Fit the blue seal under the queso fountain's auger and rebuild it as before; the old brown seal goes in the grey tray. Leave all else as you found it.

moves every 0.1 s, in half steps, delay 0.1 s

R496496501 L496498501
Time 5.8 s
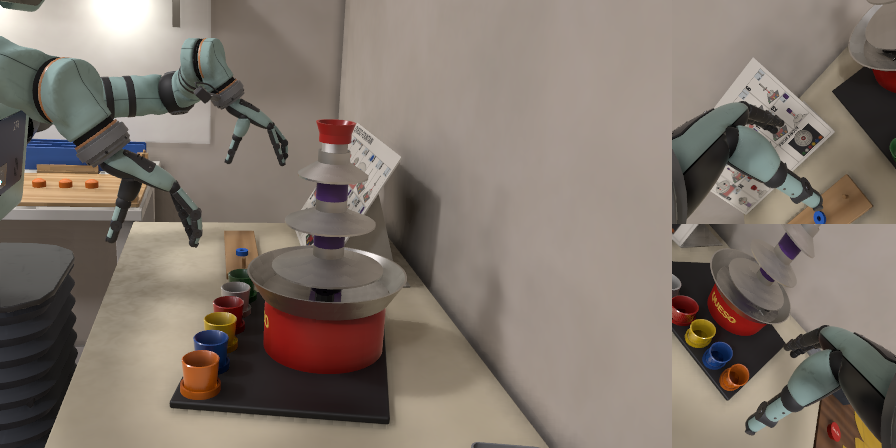C517 R445567452500600500599500516081t513490603i518589604m503590605e360501413 L464564562500600500401500484080t513510603i518411604m503410605e412542624

Lm500501500
Li498500500m500516499
L499496503i497500500m500537488
Li496500500m501547468
Li497500500m502536463
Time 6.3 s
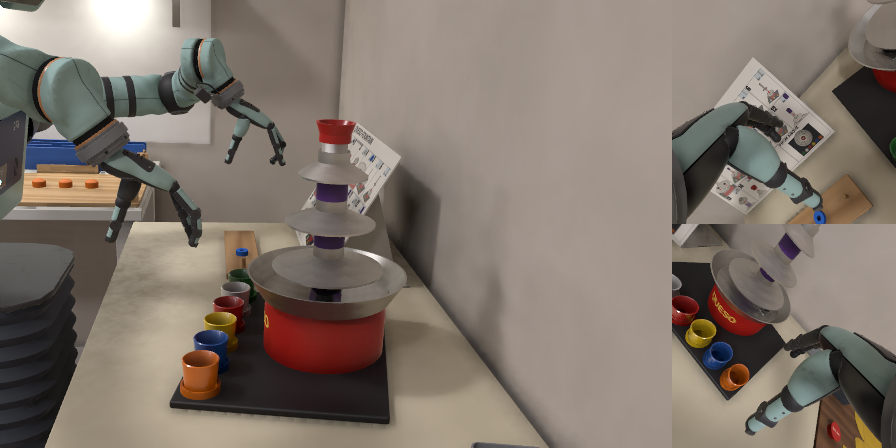C517 R445567452500600500599500516081t513490603i518589604m503590605e360501413 L464564562500600500401500484073t513510603i516411604m503438599e412542624

Li498500500m501516473
hold
Lm500502494
Lm500501496
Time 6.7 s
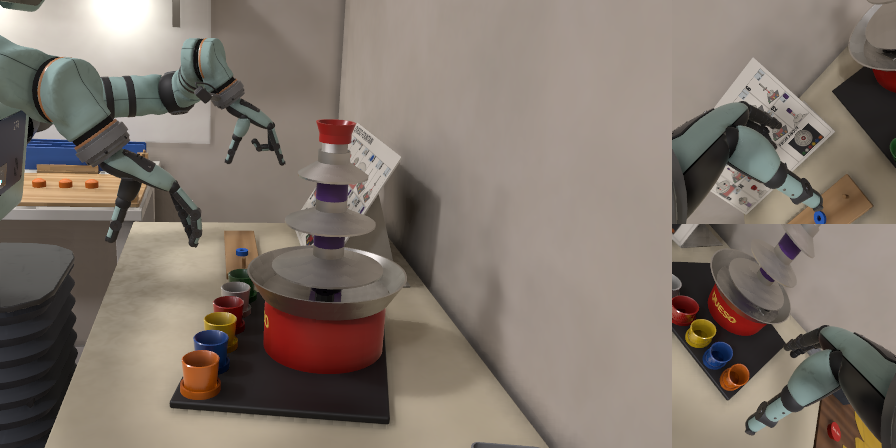C517 R445567452500600500599500516081t513490603i518589604m503590605e360501413 L464564562500600500401500484061t513510603i513411604m505463566e412542624

Rm500499500
Ri498500500m500484499
Ri496500500m500463488
Ri496500500m501453468
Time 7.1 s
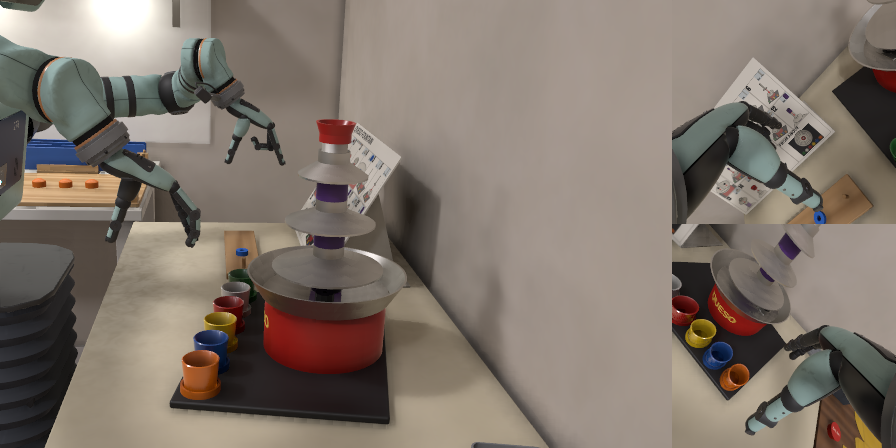C517 R445567452500600500599500516081t513490603i517589604m503580605e360501413 L464564562500600500401500484060t513511603i513411604m505464563e412542624

Ri497500500m502464463
Rm501483473
Rm501496488
Rm500498494
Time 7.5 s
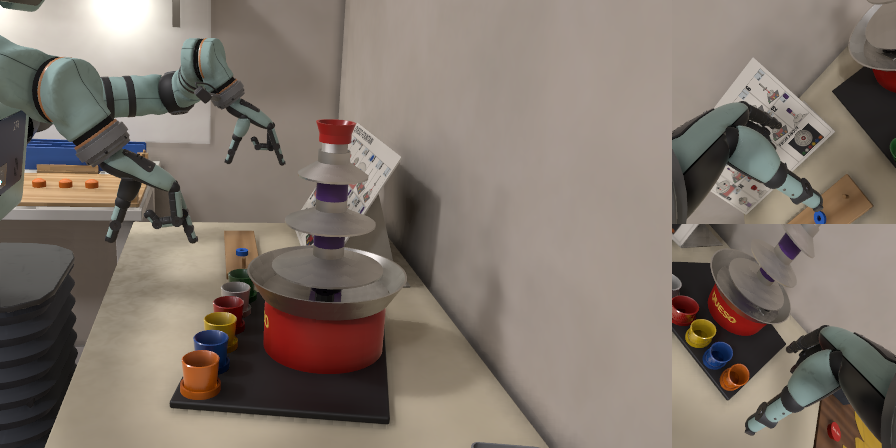C517 R445567452500600500599500516061t513490603i513589604m505537568e360501413 L464564562500600500401500484060t513511603i513411604m505464563e412542624

Rm500500496
R496490501m500500497e503492501 L496488501e493468505
R496474501499500498500e501472504 L494472500e480418509
R494458502e503458501 L494458502499500498500e472396505
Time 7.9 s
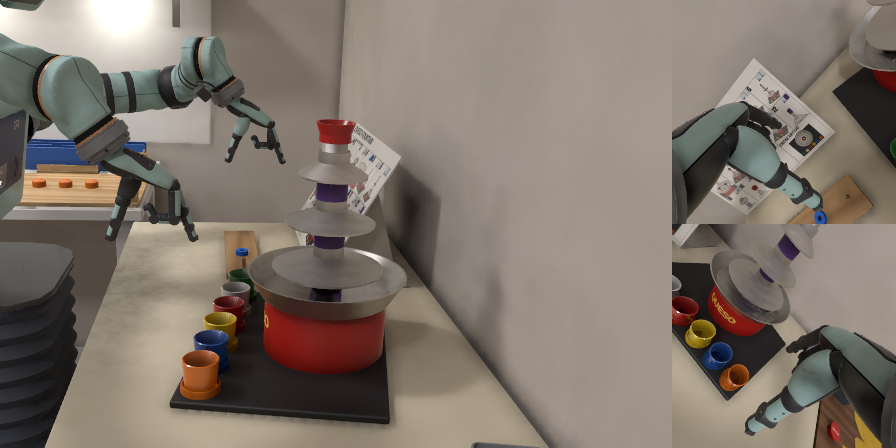C517 R445566452500600500599500516061t513489603i513589604m505537563e360501414 L464563562500600500401500484060t513511603i513411604m505464563e411539625

R494458500e506456498 L494456502e473406501
R496468501e511466496 L497468503e480428496
R501486502e512482498 Le488454496
R503498501501500502500e509496501 L503500503
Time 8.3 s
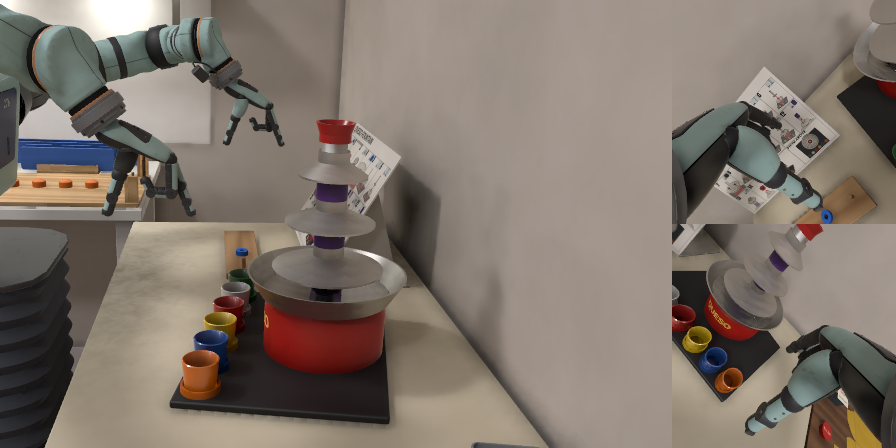C517 R444558452501600500599499516061t513489603i513589604m505537563e360491414 L463555562501600500401501484060t513511603i513411604m505464563e405518625

hold
hold
L496494501500500500500
L494494500
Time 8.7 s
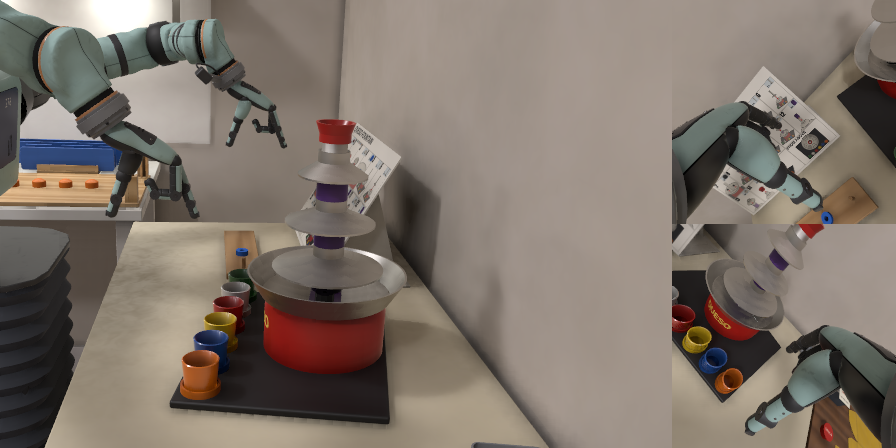C517 R445559452500600500599500516061t513489603i513589604m505537563e361491414 L464556563500600500401500484060t513511603i513411604m505464563e405516625

L495490504494502500500
L498484507488504502500
L502476512482508502500
L503468516473512501500
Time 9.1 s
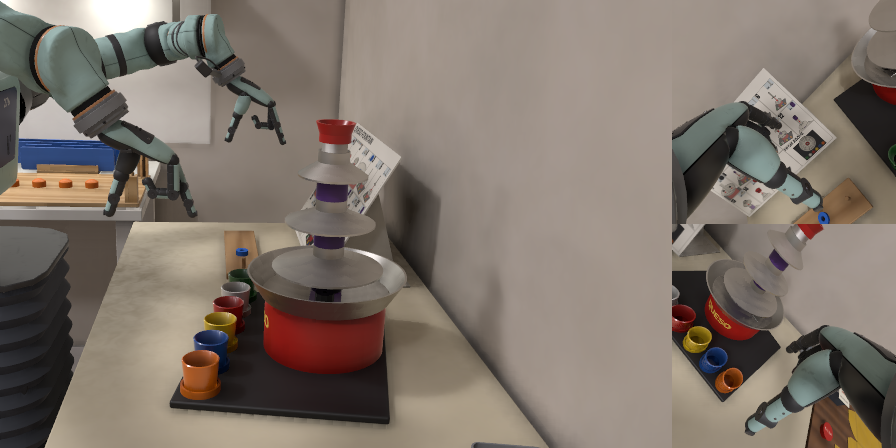C517 R445559452500600500599500516061t513489603i513589604m505537563e360491414 L464553563499600494401498486060t513511603i513411604m505464563e404517627

L503464520469512502500
L503462522467512503500
L503462520466514501500
L504462518466514501500
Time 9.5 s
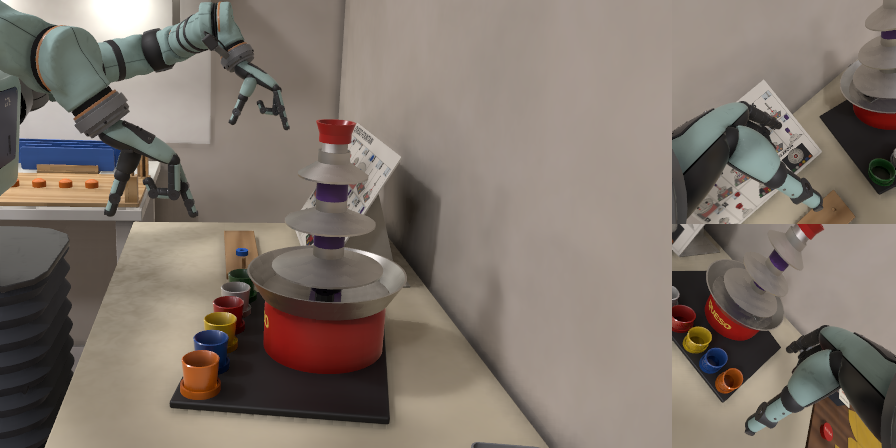C517 R445558452500600500599500516061t513489603i513589604m505537563e360491414 L465546566496596471400495497060t513511603i513411604m505464563e399521635

L504462518467514503500
L504464518467514503500
L504464518466512501500
L504462518466512501500
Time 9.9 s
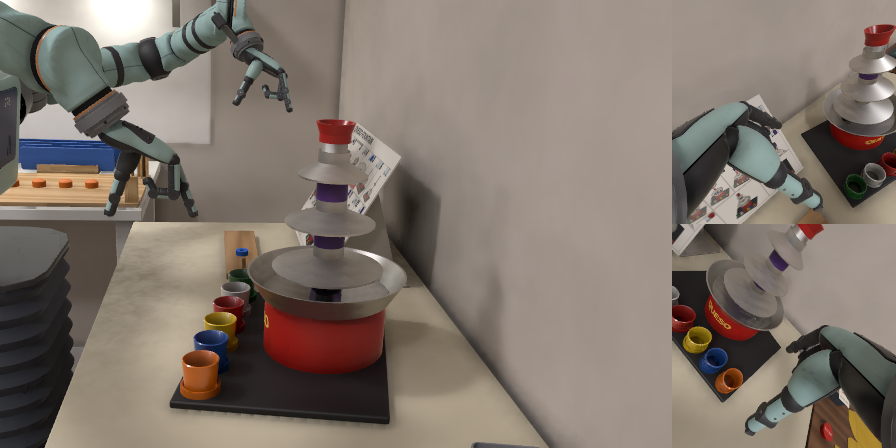C517 R445559452500600500599500516061t513489603i513589604m505537563e360491414 L466538569490585449401494509060t513511603i513411604m505464563e396526640

L504464518467514503500
L504464518467514503500
L503466516467512503500
L503468514469512502500
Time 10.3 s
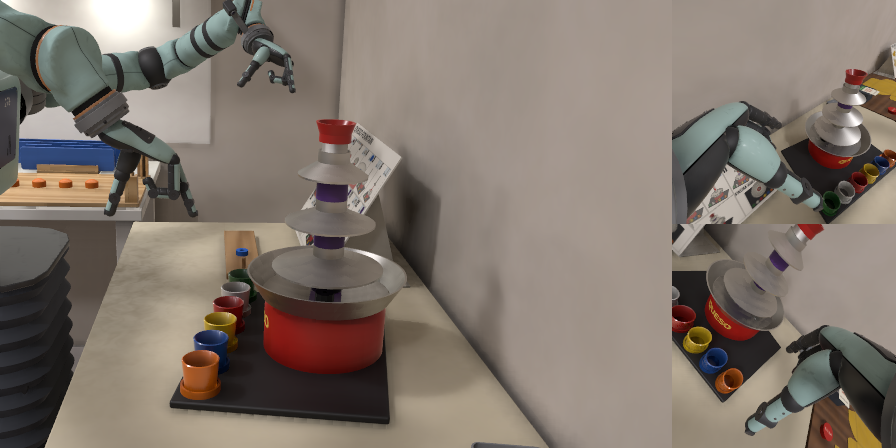C517 R445558452500600500599500516061t513489603i513589604m505537563e360491414 L467529573483570430402497520060t513511603i513411604m505464563e395531642

L502474512477510500500
L501482508484506501500
L499490503
L497494499497502499500
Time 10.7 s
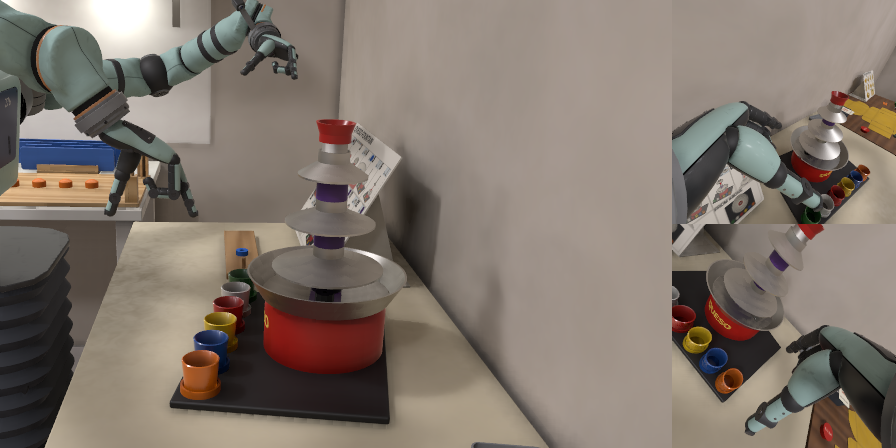C517 R445558452500600500599500516061t513489603i513589604m505537563e360491414 L468525574478558421404499527060t513511603i513411604m505464563e396535642

hold
L498498501500500500500
hold
R499496503502502499500 L496498501
R503492508508506497500e506516485
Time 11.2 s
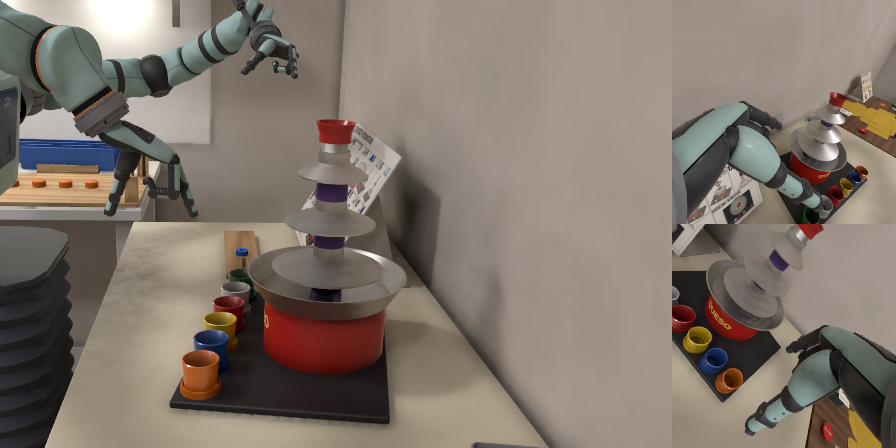C517 R445558452500600500599500516061t513489603i513589604m505537563e360491414 L468524574478557421404500527060t513511603i513411604m505464563e396535641

R508484518520514497500e510536469
R515478531530522496500e520554459
R522472545539526495500e533568455
R529462564545528495500e553576456
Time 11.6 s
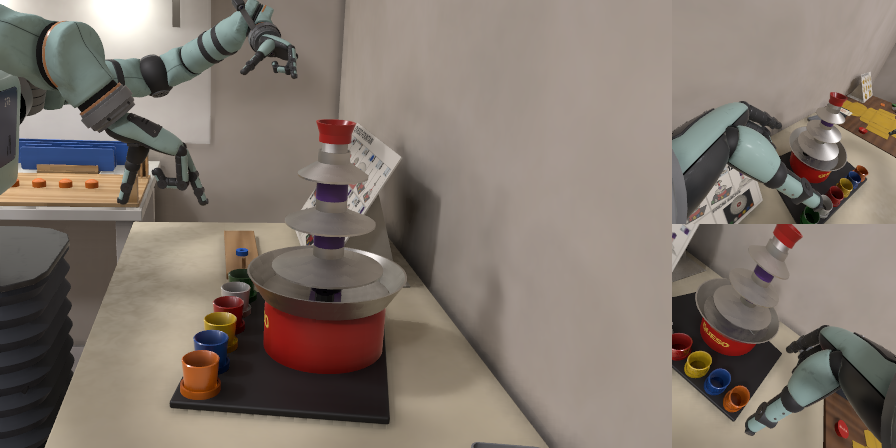C517 R448555458503598518600497502061t513489603i513589604m505537563e362497409 L468525574478557421404500527060t513511603i513411604m505464563e396535641

R533452582549528496500e574578468
R532440599551526495500e592572485
R528428613549524494500e608556505
R520418620546522493500e614536524
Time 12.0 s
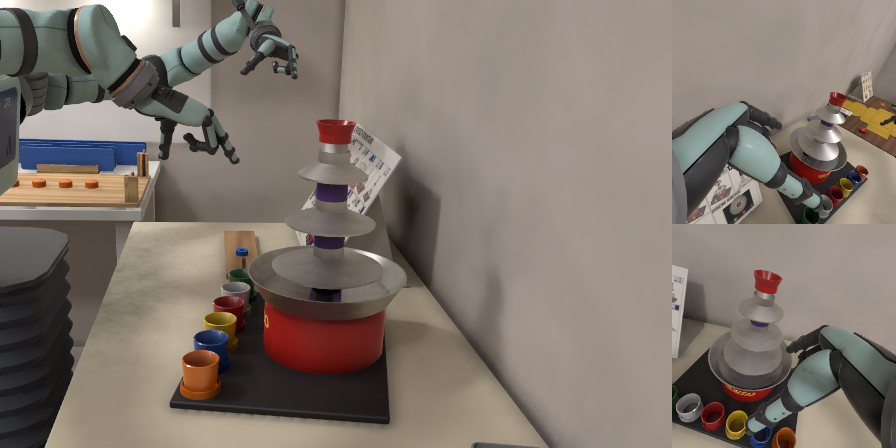C517 R456543478512585551598497480061t513489603i513589604m505537563e377514402 L468525574478557421404500527060t513511603i513411604m505464563e396535641

R508416620542518492500e607512541
R496418611537514491500e594496550
R488424595532510489500e576492550
R485438573525508492500e556484546
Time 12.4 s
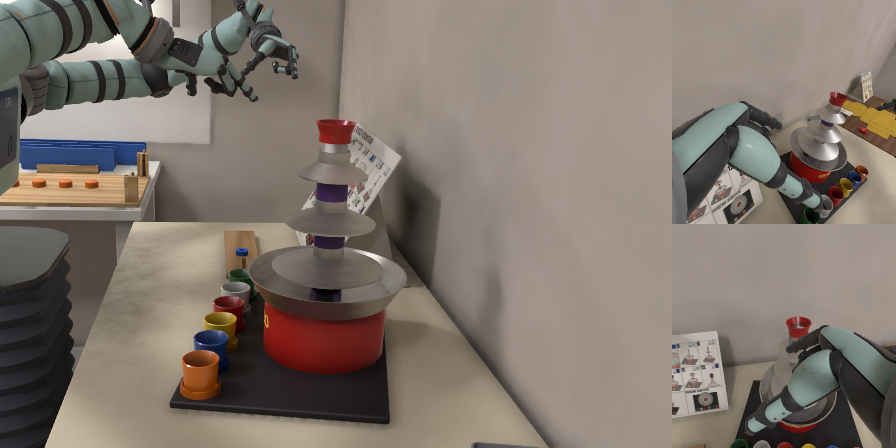C517 R457525504524566571595500468061t513489603i513589604m505537563e401517411 L468525574478557421404500527060t513511603i513411604m505464563e396535641

R484460546517504494500
R490480520
hold
hold
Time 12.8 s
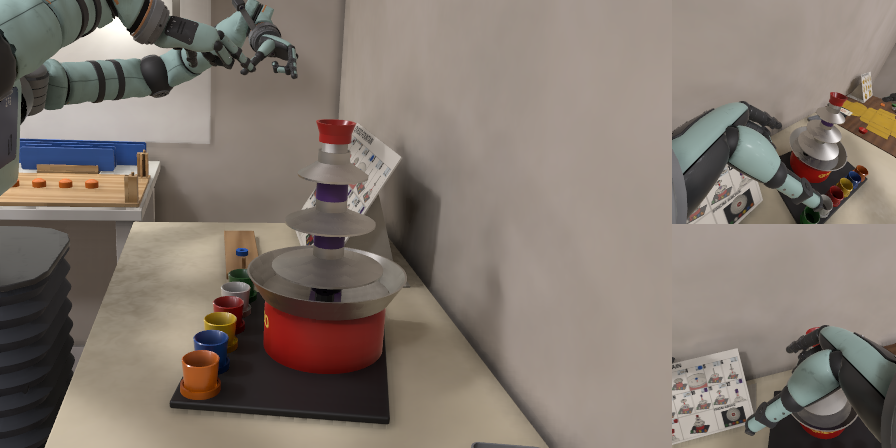C517 R455518513529558576594500465061t513489603i513589604m505537563e408514418 L468525575478557421404500527060t513511603i513411604m505464563e396535641

hold
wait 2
R496496501
R494494502
hold
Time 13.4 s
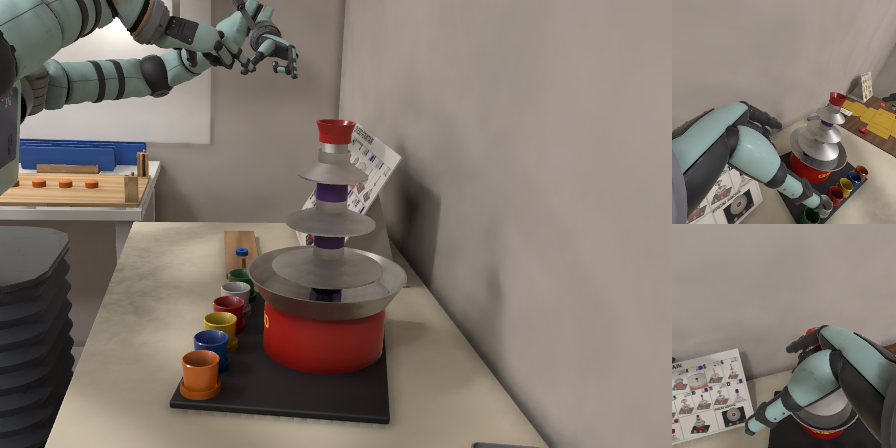C517 R456518513528558577594500465061t513489603i513589604m505537563e408514418 L468525574478557421404500527060t513511603i513411604m505464563e396535641

hold
hold
B500497501
B501490503
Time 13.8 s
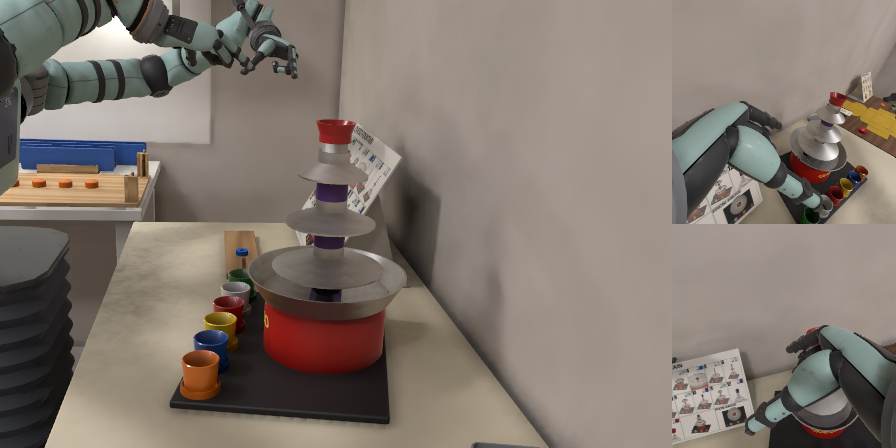C517 R455517513528558577594500465061t513489603i513589604m505537563e409514418 L468525574478557421404500527060t513511603i513411604m505464563e396535641

B502479505
B503468508
B504459511
B504451513
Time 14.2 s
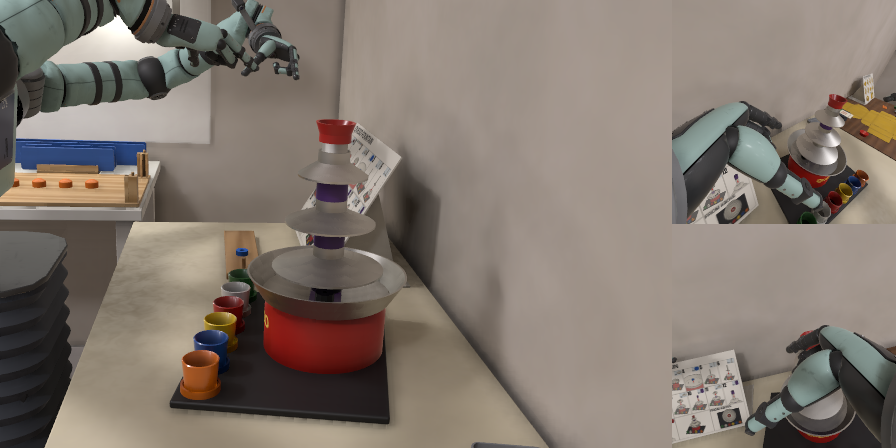C517 R458517506527558577594500467061t513489603i513589604m505537563e412514410 L470525567479557420403500525060t513511603i513411604m505464563e396535634

B505444514
B506439515
B506436516
B506436517
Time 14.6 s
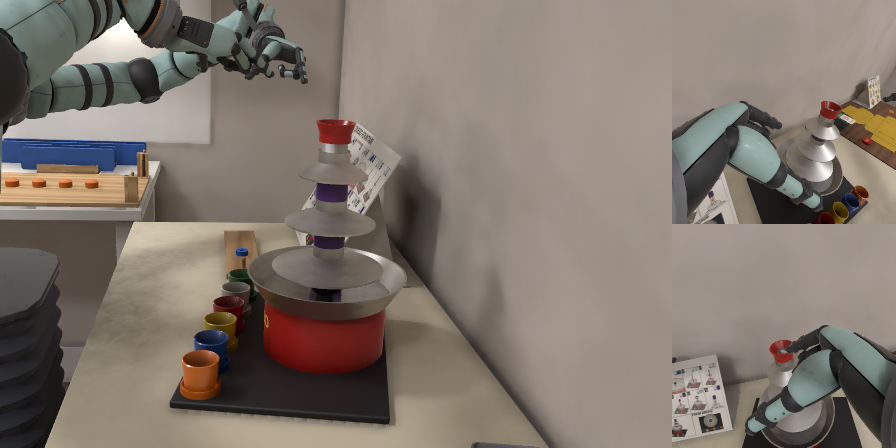C517 R466517486523558578596500471061t513489603i513589604m505537563e424514390 L474525548483557420402500521060t513511603i513411604m505464563e398535613

B506436517
B505439516
B505445514
R495496503 B505452512
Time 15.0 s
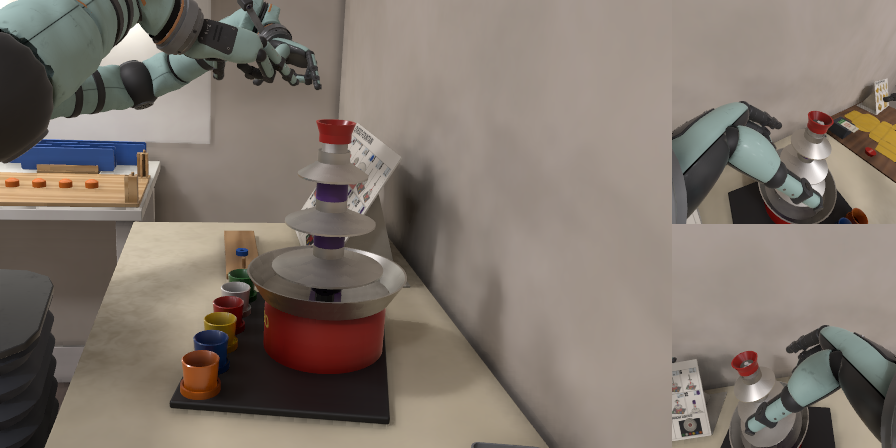C517 R475518465519557580597500476061t513489603i513589604m505537563e438514368 L481525527487558419401500516060t513511603i513411604m505464563e400535589

B504460510
B502469508
B501479505
B501491503
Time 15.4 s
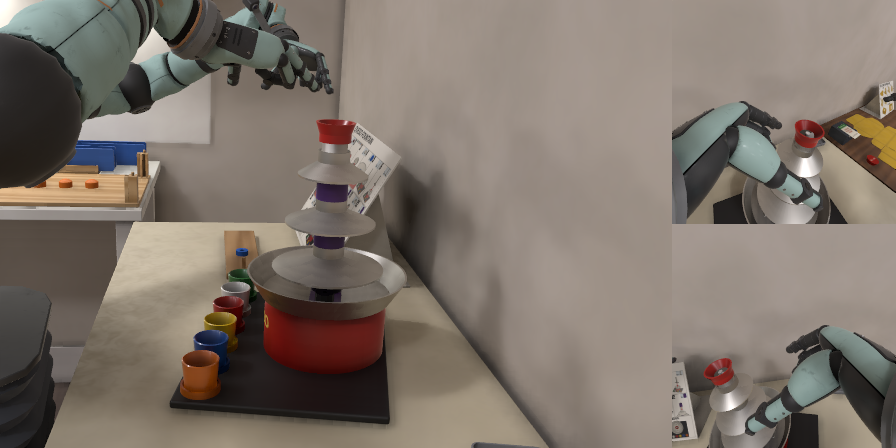C517 R481518453517557580598501479061t513489603i513589604m505537563e448514354 L485525515489558419401500513060t513511603i513411604m505464563e403535573

hold
hold
hold
hold
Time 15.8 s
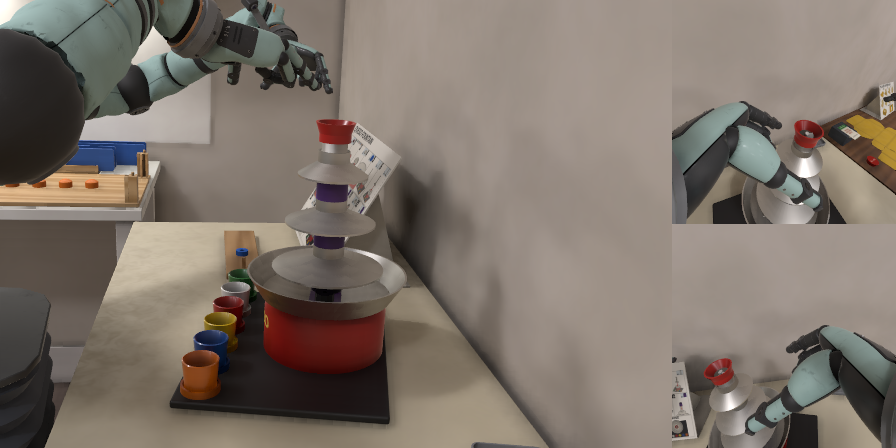C517 R481517453517558580598500479061t513489603i513589604m505537563e449514352 L485525516490557419401500513060t513511603i513411604m505464563e403535571

hold
hold
hold
hold
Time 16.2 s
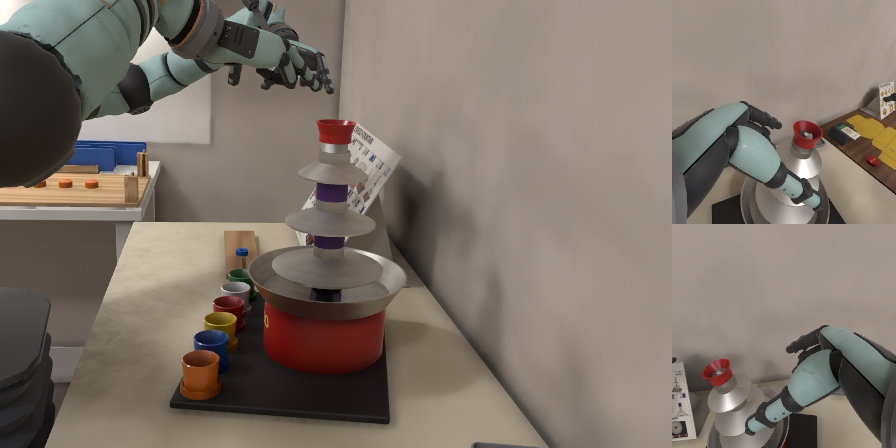C517 R481518452517558580598500479061t513489603i513589604m505537563e449514351 L485524515490557419401500513060t513511603i513411604m505464563e403535571

E501500
E514503
E542509
E574517
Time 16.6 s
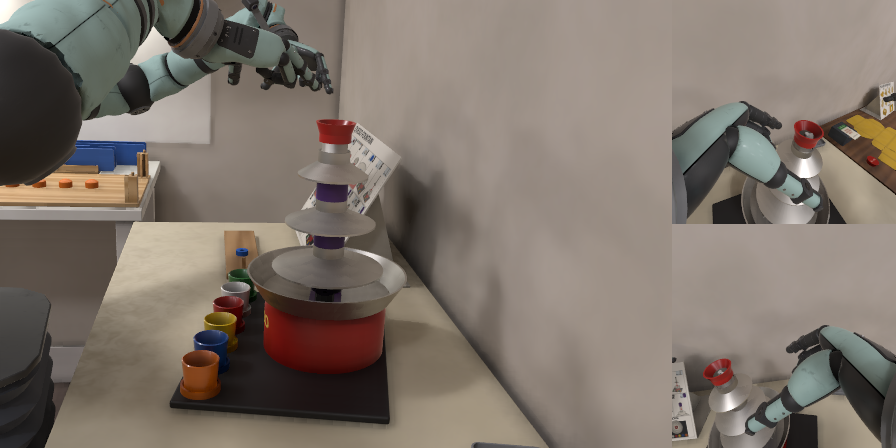C517 R481517453517558580598500479061t513489603i513589604m505537563e449514352 L485525516490557419401500513060t513511603i513411604m505464563e403535571

E599522
E606523
E593520
E562514
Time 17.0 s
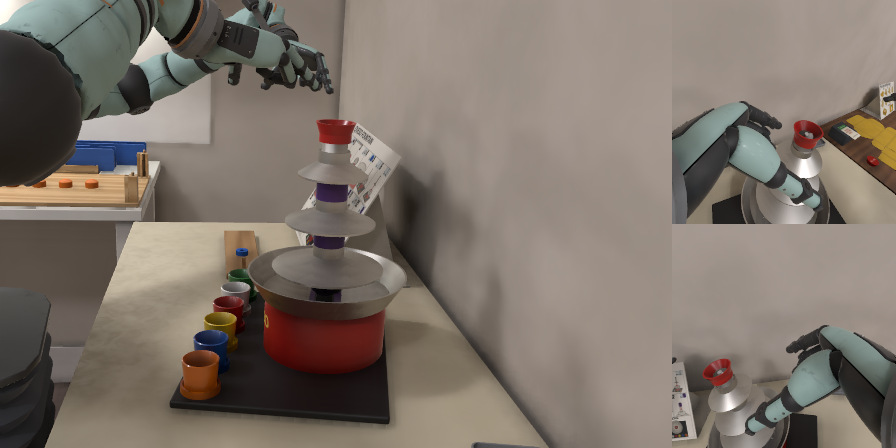C517 R481518453517558580598500479061t513489603i513589604m505537563e449514352 L485525515490557419401500513060t513511603i513411604m505464563e403535571

hold
hold
hold
hold
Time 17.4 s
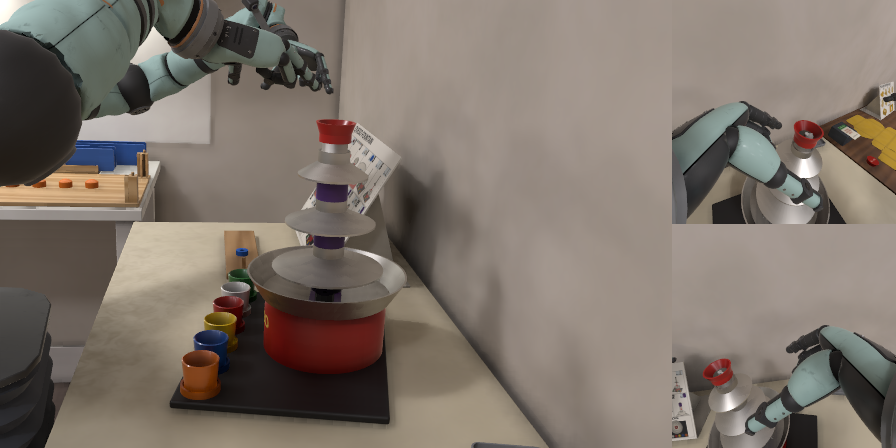C517 R481517453517558580598500479061t513489603i513589604m505537563e449514352 L485525515490557419401500513060t513511603i513411604m505464563e403535571

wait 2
R506508507t500502500i500499500 L508502492t500499500i500501500
R515522515t500502501i500498501 L523506484t500496501i500504501m500500499
R529538524t500511503i500490503m500500498 L537512475t500499500i500501500
R538548532t500502501i500498501m500500499 L548518466
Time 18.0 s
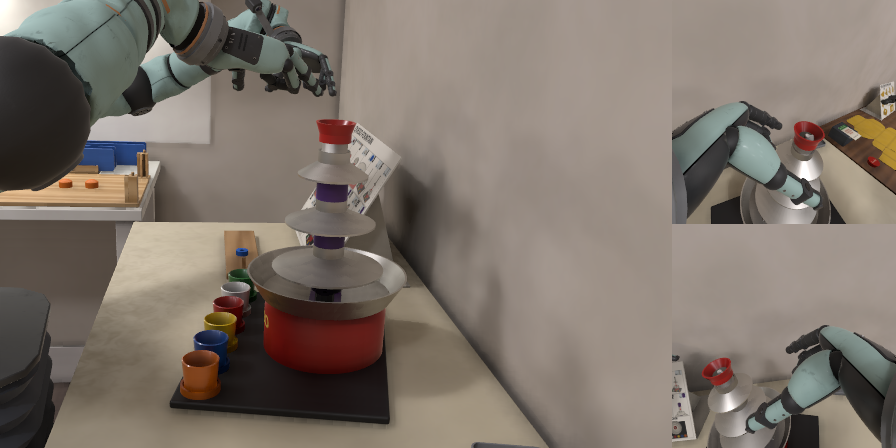C517 R483520455517558580598500479059t513491604i513588604m505537563e451516353 L487525514489557419401500513058t513509604i513413604m505464563e406535569

R539552535 L550520465500498500500t500501500
R534548532m500500501 L547518468
R524534524 L532512477
R515522515 L518504484
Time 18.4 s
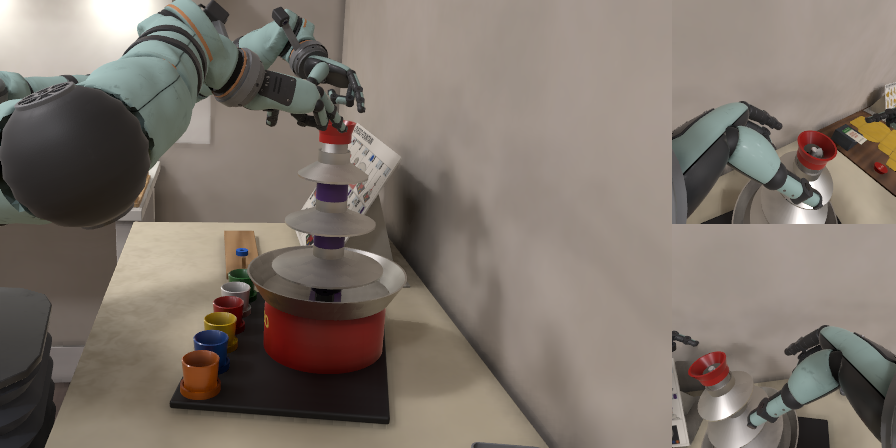C517 R492532462516558580598501480054t513494605i513585605m505537562e458523360 L499530507489557419401499513059t513509604i513413604m505464562e415537561

R503508508 L506500492
hold
hold
hold
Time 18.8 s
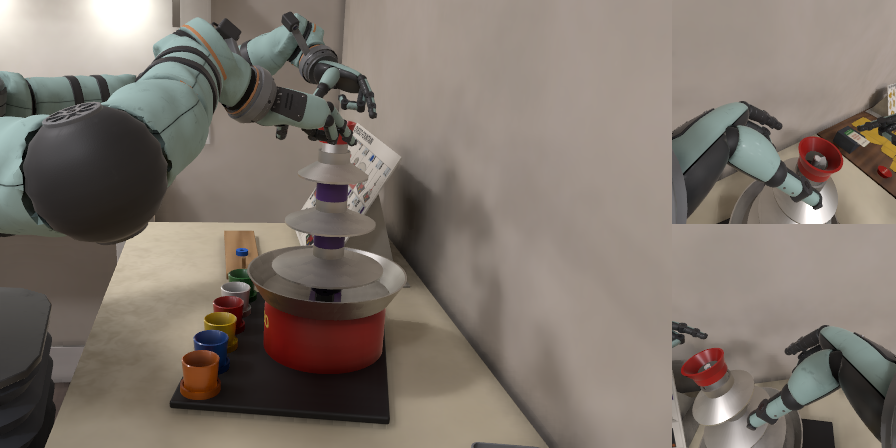C517 R494535464517558580598500479055t513493604i513585605m505537562e459526362 L502531505490557419401500512058t513509604i513413604m505464562e417537558

hold
R498498499 L496496500
L496494500
hold
hold
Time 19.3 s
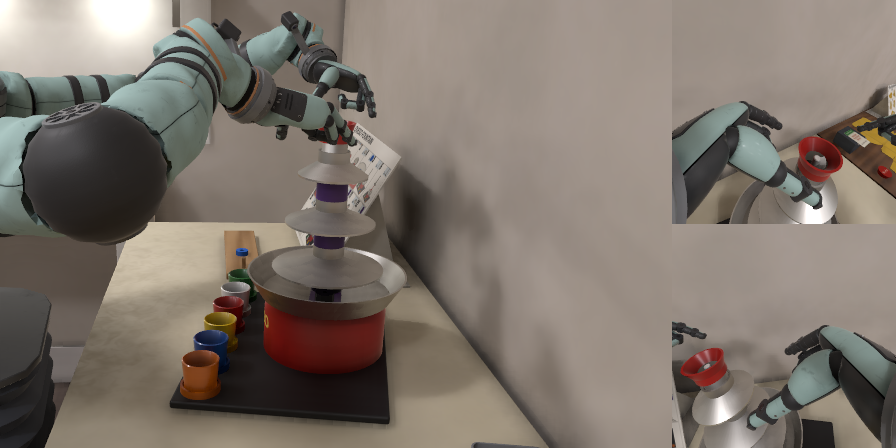C517 R494535464517558580598500479055t513493604i513585605m505537562e459526362 L502531505490557419401500512058t513509604i513413604m505464562e417537558

hold
L496510481t500495501i500510501
L494524460t500489501i500516501
L493526457t500488501i500515501
L492522464t500489500i500513500
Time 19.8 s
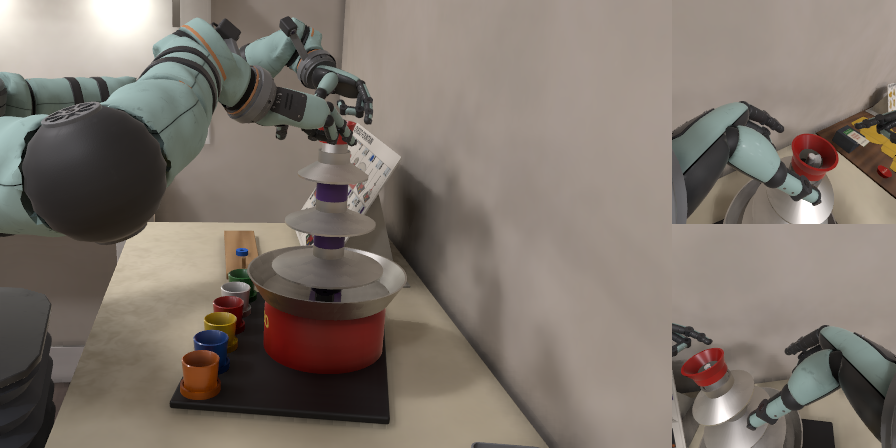C517 R494535464517558580598500479055t513493604i513585605m505537562e459526362 L501534501490557419401500512049t513504605i513422605m505464562e417538558

L493514475t500491499i500512500
L496504489t500491499i500510500
Lt500490500i499500500
Lt500498500i500501500
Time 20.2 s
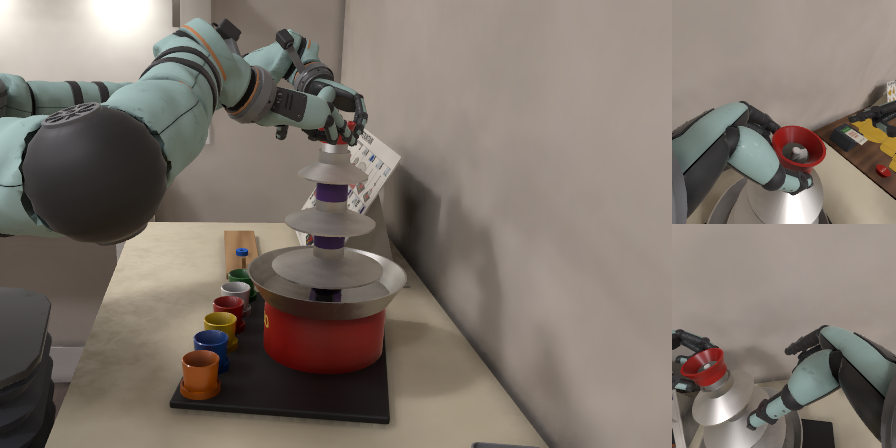C517 R494535464517558580598500479055t513493604i513585605m505537562e459526362 L501538495490557419401500512029t513491604i513435605m505464562e417541558

Lt500495500i500508499
Lt501489499i502517497m501500497
Lt501484497i502521495
L496498498
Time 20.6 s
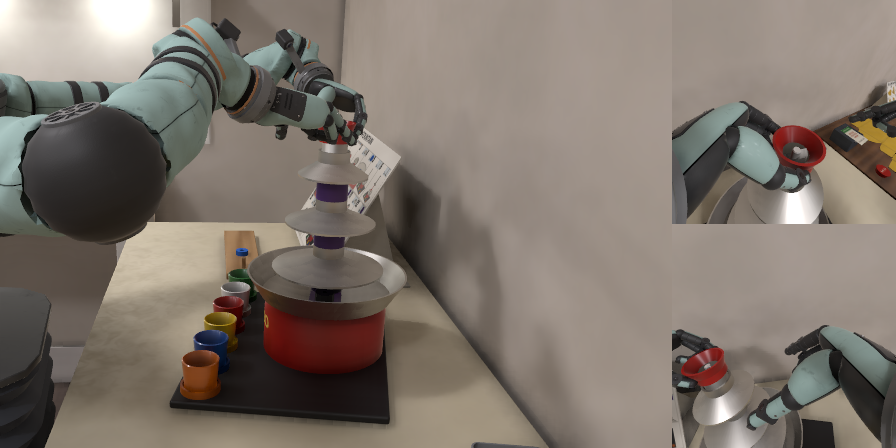C517 R494535464517558580598500479055t513493604i513585605m505537562e459526362 L501538496490557419401500512027t513489605i513435605m505464561e417541558

R497496503 L495494498t501481497i502521495m500500497
R499498513 L495482498
R504502526 L494468499m500500497
R507506543 L496452500m500500497
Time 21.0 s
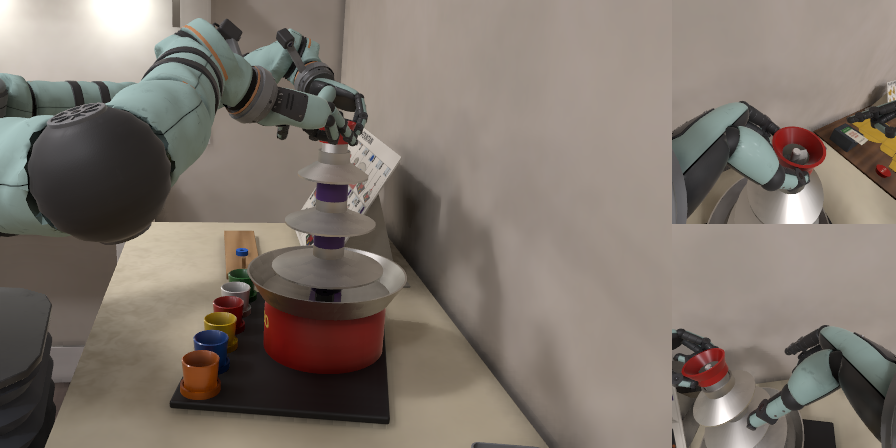C517 R494535465517558580598500479055t513493604i513585605m505537562e460526363 L501537495490557419401500512026t512489604i512437605m506464558e417540558

R510512557 L496446505
R511512559 L489462530500496500500
R510510557 L478486558500492500500t501480496m500499498
R507506544 L471520575498490499500
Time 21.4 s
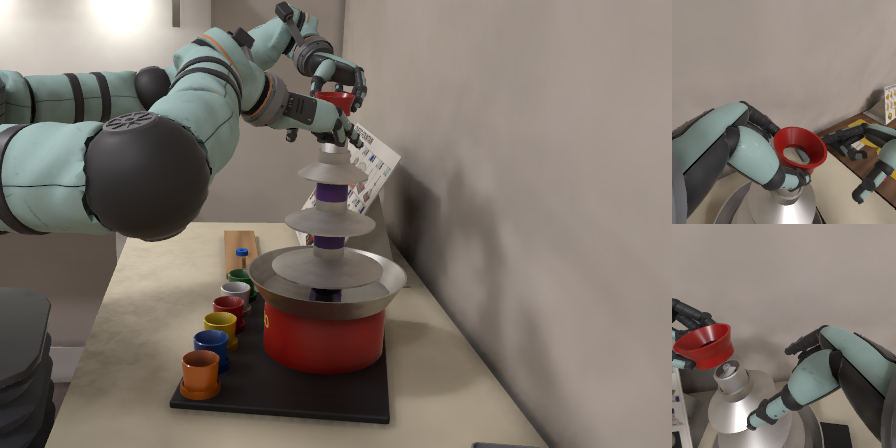C517 R497538476516558580598500479055t513493604i513585605m505537562e465529374 L500528498491557419401500511026t512489604i512438605m506464555e417535558

R502502529 L470546583498490499500
R499500513 L469558585500490500500
R497498501 L470562583502490501500
L473566576502490501500
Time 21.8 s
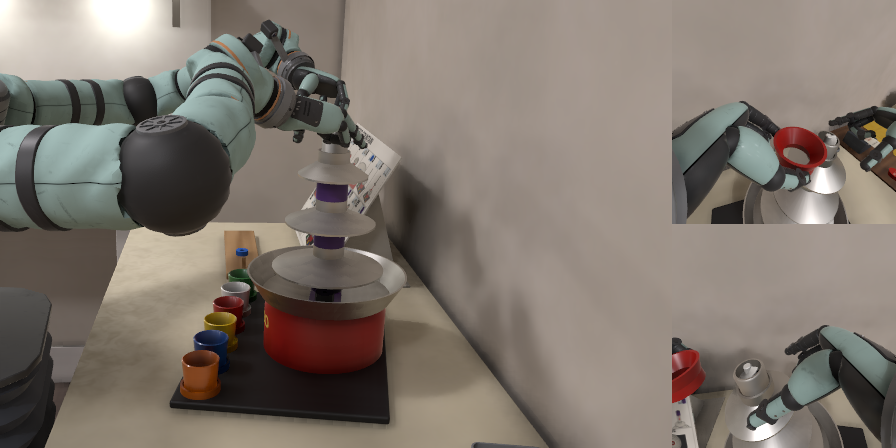C517 R498539484517558580598500479055t513493604i513585605m505537562e467530381 L494536516498557418400500503026t512489604i512438605m506463553e406542569

L475572570500490500500e452534529
L480582561500490500500
L484590550500490500500
L491596535500488500500
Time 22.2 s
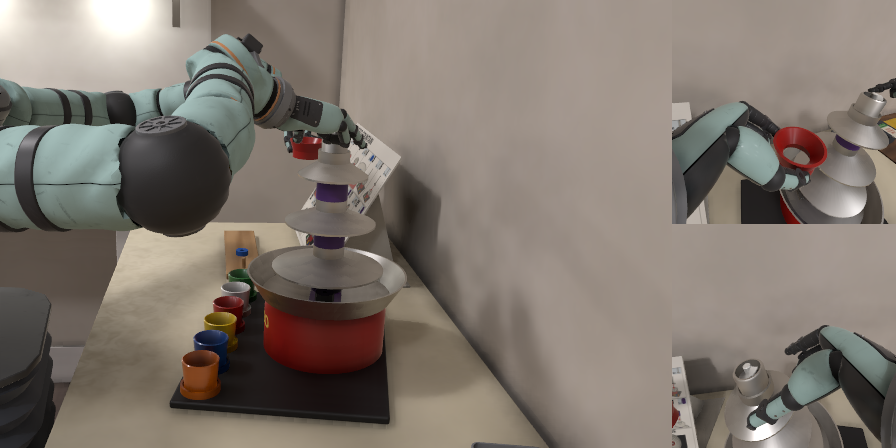C517 R498539484517558580598500479055t513493604i513585605m505537562e467530381 L489553532505557418400500494026t512489604i512438605m506463553e393550576

L497600523502488501500
L501604507502490501500
L505604498500490500500
L507604494500488500500
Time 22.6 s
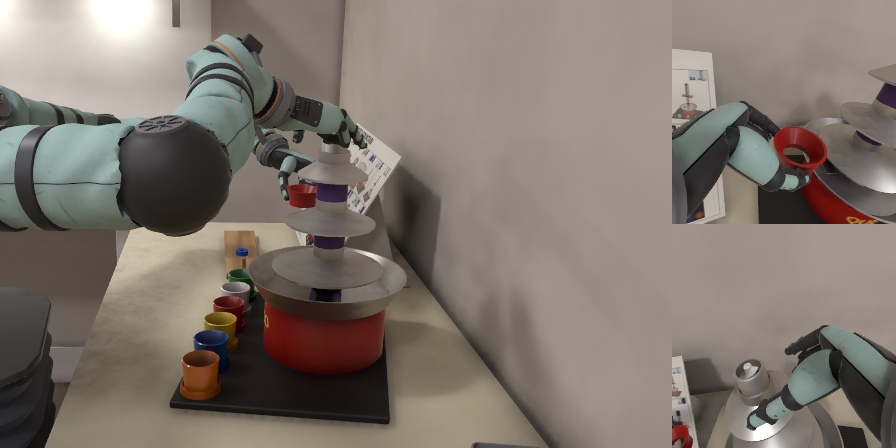C517 R498539484517558580598500479055t513493604i513585605m505537562e467530381 L488576538511557419401500486026t512489604i512438605m506463553e387562576

L508604492500488500500
L508600492500490500500
L505590493502490501500
L502568495502492501500
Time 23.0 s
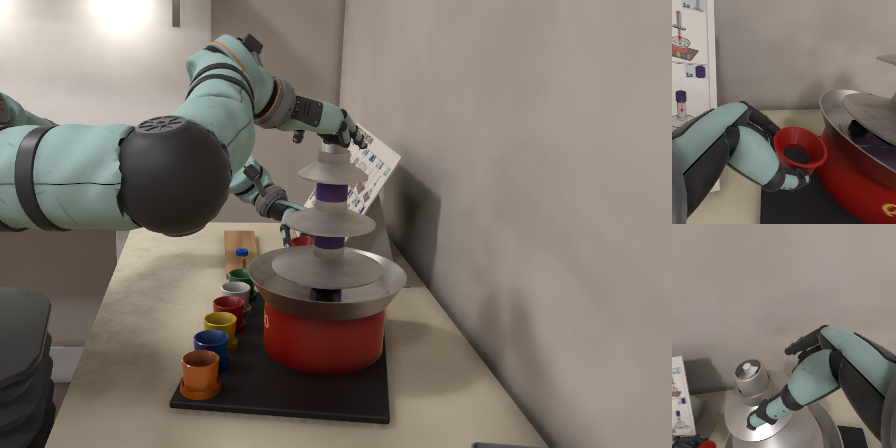C517 R498539484517558580598500479055t513493604i513585605m505537562e467530381 L491600537518557420402500478026t512489604i512438605m506463553e386575571

L500544496501494498500
L500520496
L499502497
hold
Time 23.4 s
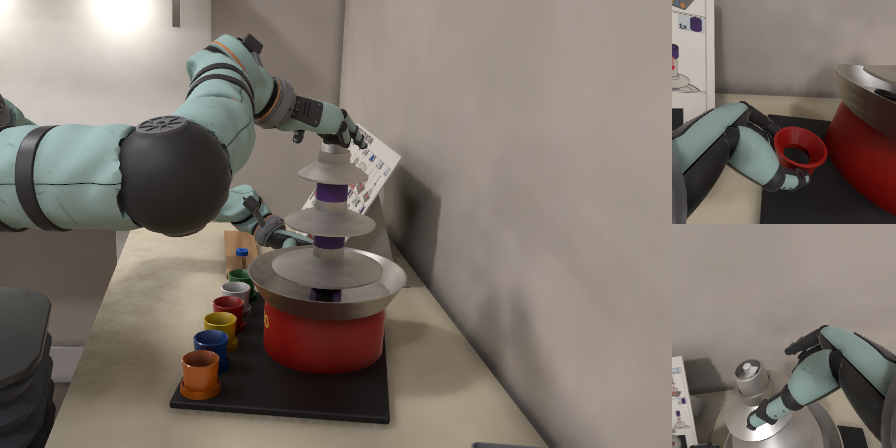C517 R498539484517558580598500479055t513493604i513585605m505537562e467530381 L492611536522557421403500474026t512489604i512438605m506463553e386581568

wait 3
R499496497
R500496496 L498494495
hold
L499496497
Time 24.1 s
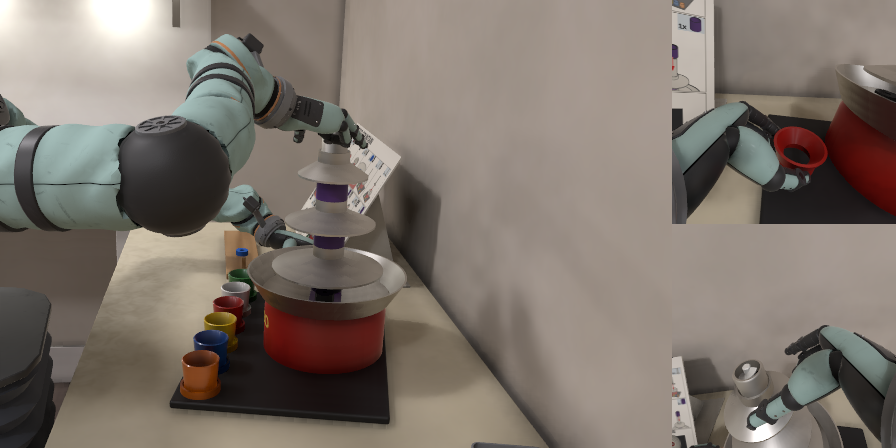C517 R499539483517558580598500479055t513493604i513585605m505537562e467530381 L492611536522557421404500474026t512489604i512438605m506463553e386580568

hold
hold
R501510518t500506500i500495500 L498516499
R504524535t500511500i500489500 L496532498
R505526537t500511500i500489500 L498532499
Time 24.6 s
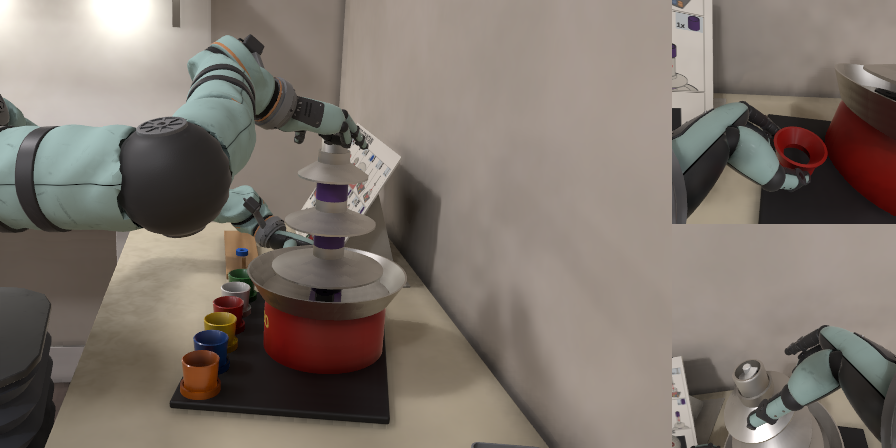C517 R499540485517558580598500479053t513494605i513584605m505537562e468531382 L492613536522557421404500474026t512489604i512438605m506463553e386581567

R503522532t500510500i500489500 L498524499
R500512520t500511500i500488500 L496512498
R499502508t500502500i500498500
Rt500508499i500493499m500500499 L497498497
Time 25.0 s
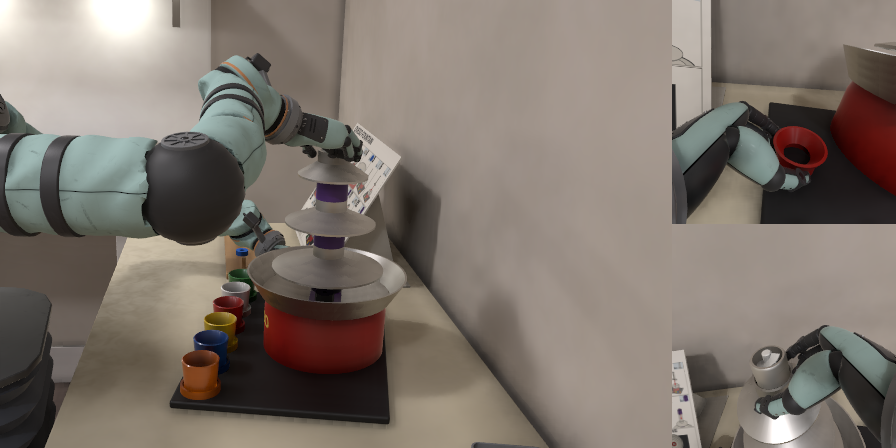C517 R500546492517558580598500479032t513508605i513569606m505537562e469535389 L492619536522557421404500474026t512489604i512438605m506463553e387585564

Rt501515498i501487498m500500497 Lt500480497
R499498497t501520497i501481497
Rm500500497
Rt501520496i502480496m500500497
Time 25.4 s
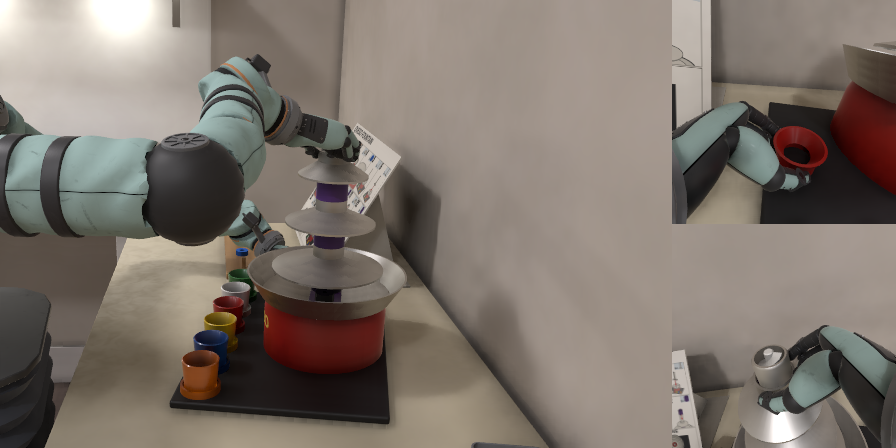C517 R500546492517558580598500479026t513513605i513565605m505537559e469535389 L492619536522557421404500474026t512489604i512438605m506463553e387585564

hold
R498494499i502481496m500500497 Lt500485498i503515497
R498478499t501519496i502482496 L499500497t500495500i501505500
R499458497e499476502 Lt500501500i500499500
R497438497t502518497m500500498e497462501 Li499499500
R498420499i501483497m500500498e496454505 Lt499501500i499498500
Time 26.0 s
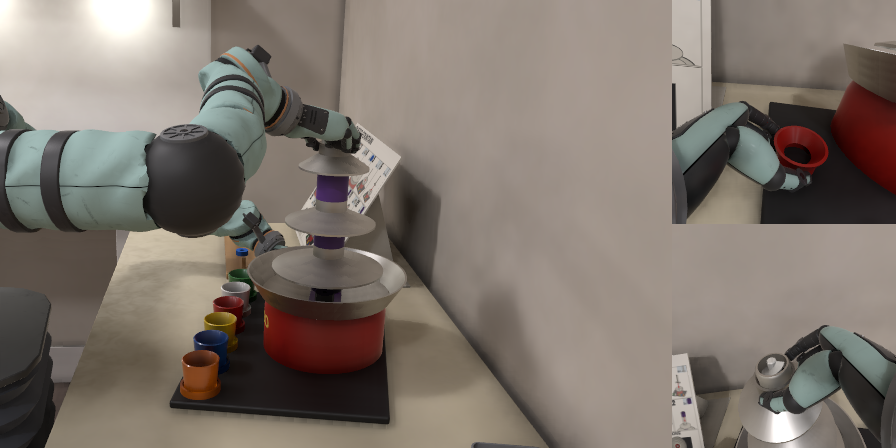C517 R500541492517558580598500479025t512513604i513565605m505537556e469532390 L492619536522557421404500474028t513490605i513437605m506463553e387585564

R498414499t502517497m500500498e494452508 Lt499502500i499498500
R501418494m500501498 Lt500505500i500493500m500500501
R519438478 Lt500510500i500488500m500501505
R539464461 L497494501t500513500i501484500m500500505
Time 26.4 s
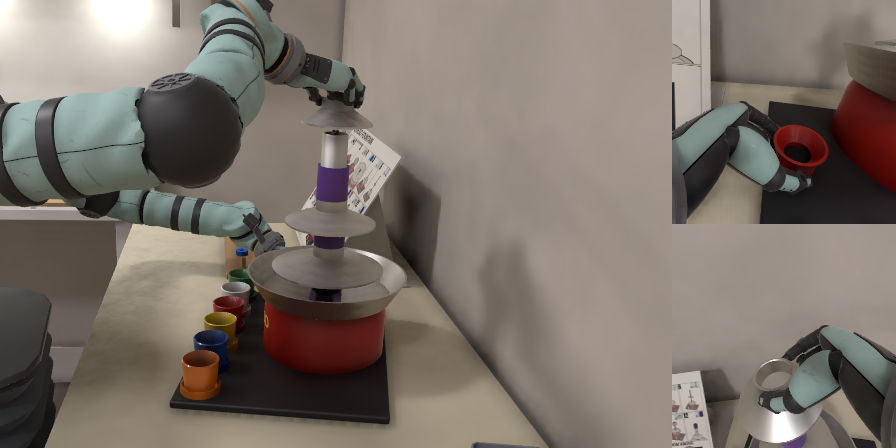C517 R501524492517558580598500479026t512513604i513565605m505537553e468522391 L492619536522557421404500474032t512493605i512433605m506463553e387585564

R557498445 L494484513t500512499i501486499m500500505
R568528436 L491470525t500506499i501491499m500500505
R564548439 L495446522500504500500t500502500
R557562445 L498422510500508500500e509456524
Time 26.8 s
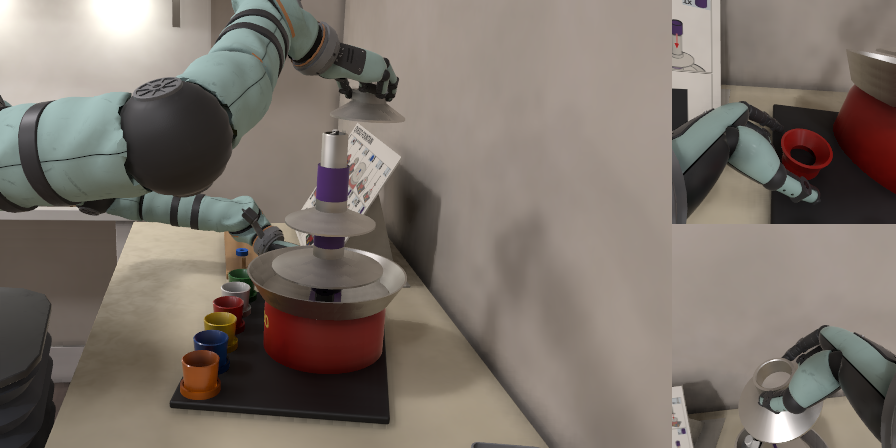C517 R513524482516558580598500480026t513513604i513565605m505538553e467524383 L491616539522557421404500474054t513506604i513416605m506463560e386583566

R551572450 L504412482500512500500e519452522
R544580456 L510408458500514500500
R539588462 L515408447500514500500
R532590468 L516408444500514500500
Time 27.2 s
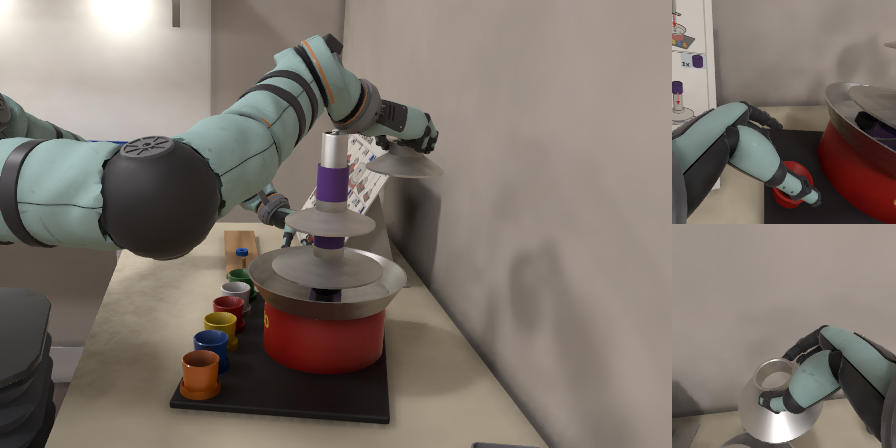C517 R525540471517558580598500480026t513513604i513565605m505538553e466535375 L492599536515557419402500482055t512507604i513414605m506463562e389574571

R528594471e493548486 L516410444500516500500
R525594474e493544490 L514410445500516500500
R522594475 L514408445500514500500
R524594476 L514408445500514500500
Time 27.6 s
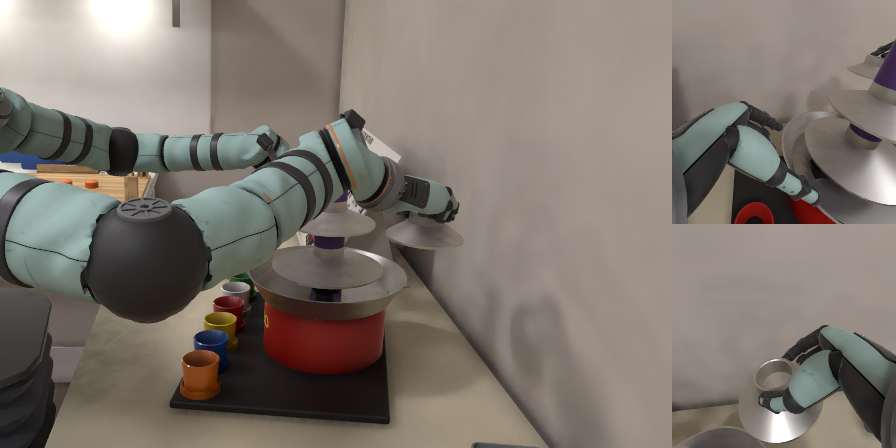C517 R532561465517558580598500480026t513513604i513565605m505538553e464545371 L496579524506558418400500493055t512507604i513414605m506463562e397564570

R524594476 L514410445498516499500
R524596476 L514410445498514499500
R524596476 L513414447500514500500
R522592475e495540517 L511422455500512500500
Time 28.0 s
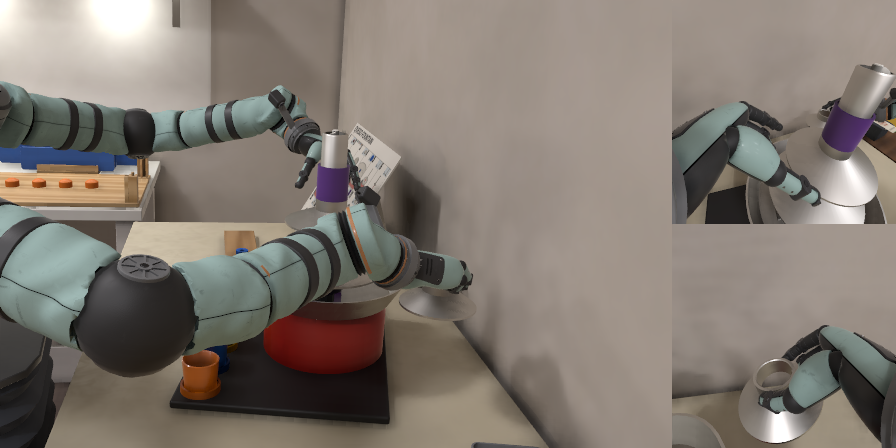C517 R538584460516558580598500480026t513513604i513565605m505538553e462557371 L499560512497557418400500504055t512507604i513414605m506463562e408554566

R521588477e497536521 L507440464500508500500
R520580480e498534525 L504460476500506500500
R515560485e500524524 L500480491
R509536491e500514520
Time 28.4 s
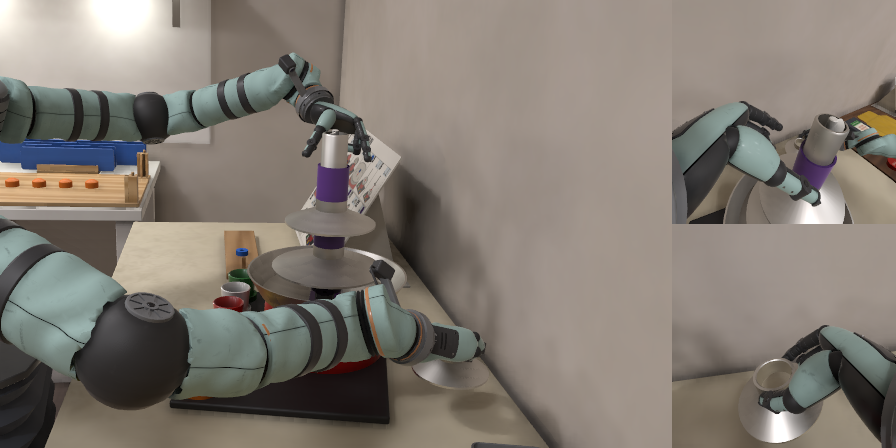C517 R544604455516557580598500480026t513513604i513565605m505538553e461565374 L502547504490557419401499512055t512507604i513414605m506463562e415546560

R502516496e501508513
Re501502507 L496496500
hold
hold
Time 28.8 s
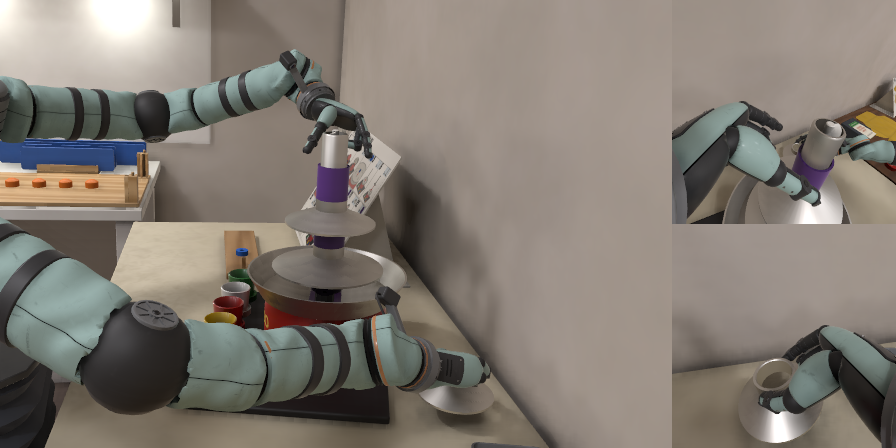C517 R546610454517558580598500480026t513513604i513565605m505538553e461568376 L502546504490557419401499512055t512507604i513414605m506463562e415546560

hold
hold
R495494502
L496498500
hold
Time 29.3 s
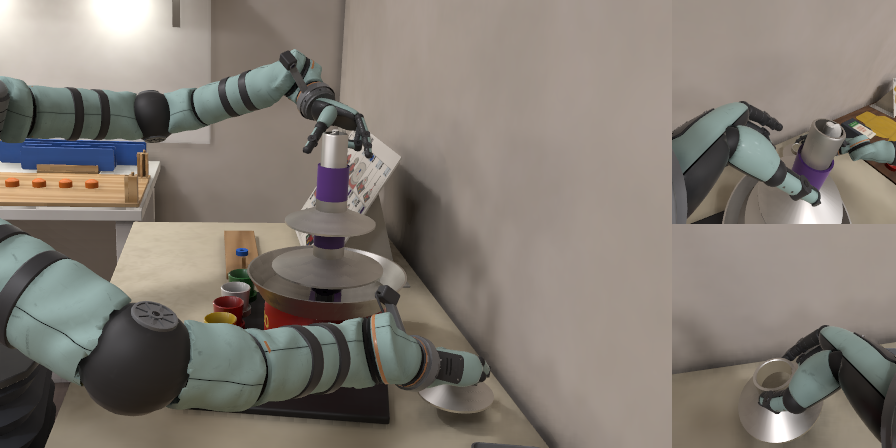C517 R546609454517558580598500479026t513513604i513565605m505538553e461568376 L502546504490557419401499512055t512507604i513414605m506463562e415546560

L497498501
hold
hold
R496514500 L493510482t500494500i500508501
R496530500 L490522463t500489500i500513501
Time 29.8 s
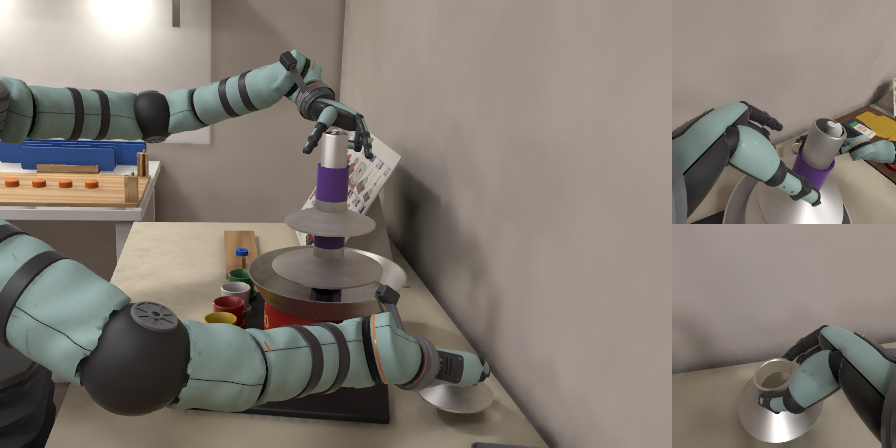C517 R546610454517558580598500479026t513513604i513565605m505538553e461568376 L502547503490557419401500512055t512507604i513414605m506463562e415546560

R497532501 L492524459t500489500i500513500
R496524500 L493520466t500490500i500510500
R496512500 L495512478t500489500i500510500
L495504491t500490500i500505500
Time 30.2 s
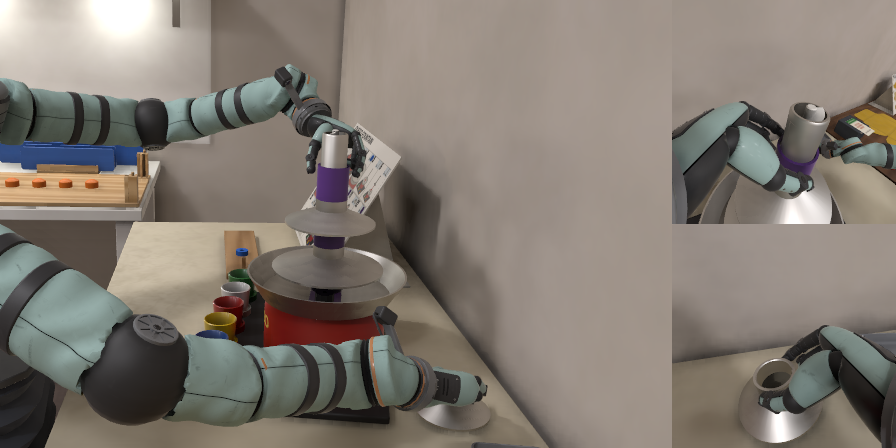C517 R545617454517558580598500480026t513513604i513565605m505538553e460571378 L501552495490557419401499512034t512494605i513430605m506463562e415549559

L495498498t500498500i500505500
Lt500501500
L498498499t501495499i501510498m500500499
Lt501487498i501515497m500500497
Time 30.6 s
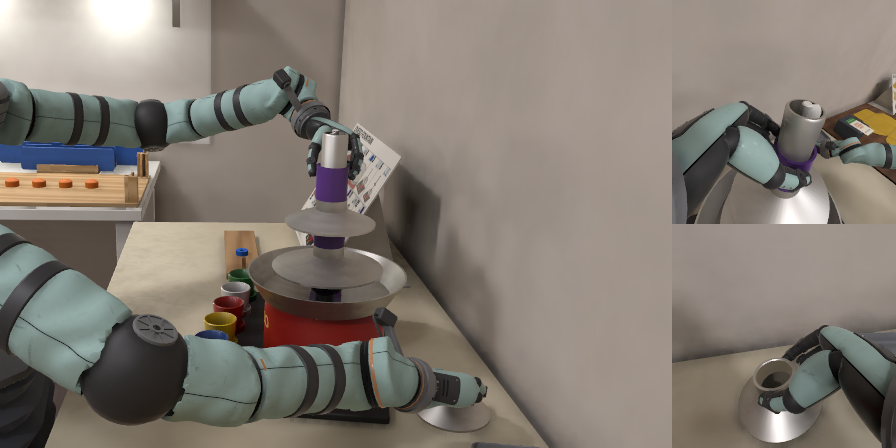C517 R545617454517558580598500479026t513513604i513565605m505538553e460572379 L500552495490557419401500512029t513491605i513434606m506463562e415550559

Lt501484498i502515497
Lt501482497i502516497m500500497
Rt501513498i501487498 L497494501t501482497m500500497
R496498500t500504500i500496500 L497478501
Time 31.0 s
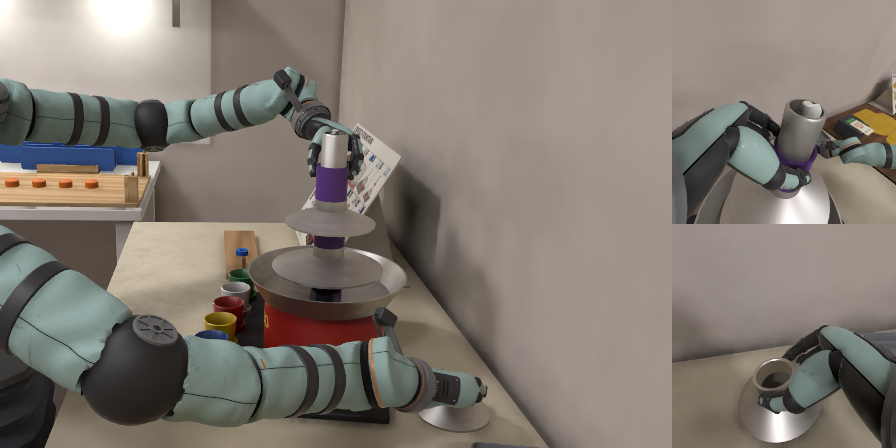C517 R545617454517558580598500479026t513513604i513565605m505538553e460572379 L501553495490557419401499512027t513489604i513436605m506463558e415550559

Rt500499500i500501500 L496460498i501517497m500500497
R497498501t500499500i500501500 L496440498
Rt500498500i500501500 L497422501
Rt500498500i500502500 L497412501m500500498
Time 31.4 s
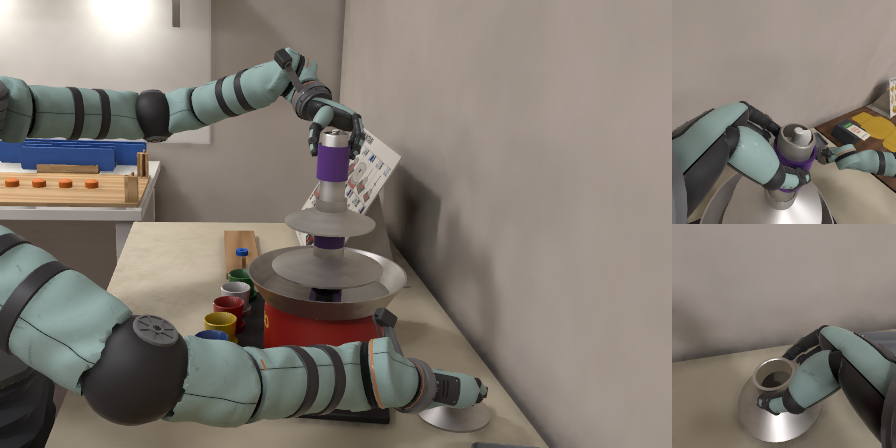C517 R546617454517558580598500479029t513511605i513567606m505538553e460572379 L501543494490557419401499512026t513489604i513436605m506463555e416545558

R495496498t500494500i500506500m500500501 L496412498
R492484483t500490500i500510500m500499505 L496414498
R487468470t500486500i500514500m500498506 L493422501m500499499
R474448471t500487499i500513499m500499506 L472446505
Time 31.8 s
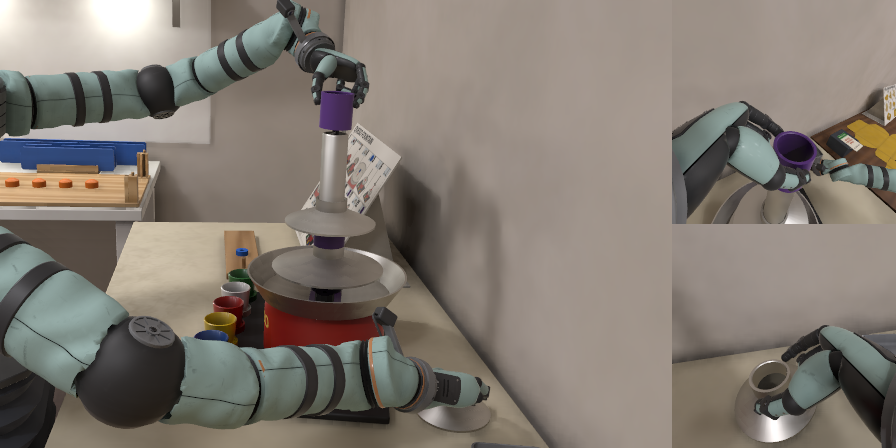C517 R545615451517558580598500479040t513503605i513575606m505537555e459571377 L501524495490557419401499512026t513489604i513436605m506463554e419534556

R459426480m500500505e488470444 L445476511499500497500e470492539
R447414505t500497500e490470454 L429518517
R439412528t500499500i500501500m500500502e495476472 L426552520
R439412539m500500501e501476483 L429574521
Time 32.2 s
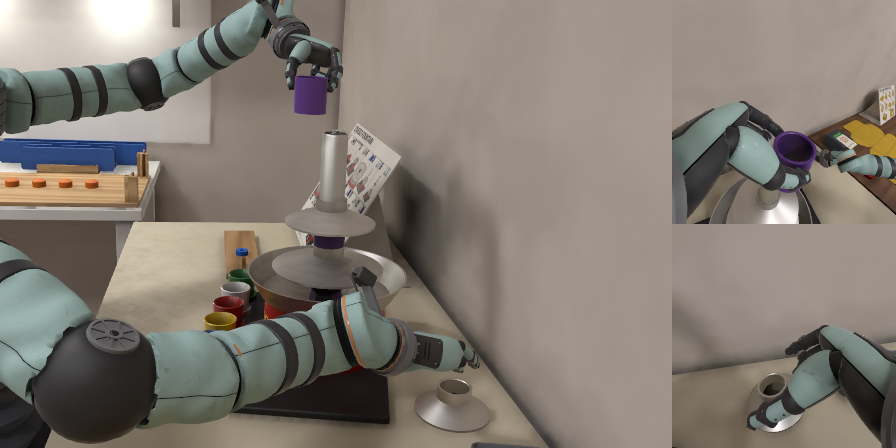C517 R536600449517558580598500479056t513493604i513586605m505536561e457566365 L489523496491557419401501511027t513489604i513436605m506462553e412532563

R441414539m500500501e504474491 L435580517
R441414539e508472497 L440584513
R440414541e513472506 L441586511
R438418547e517474516 L443588510
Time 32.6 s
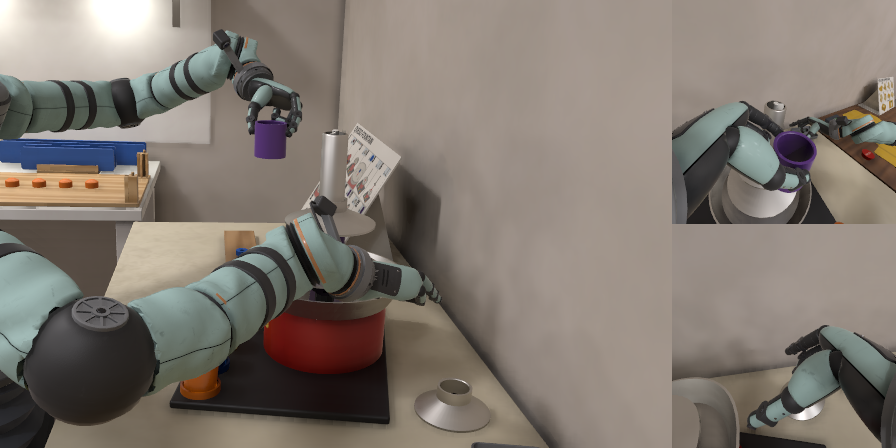C517 R523581457517558580598500479055t513493604i513586605m505536562e457561362 L475541500491557418401501511027t513489604i513436605m506462553e398542574

R437424553e521478527 L445588511
R436432561e524482539 L446588513
R438438566e527484552 L446588513
R441446570e528486561 L447588511
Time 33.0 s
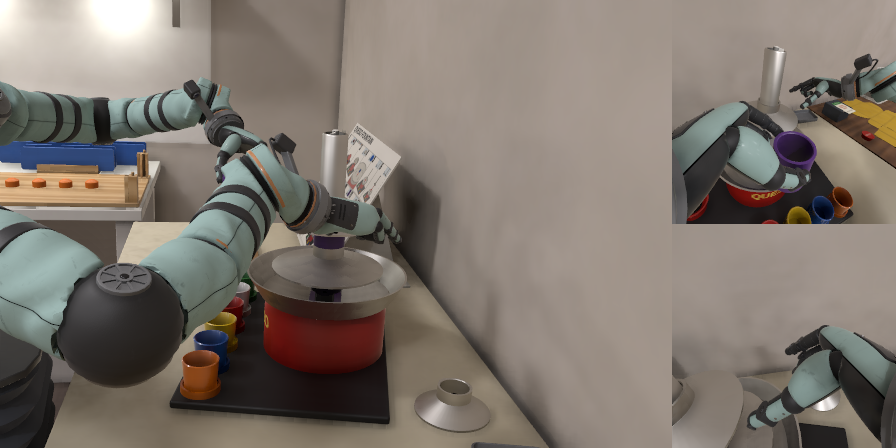C517 R509566469517558580598500479055t513493604i513586605m505536562e461556367 L463561502491557418401501511027t513489604i513436605m506462553e385553580

R444458567e524490563 L446588509
R458470551e518492554 L446586509
R472480534 L446586509
R486488516 L448586510t500483497
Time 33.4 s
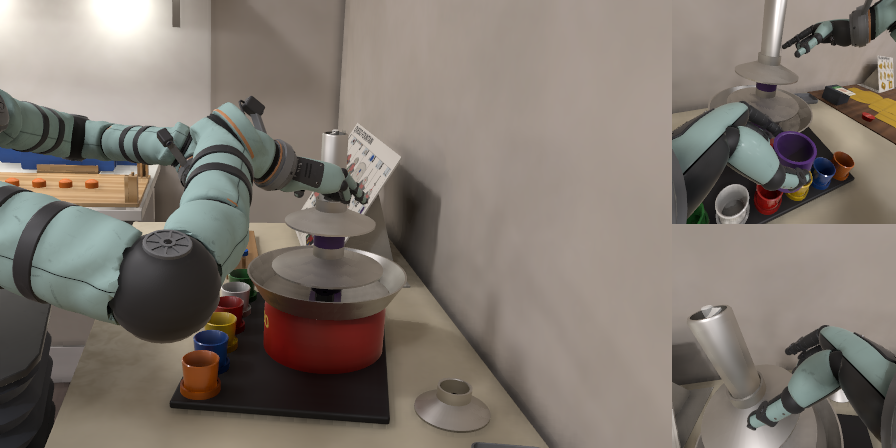C517 R499558482517558580598500479055t513493604i513586605m505536562e466553380 L452582505491557418401501511027t513489604i513436605m506462553e371562582

R495496502 L448584508
L451580507
L456574507
L464556506
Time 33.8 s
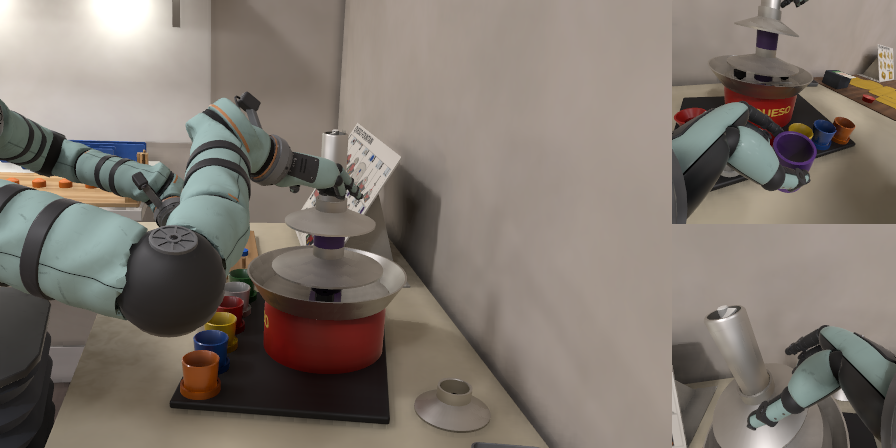C517 R498557484517558580598500479055t513493604i513586605m505536562e467553382 L441601507491557418401501512027t512489604i513436605m506462553e358570580

L476534505
L488514501
L496502498
hold
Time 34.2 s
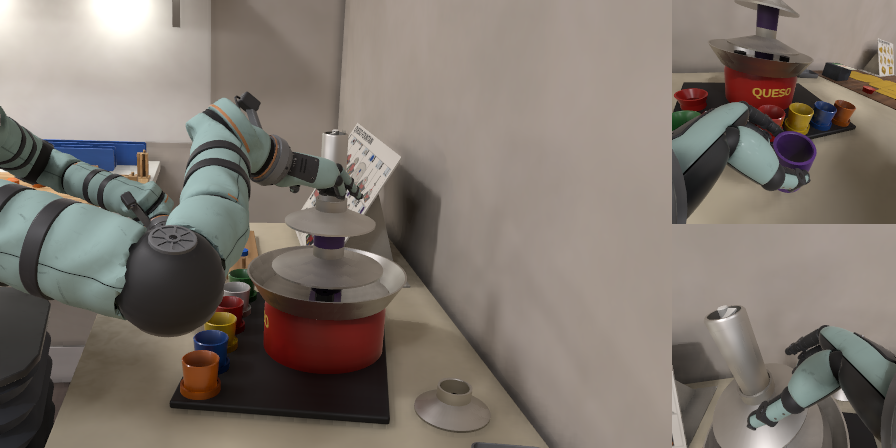C517 R498557484517558580598500479055t513493604i513586605m505536562e467553382 L436608508491557418401501512027t512489604i513436605m506462553e352574578

hold
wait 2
R500498496 L500496496
hold
hold
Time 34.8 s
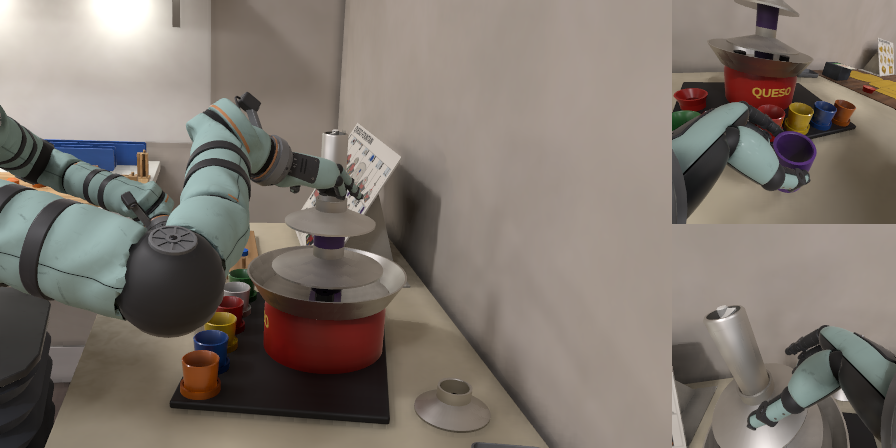C517 R498557484517558580598500479055t513493604i513586605m505536562e467553382 L437608508491557418401500512027t512489604i513436605m506462553e352574578

hold
R502508516t500507500i500494500 L498516499
R505522533t500512500i500489500 L498534499
R506524536t500512500i500488500 L498534499
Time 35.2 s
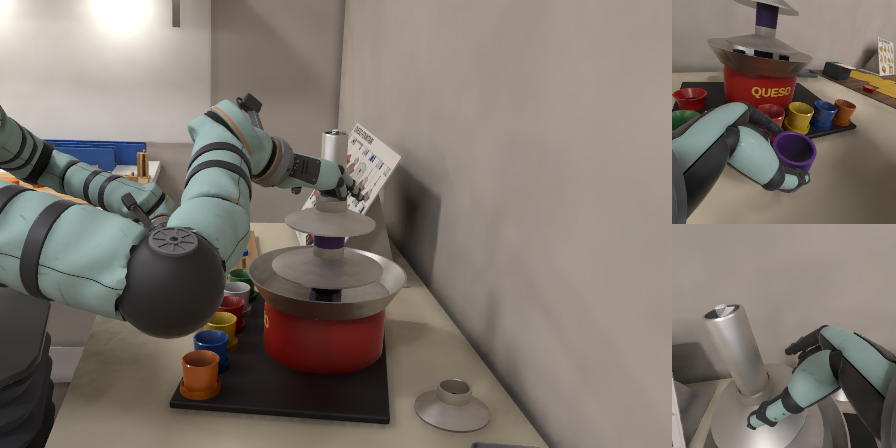C517 R499558485517558580598500479053t513495604i513584605m505536562e467554383 L437609508490557418401500512027t512489604i513436605m506462553e352575578

R506520531t500512500i500489500 L498526499
R503512519i500492500 L499512497
R499504506t500506500 L497500497502500501500
Rt500501500i500499500 L497498497
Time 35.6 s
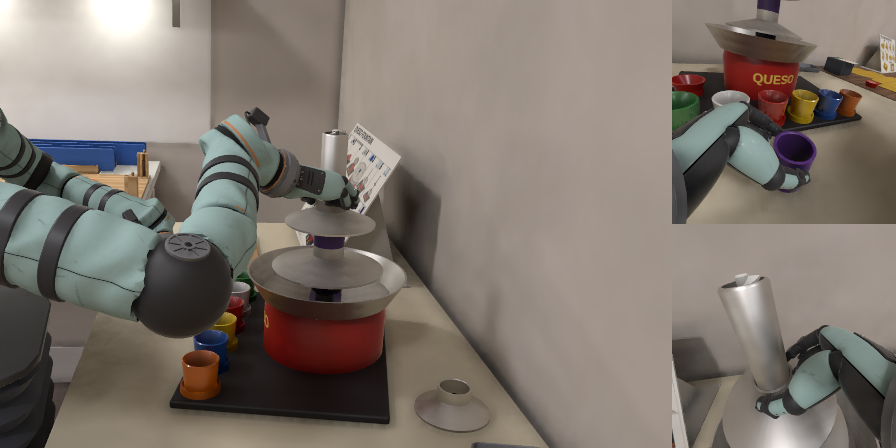C517 R500563492517558580598500479031t513509605i513570605m505536562e467557390 L437615508490557418401500512027t512489604i513436605m506462553e352579576

Rt500499500i500498500
Rt500505500i500493500m500500499
Rt501512498i501487498m500500497
Rt501517497i502483497
Rm500500497
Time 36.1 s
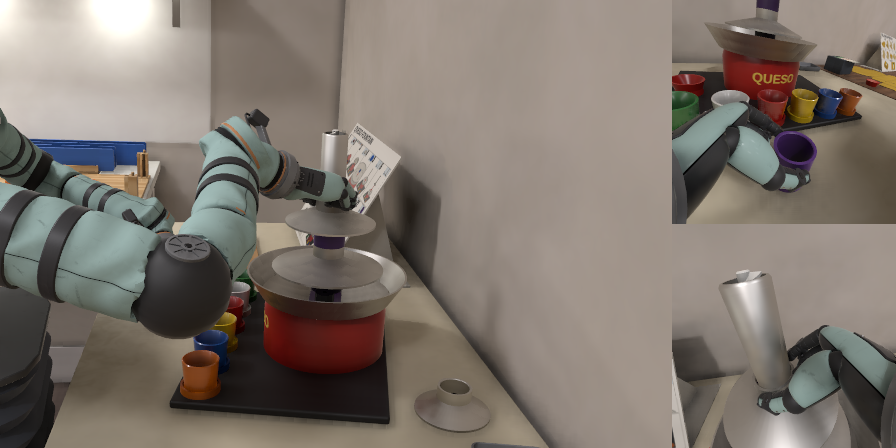C517 R500564492517558580598500479027t513512604i513565605m505536560e467557390 L437615508490557419401500512027t513489604i513436605m506462553e352579576

R498494499t501518498i502483497m500500497 Lt500487499i501513498
R498480499 Lt500496500i500504500
R497460497m500500497 L498500499t500501500i500499500
R497438497t502517497e509460504 Lt500501500i500499500
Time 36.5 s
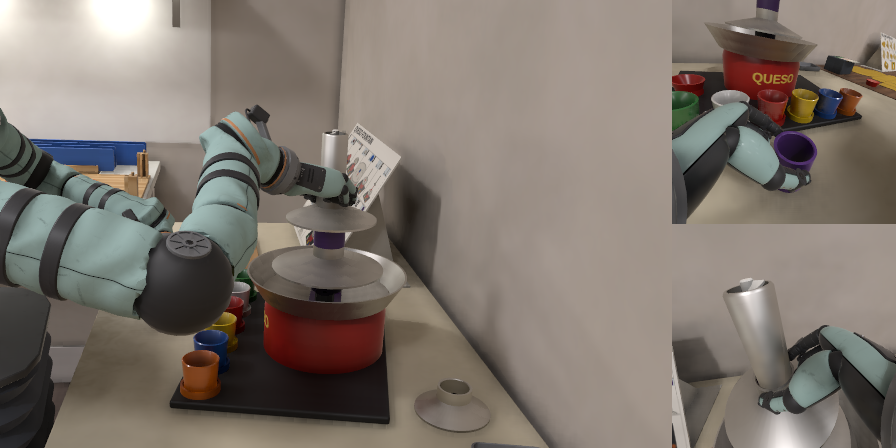C517 R500561492517558580598500479026t512512605i513565605m505537557e467557391 L437615508490557419401500512028t513490605i513435606m506462553e352579576

R499420497e510450507 Lt499502500i500498500
R498412499m500500498e509448510 L499498497i500498500
R496412498e506448511 L500496500t500505500i500493500m500500501
R497410497e504448511 L501486513t500510500i500489500m500501505
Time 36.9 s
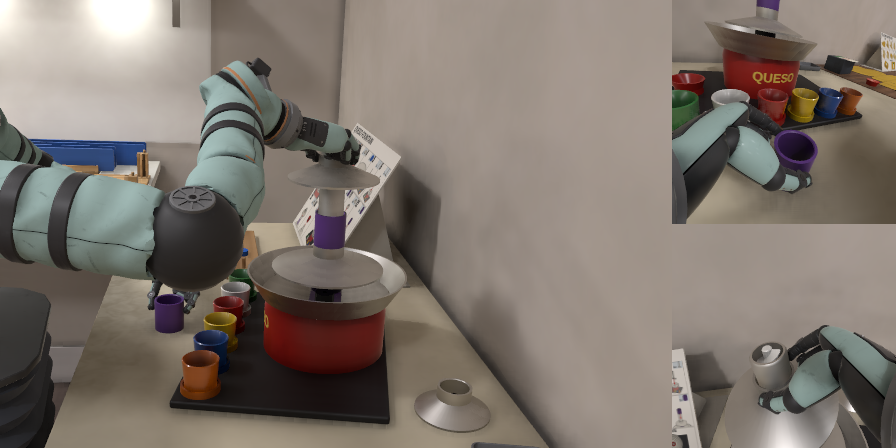C517 R500545492517558580598500479026t512512605i513565605m505537555e469547392 L437616508490557419401500512031t512492605i513433606m506462553e352579576

R499410497m500501499e503448512 L501472527t500514500i500485500m500500505
R497414497e501452512 L506452536t500512499i500487499m500500505
R501422494e500456511 L512432538t500507499m500500505
R518436479e498470495 L516414529
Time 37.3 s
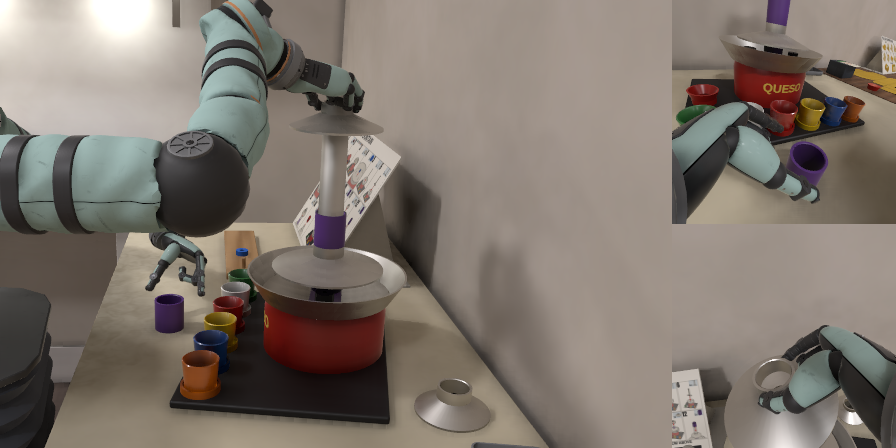C517 R500526492517558580598500479026t512513605i513565605m505537553e470535395 L438608515490557419401500512054t512506604i513416605m506463559e351575578

R536456463e497486481 L518404514t500501500
R555486446e498508466 L520400504m500500501
R568516436e496526455 L522400501
R568538436 L531404499
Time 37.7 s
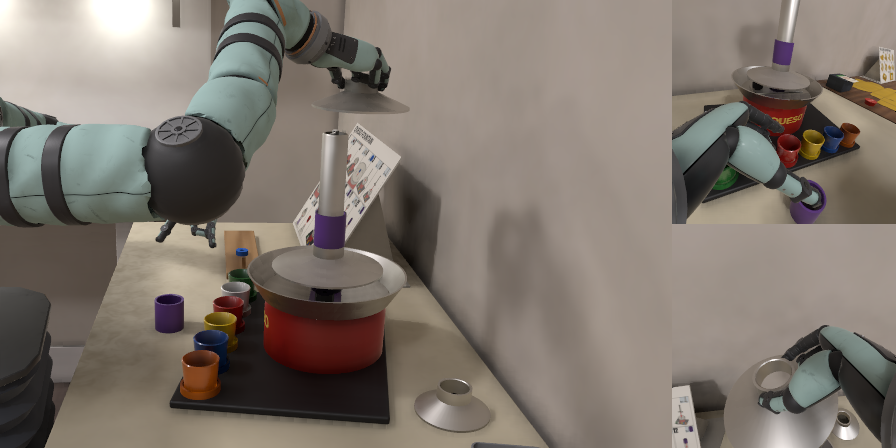C517 R510520484516558580598500480026t512513605i513565605m505538553e469531391 L442587519490558419401500512054t512507604i513418606m506463562e354563583

R561550442 L544410495
R553564449501500498500 L557422490
R545574457 L571436483
R539580462 L582454477
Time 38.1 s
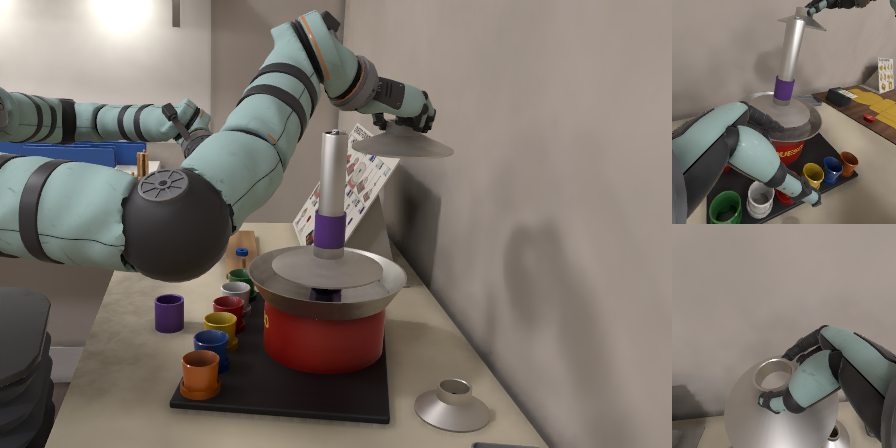C517 R524533472517558580598500480026t512513605i513565605m505538553e468540381 L454569518490557419401499512054t512507604i513418606m506463562e365555584

R532584466 L588470474
R528588471 L592484471
R525590474 L593492469
R523590473t503517497m500500499 L593496467
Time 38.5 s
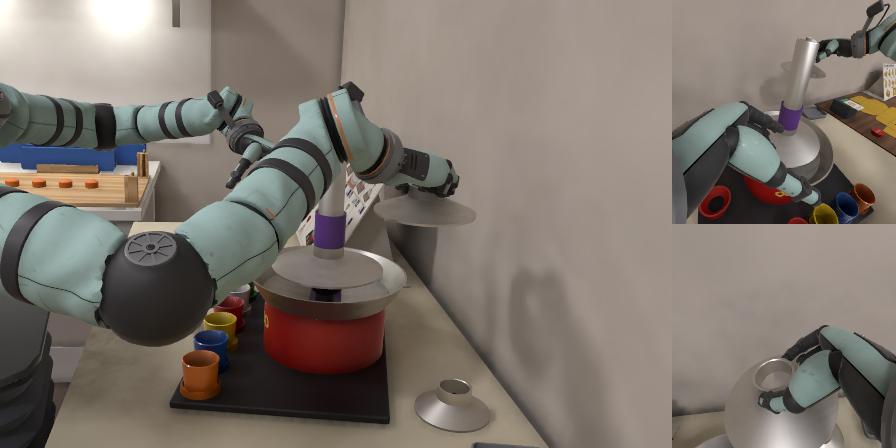C517 R532553466517557580598500480026t512513605i513565605m505538553e465552375 L474564512489557419401499513054t512507604i513418606m506463562e386555579

R522590475 L593500469
R524590476 L587500471
R524590476e489536500 L578500473
R524590476e490532502 L557500479
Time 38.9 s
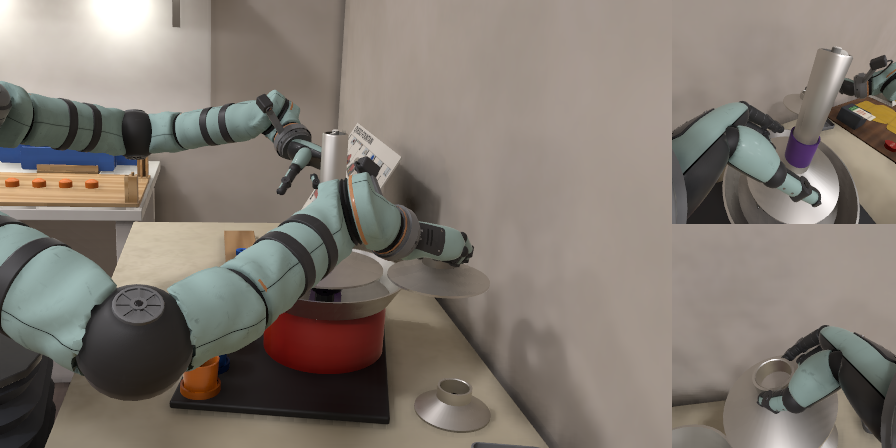C517 R538574460517557580598500480026t514512605i513565605m505537552e461562373 L495564506489557419401499513054t512507604i513418606m506463562e405556567

R524588476 L534500487
R521582477 L516500494
R518574479
R513554486
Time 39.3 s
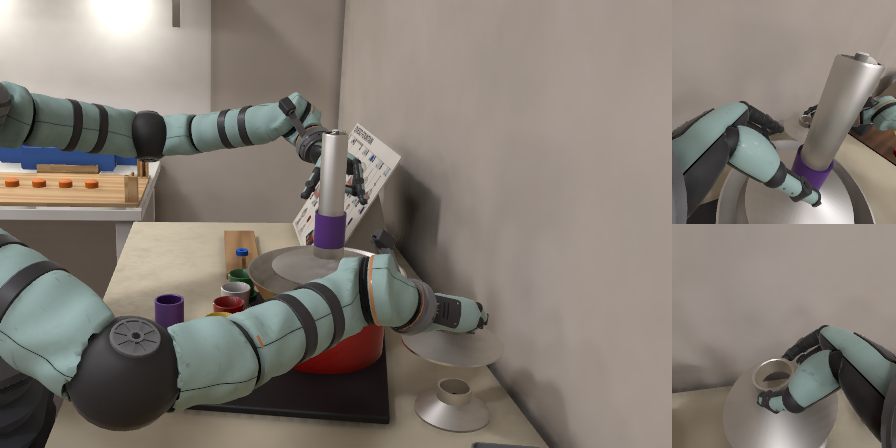C517 R544594455516557580598500480026t514513605i513565605m505537552e459570373 L502564503490557419401500512054t512507604i513418606m506463562e413555560

R506534492
R502516495
hold
hold
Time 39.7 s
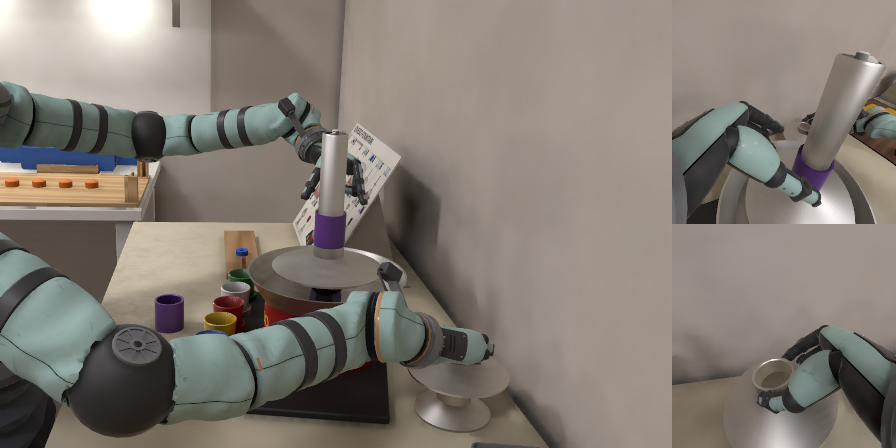C517 R546602453517557580598500480026t514513605i513565605m505537552e458572375 L502564503490557419401500512054t512507604i513418606m506463562e413555560

hold
hold
hold
R497494503 L497496503
hold
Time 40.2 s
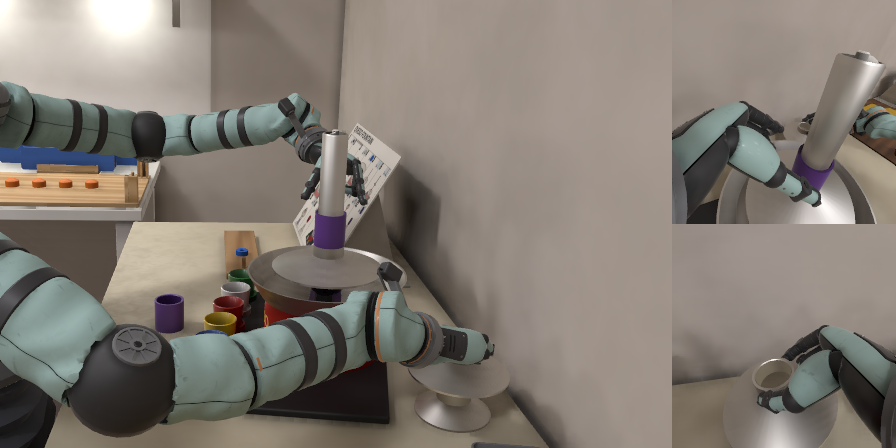C517 R546602453517557580598500480026t514513605i513565605m505537552e458572375 L502564504490557419401500512054t512507604i513418606m506463562e413555560

R495494502
L496498500
hold
R498498499 L495498496t500496500i500500499
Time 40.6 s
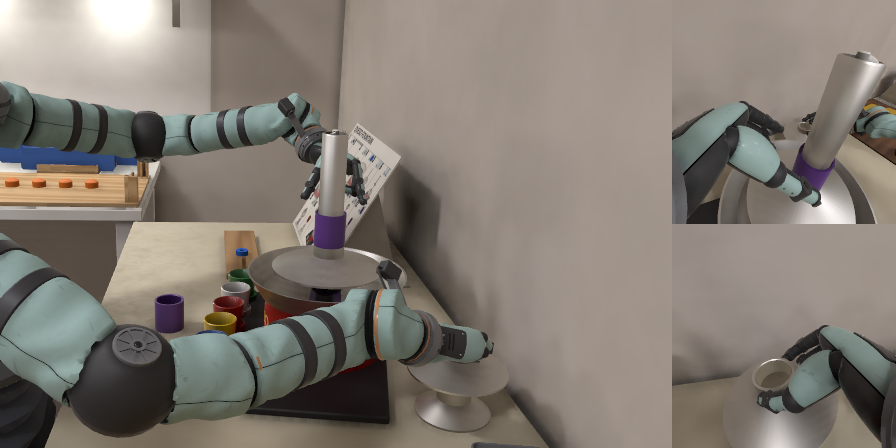C517 R546601454517557580598500480026t514513605i513565605m505537552e458573375 L502564504490557419401500512054t512507604i513418606m506463562e413555560

R498510499 L494510480t500491500i500505499
R496522500 L491522465t500487500i500508499
R496532500 L491524461t500488500i500507499
R496534498 L492520464t500488500i500508499
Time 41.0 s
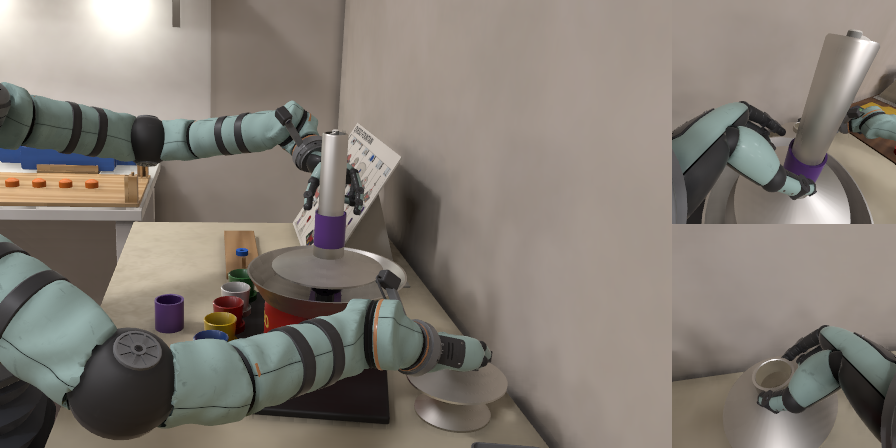C517 R546605454517557580598500480026t514513605i513565605m505537552e458574376 L501568499490557419401500512040t513497605i513425606m506463562e413557560

R496528498 L495512478t500494500i500507500
R498516499 L495502491t500496500
R497506501 L495498496t500501500i500502500
Lt500497500i500505500
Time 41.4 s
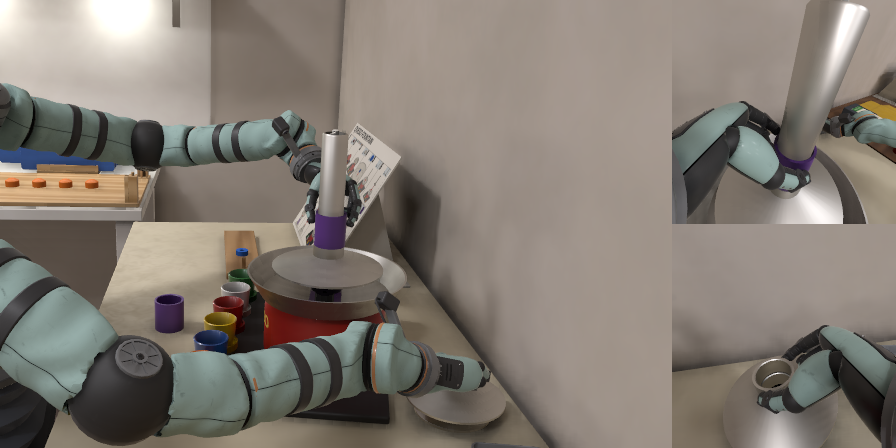C517 R546611454517557580598500480026t514513605i513565605m505537552e457576378 L500571495490557419401500512029t512489605i513432605m506463562e413559558

R496496500
Lt501490499i501510499m500500498
Lt501484498i501515498m500500497
Li501515497
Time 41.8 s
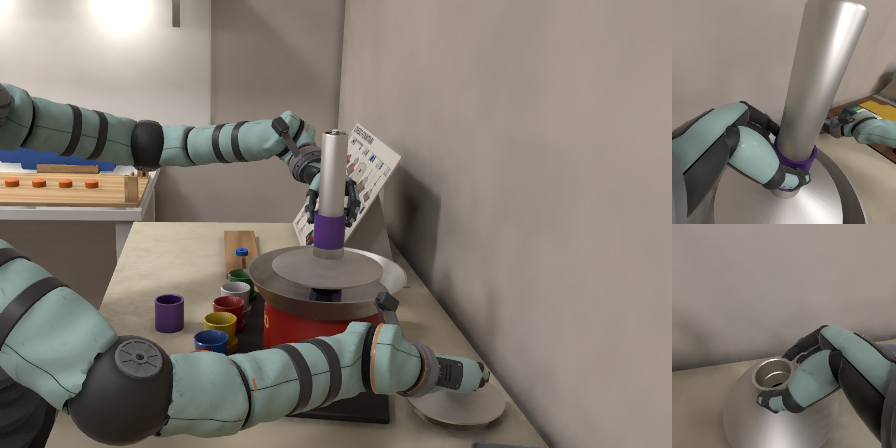C517 R546612454517557580598500480026t514513605i513565605m505537552e457577378 L500571494490557419401500512027t513488605i513434605m506463561e413559558

Rt500513498i500487498 L497494501t501482497i502517497m500500497
Rt500504500i500495500 L497480501
R496498500t500499500i500501500 L498462499m500500497
Ri501501500 L496442498
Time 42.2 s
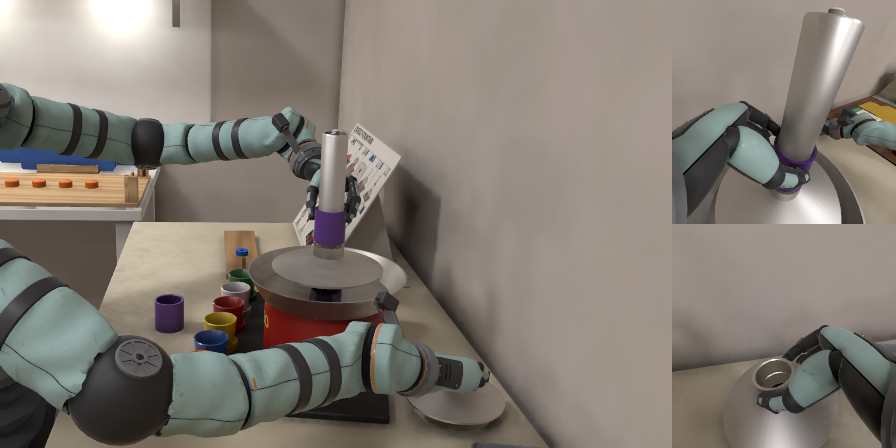C517 R546612454517557580598500480027t514512605i513566606m505537552e457577378 L501568495490557419401500512026t512488605i513435605m506463558e413558558

Rt500498500i500502500 L496424500
Rt500498500i500502500 L497414501m500500498
R496494498t500494500i500505500m500500502 L498414499
R494484484t500490500i500510500m500499505 L498414499
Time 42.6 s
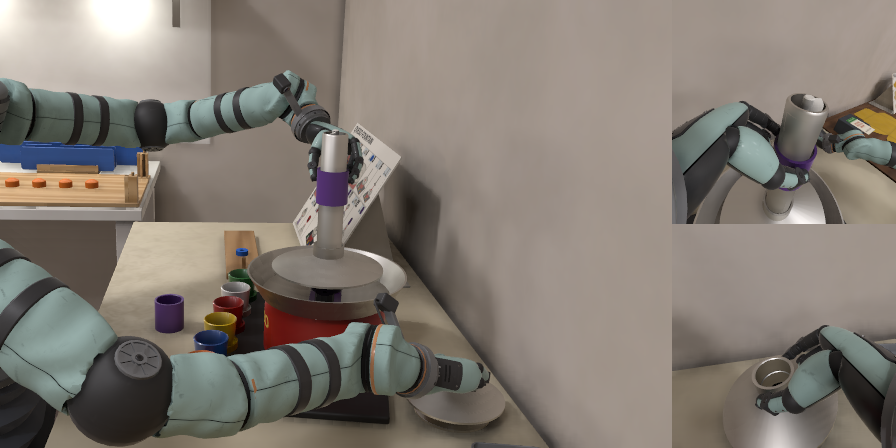C517 R546612454517557580598500480031t514510605i513569606m505537552e457577378 L500552495490557419401500512026t512488605i513435605m506463555e415550559

R487470470t499486500i500514500m500498506 L496412500m500499498
R473450468t499487499i500513499m500499506e492480453 L496410500
R457432479t499492499m500500505e489480447 L496412498
R443424505e488488462 L496416498
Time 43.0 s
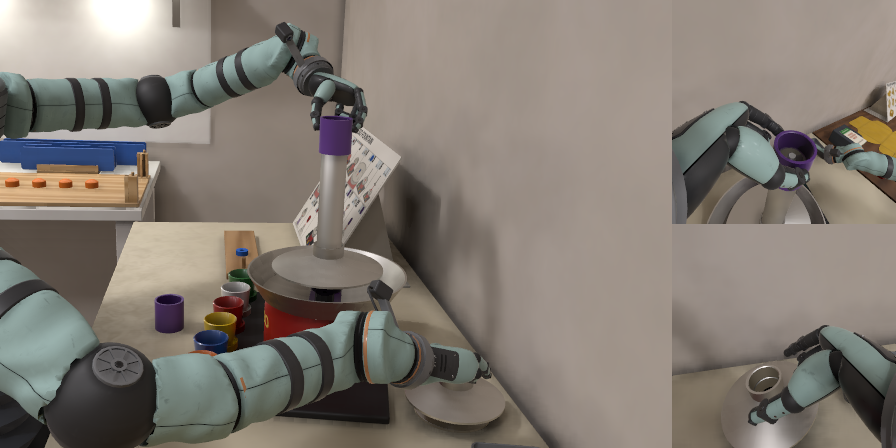C517 R542604448517557580598500479052t513495605i513584605m505536559e455575371 L501533495490557419401500512026t512488605i513435605m506462553e417539558

R435426533m500501502 L492426503
R430430550 L473446516
R426438557 L452476534
R425446565 L437516544e450518559
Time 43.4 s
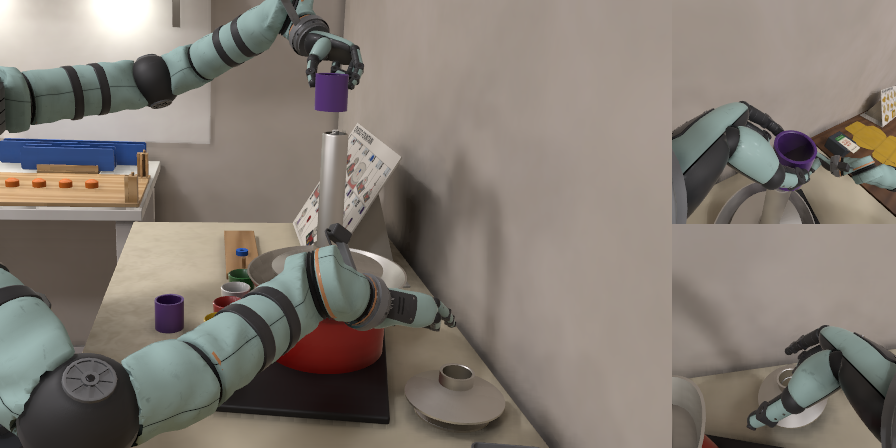C517 R528589455517557580598500479056t513493604i513586605m505537562e453574365 L497520496490557419401500512026t512488605i513435605m506462553e417530557

R424454572 L429550547e435534567
R426458572 L431570546e434548560
R426466572 L436578541
R430474569e514510557 L439584539
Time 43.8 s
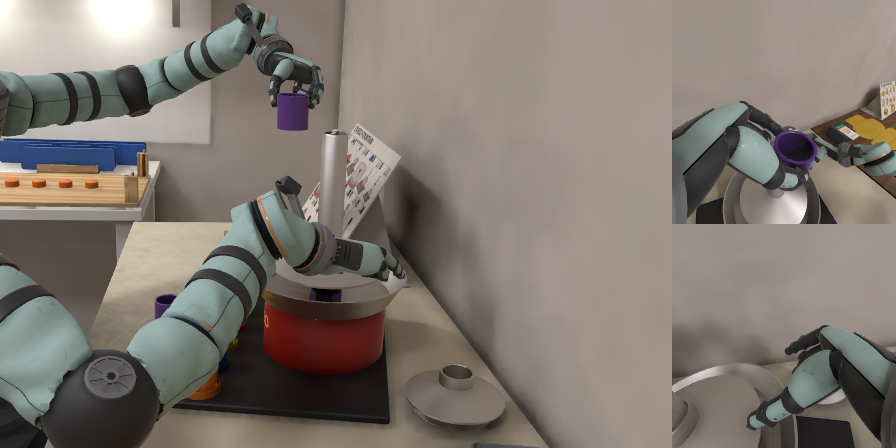C517 R512580470517557580598500479056t513493604i513586605m505537562e455577372 L482531506491557419401500511026t512488605i513435605m506462553e403536571

R437476564 L443586536t503482497
R452480549 L446588533
R467488531 L447590531
R483492514 L447590531
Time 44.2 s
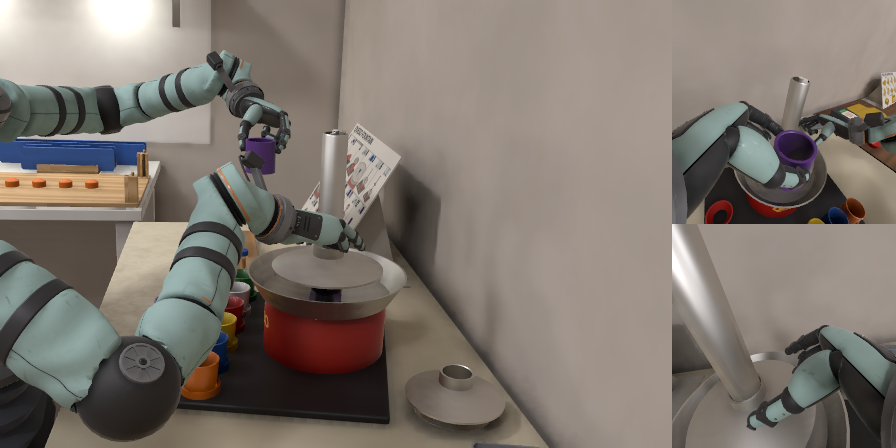C517 R499576482517558580598500479056t513493604i513586605m505537562e457580383 L470551514491557418401500511026t514488605i513435605m506462553e388547579

L447590531
L447588531
L449588532
L449588530
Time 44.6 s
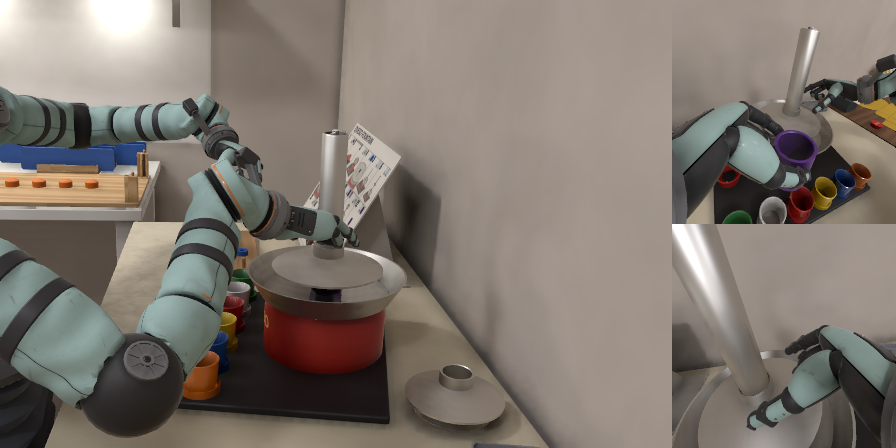C517 R498575484517557580598500480056t513493604i513586605m505537562e457580386 L459571522491557418401500511026t514488605i513435605m506462553e372556583

L449586530
L447586531
L447586531
L452582529
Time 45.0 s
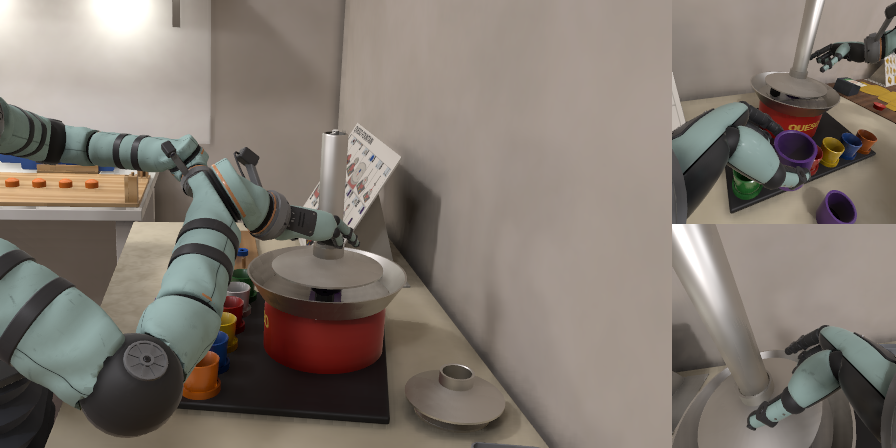C517 R498575484517557580598500480056t513493604i513586605m505537562e457580386 L447591529491557418401500511026t514488605i513435605m506462553e358565582

L456576526t500482497
L465556520
L477536512
L489516504
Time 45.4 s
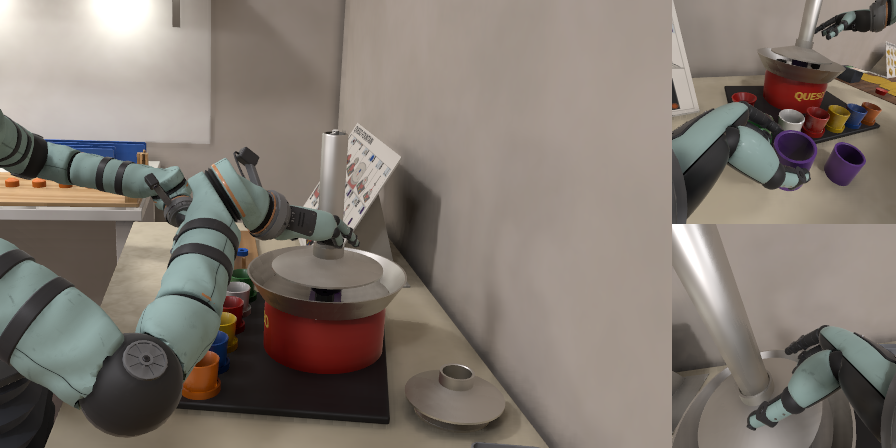C517 R498575484517558580598500480056t513493604i513586605m505537562e457580386 L439606534491557418401500512026t513488605i513435605m506462553e348572579

hold
L499496497
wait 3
R498498495 L500496496
hold
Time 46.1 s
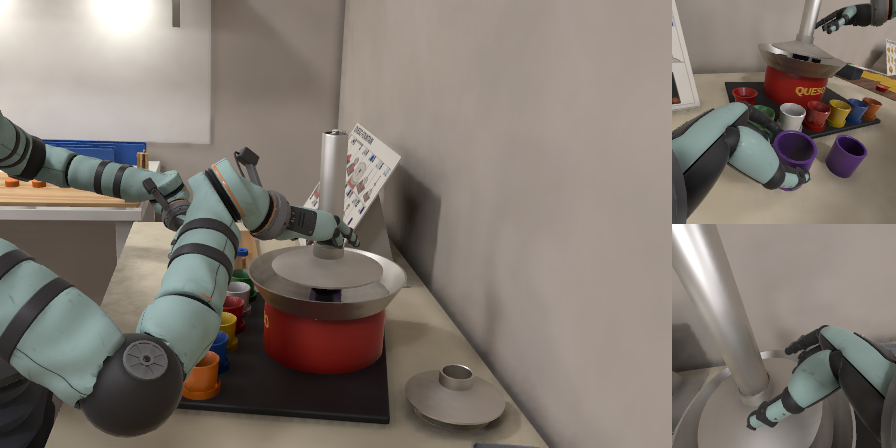C517 R498575484517558580598500480056t513493604i513586605m505537562e457580386 L438608535490557419401500512026t513488605i513435605m506462553e347573579

R500498496 L500496496
hold
hold
hold
R502510516t500507500i499492500 L499516497
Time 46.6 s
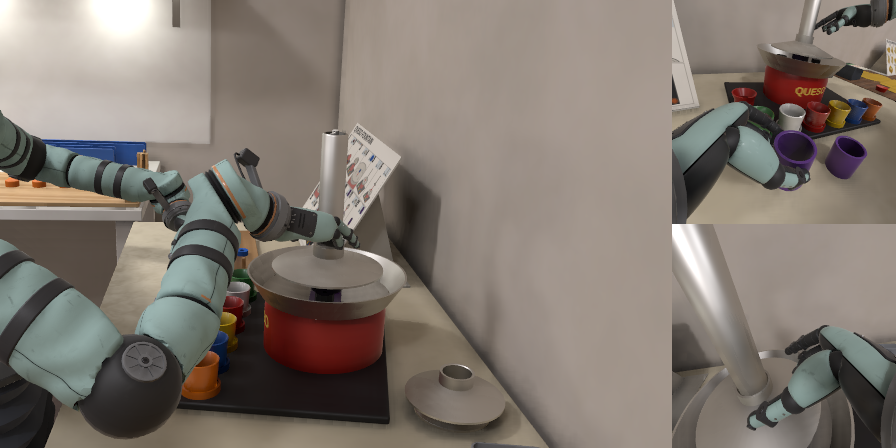C517 R498575483517558580598500480056t513493604i513586605m505537562e457580385 L438608535490557419401500512026t513488605i513435605m506462553e348573579

R507522534t500513500i499487500 L499532497
R507524538t500513500i500487500 L498534499
R506520531t500512500i500487500 L498526499
R503512519t500503500i500498500 L499512497
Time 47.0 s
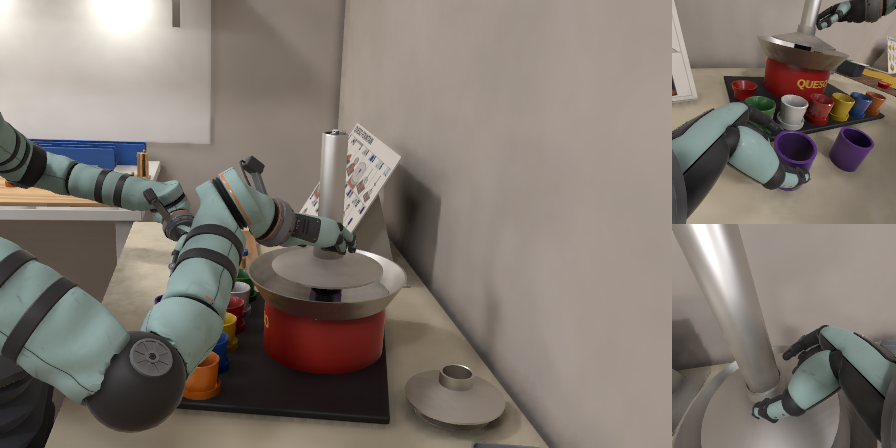C517 R500580489517558580598500480039t513504604i512574605m505537562e456582391 L438614535490557418401500512026t513488605i513435605m506462553e348577577

R499504506t500506500i500494500e503496508
Rt500502500i500498500
Rt500504500i500495500
hold
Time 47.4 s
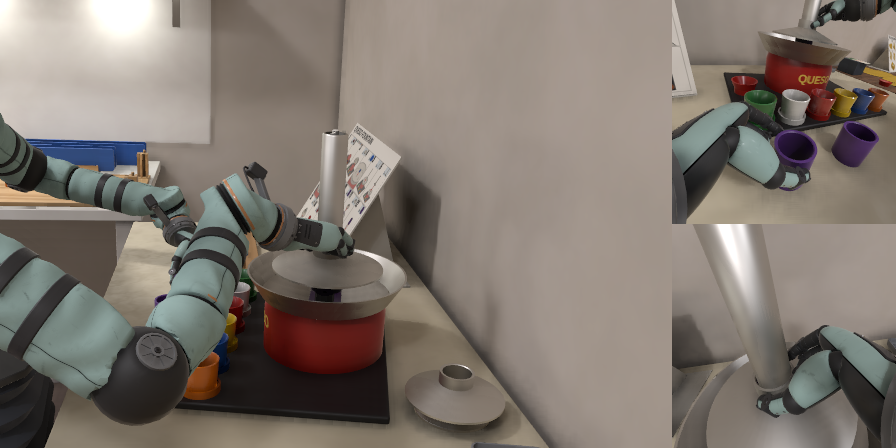C517 R500582492517558580598500480029t513510604i513567605m505537562e457582393 L438616535490557419401500512026t513487605i513435605m506462553e348578576

Rt501509499i501491499m500500498
Rt501515498i502486498m500500497
Rt501516498i502485498
Rt501517497i502483497m500500497
R497490497t501517497 Lt501488498i500511498
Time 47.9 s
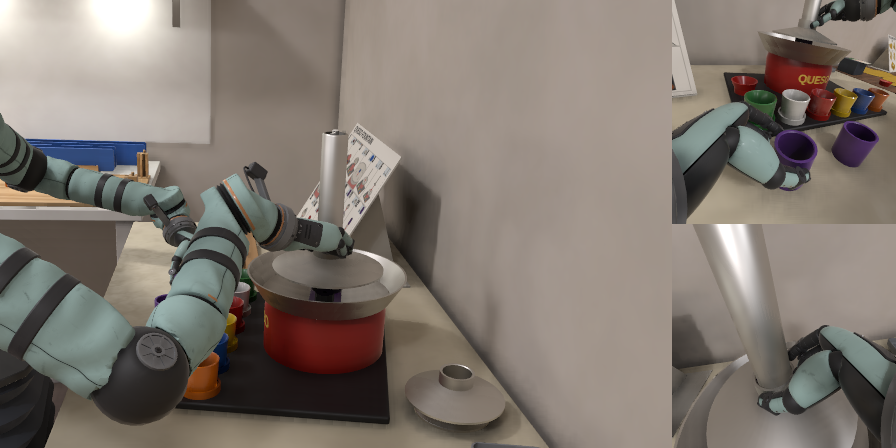C517 R500582492517558580598500480026t513512604i513565605m505537559e457582393 L438616535490557419401500512026t513488605i513435605m506462553e348578576

R497476497m500500497 L498500499t500497500i500503500
R499458497 Lt500501500i500499500
R499436497 Lt499501500i500499500
R498420499m500500498e522462514 Lt499502500i500498500
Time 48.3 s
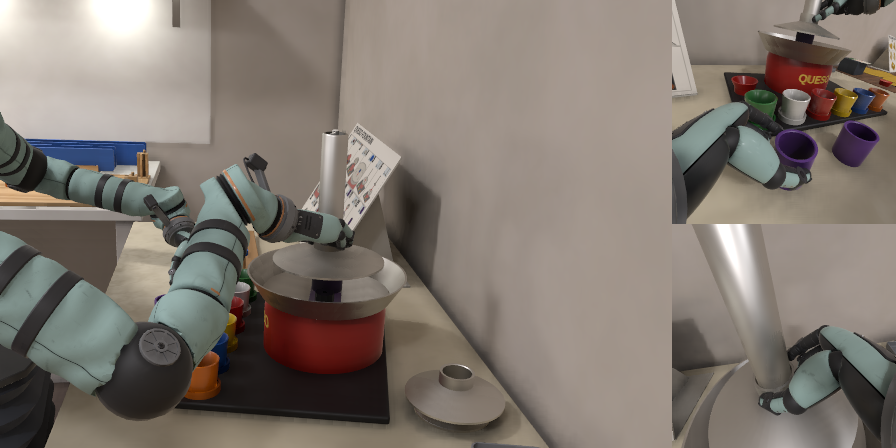C517 R500577492517557580598500480026t512512604i513565605m505537556e458580394 L438616535490557419401500512028t514489605i513434605m506462553e348578576

R498414499e524454515 Lt499502500i500498500
R497412497e522454519 L499494502t499507500i500493500m500501502
R497412497t503517497m500501498e522454520 L500482515t500511500i500489500m500501506
R499412497e522452520 L502466529t500515500i500485500m500502506
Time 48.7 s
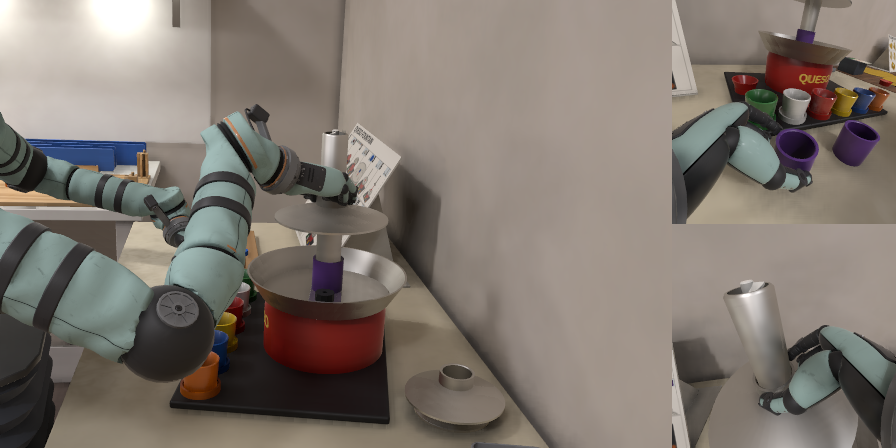C517 R500560492517558580598500480026t512512604i513565605m505537554e462571397 L438616535490557419401500512033t513492605i513430605m506462553e348578576

R499412497e519448522 L504444539i500488499m500501506
R497412497e516446518 L512428532m500500504
R497410497 L534426498
R497412497 L557432466m500499502
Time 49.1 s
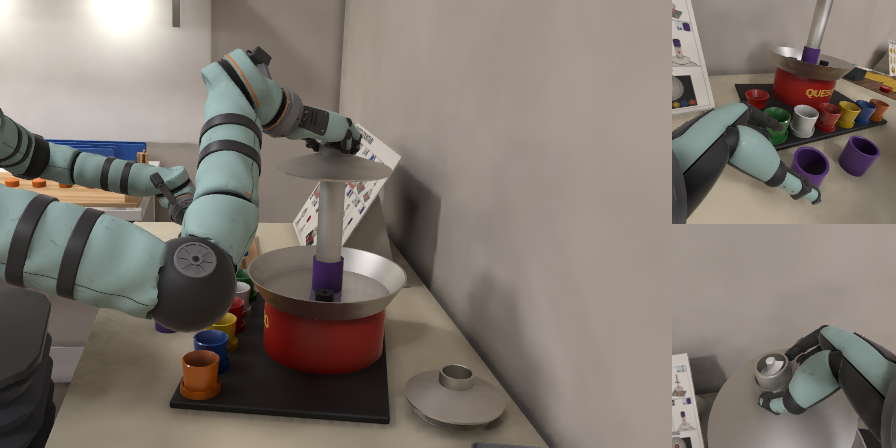C517 R500541492517558580598500480027t512512604i513565605m505538553e467560402 L440605543490557419401500512053t513506605i513416605m506464560e349571580

R500418496 L570444450
R506426492 L577452445
R522438475 L580456444
R540454454 L580460444
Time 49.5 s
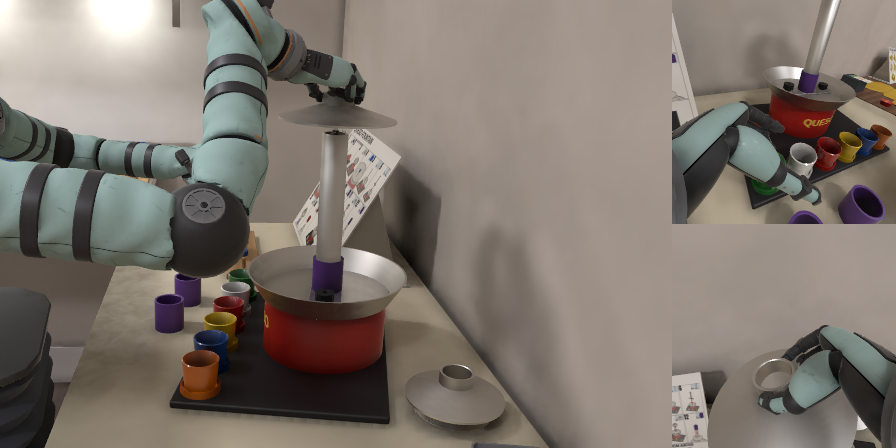C517 R501523492517558580598500480027t513512604i513565605m505538553e469548406 L455593534490557419401499512053t513506604i513418606m506463562e364568581

R556480437 L579460441
R566502431 L579460441
R570518431 L581462442
R568530432 L580462444
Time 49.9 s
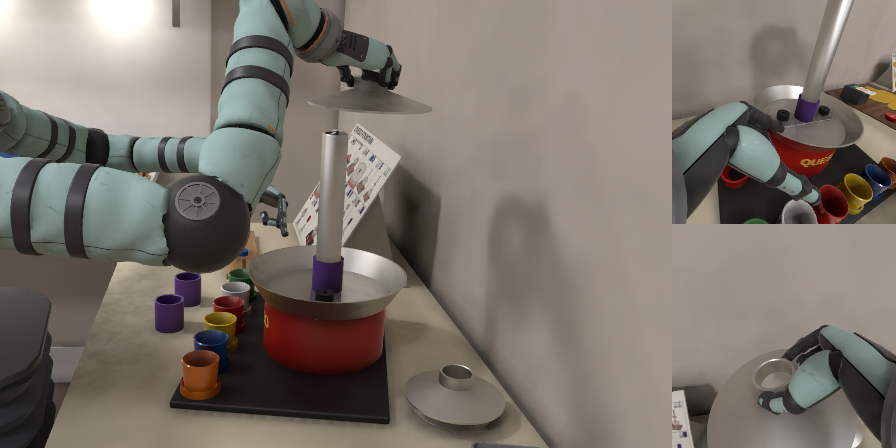C517 R513519481516558580598500480027t513512604i513565605m505538553e469546398 L473584522489557419401499513053t513506604i513418606m506463562e383567576

R563544438 L580466444
R555556446 L580474444
R546570455 L575490446
R538580464 L562506453
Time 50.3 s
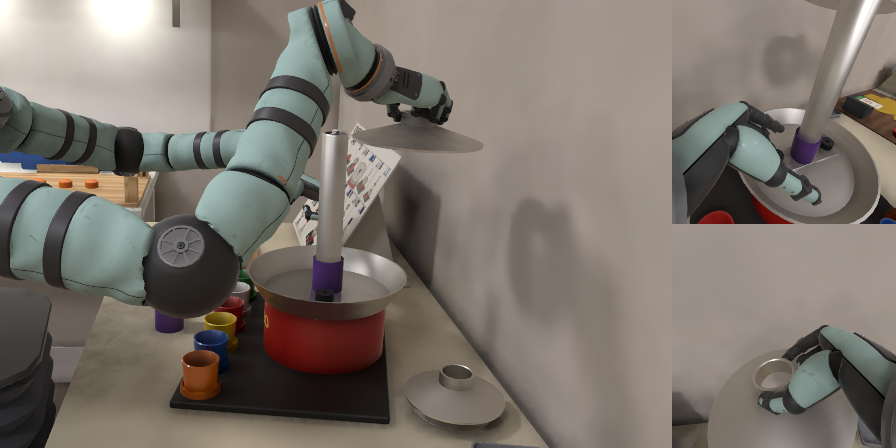C517 R528529467516558580598500480027t513512604i513565605m505538553e468553389 L492578510489557419401499513053t513506604i513417606m506463562e402564566

R527588473t503517497i501483496 L537522471
R520592480 L515524487
R517592486 L502514496
R517592486
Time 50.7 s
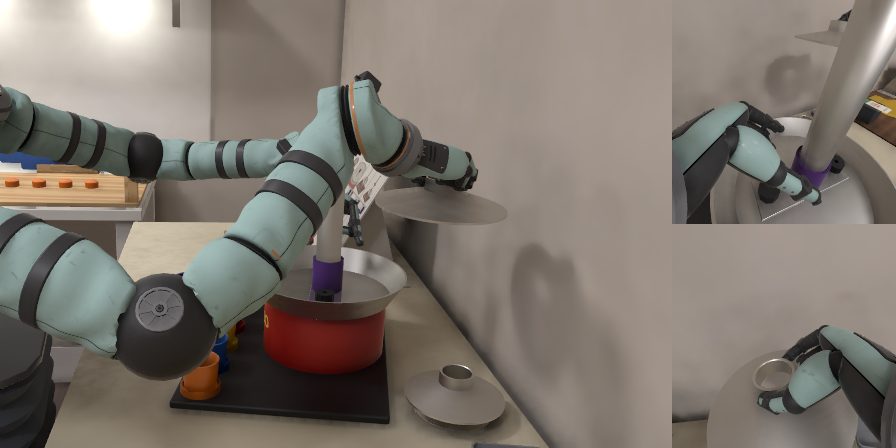C517 R536549461517557580598500480027t513512604i513565605m505538553e464565384 L502581504490557419401499512054t513506604i513417606m506463562e411565558

R517594486
R518594484
R518594484
R516592483
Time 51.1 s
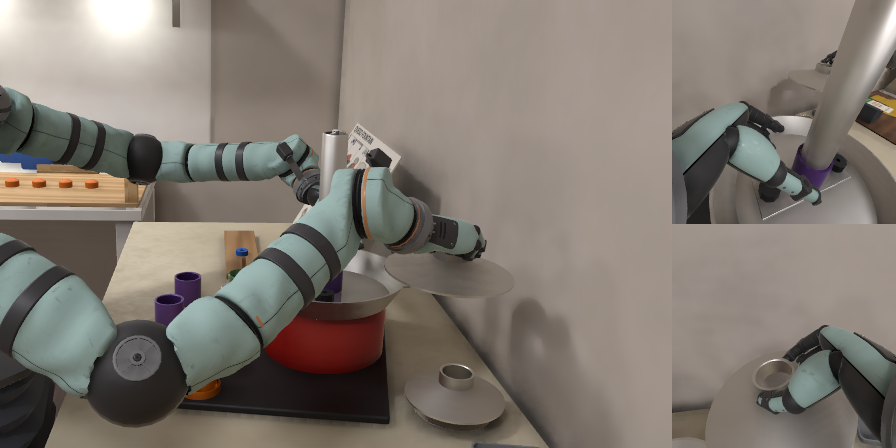C517 R541571458517557580598500480027t514512604i512564605m505538553e458575382 L502582503490557419401500512054t513506604i513417606m506463562e411565557

R515586485
R515576487
R509554491
R503530493
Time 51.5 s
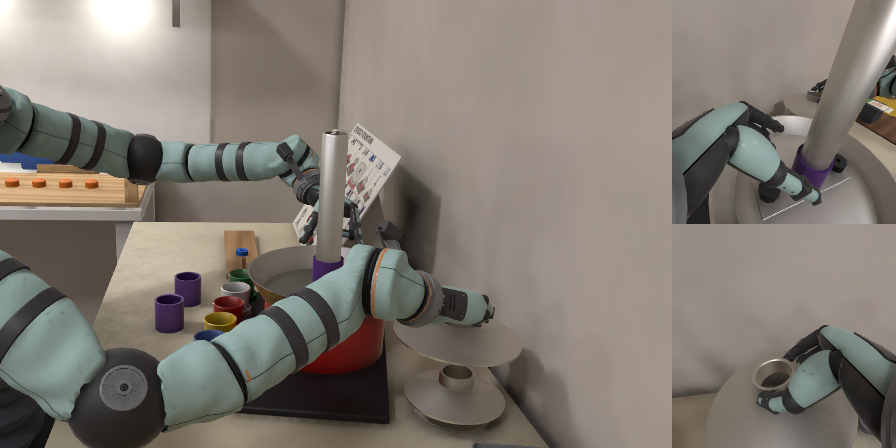C517 R545591455517557580598500480027t514512604i512564605m505538553e455582382 L502582503490557419401500512054t513506604i513417606m506463562e411565557

R499512497t500517498i502483497
hold
hold
hold
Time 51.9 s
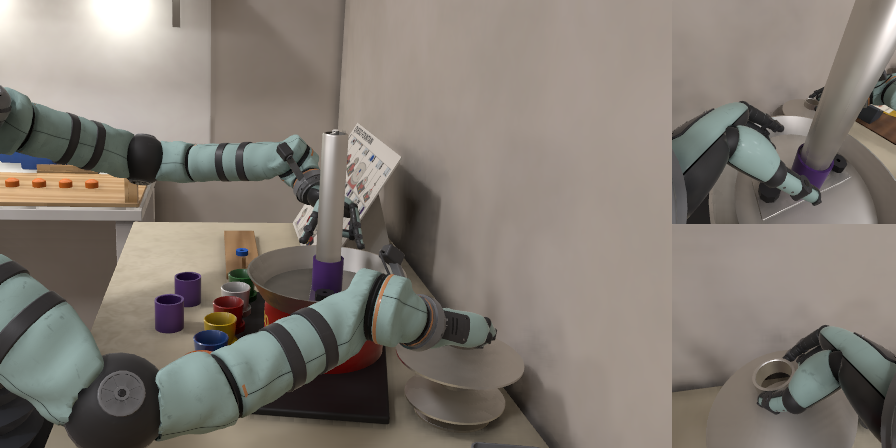C517 R546596454517557580598500480027t513512605i512564605m505538553e454583383 L502582503490557419401500512054t513506604i513417606m506463562e411565557

hold
hold
R497494501 L497496501
L495496502
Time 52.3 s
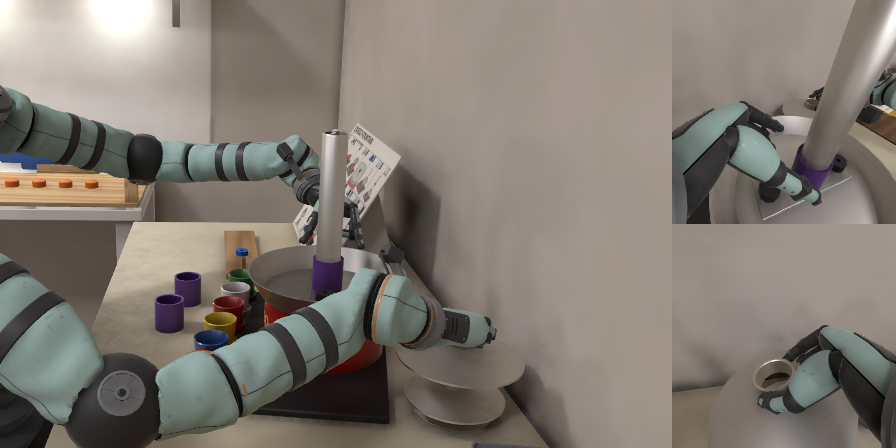C517 R546596454517557580598500480027t513512605i512565605m505538553e454583383 L502582503490557419401500512054t513506604i513416606m506463562e411565557

hold
R496494500
hold
L498498499t500499500i500499500
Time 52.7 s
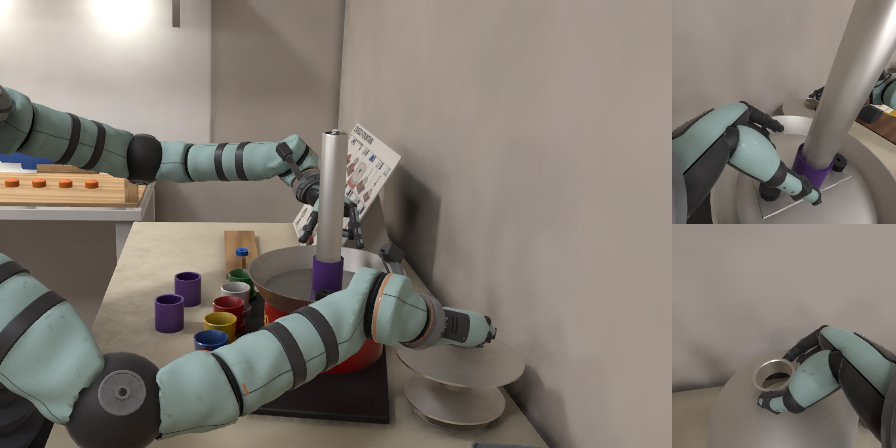C517 R546596454517557580598500480027t512512605i512565605m505538553e454583383 L502582504490557419401500512054t513506604i513416606m506463562e411565558

R497504501 L496506485t499493500i499505500
R497518501 L492518468t499488500i499510500e504508491
R496528498 L491524461t500489500i500510500
R496534498 L492522464t500490499i500509499
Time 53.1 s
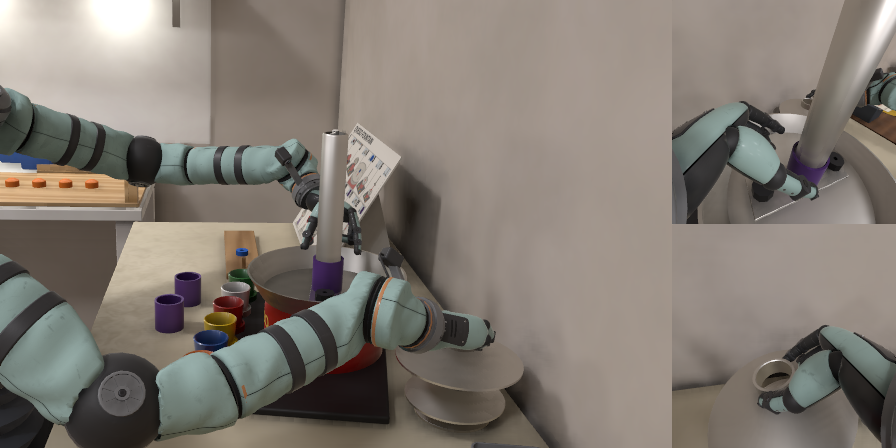C517 R546598454517557580598500480027t512512605i512565605m505538553e454584383 L501584500490557419401500512045t513500605i513422606m506463562e411566557

R498528499 L493516475t500489500i500509500
R498518499 L495506487t500499500i500502500
R496508500 Lt500494500i500504500m500500499
Lt501489499i501510499m500500497
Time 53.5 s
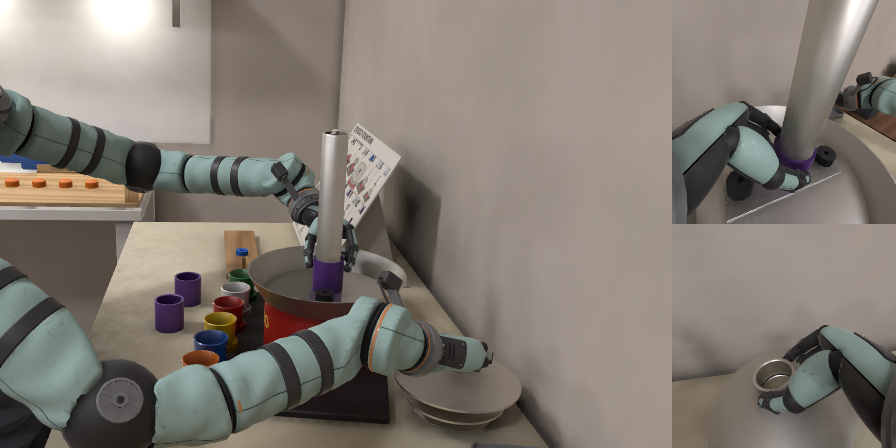C517 R546605454517557580598500480027t512512605i512565605m505538553e453586384 L501589495490557419401500512029t513489605i513432606m506463562e411569555

Lt501482497i501516497
Lm500500497
Lt501483497i502517497m500500497
Lt501483497
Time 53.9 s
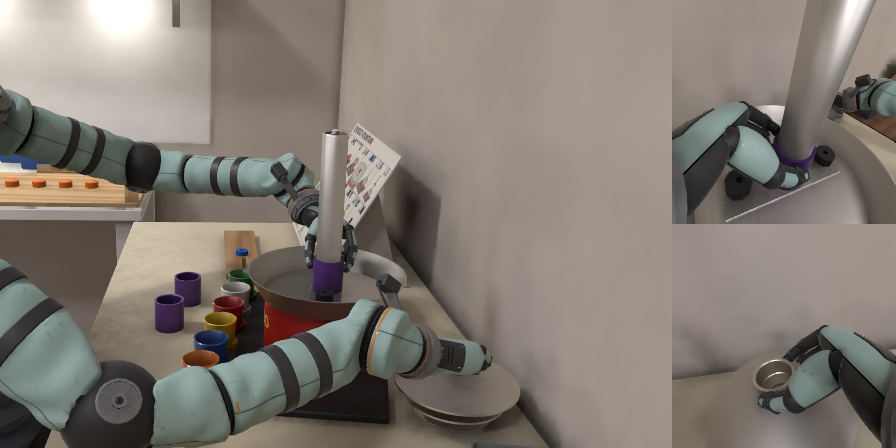C517 R546606454517557580598500480027t512512605i512565605m505538553e452586384 L501589495490557419401500512026t513487604i512434605m506463559e411569555

Rt501515497i502485497 Lm500500497
R497496501t501507499i501493499 L498482499
R497498501t500499500i500501500 L498462499
L496438500m500500498
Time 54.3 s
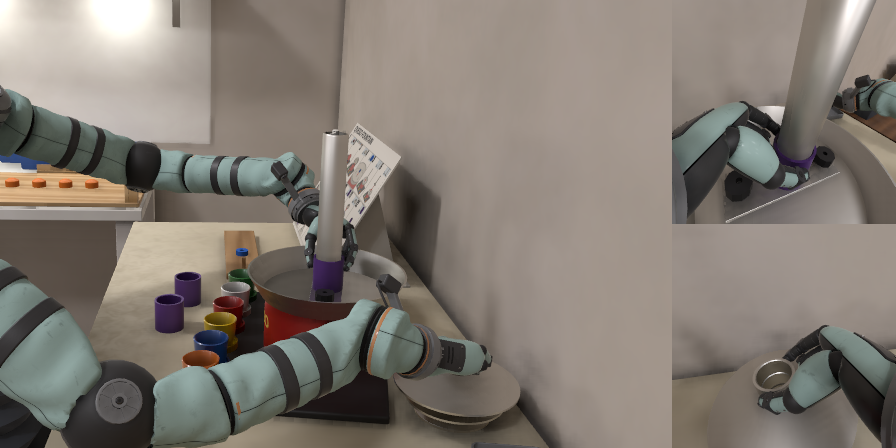C517 R546606454517557580598500480027t512512605i512565605m505538553e452586384 L501587495490557419401500512026t513487604i513434605m506463556e412568556

Rt500499500i500502500 L496416500
Rt500498500i500502500 L498406499
Rt500496500i500504500 L498402499m500499498
R494490489t500492500i500509500m500499504 L498400499
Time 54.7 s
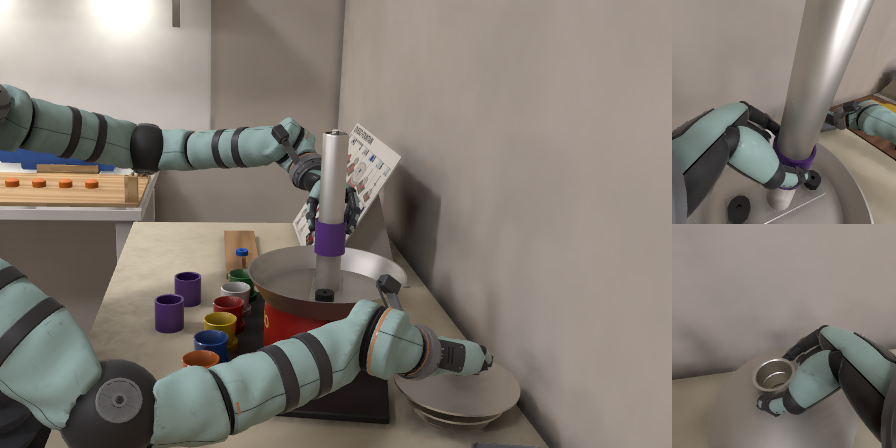C517 R546606454517557580598500480030t512510605i512567605m505538553e452586384 L501571495490557419401500512026t513487604i513434605m506463554e413559558

R491478476t500494500m500500505 L497400501
R477464472499504502500m500500505 L496402498
R461450474497508503500i501501500m500500505 L496402498
R444446497492512503500m500499504 L496402500e512440492
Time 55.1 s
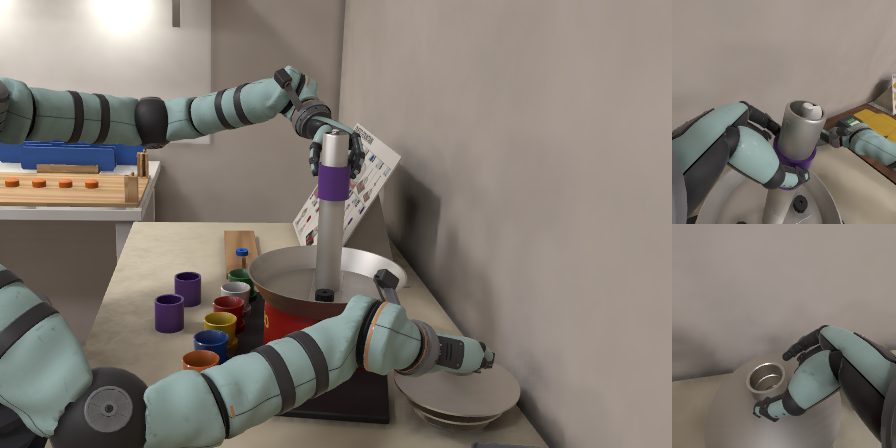C517 R544602450518558580598500478041t512503605i512576605m505538557e451586380 L501550494490557419401500512026t513487604i513434605m506462553e416547559

R430446526489518506500m500499504e489516506 L497402501e512438488
R424446543489522506500 L497404501
R422450547489522506500 L497410503
R422456548488522508500 L492434518498498499500
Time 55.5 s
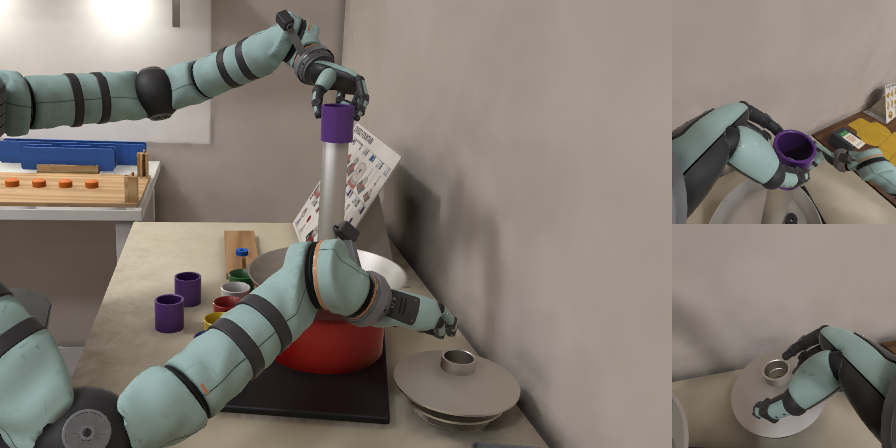C517 R530591453526564573594501466041t512503605i513576605m505536562e448590380 L501528494490557419401500512026t513487604i513434605m506462553e418534557

R418458551488524508500 L482464540498494499500
R417468555486526507500 L478504560501492498500
R414480556484526506500 L474542569501492498500
R417494553486524507500 L474568569500490500500
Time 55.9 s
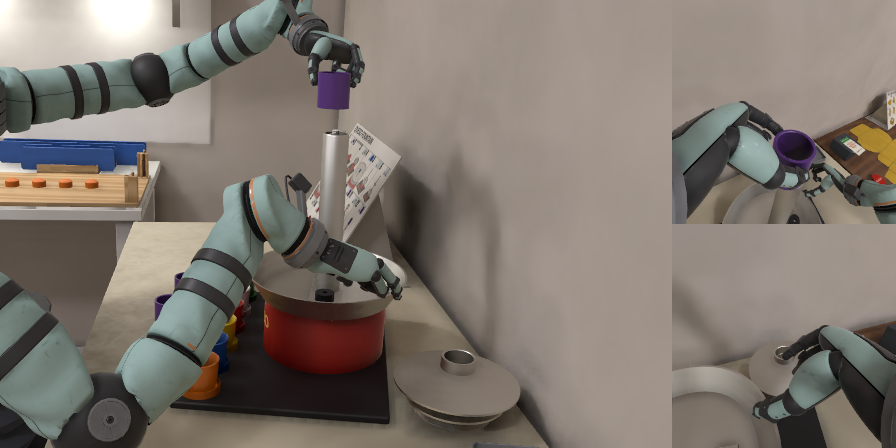C517 R513584463534571561586502449041t512503605i513576605m505536563e445595397 L498521502493557418400500508026t513487604i513434605m506462553e414530561

R426506548489522506500 L476578564499490502500
R443512536489518504500e465510565 L480580555500490500500
R460514522492512503500 L480582550500490500500
R478510510497506503500 L482584547502492501500
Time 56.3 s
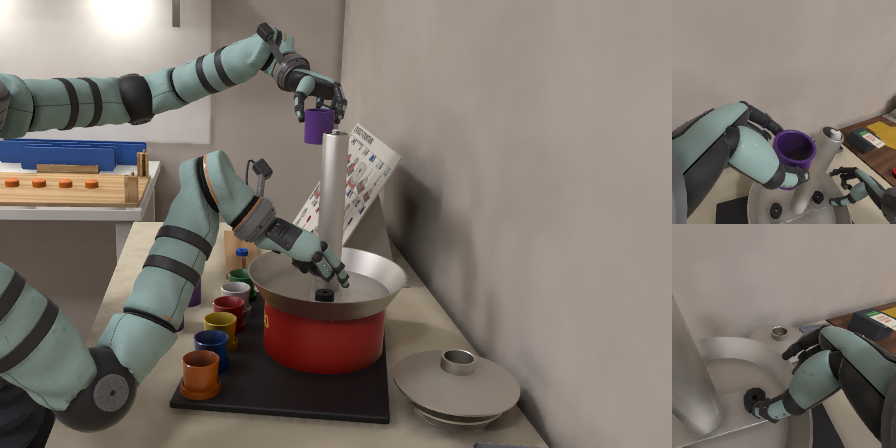C517 R498585473541578548576500435041t512503605i513576605m505536563e436600416 L493538517500557418400501500026t513487604i513434605m506462553e403541571

L482586545502492501500
L482586547500490500500
L481586548500490500500
L481586548500492500500e465538511
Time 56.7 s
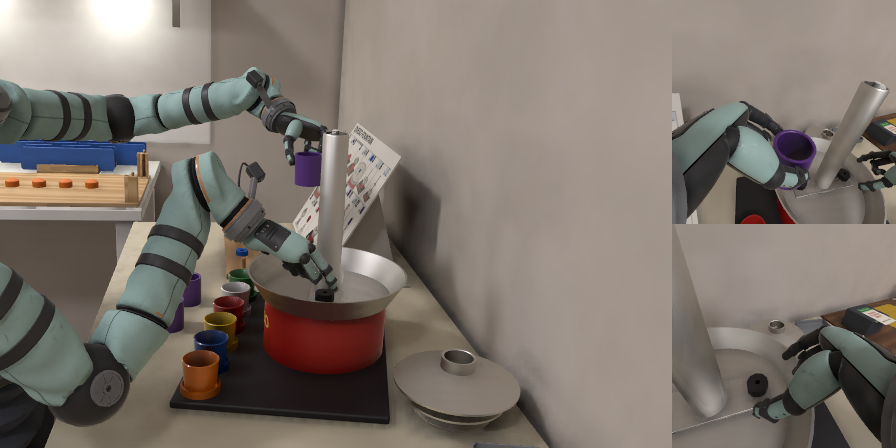C517 R495586474541579546574500433041t512503605i513576605m505536563e434600418 L489558528506557418400500493026t513487604i513434605m506462553e393552576

L482586547502492501500t503482497i501516497e466538507
L482586545502490501500e469542501
L482586545499490502500
L482586547500490500500
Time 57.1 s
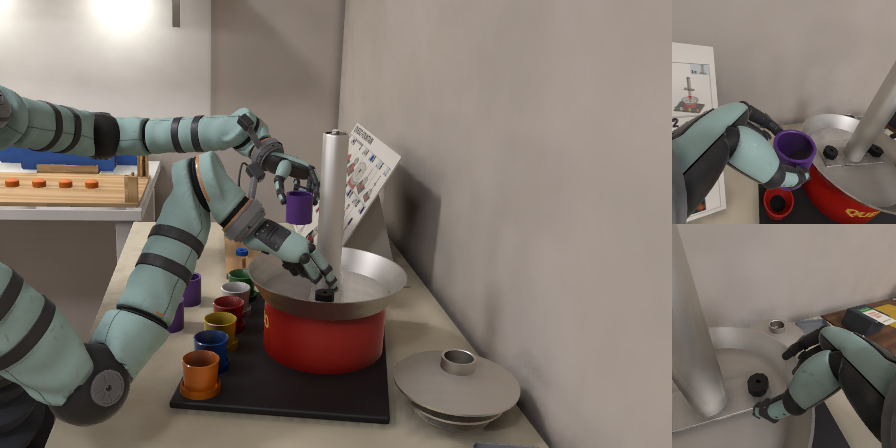C517 R495586474541579546575500433041t512503605i513576605m505536563e434600418 L486578540512557419401500485026t514487605i513434605m506462553e384561578

L482586547502490501500
L482580545502490501500t500483496
L484576541500490500500
L487560534500492500500
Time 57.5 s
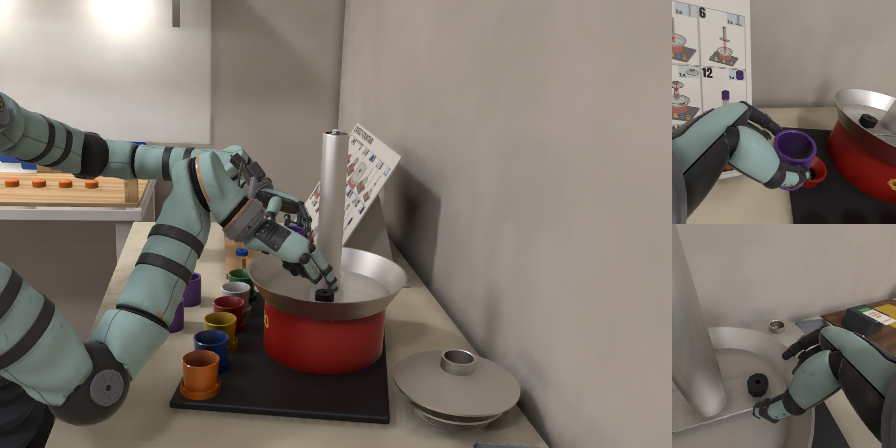C517 R495586474541579546575500433041t512503605i513576605m505536563e434600418 L482597550518557420402500478026t514487605i513434605m506462553e378571576

L490540522
L494520508502498501500
hold
hold
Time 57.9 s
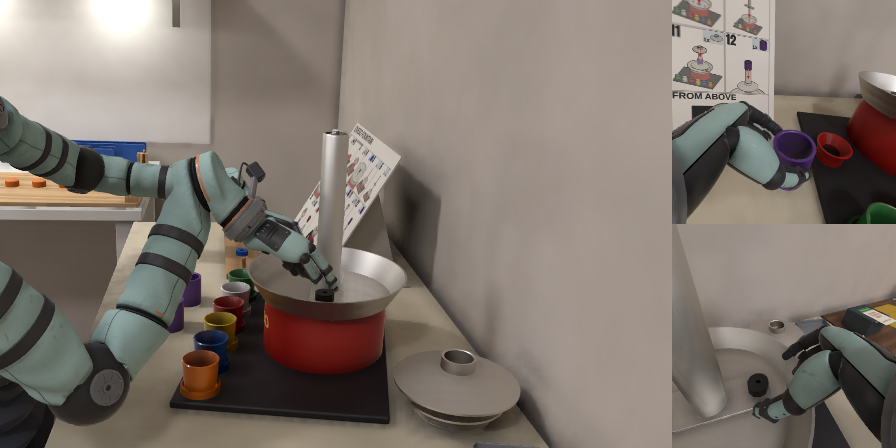C517 R495586474541579546575500433041t512503605i513576605m505536563e434600418 L480608556521557421403500474026t514487604i513434605m506462553e376576574

hold
L498496499
R499498497
R500498496
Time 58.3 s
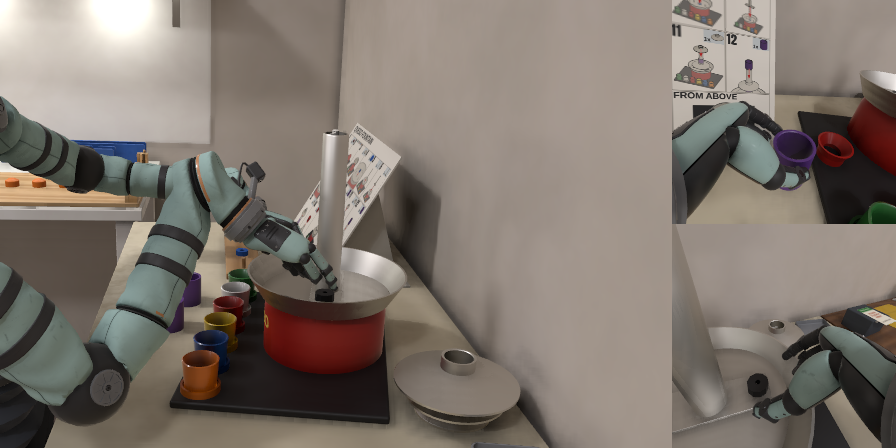C517 R495586474541579546575500433041t512503605i513576605m505536563e434600418 L480608556521557421403500474026t514487604i513434605m506462553e376576574

hold
hold
R499498497 L499514497
L499532497
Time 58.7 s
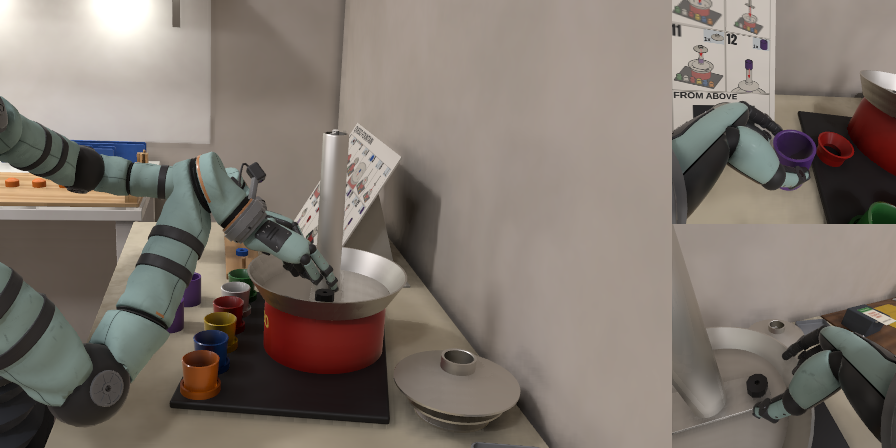C517 R495586474541579546575500433041t512503605i513576605m505536563e434600418 L480608556521557421403500474026t514487604i513434605m506462553e376576574

L497532497
L497524497
L499512497
L499502497500498500500
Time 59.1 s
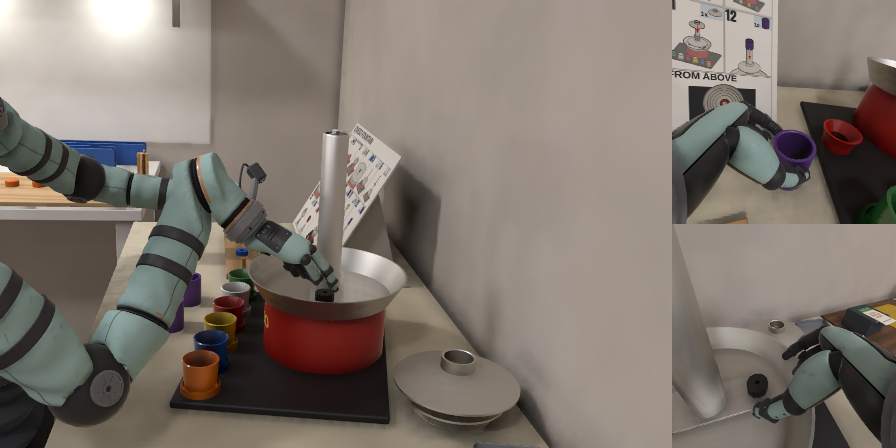C517 R495587474541579546575500433041t512503605i513576605m505536563e434600418 L480616556521557421403500474026t514487604i513434605m506462553e377580572

Lt500483497
hold
Lt500487498i501513498
Lt500496500i500504500
L499500497t500501500i500499500
Lt500501500i500499500
Lt500501500i500498500
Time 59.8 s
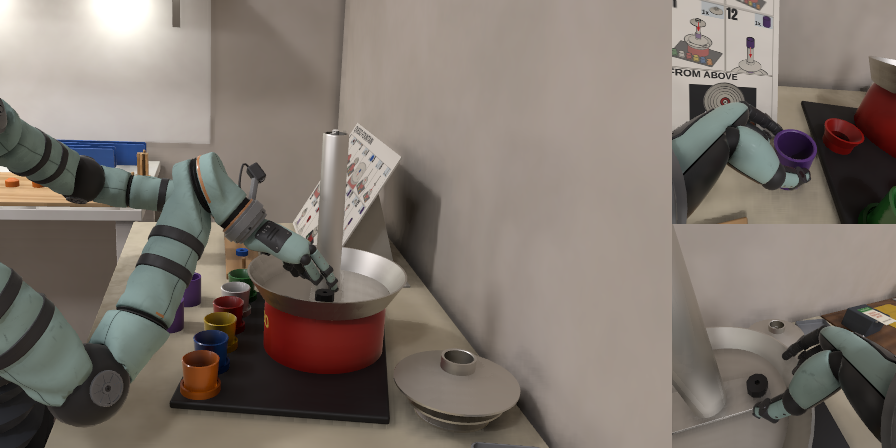C517 R495587474541579546575500433041t512503605i513576605m505536563e434600418 L480616556522557421404500474028t514488604i513433605m506462553e377580571

Lt500502500i500498500
L498494499t500506500i500494500m500500501
L494484513t499509500i500492500m500501505
L491468525501502498500t499507500i500494500
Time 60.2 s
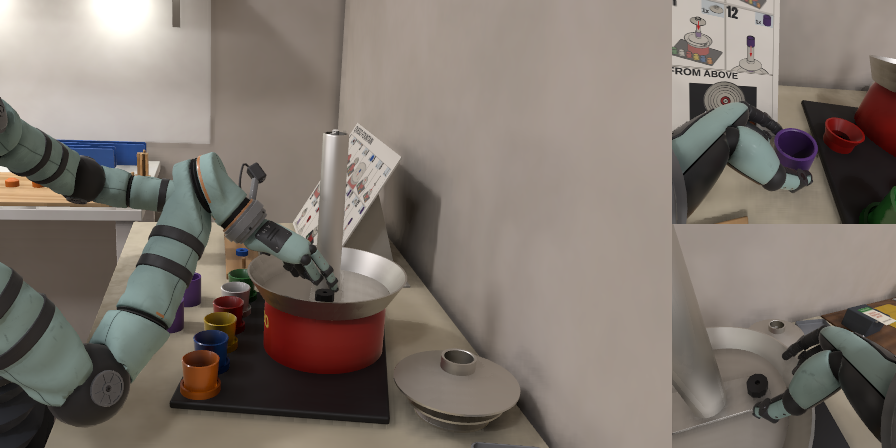C517 R495587474541579546575500433041t512503605i513576605m505536563e434600418 L480616557521557421404499474034t514492604i513428605m506462553e377580571

L497444521503508499500m500500505
L505424502507514499500t500501500m500500505
L518414475511520500500
L527414449511524500500m500501503e548450506
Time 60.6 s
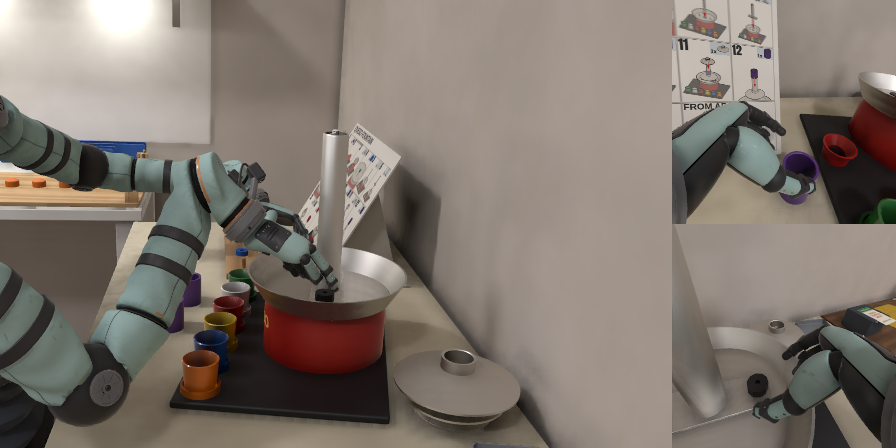C517 R495587474541579546575500433041t512503605i513576605m505536563e434600418 L480603560516560422402501481041t513498604i513424605m506463560e378575574

L532418433512526499500
L534422428514528498500
L538436420514530498500
L541452413513532499500
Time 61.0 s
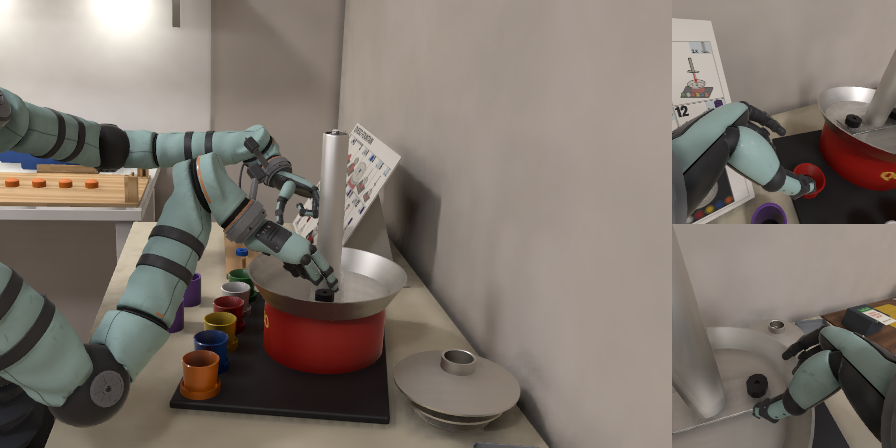C517 R495587474541579546575500433041t512503605i513576605m505536563e434600418 L488586545500568426400503502041t513497605i513424605m506464562e389565574

L546470407515532500500
L547486403516530498500
L543504408514526498500
L537516418512522499500
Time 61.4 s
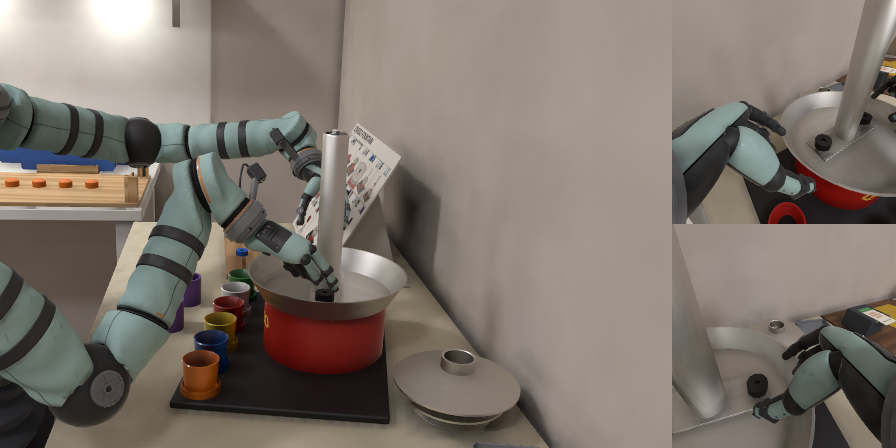C517 R495587474541579546575500433041t512503605i513576605m505536563e434600418 L498582526484575436403501526041t513497605i513424605m506464562e408559563

L526516437509516500500
L516510459505510498500
L506504481503506497500
hold
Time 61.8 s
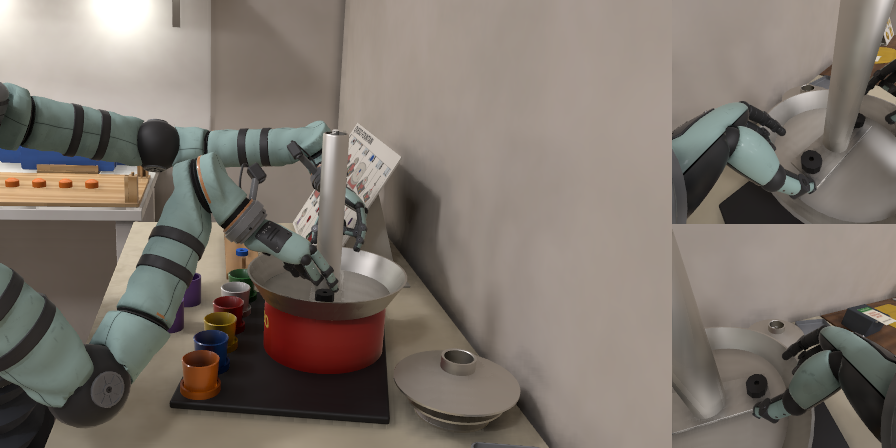C517 R495587474541579546575500433041t512503605i513576605m505536563e434600418 L504586514477578442407500537041t513497605i513424605m506464562e419557551

L496496498
hold
R498500499t501501500i500497500 L497500497t500498500i500503500
R507514505t501507500i500492500 L493512486t500492500i500508500
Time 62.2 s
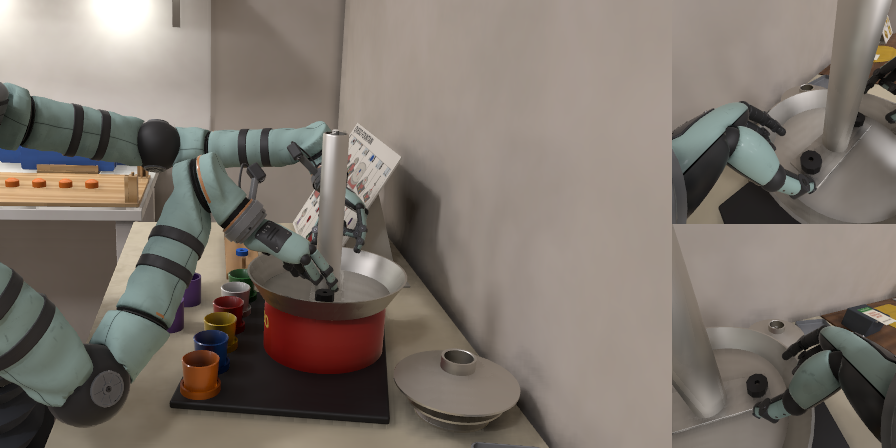C517 R495587474541579546575500433041t512503605i513576605m505536563e434600418 L504586514477579443407500537041t513497605i513424605m506464562e420557550

R514526513t500511500i499488500 L488526477t500489500i500512500
R515528515t500510500i500488500 L486530476t500489500i500512500
R513526515t500509500i500488500 L488526477t500491500i500512500
R508516508t500509500i500489500 L491516485t500491500i500511500
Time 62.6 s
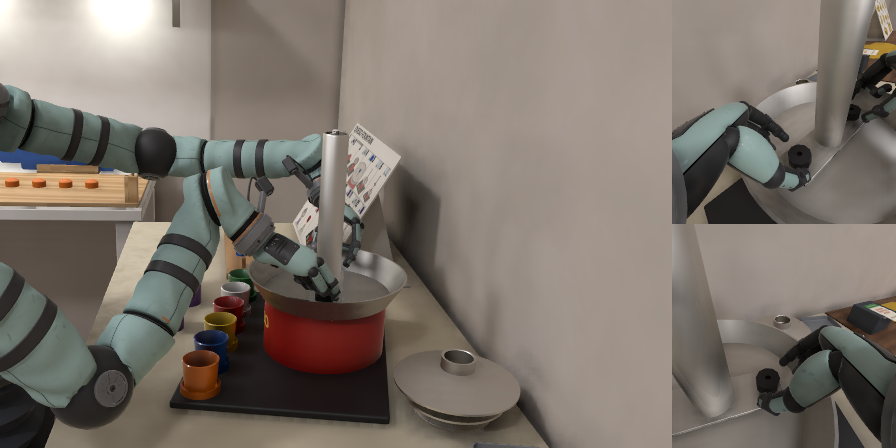C517 R498593477541579546574500433025t513512605i513563605m505536563e436600417 L502593510477579443407500537024t513487605i513437605m506464562e418561551

R504504502t500509500i500494500 L494506493t500491500i500505500
R500498500 Lt500499500
R498498499t501507498i502490497m500500499 Lt500494498i501510497
Rt502519494i504478492m500500497 Lt501482494i503522492m500500498
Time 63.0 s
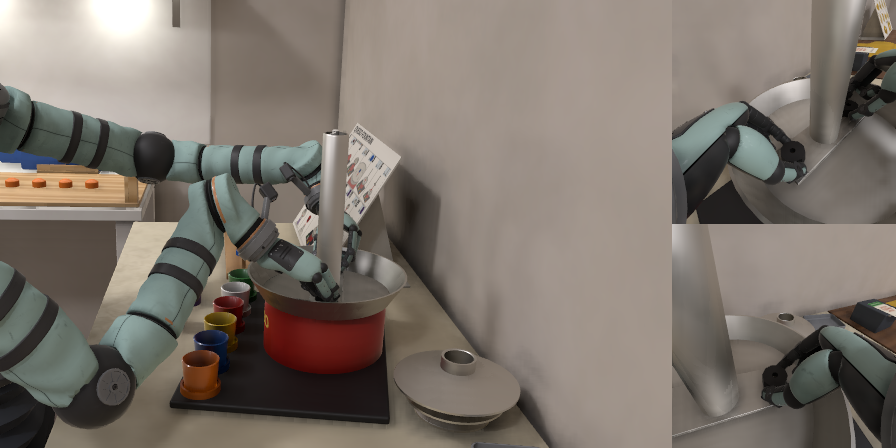C517 R499594478541579546575500433014t512519605i513556606m505536562e436599416 L501594509477579443407500537015t513481605i513443606m506464562e417563551

Rt503529489i505469485 Lt503472489i505531485m500500497
Rt503529488i504470485m500500497 Li505529486
Rt503530488i503470485m500500497 L496496498t504471489i506530486m500500497
Rt504530488 Li505530486
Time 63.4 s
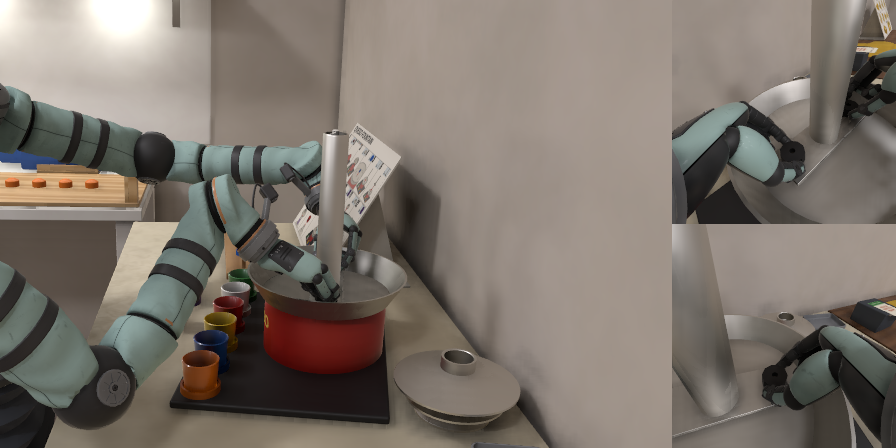C517 R500595478541579546575500433012t512521604i514553605m505537559e436599416 L501594509477579443407500538012t513479604i514445605m506464559e417563551

Rm500500497 Lm500500497
R499496497500492500500e514496482 L496496498500490500500
R499496497500478500500t504527490i504472487m500500497e524494460 L494496499500476500500e478502530
R499496497500466500500t504525491i504474488 L493496501500468500500m500500498
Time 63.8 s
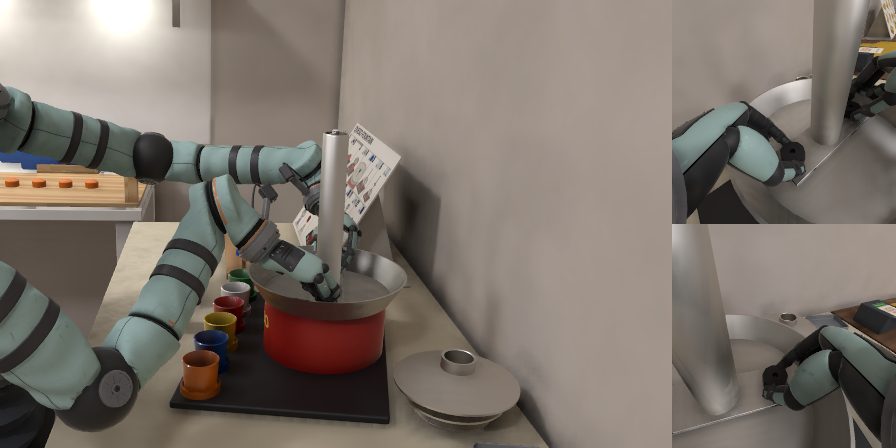C517 R500595478539579548578500437012t513521604i513553605m505537556e437599415 L501594509480579442405500532012t513479604i513446605m506464556e417563552

R502496496500462500500t503523492i504476490m500500498 L494498499500464500500
R502496496500464500500t503521493i503478491m500501498 L494498499500462500500t504472489i506529486m500500498
R501496498500464500500t502520494i503479492 L492496499500464500500i505528487m500499498
R501498498502462501500t502519495i504480493e527478444 L492496499500464500500
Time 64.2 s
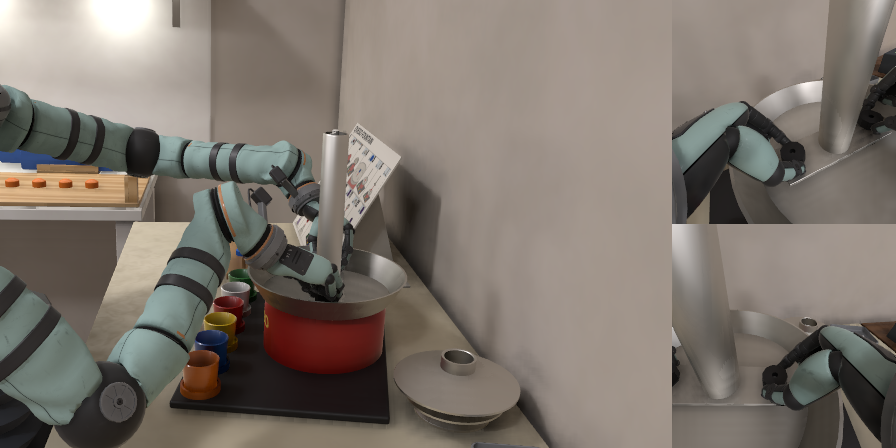C517 R500595478524579556592500460012t514520604i513553605m505537553e443597403 L501594509497579439400500505012t513479604i513446605m506463554e410563560

R501498498502464501500t501518495i503481493 L492498499500464500500t503473490i505527488
R499496497500464500500t501518495 L493498497500464500500
R501496498500464500500t501517495i502482493 L493496497500464500500
R499498497502472501500t501516496i503482494 L495496498500472500500t504474490
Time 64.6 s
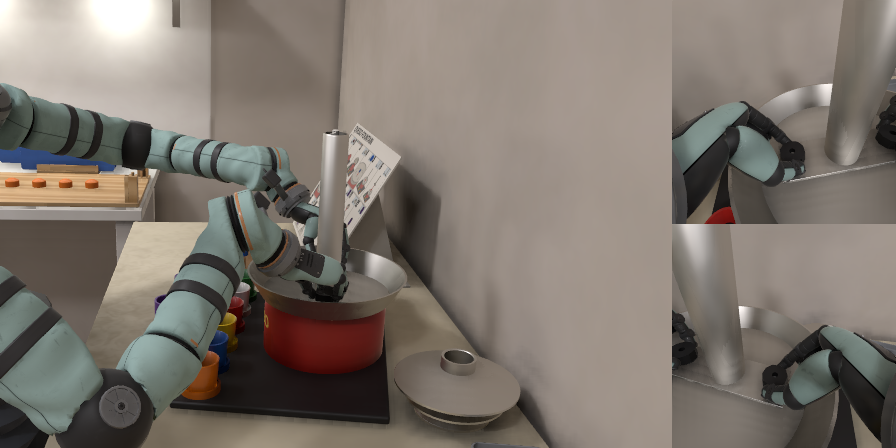C517 R500595478508579560599500487013t514520604i513554605m505538553e448593392 L501594509513579440402500478012t513479604i513446605m506463553e406560565

R497496497502486501500t502519494i504480492 L495496498500486500500t504475491i505527488
Rt502521493i504478491 Li505526488
Lt504476491
Rt502525491i502474488
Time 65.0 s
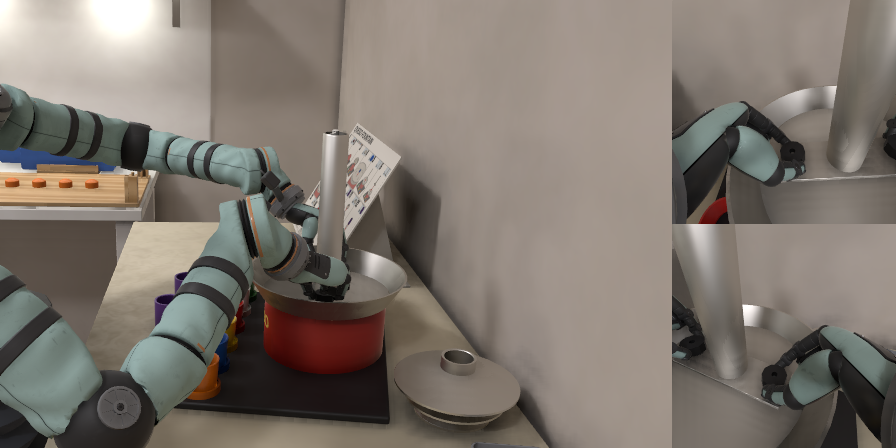C517 R500595478502579561600500497012t514521604i516554606m505538553e449591388 L501594509519579442405500469012t513479604i513445605m506463553e405561565

Rt501513497i500486495 Lt501488497i502514496
Rt500499500i499500500 Lt499500500i500501500
R496494498i500501500 L497494497t500501500i500499500
Rt501498500i501501500 Lt500502500i500499500
Rt501498500i501501500 Lt500502500i500499500
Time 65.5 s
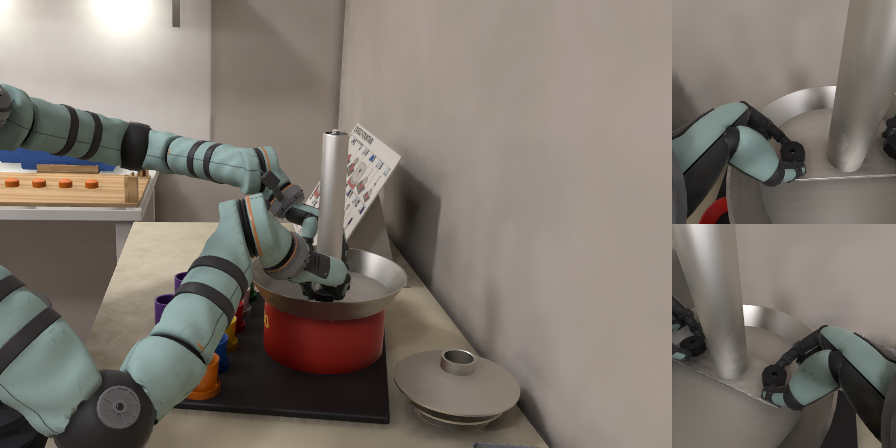C517 R500594478502579562600500497015t513519604i515556606m505538553e449591388 L501594509519579442405500469015t513480604i512443606m506463553e405561565

Rt501497500i501501500 Lt500503500i500498500
R498498490t500495500i499507499m500499504 L498498499500508500500t500505500i500494499m500501503
R497498477t499497500i498507499m500499506 L500498500500524500500t500503500m500501506
R485498476t499499500i498505499m500499506 L499498508500526500500m499501507
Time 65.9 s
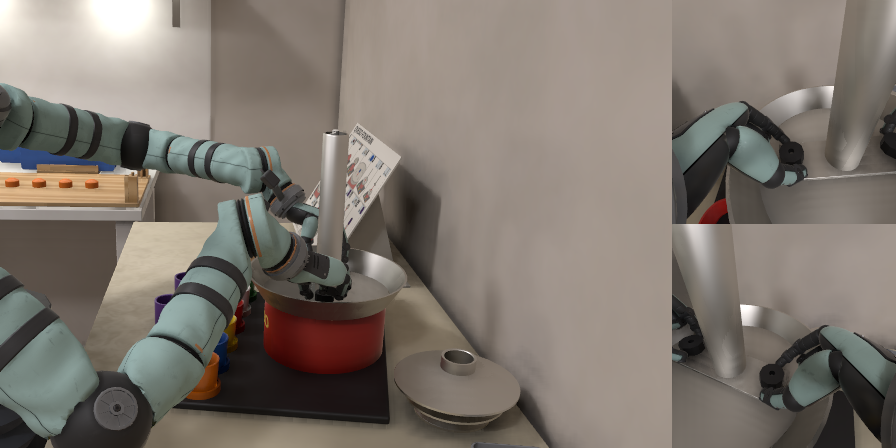C517 R500594476502579561600500497020t514516604i515560606m505537555e449591388 L501594509516579441404500474020t512484604i512439605m506463554e406561565

R462496487i498501500m500500505e489508484 L497496523
R466498502m500500504e495504498 L506496527m500500504
R494496513 L529496519
R513498521 L531496503
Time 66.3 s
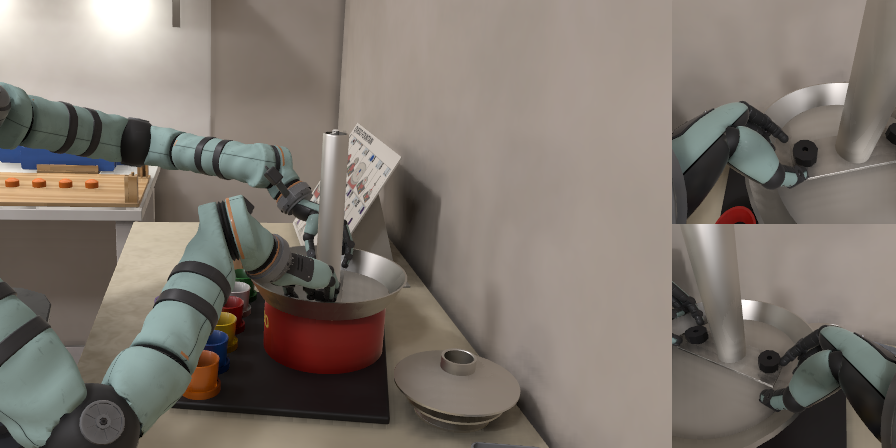C517 R495594474502579561600500497023t513515604i512565605m505536561e447592384 L502594513511579439402500482022t512485604i512436605m505464561e406559566

R510500533 L505500489m500499501
R496498538i501497500m500500501 L490500478t503494500
R481498533 L494500469t504493500
R503498517i502492500 L506498466t506492501i501501501
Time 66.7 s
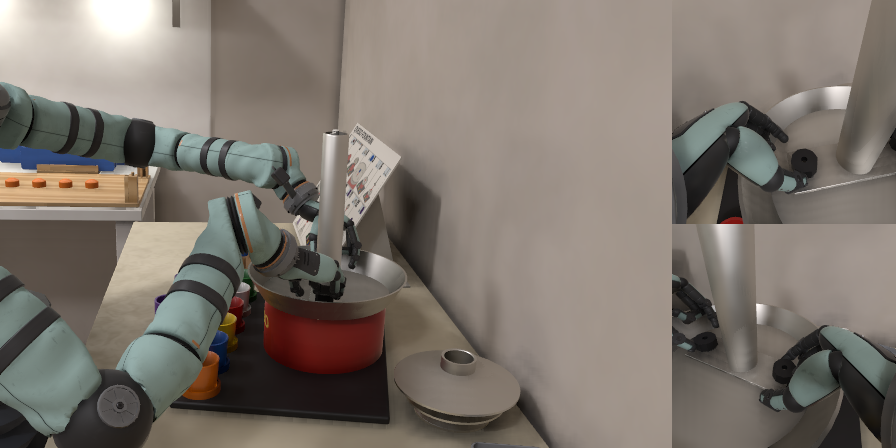C517 R496594481502579561600500497024t513515604i512568606m505536562e449591390 L504594511510579439402499482027t509490604i512436605m505463562e408559563

R556498501 L519498467t507490500
R568496489 L499498473t506487500e507496494
R526498481i500501500 L446498478t504485499
R493498475i499502500 L432498491t502490499
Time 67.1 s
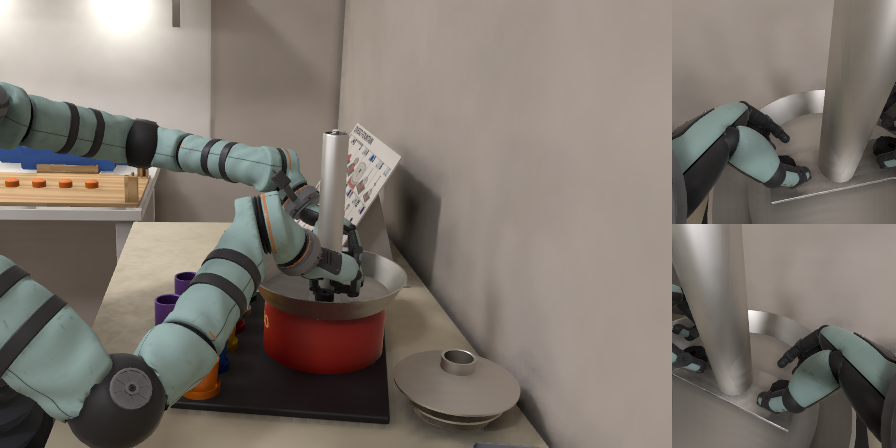C517 R504594481501579562600501497027t515509605i514561606m505536562e451589392 L503594505511579439402500482021t515484605i513437606m505463562e411559561

R489494466t495508500 L468496508t499500500
R501494463t494509500 L499496517t497505500
R517496466t495510499 L501498527i499504499
R494498480t496512499 L489498530500500500500
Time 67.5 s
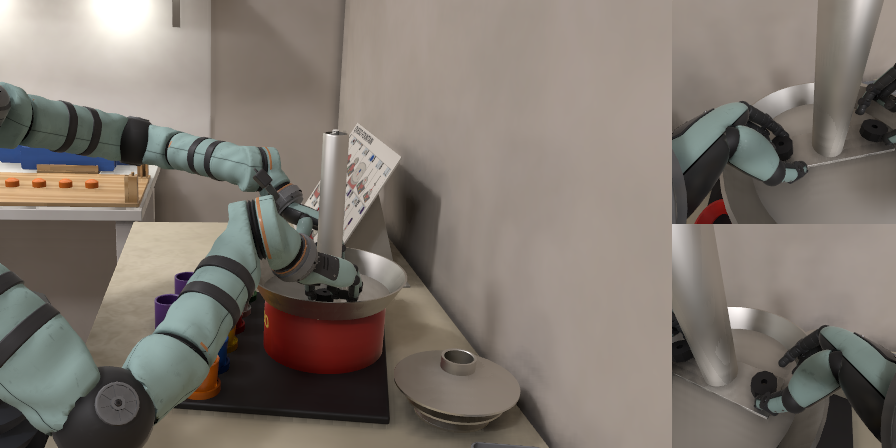C517 R504594475502579562600500497028t513509605i513563606m505536563e450590387 L498594507511579439402500483021t514482604i514433606m505463562e406559566

R438498497t499512498e484516486 L475498526i498507498
R429498508t501503500 L499496522i499509498
R472494514t502497500 L551496518i500511499
R506496520 L563496506i501504500
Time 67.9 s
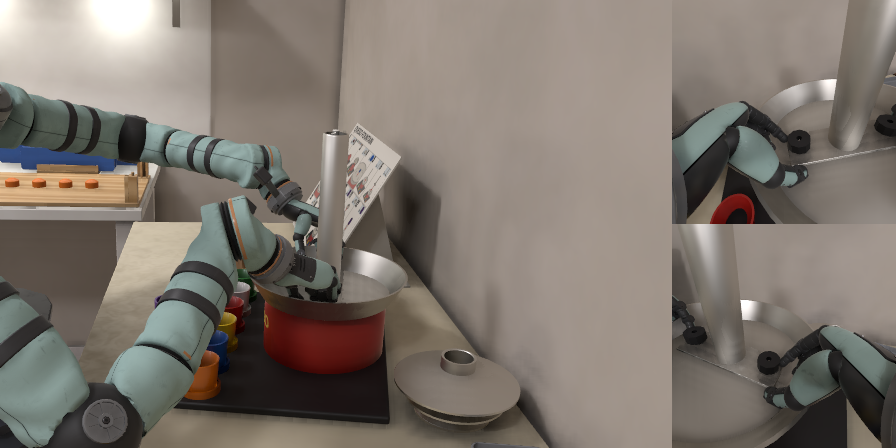C517 R495594474503579561600499497018t511520604i512565606m505536562e447592384 L499594513511579439402500483021t513484604i512438604m505463562e403558568

R510500531 L525498489i500499501
R497500536i502496500 L496500481i500497501
R481496533t500499500 L496500470t504495501
R503496519i502492499 L506500466t504493500
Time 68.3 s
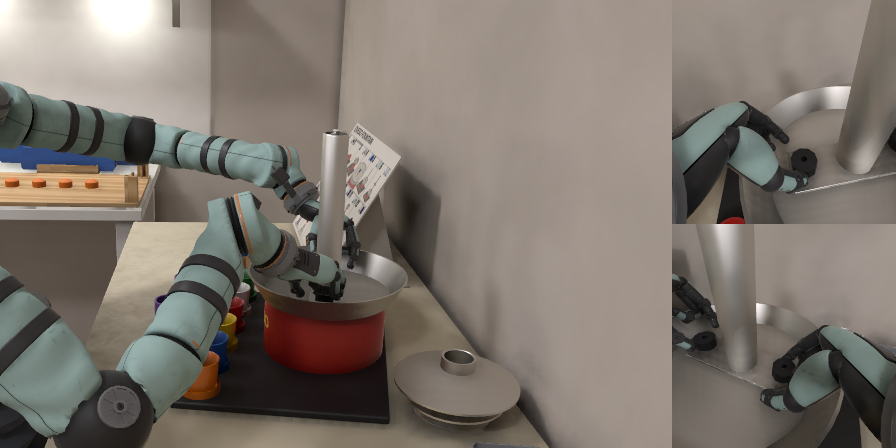C517 R496594480502579561600500497024t513516604i512569606m505536563e449592389 L504594511510579439402499483027t509490604i512438605m505463562e408558564

R558496502i501490499 L520500470t505491500
R568498489i500495499 L498500475t504488500
R525498483i499501500 L444498477t503485500
R493496475t499504500 L432498490t501490499
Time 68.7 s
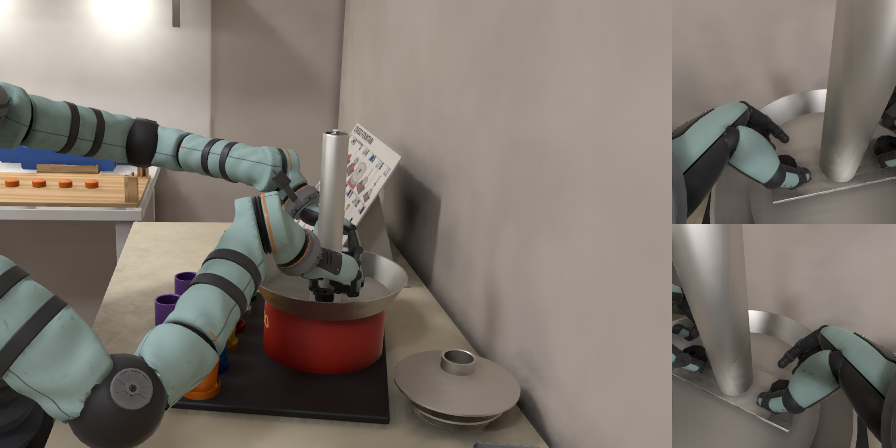C517 R504595481501579562600501497026t515509605i513560605m505536563e451589392 L503594505511579439402500482022t514485605i512437605m505463562e411559561

R489496466t496508500 L471496507t499500500
R501496463t495509500 L498496519t498504500
R517496466t494510499 L500496529t498505500i500504499
R494498478t495512499e500496480 L489498530i500506499
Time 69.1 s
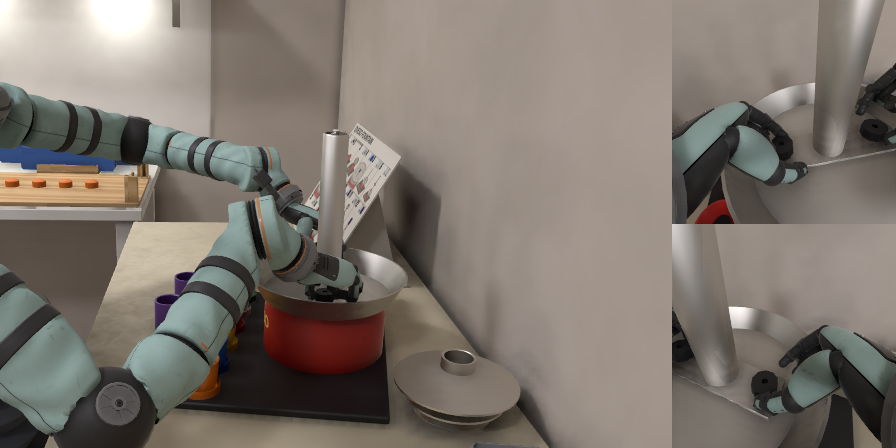C517 R504594475502579562600500497028t514509605i513562605m505536563e450590387 L498594507511579439402500483022t514482604i513432606m505463562e406558566

R438498497t498512498i500501500e482514486 L476498524i500508499
R429496508t501504499 L497498521i500510499
R472494514t502498500 L551496518i500511499
R506498520t502495501 L563496506i500505500
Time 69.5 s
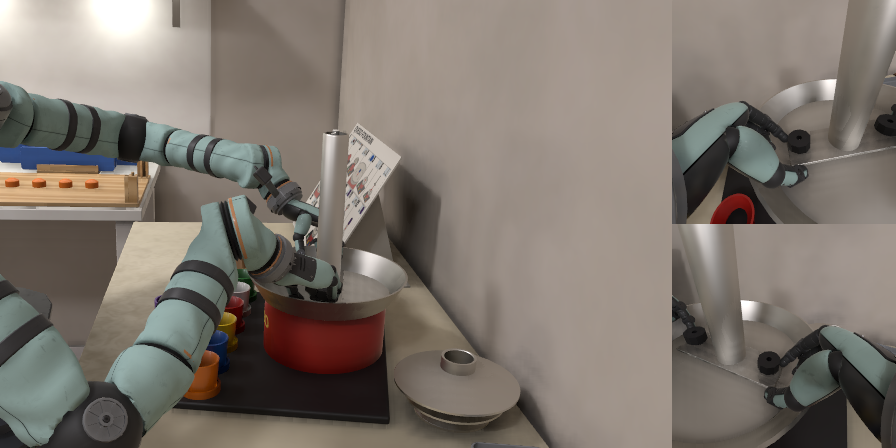C517 R495594475503579561600499497018t511520603i512565605m505536562e447592384 L499594513511579439402500482021t513484604i513438605m505463562e403558568

R511500529 L525498489i500499500
R497498536i502496501 L498500479i500497501
R481496533 L496502470t504495500i500497500
R503498519i502492500 L506500468t505493500
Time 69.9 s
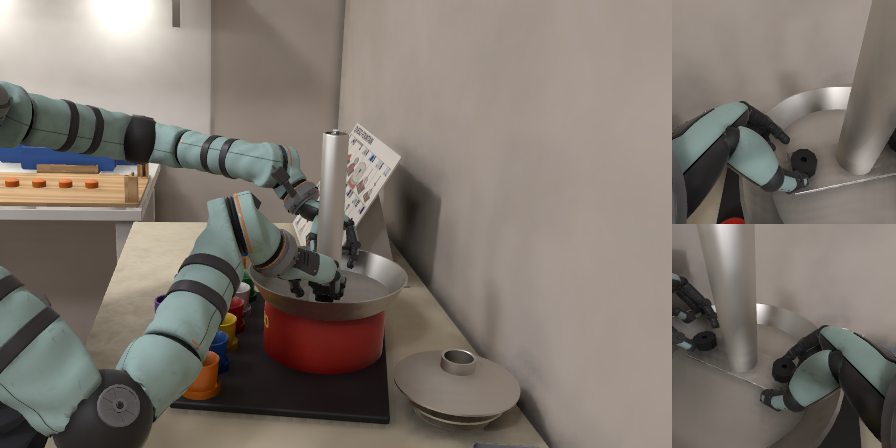C517 R496594480502579561600500497025t512516604i512569606m505536563e449591389 L504594511510579439401499483027t510491604i513438605m505463562e408558564

R558498502i501489500 L520500470t504490500i500499500
R568498489 L498500475t503488500
R525498483i499500500 L444498477t502486500
R493496477i499503500 L432496490t500492500e461494539
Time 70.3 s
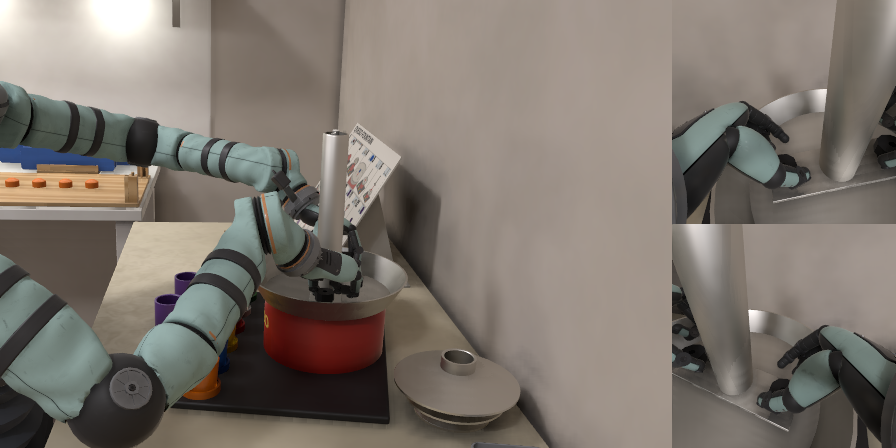C517 R504595481501579562600501497026t515510605i513560606m505536563e451588392 L503594505511579439402500482021t514484605i513437605m505463562e411558561

R489494466t497508500 L470496509t499501500
R501494463t496508499 L498496519t498504500
R519496467t496510499 L500496529
R496498481t496511499e500496480 L490498533i499506499
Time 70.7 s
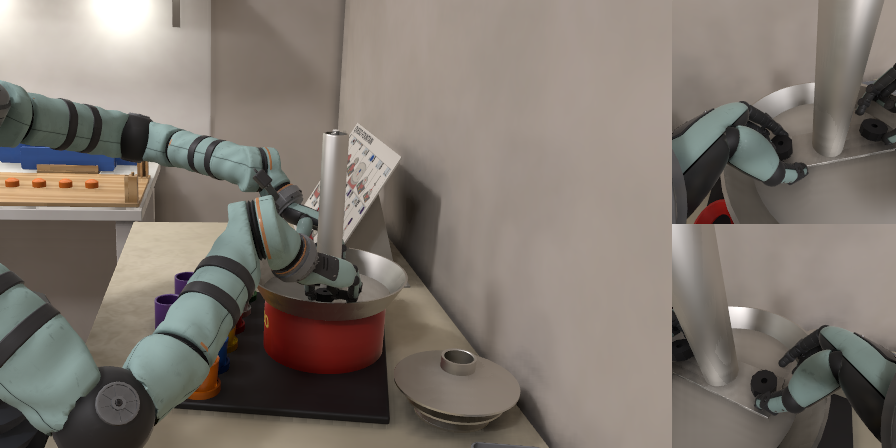C517 R504594475502579562600500497028t514509605i513563606m505536563e450589387 L498594507511579439402500483023t513483605i514432606m505463562e406557566

R438498497t498512499 L475498526i499508499
R429496508t500504500 L497498521i499510499
R472494514t502498500 L551496518i500511499
R506496520t502496500 L563496506i501505500
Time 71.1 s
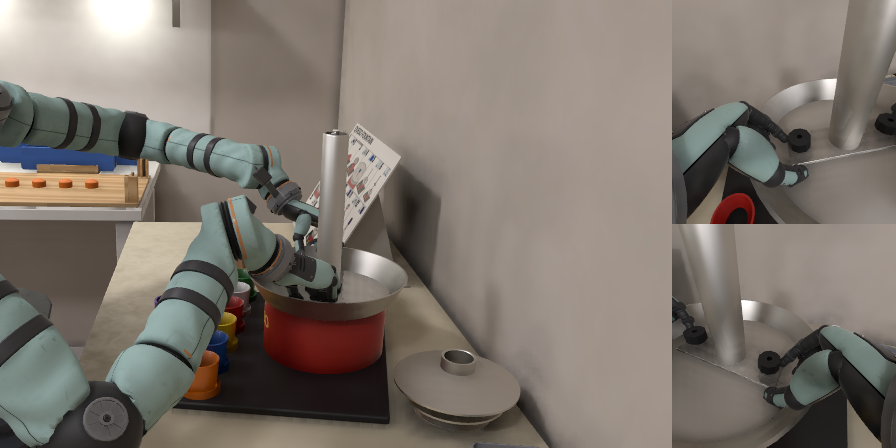C517 R495594475503579561600499497018t511520604i512566606m505536562e447592384 L498594513511579439402500482021t513484605i512438605m505463562e403557569

R511498529i502497499 L525498489i501498500
R498500534t501498500i502496499 L498500479
R481498533i502494499 L496500470
R503496519i502492500 L506500466t504493500
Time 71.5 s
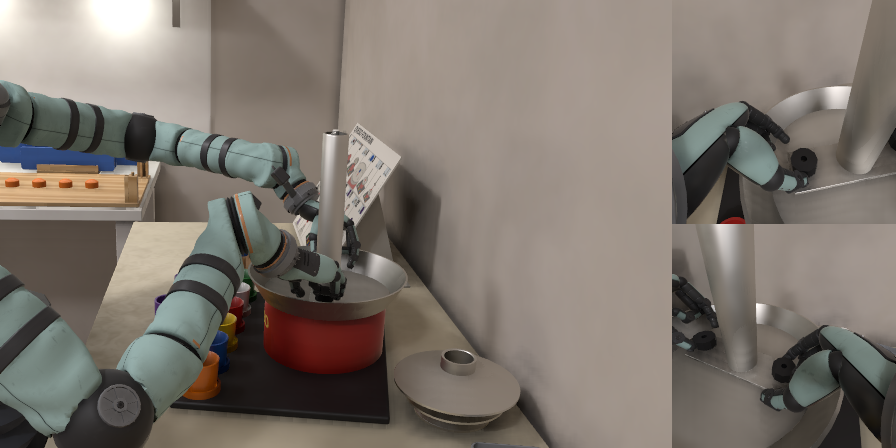C517 R496595480502579561600500497024t513516604i512569605m505536563e449591389 L504594511510579439402499483027t510490604i513438605m505463562e408557564

R558496502i501490500 L520500470t504491500
R568496489 L498498475t504488500
R525498483i499500500 L445498480t503486499
R493498477i499503500 L432498490
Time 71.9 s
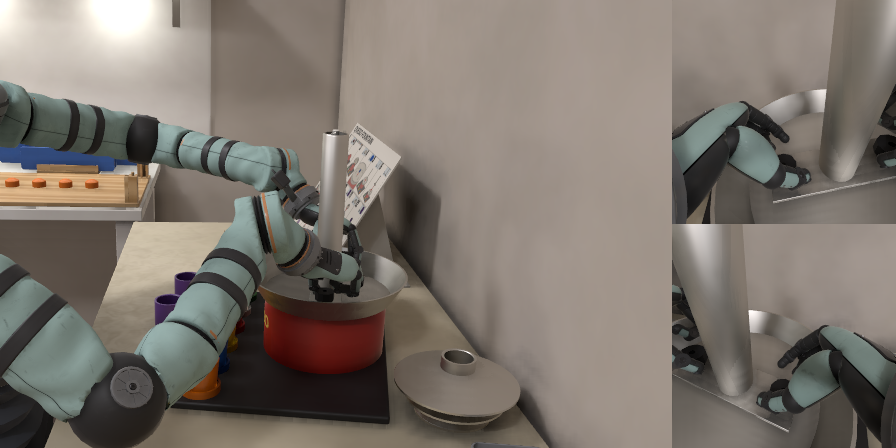C517 R504594481501579562600501497026t515509605i513560605m505536563e452588392 L503594505511579439402500482022t514485605i513438605m505463562e411557562

R489496466t496508499 L471496507t499500500
R502494461t495508499e499494467 L500496520t498504500i499502500
R517496466t494510499 L500496529i499505500
R520498478t495512499 L495496526t499503500i499506500
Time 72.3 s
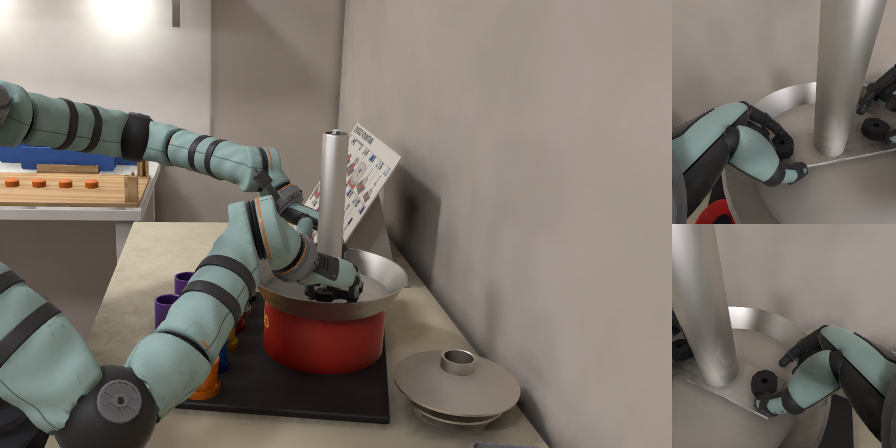C517 R504594475502579562600500497028t514509605i513563605m505536563e450589386 L498594507511579439402500483022t514483604i513432605m505463562e406557566

R512498492t498512499 Li499508500
Rm500501501 Li499509499
Rt502504500 Li500510499
Rm500502501
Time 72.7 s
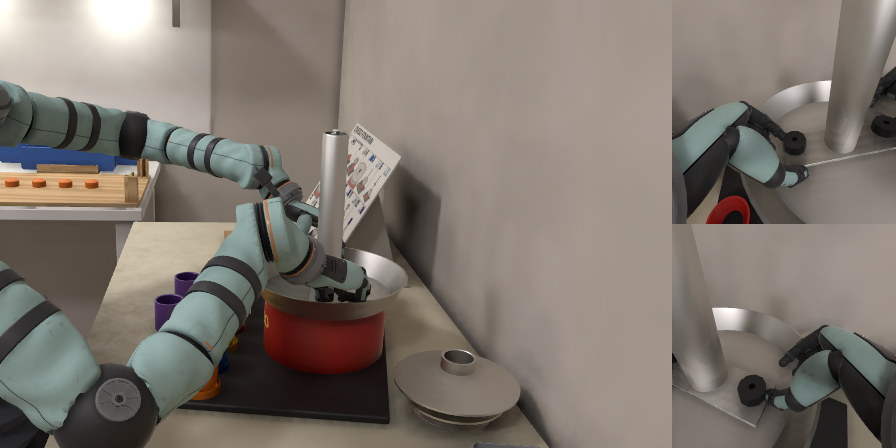C517 R506594474502579561600500497017t509520604i513563605m505535562e451588385 L497594510511579439402500482023t513484604i512434605m505463562e404556568

R480498496t504501500 L492498499i501509499
R433498499t504500500m500502502 L479498504i501509499
R423496505t504498501 L494496508i501510499
R466494511t502496501m500499500 L546496514
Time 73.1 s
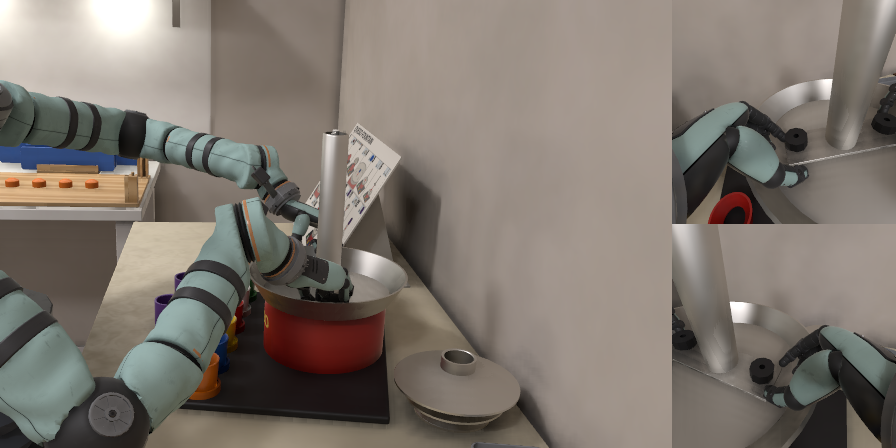C517 R498595474502579562600500497017t512521604i513563605m505537563e449590384 L496594512511579439402500482022t513484604i512436605m505463562e402556569

R504496519t500496500 L565498507i501507499
R511500529t499496500i501497500 L530500491i500497500
R498498534 L497500481i500494501
R481496533i502495500 L496500470t503494500i500494501
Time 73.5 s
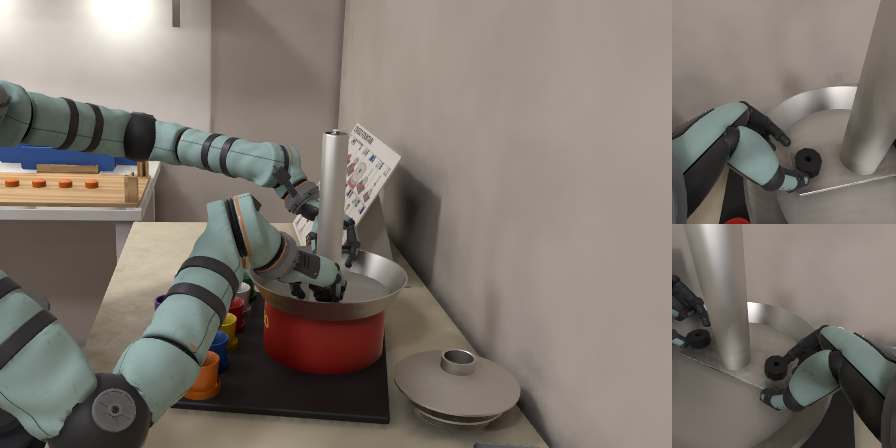C517 R497594478502579561600500497023t513516604i511568605m505536562e449591387 L504594512510579439402499483024t510489604i513442605m505463562e408556564

R499498522i502492500 L506500466t503493500e519498482
R553498504i502489500 L518498469t504491500
R570496490i501492500 L502498475t504488500i500499500
R530498483i499500500 L450498480t503486500
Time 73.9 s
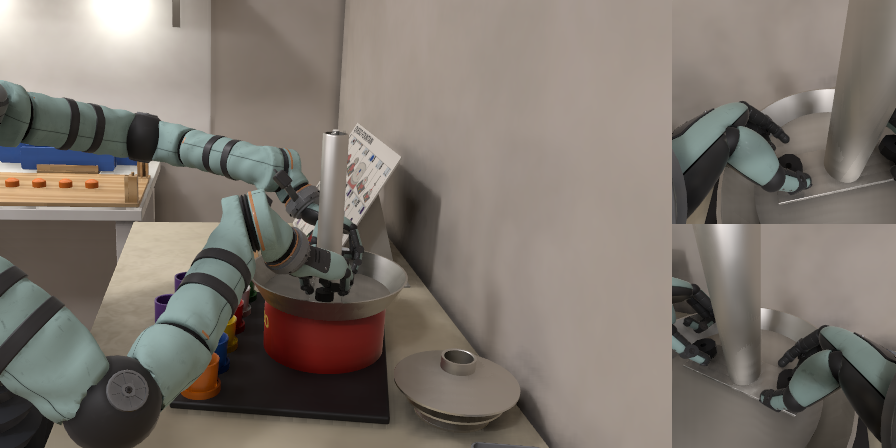C517 R502594482502579561600500497021t513515604i514561605m505536562e451589392 L505594506510579439402500483029t512492604i513438605m505463562e411556561

R495498476t500503500i499503500e499500478 L430496491t502489500
R488494468t497508500e496500470 L467494505t499499500
R499494462t496509499e497496472 L499496517t499504500
R517496466t495510499 L500496529t498505500i499506500
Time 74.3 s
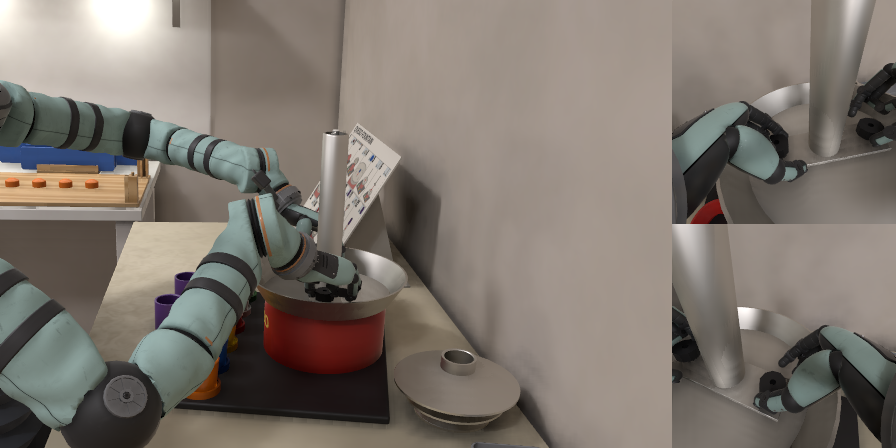C517 R503594477502579562600500497027t516509605i513563605m505536562e451589388 L497594505511579439402500483019t514480605i513433606m505463562e406556566

R499498478t496512499 L489496530i499506499
R445498495t498512499 L478498525i499508499
R427496507t501504499 L495498522i500510499
R467494511t502498500 L547496518i501511499
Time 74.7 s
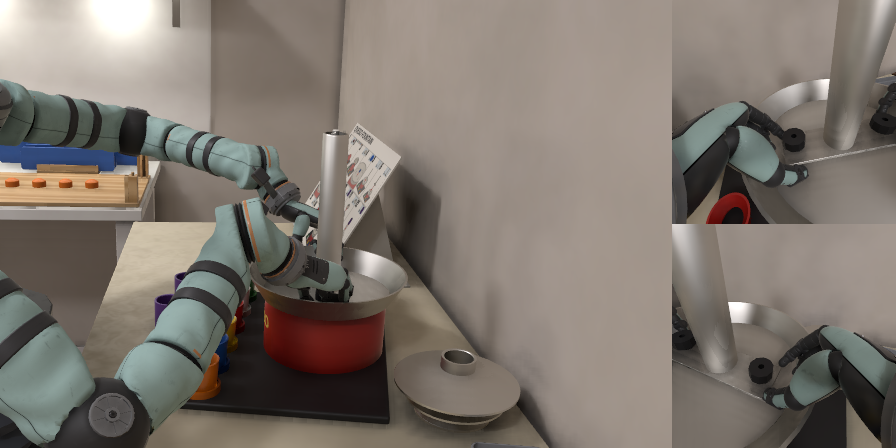C517 R498595474502579562600500497017t511520604i513563605m505536562e449590384 L496594511511579439402500482023t513484605i512433605m505463562e403555569

R504498519t502496500 L565494507
R511500529 L528498491i500499500
R498498534i501496500 L497500481i500497501
R481498533i502494500 L496502470t504495500i500496501
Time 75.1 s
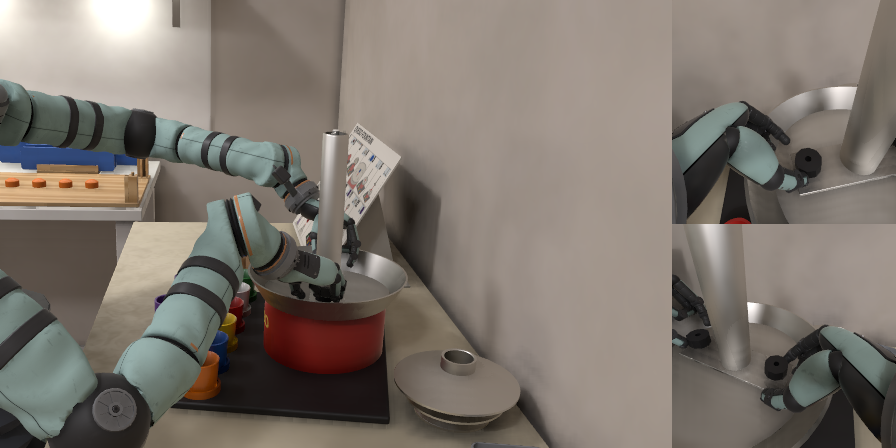C517 R497594478502579561600500497023t513517604i512568605m505536562e449591387 L504594512510579439401499483025t509489604i513440605m505463562e408555564

R499498522i502492500 L506498466t505494500
R552496506i502489499 L518496469t506491500i500499500
R569496491 L501496474t506488500
R530498483i499500500e511486490 L451498478t505486499
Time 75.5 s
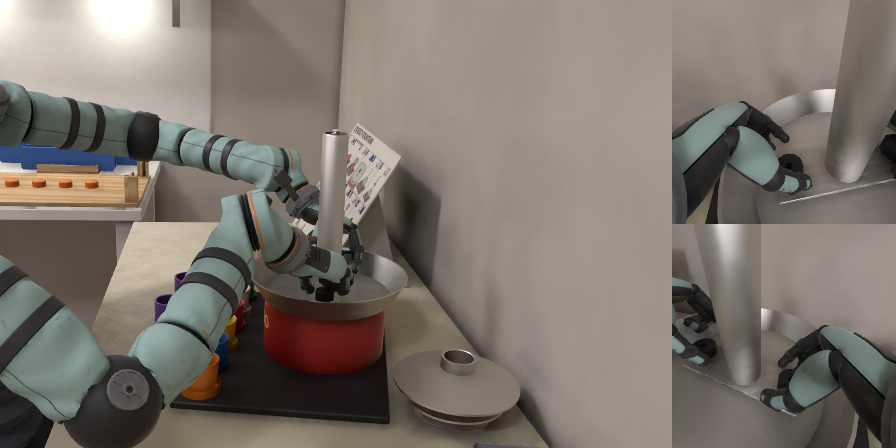C517 R502594482502579561600500497020t513516604i514560605m505536562e451589392 L505594506510579439401500483029t512492605i513437606m505463562e411555562

R495498476i499503500 L432498490t503489499
R489496466t496507500 L466496507t499499500
R499496462t495508500i500502500 L499496517t498504501
R517496466t495509500 L500496529t497505500i499505499e494488508
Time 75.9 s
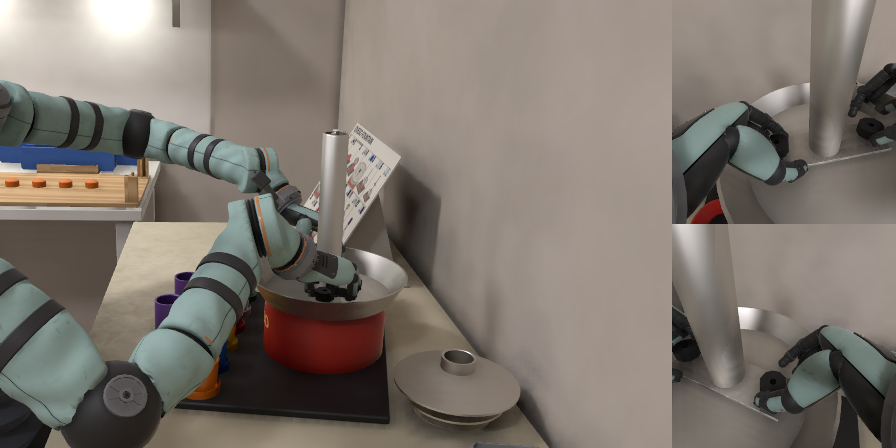C517 R503594477502579562600500497027t516510605i513562605m505536562e451588388 L497594506511579439402500483020t515480604i514432606m505463562e406555567

R501498478t497510499 L489496530t498503500i499506499
R445498495t499510499 L476498524i500508499
R425496506t501502499 L494498519i500509499
R466496511t502498500 L548496515i501509499
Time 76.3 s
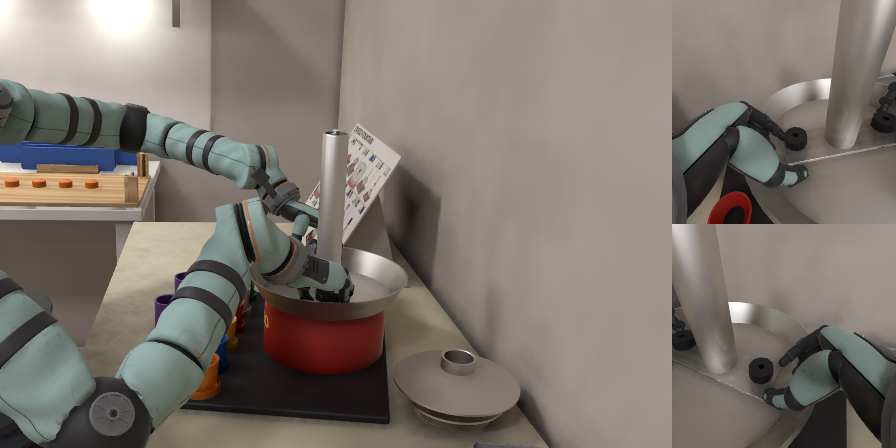C517 R498595474502579562600500497018t511519604i513563605m505536562e449590383 L496594512511579439402500482023t513484604i512434605m505463562e403553570

R505498518t502496500 L567496506
R511500529 L531498490i500499501
R497498536i501496500 L497500481i500497501
R482496531i501494500 L493500471t504495500i500497501
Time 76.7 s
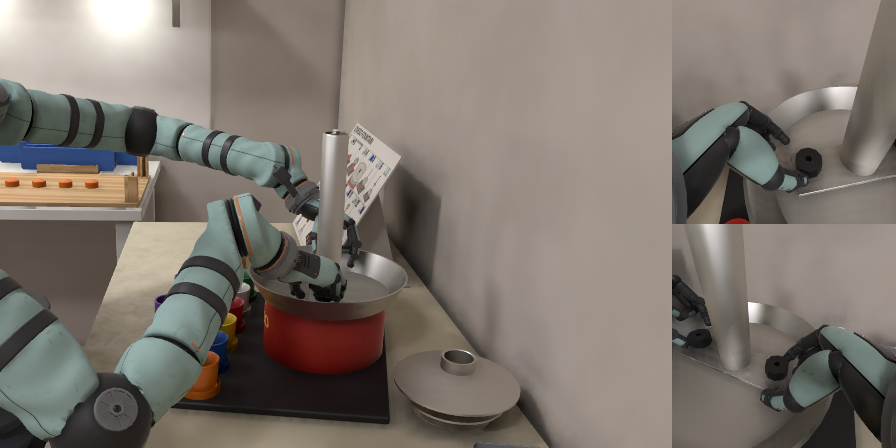C517 R497594478502579562600500497023t513516604i512568605m505536562e449591387 L504594512510579439401499483025t510489604i513439605m505463562e409554565

R499498517i500492500 L504498467t504493500
R554498502i500491500e523474508 L520498470t503491500i500499500
R570496490i500494500 L502498477t501489500
R531496483i499500500 L449500482t499489499
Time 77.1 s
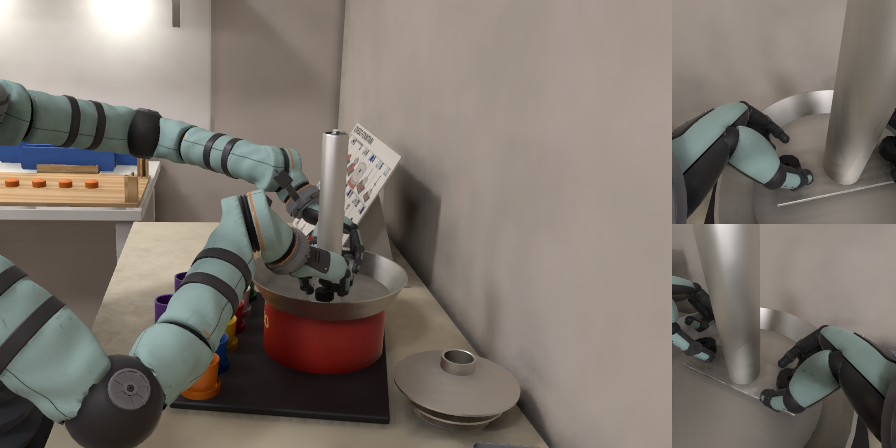C517 R502594482502579561600500497020t513516604i513561605m505536562e451589391 L506594506510579439402500483025t515488605i513437606m505463562e412554562

R495498478i500502500 L427498492t499493499
R490498469t496507500i500503500 L464496506t499501500
R497496462t496508500i500502500 L501496518t499504500
R507498459t497509500 L503500528i499505499
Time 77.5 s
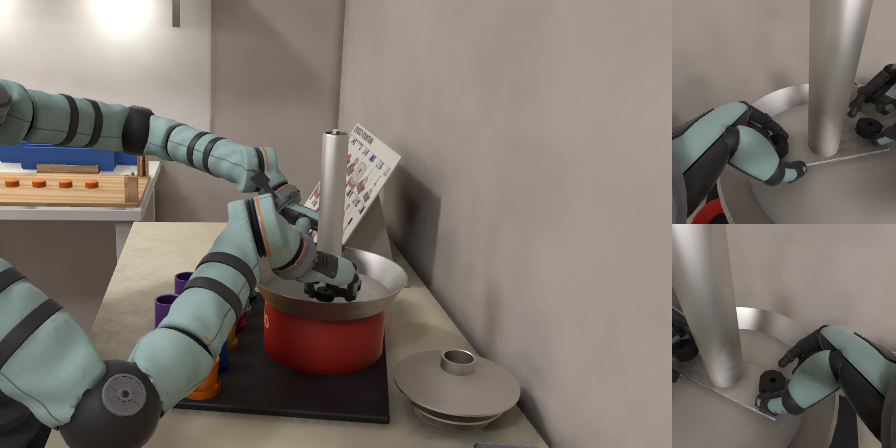C517 R503594477502579561600500497026t513510604i513562605m505536562e451588387 L497594505511579439402500483020t514481604i513433606m505463562e406554567

R501498472t499509500 L493500532t499503500i499506499
R477496488t500503500 L483498534i500507499
R469496501t501499500m500501501 L490496528i501507499
R482492527t501497500 L513494515i501503500
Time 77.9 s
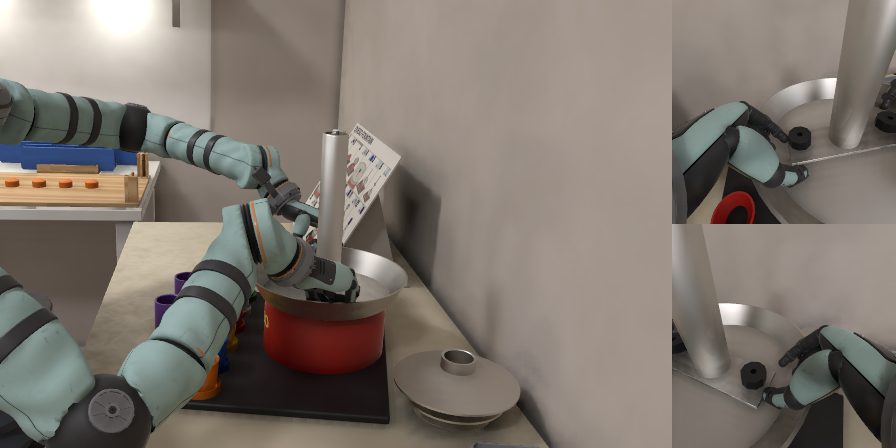C517 R501594473502579561600500497018t512519604i513563605m505536562e450589382 L496594513511579439402500482021t513484604i512438605m505463562e403553570

R497492536 L526494496i500499500
R502498521 L521496472i500498501
L510496463e523494482
L502494477
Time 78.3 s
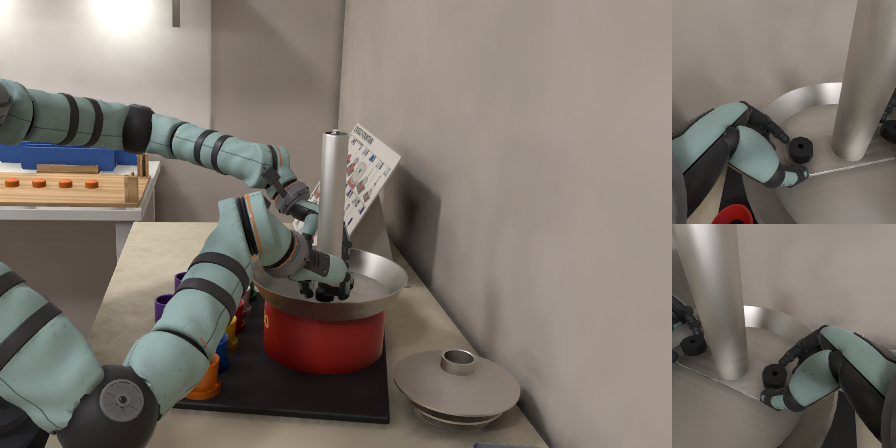C517 R500594478502579561600500497021t512516604i513563605m505537563e450589387 L501594510510579439402499483021t513485604i513437605m505463562e406553567

hold
hold
R498496499
hold
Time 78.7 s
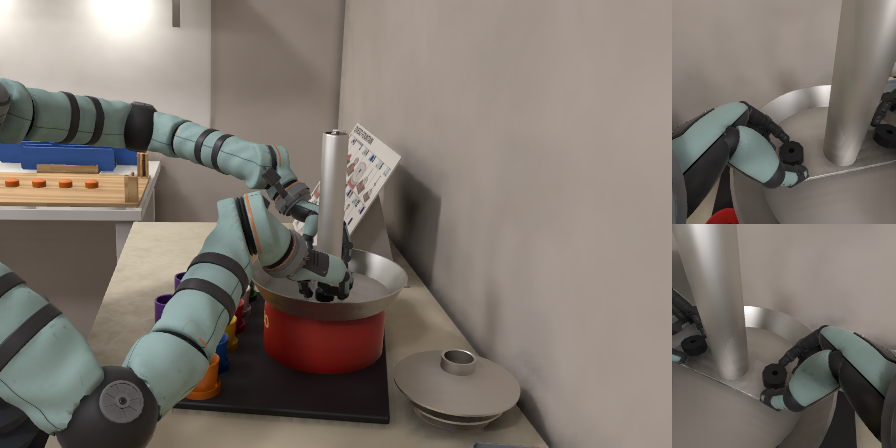C517 R500594478502579562600500497021t512516604i513563605m505537563e450589387 L501593509511579439402500482022t513485604i513437606m505463562e408552566

hold
R500496500 L499498497
R500496500
hold
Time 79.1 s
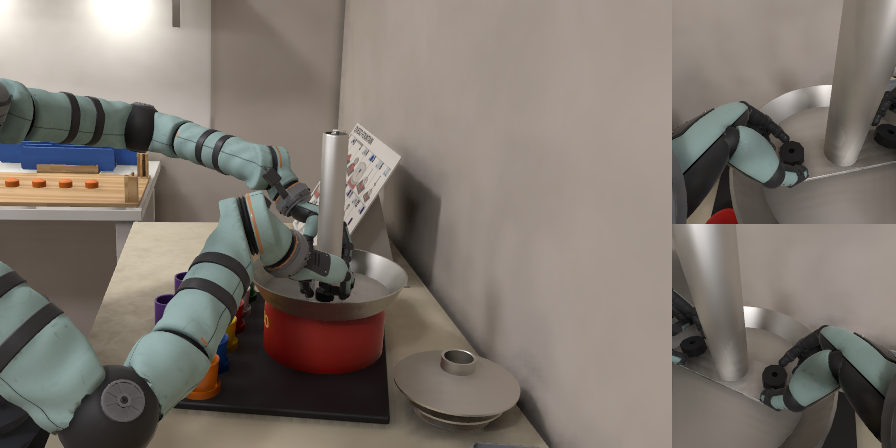C517 R500594478502579562600500497021t512516604i513563605m505537563e450589387 L501594509511579439402500482022t513485604i513437606m505463562e408552566

hold
Rt500505500i500495500 Lt500495500i500505500
L498498499
Rt500505500i500495500 Lt500495500i500506500
Rt500499500i500494500 Lt500496500i500506500
Rt500501500i500498500 Lt500498499i500503499
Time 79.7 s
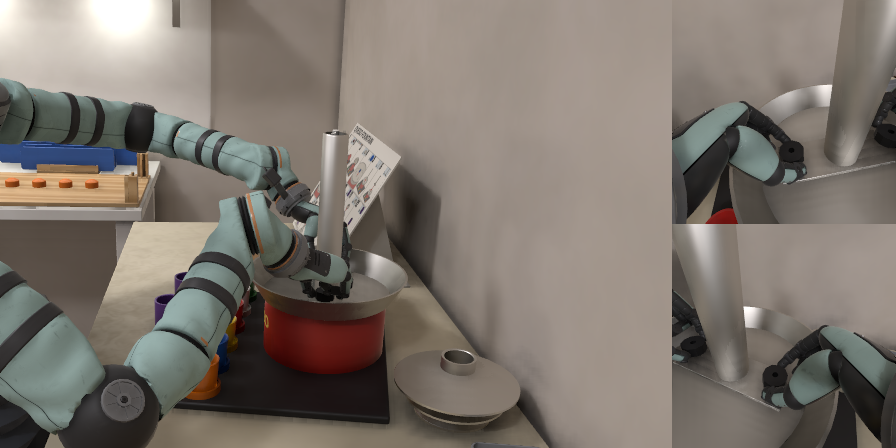C517 R500594478502579562600500497016t512519605i513559605m505537563e451589387 L501594509511579439402500482015t513481604i513442606m505463562e408552566

Rt501507499i501494499m500500499 Lt501493498i501508497m500500498
R498498499t501513497i501490497m500500497 Lt501486496i502513495m500500497
Rt502517495i502486495 Lt501484496i502515496
Rm500500497 Li502514496m500500497
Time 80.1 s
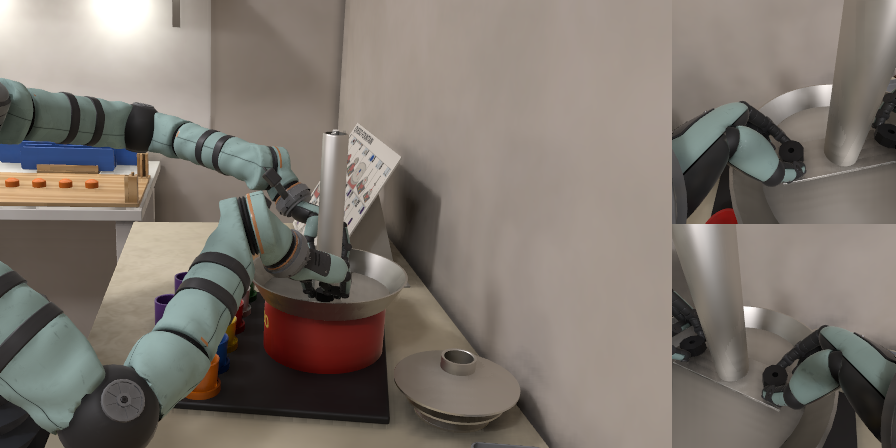C517 R500594478502579562600500497013t513520605i513555605m505537562e450589387 L501594509511579439402500482013t513479604i513444605m505463561e408552566

Rt501517495i502485495m500500497
Lm500500497
Rm500500497
hold
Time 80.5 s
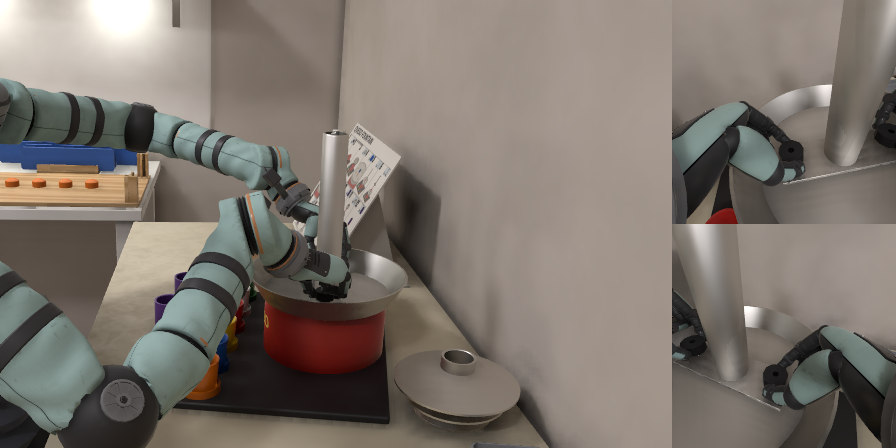C517 R500594478502579562600500497012t513521604i513555605m505537558e450589387 L501594509511579439402500482012t513479604i513444605m506463557e408552566

R499498497 Lm500500498
Rm500500498
hold
L498498499500498500500m500500498
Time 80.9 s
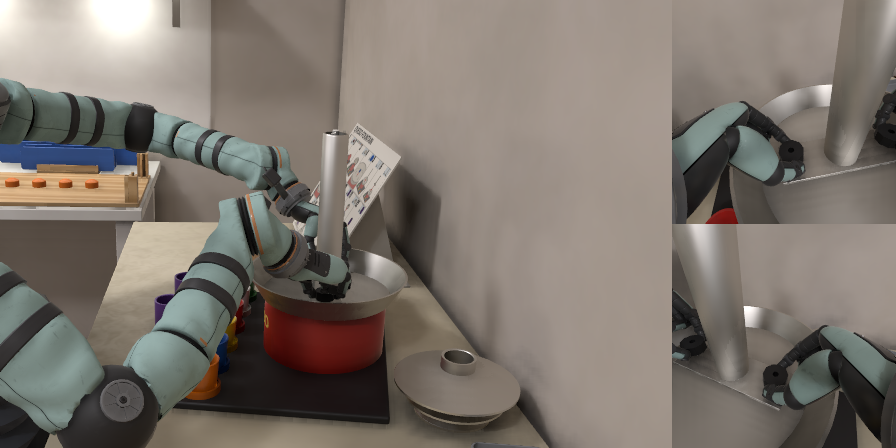C517 R500594478502579562600500497012t513521604i513555605m505537555e450589387 L501594509511579439402500482012t513479604i513444605m506463555e408552566

R501496498500488500500m500501498 L496498498500488500500
R501496498500474500500 L495496498500476500500
R501494498500470500500 L495494498500470500500
R503490499500470500500 L496490498500470500500
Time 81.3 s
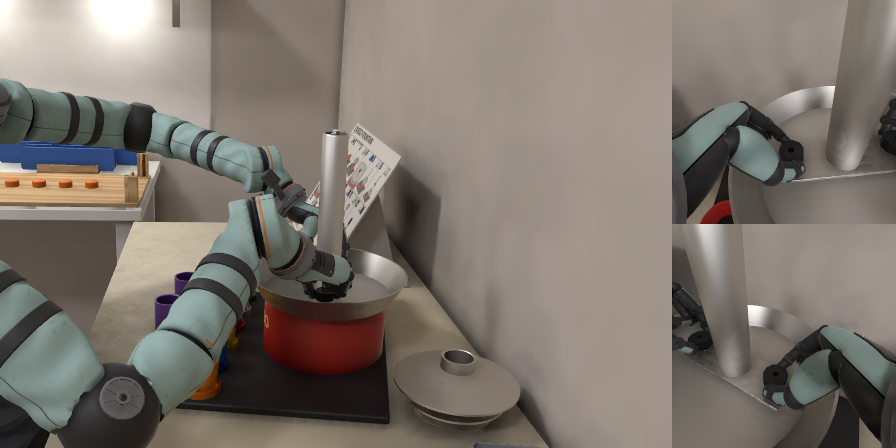C517 R500594478494579561600500509012t513521604i513555605m505538553e451588385 L501594509518579441405500470012t513479604i513444605m506463553e407552566

R501484498500480500500 L497484497501480498500
R499478497 L497480497
R498478499500506500500 L498480499500506500500
R496482500500514500500 L497480501500514500500
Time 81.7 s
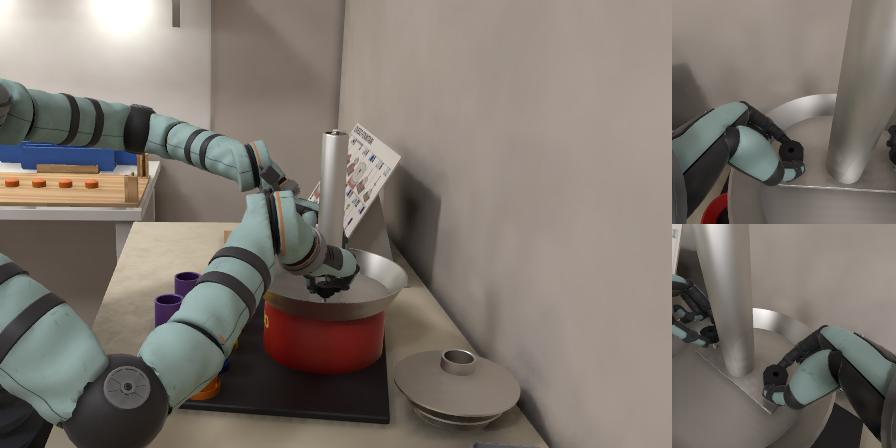C517 R500591478488579560598500520012t512521604i513555605m505538553e454584383 L501591508525579444408500460012t512479604i513444605m506463553e407553566

R481486504501516498500 L486484498500516500500
R464488506501516498500 L469490495500516500500
R456494507500516500500e493512510 L459494495500518500500
R452500509500516500500 L454500495500518500500t503485496m500499499
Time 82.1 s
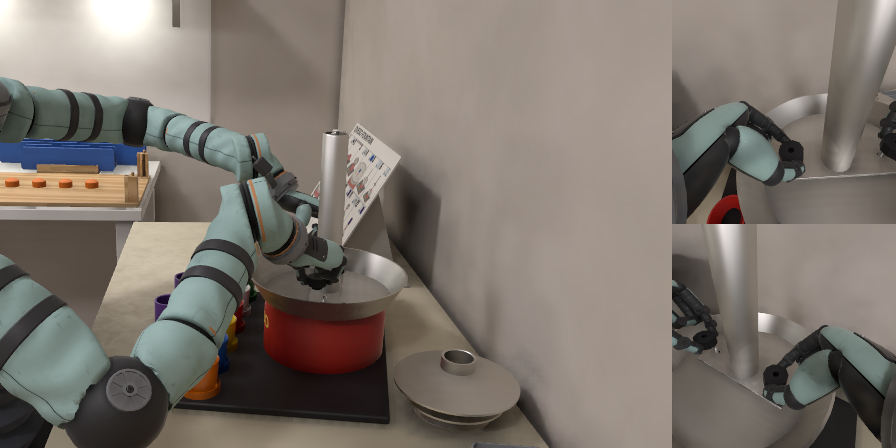C517 R496589479496579561600500508012t512521604i513555605m505538553e453585385 L497589508518579441404500471012t512479604i513444605m506463553e405550569

R457510507500516500500 L459512495500516500500
R467522505500512500500 L469522495499514502500
R481528504500506500500 L482526496499508502500
R494524499 L492524499
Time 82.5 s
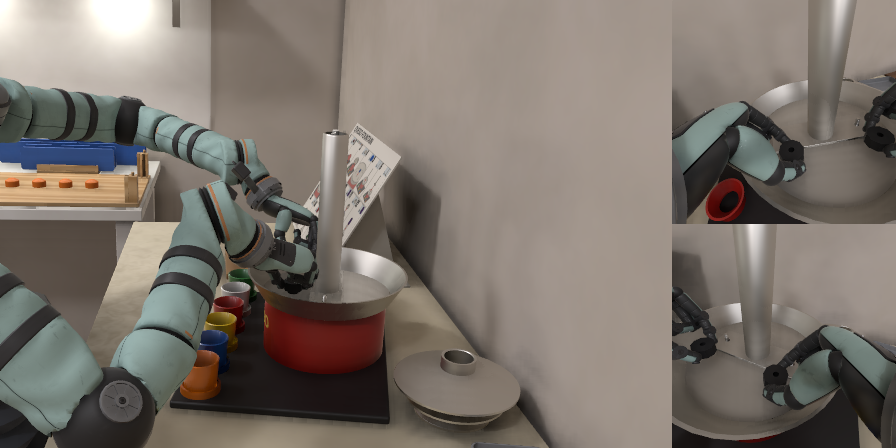C517 R488593480502579562600500497012t512521604i513555605m505538553e450590388 L489593507511579439402500482013t513479604i513444605m506462552e401550572

R497514497 L497514497
hold
hold
R498496499
hold
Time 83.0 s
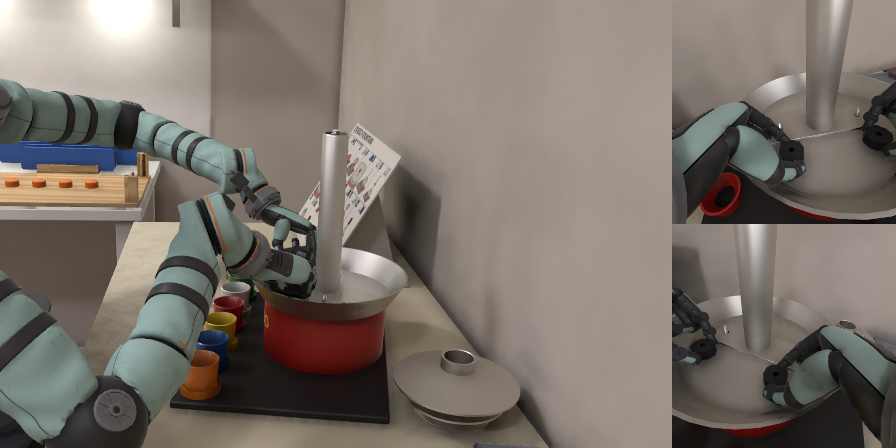C517 R488595480502579562600500497012t512521604i513555605m505538553e448592387 L488596507511579439402500482013t514479604i513444605m506462552e400553572

hold
R498498499t501509498i501492498 L498498499t501492498i501508498
R498500499t500501500i500499500 Lt500499500i500501500
Rt500499500i500501500 L498498499t500501500i500499500
R498498499t500498500i500501500 Lt500502500i500499500
Rt500498500i500502500 Lt500502500i500498500
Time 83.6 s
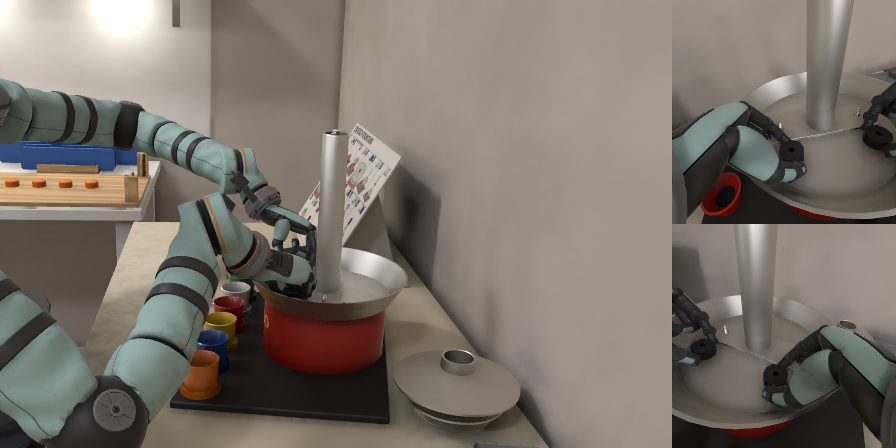C517 R488596480502579562600500497015t512520604i513557605m505538553e448592387 L488596507511579439402500482015t513480604i513443605m506462552e400553572

R499496497t500497500i500502500 L498496499t500502500i500498500
R499482488t500493500i500508500m500499503 L497486507t500507500i500492500m500501503
R498466479500502500500t500488500i500513500m500500505 L495472515t500513500i500486500m500501505
R502444475504504500500t500484500i500517500m500500505 L501454522498498499500t500517500i500482500m500500506
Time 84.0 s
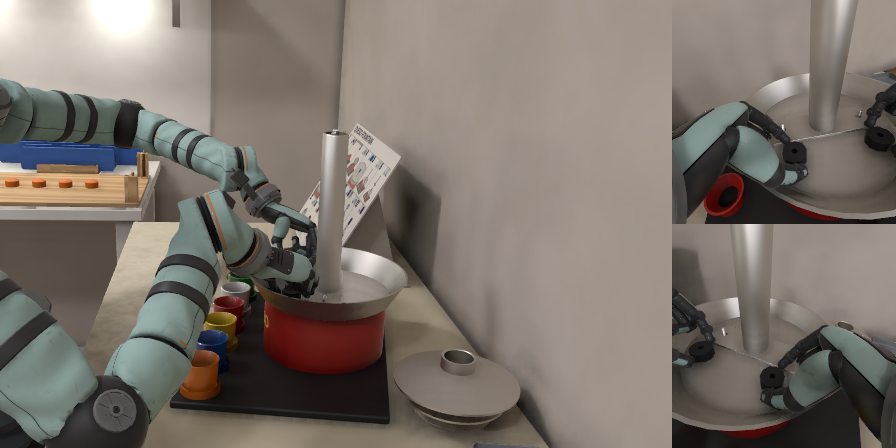C517 R488594479502579562600500497022t512515604i513562605m505537554e448592387 L488594508511579439402500482022t513485604i513438605m506463554e400552572

R511426481512506499500t500482500i500519500m500500505e518476493 L509442524498494499500t500515500i500485500m500500505
R522418499519512497500t500482499i500518499m500500504e521476512 L518440519498490499500m500500505
R530414516526516496500t500487498i500513498m500499504e521480531 L523444512496488498500
R531420525528516497500 L521458507496490498500
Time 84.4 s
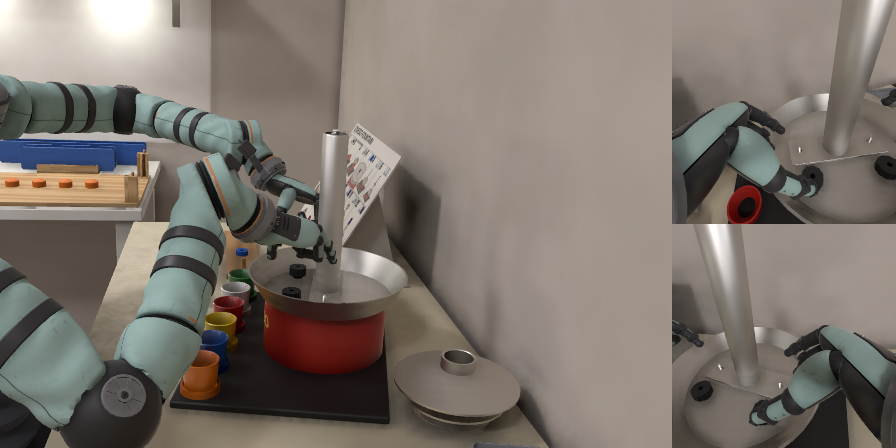C517 R492577477508571569599499490055t512494604i513586605m505537560e452587387 L491582513515577439403500477047t513501604i513420605m506463561e399545574

R528430526526514496500 L514470502498492499500m500500501
R522446520519510497500
R512464512512508497500 L498492499t499500500
R503480503
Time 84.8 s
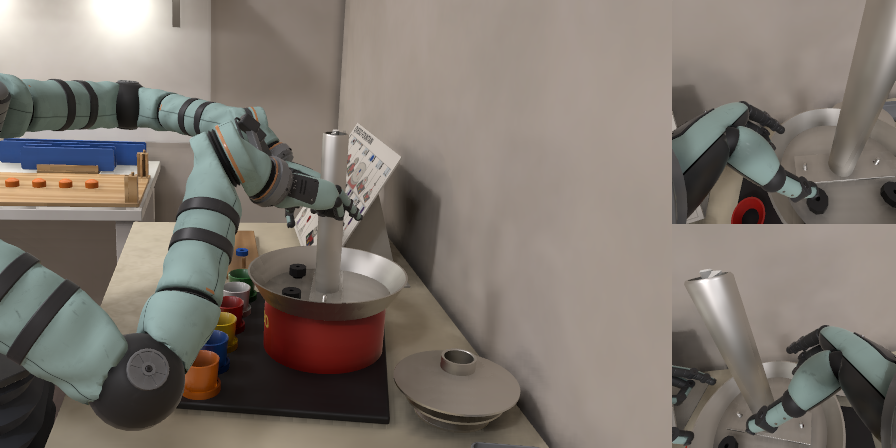C517 R498564483515559579598500481060t512490603i513588604m505536562e455584395 L494578514518577438404500472048t513502604i513420605m506463562e400543573

hold
R499496497
L499498497
hold
Ri501501500m500500504
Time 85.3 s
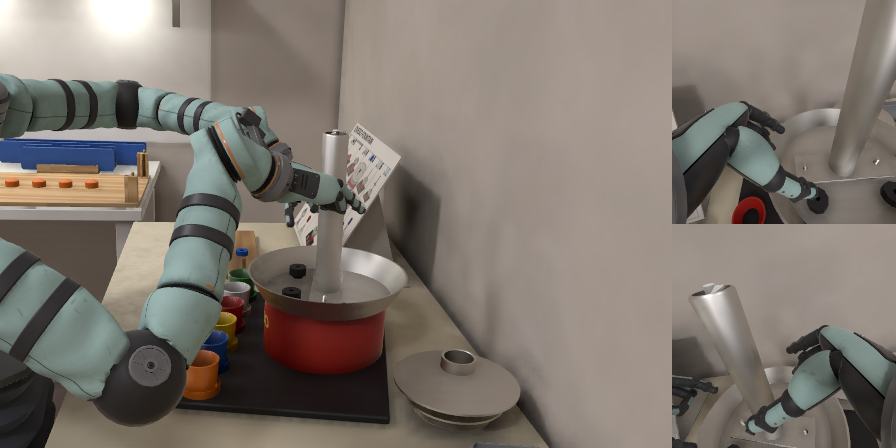C517 R499562483517558580598500479060t512490603i513588604m505536562e455584396 L494578514518577438404500472048t512502604i513420605m506463562e400543573

Ri503501500m499504519
Ri504501500m498524536
Ri504500501m498544537
Ri503500500m499545523
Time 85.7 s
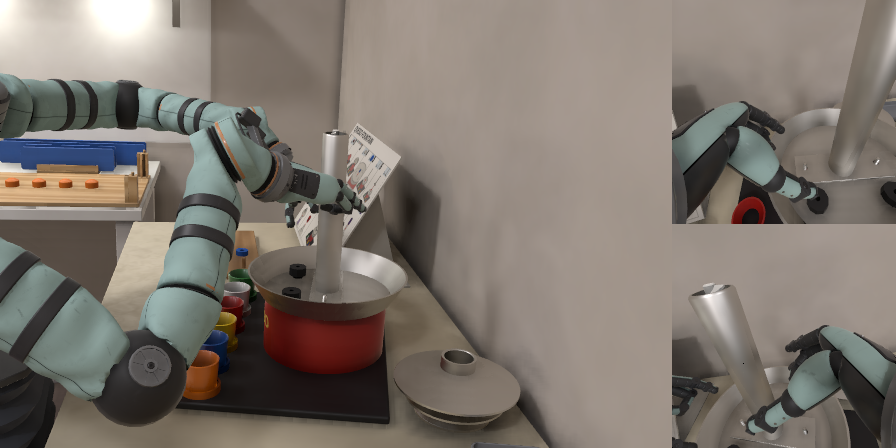C517 R499562483517558580598500479066t512490603i516589604m504547591e455584396 L494578514518577438404500472048t512502604i513420605m506463562e400543573

Rm500533507
Rm500517500
hold
hold
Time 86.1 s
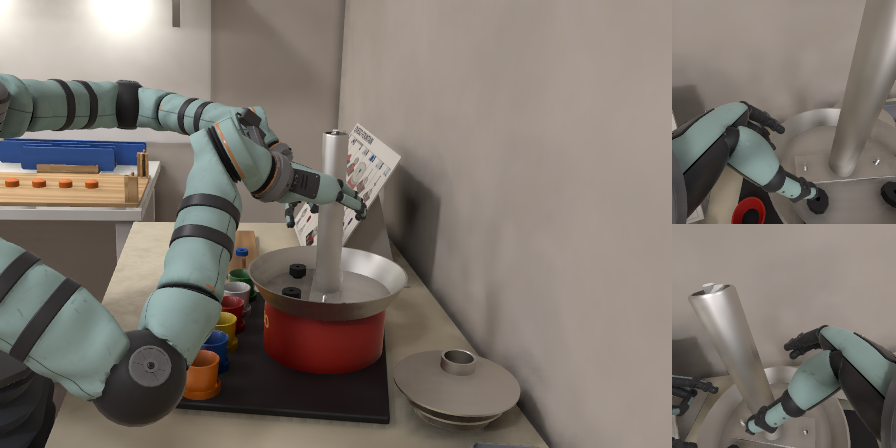C517 R499562483517558580598500479081t512490603i518589604m503588605e455584396 L494578514518577438404500472048t512502604i513420605m506463562e400543573

R499502506t500511502i500491501m500494500
R501508513t500517502i500485501m500488500
R502510516t501517501i500485501m500488500
R501510518t500513500i500487500m500488500
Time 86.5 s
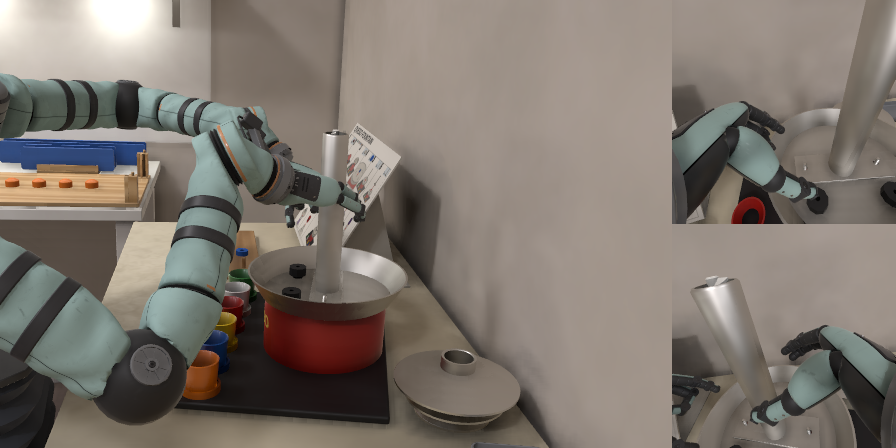C517 R499564485517558580598500479066t512501605i518578605m503581605e455584397 L494578514518577438404500472048t512502604i513420605m506463562e400543573

R501512518t500511500i500488500m500488500
R502512516t500512500i500488500m500488500
R502510516t500511500i500489500m500488500
R502508514t500503500i500495500m500489500
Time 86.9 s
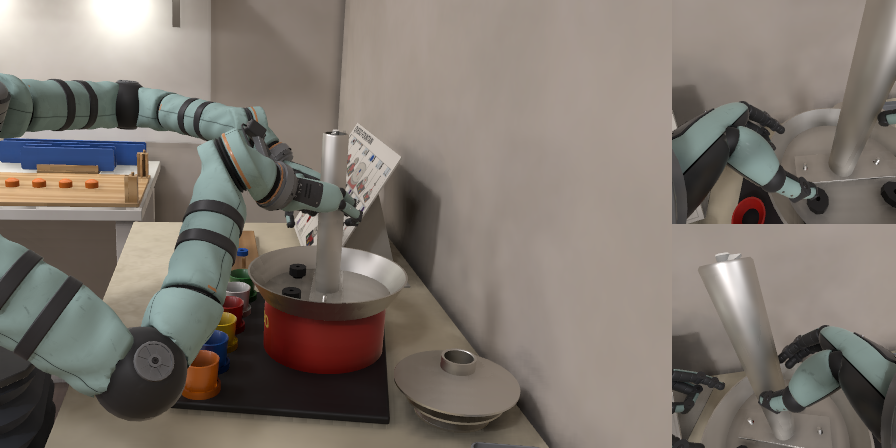C517 R500567490517558580598500479037t513515605i518563605m503567605e454585399 L494578514518577438404500472048t512502604i513420605m506463562e400543573

R501506512t500498500i499500500m500495500
R500504509t501500500i500498500m500501500
Rt501508499i500494499m500501500
Rt502515497i500491498m500497499
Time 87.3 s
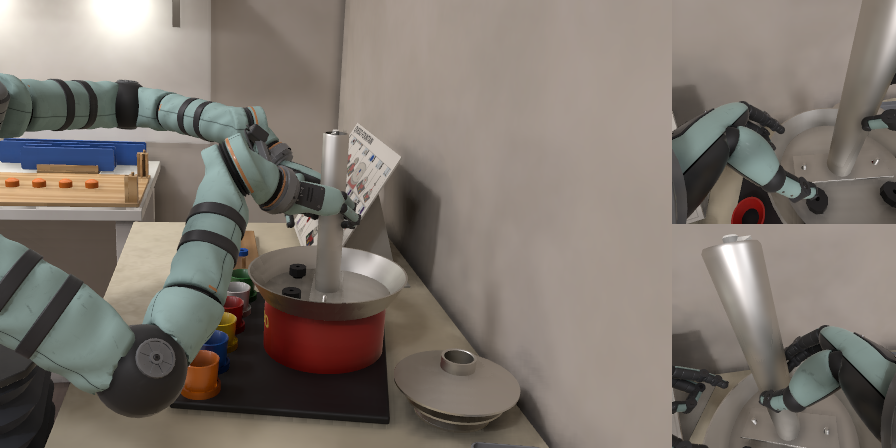C517 R500569492517558580598500479035t512514605i518561606m503562605e454585401 L494578514518577438404500472048t512502604i513420605m506463562e400543573

Rt501517497i500490498
R498498499t501517496i500489497
Rt501512497i500492498m500498499
Rt501513497i499491498m500497499
Rt501515497i499490498
Rt501513498i499491499
R498494499t501512498i500492499
R498484499
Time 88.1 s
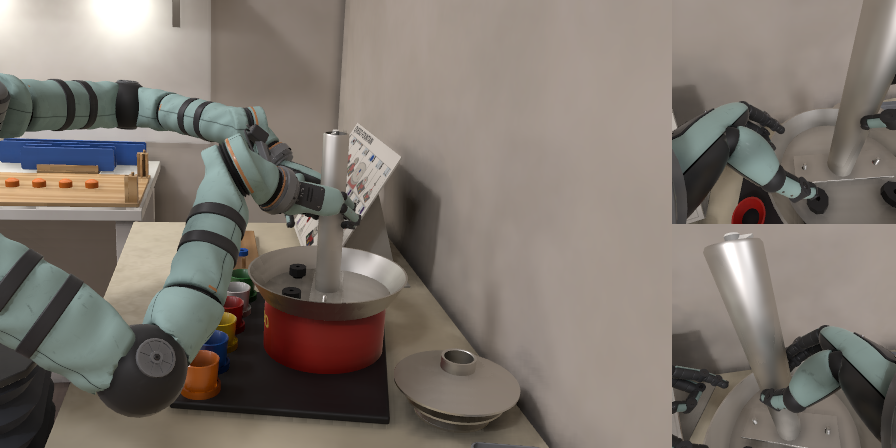C517 R500569492517558580598500479032t513516604i517561606m503561605e454585402 L494578514518577438404500472048t512502604i513420605m506463562e400543573

R498472499m501498500
R496466498t501514498i500490498m501497500e513480506
R496468498t501516497i500489497m500496499
R497476497t502517496i500488497
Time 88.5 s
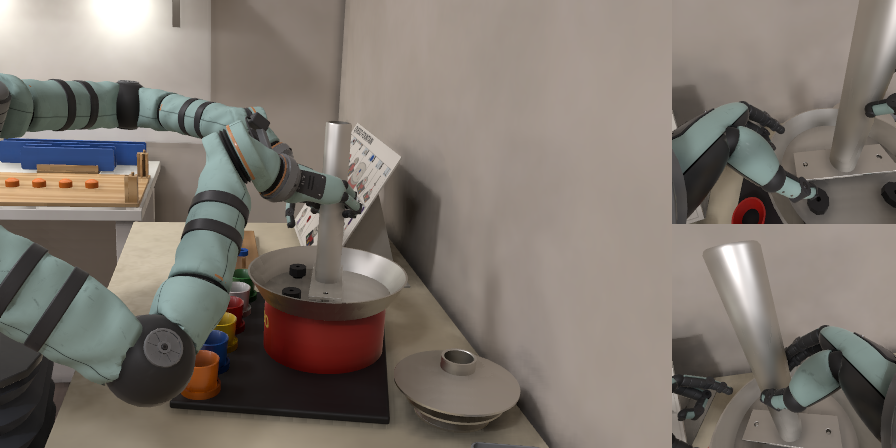C517 R501564492517558580598500479032t512516604i518561606m504561605e456583403 L494578514518577438404500472048t512502604i513420605m506463562e400543573

hold
hold
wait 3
R495496496
hold
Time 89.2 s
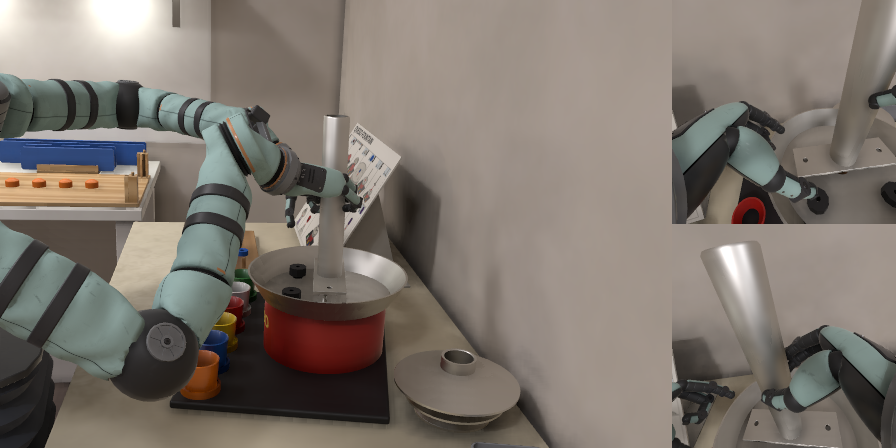C517 R501562492517558580598500479032t511517604i518561606m503561605e456582403 L494578514518577438404500472048t512502604i513420605m506463562e400543573

hold
hold
R496490498501506503500 Lt500494500i499505500
R495484496503512503500t504517496
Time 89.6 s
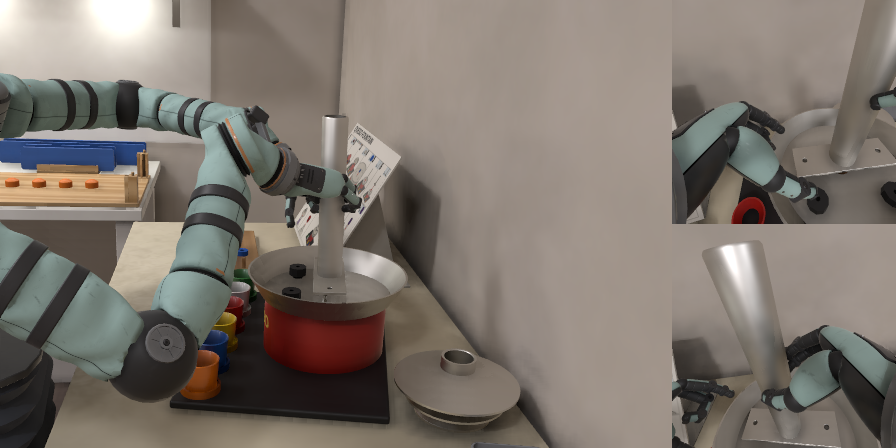C517 R500563492517558580598500479032t511517604i518561606m503561605e456582403 L494578514518577438404500472048t512502604i513420605m506463562e400543573

R495484496501508503500 Li500504500
R496484498 Lt500499500i500501500
R497484497 Lt500494500i500505500
R499484497 Lt500498500i500501500
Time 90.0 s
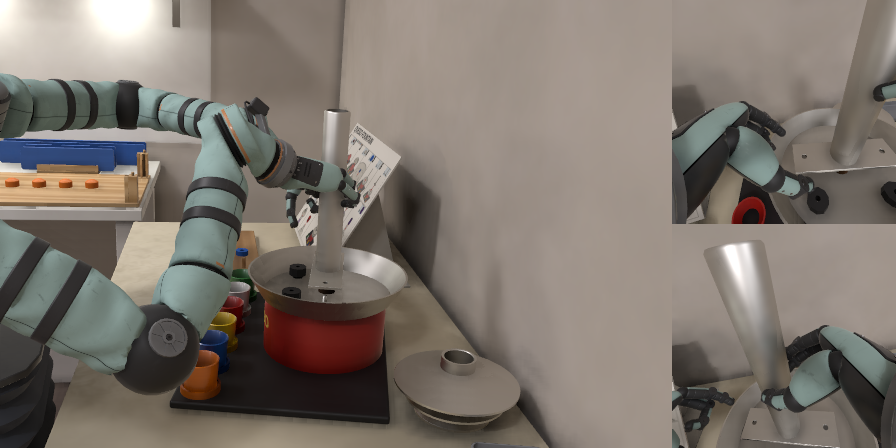C517 R500560492520558579597502474031t512517604i518561606m503561605e456581406 L494578514518577438404500472040t513497604i513425605m506463562e400543573

R498486504 Lt500495500i500504500
R499490508 Lt500501500i500499500
R493494501
R486494492 Li500499500
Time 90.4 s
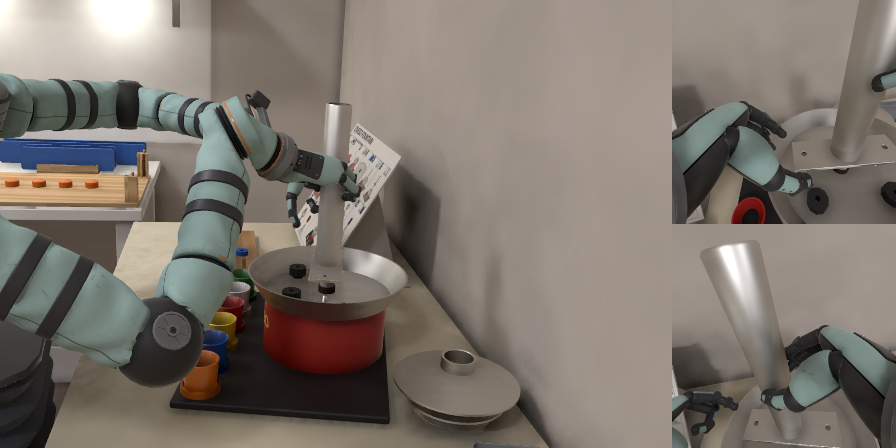C517 R500558493520558579597502474031t512517604i518561606m503561605e457580408 L494578514518577438404500472035t512493604i512428606m506463562e400543573

R492492483
R501492483
R510494491t505516497i499488497
R512494503
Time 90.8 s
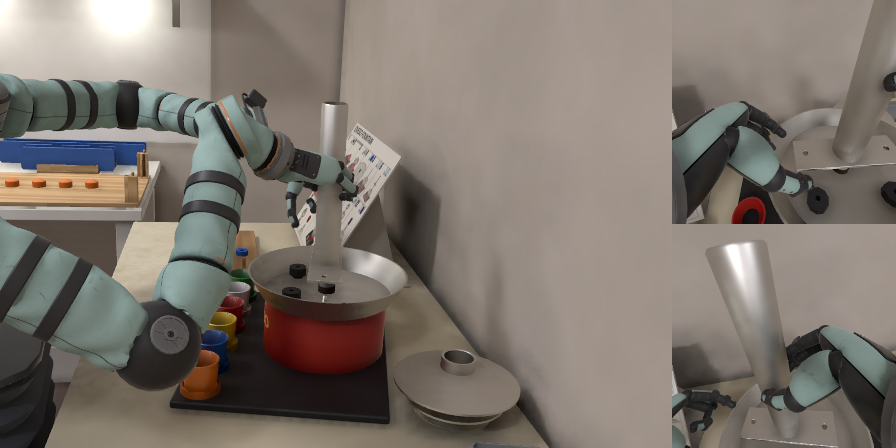C517 R499558491520558579597502474031t512517604i518561606m503561605e456581407 L494578514518577438404500472037t512495604i512427606m506463562e400543573

R502492510
R492490512
R493480506
R494464499e511478509
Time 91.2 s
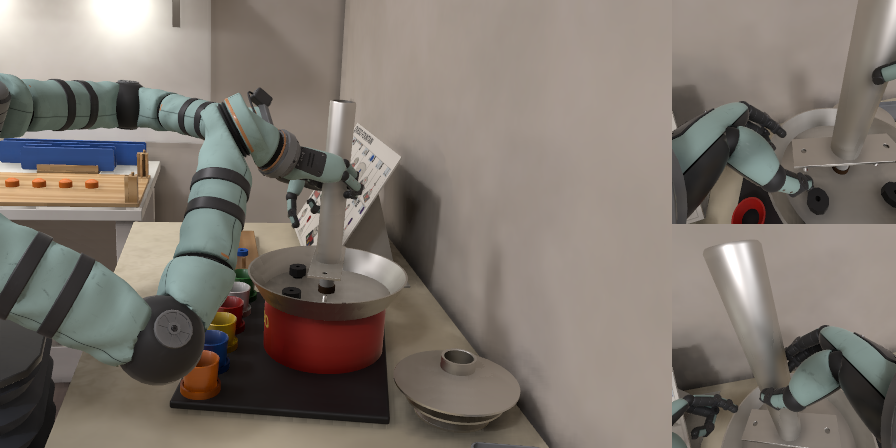C517 R501557493520558579597502474032t513517605i518561606m503560605e457580408 L495578514518577438404500472037t512495604i512427606m506463562e400543573

R495442496e516466514
R496426494e519458522 L498498495
R496418494 L501504483
R496414494 L506514468
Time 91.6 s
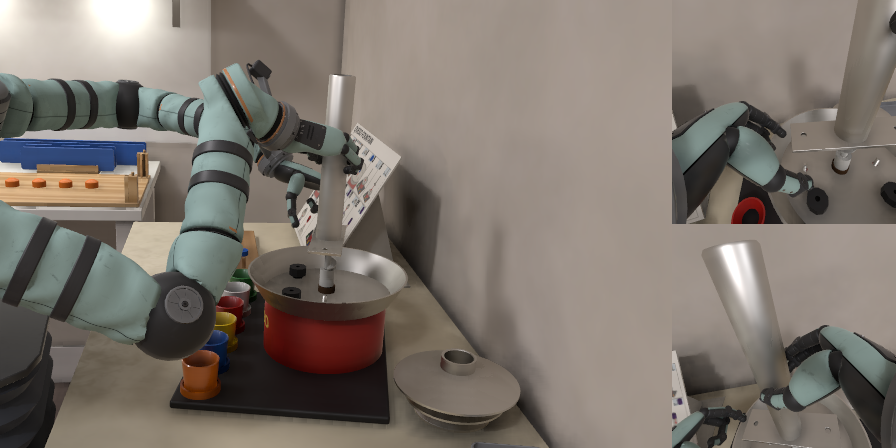C517 R500546493520558579597502474032t513517605i518561606m503560605e460573412 L494578514518577438404500472037t512495604i512427606m506463562e400543573

R496416494 L512522453
R496424494t502517496 L514528443e539520467
R496440494 L512522448
R498458495 L507514464
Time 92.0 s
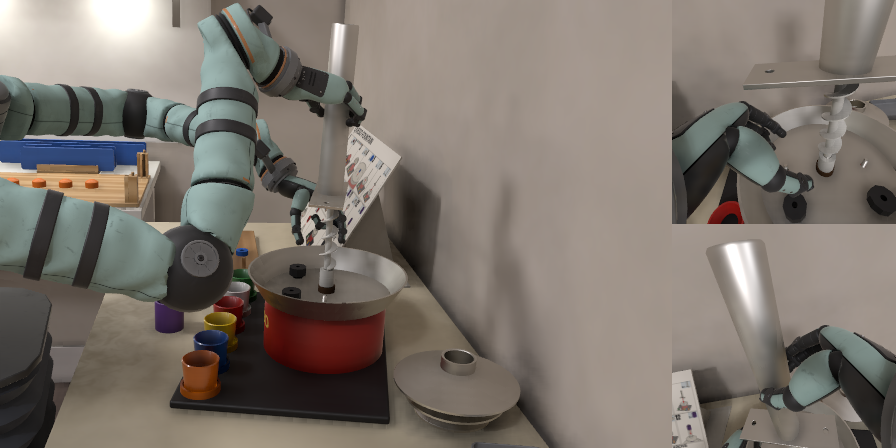C517 R500529492520558579597502474032t513517605i518561606m503560605e463562418 L497583505518577438404500472037t512495604i512427606m506463562e406546568

R497476497 L500506480
hold
hold
hold
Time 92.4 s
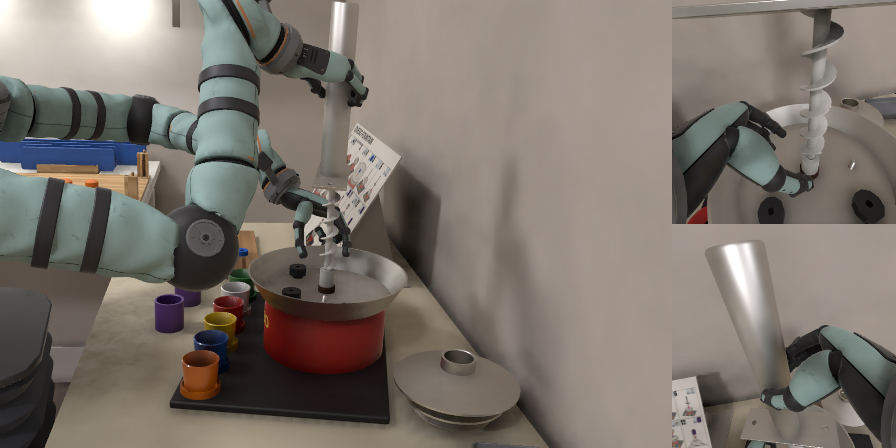C517 R500524492520558579597502474031t512517604i518561606m503560605e464558419 L499585500518577438404500472037t512495604i512427606m506463562e409548566

hold
hold
hold
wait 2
L499510487t500494500i500505500
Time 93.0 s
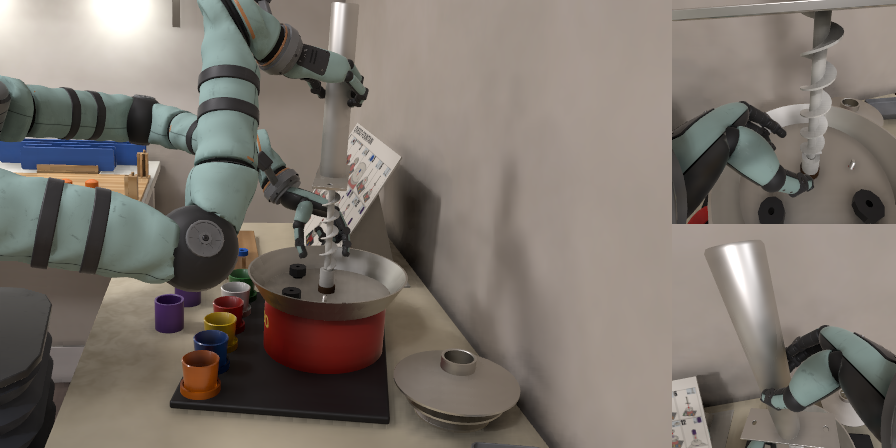C517 R500524492520558579597502474031t512517604i518561606m503560605e464558419 L499585500518577438404500472037t512495604i512427606m506463562e409548566

L502526475t500488500i500510500
L504528471t500488500i500511500
L502524475t500489500i500512500
L500516485t500491500i500513500
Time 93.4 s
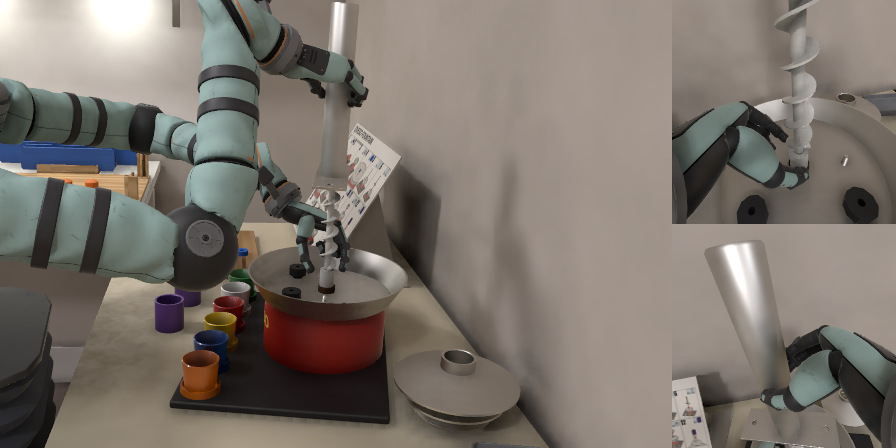C517 R500524492520558579597502474031t512517604i518561606m503560605e464558419 L500591496518577438404500472022t513484604i512437606m506463562e411552563

L499506493t500491500i500507500
Lt500492500i501507500
Lt500497499i501506498
Lt501493497i502512496m500500498
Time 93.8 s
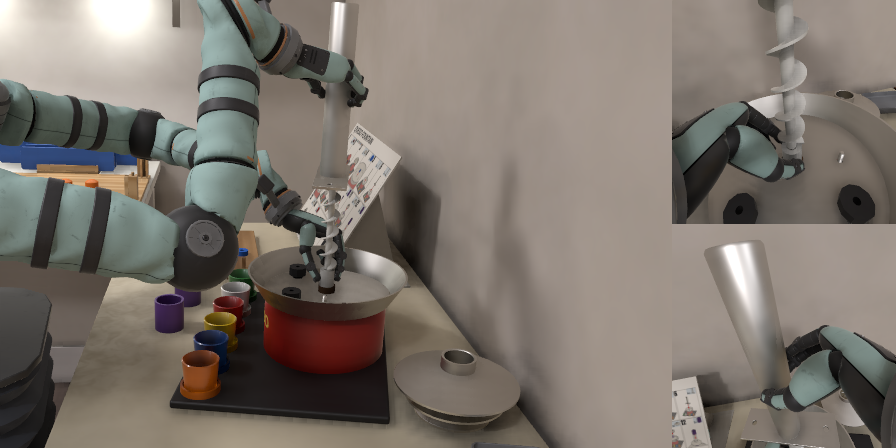C517 R500524492520558579597502474031t512517604i518561606m503561605e464558419 L500593494518577438404500472009t513476605i513446606m506463562e412554562

R497496497 Lt502487496i503517494m500500497
Lt502486495
Lt501485496i502516495m500500497
hold
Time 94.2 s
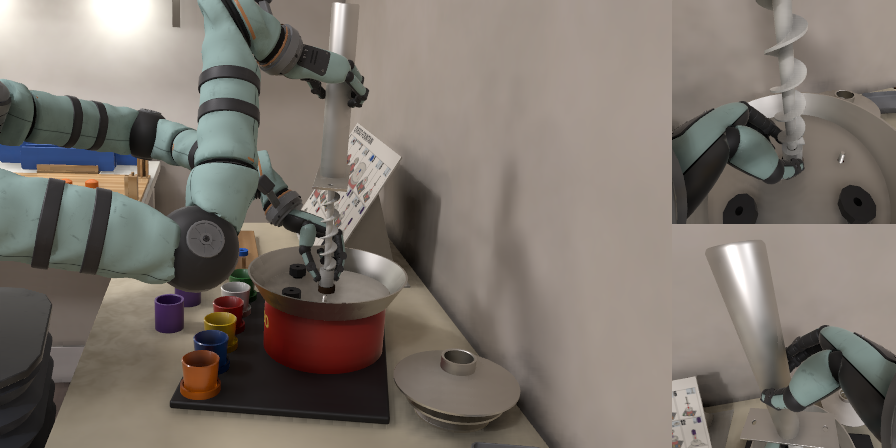C517 R500524492520558579597502474031t512517604i518561606m503560605e464558419 L500593494518577438404500472007t513476604i514448605m506463559e412554562

Li502516494m500500497
L496488498t502486496
L496474498
L496464498m500500498
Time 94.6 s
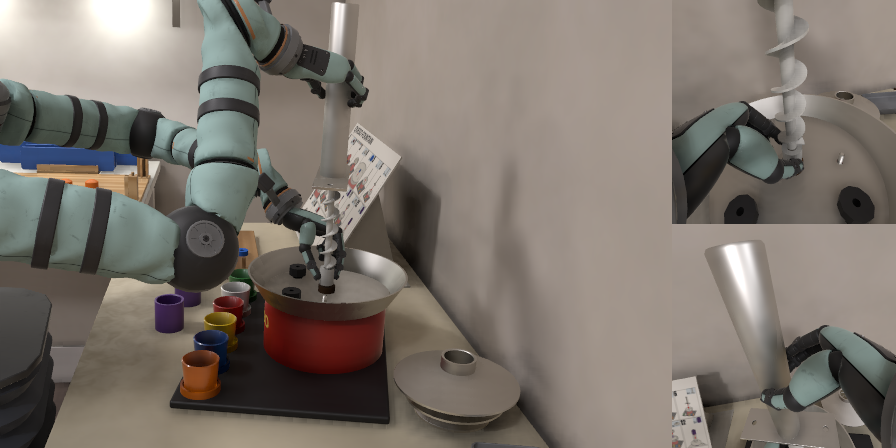C517 R500524492520558579597502474031t512517604i518561606m503561605e464558419 L500591494518577438404500472007t512476604i513448605m506463556e412554562

L496464498
R497496492 L497470492
R502496481 L502482481t502485495m500500498
R506494472 L508492473
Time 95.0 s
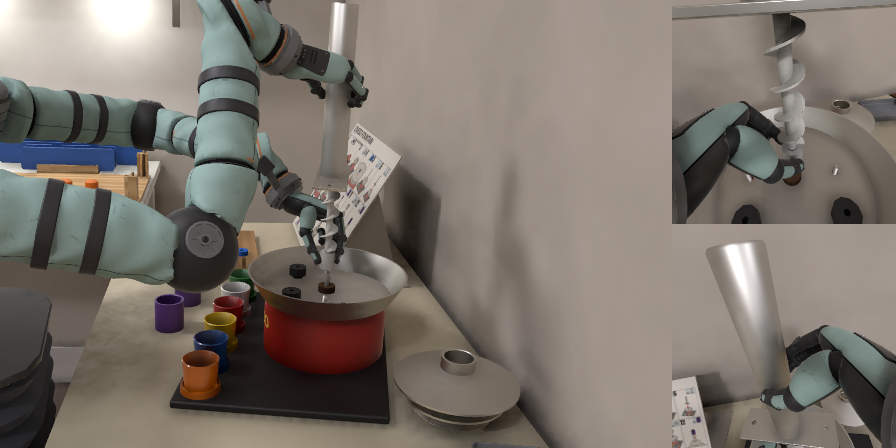C517 R500524491520558579597502474031t512517604i518561606m503560605e464559419 L500585493518576438404500472008t513476604i513449605m506463555e412550562

R509494465 L511496465
R509496465 L509498465
R507496470 L507498470
R503494479 L502504481
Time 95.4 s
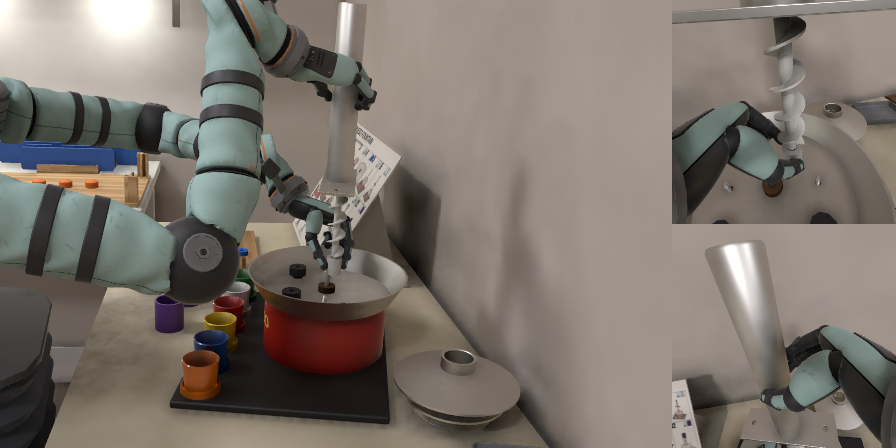C517 R503524484520558579597502474031t512517604i518561606m503561605e465560415 L503585486518577438404500472008t513476604i513449605m506463553e416551557

R497494492 L499518493
L498528499
R496496500 L497534501
L496532498e500516496
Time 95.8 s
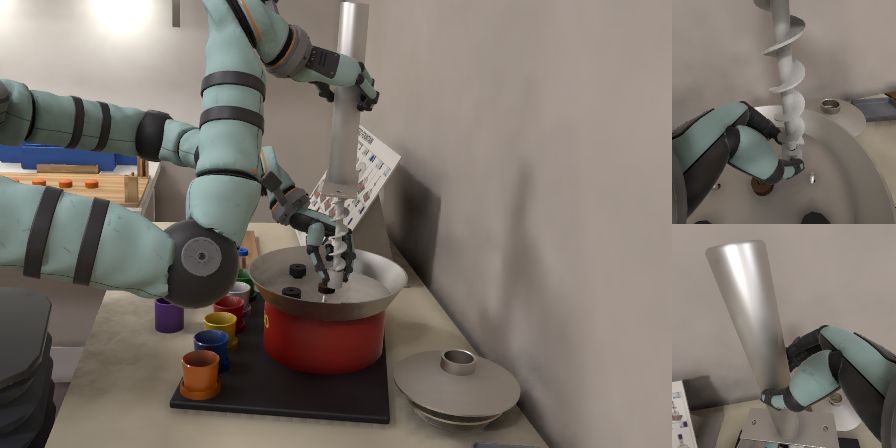C517 R503524483520558579597502474031t512517604i518561606m503561605e465560413 L503590485518577438404500472008t513476604i513449605m506463553e417554555

L496522498
L496512498
hold
hold
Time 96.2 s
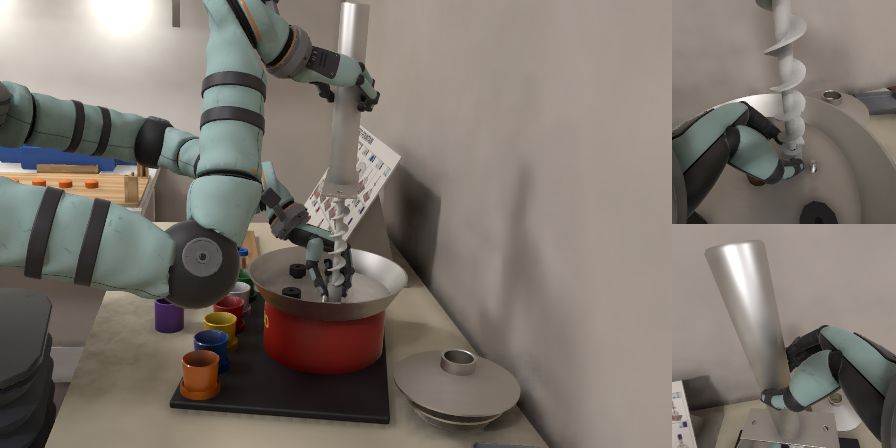C517 R503524483520558579597502474031t512517604i518561606m503561605e465560413 L503595485518577438404500472008t513476604i513449605m506463553e417557555

hold
hold
L498498499t501492498i501508498
Lt500499500i500500501
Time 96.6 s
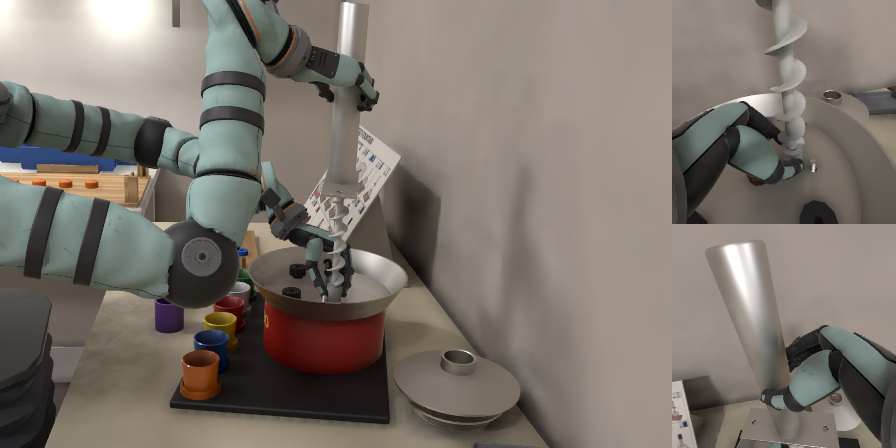C517 R503524483520558579597502474031t512517604i518561606m503561605e465560413 L503595485518577438404500472008t513476604i513449605m506463553e417557555

Lt500501500i500499500
Lt500502500i500499500
Lt500502500i500498499
L497496501t500502500i500497500
L493482510t500508500i500490500m500500503
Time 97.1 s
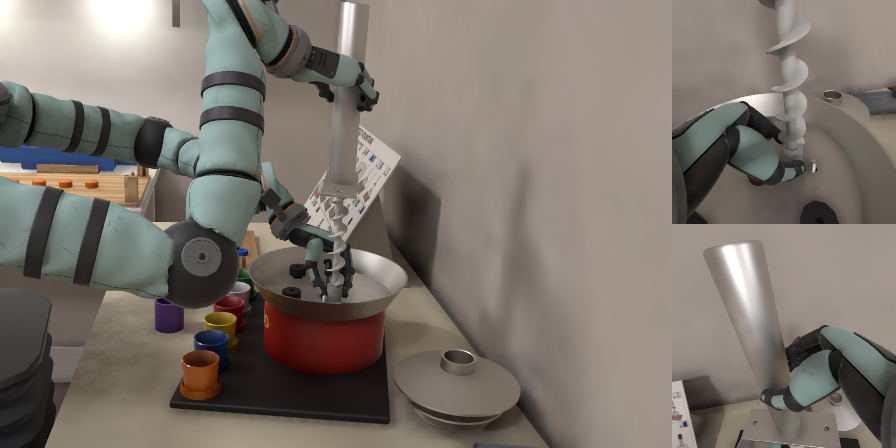C517 R503524483520558579597502474031t512517604i518561606m503561605e465561413 L503596485518577438404500472011t513479604i513446606m506463553e417557555

L489466526t500513500i500485500m500501504
L483462547t500515500i500484499m500500505
L477466562t500510500m499500505
L477482556t500505500m499500505
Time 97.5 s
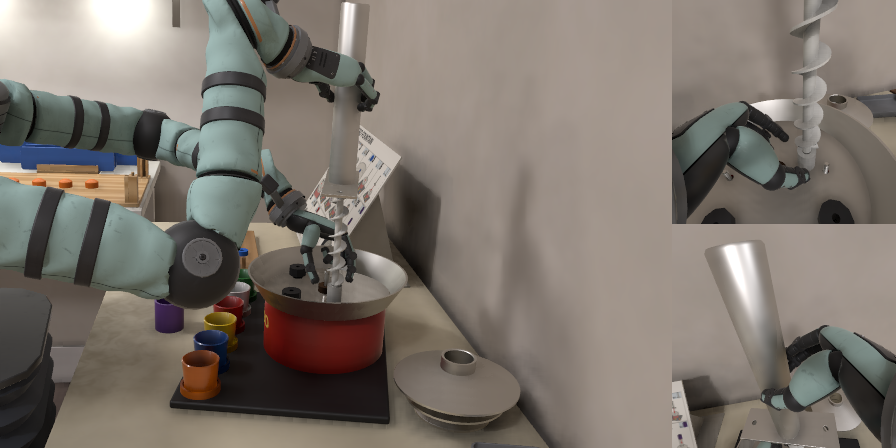C517 R503524482520558579597502474031t512517604i518561606m503561605e465561413 L502590491518577438404500472029t513490604i513432606m506464557e414553560

L483496538i500498500
L492500518m500500502
hold
L498498499
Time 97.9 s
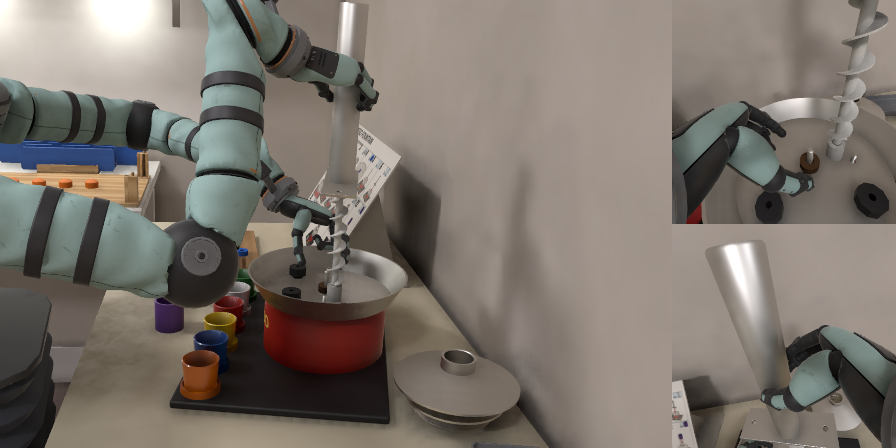C517 R503524483520558579597502474031t512517604i518561606m503561605e465561413 L498589500518576438404500472037t513495604i513427605m505464562e408551566

hold
hold
Le500512496
L497496497e498542490
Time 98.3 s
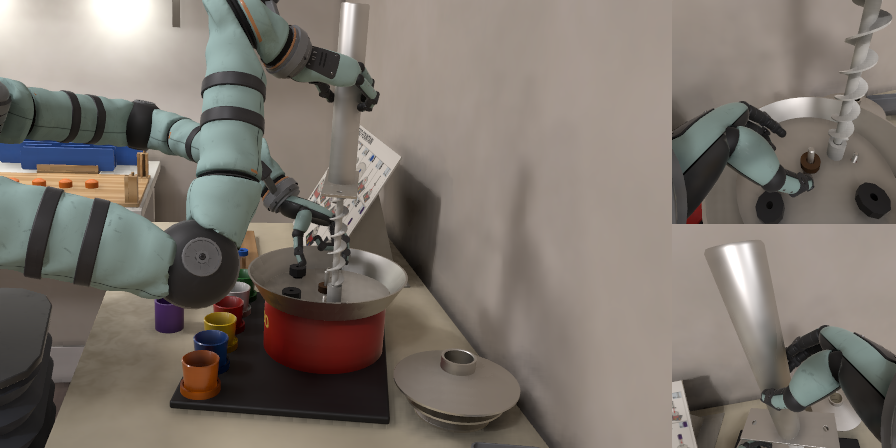C517 R503524483520558579597502474031t512517604i518561606m503561605e465560413 L498589500518577438404500472037t513495604i513427605m505464562e408551566

Le494566484
Le492574479
Le492574473
Le493576466
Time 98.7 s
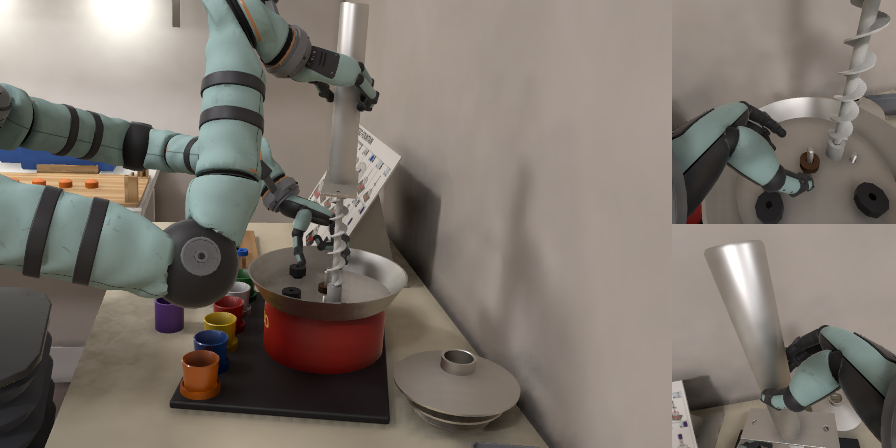C517 R503524483520558579597502474031t512517604i518561606m503561605e465560413 L498589500518577438404500472037t513495604i513427605m505464562e407563563

L498498499e496564465
Le499534478
hold
hold
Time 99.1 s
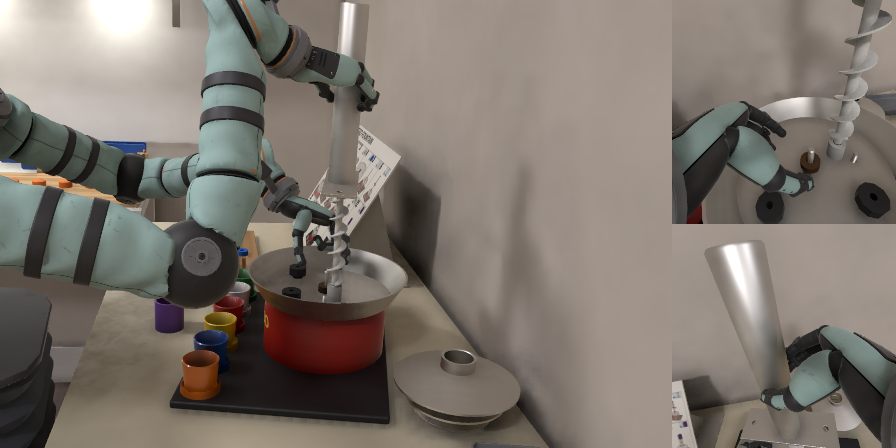C517 R503524483520558579597502474031t512517604i518561606m503561605e465560413 L498589500518577438404500472037t513495604i513427605m505464562e406575557

L499512487t500497500i500504500
L504528476t500491500i500510500
L506530472t500488500i500513500
L504526476t500489500i500512500
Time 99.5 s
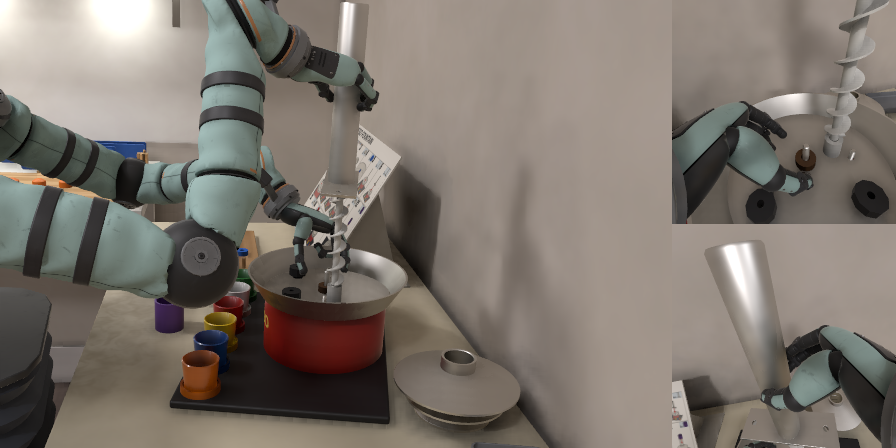C517 R503524483520558579597502474031t512517604i518561606m503561605e465560413 L499592498518577438404500472032t513492604i513431605m505464562e406577555

L502514486t500490500i500512500
L499504493t500491500i500504500
Lt500495500i500505500
Lt500499500i500501500
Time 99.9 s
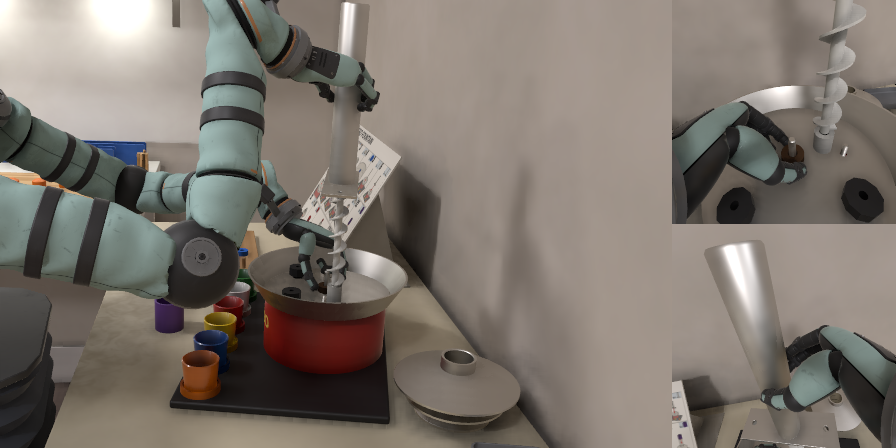C517 R503524483520558579597502474031t512517604i518561606m503561605e465560413 L500596494518577438404500472013t513480605i513444605m505464562e407579552

Lt500497499i501507499
Lt500491497i502512496m500500498
Lt500485495i502517494m500500497
Lt500490497i501510497
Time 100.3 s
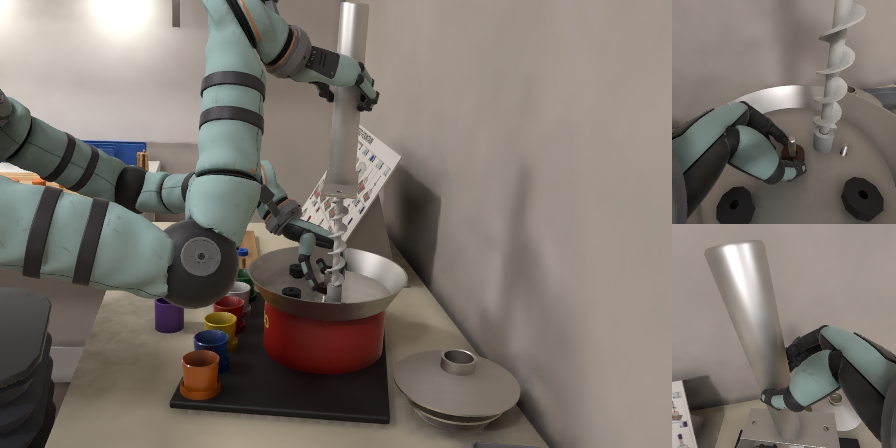C517 R503524483520558579597502474031t512517604i518561606m503561605e465560413 L500597494518577438404500472011t514479604i513446605m505464562e407579552

L496494498t499494499i500505499m500500497
Rt504517496i499487497m501497500 L496478498i501505499
L498458499m500500497
L498440499t501494499
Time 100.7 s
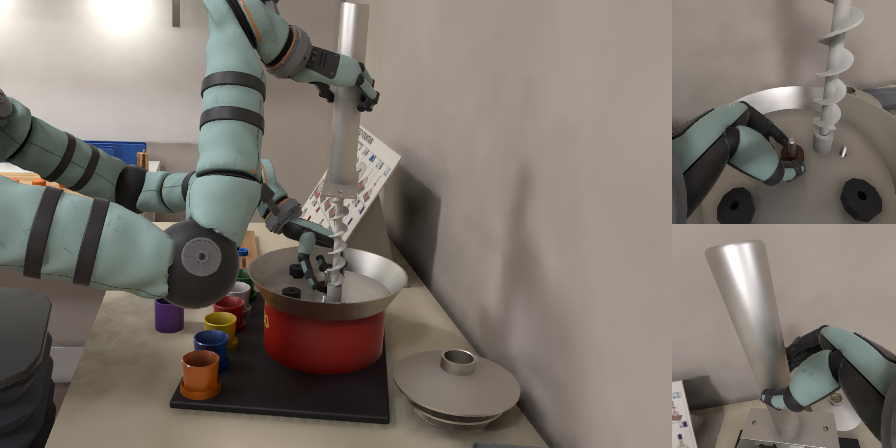C517 R503524483520558579597502474031t512517604i518561606m503561605e465560413 L500595494518577438404500472011t513479604i513446605m505463558e407579552

L492432499m500500497
L472448499
L450474500
L440510502i501507498m500499499
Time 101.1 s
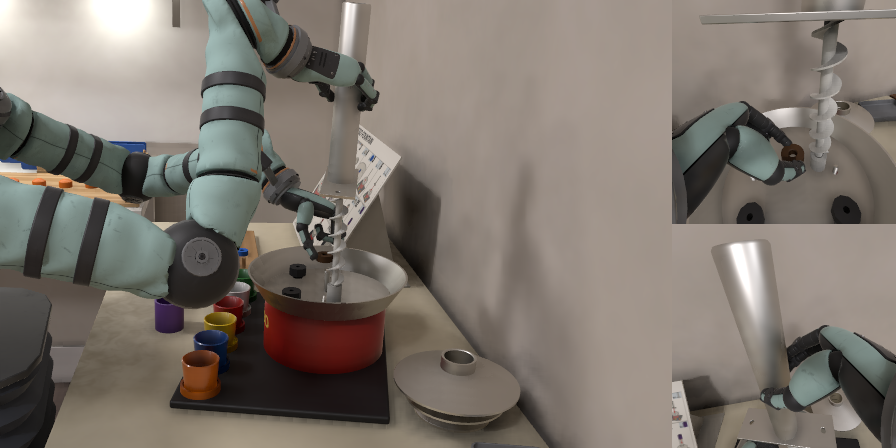C517 R503524483520558579597502474032t513517604i517561606m503561605e465560413 L498583494518577438404500472011t513479604i513446605m505463555e409573555

L443536501t501492498i501508497m500499499
L459540499t501490498i501510497m500499499
L477532498t501492498i501508498
L490528498t501494499i501505499
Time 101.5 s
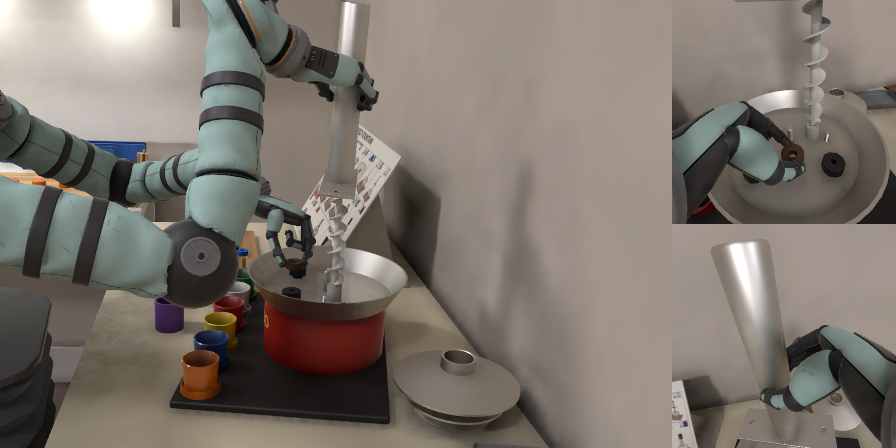C517 R503524483520558579597502474032t513517604i517561606m503561605e465560413 L487589495518577438404500472011t513479604i513447605m505462554e400579559

Rt502516496 L496528498
L496522498
L496516498
L498508499
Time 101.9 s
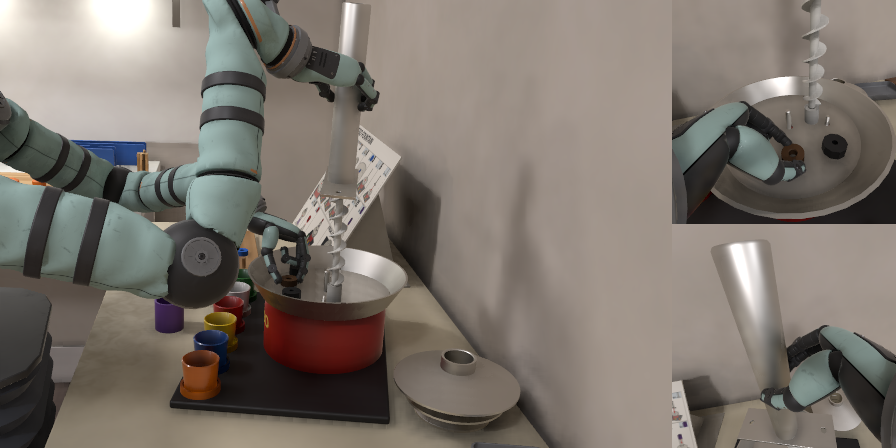C517 R503524483520558579597502474032t512517604i517561606m503561605e465560413 L486595495518577438404500472012t513479604i513446605m505462553e398582559

hold
hold
Lt500496499i500504499
L498500499t500499500i500501500
Lt500501500i500499500
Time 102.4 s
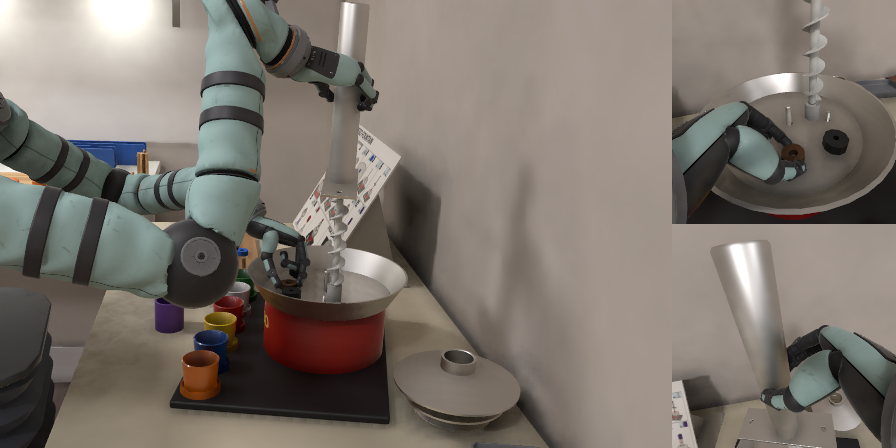C517 R503524483520558579597502474032t512517604i517561606m503561605e465560413 L486597495518577438404500472012t514479604i513446605m505462553e397583559

Lt500501500i500498500
Lt500502500i500497500
L498496499t500503500i500497500
L493482510t499506500i500492500m500500501
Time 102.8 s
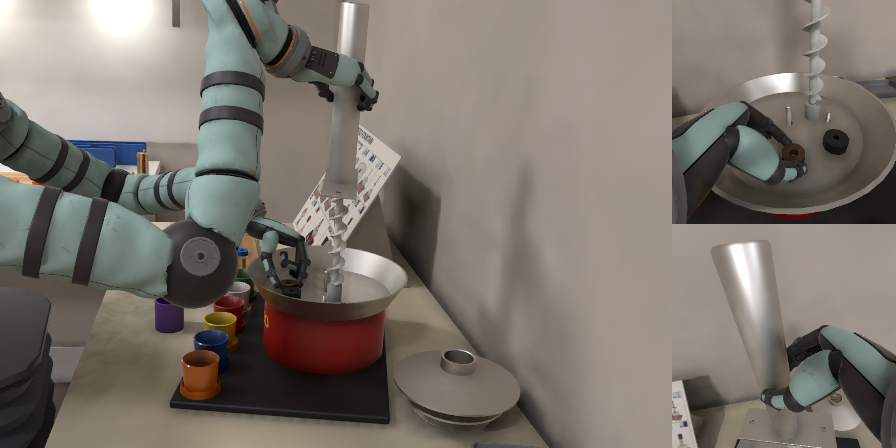C517 R503524483520558579597502474032t512517604i517561606m503561605e465560413 L486597495518576438404500472014t514480604i513445605m505462553e397583559

L489466526500498500500t499511500i500485500m500501504
L481458548500492500500t499513500i500485500m500500505
L471458570500484500500t499509500m500500505
L463474584500474500500i499495500m500500505
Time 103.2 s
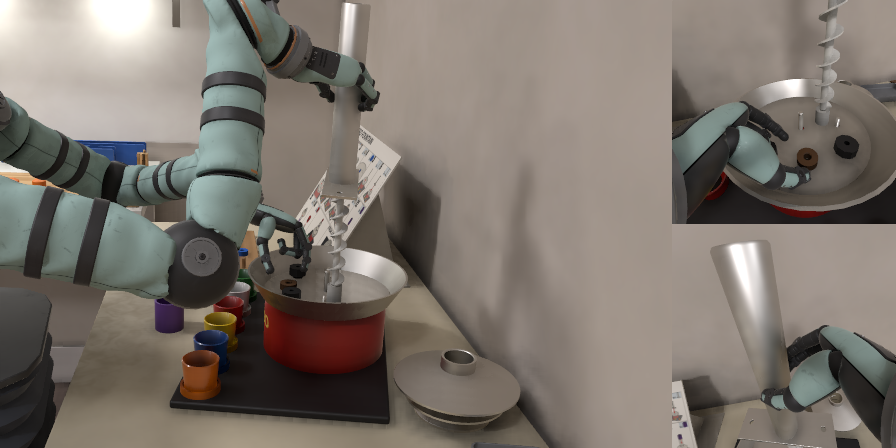C517 R504524483520558579597502474032t512517604i517561606m503561605e465560413 L484591501520577439405500469030t513490605i513432605m505463557e395579563

L458492591500466500500m500501504
L457504592500464500500
L458510591500464500500
L457518588500462500500
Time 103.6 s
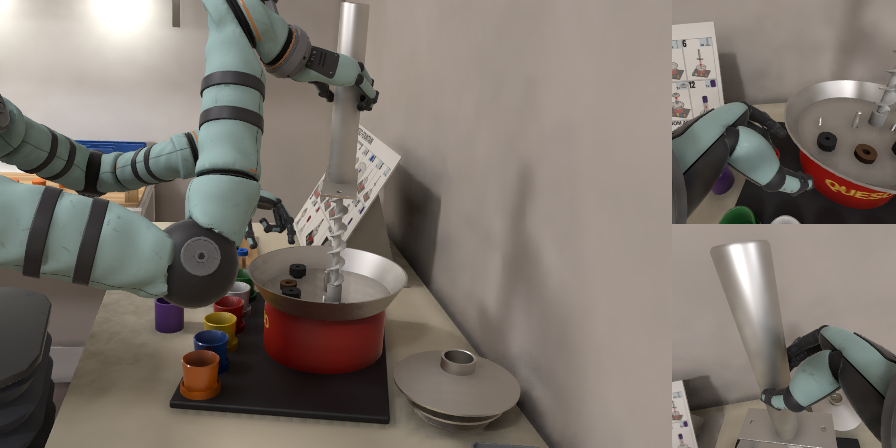C517 R503524483520558579597502474032t512517604i517561606m503561605e465560413 L475589521534576445415500448037t513495605i512427605m505463562e380577572

L457522586500462500500
L459524587502462501500
L460528590502462501500
L458530589500462500500
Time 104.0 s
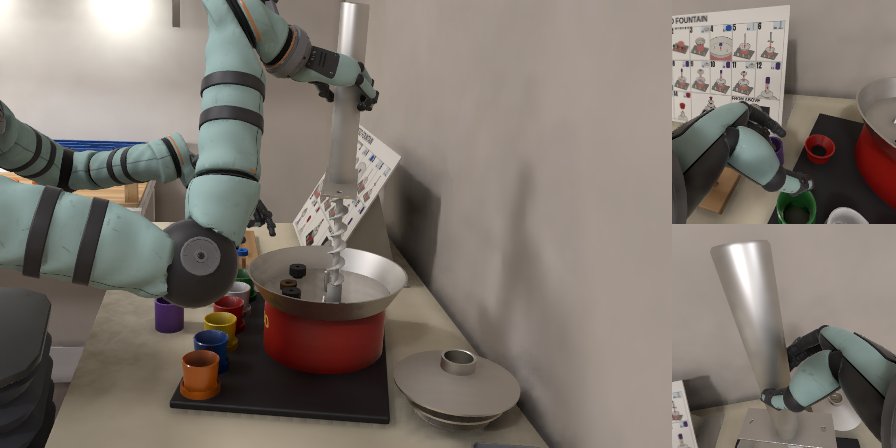C517 R503524483520558579597502474032t512517604i517561606m503561605e465560413 L467594541548576456433500426037t513495605i512427605m505464562e365578576

L459530587500462500500
L459530587502462501500
L459530587502460501500
L462530586502460501500
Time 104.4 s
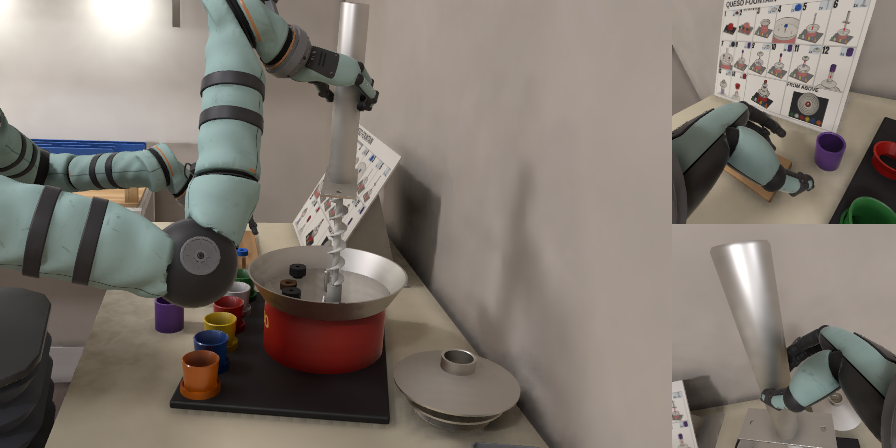C517 R503524483520558579597502474032t512517604i517561606m503561605e465560413 L458601562558576471456500410037t513495605i512427605m505464562e352579576

L462532586502462501500e471508491
L461530583500464500500e475506493
L464526576500466500500e483512490
L473520556502472501500e491512491
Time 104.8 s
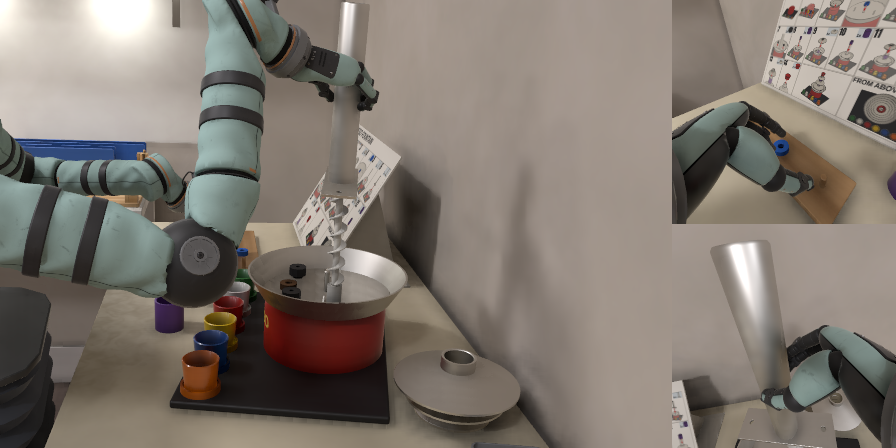C517 R503524483520558579597502474032t512517604i517561606m503561605e465560413 L450608581564576488482499402037t513495605i512427605m505464562e344580574

L482512536502482501500
L490506517502490501500
hold
hold
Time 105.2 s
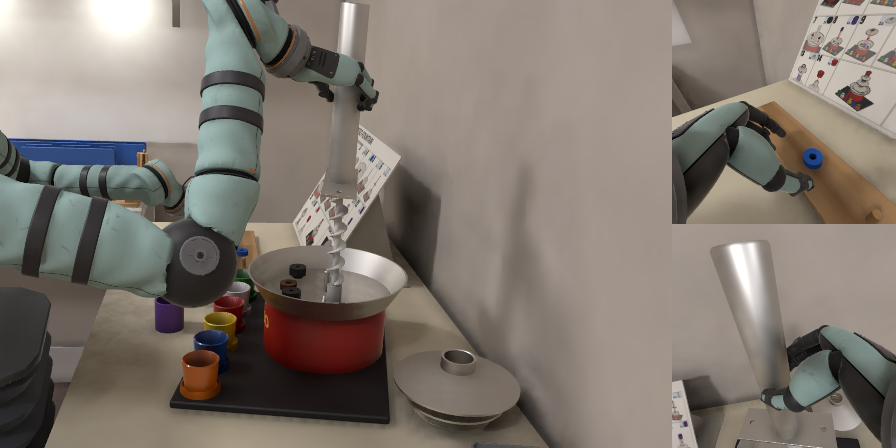C517 R503524483520558579597502474032t512517604i517561606m503561605e465560413 L446611591564577498497500400037t513495605i512427605m505464562e342582573

hold
L513510499t500495500i500506500
L529526500t500489500i500512500
L532528497t500488500i500512500
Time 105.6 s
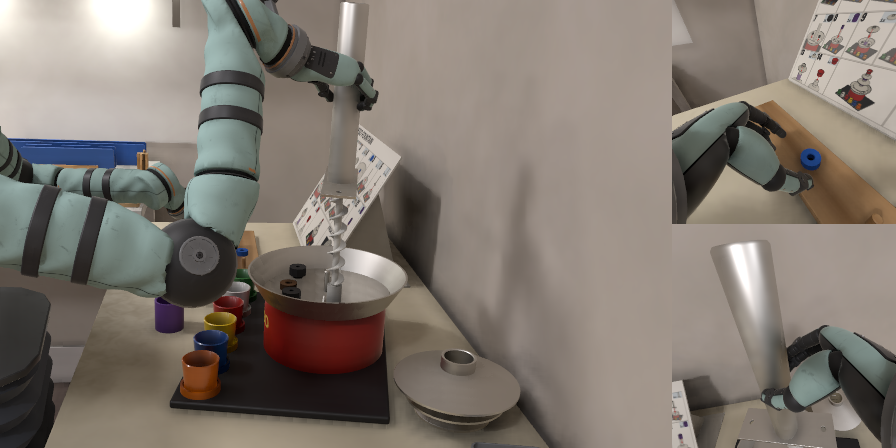C517 R503524483520558579597502474032t512517604i517561606m503561605e465560413 L448614591564577498497500400033t513493605i512430605m505464562e344583573

L527522499t500489500i500512500
L516514498t500491500i501511500
Rt503516497i500487497m499496499 L505504498t500491500i500505500
Lt500497500i500504500
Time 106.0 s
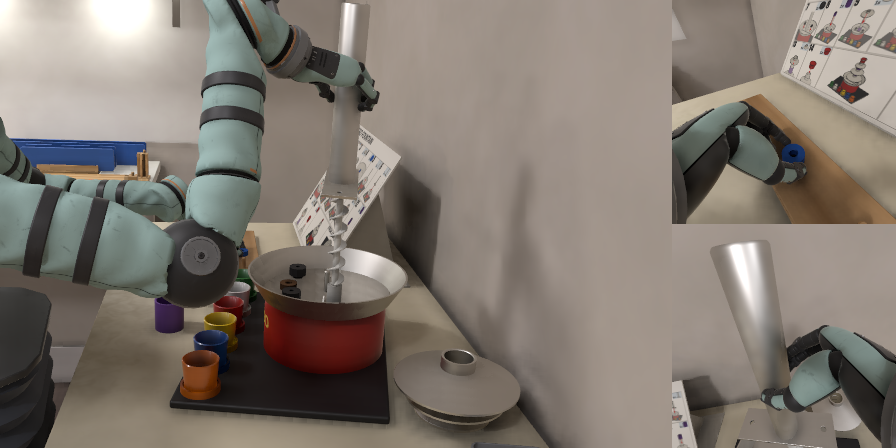C517 R503524483520558579597502474032t512517604i517561606m503561605e465560413 L453619591564577498497500400013t513480605i513444605m505464562e350587571

Li500504499
Lt500494498i501510497m500500499
Lt500492497i502510497m500500497
Lt500493498i501507498
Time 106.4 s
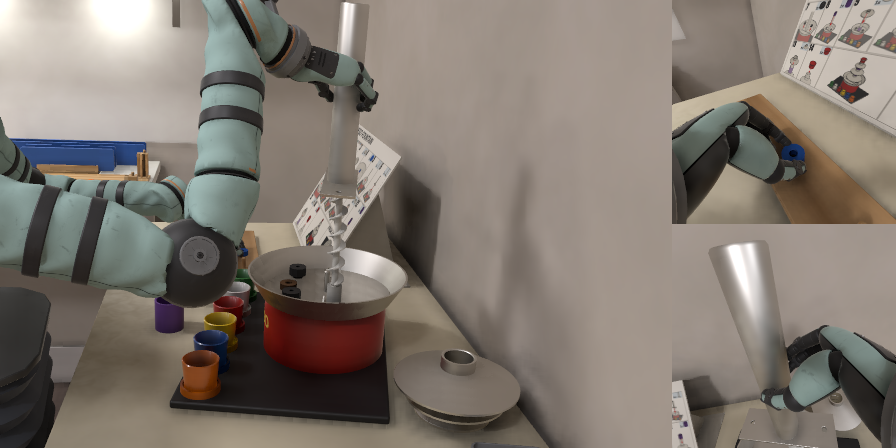C517 R503524483520558579597502474031t512517604i518561606m502561605e465560413 L453619592564577498497500400011t513479605i513446605m505464561e350587571

Lt500492498i501507499m500500497
Lm500500497
L499494497
L499484497
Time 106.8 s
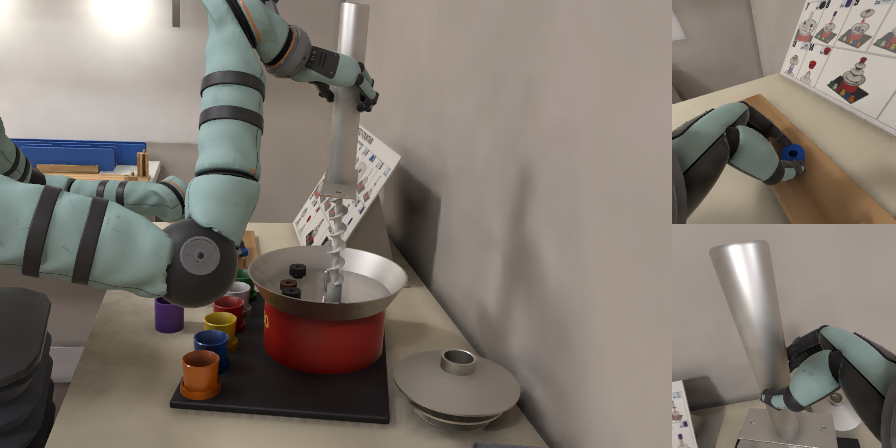C517 R503524483520558579597502474031t512517604i518561606m502561605e465560413 L453619592564577498497500400011t513478604i513446605m505463557e350587571

L497472497m500500497
L497464497
L501456492500502500500e507482514
L508444477500508500500
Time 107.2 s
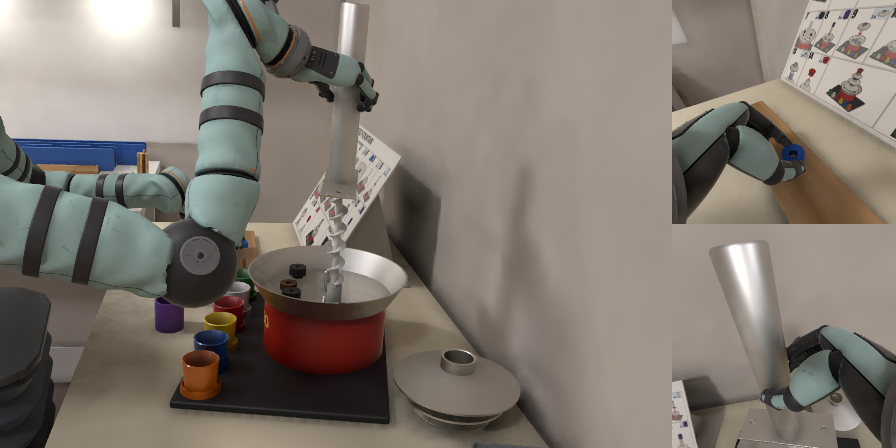C517 R503524483520558579597502474031t512517604i518561606m502561605e465560413 L454613591564577498497500400011t513478604i513446606m506463555e350586571

L518440460500516500500
L530446437500524500500i501508498m500499499
L536454420500530500500i501507498
L539460412500532500500i501508498e540490504
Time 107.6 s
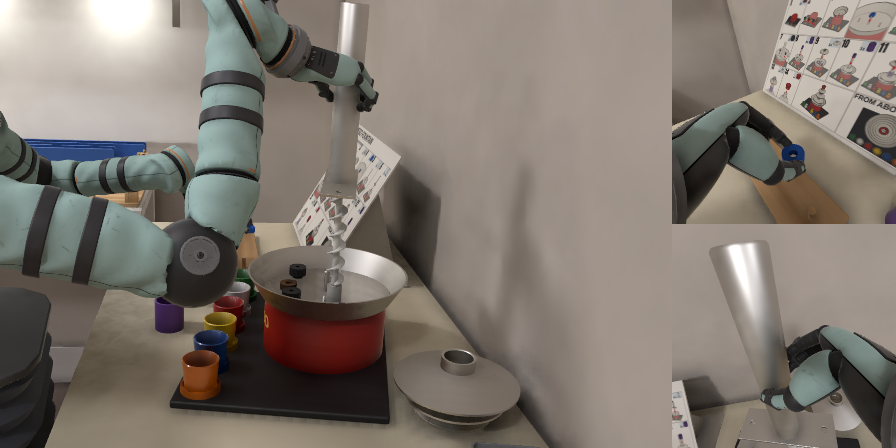C517 R503524483520558579597502474031t512517604i518561606m502561605e465560413 L459602580563577489483500402011t513478604i513446606m506463554e354582574

L540462410500534500500t500491498i501509497
L540462410498534499500t501489498i502511497
L542464411498534499500t501487497i502512496
L542464409498534499500t501485496i502513495m500500499
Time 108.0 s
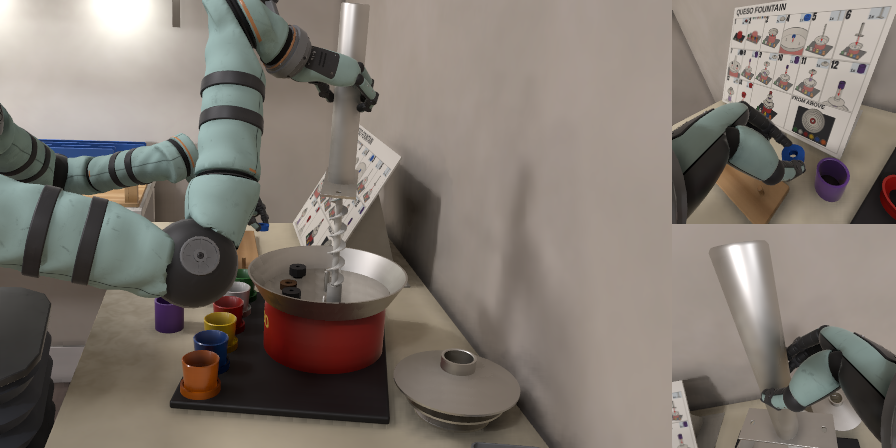C517 R503524483520558579597502474031t512517604i518561606m502561605e465560413 L468594561558577474459500409011t513478604i513447605m506462553e363581574

L542464409500534500500t501484495i502515494
L542464409501536498500
L540466410499536497500e563486486
L541470409498534499500
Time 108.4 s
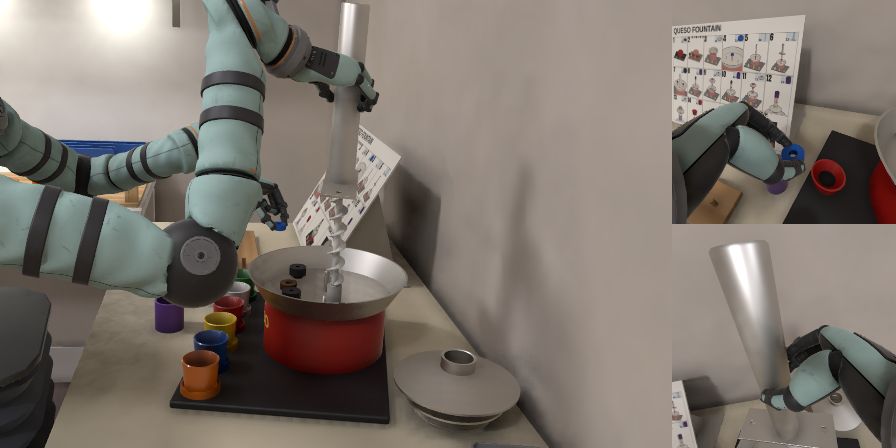C517 R503524483520558579597502474031t512517604i518561606m502561605e465560413 L478587541550577460437500423010t513477604i513447605m506462552e376580572

L543474408498534499500
L543482408500536500500
L544490406500536500500
L545496404498536499500
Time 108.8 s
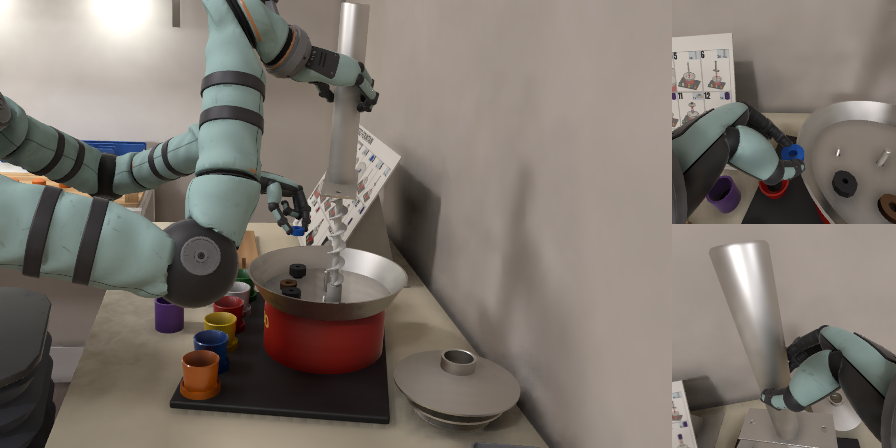C517 R503524483520558579597502474031t512517604i518561606m502561605e465560413 L488583520537577448418500442010t513477604i513447605m506462552e391577567

L544504406498534499500
L541510413498532499500
L534512423498528499500
L525512443501520498500
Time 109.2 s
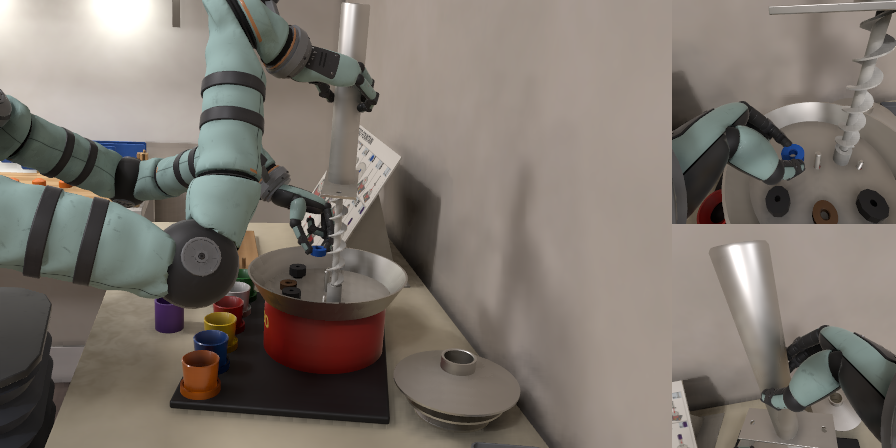C517 R503524483520558579597502474031t512517604i518561606m502561605e465560413 L497585501522577440406499465010t513477604i513447605m506462552e404577557

L514508464501512498500
L505502485t501486496i502514495
Lt501491498i502509498
Lt501494499i501506499
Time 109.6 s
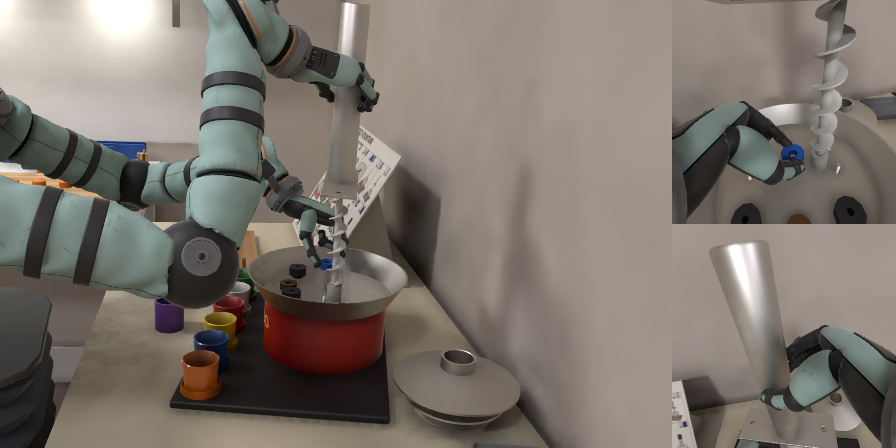C517 R503524483520558579597502474031t512517604i518561606m502561605e465560413 L500587494518577438404500472010t513477604i513447605m506462552e409576552

hold
Lm500500501
hold
L498502499
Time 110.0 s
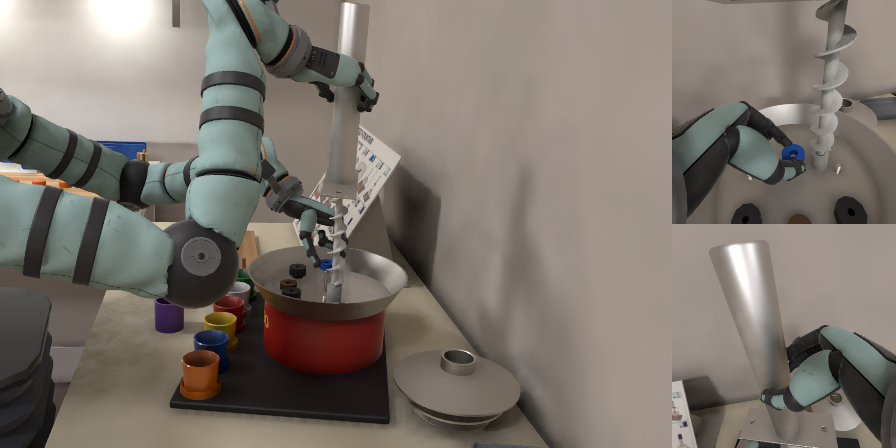C517 R503524483520558579597502474031t512517604i518561606m502561605e465560413 L500587494518577438404500472011t513478604i513446605m506463553e409577552

Rt502516497m501496499 L498512499
L498518499
L498518499
L496518498
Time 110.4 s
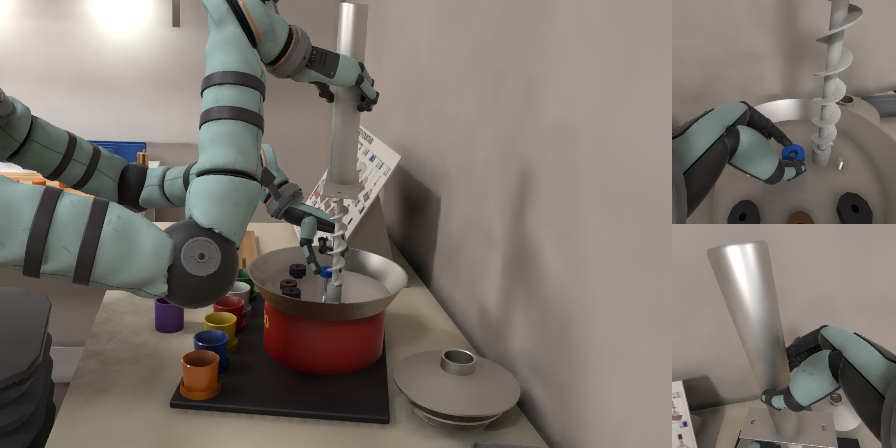C517 R503524483520558579597502474031t511517605i518561606m503561605e465560413 L500590494518577438404500472011t513478604i513446605m506463553e408578552

L496518498
L498518499
L498518499
L496512498
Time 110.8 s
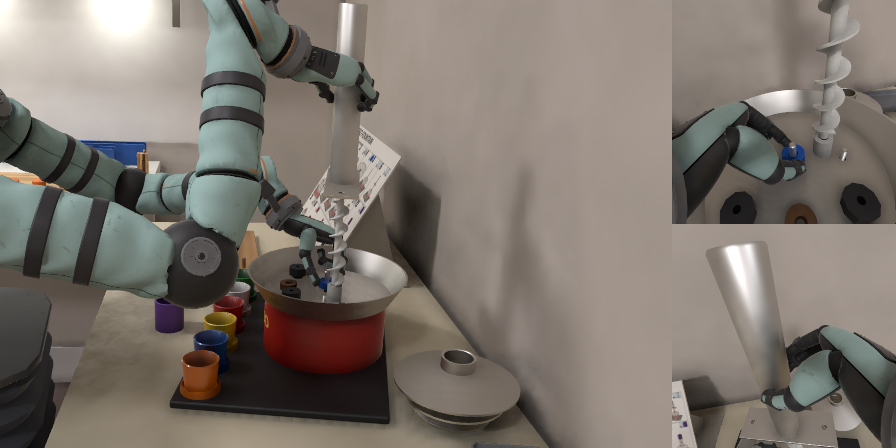C517 R503524483520558579597502474032t511517605i518561606m503561605e465560413 L500595494518577438404500472011t513478605i513446606m506463553e407580551

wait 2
L498498499t500495499i501505499
Lt500499500i500501500
Lt500501500i500499500
Lt500502500i500498500
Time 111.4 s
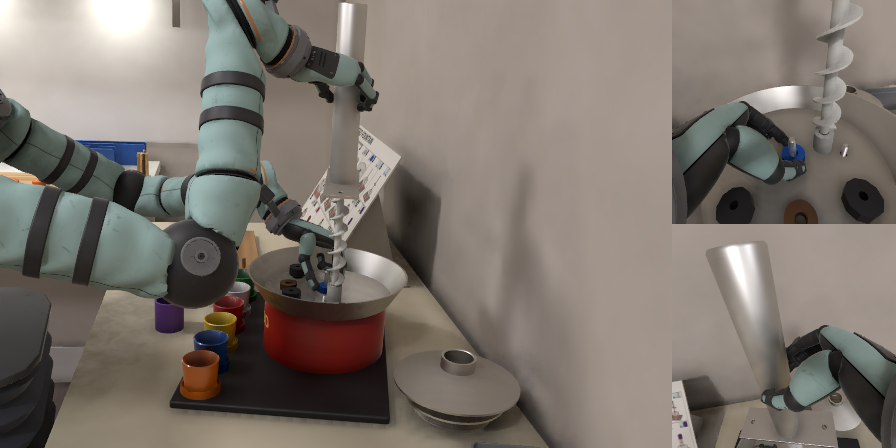C517 R503524483520558579597502474032t511517605i518561606m503561605e465560413 L500596494518577438404500472012t513479605i513446606m506463553e407581551

Lt500502500i500498500
Rt504516497 Lt500503500i500497500
L495488507t500507500i500491500m500501502
L494474513t499513499i500484499m500500505
L498462499t499514500i499484500m500501506
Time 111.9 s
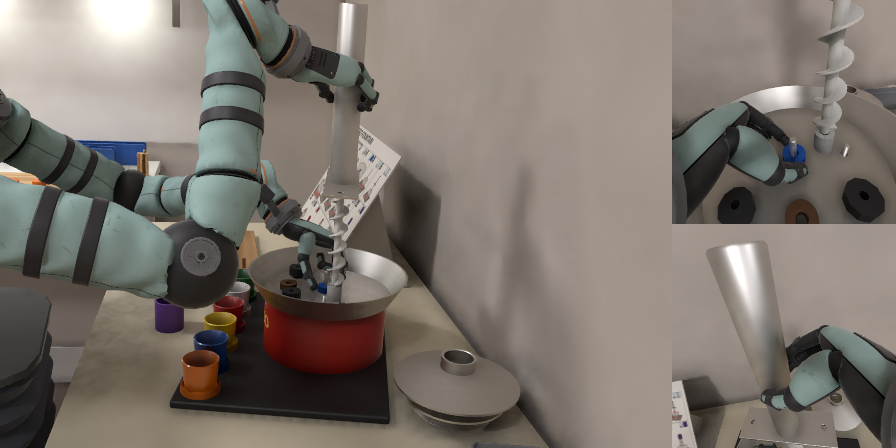C517 R503524483520558579597502474032t512517605i518561606m503561605e465560413 L500596495518577438404500472018t514483605i513442606m506463554e406581551

L504456482t499508500m500500505
L505466474i500496500m500500504
L505480474
L502490486m500500502
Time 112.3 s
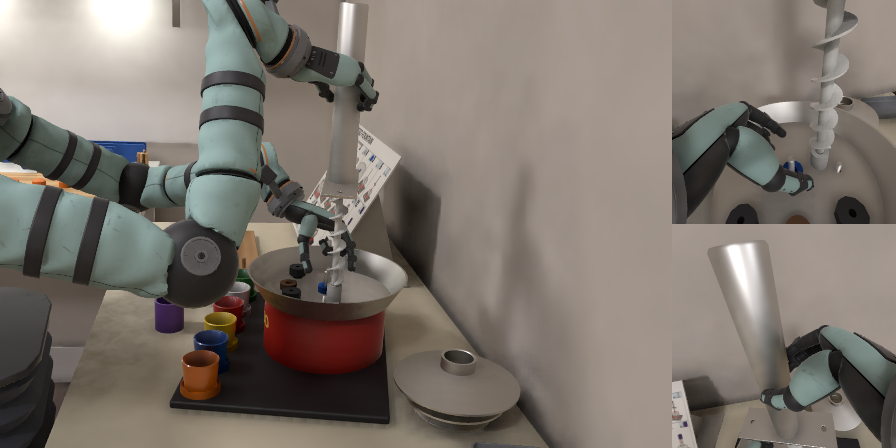C517 R503524483520558579597502474032t512516605i518561606m503560605e465560413 L501588493518577438404500472037t512494605i512426606m506463560e410577551

hold
hold
hold
hold
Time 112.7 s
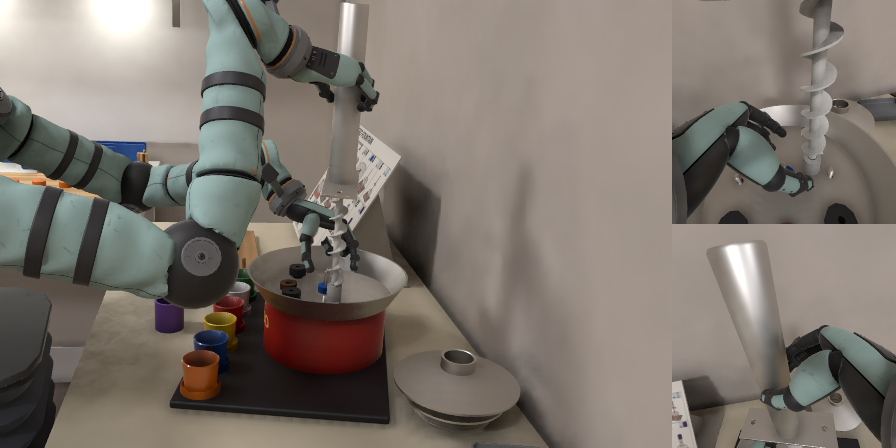C517 R503524483520558579597502474032t512516605i518561606m503560605e465560413 L502588491518577438404500472037t512495605i513427605m506463562e411577550

hold
hold
L500512485t500495500i500506500
L503528473t500490500i500511500
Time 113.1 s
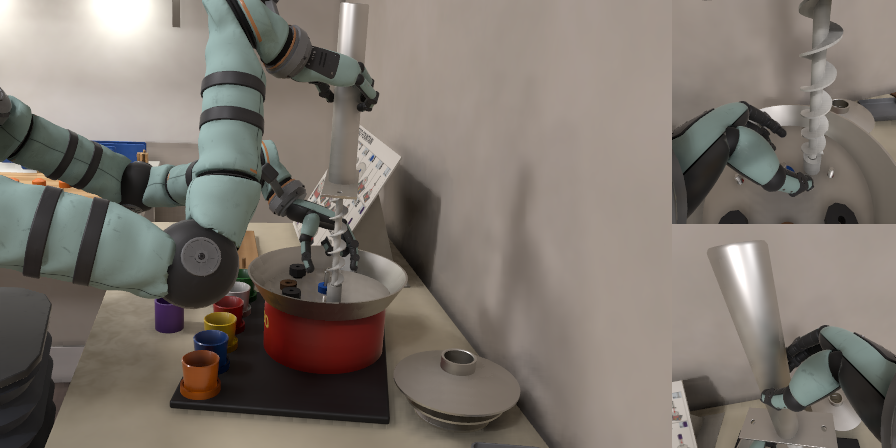C517 R503524483520558579597502474032t512516605i518561606m503560605e465560413 L502588491518577438404500472037t512495605i513427605m506463562e411577550

L504530471t500489500i500512500
L502524475t500490500i500512500
L500516485t500491500i500512500
L497506492t500490500i500508500
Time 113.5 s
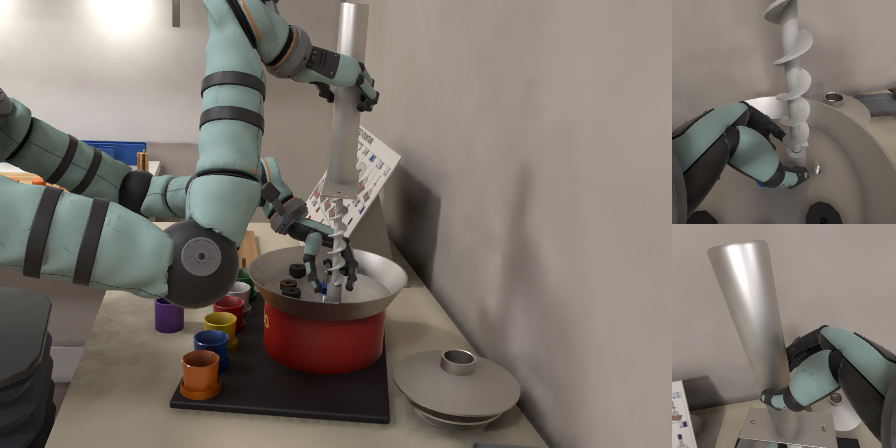C517 R503524483520558579597502474032t512516605i518561606m503560605e465560413 L503594486518577438404500472020t513484605i513439605m506463562e411580545

Lt500490500i500506500
L498496499t500498499i500504499
Lt501494498i502510497m500500499
Lt501488495i503516494m500500497
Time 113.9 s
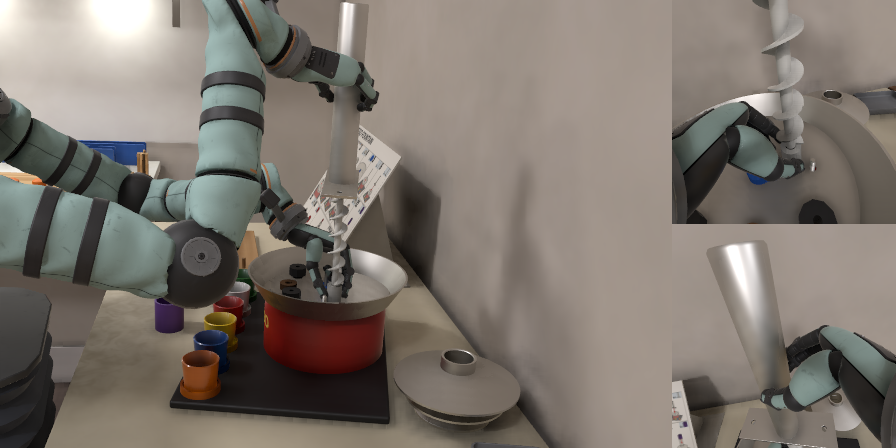C517 R503524483520558579597502474032t512516605i518561606m503560605e465560413 L503595485518577438404500472009t513476605i513446606m506463562e412581544

Lt502485495i503516494
Lt501484495m500500497
Li502515495m500500497
hold
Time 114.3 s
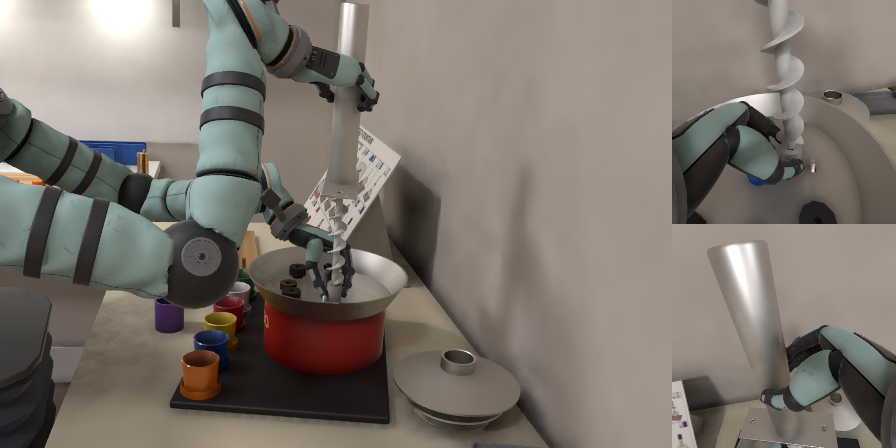C517 R503524483520558579597502474032t512516605i518561606m503560605e465560413 L503596485518577438404500472007t513476604i514449605m506463559e412581544

L496496500t502485496m500500497
hold
hold
Li502516494m500500498
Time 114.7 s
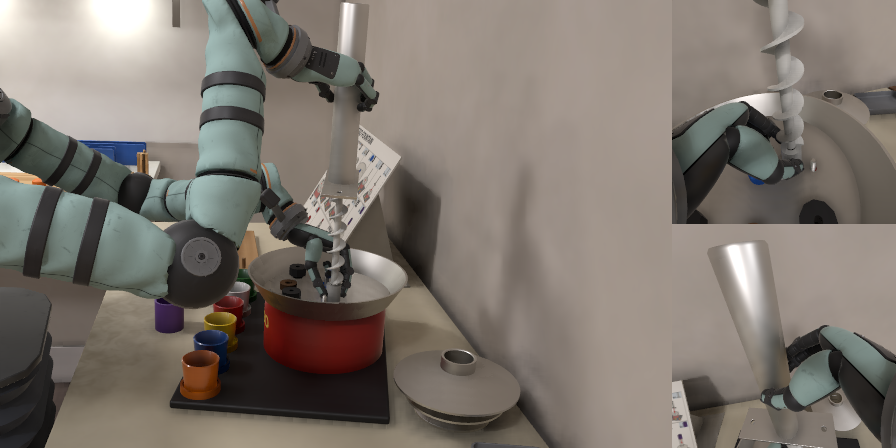C517 R503524483520558579597502474032t512516605i518561606m503560605e465560413 L503595485518577438404500472007t512476604i514449605m506463556e411581545

hold
hold
L497484501m500499498
L497470501
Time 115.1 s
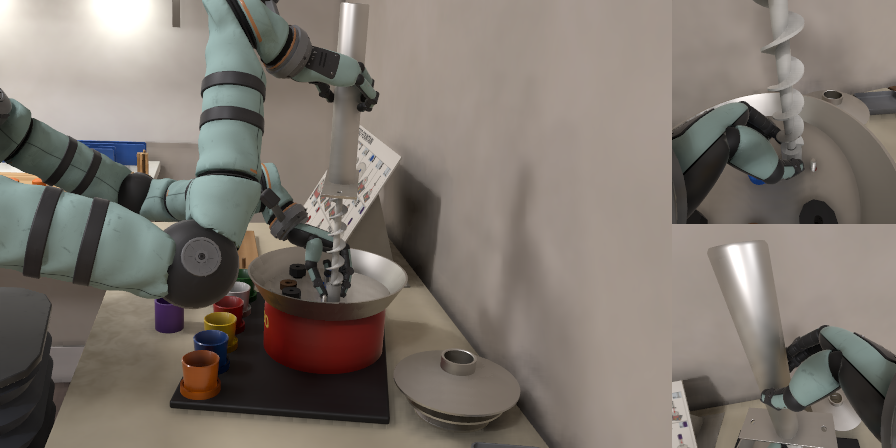C517 R503524483520558579597502474032t512516605i518561606m503560605e465560413 L503595485518577438404500472008t512476604i514449605m506463554e411581545

L496464498
L496464498
L498466499
R496496500 L497470501
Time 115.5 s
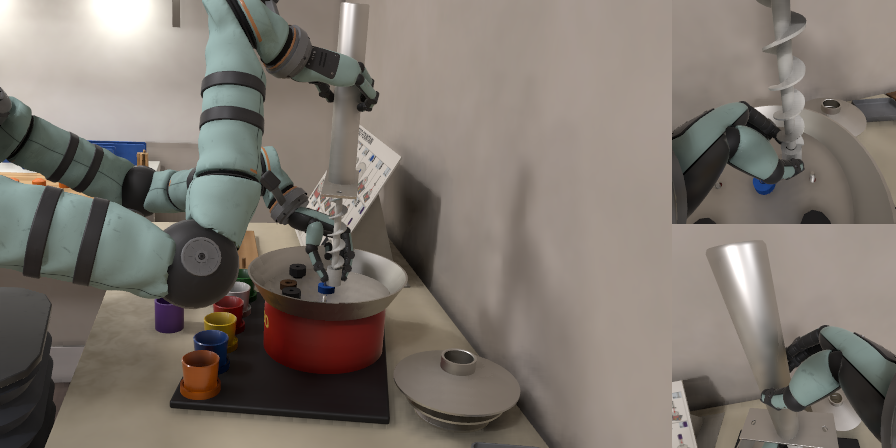C517 R503524483520558579597502474032t512516605i518561606m503560605e465560413 L503588485518577438404500472008t512476604i514449605m506462552e413578545

R493496510 L493480510
R489494519 L491490520
R485494528 L489494530t503485495i502515494
R484496532 L487496534
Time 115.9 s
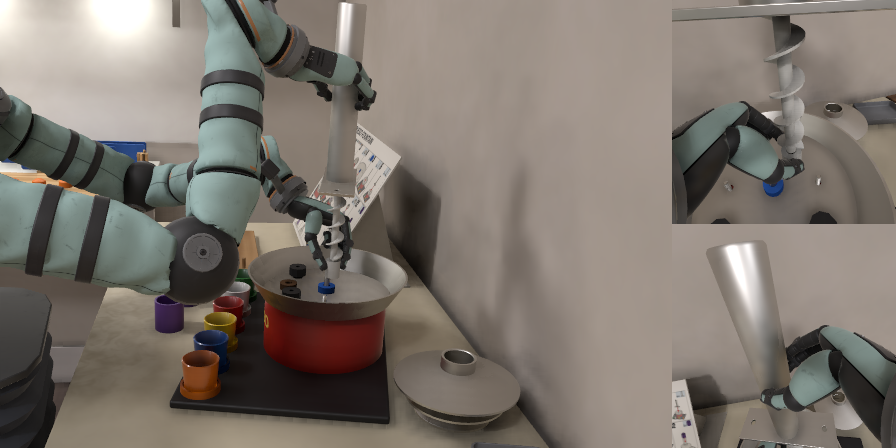C517 R502524486520558579597502474032t512516605i518561606m503560605e465560415 L502585488518577438404500472008t512476604i514449605m506462552e413576547

R485496528 L487498529
R488494521 L490498522
R493494510 L493498510
hold
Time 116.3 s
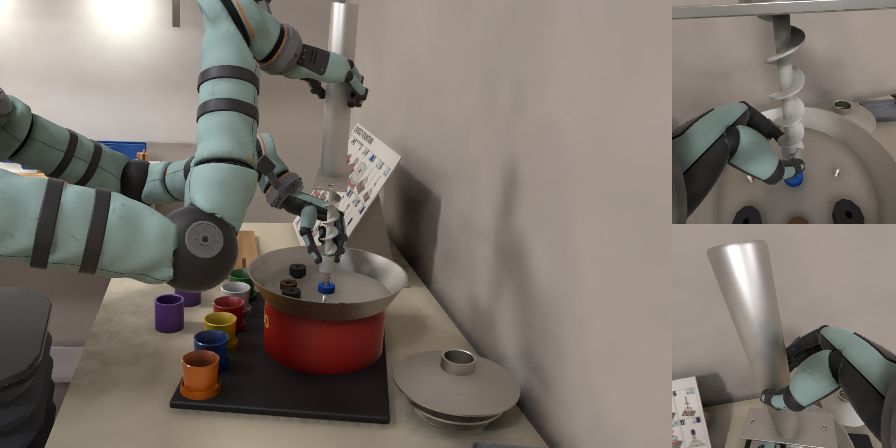C517 R500524492520558579597502474032t512516605i518561606m503560605e464559419 L500585494518576438404500472008t513477604i514449605m506462552e410576552

L498496499
hold
hold
L499504497
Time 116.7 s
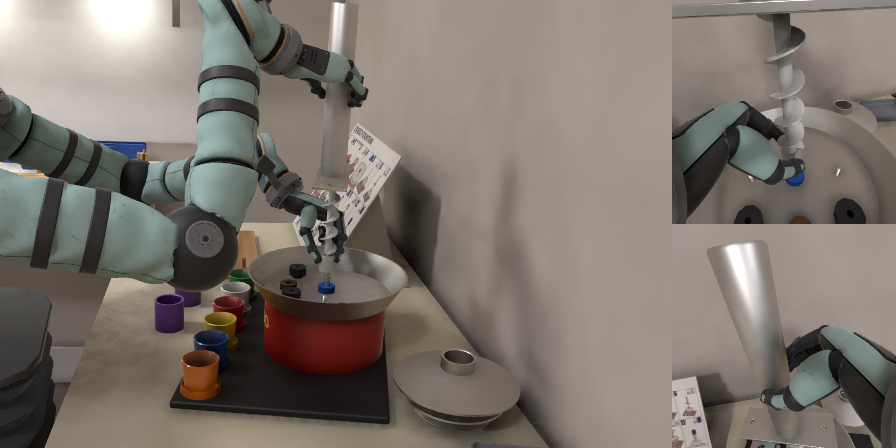C517 R500524492520558579597502474032t512516605i518561606m503560605e464559420 L500585494518577438404500472008t513477604i514449605m506462552e409576552

L502510496
L502516496
L499516497
L498508499
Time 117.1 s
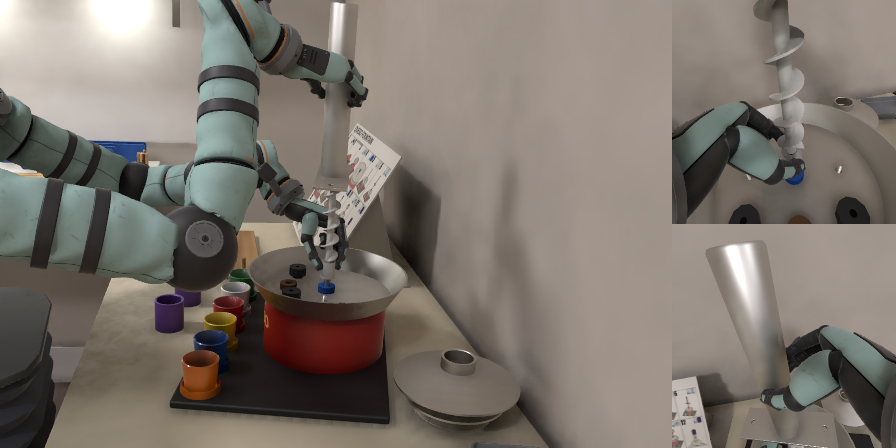C517 R500524492520558579597502474032t512516605i518561606m503560605e464559420 L501589494518577438404500472008t513477604i514450605m506462552e409577551

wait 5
L499496497
hold
hold
L499504497
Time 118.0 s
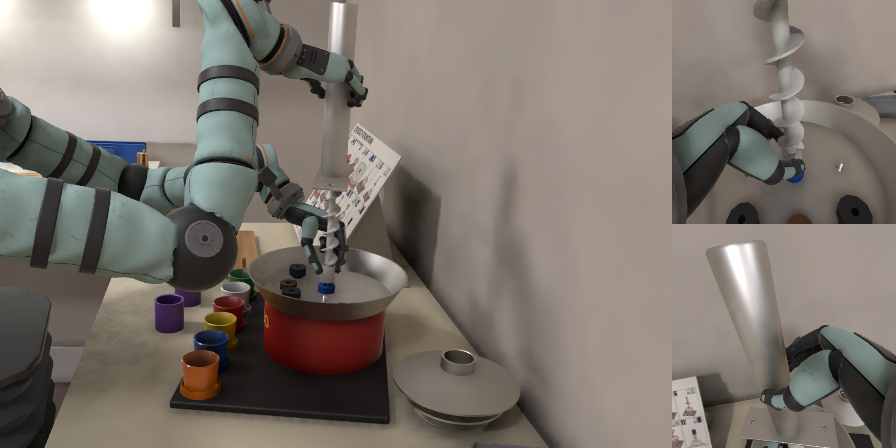C517 R500524492520558579597502474032t512516605i518561606m503560605e464559420 L501590494518577438404500472008t513477604i514450605m506462552e409578551

L499510497
L498510499
L498508499
L499506497
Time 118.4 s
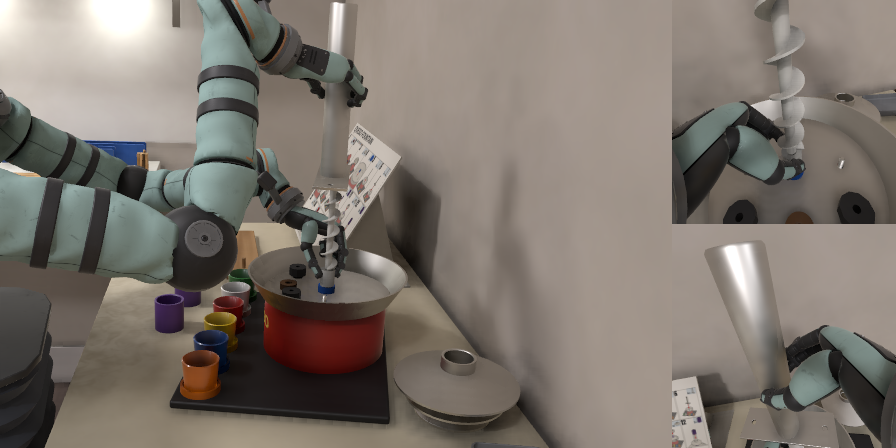C517 R500524492520558579597502474032t512516605i518561606m503560605e464559420 L501592494518576438404500472009t514477604i514450605m506462552e408579551

hold
hold
hold
L499504497t500492498i501507498
L499506497t500499500i500500501
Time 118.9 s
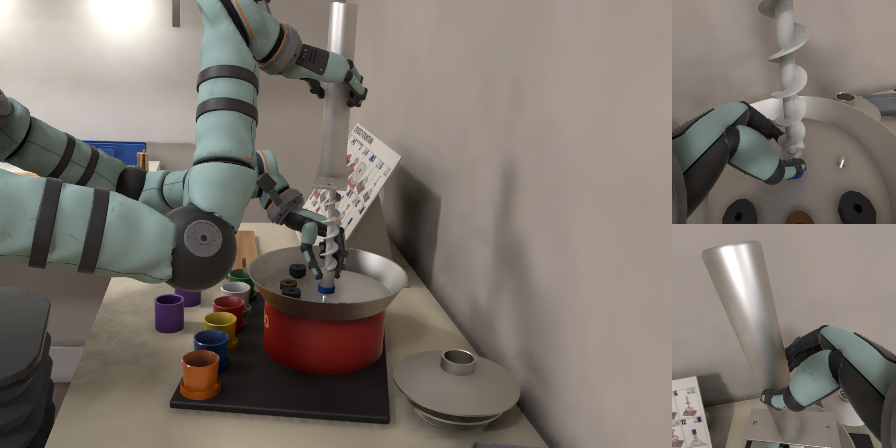C517 R500524492520558579597502474032t512516605i518561606m503560605e464559420 L501592494518576438404500472009t514477604i514450605m506462552e408579551

Lt500501500i500499500
Lt500501500i500498500
Lt500502500i500498499
L496494500t500502500i500497500
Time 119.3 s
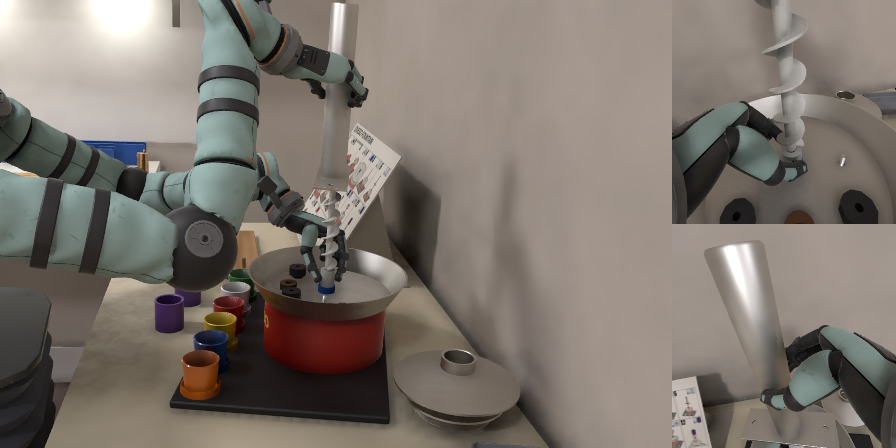C517 R500524492520558579597502474032t512516605i518561606m503560605e464559420 L501593494518577438404500472012t515480604i514448605m506462552e408580550

L493482510t499508500i499490500m500501504
R495498498 L490470522t498513500i499484501m500502506
R496512498e501510487 L486454537t499516500i500481500m500501507
R497530497 L481444553t499517500i500480500m500500505
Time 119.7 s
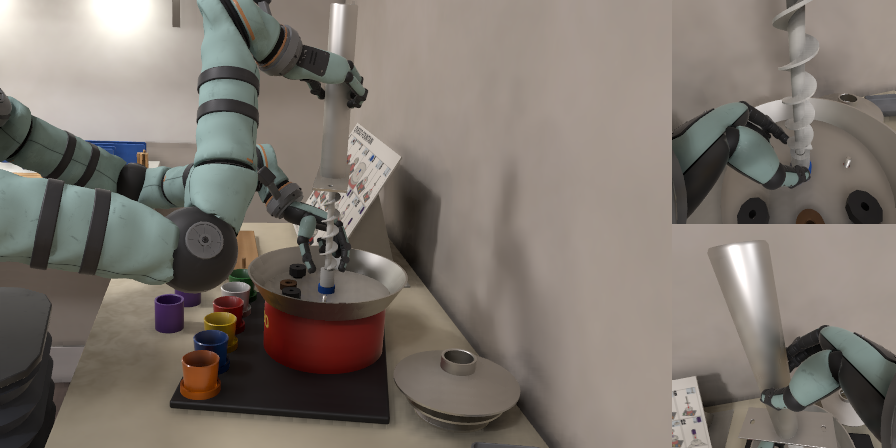C517 R500525492520558579597502474032t512516605i518561606m503560605e464559420 L500589498518577438404500472026t513489604i513436606m506464557e407578552

R498550495 L477448562t500518499i500481499m499499504
R498566495 L477456562t500514498i500484498
R499576497498498499500 L482470547i500491498
R499578497 L486480531t500503499m500500501
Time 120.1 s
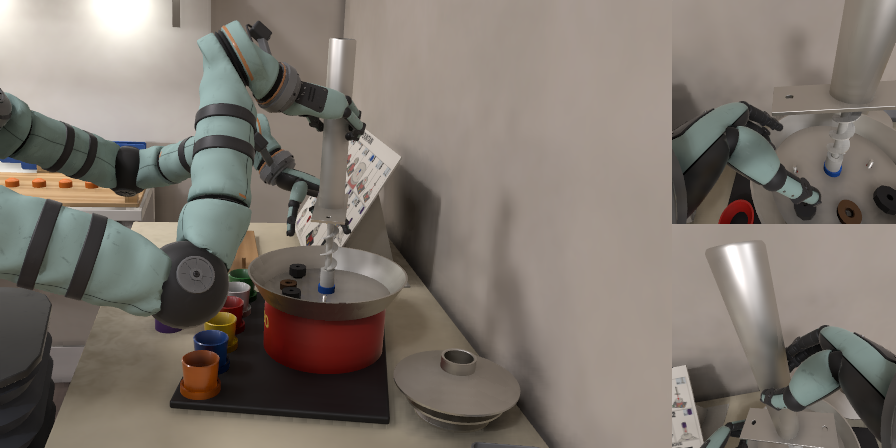C517 R500538492520558579597502474032t512516605i518561606m503560605e462567415 L495579511518577438404500472058t513508604i513413604m505463561e403572562

R497578497e482548466 L492488514
R497574497e482542466
R497560497e483534475
R497544497e487526481
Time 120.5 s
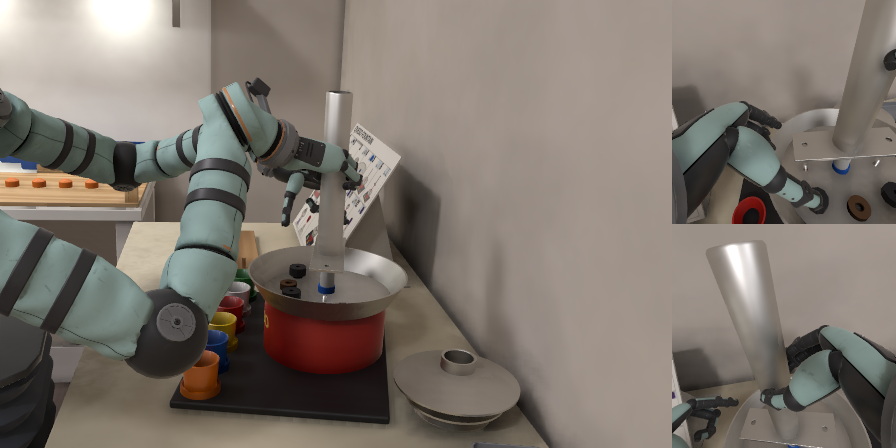C517 R500556492520558579597501475032t512516605i518561606m503560605e458578408 L494577514518577438404500472060t513510603i513411604m505463562e400571565

R497532497e491518485
R496522498e493512490
R496510498e498506495
hold
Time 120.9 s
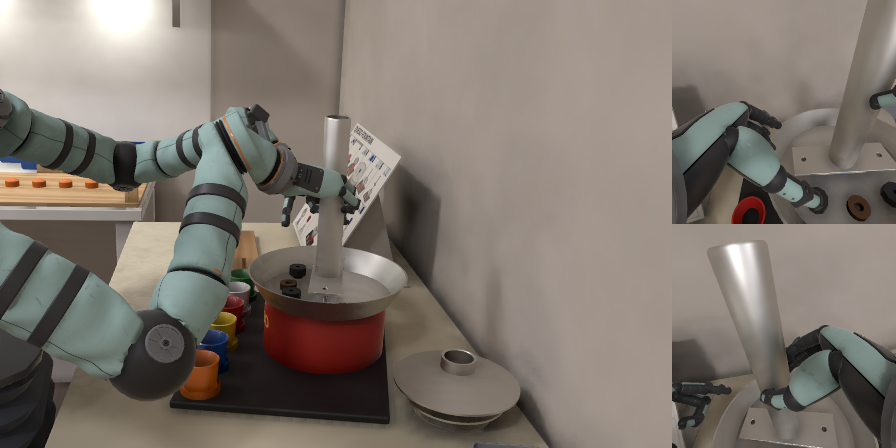C517 R500563492520558579597501475032t512516605i518561606m503560605e455583405 L494577514518577438404500472060t513510603i513411604m505463562e400571564

hold
hold
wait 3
R498496499498500499500
R498496499496500498500
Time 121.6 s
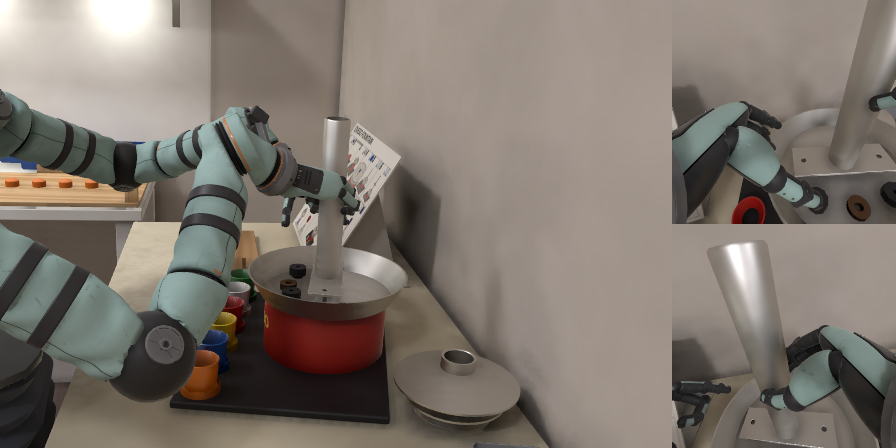C517 R500563492520558579597501475032t512516605i518561606m503560605e456583405 L494578514518577438404500472060t513510603i513411604m505463562e401571565

R496496498496500498500
hold
hold
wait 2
R499496497498498499500
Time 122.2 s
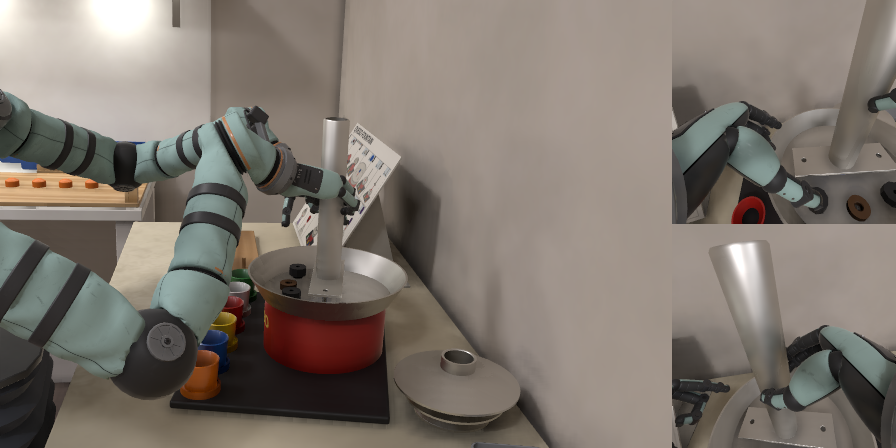C517 R500563492520560577597500475032t512516605i518561606m503560605e456582405 L494578514518577438404500472060t513510603i513411604m505463562e401571565

hold
R497496497
hold
hold
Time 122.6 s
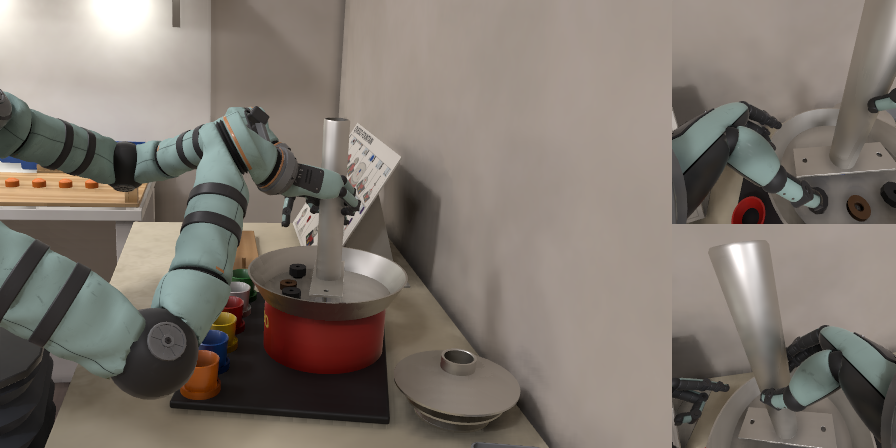C517 R500564492519561577597500476032t512516605i518561606m503560605e456582405 L494578514518577438404500472060t513510603i513411604m505463562e401571565

hold
hold
R497502497499500502500
R497506497
R496510498
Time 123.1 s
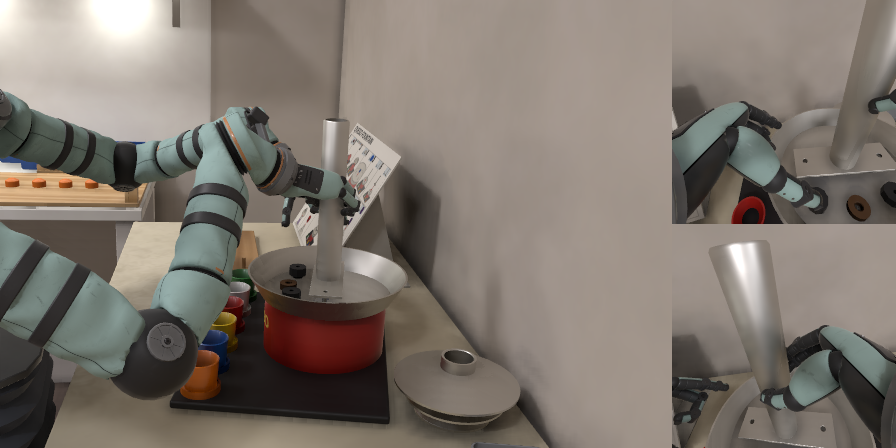C517 R500564491519561577597500476031t512516605i518561606m503560605e456582405 L494578514518577438404500472060t513510603i513411604m505463562e401571565

R496512498
R498510499
R499510497
hold
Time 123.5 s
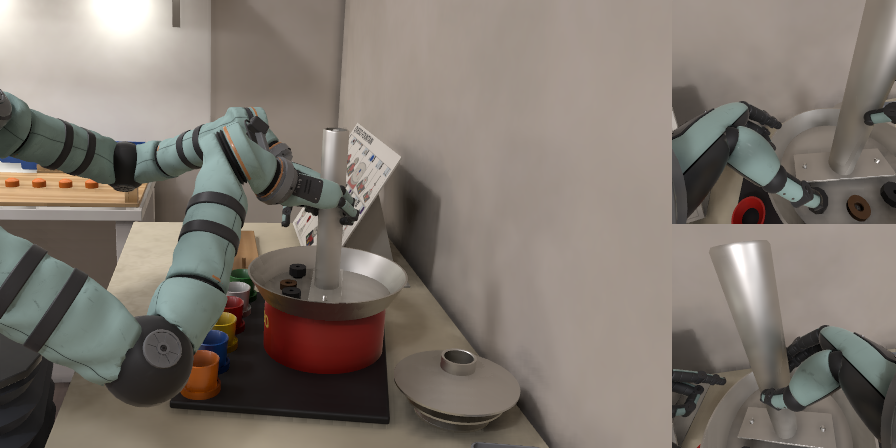C517 R500567492519561577597500476031t512516605i518561606m503560605e455584404 L494578514518577438404500472060t513510603i513411604m505463562e401571565

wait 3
R496498498t502510498i500492498m500498499
Rt500502500i500499500m500499500
Rt500499500i500501500m500501500
R498498499t500498500i500501500m500502500
Rt500498500i500502500m500502500
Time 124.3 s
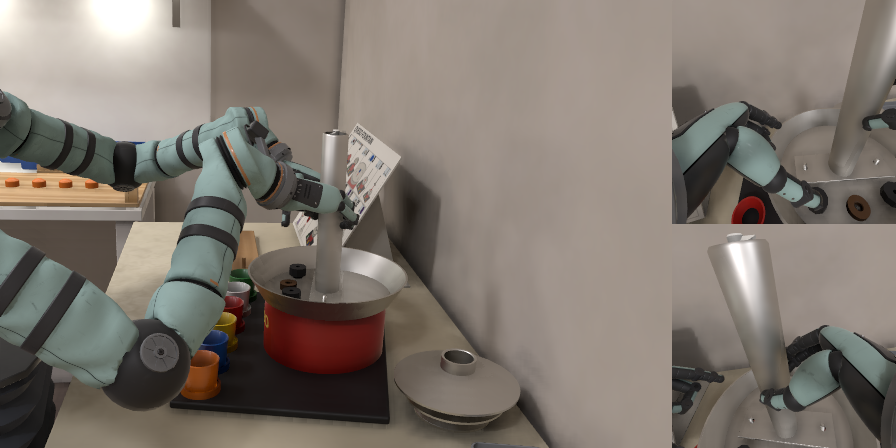C517 R500569491519561577597500476034t512515605i518562606m503561605e454585404 L494577514518577438404500472060t513510603i513411604m505463562e401571565

R497496497t500498500i500502500m500503500
R496490489t500494500i500507500m500507500
R494482480t500489500i500511500m500512500
R492476473t500485500i500515500m500515500
R490472469t501483499i500517499m500517500
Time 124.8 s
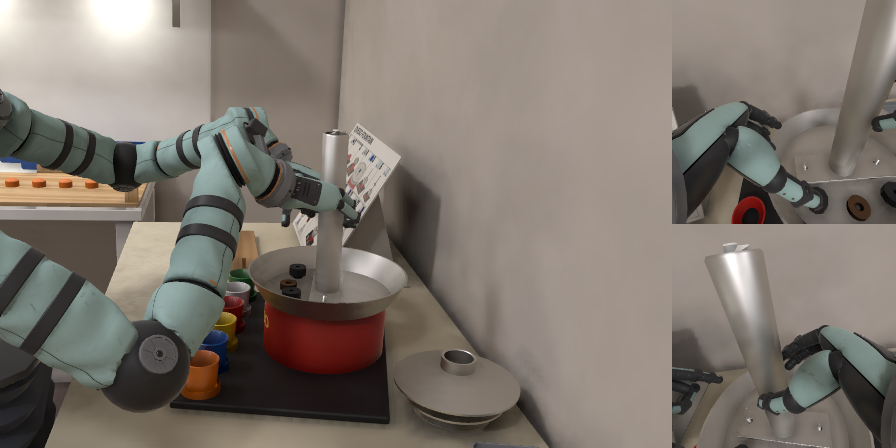C517 R500567489519561577597500476047t512509605i518569606m503569605e454585403 L494578514518577438404500472060t513510603i513411604m505463562e401571564

R492476473t501485498i500514499m501516500
R493484482i500509498
R496490489
Re504492495
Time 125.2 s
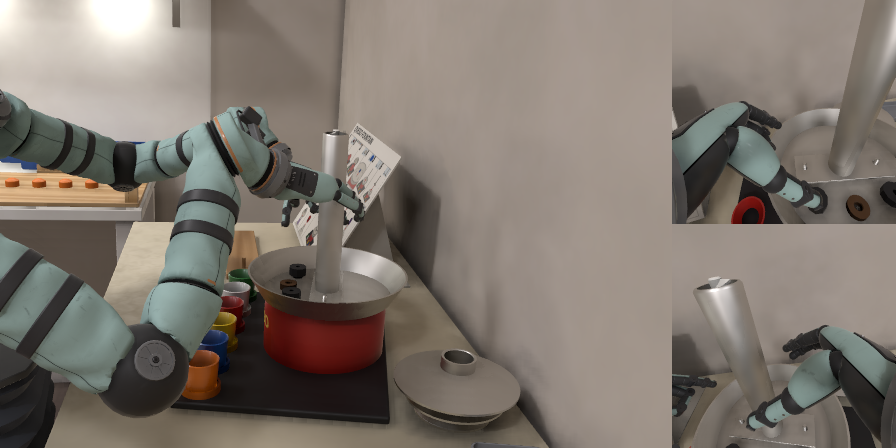C517 R498563484519561577597500476081t513491604i518587605m503588606e455585400 L494577514518577438404500472060t513510603i513411604m505463562e401571565

hold
hold
hold
Ri499501500m500496500
Ri498500500m499478497
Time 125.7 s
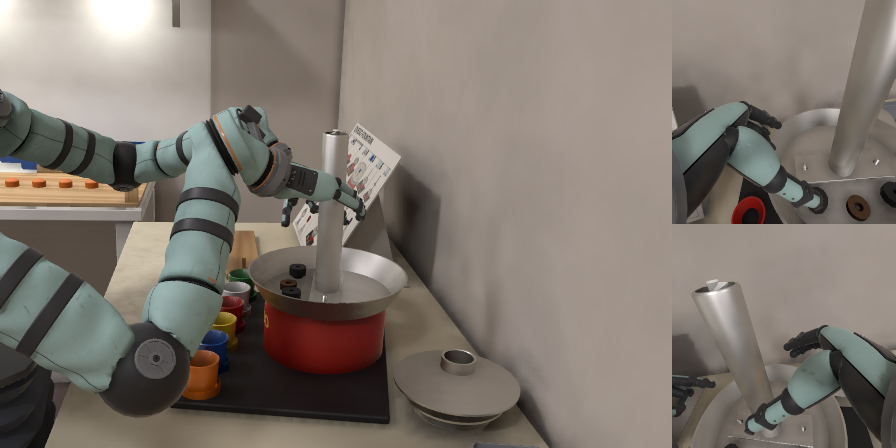C517 R498563484519561577597500476081t513489603i518589604m504590606e455584400 L494578514518577438404500472060t513510603i513411604m505463562e401571564

Ri496500500m500456482
Ri496499500m501454462
Ri497500500m502470465
hold
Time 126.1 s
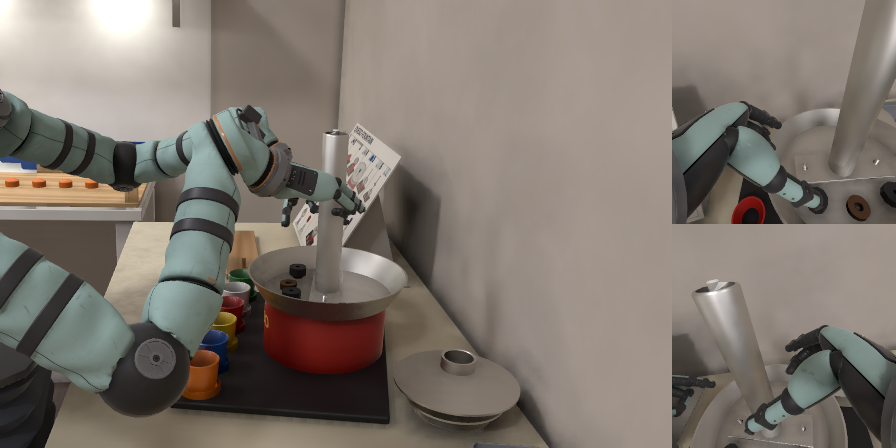C517 R498563484519561577597500476066t513489603i515589604m504547588e455584400 L494578514518577438404500472060t513510603i513411604m505463562e401571564

Rm501498493
Rm500499495
Rm500500496
hold
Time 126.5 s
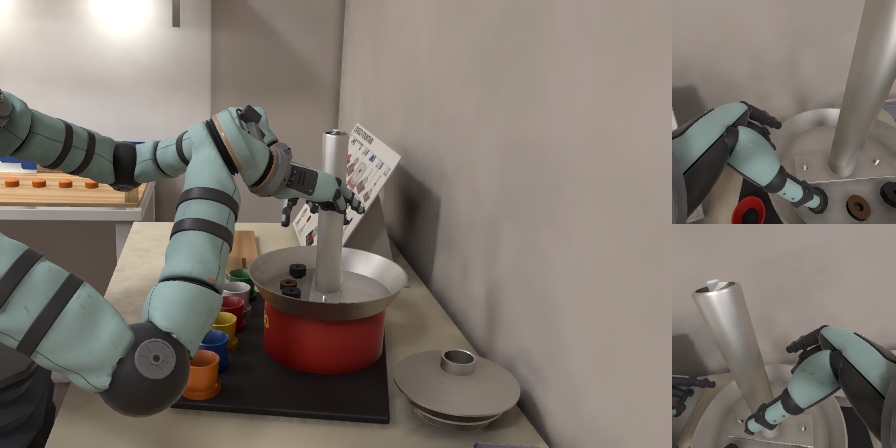C517 R498563484519561577597500476061t513489603i513589604m505536566e455584400 L494578514518577438404500472060t513510603i513411604m505463562e401571564

Rm500500498
Rt500502501i500499500m500500499 Lt500499501i500502501
R493506495497498501500t500510501i500494501 L495504498500502500500t500490502i500510502
R485522489493494501500i500489501 L486514496502506501500
R478542481487488501500 L477524497502510501500
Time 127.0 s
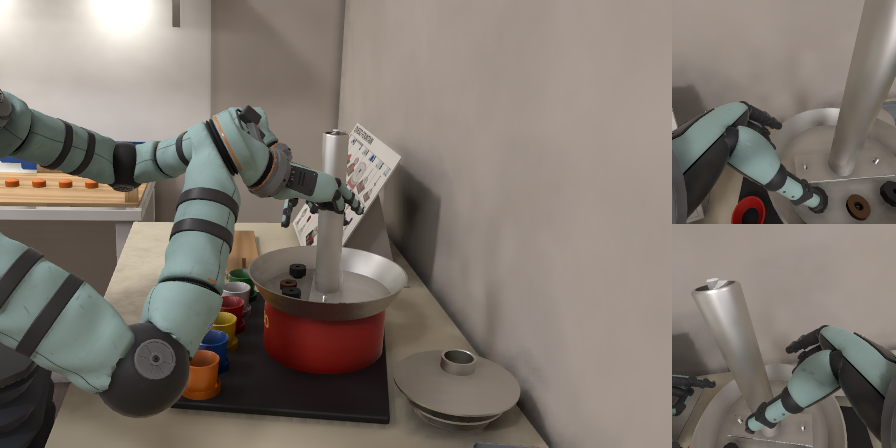C517 R498563483518562576597500476057t513492604i513587604m505536562e455584399 L494578514518577438404500472057t513508604i513414605m505463562e400571564

R470562474481484503500t499505500i499493500 L471534496504512500500t500496500i500504500
R467572470479482504500t500505501i500496501 L474534495504510500500t500497500i500504500
R466572472477480503500t500511501i500490501m500500498 L480524496502508501500t500497500
R471560476481484503500t500502500i500499500m500501500e487506459 L487512499502506501500t500499500
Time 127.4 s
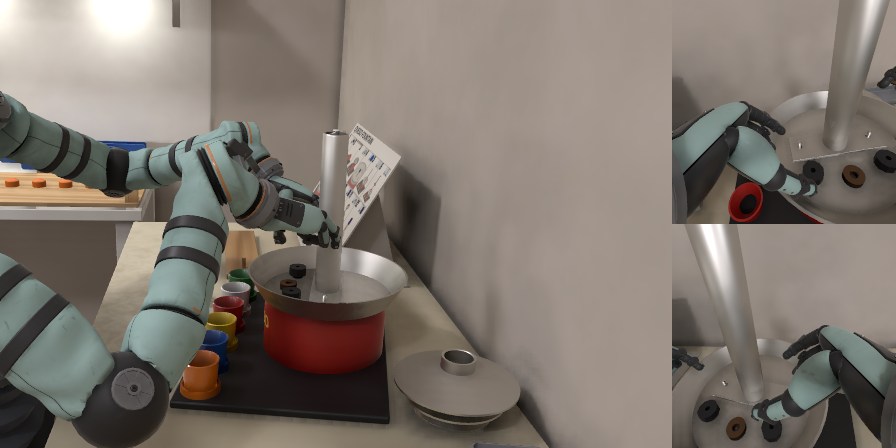C517 R492577478509571569599499487043t513501604i513576605m505536562e451589391 L489585513513578439402500480043t513499605i513423606m505463562e396575566

R479540482488488503500m500500501e493502471 L494502499t500493500i500507500m500500499
R490522489492494503500m500500501 Lt500501500i500501500m500501500
Lt500494500i500506500m500500499
Lt500502500i500496500m500500501
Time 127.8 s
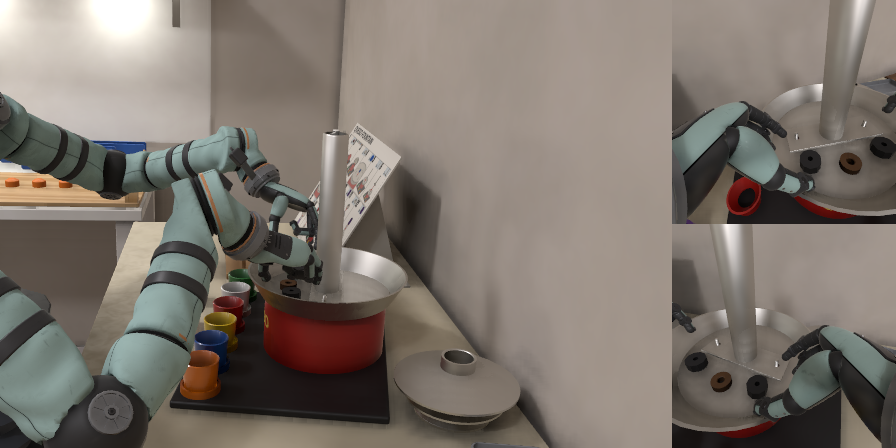C517 R487587474502579562600500496039t513504605i513575605m505537563e449590384 L487587513511579439402500482037t513495605i513428606m505463562e395576566

hold
R496496498i500499500 Li500499500
R497506507t500506500i500493500 L500508491t500496499i500507499
R498522519t500512500i500488500 L501524478t500491500i500510500
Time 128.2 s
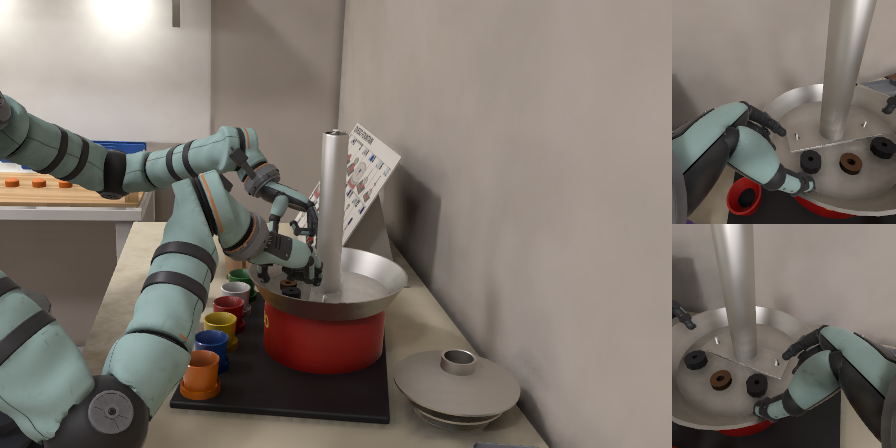C517 R487588474502579562600500496040t513503604i513575605m505537562e449590384 L487587513511579439402500482039t513496605i513425606m505463563e395576566

R500530524i500488500 L503530473t500490500i500511500
R501528522t500510500i500488500 L502528475t500489500i500512500
R499520517t500509500i500489500 L502520481t500491500i500512500
R497508507t500509500i500495500 L500508489t500491500i500506500
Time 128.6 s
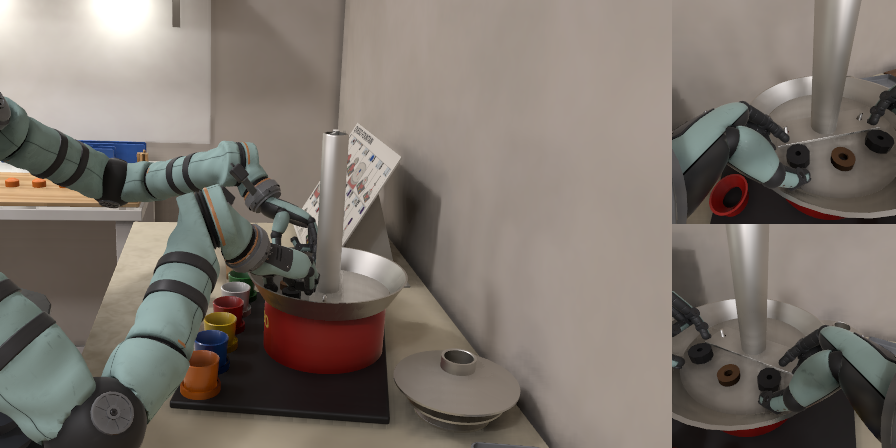C517 R488594479502579561600500496022t513515605i513562605m505537562e447593388 L488594508511579439402500482023t513487605i513438606m505463563e396579563

R497500501t500508500i500495500 L498502495t500499500
R498498499t500502499i500495499 Lt500495499i501507498m500500499
Rt501507498i502487497m500500498 Lt500490497i501514496m500500497
Rt501513496i502482494m500500497 Lt501485495i502517494
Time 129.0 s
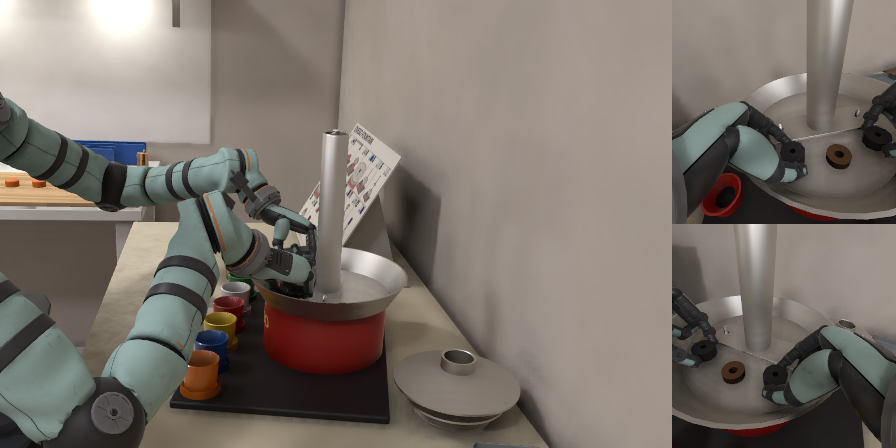C517 R487595480502579562600500496013t513521605i513557606m505537562e447593388 L488595507511579439402500482015t513481605i513444606m505463562e396580562

Ri502485495 Lt501485496i502515495m500500497
Rt501517496i502484495m500500497 Lt501483496i503516495m500500497
Rt501517495
R500484500m500500497 L500484500m500500497
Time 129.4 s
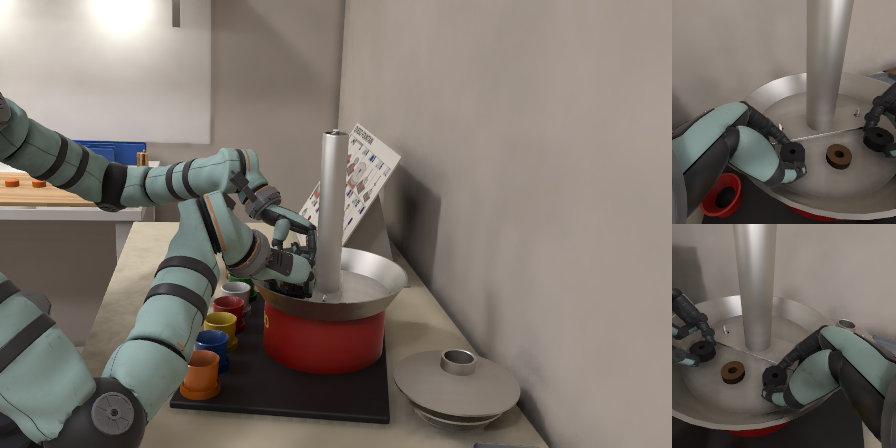C517 R488595480502579562600500496013t513520604i513554605m505537559e447593388 L488596507511579439402500482013t513481604i513447605m505463559e396581562

R503466499 L503466499
R520464494 L522464501
R544478489t501516496i503483494m500500498 L544476504t502484496m500500498
R554490487 L553488504
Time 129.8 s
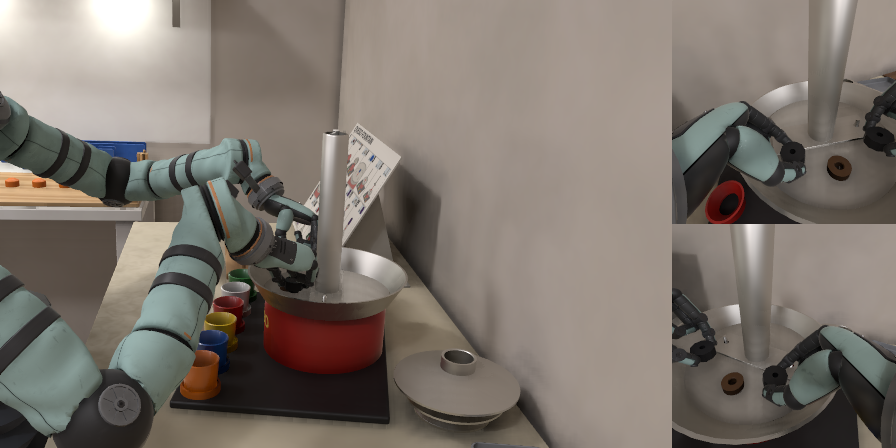C517 R490590480502579562600500496012t513521604i513554605m505537556e449591389 L491591507511579439402500482013t512480604i514446605m505463556e399578562

R544496489 L547496503
R527496492m500500498 L528498501m500499498
R509496495 L509498500
R498496499499500497500 L498496499
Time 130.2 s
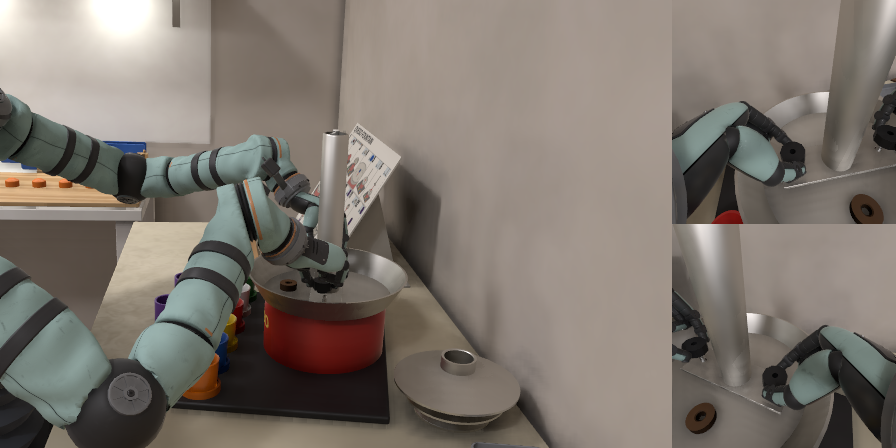C517 R500590478502579562600501496012t513520604i513554605m505537555e452588388 L501590508510579439402500483013t513480604i514446605m505463554e406575558

R496496500m500501499
hold
hold
hold
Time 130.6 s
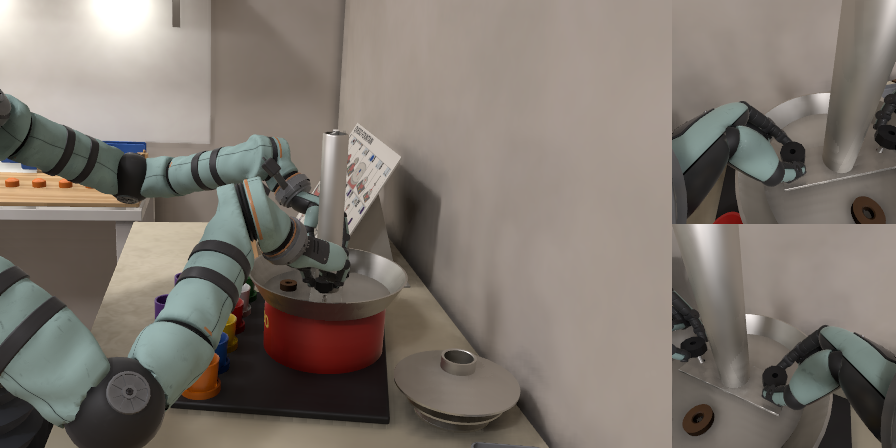C517 R500590478502579561600500496013t513520604i513554605m505537553e452588388 L501590509511579439402500482013t513480604i514446605m505462553e406575557

R498498499 L498498499
L498498499
hold
Lt503484496
hold
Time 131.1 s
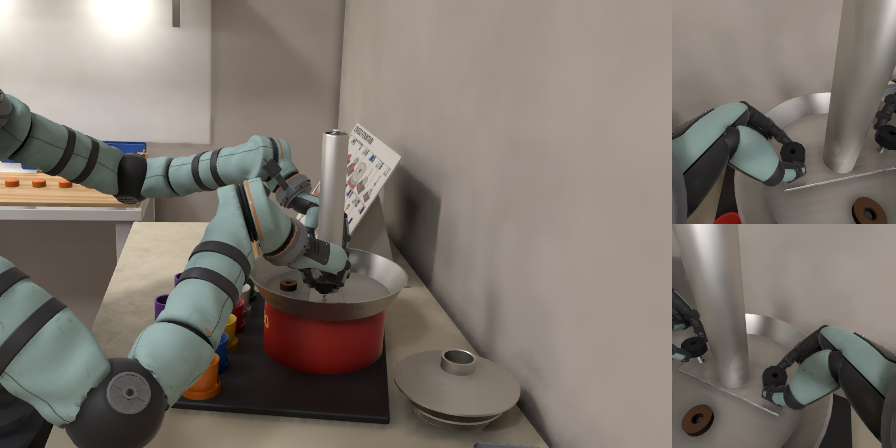C517 R500590478502579561600500496013t513520604i513554605m505538553e452588388 L501590509511579439402500482013t513480604i514446605m505462553e406575557

R498498499 L498498499
R500504500 L498504499
R501510498 L500510500
R501514498 L500514500
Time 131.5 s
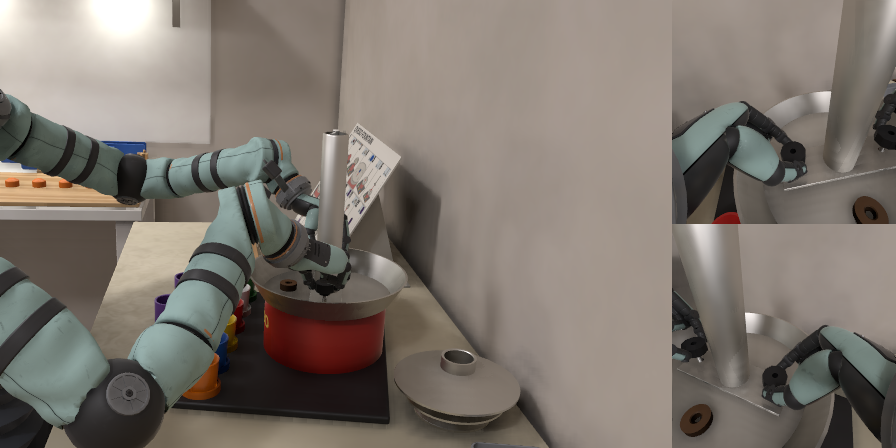C517 R500591478502579561600500497013t513520604i513554605m505538553e452588388 L501591509511579439402500482013t514480604i514446605m505462553e406575557

R499512497 L498512499
R498506499 L498506499
hold
hold
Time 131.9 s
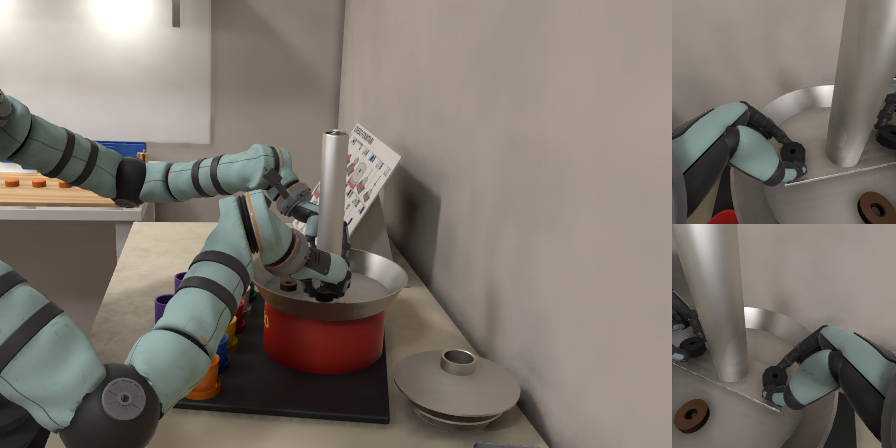C517 R500594478502579561600500496013t512520604i513554605m505538553e451589388 L501594509511579439402500482013t513480604i514447605m505462553e405576557

Rt501512497i502489497 L499496497t502488497i501511496
R498494499t500503499i500497499e506492496 L499494497t500497499i500503499
Rt500499500i500501500e506492496 Lt500501500i500499500
Rt500499500i500501500 Lt500501500i500499500
Rt500499500i500502500 Lt501501500i501498500
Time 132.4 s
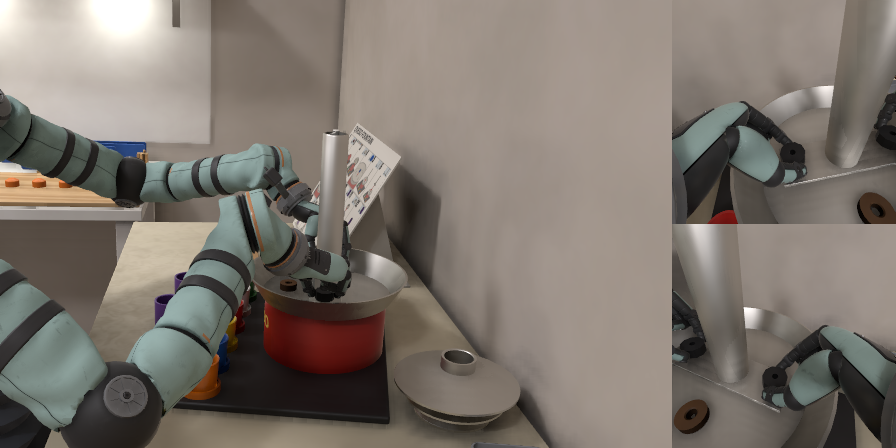C517 R500593478502579561600500496015t512519604i513555605m505538553e451588387 L501594509511579439402500482015t513482604i513446605m505462553e405576557

R498498495t500498500i500502500 L496496500t501502500i501497500
R497502483t501495500i500507500m500500502 L492500514t501505500i500492500m500501502
R499504473m500500505 L487502525t500504500m500501505
R520500480t501499500m500498506 L469502515t500501500i499495500
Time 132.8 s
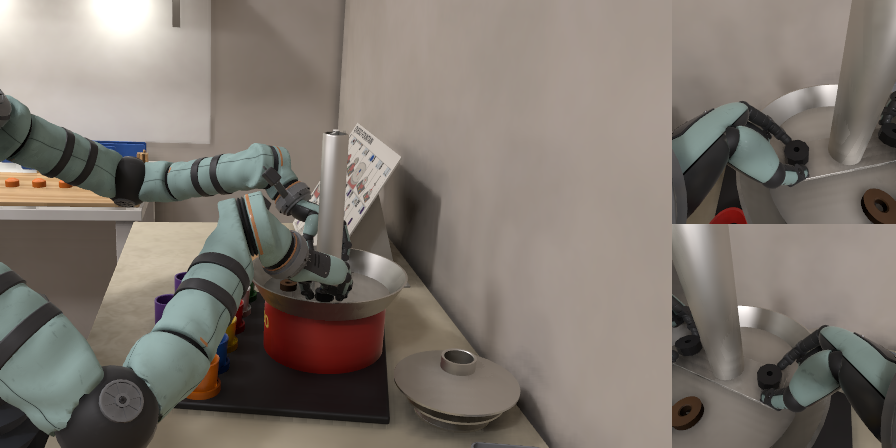C517 R500594476502579561600500496021t512515605i513560605m505538554e451588386 L500594511511579439402500482021t514485604i514440605m505463554e405576557

R536498492t500501500m500499506 L457498498t499499500m500500505
R517496505m500500505 L481498489t499498500m500500505
R491496516t501503500 L509498484i500504500
R486498527t503505500 L514498473i500507500
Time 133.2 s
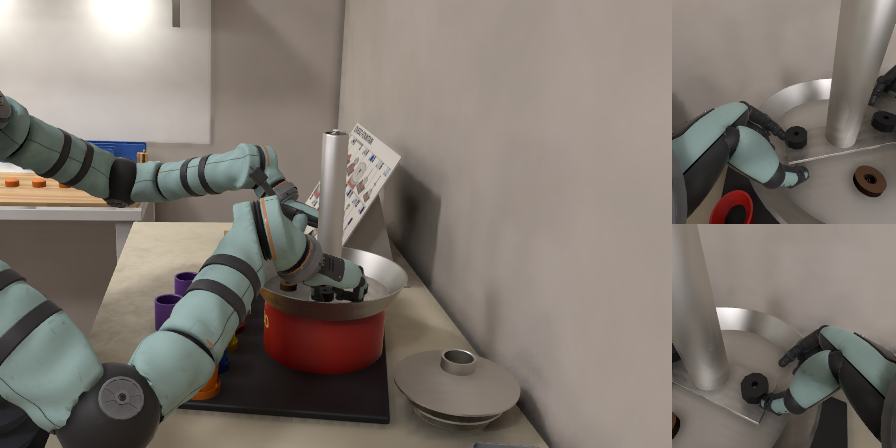C517 R505594475502579561600500497025t509512604i513563605m505537561e452587385 L496594511512579439402500482025t513485604i512432605m505463560e400578560

R495500535t506504500m500500501 L505496463i501506500m500500501
R510500531t508507500 L491498465i501508499
R514498524t508511500 L489500475i502510499
R468498514t506515500 L532498492i501512499
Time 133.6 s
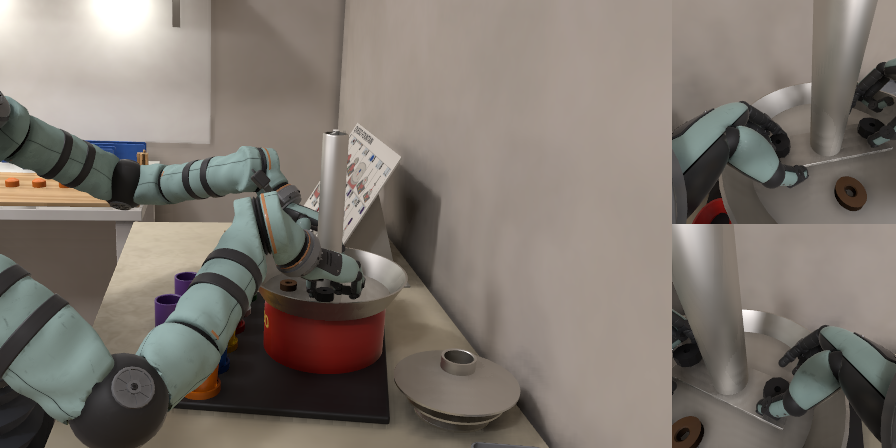C517 R504594481502579561600500497031t512506605i513563605m505537562e452587390 L497594505511579439402500482025t513485604i512430605m505463562e403578558

R424496503t503516499 L571498507i501512499
R449496493t500505500 L545496511i500503500
R495496482t497498500 L499494513i500497500
R506496472t497495500 L484494526t498494500
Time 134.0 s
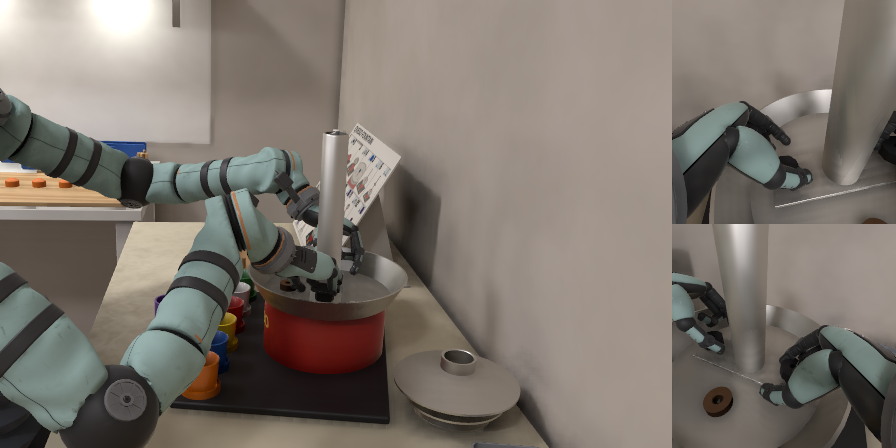C517 R496594481502579561600499497019t516520604i514567606m505537562e450591391 L505594506511579439402500483024t515489605i513441605m505463562e409575553

R498496466i499495499 L489496535t497494499i499496500
R484498471i499494499e493498471 L504496535t496492499
R483498479t499499500i499492499 L508496526t496489499
R529498489i500492499 L466498507t497487499
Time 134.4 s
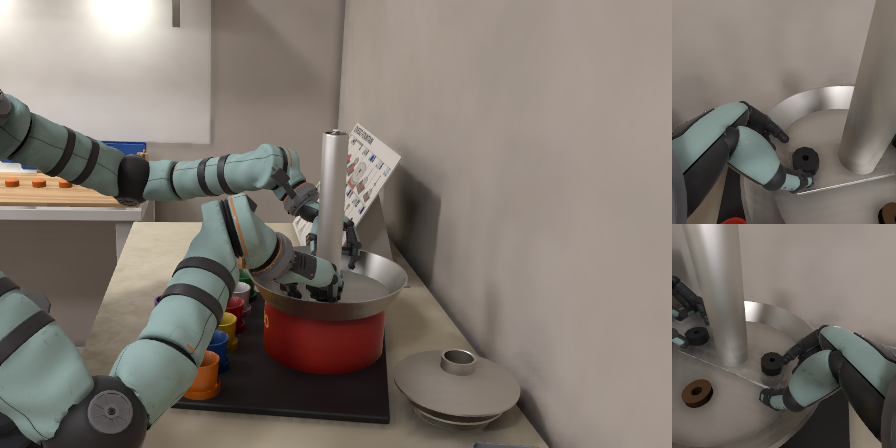C517 R495594475503579561600499496023t513516604i512567605m505537562e449590385 L504594512511579439402500482029t513492605i512437605m505463562e407575556

R574498496i501492499 L427498492t499487499
R548496506i501499500 L454498486t500497500
R500496515i500502501 L498498484t501503500
R489498526i500503501 L512498473t502505500i501503500
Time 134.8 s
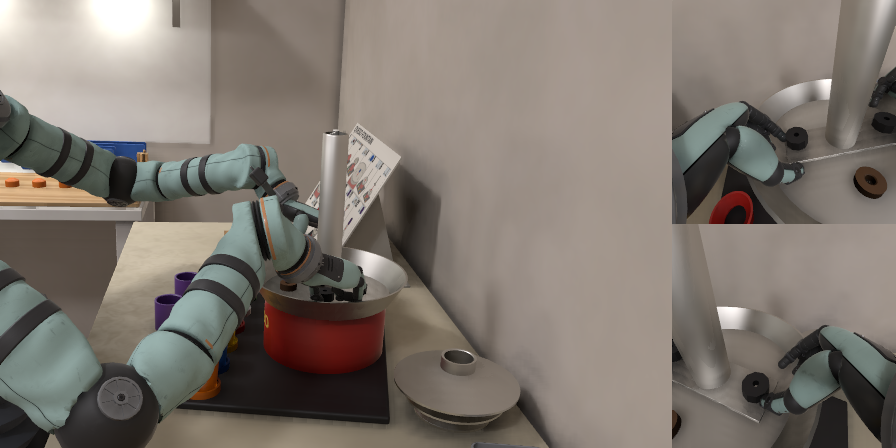C517 R504594475502579561600500497023t509513604i513560605m505537562e451587385 L496594511512579439402501482018t511480604i511434605m505463562e400577560

R496498533t506503500 L507498464
R512500532t508506501 L493498466t501502500i503507500
R514500524t508510501 L489498475i502509500
R468496514t505514500 L532498492i502510500
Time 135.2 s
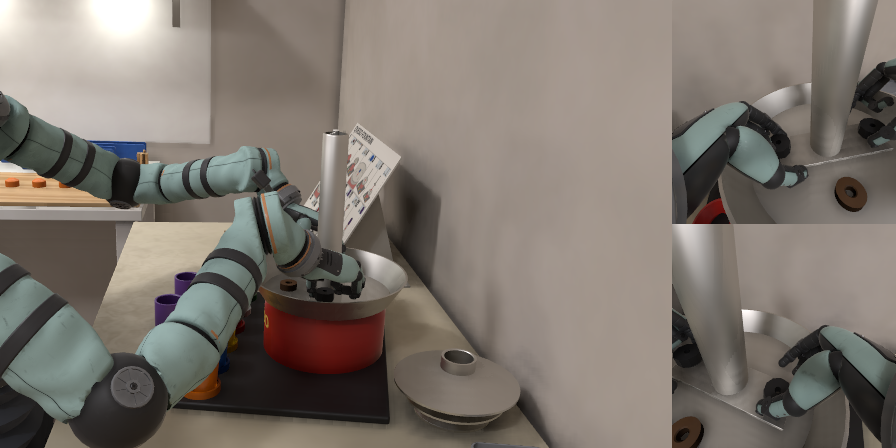C517 R505594481502579561600500497031t513506605i513563605m505537562e452587390 L497594505511579439402500482025t513484604i513431605m505463562e403578558

R424494503t502514499 L571498507i501510500
R449496491t499505499 L543496511i500502500
R495498482t498498500 L497496512i499498500
R506498472t497496500e503492473 L484496526t498493500i499497500
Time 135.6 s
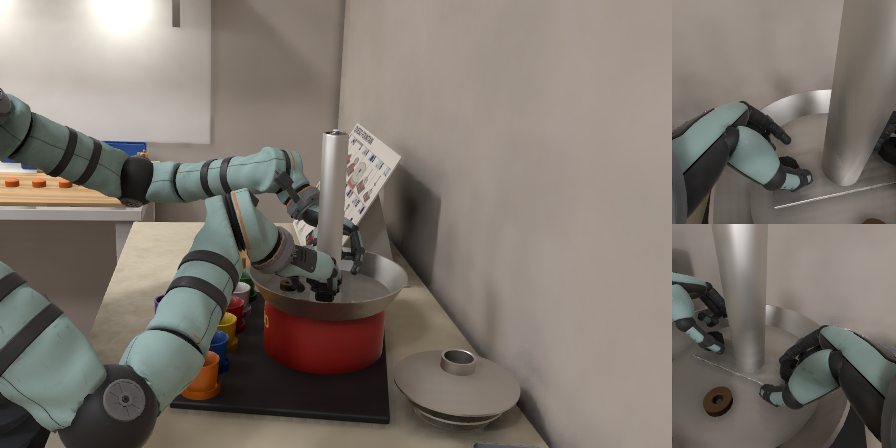C517 R496594481502579561600500497020t515520604i514567606m505537562e449591391 L505594506511579439402500483025t515490604i514440605m505463562e409575553

R498496466i499495499 L489496535i499497500
R484496471 L504496535t496492500
R483498479i500492499 L508494526t495489499
R529498489 L466496507t496486499
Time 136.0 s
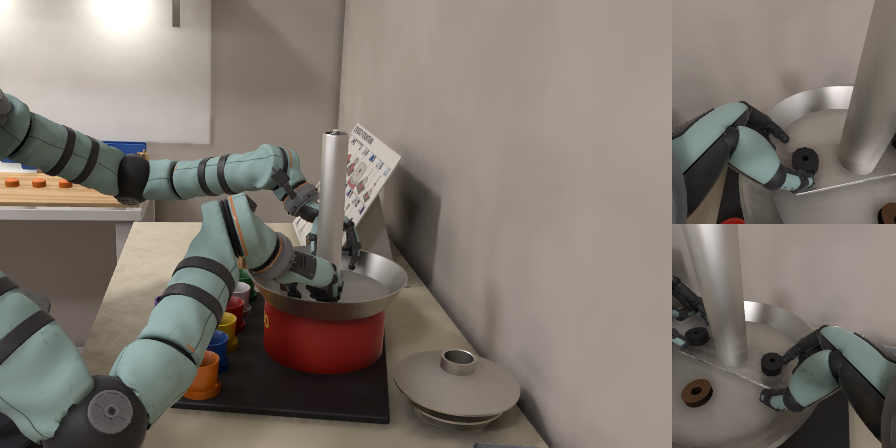C517 R495594475503579561600499496024t513516604i512567605m505537562e449590385 L504594512511579439402500482030t513493605i513437605m505463562e407575556

R574498496i501492499 L427498492t499486499
R548496506i500499500 L452498485t501496500
R500494515i500502500 L497498483t502503500
R489498526 L512498473t502505500i501504500
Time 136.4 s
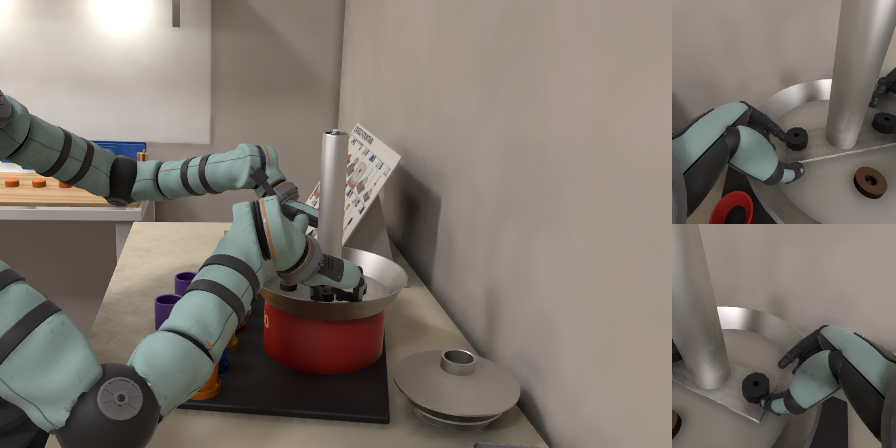C517 R504594475502579561600500497023t509513604i513560605m505537562e451587385 L496594511512579439402501482018t511480604i512434605m505463562e400577561

R497500531t506503501 L507498464
R510500531t508506501 L491498465i502507500
R514498524t508510500i500501500 L489498475i502508499
R468496514t506514500 L531498494i501510499
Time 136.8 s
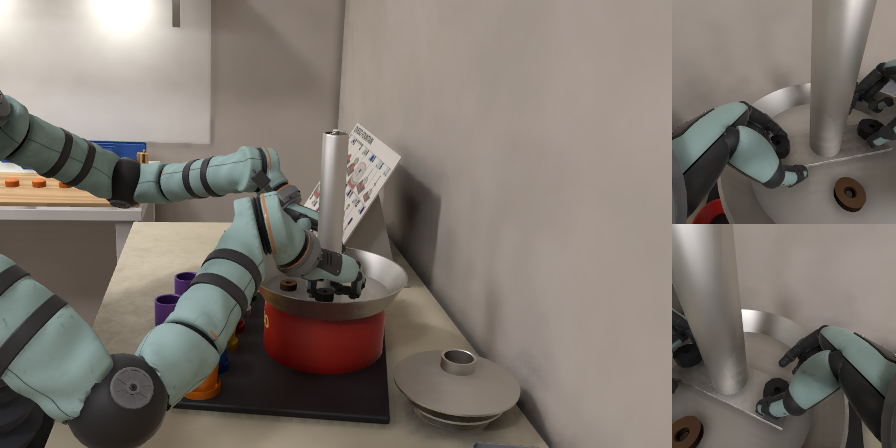C517 R504594481502579561600500497031t512506605i513562605m505537562e452587390 L497594505511579439402500482024t513484604i513431606m505463562e403577558

R426496504t503515499 L571498507i500509499
R450498493t499505499 L543496511i500502500
R495496482t497498500e501496483 L496496514i500498500
R506496472i499497500 L484496526t498494500i499497501
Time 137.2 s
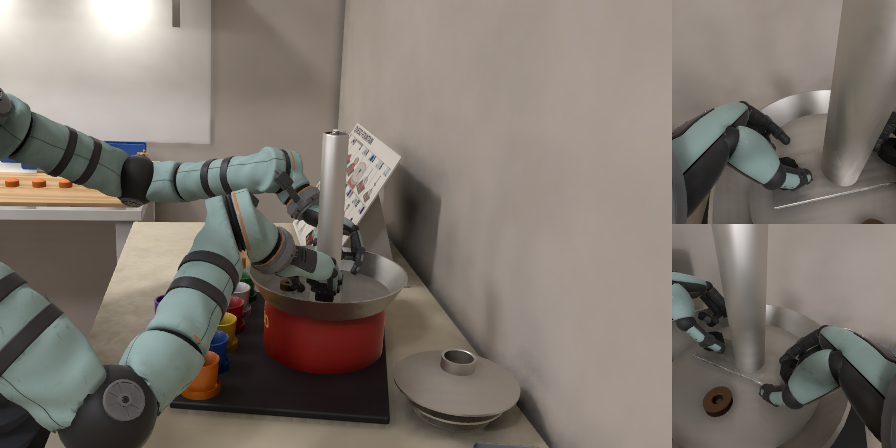C517 R496594481502579561600500497019t515520604i514566605m505537562e449591391 L505594506511579439402500483025t515489605i513440605m505463562e409575553

R498496466i499496500 L491496535t497494500
R484496471t499498500i499494500 L504496535t496492499
R483498479i499493500 L508496527t495488499
R531498490i500491500 L467496511t496485499e475514517
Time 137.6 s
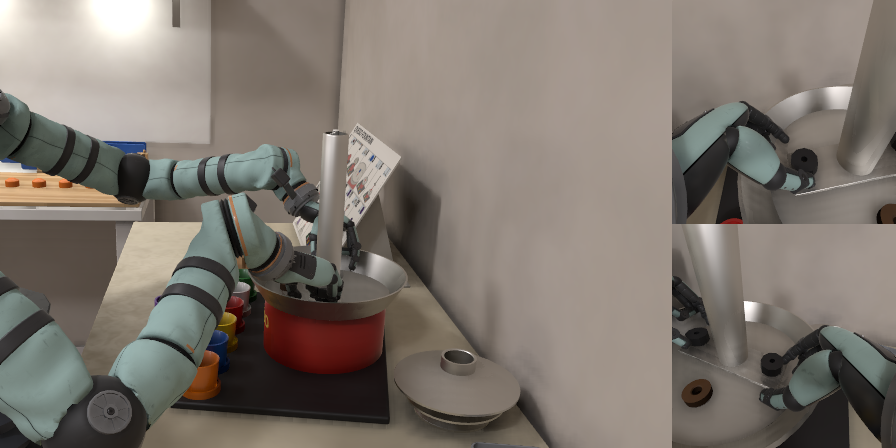C517 R495594475503579561600499496024t513516605i512568606m505537562e449590385 L505594512511579439402500482031t513494605i512437606m505463562e407575556

R574498496 L426498494t498486499
R548496506i501498500 L452498485t500496500
R500494515i501502500 L497496483t502503500
R487498525t503504500i500503500 L510496472
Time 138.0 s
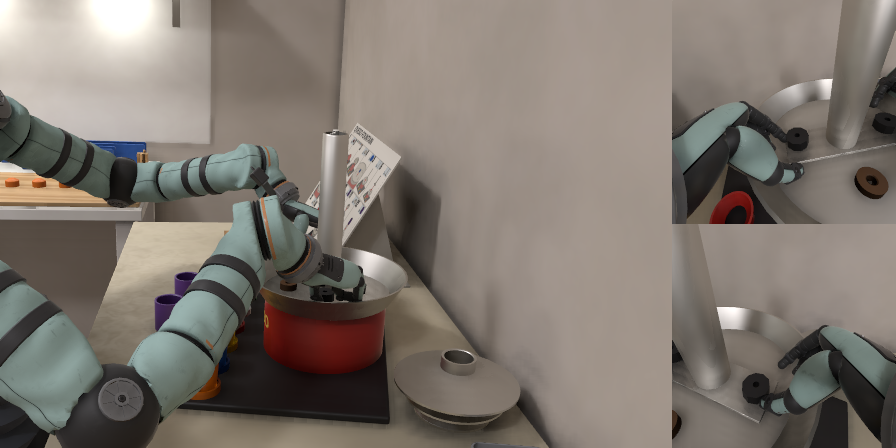C517 R504594475502579561600500497024t509512604i513560606m505537562e451588385 L496594511512579440402501482018t511480604i511435606m505463562e400578560

R496500533t506504501 L506498461t502504500i502503499
R512500532t507507501 L492498464
R514498522t507510500 L489498475i502508499
R468496512t505514499 L531498494i502509499
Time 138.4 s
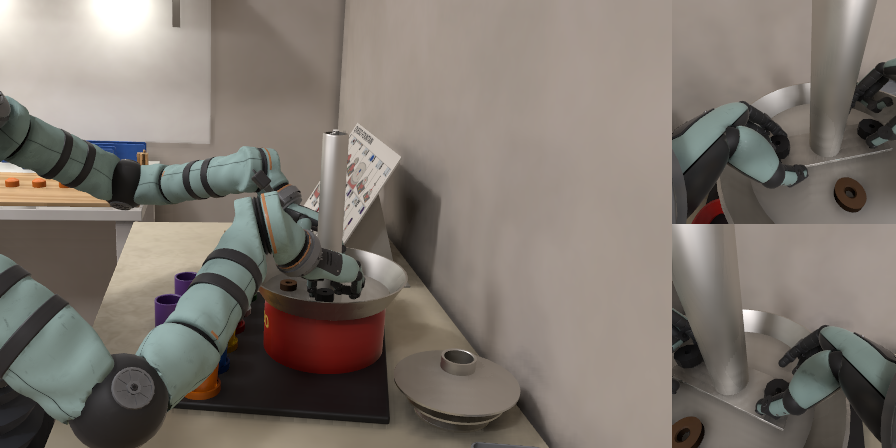C517 R504594481502579561600500497031t513506605i513563606m505537562e452588390 L497594505511579439402500482024t513484604i513431605m505463562e403578557

R424496503t502515499 L570496509i501509499
R449498493t499505500 L543496511i500501500
R495496482t497498500e501496483 L496496514i499498501
R508496473t497496500 L484496526t498494500i499497501
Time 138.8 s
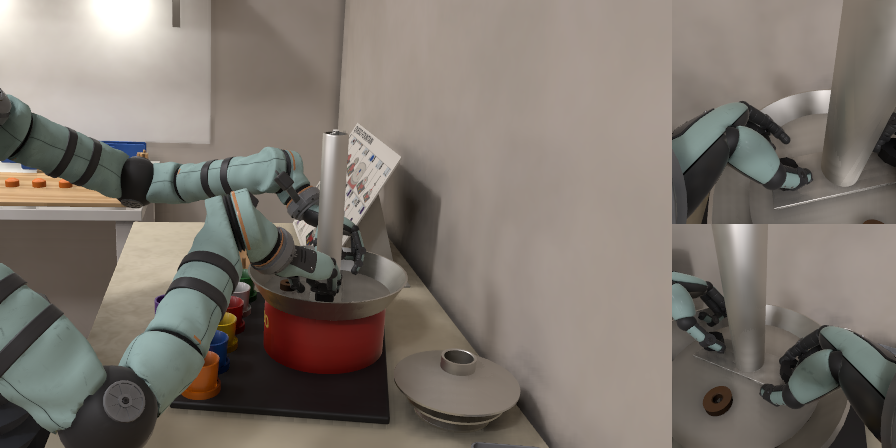C517 R496594481502579561600500497019t515520604i513566606m505537562e449591391 L506594506511579439402500483025t515489605i514440605m505463562e409575553

R499496467t498496500i499496499 L489496535t496494500
R484496471 L502496534t495493499
R474498480i500493499 L516496529t494489499
R483498490i501492499 L514498517t496486499
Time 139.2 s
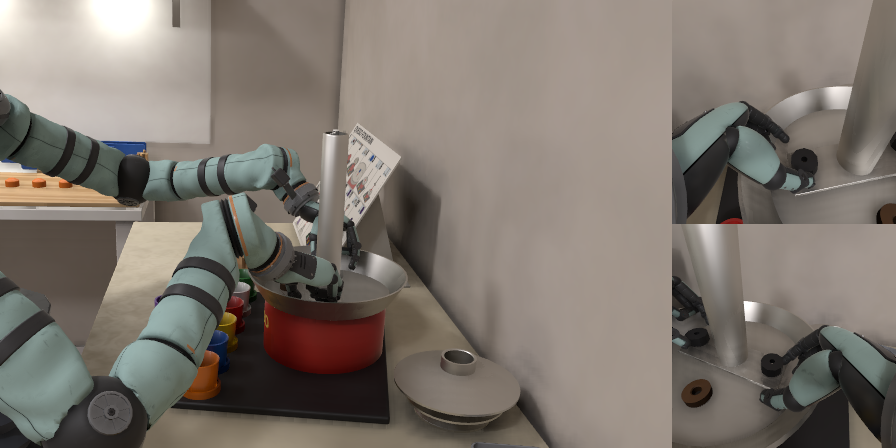C517 R495594475503579561600499496024t513516605i512567605m505537562e449591385 L505594512511579439402500482031t513494605i513437605m505463562e407575556

Ri501492499 L506498507t499484499m500500501
Ri501493499 Lt502485499
R498498504 Lt504487498
R501498503 L497500503t506488498m500499502
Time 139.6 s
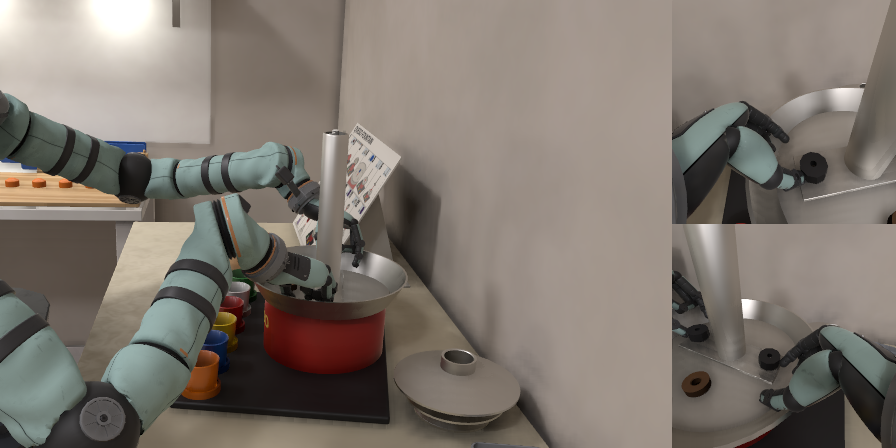C517 R494594474503579561600499496022t513515605i512563605m505537562e448591383 L506594513511579439401500483022t507486604i513437605m505464562e408574555

R540498503i502495500 L459500495t507490499m500498502
R579498500 L420500488t508492499
R552496506i500501501 L446498485t505499500m500499500
R501494513i499504501 L492496483t501506501m500500499
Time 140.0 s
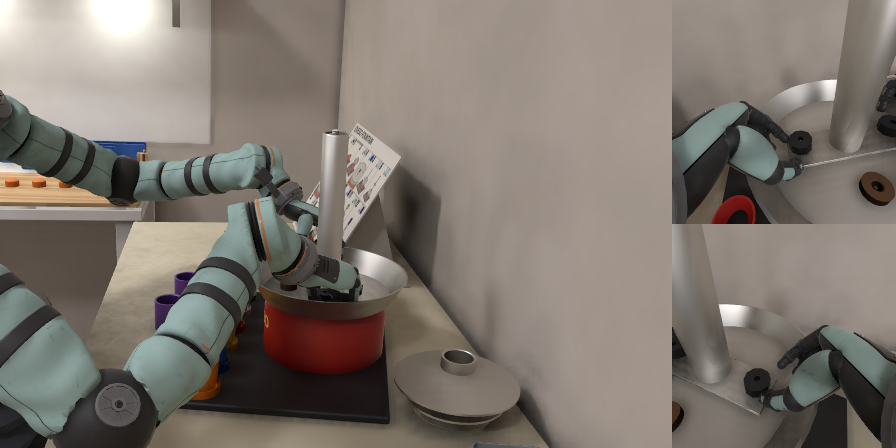C517 R504594474502579561600500497023t511512605i514559605m505537562e450588385 L496594512512579440402501482013t513475603i513436605m505463563e401577560

R488496523t503505500 L510498472t499509502
R496500533t506504500 L507498464i501504500
R510500533t508506500 L494498464
R515498524t509510500 L487498475i501508500
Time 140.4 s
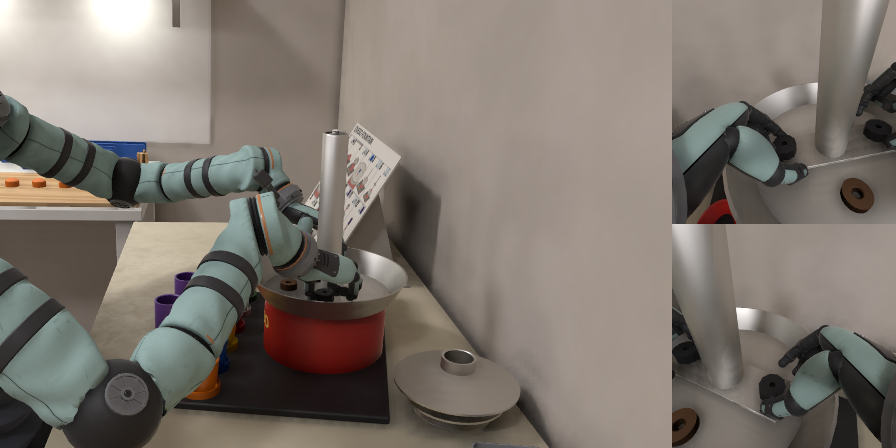C517 R503594479502579561600500497030t509507604i513563606m505537562e451588389 L498594506511579439402500482023t513483605i512431606m505463562e403577558

R474496515t506514500 L526498492i501510500
R428496505t504515499e482522496 L571498507i501510499
R446498494t500505500 L548496510i500502500
R492496483t497498500 L499496513i500498500
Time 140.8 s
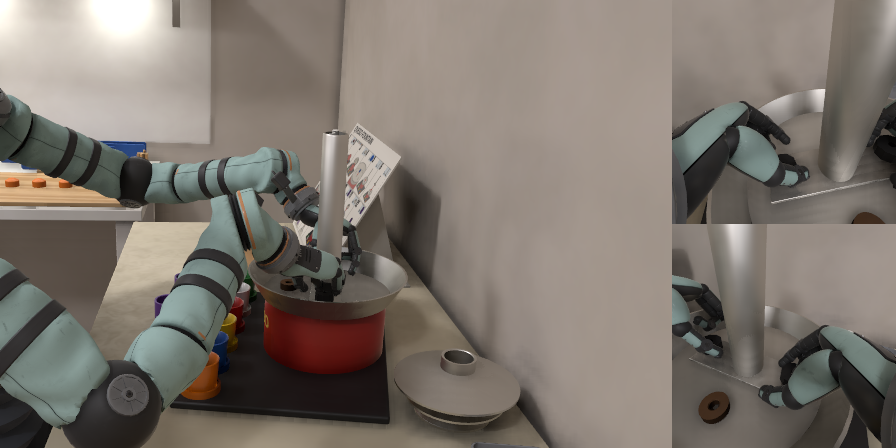C517 R496594482503579561600499496018t516520604i513564606m505537562e450590391 L506594506510578439401500483024t514488605i513441605m505463562e409575554

R505496474t497496500 L484496526t498495499i500496500
R499498467 L488496536t496494499
R487498470t499498500 L502496536
R481496478i500494499 L509496528t494489499
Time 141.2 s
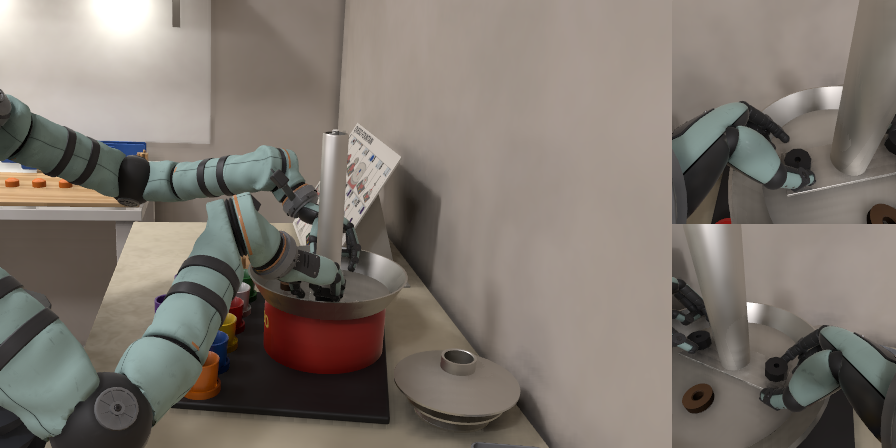C517 R496594476503579561600500496023t513516604i513568606m505537562e449591386 L504594510511579439402500482030t516493605i513437605m505463562e407575556

R525498487i500492498 L471496511t496486498
R573500493i501491498 L425498491t499486498
R550496505i500498500 L446498485t501496499
R502494514i500501501 L494496484t502502501
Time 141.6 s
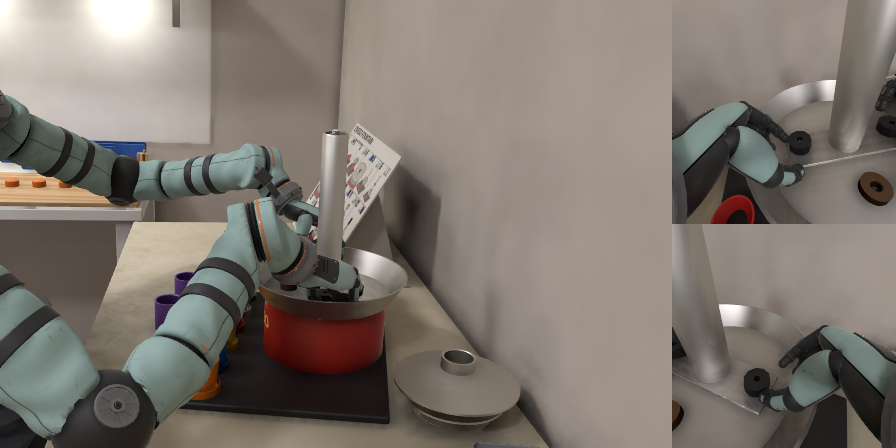C517 R504594474502579561600500497023t511513604i513561604m505536562e450589385 L496594512512579439402501482018t511480603i513435605m505463562e401577560

R489496524i500502501 L511496474t502504501i500504500
R494498532t505504500 L507498464t501504501
R508500532t508506500i500501500 L493498466i501507500
R515500526t509510500 L485498476i501508500
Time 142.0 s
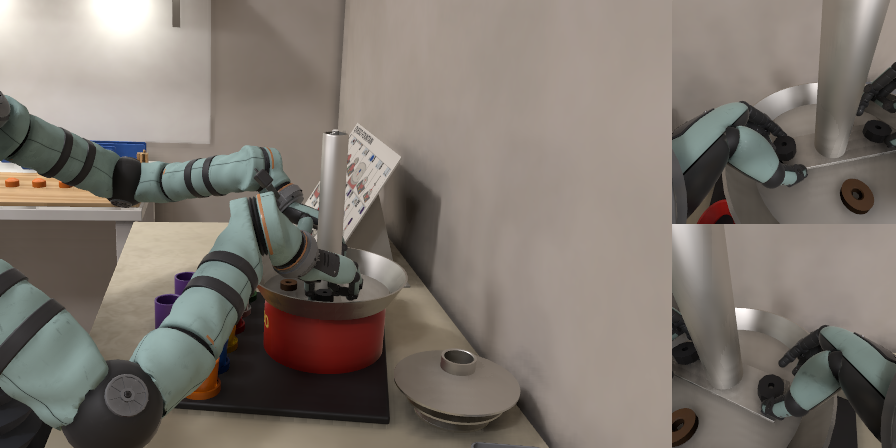C517 R503594479502579561600500497029t507508604i513562605m505537562e451588389 L498594506511579439402500482023t512484604i512432605m505463562e403577558

R474498519t510514500 L526498492i501509499
R428496510t509518500e481522498 L572500510i501509499
R447498496t502507500 L548498515i500502500
R492498483t497499500 L499494513i500498500
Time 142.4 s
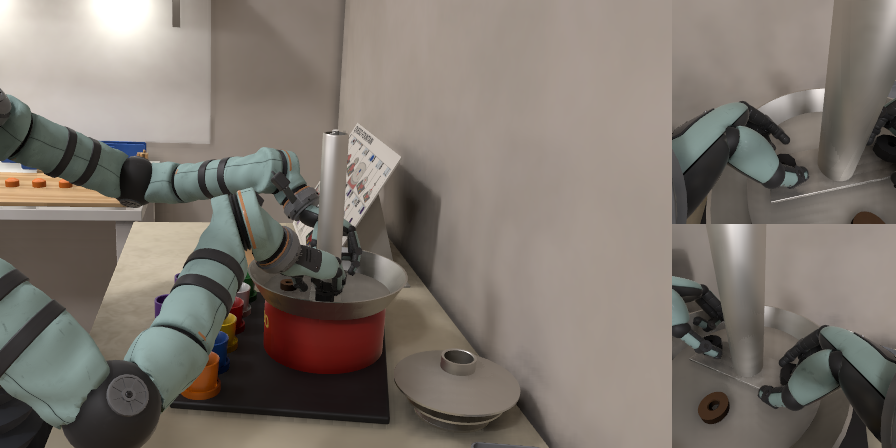C517 R496594482503579561600500497019t517519604i513565605m505537562e450590391 L506595506510578439401500483025t514489605i513440605m505463562e409575554

R505496474t496496500 L482494525t498493500
R498496466i499496500 L489496535t497493499i500498500
R485496469500500500500 L502496534t496492499
R481496478t499499500i499493499 L509496528t495488499
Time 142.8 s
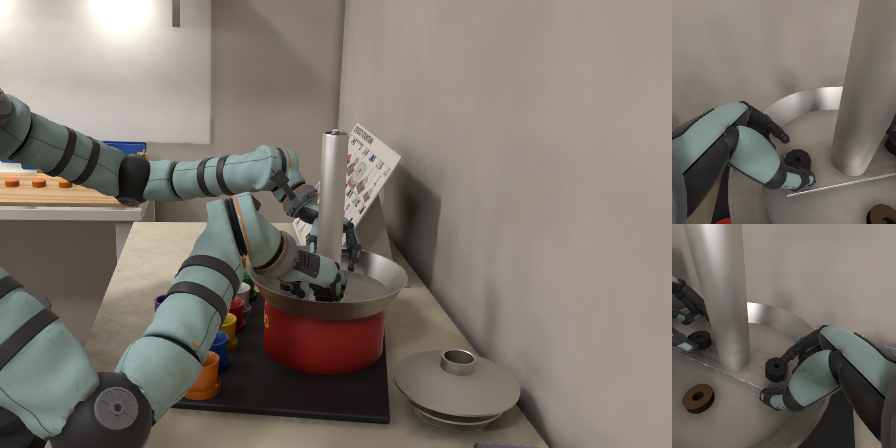C517 R496594476502579561600500497024t513516604i513569606m505537562e449591387 L504594510511579439402500482030t515493605i513438605m505463562e407575556

R525498487i500491499 L471496511t496485498
R574500496i501491499 L426498494t499484498
R552498506i501498500 L445498486t501495499
R501494513i500502500 L492496483t502503501
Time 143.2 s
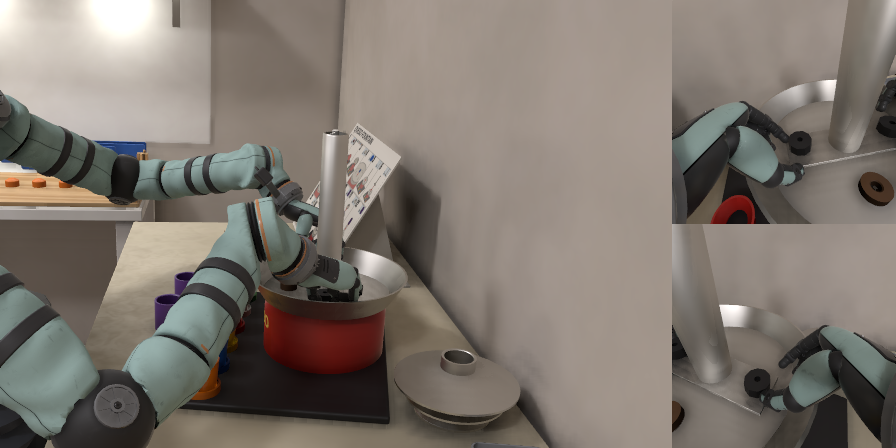C517 R504594474502579561600500497023t511512604i512560605m505537562e450589385 L496594512512579440402501482017t511479603i513436605m505463562e401576560

R488496523 L510498472
R496500533t505504501 L508498462t501505501i501504500
R509500535t510503501 L494498464
R512502532t515505502 L485498476i501508500
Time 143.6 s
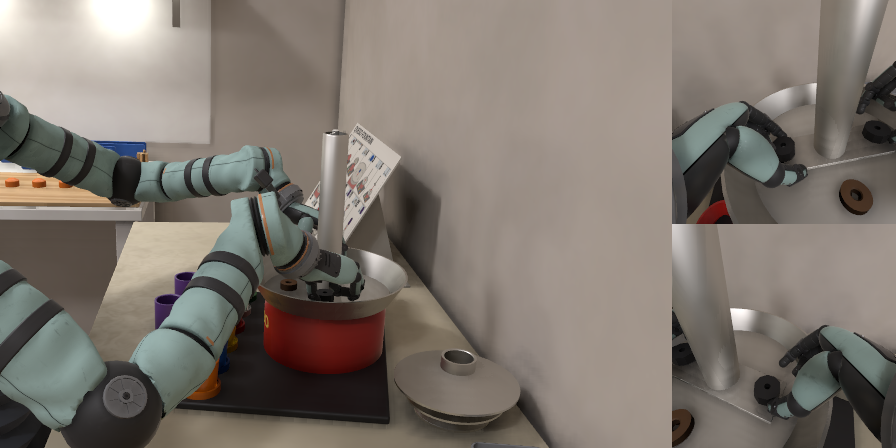C517 R504594478502579561600500497026t501511603i512563605m505537562e451588388 L498594505511579439402500482023t512484604i512433605m505463562e403577558

R471504531t519509502e496508514 L526500501i501507500
R423504530t523514502 L574500520i500503500
R448502510t513510500 L552500521i500499500
R492496483t499501500 L501496513
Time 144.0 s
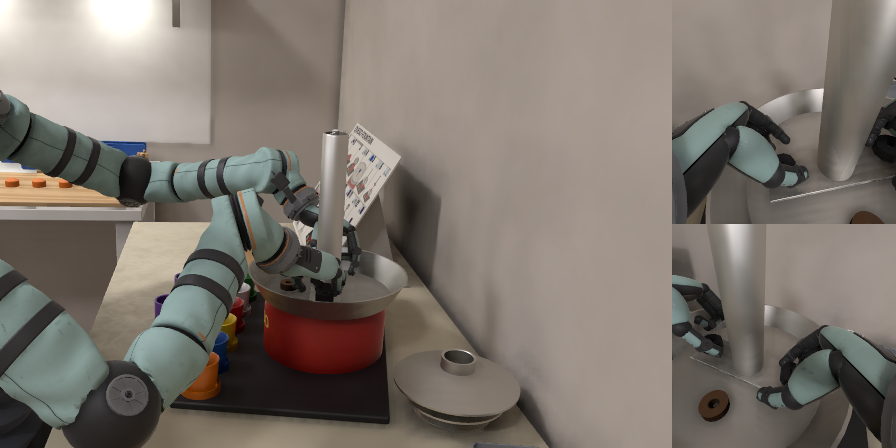C517 R496594483502579561600500497020t518517605i512564605m505537562e450590391 L506595506510578439401499483026t514490605i513439605m505463562e409575554

R505496469t494497500 L481494522t497492500i500498500
R499496462t493496500 L487494534t495492499
R484494467i499495500 L502494536t493491499
R480496480i500494500 L508496532t492489499
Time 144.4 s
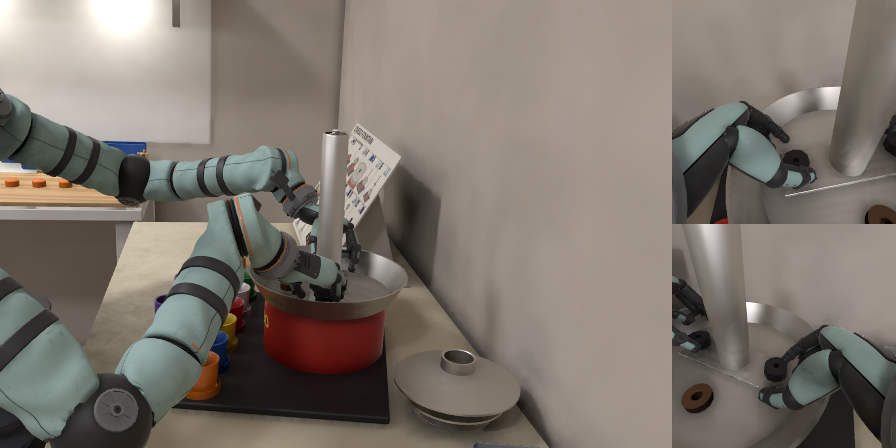C517 R496594476502579562600500497023t514516605i512567605m505537562e449591387 L504595510511579439402500482029t518492605i513437605m505463562e407575556

R526498492i501494500 L471496520t491485498
R574500500 L429496508t490482498
R552498510i501500500 L448498494t497492499
R502496514i500501500 L494496484t502502501
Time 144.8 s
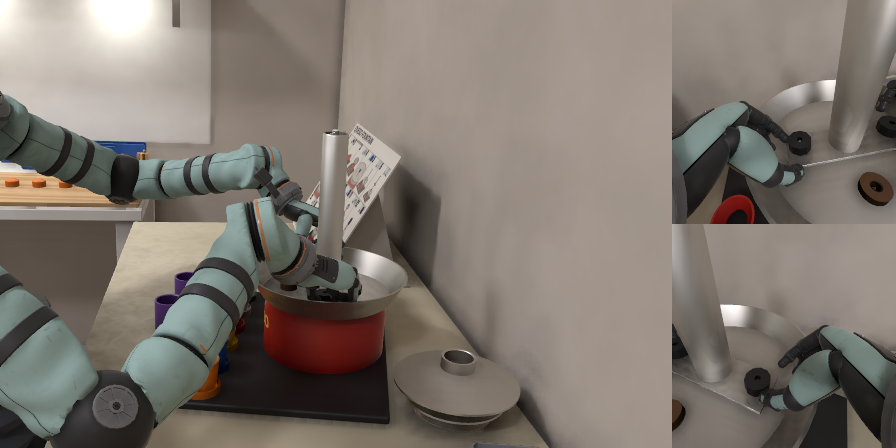C517 R504594475502579561600500497024t511512605i513561605m505537562e450589385 L496594512512579440402501482017t509480603i513436605m505463562e401576560

R488496521t503505500i500502500 L510496472t503505501
R497498531t505505500 L505496463t503505501i501503500
R509500535t509505500 L493498462
R512502532t514507501 L485500474i502508500
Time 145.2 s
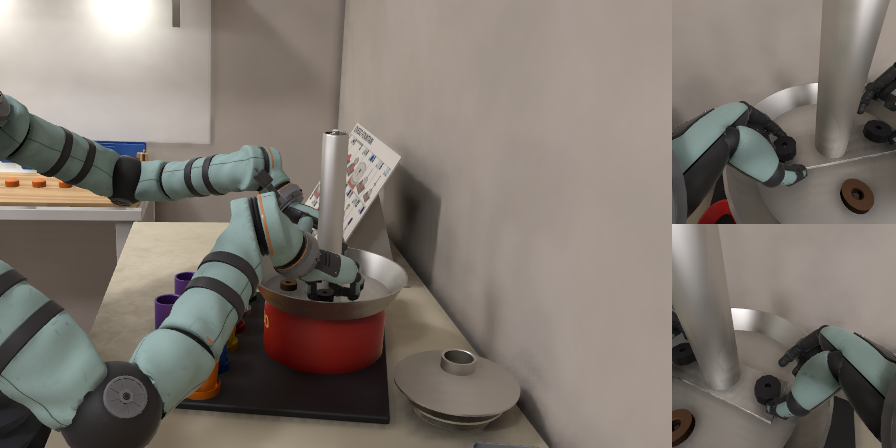C517 R504594478502579561600500497027t501510603i513563605m505537562e451588388 L498594506511579439402500482023t512483605i512432606m505463562e403576559

R472502529t519511501e496506514 L527500499i501507500
R426502529t523515501 L574500520i500503500
R448502510t513510500 L552500521i499499500
R491498485t499500500 L500496515
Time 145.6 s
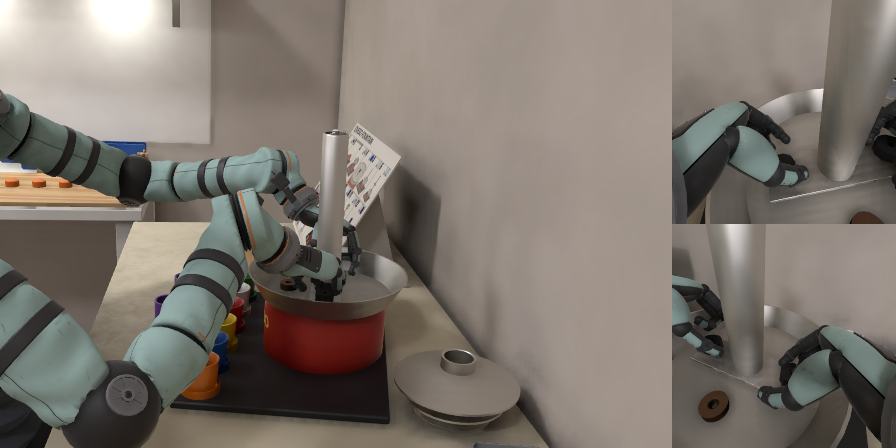C517 R496594483502579561600500497019t518519604i513564605m505537562e450590391 L506595506510578439401499483026t515489605i513439606m505463562e409575554

R505496469t493496501i499499500 L481494522t496492499
R502496461 L487494534t494492499
R493496462i498495499 L496494540t492492499
R488496468i499494500 L498496539t492489499
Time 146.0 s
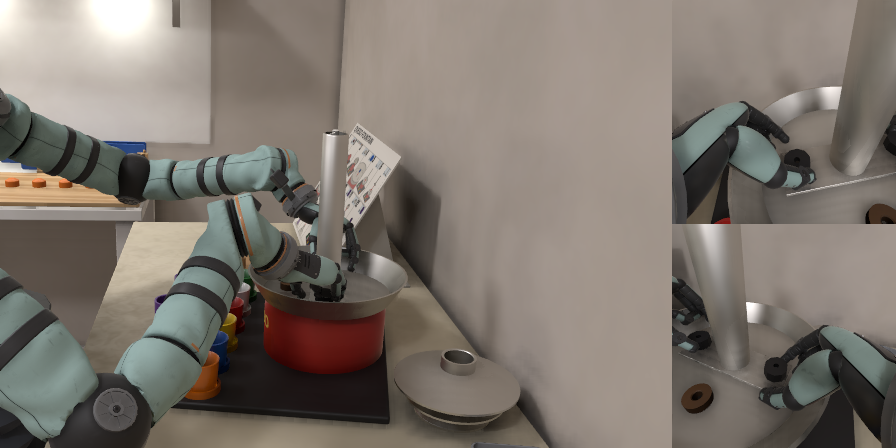C517 R497594476502579562600500497023t514516605i512567606m505537562e449591387 L504594510511579439402500482029t517492605i513437605m505463562e407575556

R506496481i500495500 L487498529t492487498
R527498494i500499500 L473500508t498492499
R523498517 L479500484t502501500
R509498539i501501500 L494498464499498502500t503504501e507512484
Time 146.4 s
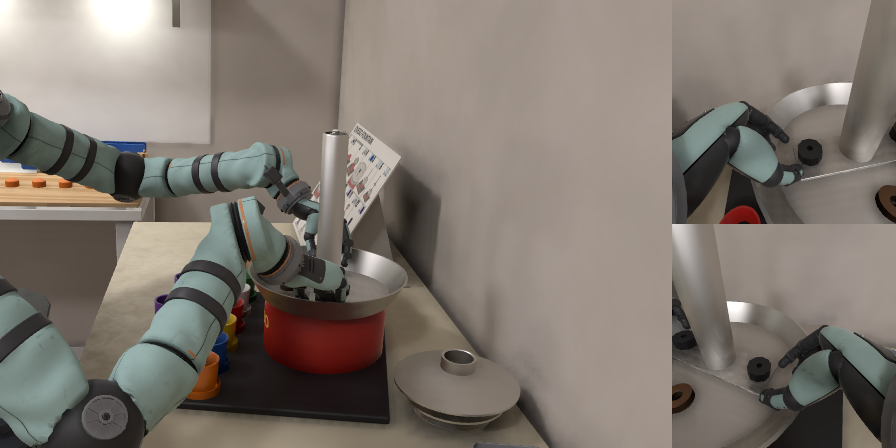C517 R499594473502579561600500497021t513516605i512562605m505536562e448590383 L501594513511579440402501482017t510480604i513437605m505463562e404575559

R500496530 L499498469500486500500
Ri500501500 L495496487500474500500
L493494495500480500500
hold
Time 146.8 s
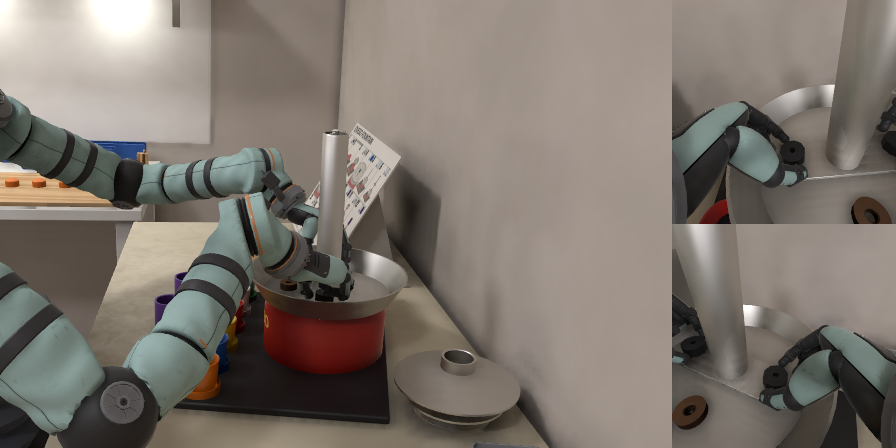C517 R500594478502579561600500497022t513516605i513563605m505537562e450590388 L501594509518579441404500470021t512484605i513437605m505463562e404577557

L498498499500498500500
R499498502 L500498500
hold
Rt500503500i500498500 Lt500497500i500503500
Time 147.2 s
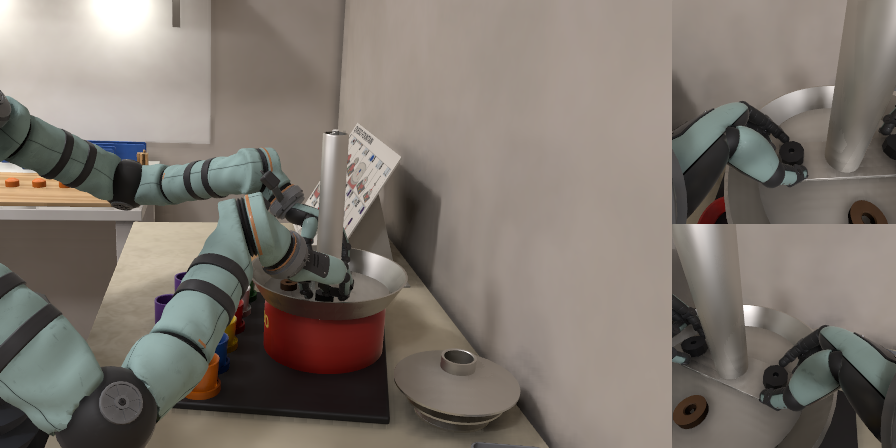C517 R500594478502579561600500497022t513516605i513563605m505537562e450590388 L501594509519579441405500469021t512484605i513437605m505463562e404578557

Rt500506500i500495500 Lt500494500i500506500
Ri500495500
R499498497t500506500i500495500 Lt500495500i500506500
Rt500501500i500495500 L498498499t500498499i500502499
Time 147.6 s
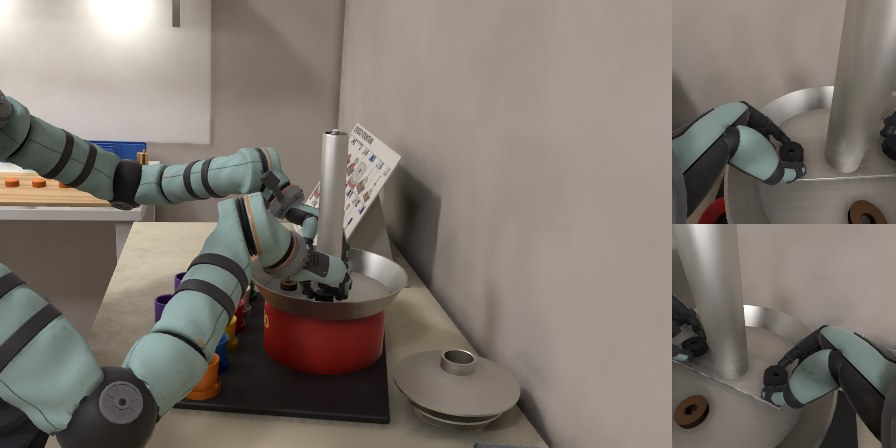C517 R500594478502579561600500497016t513520605i513559605m505537562e450590388 L501594509519579441405500469015t512480605i513442606m505463562e404578557

Rt500504499i500497500 Lt501492498i501509498m500500499
Rt500512497i501490498m500500498 Lt501484495i502516495m500500497
Rt501520494i502484495m500500497 Lt502480494i503519494
Rt502523492i503482493 Lm500500497
Rt502524493i503480493m500500497 Lt502480494i503519494m500500497
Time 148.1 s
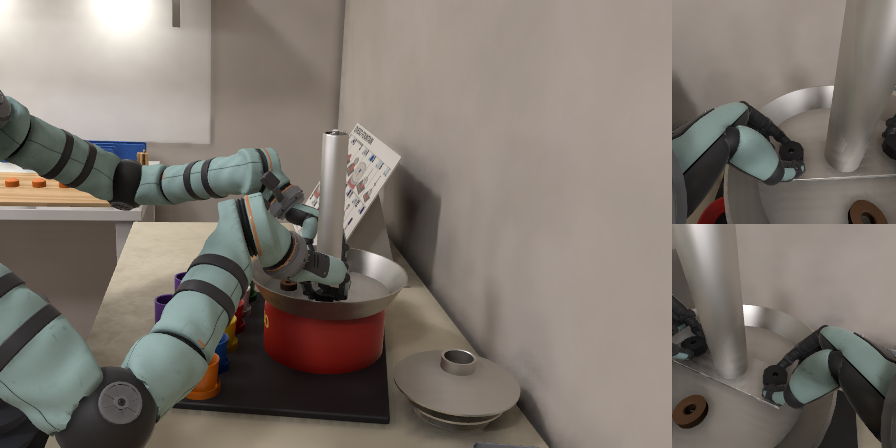C517 R500594478502579561600500497012t513521605i513556605m505537560e450590388 L501594509519579441405500469012t513478604i513444605m505463559e404578557

hold
Rt503522493m500500497 Li502519493m500500497
hold
L498498499
Rm500500498 Lm500500498
R498498499500502500500 L498498499500502500500
R498498499500514500500 L498498499500514500500
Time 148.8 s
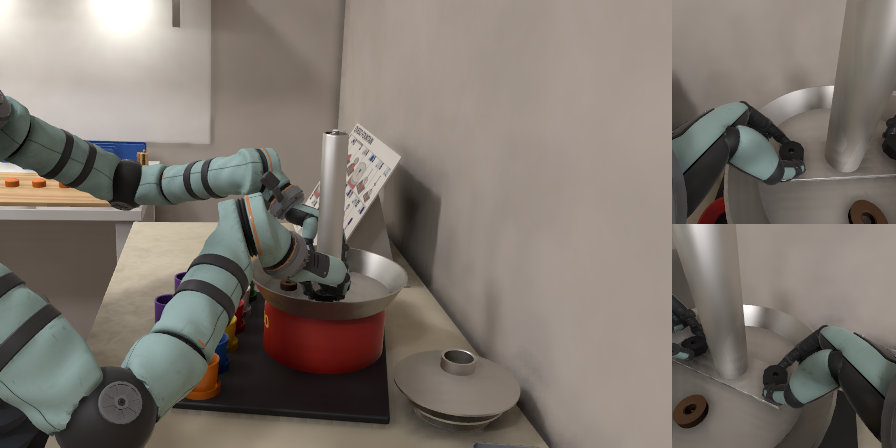C517 R500594478502579561600500497012t513521605i512556605m505537556e450590388 L501594509519579441405500469012t513478604i512445605m505463555e404578557

R496498500500528500500m500500498 L500498500500528500500m500499498
R496498500500536500500e490514537 L502498501500536500500
R497498503500538500500 L503496499500536500500
R496498500500538500500 L501496498500536500500t498480493
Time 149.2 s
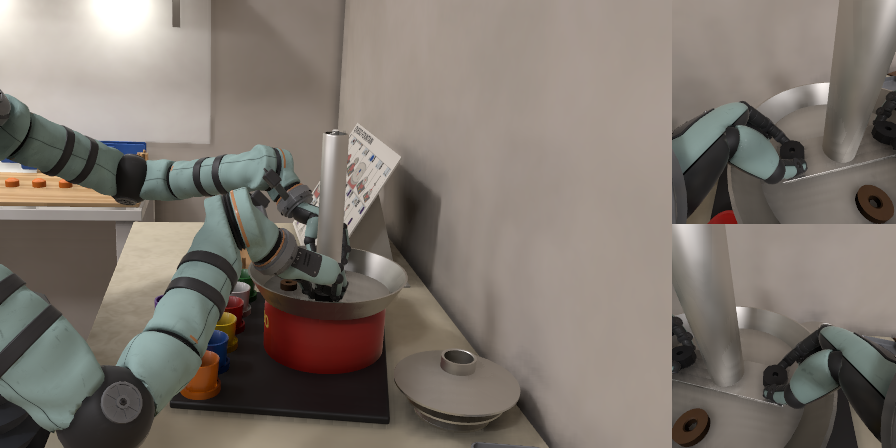C517 R500594478515579560597500476012t512521605i512555605m506537553e448592393 L501595509506579439401500490012t516478605i512445605m505462553e405575557

R496498498500536500500 L501496498500536500500
R496498500498536499500 L502496496500536500500
R496498500498536499500t507522493m500501499 L502496496500536500500
R496498498500524500500 L499496497500524500500
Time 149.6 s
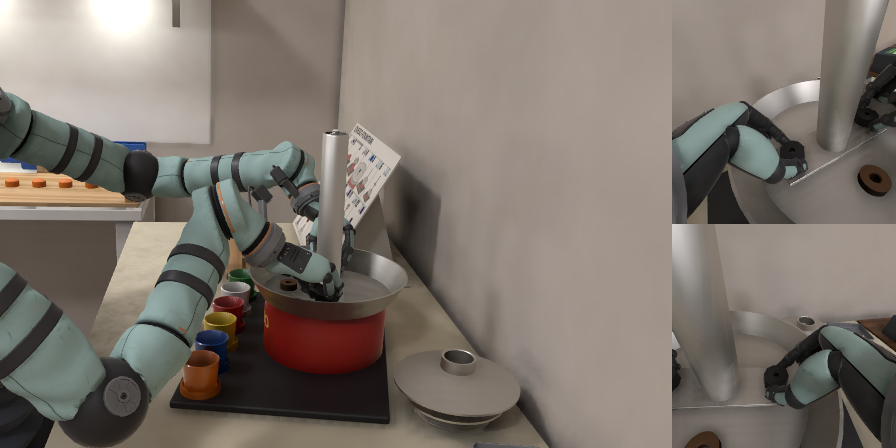C517 R500594478530579554587500451011t509522604i513555605m506537553e443596404 L501595509490579439401500517012t516478605i512445605m505462552e410572554

Lt496480493
hold
R499498497499502497500
Rt509522493i503481493
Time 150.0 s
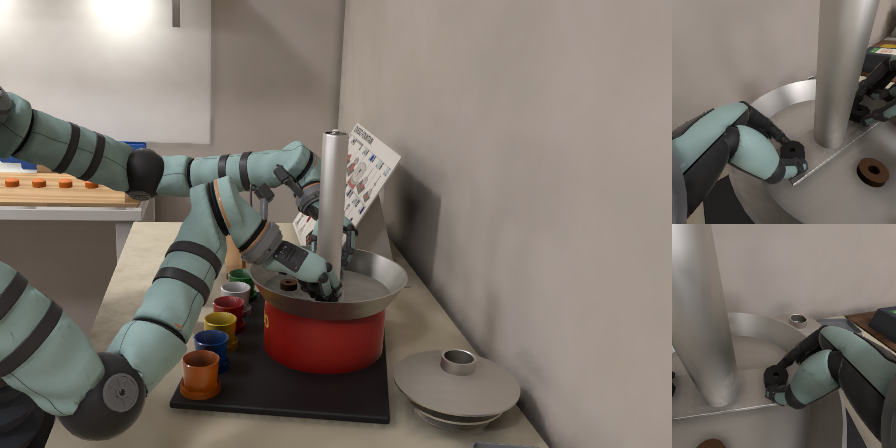C517 R499594478534579551583500445012t509522604i513555605m506538552e441598409 L501595509486579440403500523012t516478605i512445605m505462552e413571552

hold
Rt507518495i502485495 Lt496483495i503515495
Rt502507499i500494499 Lt498494499i501506499
R501500498t499500500i499500500 L497498497t500501500i500499500
Rt500499500i500501500 Lt500501500i500499500
Rt500499500i500502500 Lt500502500i500499500
R498498499t500498500i500503500 Lt500502500i500499500
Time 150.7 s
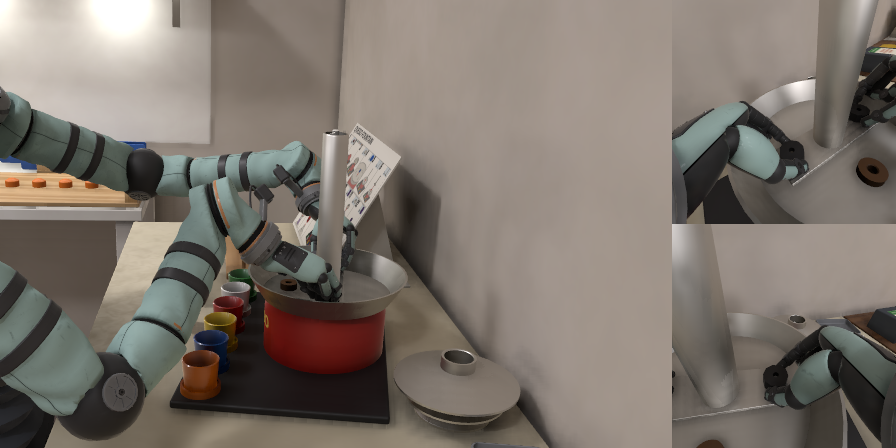C517 R500594478534579551583500444014t509520605i513557606m506538552e441598409 L501595509486579440403500523015t516480605i512442605m505462552e413571552

R496496498t501496500i500505500m500500501 L500496500t499506500i500496500m500500501
R491484490t502490500i500510500m500499505e504498495 L500484509t498510500i500488500m500501504
R483468484t503490500i500510500m500498506 L502468521t497514499i500484500m500502506
R465464500499504502500t502493500m500499506 L497458540498498499500t498516499i501482500m500501506
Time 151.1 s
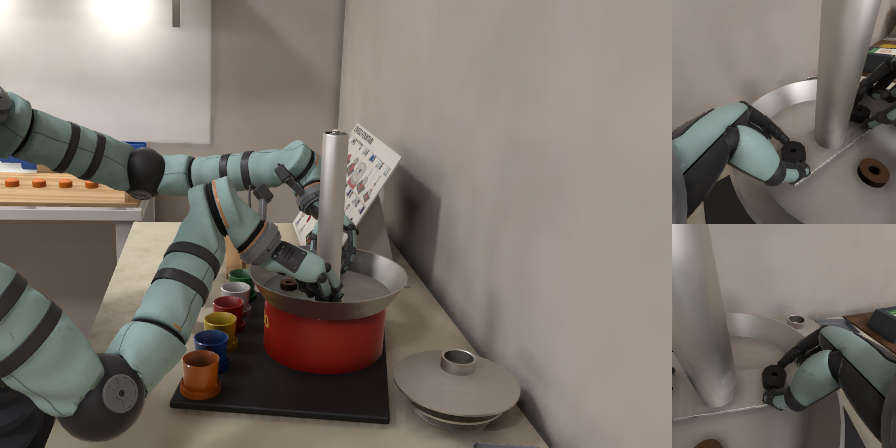C517 R499593477535579551583500444022t510516605i513562606m506537554e441598408 L501594509485578440403500524022t515485605i512438605m505462554e413570552

R448470523497510503500m500500505 L492454562496492500500t499518500i501483500m500500505
R442490551495514502500t501499500m500501504e463502578 L478470580491486500500t499513500m500500504
R443510569494516504500e475490572 L465492589489480500500m500500503
R456514559497514503500e491484551 L459510591487478501500i500499500
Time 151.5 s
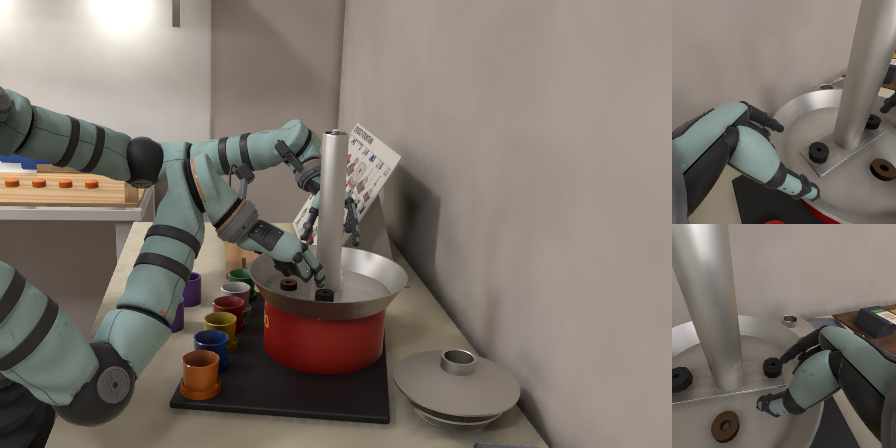C517 R490589482536580547579500439031t512509605i513569606m506536561e435599420 L500586522489576436402501518053t513505605i513415605m505463561e410567558

R472508538497508501500e498486530 L458524589485476500500
R486502516499504502500e502492516 L458534580485476500500
L457542573487478501500
L458550571487478501500
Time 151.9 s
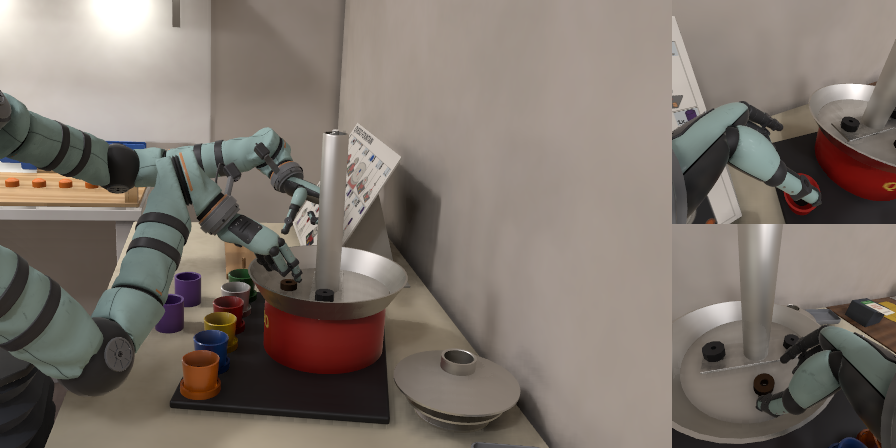C517 R483591491539582542574500433032t513509605i513569606m505537562e433597428 L491591542502569427400502499055t513507604i513414605m505464562e395573567

L458552571487478501500
L458552565487478499500
L461550557489480500500
L471536542491486500500
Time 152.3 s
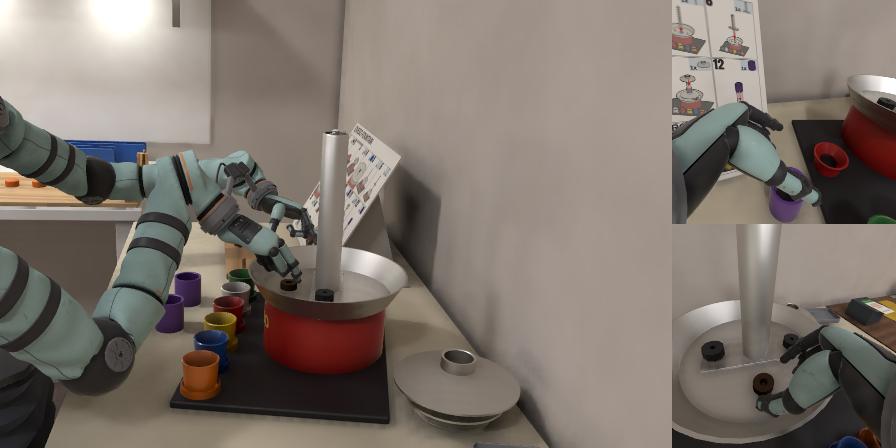C517 R483591491538582543574500433032t513509605i513569606m505537562e433597428 L482603558515561422402501482055t513507604i513414605m505464562e382581570

L482524527495490502500
L491510511497494501500
hold
hold
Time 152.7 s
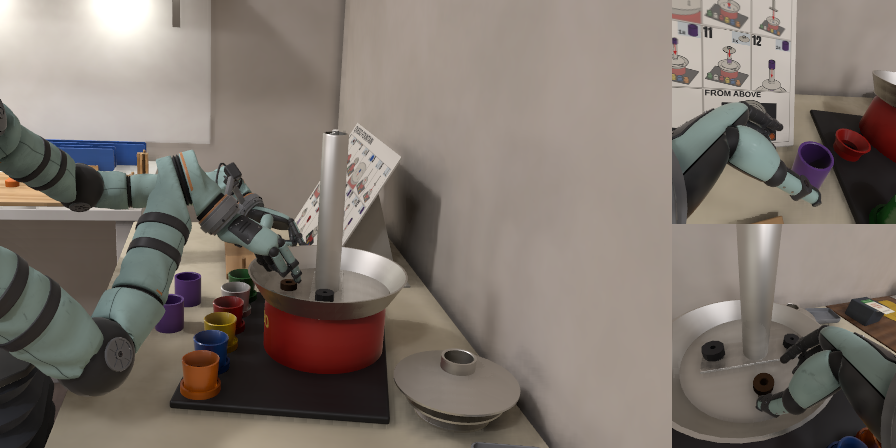C517 R483591491538582543574500433032t513509605i513569606m505537562e433597428 L478609565522557421404500474055t513507604i513414605m505464562e377584569

hold
hold
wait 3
R504508502t500505500i500496500e515494491
R508518506t500510500i500490500e524488485
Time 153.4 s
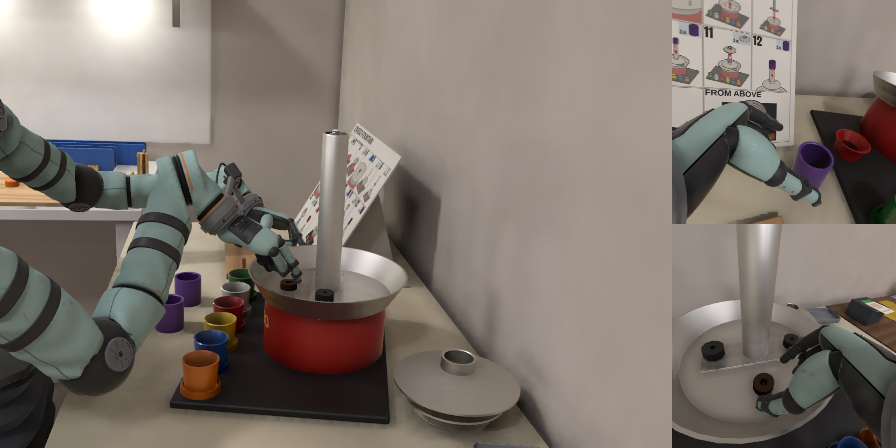C517 R483592491538582543574500433032t513509605i513569606m505537562e433597428 L478609565522557421404500474055t513507604i513414605m505464562e377584569

R508520506t500512500i500489500
R507516505t500511500i500488500
R503508503i500493500 L497496497
R500502500i500495500
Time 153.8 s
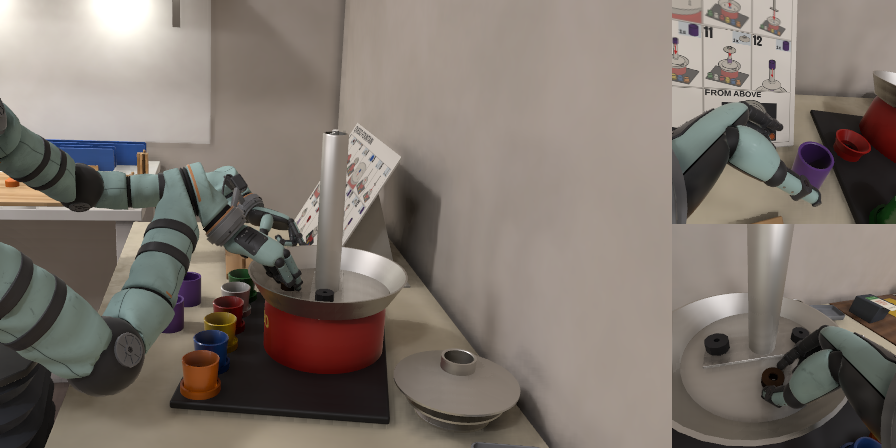C517 R485596493538582542574500433014t513521605i513557606m506537562e436595426 L478609565522557421404500474055t513507604i513414605m505464562e377584569

Rt500502499i500495499
Rt500508498i501489497m500500499
Rt500514496i502483494m500500497
Rt501516495i503483494
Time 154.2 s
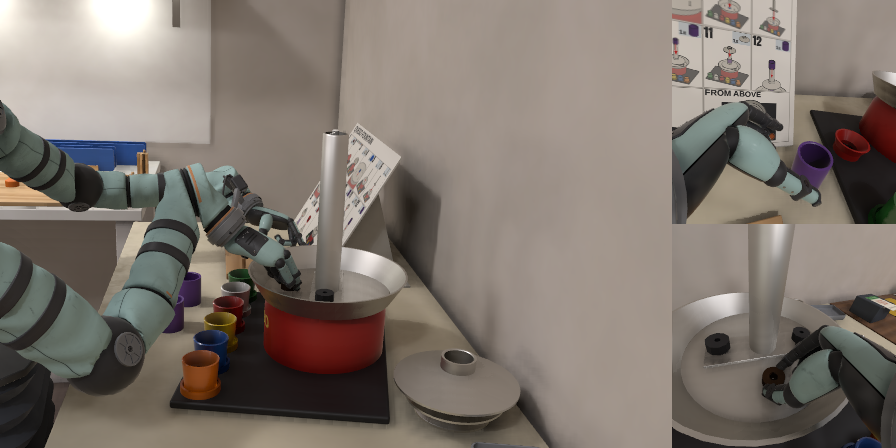C517 R485596493538582542574500433011t513522605i513554606m506537562e437595426 L478609565522557421404500474055t513507604i513414605m505464562e377584569

Rt501517495i503483494m500500497
Rm500500497
R499496497t500516495
R499488497m500500497
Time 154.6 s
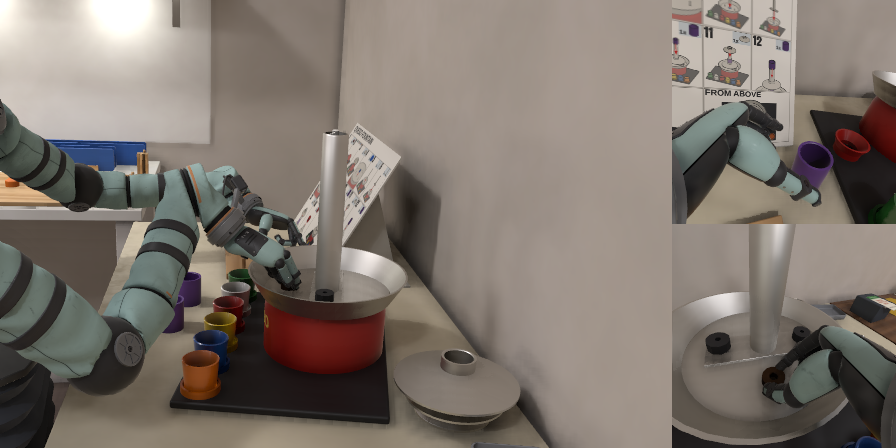C517 R485596493538582543574500433010t514523604i514553605m506537558e437595426 L478609565522557421404500474055t513507604i513414605m505464562e377584569

R499478497t500514496i501487496
R499466497t500509498i500491498m500500498e514486508
R500456496t500507498i500493498m500500498e521480507
R510448478501502498500i501492498e518482504
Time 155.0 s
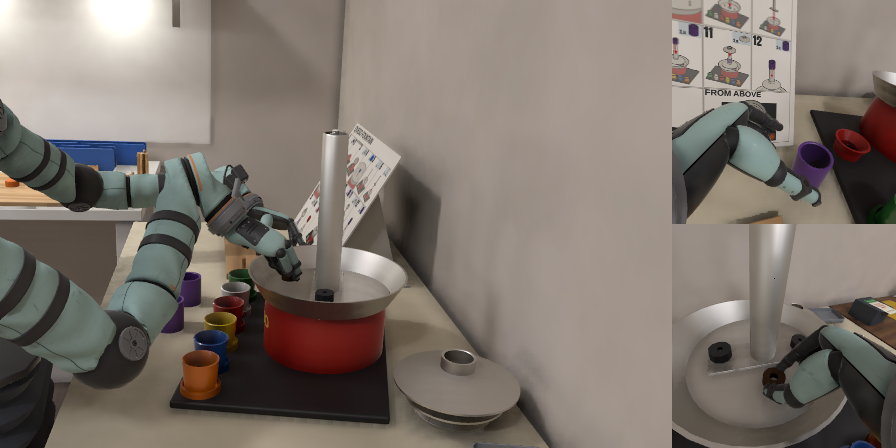C517 R485591493538582542574500433010t513523604i513554606m506537555e437594427 L478609565522557421404500474055t513507604i513414605m505464562e377584569

R520444459501506498500e511488500
R535456437501510498500t500509498e501502492
R547472418501512498500t501511498i502490497m500501499e497512481
R553486410501514498500t501512497i502488496e499516473
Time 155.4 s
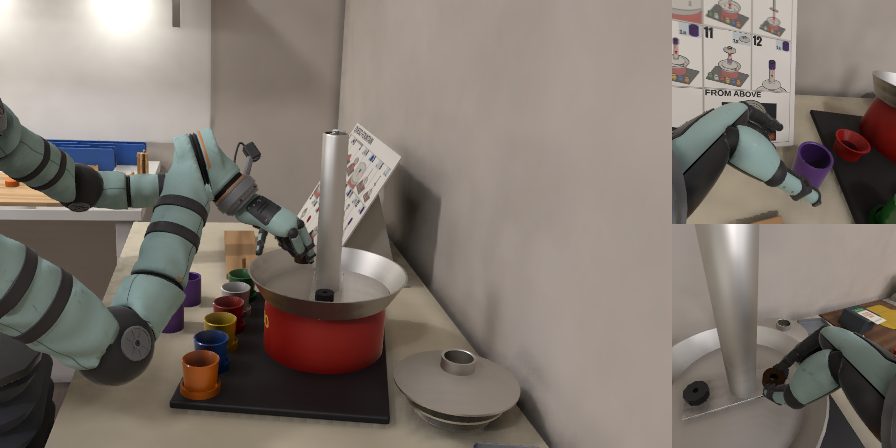C517 R492581483541581541571500430011t513522604i513554606m506537554e439593427 L478609565522557421404500474055t513507604i513414605m505464562e377584569

R558494410501516498500t501514496i502486495e506512468
R563504412500516496500t501515496i502485495e516506455 L499496497
R566512415500516496500t502517495i503484495e527500440
R566520420502516496500e530494432
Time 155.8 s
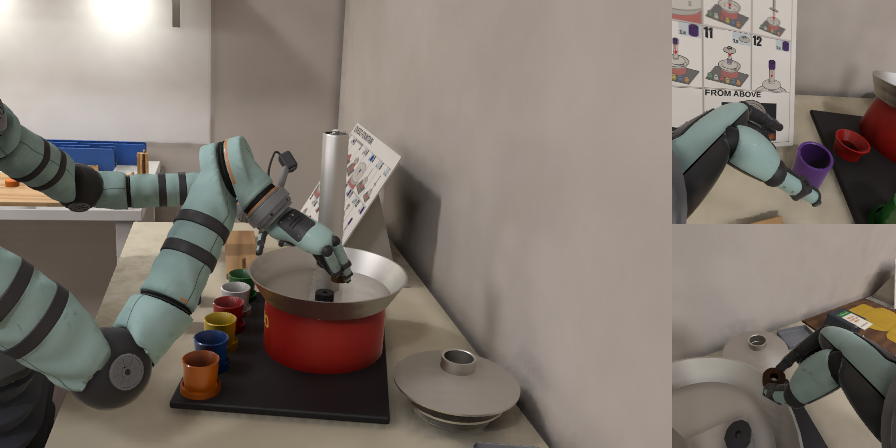C517 R506582464547581537563499422010t513522604i513553605m506538553e440595419 L478609565522557421404500474055t513507604i513414605m505464562e377584569

R566526424502514496500t501512497i502489497
R567532427501514498500t500510498i501490497e517494446
R568538430501514498500t501511497i501489496
R569540434502514496500t501513497i502487496
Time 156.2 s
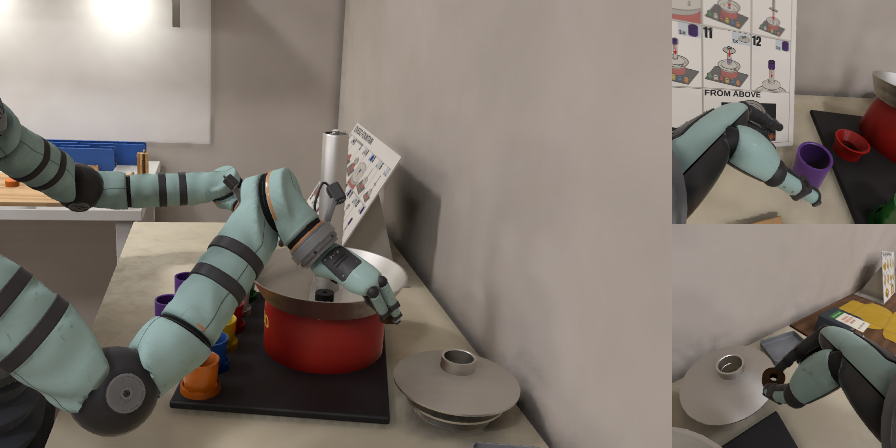C517 R522589447551580532553499415011t513522604i513553606m506538553e446594406 L478609565522557421404500474055t513507604i513414605m505464562e377584569

R571540433502514496500t501515495i502486495
R569540432502514496500t501517495i502484495
R569542432503512497500i502484494e524472465
R569540434503512499500e526466472
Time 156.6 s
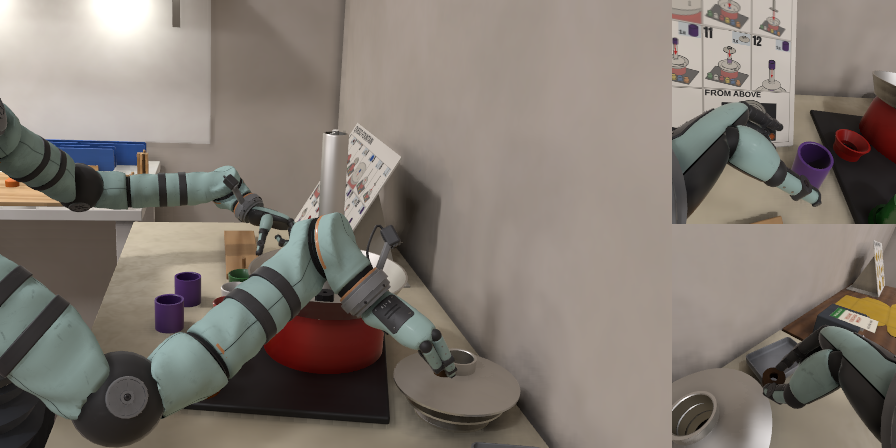C517 R538598433556578527544499410010t513523604i513553605m506538553e450591396 L478609565522557421404500474055t513507604i513414605m505464562e377584569

R569540434501514498500e526464485
R565538437502514496500e526464496
R558534443502512496500
R544524456501508498500
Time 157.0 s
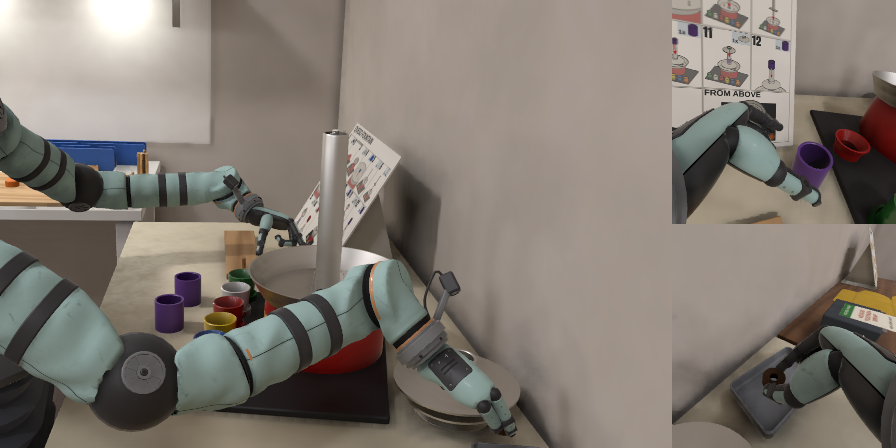C517 R554608419560577522534500406010t513523604i513553605m506538553e456583392 L478609565522557421404500474055t513507604i513414605m505464562e377584569

R526516470501506498500
R511506485
hold
R497496501t501512497i502489497
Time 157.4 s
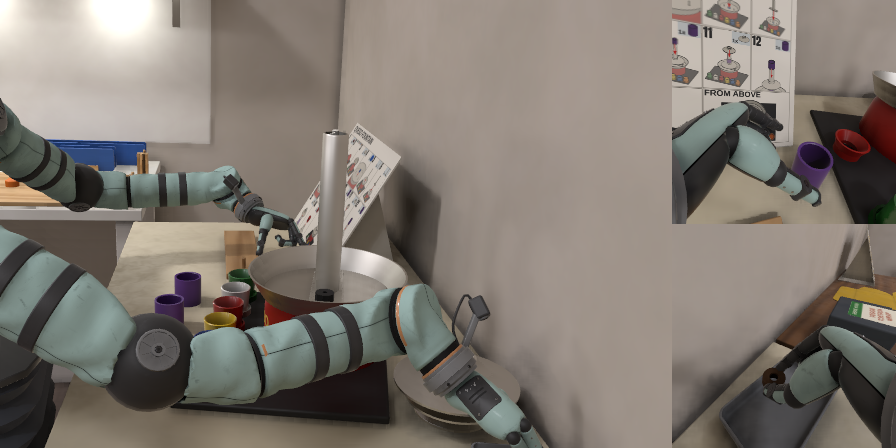C517 R560611413561577520531500405010t513523604i513552605m506538553e459578394 L478609565522557421404500474055t513507604i513414605m505464562e376584569

Rt500507498i501493498
R497500501
R498510499
R498522499
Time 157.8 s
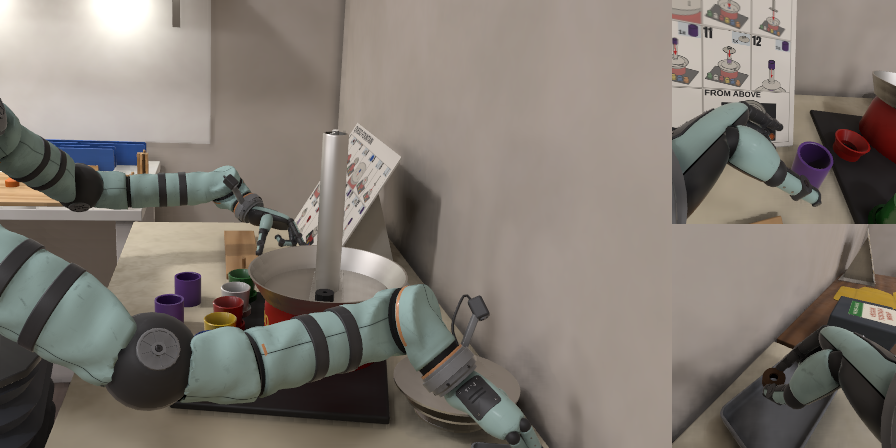C517 R560612414561577520531500405011t513522604i513553605m506538553e459578394 L478609565522557421404500474055t513507604i513414605m505464562e377584569

R496532498
R496536498
R496528498
R496518498
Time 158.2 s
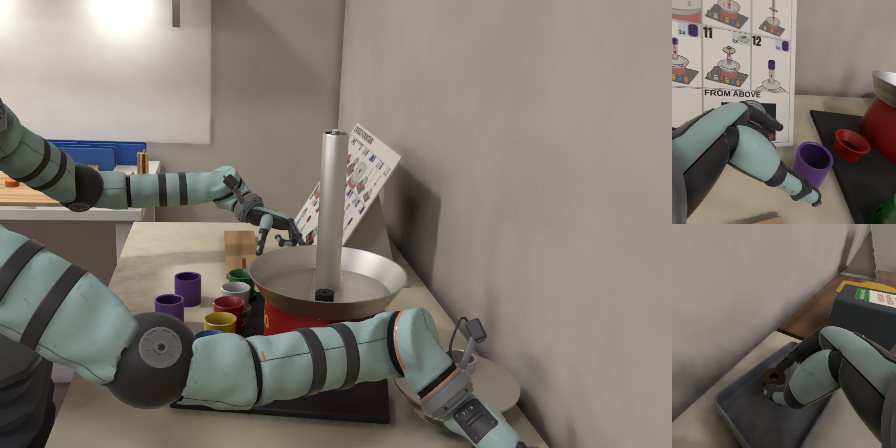C517 R560619414561577520531500405011t513522604i513553605m506538553e458579396 L478609565522557421404500474055t513507604i513414605m505464562e377584569

hold
hold
R497498497
hold
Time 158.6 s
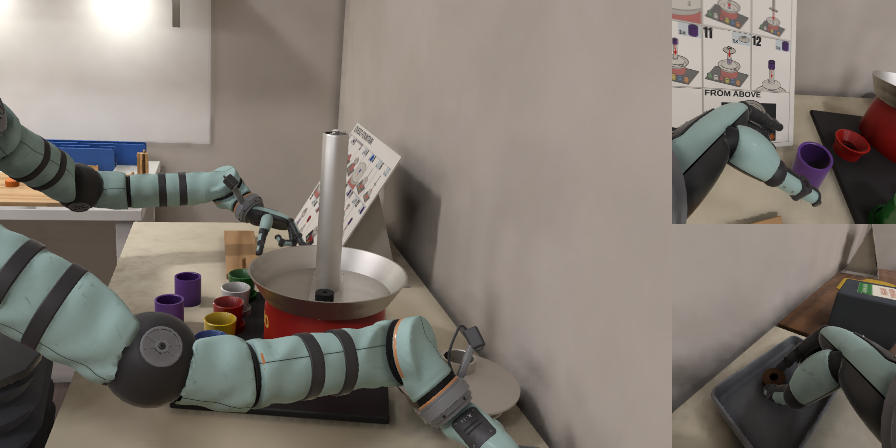C517 R560621414561577520531500405011t513522604i513553605m506538553e458579397 L478609565522557421404500474055t513507604i513414605m505464562e377584569

Rt500506499i501495499
Rt500502500i500498500
R498500499t500499500i500501500
Rt500499500i500501500
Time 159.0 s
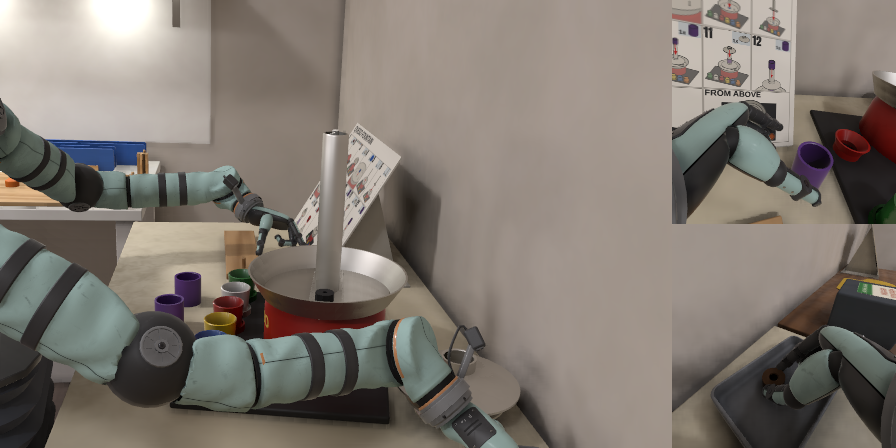C517 R560621414561577520531500405012t513521604i513554606m506538553e458579397 L478609565522557421404500474055t513507604i513414605m505464562e377584569

Rt500498500i500502500
Rt500498500i500503500
R496498498t499494500i499508500m500500501
R487486494t499487499i500516499m500499504
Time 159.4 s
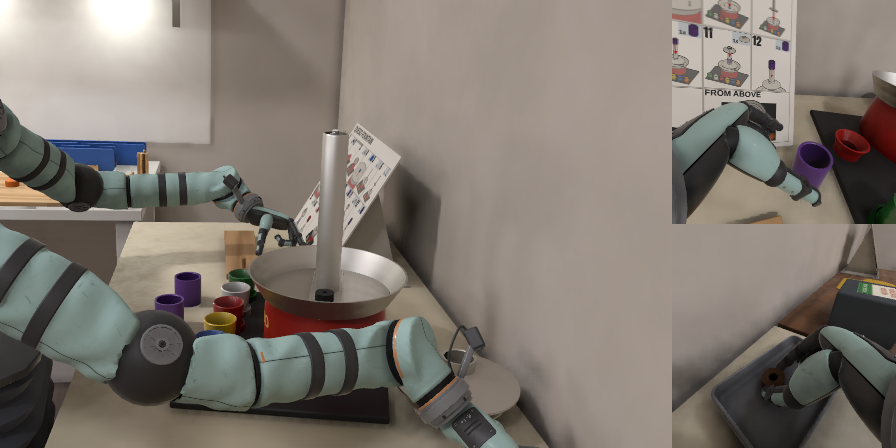C517 R560621414561577520531500405015t514519604i513556605m506538553e458579397 L478609565522557421404500474055t513507604i513414605m505464562e377584569

R475468491500498500500t499480499i500522498m500500505
R466452498503490499500t500482500i501519499m500500505e483520451
R464446506503482497500t500483500i500516500m499500505
R476456520504474495500t500490500
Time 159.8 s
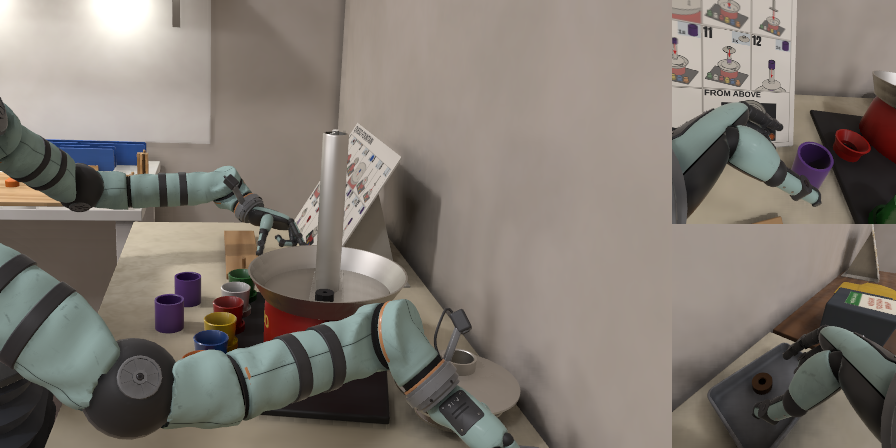C517 R555614414560576524536501407046t513499604i513579605m506538558e455583390 L478609565521557421404500474055t513507604i513414605m505464562e377584569

R491468531507468494500t500496500m500499503
R496476533507466494500
R495476535508464492500
R495478537508464492500
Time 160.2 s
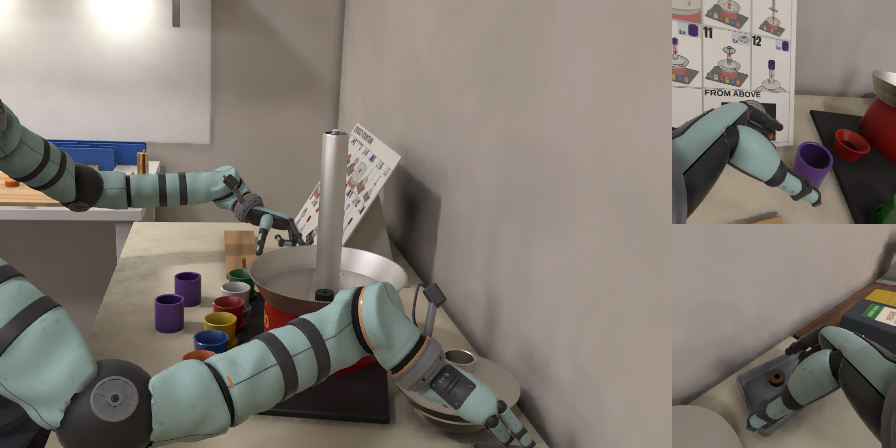C517 R552607421556572541557502418056t513493604i513585605m505537562e453585382 L478609565521557421404500474055t513507604i513414605m505464562e377584569

R494480534507464494500
R492480534509464495500e503484473
R489482535510464493500e502484475
R488484536508464492500e502486481
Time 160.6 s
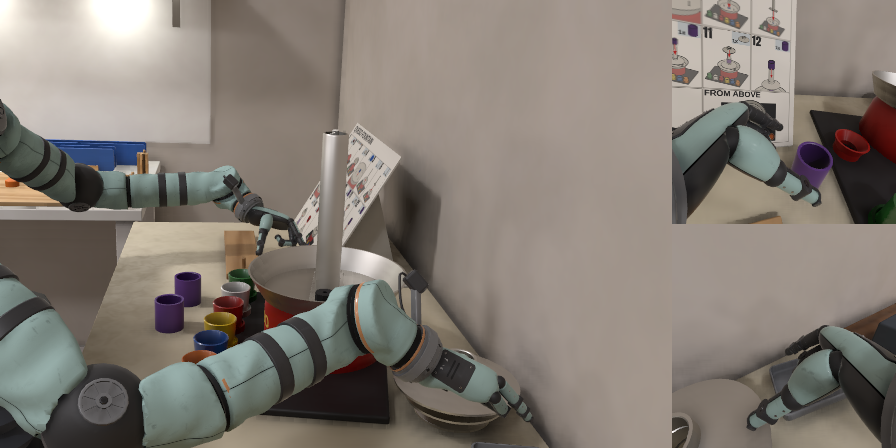C517 R551604430546567558577503436055t513493604i513585605m505537562e452583376 L478609565522557421404500474055t513507604i513414605m505464562e377584569

R486486536507464494500
R484486537509464495500
R482488536509466495500
R483490534507468494500
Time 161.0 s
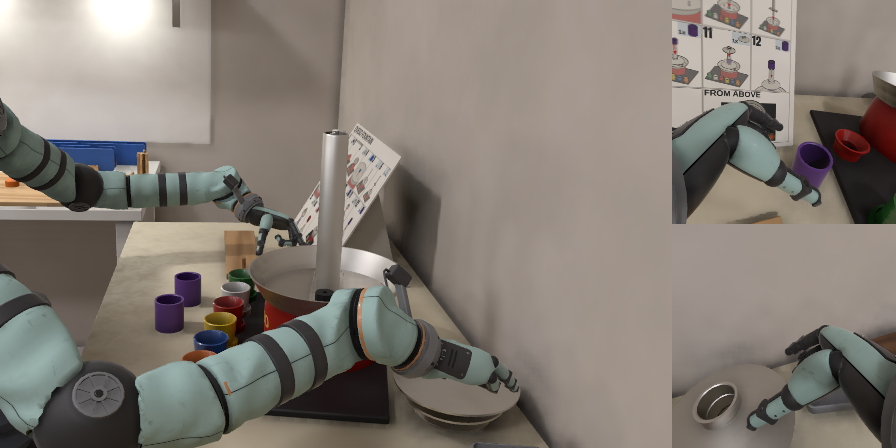C517 R547601439531562572591502459055t513493604i513585605m505537562e453580372 L478609565522557421404500474055t513507604i513414605m505464562e377584569

R484490530507470494500
R488492523506476496500
R492492514503484497500
R495494507
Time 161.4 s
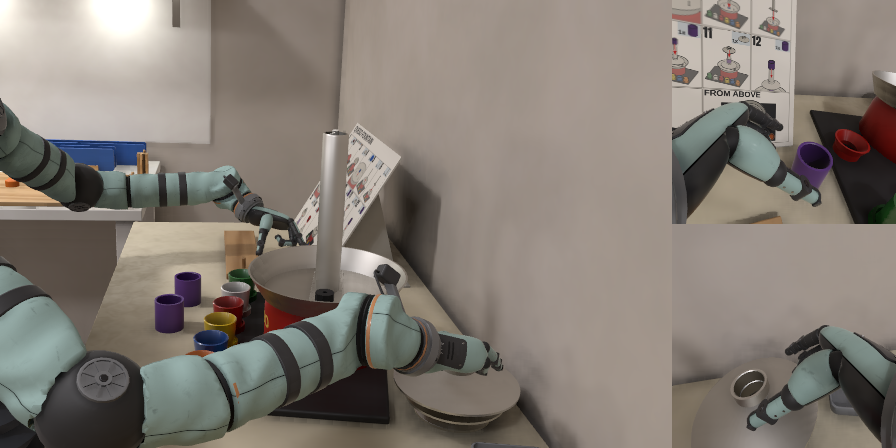C517 R544600445518558579597500477055t513493604i513585605m505537562e454576370 L478609565522557421404500474055t513507604i513414605m505464562e377584569

hold
hold
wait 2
L504510480t500497500i500503500
L508522462t500491500i500508500
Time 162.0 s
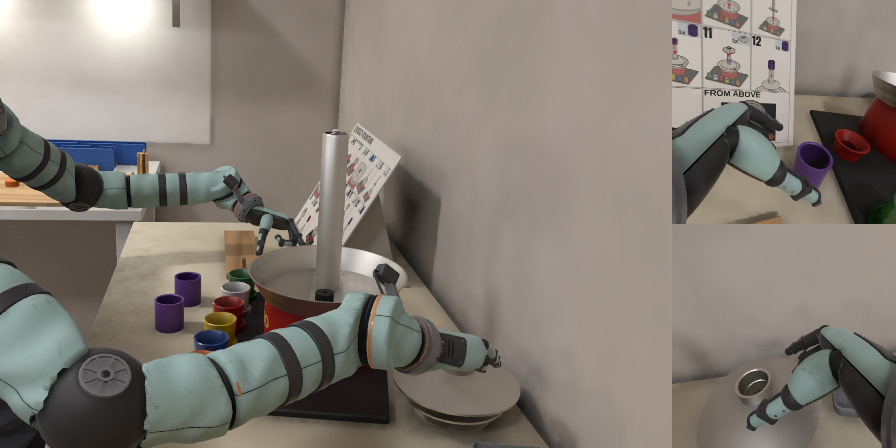C517 R544600446517558580598500479055t513493604i513585605m505537562e455576370 L478609565522557421404500474055t513507604i513414605m505464562e377584569

L509524460t500488500i500512500
L509520465t500489500i500512500
L504512476t500489500i500512500
L500504489t500497500i500503500
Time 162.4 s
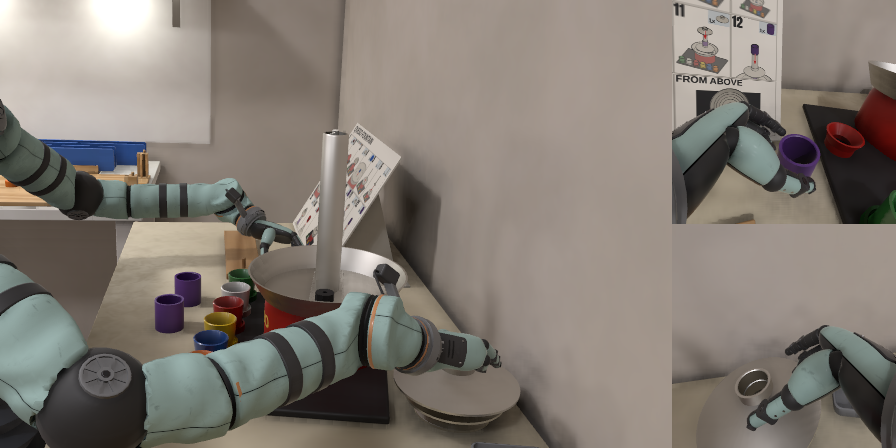C517 R544600446517558580598500479055t513493604i513585605m505537562e455575370 L480614557521557421404500474038t513496605i513426605m505464562e378587566

Lt500495500i500505500m500500499
Lt500489499i500510499m500500498
Lt501483498i501516498m500500497
Lt500499500i500502500m500500501
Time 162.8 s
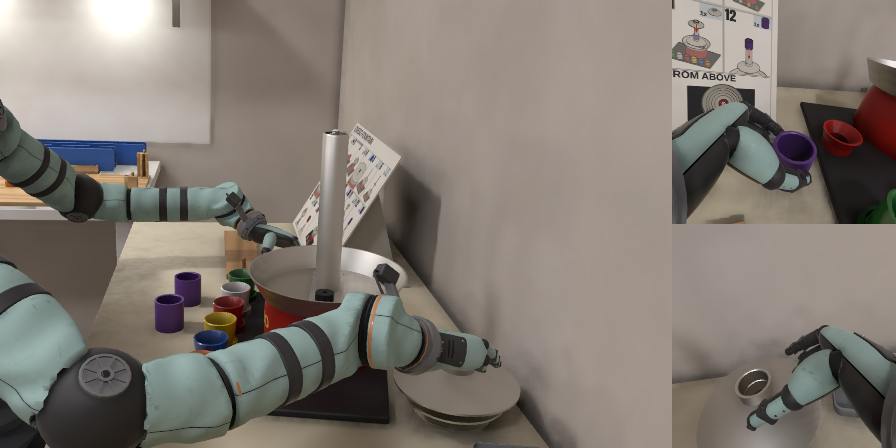C517 R544600446517558580598500479055t513493604i513585605m505537562e455575370 L481615556522557421404500474028t513489605i513434605m505463561e378588566

Lt501494499i501508499m500500501
Lt501488498i502514497m500500498
Lt501484498i502516497
Lt501482497i501517497
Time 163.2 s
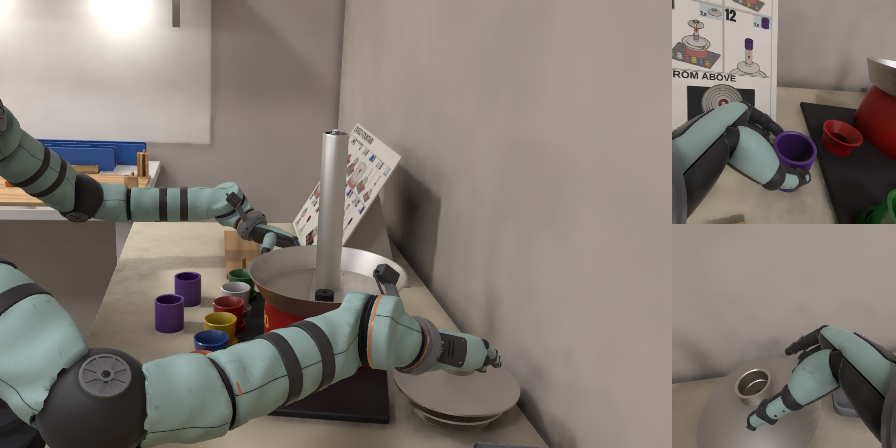C517 R544600446517558580598500479055t513493604i513585605m505537562e455576370 L481615556522557421404500474026t513489604i513436605m505463560e378588566

Lm500500497
hold
L497496501m500500497
hold
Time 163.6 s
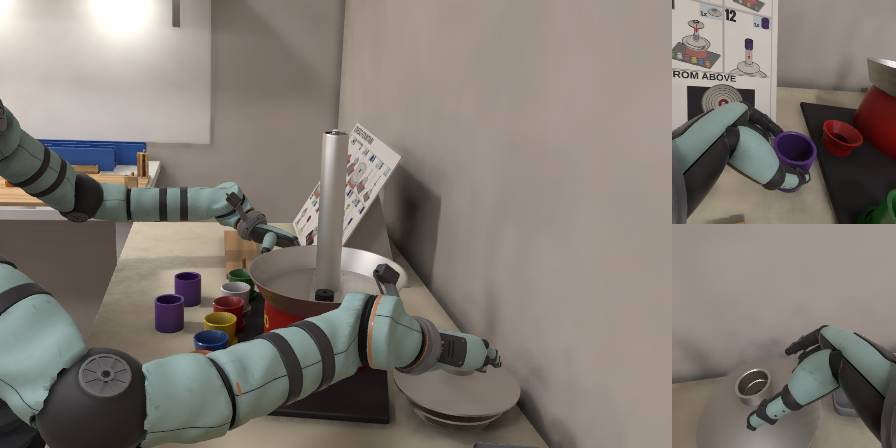C517 R544600446517558580598500479055t513493604i513585605m505537562e455575370 L481615556522557421404500474026t513488604i512436605m505463556e378588566

Lm500500498
hold
L498492499
L497482497m500499498
L497470497
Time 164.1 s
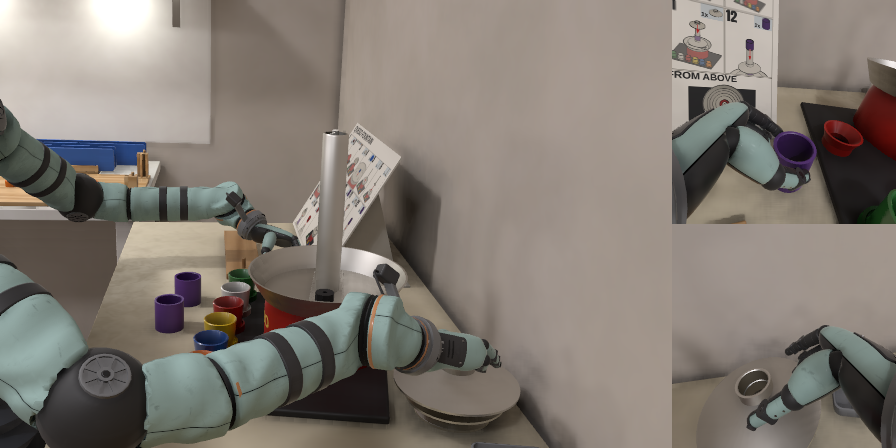C517 R544600446517558580598500479055t513493604i513585605m505537562e455576370 L481615556522557421404500474026t513488604i512436605m505463554e378588566

L498462499
L500450496
L501434487500502500500
L505422478500506500500
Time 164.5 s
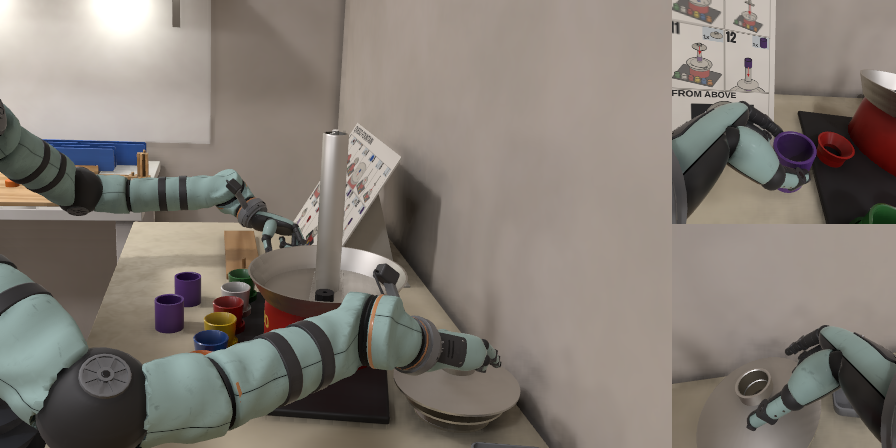C517 R544600446517558580598500479055t513493604i513585605m505537562e455576370 L481607556522557421404500474026t513488604i512436605m505462553e377585569

L511412465500508500500
L513408456500510500500
L513410451498510499500
L513410451498510499500
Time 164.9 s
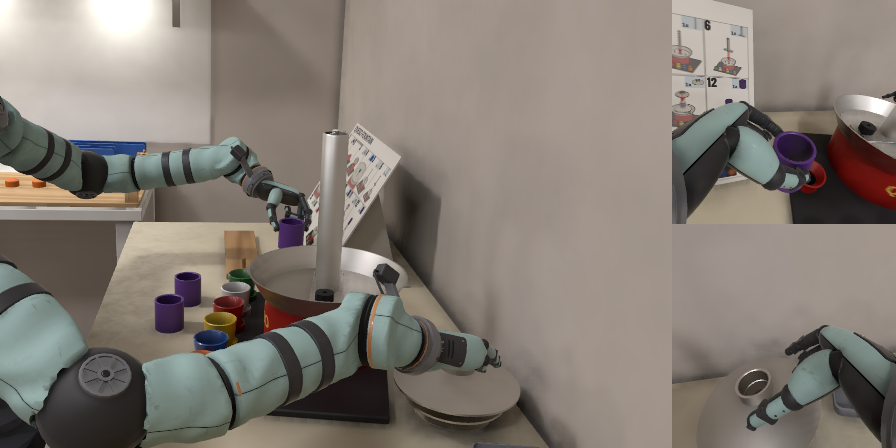C517 R544600446517558580598500479055t513493604i513585605m505537562e455576370 L483589549517558420402500479026t513488604i512436605m505462553e380577573

L514410449500510500500t500483497
L514410449500510500500
L513410451501510498500
L513412451501510498500
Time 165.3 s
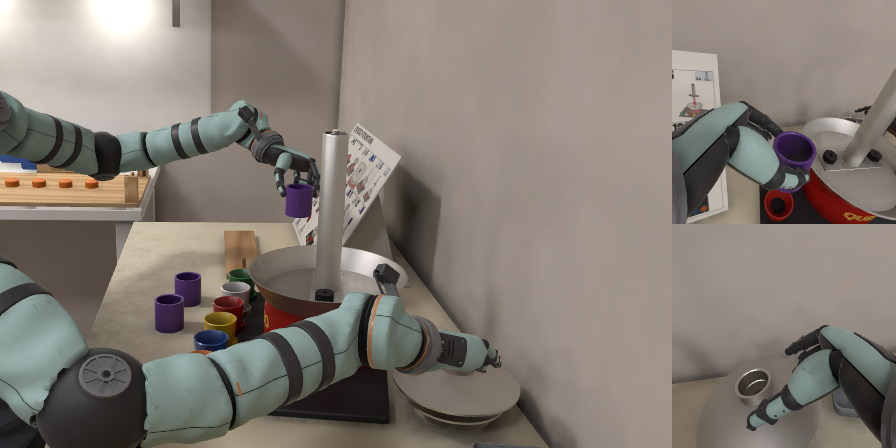C517 R544600446517558580598500479055t513493604i513585605m505537562e455576370 L487570538511557419401499486026t512488604i512436605m505462553e388567574

L514410449498510499500
L516410450498510499500
L516410450500510500500
L515412447500510500500
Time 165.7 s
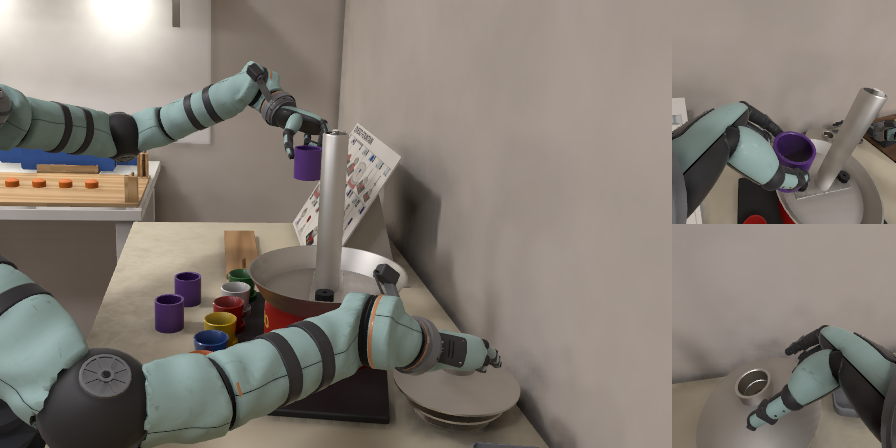C517 R544600446517558580598500479055t513493604i513585605m505537562e454576370 L490550527505557418400500494026t512488604i512435605m505462552e398557572

L514414445500510500500
L516422439501510498500
L520428430499512497500
L521444424498512499500
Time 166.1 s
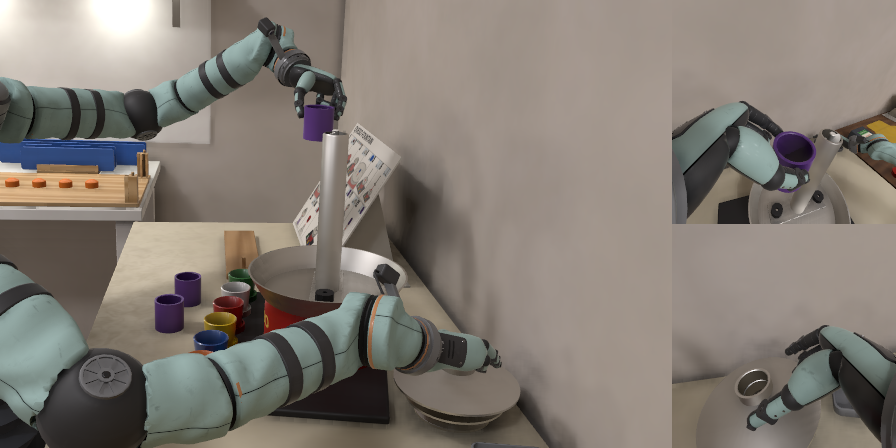C517 R544600445517558580598500479055t513493604i513585605m505537562e454576370 L494532514498557418400500502026t512488604i512435605m505462552e409545566

L522464420500510500500
L519482432501506498500
L512492453501504498500
L505498474
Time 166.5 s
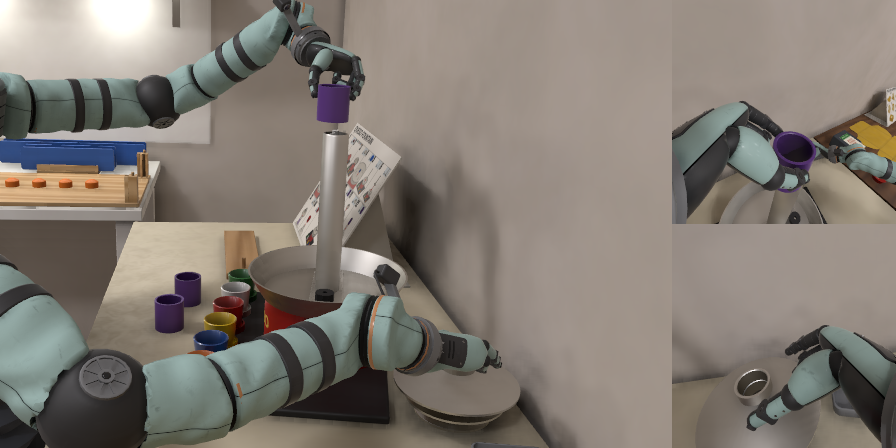C517 R544600445517558580598500479055t513493604i513585605m505537562e454576370 L500524498491557419401500511026t512488604i512435605m505462552e419538555

L500498491498500499500
hold
hold
hold
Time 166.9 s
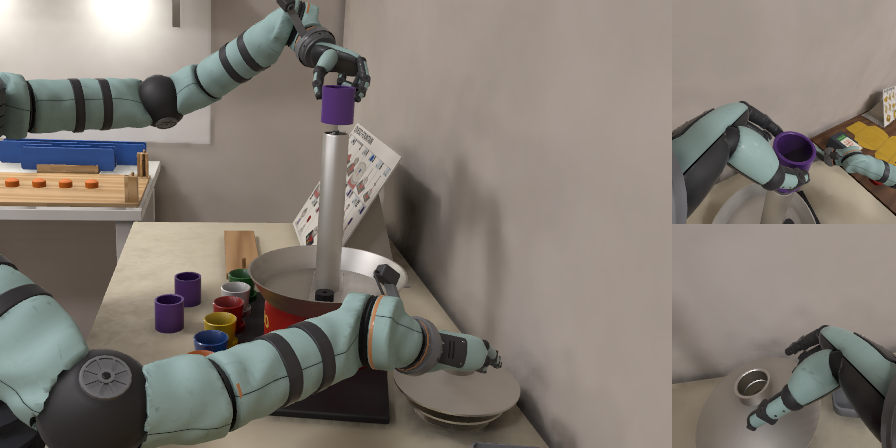C517 R544600445517558580598500479055t513493604i513585605m505537562e454576370 L501524494490557418401500512026t512488604i512435605m505462552e421538553

hold
hold
L496498500
L495498502
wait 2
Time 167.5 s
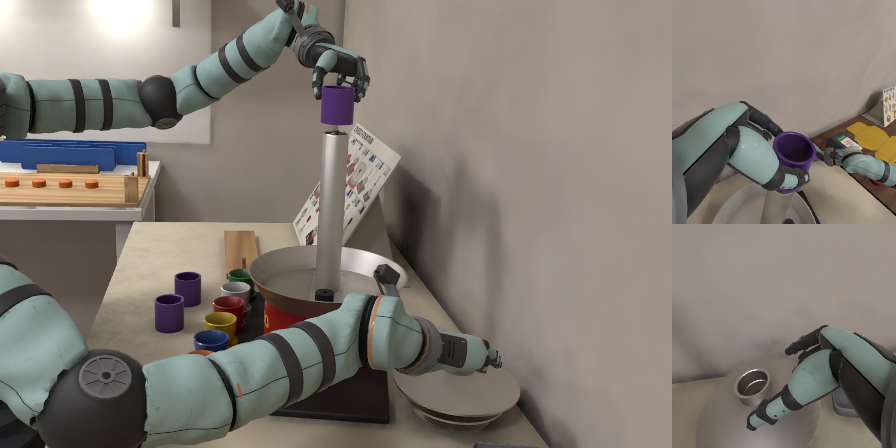C517 R544600445517558580598500479055t513493604i513585605m505537562e454576370 L501524495491557418401500512026t512488604i512435605m505462552e421538553

hold
R501510518t500506500i500493500 L496508500
R506522536t500511500i500488500 L496516500
R506522540t500512500i500488500 L497520501
R504520535t500510500i500488500 L497520501
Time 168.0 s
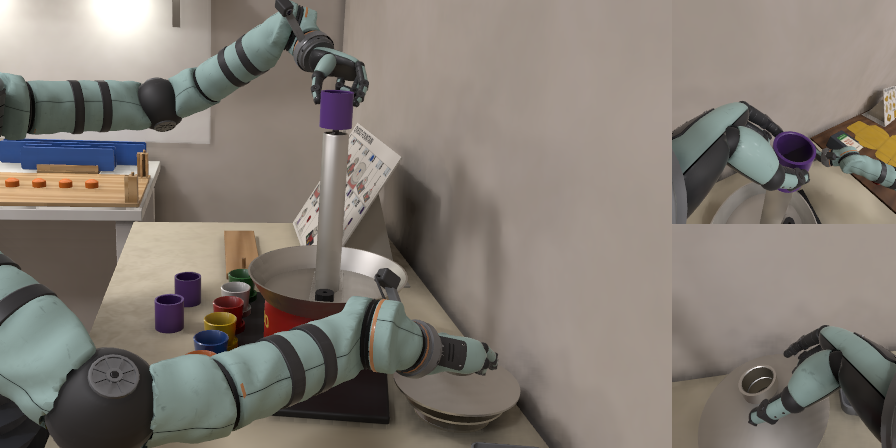C517 R545603449517558580598500479046t513499605i513578605m505537562e455577374 L500526494491557418401500512026t512488604i512435605m505462552e421540553

R501512522t500511500i500493500 L497524501
R498502510t500510500i500495500 L496530500
Rt500503500i500495500 L496544498
R498496499t500498500i500498500 L496562498
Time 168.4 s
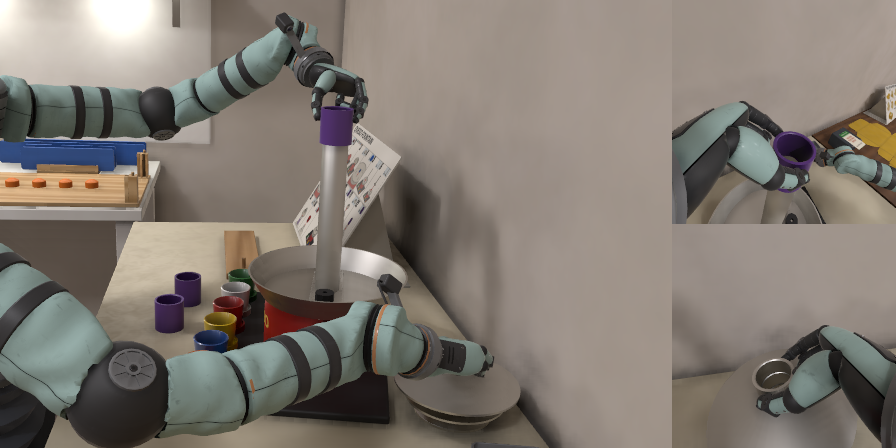C517 R546606454517558580598500479029t513511605i513567605m505537562e456579379 L501533495491557418401500512026t512488604i512435605m505462552e420544554

Rt501504499i501492499m500500499 L497576501
Rt501512498i502487498m500500497 L497582501
Rt501516498i502485498 L497582501
Rt500518497i501483497m500500497 L496580500
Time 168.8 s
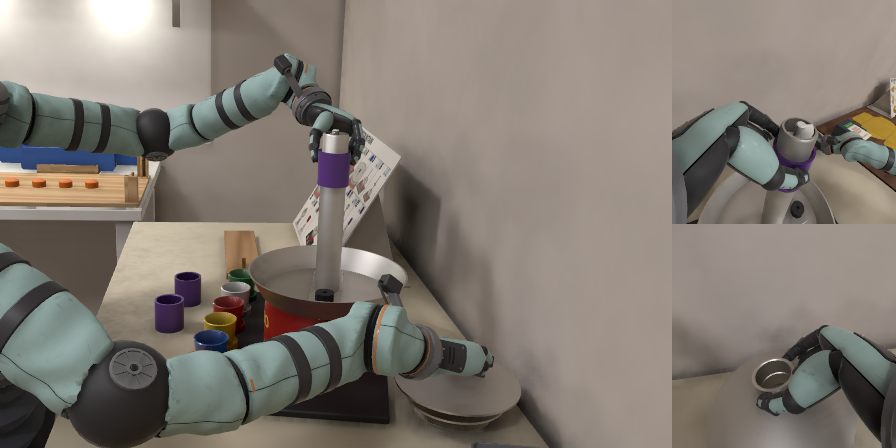C517 R546606454517558580598500479027t513511604i513565605m506537561e456578379 L501549495491557418401500512026t512488604i512435605m505462552e417555555

Rt501517497m500500497 L496580498
Rt501517497 L496582498
Rm500500497 L497580501
L497578501
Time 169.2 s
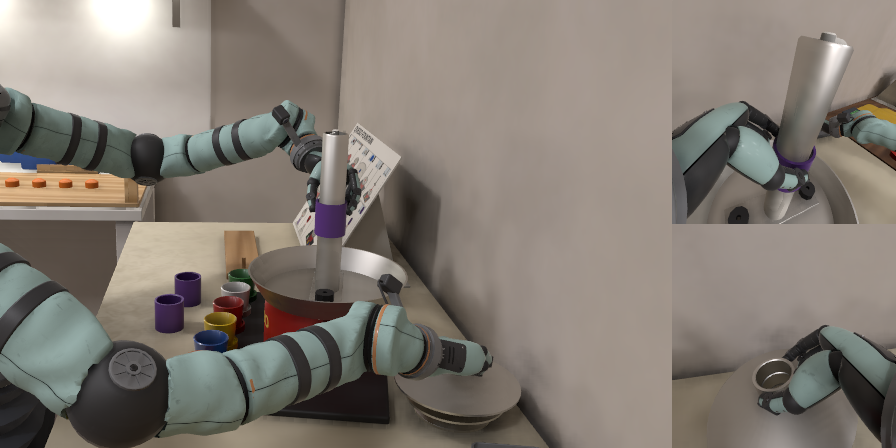C517 R546606454517558580598500479026t513512604i512564605m506537557e456578379 L501568494491557418401500512026t512488604i512435605m505462552e414566554

L496574500
Rm500500498 L496562498
L498542499
L498526499
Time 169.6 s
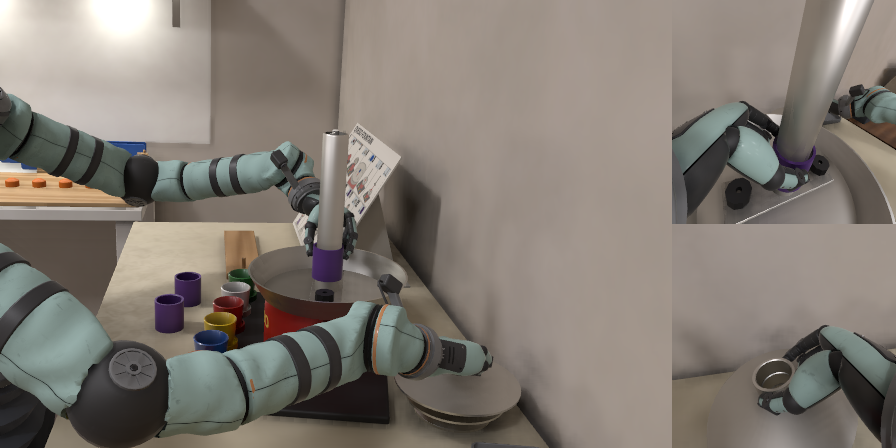C517 R546606454517558580598500479026t513512604i512564605m506537555e456578379 L500585495490557418401500512026t512488604i512435605m505462552e411575551

Rm500501499
L497500501
hold
hold
hold
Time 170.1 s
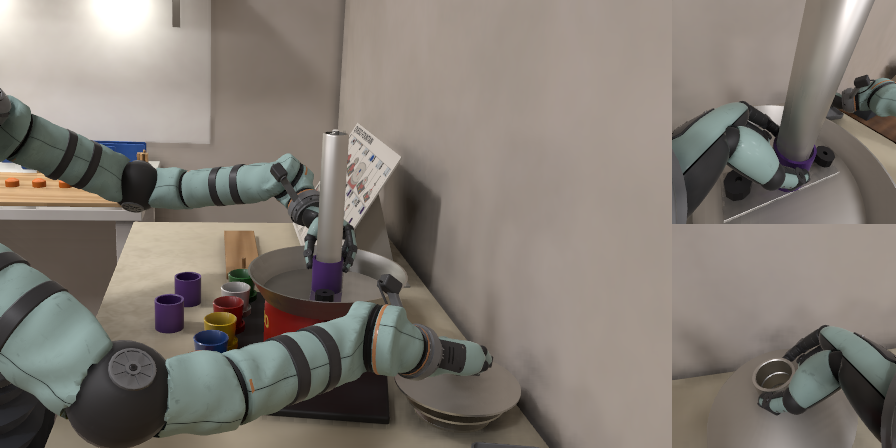C517 R546606454517558580598500479027t513512604i512564605m506538553e456578380 L501589494491557418401500512026t513488604i512435605m505462552e411576550

hold
R497496503
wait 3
R496480500 Lt500492499i501509499
R496462500 L496500500t500499500i500501500
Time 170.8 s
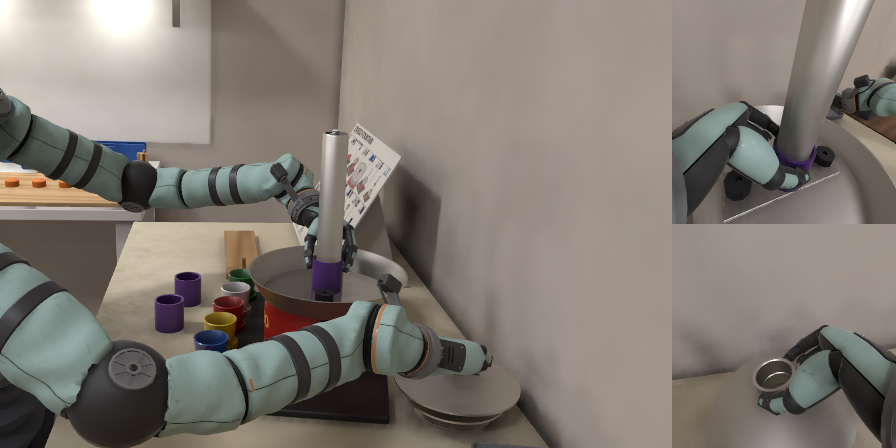C517 R546606455517558580598500479027t512512604i512564605m506538553e456579380 L501589494491557418401500512026t513488604i512435605m505462552e411576550

R497446501 L496500500t500501500i500499500
R497432501e514470489 Lt500502500i500499500
R492418503e515464487 Li500498500
R488410508e515464491 L497494503t500503500i500498500
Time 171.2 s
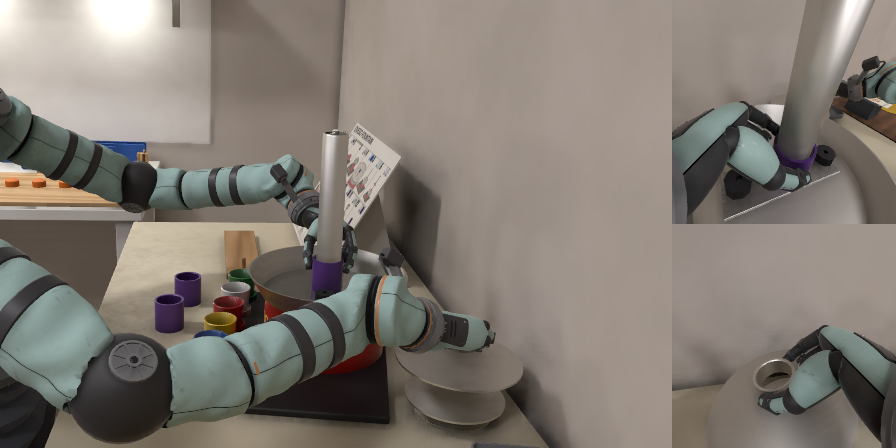C517 R546596455517558580598500479027t512512604i512564605m506538553e458575377 L501589495490557418401500512029t513490604i513433605m505462552e410577550

R482400512 L499484517t500507500i500491500m500501504
R476396514500498500500 L498472534t500512500i500487500m500500505
R472392518 L482468555t500515500i500484500m500500506
R471392520 L461470573t500511500m500500505
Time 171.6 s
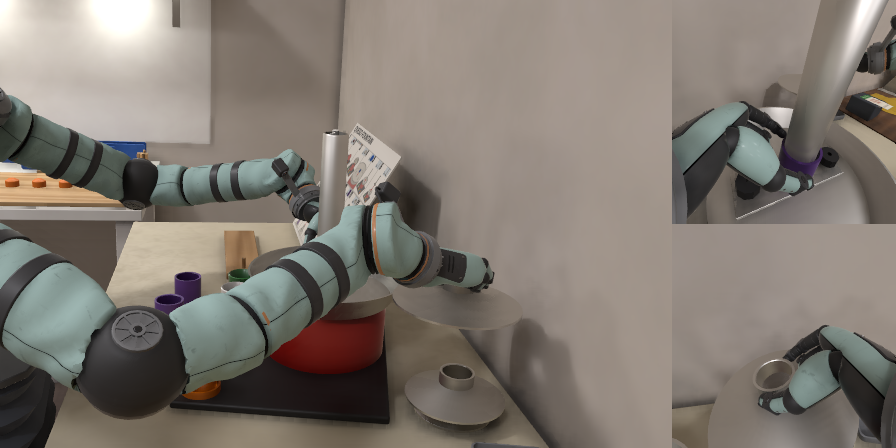C517 R543575457517558580598500479027t512512604i512564605m506538553e461567375 L501586498491557418401500512039t513496605i513425606m505463556e410575552

R471394520 L438478575m500500504
R470396519 L422490573m500500503
R470394519 L415500569m500500502
R469396521 L412506566
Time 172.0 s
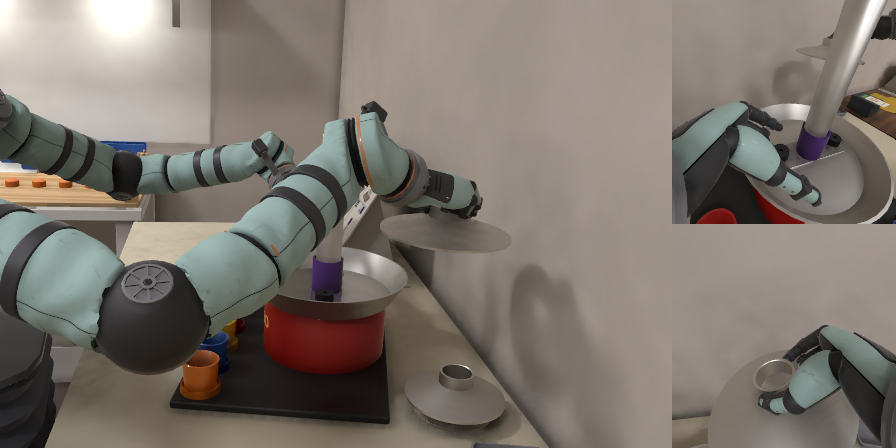C517 R537552461517558580598500479026t512512604i512564605m506538553e464557376 L489583514491557419401500511056t513507604i513414605m505463561e398575564

R461404529 L411516561
R451412537501500498500 L412526560
R439428549 L414534556
R430446559e510466537 L415542550
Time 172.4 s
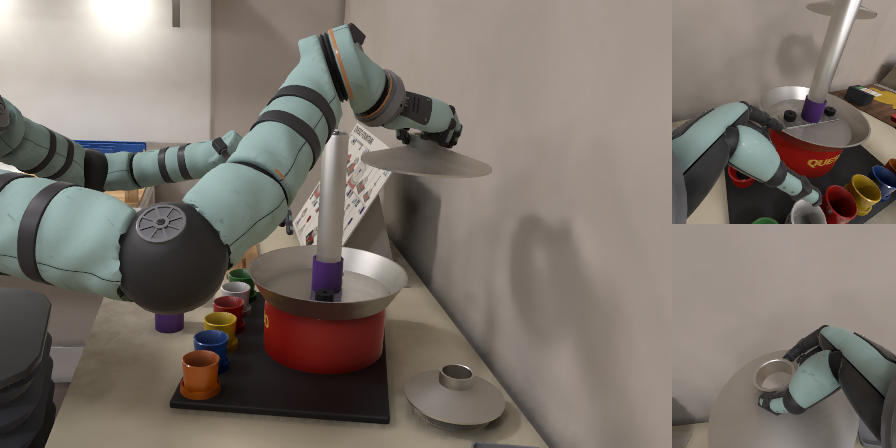C517 R529532468517557580598500479026t512512604i512564605m506538553e467546381 L470586528491557419401500511056t513507604i513414605m505463562e378577573

R425468565e509472539 L417552544
R422486568 L419558539
R425498565 L424562534
R432502560 L431558528
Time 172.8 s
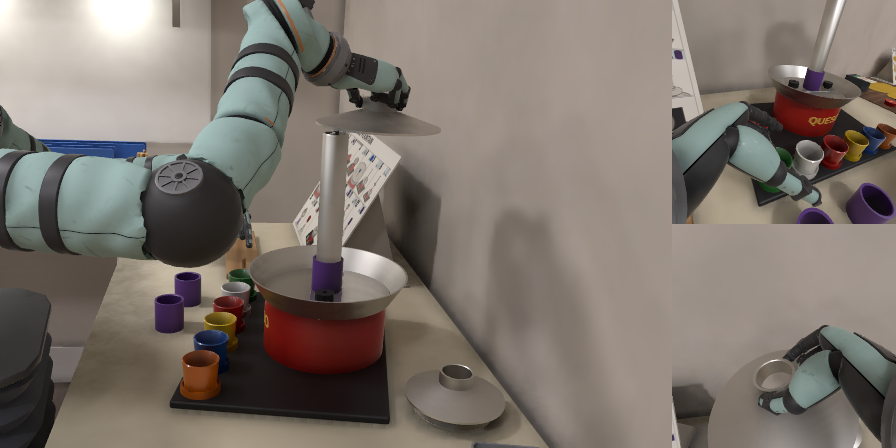C517 R512525482517557580598499479026t512512604i512564605m506538553e469540389 L451598538491557418401501511056t513507604i513414605m505463562e359581575

R447504545 L448544519
R464500526 L467528511
R483498510502498501500 L483514503
L494502499
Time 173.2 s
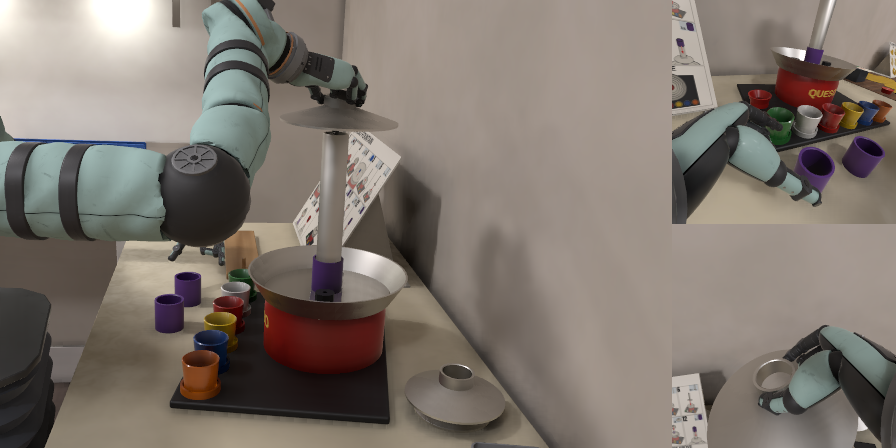C517 R501526493517557580598499479026t512512604i512564605m506538553e470538397 L440608544491557418401500511056t513507604i513414605m505463562e348584573

L499496497
hold
hold
hold
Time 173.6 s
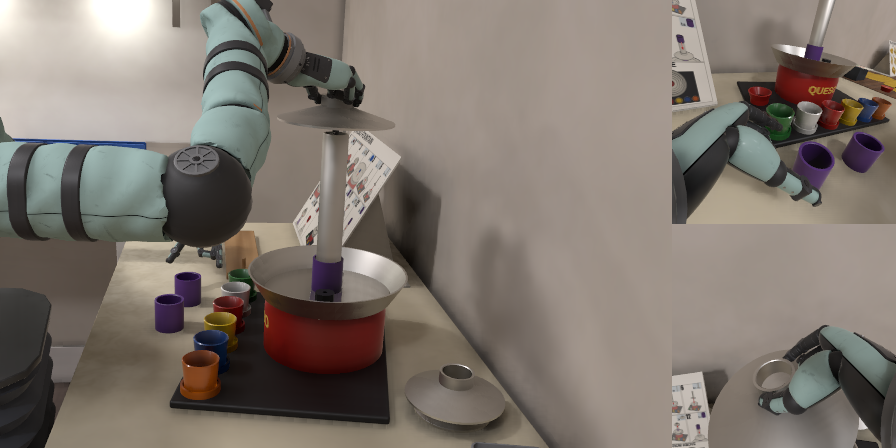C517 R500526493516557581598500480026t512512604i512564605m506538553e470538398 L439609544491557418401500512056t513507604i513414605m505463562e348584573

R498496495 L499496497
L500496496
hold
R498496495
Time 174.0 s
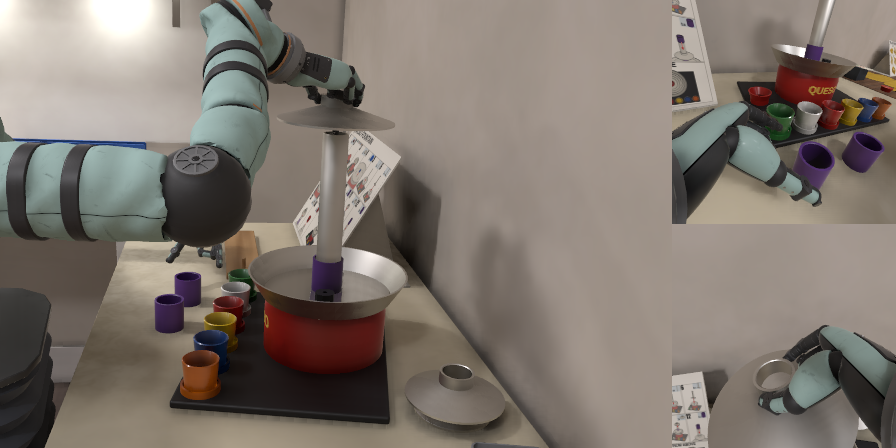C517 R500526493516557581598500480026t512512604i512564605m506538553e470539398 L439609544491557418401500512056t513507604i513414605m505463562e348584573

hold
hold
R497506497 L496510479t500494500i500507500
R498514495 L494522460t500488500i500513500
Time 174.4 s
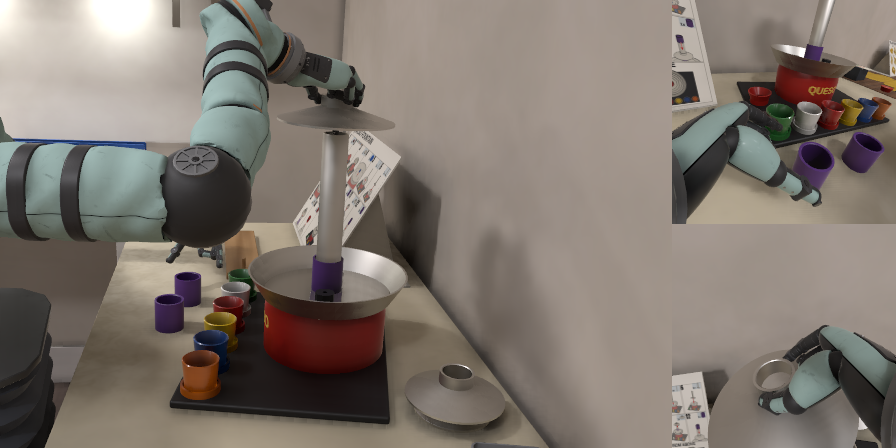C517 R500526493516557581598500480026t512512604i512564605m506538553e470539397 L439609544491557418401500512056t513507604i513414605m505463562e348584573

R499518493 L493524457t500488500i500513500
R498520495 L495520463t500490500i500512500
R497522497 L495512476t500488500i500506500
R498528499 L497504488t500495500i500506500
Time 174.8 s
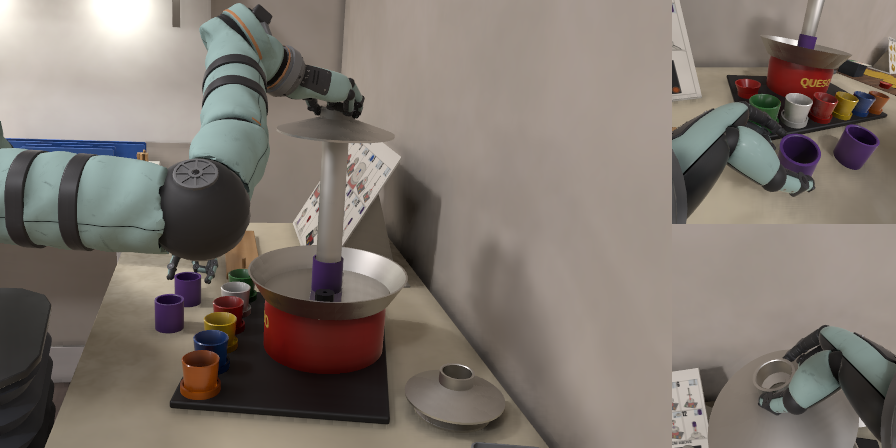C517 R500530492517557581598500480026t512512604i512564605m506538553e470542396 L439614535491557418401500512036t513495605i513429605m505463562e347588570

R498546499 Lt500497500i500505500
R497564497 Lt500501500i500501500
R497574497500500500500 Lt500494499i501506499m500500499
R498580495 Lt500487498i501511498m500500497
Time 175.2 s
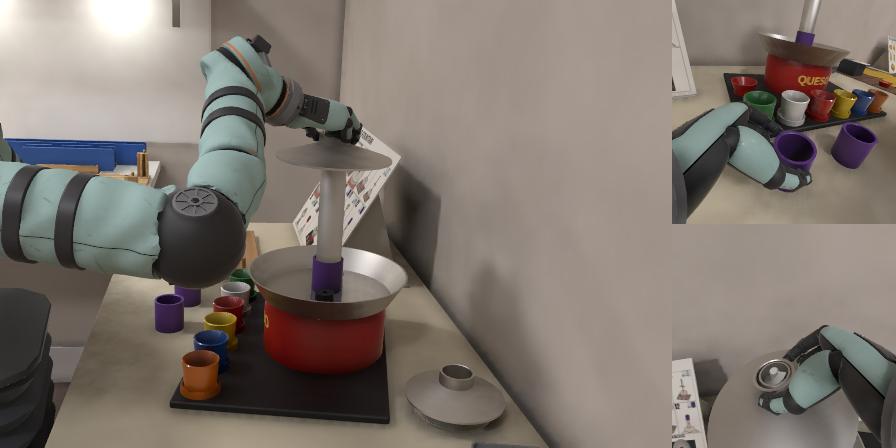C517 R500541493517557581598500480026t512512604i512564605m506538553e469549395 L438615534491557418401500512029t513490605i513434605m505463562e347588569

R498584495e487548485 Lt500483498i501515498
R497584497e486546487 Lm500500497
R499582497e484548491 Lt501482497i502517497m500500497
R499580497e484548493 Lt501483497
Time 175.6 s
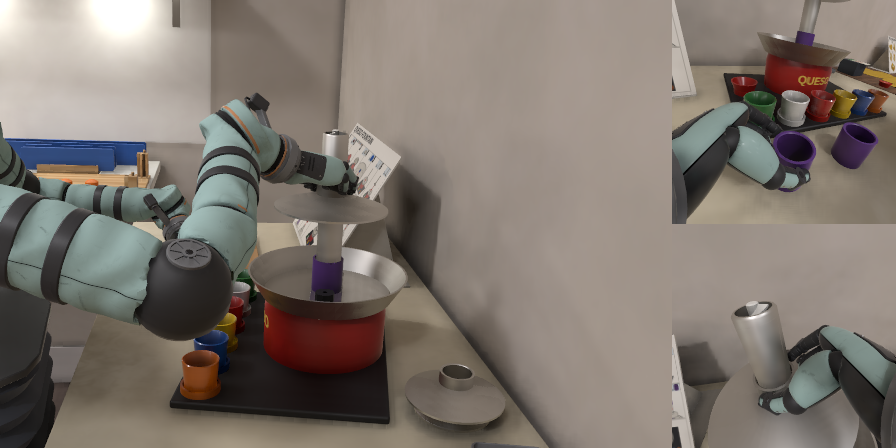C517 R500561492517557580598500480026t512512604i512564605m506538553e466560391 L438615534491557418401500512026t513488605i512435605m505463559e347588569

R497574497e484542493 Lm500500497
R497564497e485534494
R497544497
R497526497 Lm500500498
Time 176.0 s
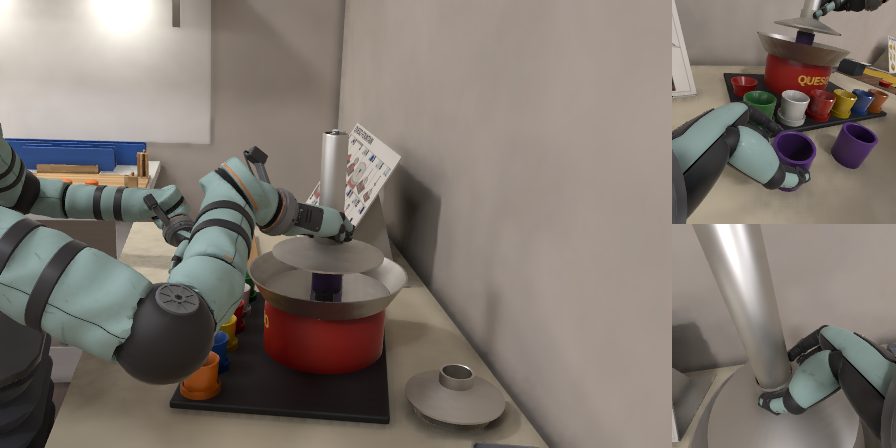C517 R500578492516557580598500480026t512512604i512564605m506538553e463570390 L438615534490557418401500512026t513487605i513435605m505463556e347588569

R497512497
hold
R499496497 Lm500499499
hold
Rt501512499i502487498 L499496497
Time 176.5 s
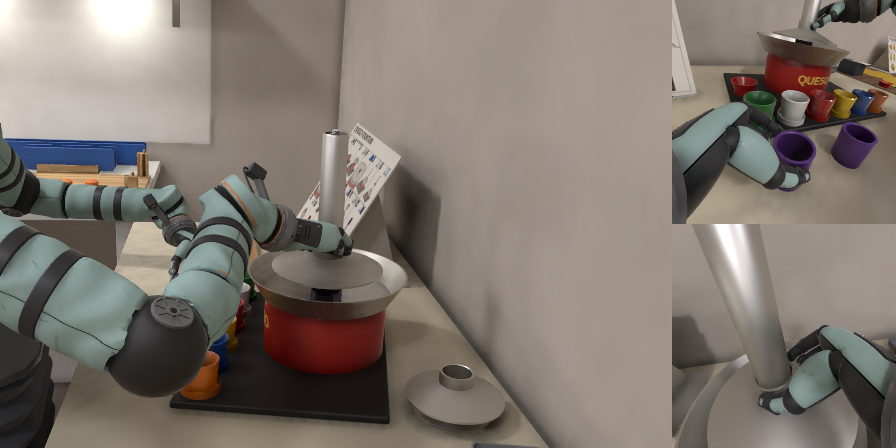C517 R500582492517557580598500480026t512512604i512564605m506538553e462572389 L438615534491557418401500512026t513487605i513435605m505462553e347588569

R499498497t500504500i500495500 L499486497
Rt500499500i500501500 L499476497
Rt500499500i500501500 L499466497
R498500499t500499500i500502500 L499456497
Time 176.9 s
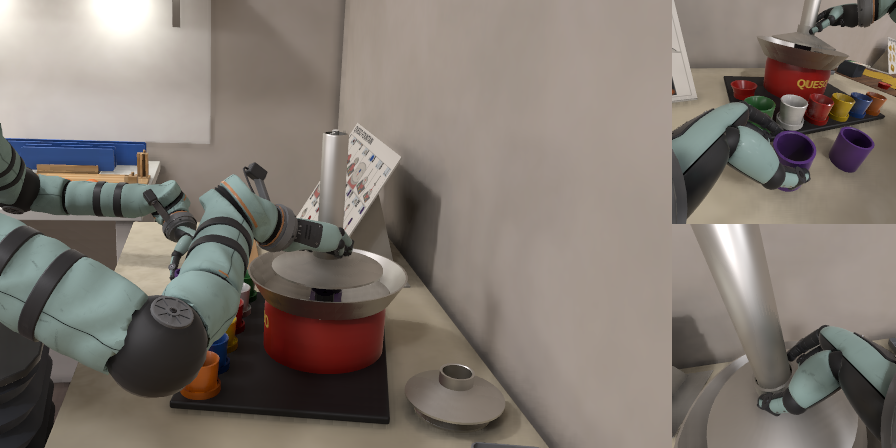C517 R500582492517557580598500480029t512510604i512566605m506538553e462572389 L438612534491557418401500511026t513487605i513435605m505462553e347587570

Rt500498500i500502500 L505440493
R498496495t500495500i500506500m500500501 L516426488
R496484481t500490500i500511500m500499505 L529416478
R494474464t500486500i500515500m500500505 L540408470e553470519
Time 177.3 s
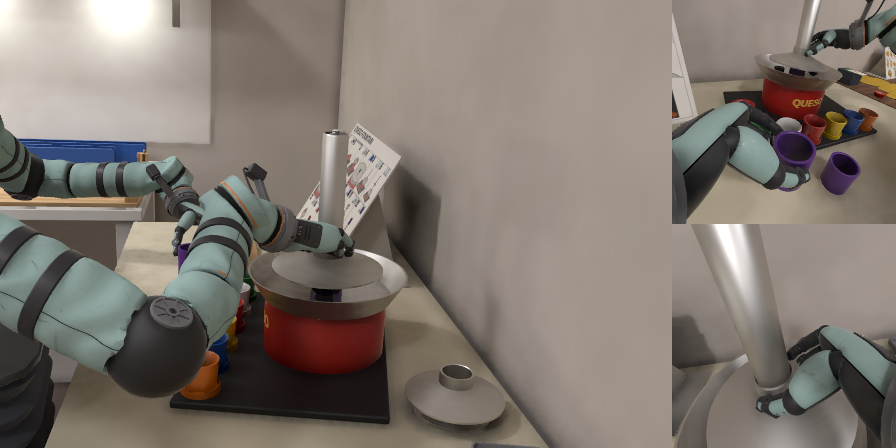C517 R500582492516557580598500480034t512507605i512570606m506538554e462572389 L441599533490557419401500512026t513487605i513435605m505462553e348581574

R507474440t500488500i500513500m500500505 L546406466e563470515
R526480422m500500505 L547408464
R545496419e490472430 L549410465
R561512422e488474438 L548410466
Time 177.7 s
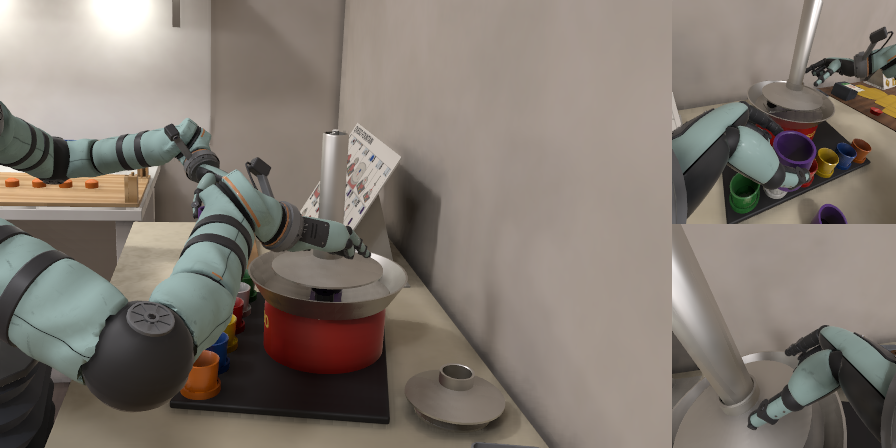C517 R504578478517557581598500480054t512493604i512584605m506537560e461569378 L452579525490557419401500512026t513487605i513435605m505462553e361573579

R569522423 L548410466
R571528429m500500501 L548412466
R569536432 L548410466
R569542434 L548410466
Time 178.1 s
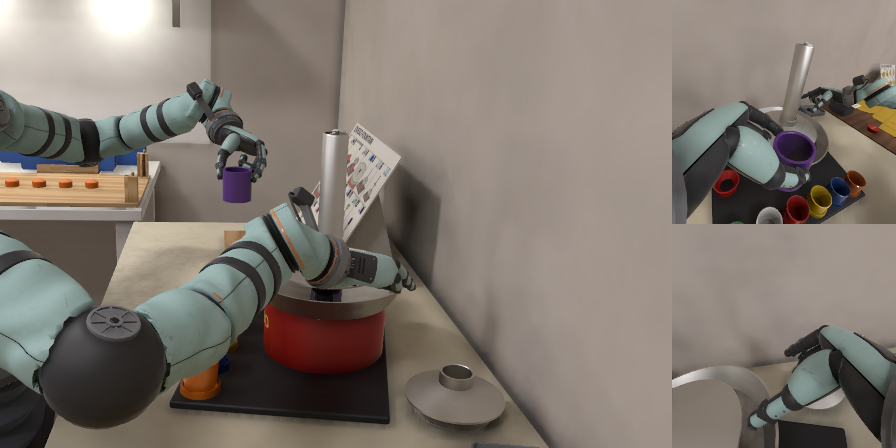C517 R520584463516557581598500480054t512493604i512583606m506537562e458564366 L463559518490557419401500512026t513487605i513435605m505462553e377564579

R568550440500502500500 L546410466
R567554447 L546410466t502483497
R562556455e509498515 L551414464
R555556461 L556418462
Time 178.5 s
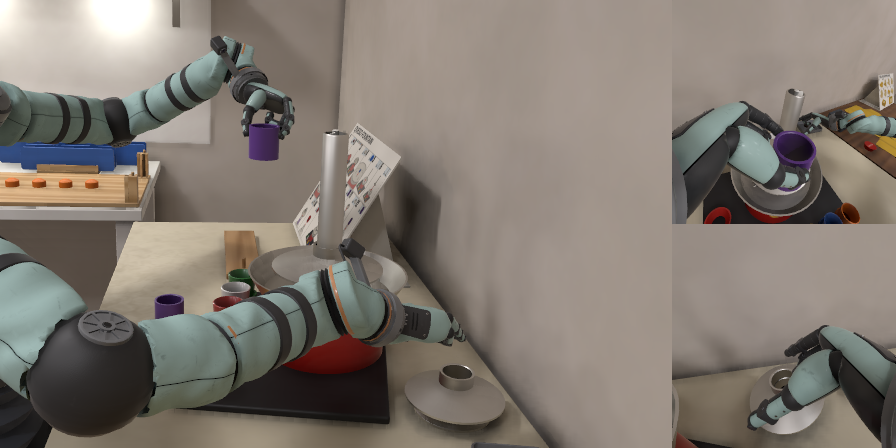C517 R535596450516557581598500480054t512493604i512583606m506537562e457564363 L475540511490557419401500512026t513487605i513435605m505462553e393552576

R539544471 L563428458
R524526485498502499500 L567440453
R510512493 L570458450
L569476452
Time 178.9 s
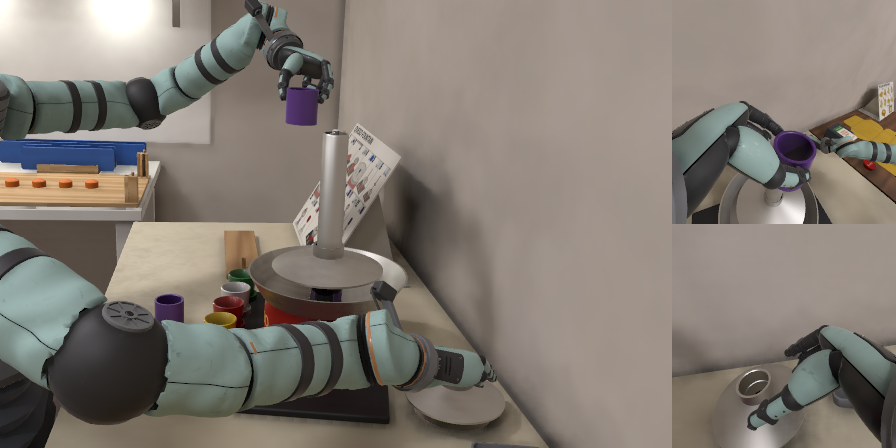C517 R544605445517557580598500479054t512493604i512584606m506537562e459564367 L490526502489557419401499512026t514487605i513435605m505462553e410541565

L554492463
L533500475
L514502489
L503500499
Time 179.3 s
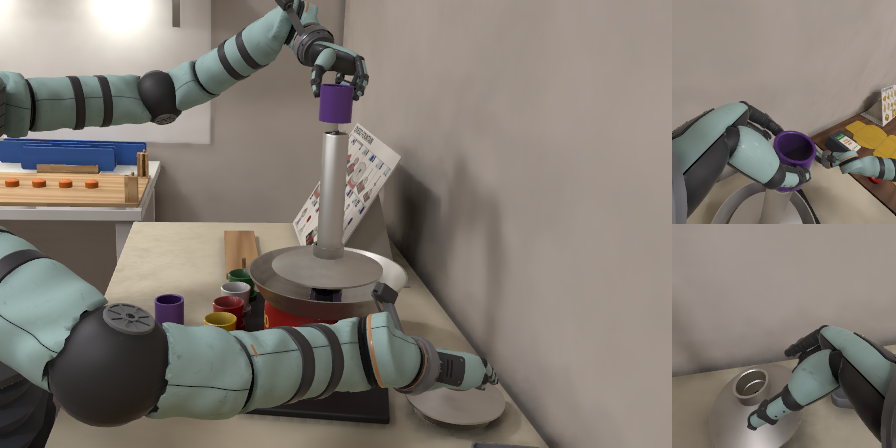C517 R544605445517557580598500479054t512493604i512584606m506537562e459564367 L500524494490557419401500512026t514487605i513435605m505462553e420536554

hold
R497496501
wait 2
R497498503 L497498503
hold
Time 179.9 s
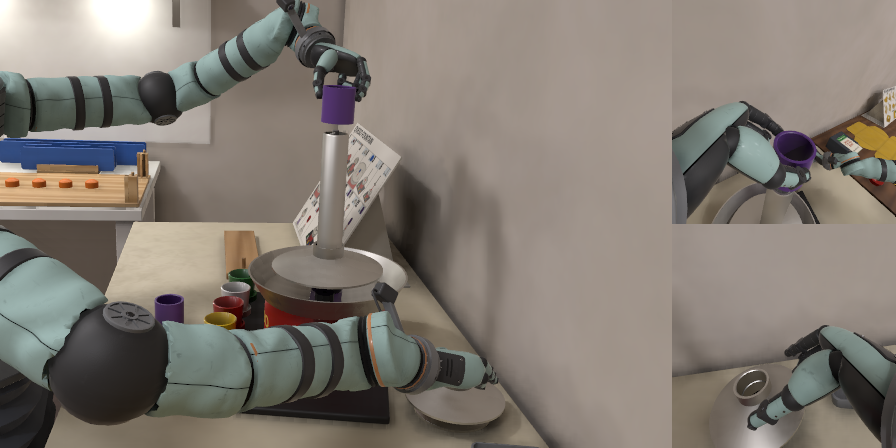C517 R544605445517557580598500479054t512493604i512584606m506537562e459564367 L501524494490557418401500512026t514487605i513435605m505462553e421536553

L495498502
hold
hold
hold
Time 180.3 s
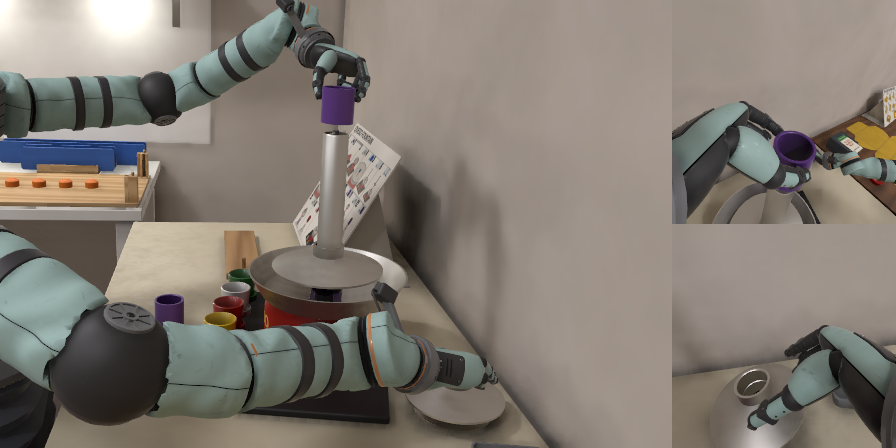C517 R544605445517557580598500479054t512493604i512584606m506537562e459564367 L501524495491557418401500512026t514487605i513435605m505462553e420537554

R500510520t500506500i500496500 L497506501
R504522539t500511500i500491500 L497516503
R505522542t500511500i500491500 L496520505
R503518537t500510500 L497520503
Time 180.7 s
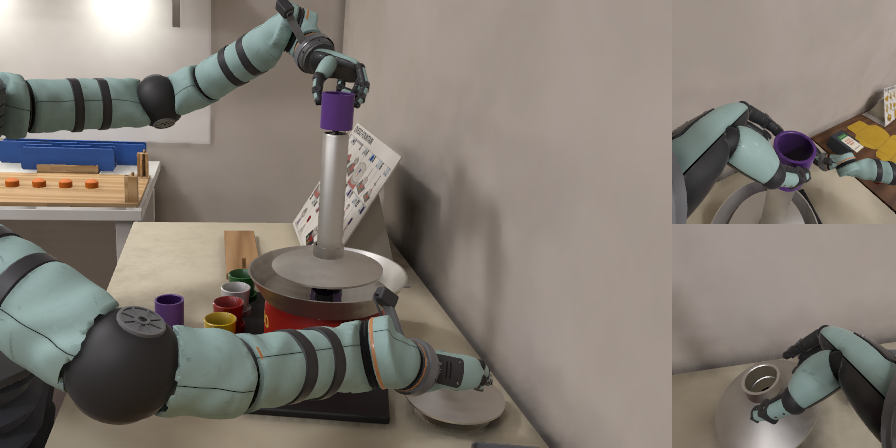C517 R545609450517557580598500479043t512501605i512576607m506537562e460567372 L501527495491557418401500512026t514487605i513435605m505462553e420538554

R501510522500500500500t500511500i500494499 L497522501
R499502508t500510500i500492499 L496528498
R497498501t500502500i500491500 L496546498
Rt500497500i500496500 L496564498
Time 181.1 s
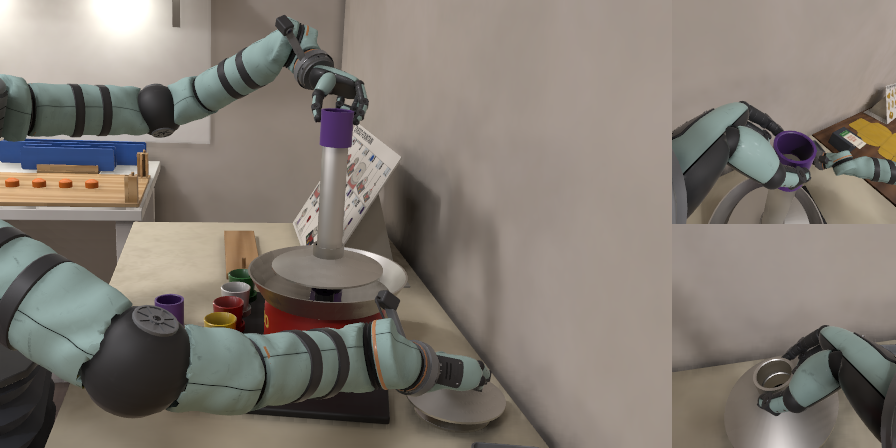C517 R546611454517557580598500479028t512512605i512568605m506537562e460569377 L501534495491557418401500512026t514487605i513435605m505462553e419542555

Rt501502500i501497500 L497578501
Rt501511499i501492499m500500498 L497582503
Rt501516497i502486497m500500497 L497584501
Rt501516497i502485497 L496582498
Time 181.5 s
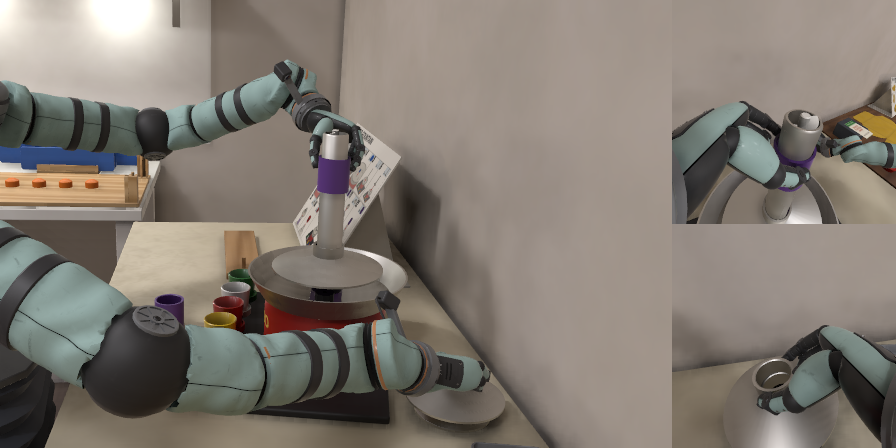C517 R546611454517558580598500479027t513512605i513566605m506537561e460569378 L501552495491557418401500511026t514487605i513435605m505462553e417553556

Rt501517497i502482496m500500497 L496574498
R496496500m500500497 L497564501
L496546500
Rm500500497 L496528500
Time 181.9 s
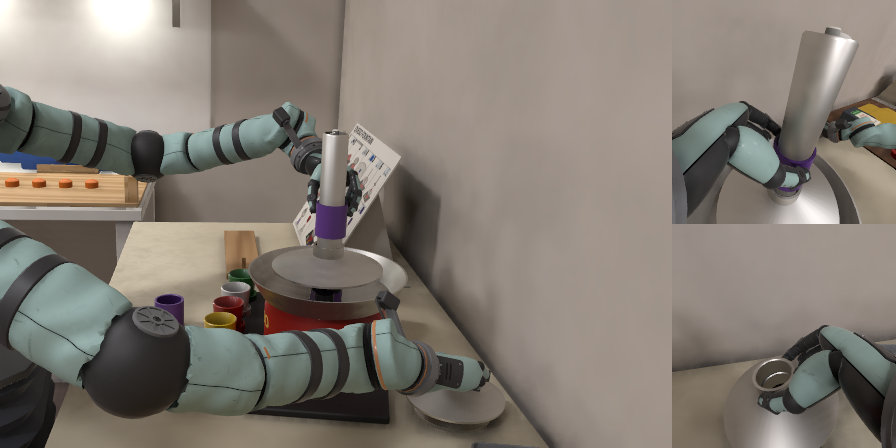C517 R546612454517558580598500479026t513512604i513565605m506537558e460569378 L501568495490557418401500512026t514487605i513435605m505462553e414563555

L497512501
hold
Ri501483497m500500498
hold
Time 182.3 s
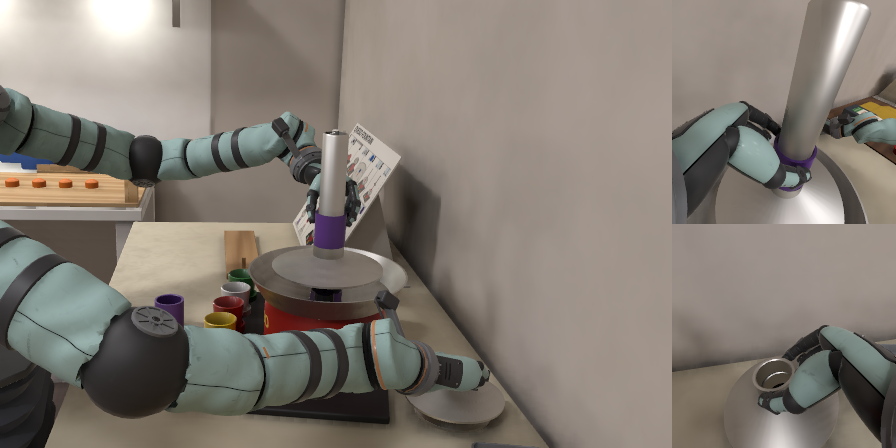C517 R546612454517557580598500479026t513512604i513565605m506537555e460569378 L501571495491557418401500512026t514487605i513435605m505462553e413566555

R497494501 Lt500487498i500513498
R497480501m500501498 Lt500496500i500504500
R497464501 L498500499t500501500i500499500
R497448501 Lt500501500i500499500
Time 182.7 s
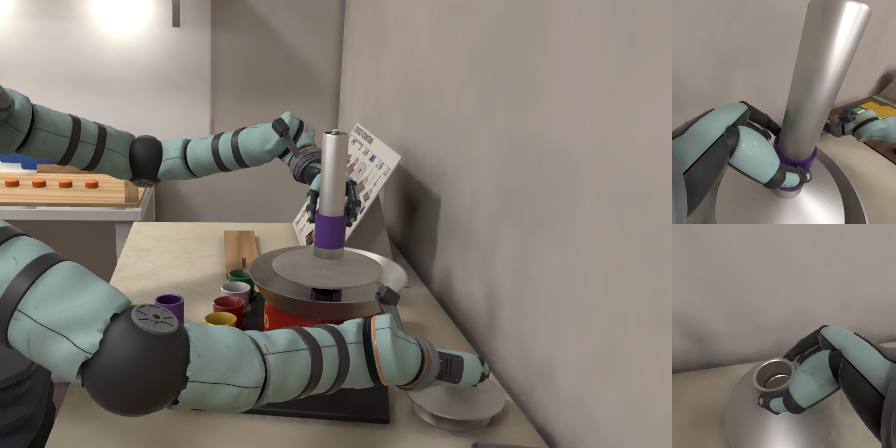C517 R546609455517557580598500479026t512512604i512565605m506538553e461569377 L501571495491557418401500512028t515488605i513434605m505462553e413566555

R496432500 Lt499501500i500498500
R493418501 Lt499502500i500498500
R486410507e511448485 L497494503t499505500i500494500m500500501
R479400513 L497484516t499510500i500489500m500501504
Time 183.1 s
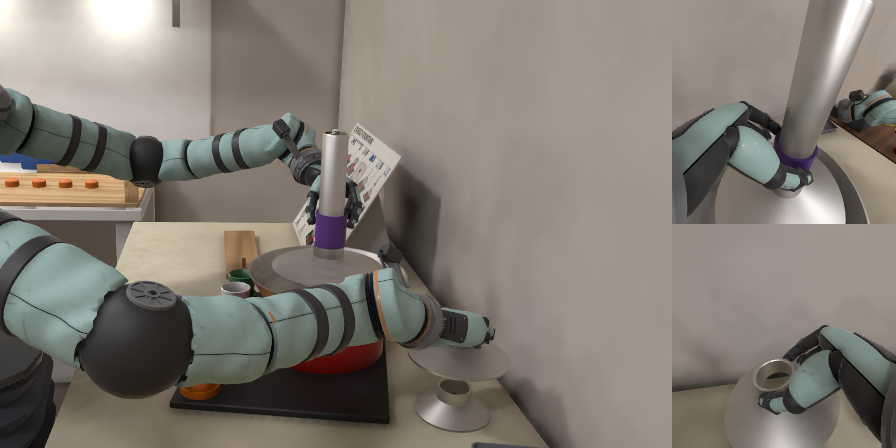C517 R545594455517557580598500479027t512512604i512565605m506538552e462562373 L501571495490557418401500512031t514491605i513432605m505462553e413566555

R476392515 L494474532t499514500i500485500m500502506
R472390518 L475476546t499513500i500487500m500501506
R471390520 L449484552m500500505
R471390520e508444501 L424502543
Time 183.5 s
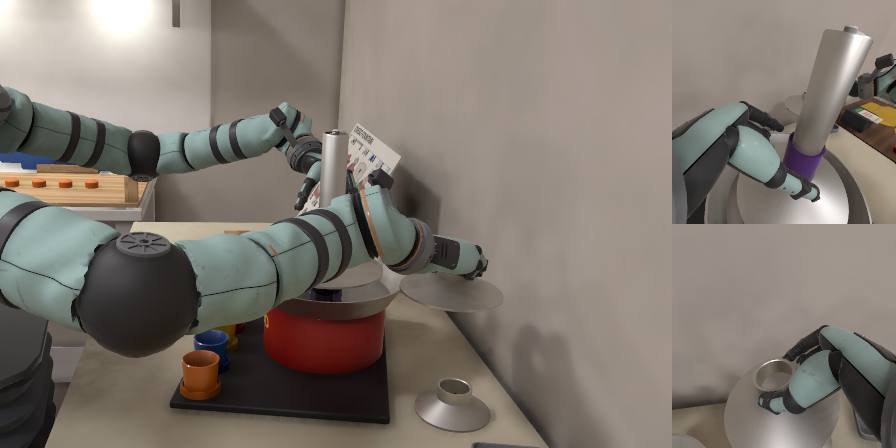C517 R541571458517558580598500479027t512512604i512565605m506538552e463551370 L497567503491557418401500511053t513505605i513415605m505464559e411564558

R471390520e506442505 L407520531m500500502
R471392520e505446509 L402534524
R470392519e505448513 L403542521m500500501
R462400527e506454520 L407550518
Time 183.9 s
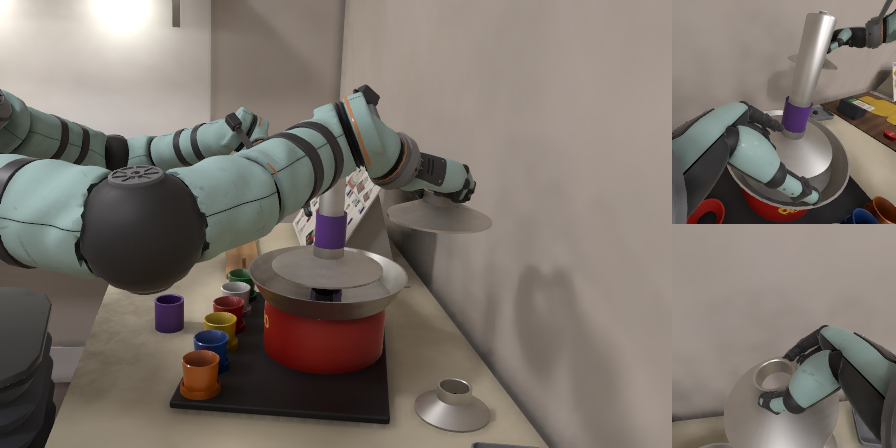C517 R535548462517558580598500479027t512512604i512565605m506538552e464538370 L478573509492557418401501511054t513507604i513416605m505464562e394569570

R455406537e505454524 L411556518
R443422549 L416562517
R430438559 L418566516
R422460566 L422570513
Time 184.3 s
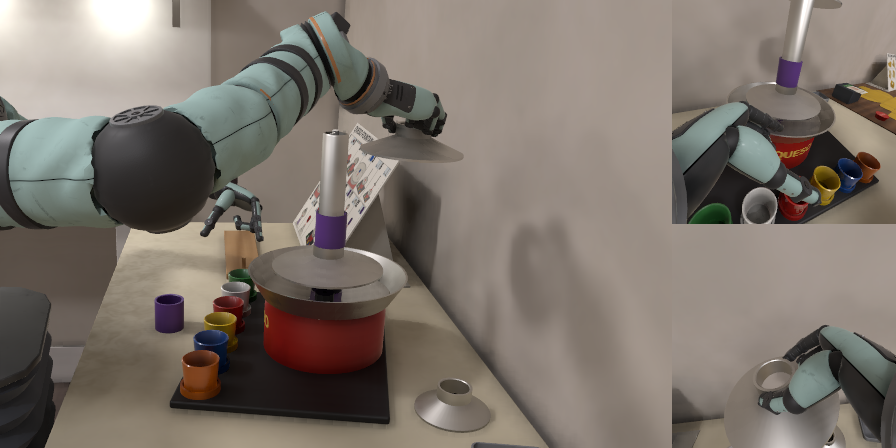C517 R524530472517558580598500479027t512512604i512565605m506538552e465527375 L459587513491557418401501511055t513507604i513416605m505463562e374576575

R421478570 L426574513e421536491
R423490569 L431572513e428534485
R430496563 L436564511
R447498546 L453546508
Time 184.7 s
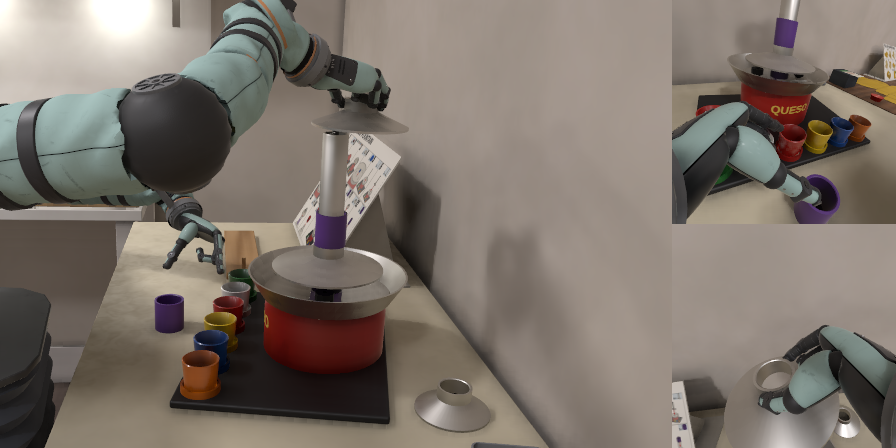C517 R507526487517558580598500479027t512512604i512565605m506538552e467522384 L443603516491557418401500511055t513507604i513416605m505463562e355583574

R463498529 L470530504
R482498512 L485514500
hold
hold
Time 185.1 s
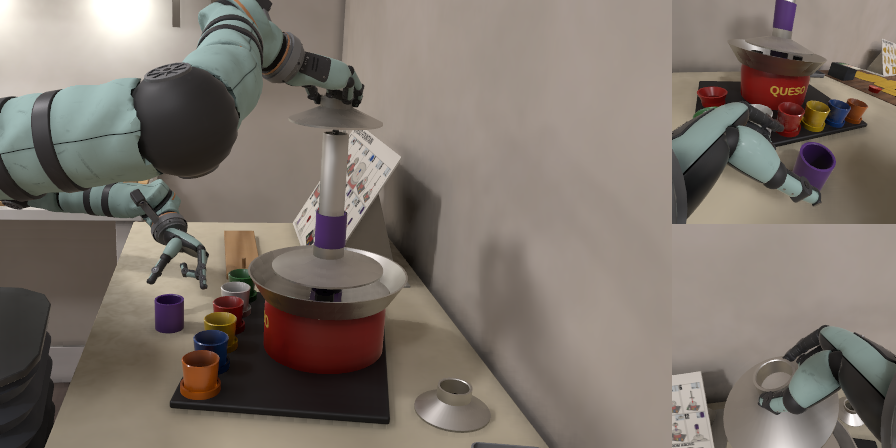C517 R500526493517558580598500479027t512512604i512565605m506538552e468521391 L438609518491557418401500511055t513507604i513416605m505463562e347585572

R497496497
hold
hold
R498496495
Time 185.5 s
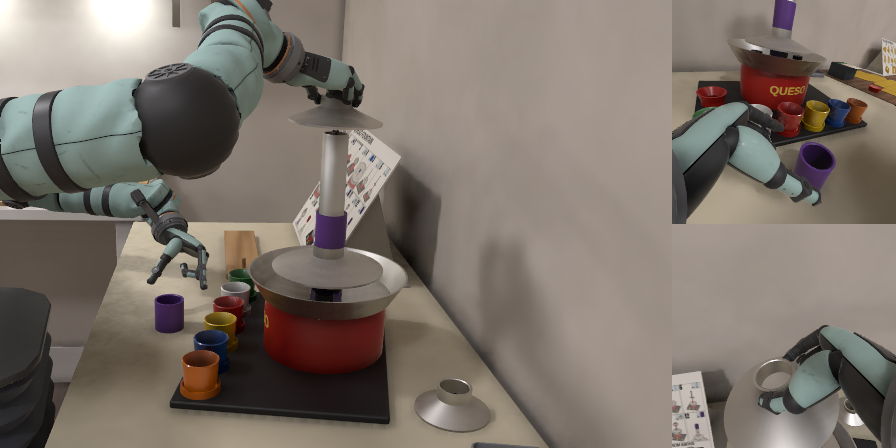C517 R500526493517558580598500479027t512512604i512565605m506538552e468521391 L438609517491557418401500512055t513507604i513416605m505463562e347585572

L499496497
hold
hold
L497496497
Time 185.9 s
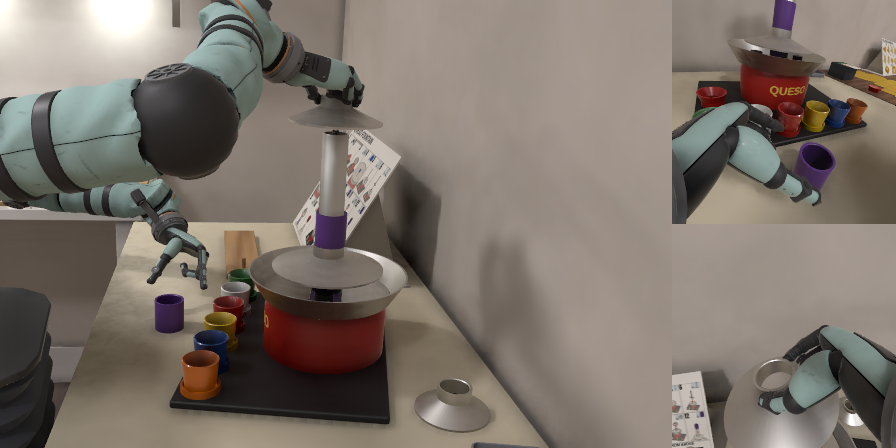C517 R500526493517558580598500479027t512512604i512565605m506538552e468521391 L438609517491557418401500512055t513507604i513416605m505463562e347585572

hold
R497500497 L497504488t500493500i500504500
R498508495 L494516469t500488500i500510500
R501516494 L494524458t500488500
R500520496 L494524458t500489500
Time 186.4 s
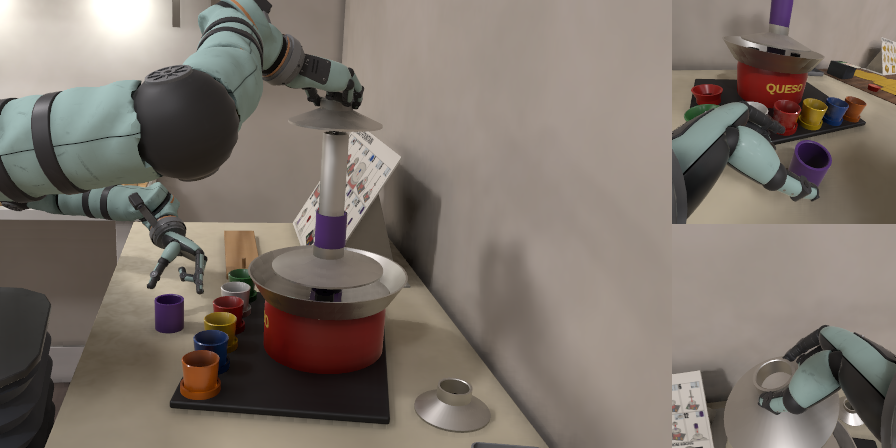C517 R500527493517558580598500479027t512512604i512565605m506538552e468522391 L437611514490557418401500512046t513501605i513421607m505463562e347586571

R497522497 L494516469t500488500i500506499
R497526497 L495508482t500495500i500510500
R497538497e502520495 Lt500496500
R496558498e503528497 Lt500498500i500504500
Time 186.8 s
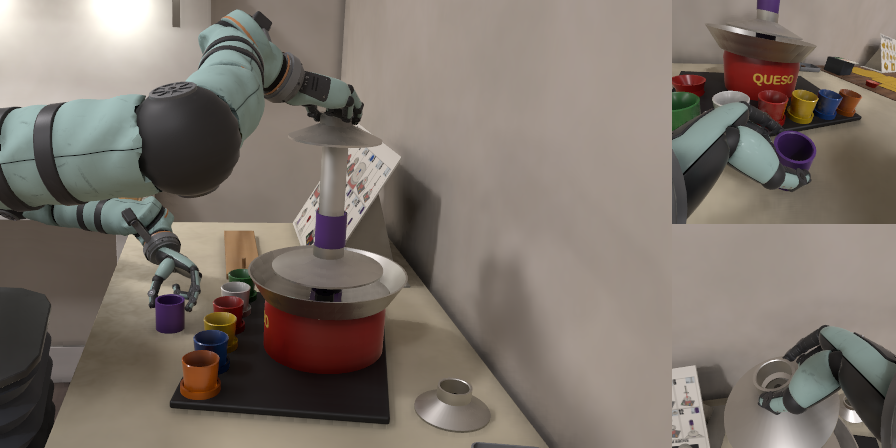C517 R500533492517558580598500479027t512512604i512565605m506538552e468525390 L436615508490557418401500512028t513488605i513431606m505463562e347590568

R498574499
R499582497 Lt500490499i500508499m500500498
R497580497 Lt501484497i501514497m500500497
R496572498e500564500 Li501515497
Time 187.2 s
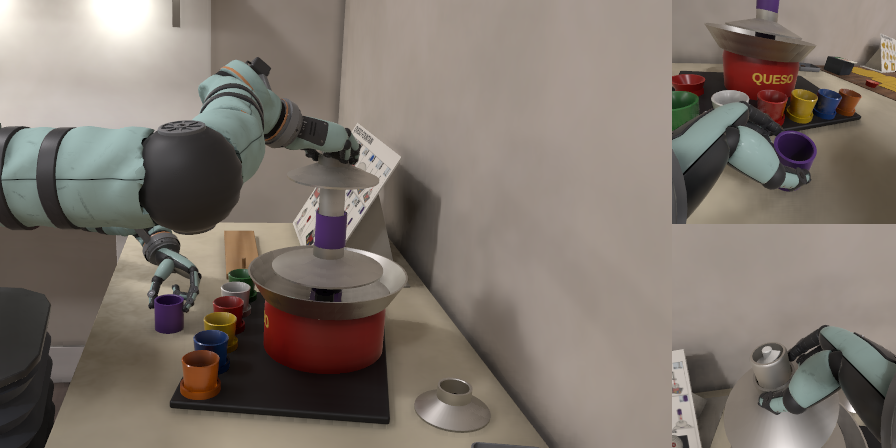C517 R500549492517558580598500479027t512512604i512565605m506538552e469534389 L436615508490557418401500512027t513488605i513433606m505463562e347590568

R497558497e497566501 Lt501482497i502517497m500500497
R497538497e497550503 Lm500500497
R499518497e497530501
R499504497 Li501517497m500500497
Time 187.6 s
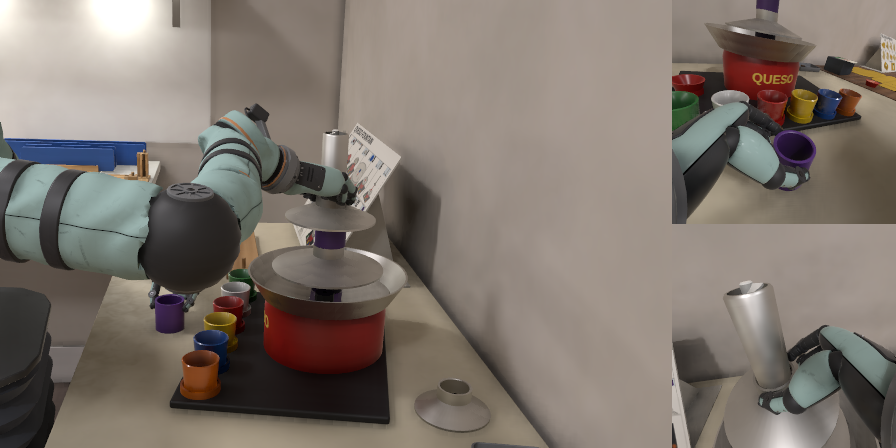C517 R500563492517558580598500479027t512512604i512565605m506538552e469546388 L436615508490557418401500512025t513487604i513434605m505463558e347590568

hold
hold
Lm500500498
hold
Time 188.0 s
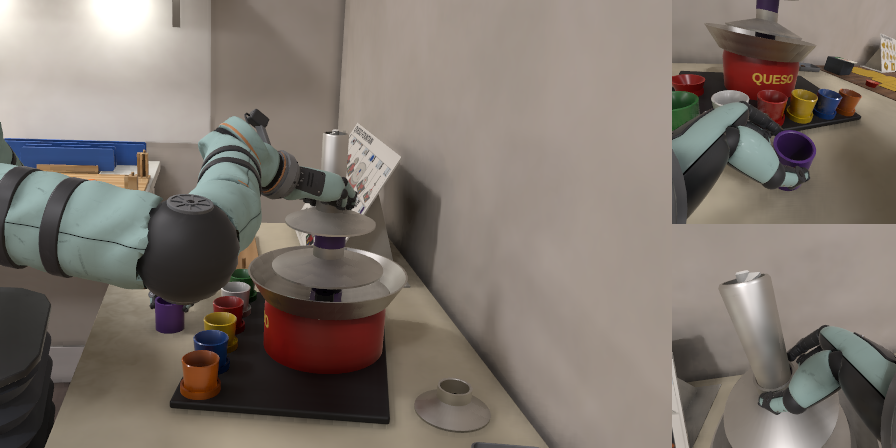C517 R500564492517558580598500479027t512512604i512565605m506538552e469548388 L436615508490557418401500512025t513487605i513434605m505463554e347590568

hold
R499496497 Lm500499499
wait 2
R498498499t501513498i502487498 L499488497
R498500499t500504500i500496500e498516504 L499476497
Rt500499500i500501500 L498466499
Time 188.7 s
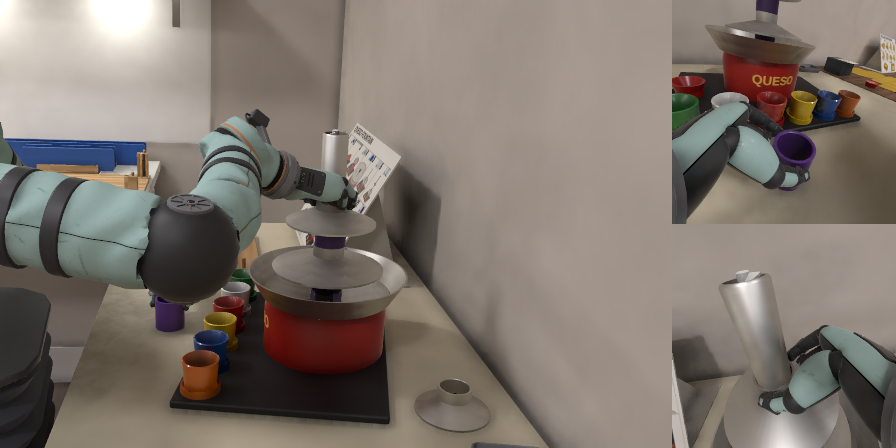C517 R500564492517558580598500479027t512512604i513565605m506538552e469548389 L437614508491557418401500512026t513487605i513434605m505462553e347590568

R499498497t500499500i500501500 L499456497
Rt500498500i500501500 L506442496
R498496495t500498500i500502500 L515428496
R495486482t500494500i500506500m500500502e497506488 L527418492e548470519
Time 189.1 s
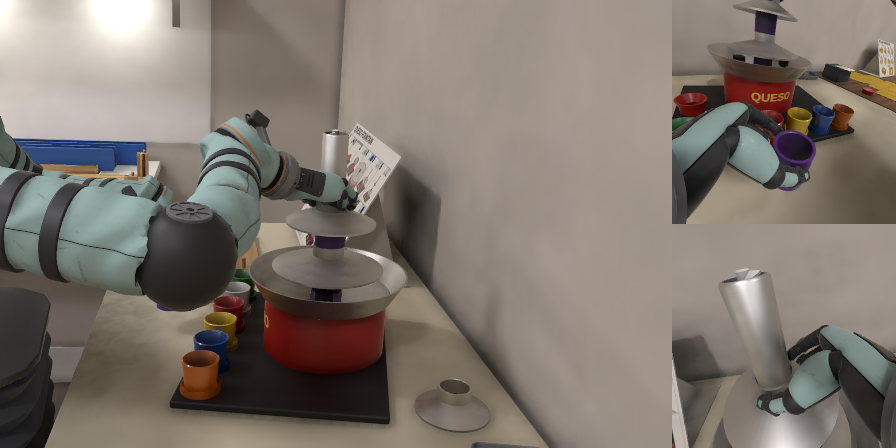C517 R500564492517558580598500479030t513510605i512567605m506538552e468550389 L438603508491557418401500511026t513487605i513434605m505462553e350585572

R494476464t500490500i500511500m500499505e495502472 L540412489e563470517
R507484444t500486500i500515500 L546410485e572466515
R525498428t500488499i500513499m500500505 L549410484e574464511
R543524427t500492499m500500505 L550410485e576460507
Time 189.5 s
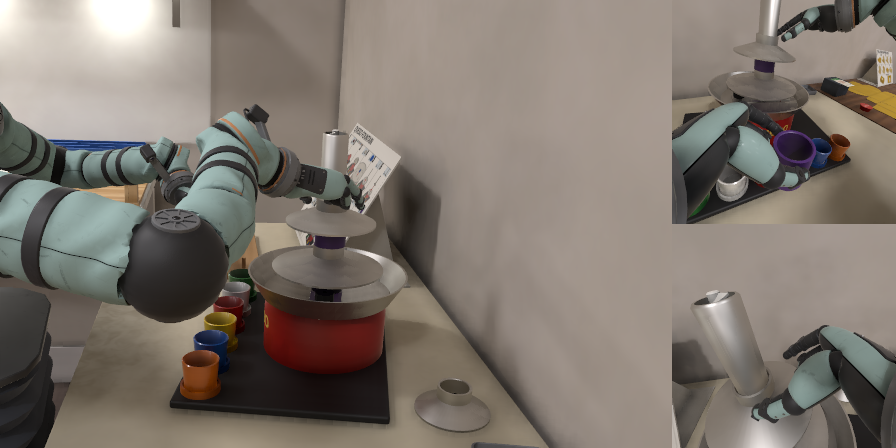C517 R502561483517558580598500479049t512498605i512581606m506537557e467550382 L447584506490557419401500512026t513487605i513434605m505462553e362577577

R555546435t500497500 L550410487e575458503
R561556442m500499503 L549412489e574458496
R562560444 L549412489
R559564445 L550410487
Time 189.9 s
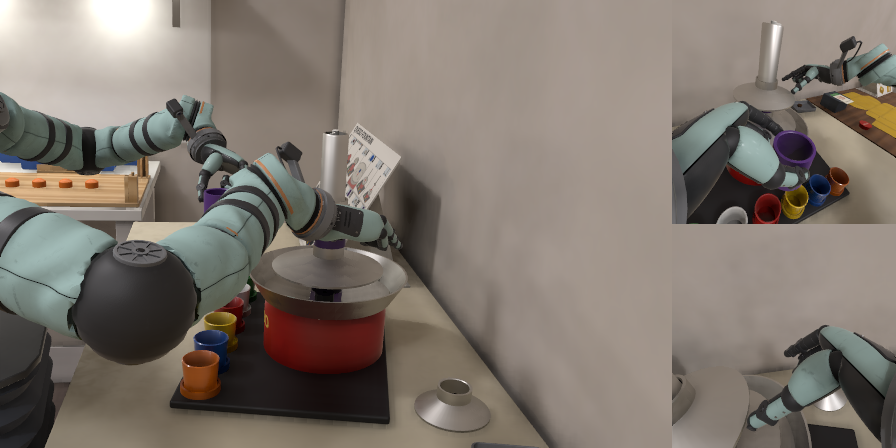C517 R515572470517558580598500480054t512493604i512582606m506537562e463552369 L459565503490557419401500512026t513487605i513434605m505462553e378568578

R557566446 L548410486
R554566447 L547412488
R554570447 L549412489
R553572449e497520503 L551414488
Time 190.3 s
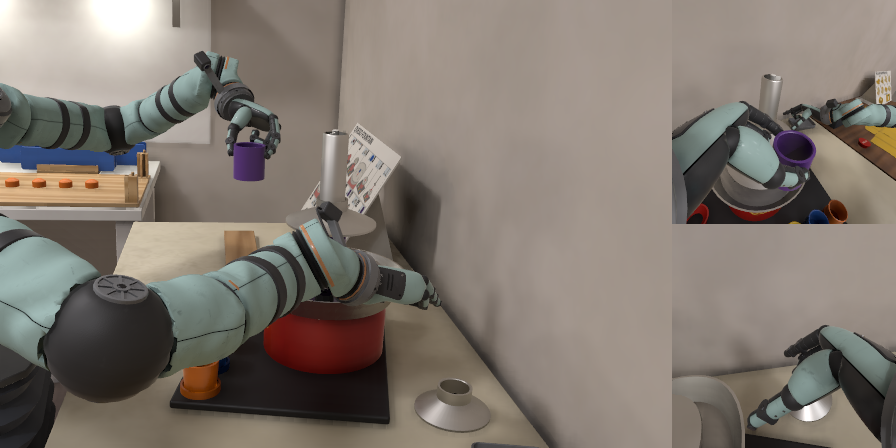C517 R528588458516558580598500480053t512493604i512582606m506536562e459558365 L470546501490557419401500512026t513487605i513434605m505462553e393556575

R552572453e500518511 L557418486
R548568456e503518519 L566426485
R542562460 L571436483
R531546470 L576456481
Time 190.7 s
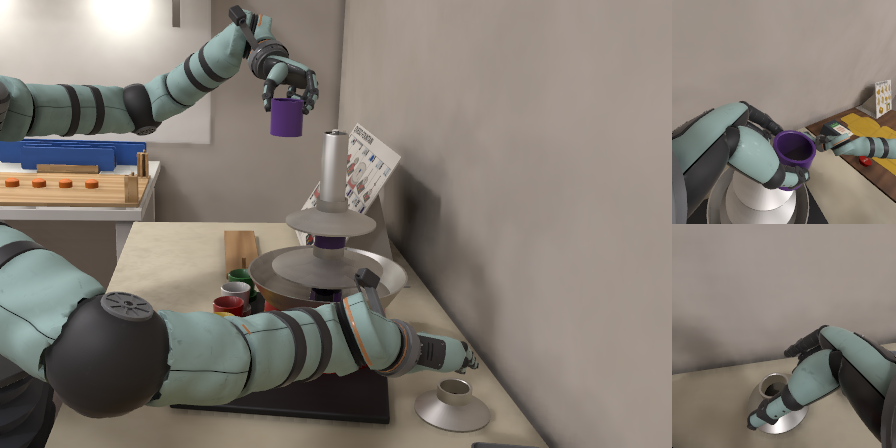C517 R540604448516557580598500480053t512493604i512582606m506536562e459562366 L484529498489557419401499512026t513487605i513434605m505462553e408544567

R519528482 L574474482
R509512491 L558490488
L536500492501498498500
L517500497
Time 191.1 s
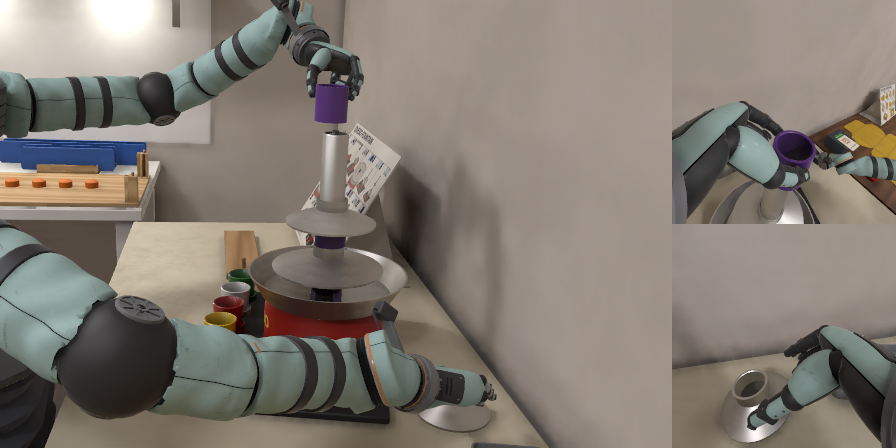C517 R544611444517557580598500480053t512493604i512583606m506536562e460563369 L499524494489557419401499513026t513487605i513434605m505462553e419537555

hold
hold
hold
hold
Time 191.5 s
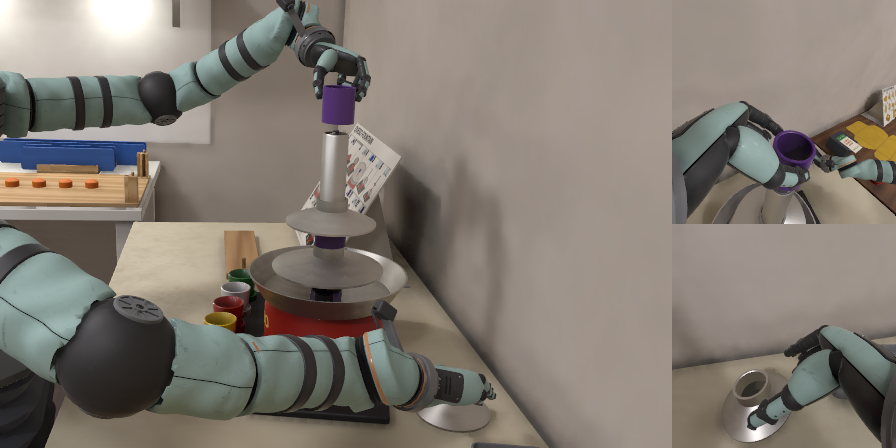C517 R544610444517557580598500479054t512493604i512583606m506536562e459564369 L501524494490557419401500512026t513487605i513434605m505462553e421536553

hold
R497496503 L497498503
hold
R495498502
hold
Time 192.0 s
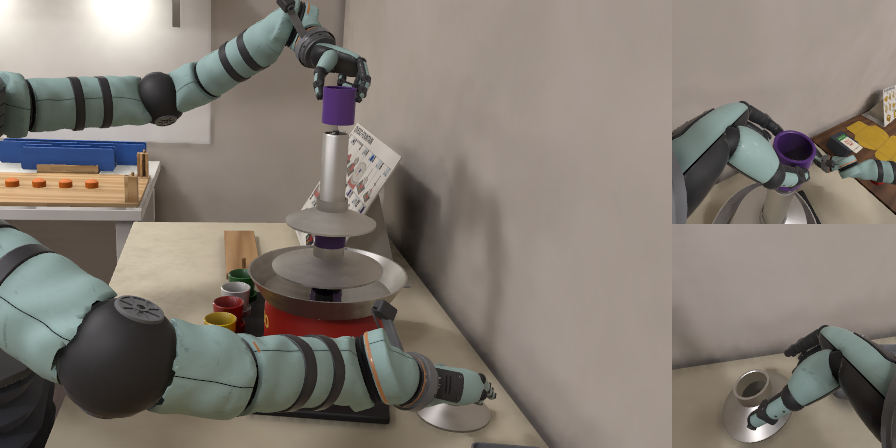C517 R544610445517557580598500479054t512493604i512583606m506536562e460564369 L501524494490557419401500512026t513487605i513434605m505462553e421537553

hold
R497496501
R500502511t500506500i500497500 L495500502
R502516529t500511500i500491500 L492508503
R504522539t500511500i500491500 L494514504
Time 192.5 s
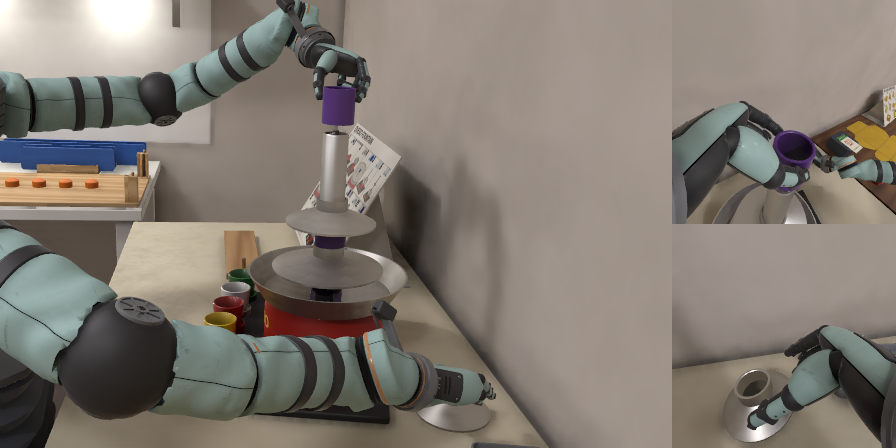C517 R544611446517557580598500479052t512495605i512582606m506536562e460564370 L501525494490557419401500512026t513487605i513434605m505462553e420537554

R504522539t500510500 L497516503
R502516529t500511500i500494499 L496518500t500483497
R500506515t500510500i500492499 L496518498
R498500504t500502500i500491500 L496524498
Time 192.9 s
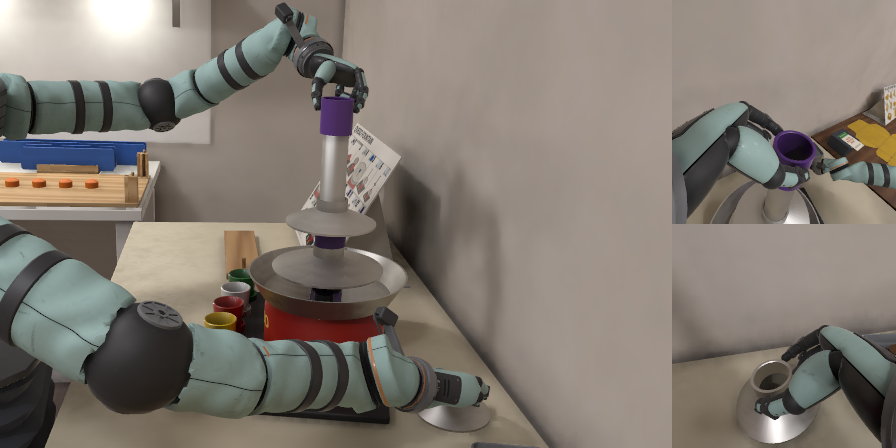C517 R546617454517557580598500480033t512508605i512572606m506536562e461569378 L500529495490557419401500512026t513487605i513434605m505462553e420540555

Rt500496500i500496500 L496534498
Rt501502500i501497500 L497548501
Rt501511499i501492499m500500498 L497564501
Rt501517497i502486497m500500497 L497566501
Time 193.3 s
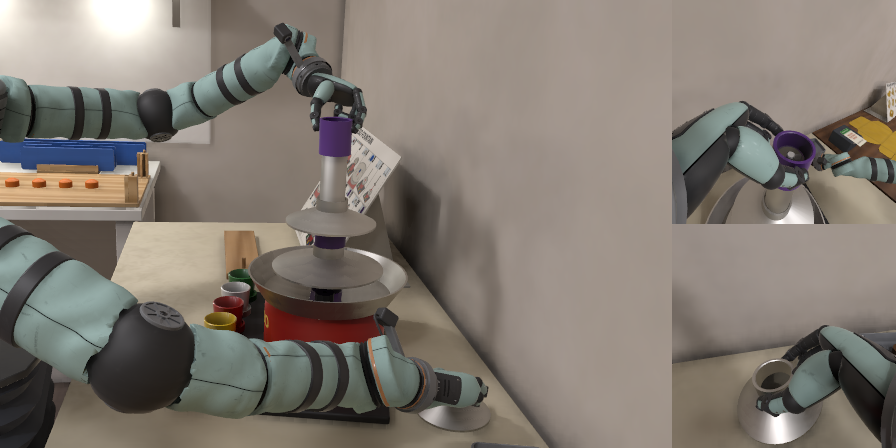C517 R546617454517557580598500479029t513509605i513566606m506536562e461569379 L500537495490557419401500512026t512486604i513434605m505462553e418546556

Ri501485497 L497556501
Rt501517497i502482496m500500497 L496544500
Rm500500497 L496528500
L496514498
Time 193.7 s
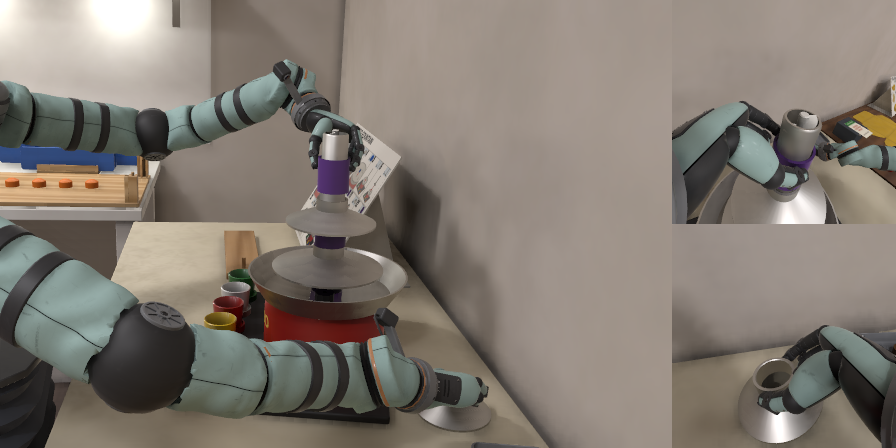C517 R546617454517558580598500479026t513512604i513565605m506536559e461569379 L500551495490557419401500512026t512486604i513434605m505462553e416554556

Rm500500497
hold
hold
R497486501m500501498 L498500499t500491499i500509499
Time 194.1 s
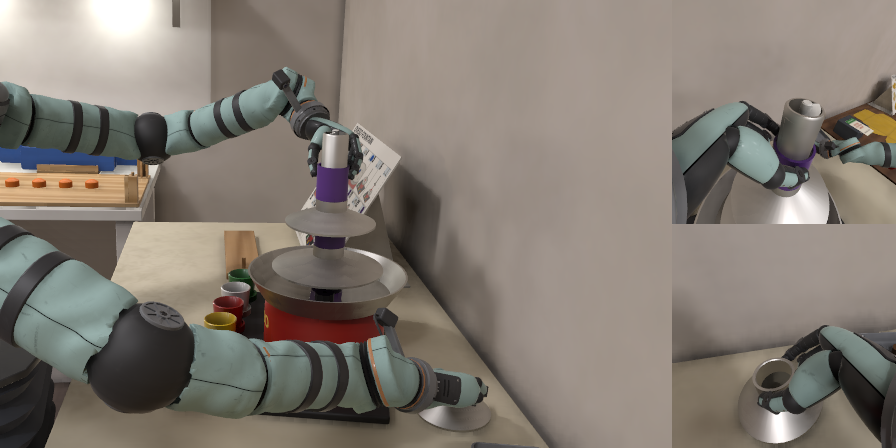C517 R546617454517557580598500479026t513512604i513565605m506536555e461569379 L500553495490557419401500512026t513486605i513434605m505462553e416555556

R496474500 Lt499500500i500501500
R496464500 Lt500501500i500499500
R496456500 L496500498t499501500i500498500
R493438501 Lt500502500i500498500
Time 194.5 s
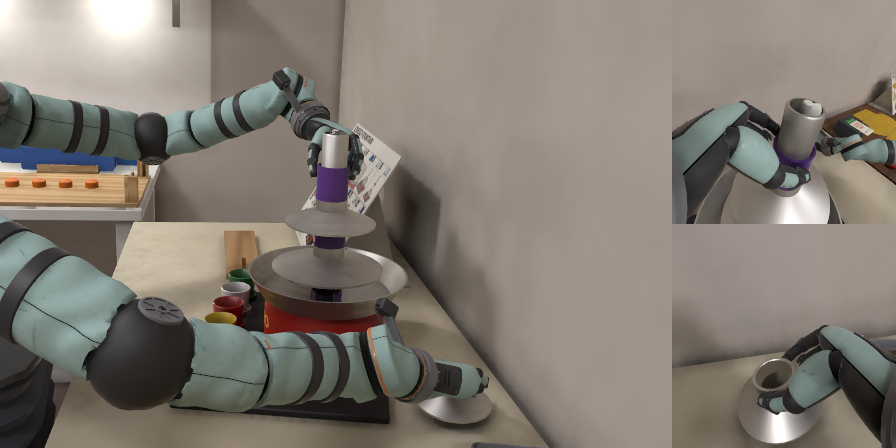C517 R546613454517558580598500479026t513512604i513565605m506537553e461567378 L500553495490557419401500512028t513488605i513433605m505462553e416555556

R488418503e510448478 L497496503t500503500i500498500
R480404506e509440475 L499484517t500509500i500492500m500501503
R473394508e507440475 L499478532t500513500i500487500m500501506
R469390510e503438477 L496490553500496500500t500516499i500484499m500501506
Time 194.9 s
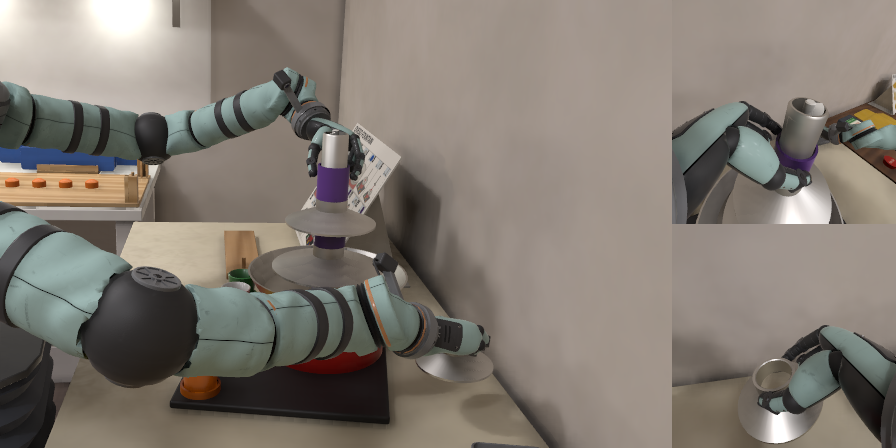C517 R544597455517558580598500479026t513512604i513565605m506537553e463557372 L501552496490557419401500512033t513492605i513429605m505463554e416555557

R469390510e503438484 L493512569500492500500t500513499i500488499m500500505
R468390512e501438487 L487544569500490500500m500500504
R468392512 L481572562500486500500
R468392512 L479582556500484500500
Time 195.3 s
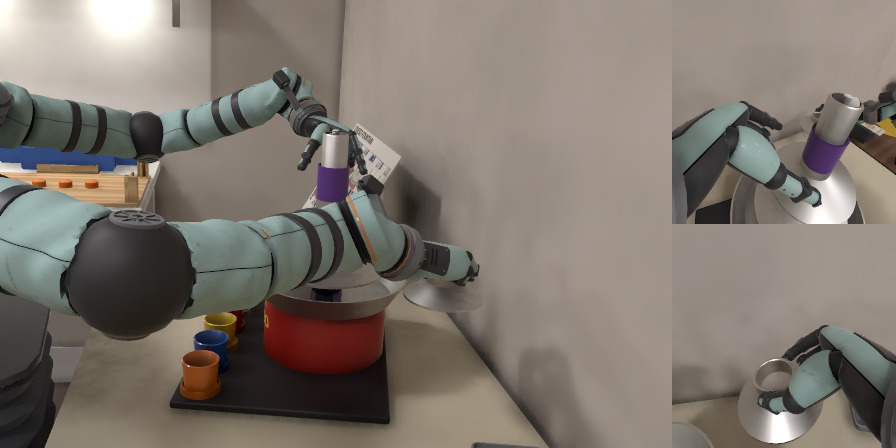C517 R538573457517557580598500479026t513512604i513565605m506537553e463544367 L500556509494557418400500507058t513508604i513412604m505464561e411557562

R469390510 L480582555500486500500
R469390510 L481584553500486500500
R468392512e498446505 L480584550500486500500
R462398522e499446513 L479584552500486500500
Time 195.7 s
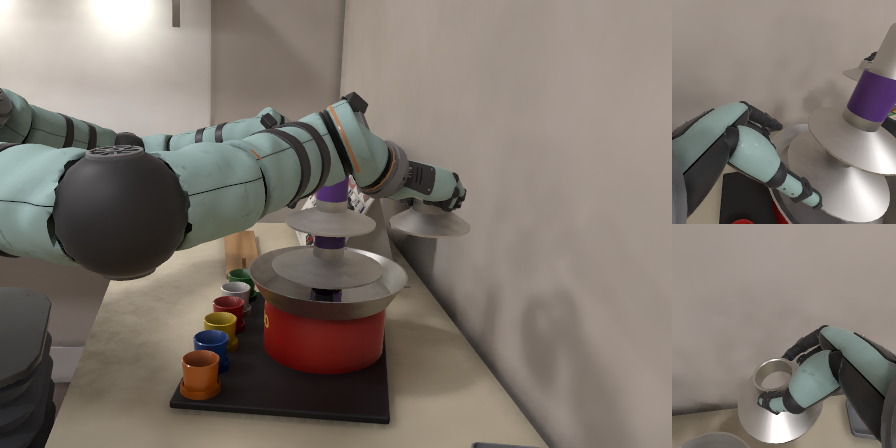C517 R531550459517557580598500479026t513512604i513565605m506537553e462532365 L496575522504557418400500495058t513509604i513413605m505464562e399568567

R455406533e502454521 L480584555500486500500
R446420548e506458531 L481582553500486500500
R437438564 L482582551500486500500
R434460576 L481578548502486501500
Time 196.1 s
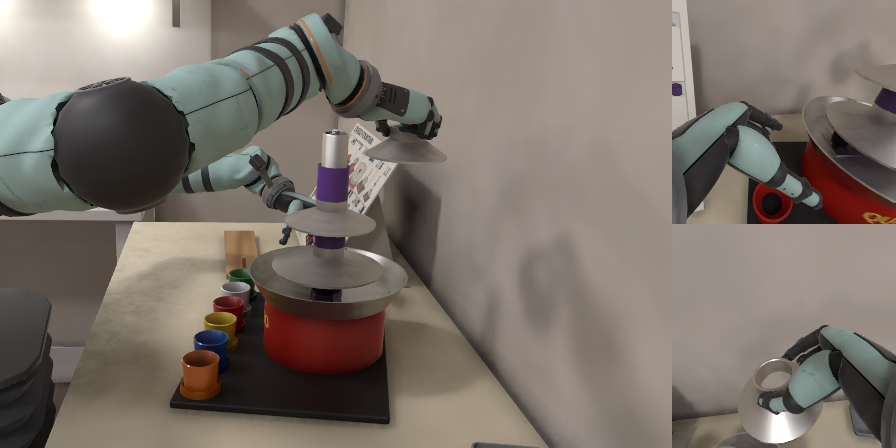C517 R522530466517557580598500479026t513512604i513565605m506537553e462521369 L492594534513557419401500484058t513509604i513413605m505464562e390578567

R434482580t503518497i501483497m500500499 L482572545502486501500
R436494581 L487554534500490500500
R441502574 L491534520501494498500
R456502555 L494514508
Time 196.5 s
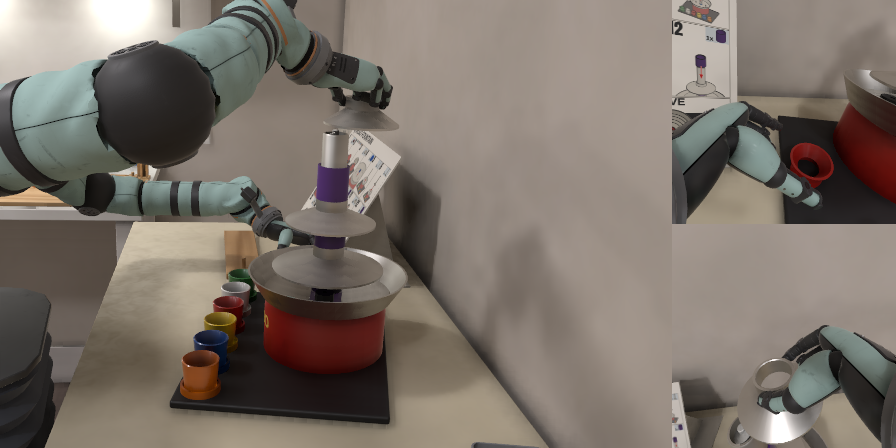C517 R507525484517558580598500479026t514512604i513565605m506537553e465516382 L489610544520557420403500475058t513509604i513413605m505464562e384585566

R469500535
R483500514
hold
hold
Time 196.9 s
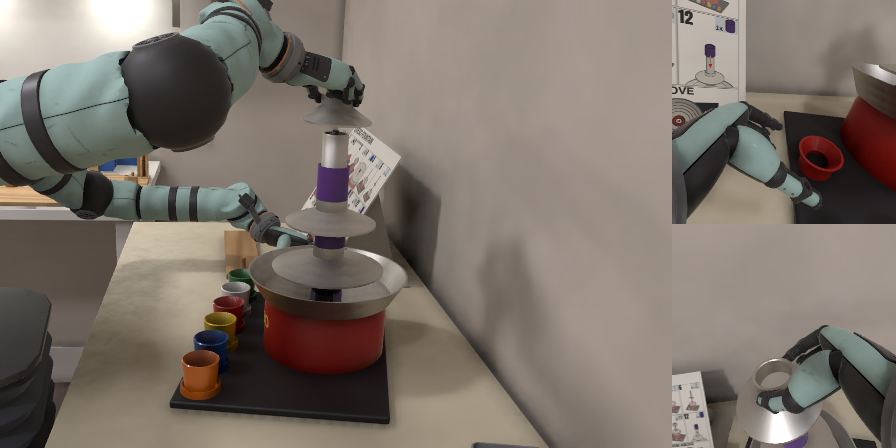C517 R500526493517558580598500479026t514512605i513565605m506537552e466515390 L488613545522557421403500474058t513509604i513413605m505464562e383586565

R500496496t500517497 L499496497
hold
hold
R498496495 L499496497
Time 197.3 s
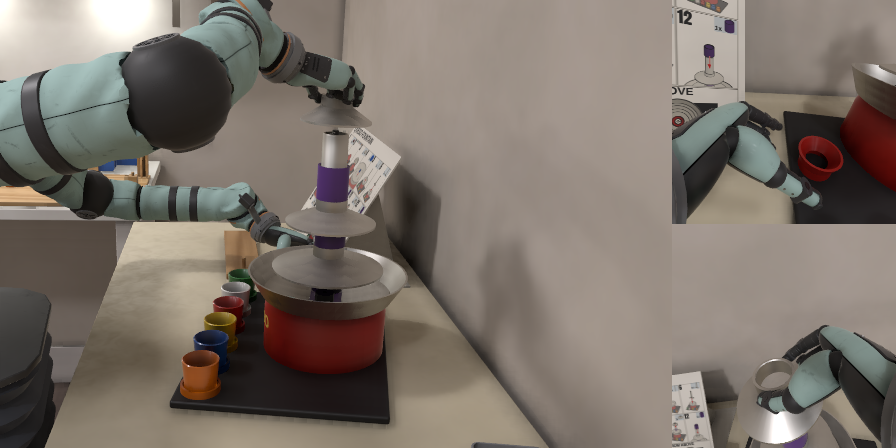C517 R500526493517558580598500479026t514512604i513565605m506537552e466515390 L488612545522557421403500474058t513509604i513413605m505464562e383586565

L500496496
hold
hold
hold
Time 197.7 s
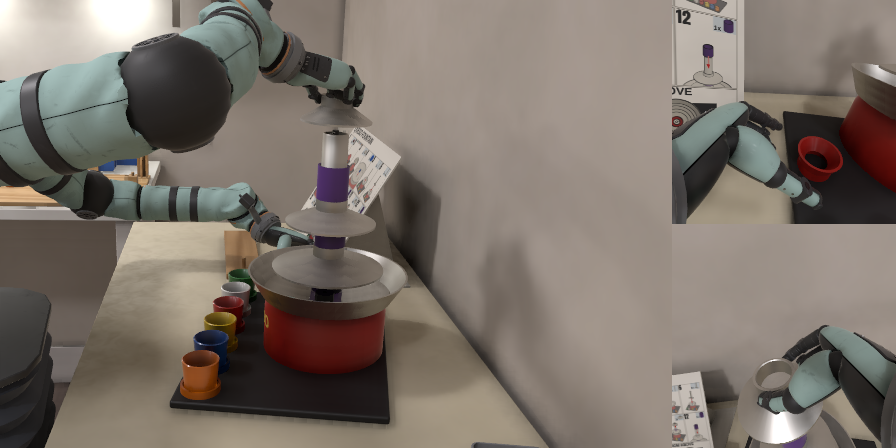C517 R500526493517558580598500479026t513512604i513565605m506537552e466515389 L489612545522557421403500474058t513509604i513413605m505464562e384586565

R499504497t501519497i502481496 L503508479t500492501i500506501
R500512496t501520496 L506520461t500486501i500511501
R500518496 L508522458t500486500i500512500
R497518497 L507518464t500490500i500507499
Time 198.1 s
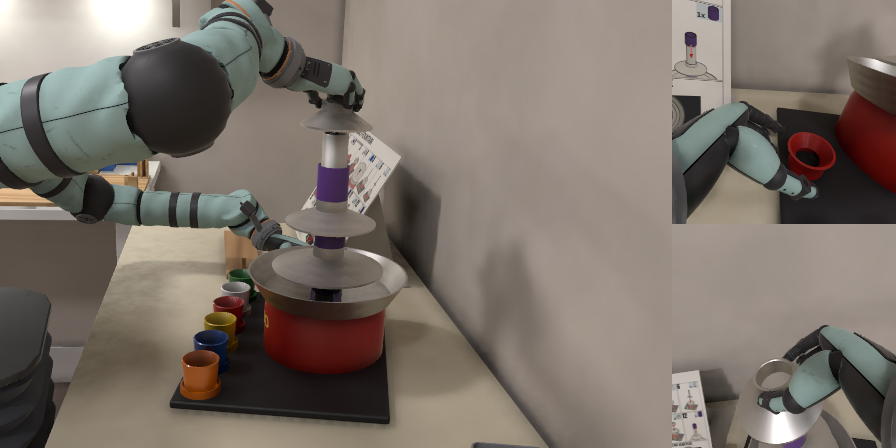C517 R501528492517558580598500479026t513512604i512565605m506537552e466516389 L490616540521557421403500474044t513500605i513422607m505464562e384587563

R497516497e502506501 L503510477t500490500i500507499
R496518498e501506498 L500504489t500487500i500510500
R496530498 L498500495i500512500
R496542498 Lt500499500i500502500
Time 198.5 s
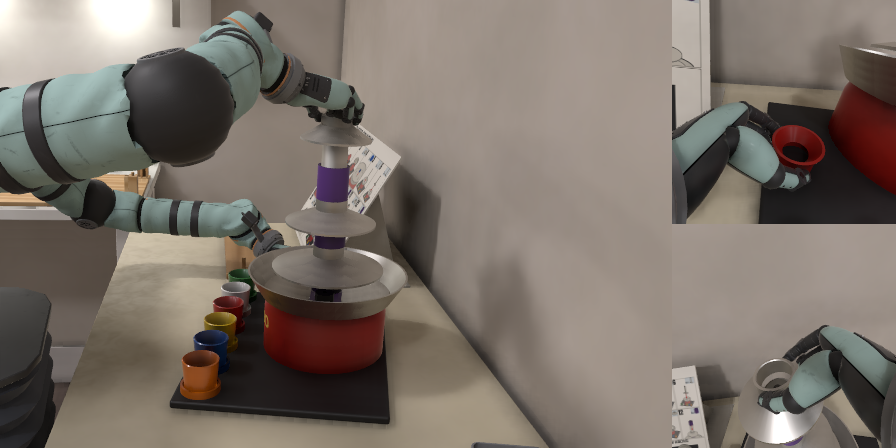C517 R500533492517557580598500479026t513512604i512565605m506537552e466518389 L491618536521557421403500474027t513487605i513432606m505464562e386589561

R499546497 Lt501493499i501508499m500500499
R499544497 Lt501485497i502515497m500500497
R499534497 Lt501482496i502517497
R497520497 Lt501480495i502520496m500500497
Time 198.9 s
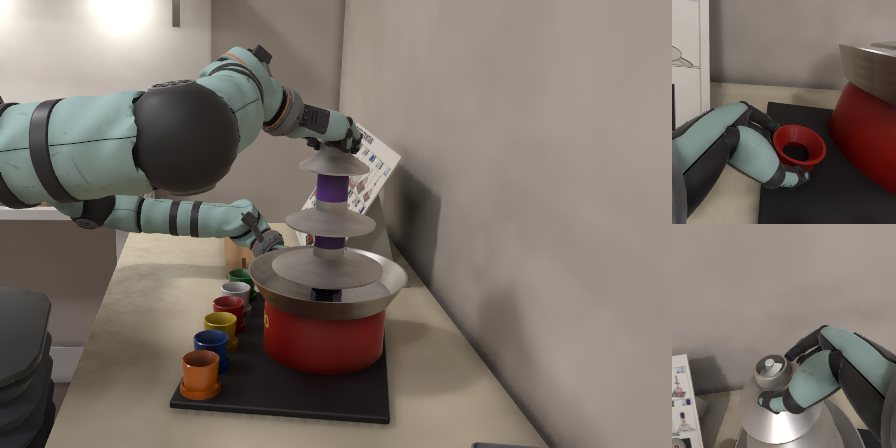C517 R501544492517558580598500479026t513512604i512565605m506537552e468524388 L491619536521557421403500474025t513486605i513434605m505463560e386589561

R497508497 Lm500500497
hold
Lm500500497
hold
R498498499t501515498i502485497 L499494497
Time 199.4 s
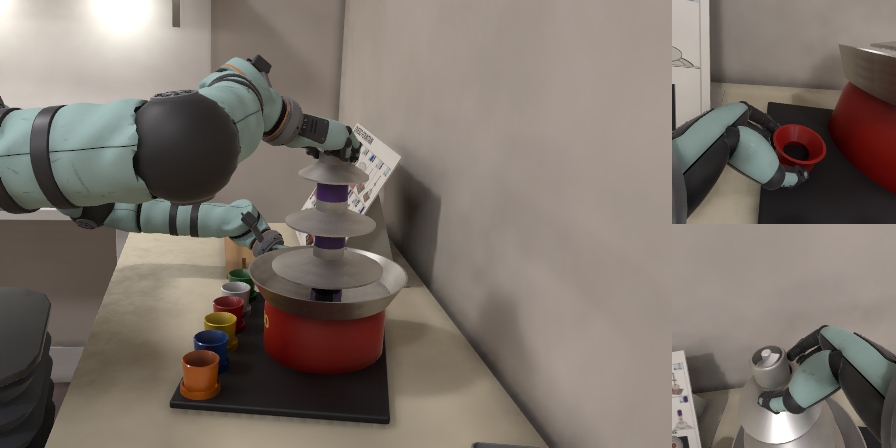C517 R500546492517558580598500479026t513512604i512565605m506537552e468526388 L491619536522557421403500474024t513485604i513434605m505463556e386589561

Rt500505500i500495500 L499486497m500500498
R497500497t500499500i500501500 L498476499
Rt500499500 L498464499
R498500499t500499500i500502500 L498456499t502481496m500499499
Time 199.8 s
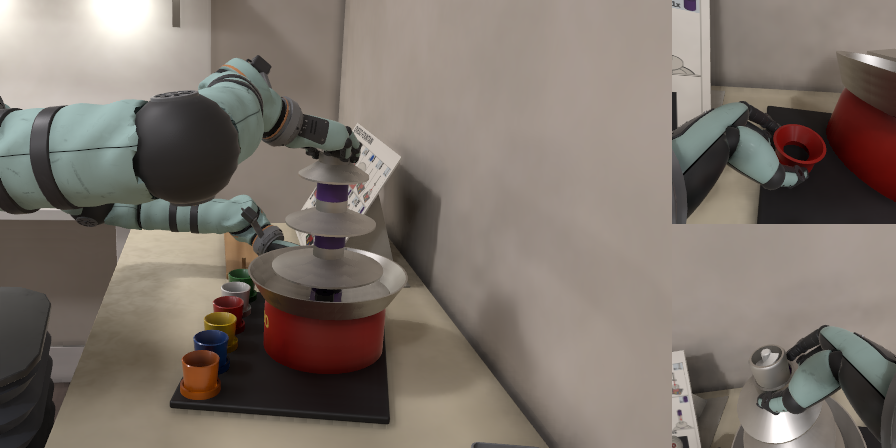C517 R500546492517557580598500479028t513511605i512566606m506537552e468526388 L491615536522557421403500474024t513485604i513434605m505463554e386588562

Rt500498500i500502500 L499440497t501487498i500514498m500499499
R497494497t500495500i500506500m500500502 L499426497500502500500t501489498i500512498m500499499
R494484484t499490500i500511500m500500505 L500412496500506500500t501488498i501513498
R491476465t499486500i500514500 L499400493500510500500t502486498i502515498
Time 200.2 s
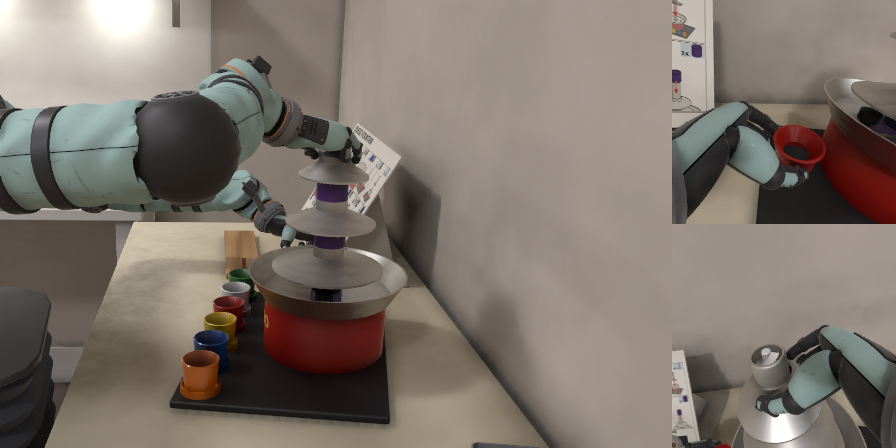C517 R500546492517558580598500479034t513507605i512570606m506537553e468526388 L491602536521557421403500475025t513485604i512434605m505462553e385583566

R487476442t500490500m500500505 L500396491500510500500t501484497i502517497
R480482421m500500505e478484427 L501396492500510500500t501481496i502519496
R477502409e470492415 L501396492500510500500t501480496i502520496
R478520407m500499503e465506412 L499396493500510500500t501482497i502517497
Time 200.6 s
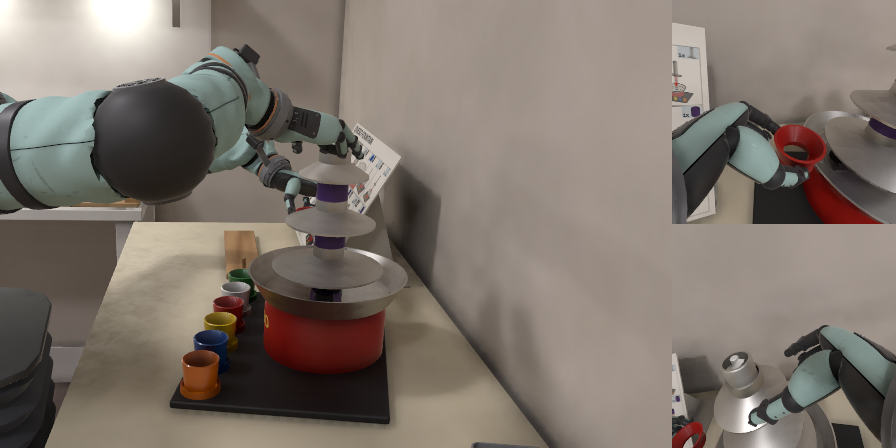C517 R497542478517557580598500479052t513496605i512583605m506537560e465523376 L492580534515558420402500482024t513485604i513435605m505462553e389572571

R478526411e460508417 L499396493500510500500t501485497i501515497
R478528420 L501398492498510499500t501491499i501510499
R485524441 L501400492498510499500t501492499i501509499
R491514461 L502398490500512500500t500490499i501510499
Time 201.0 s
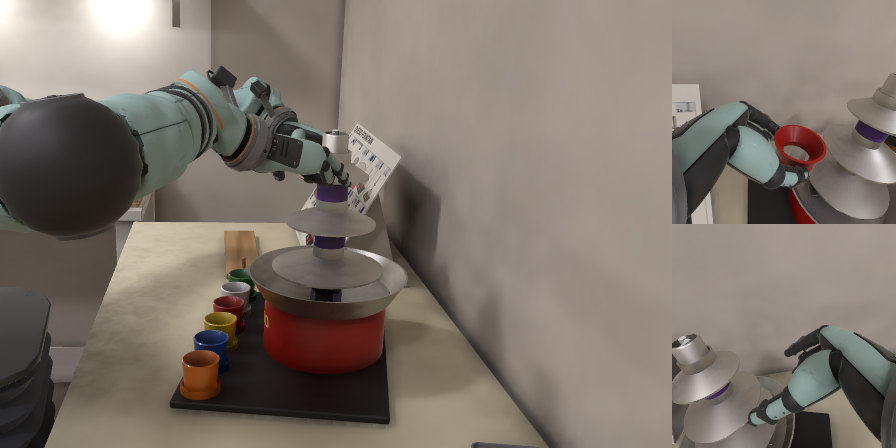C517 R493548460517557580598500479051t513496605i512583605m506536562e456524358 L492557533509557418401500490025t513486605i512434605m505462553e395560573

R493506482 L505400478500512500500
L507408464500512500500
L511422446500512500500
L515440428500512500500
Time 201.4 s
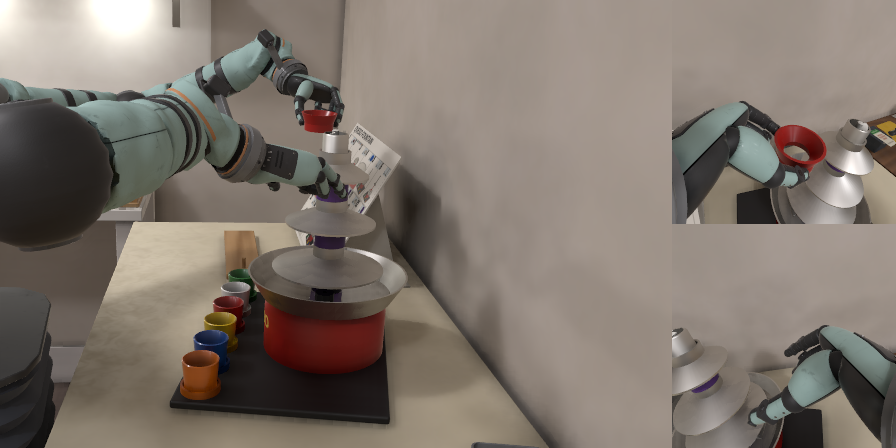C517 R493550456517557580598500479051t513496605i512583605m506536562e453524353 L493537527501557418400500499025t513486605i512434605m505462553e403548570

L517466411500510500500
L519484403501510498500t501491499i501509499
L519494408499510497500t501489498i501511498
L516498420498508499500t501488498i502512498
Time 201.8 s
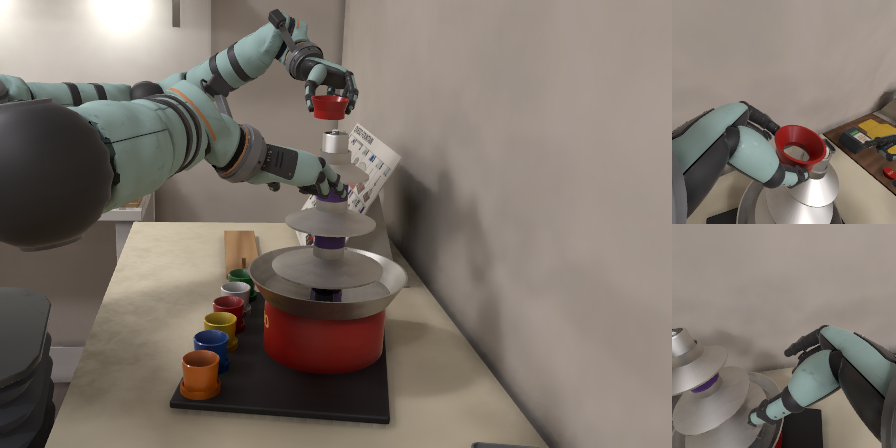C517 R493550456517558580598500479051t513496605i512583605m506536562e453524353 L498531507493558418400500508025t513486605i512434605m505462553e413542562

L510498439500504500500t501486497i502514498
L504496460500502500500t501491498i501509499
L501496483
L497496497
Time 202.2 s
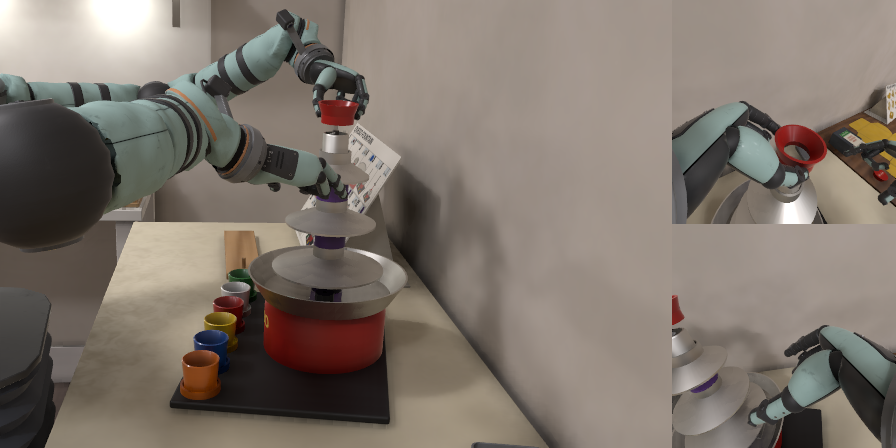C517 R493550456517557580598500479051t513496605i512583605m506536562e453524353 L501531495490557419401500512025t513486604i513434605m505462553e419541555

hold
hold
L497498501
hold
hold
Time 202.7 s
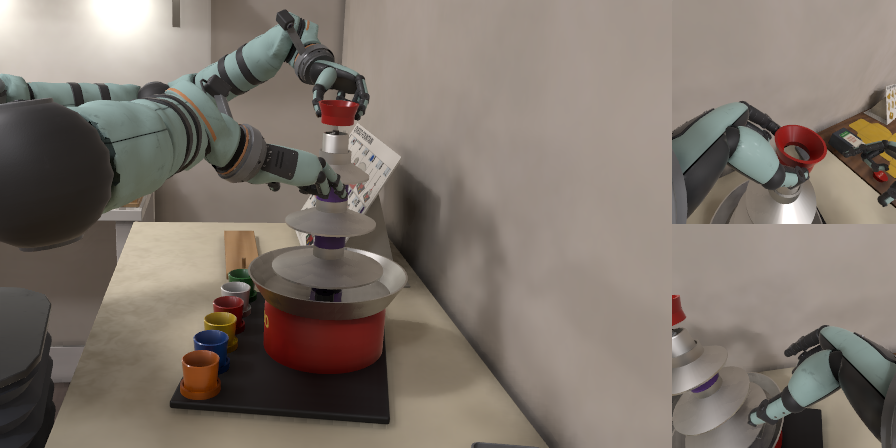C517 R493550456517557580598500479051t513496605i512583605m506536562e453524353 L501531495491557419401500511025t513486604i513434605m505462553e420541554

R497498503 L495498502
hold
R497496501
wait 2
L497502503
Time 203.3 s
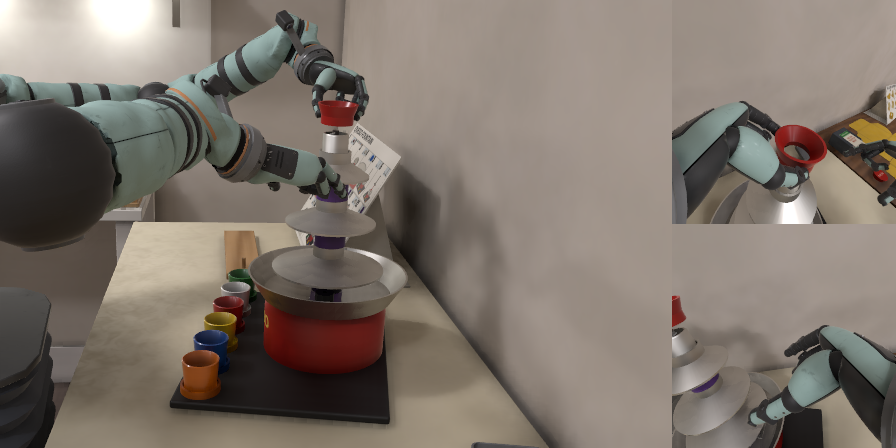C517 R493550456517557580598500479051t513496605i512583605m506536562e453524353 L501531495491557418401500511025t513486604i513434605m505462553e419541555

L498508505
L496512505
L497516503
L497518501
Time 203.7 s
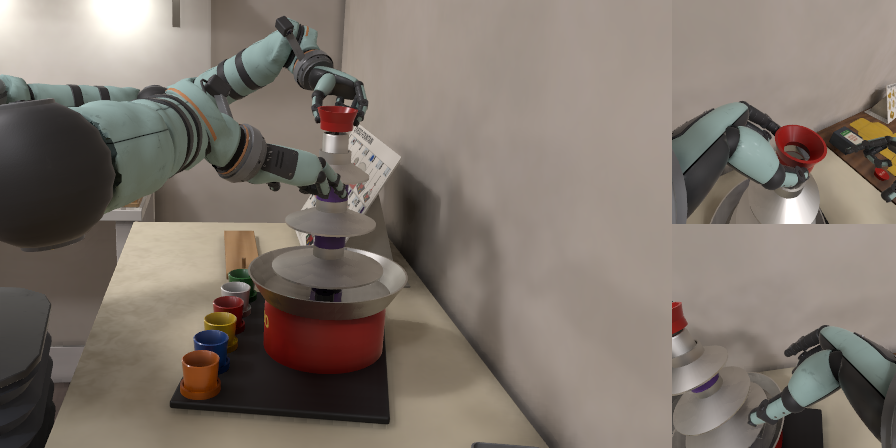C517 R493550456517557580598500479051t513496605i512583605m506536562e453524353 L501534496491557418401500511025t513486604i513434605m505462553e419543555

L496514500
L496506500
hold
hold
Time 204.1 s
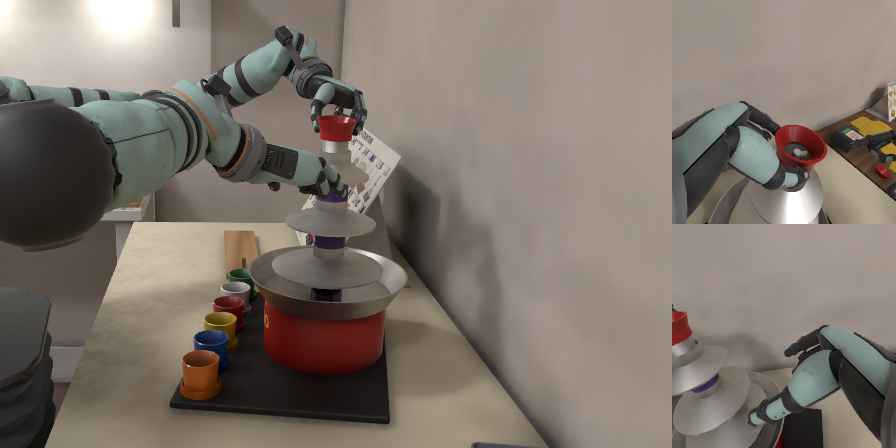C517 R493550456517557580598500479051t513496605i512583605m506536562e453524353 L501537496491557418401500511025t513486604i513434605m505462553e418545556

L498504499t500490499i501511499
L498510499t500487498i501513498
L497512501t500486498i501514498
L496514500t500484497i501515497
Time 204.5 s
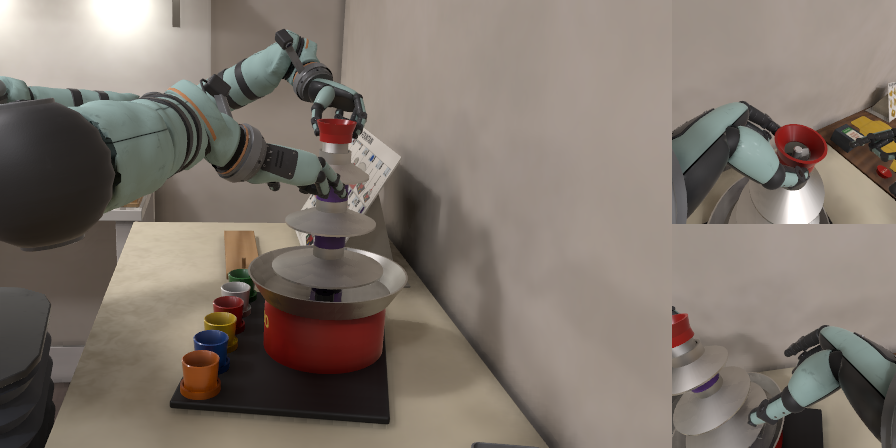C517 R493550456517557580598500479051t513496605i512583605m506536562e453524353 L501538496491557418401500511025t513486604i513435605m505462553e418546556

L496516498t500481496i502519496
L499518497t499479495i502522495
L499518497502502501500t499477494i502525493
Lt500474492i502528492
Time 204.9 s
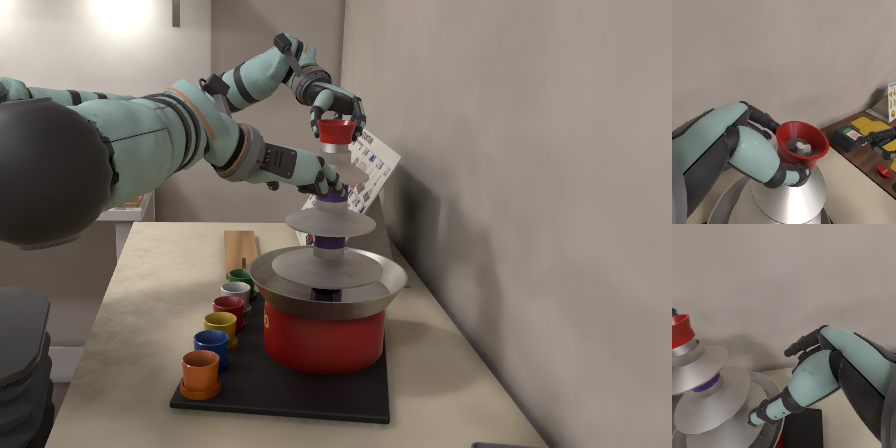C517 R492550457517557580598500479051t513496605i512583605m506536562e453524353 L500539497491557418401501511023t516484604i514434605m505462553e418547556

Lt499471491i502530491
Lt499471491
L498510495t499473492i502528492
L500498496t498475493i502526493
L500486496t498477494i502524494
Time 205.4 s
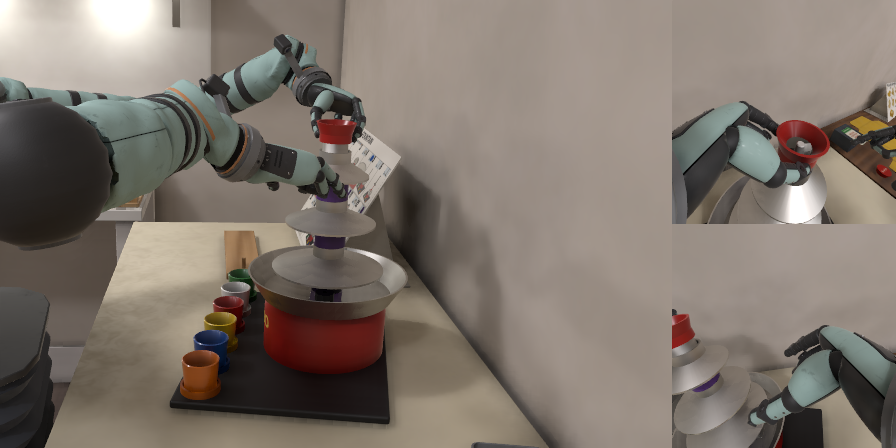C517 R492550457517558580598500479051t513496605i512583605m506536562e453524353 L500539497491557418401501512023t517484604i513435605m505462553e418547556

L498486495t499478495i502523495
Li503521495
Lt502478495i503520496
Lt502478495i502519496
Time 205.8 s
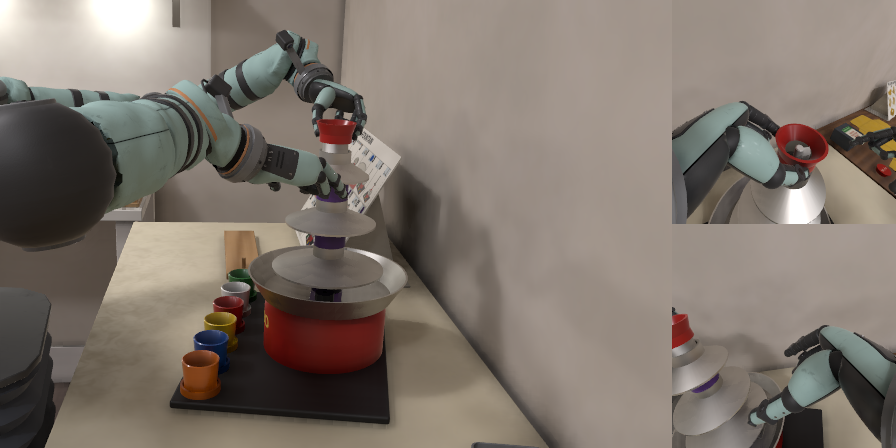C517 R493550457517558580598500479051t513496605i512583605m506536562e453524353 L501538497490557419401500512024t514486605i512436605m505462553e418546556

Lt502484497i502514498
L497494497t501495499i501505499
Lt501501500i501500500
L496496498t500501500i500499500
L496496498t501502500i501499500
Lt501502500i501498500
Lt501507500i501495500m500500501
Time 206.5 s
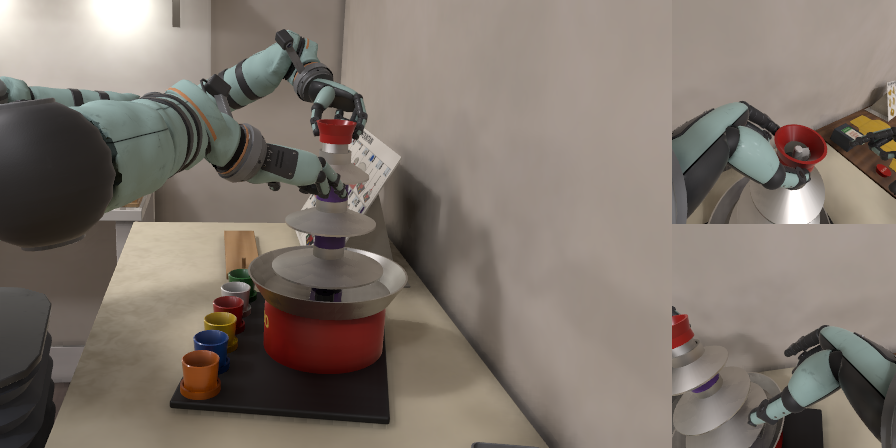C517 R493550456517557580598500479051t513496605i512583605m506536562e453524353 L501538496490557419401500512028t513488605i512433605m505462553e418546556

Lt500511500i500488500m500501505
L497496503t499514500i500485500m500502506
L499488513t499515499i500484499m500501506
L501480527t499512499m500500505
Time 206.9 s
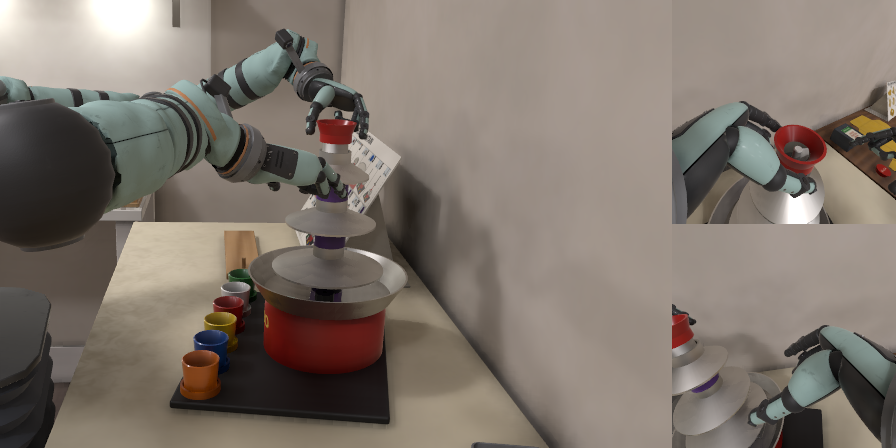C517 R493550456517557580598500479051t513496605i512583605m506536562e453524353 L501537497490557419401500512046t513500605i512419605m505464558e418546556

L502470545i500496499
L504462559
L506462570m500500501
L506468579
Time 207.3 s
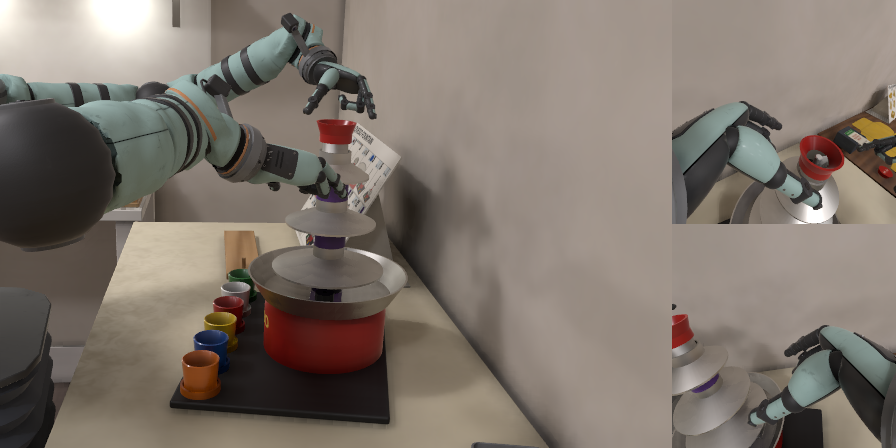C517 R493550456517557580598500479051t513496605i512583605m506536562e453524353 L502531508490557419401500512059t513510604i513412604m505463562e418541556

L506474575
L506478566
L505482548
L502488529
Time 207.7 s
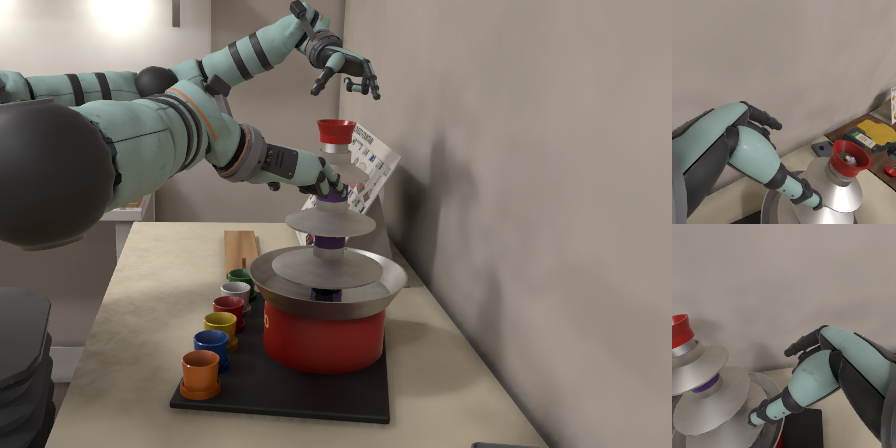C517 R493550457517558580598500479051t513496605i512583605m506536562e453524353 L504526524490557418401500512059t512510603i513412604m505464562e419534555

L498492514
hold
hold
L496498498
hold
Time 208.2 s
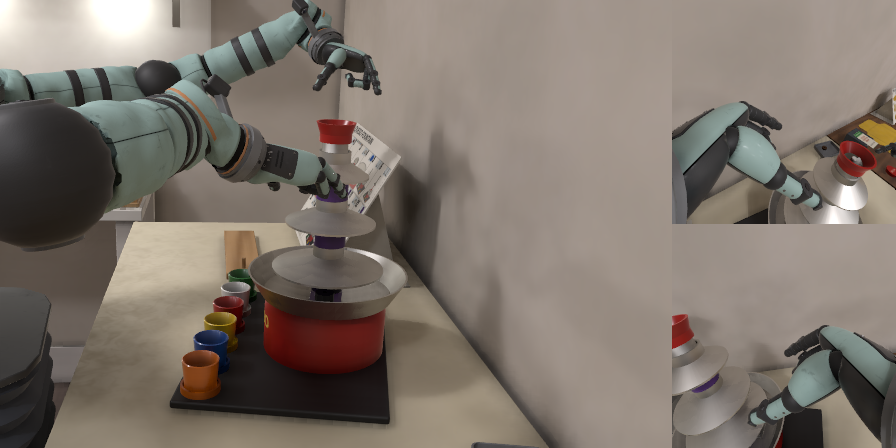C517 R493550456517557580598500479051t513496605i512583605m506536562e453524353 L504525527490557419401500512059t512510603i513412604m505464562e420531554

hold
hold
L495496498
hold
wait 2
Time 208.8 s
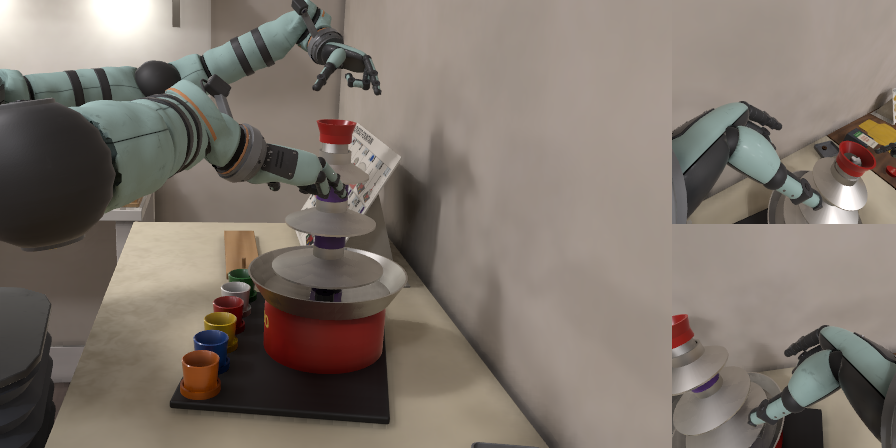C517 R493550456517557580598500479051t513496605i512583605m506536562e453524353 L504525526490557419401500512059t512510603i513412604m505464562e420532554

hold
hold
hold
hold
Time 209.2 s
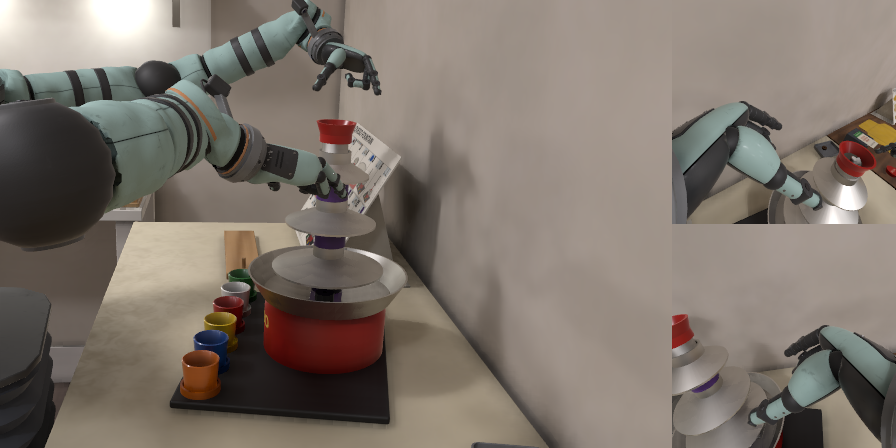C517 R493550456517558580598500479051t513496605i512583605m506536562e453524353 L504525526490557419401500512059t512510603i513412604m505464562e420532554

hold
hold
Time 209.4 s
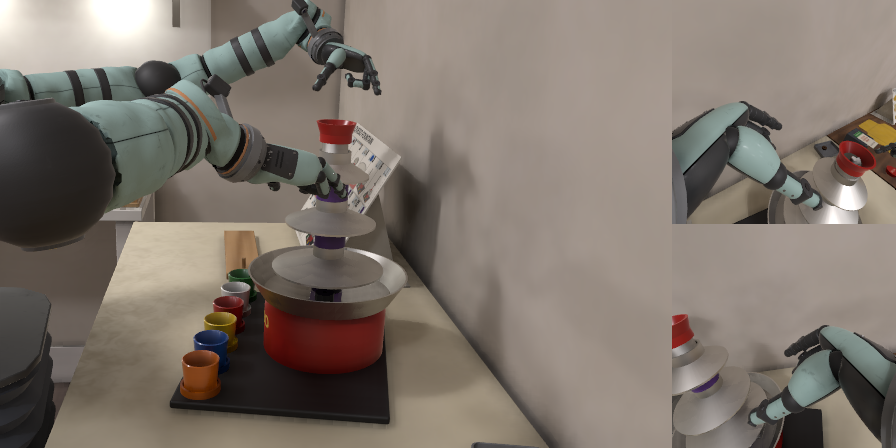C517 R493550456517557580598500479051t513496605i512583605m506536562e453524353 L504525526490557419401500512059t512510603i513412604m505464562e420532554

hold
hold
hold
hold
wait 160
done
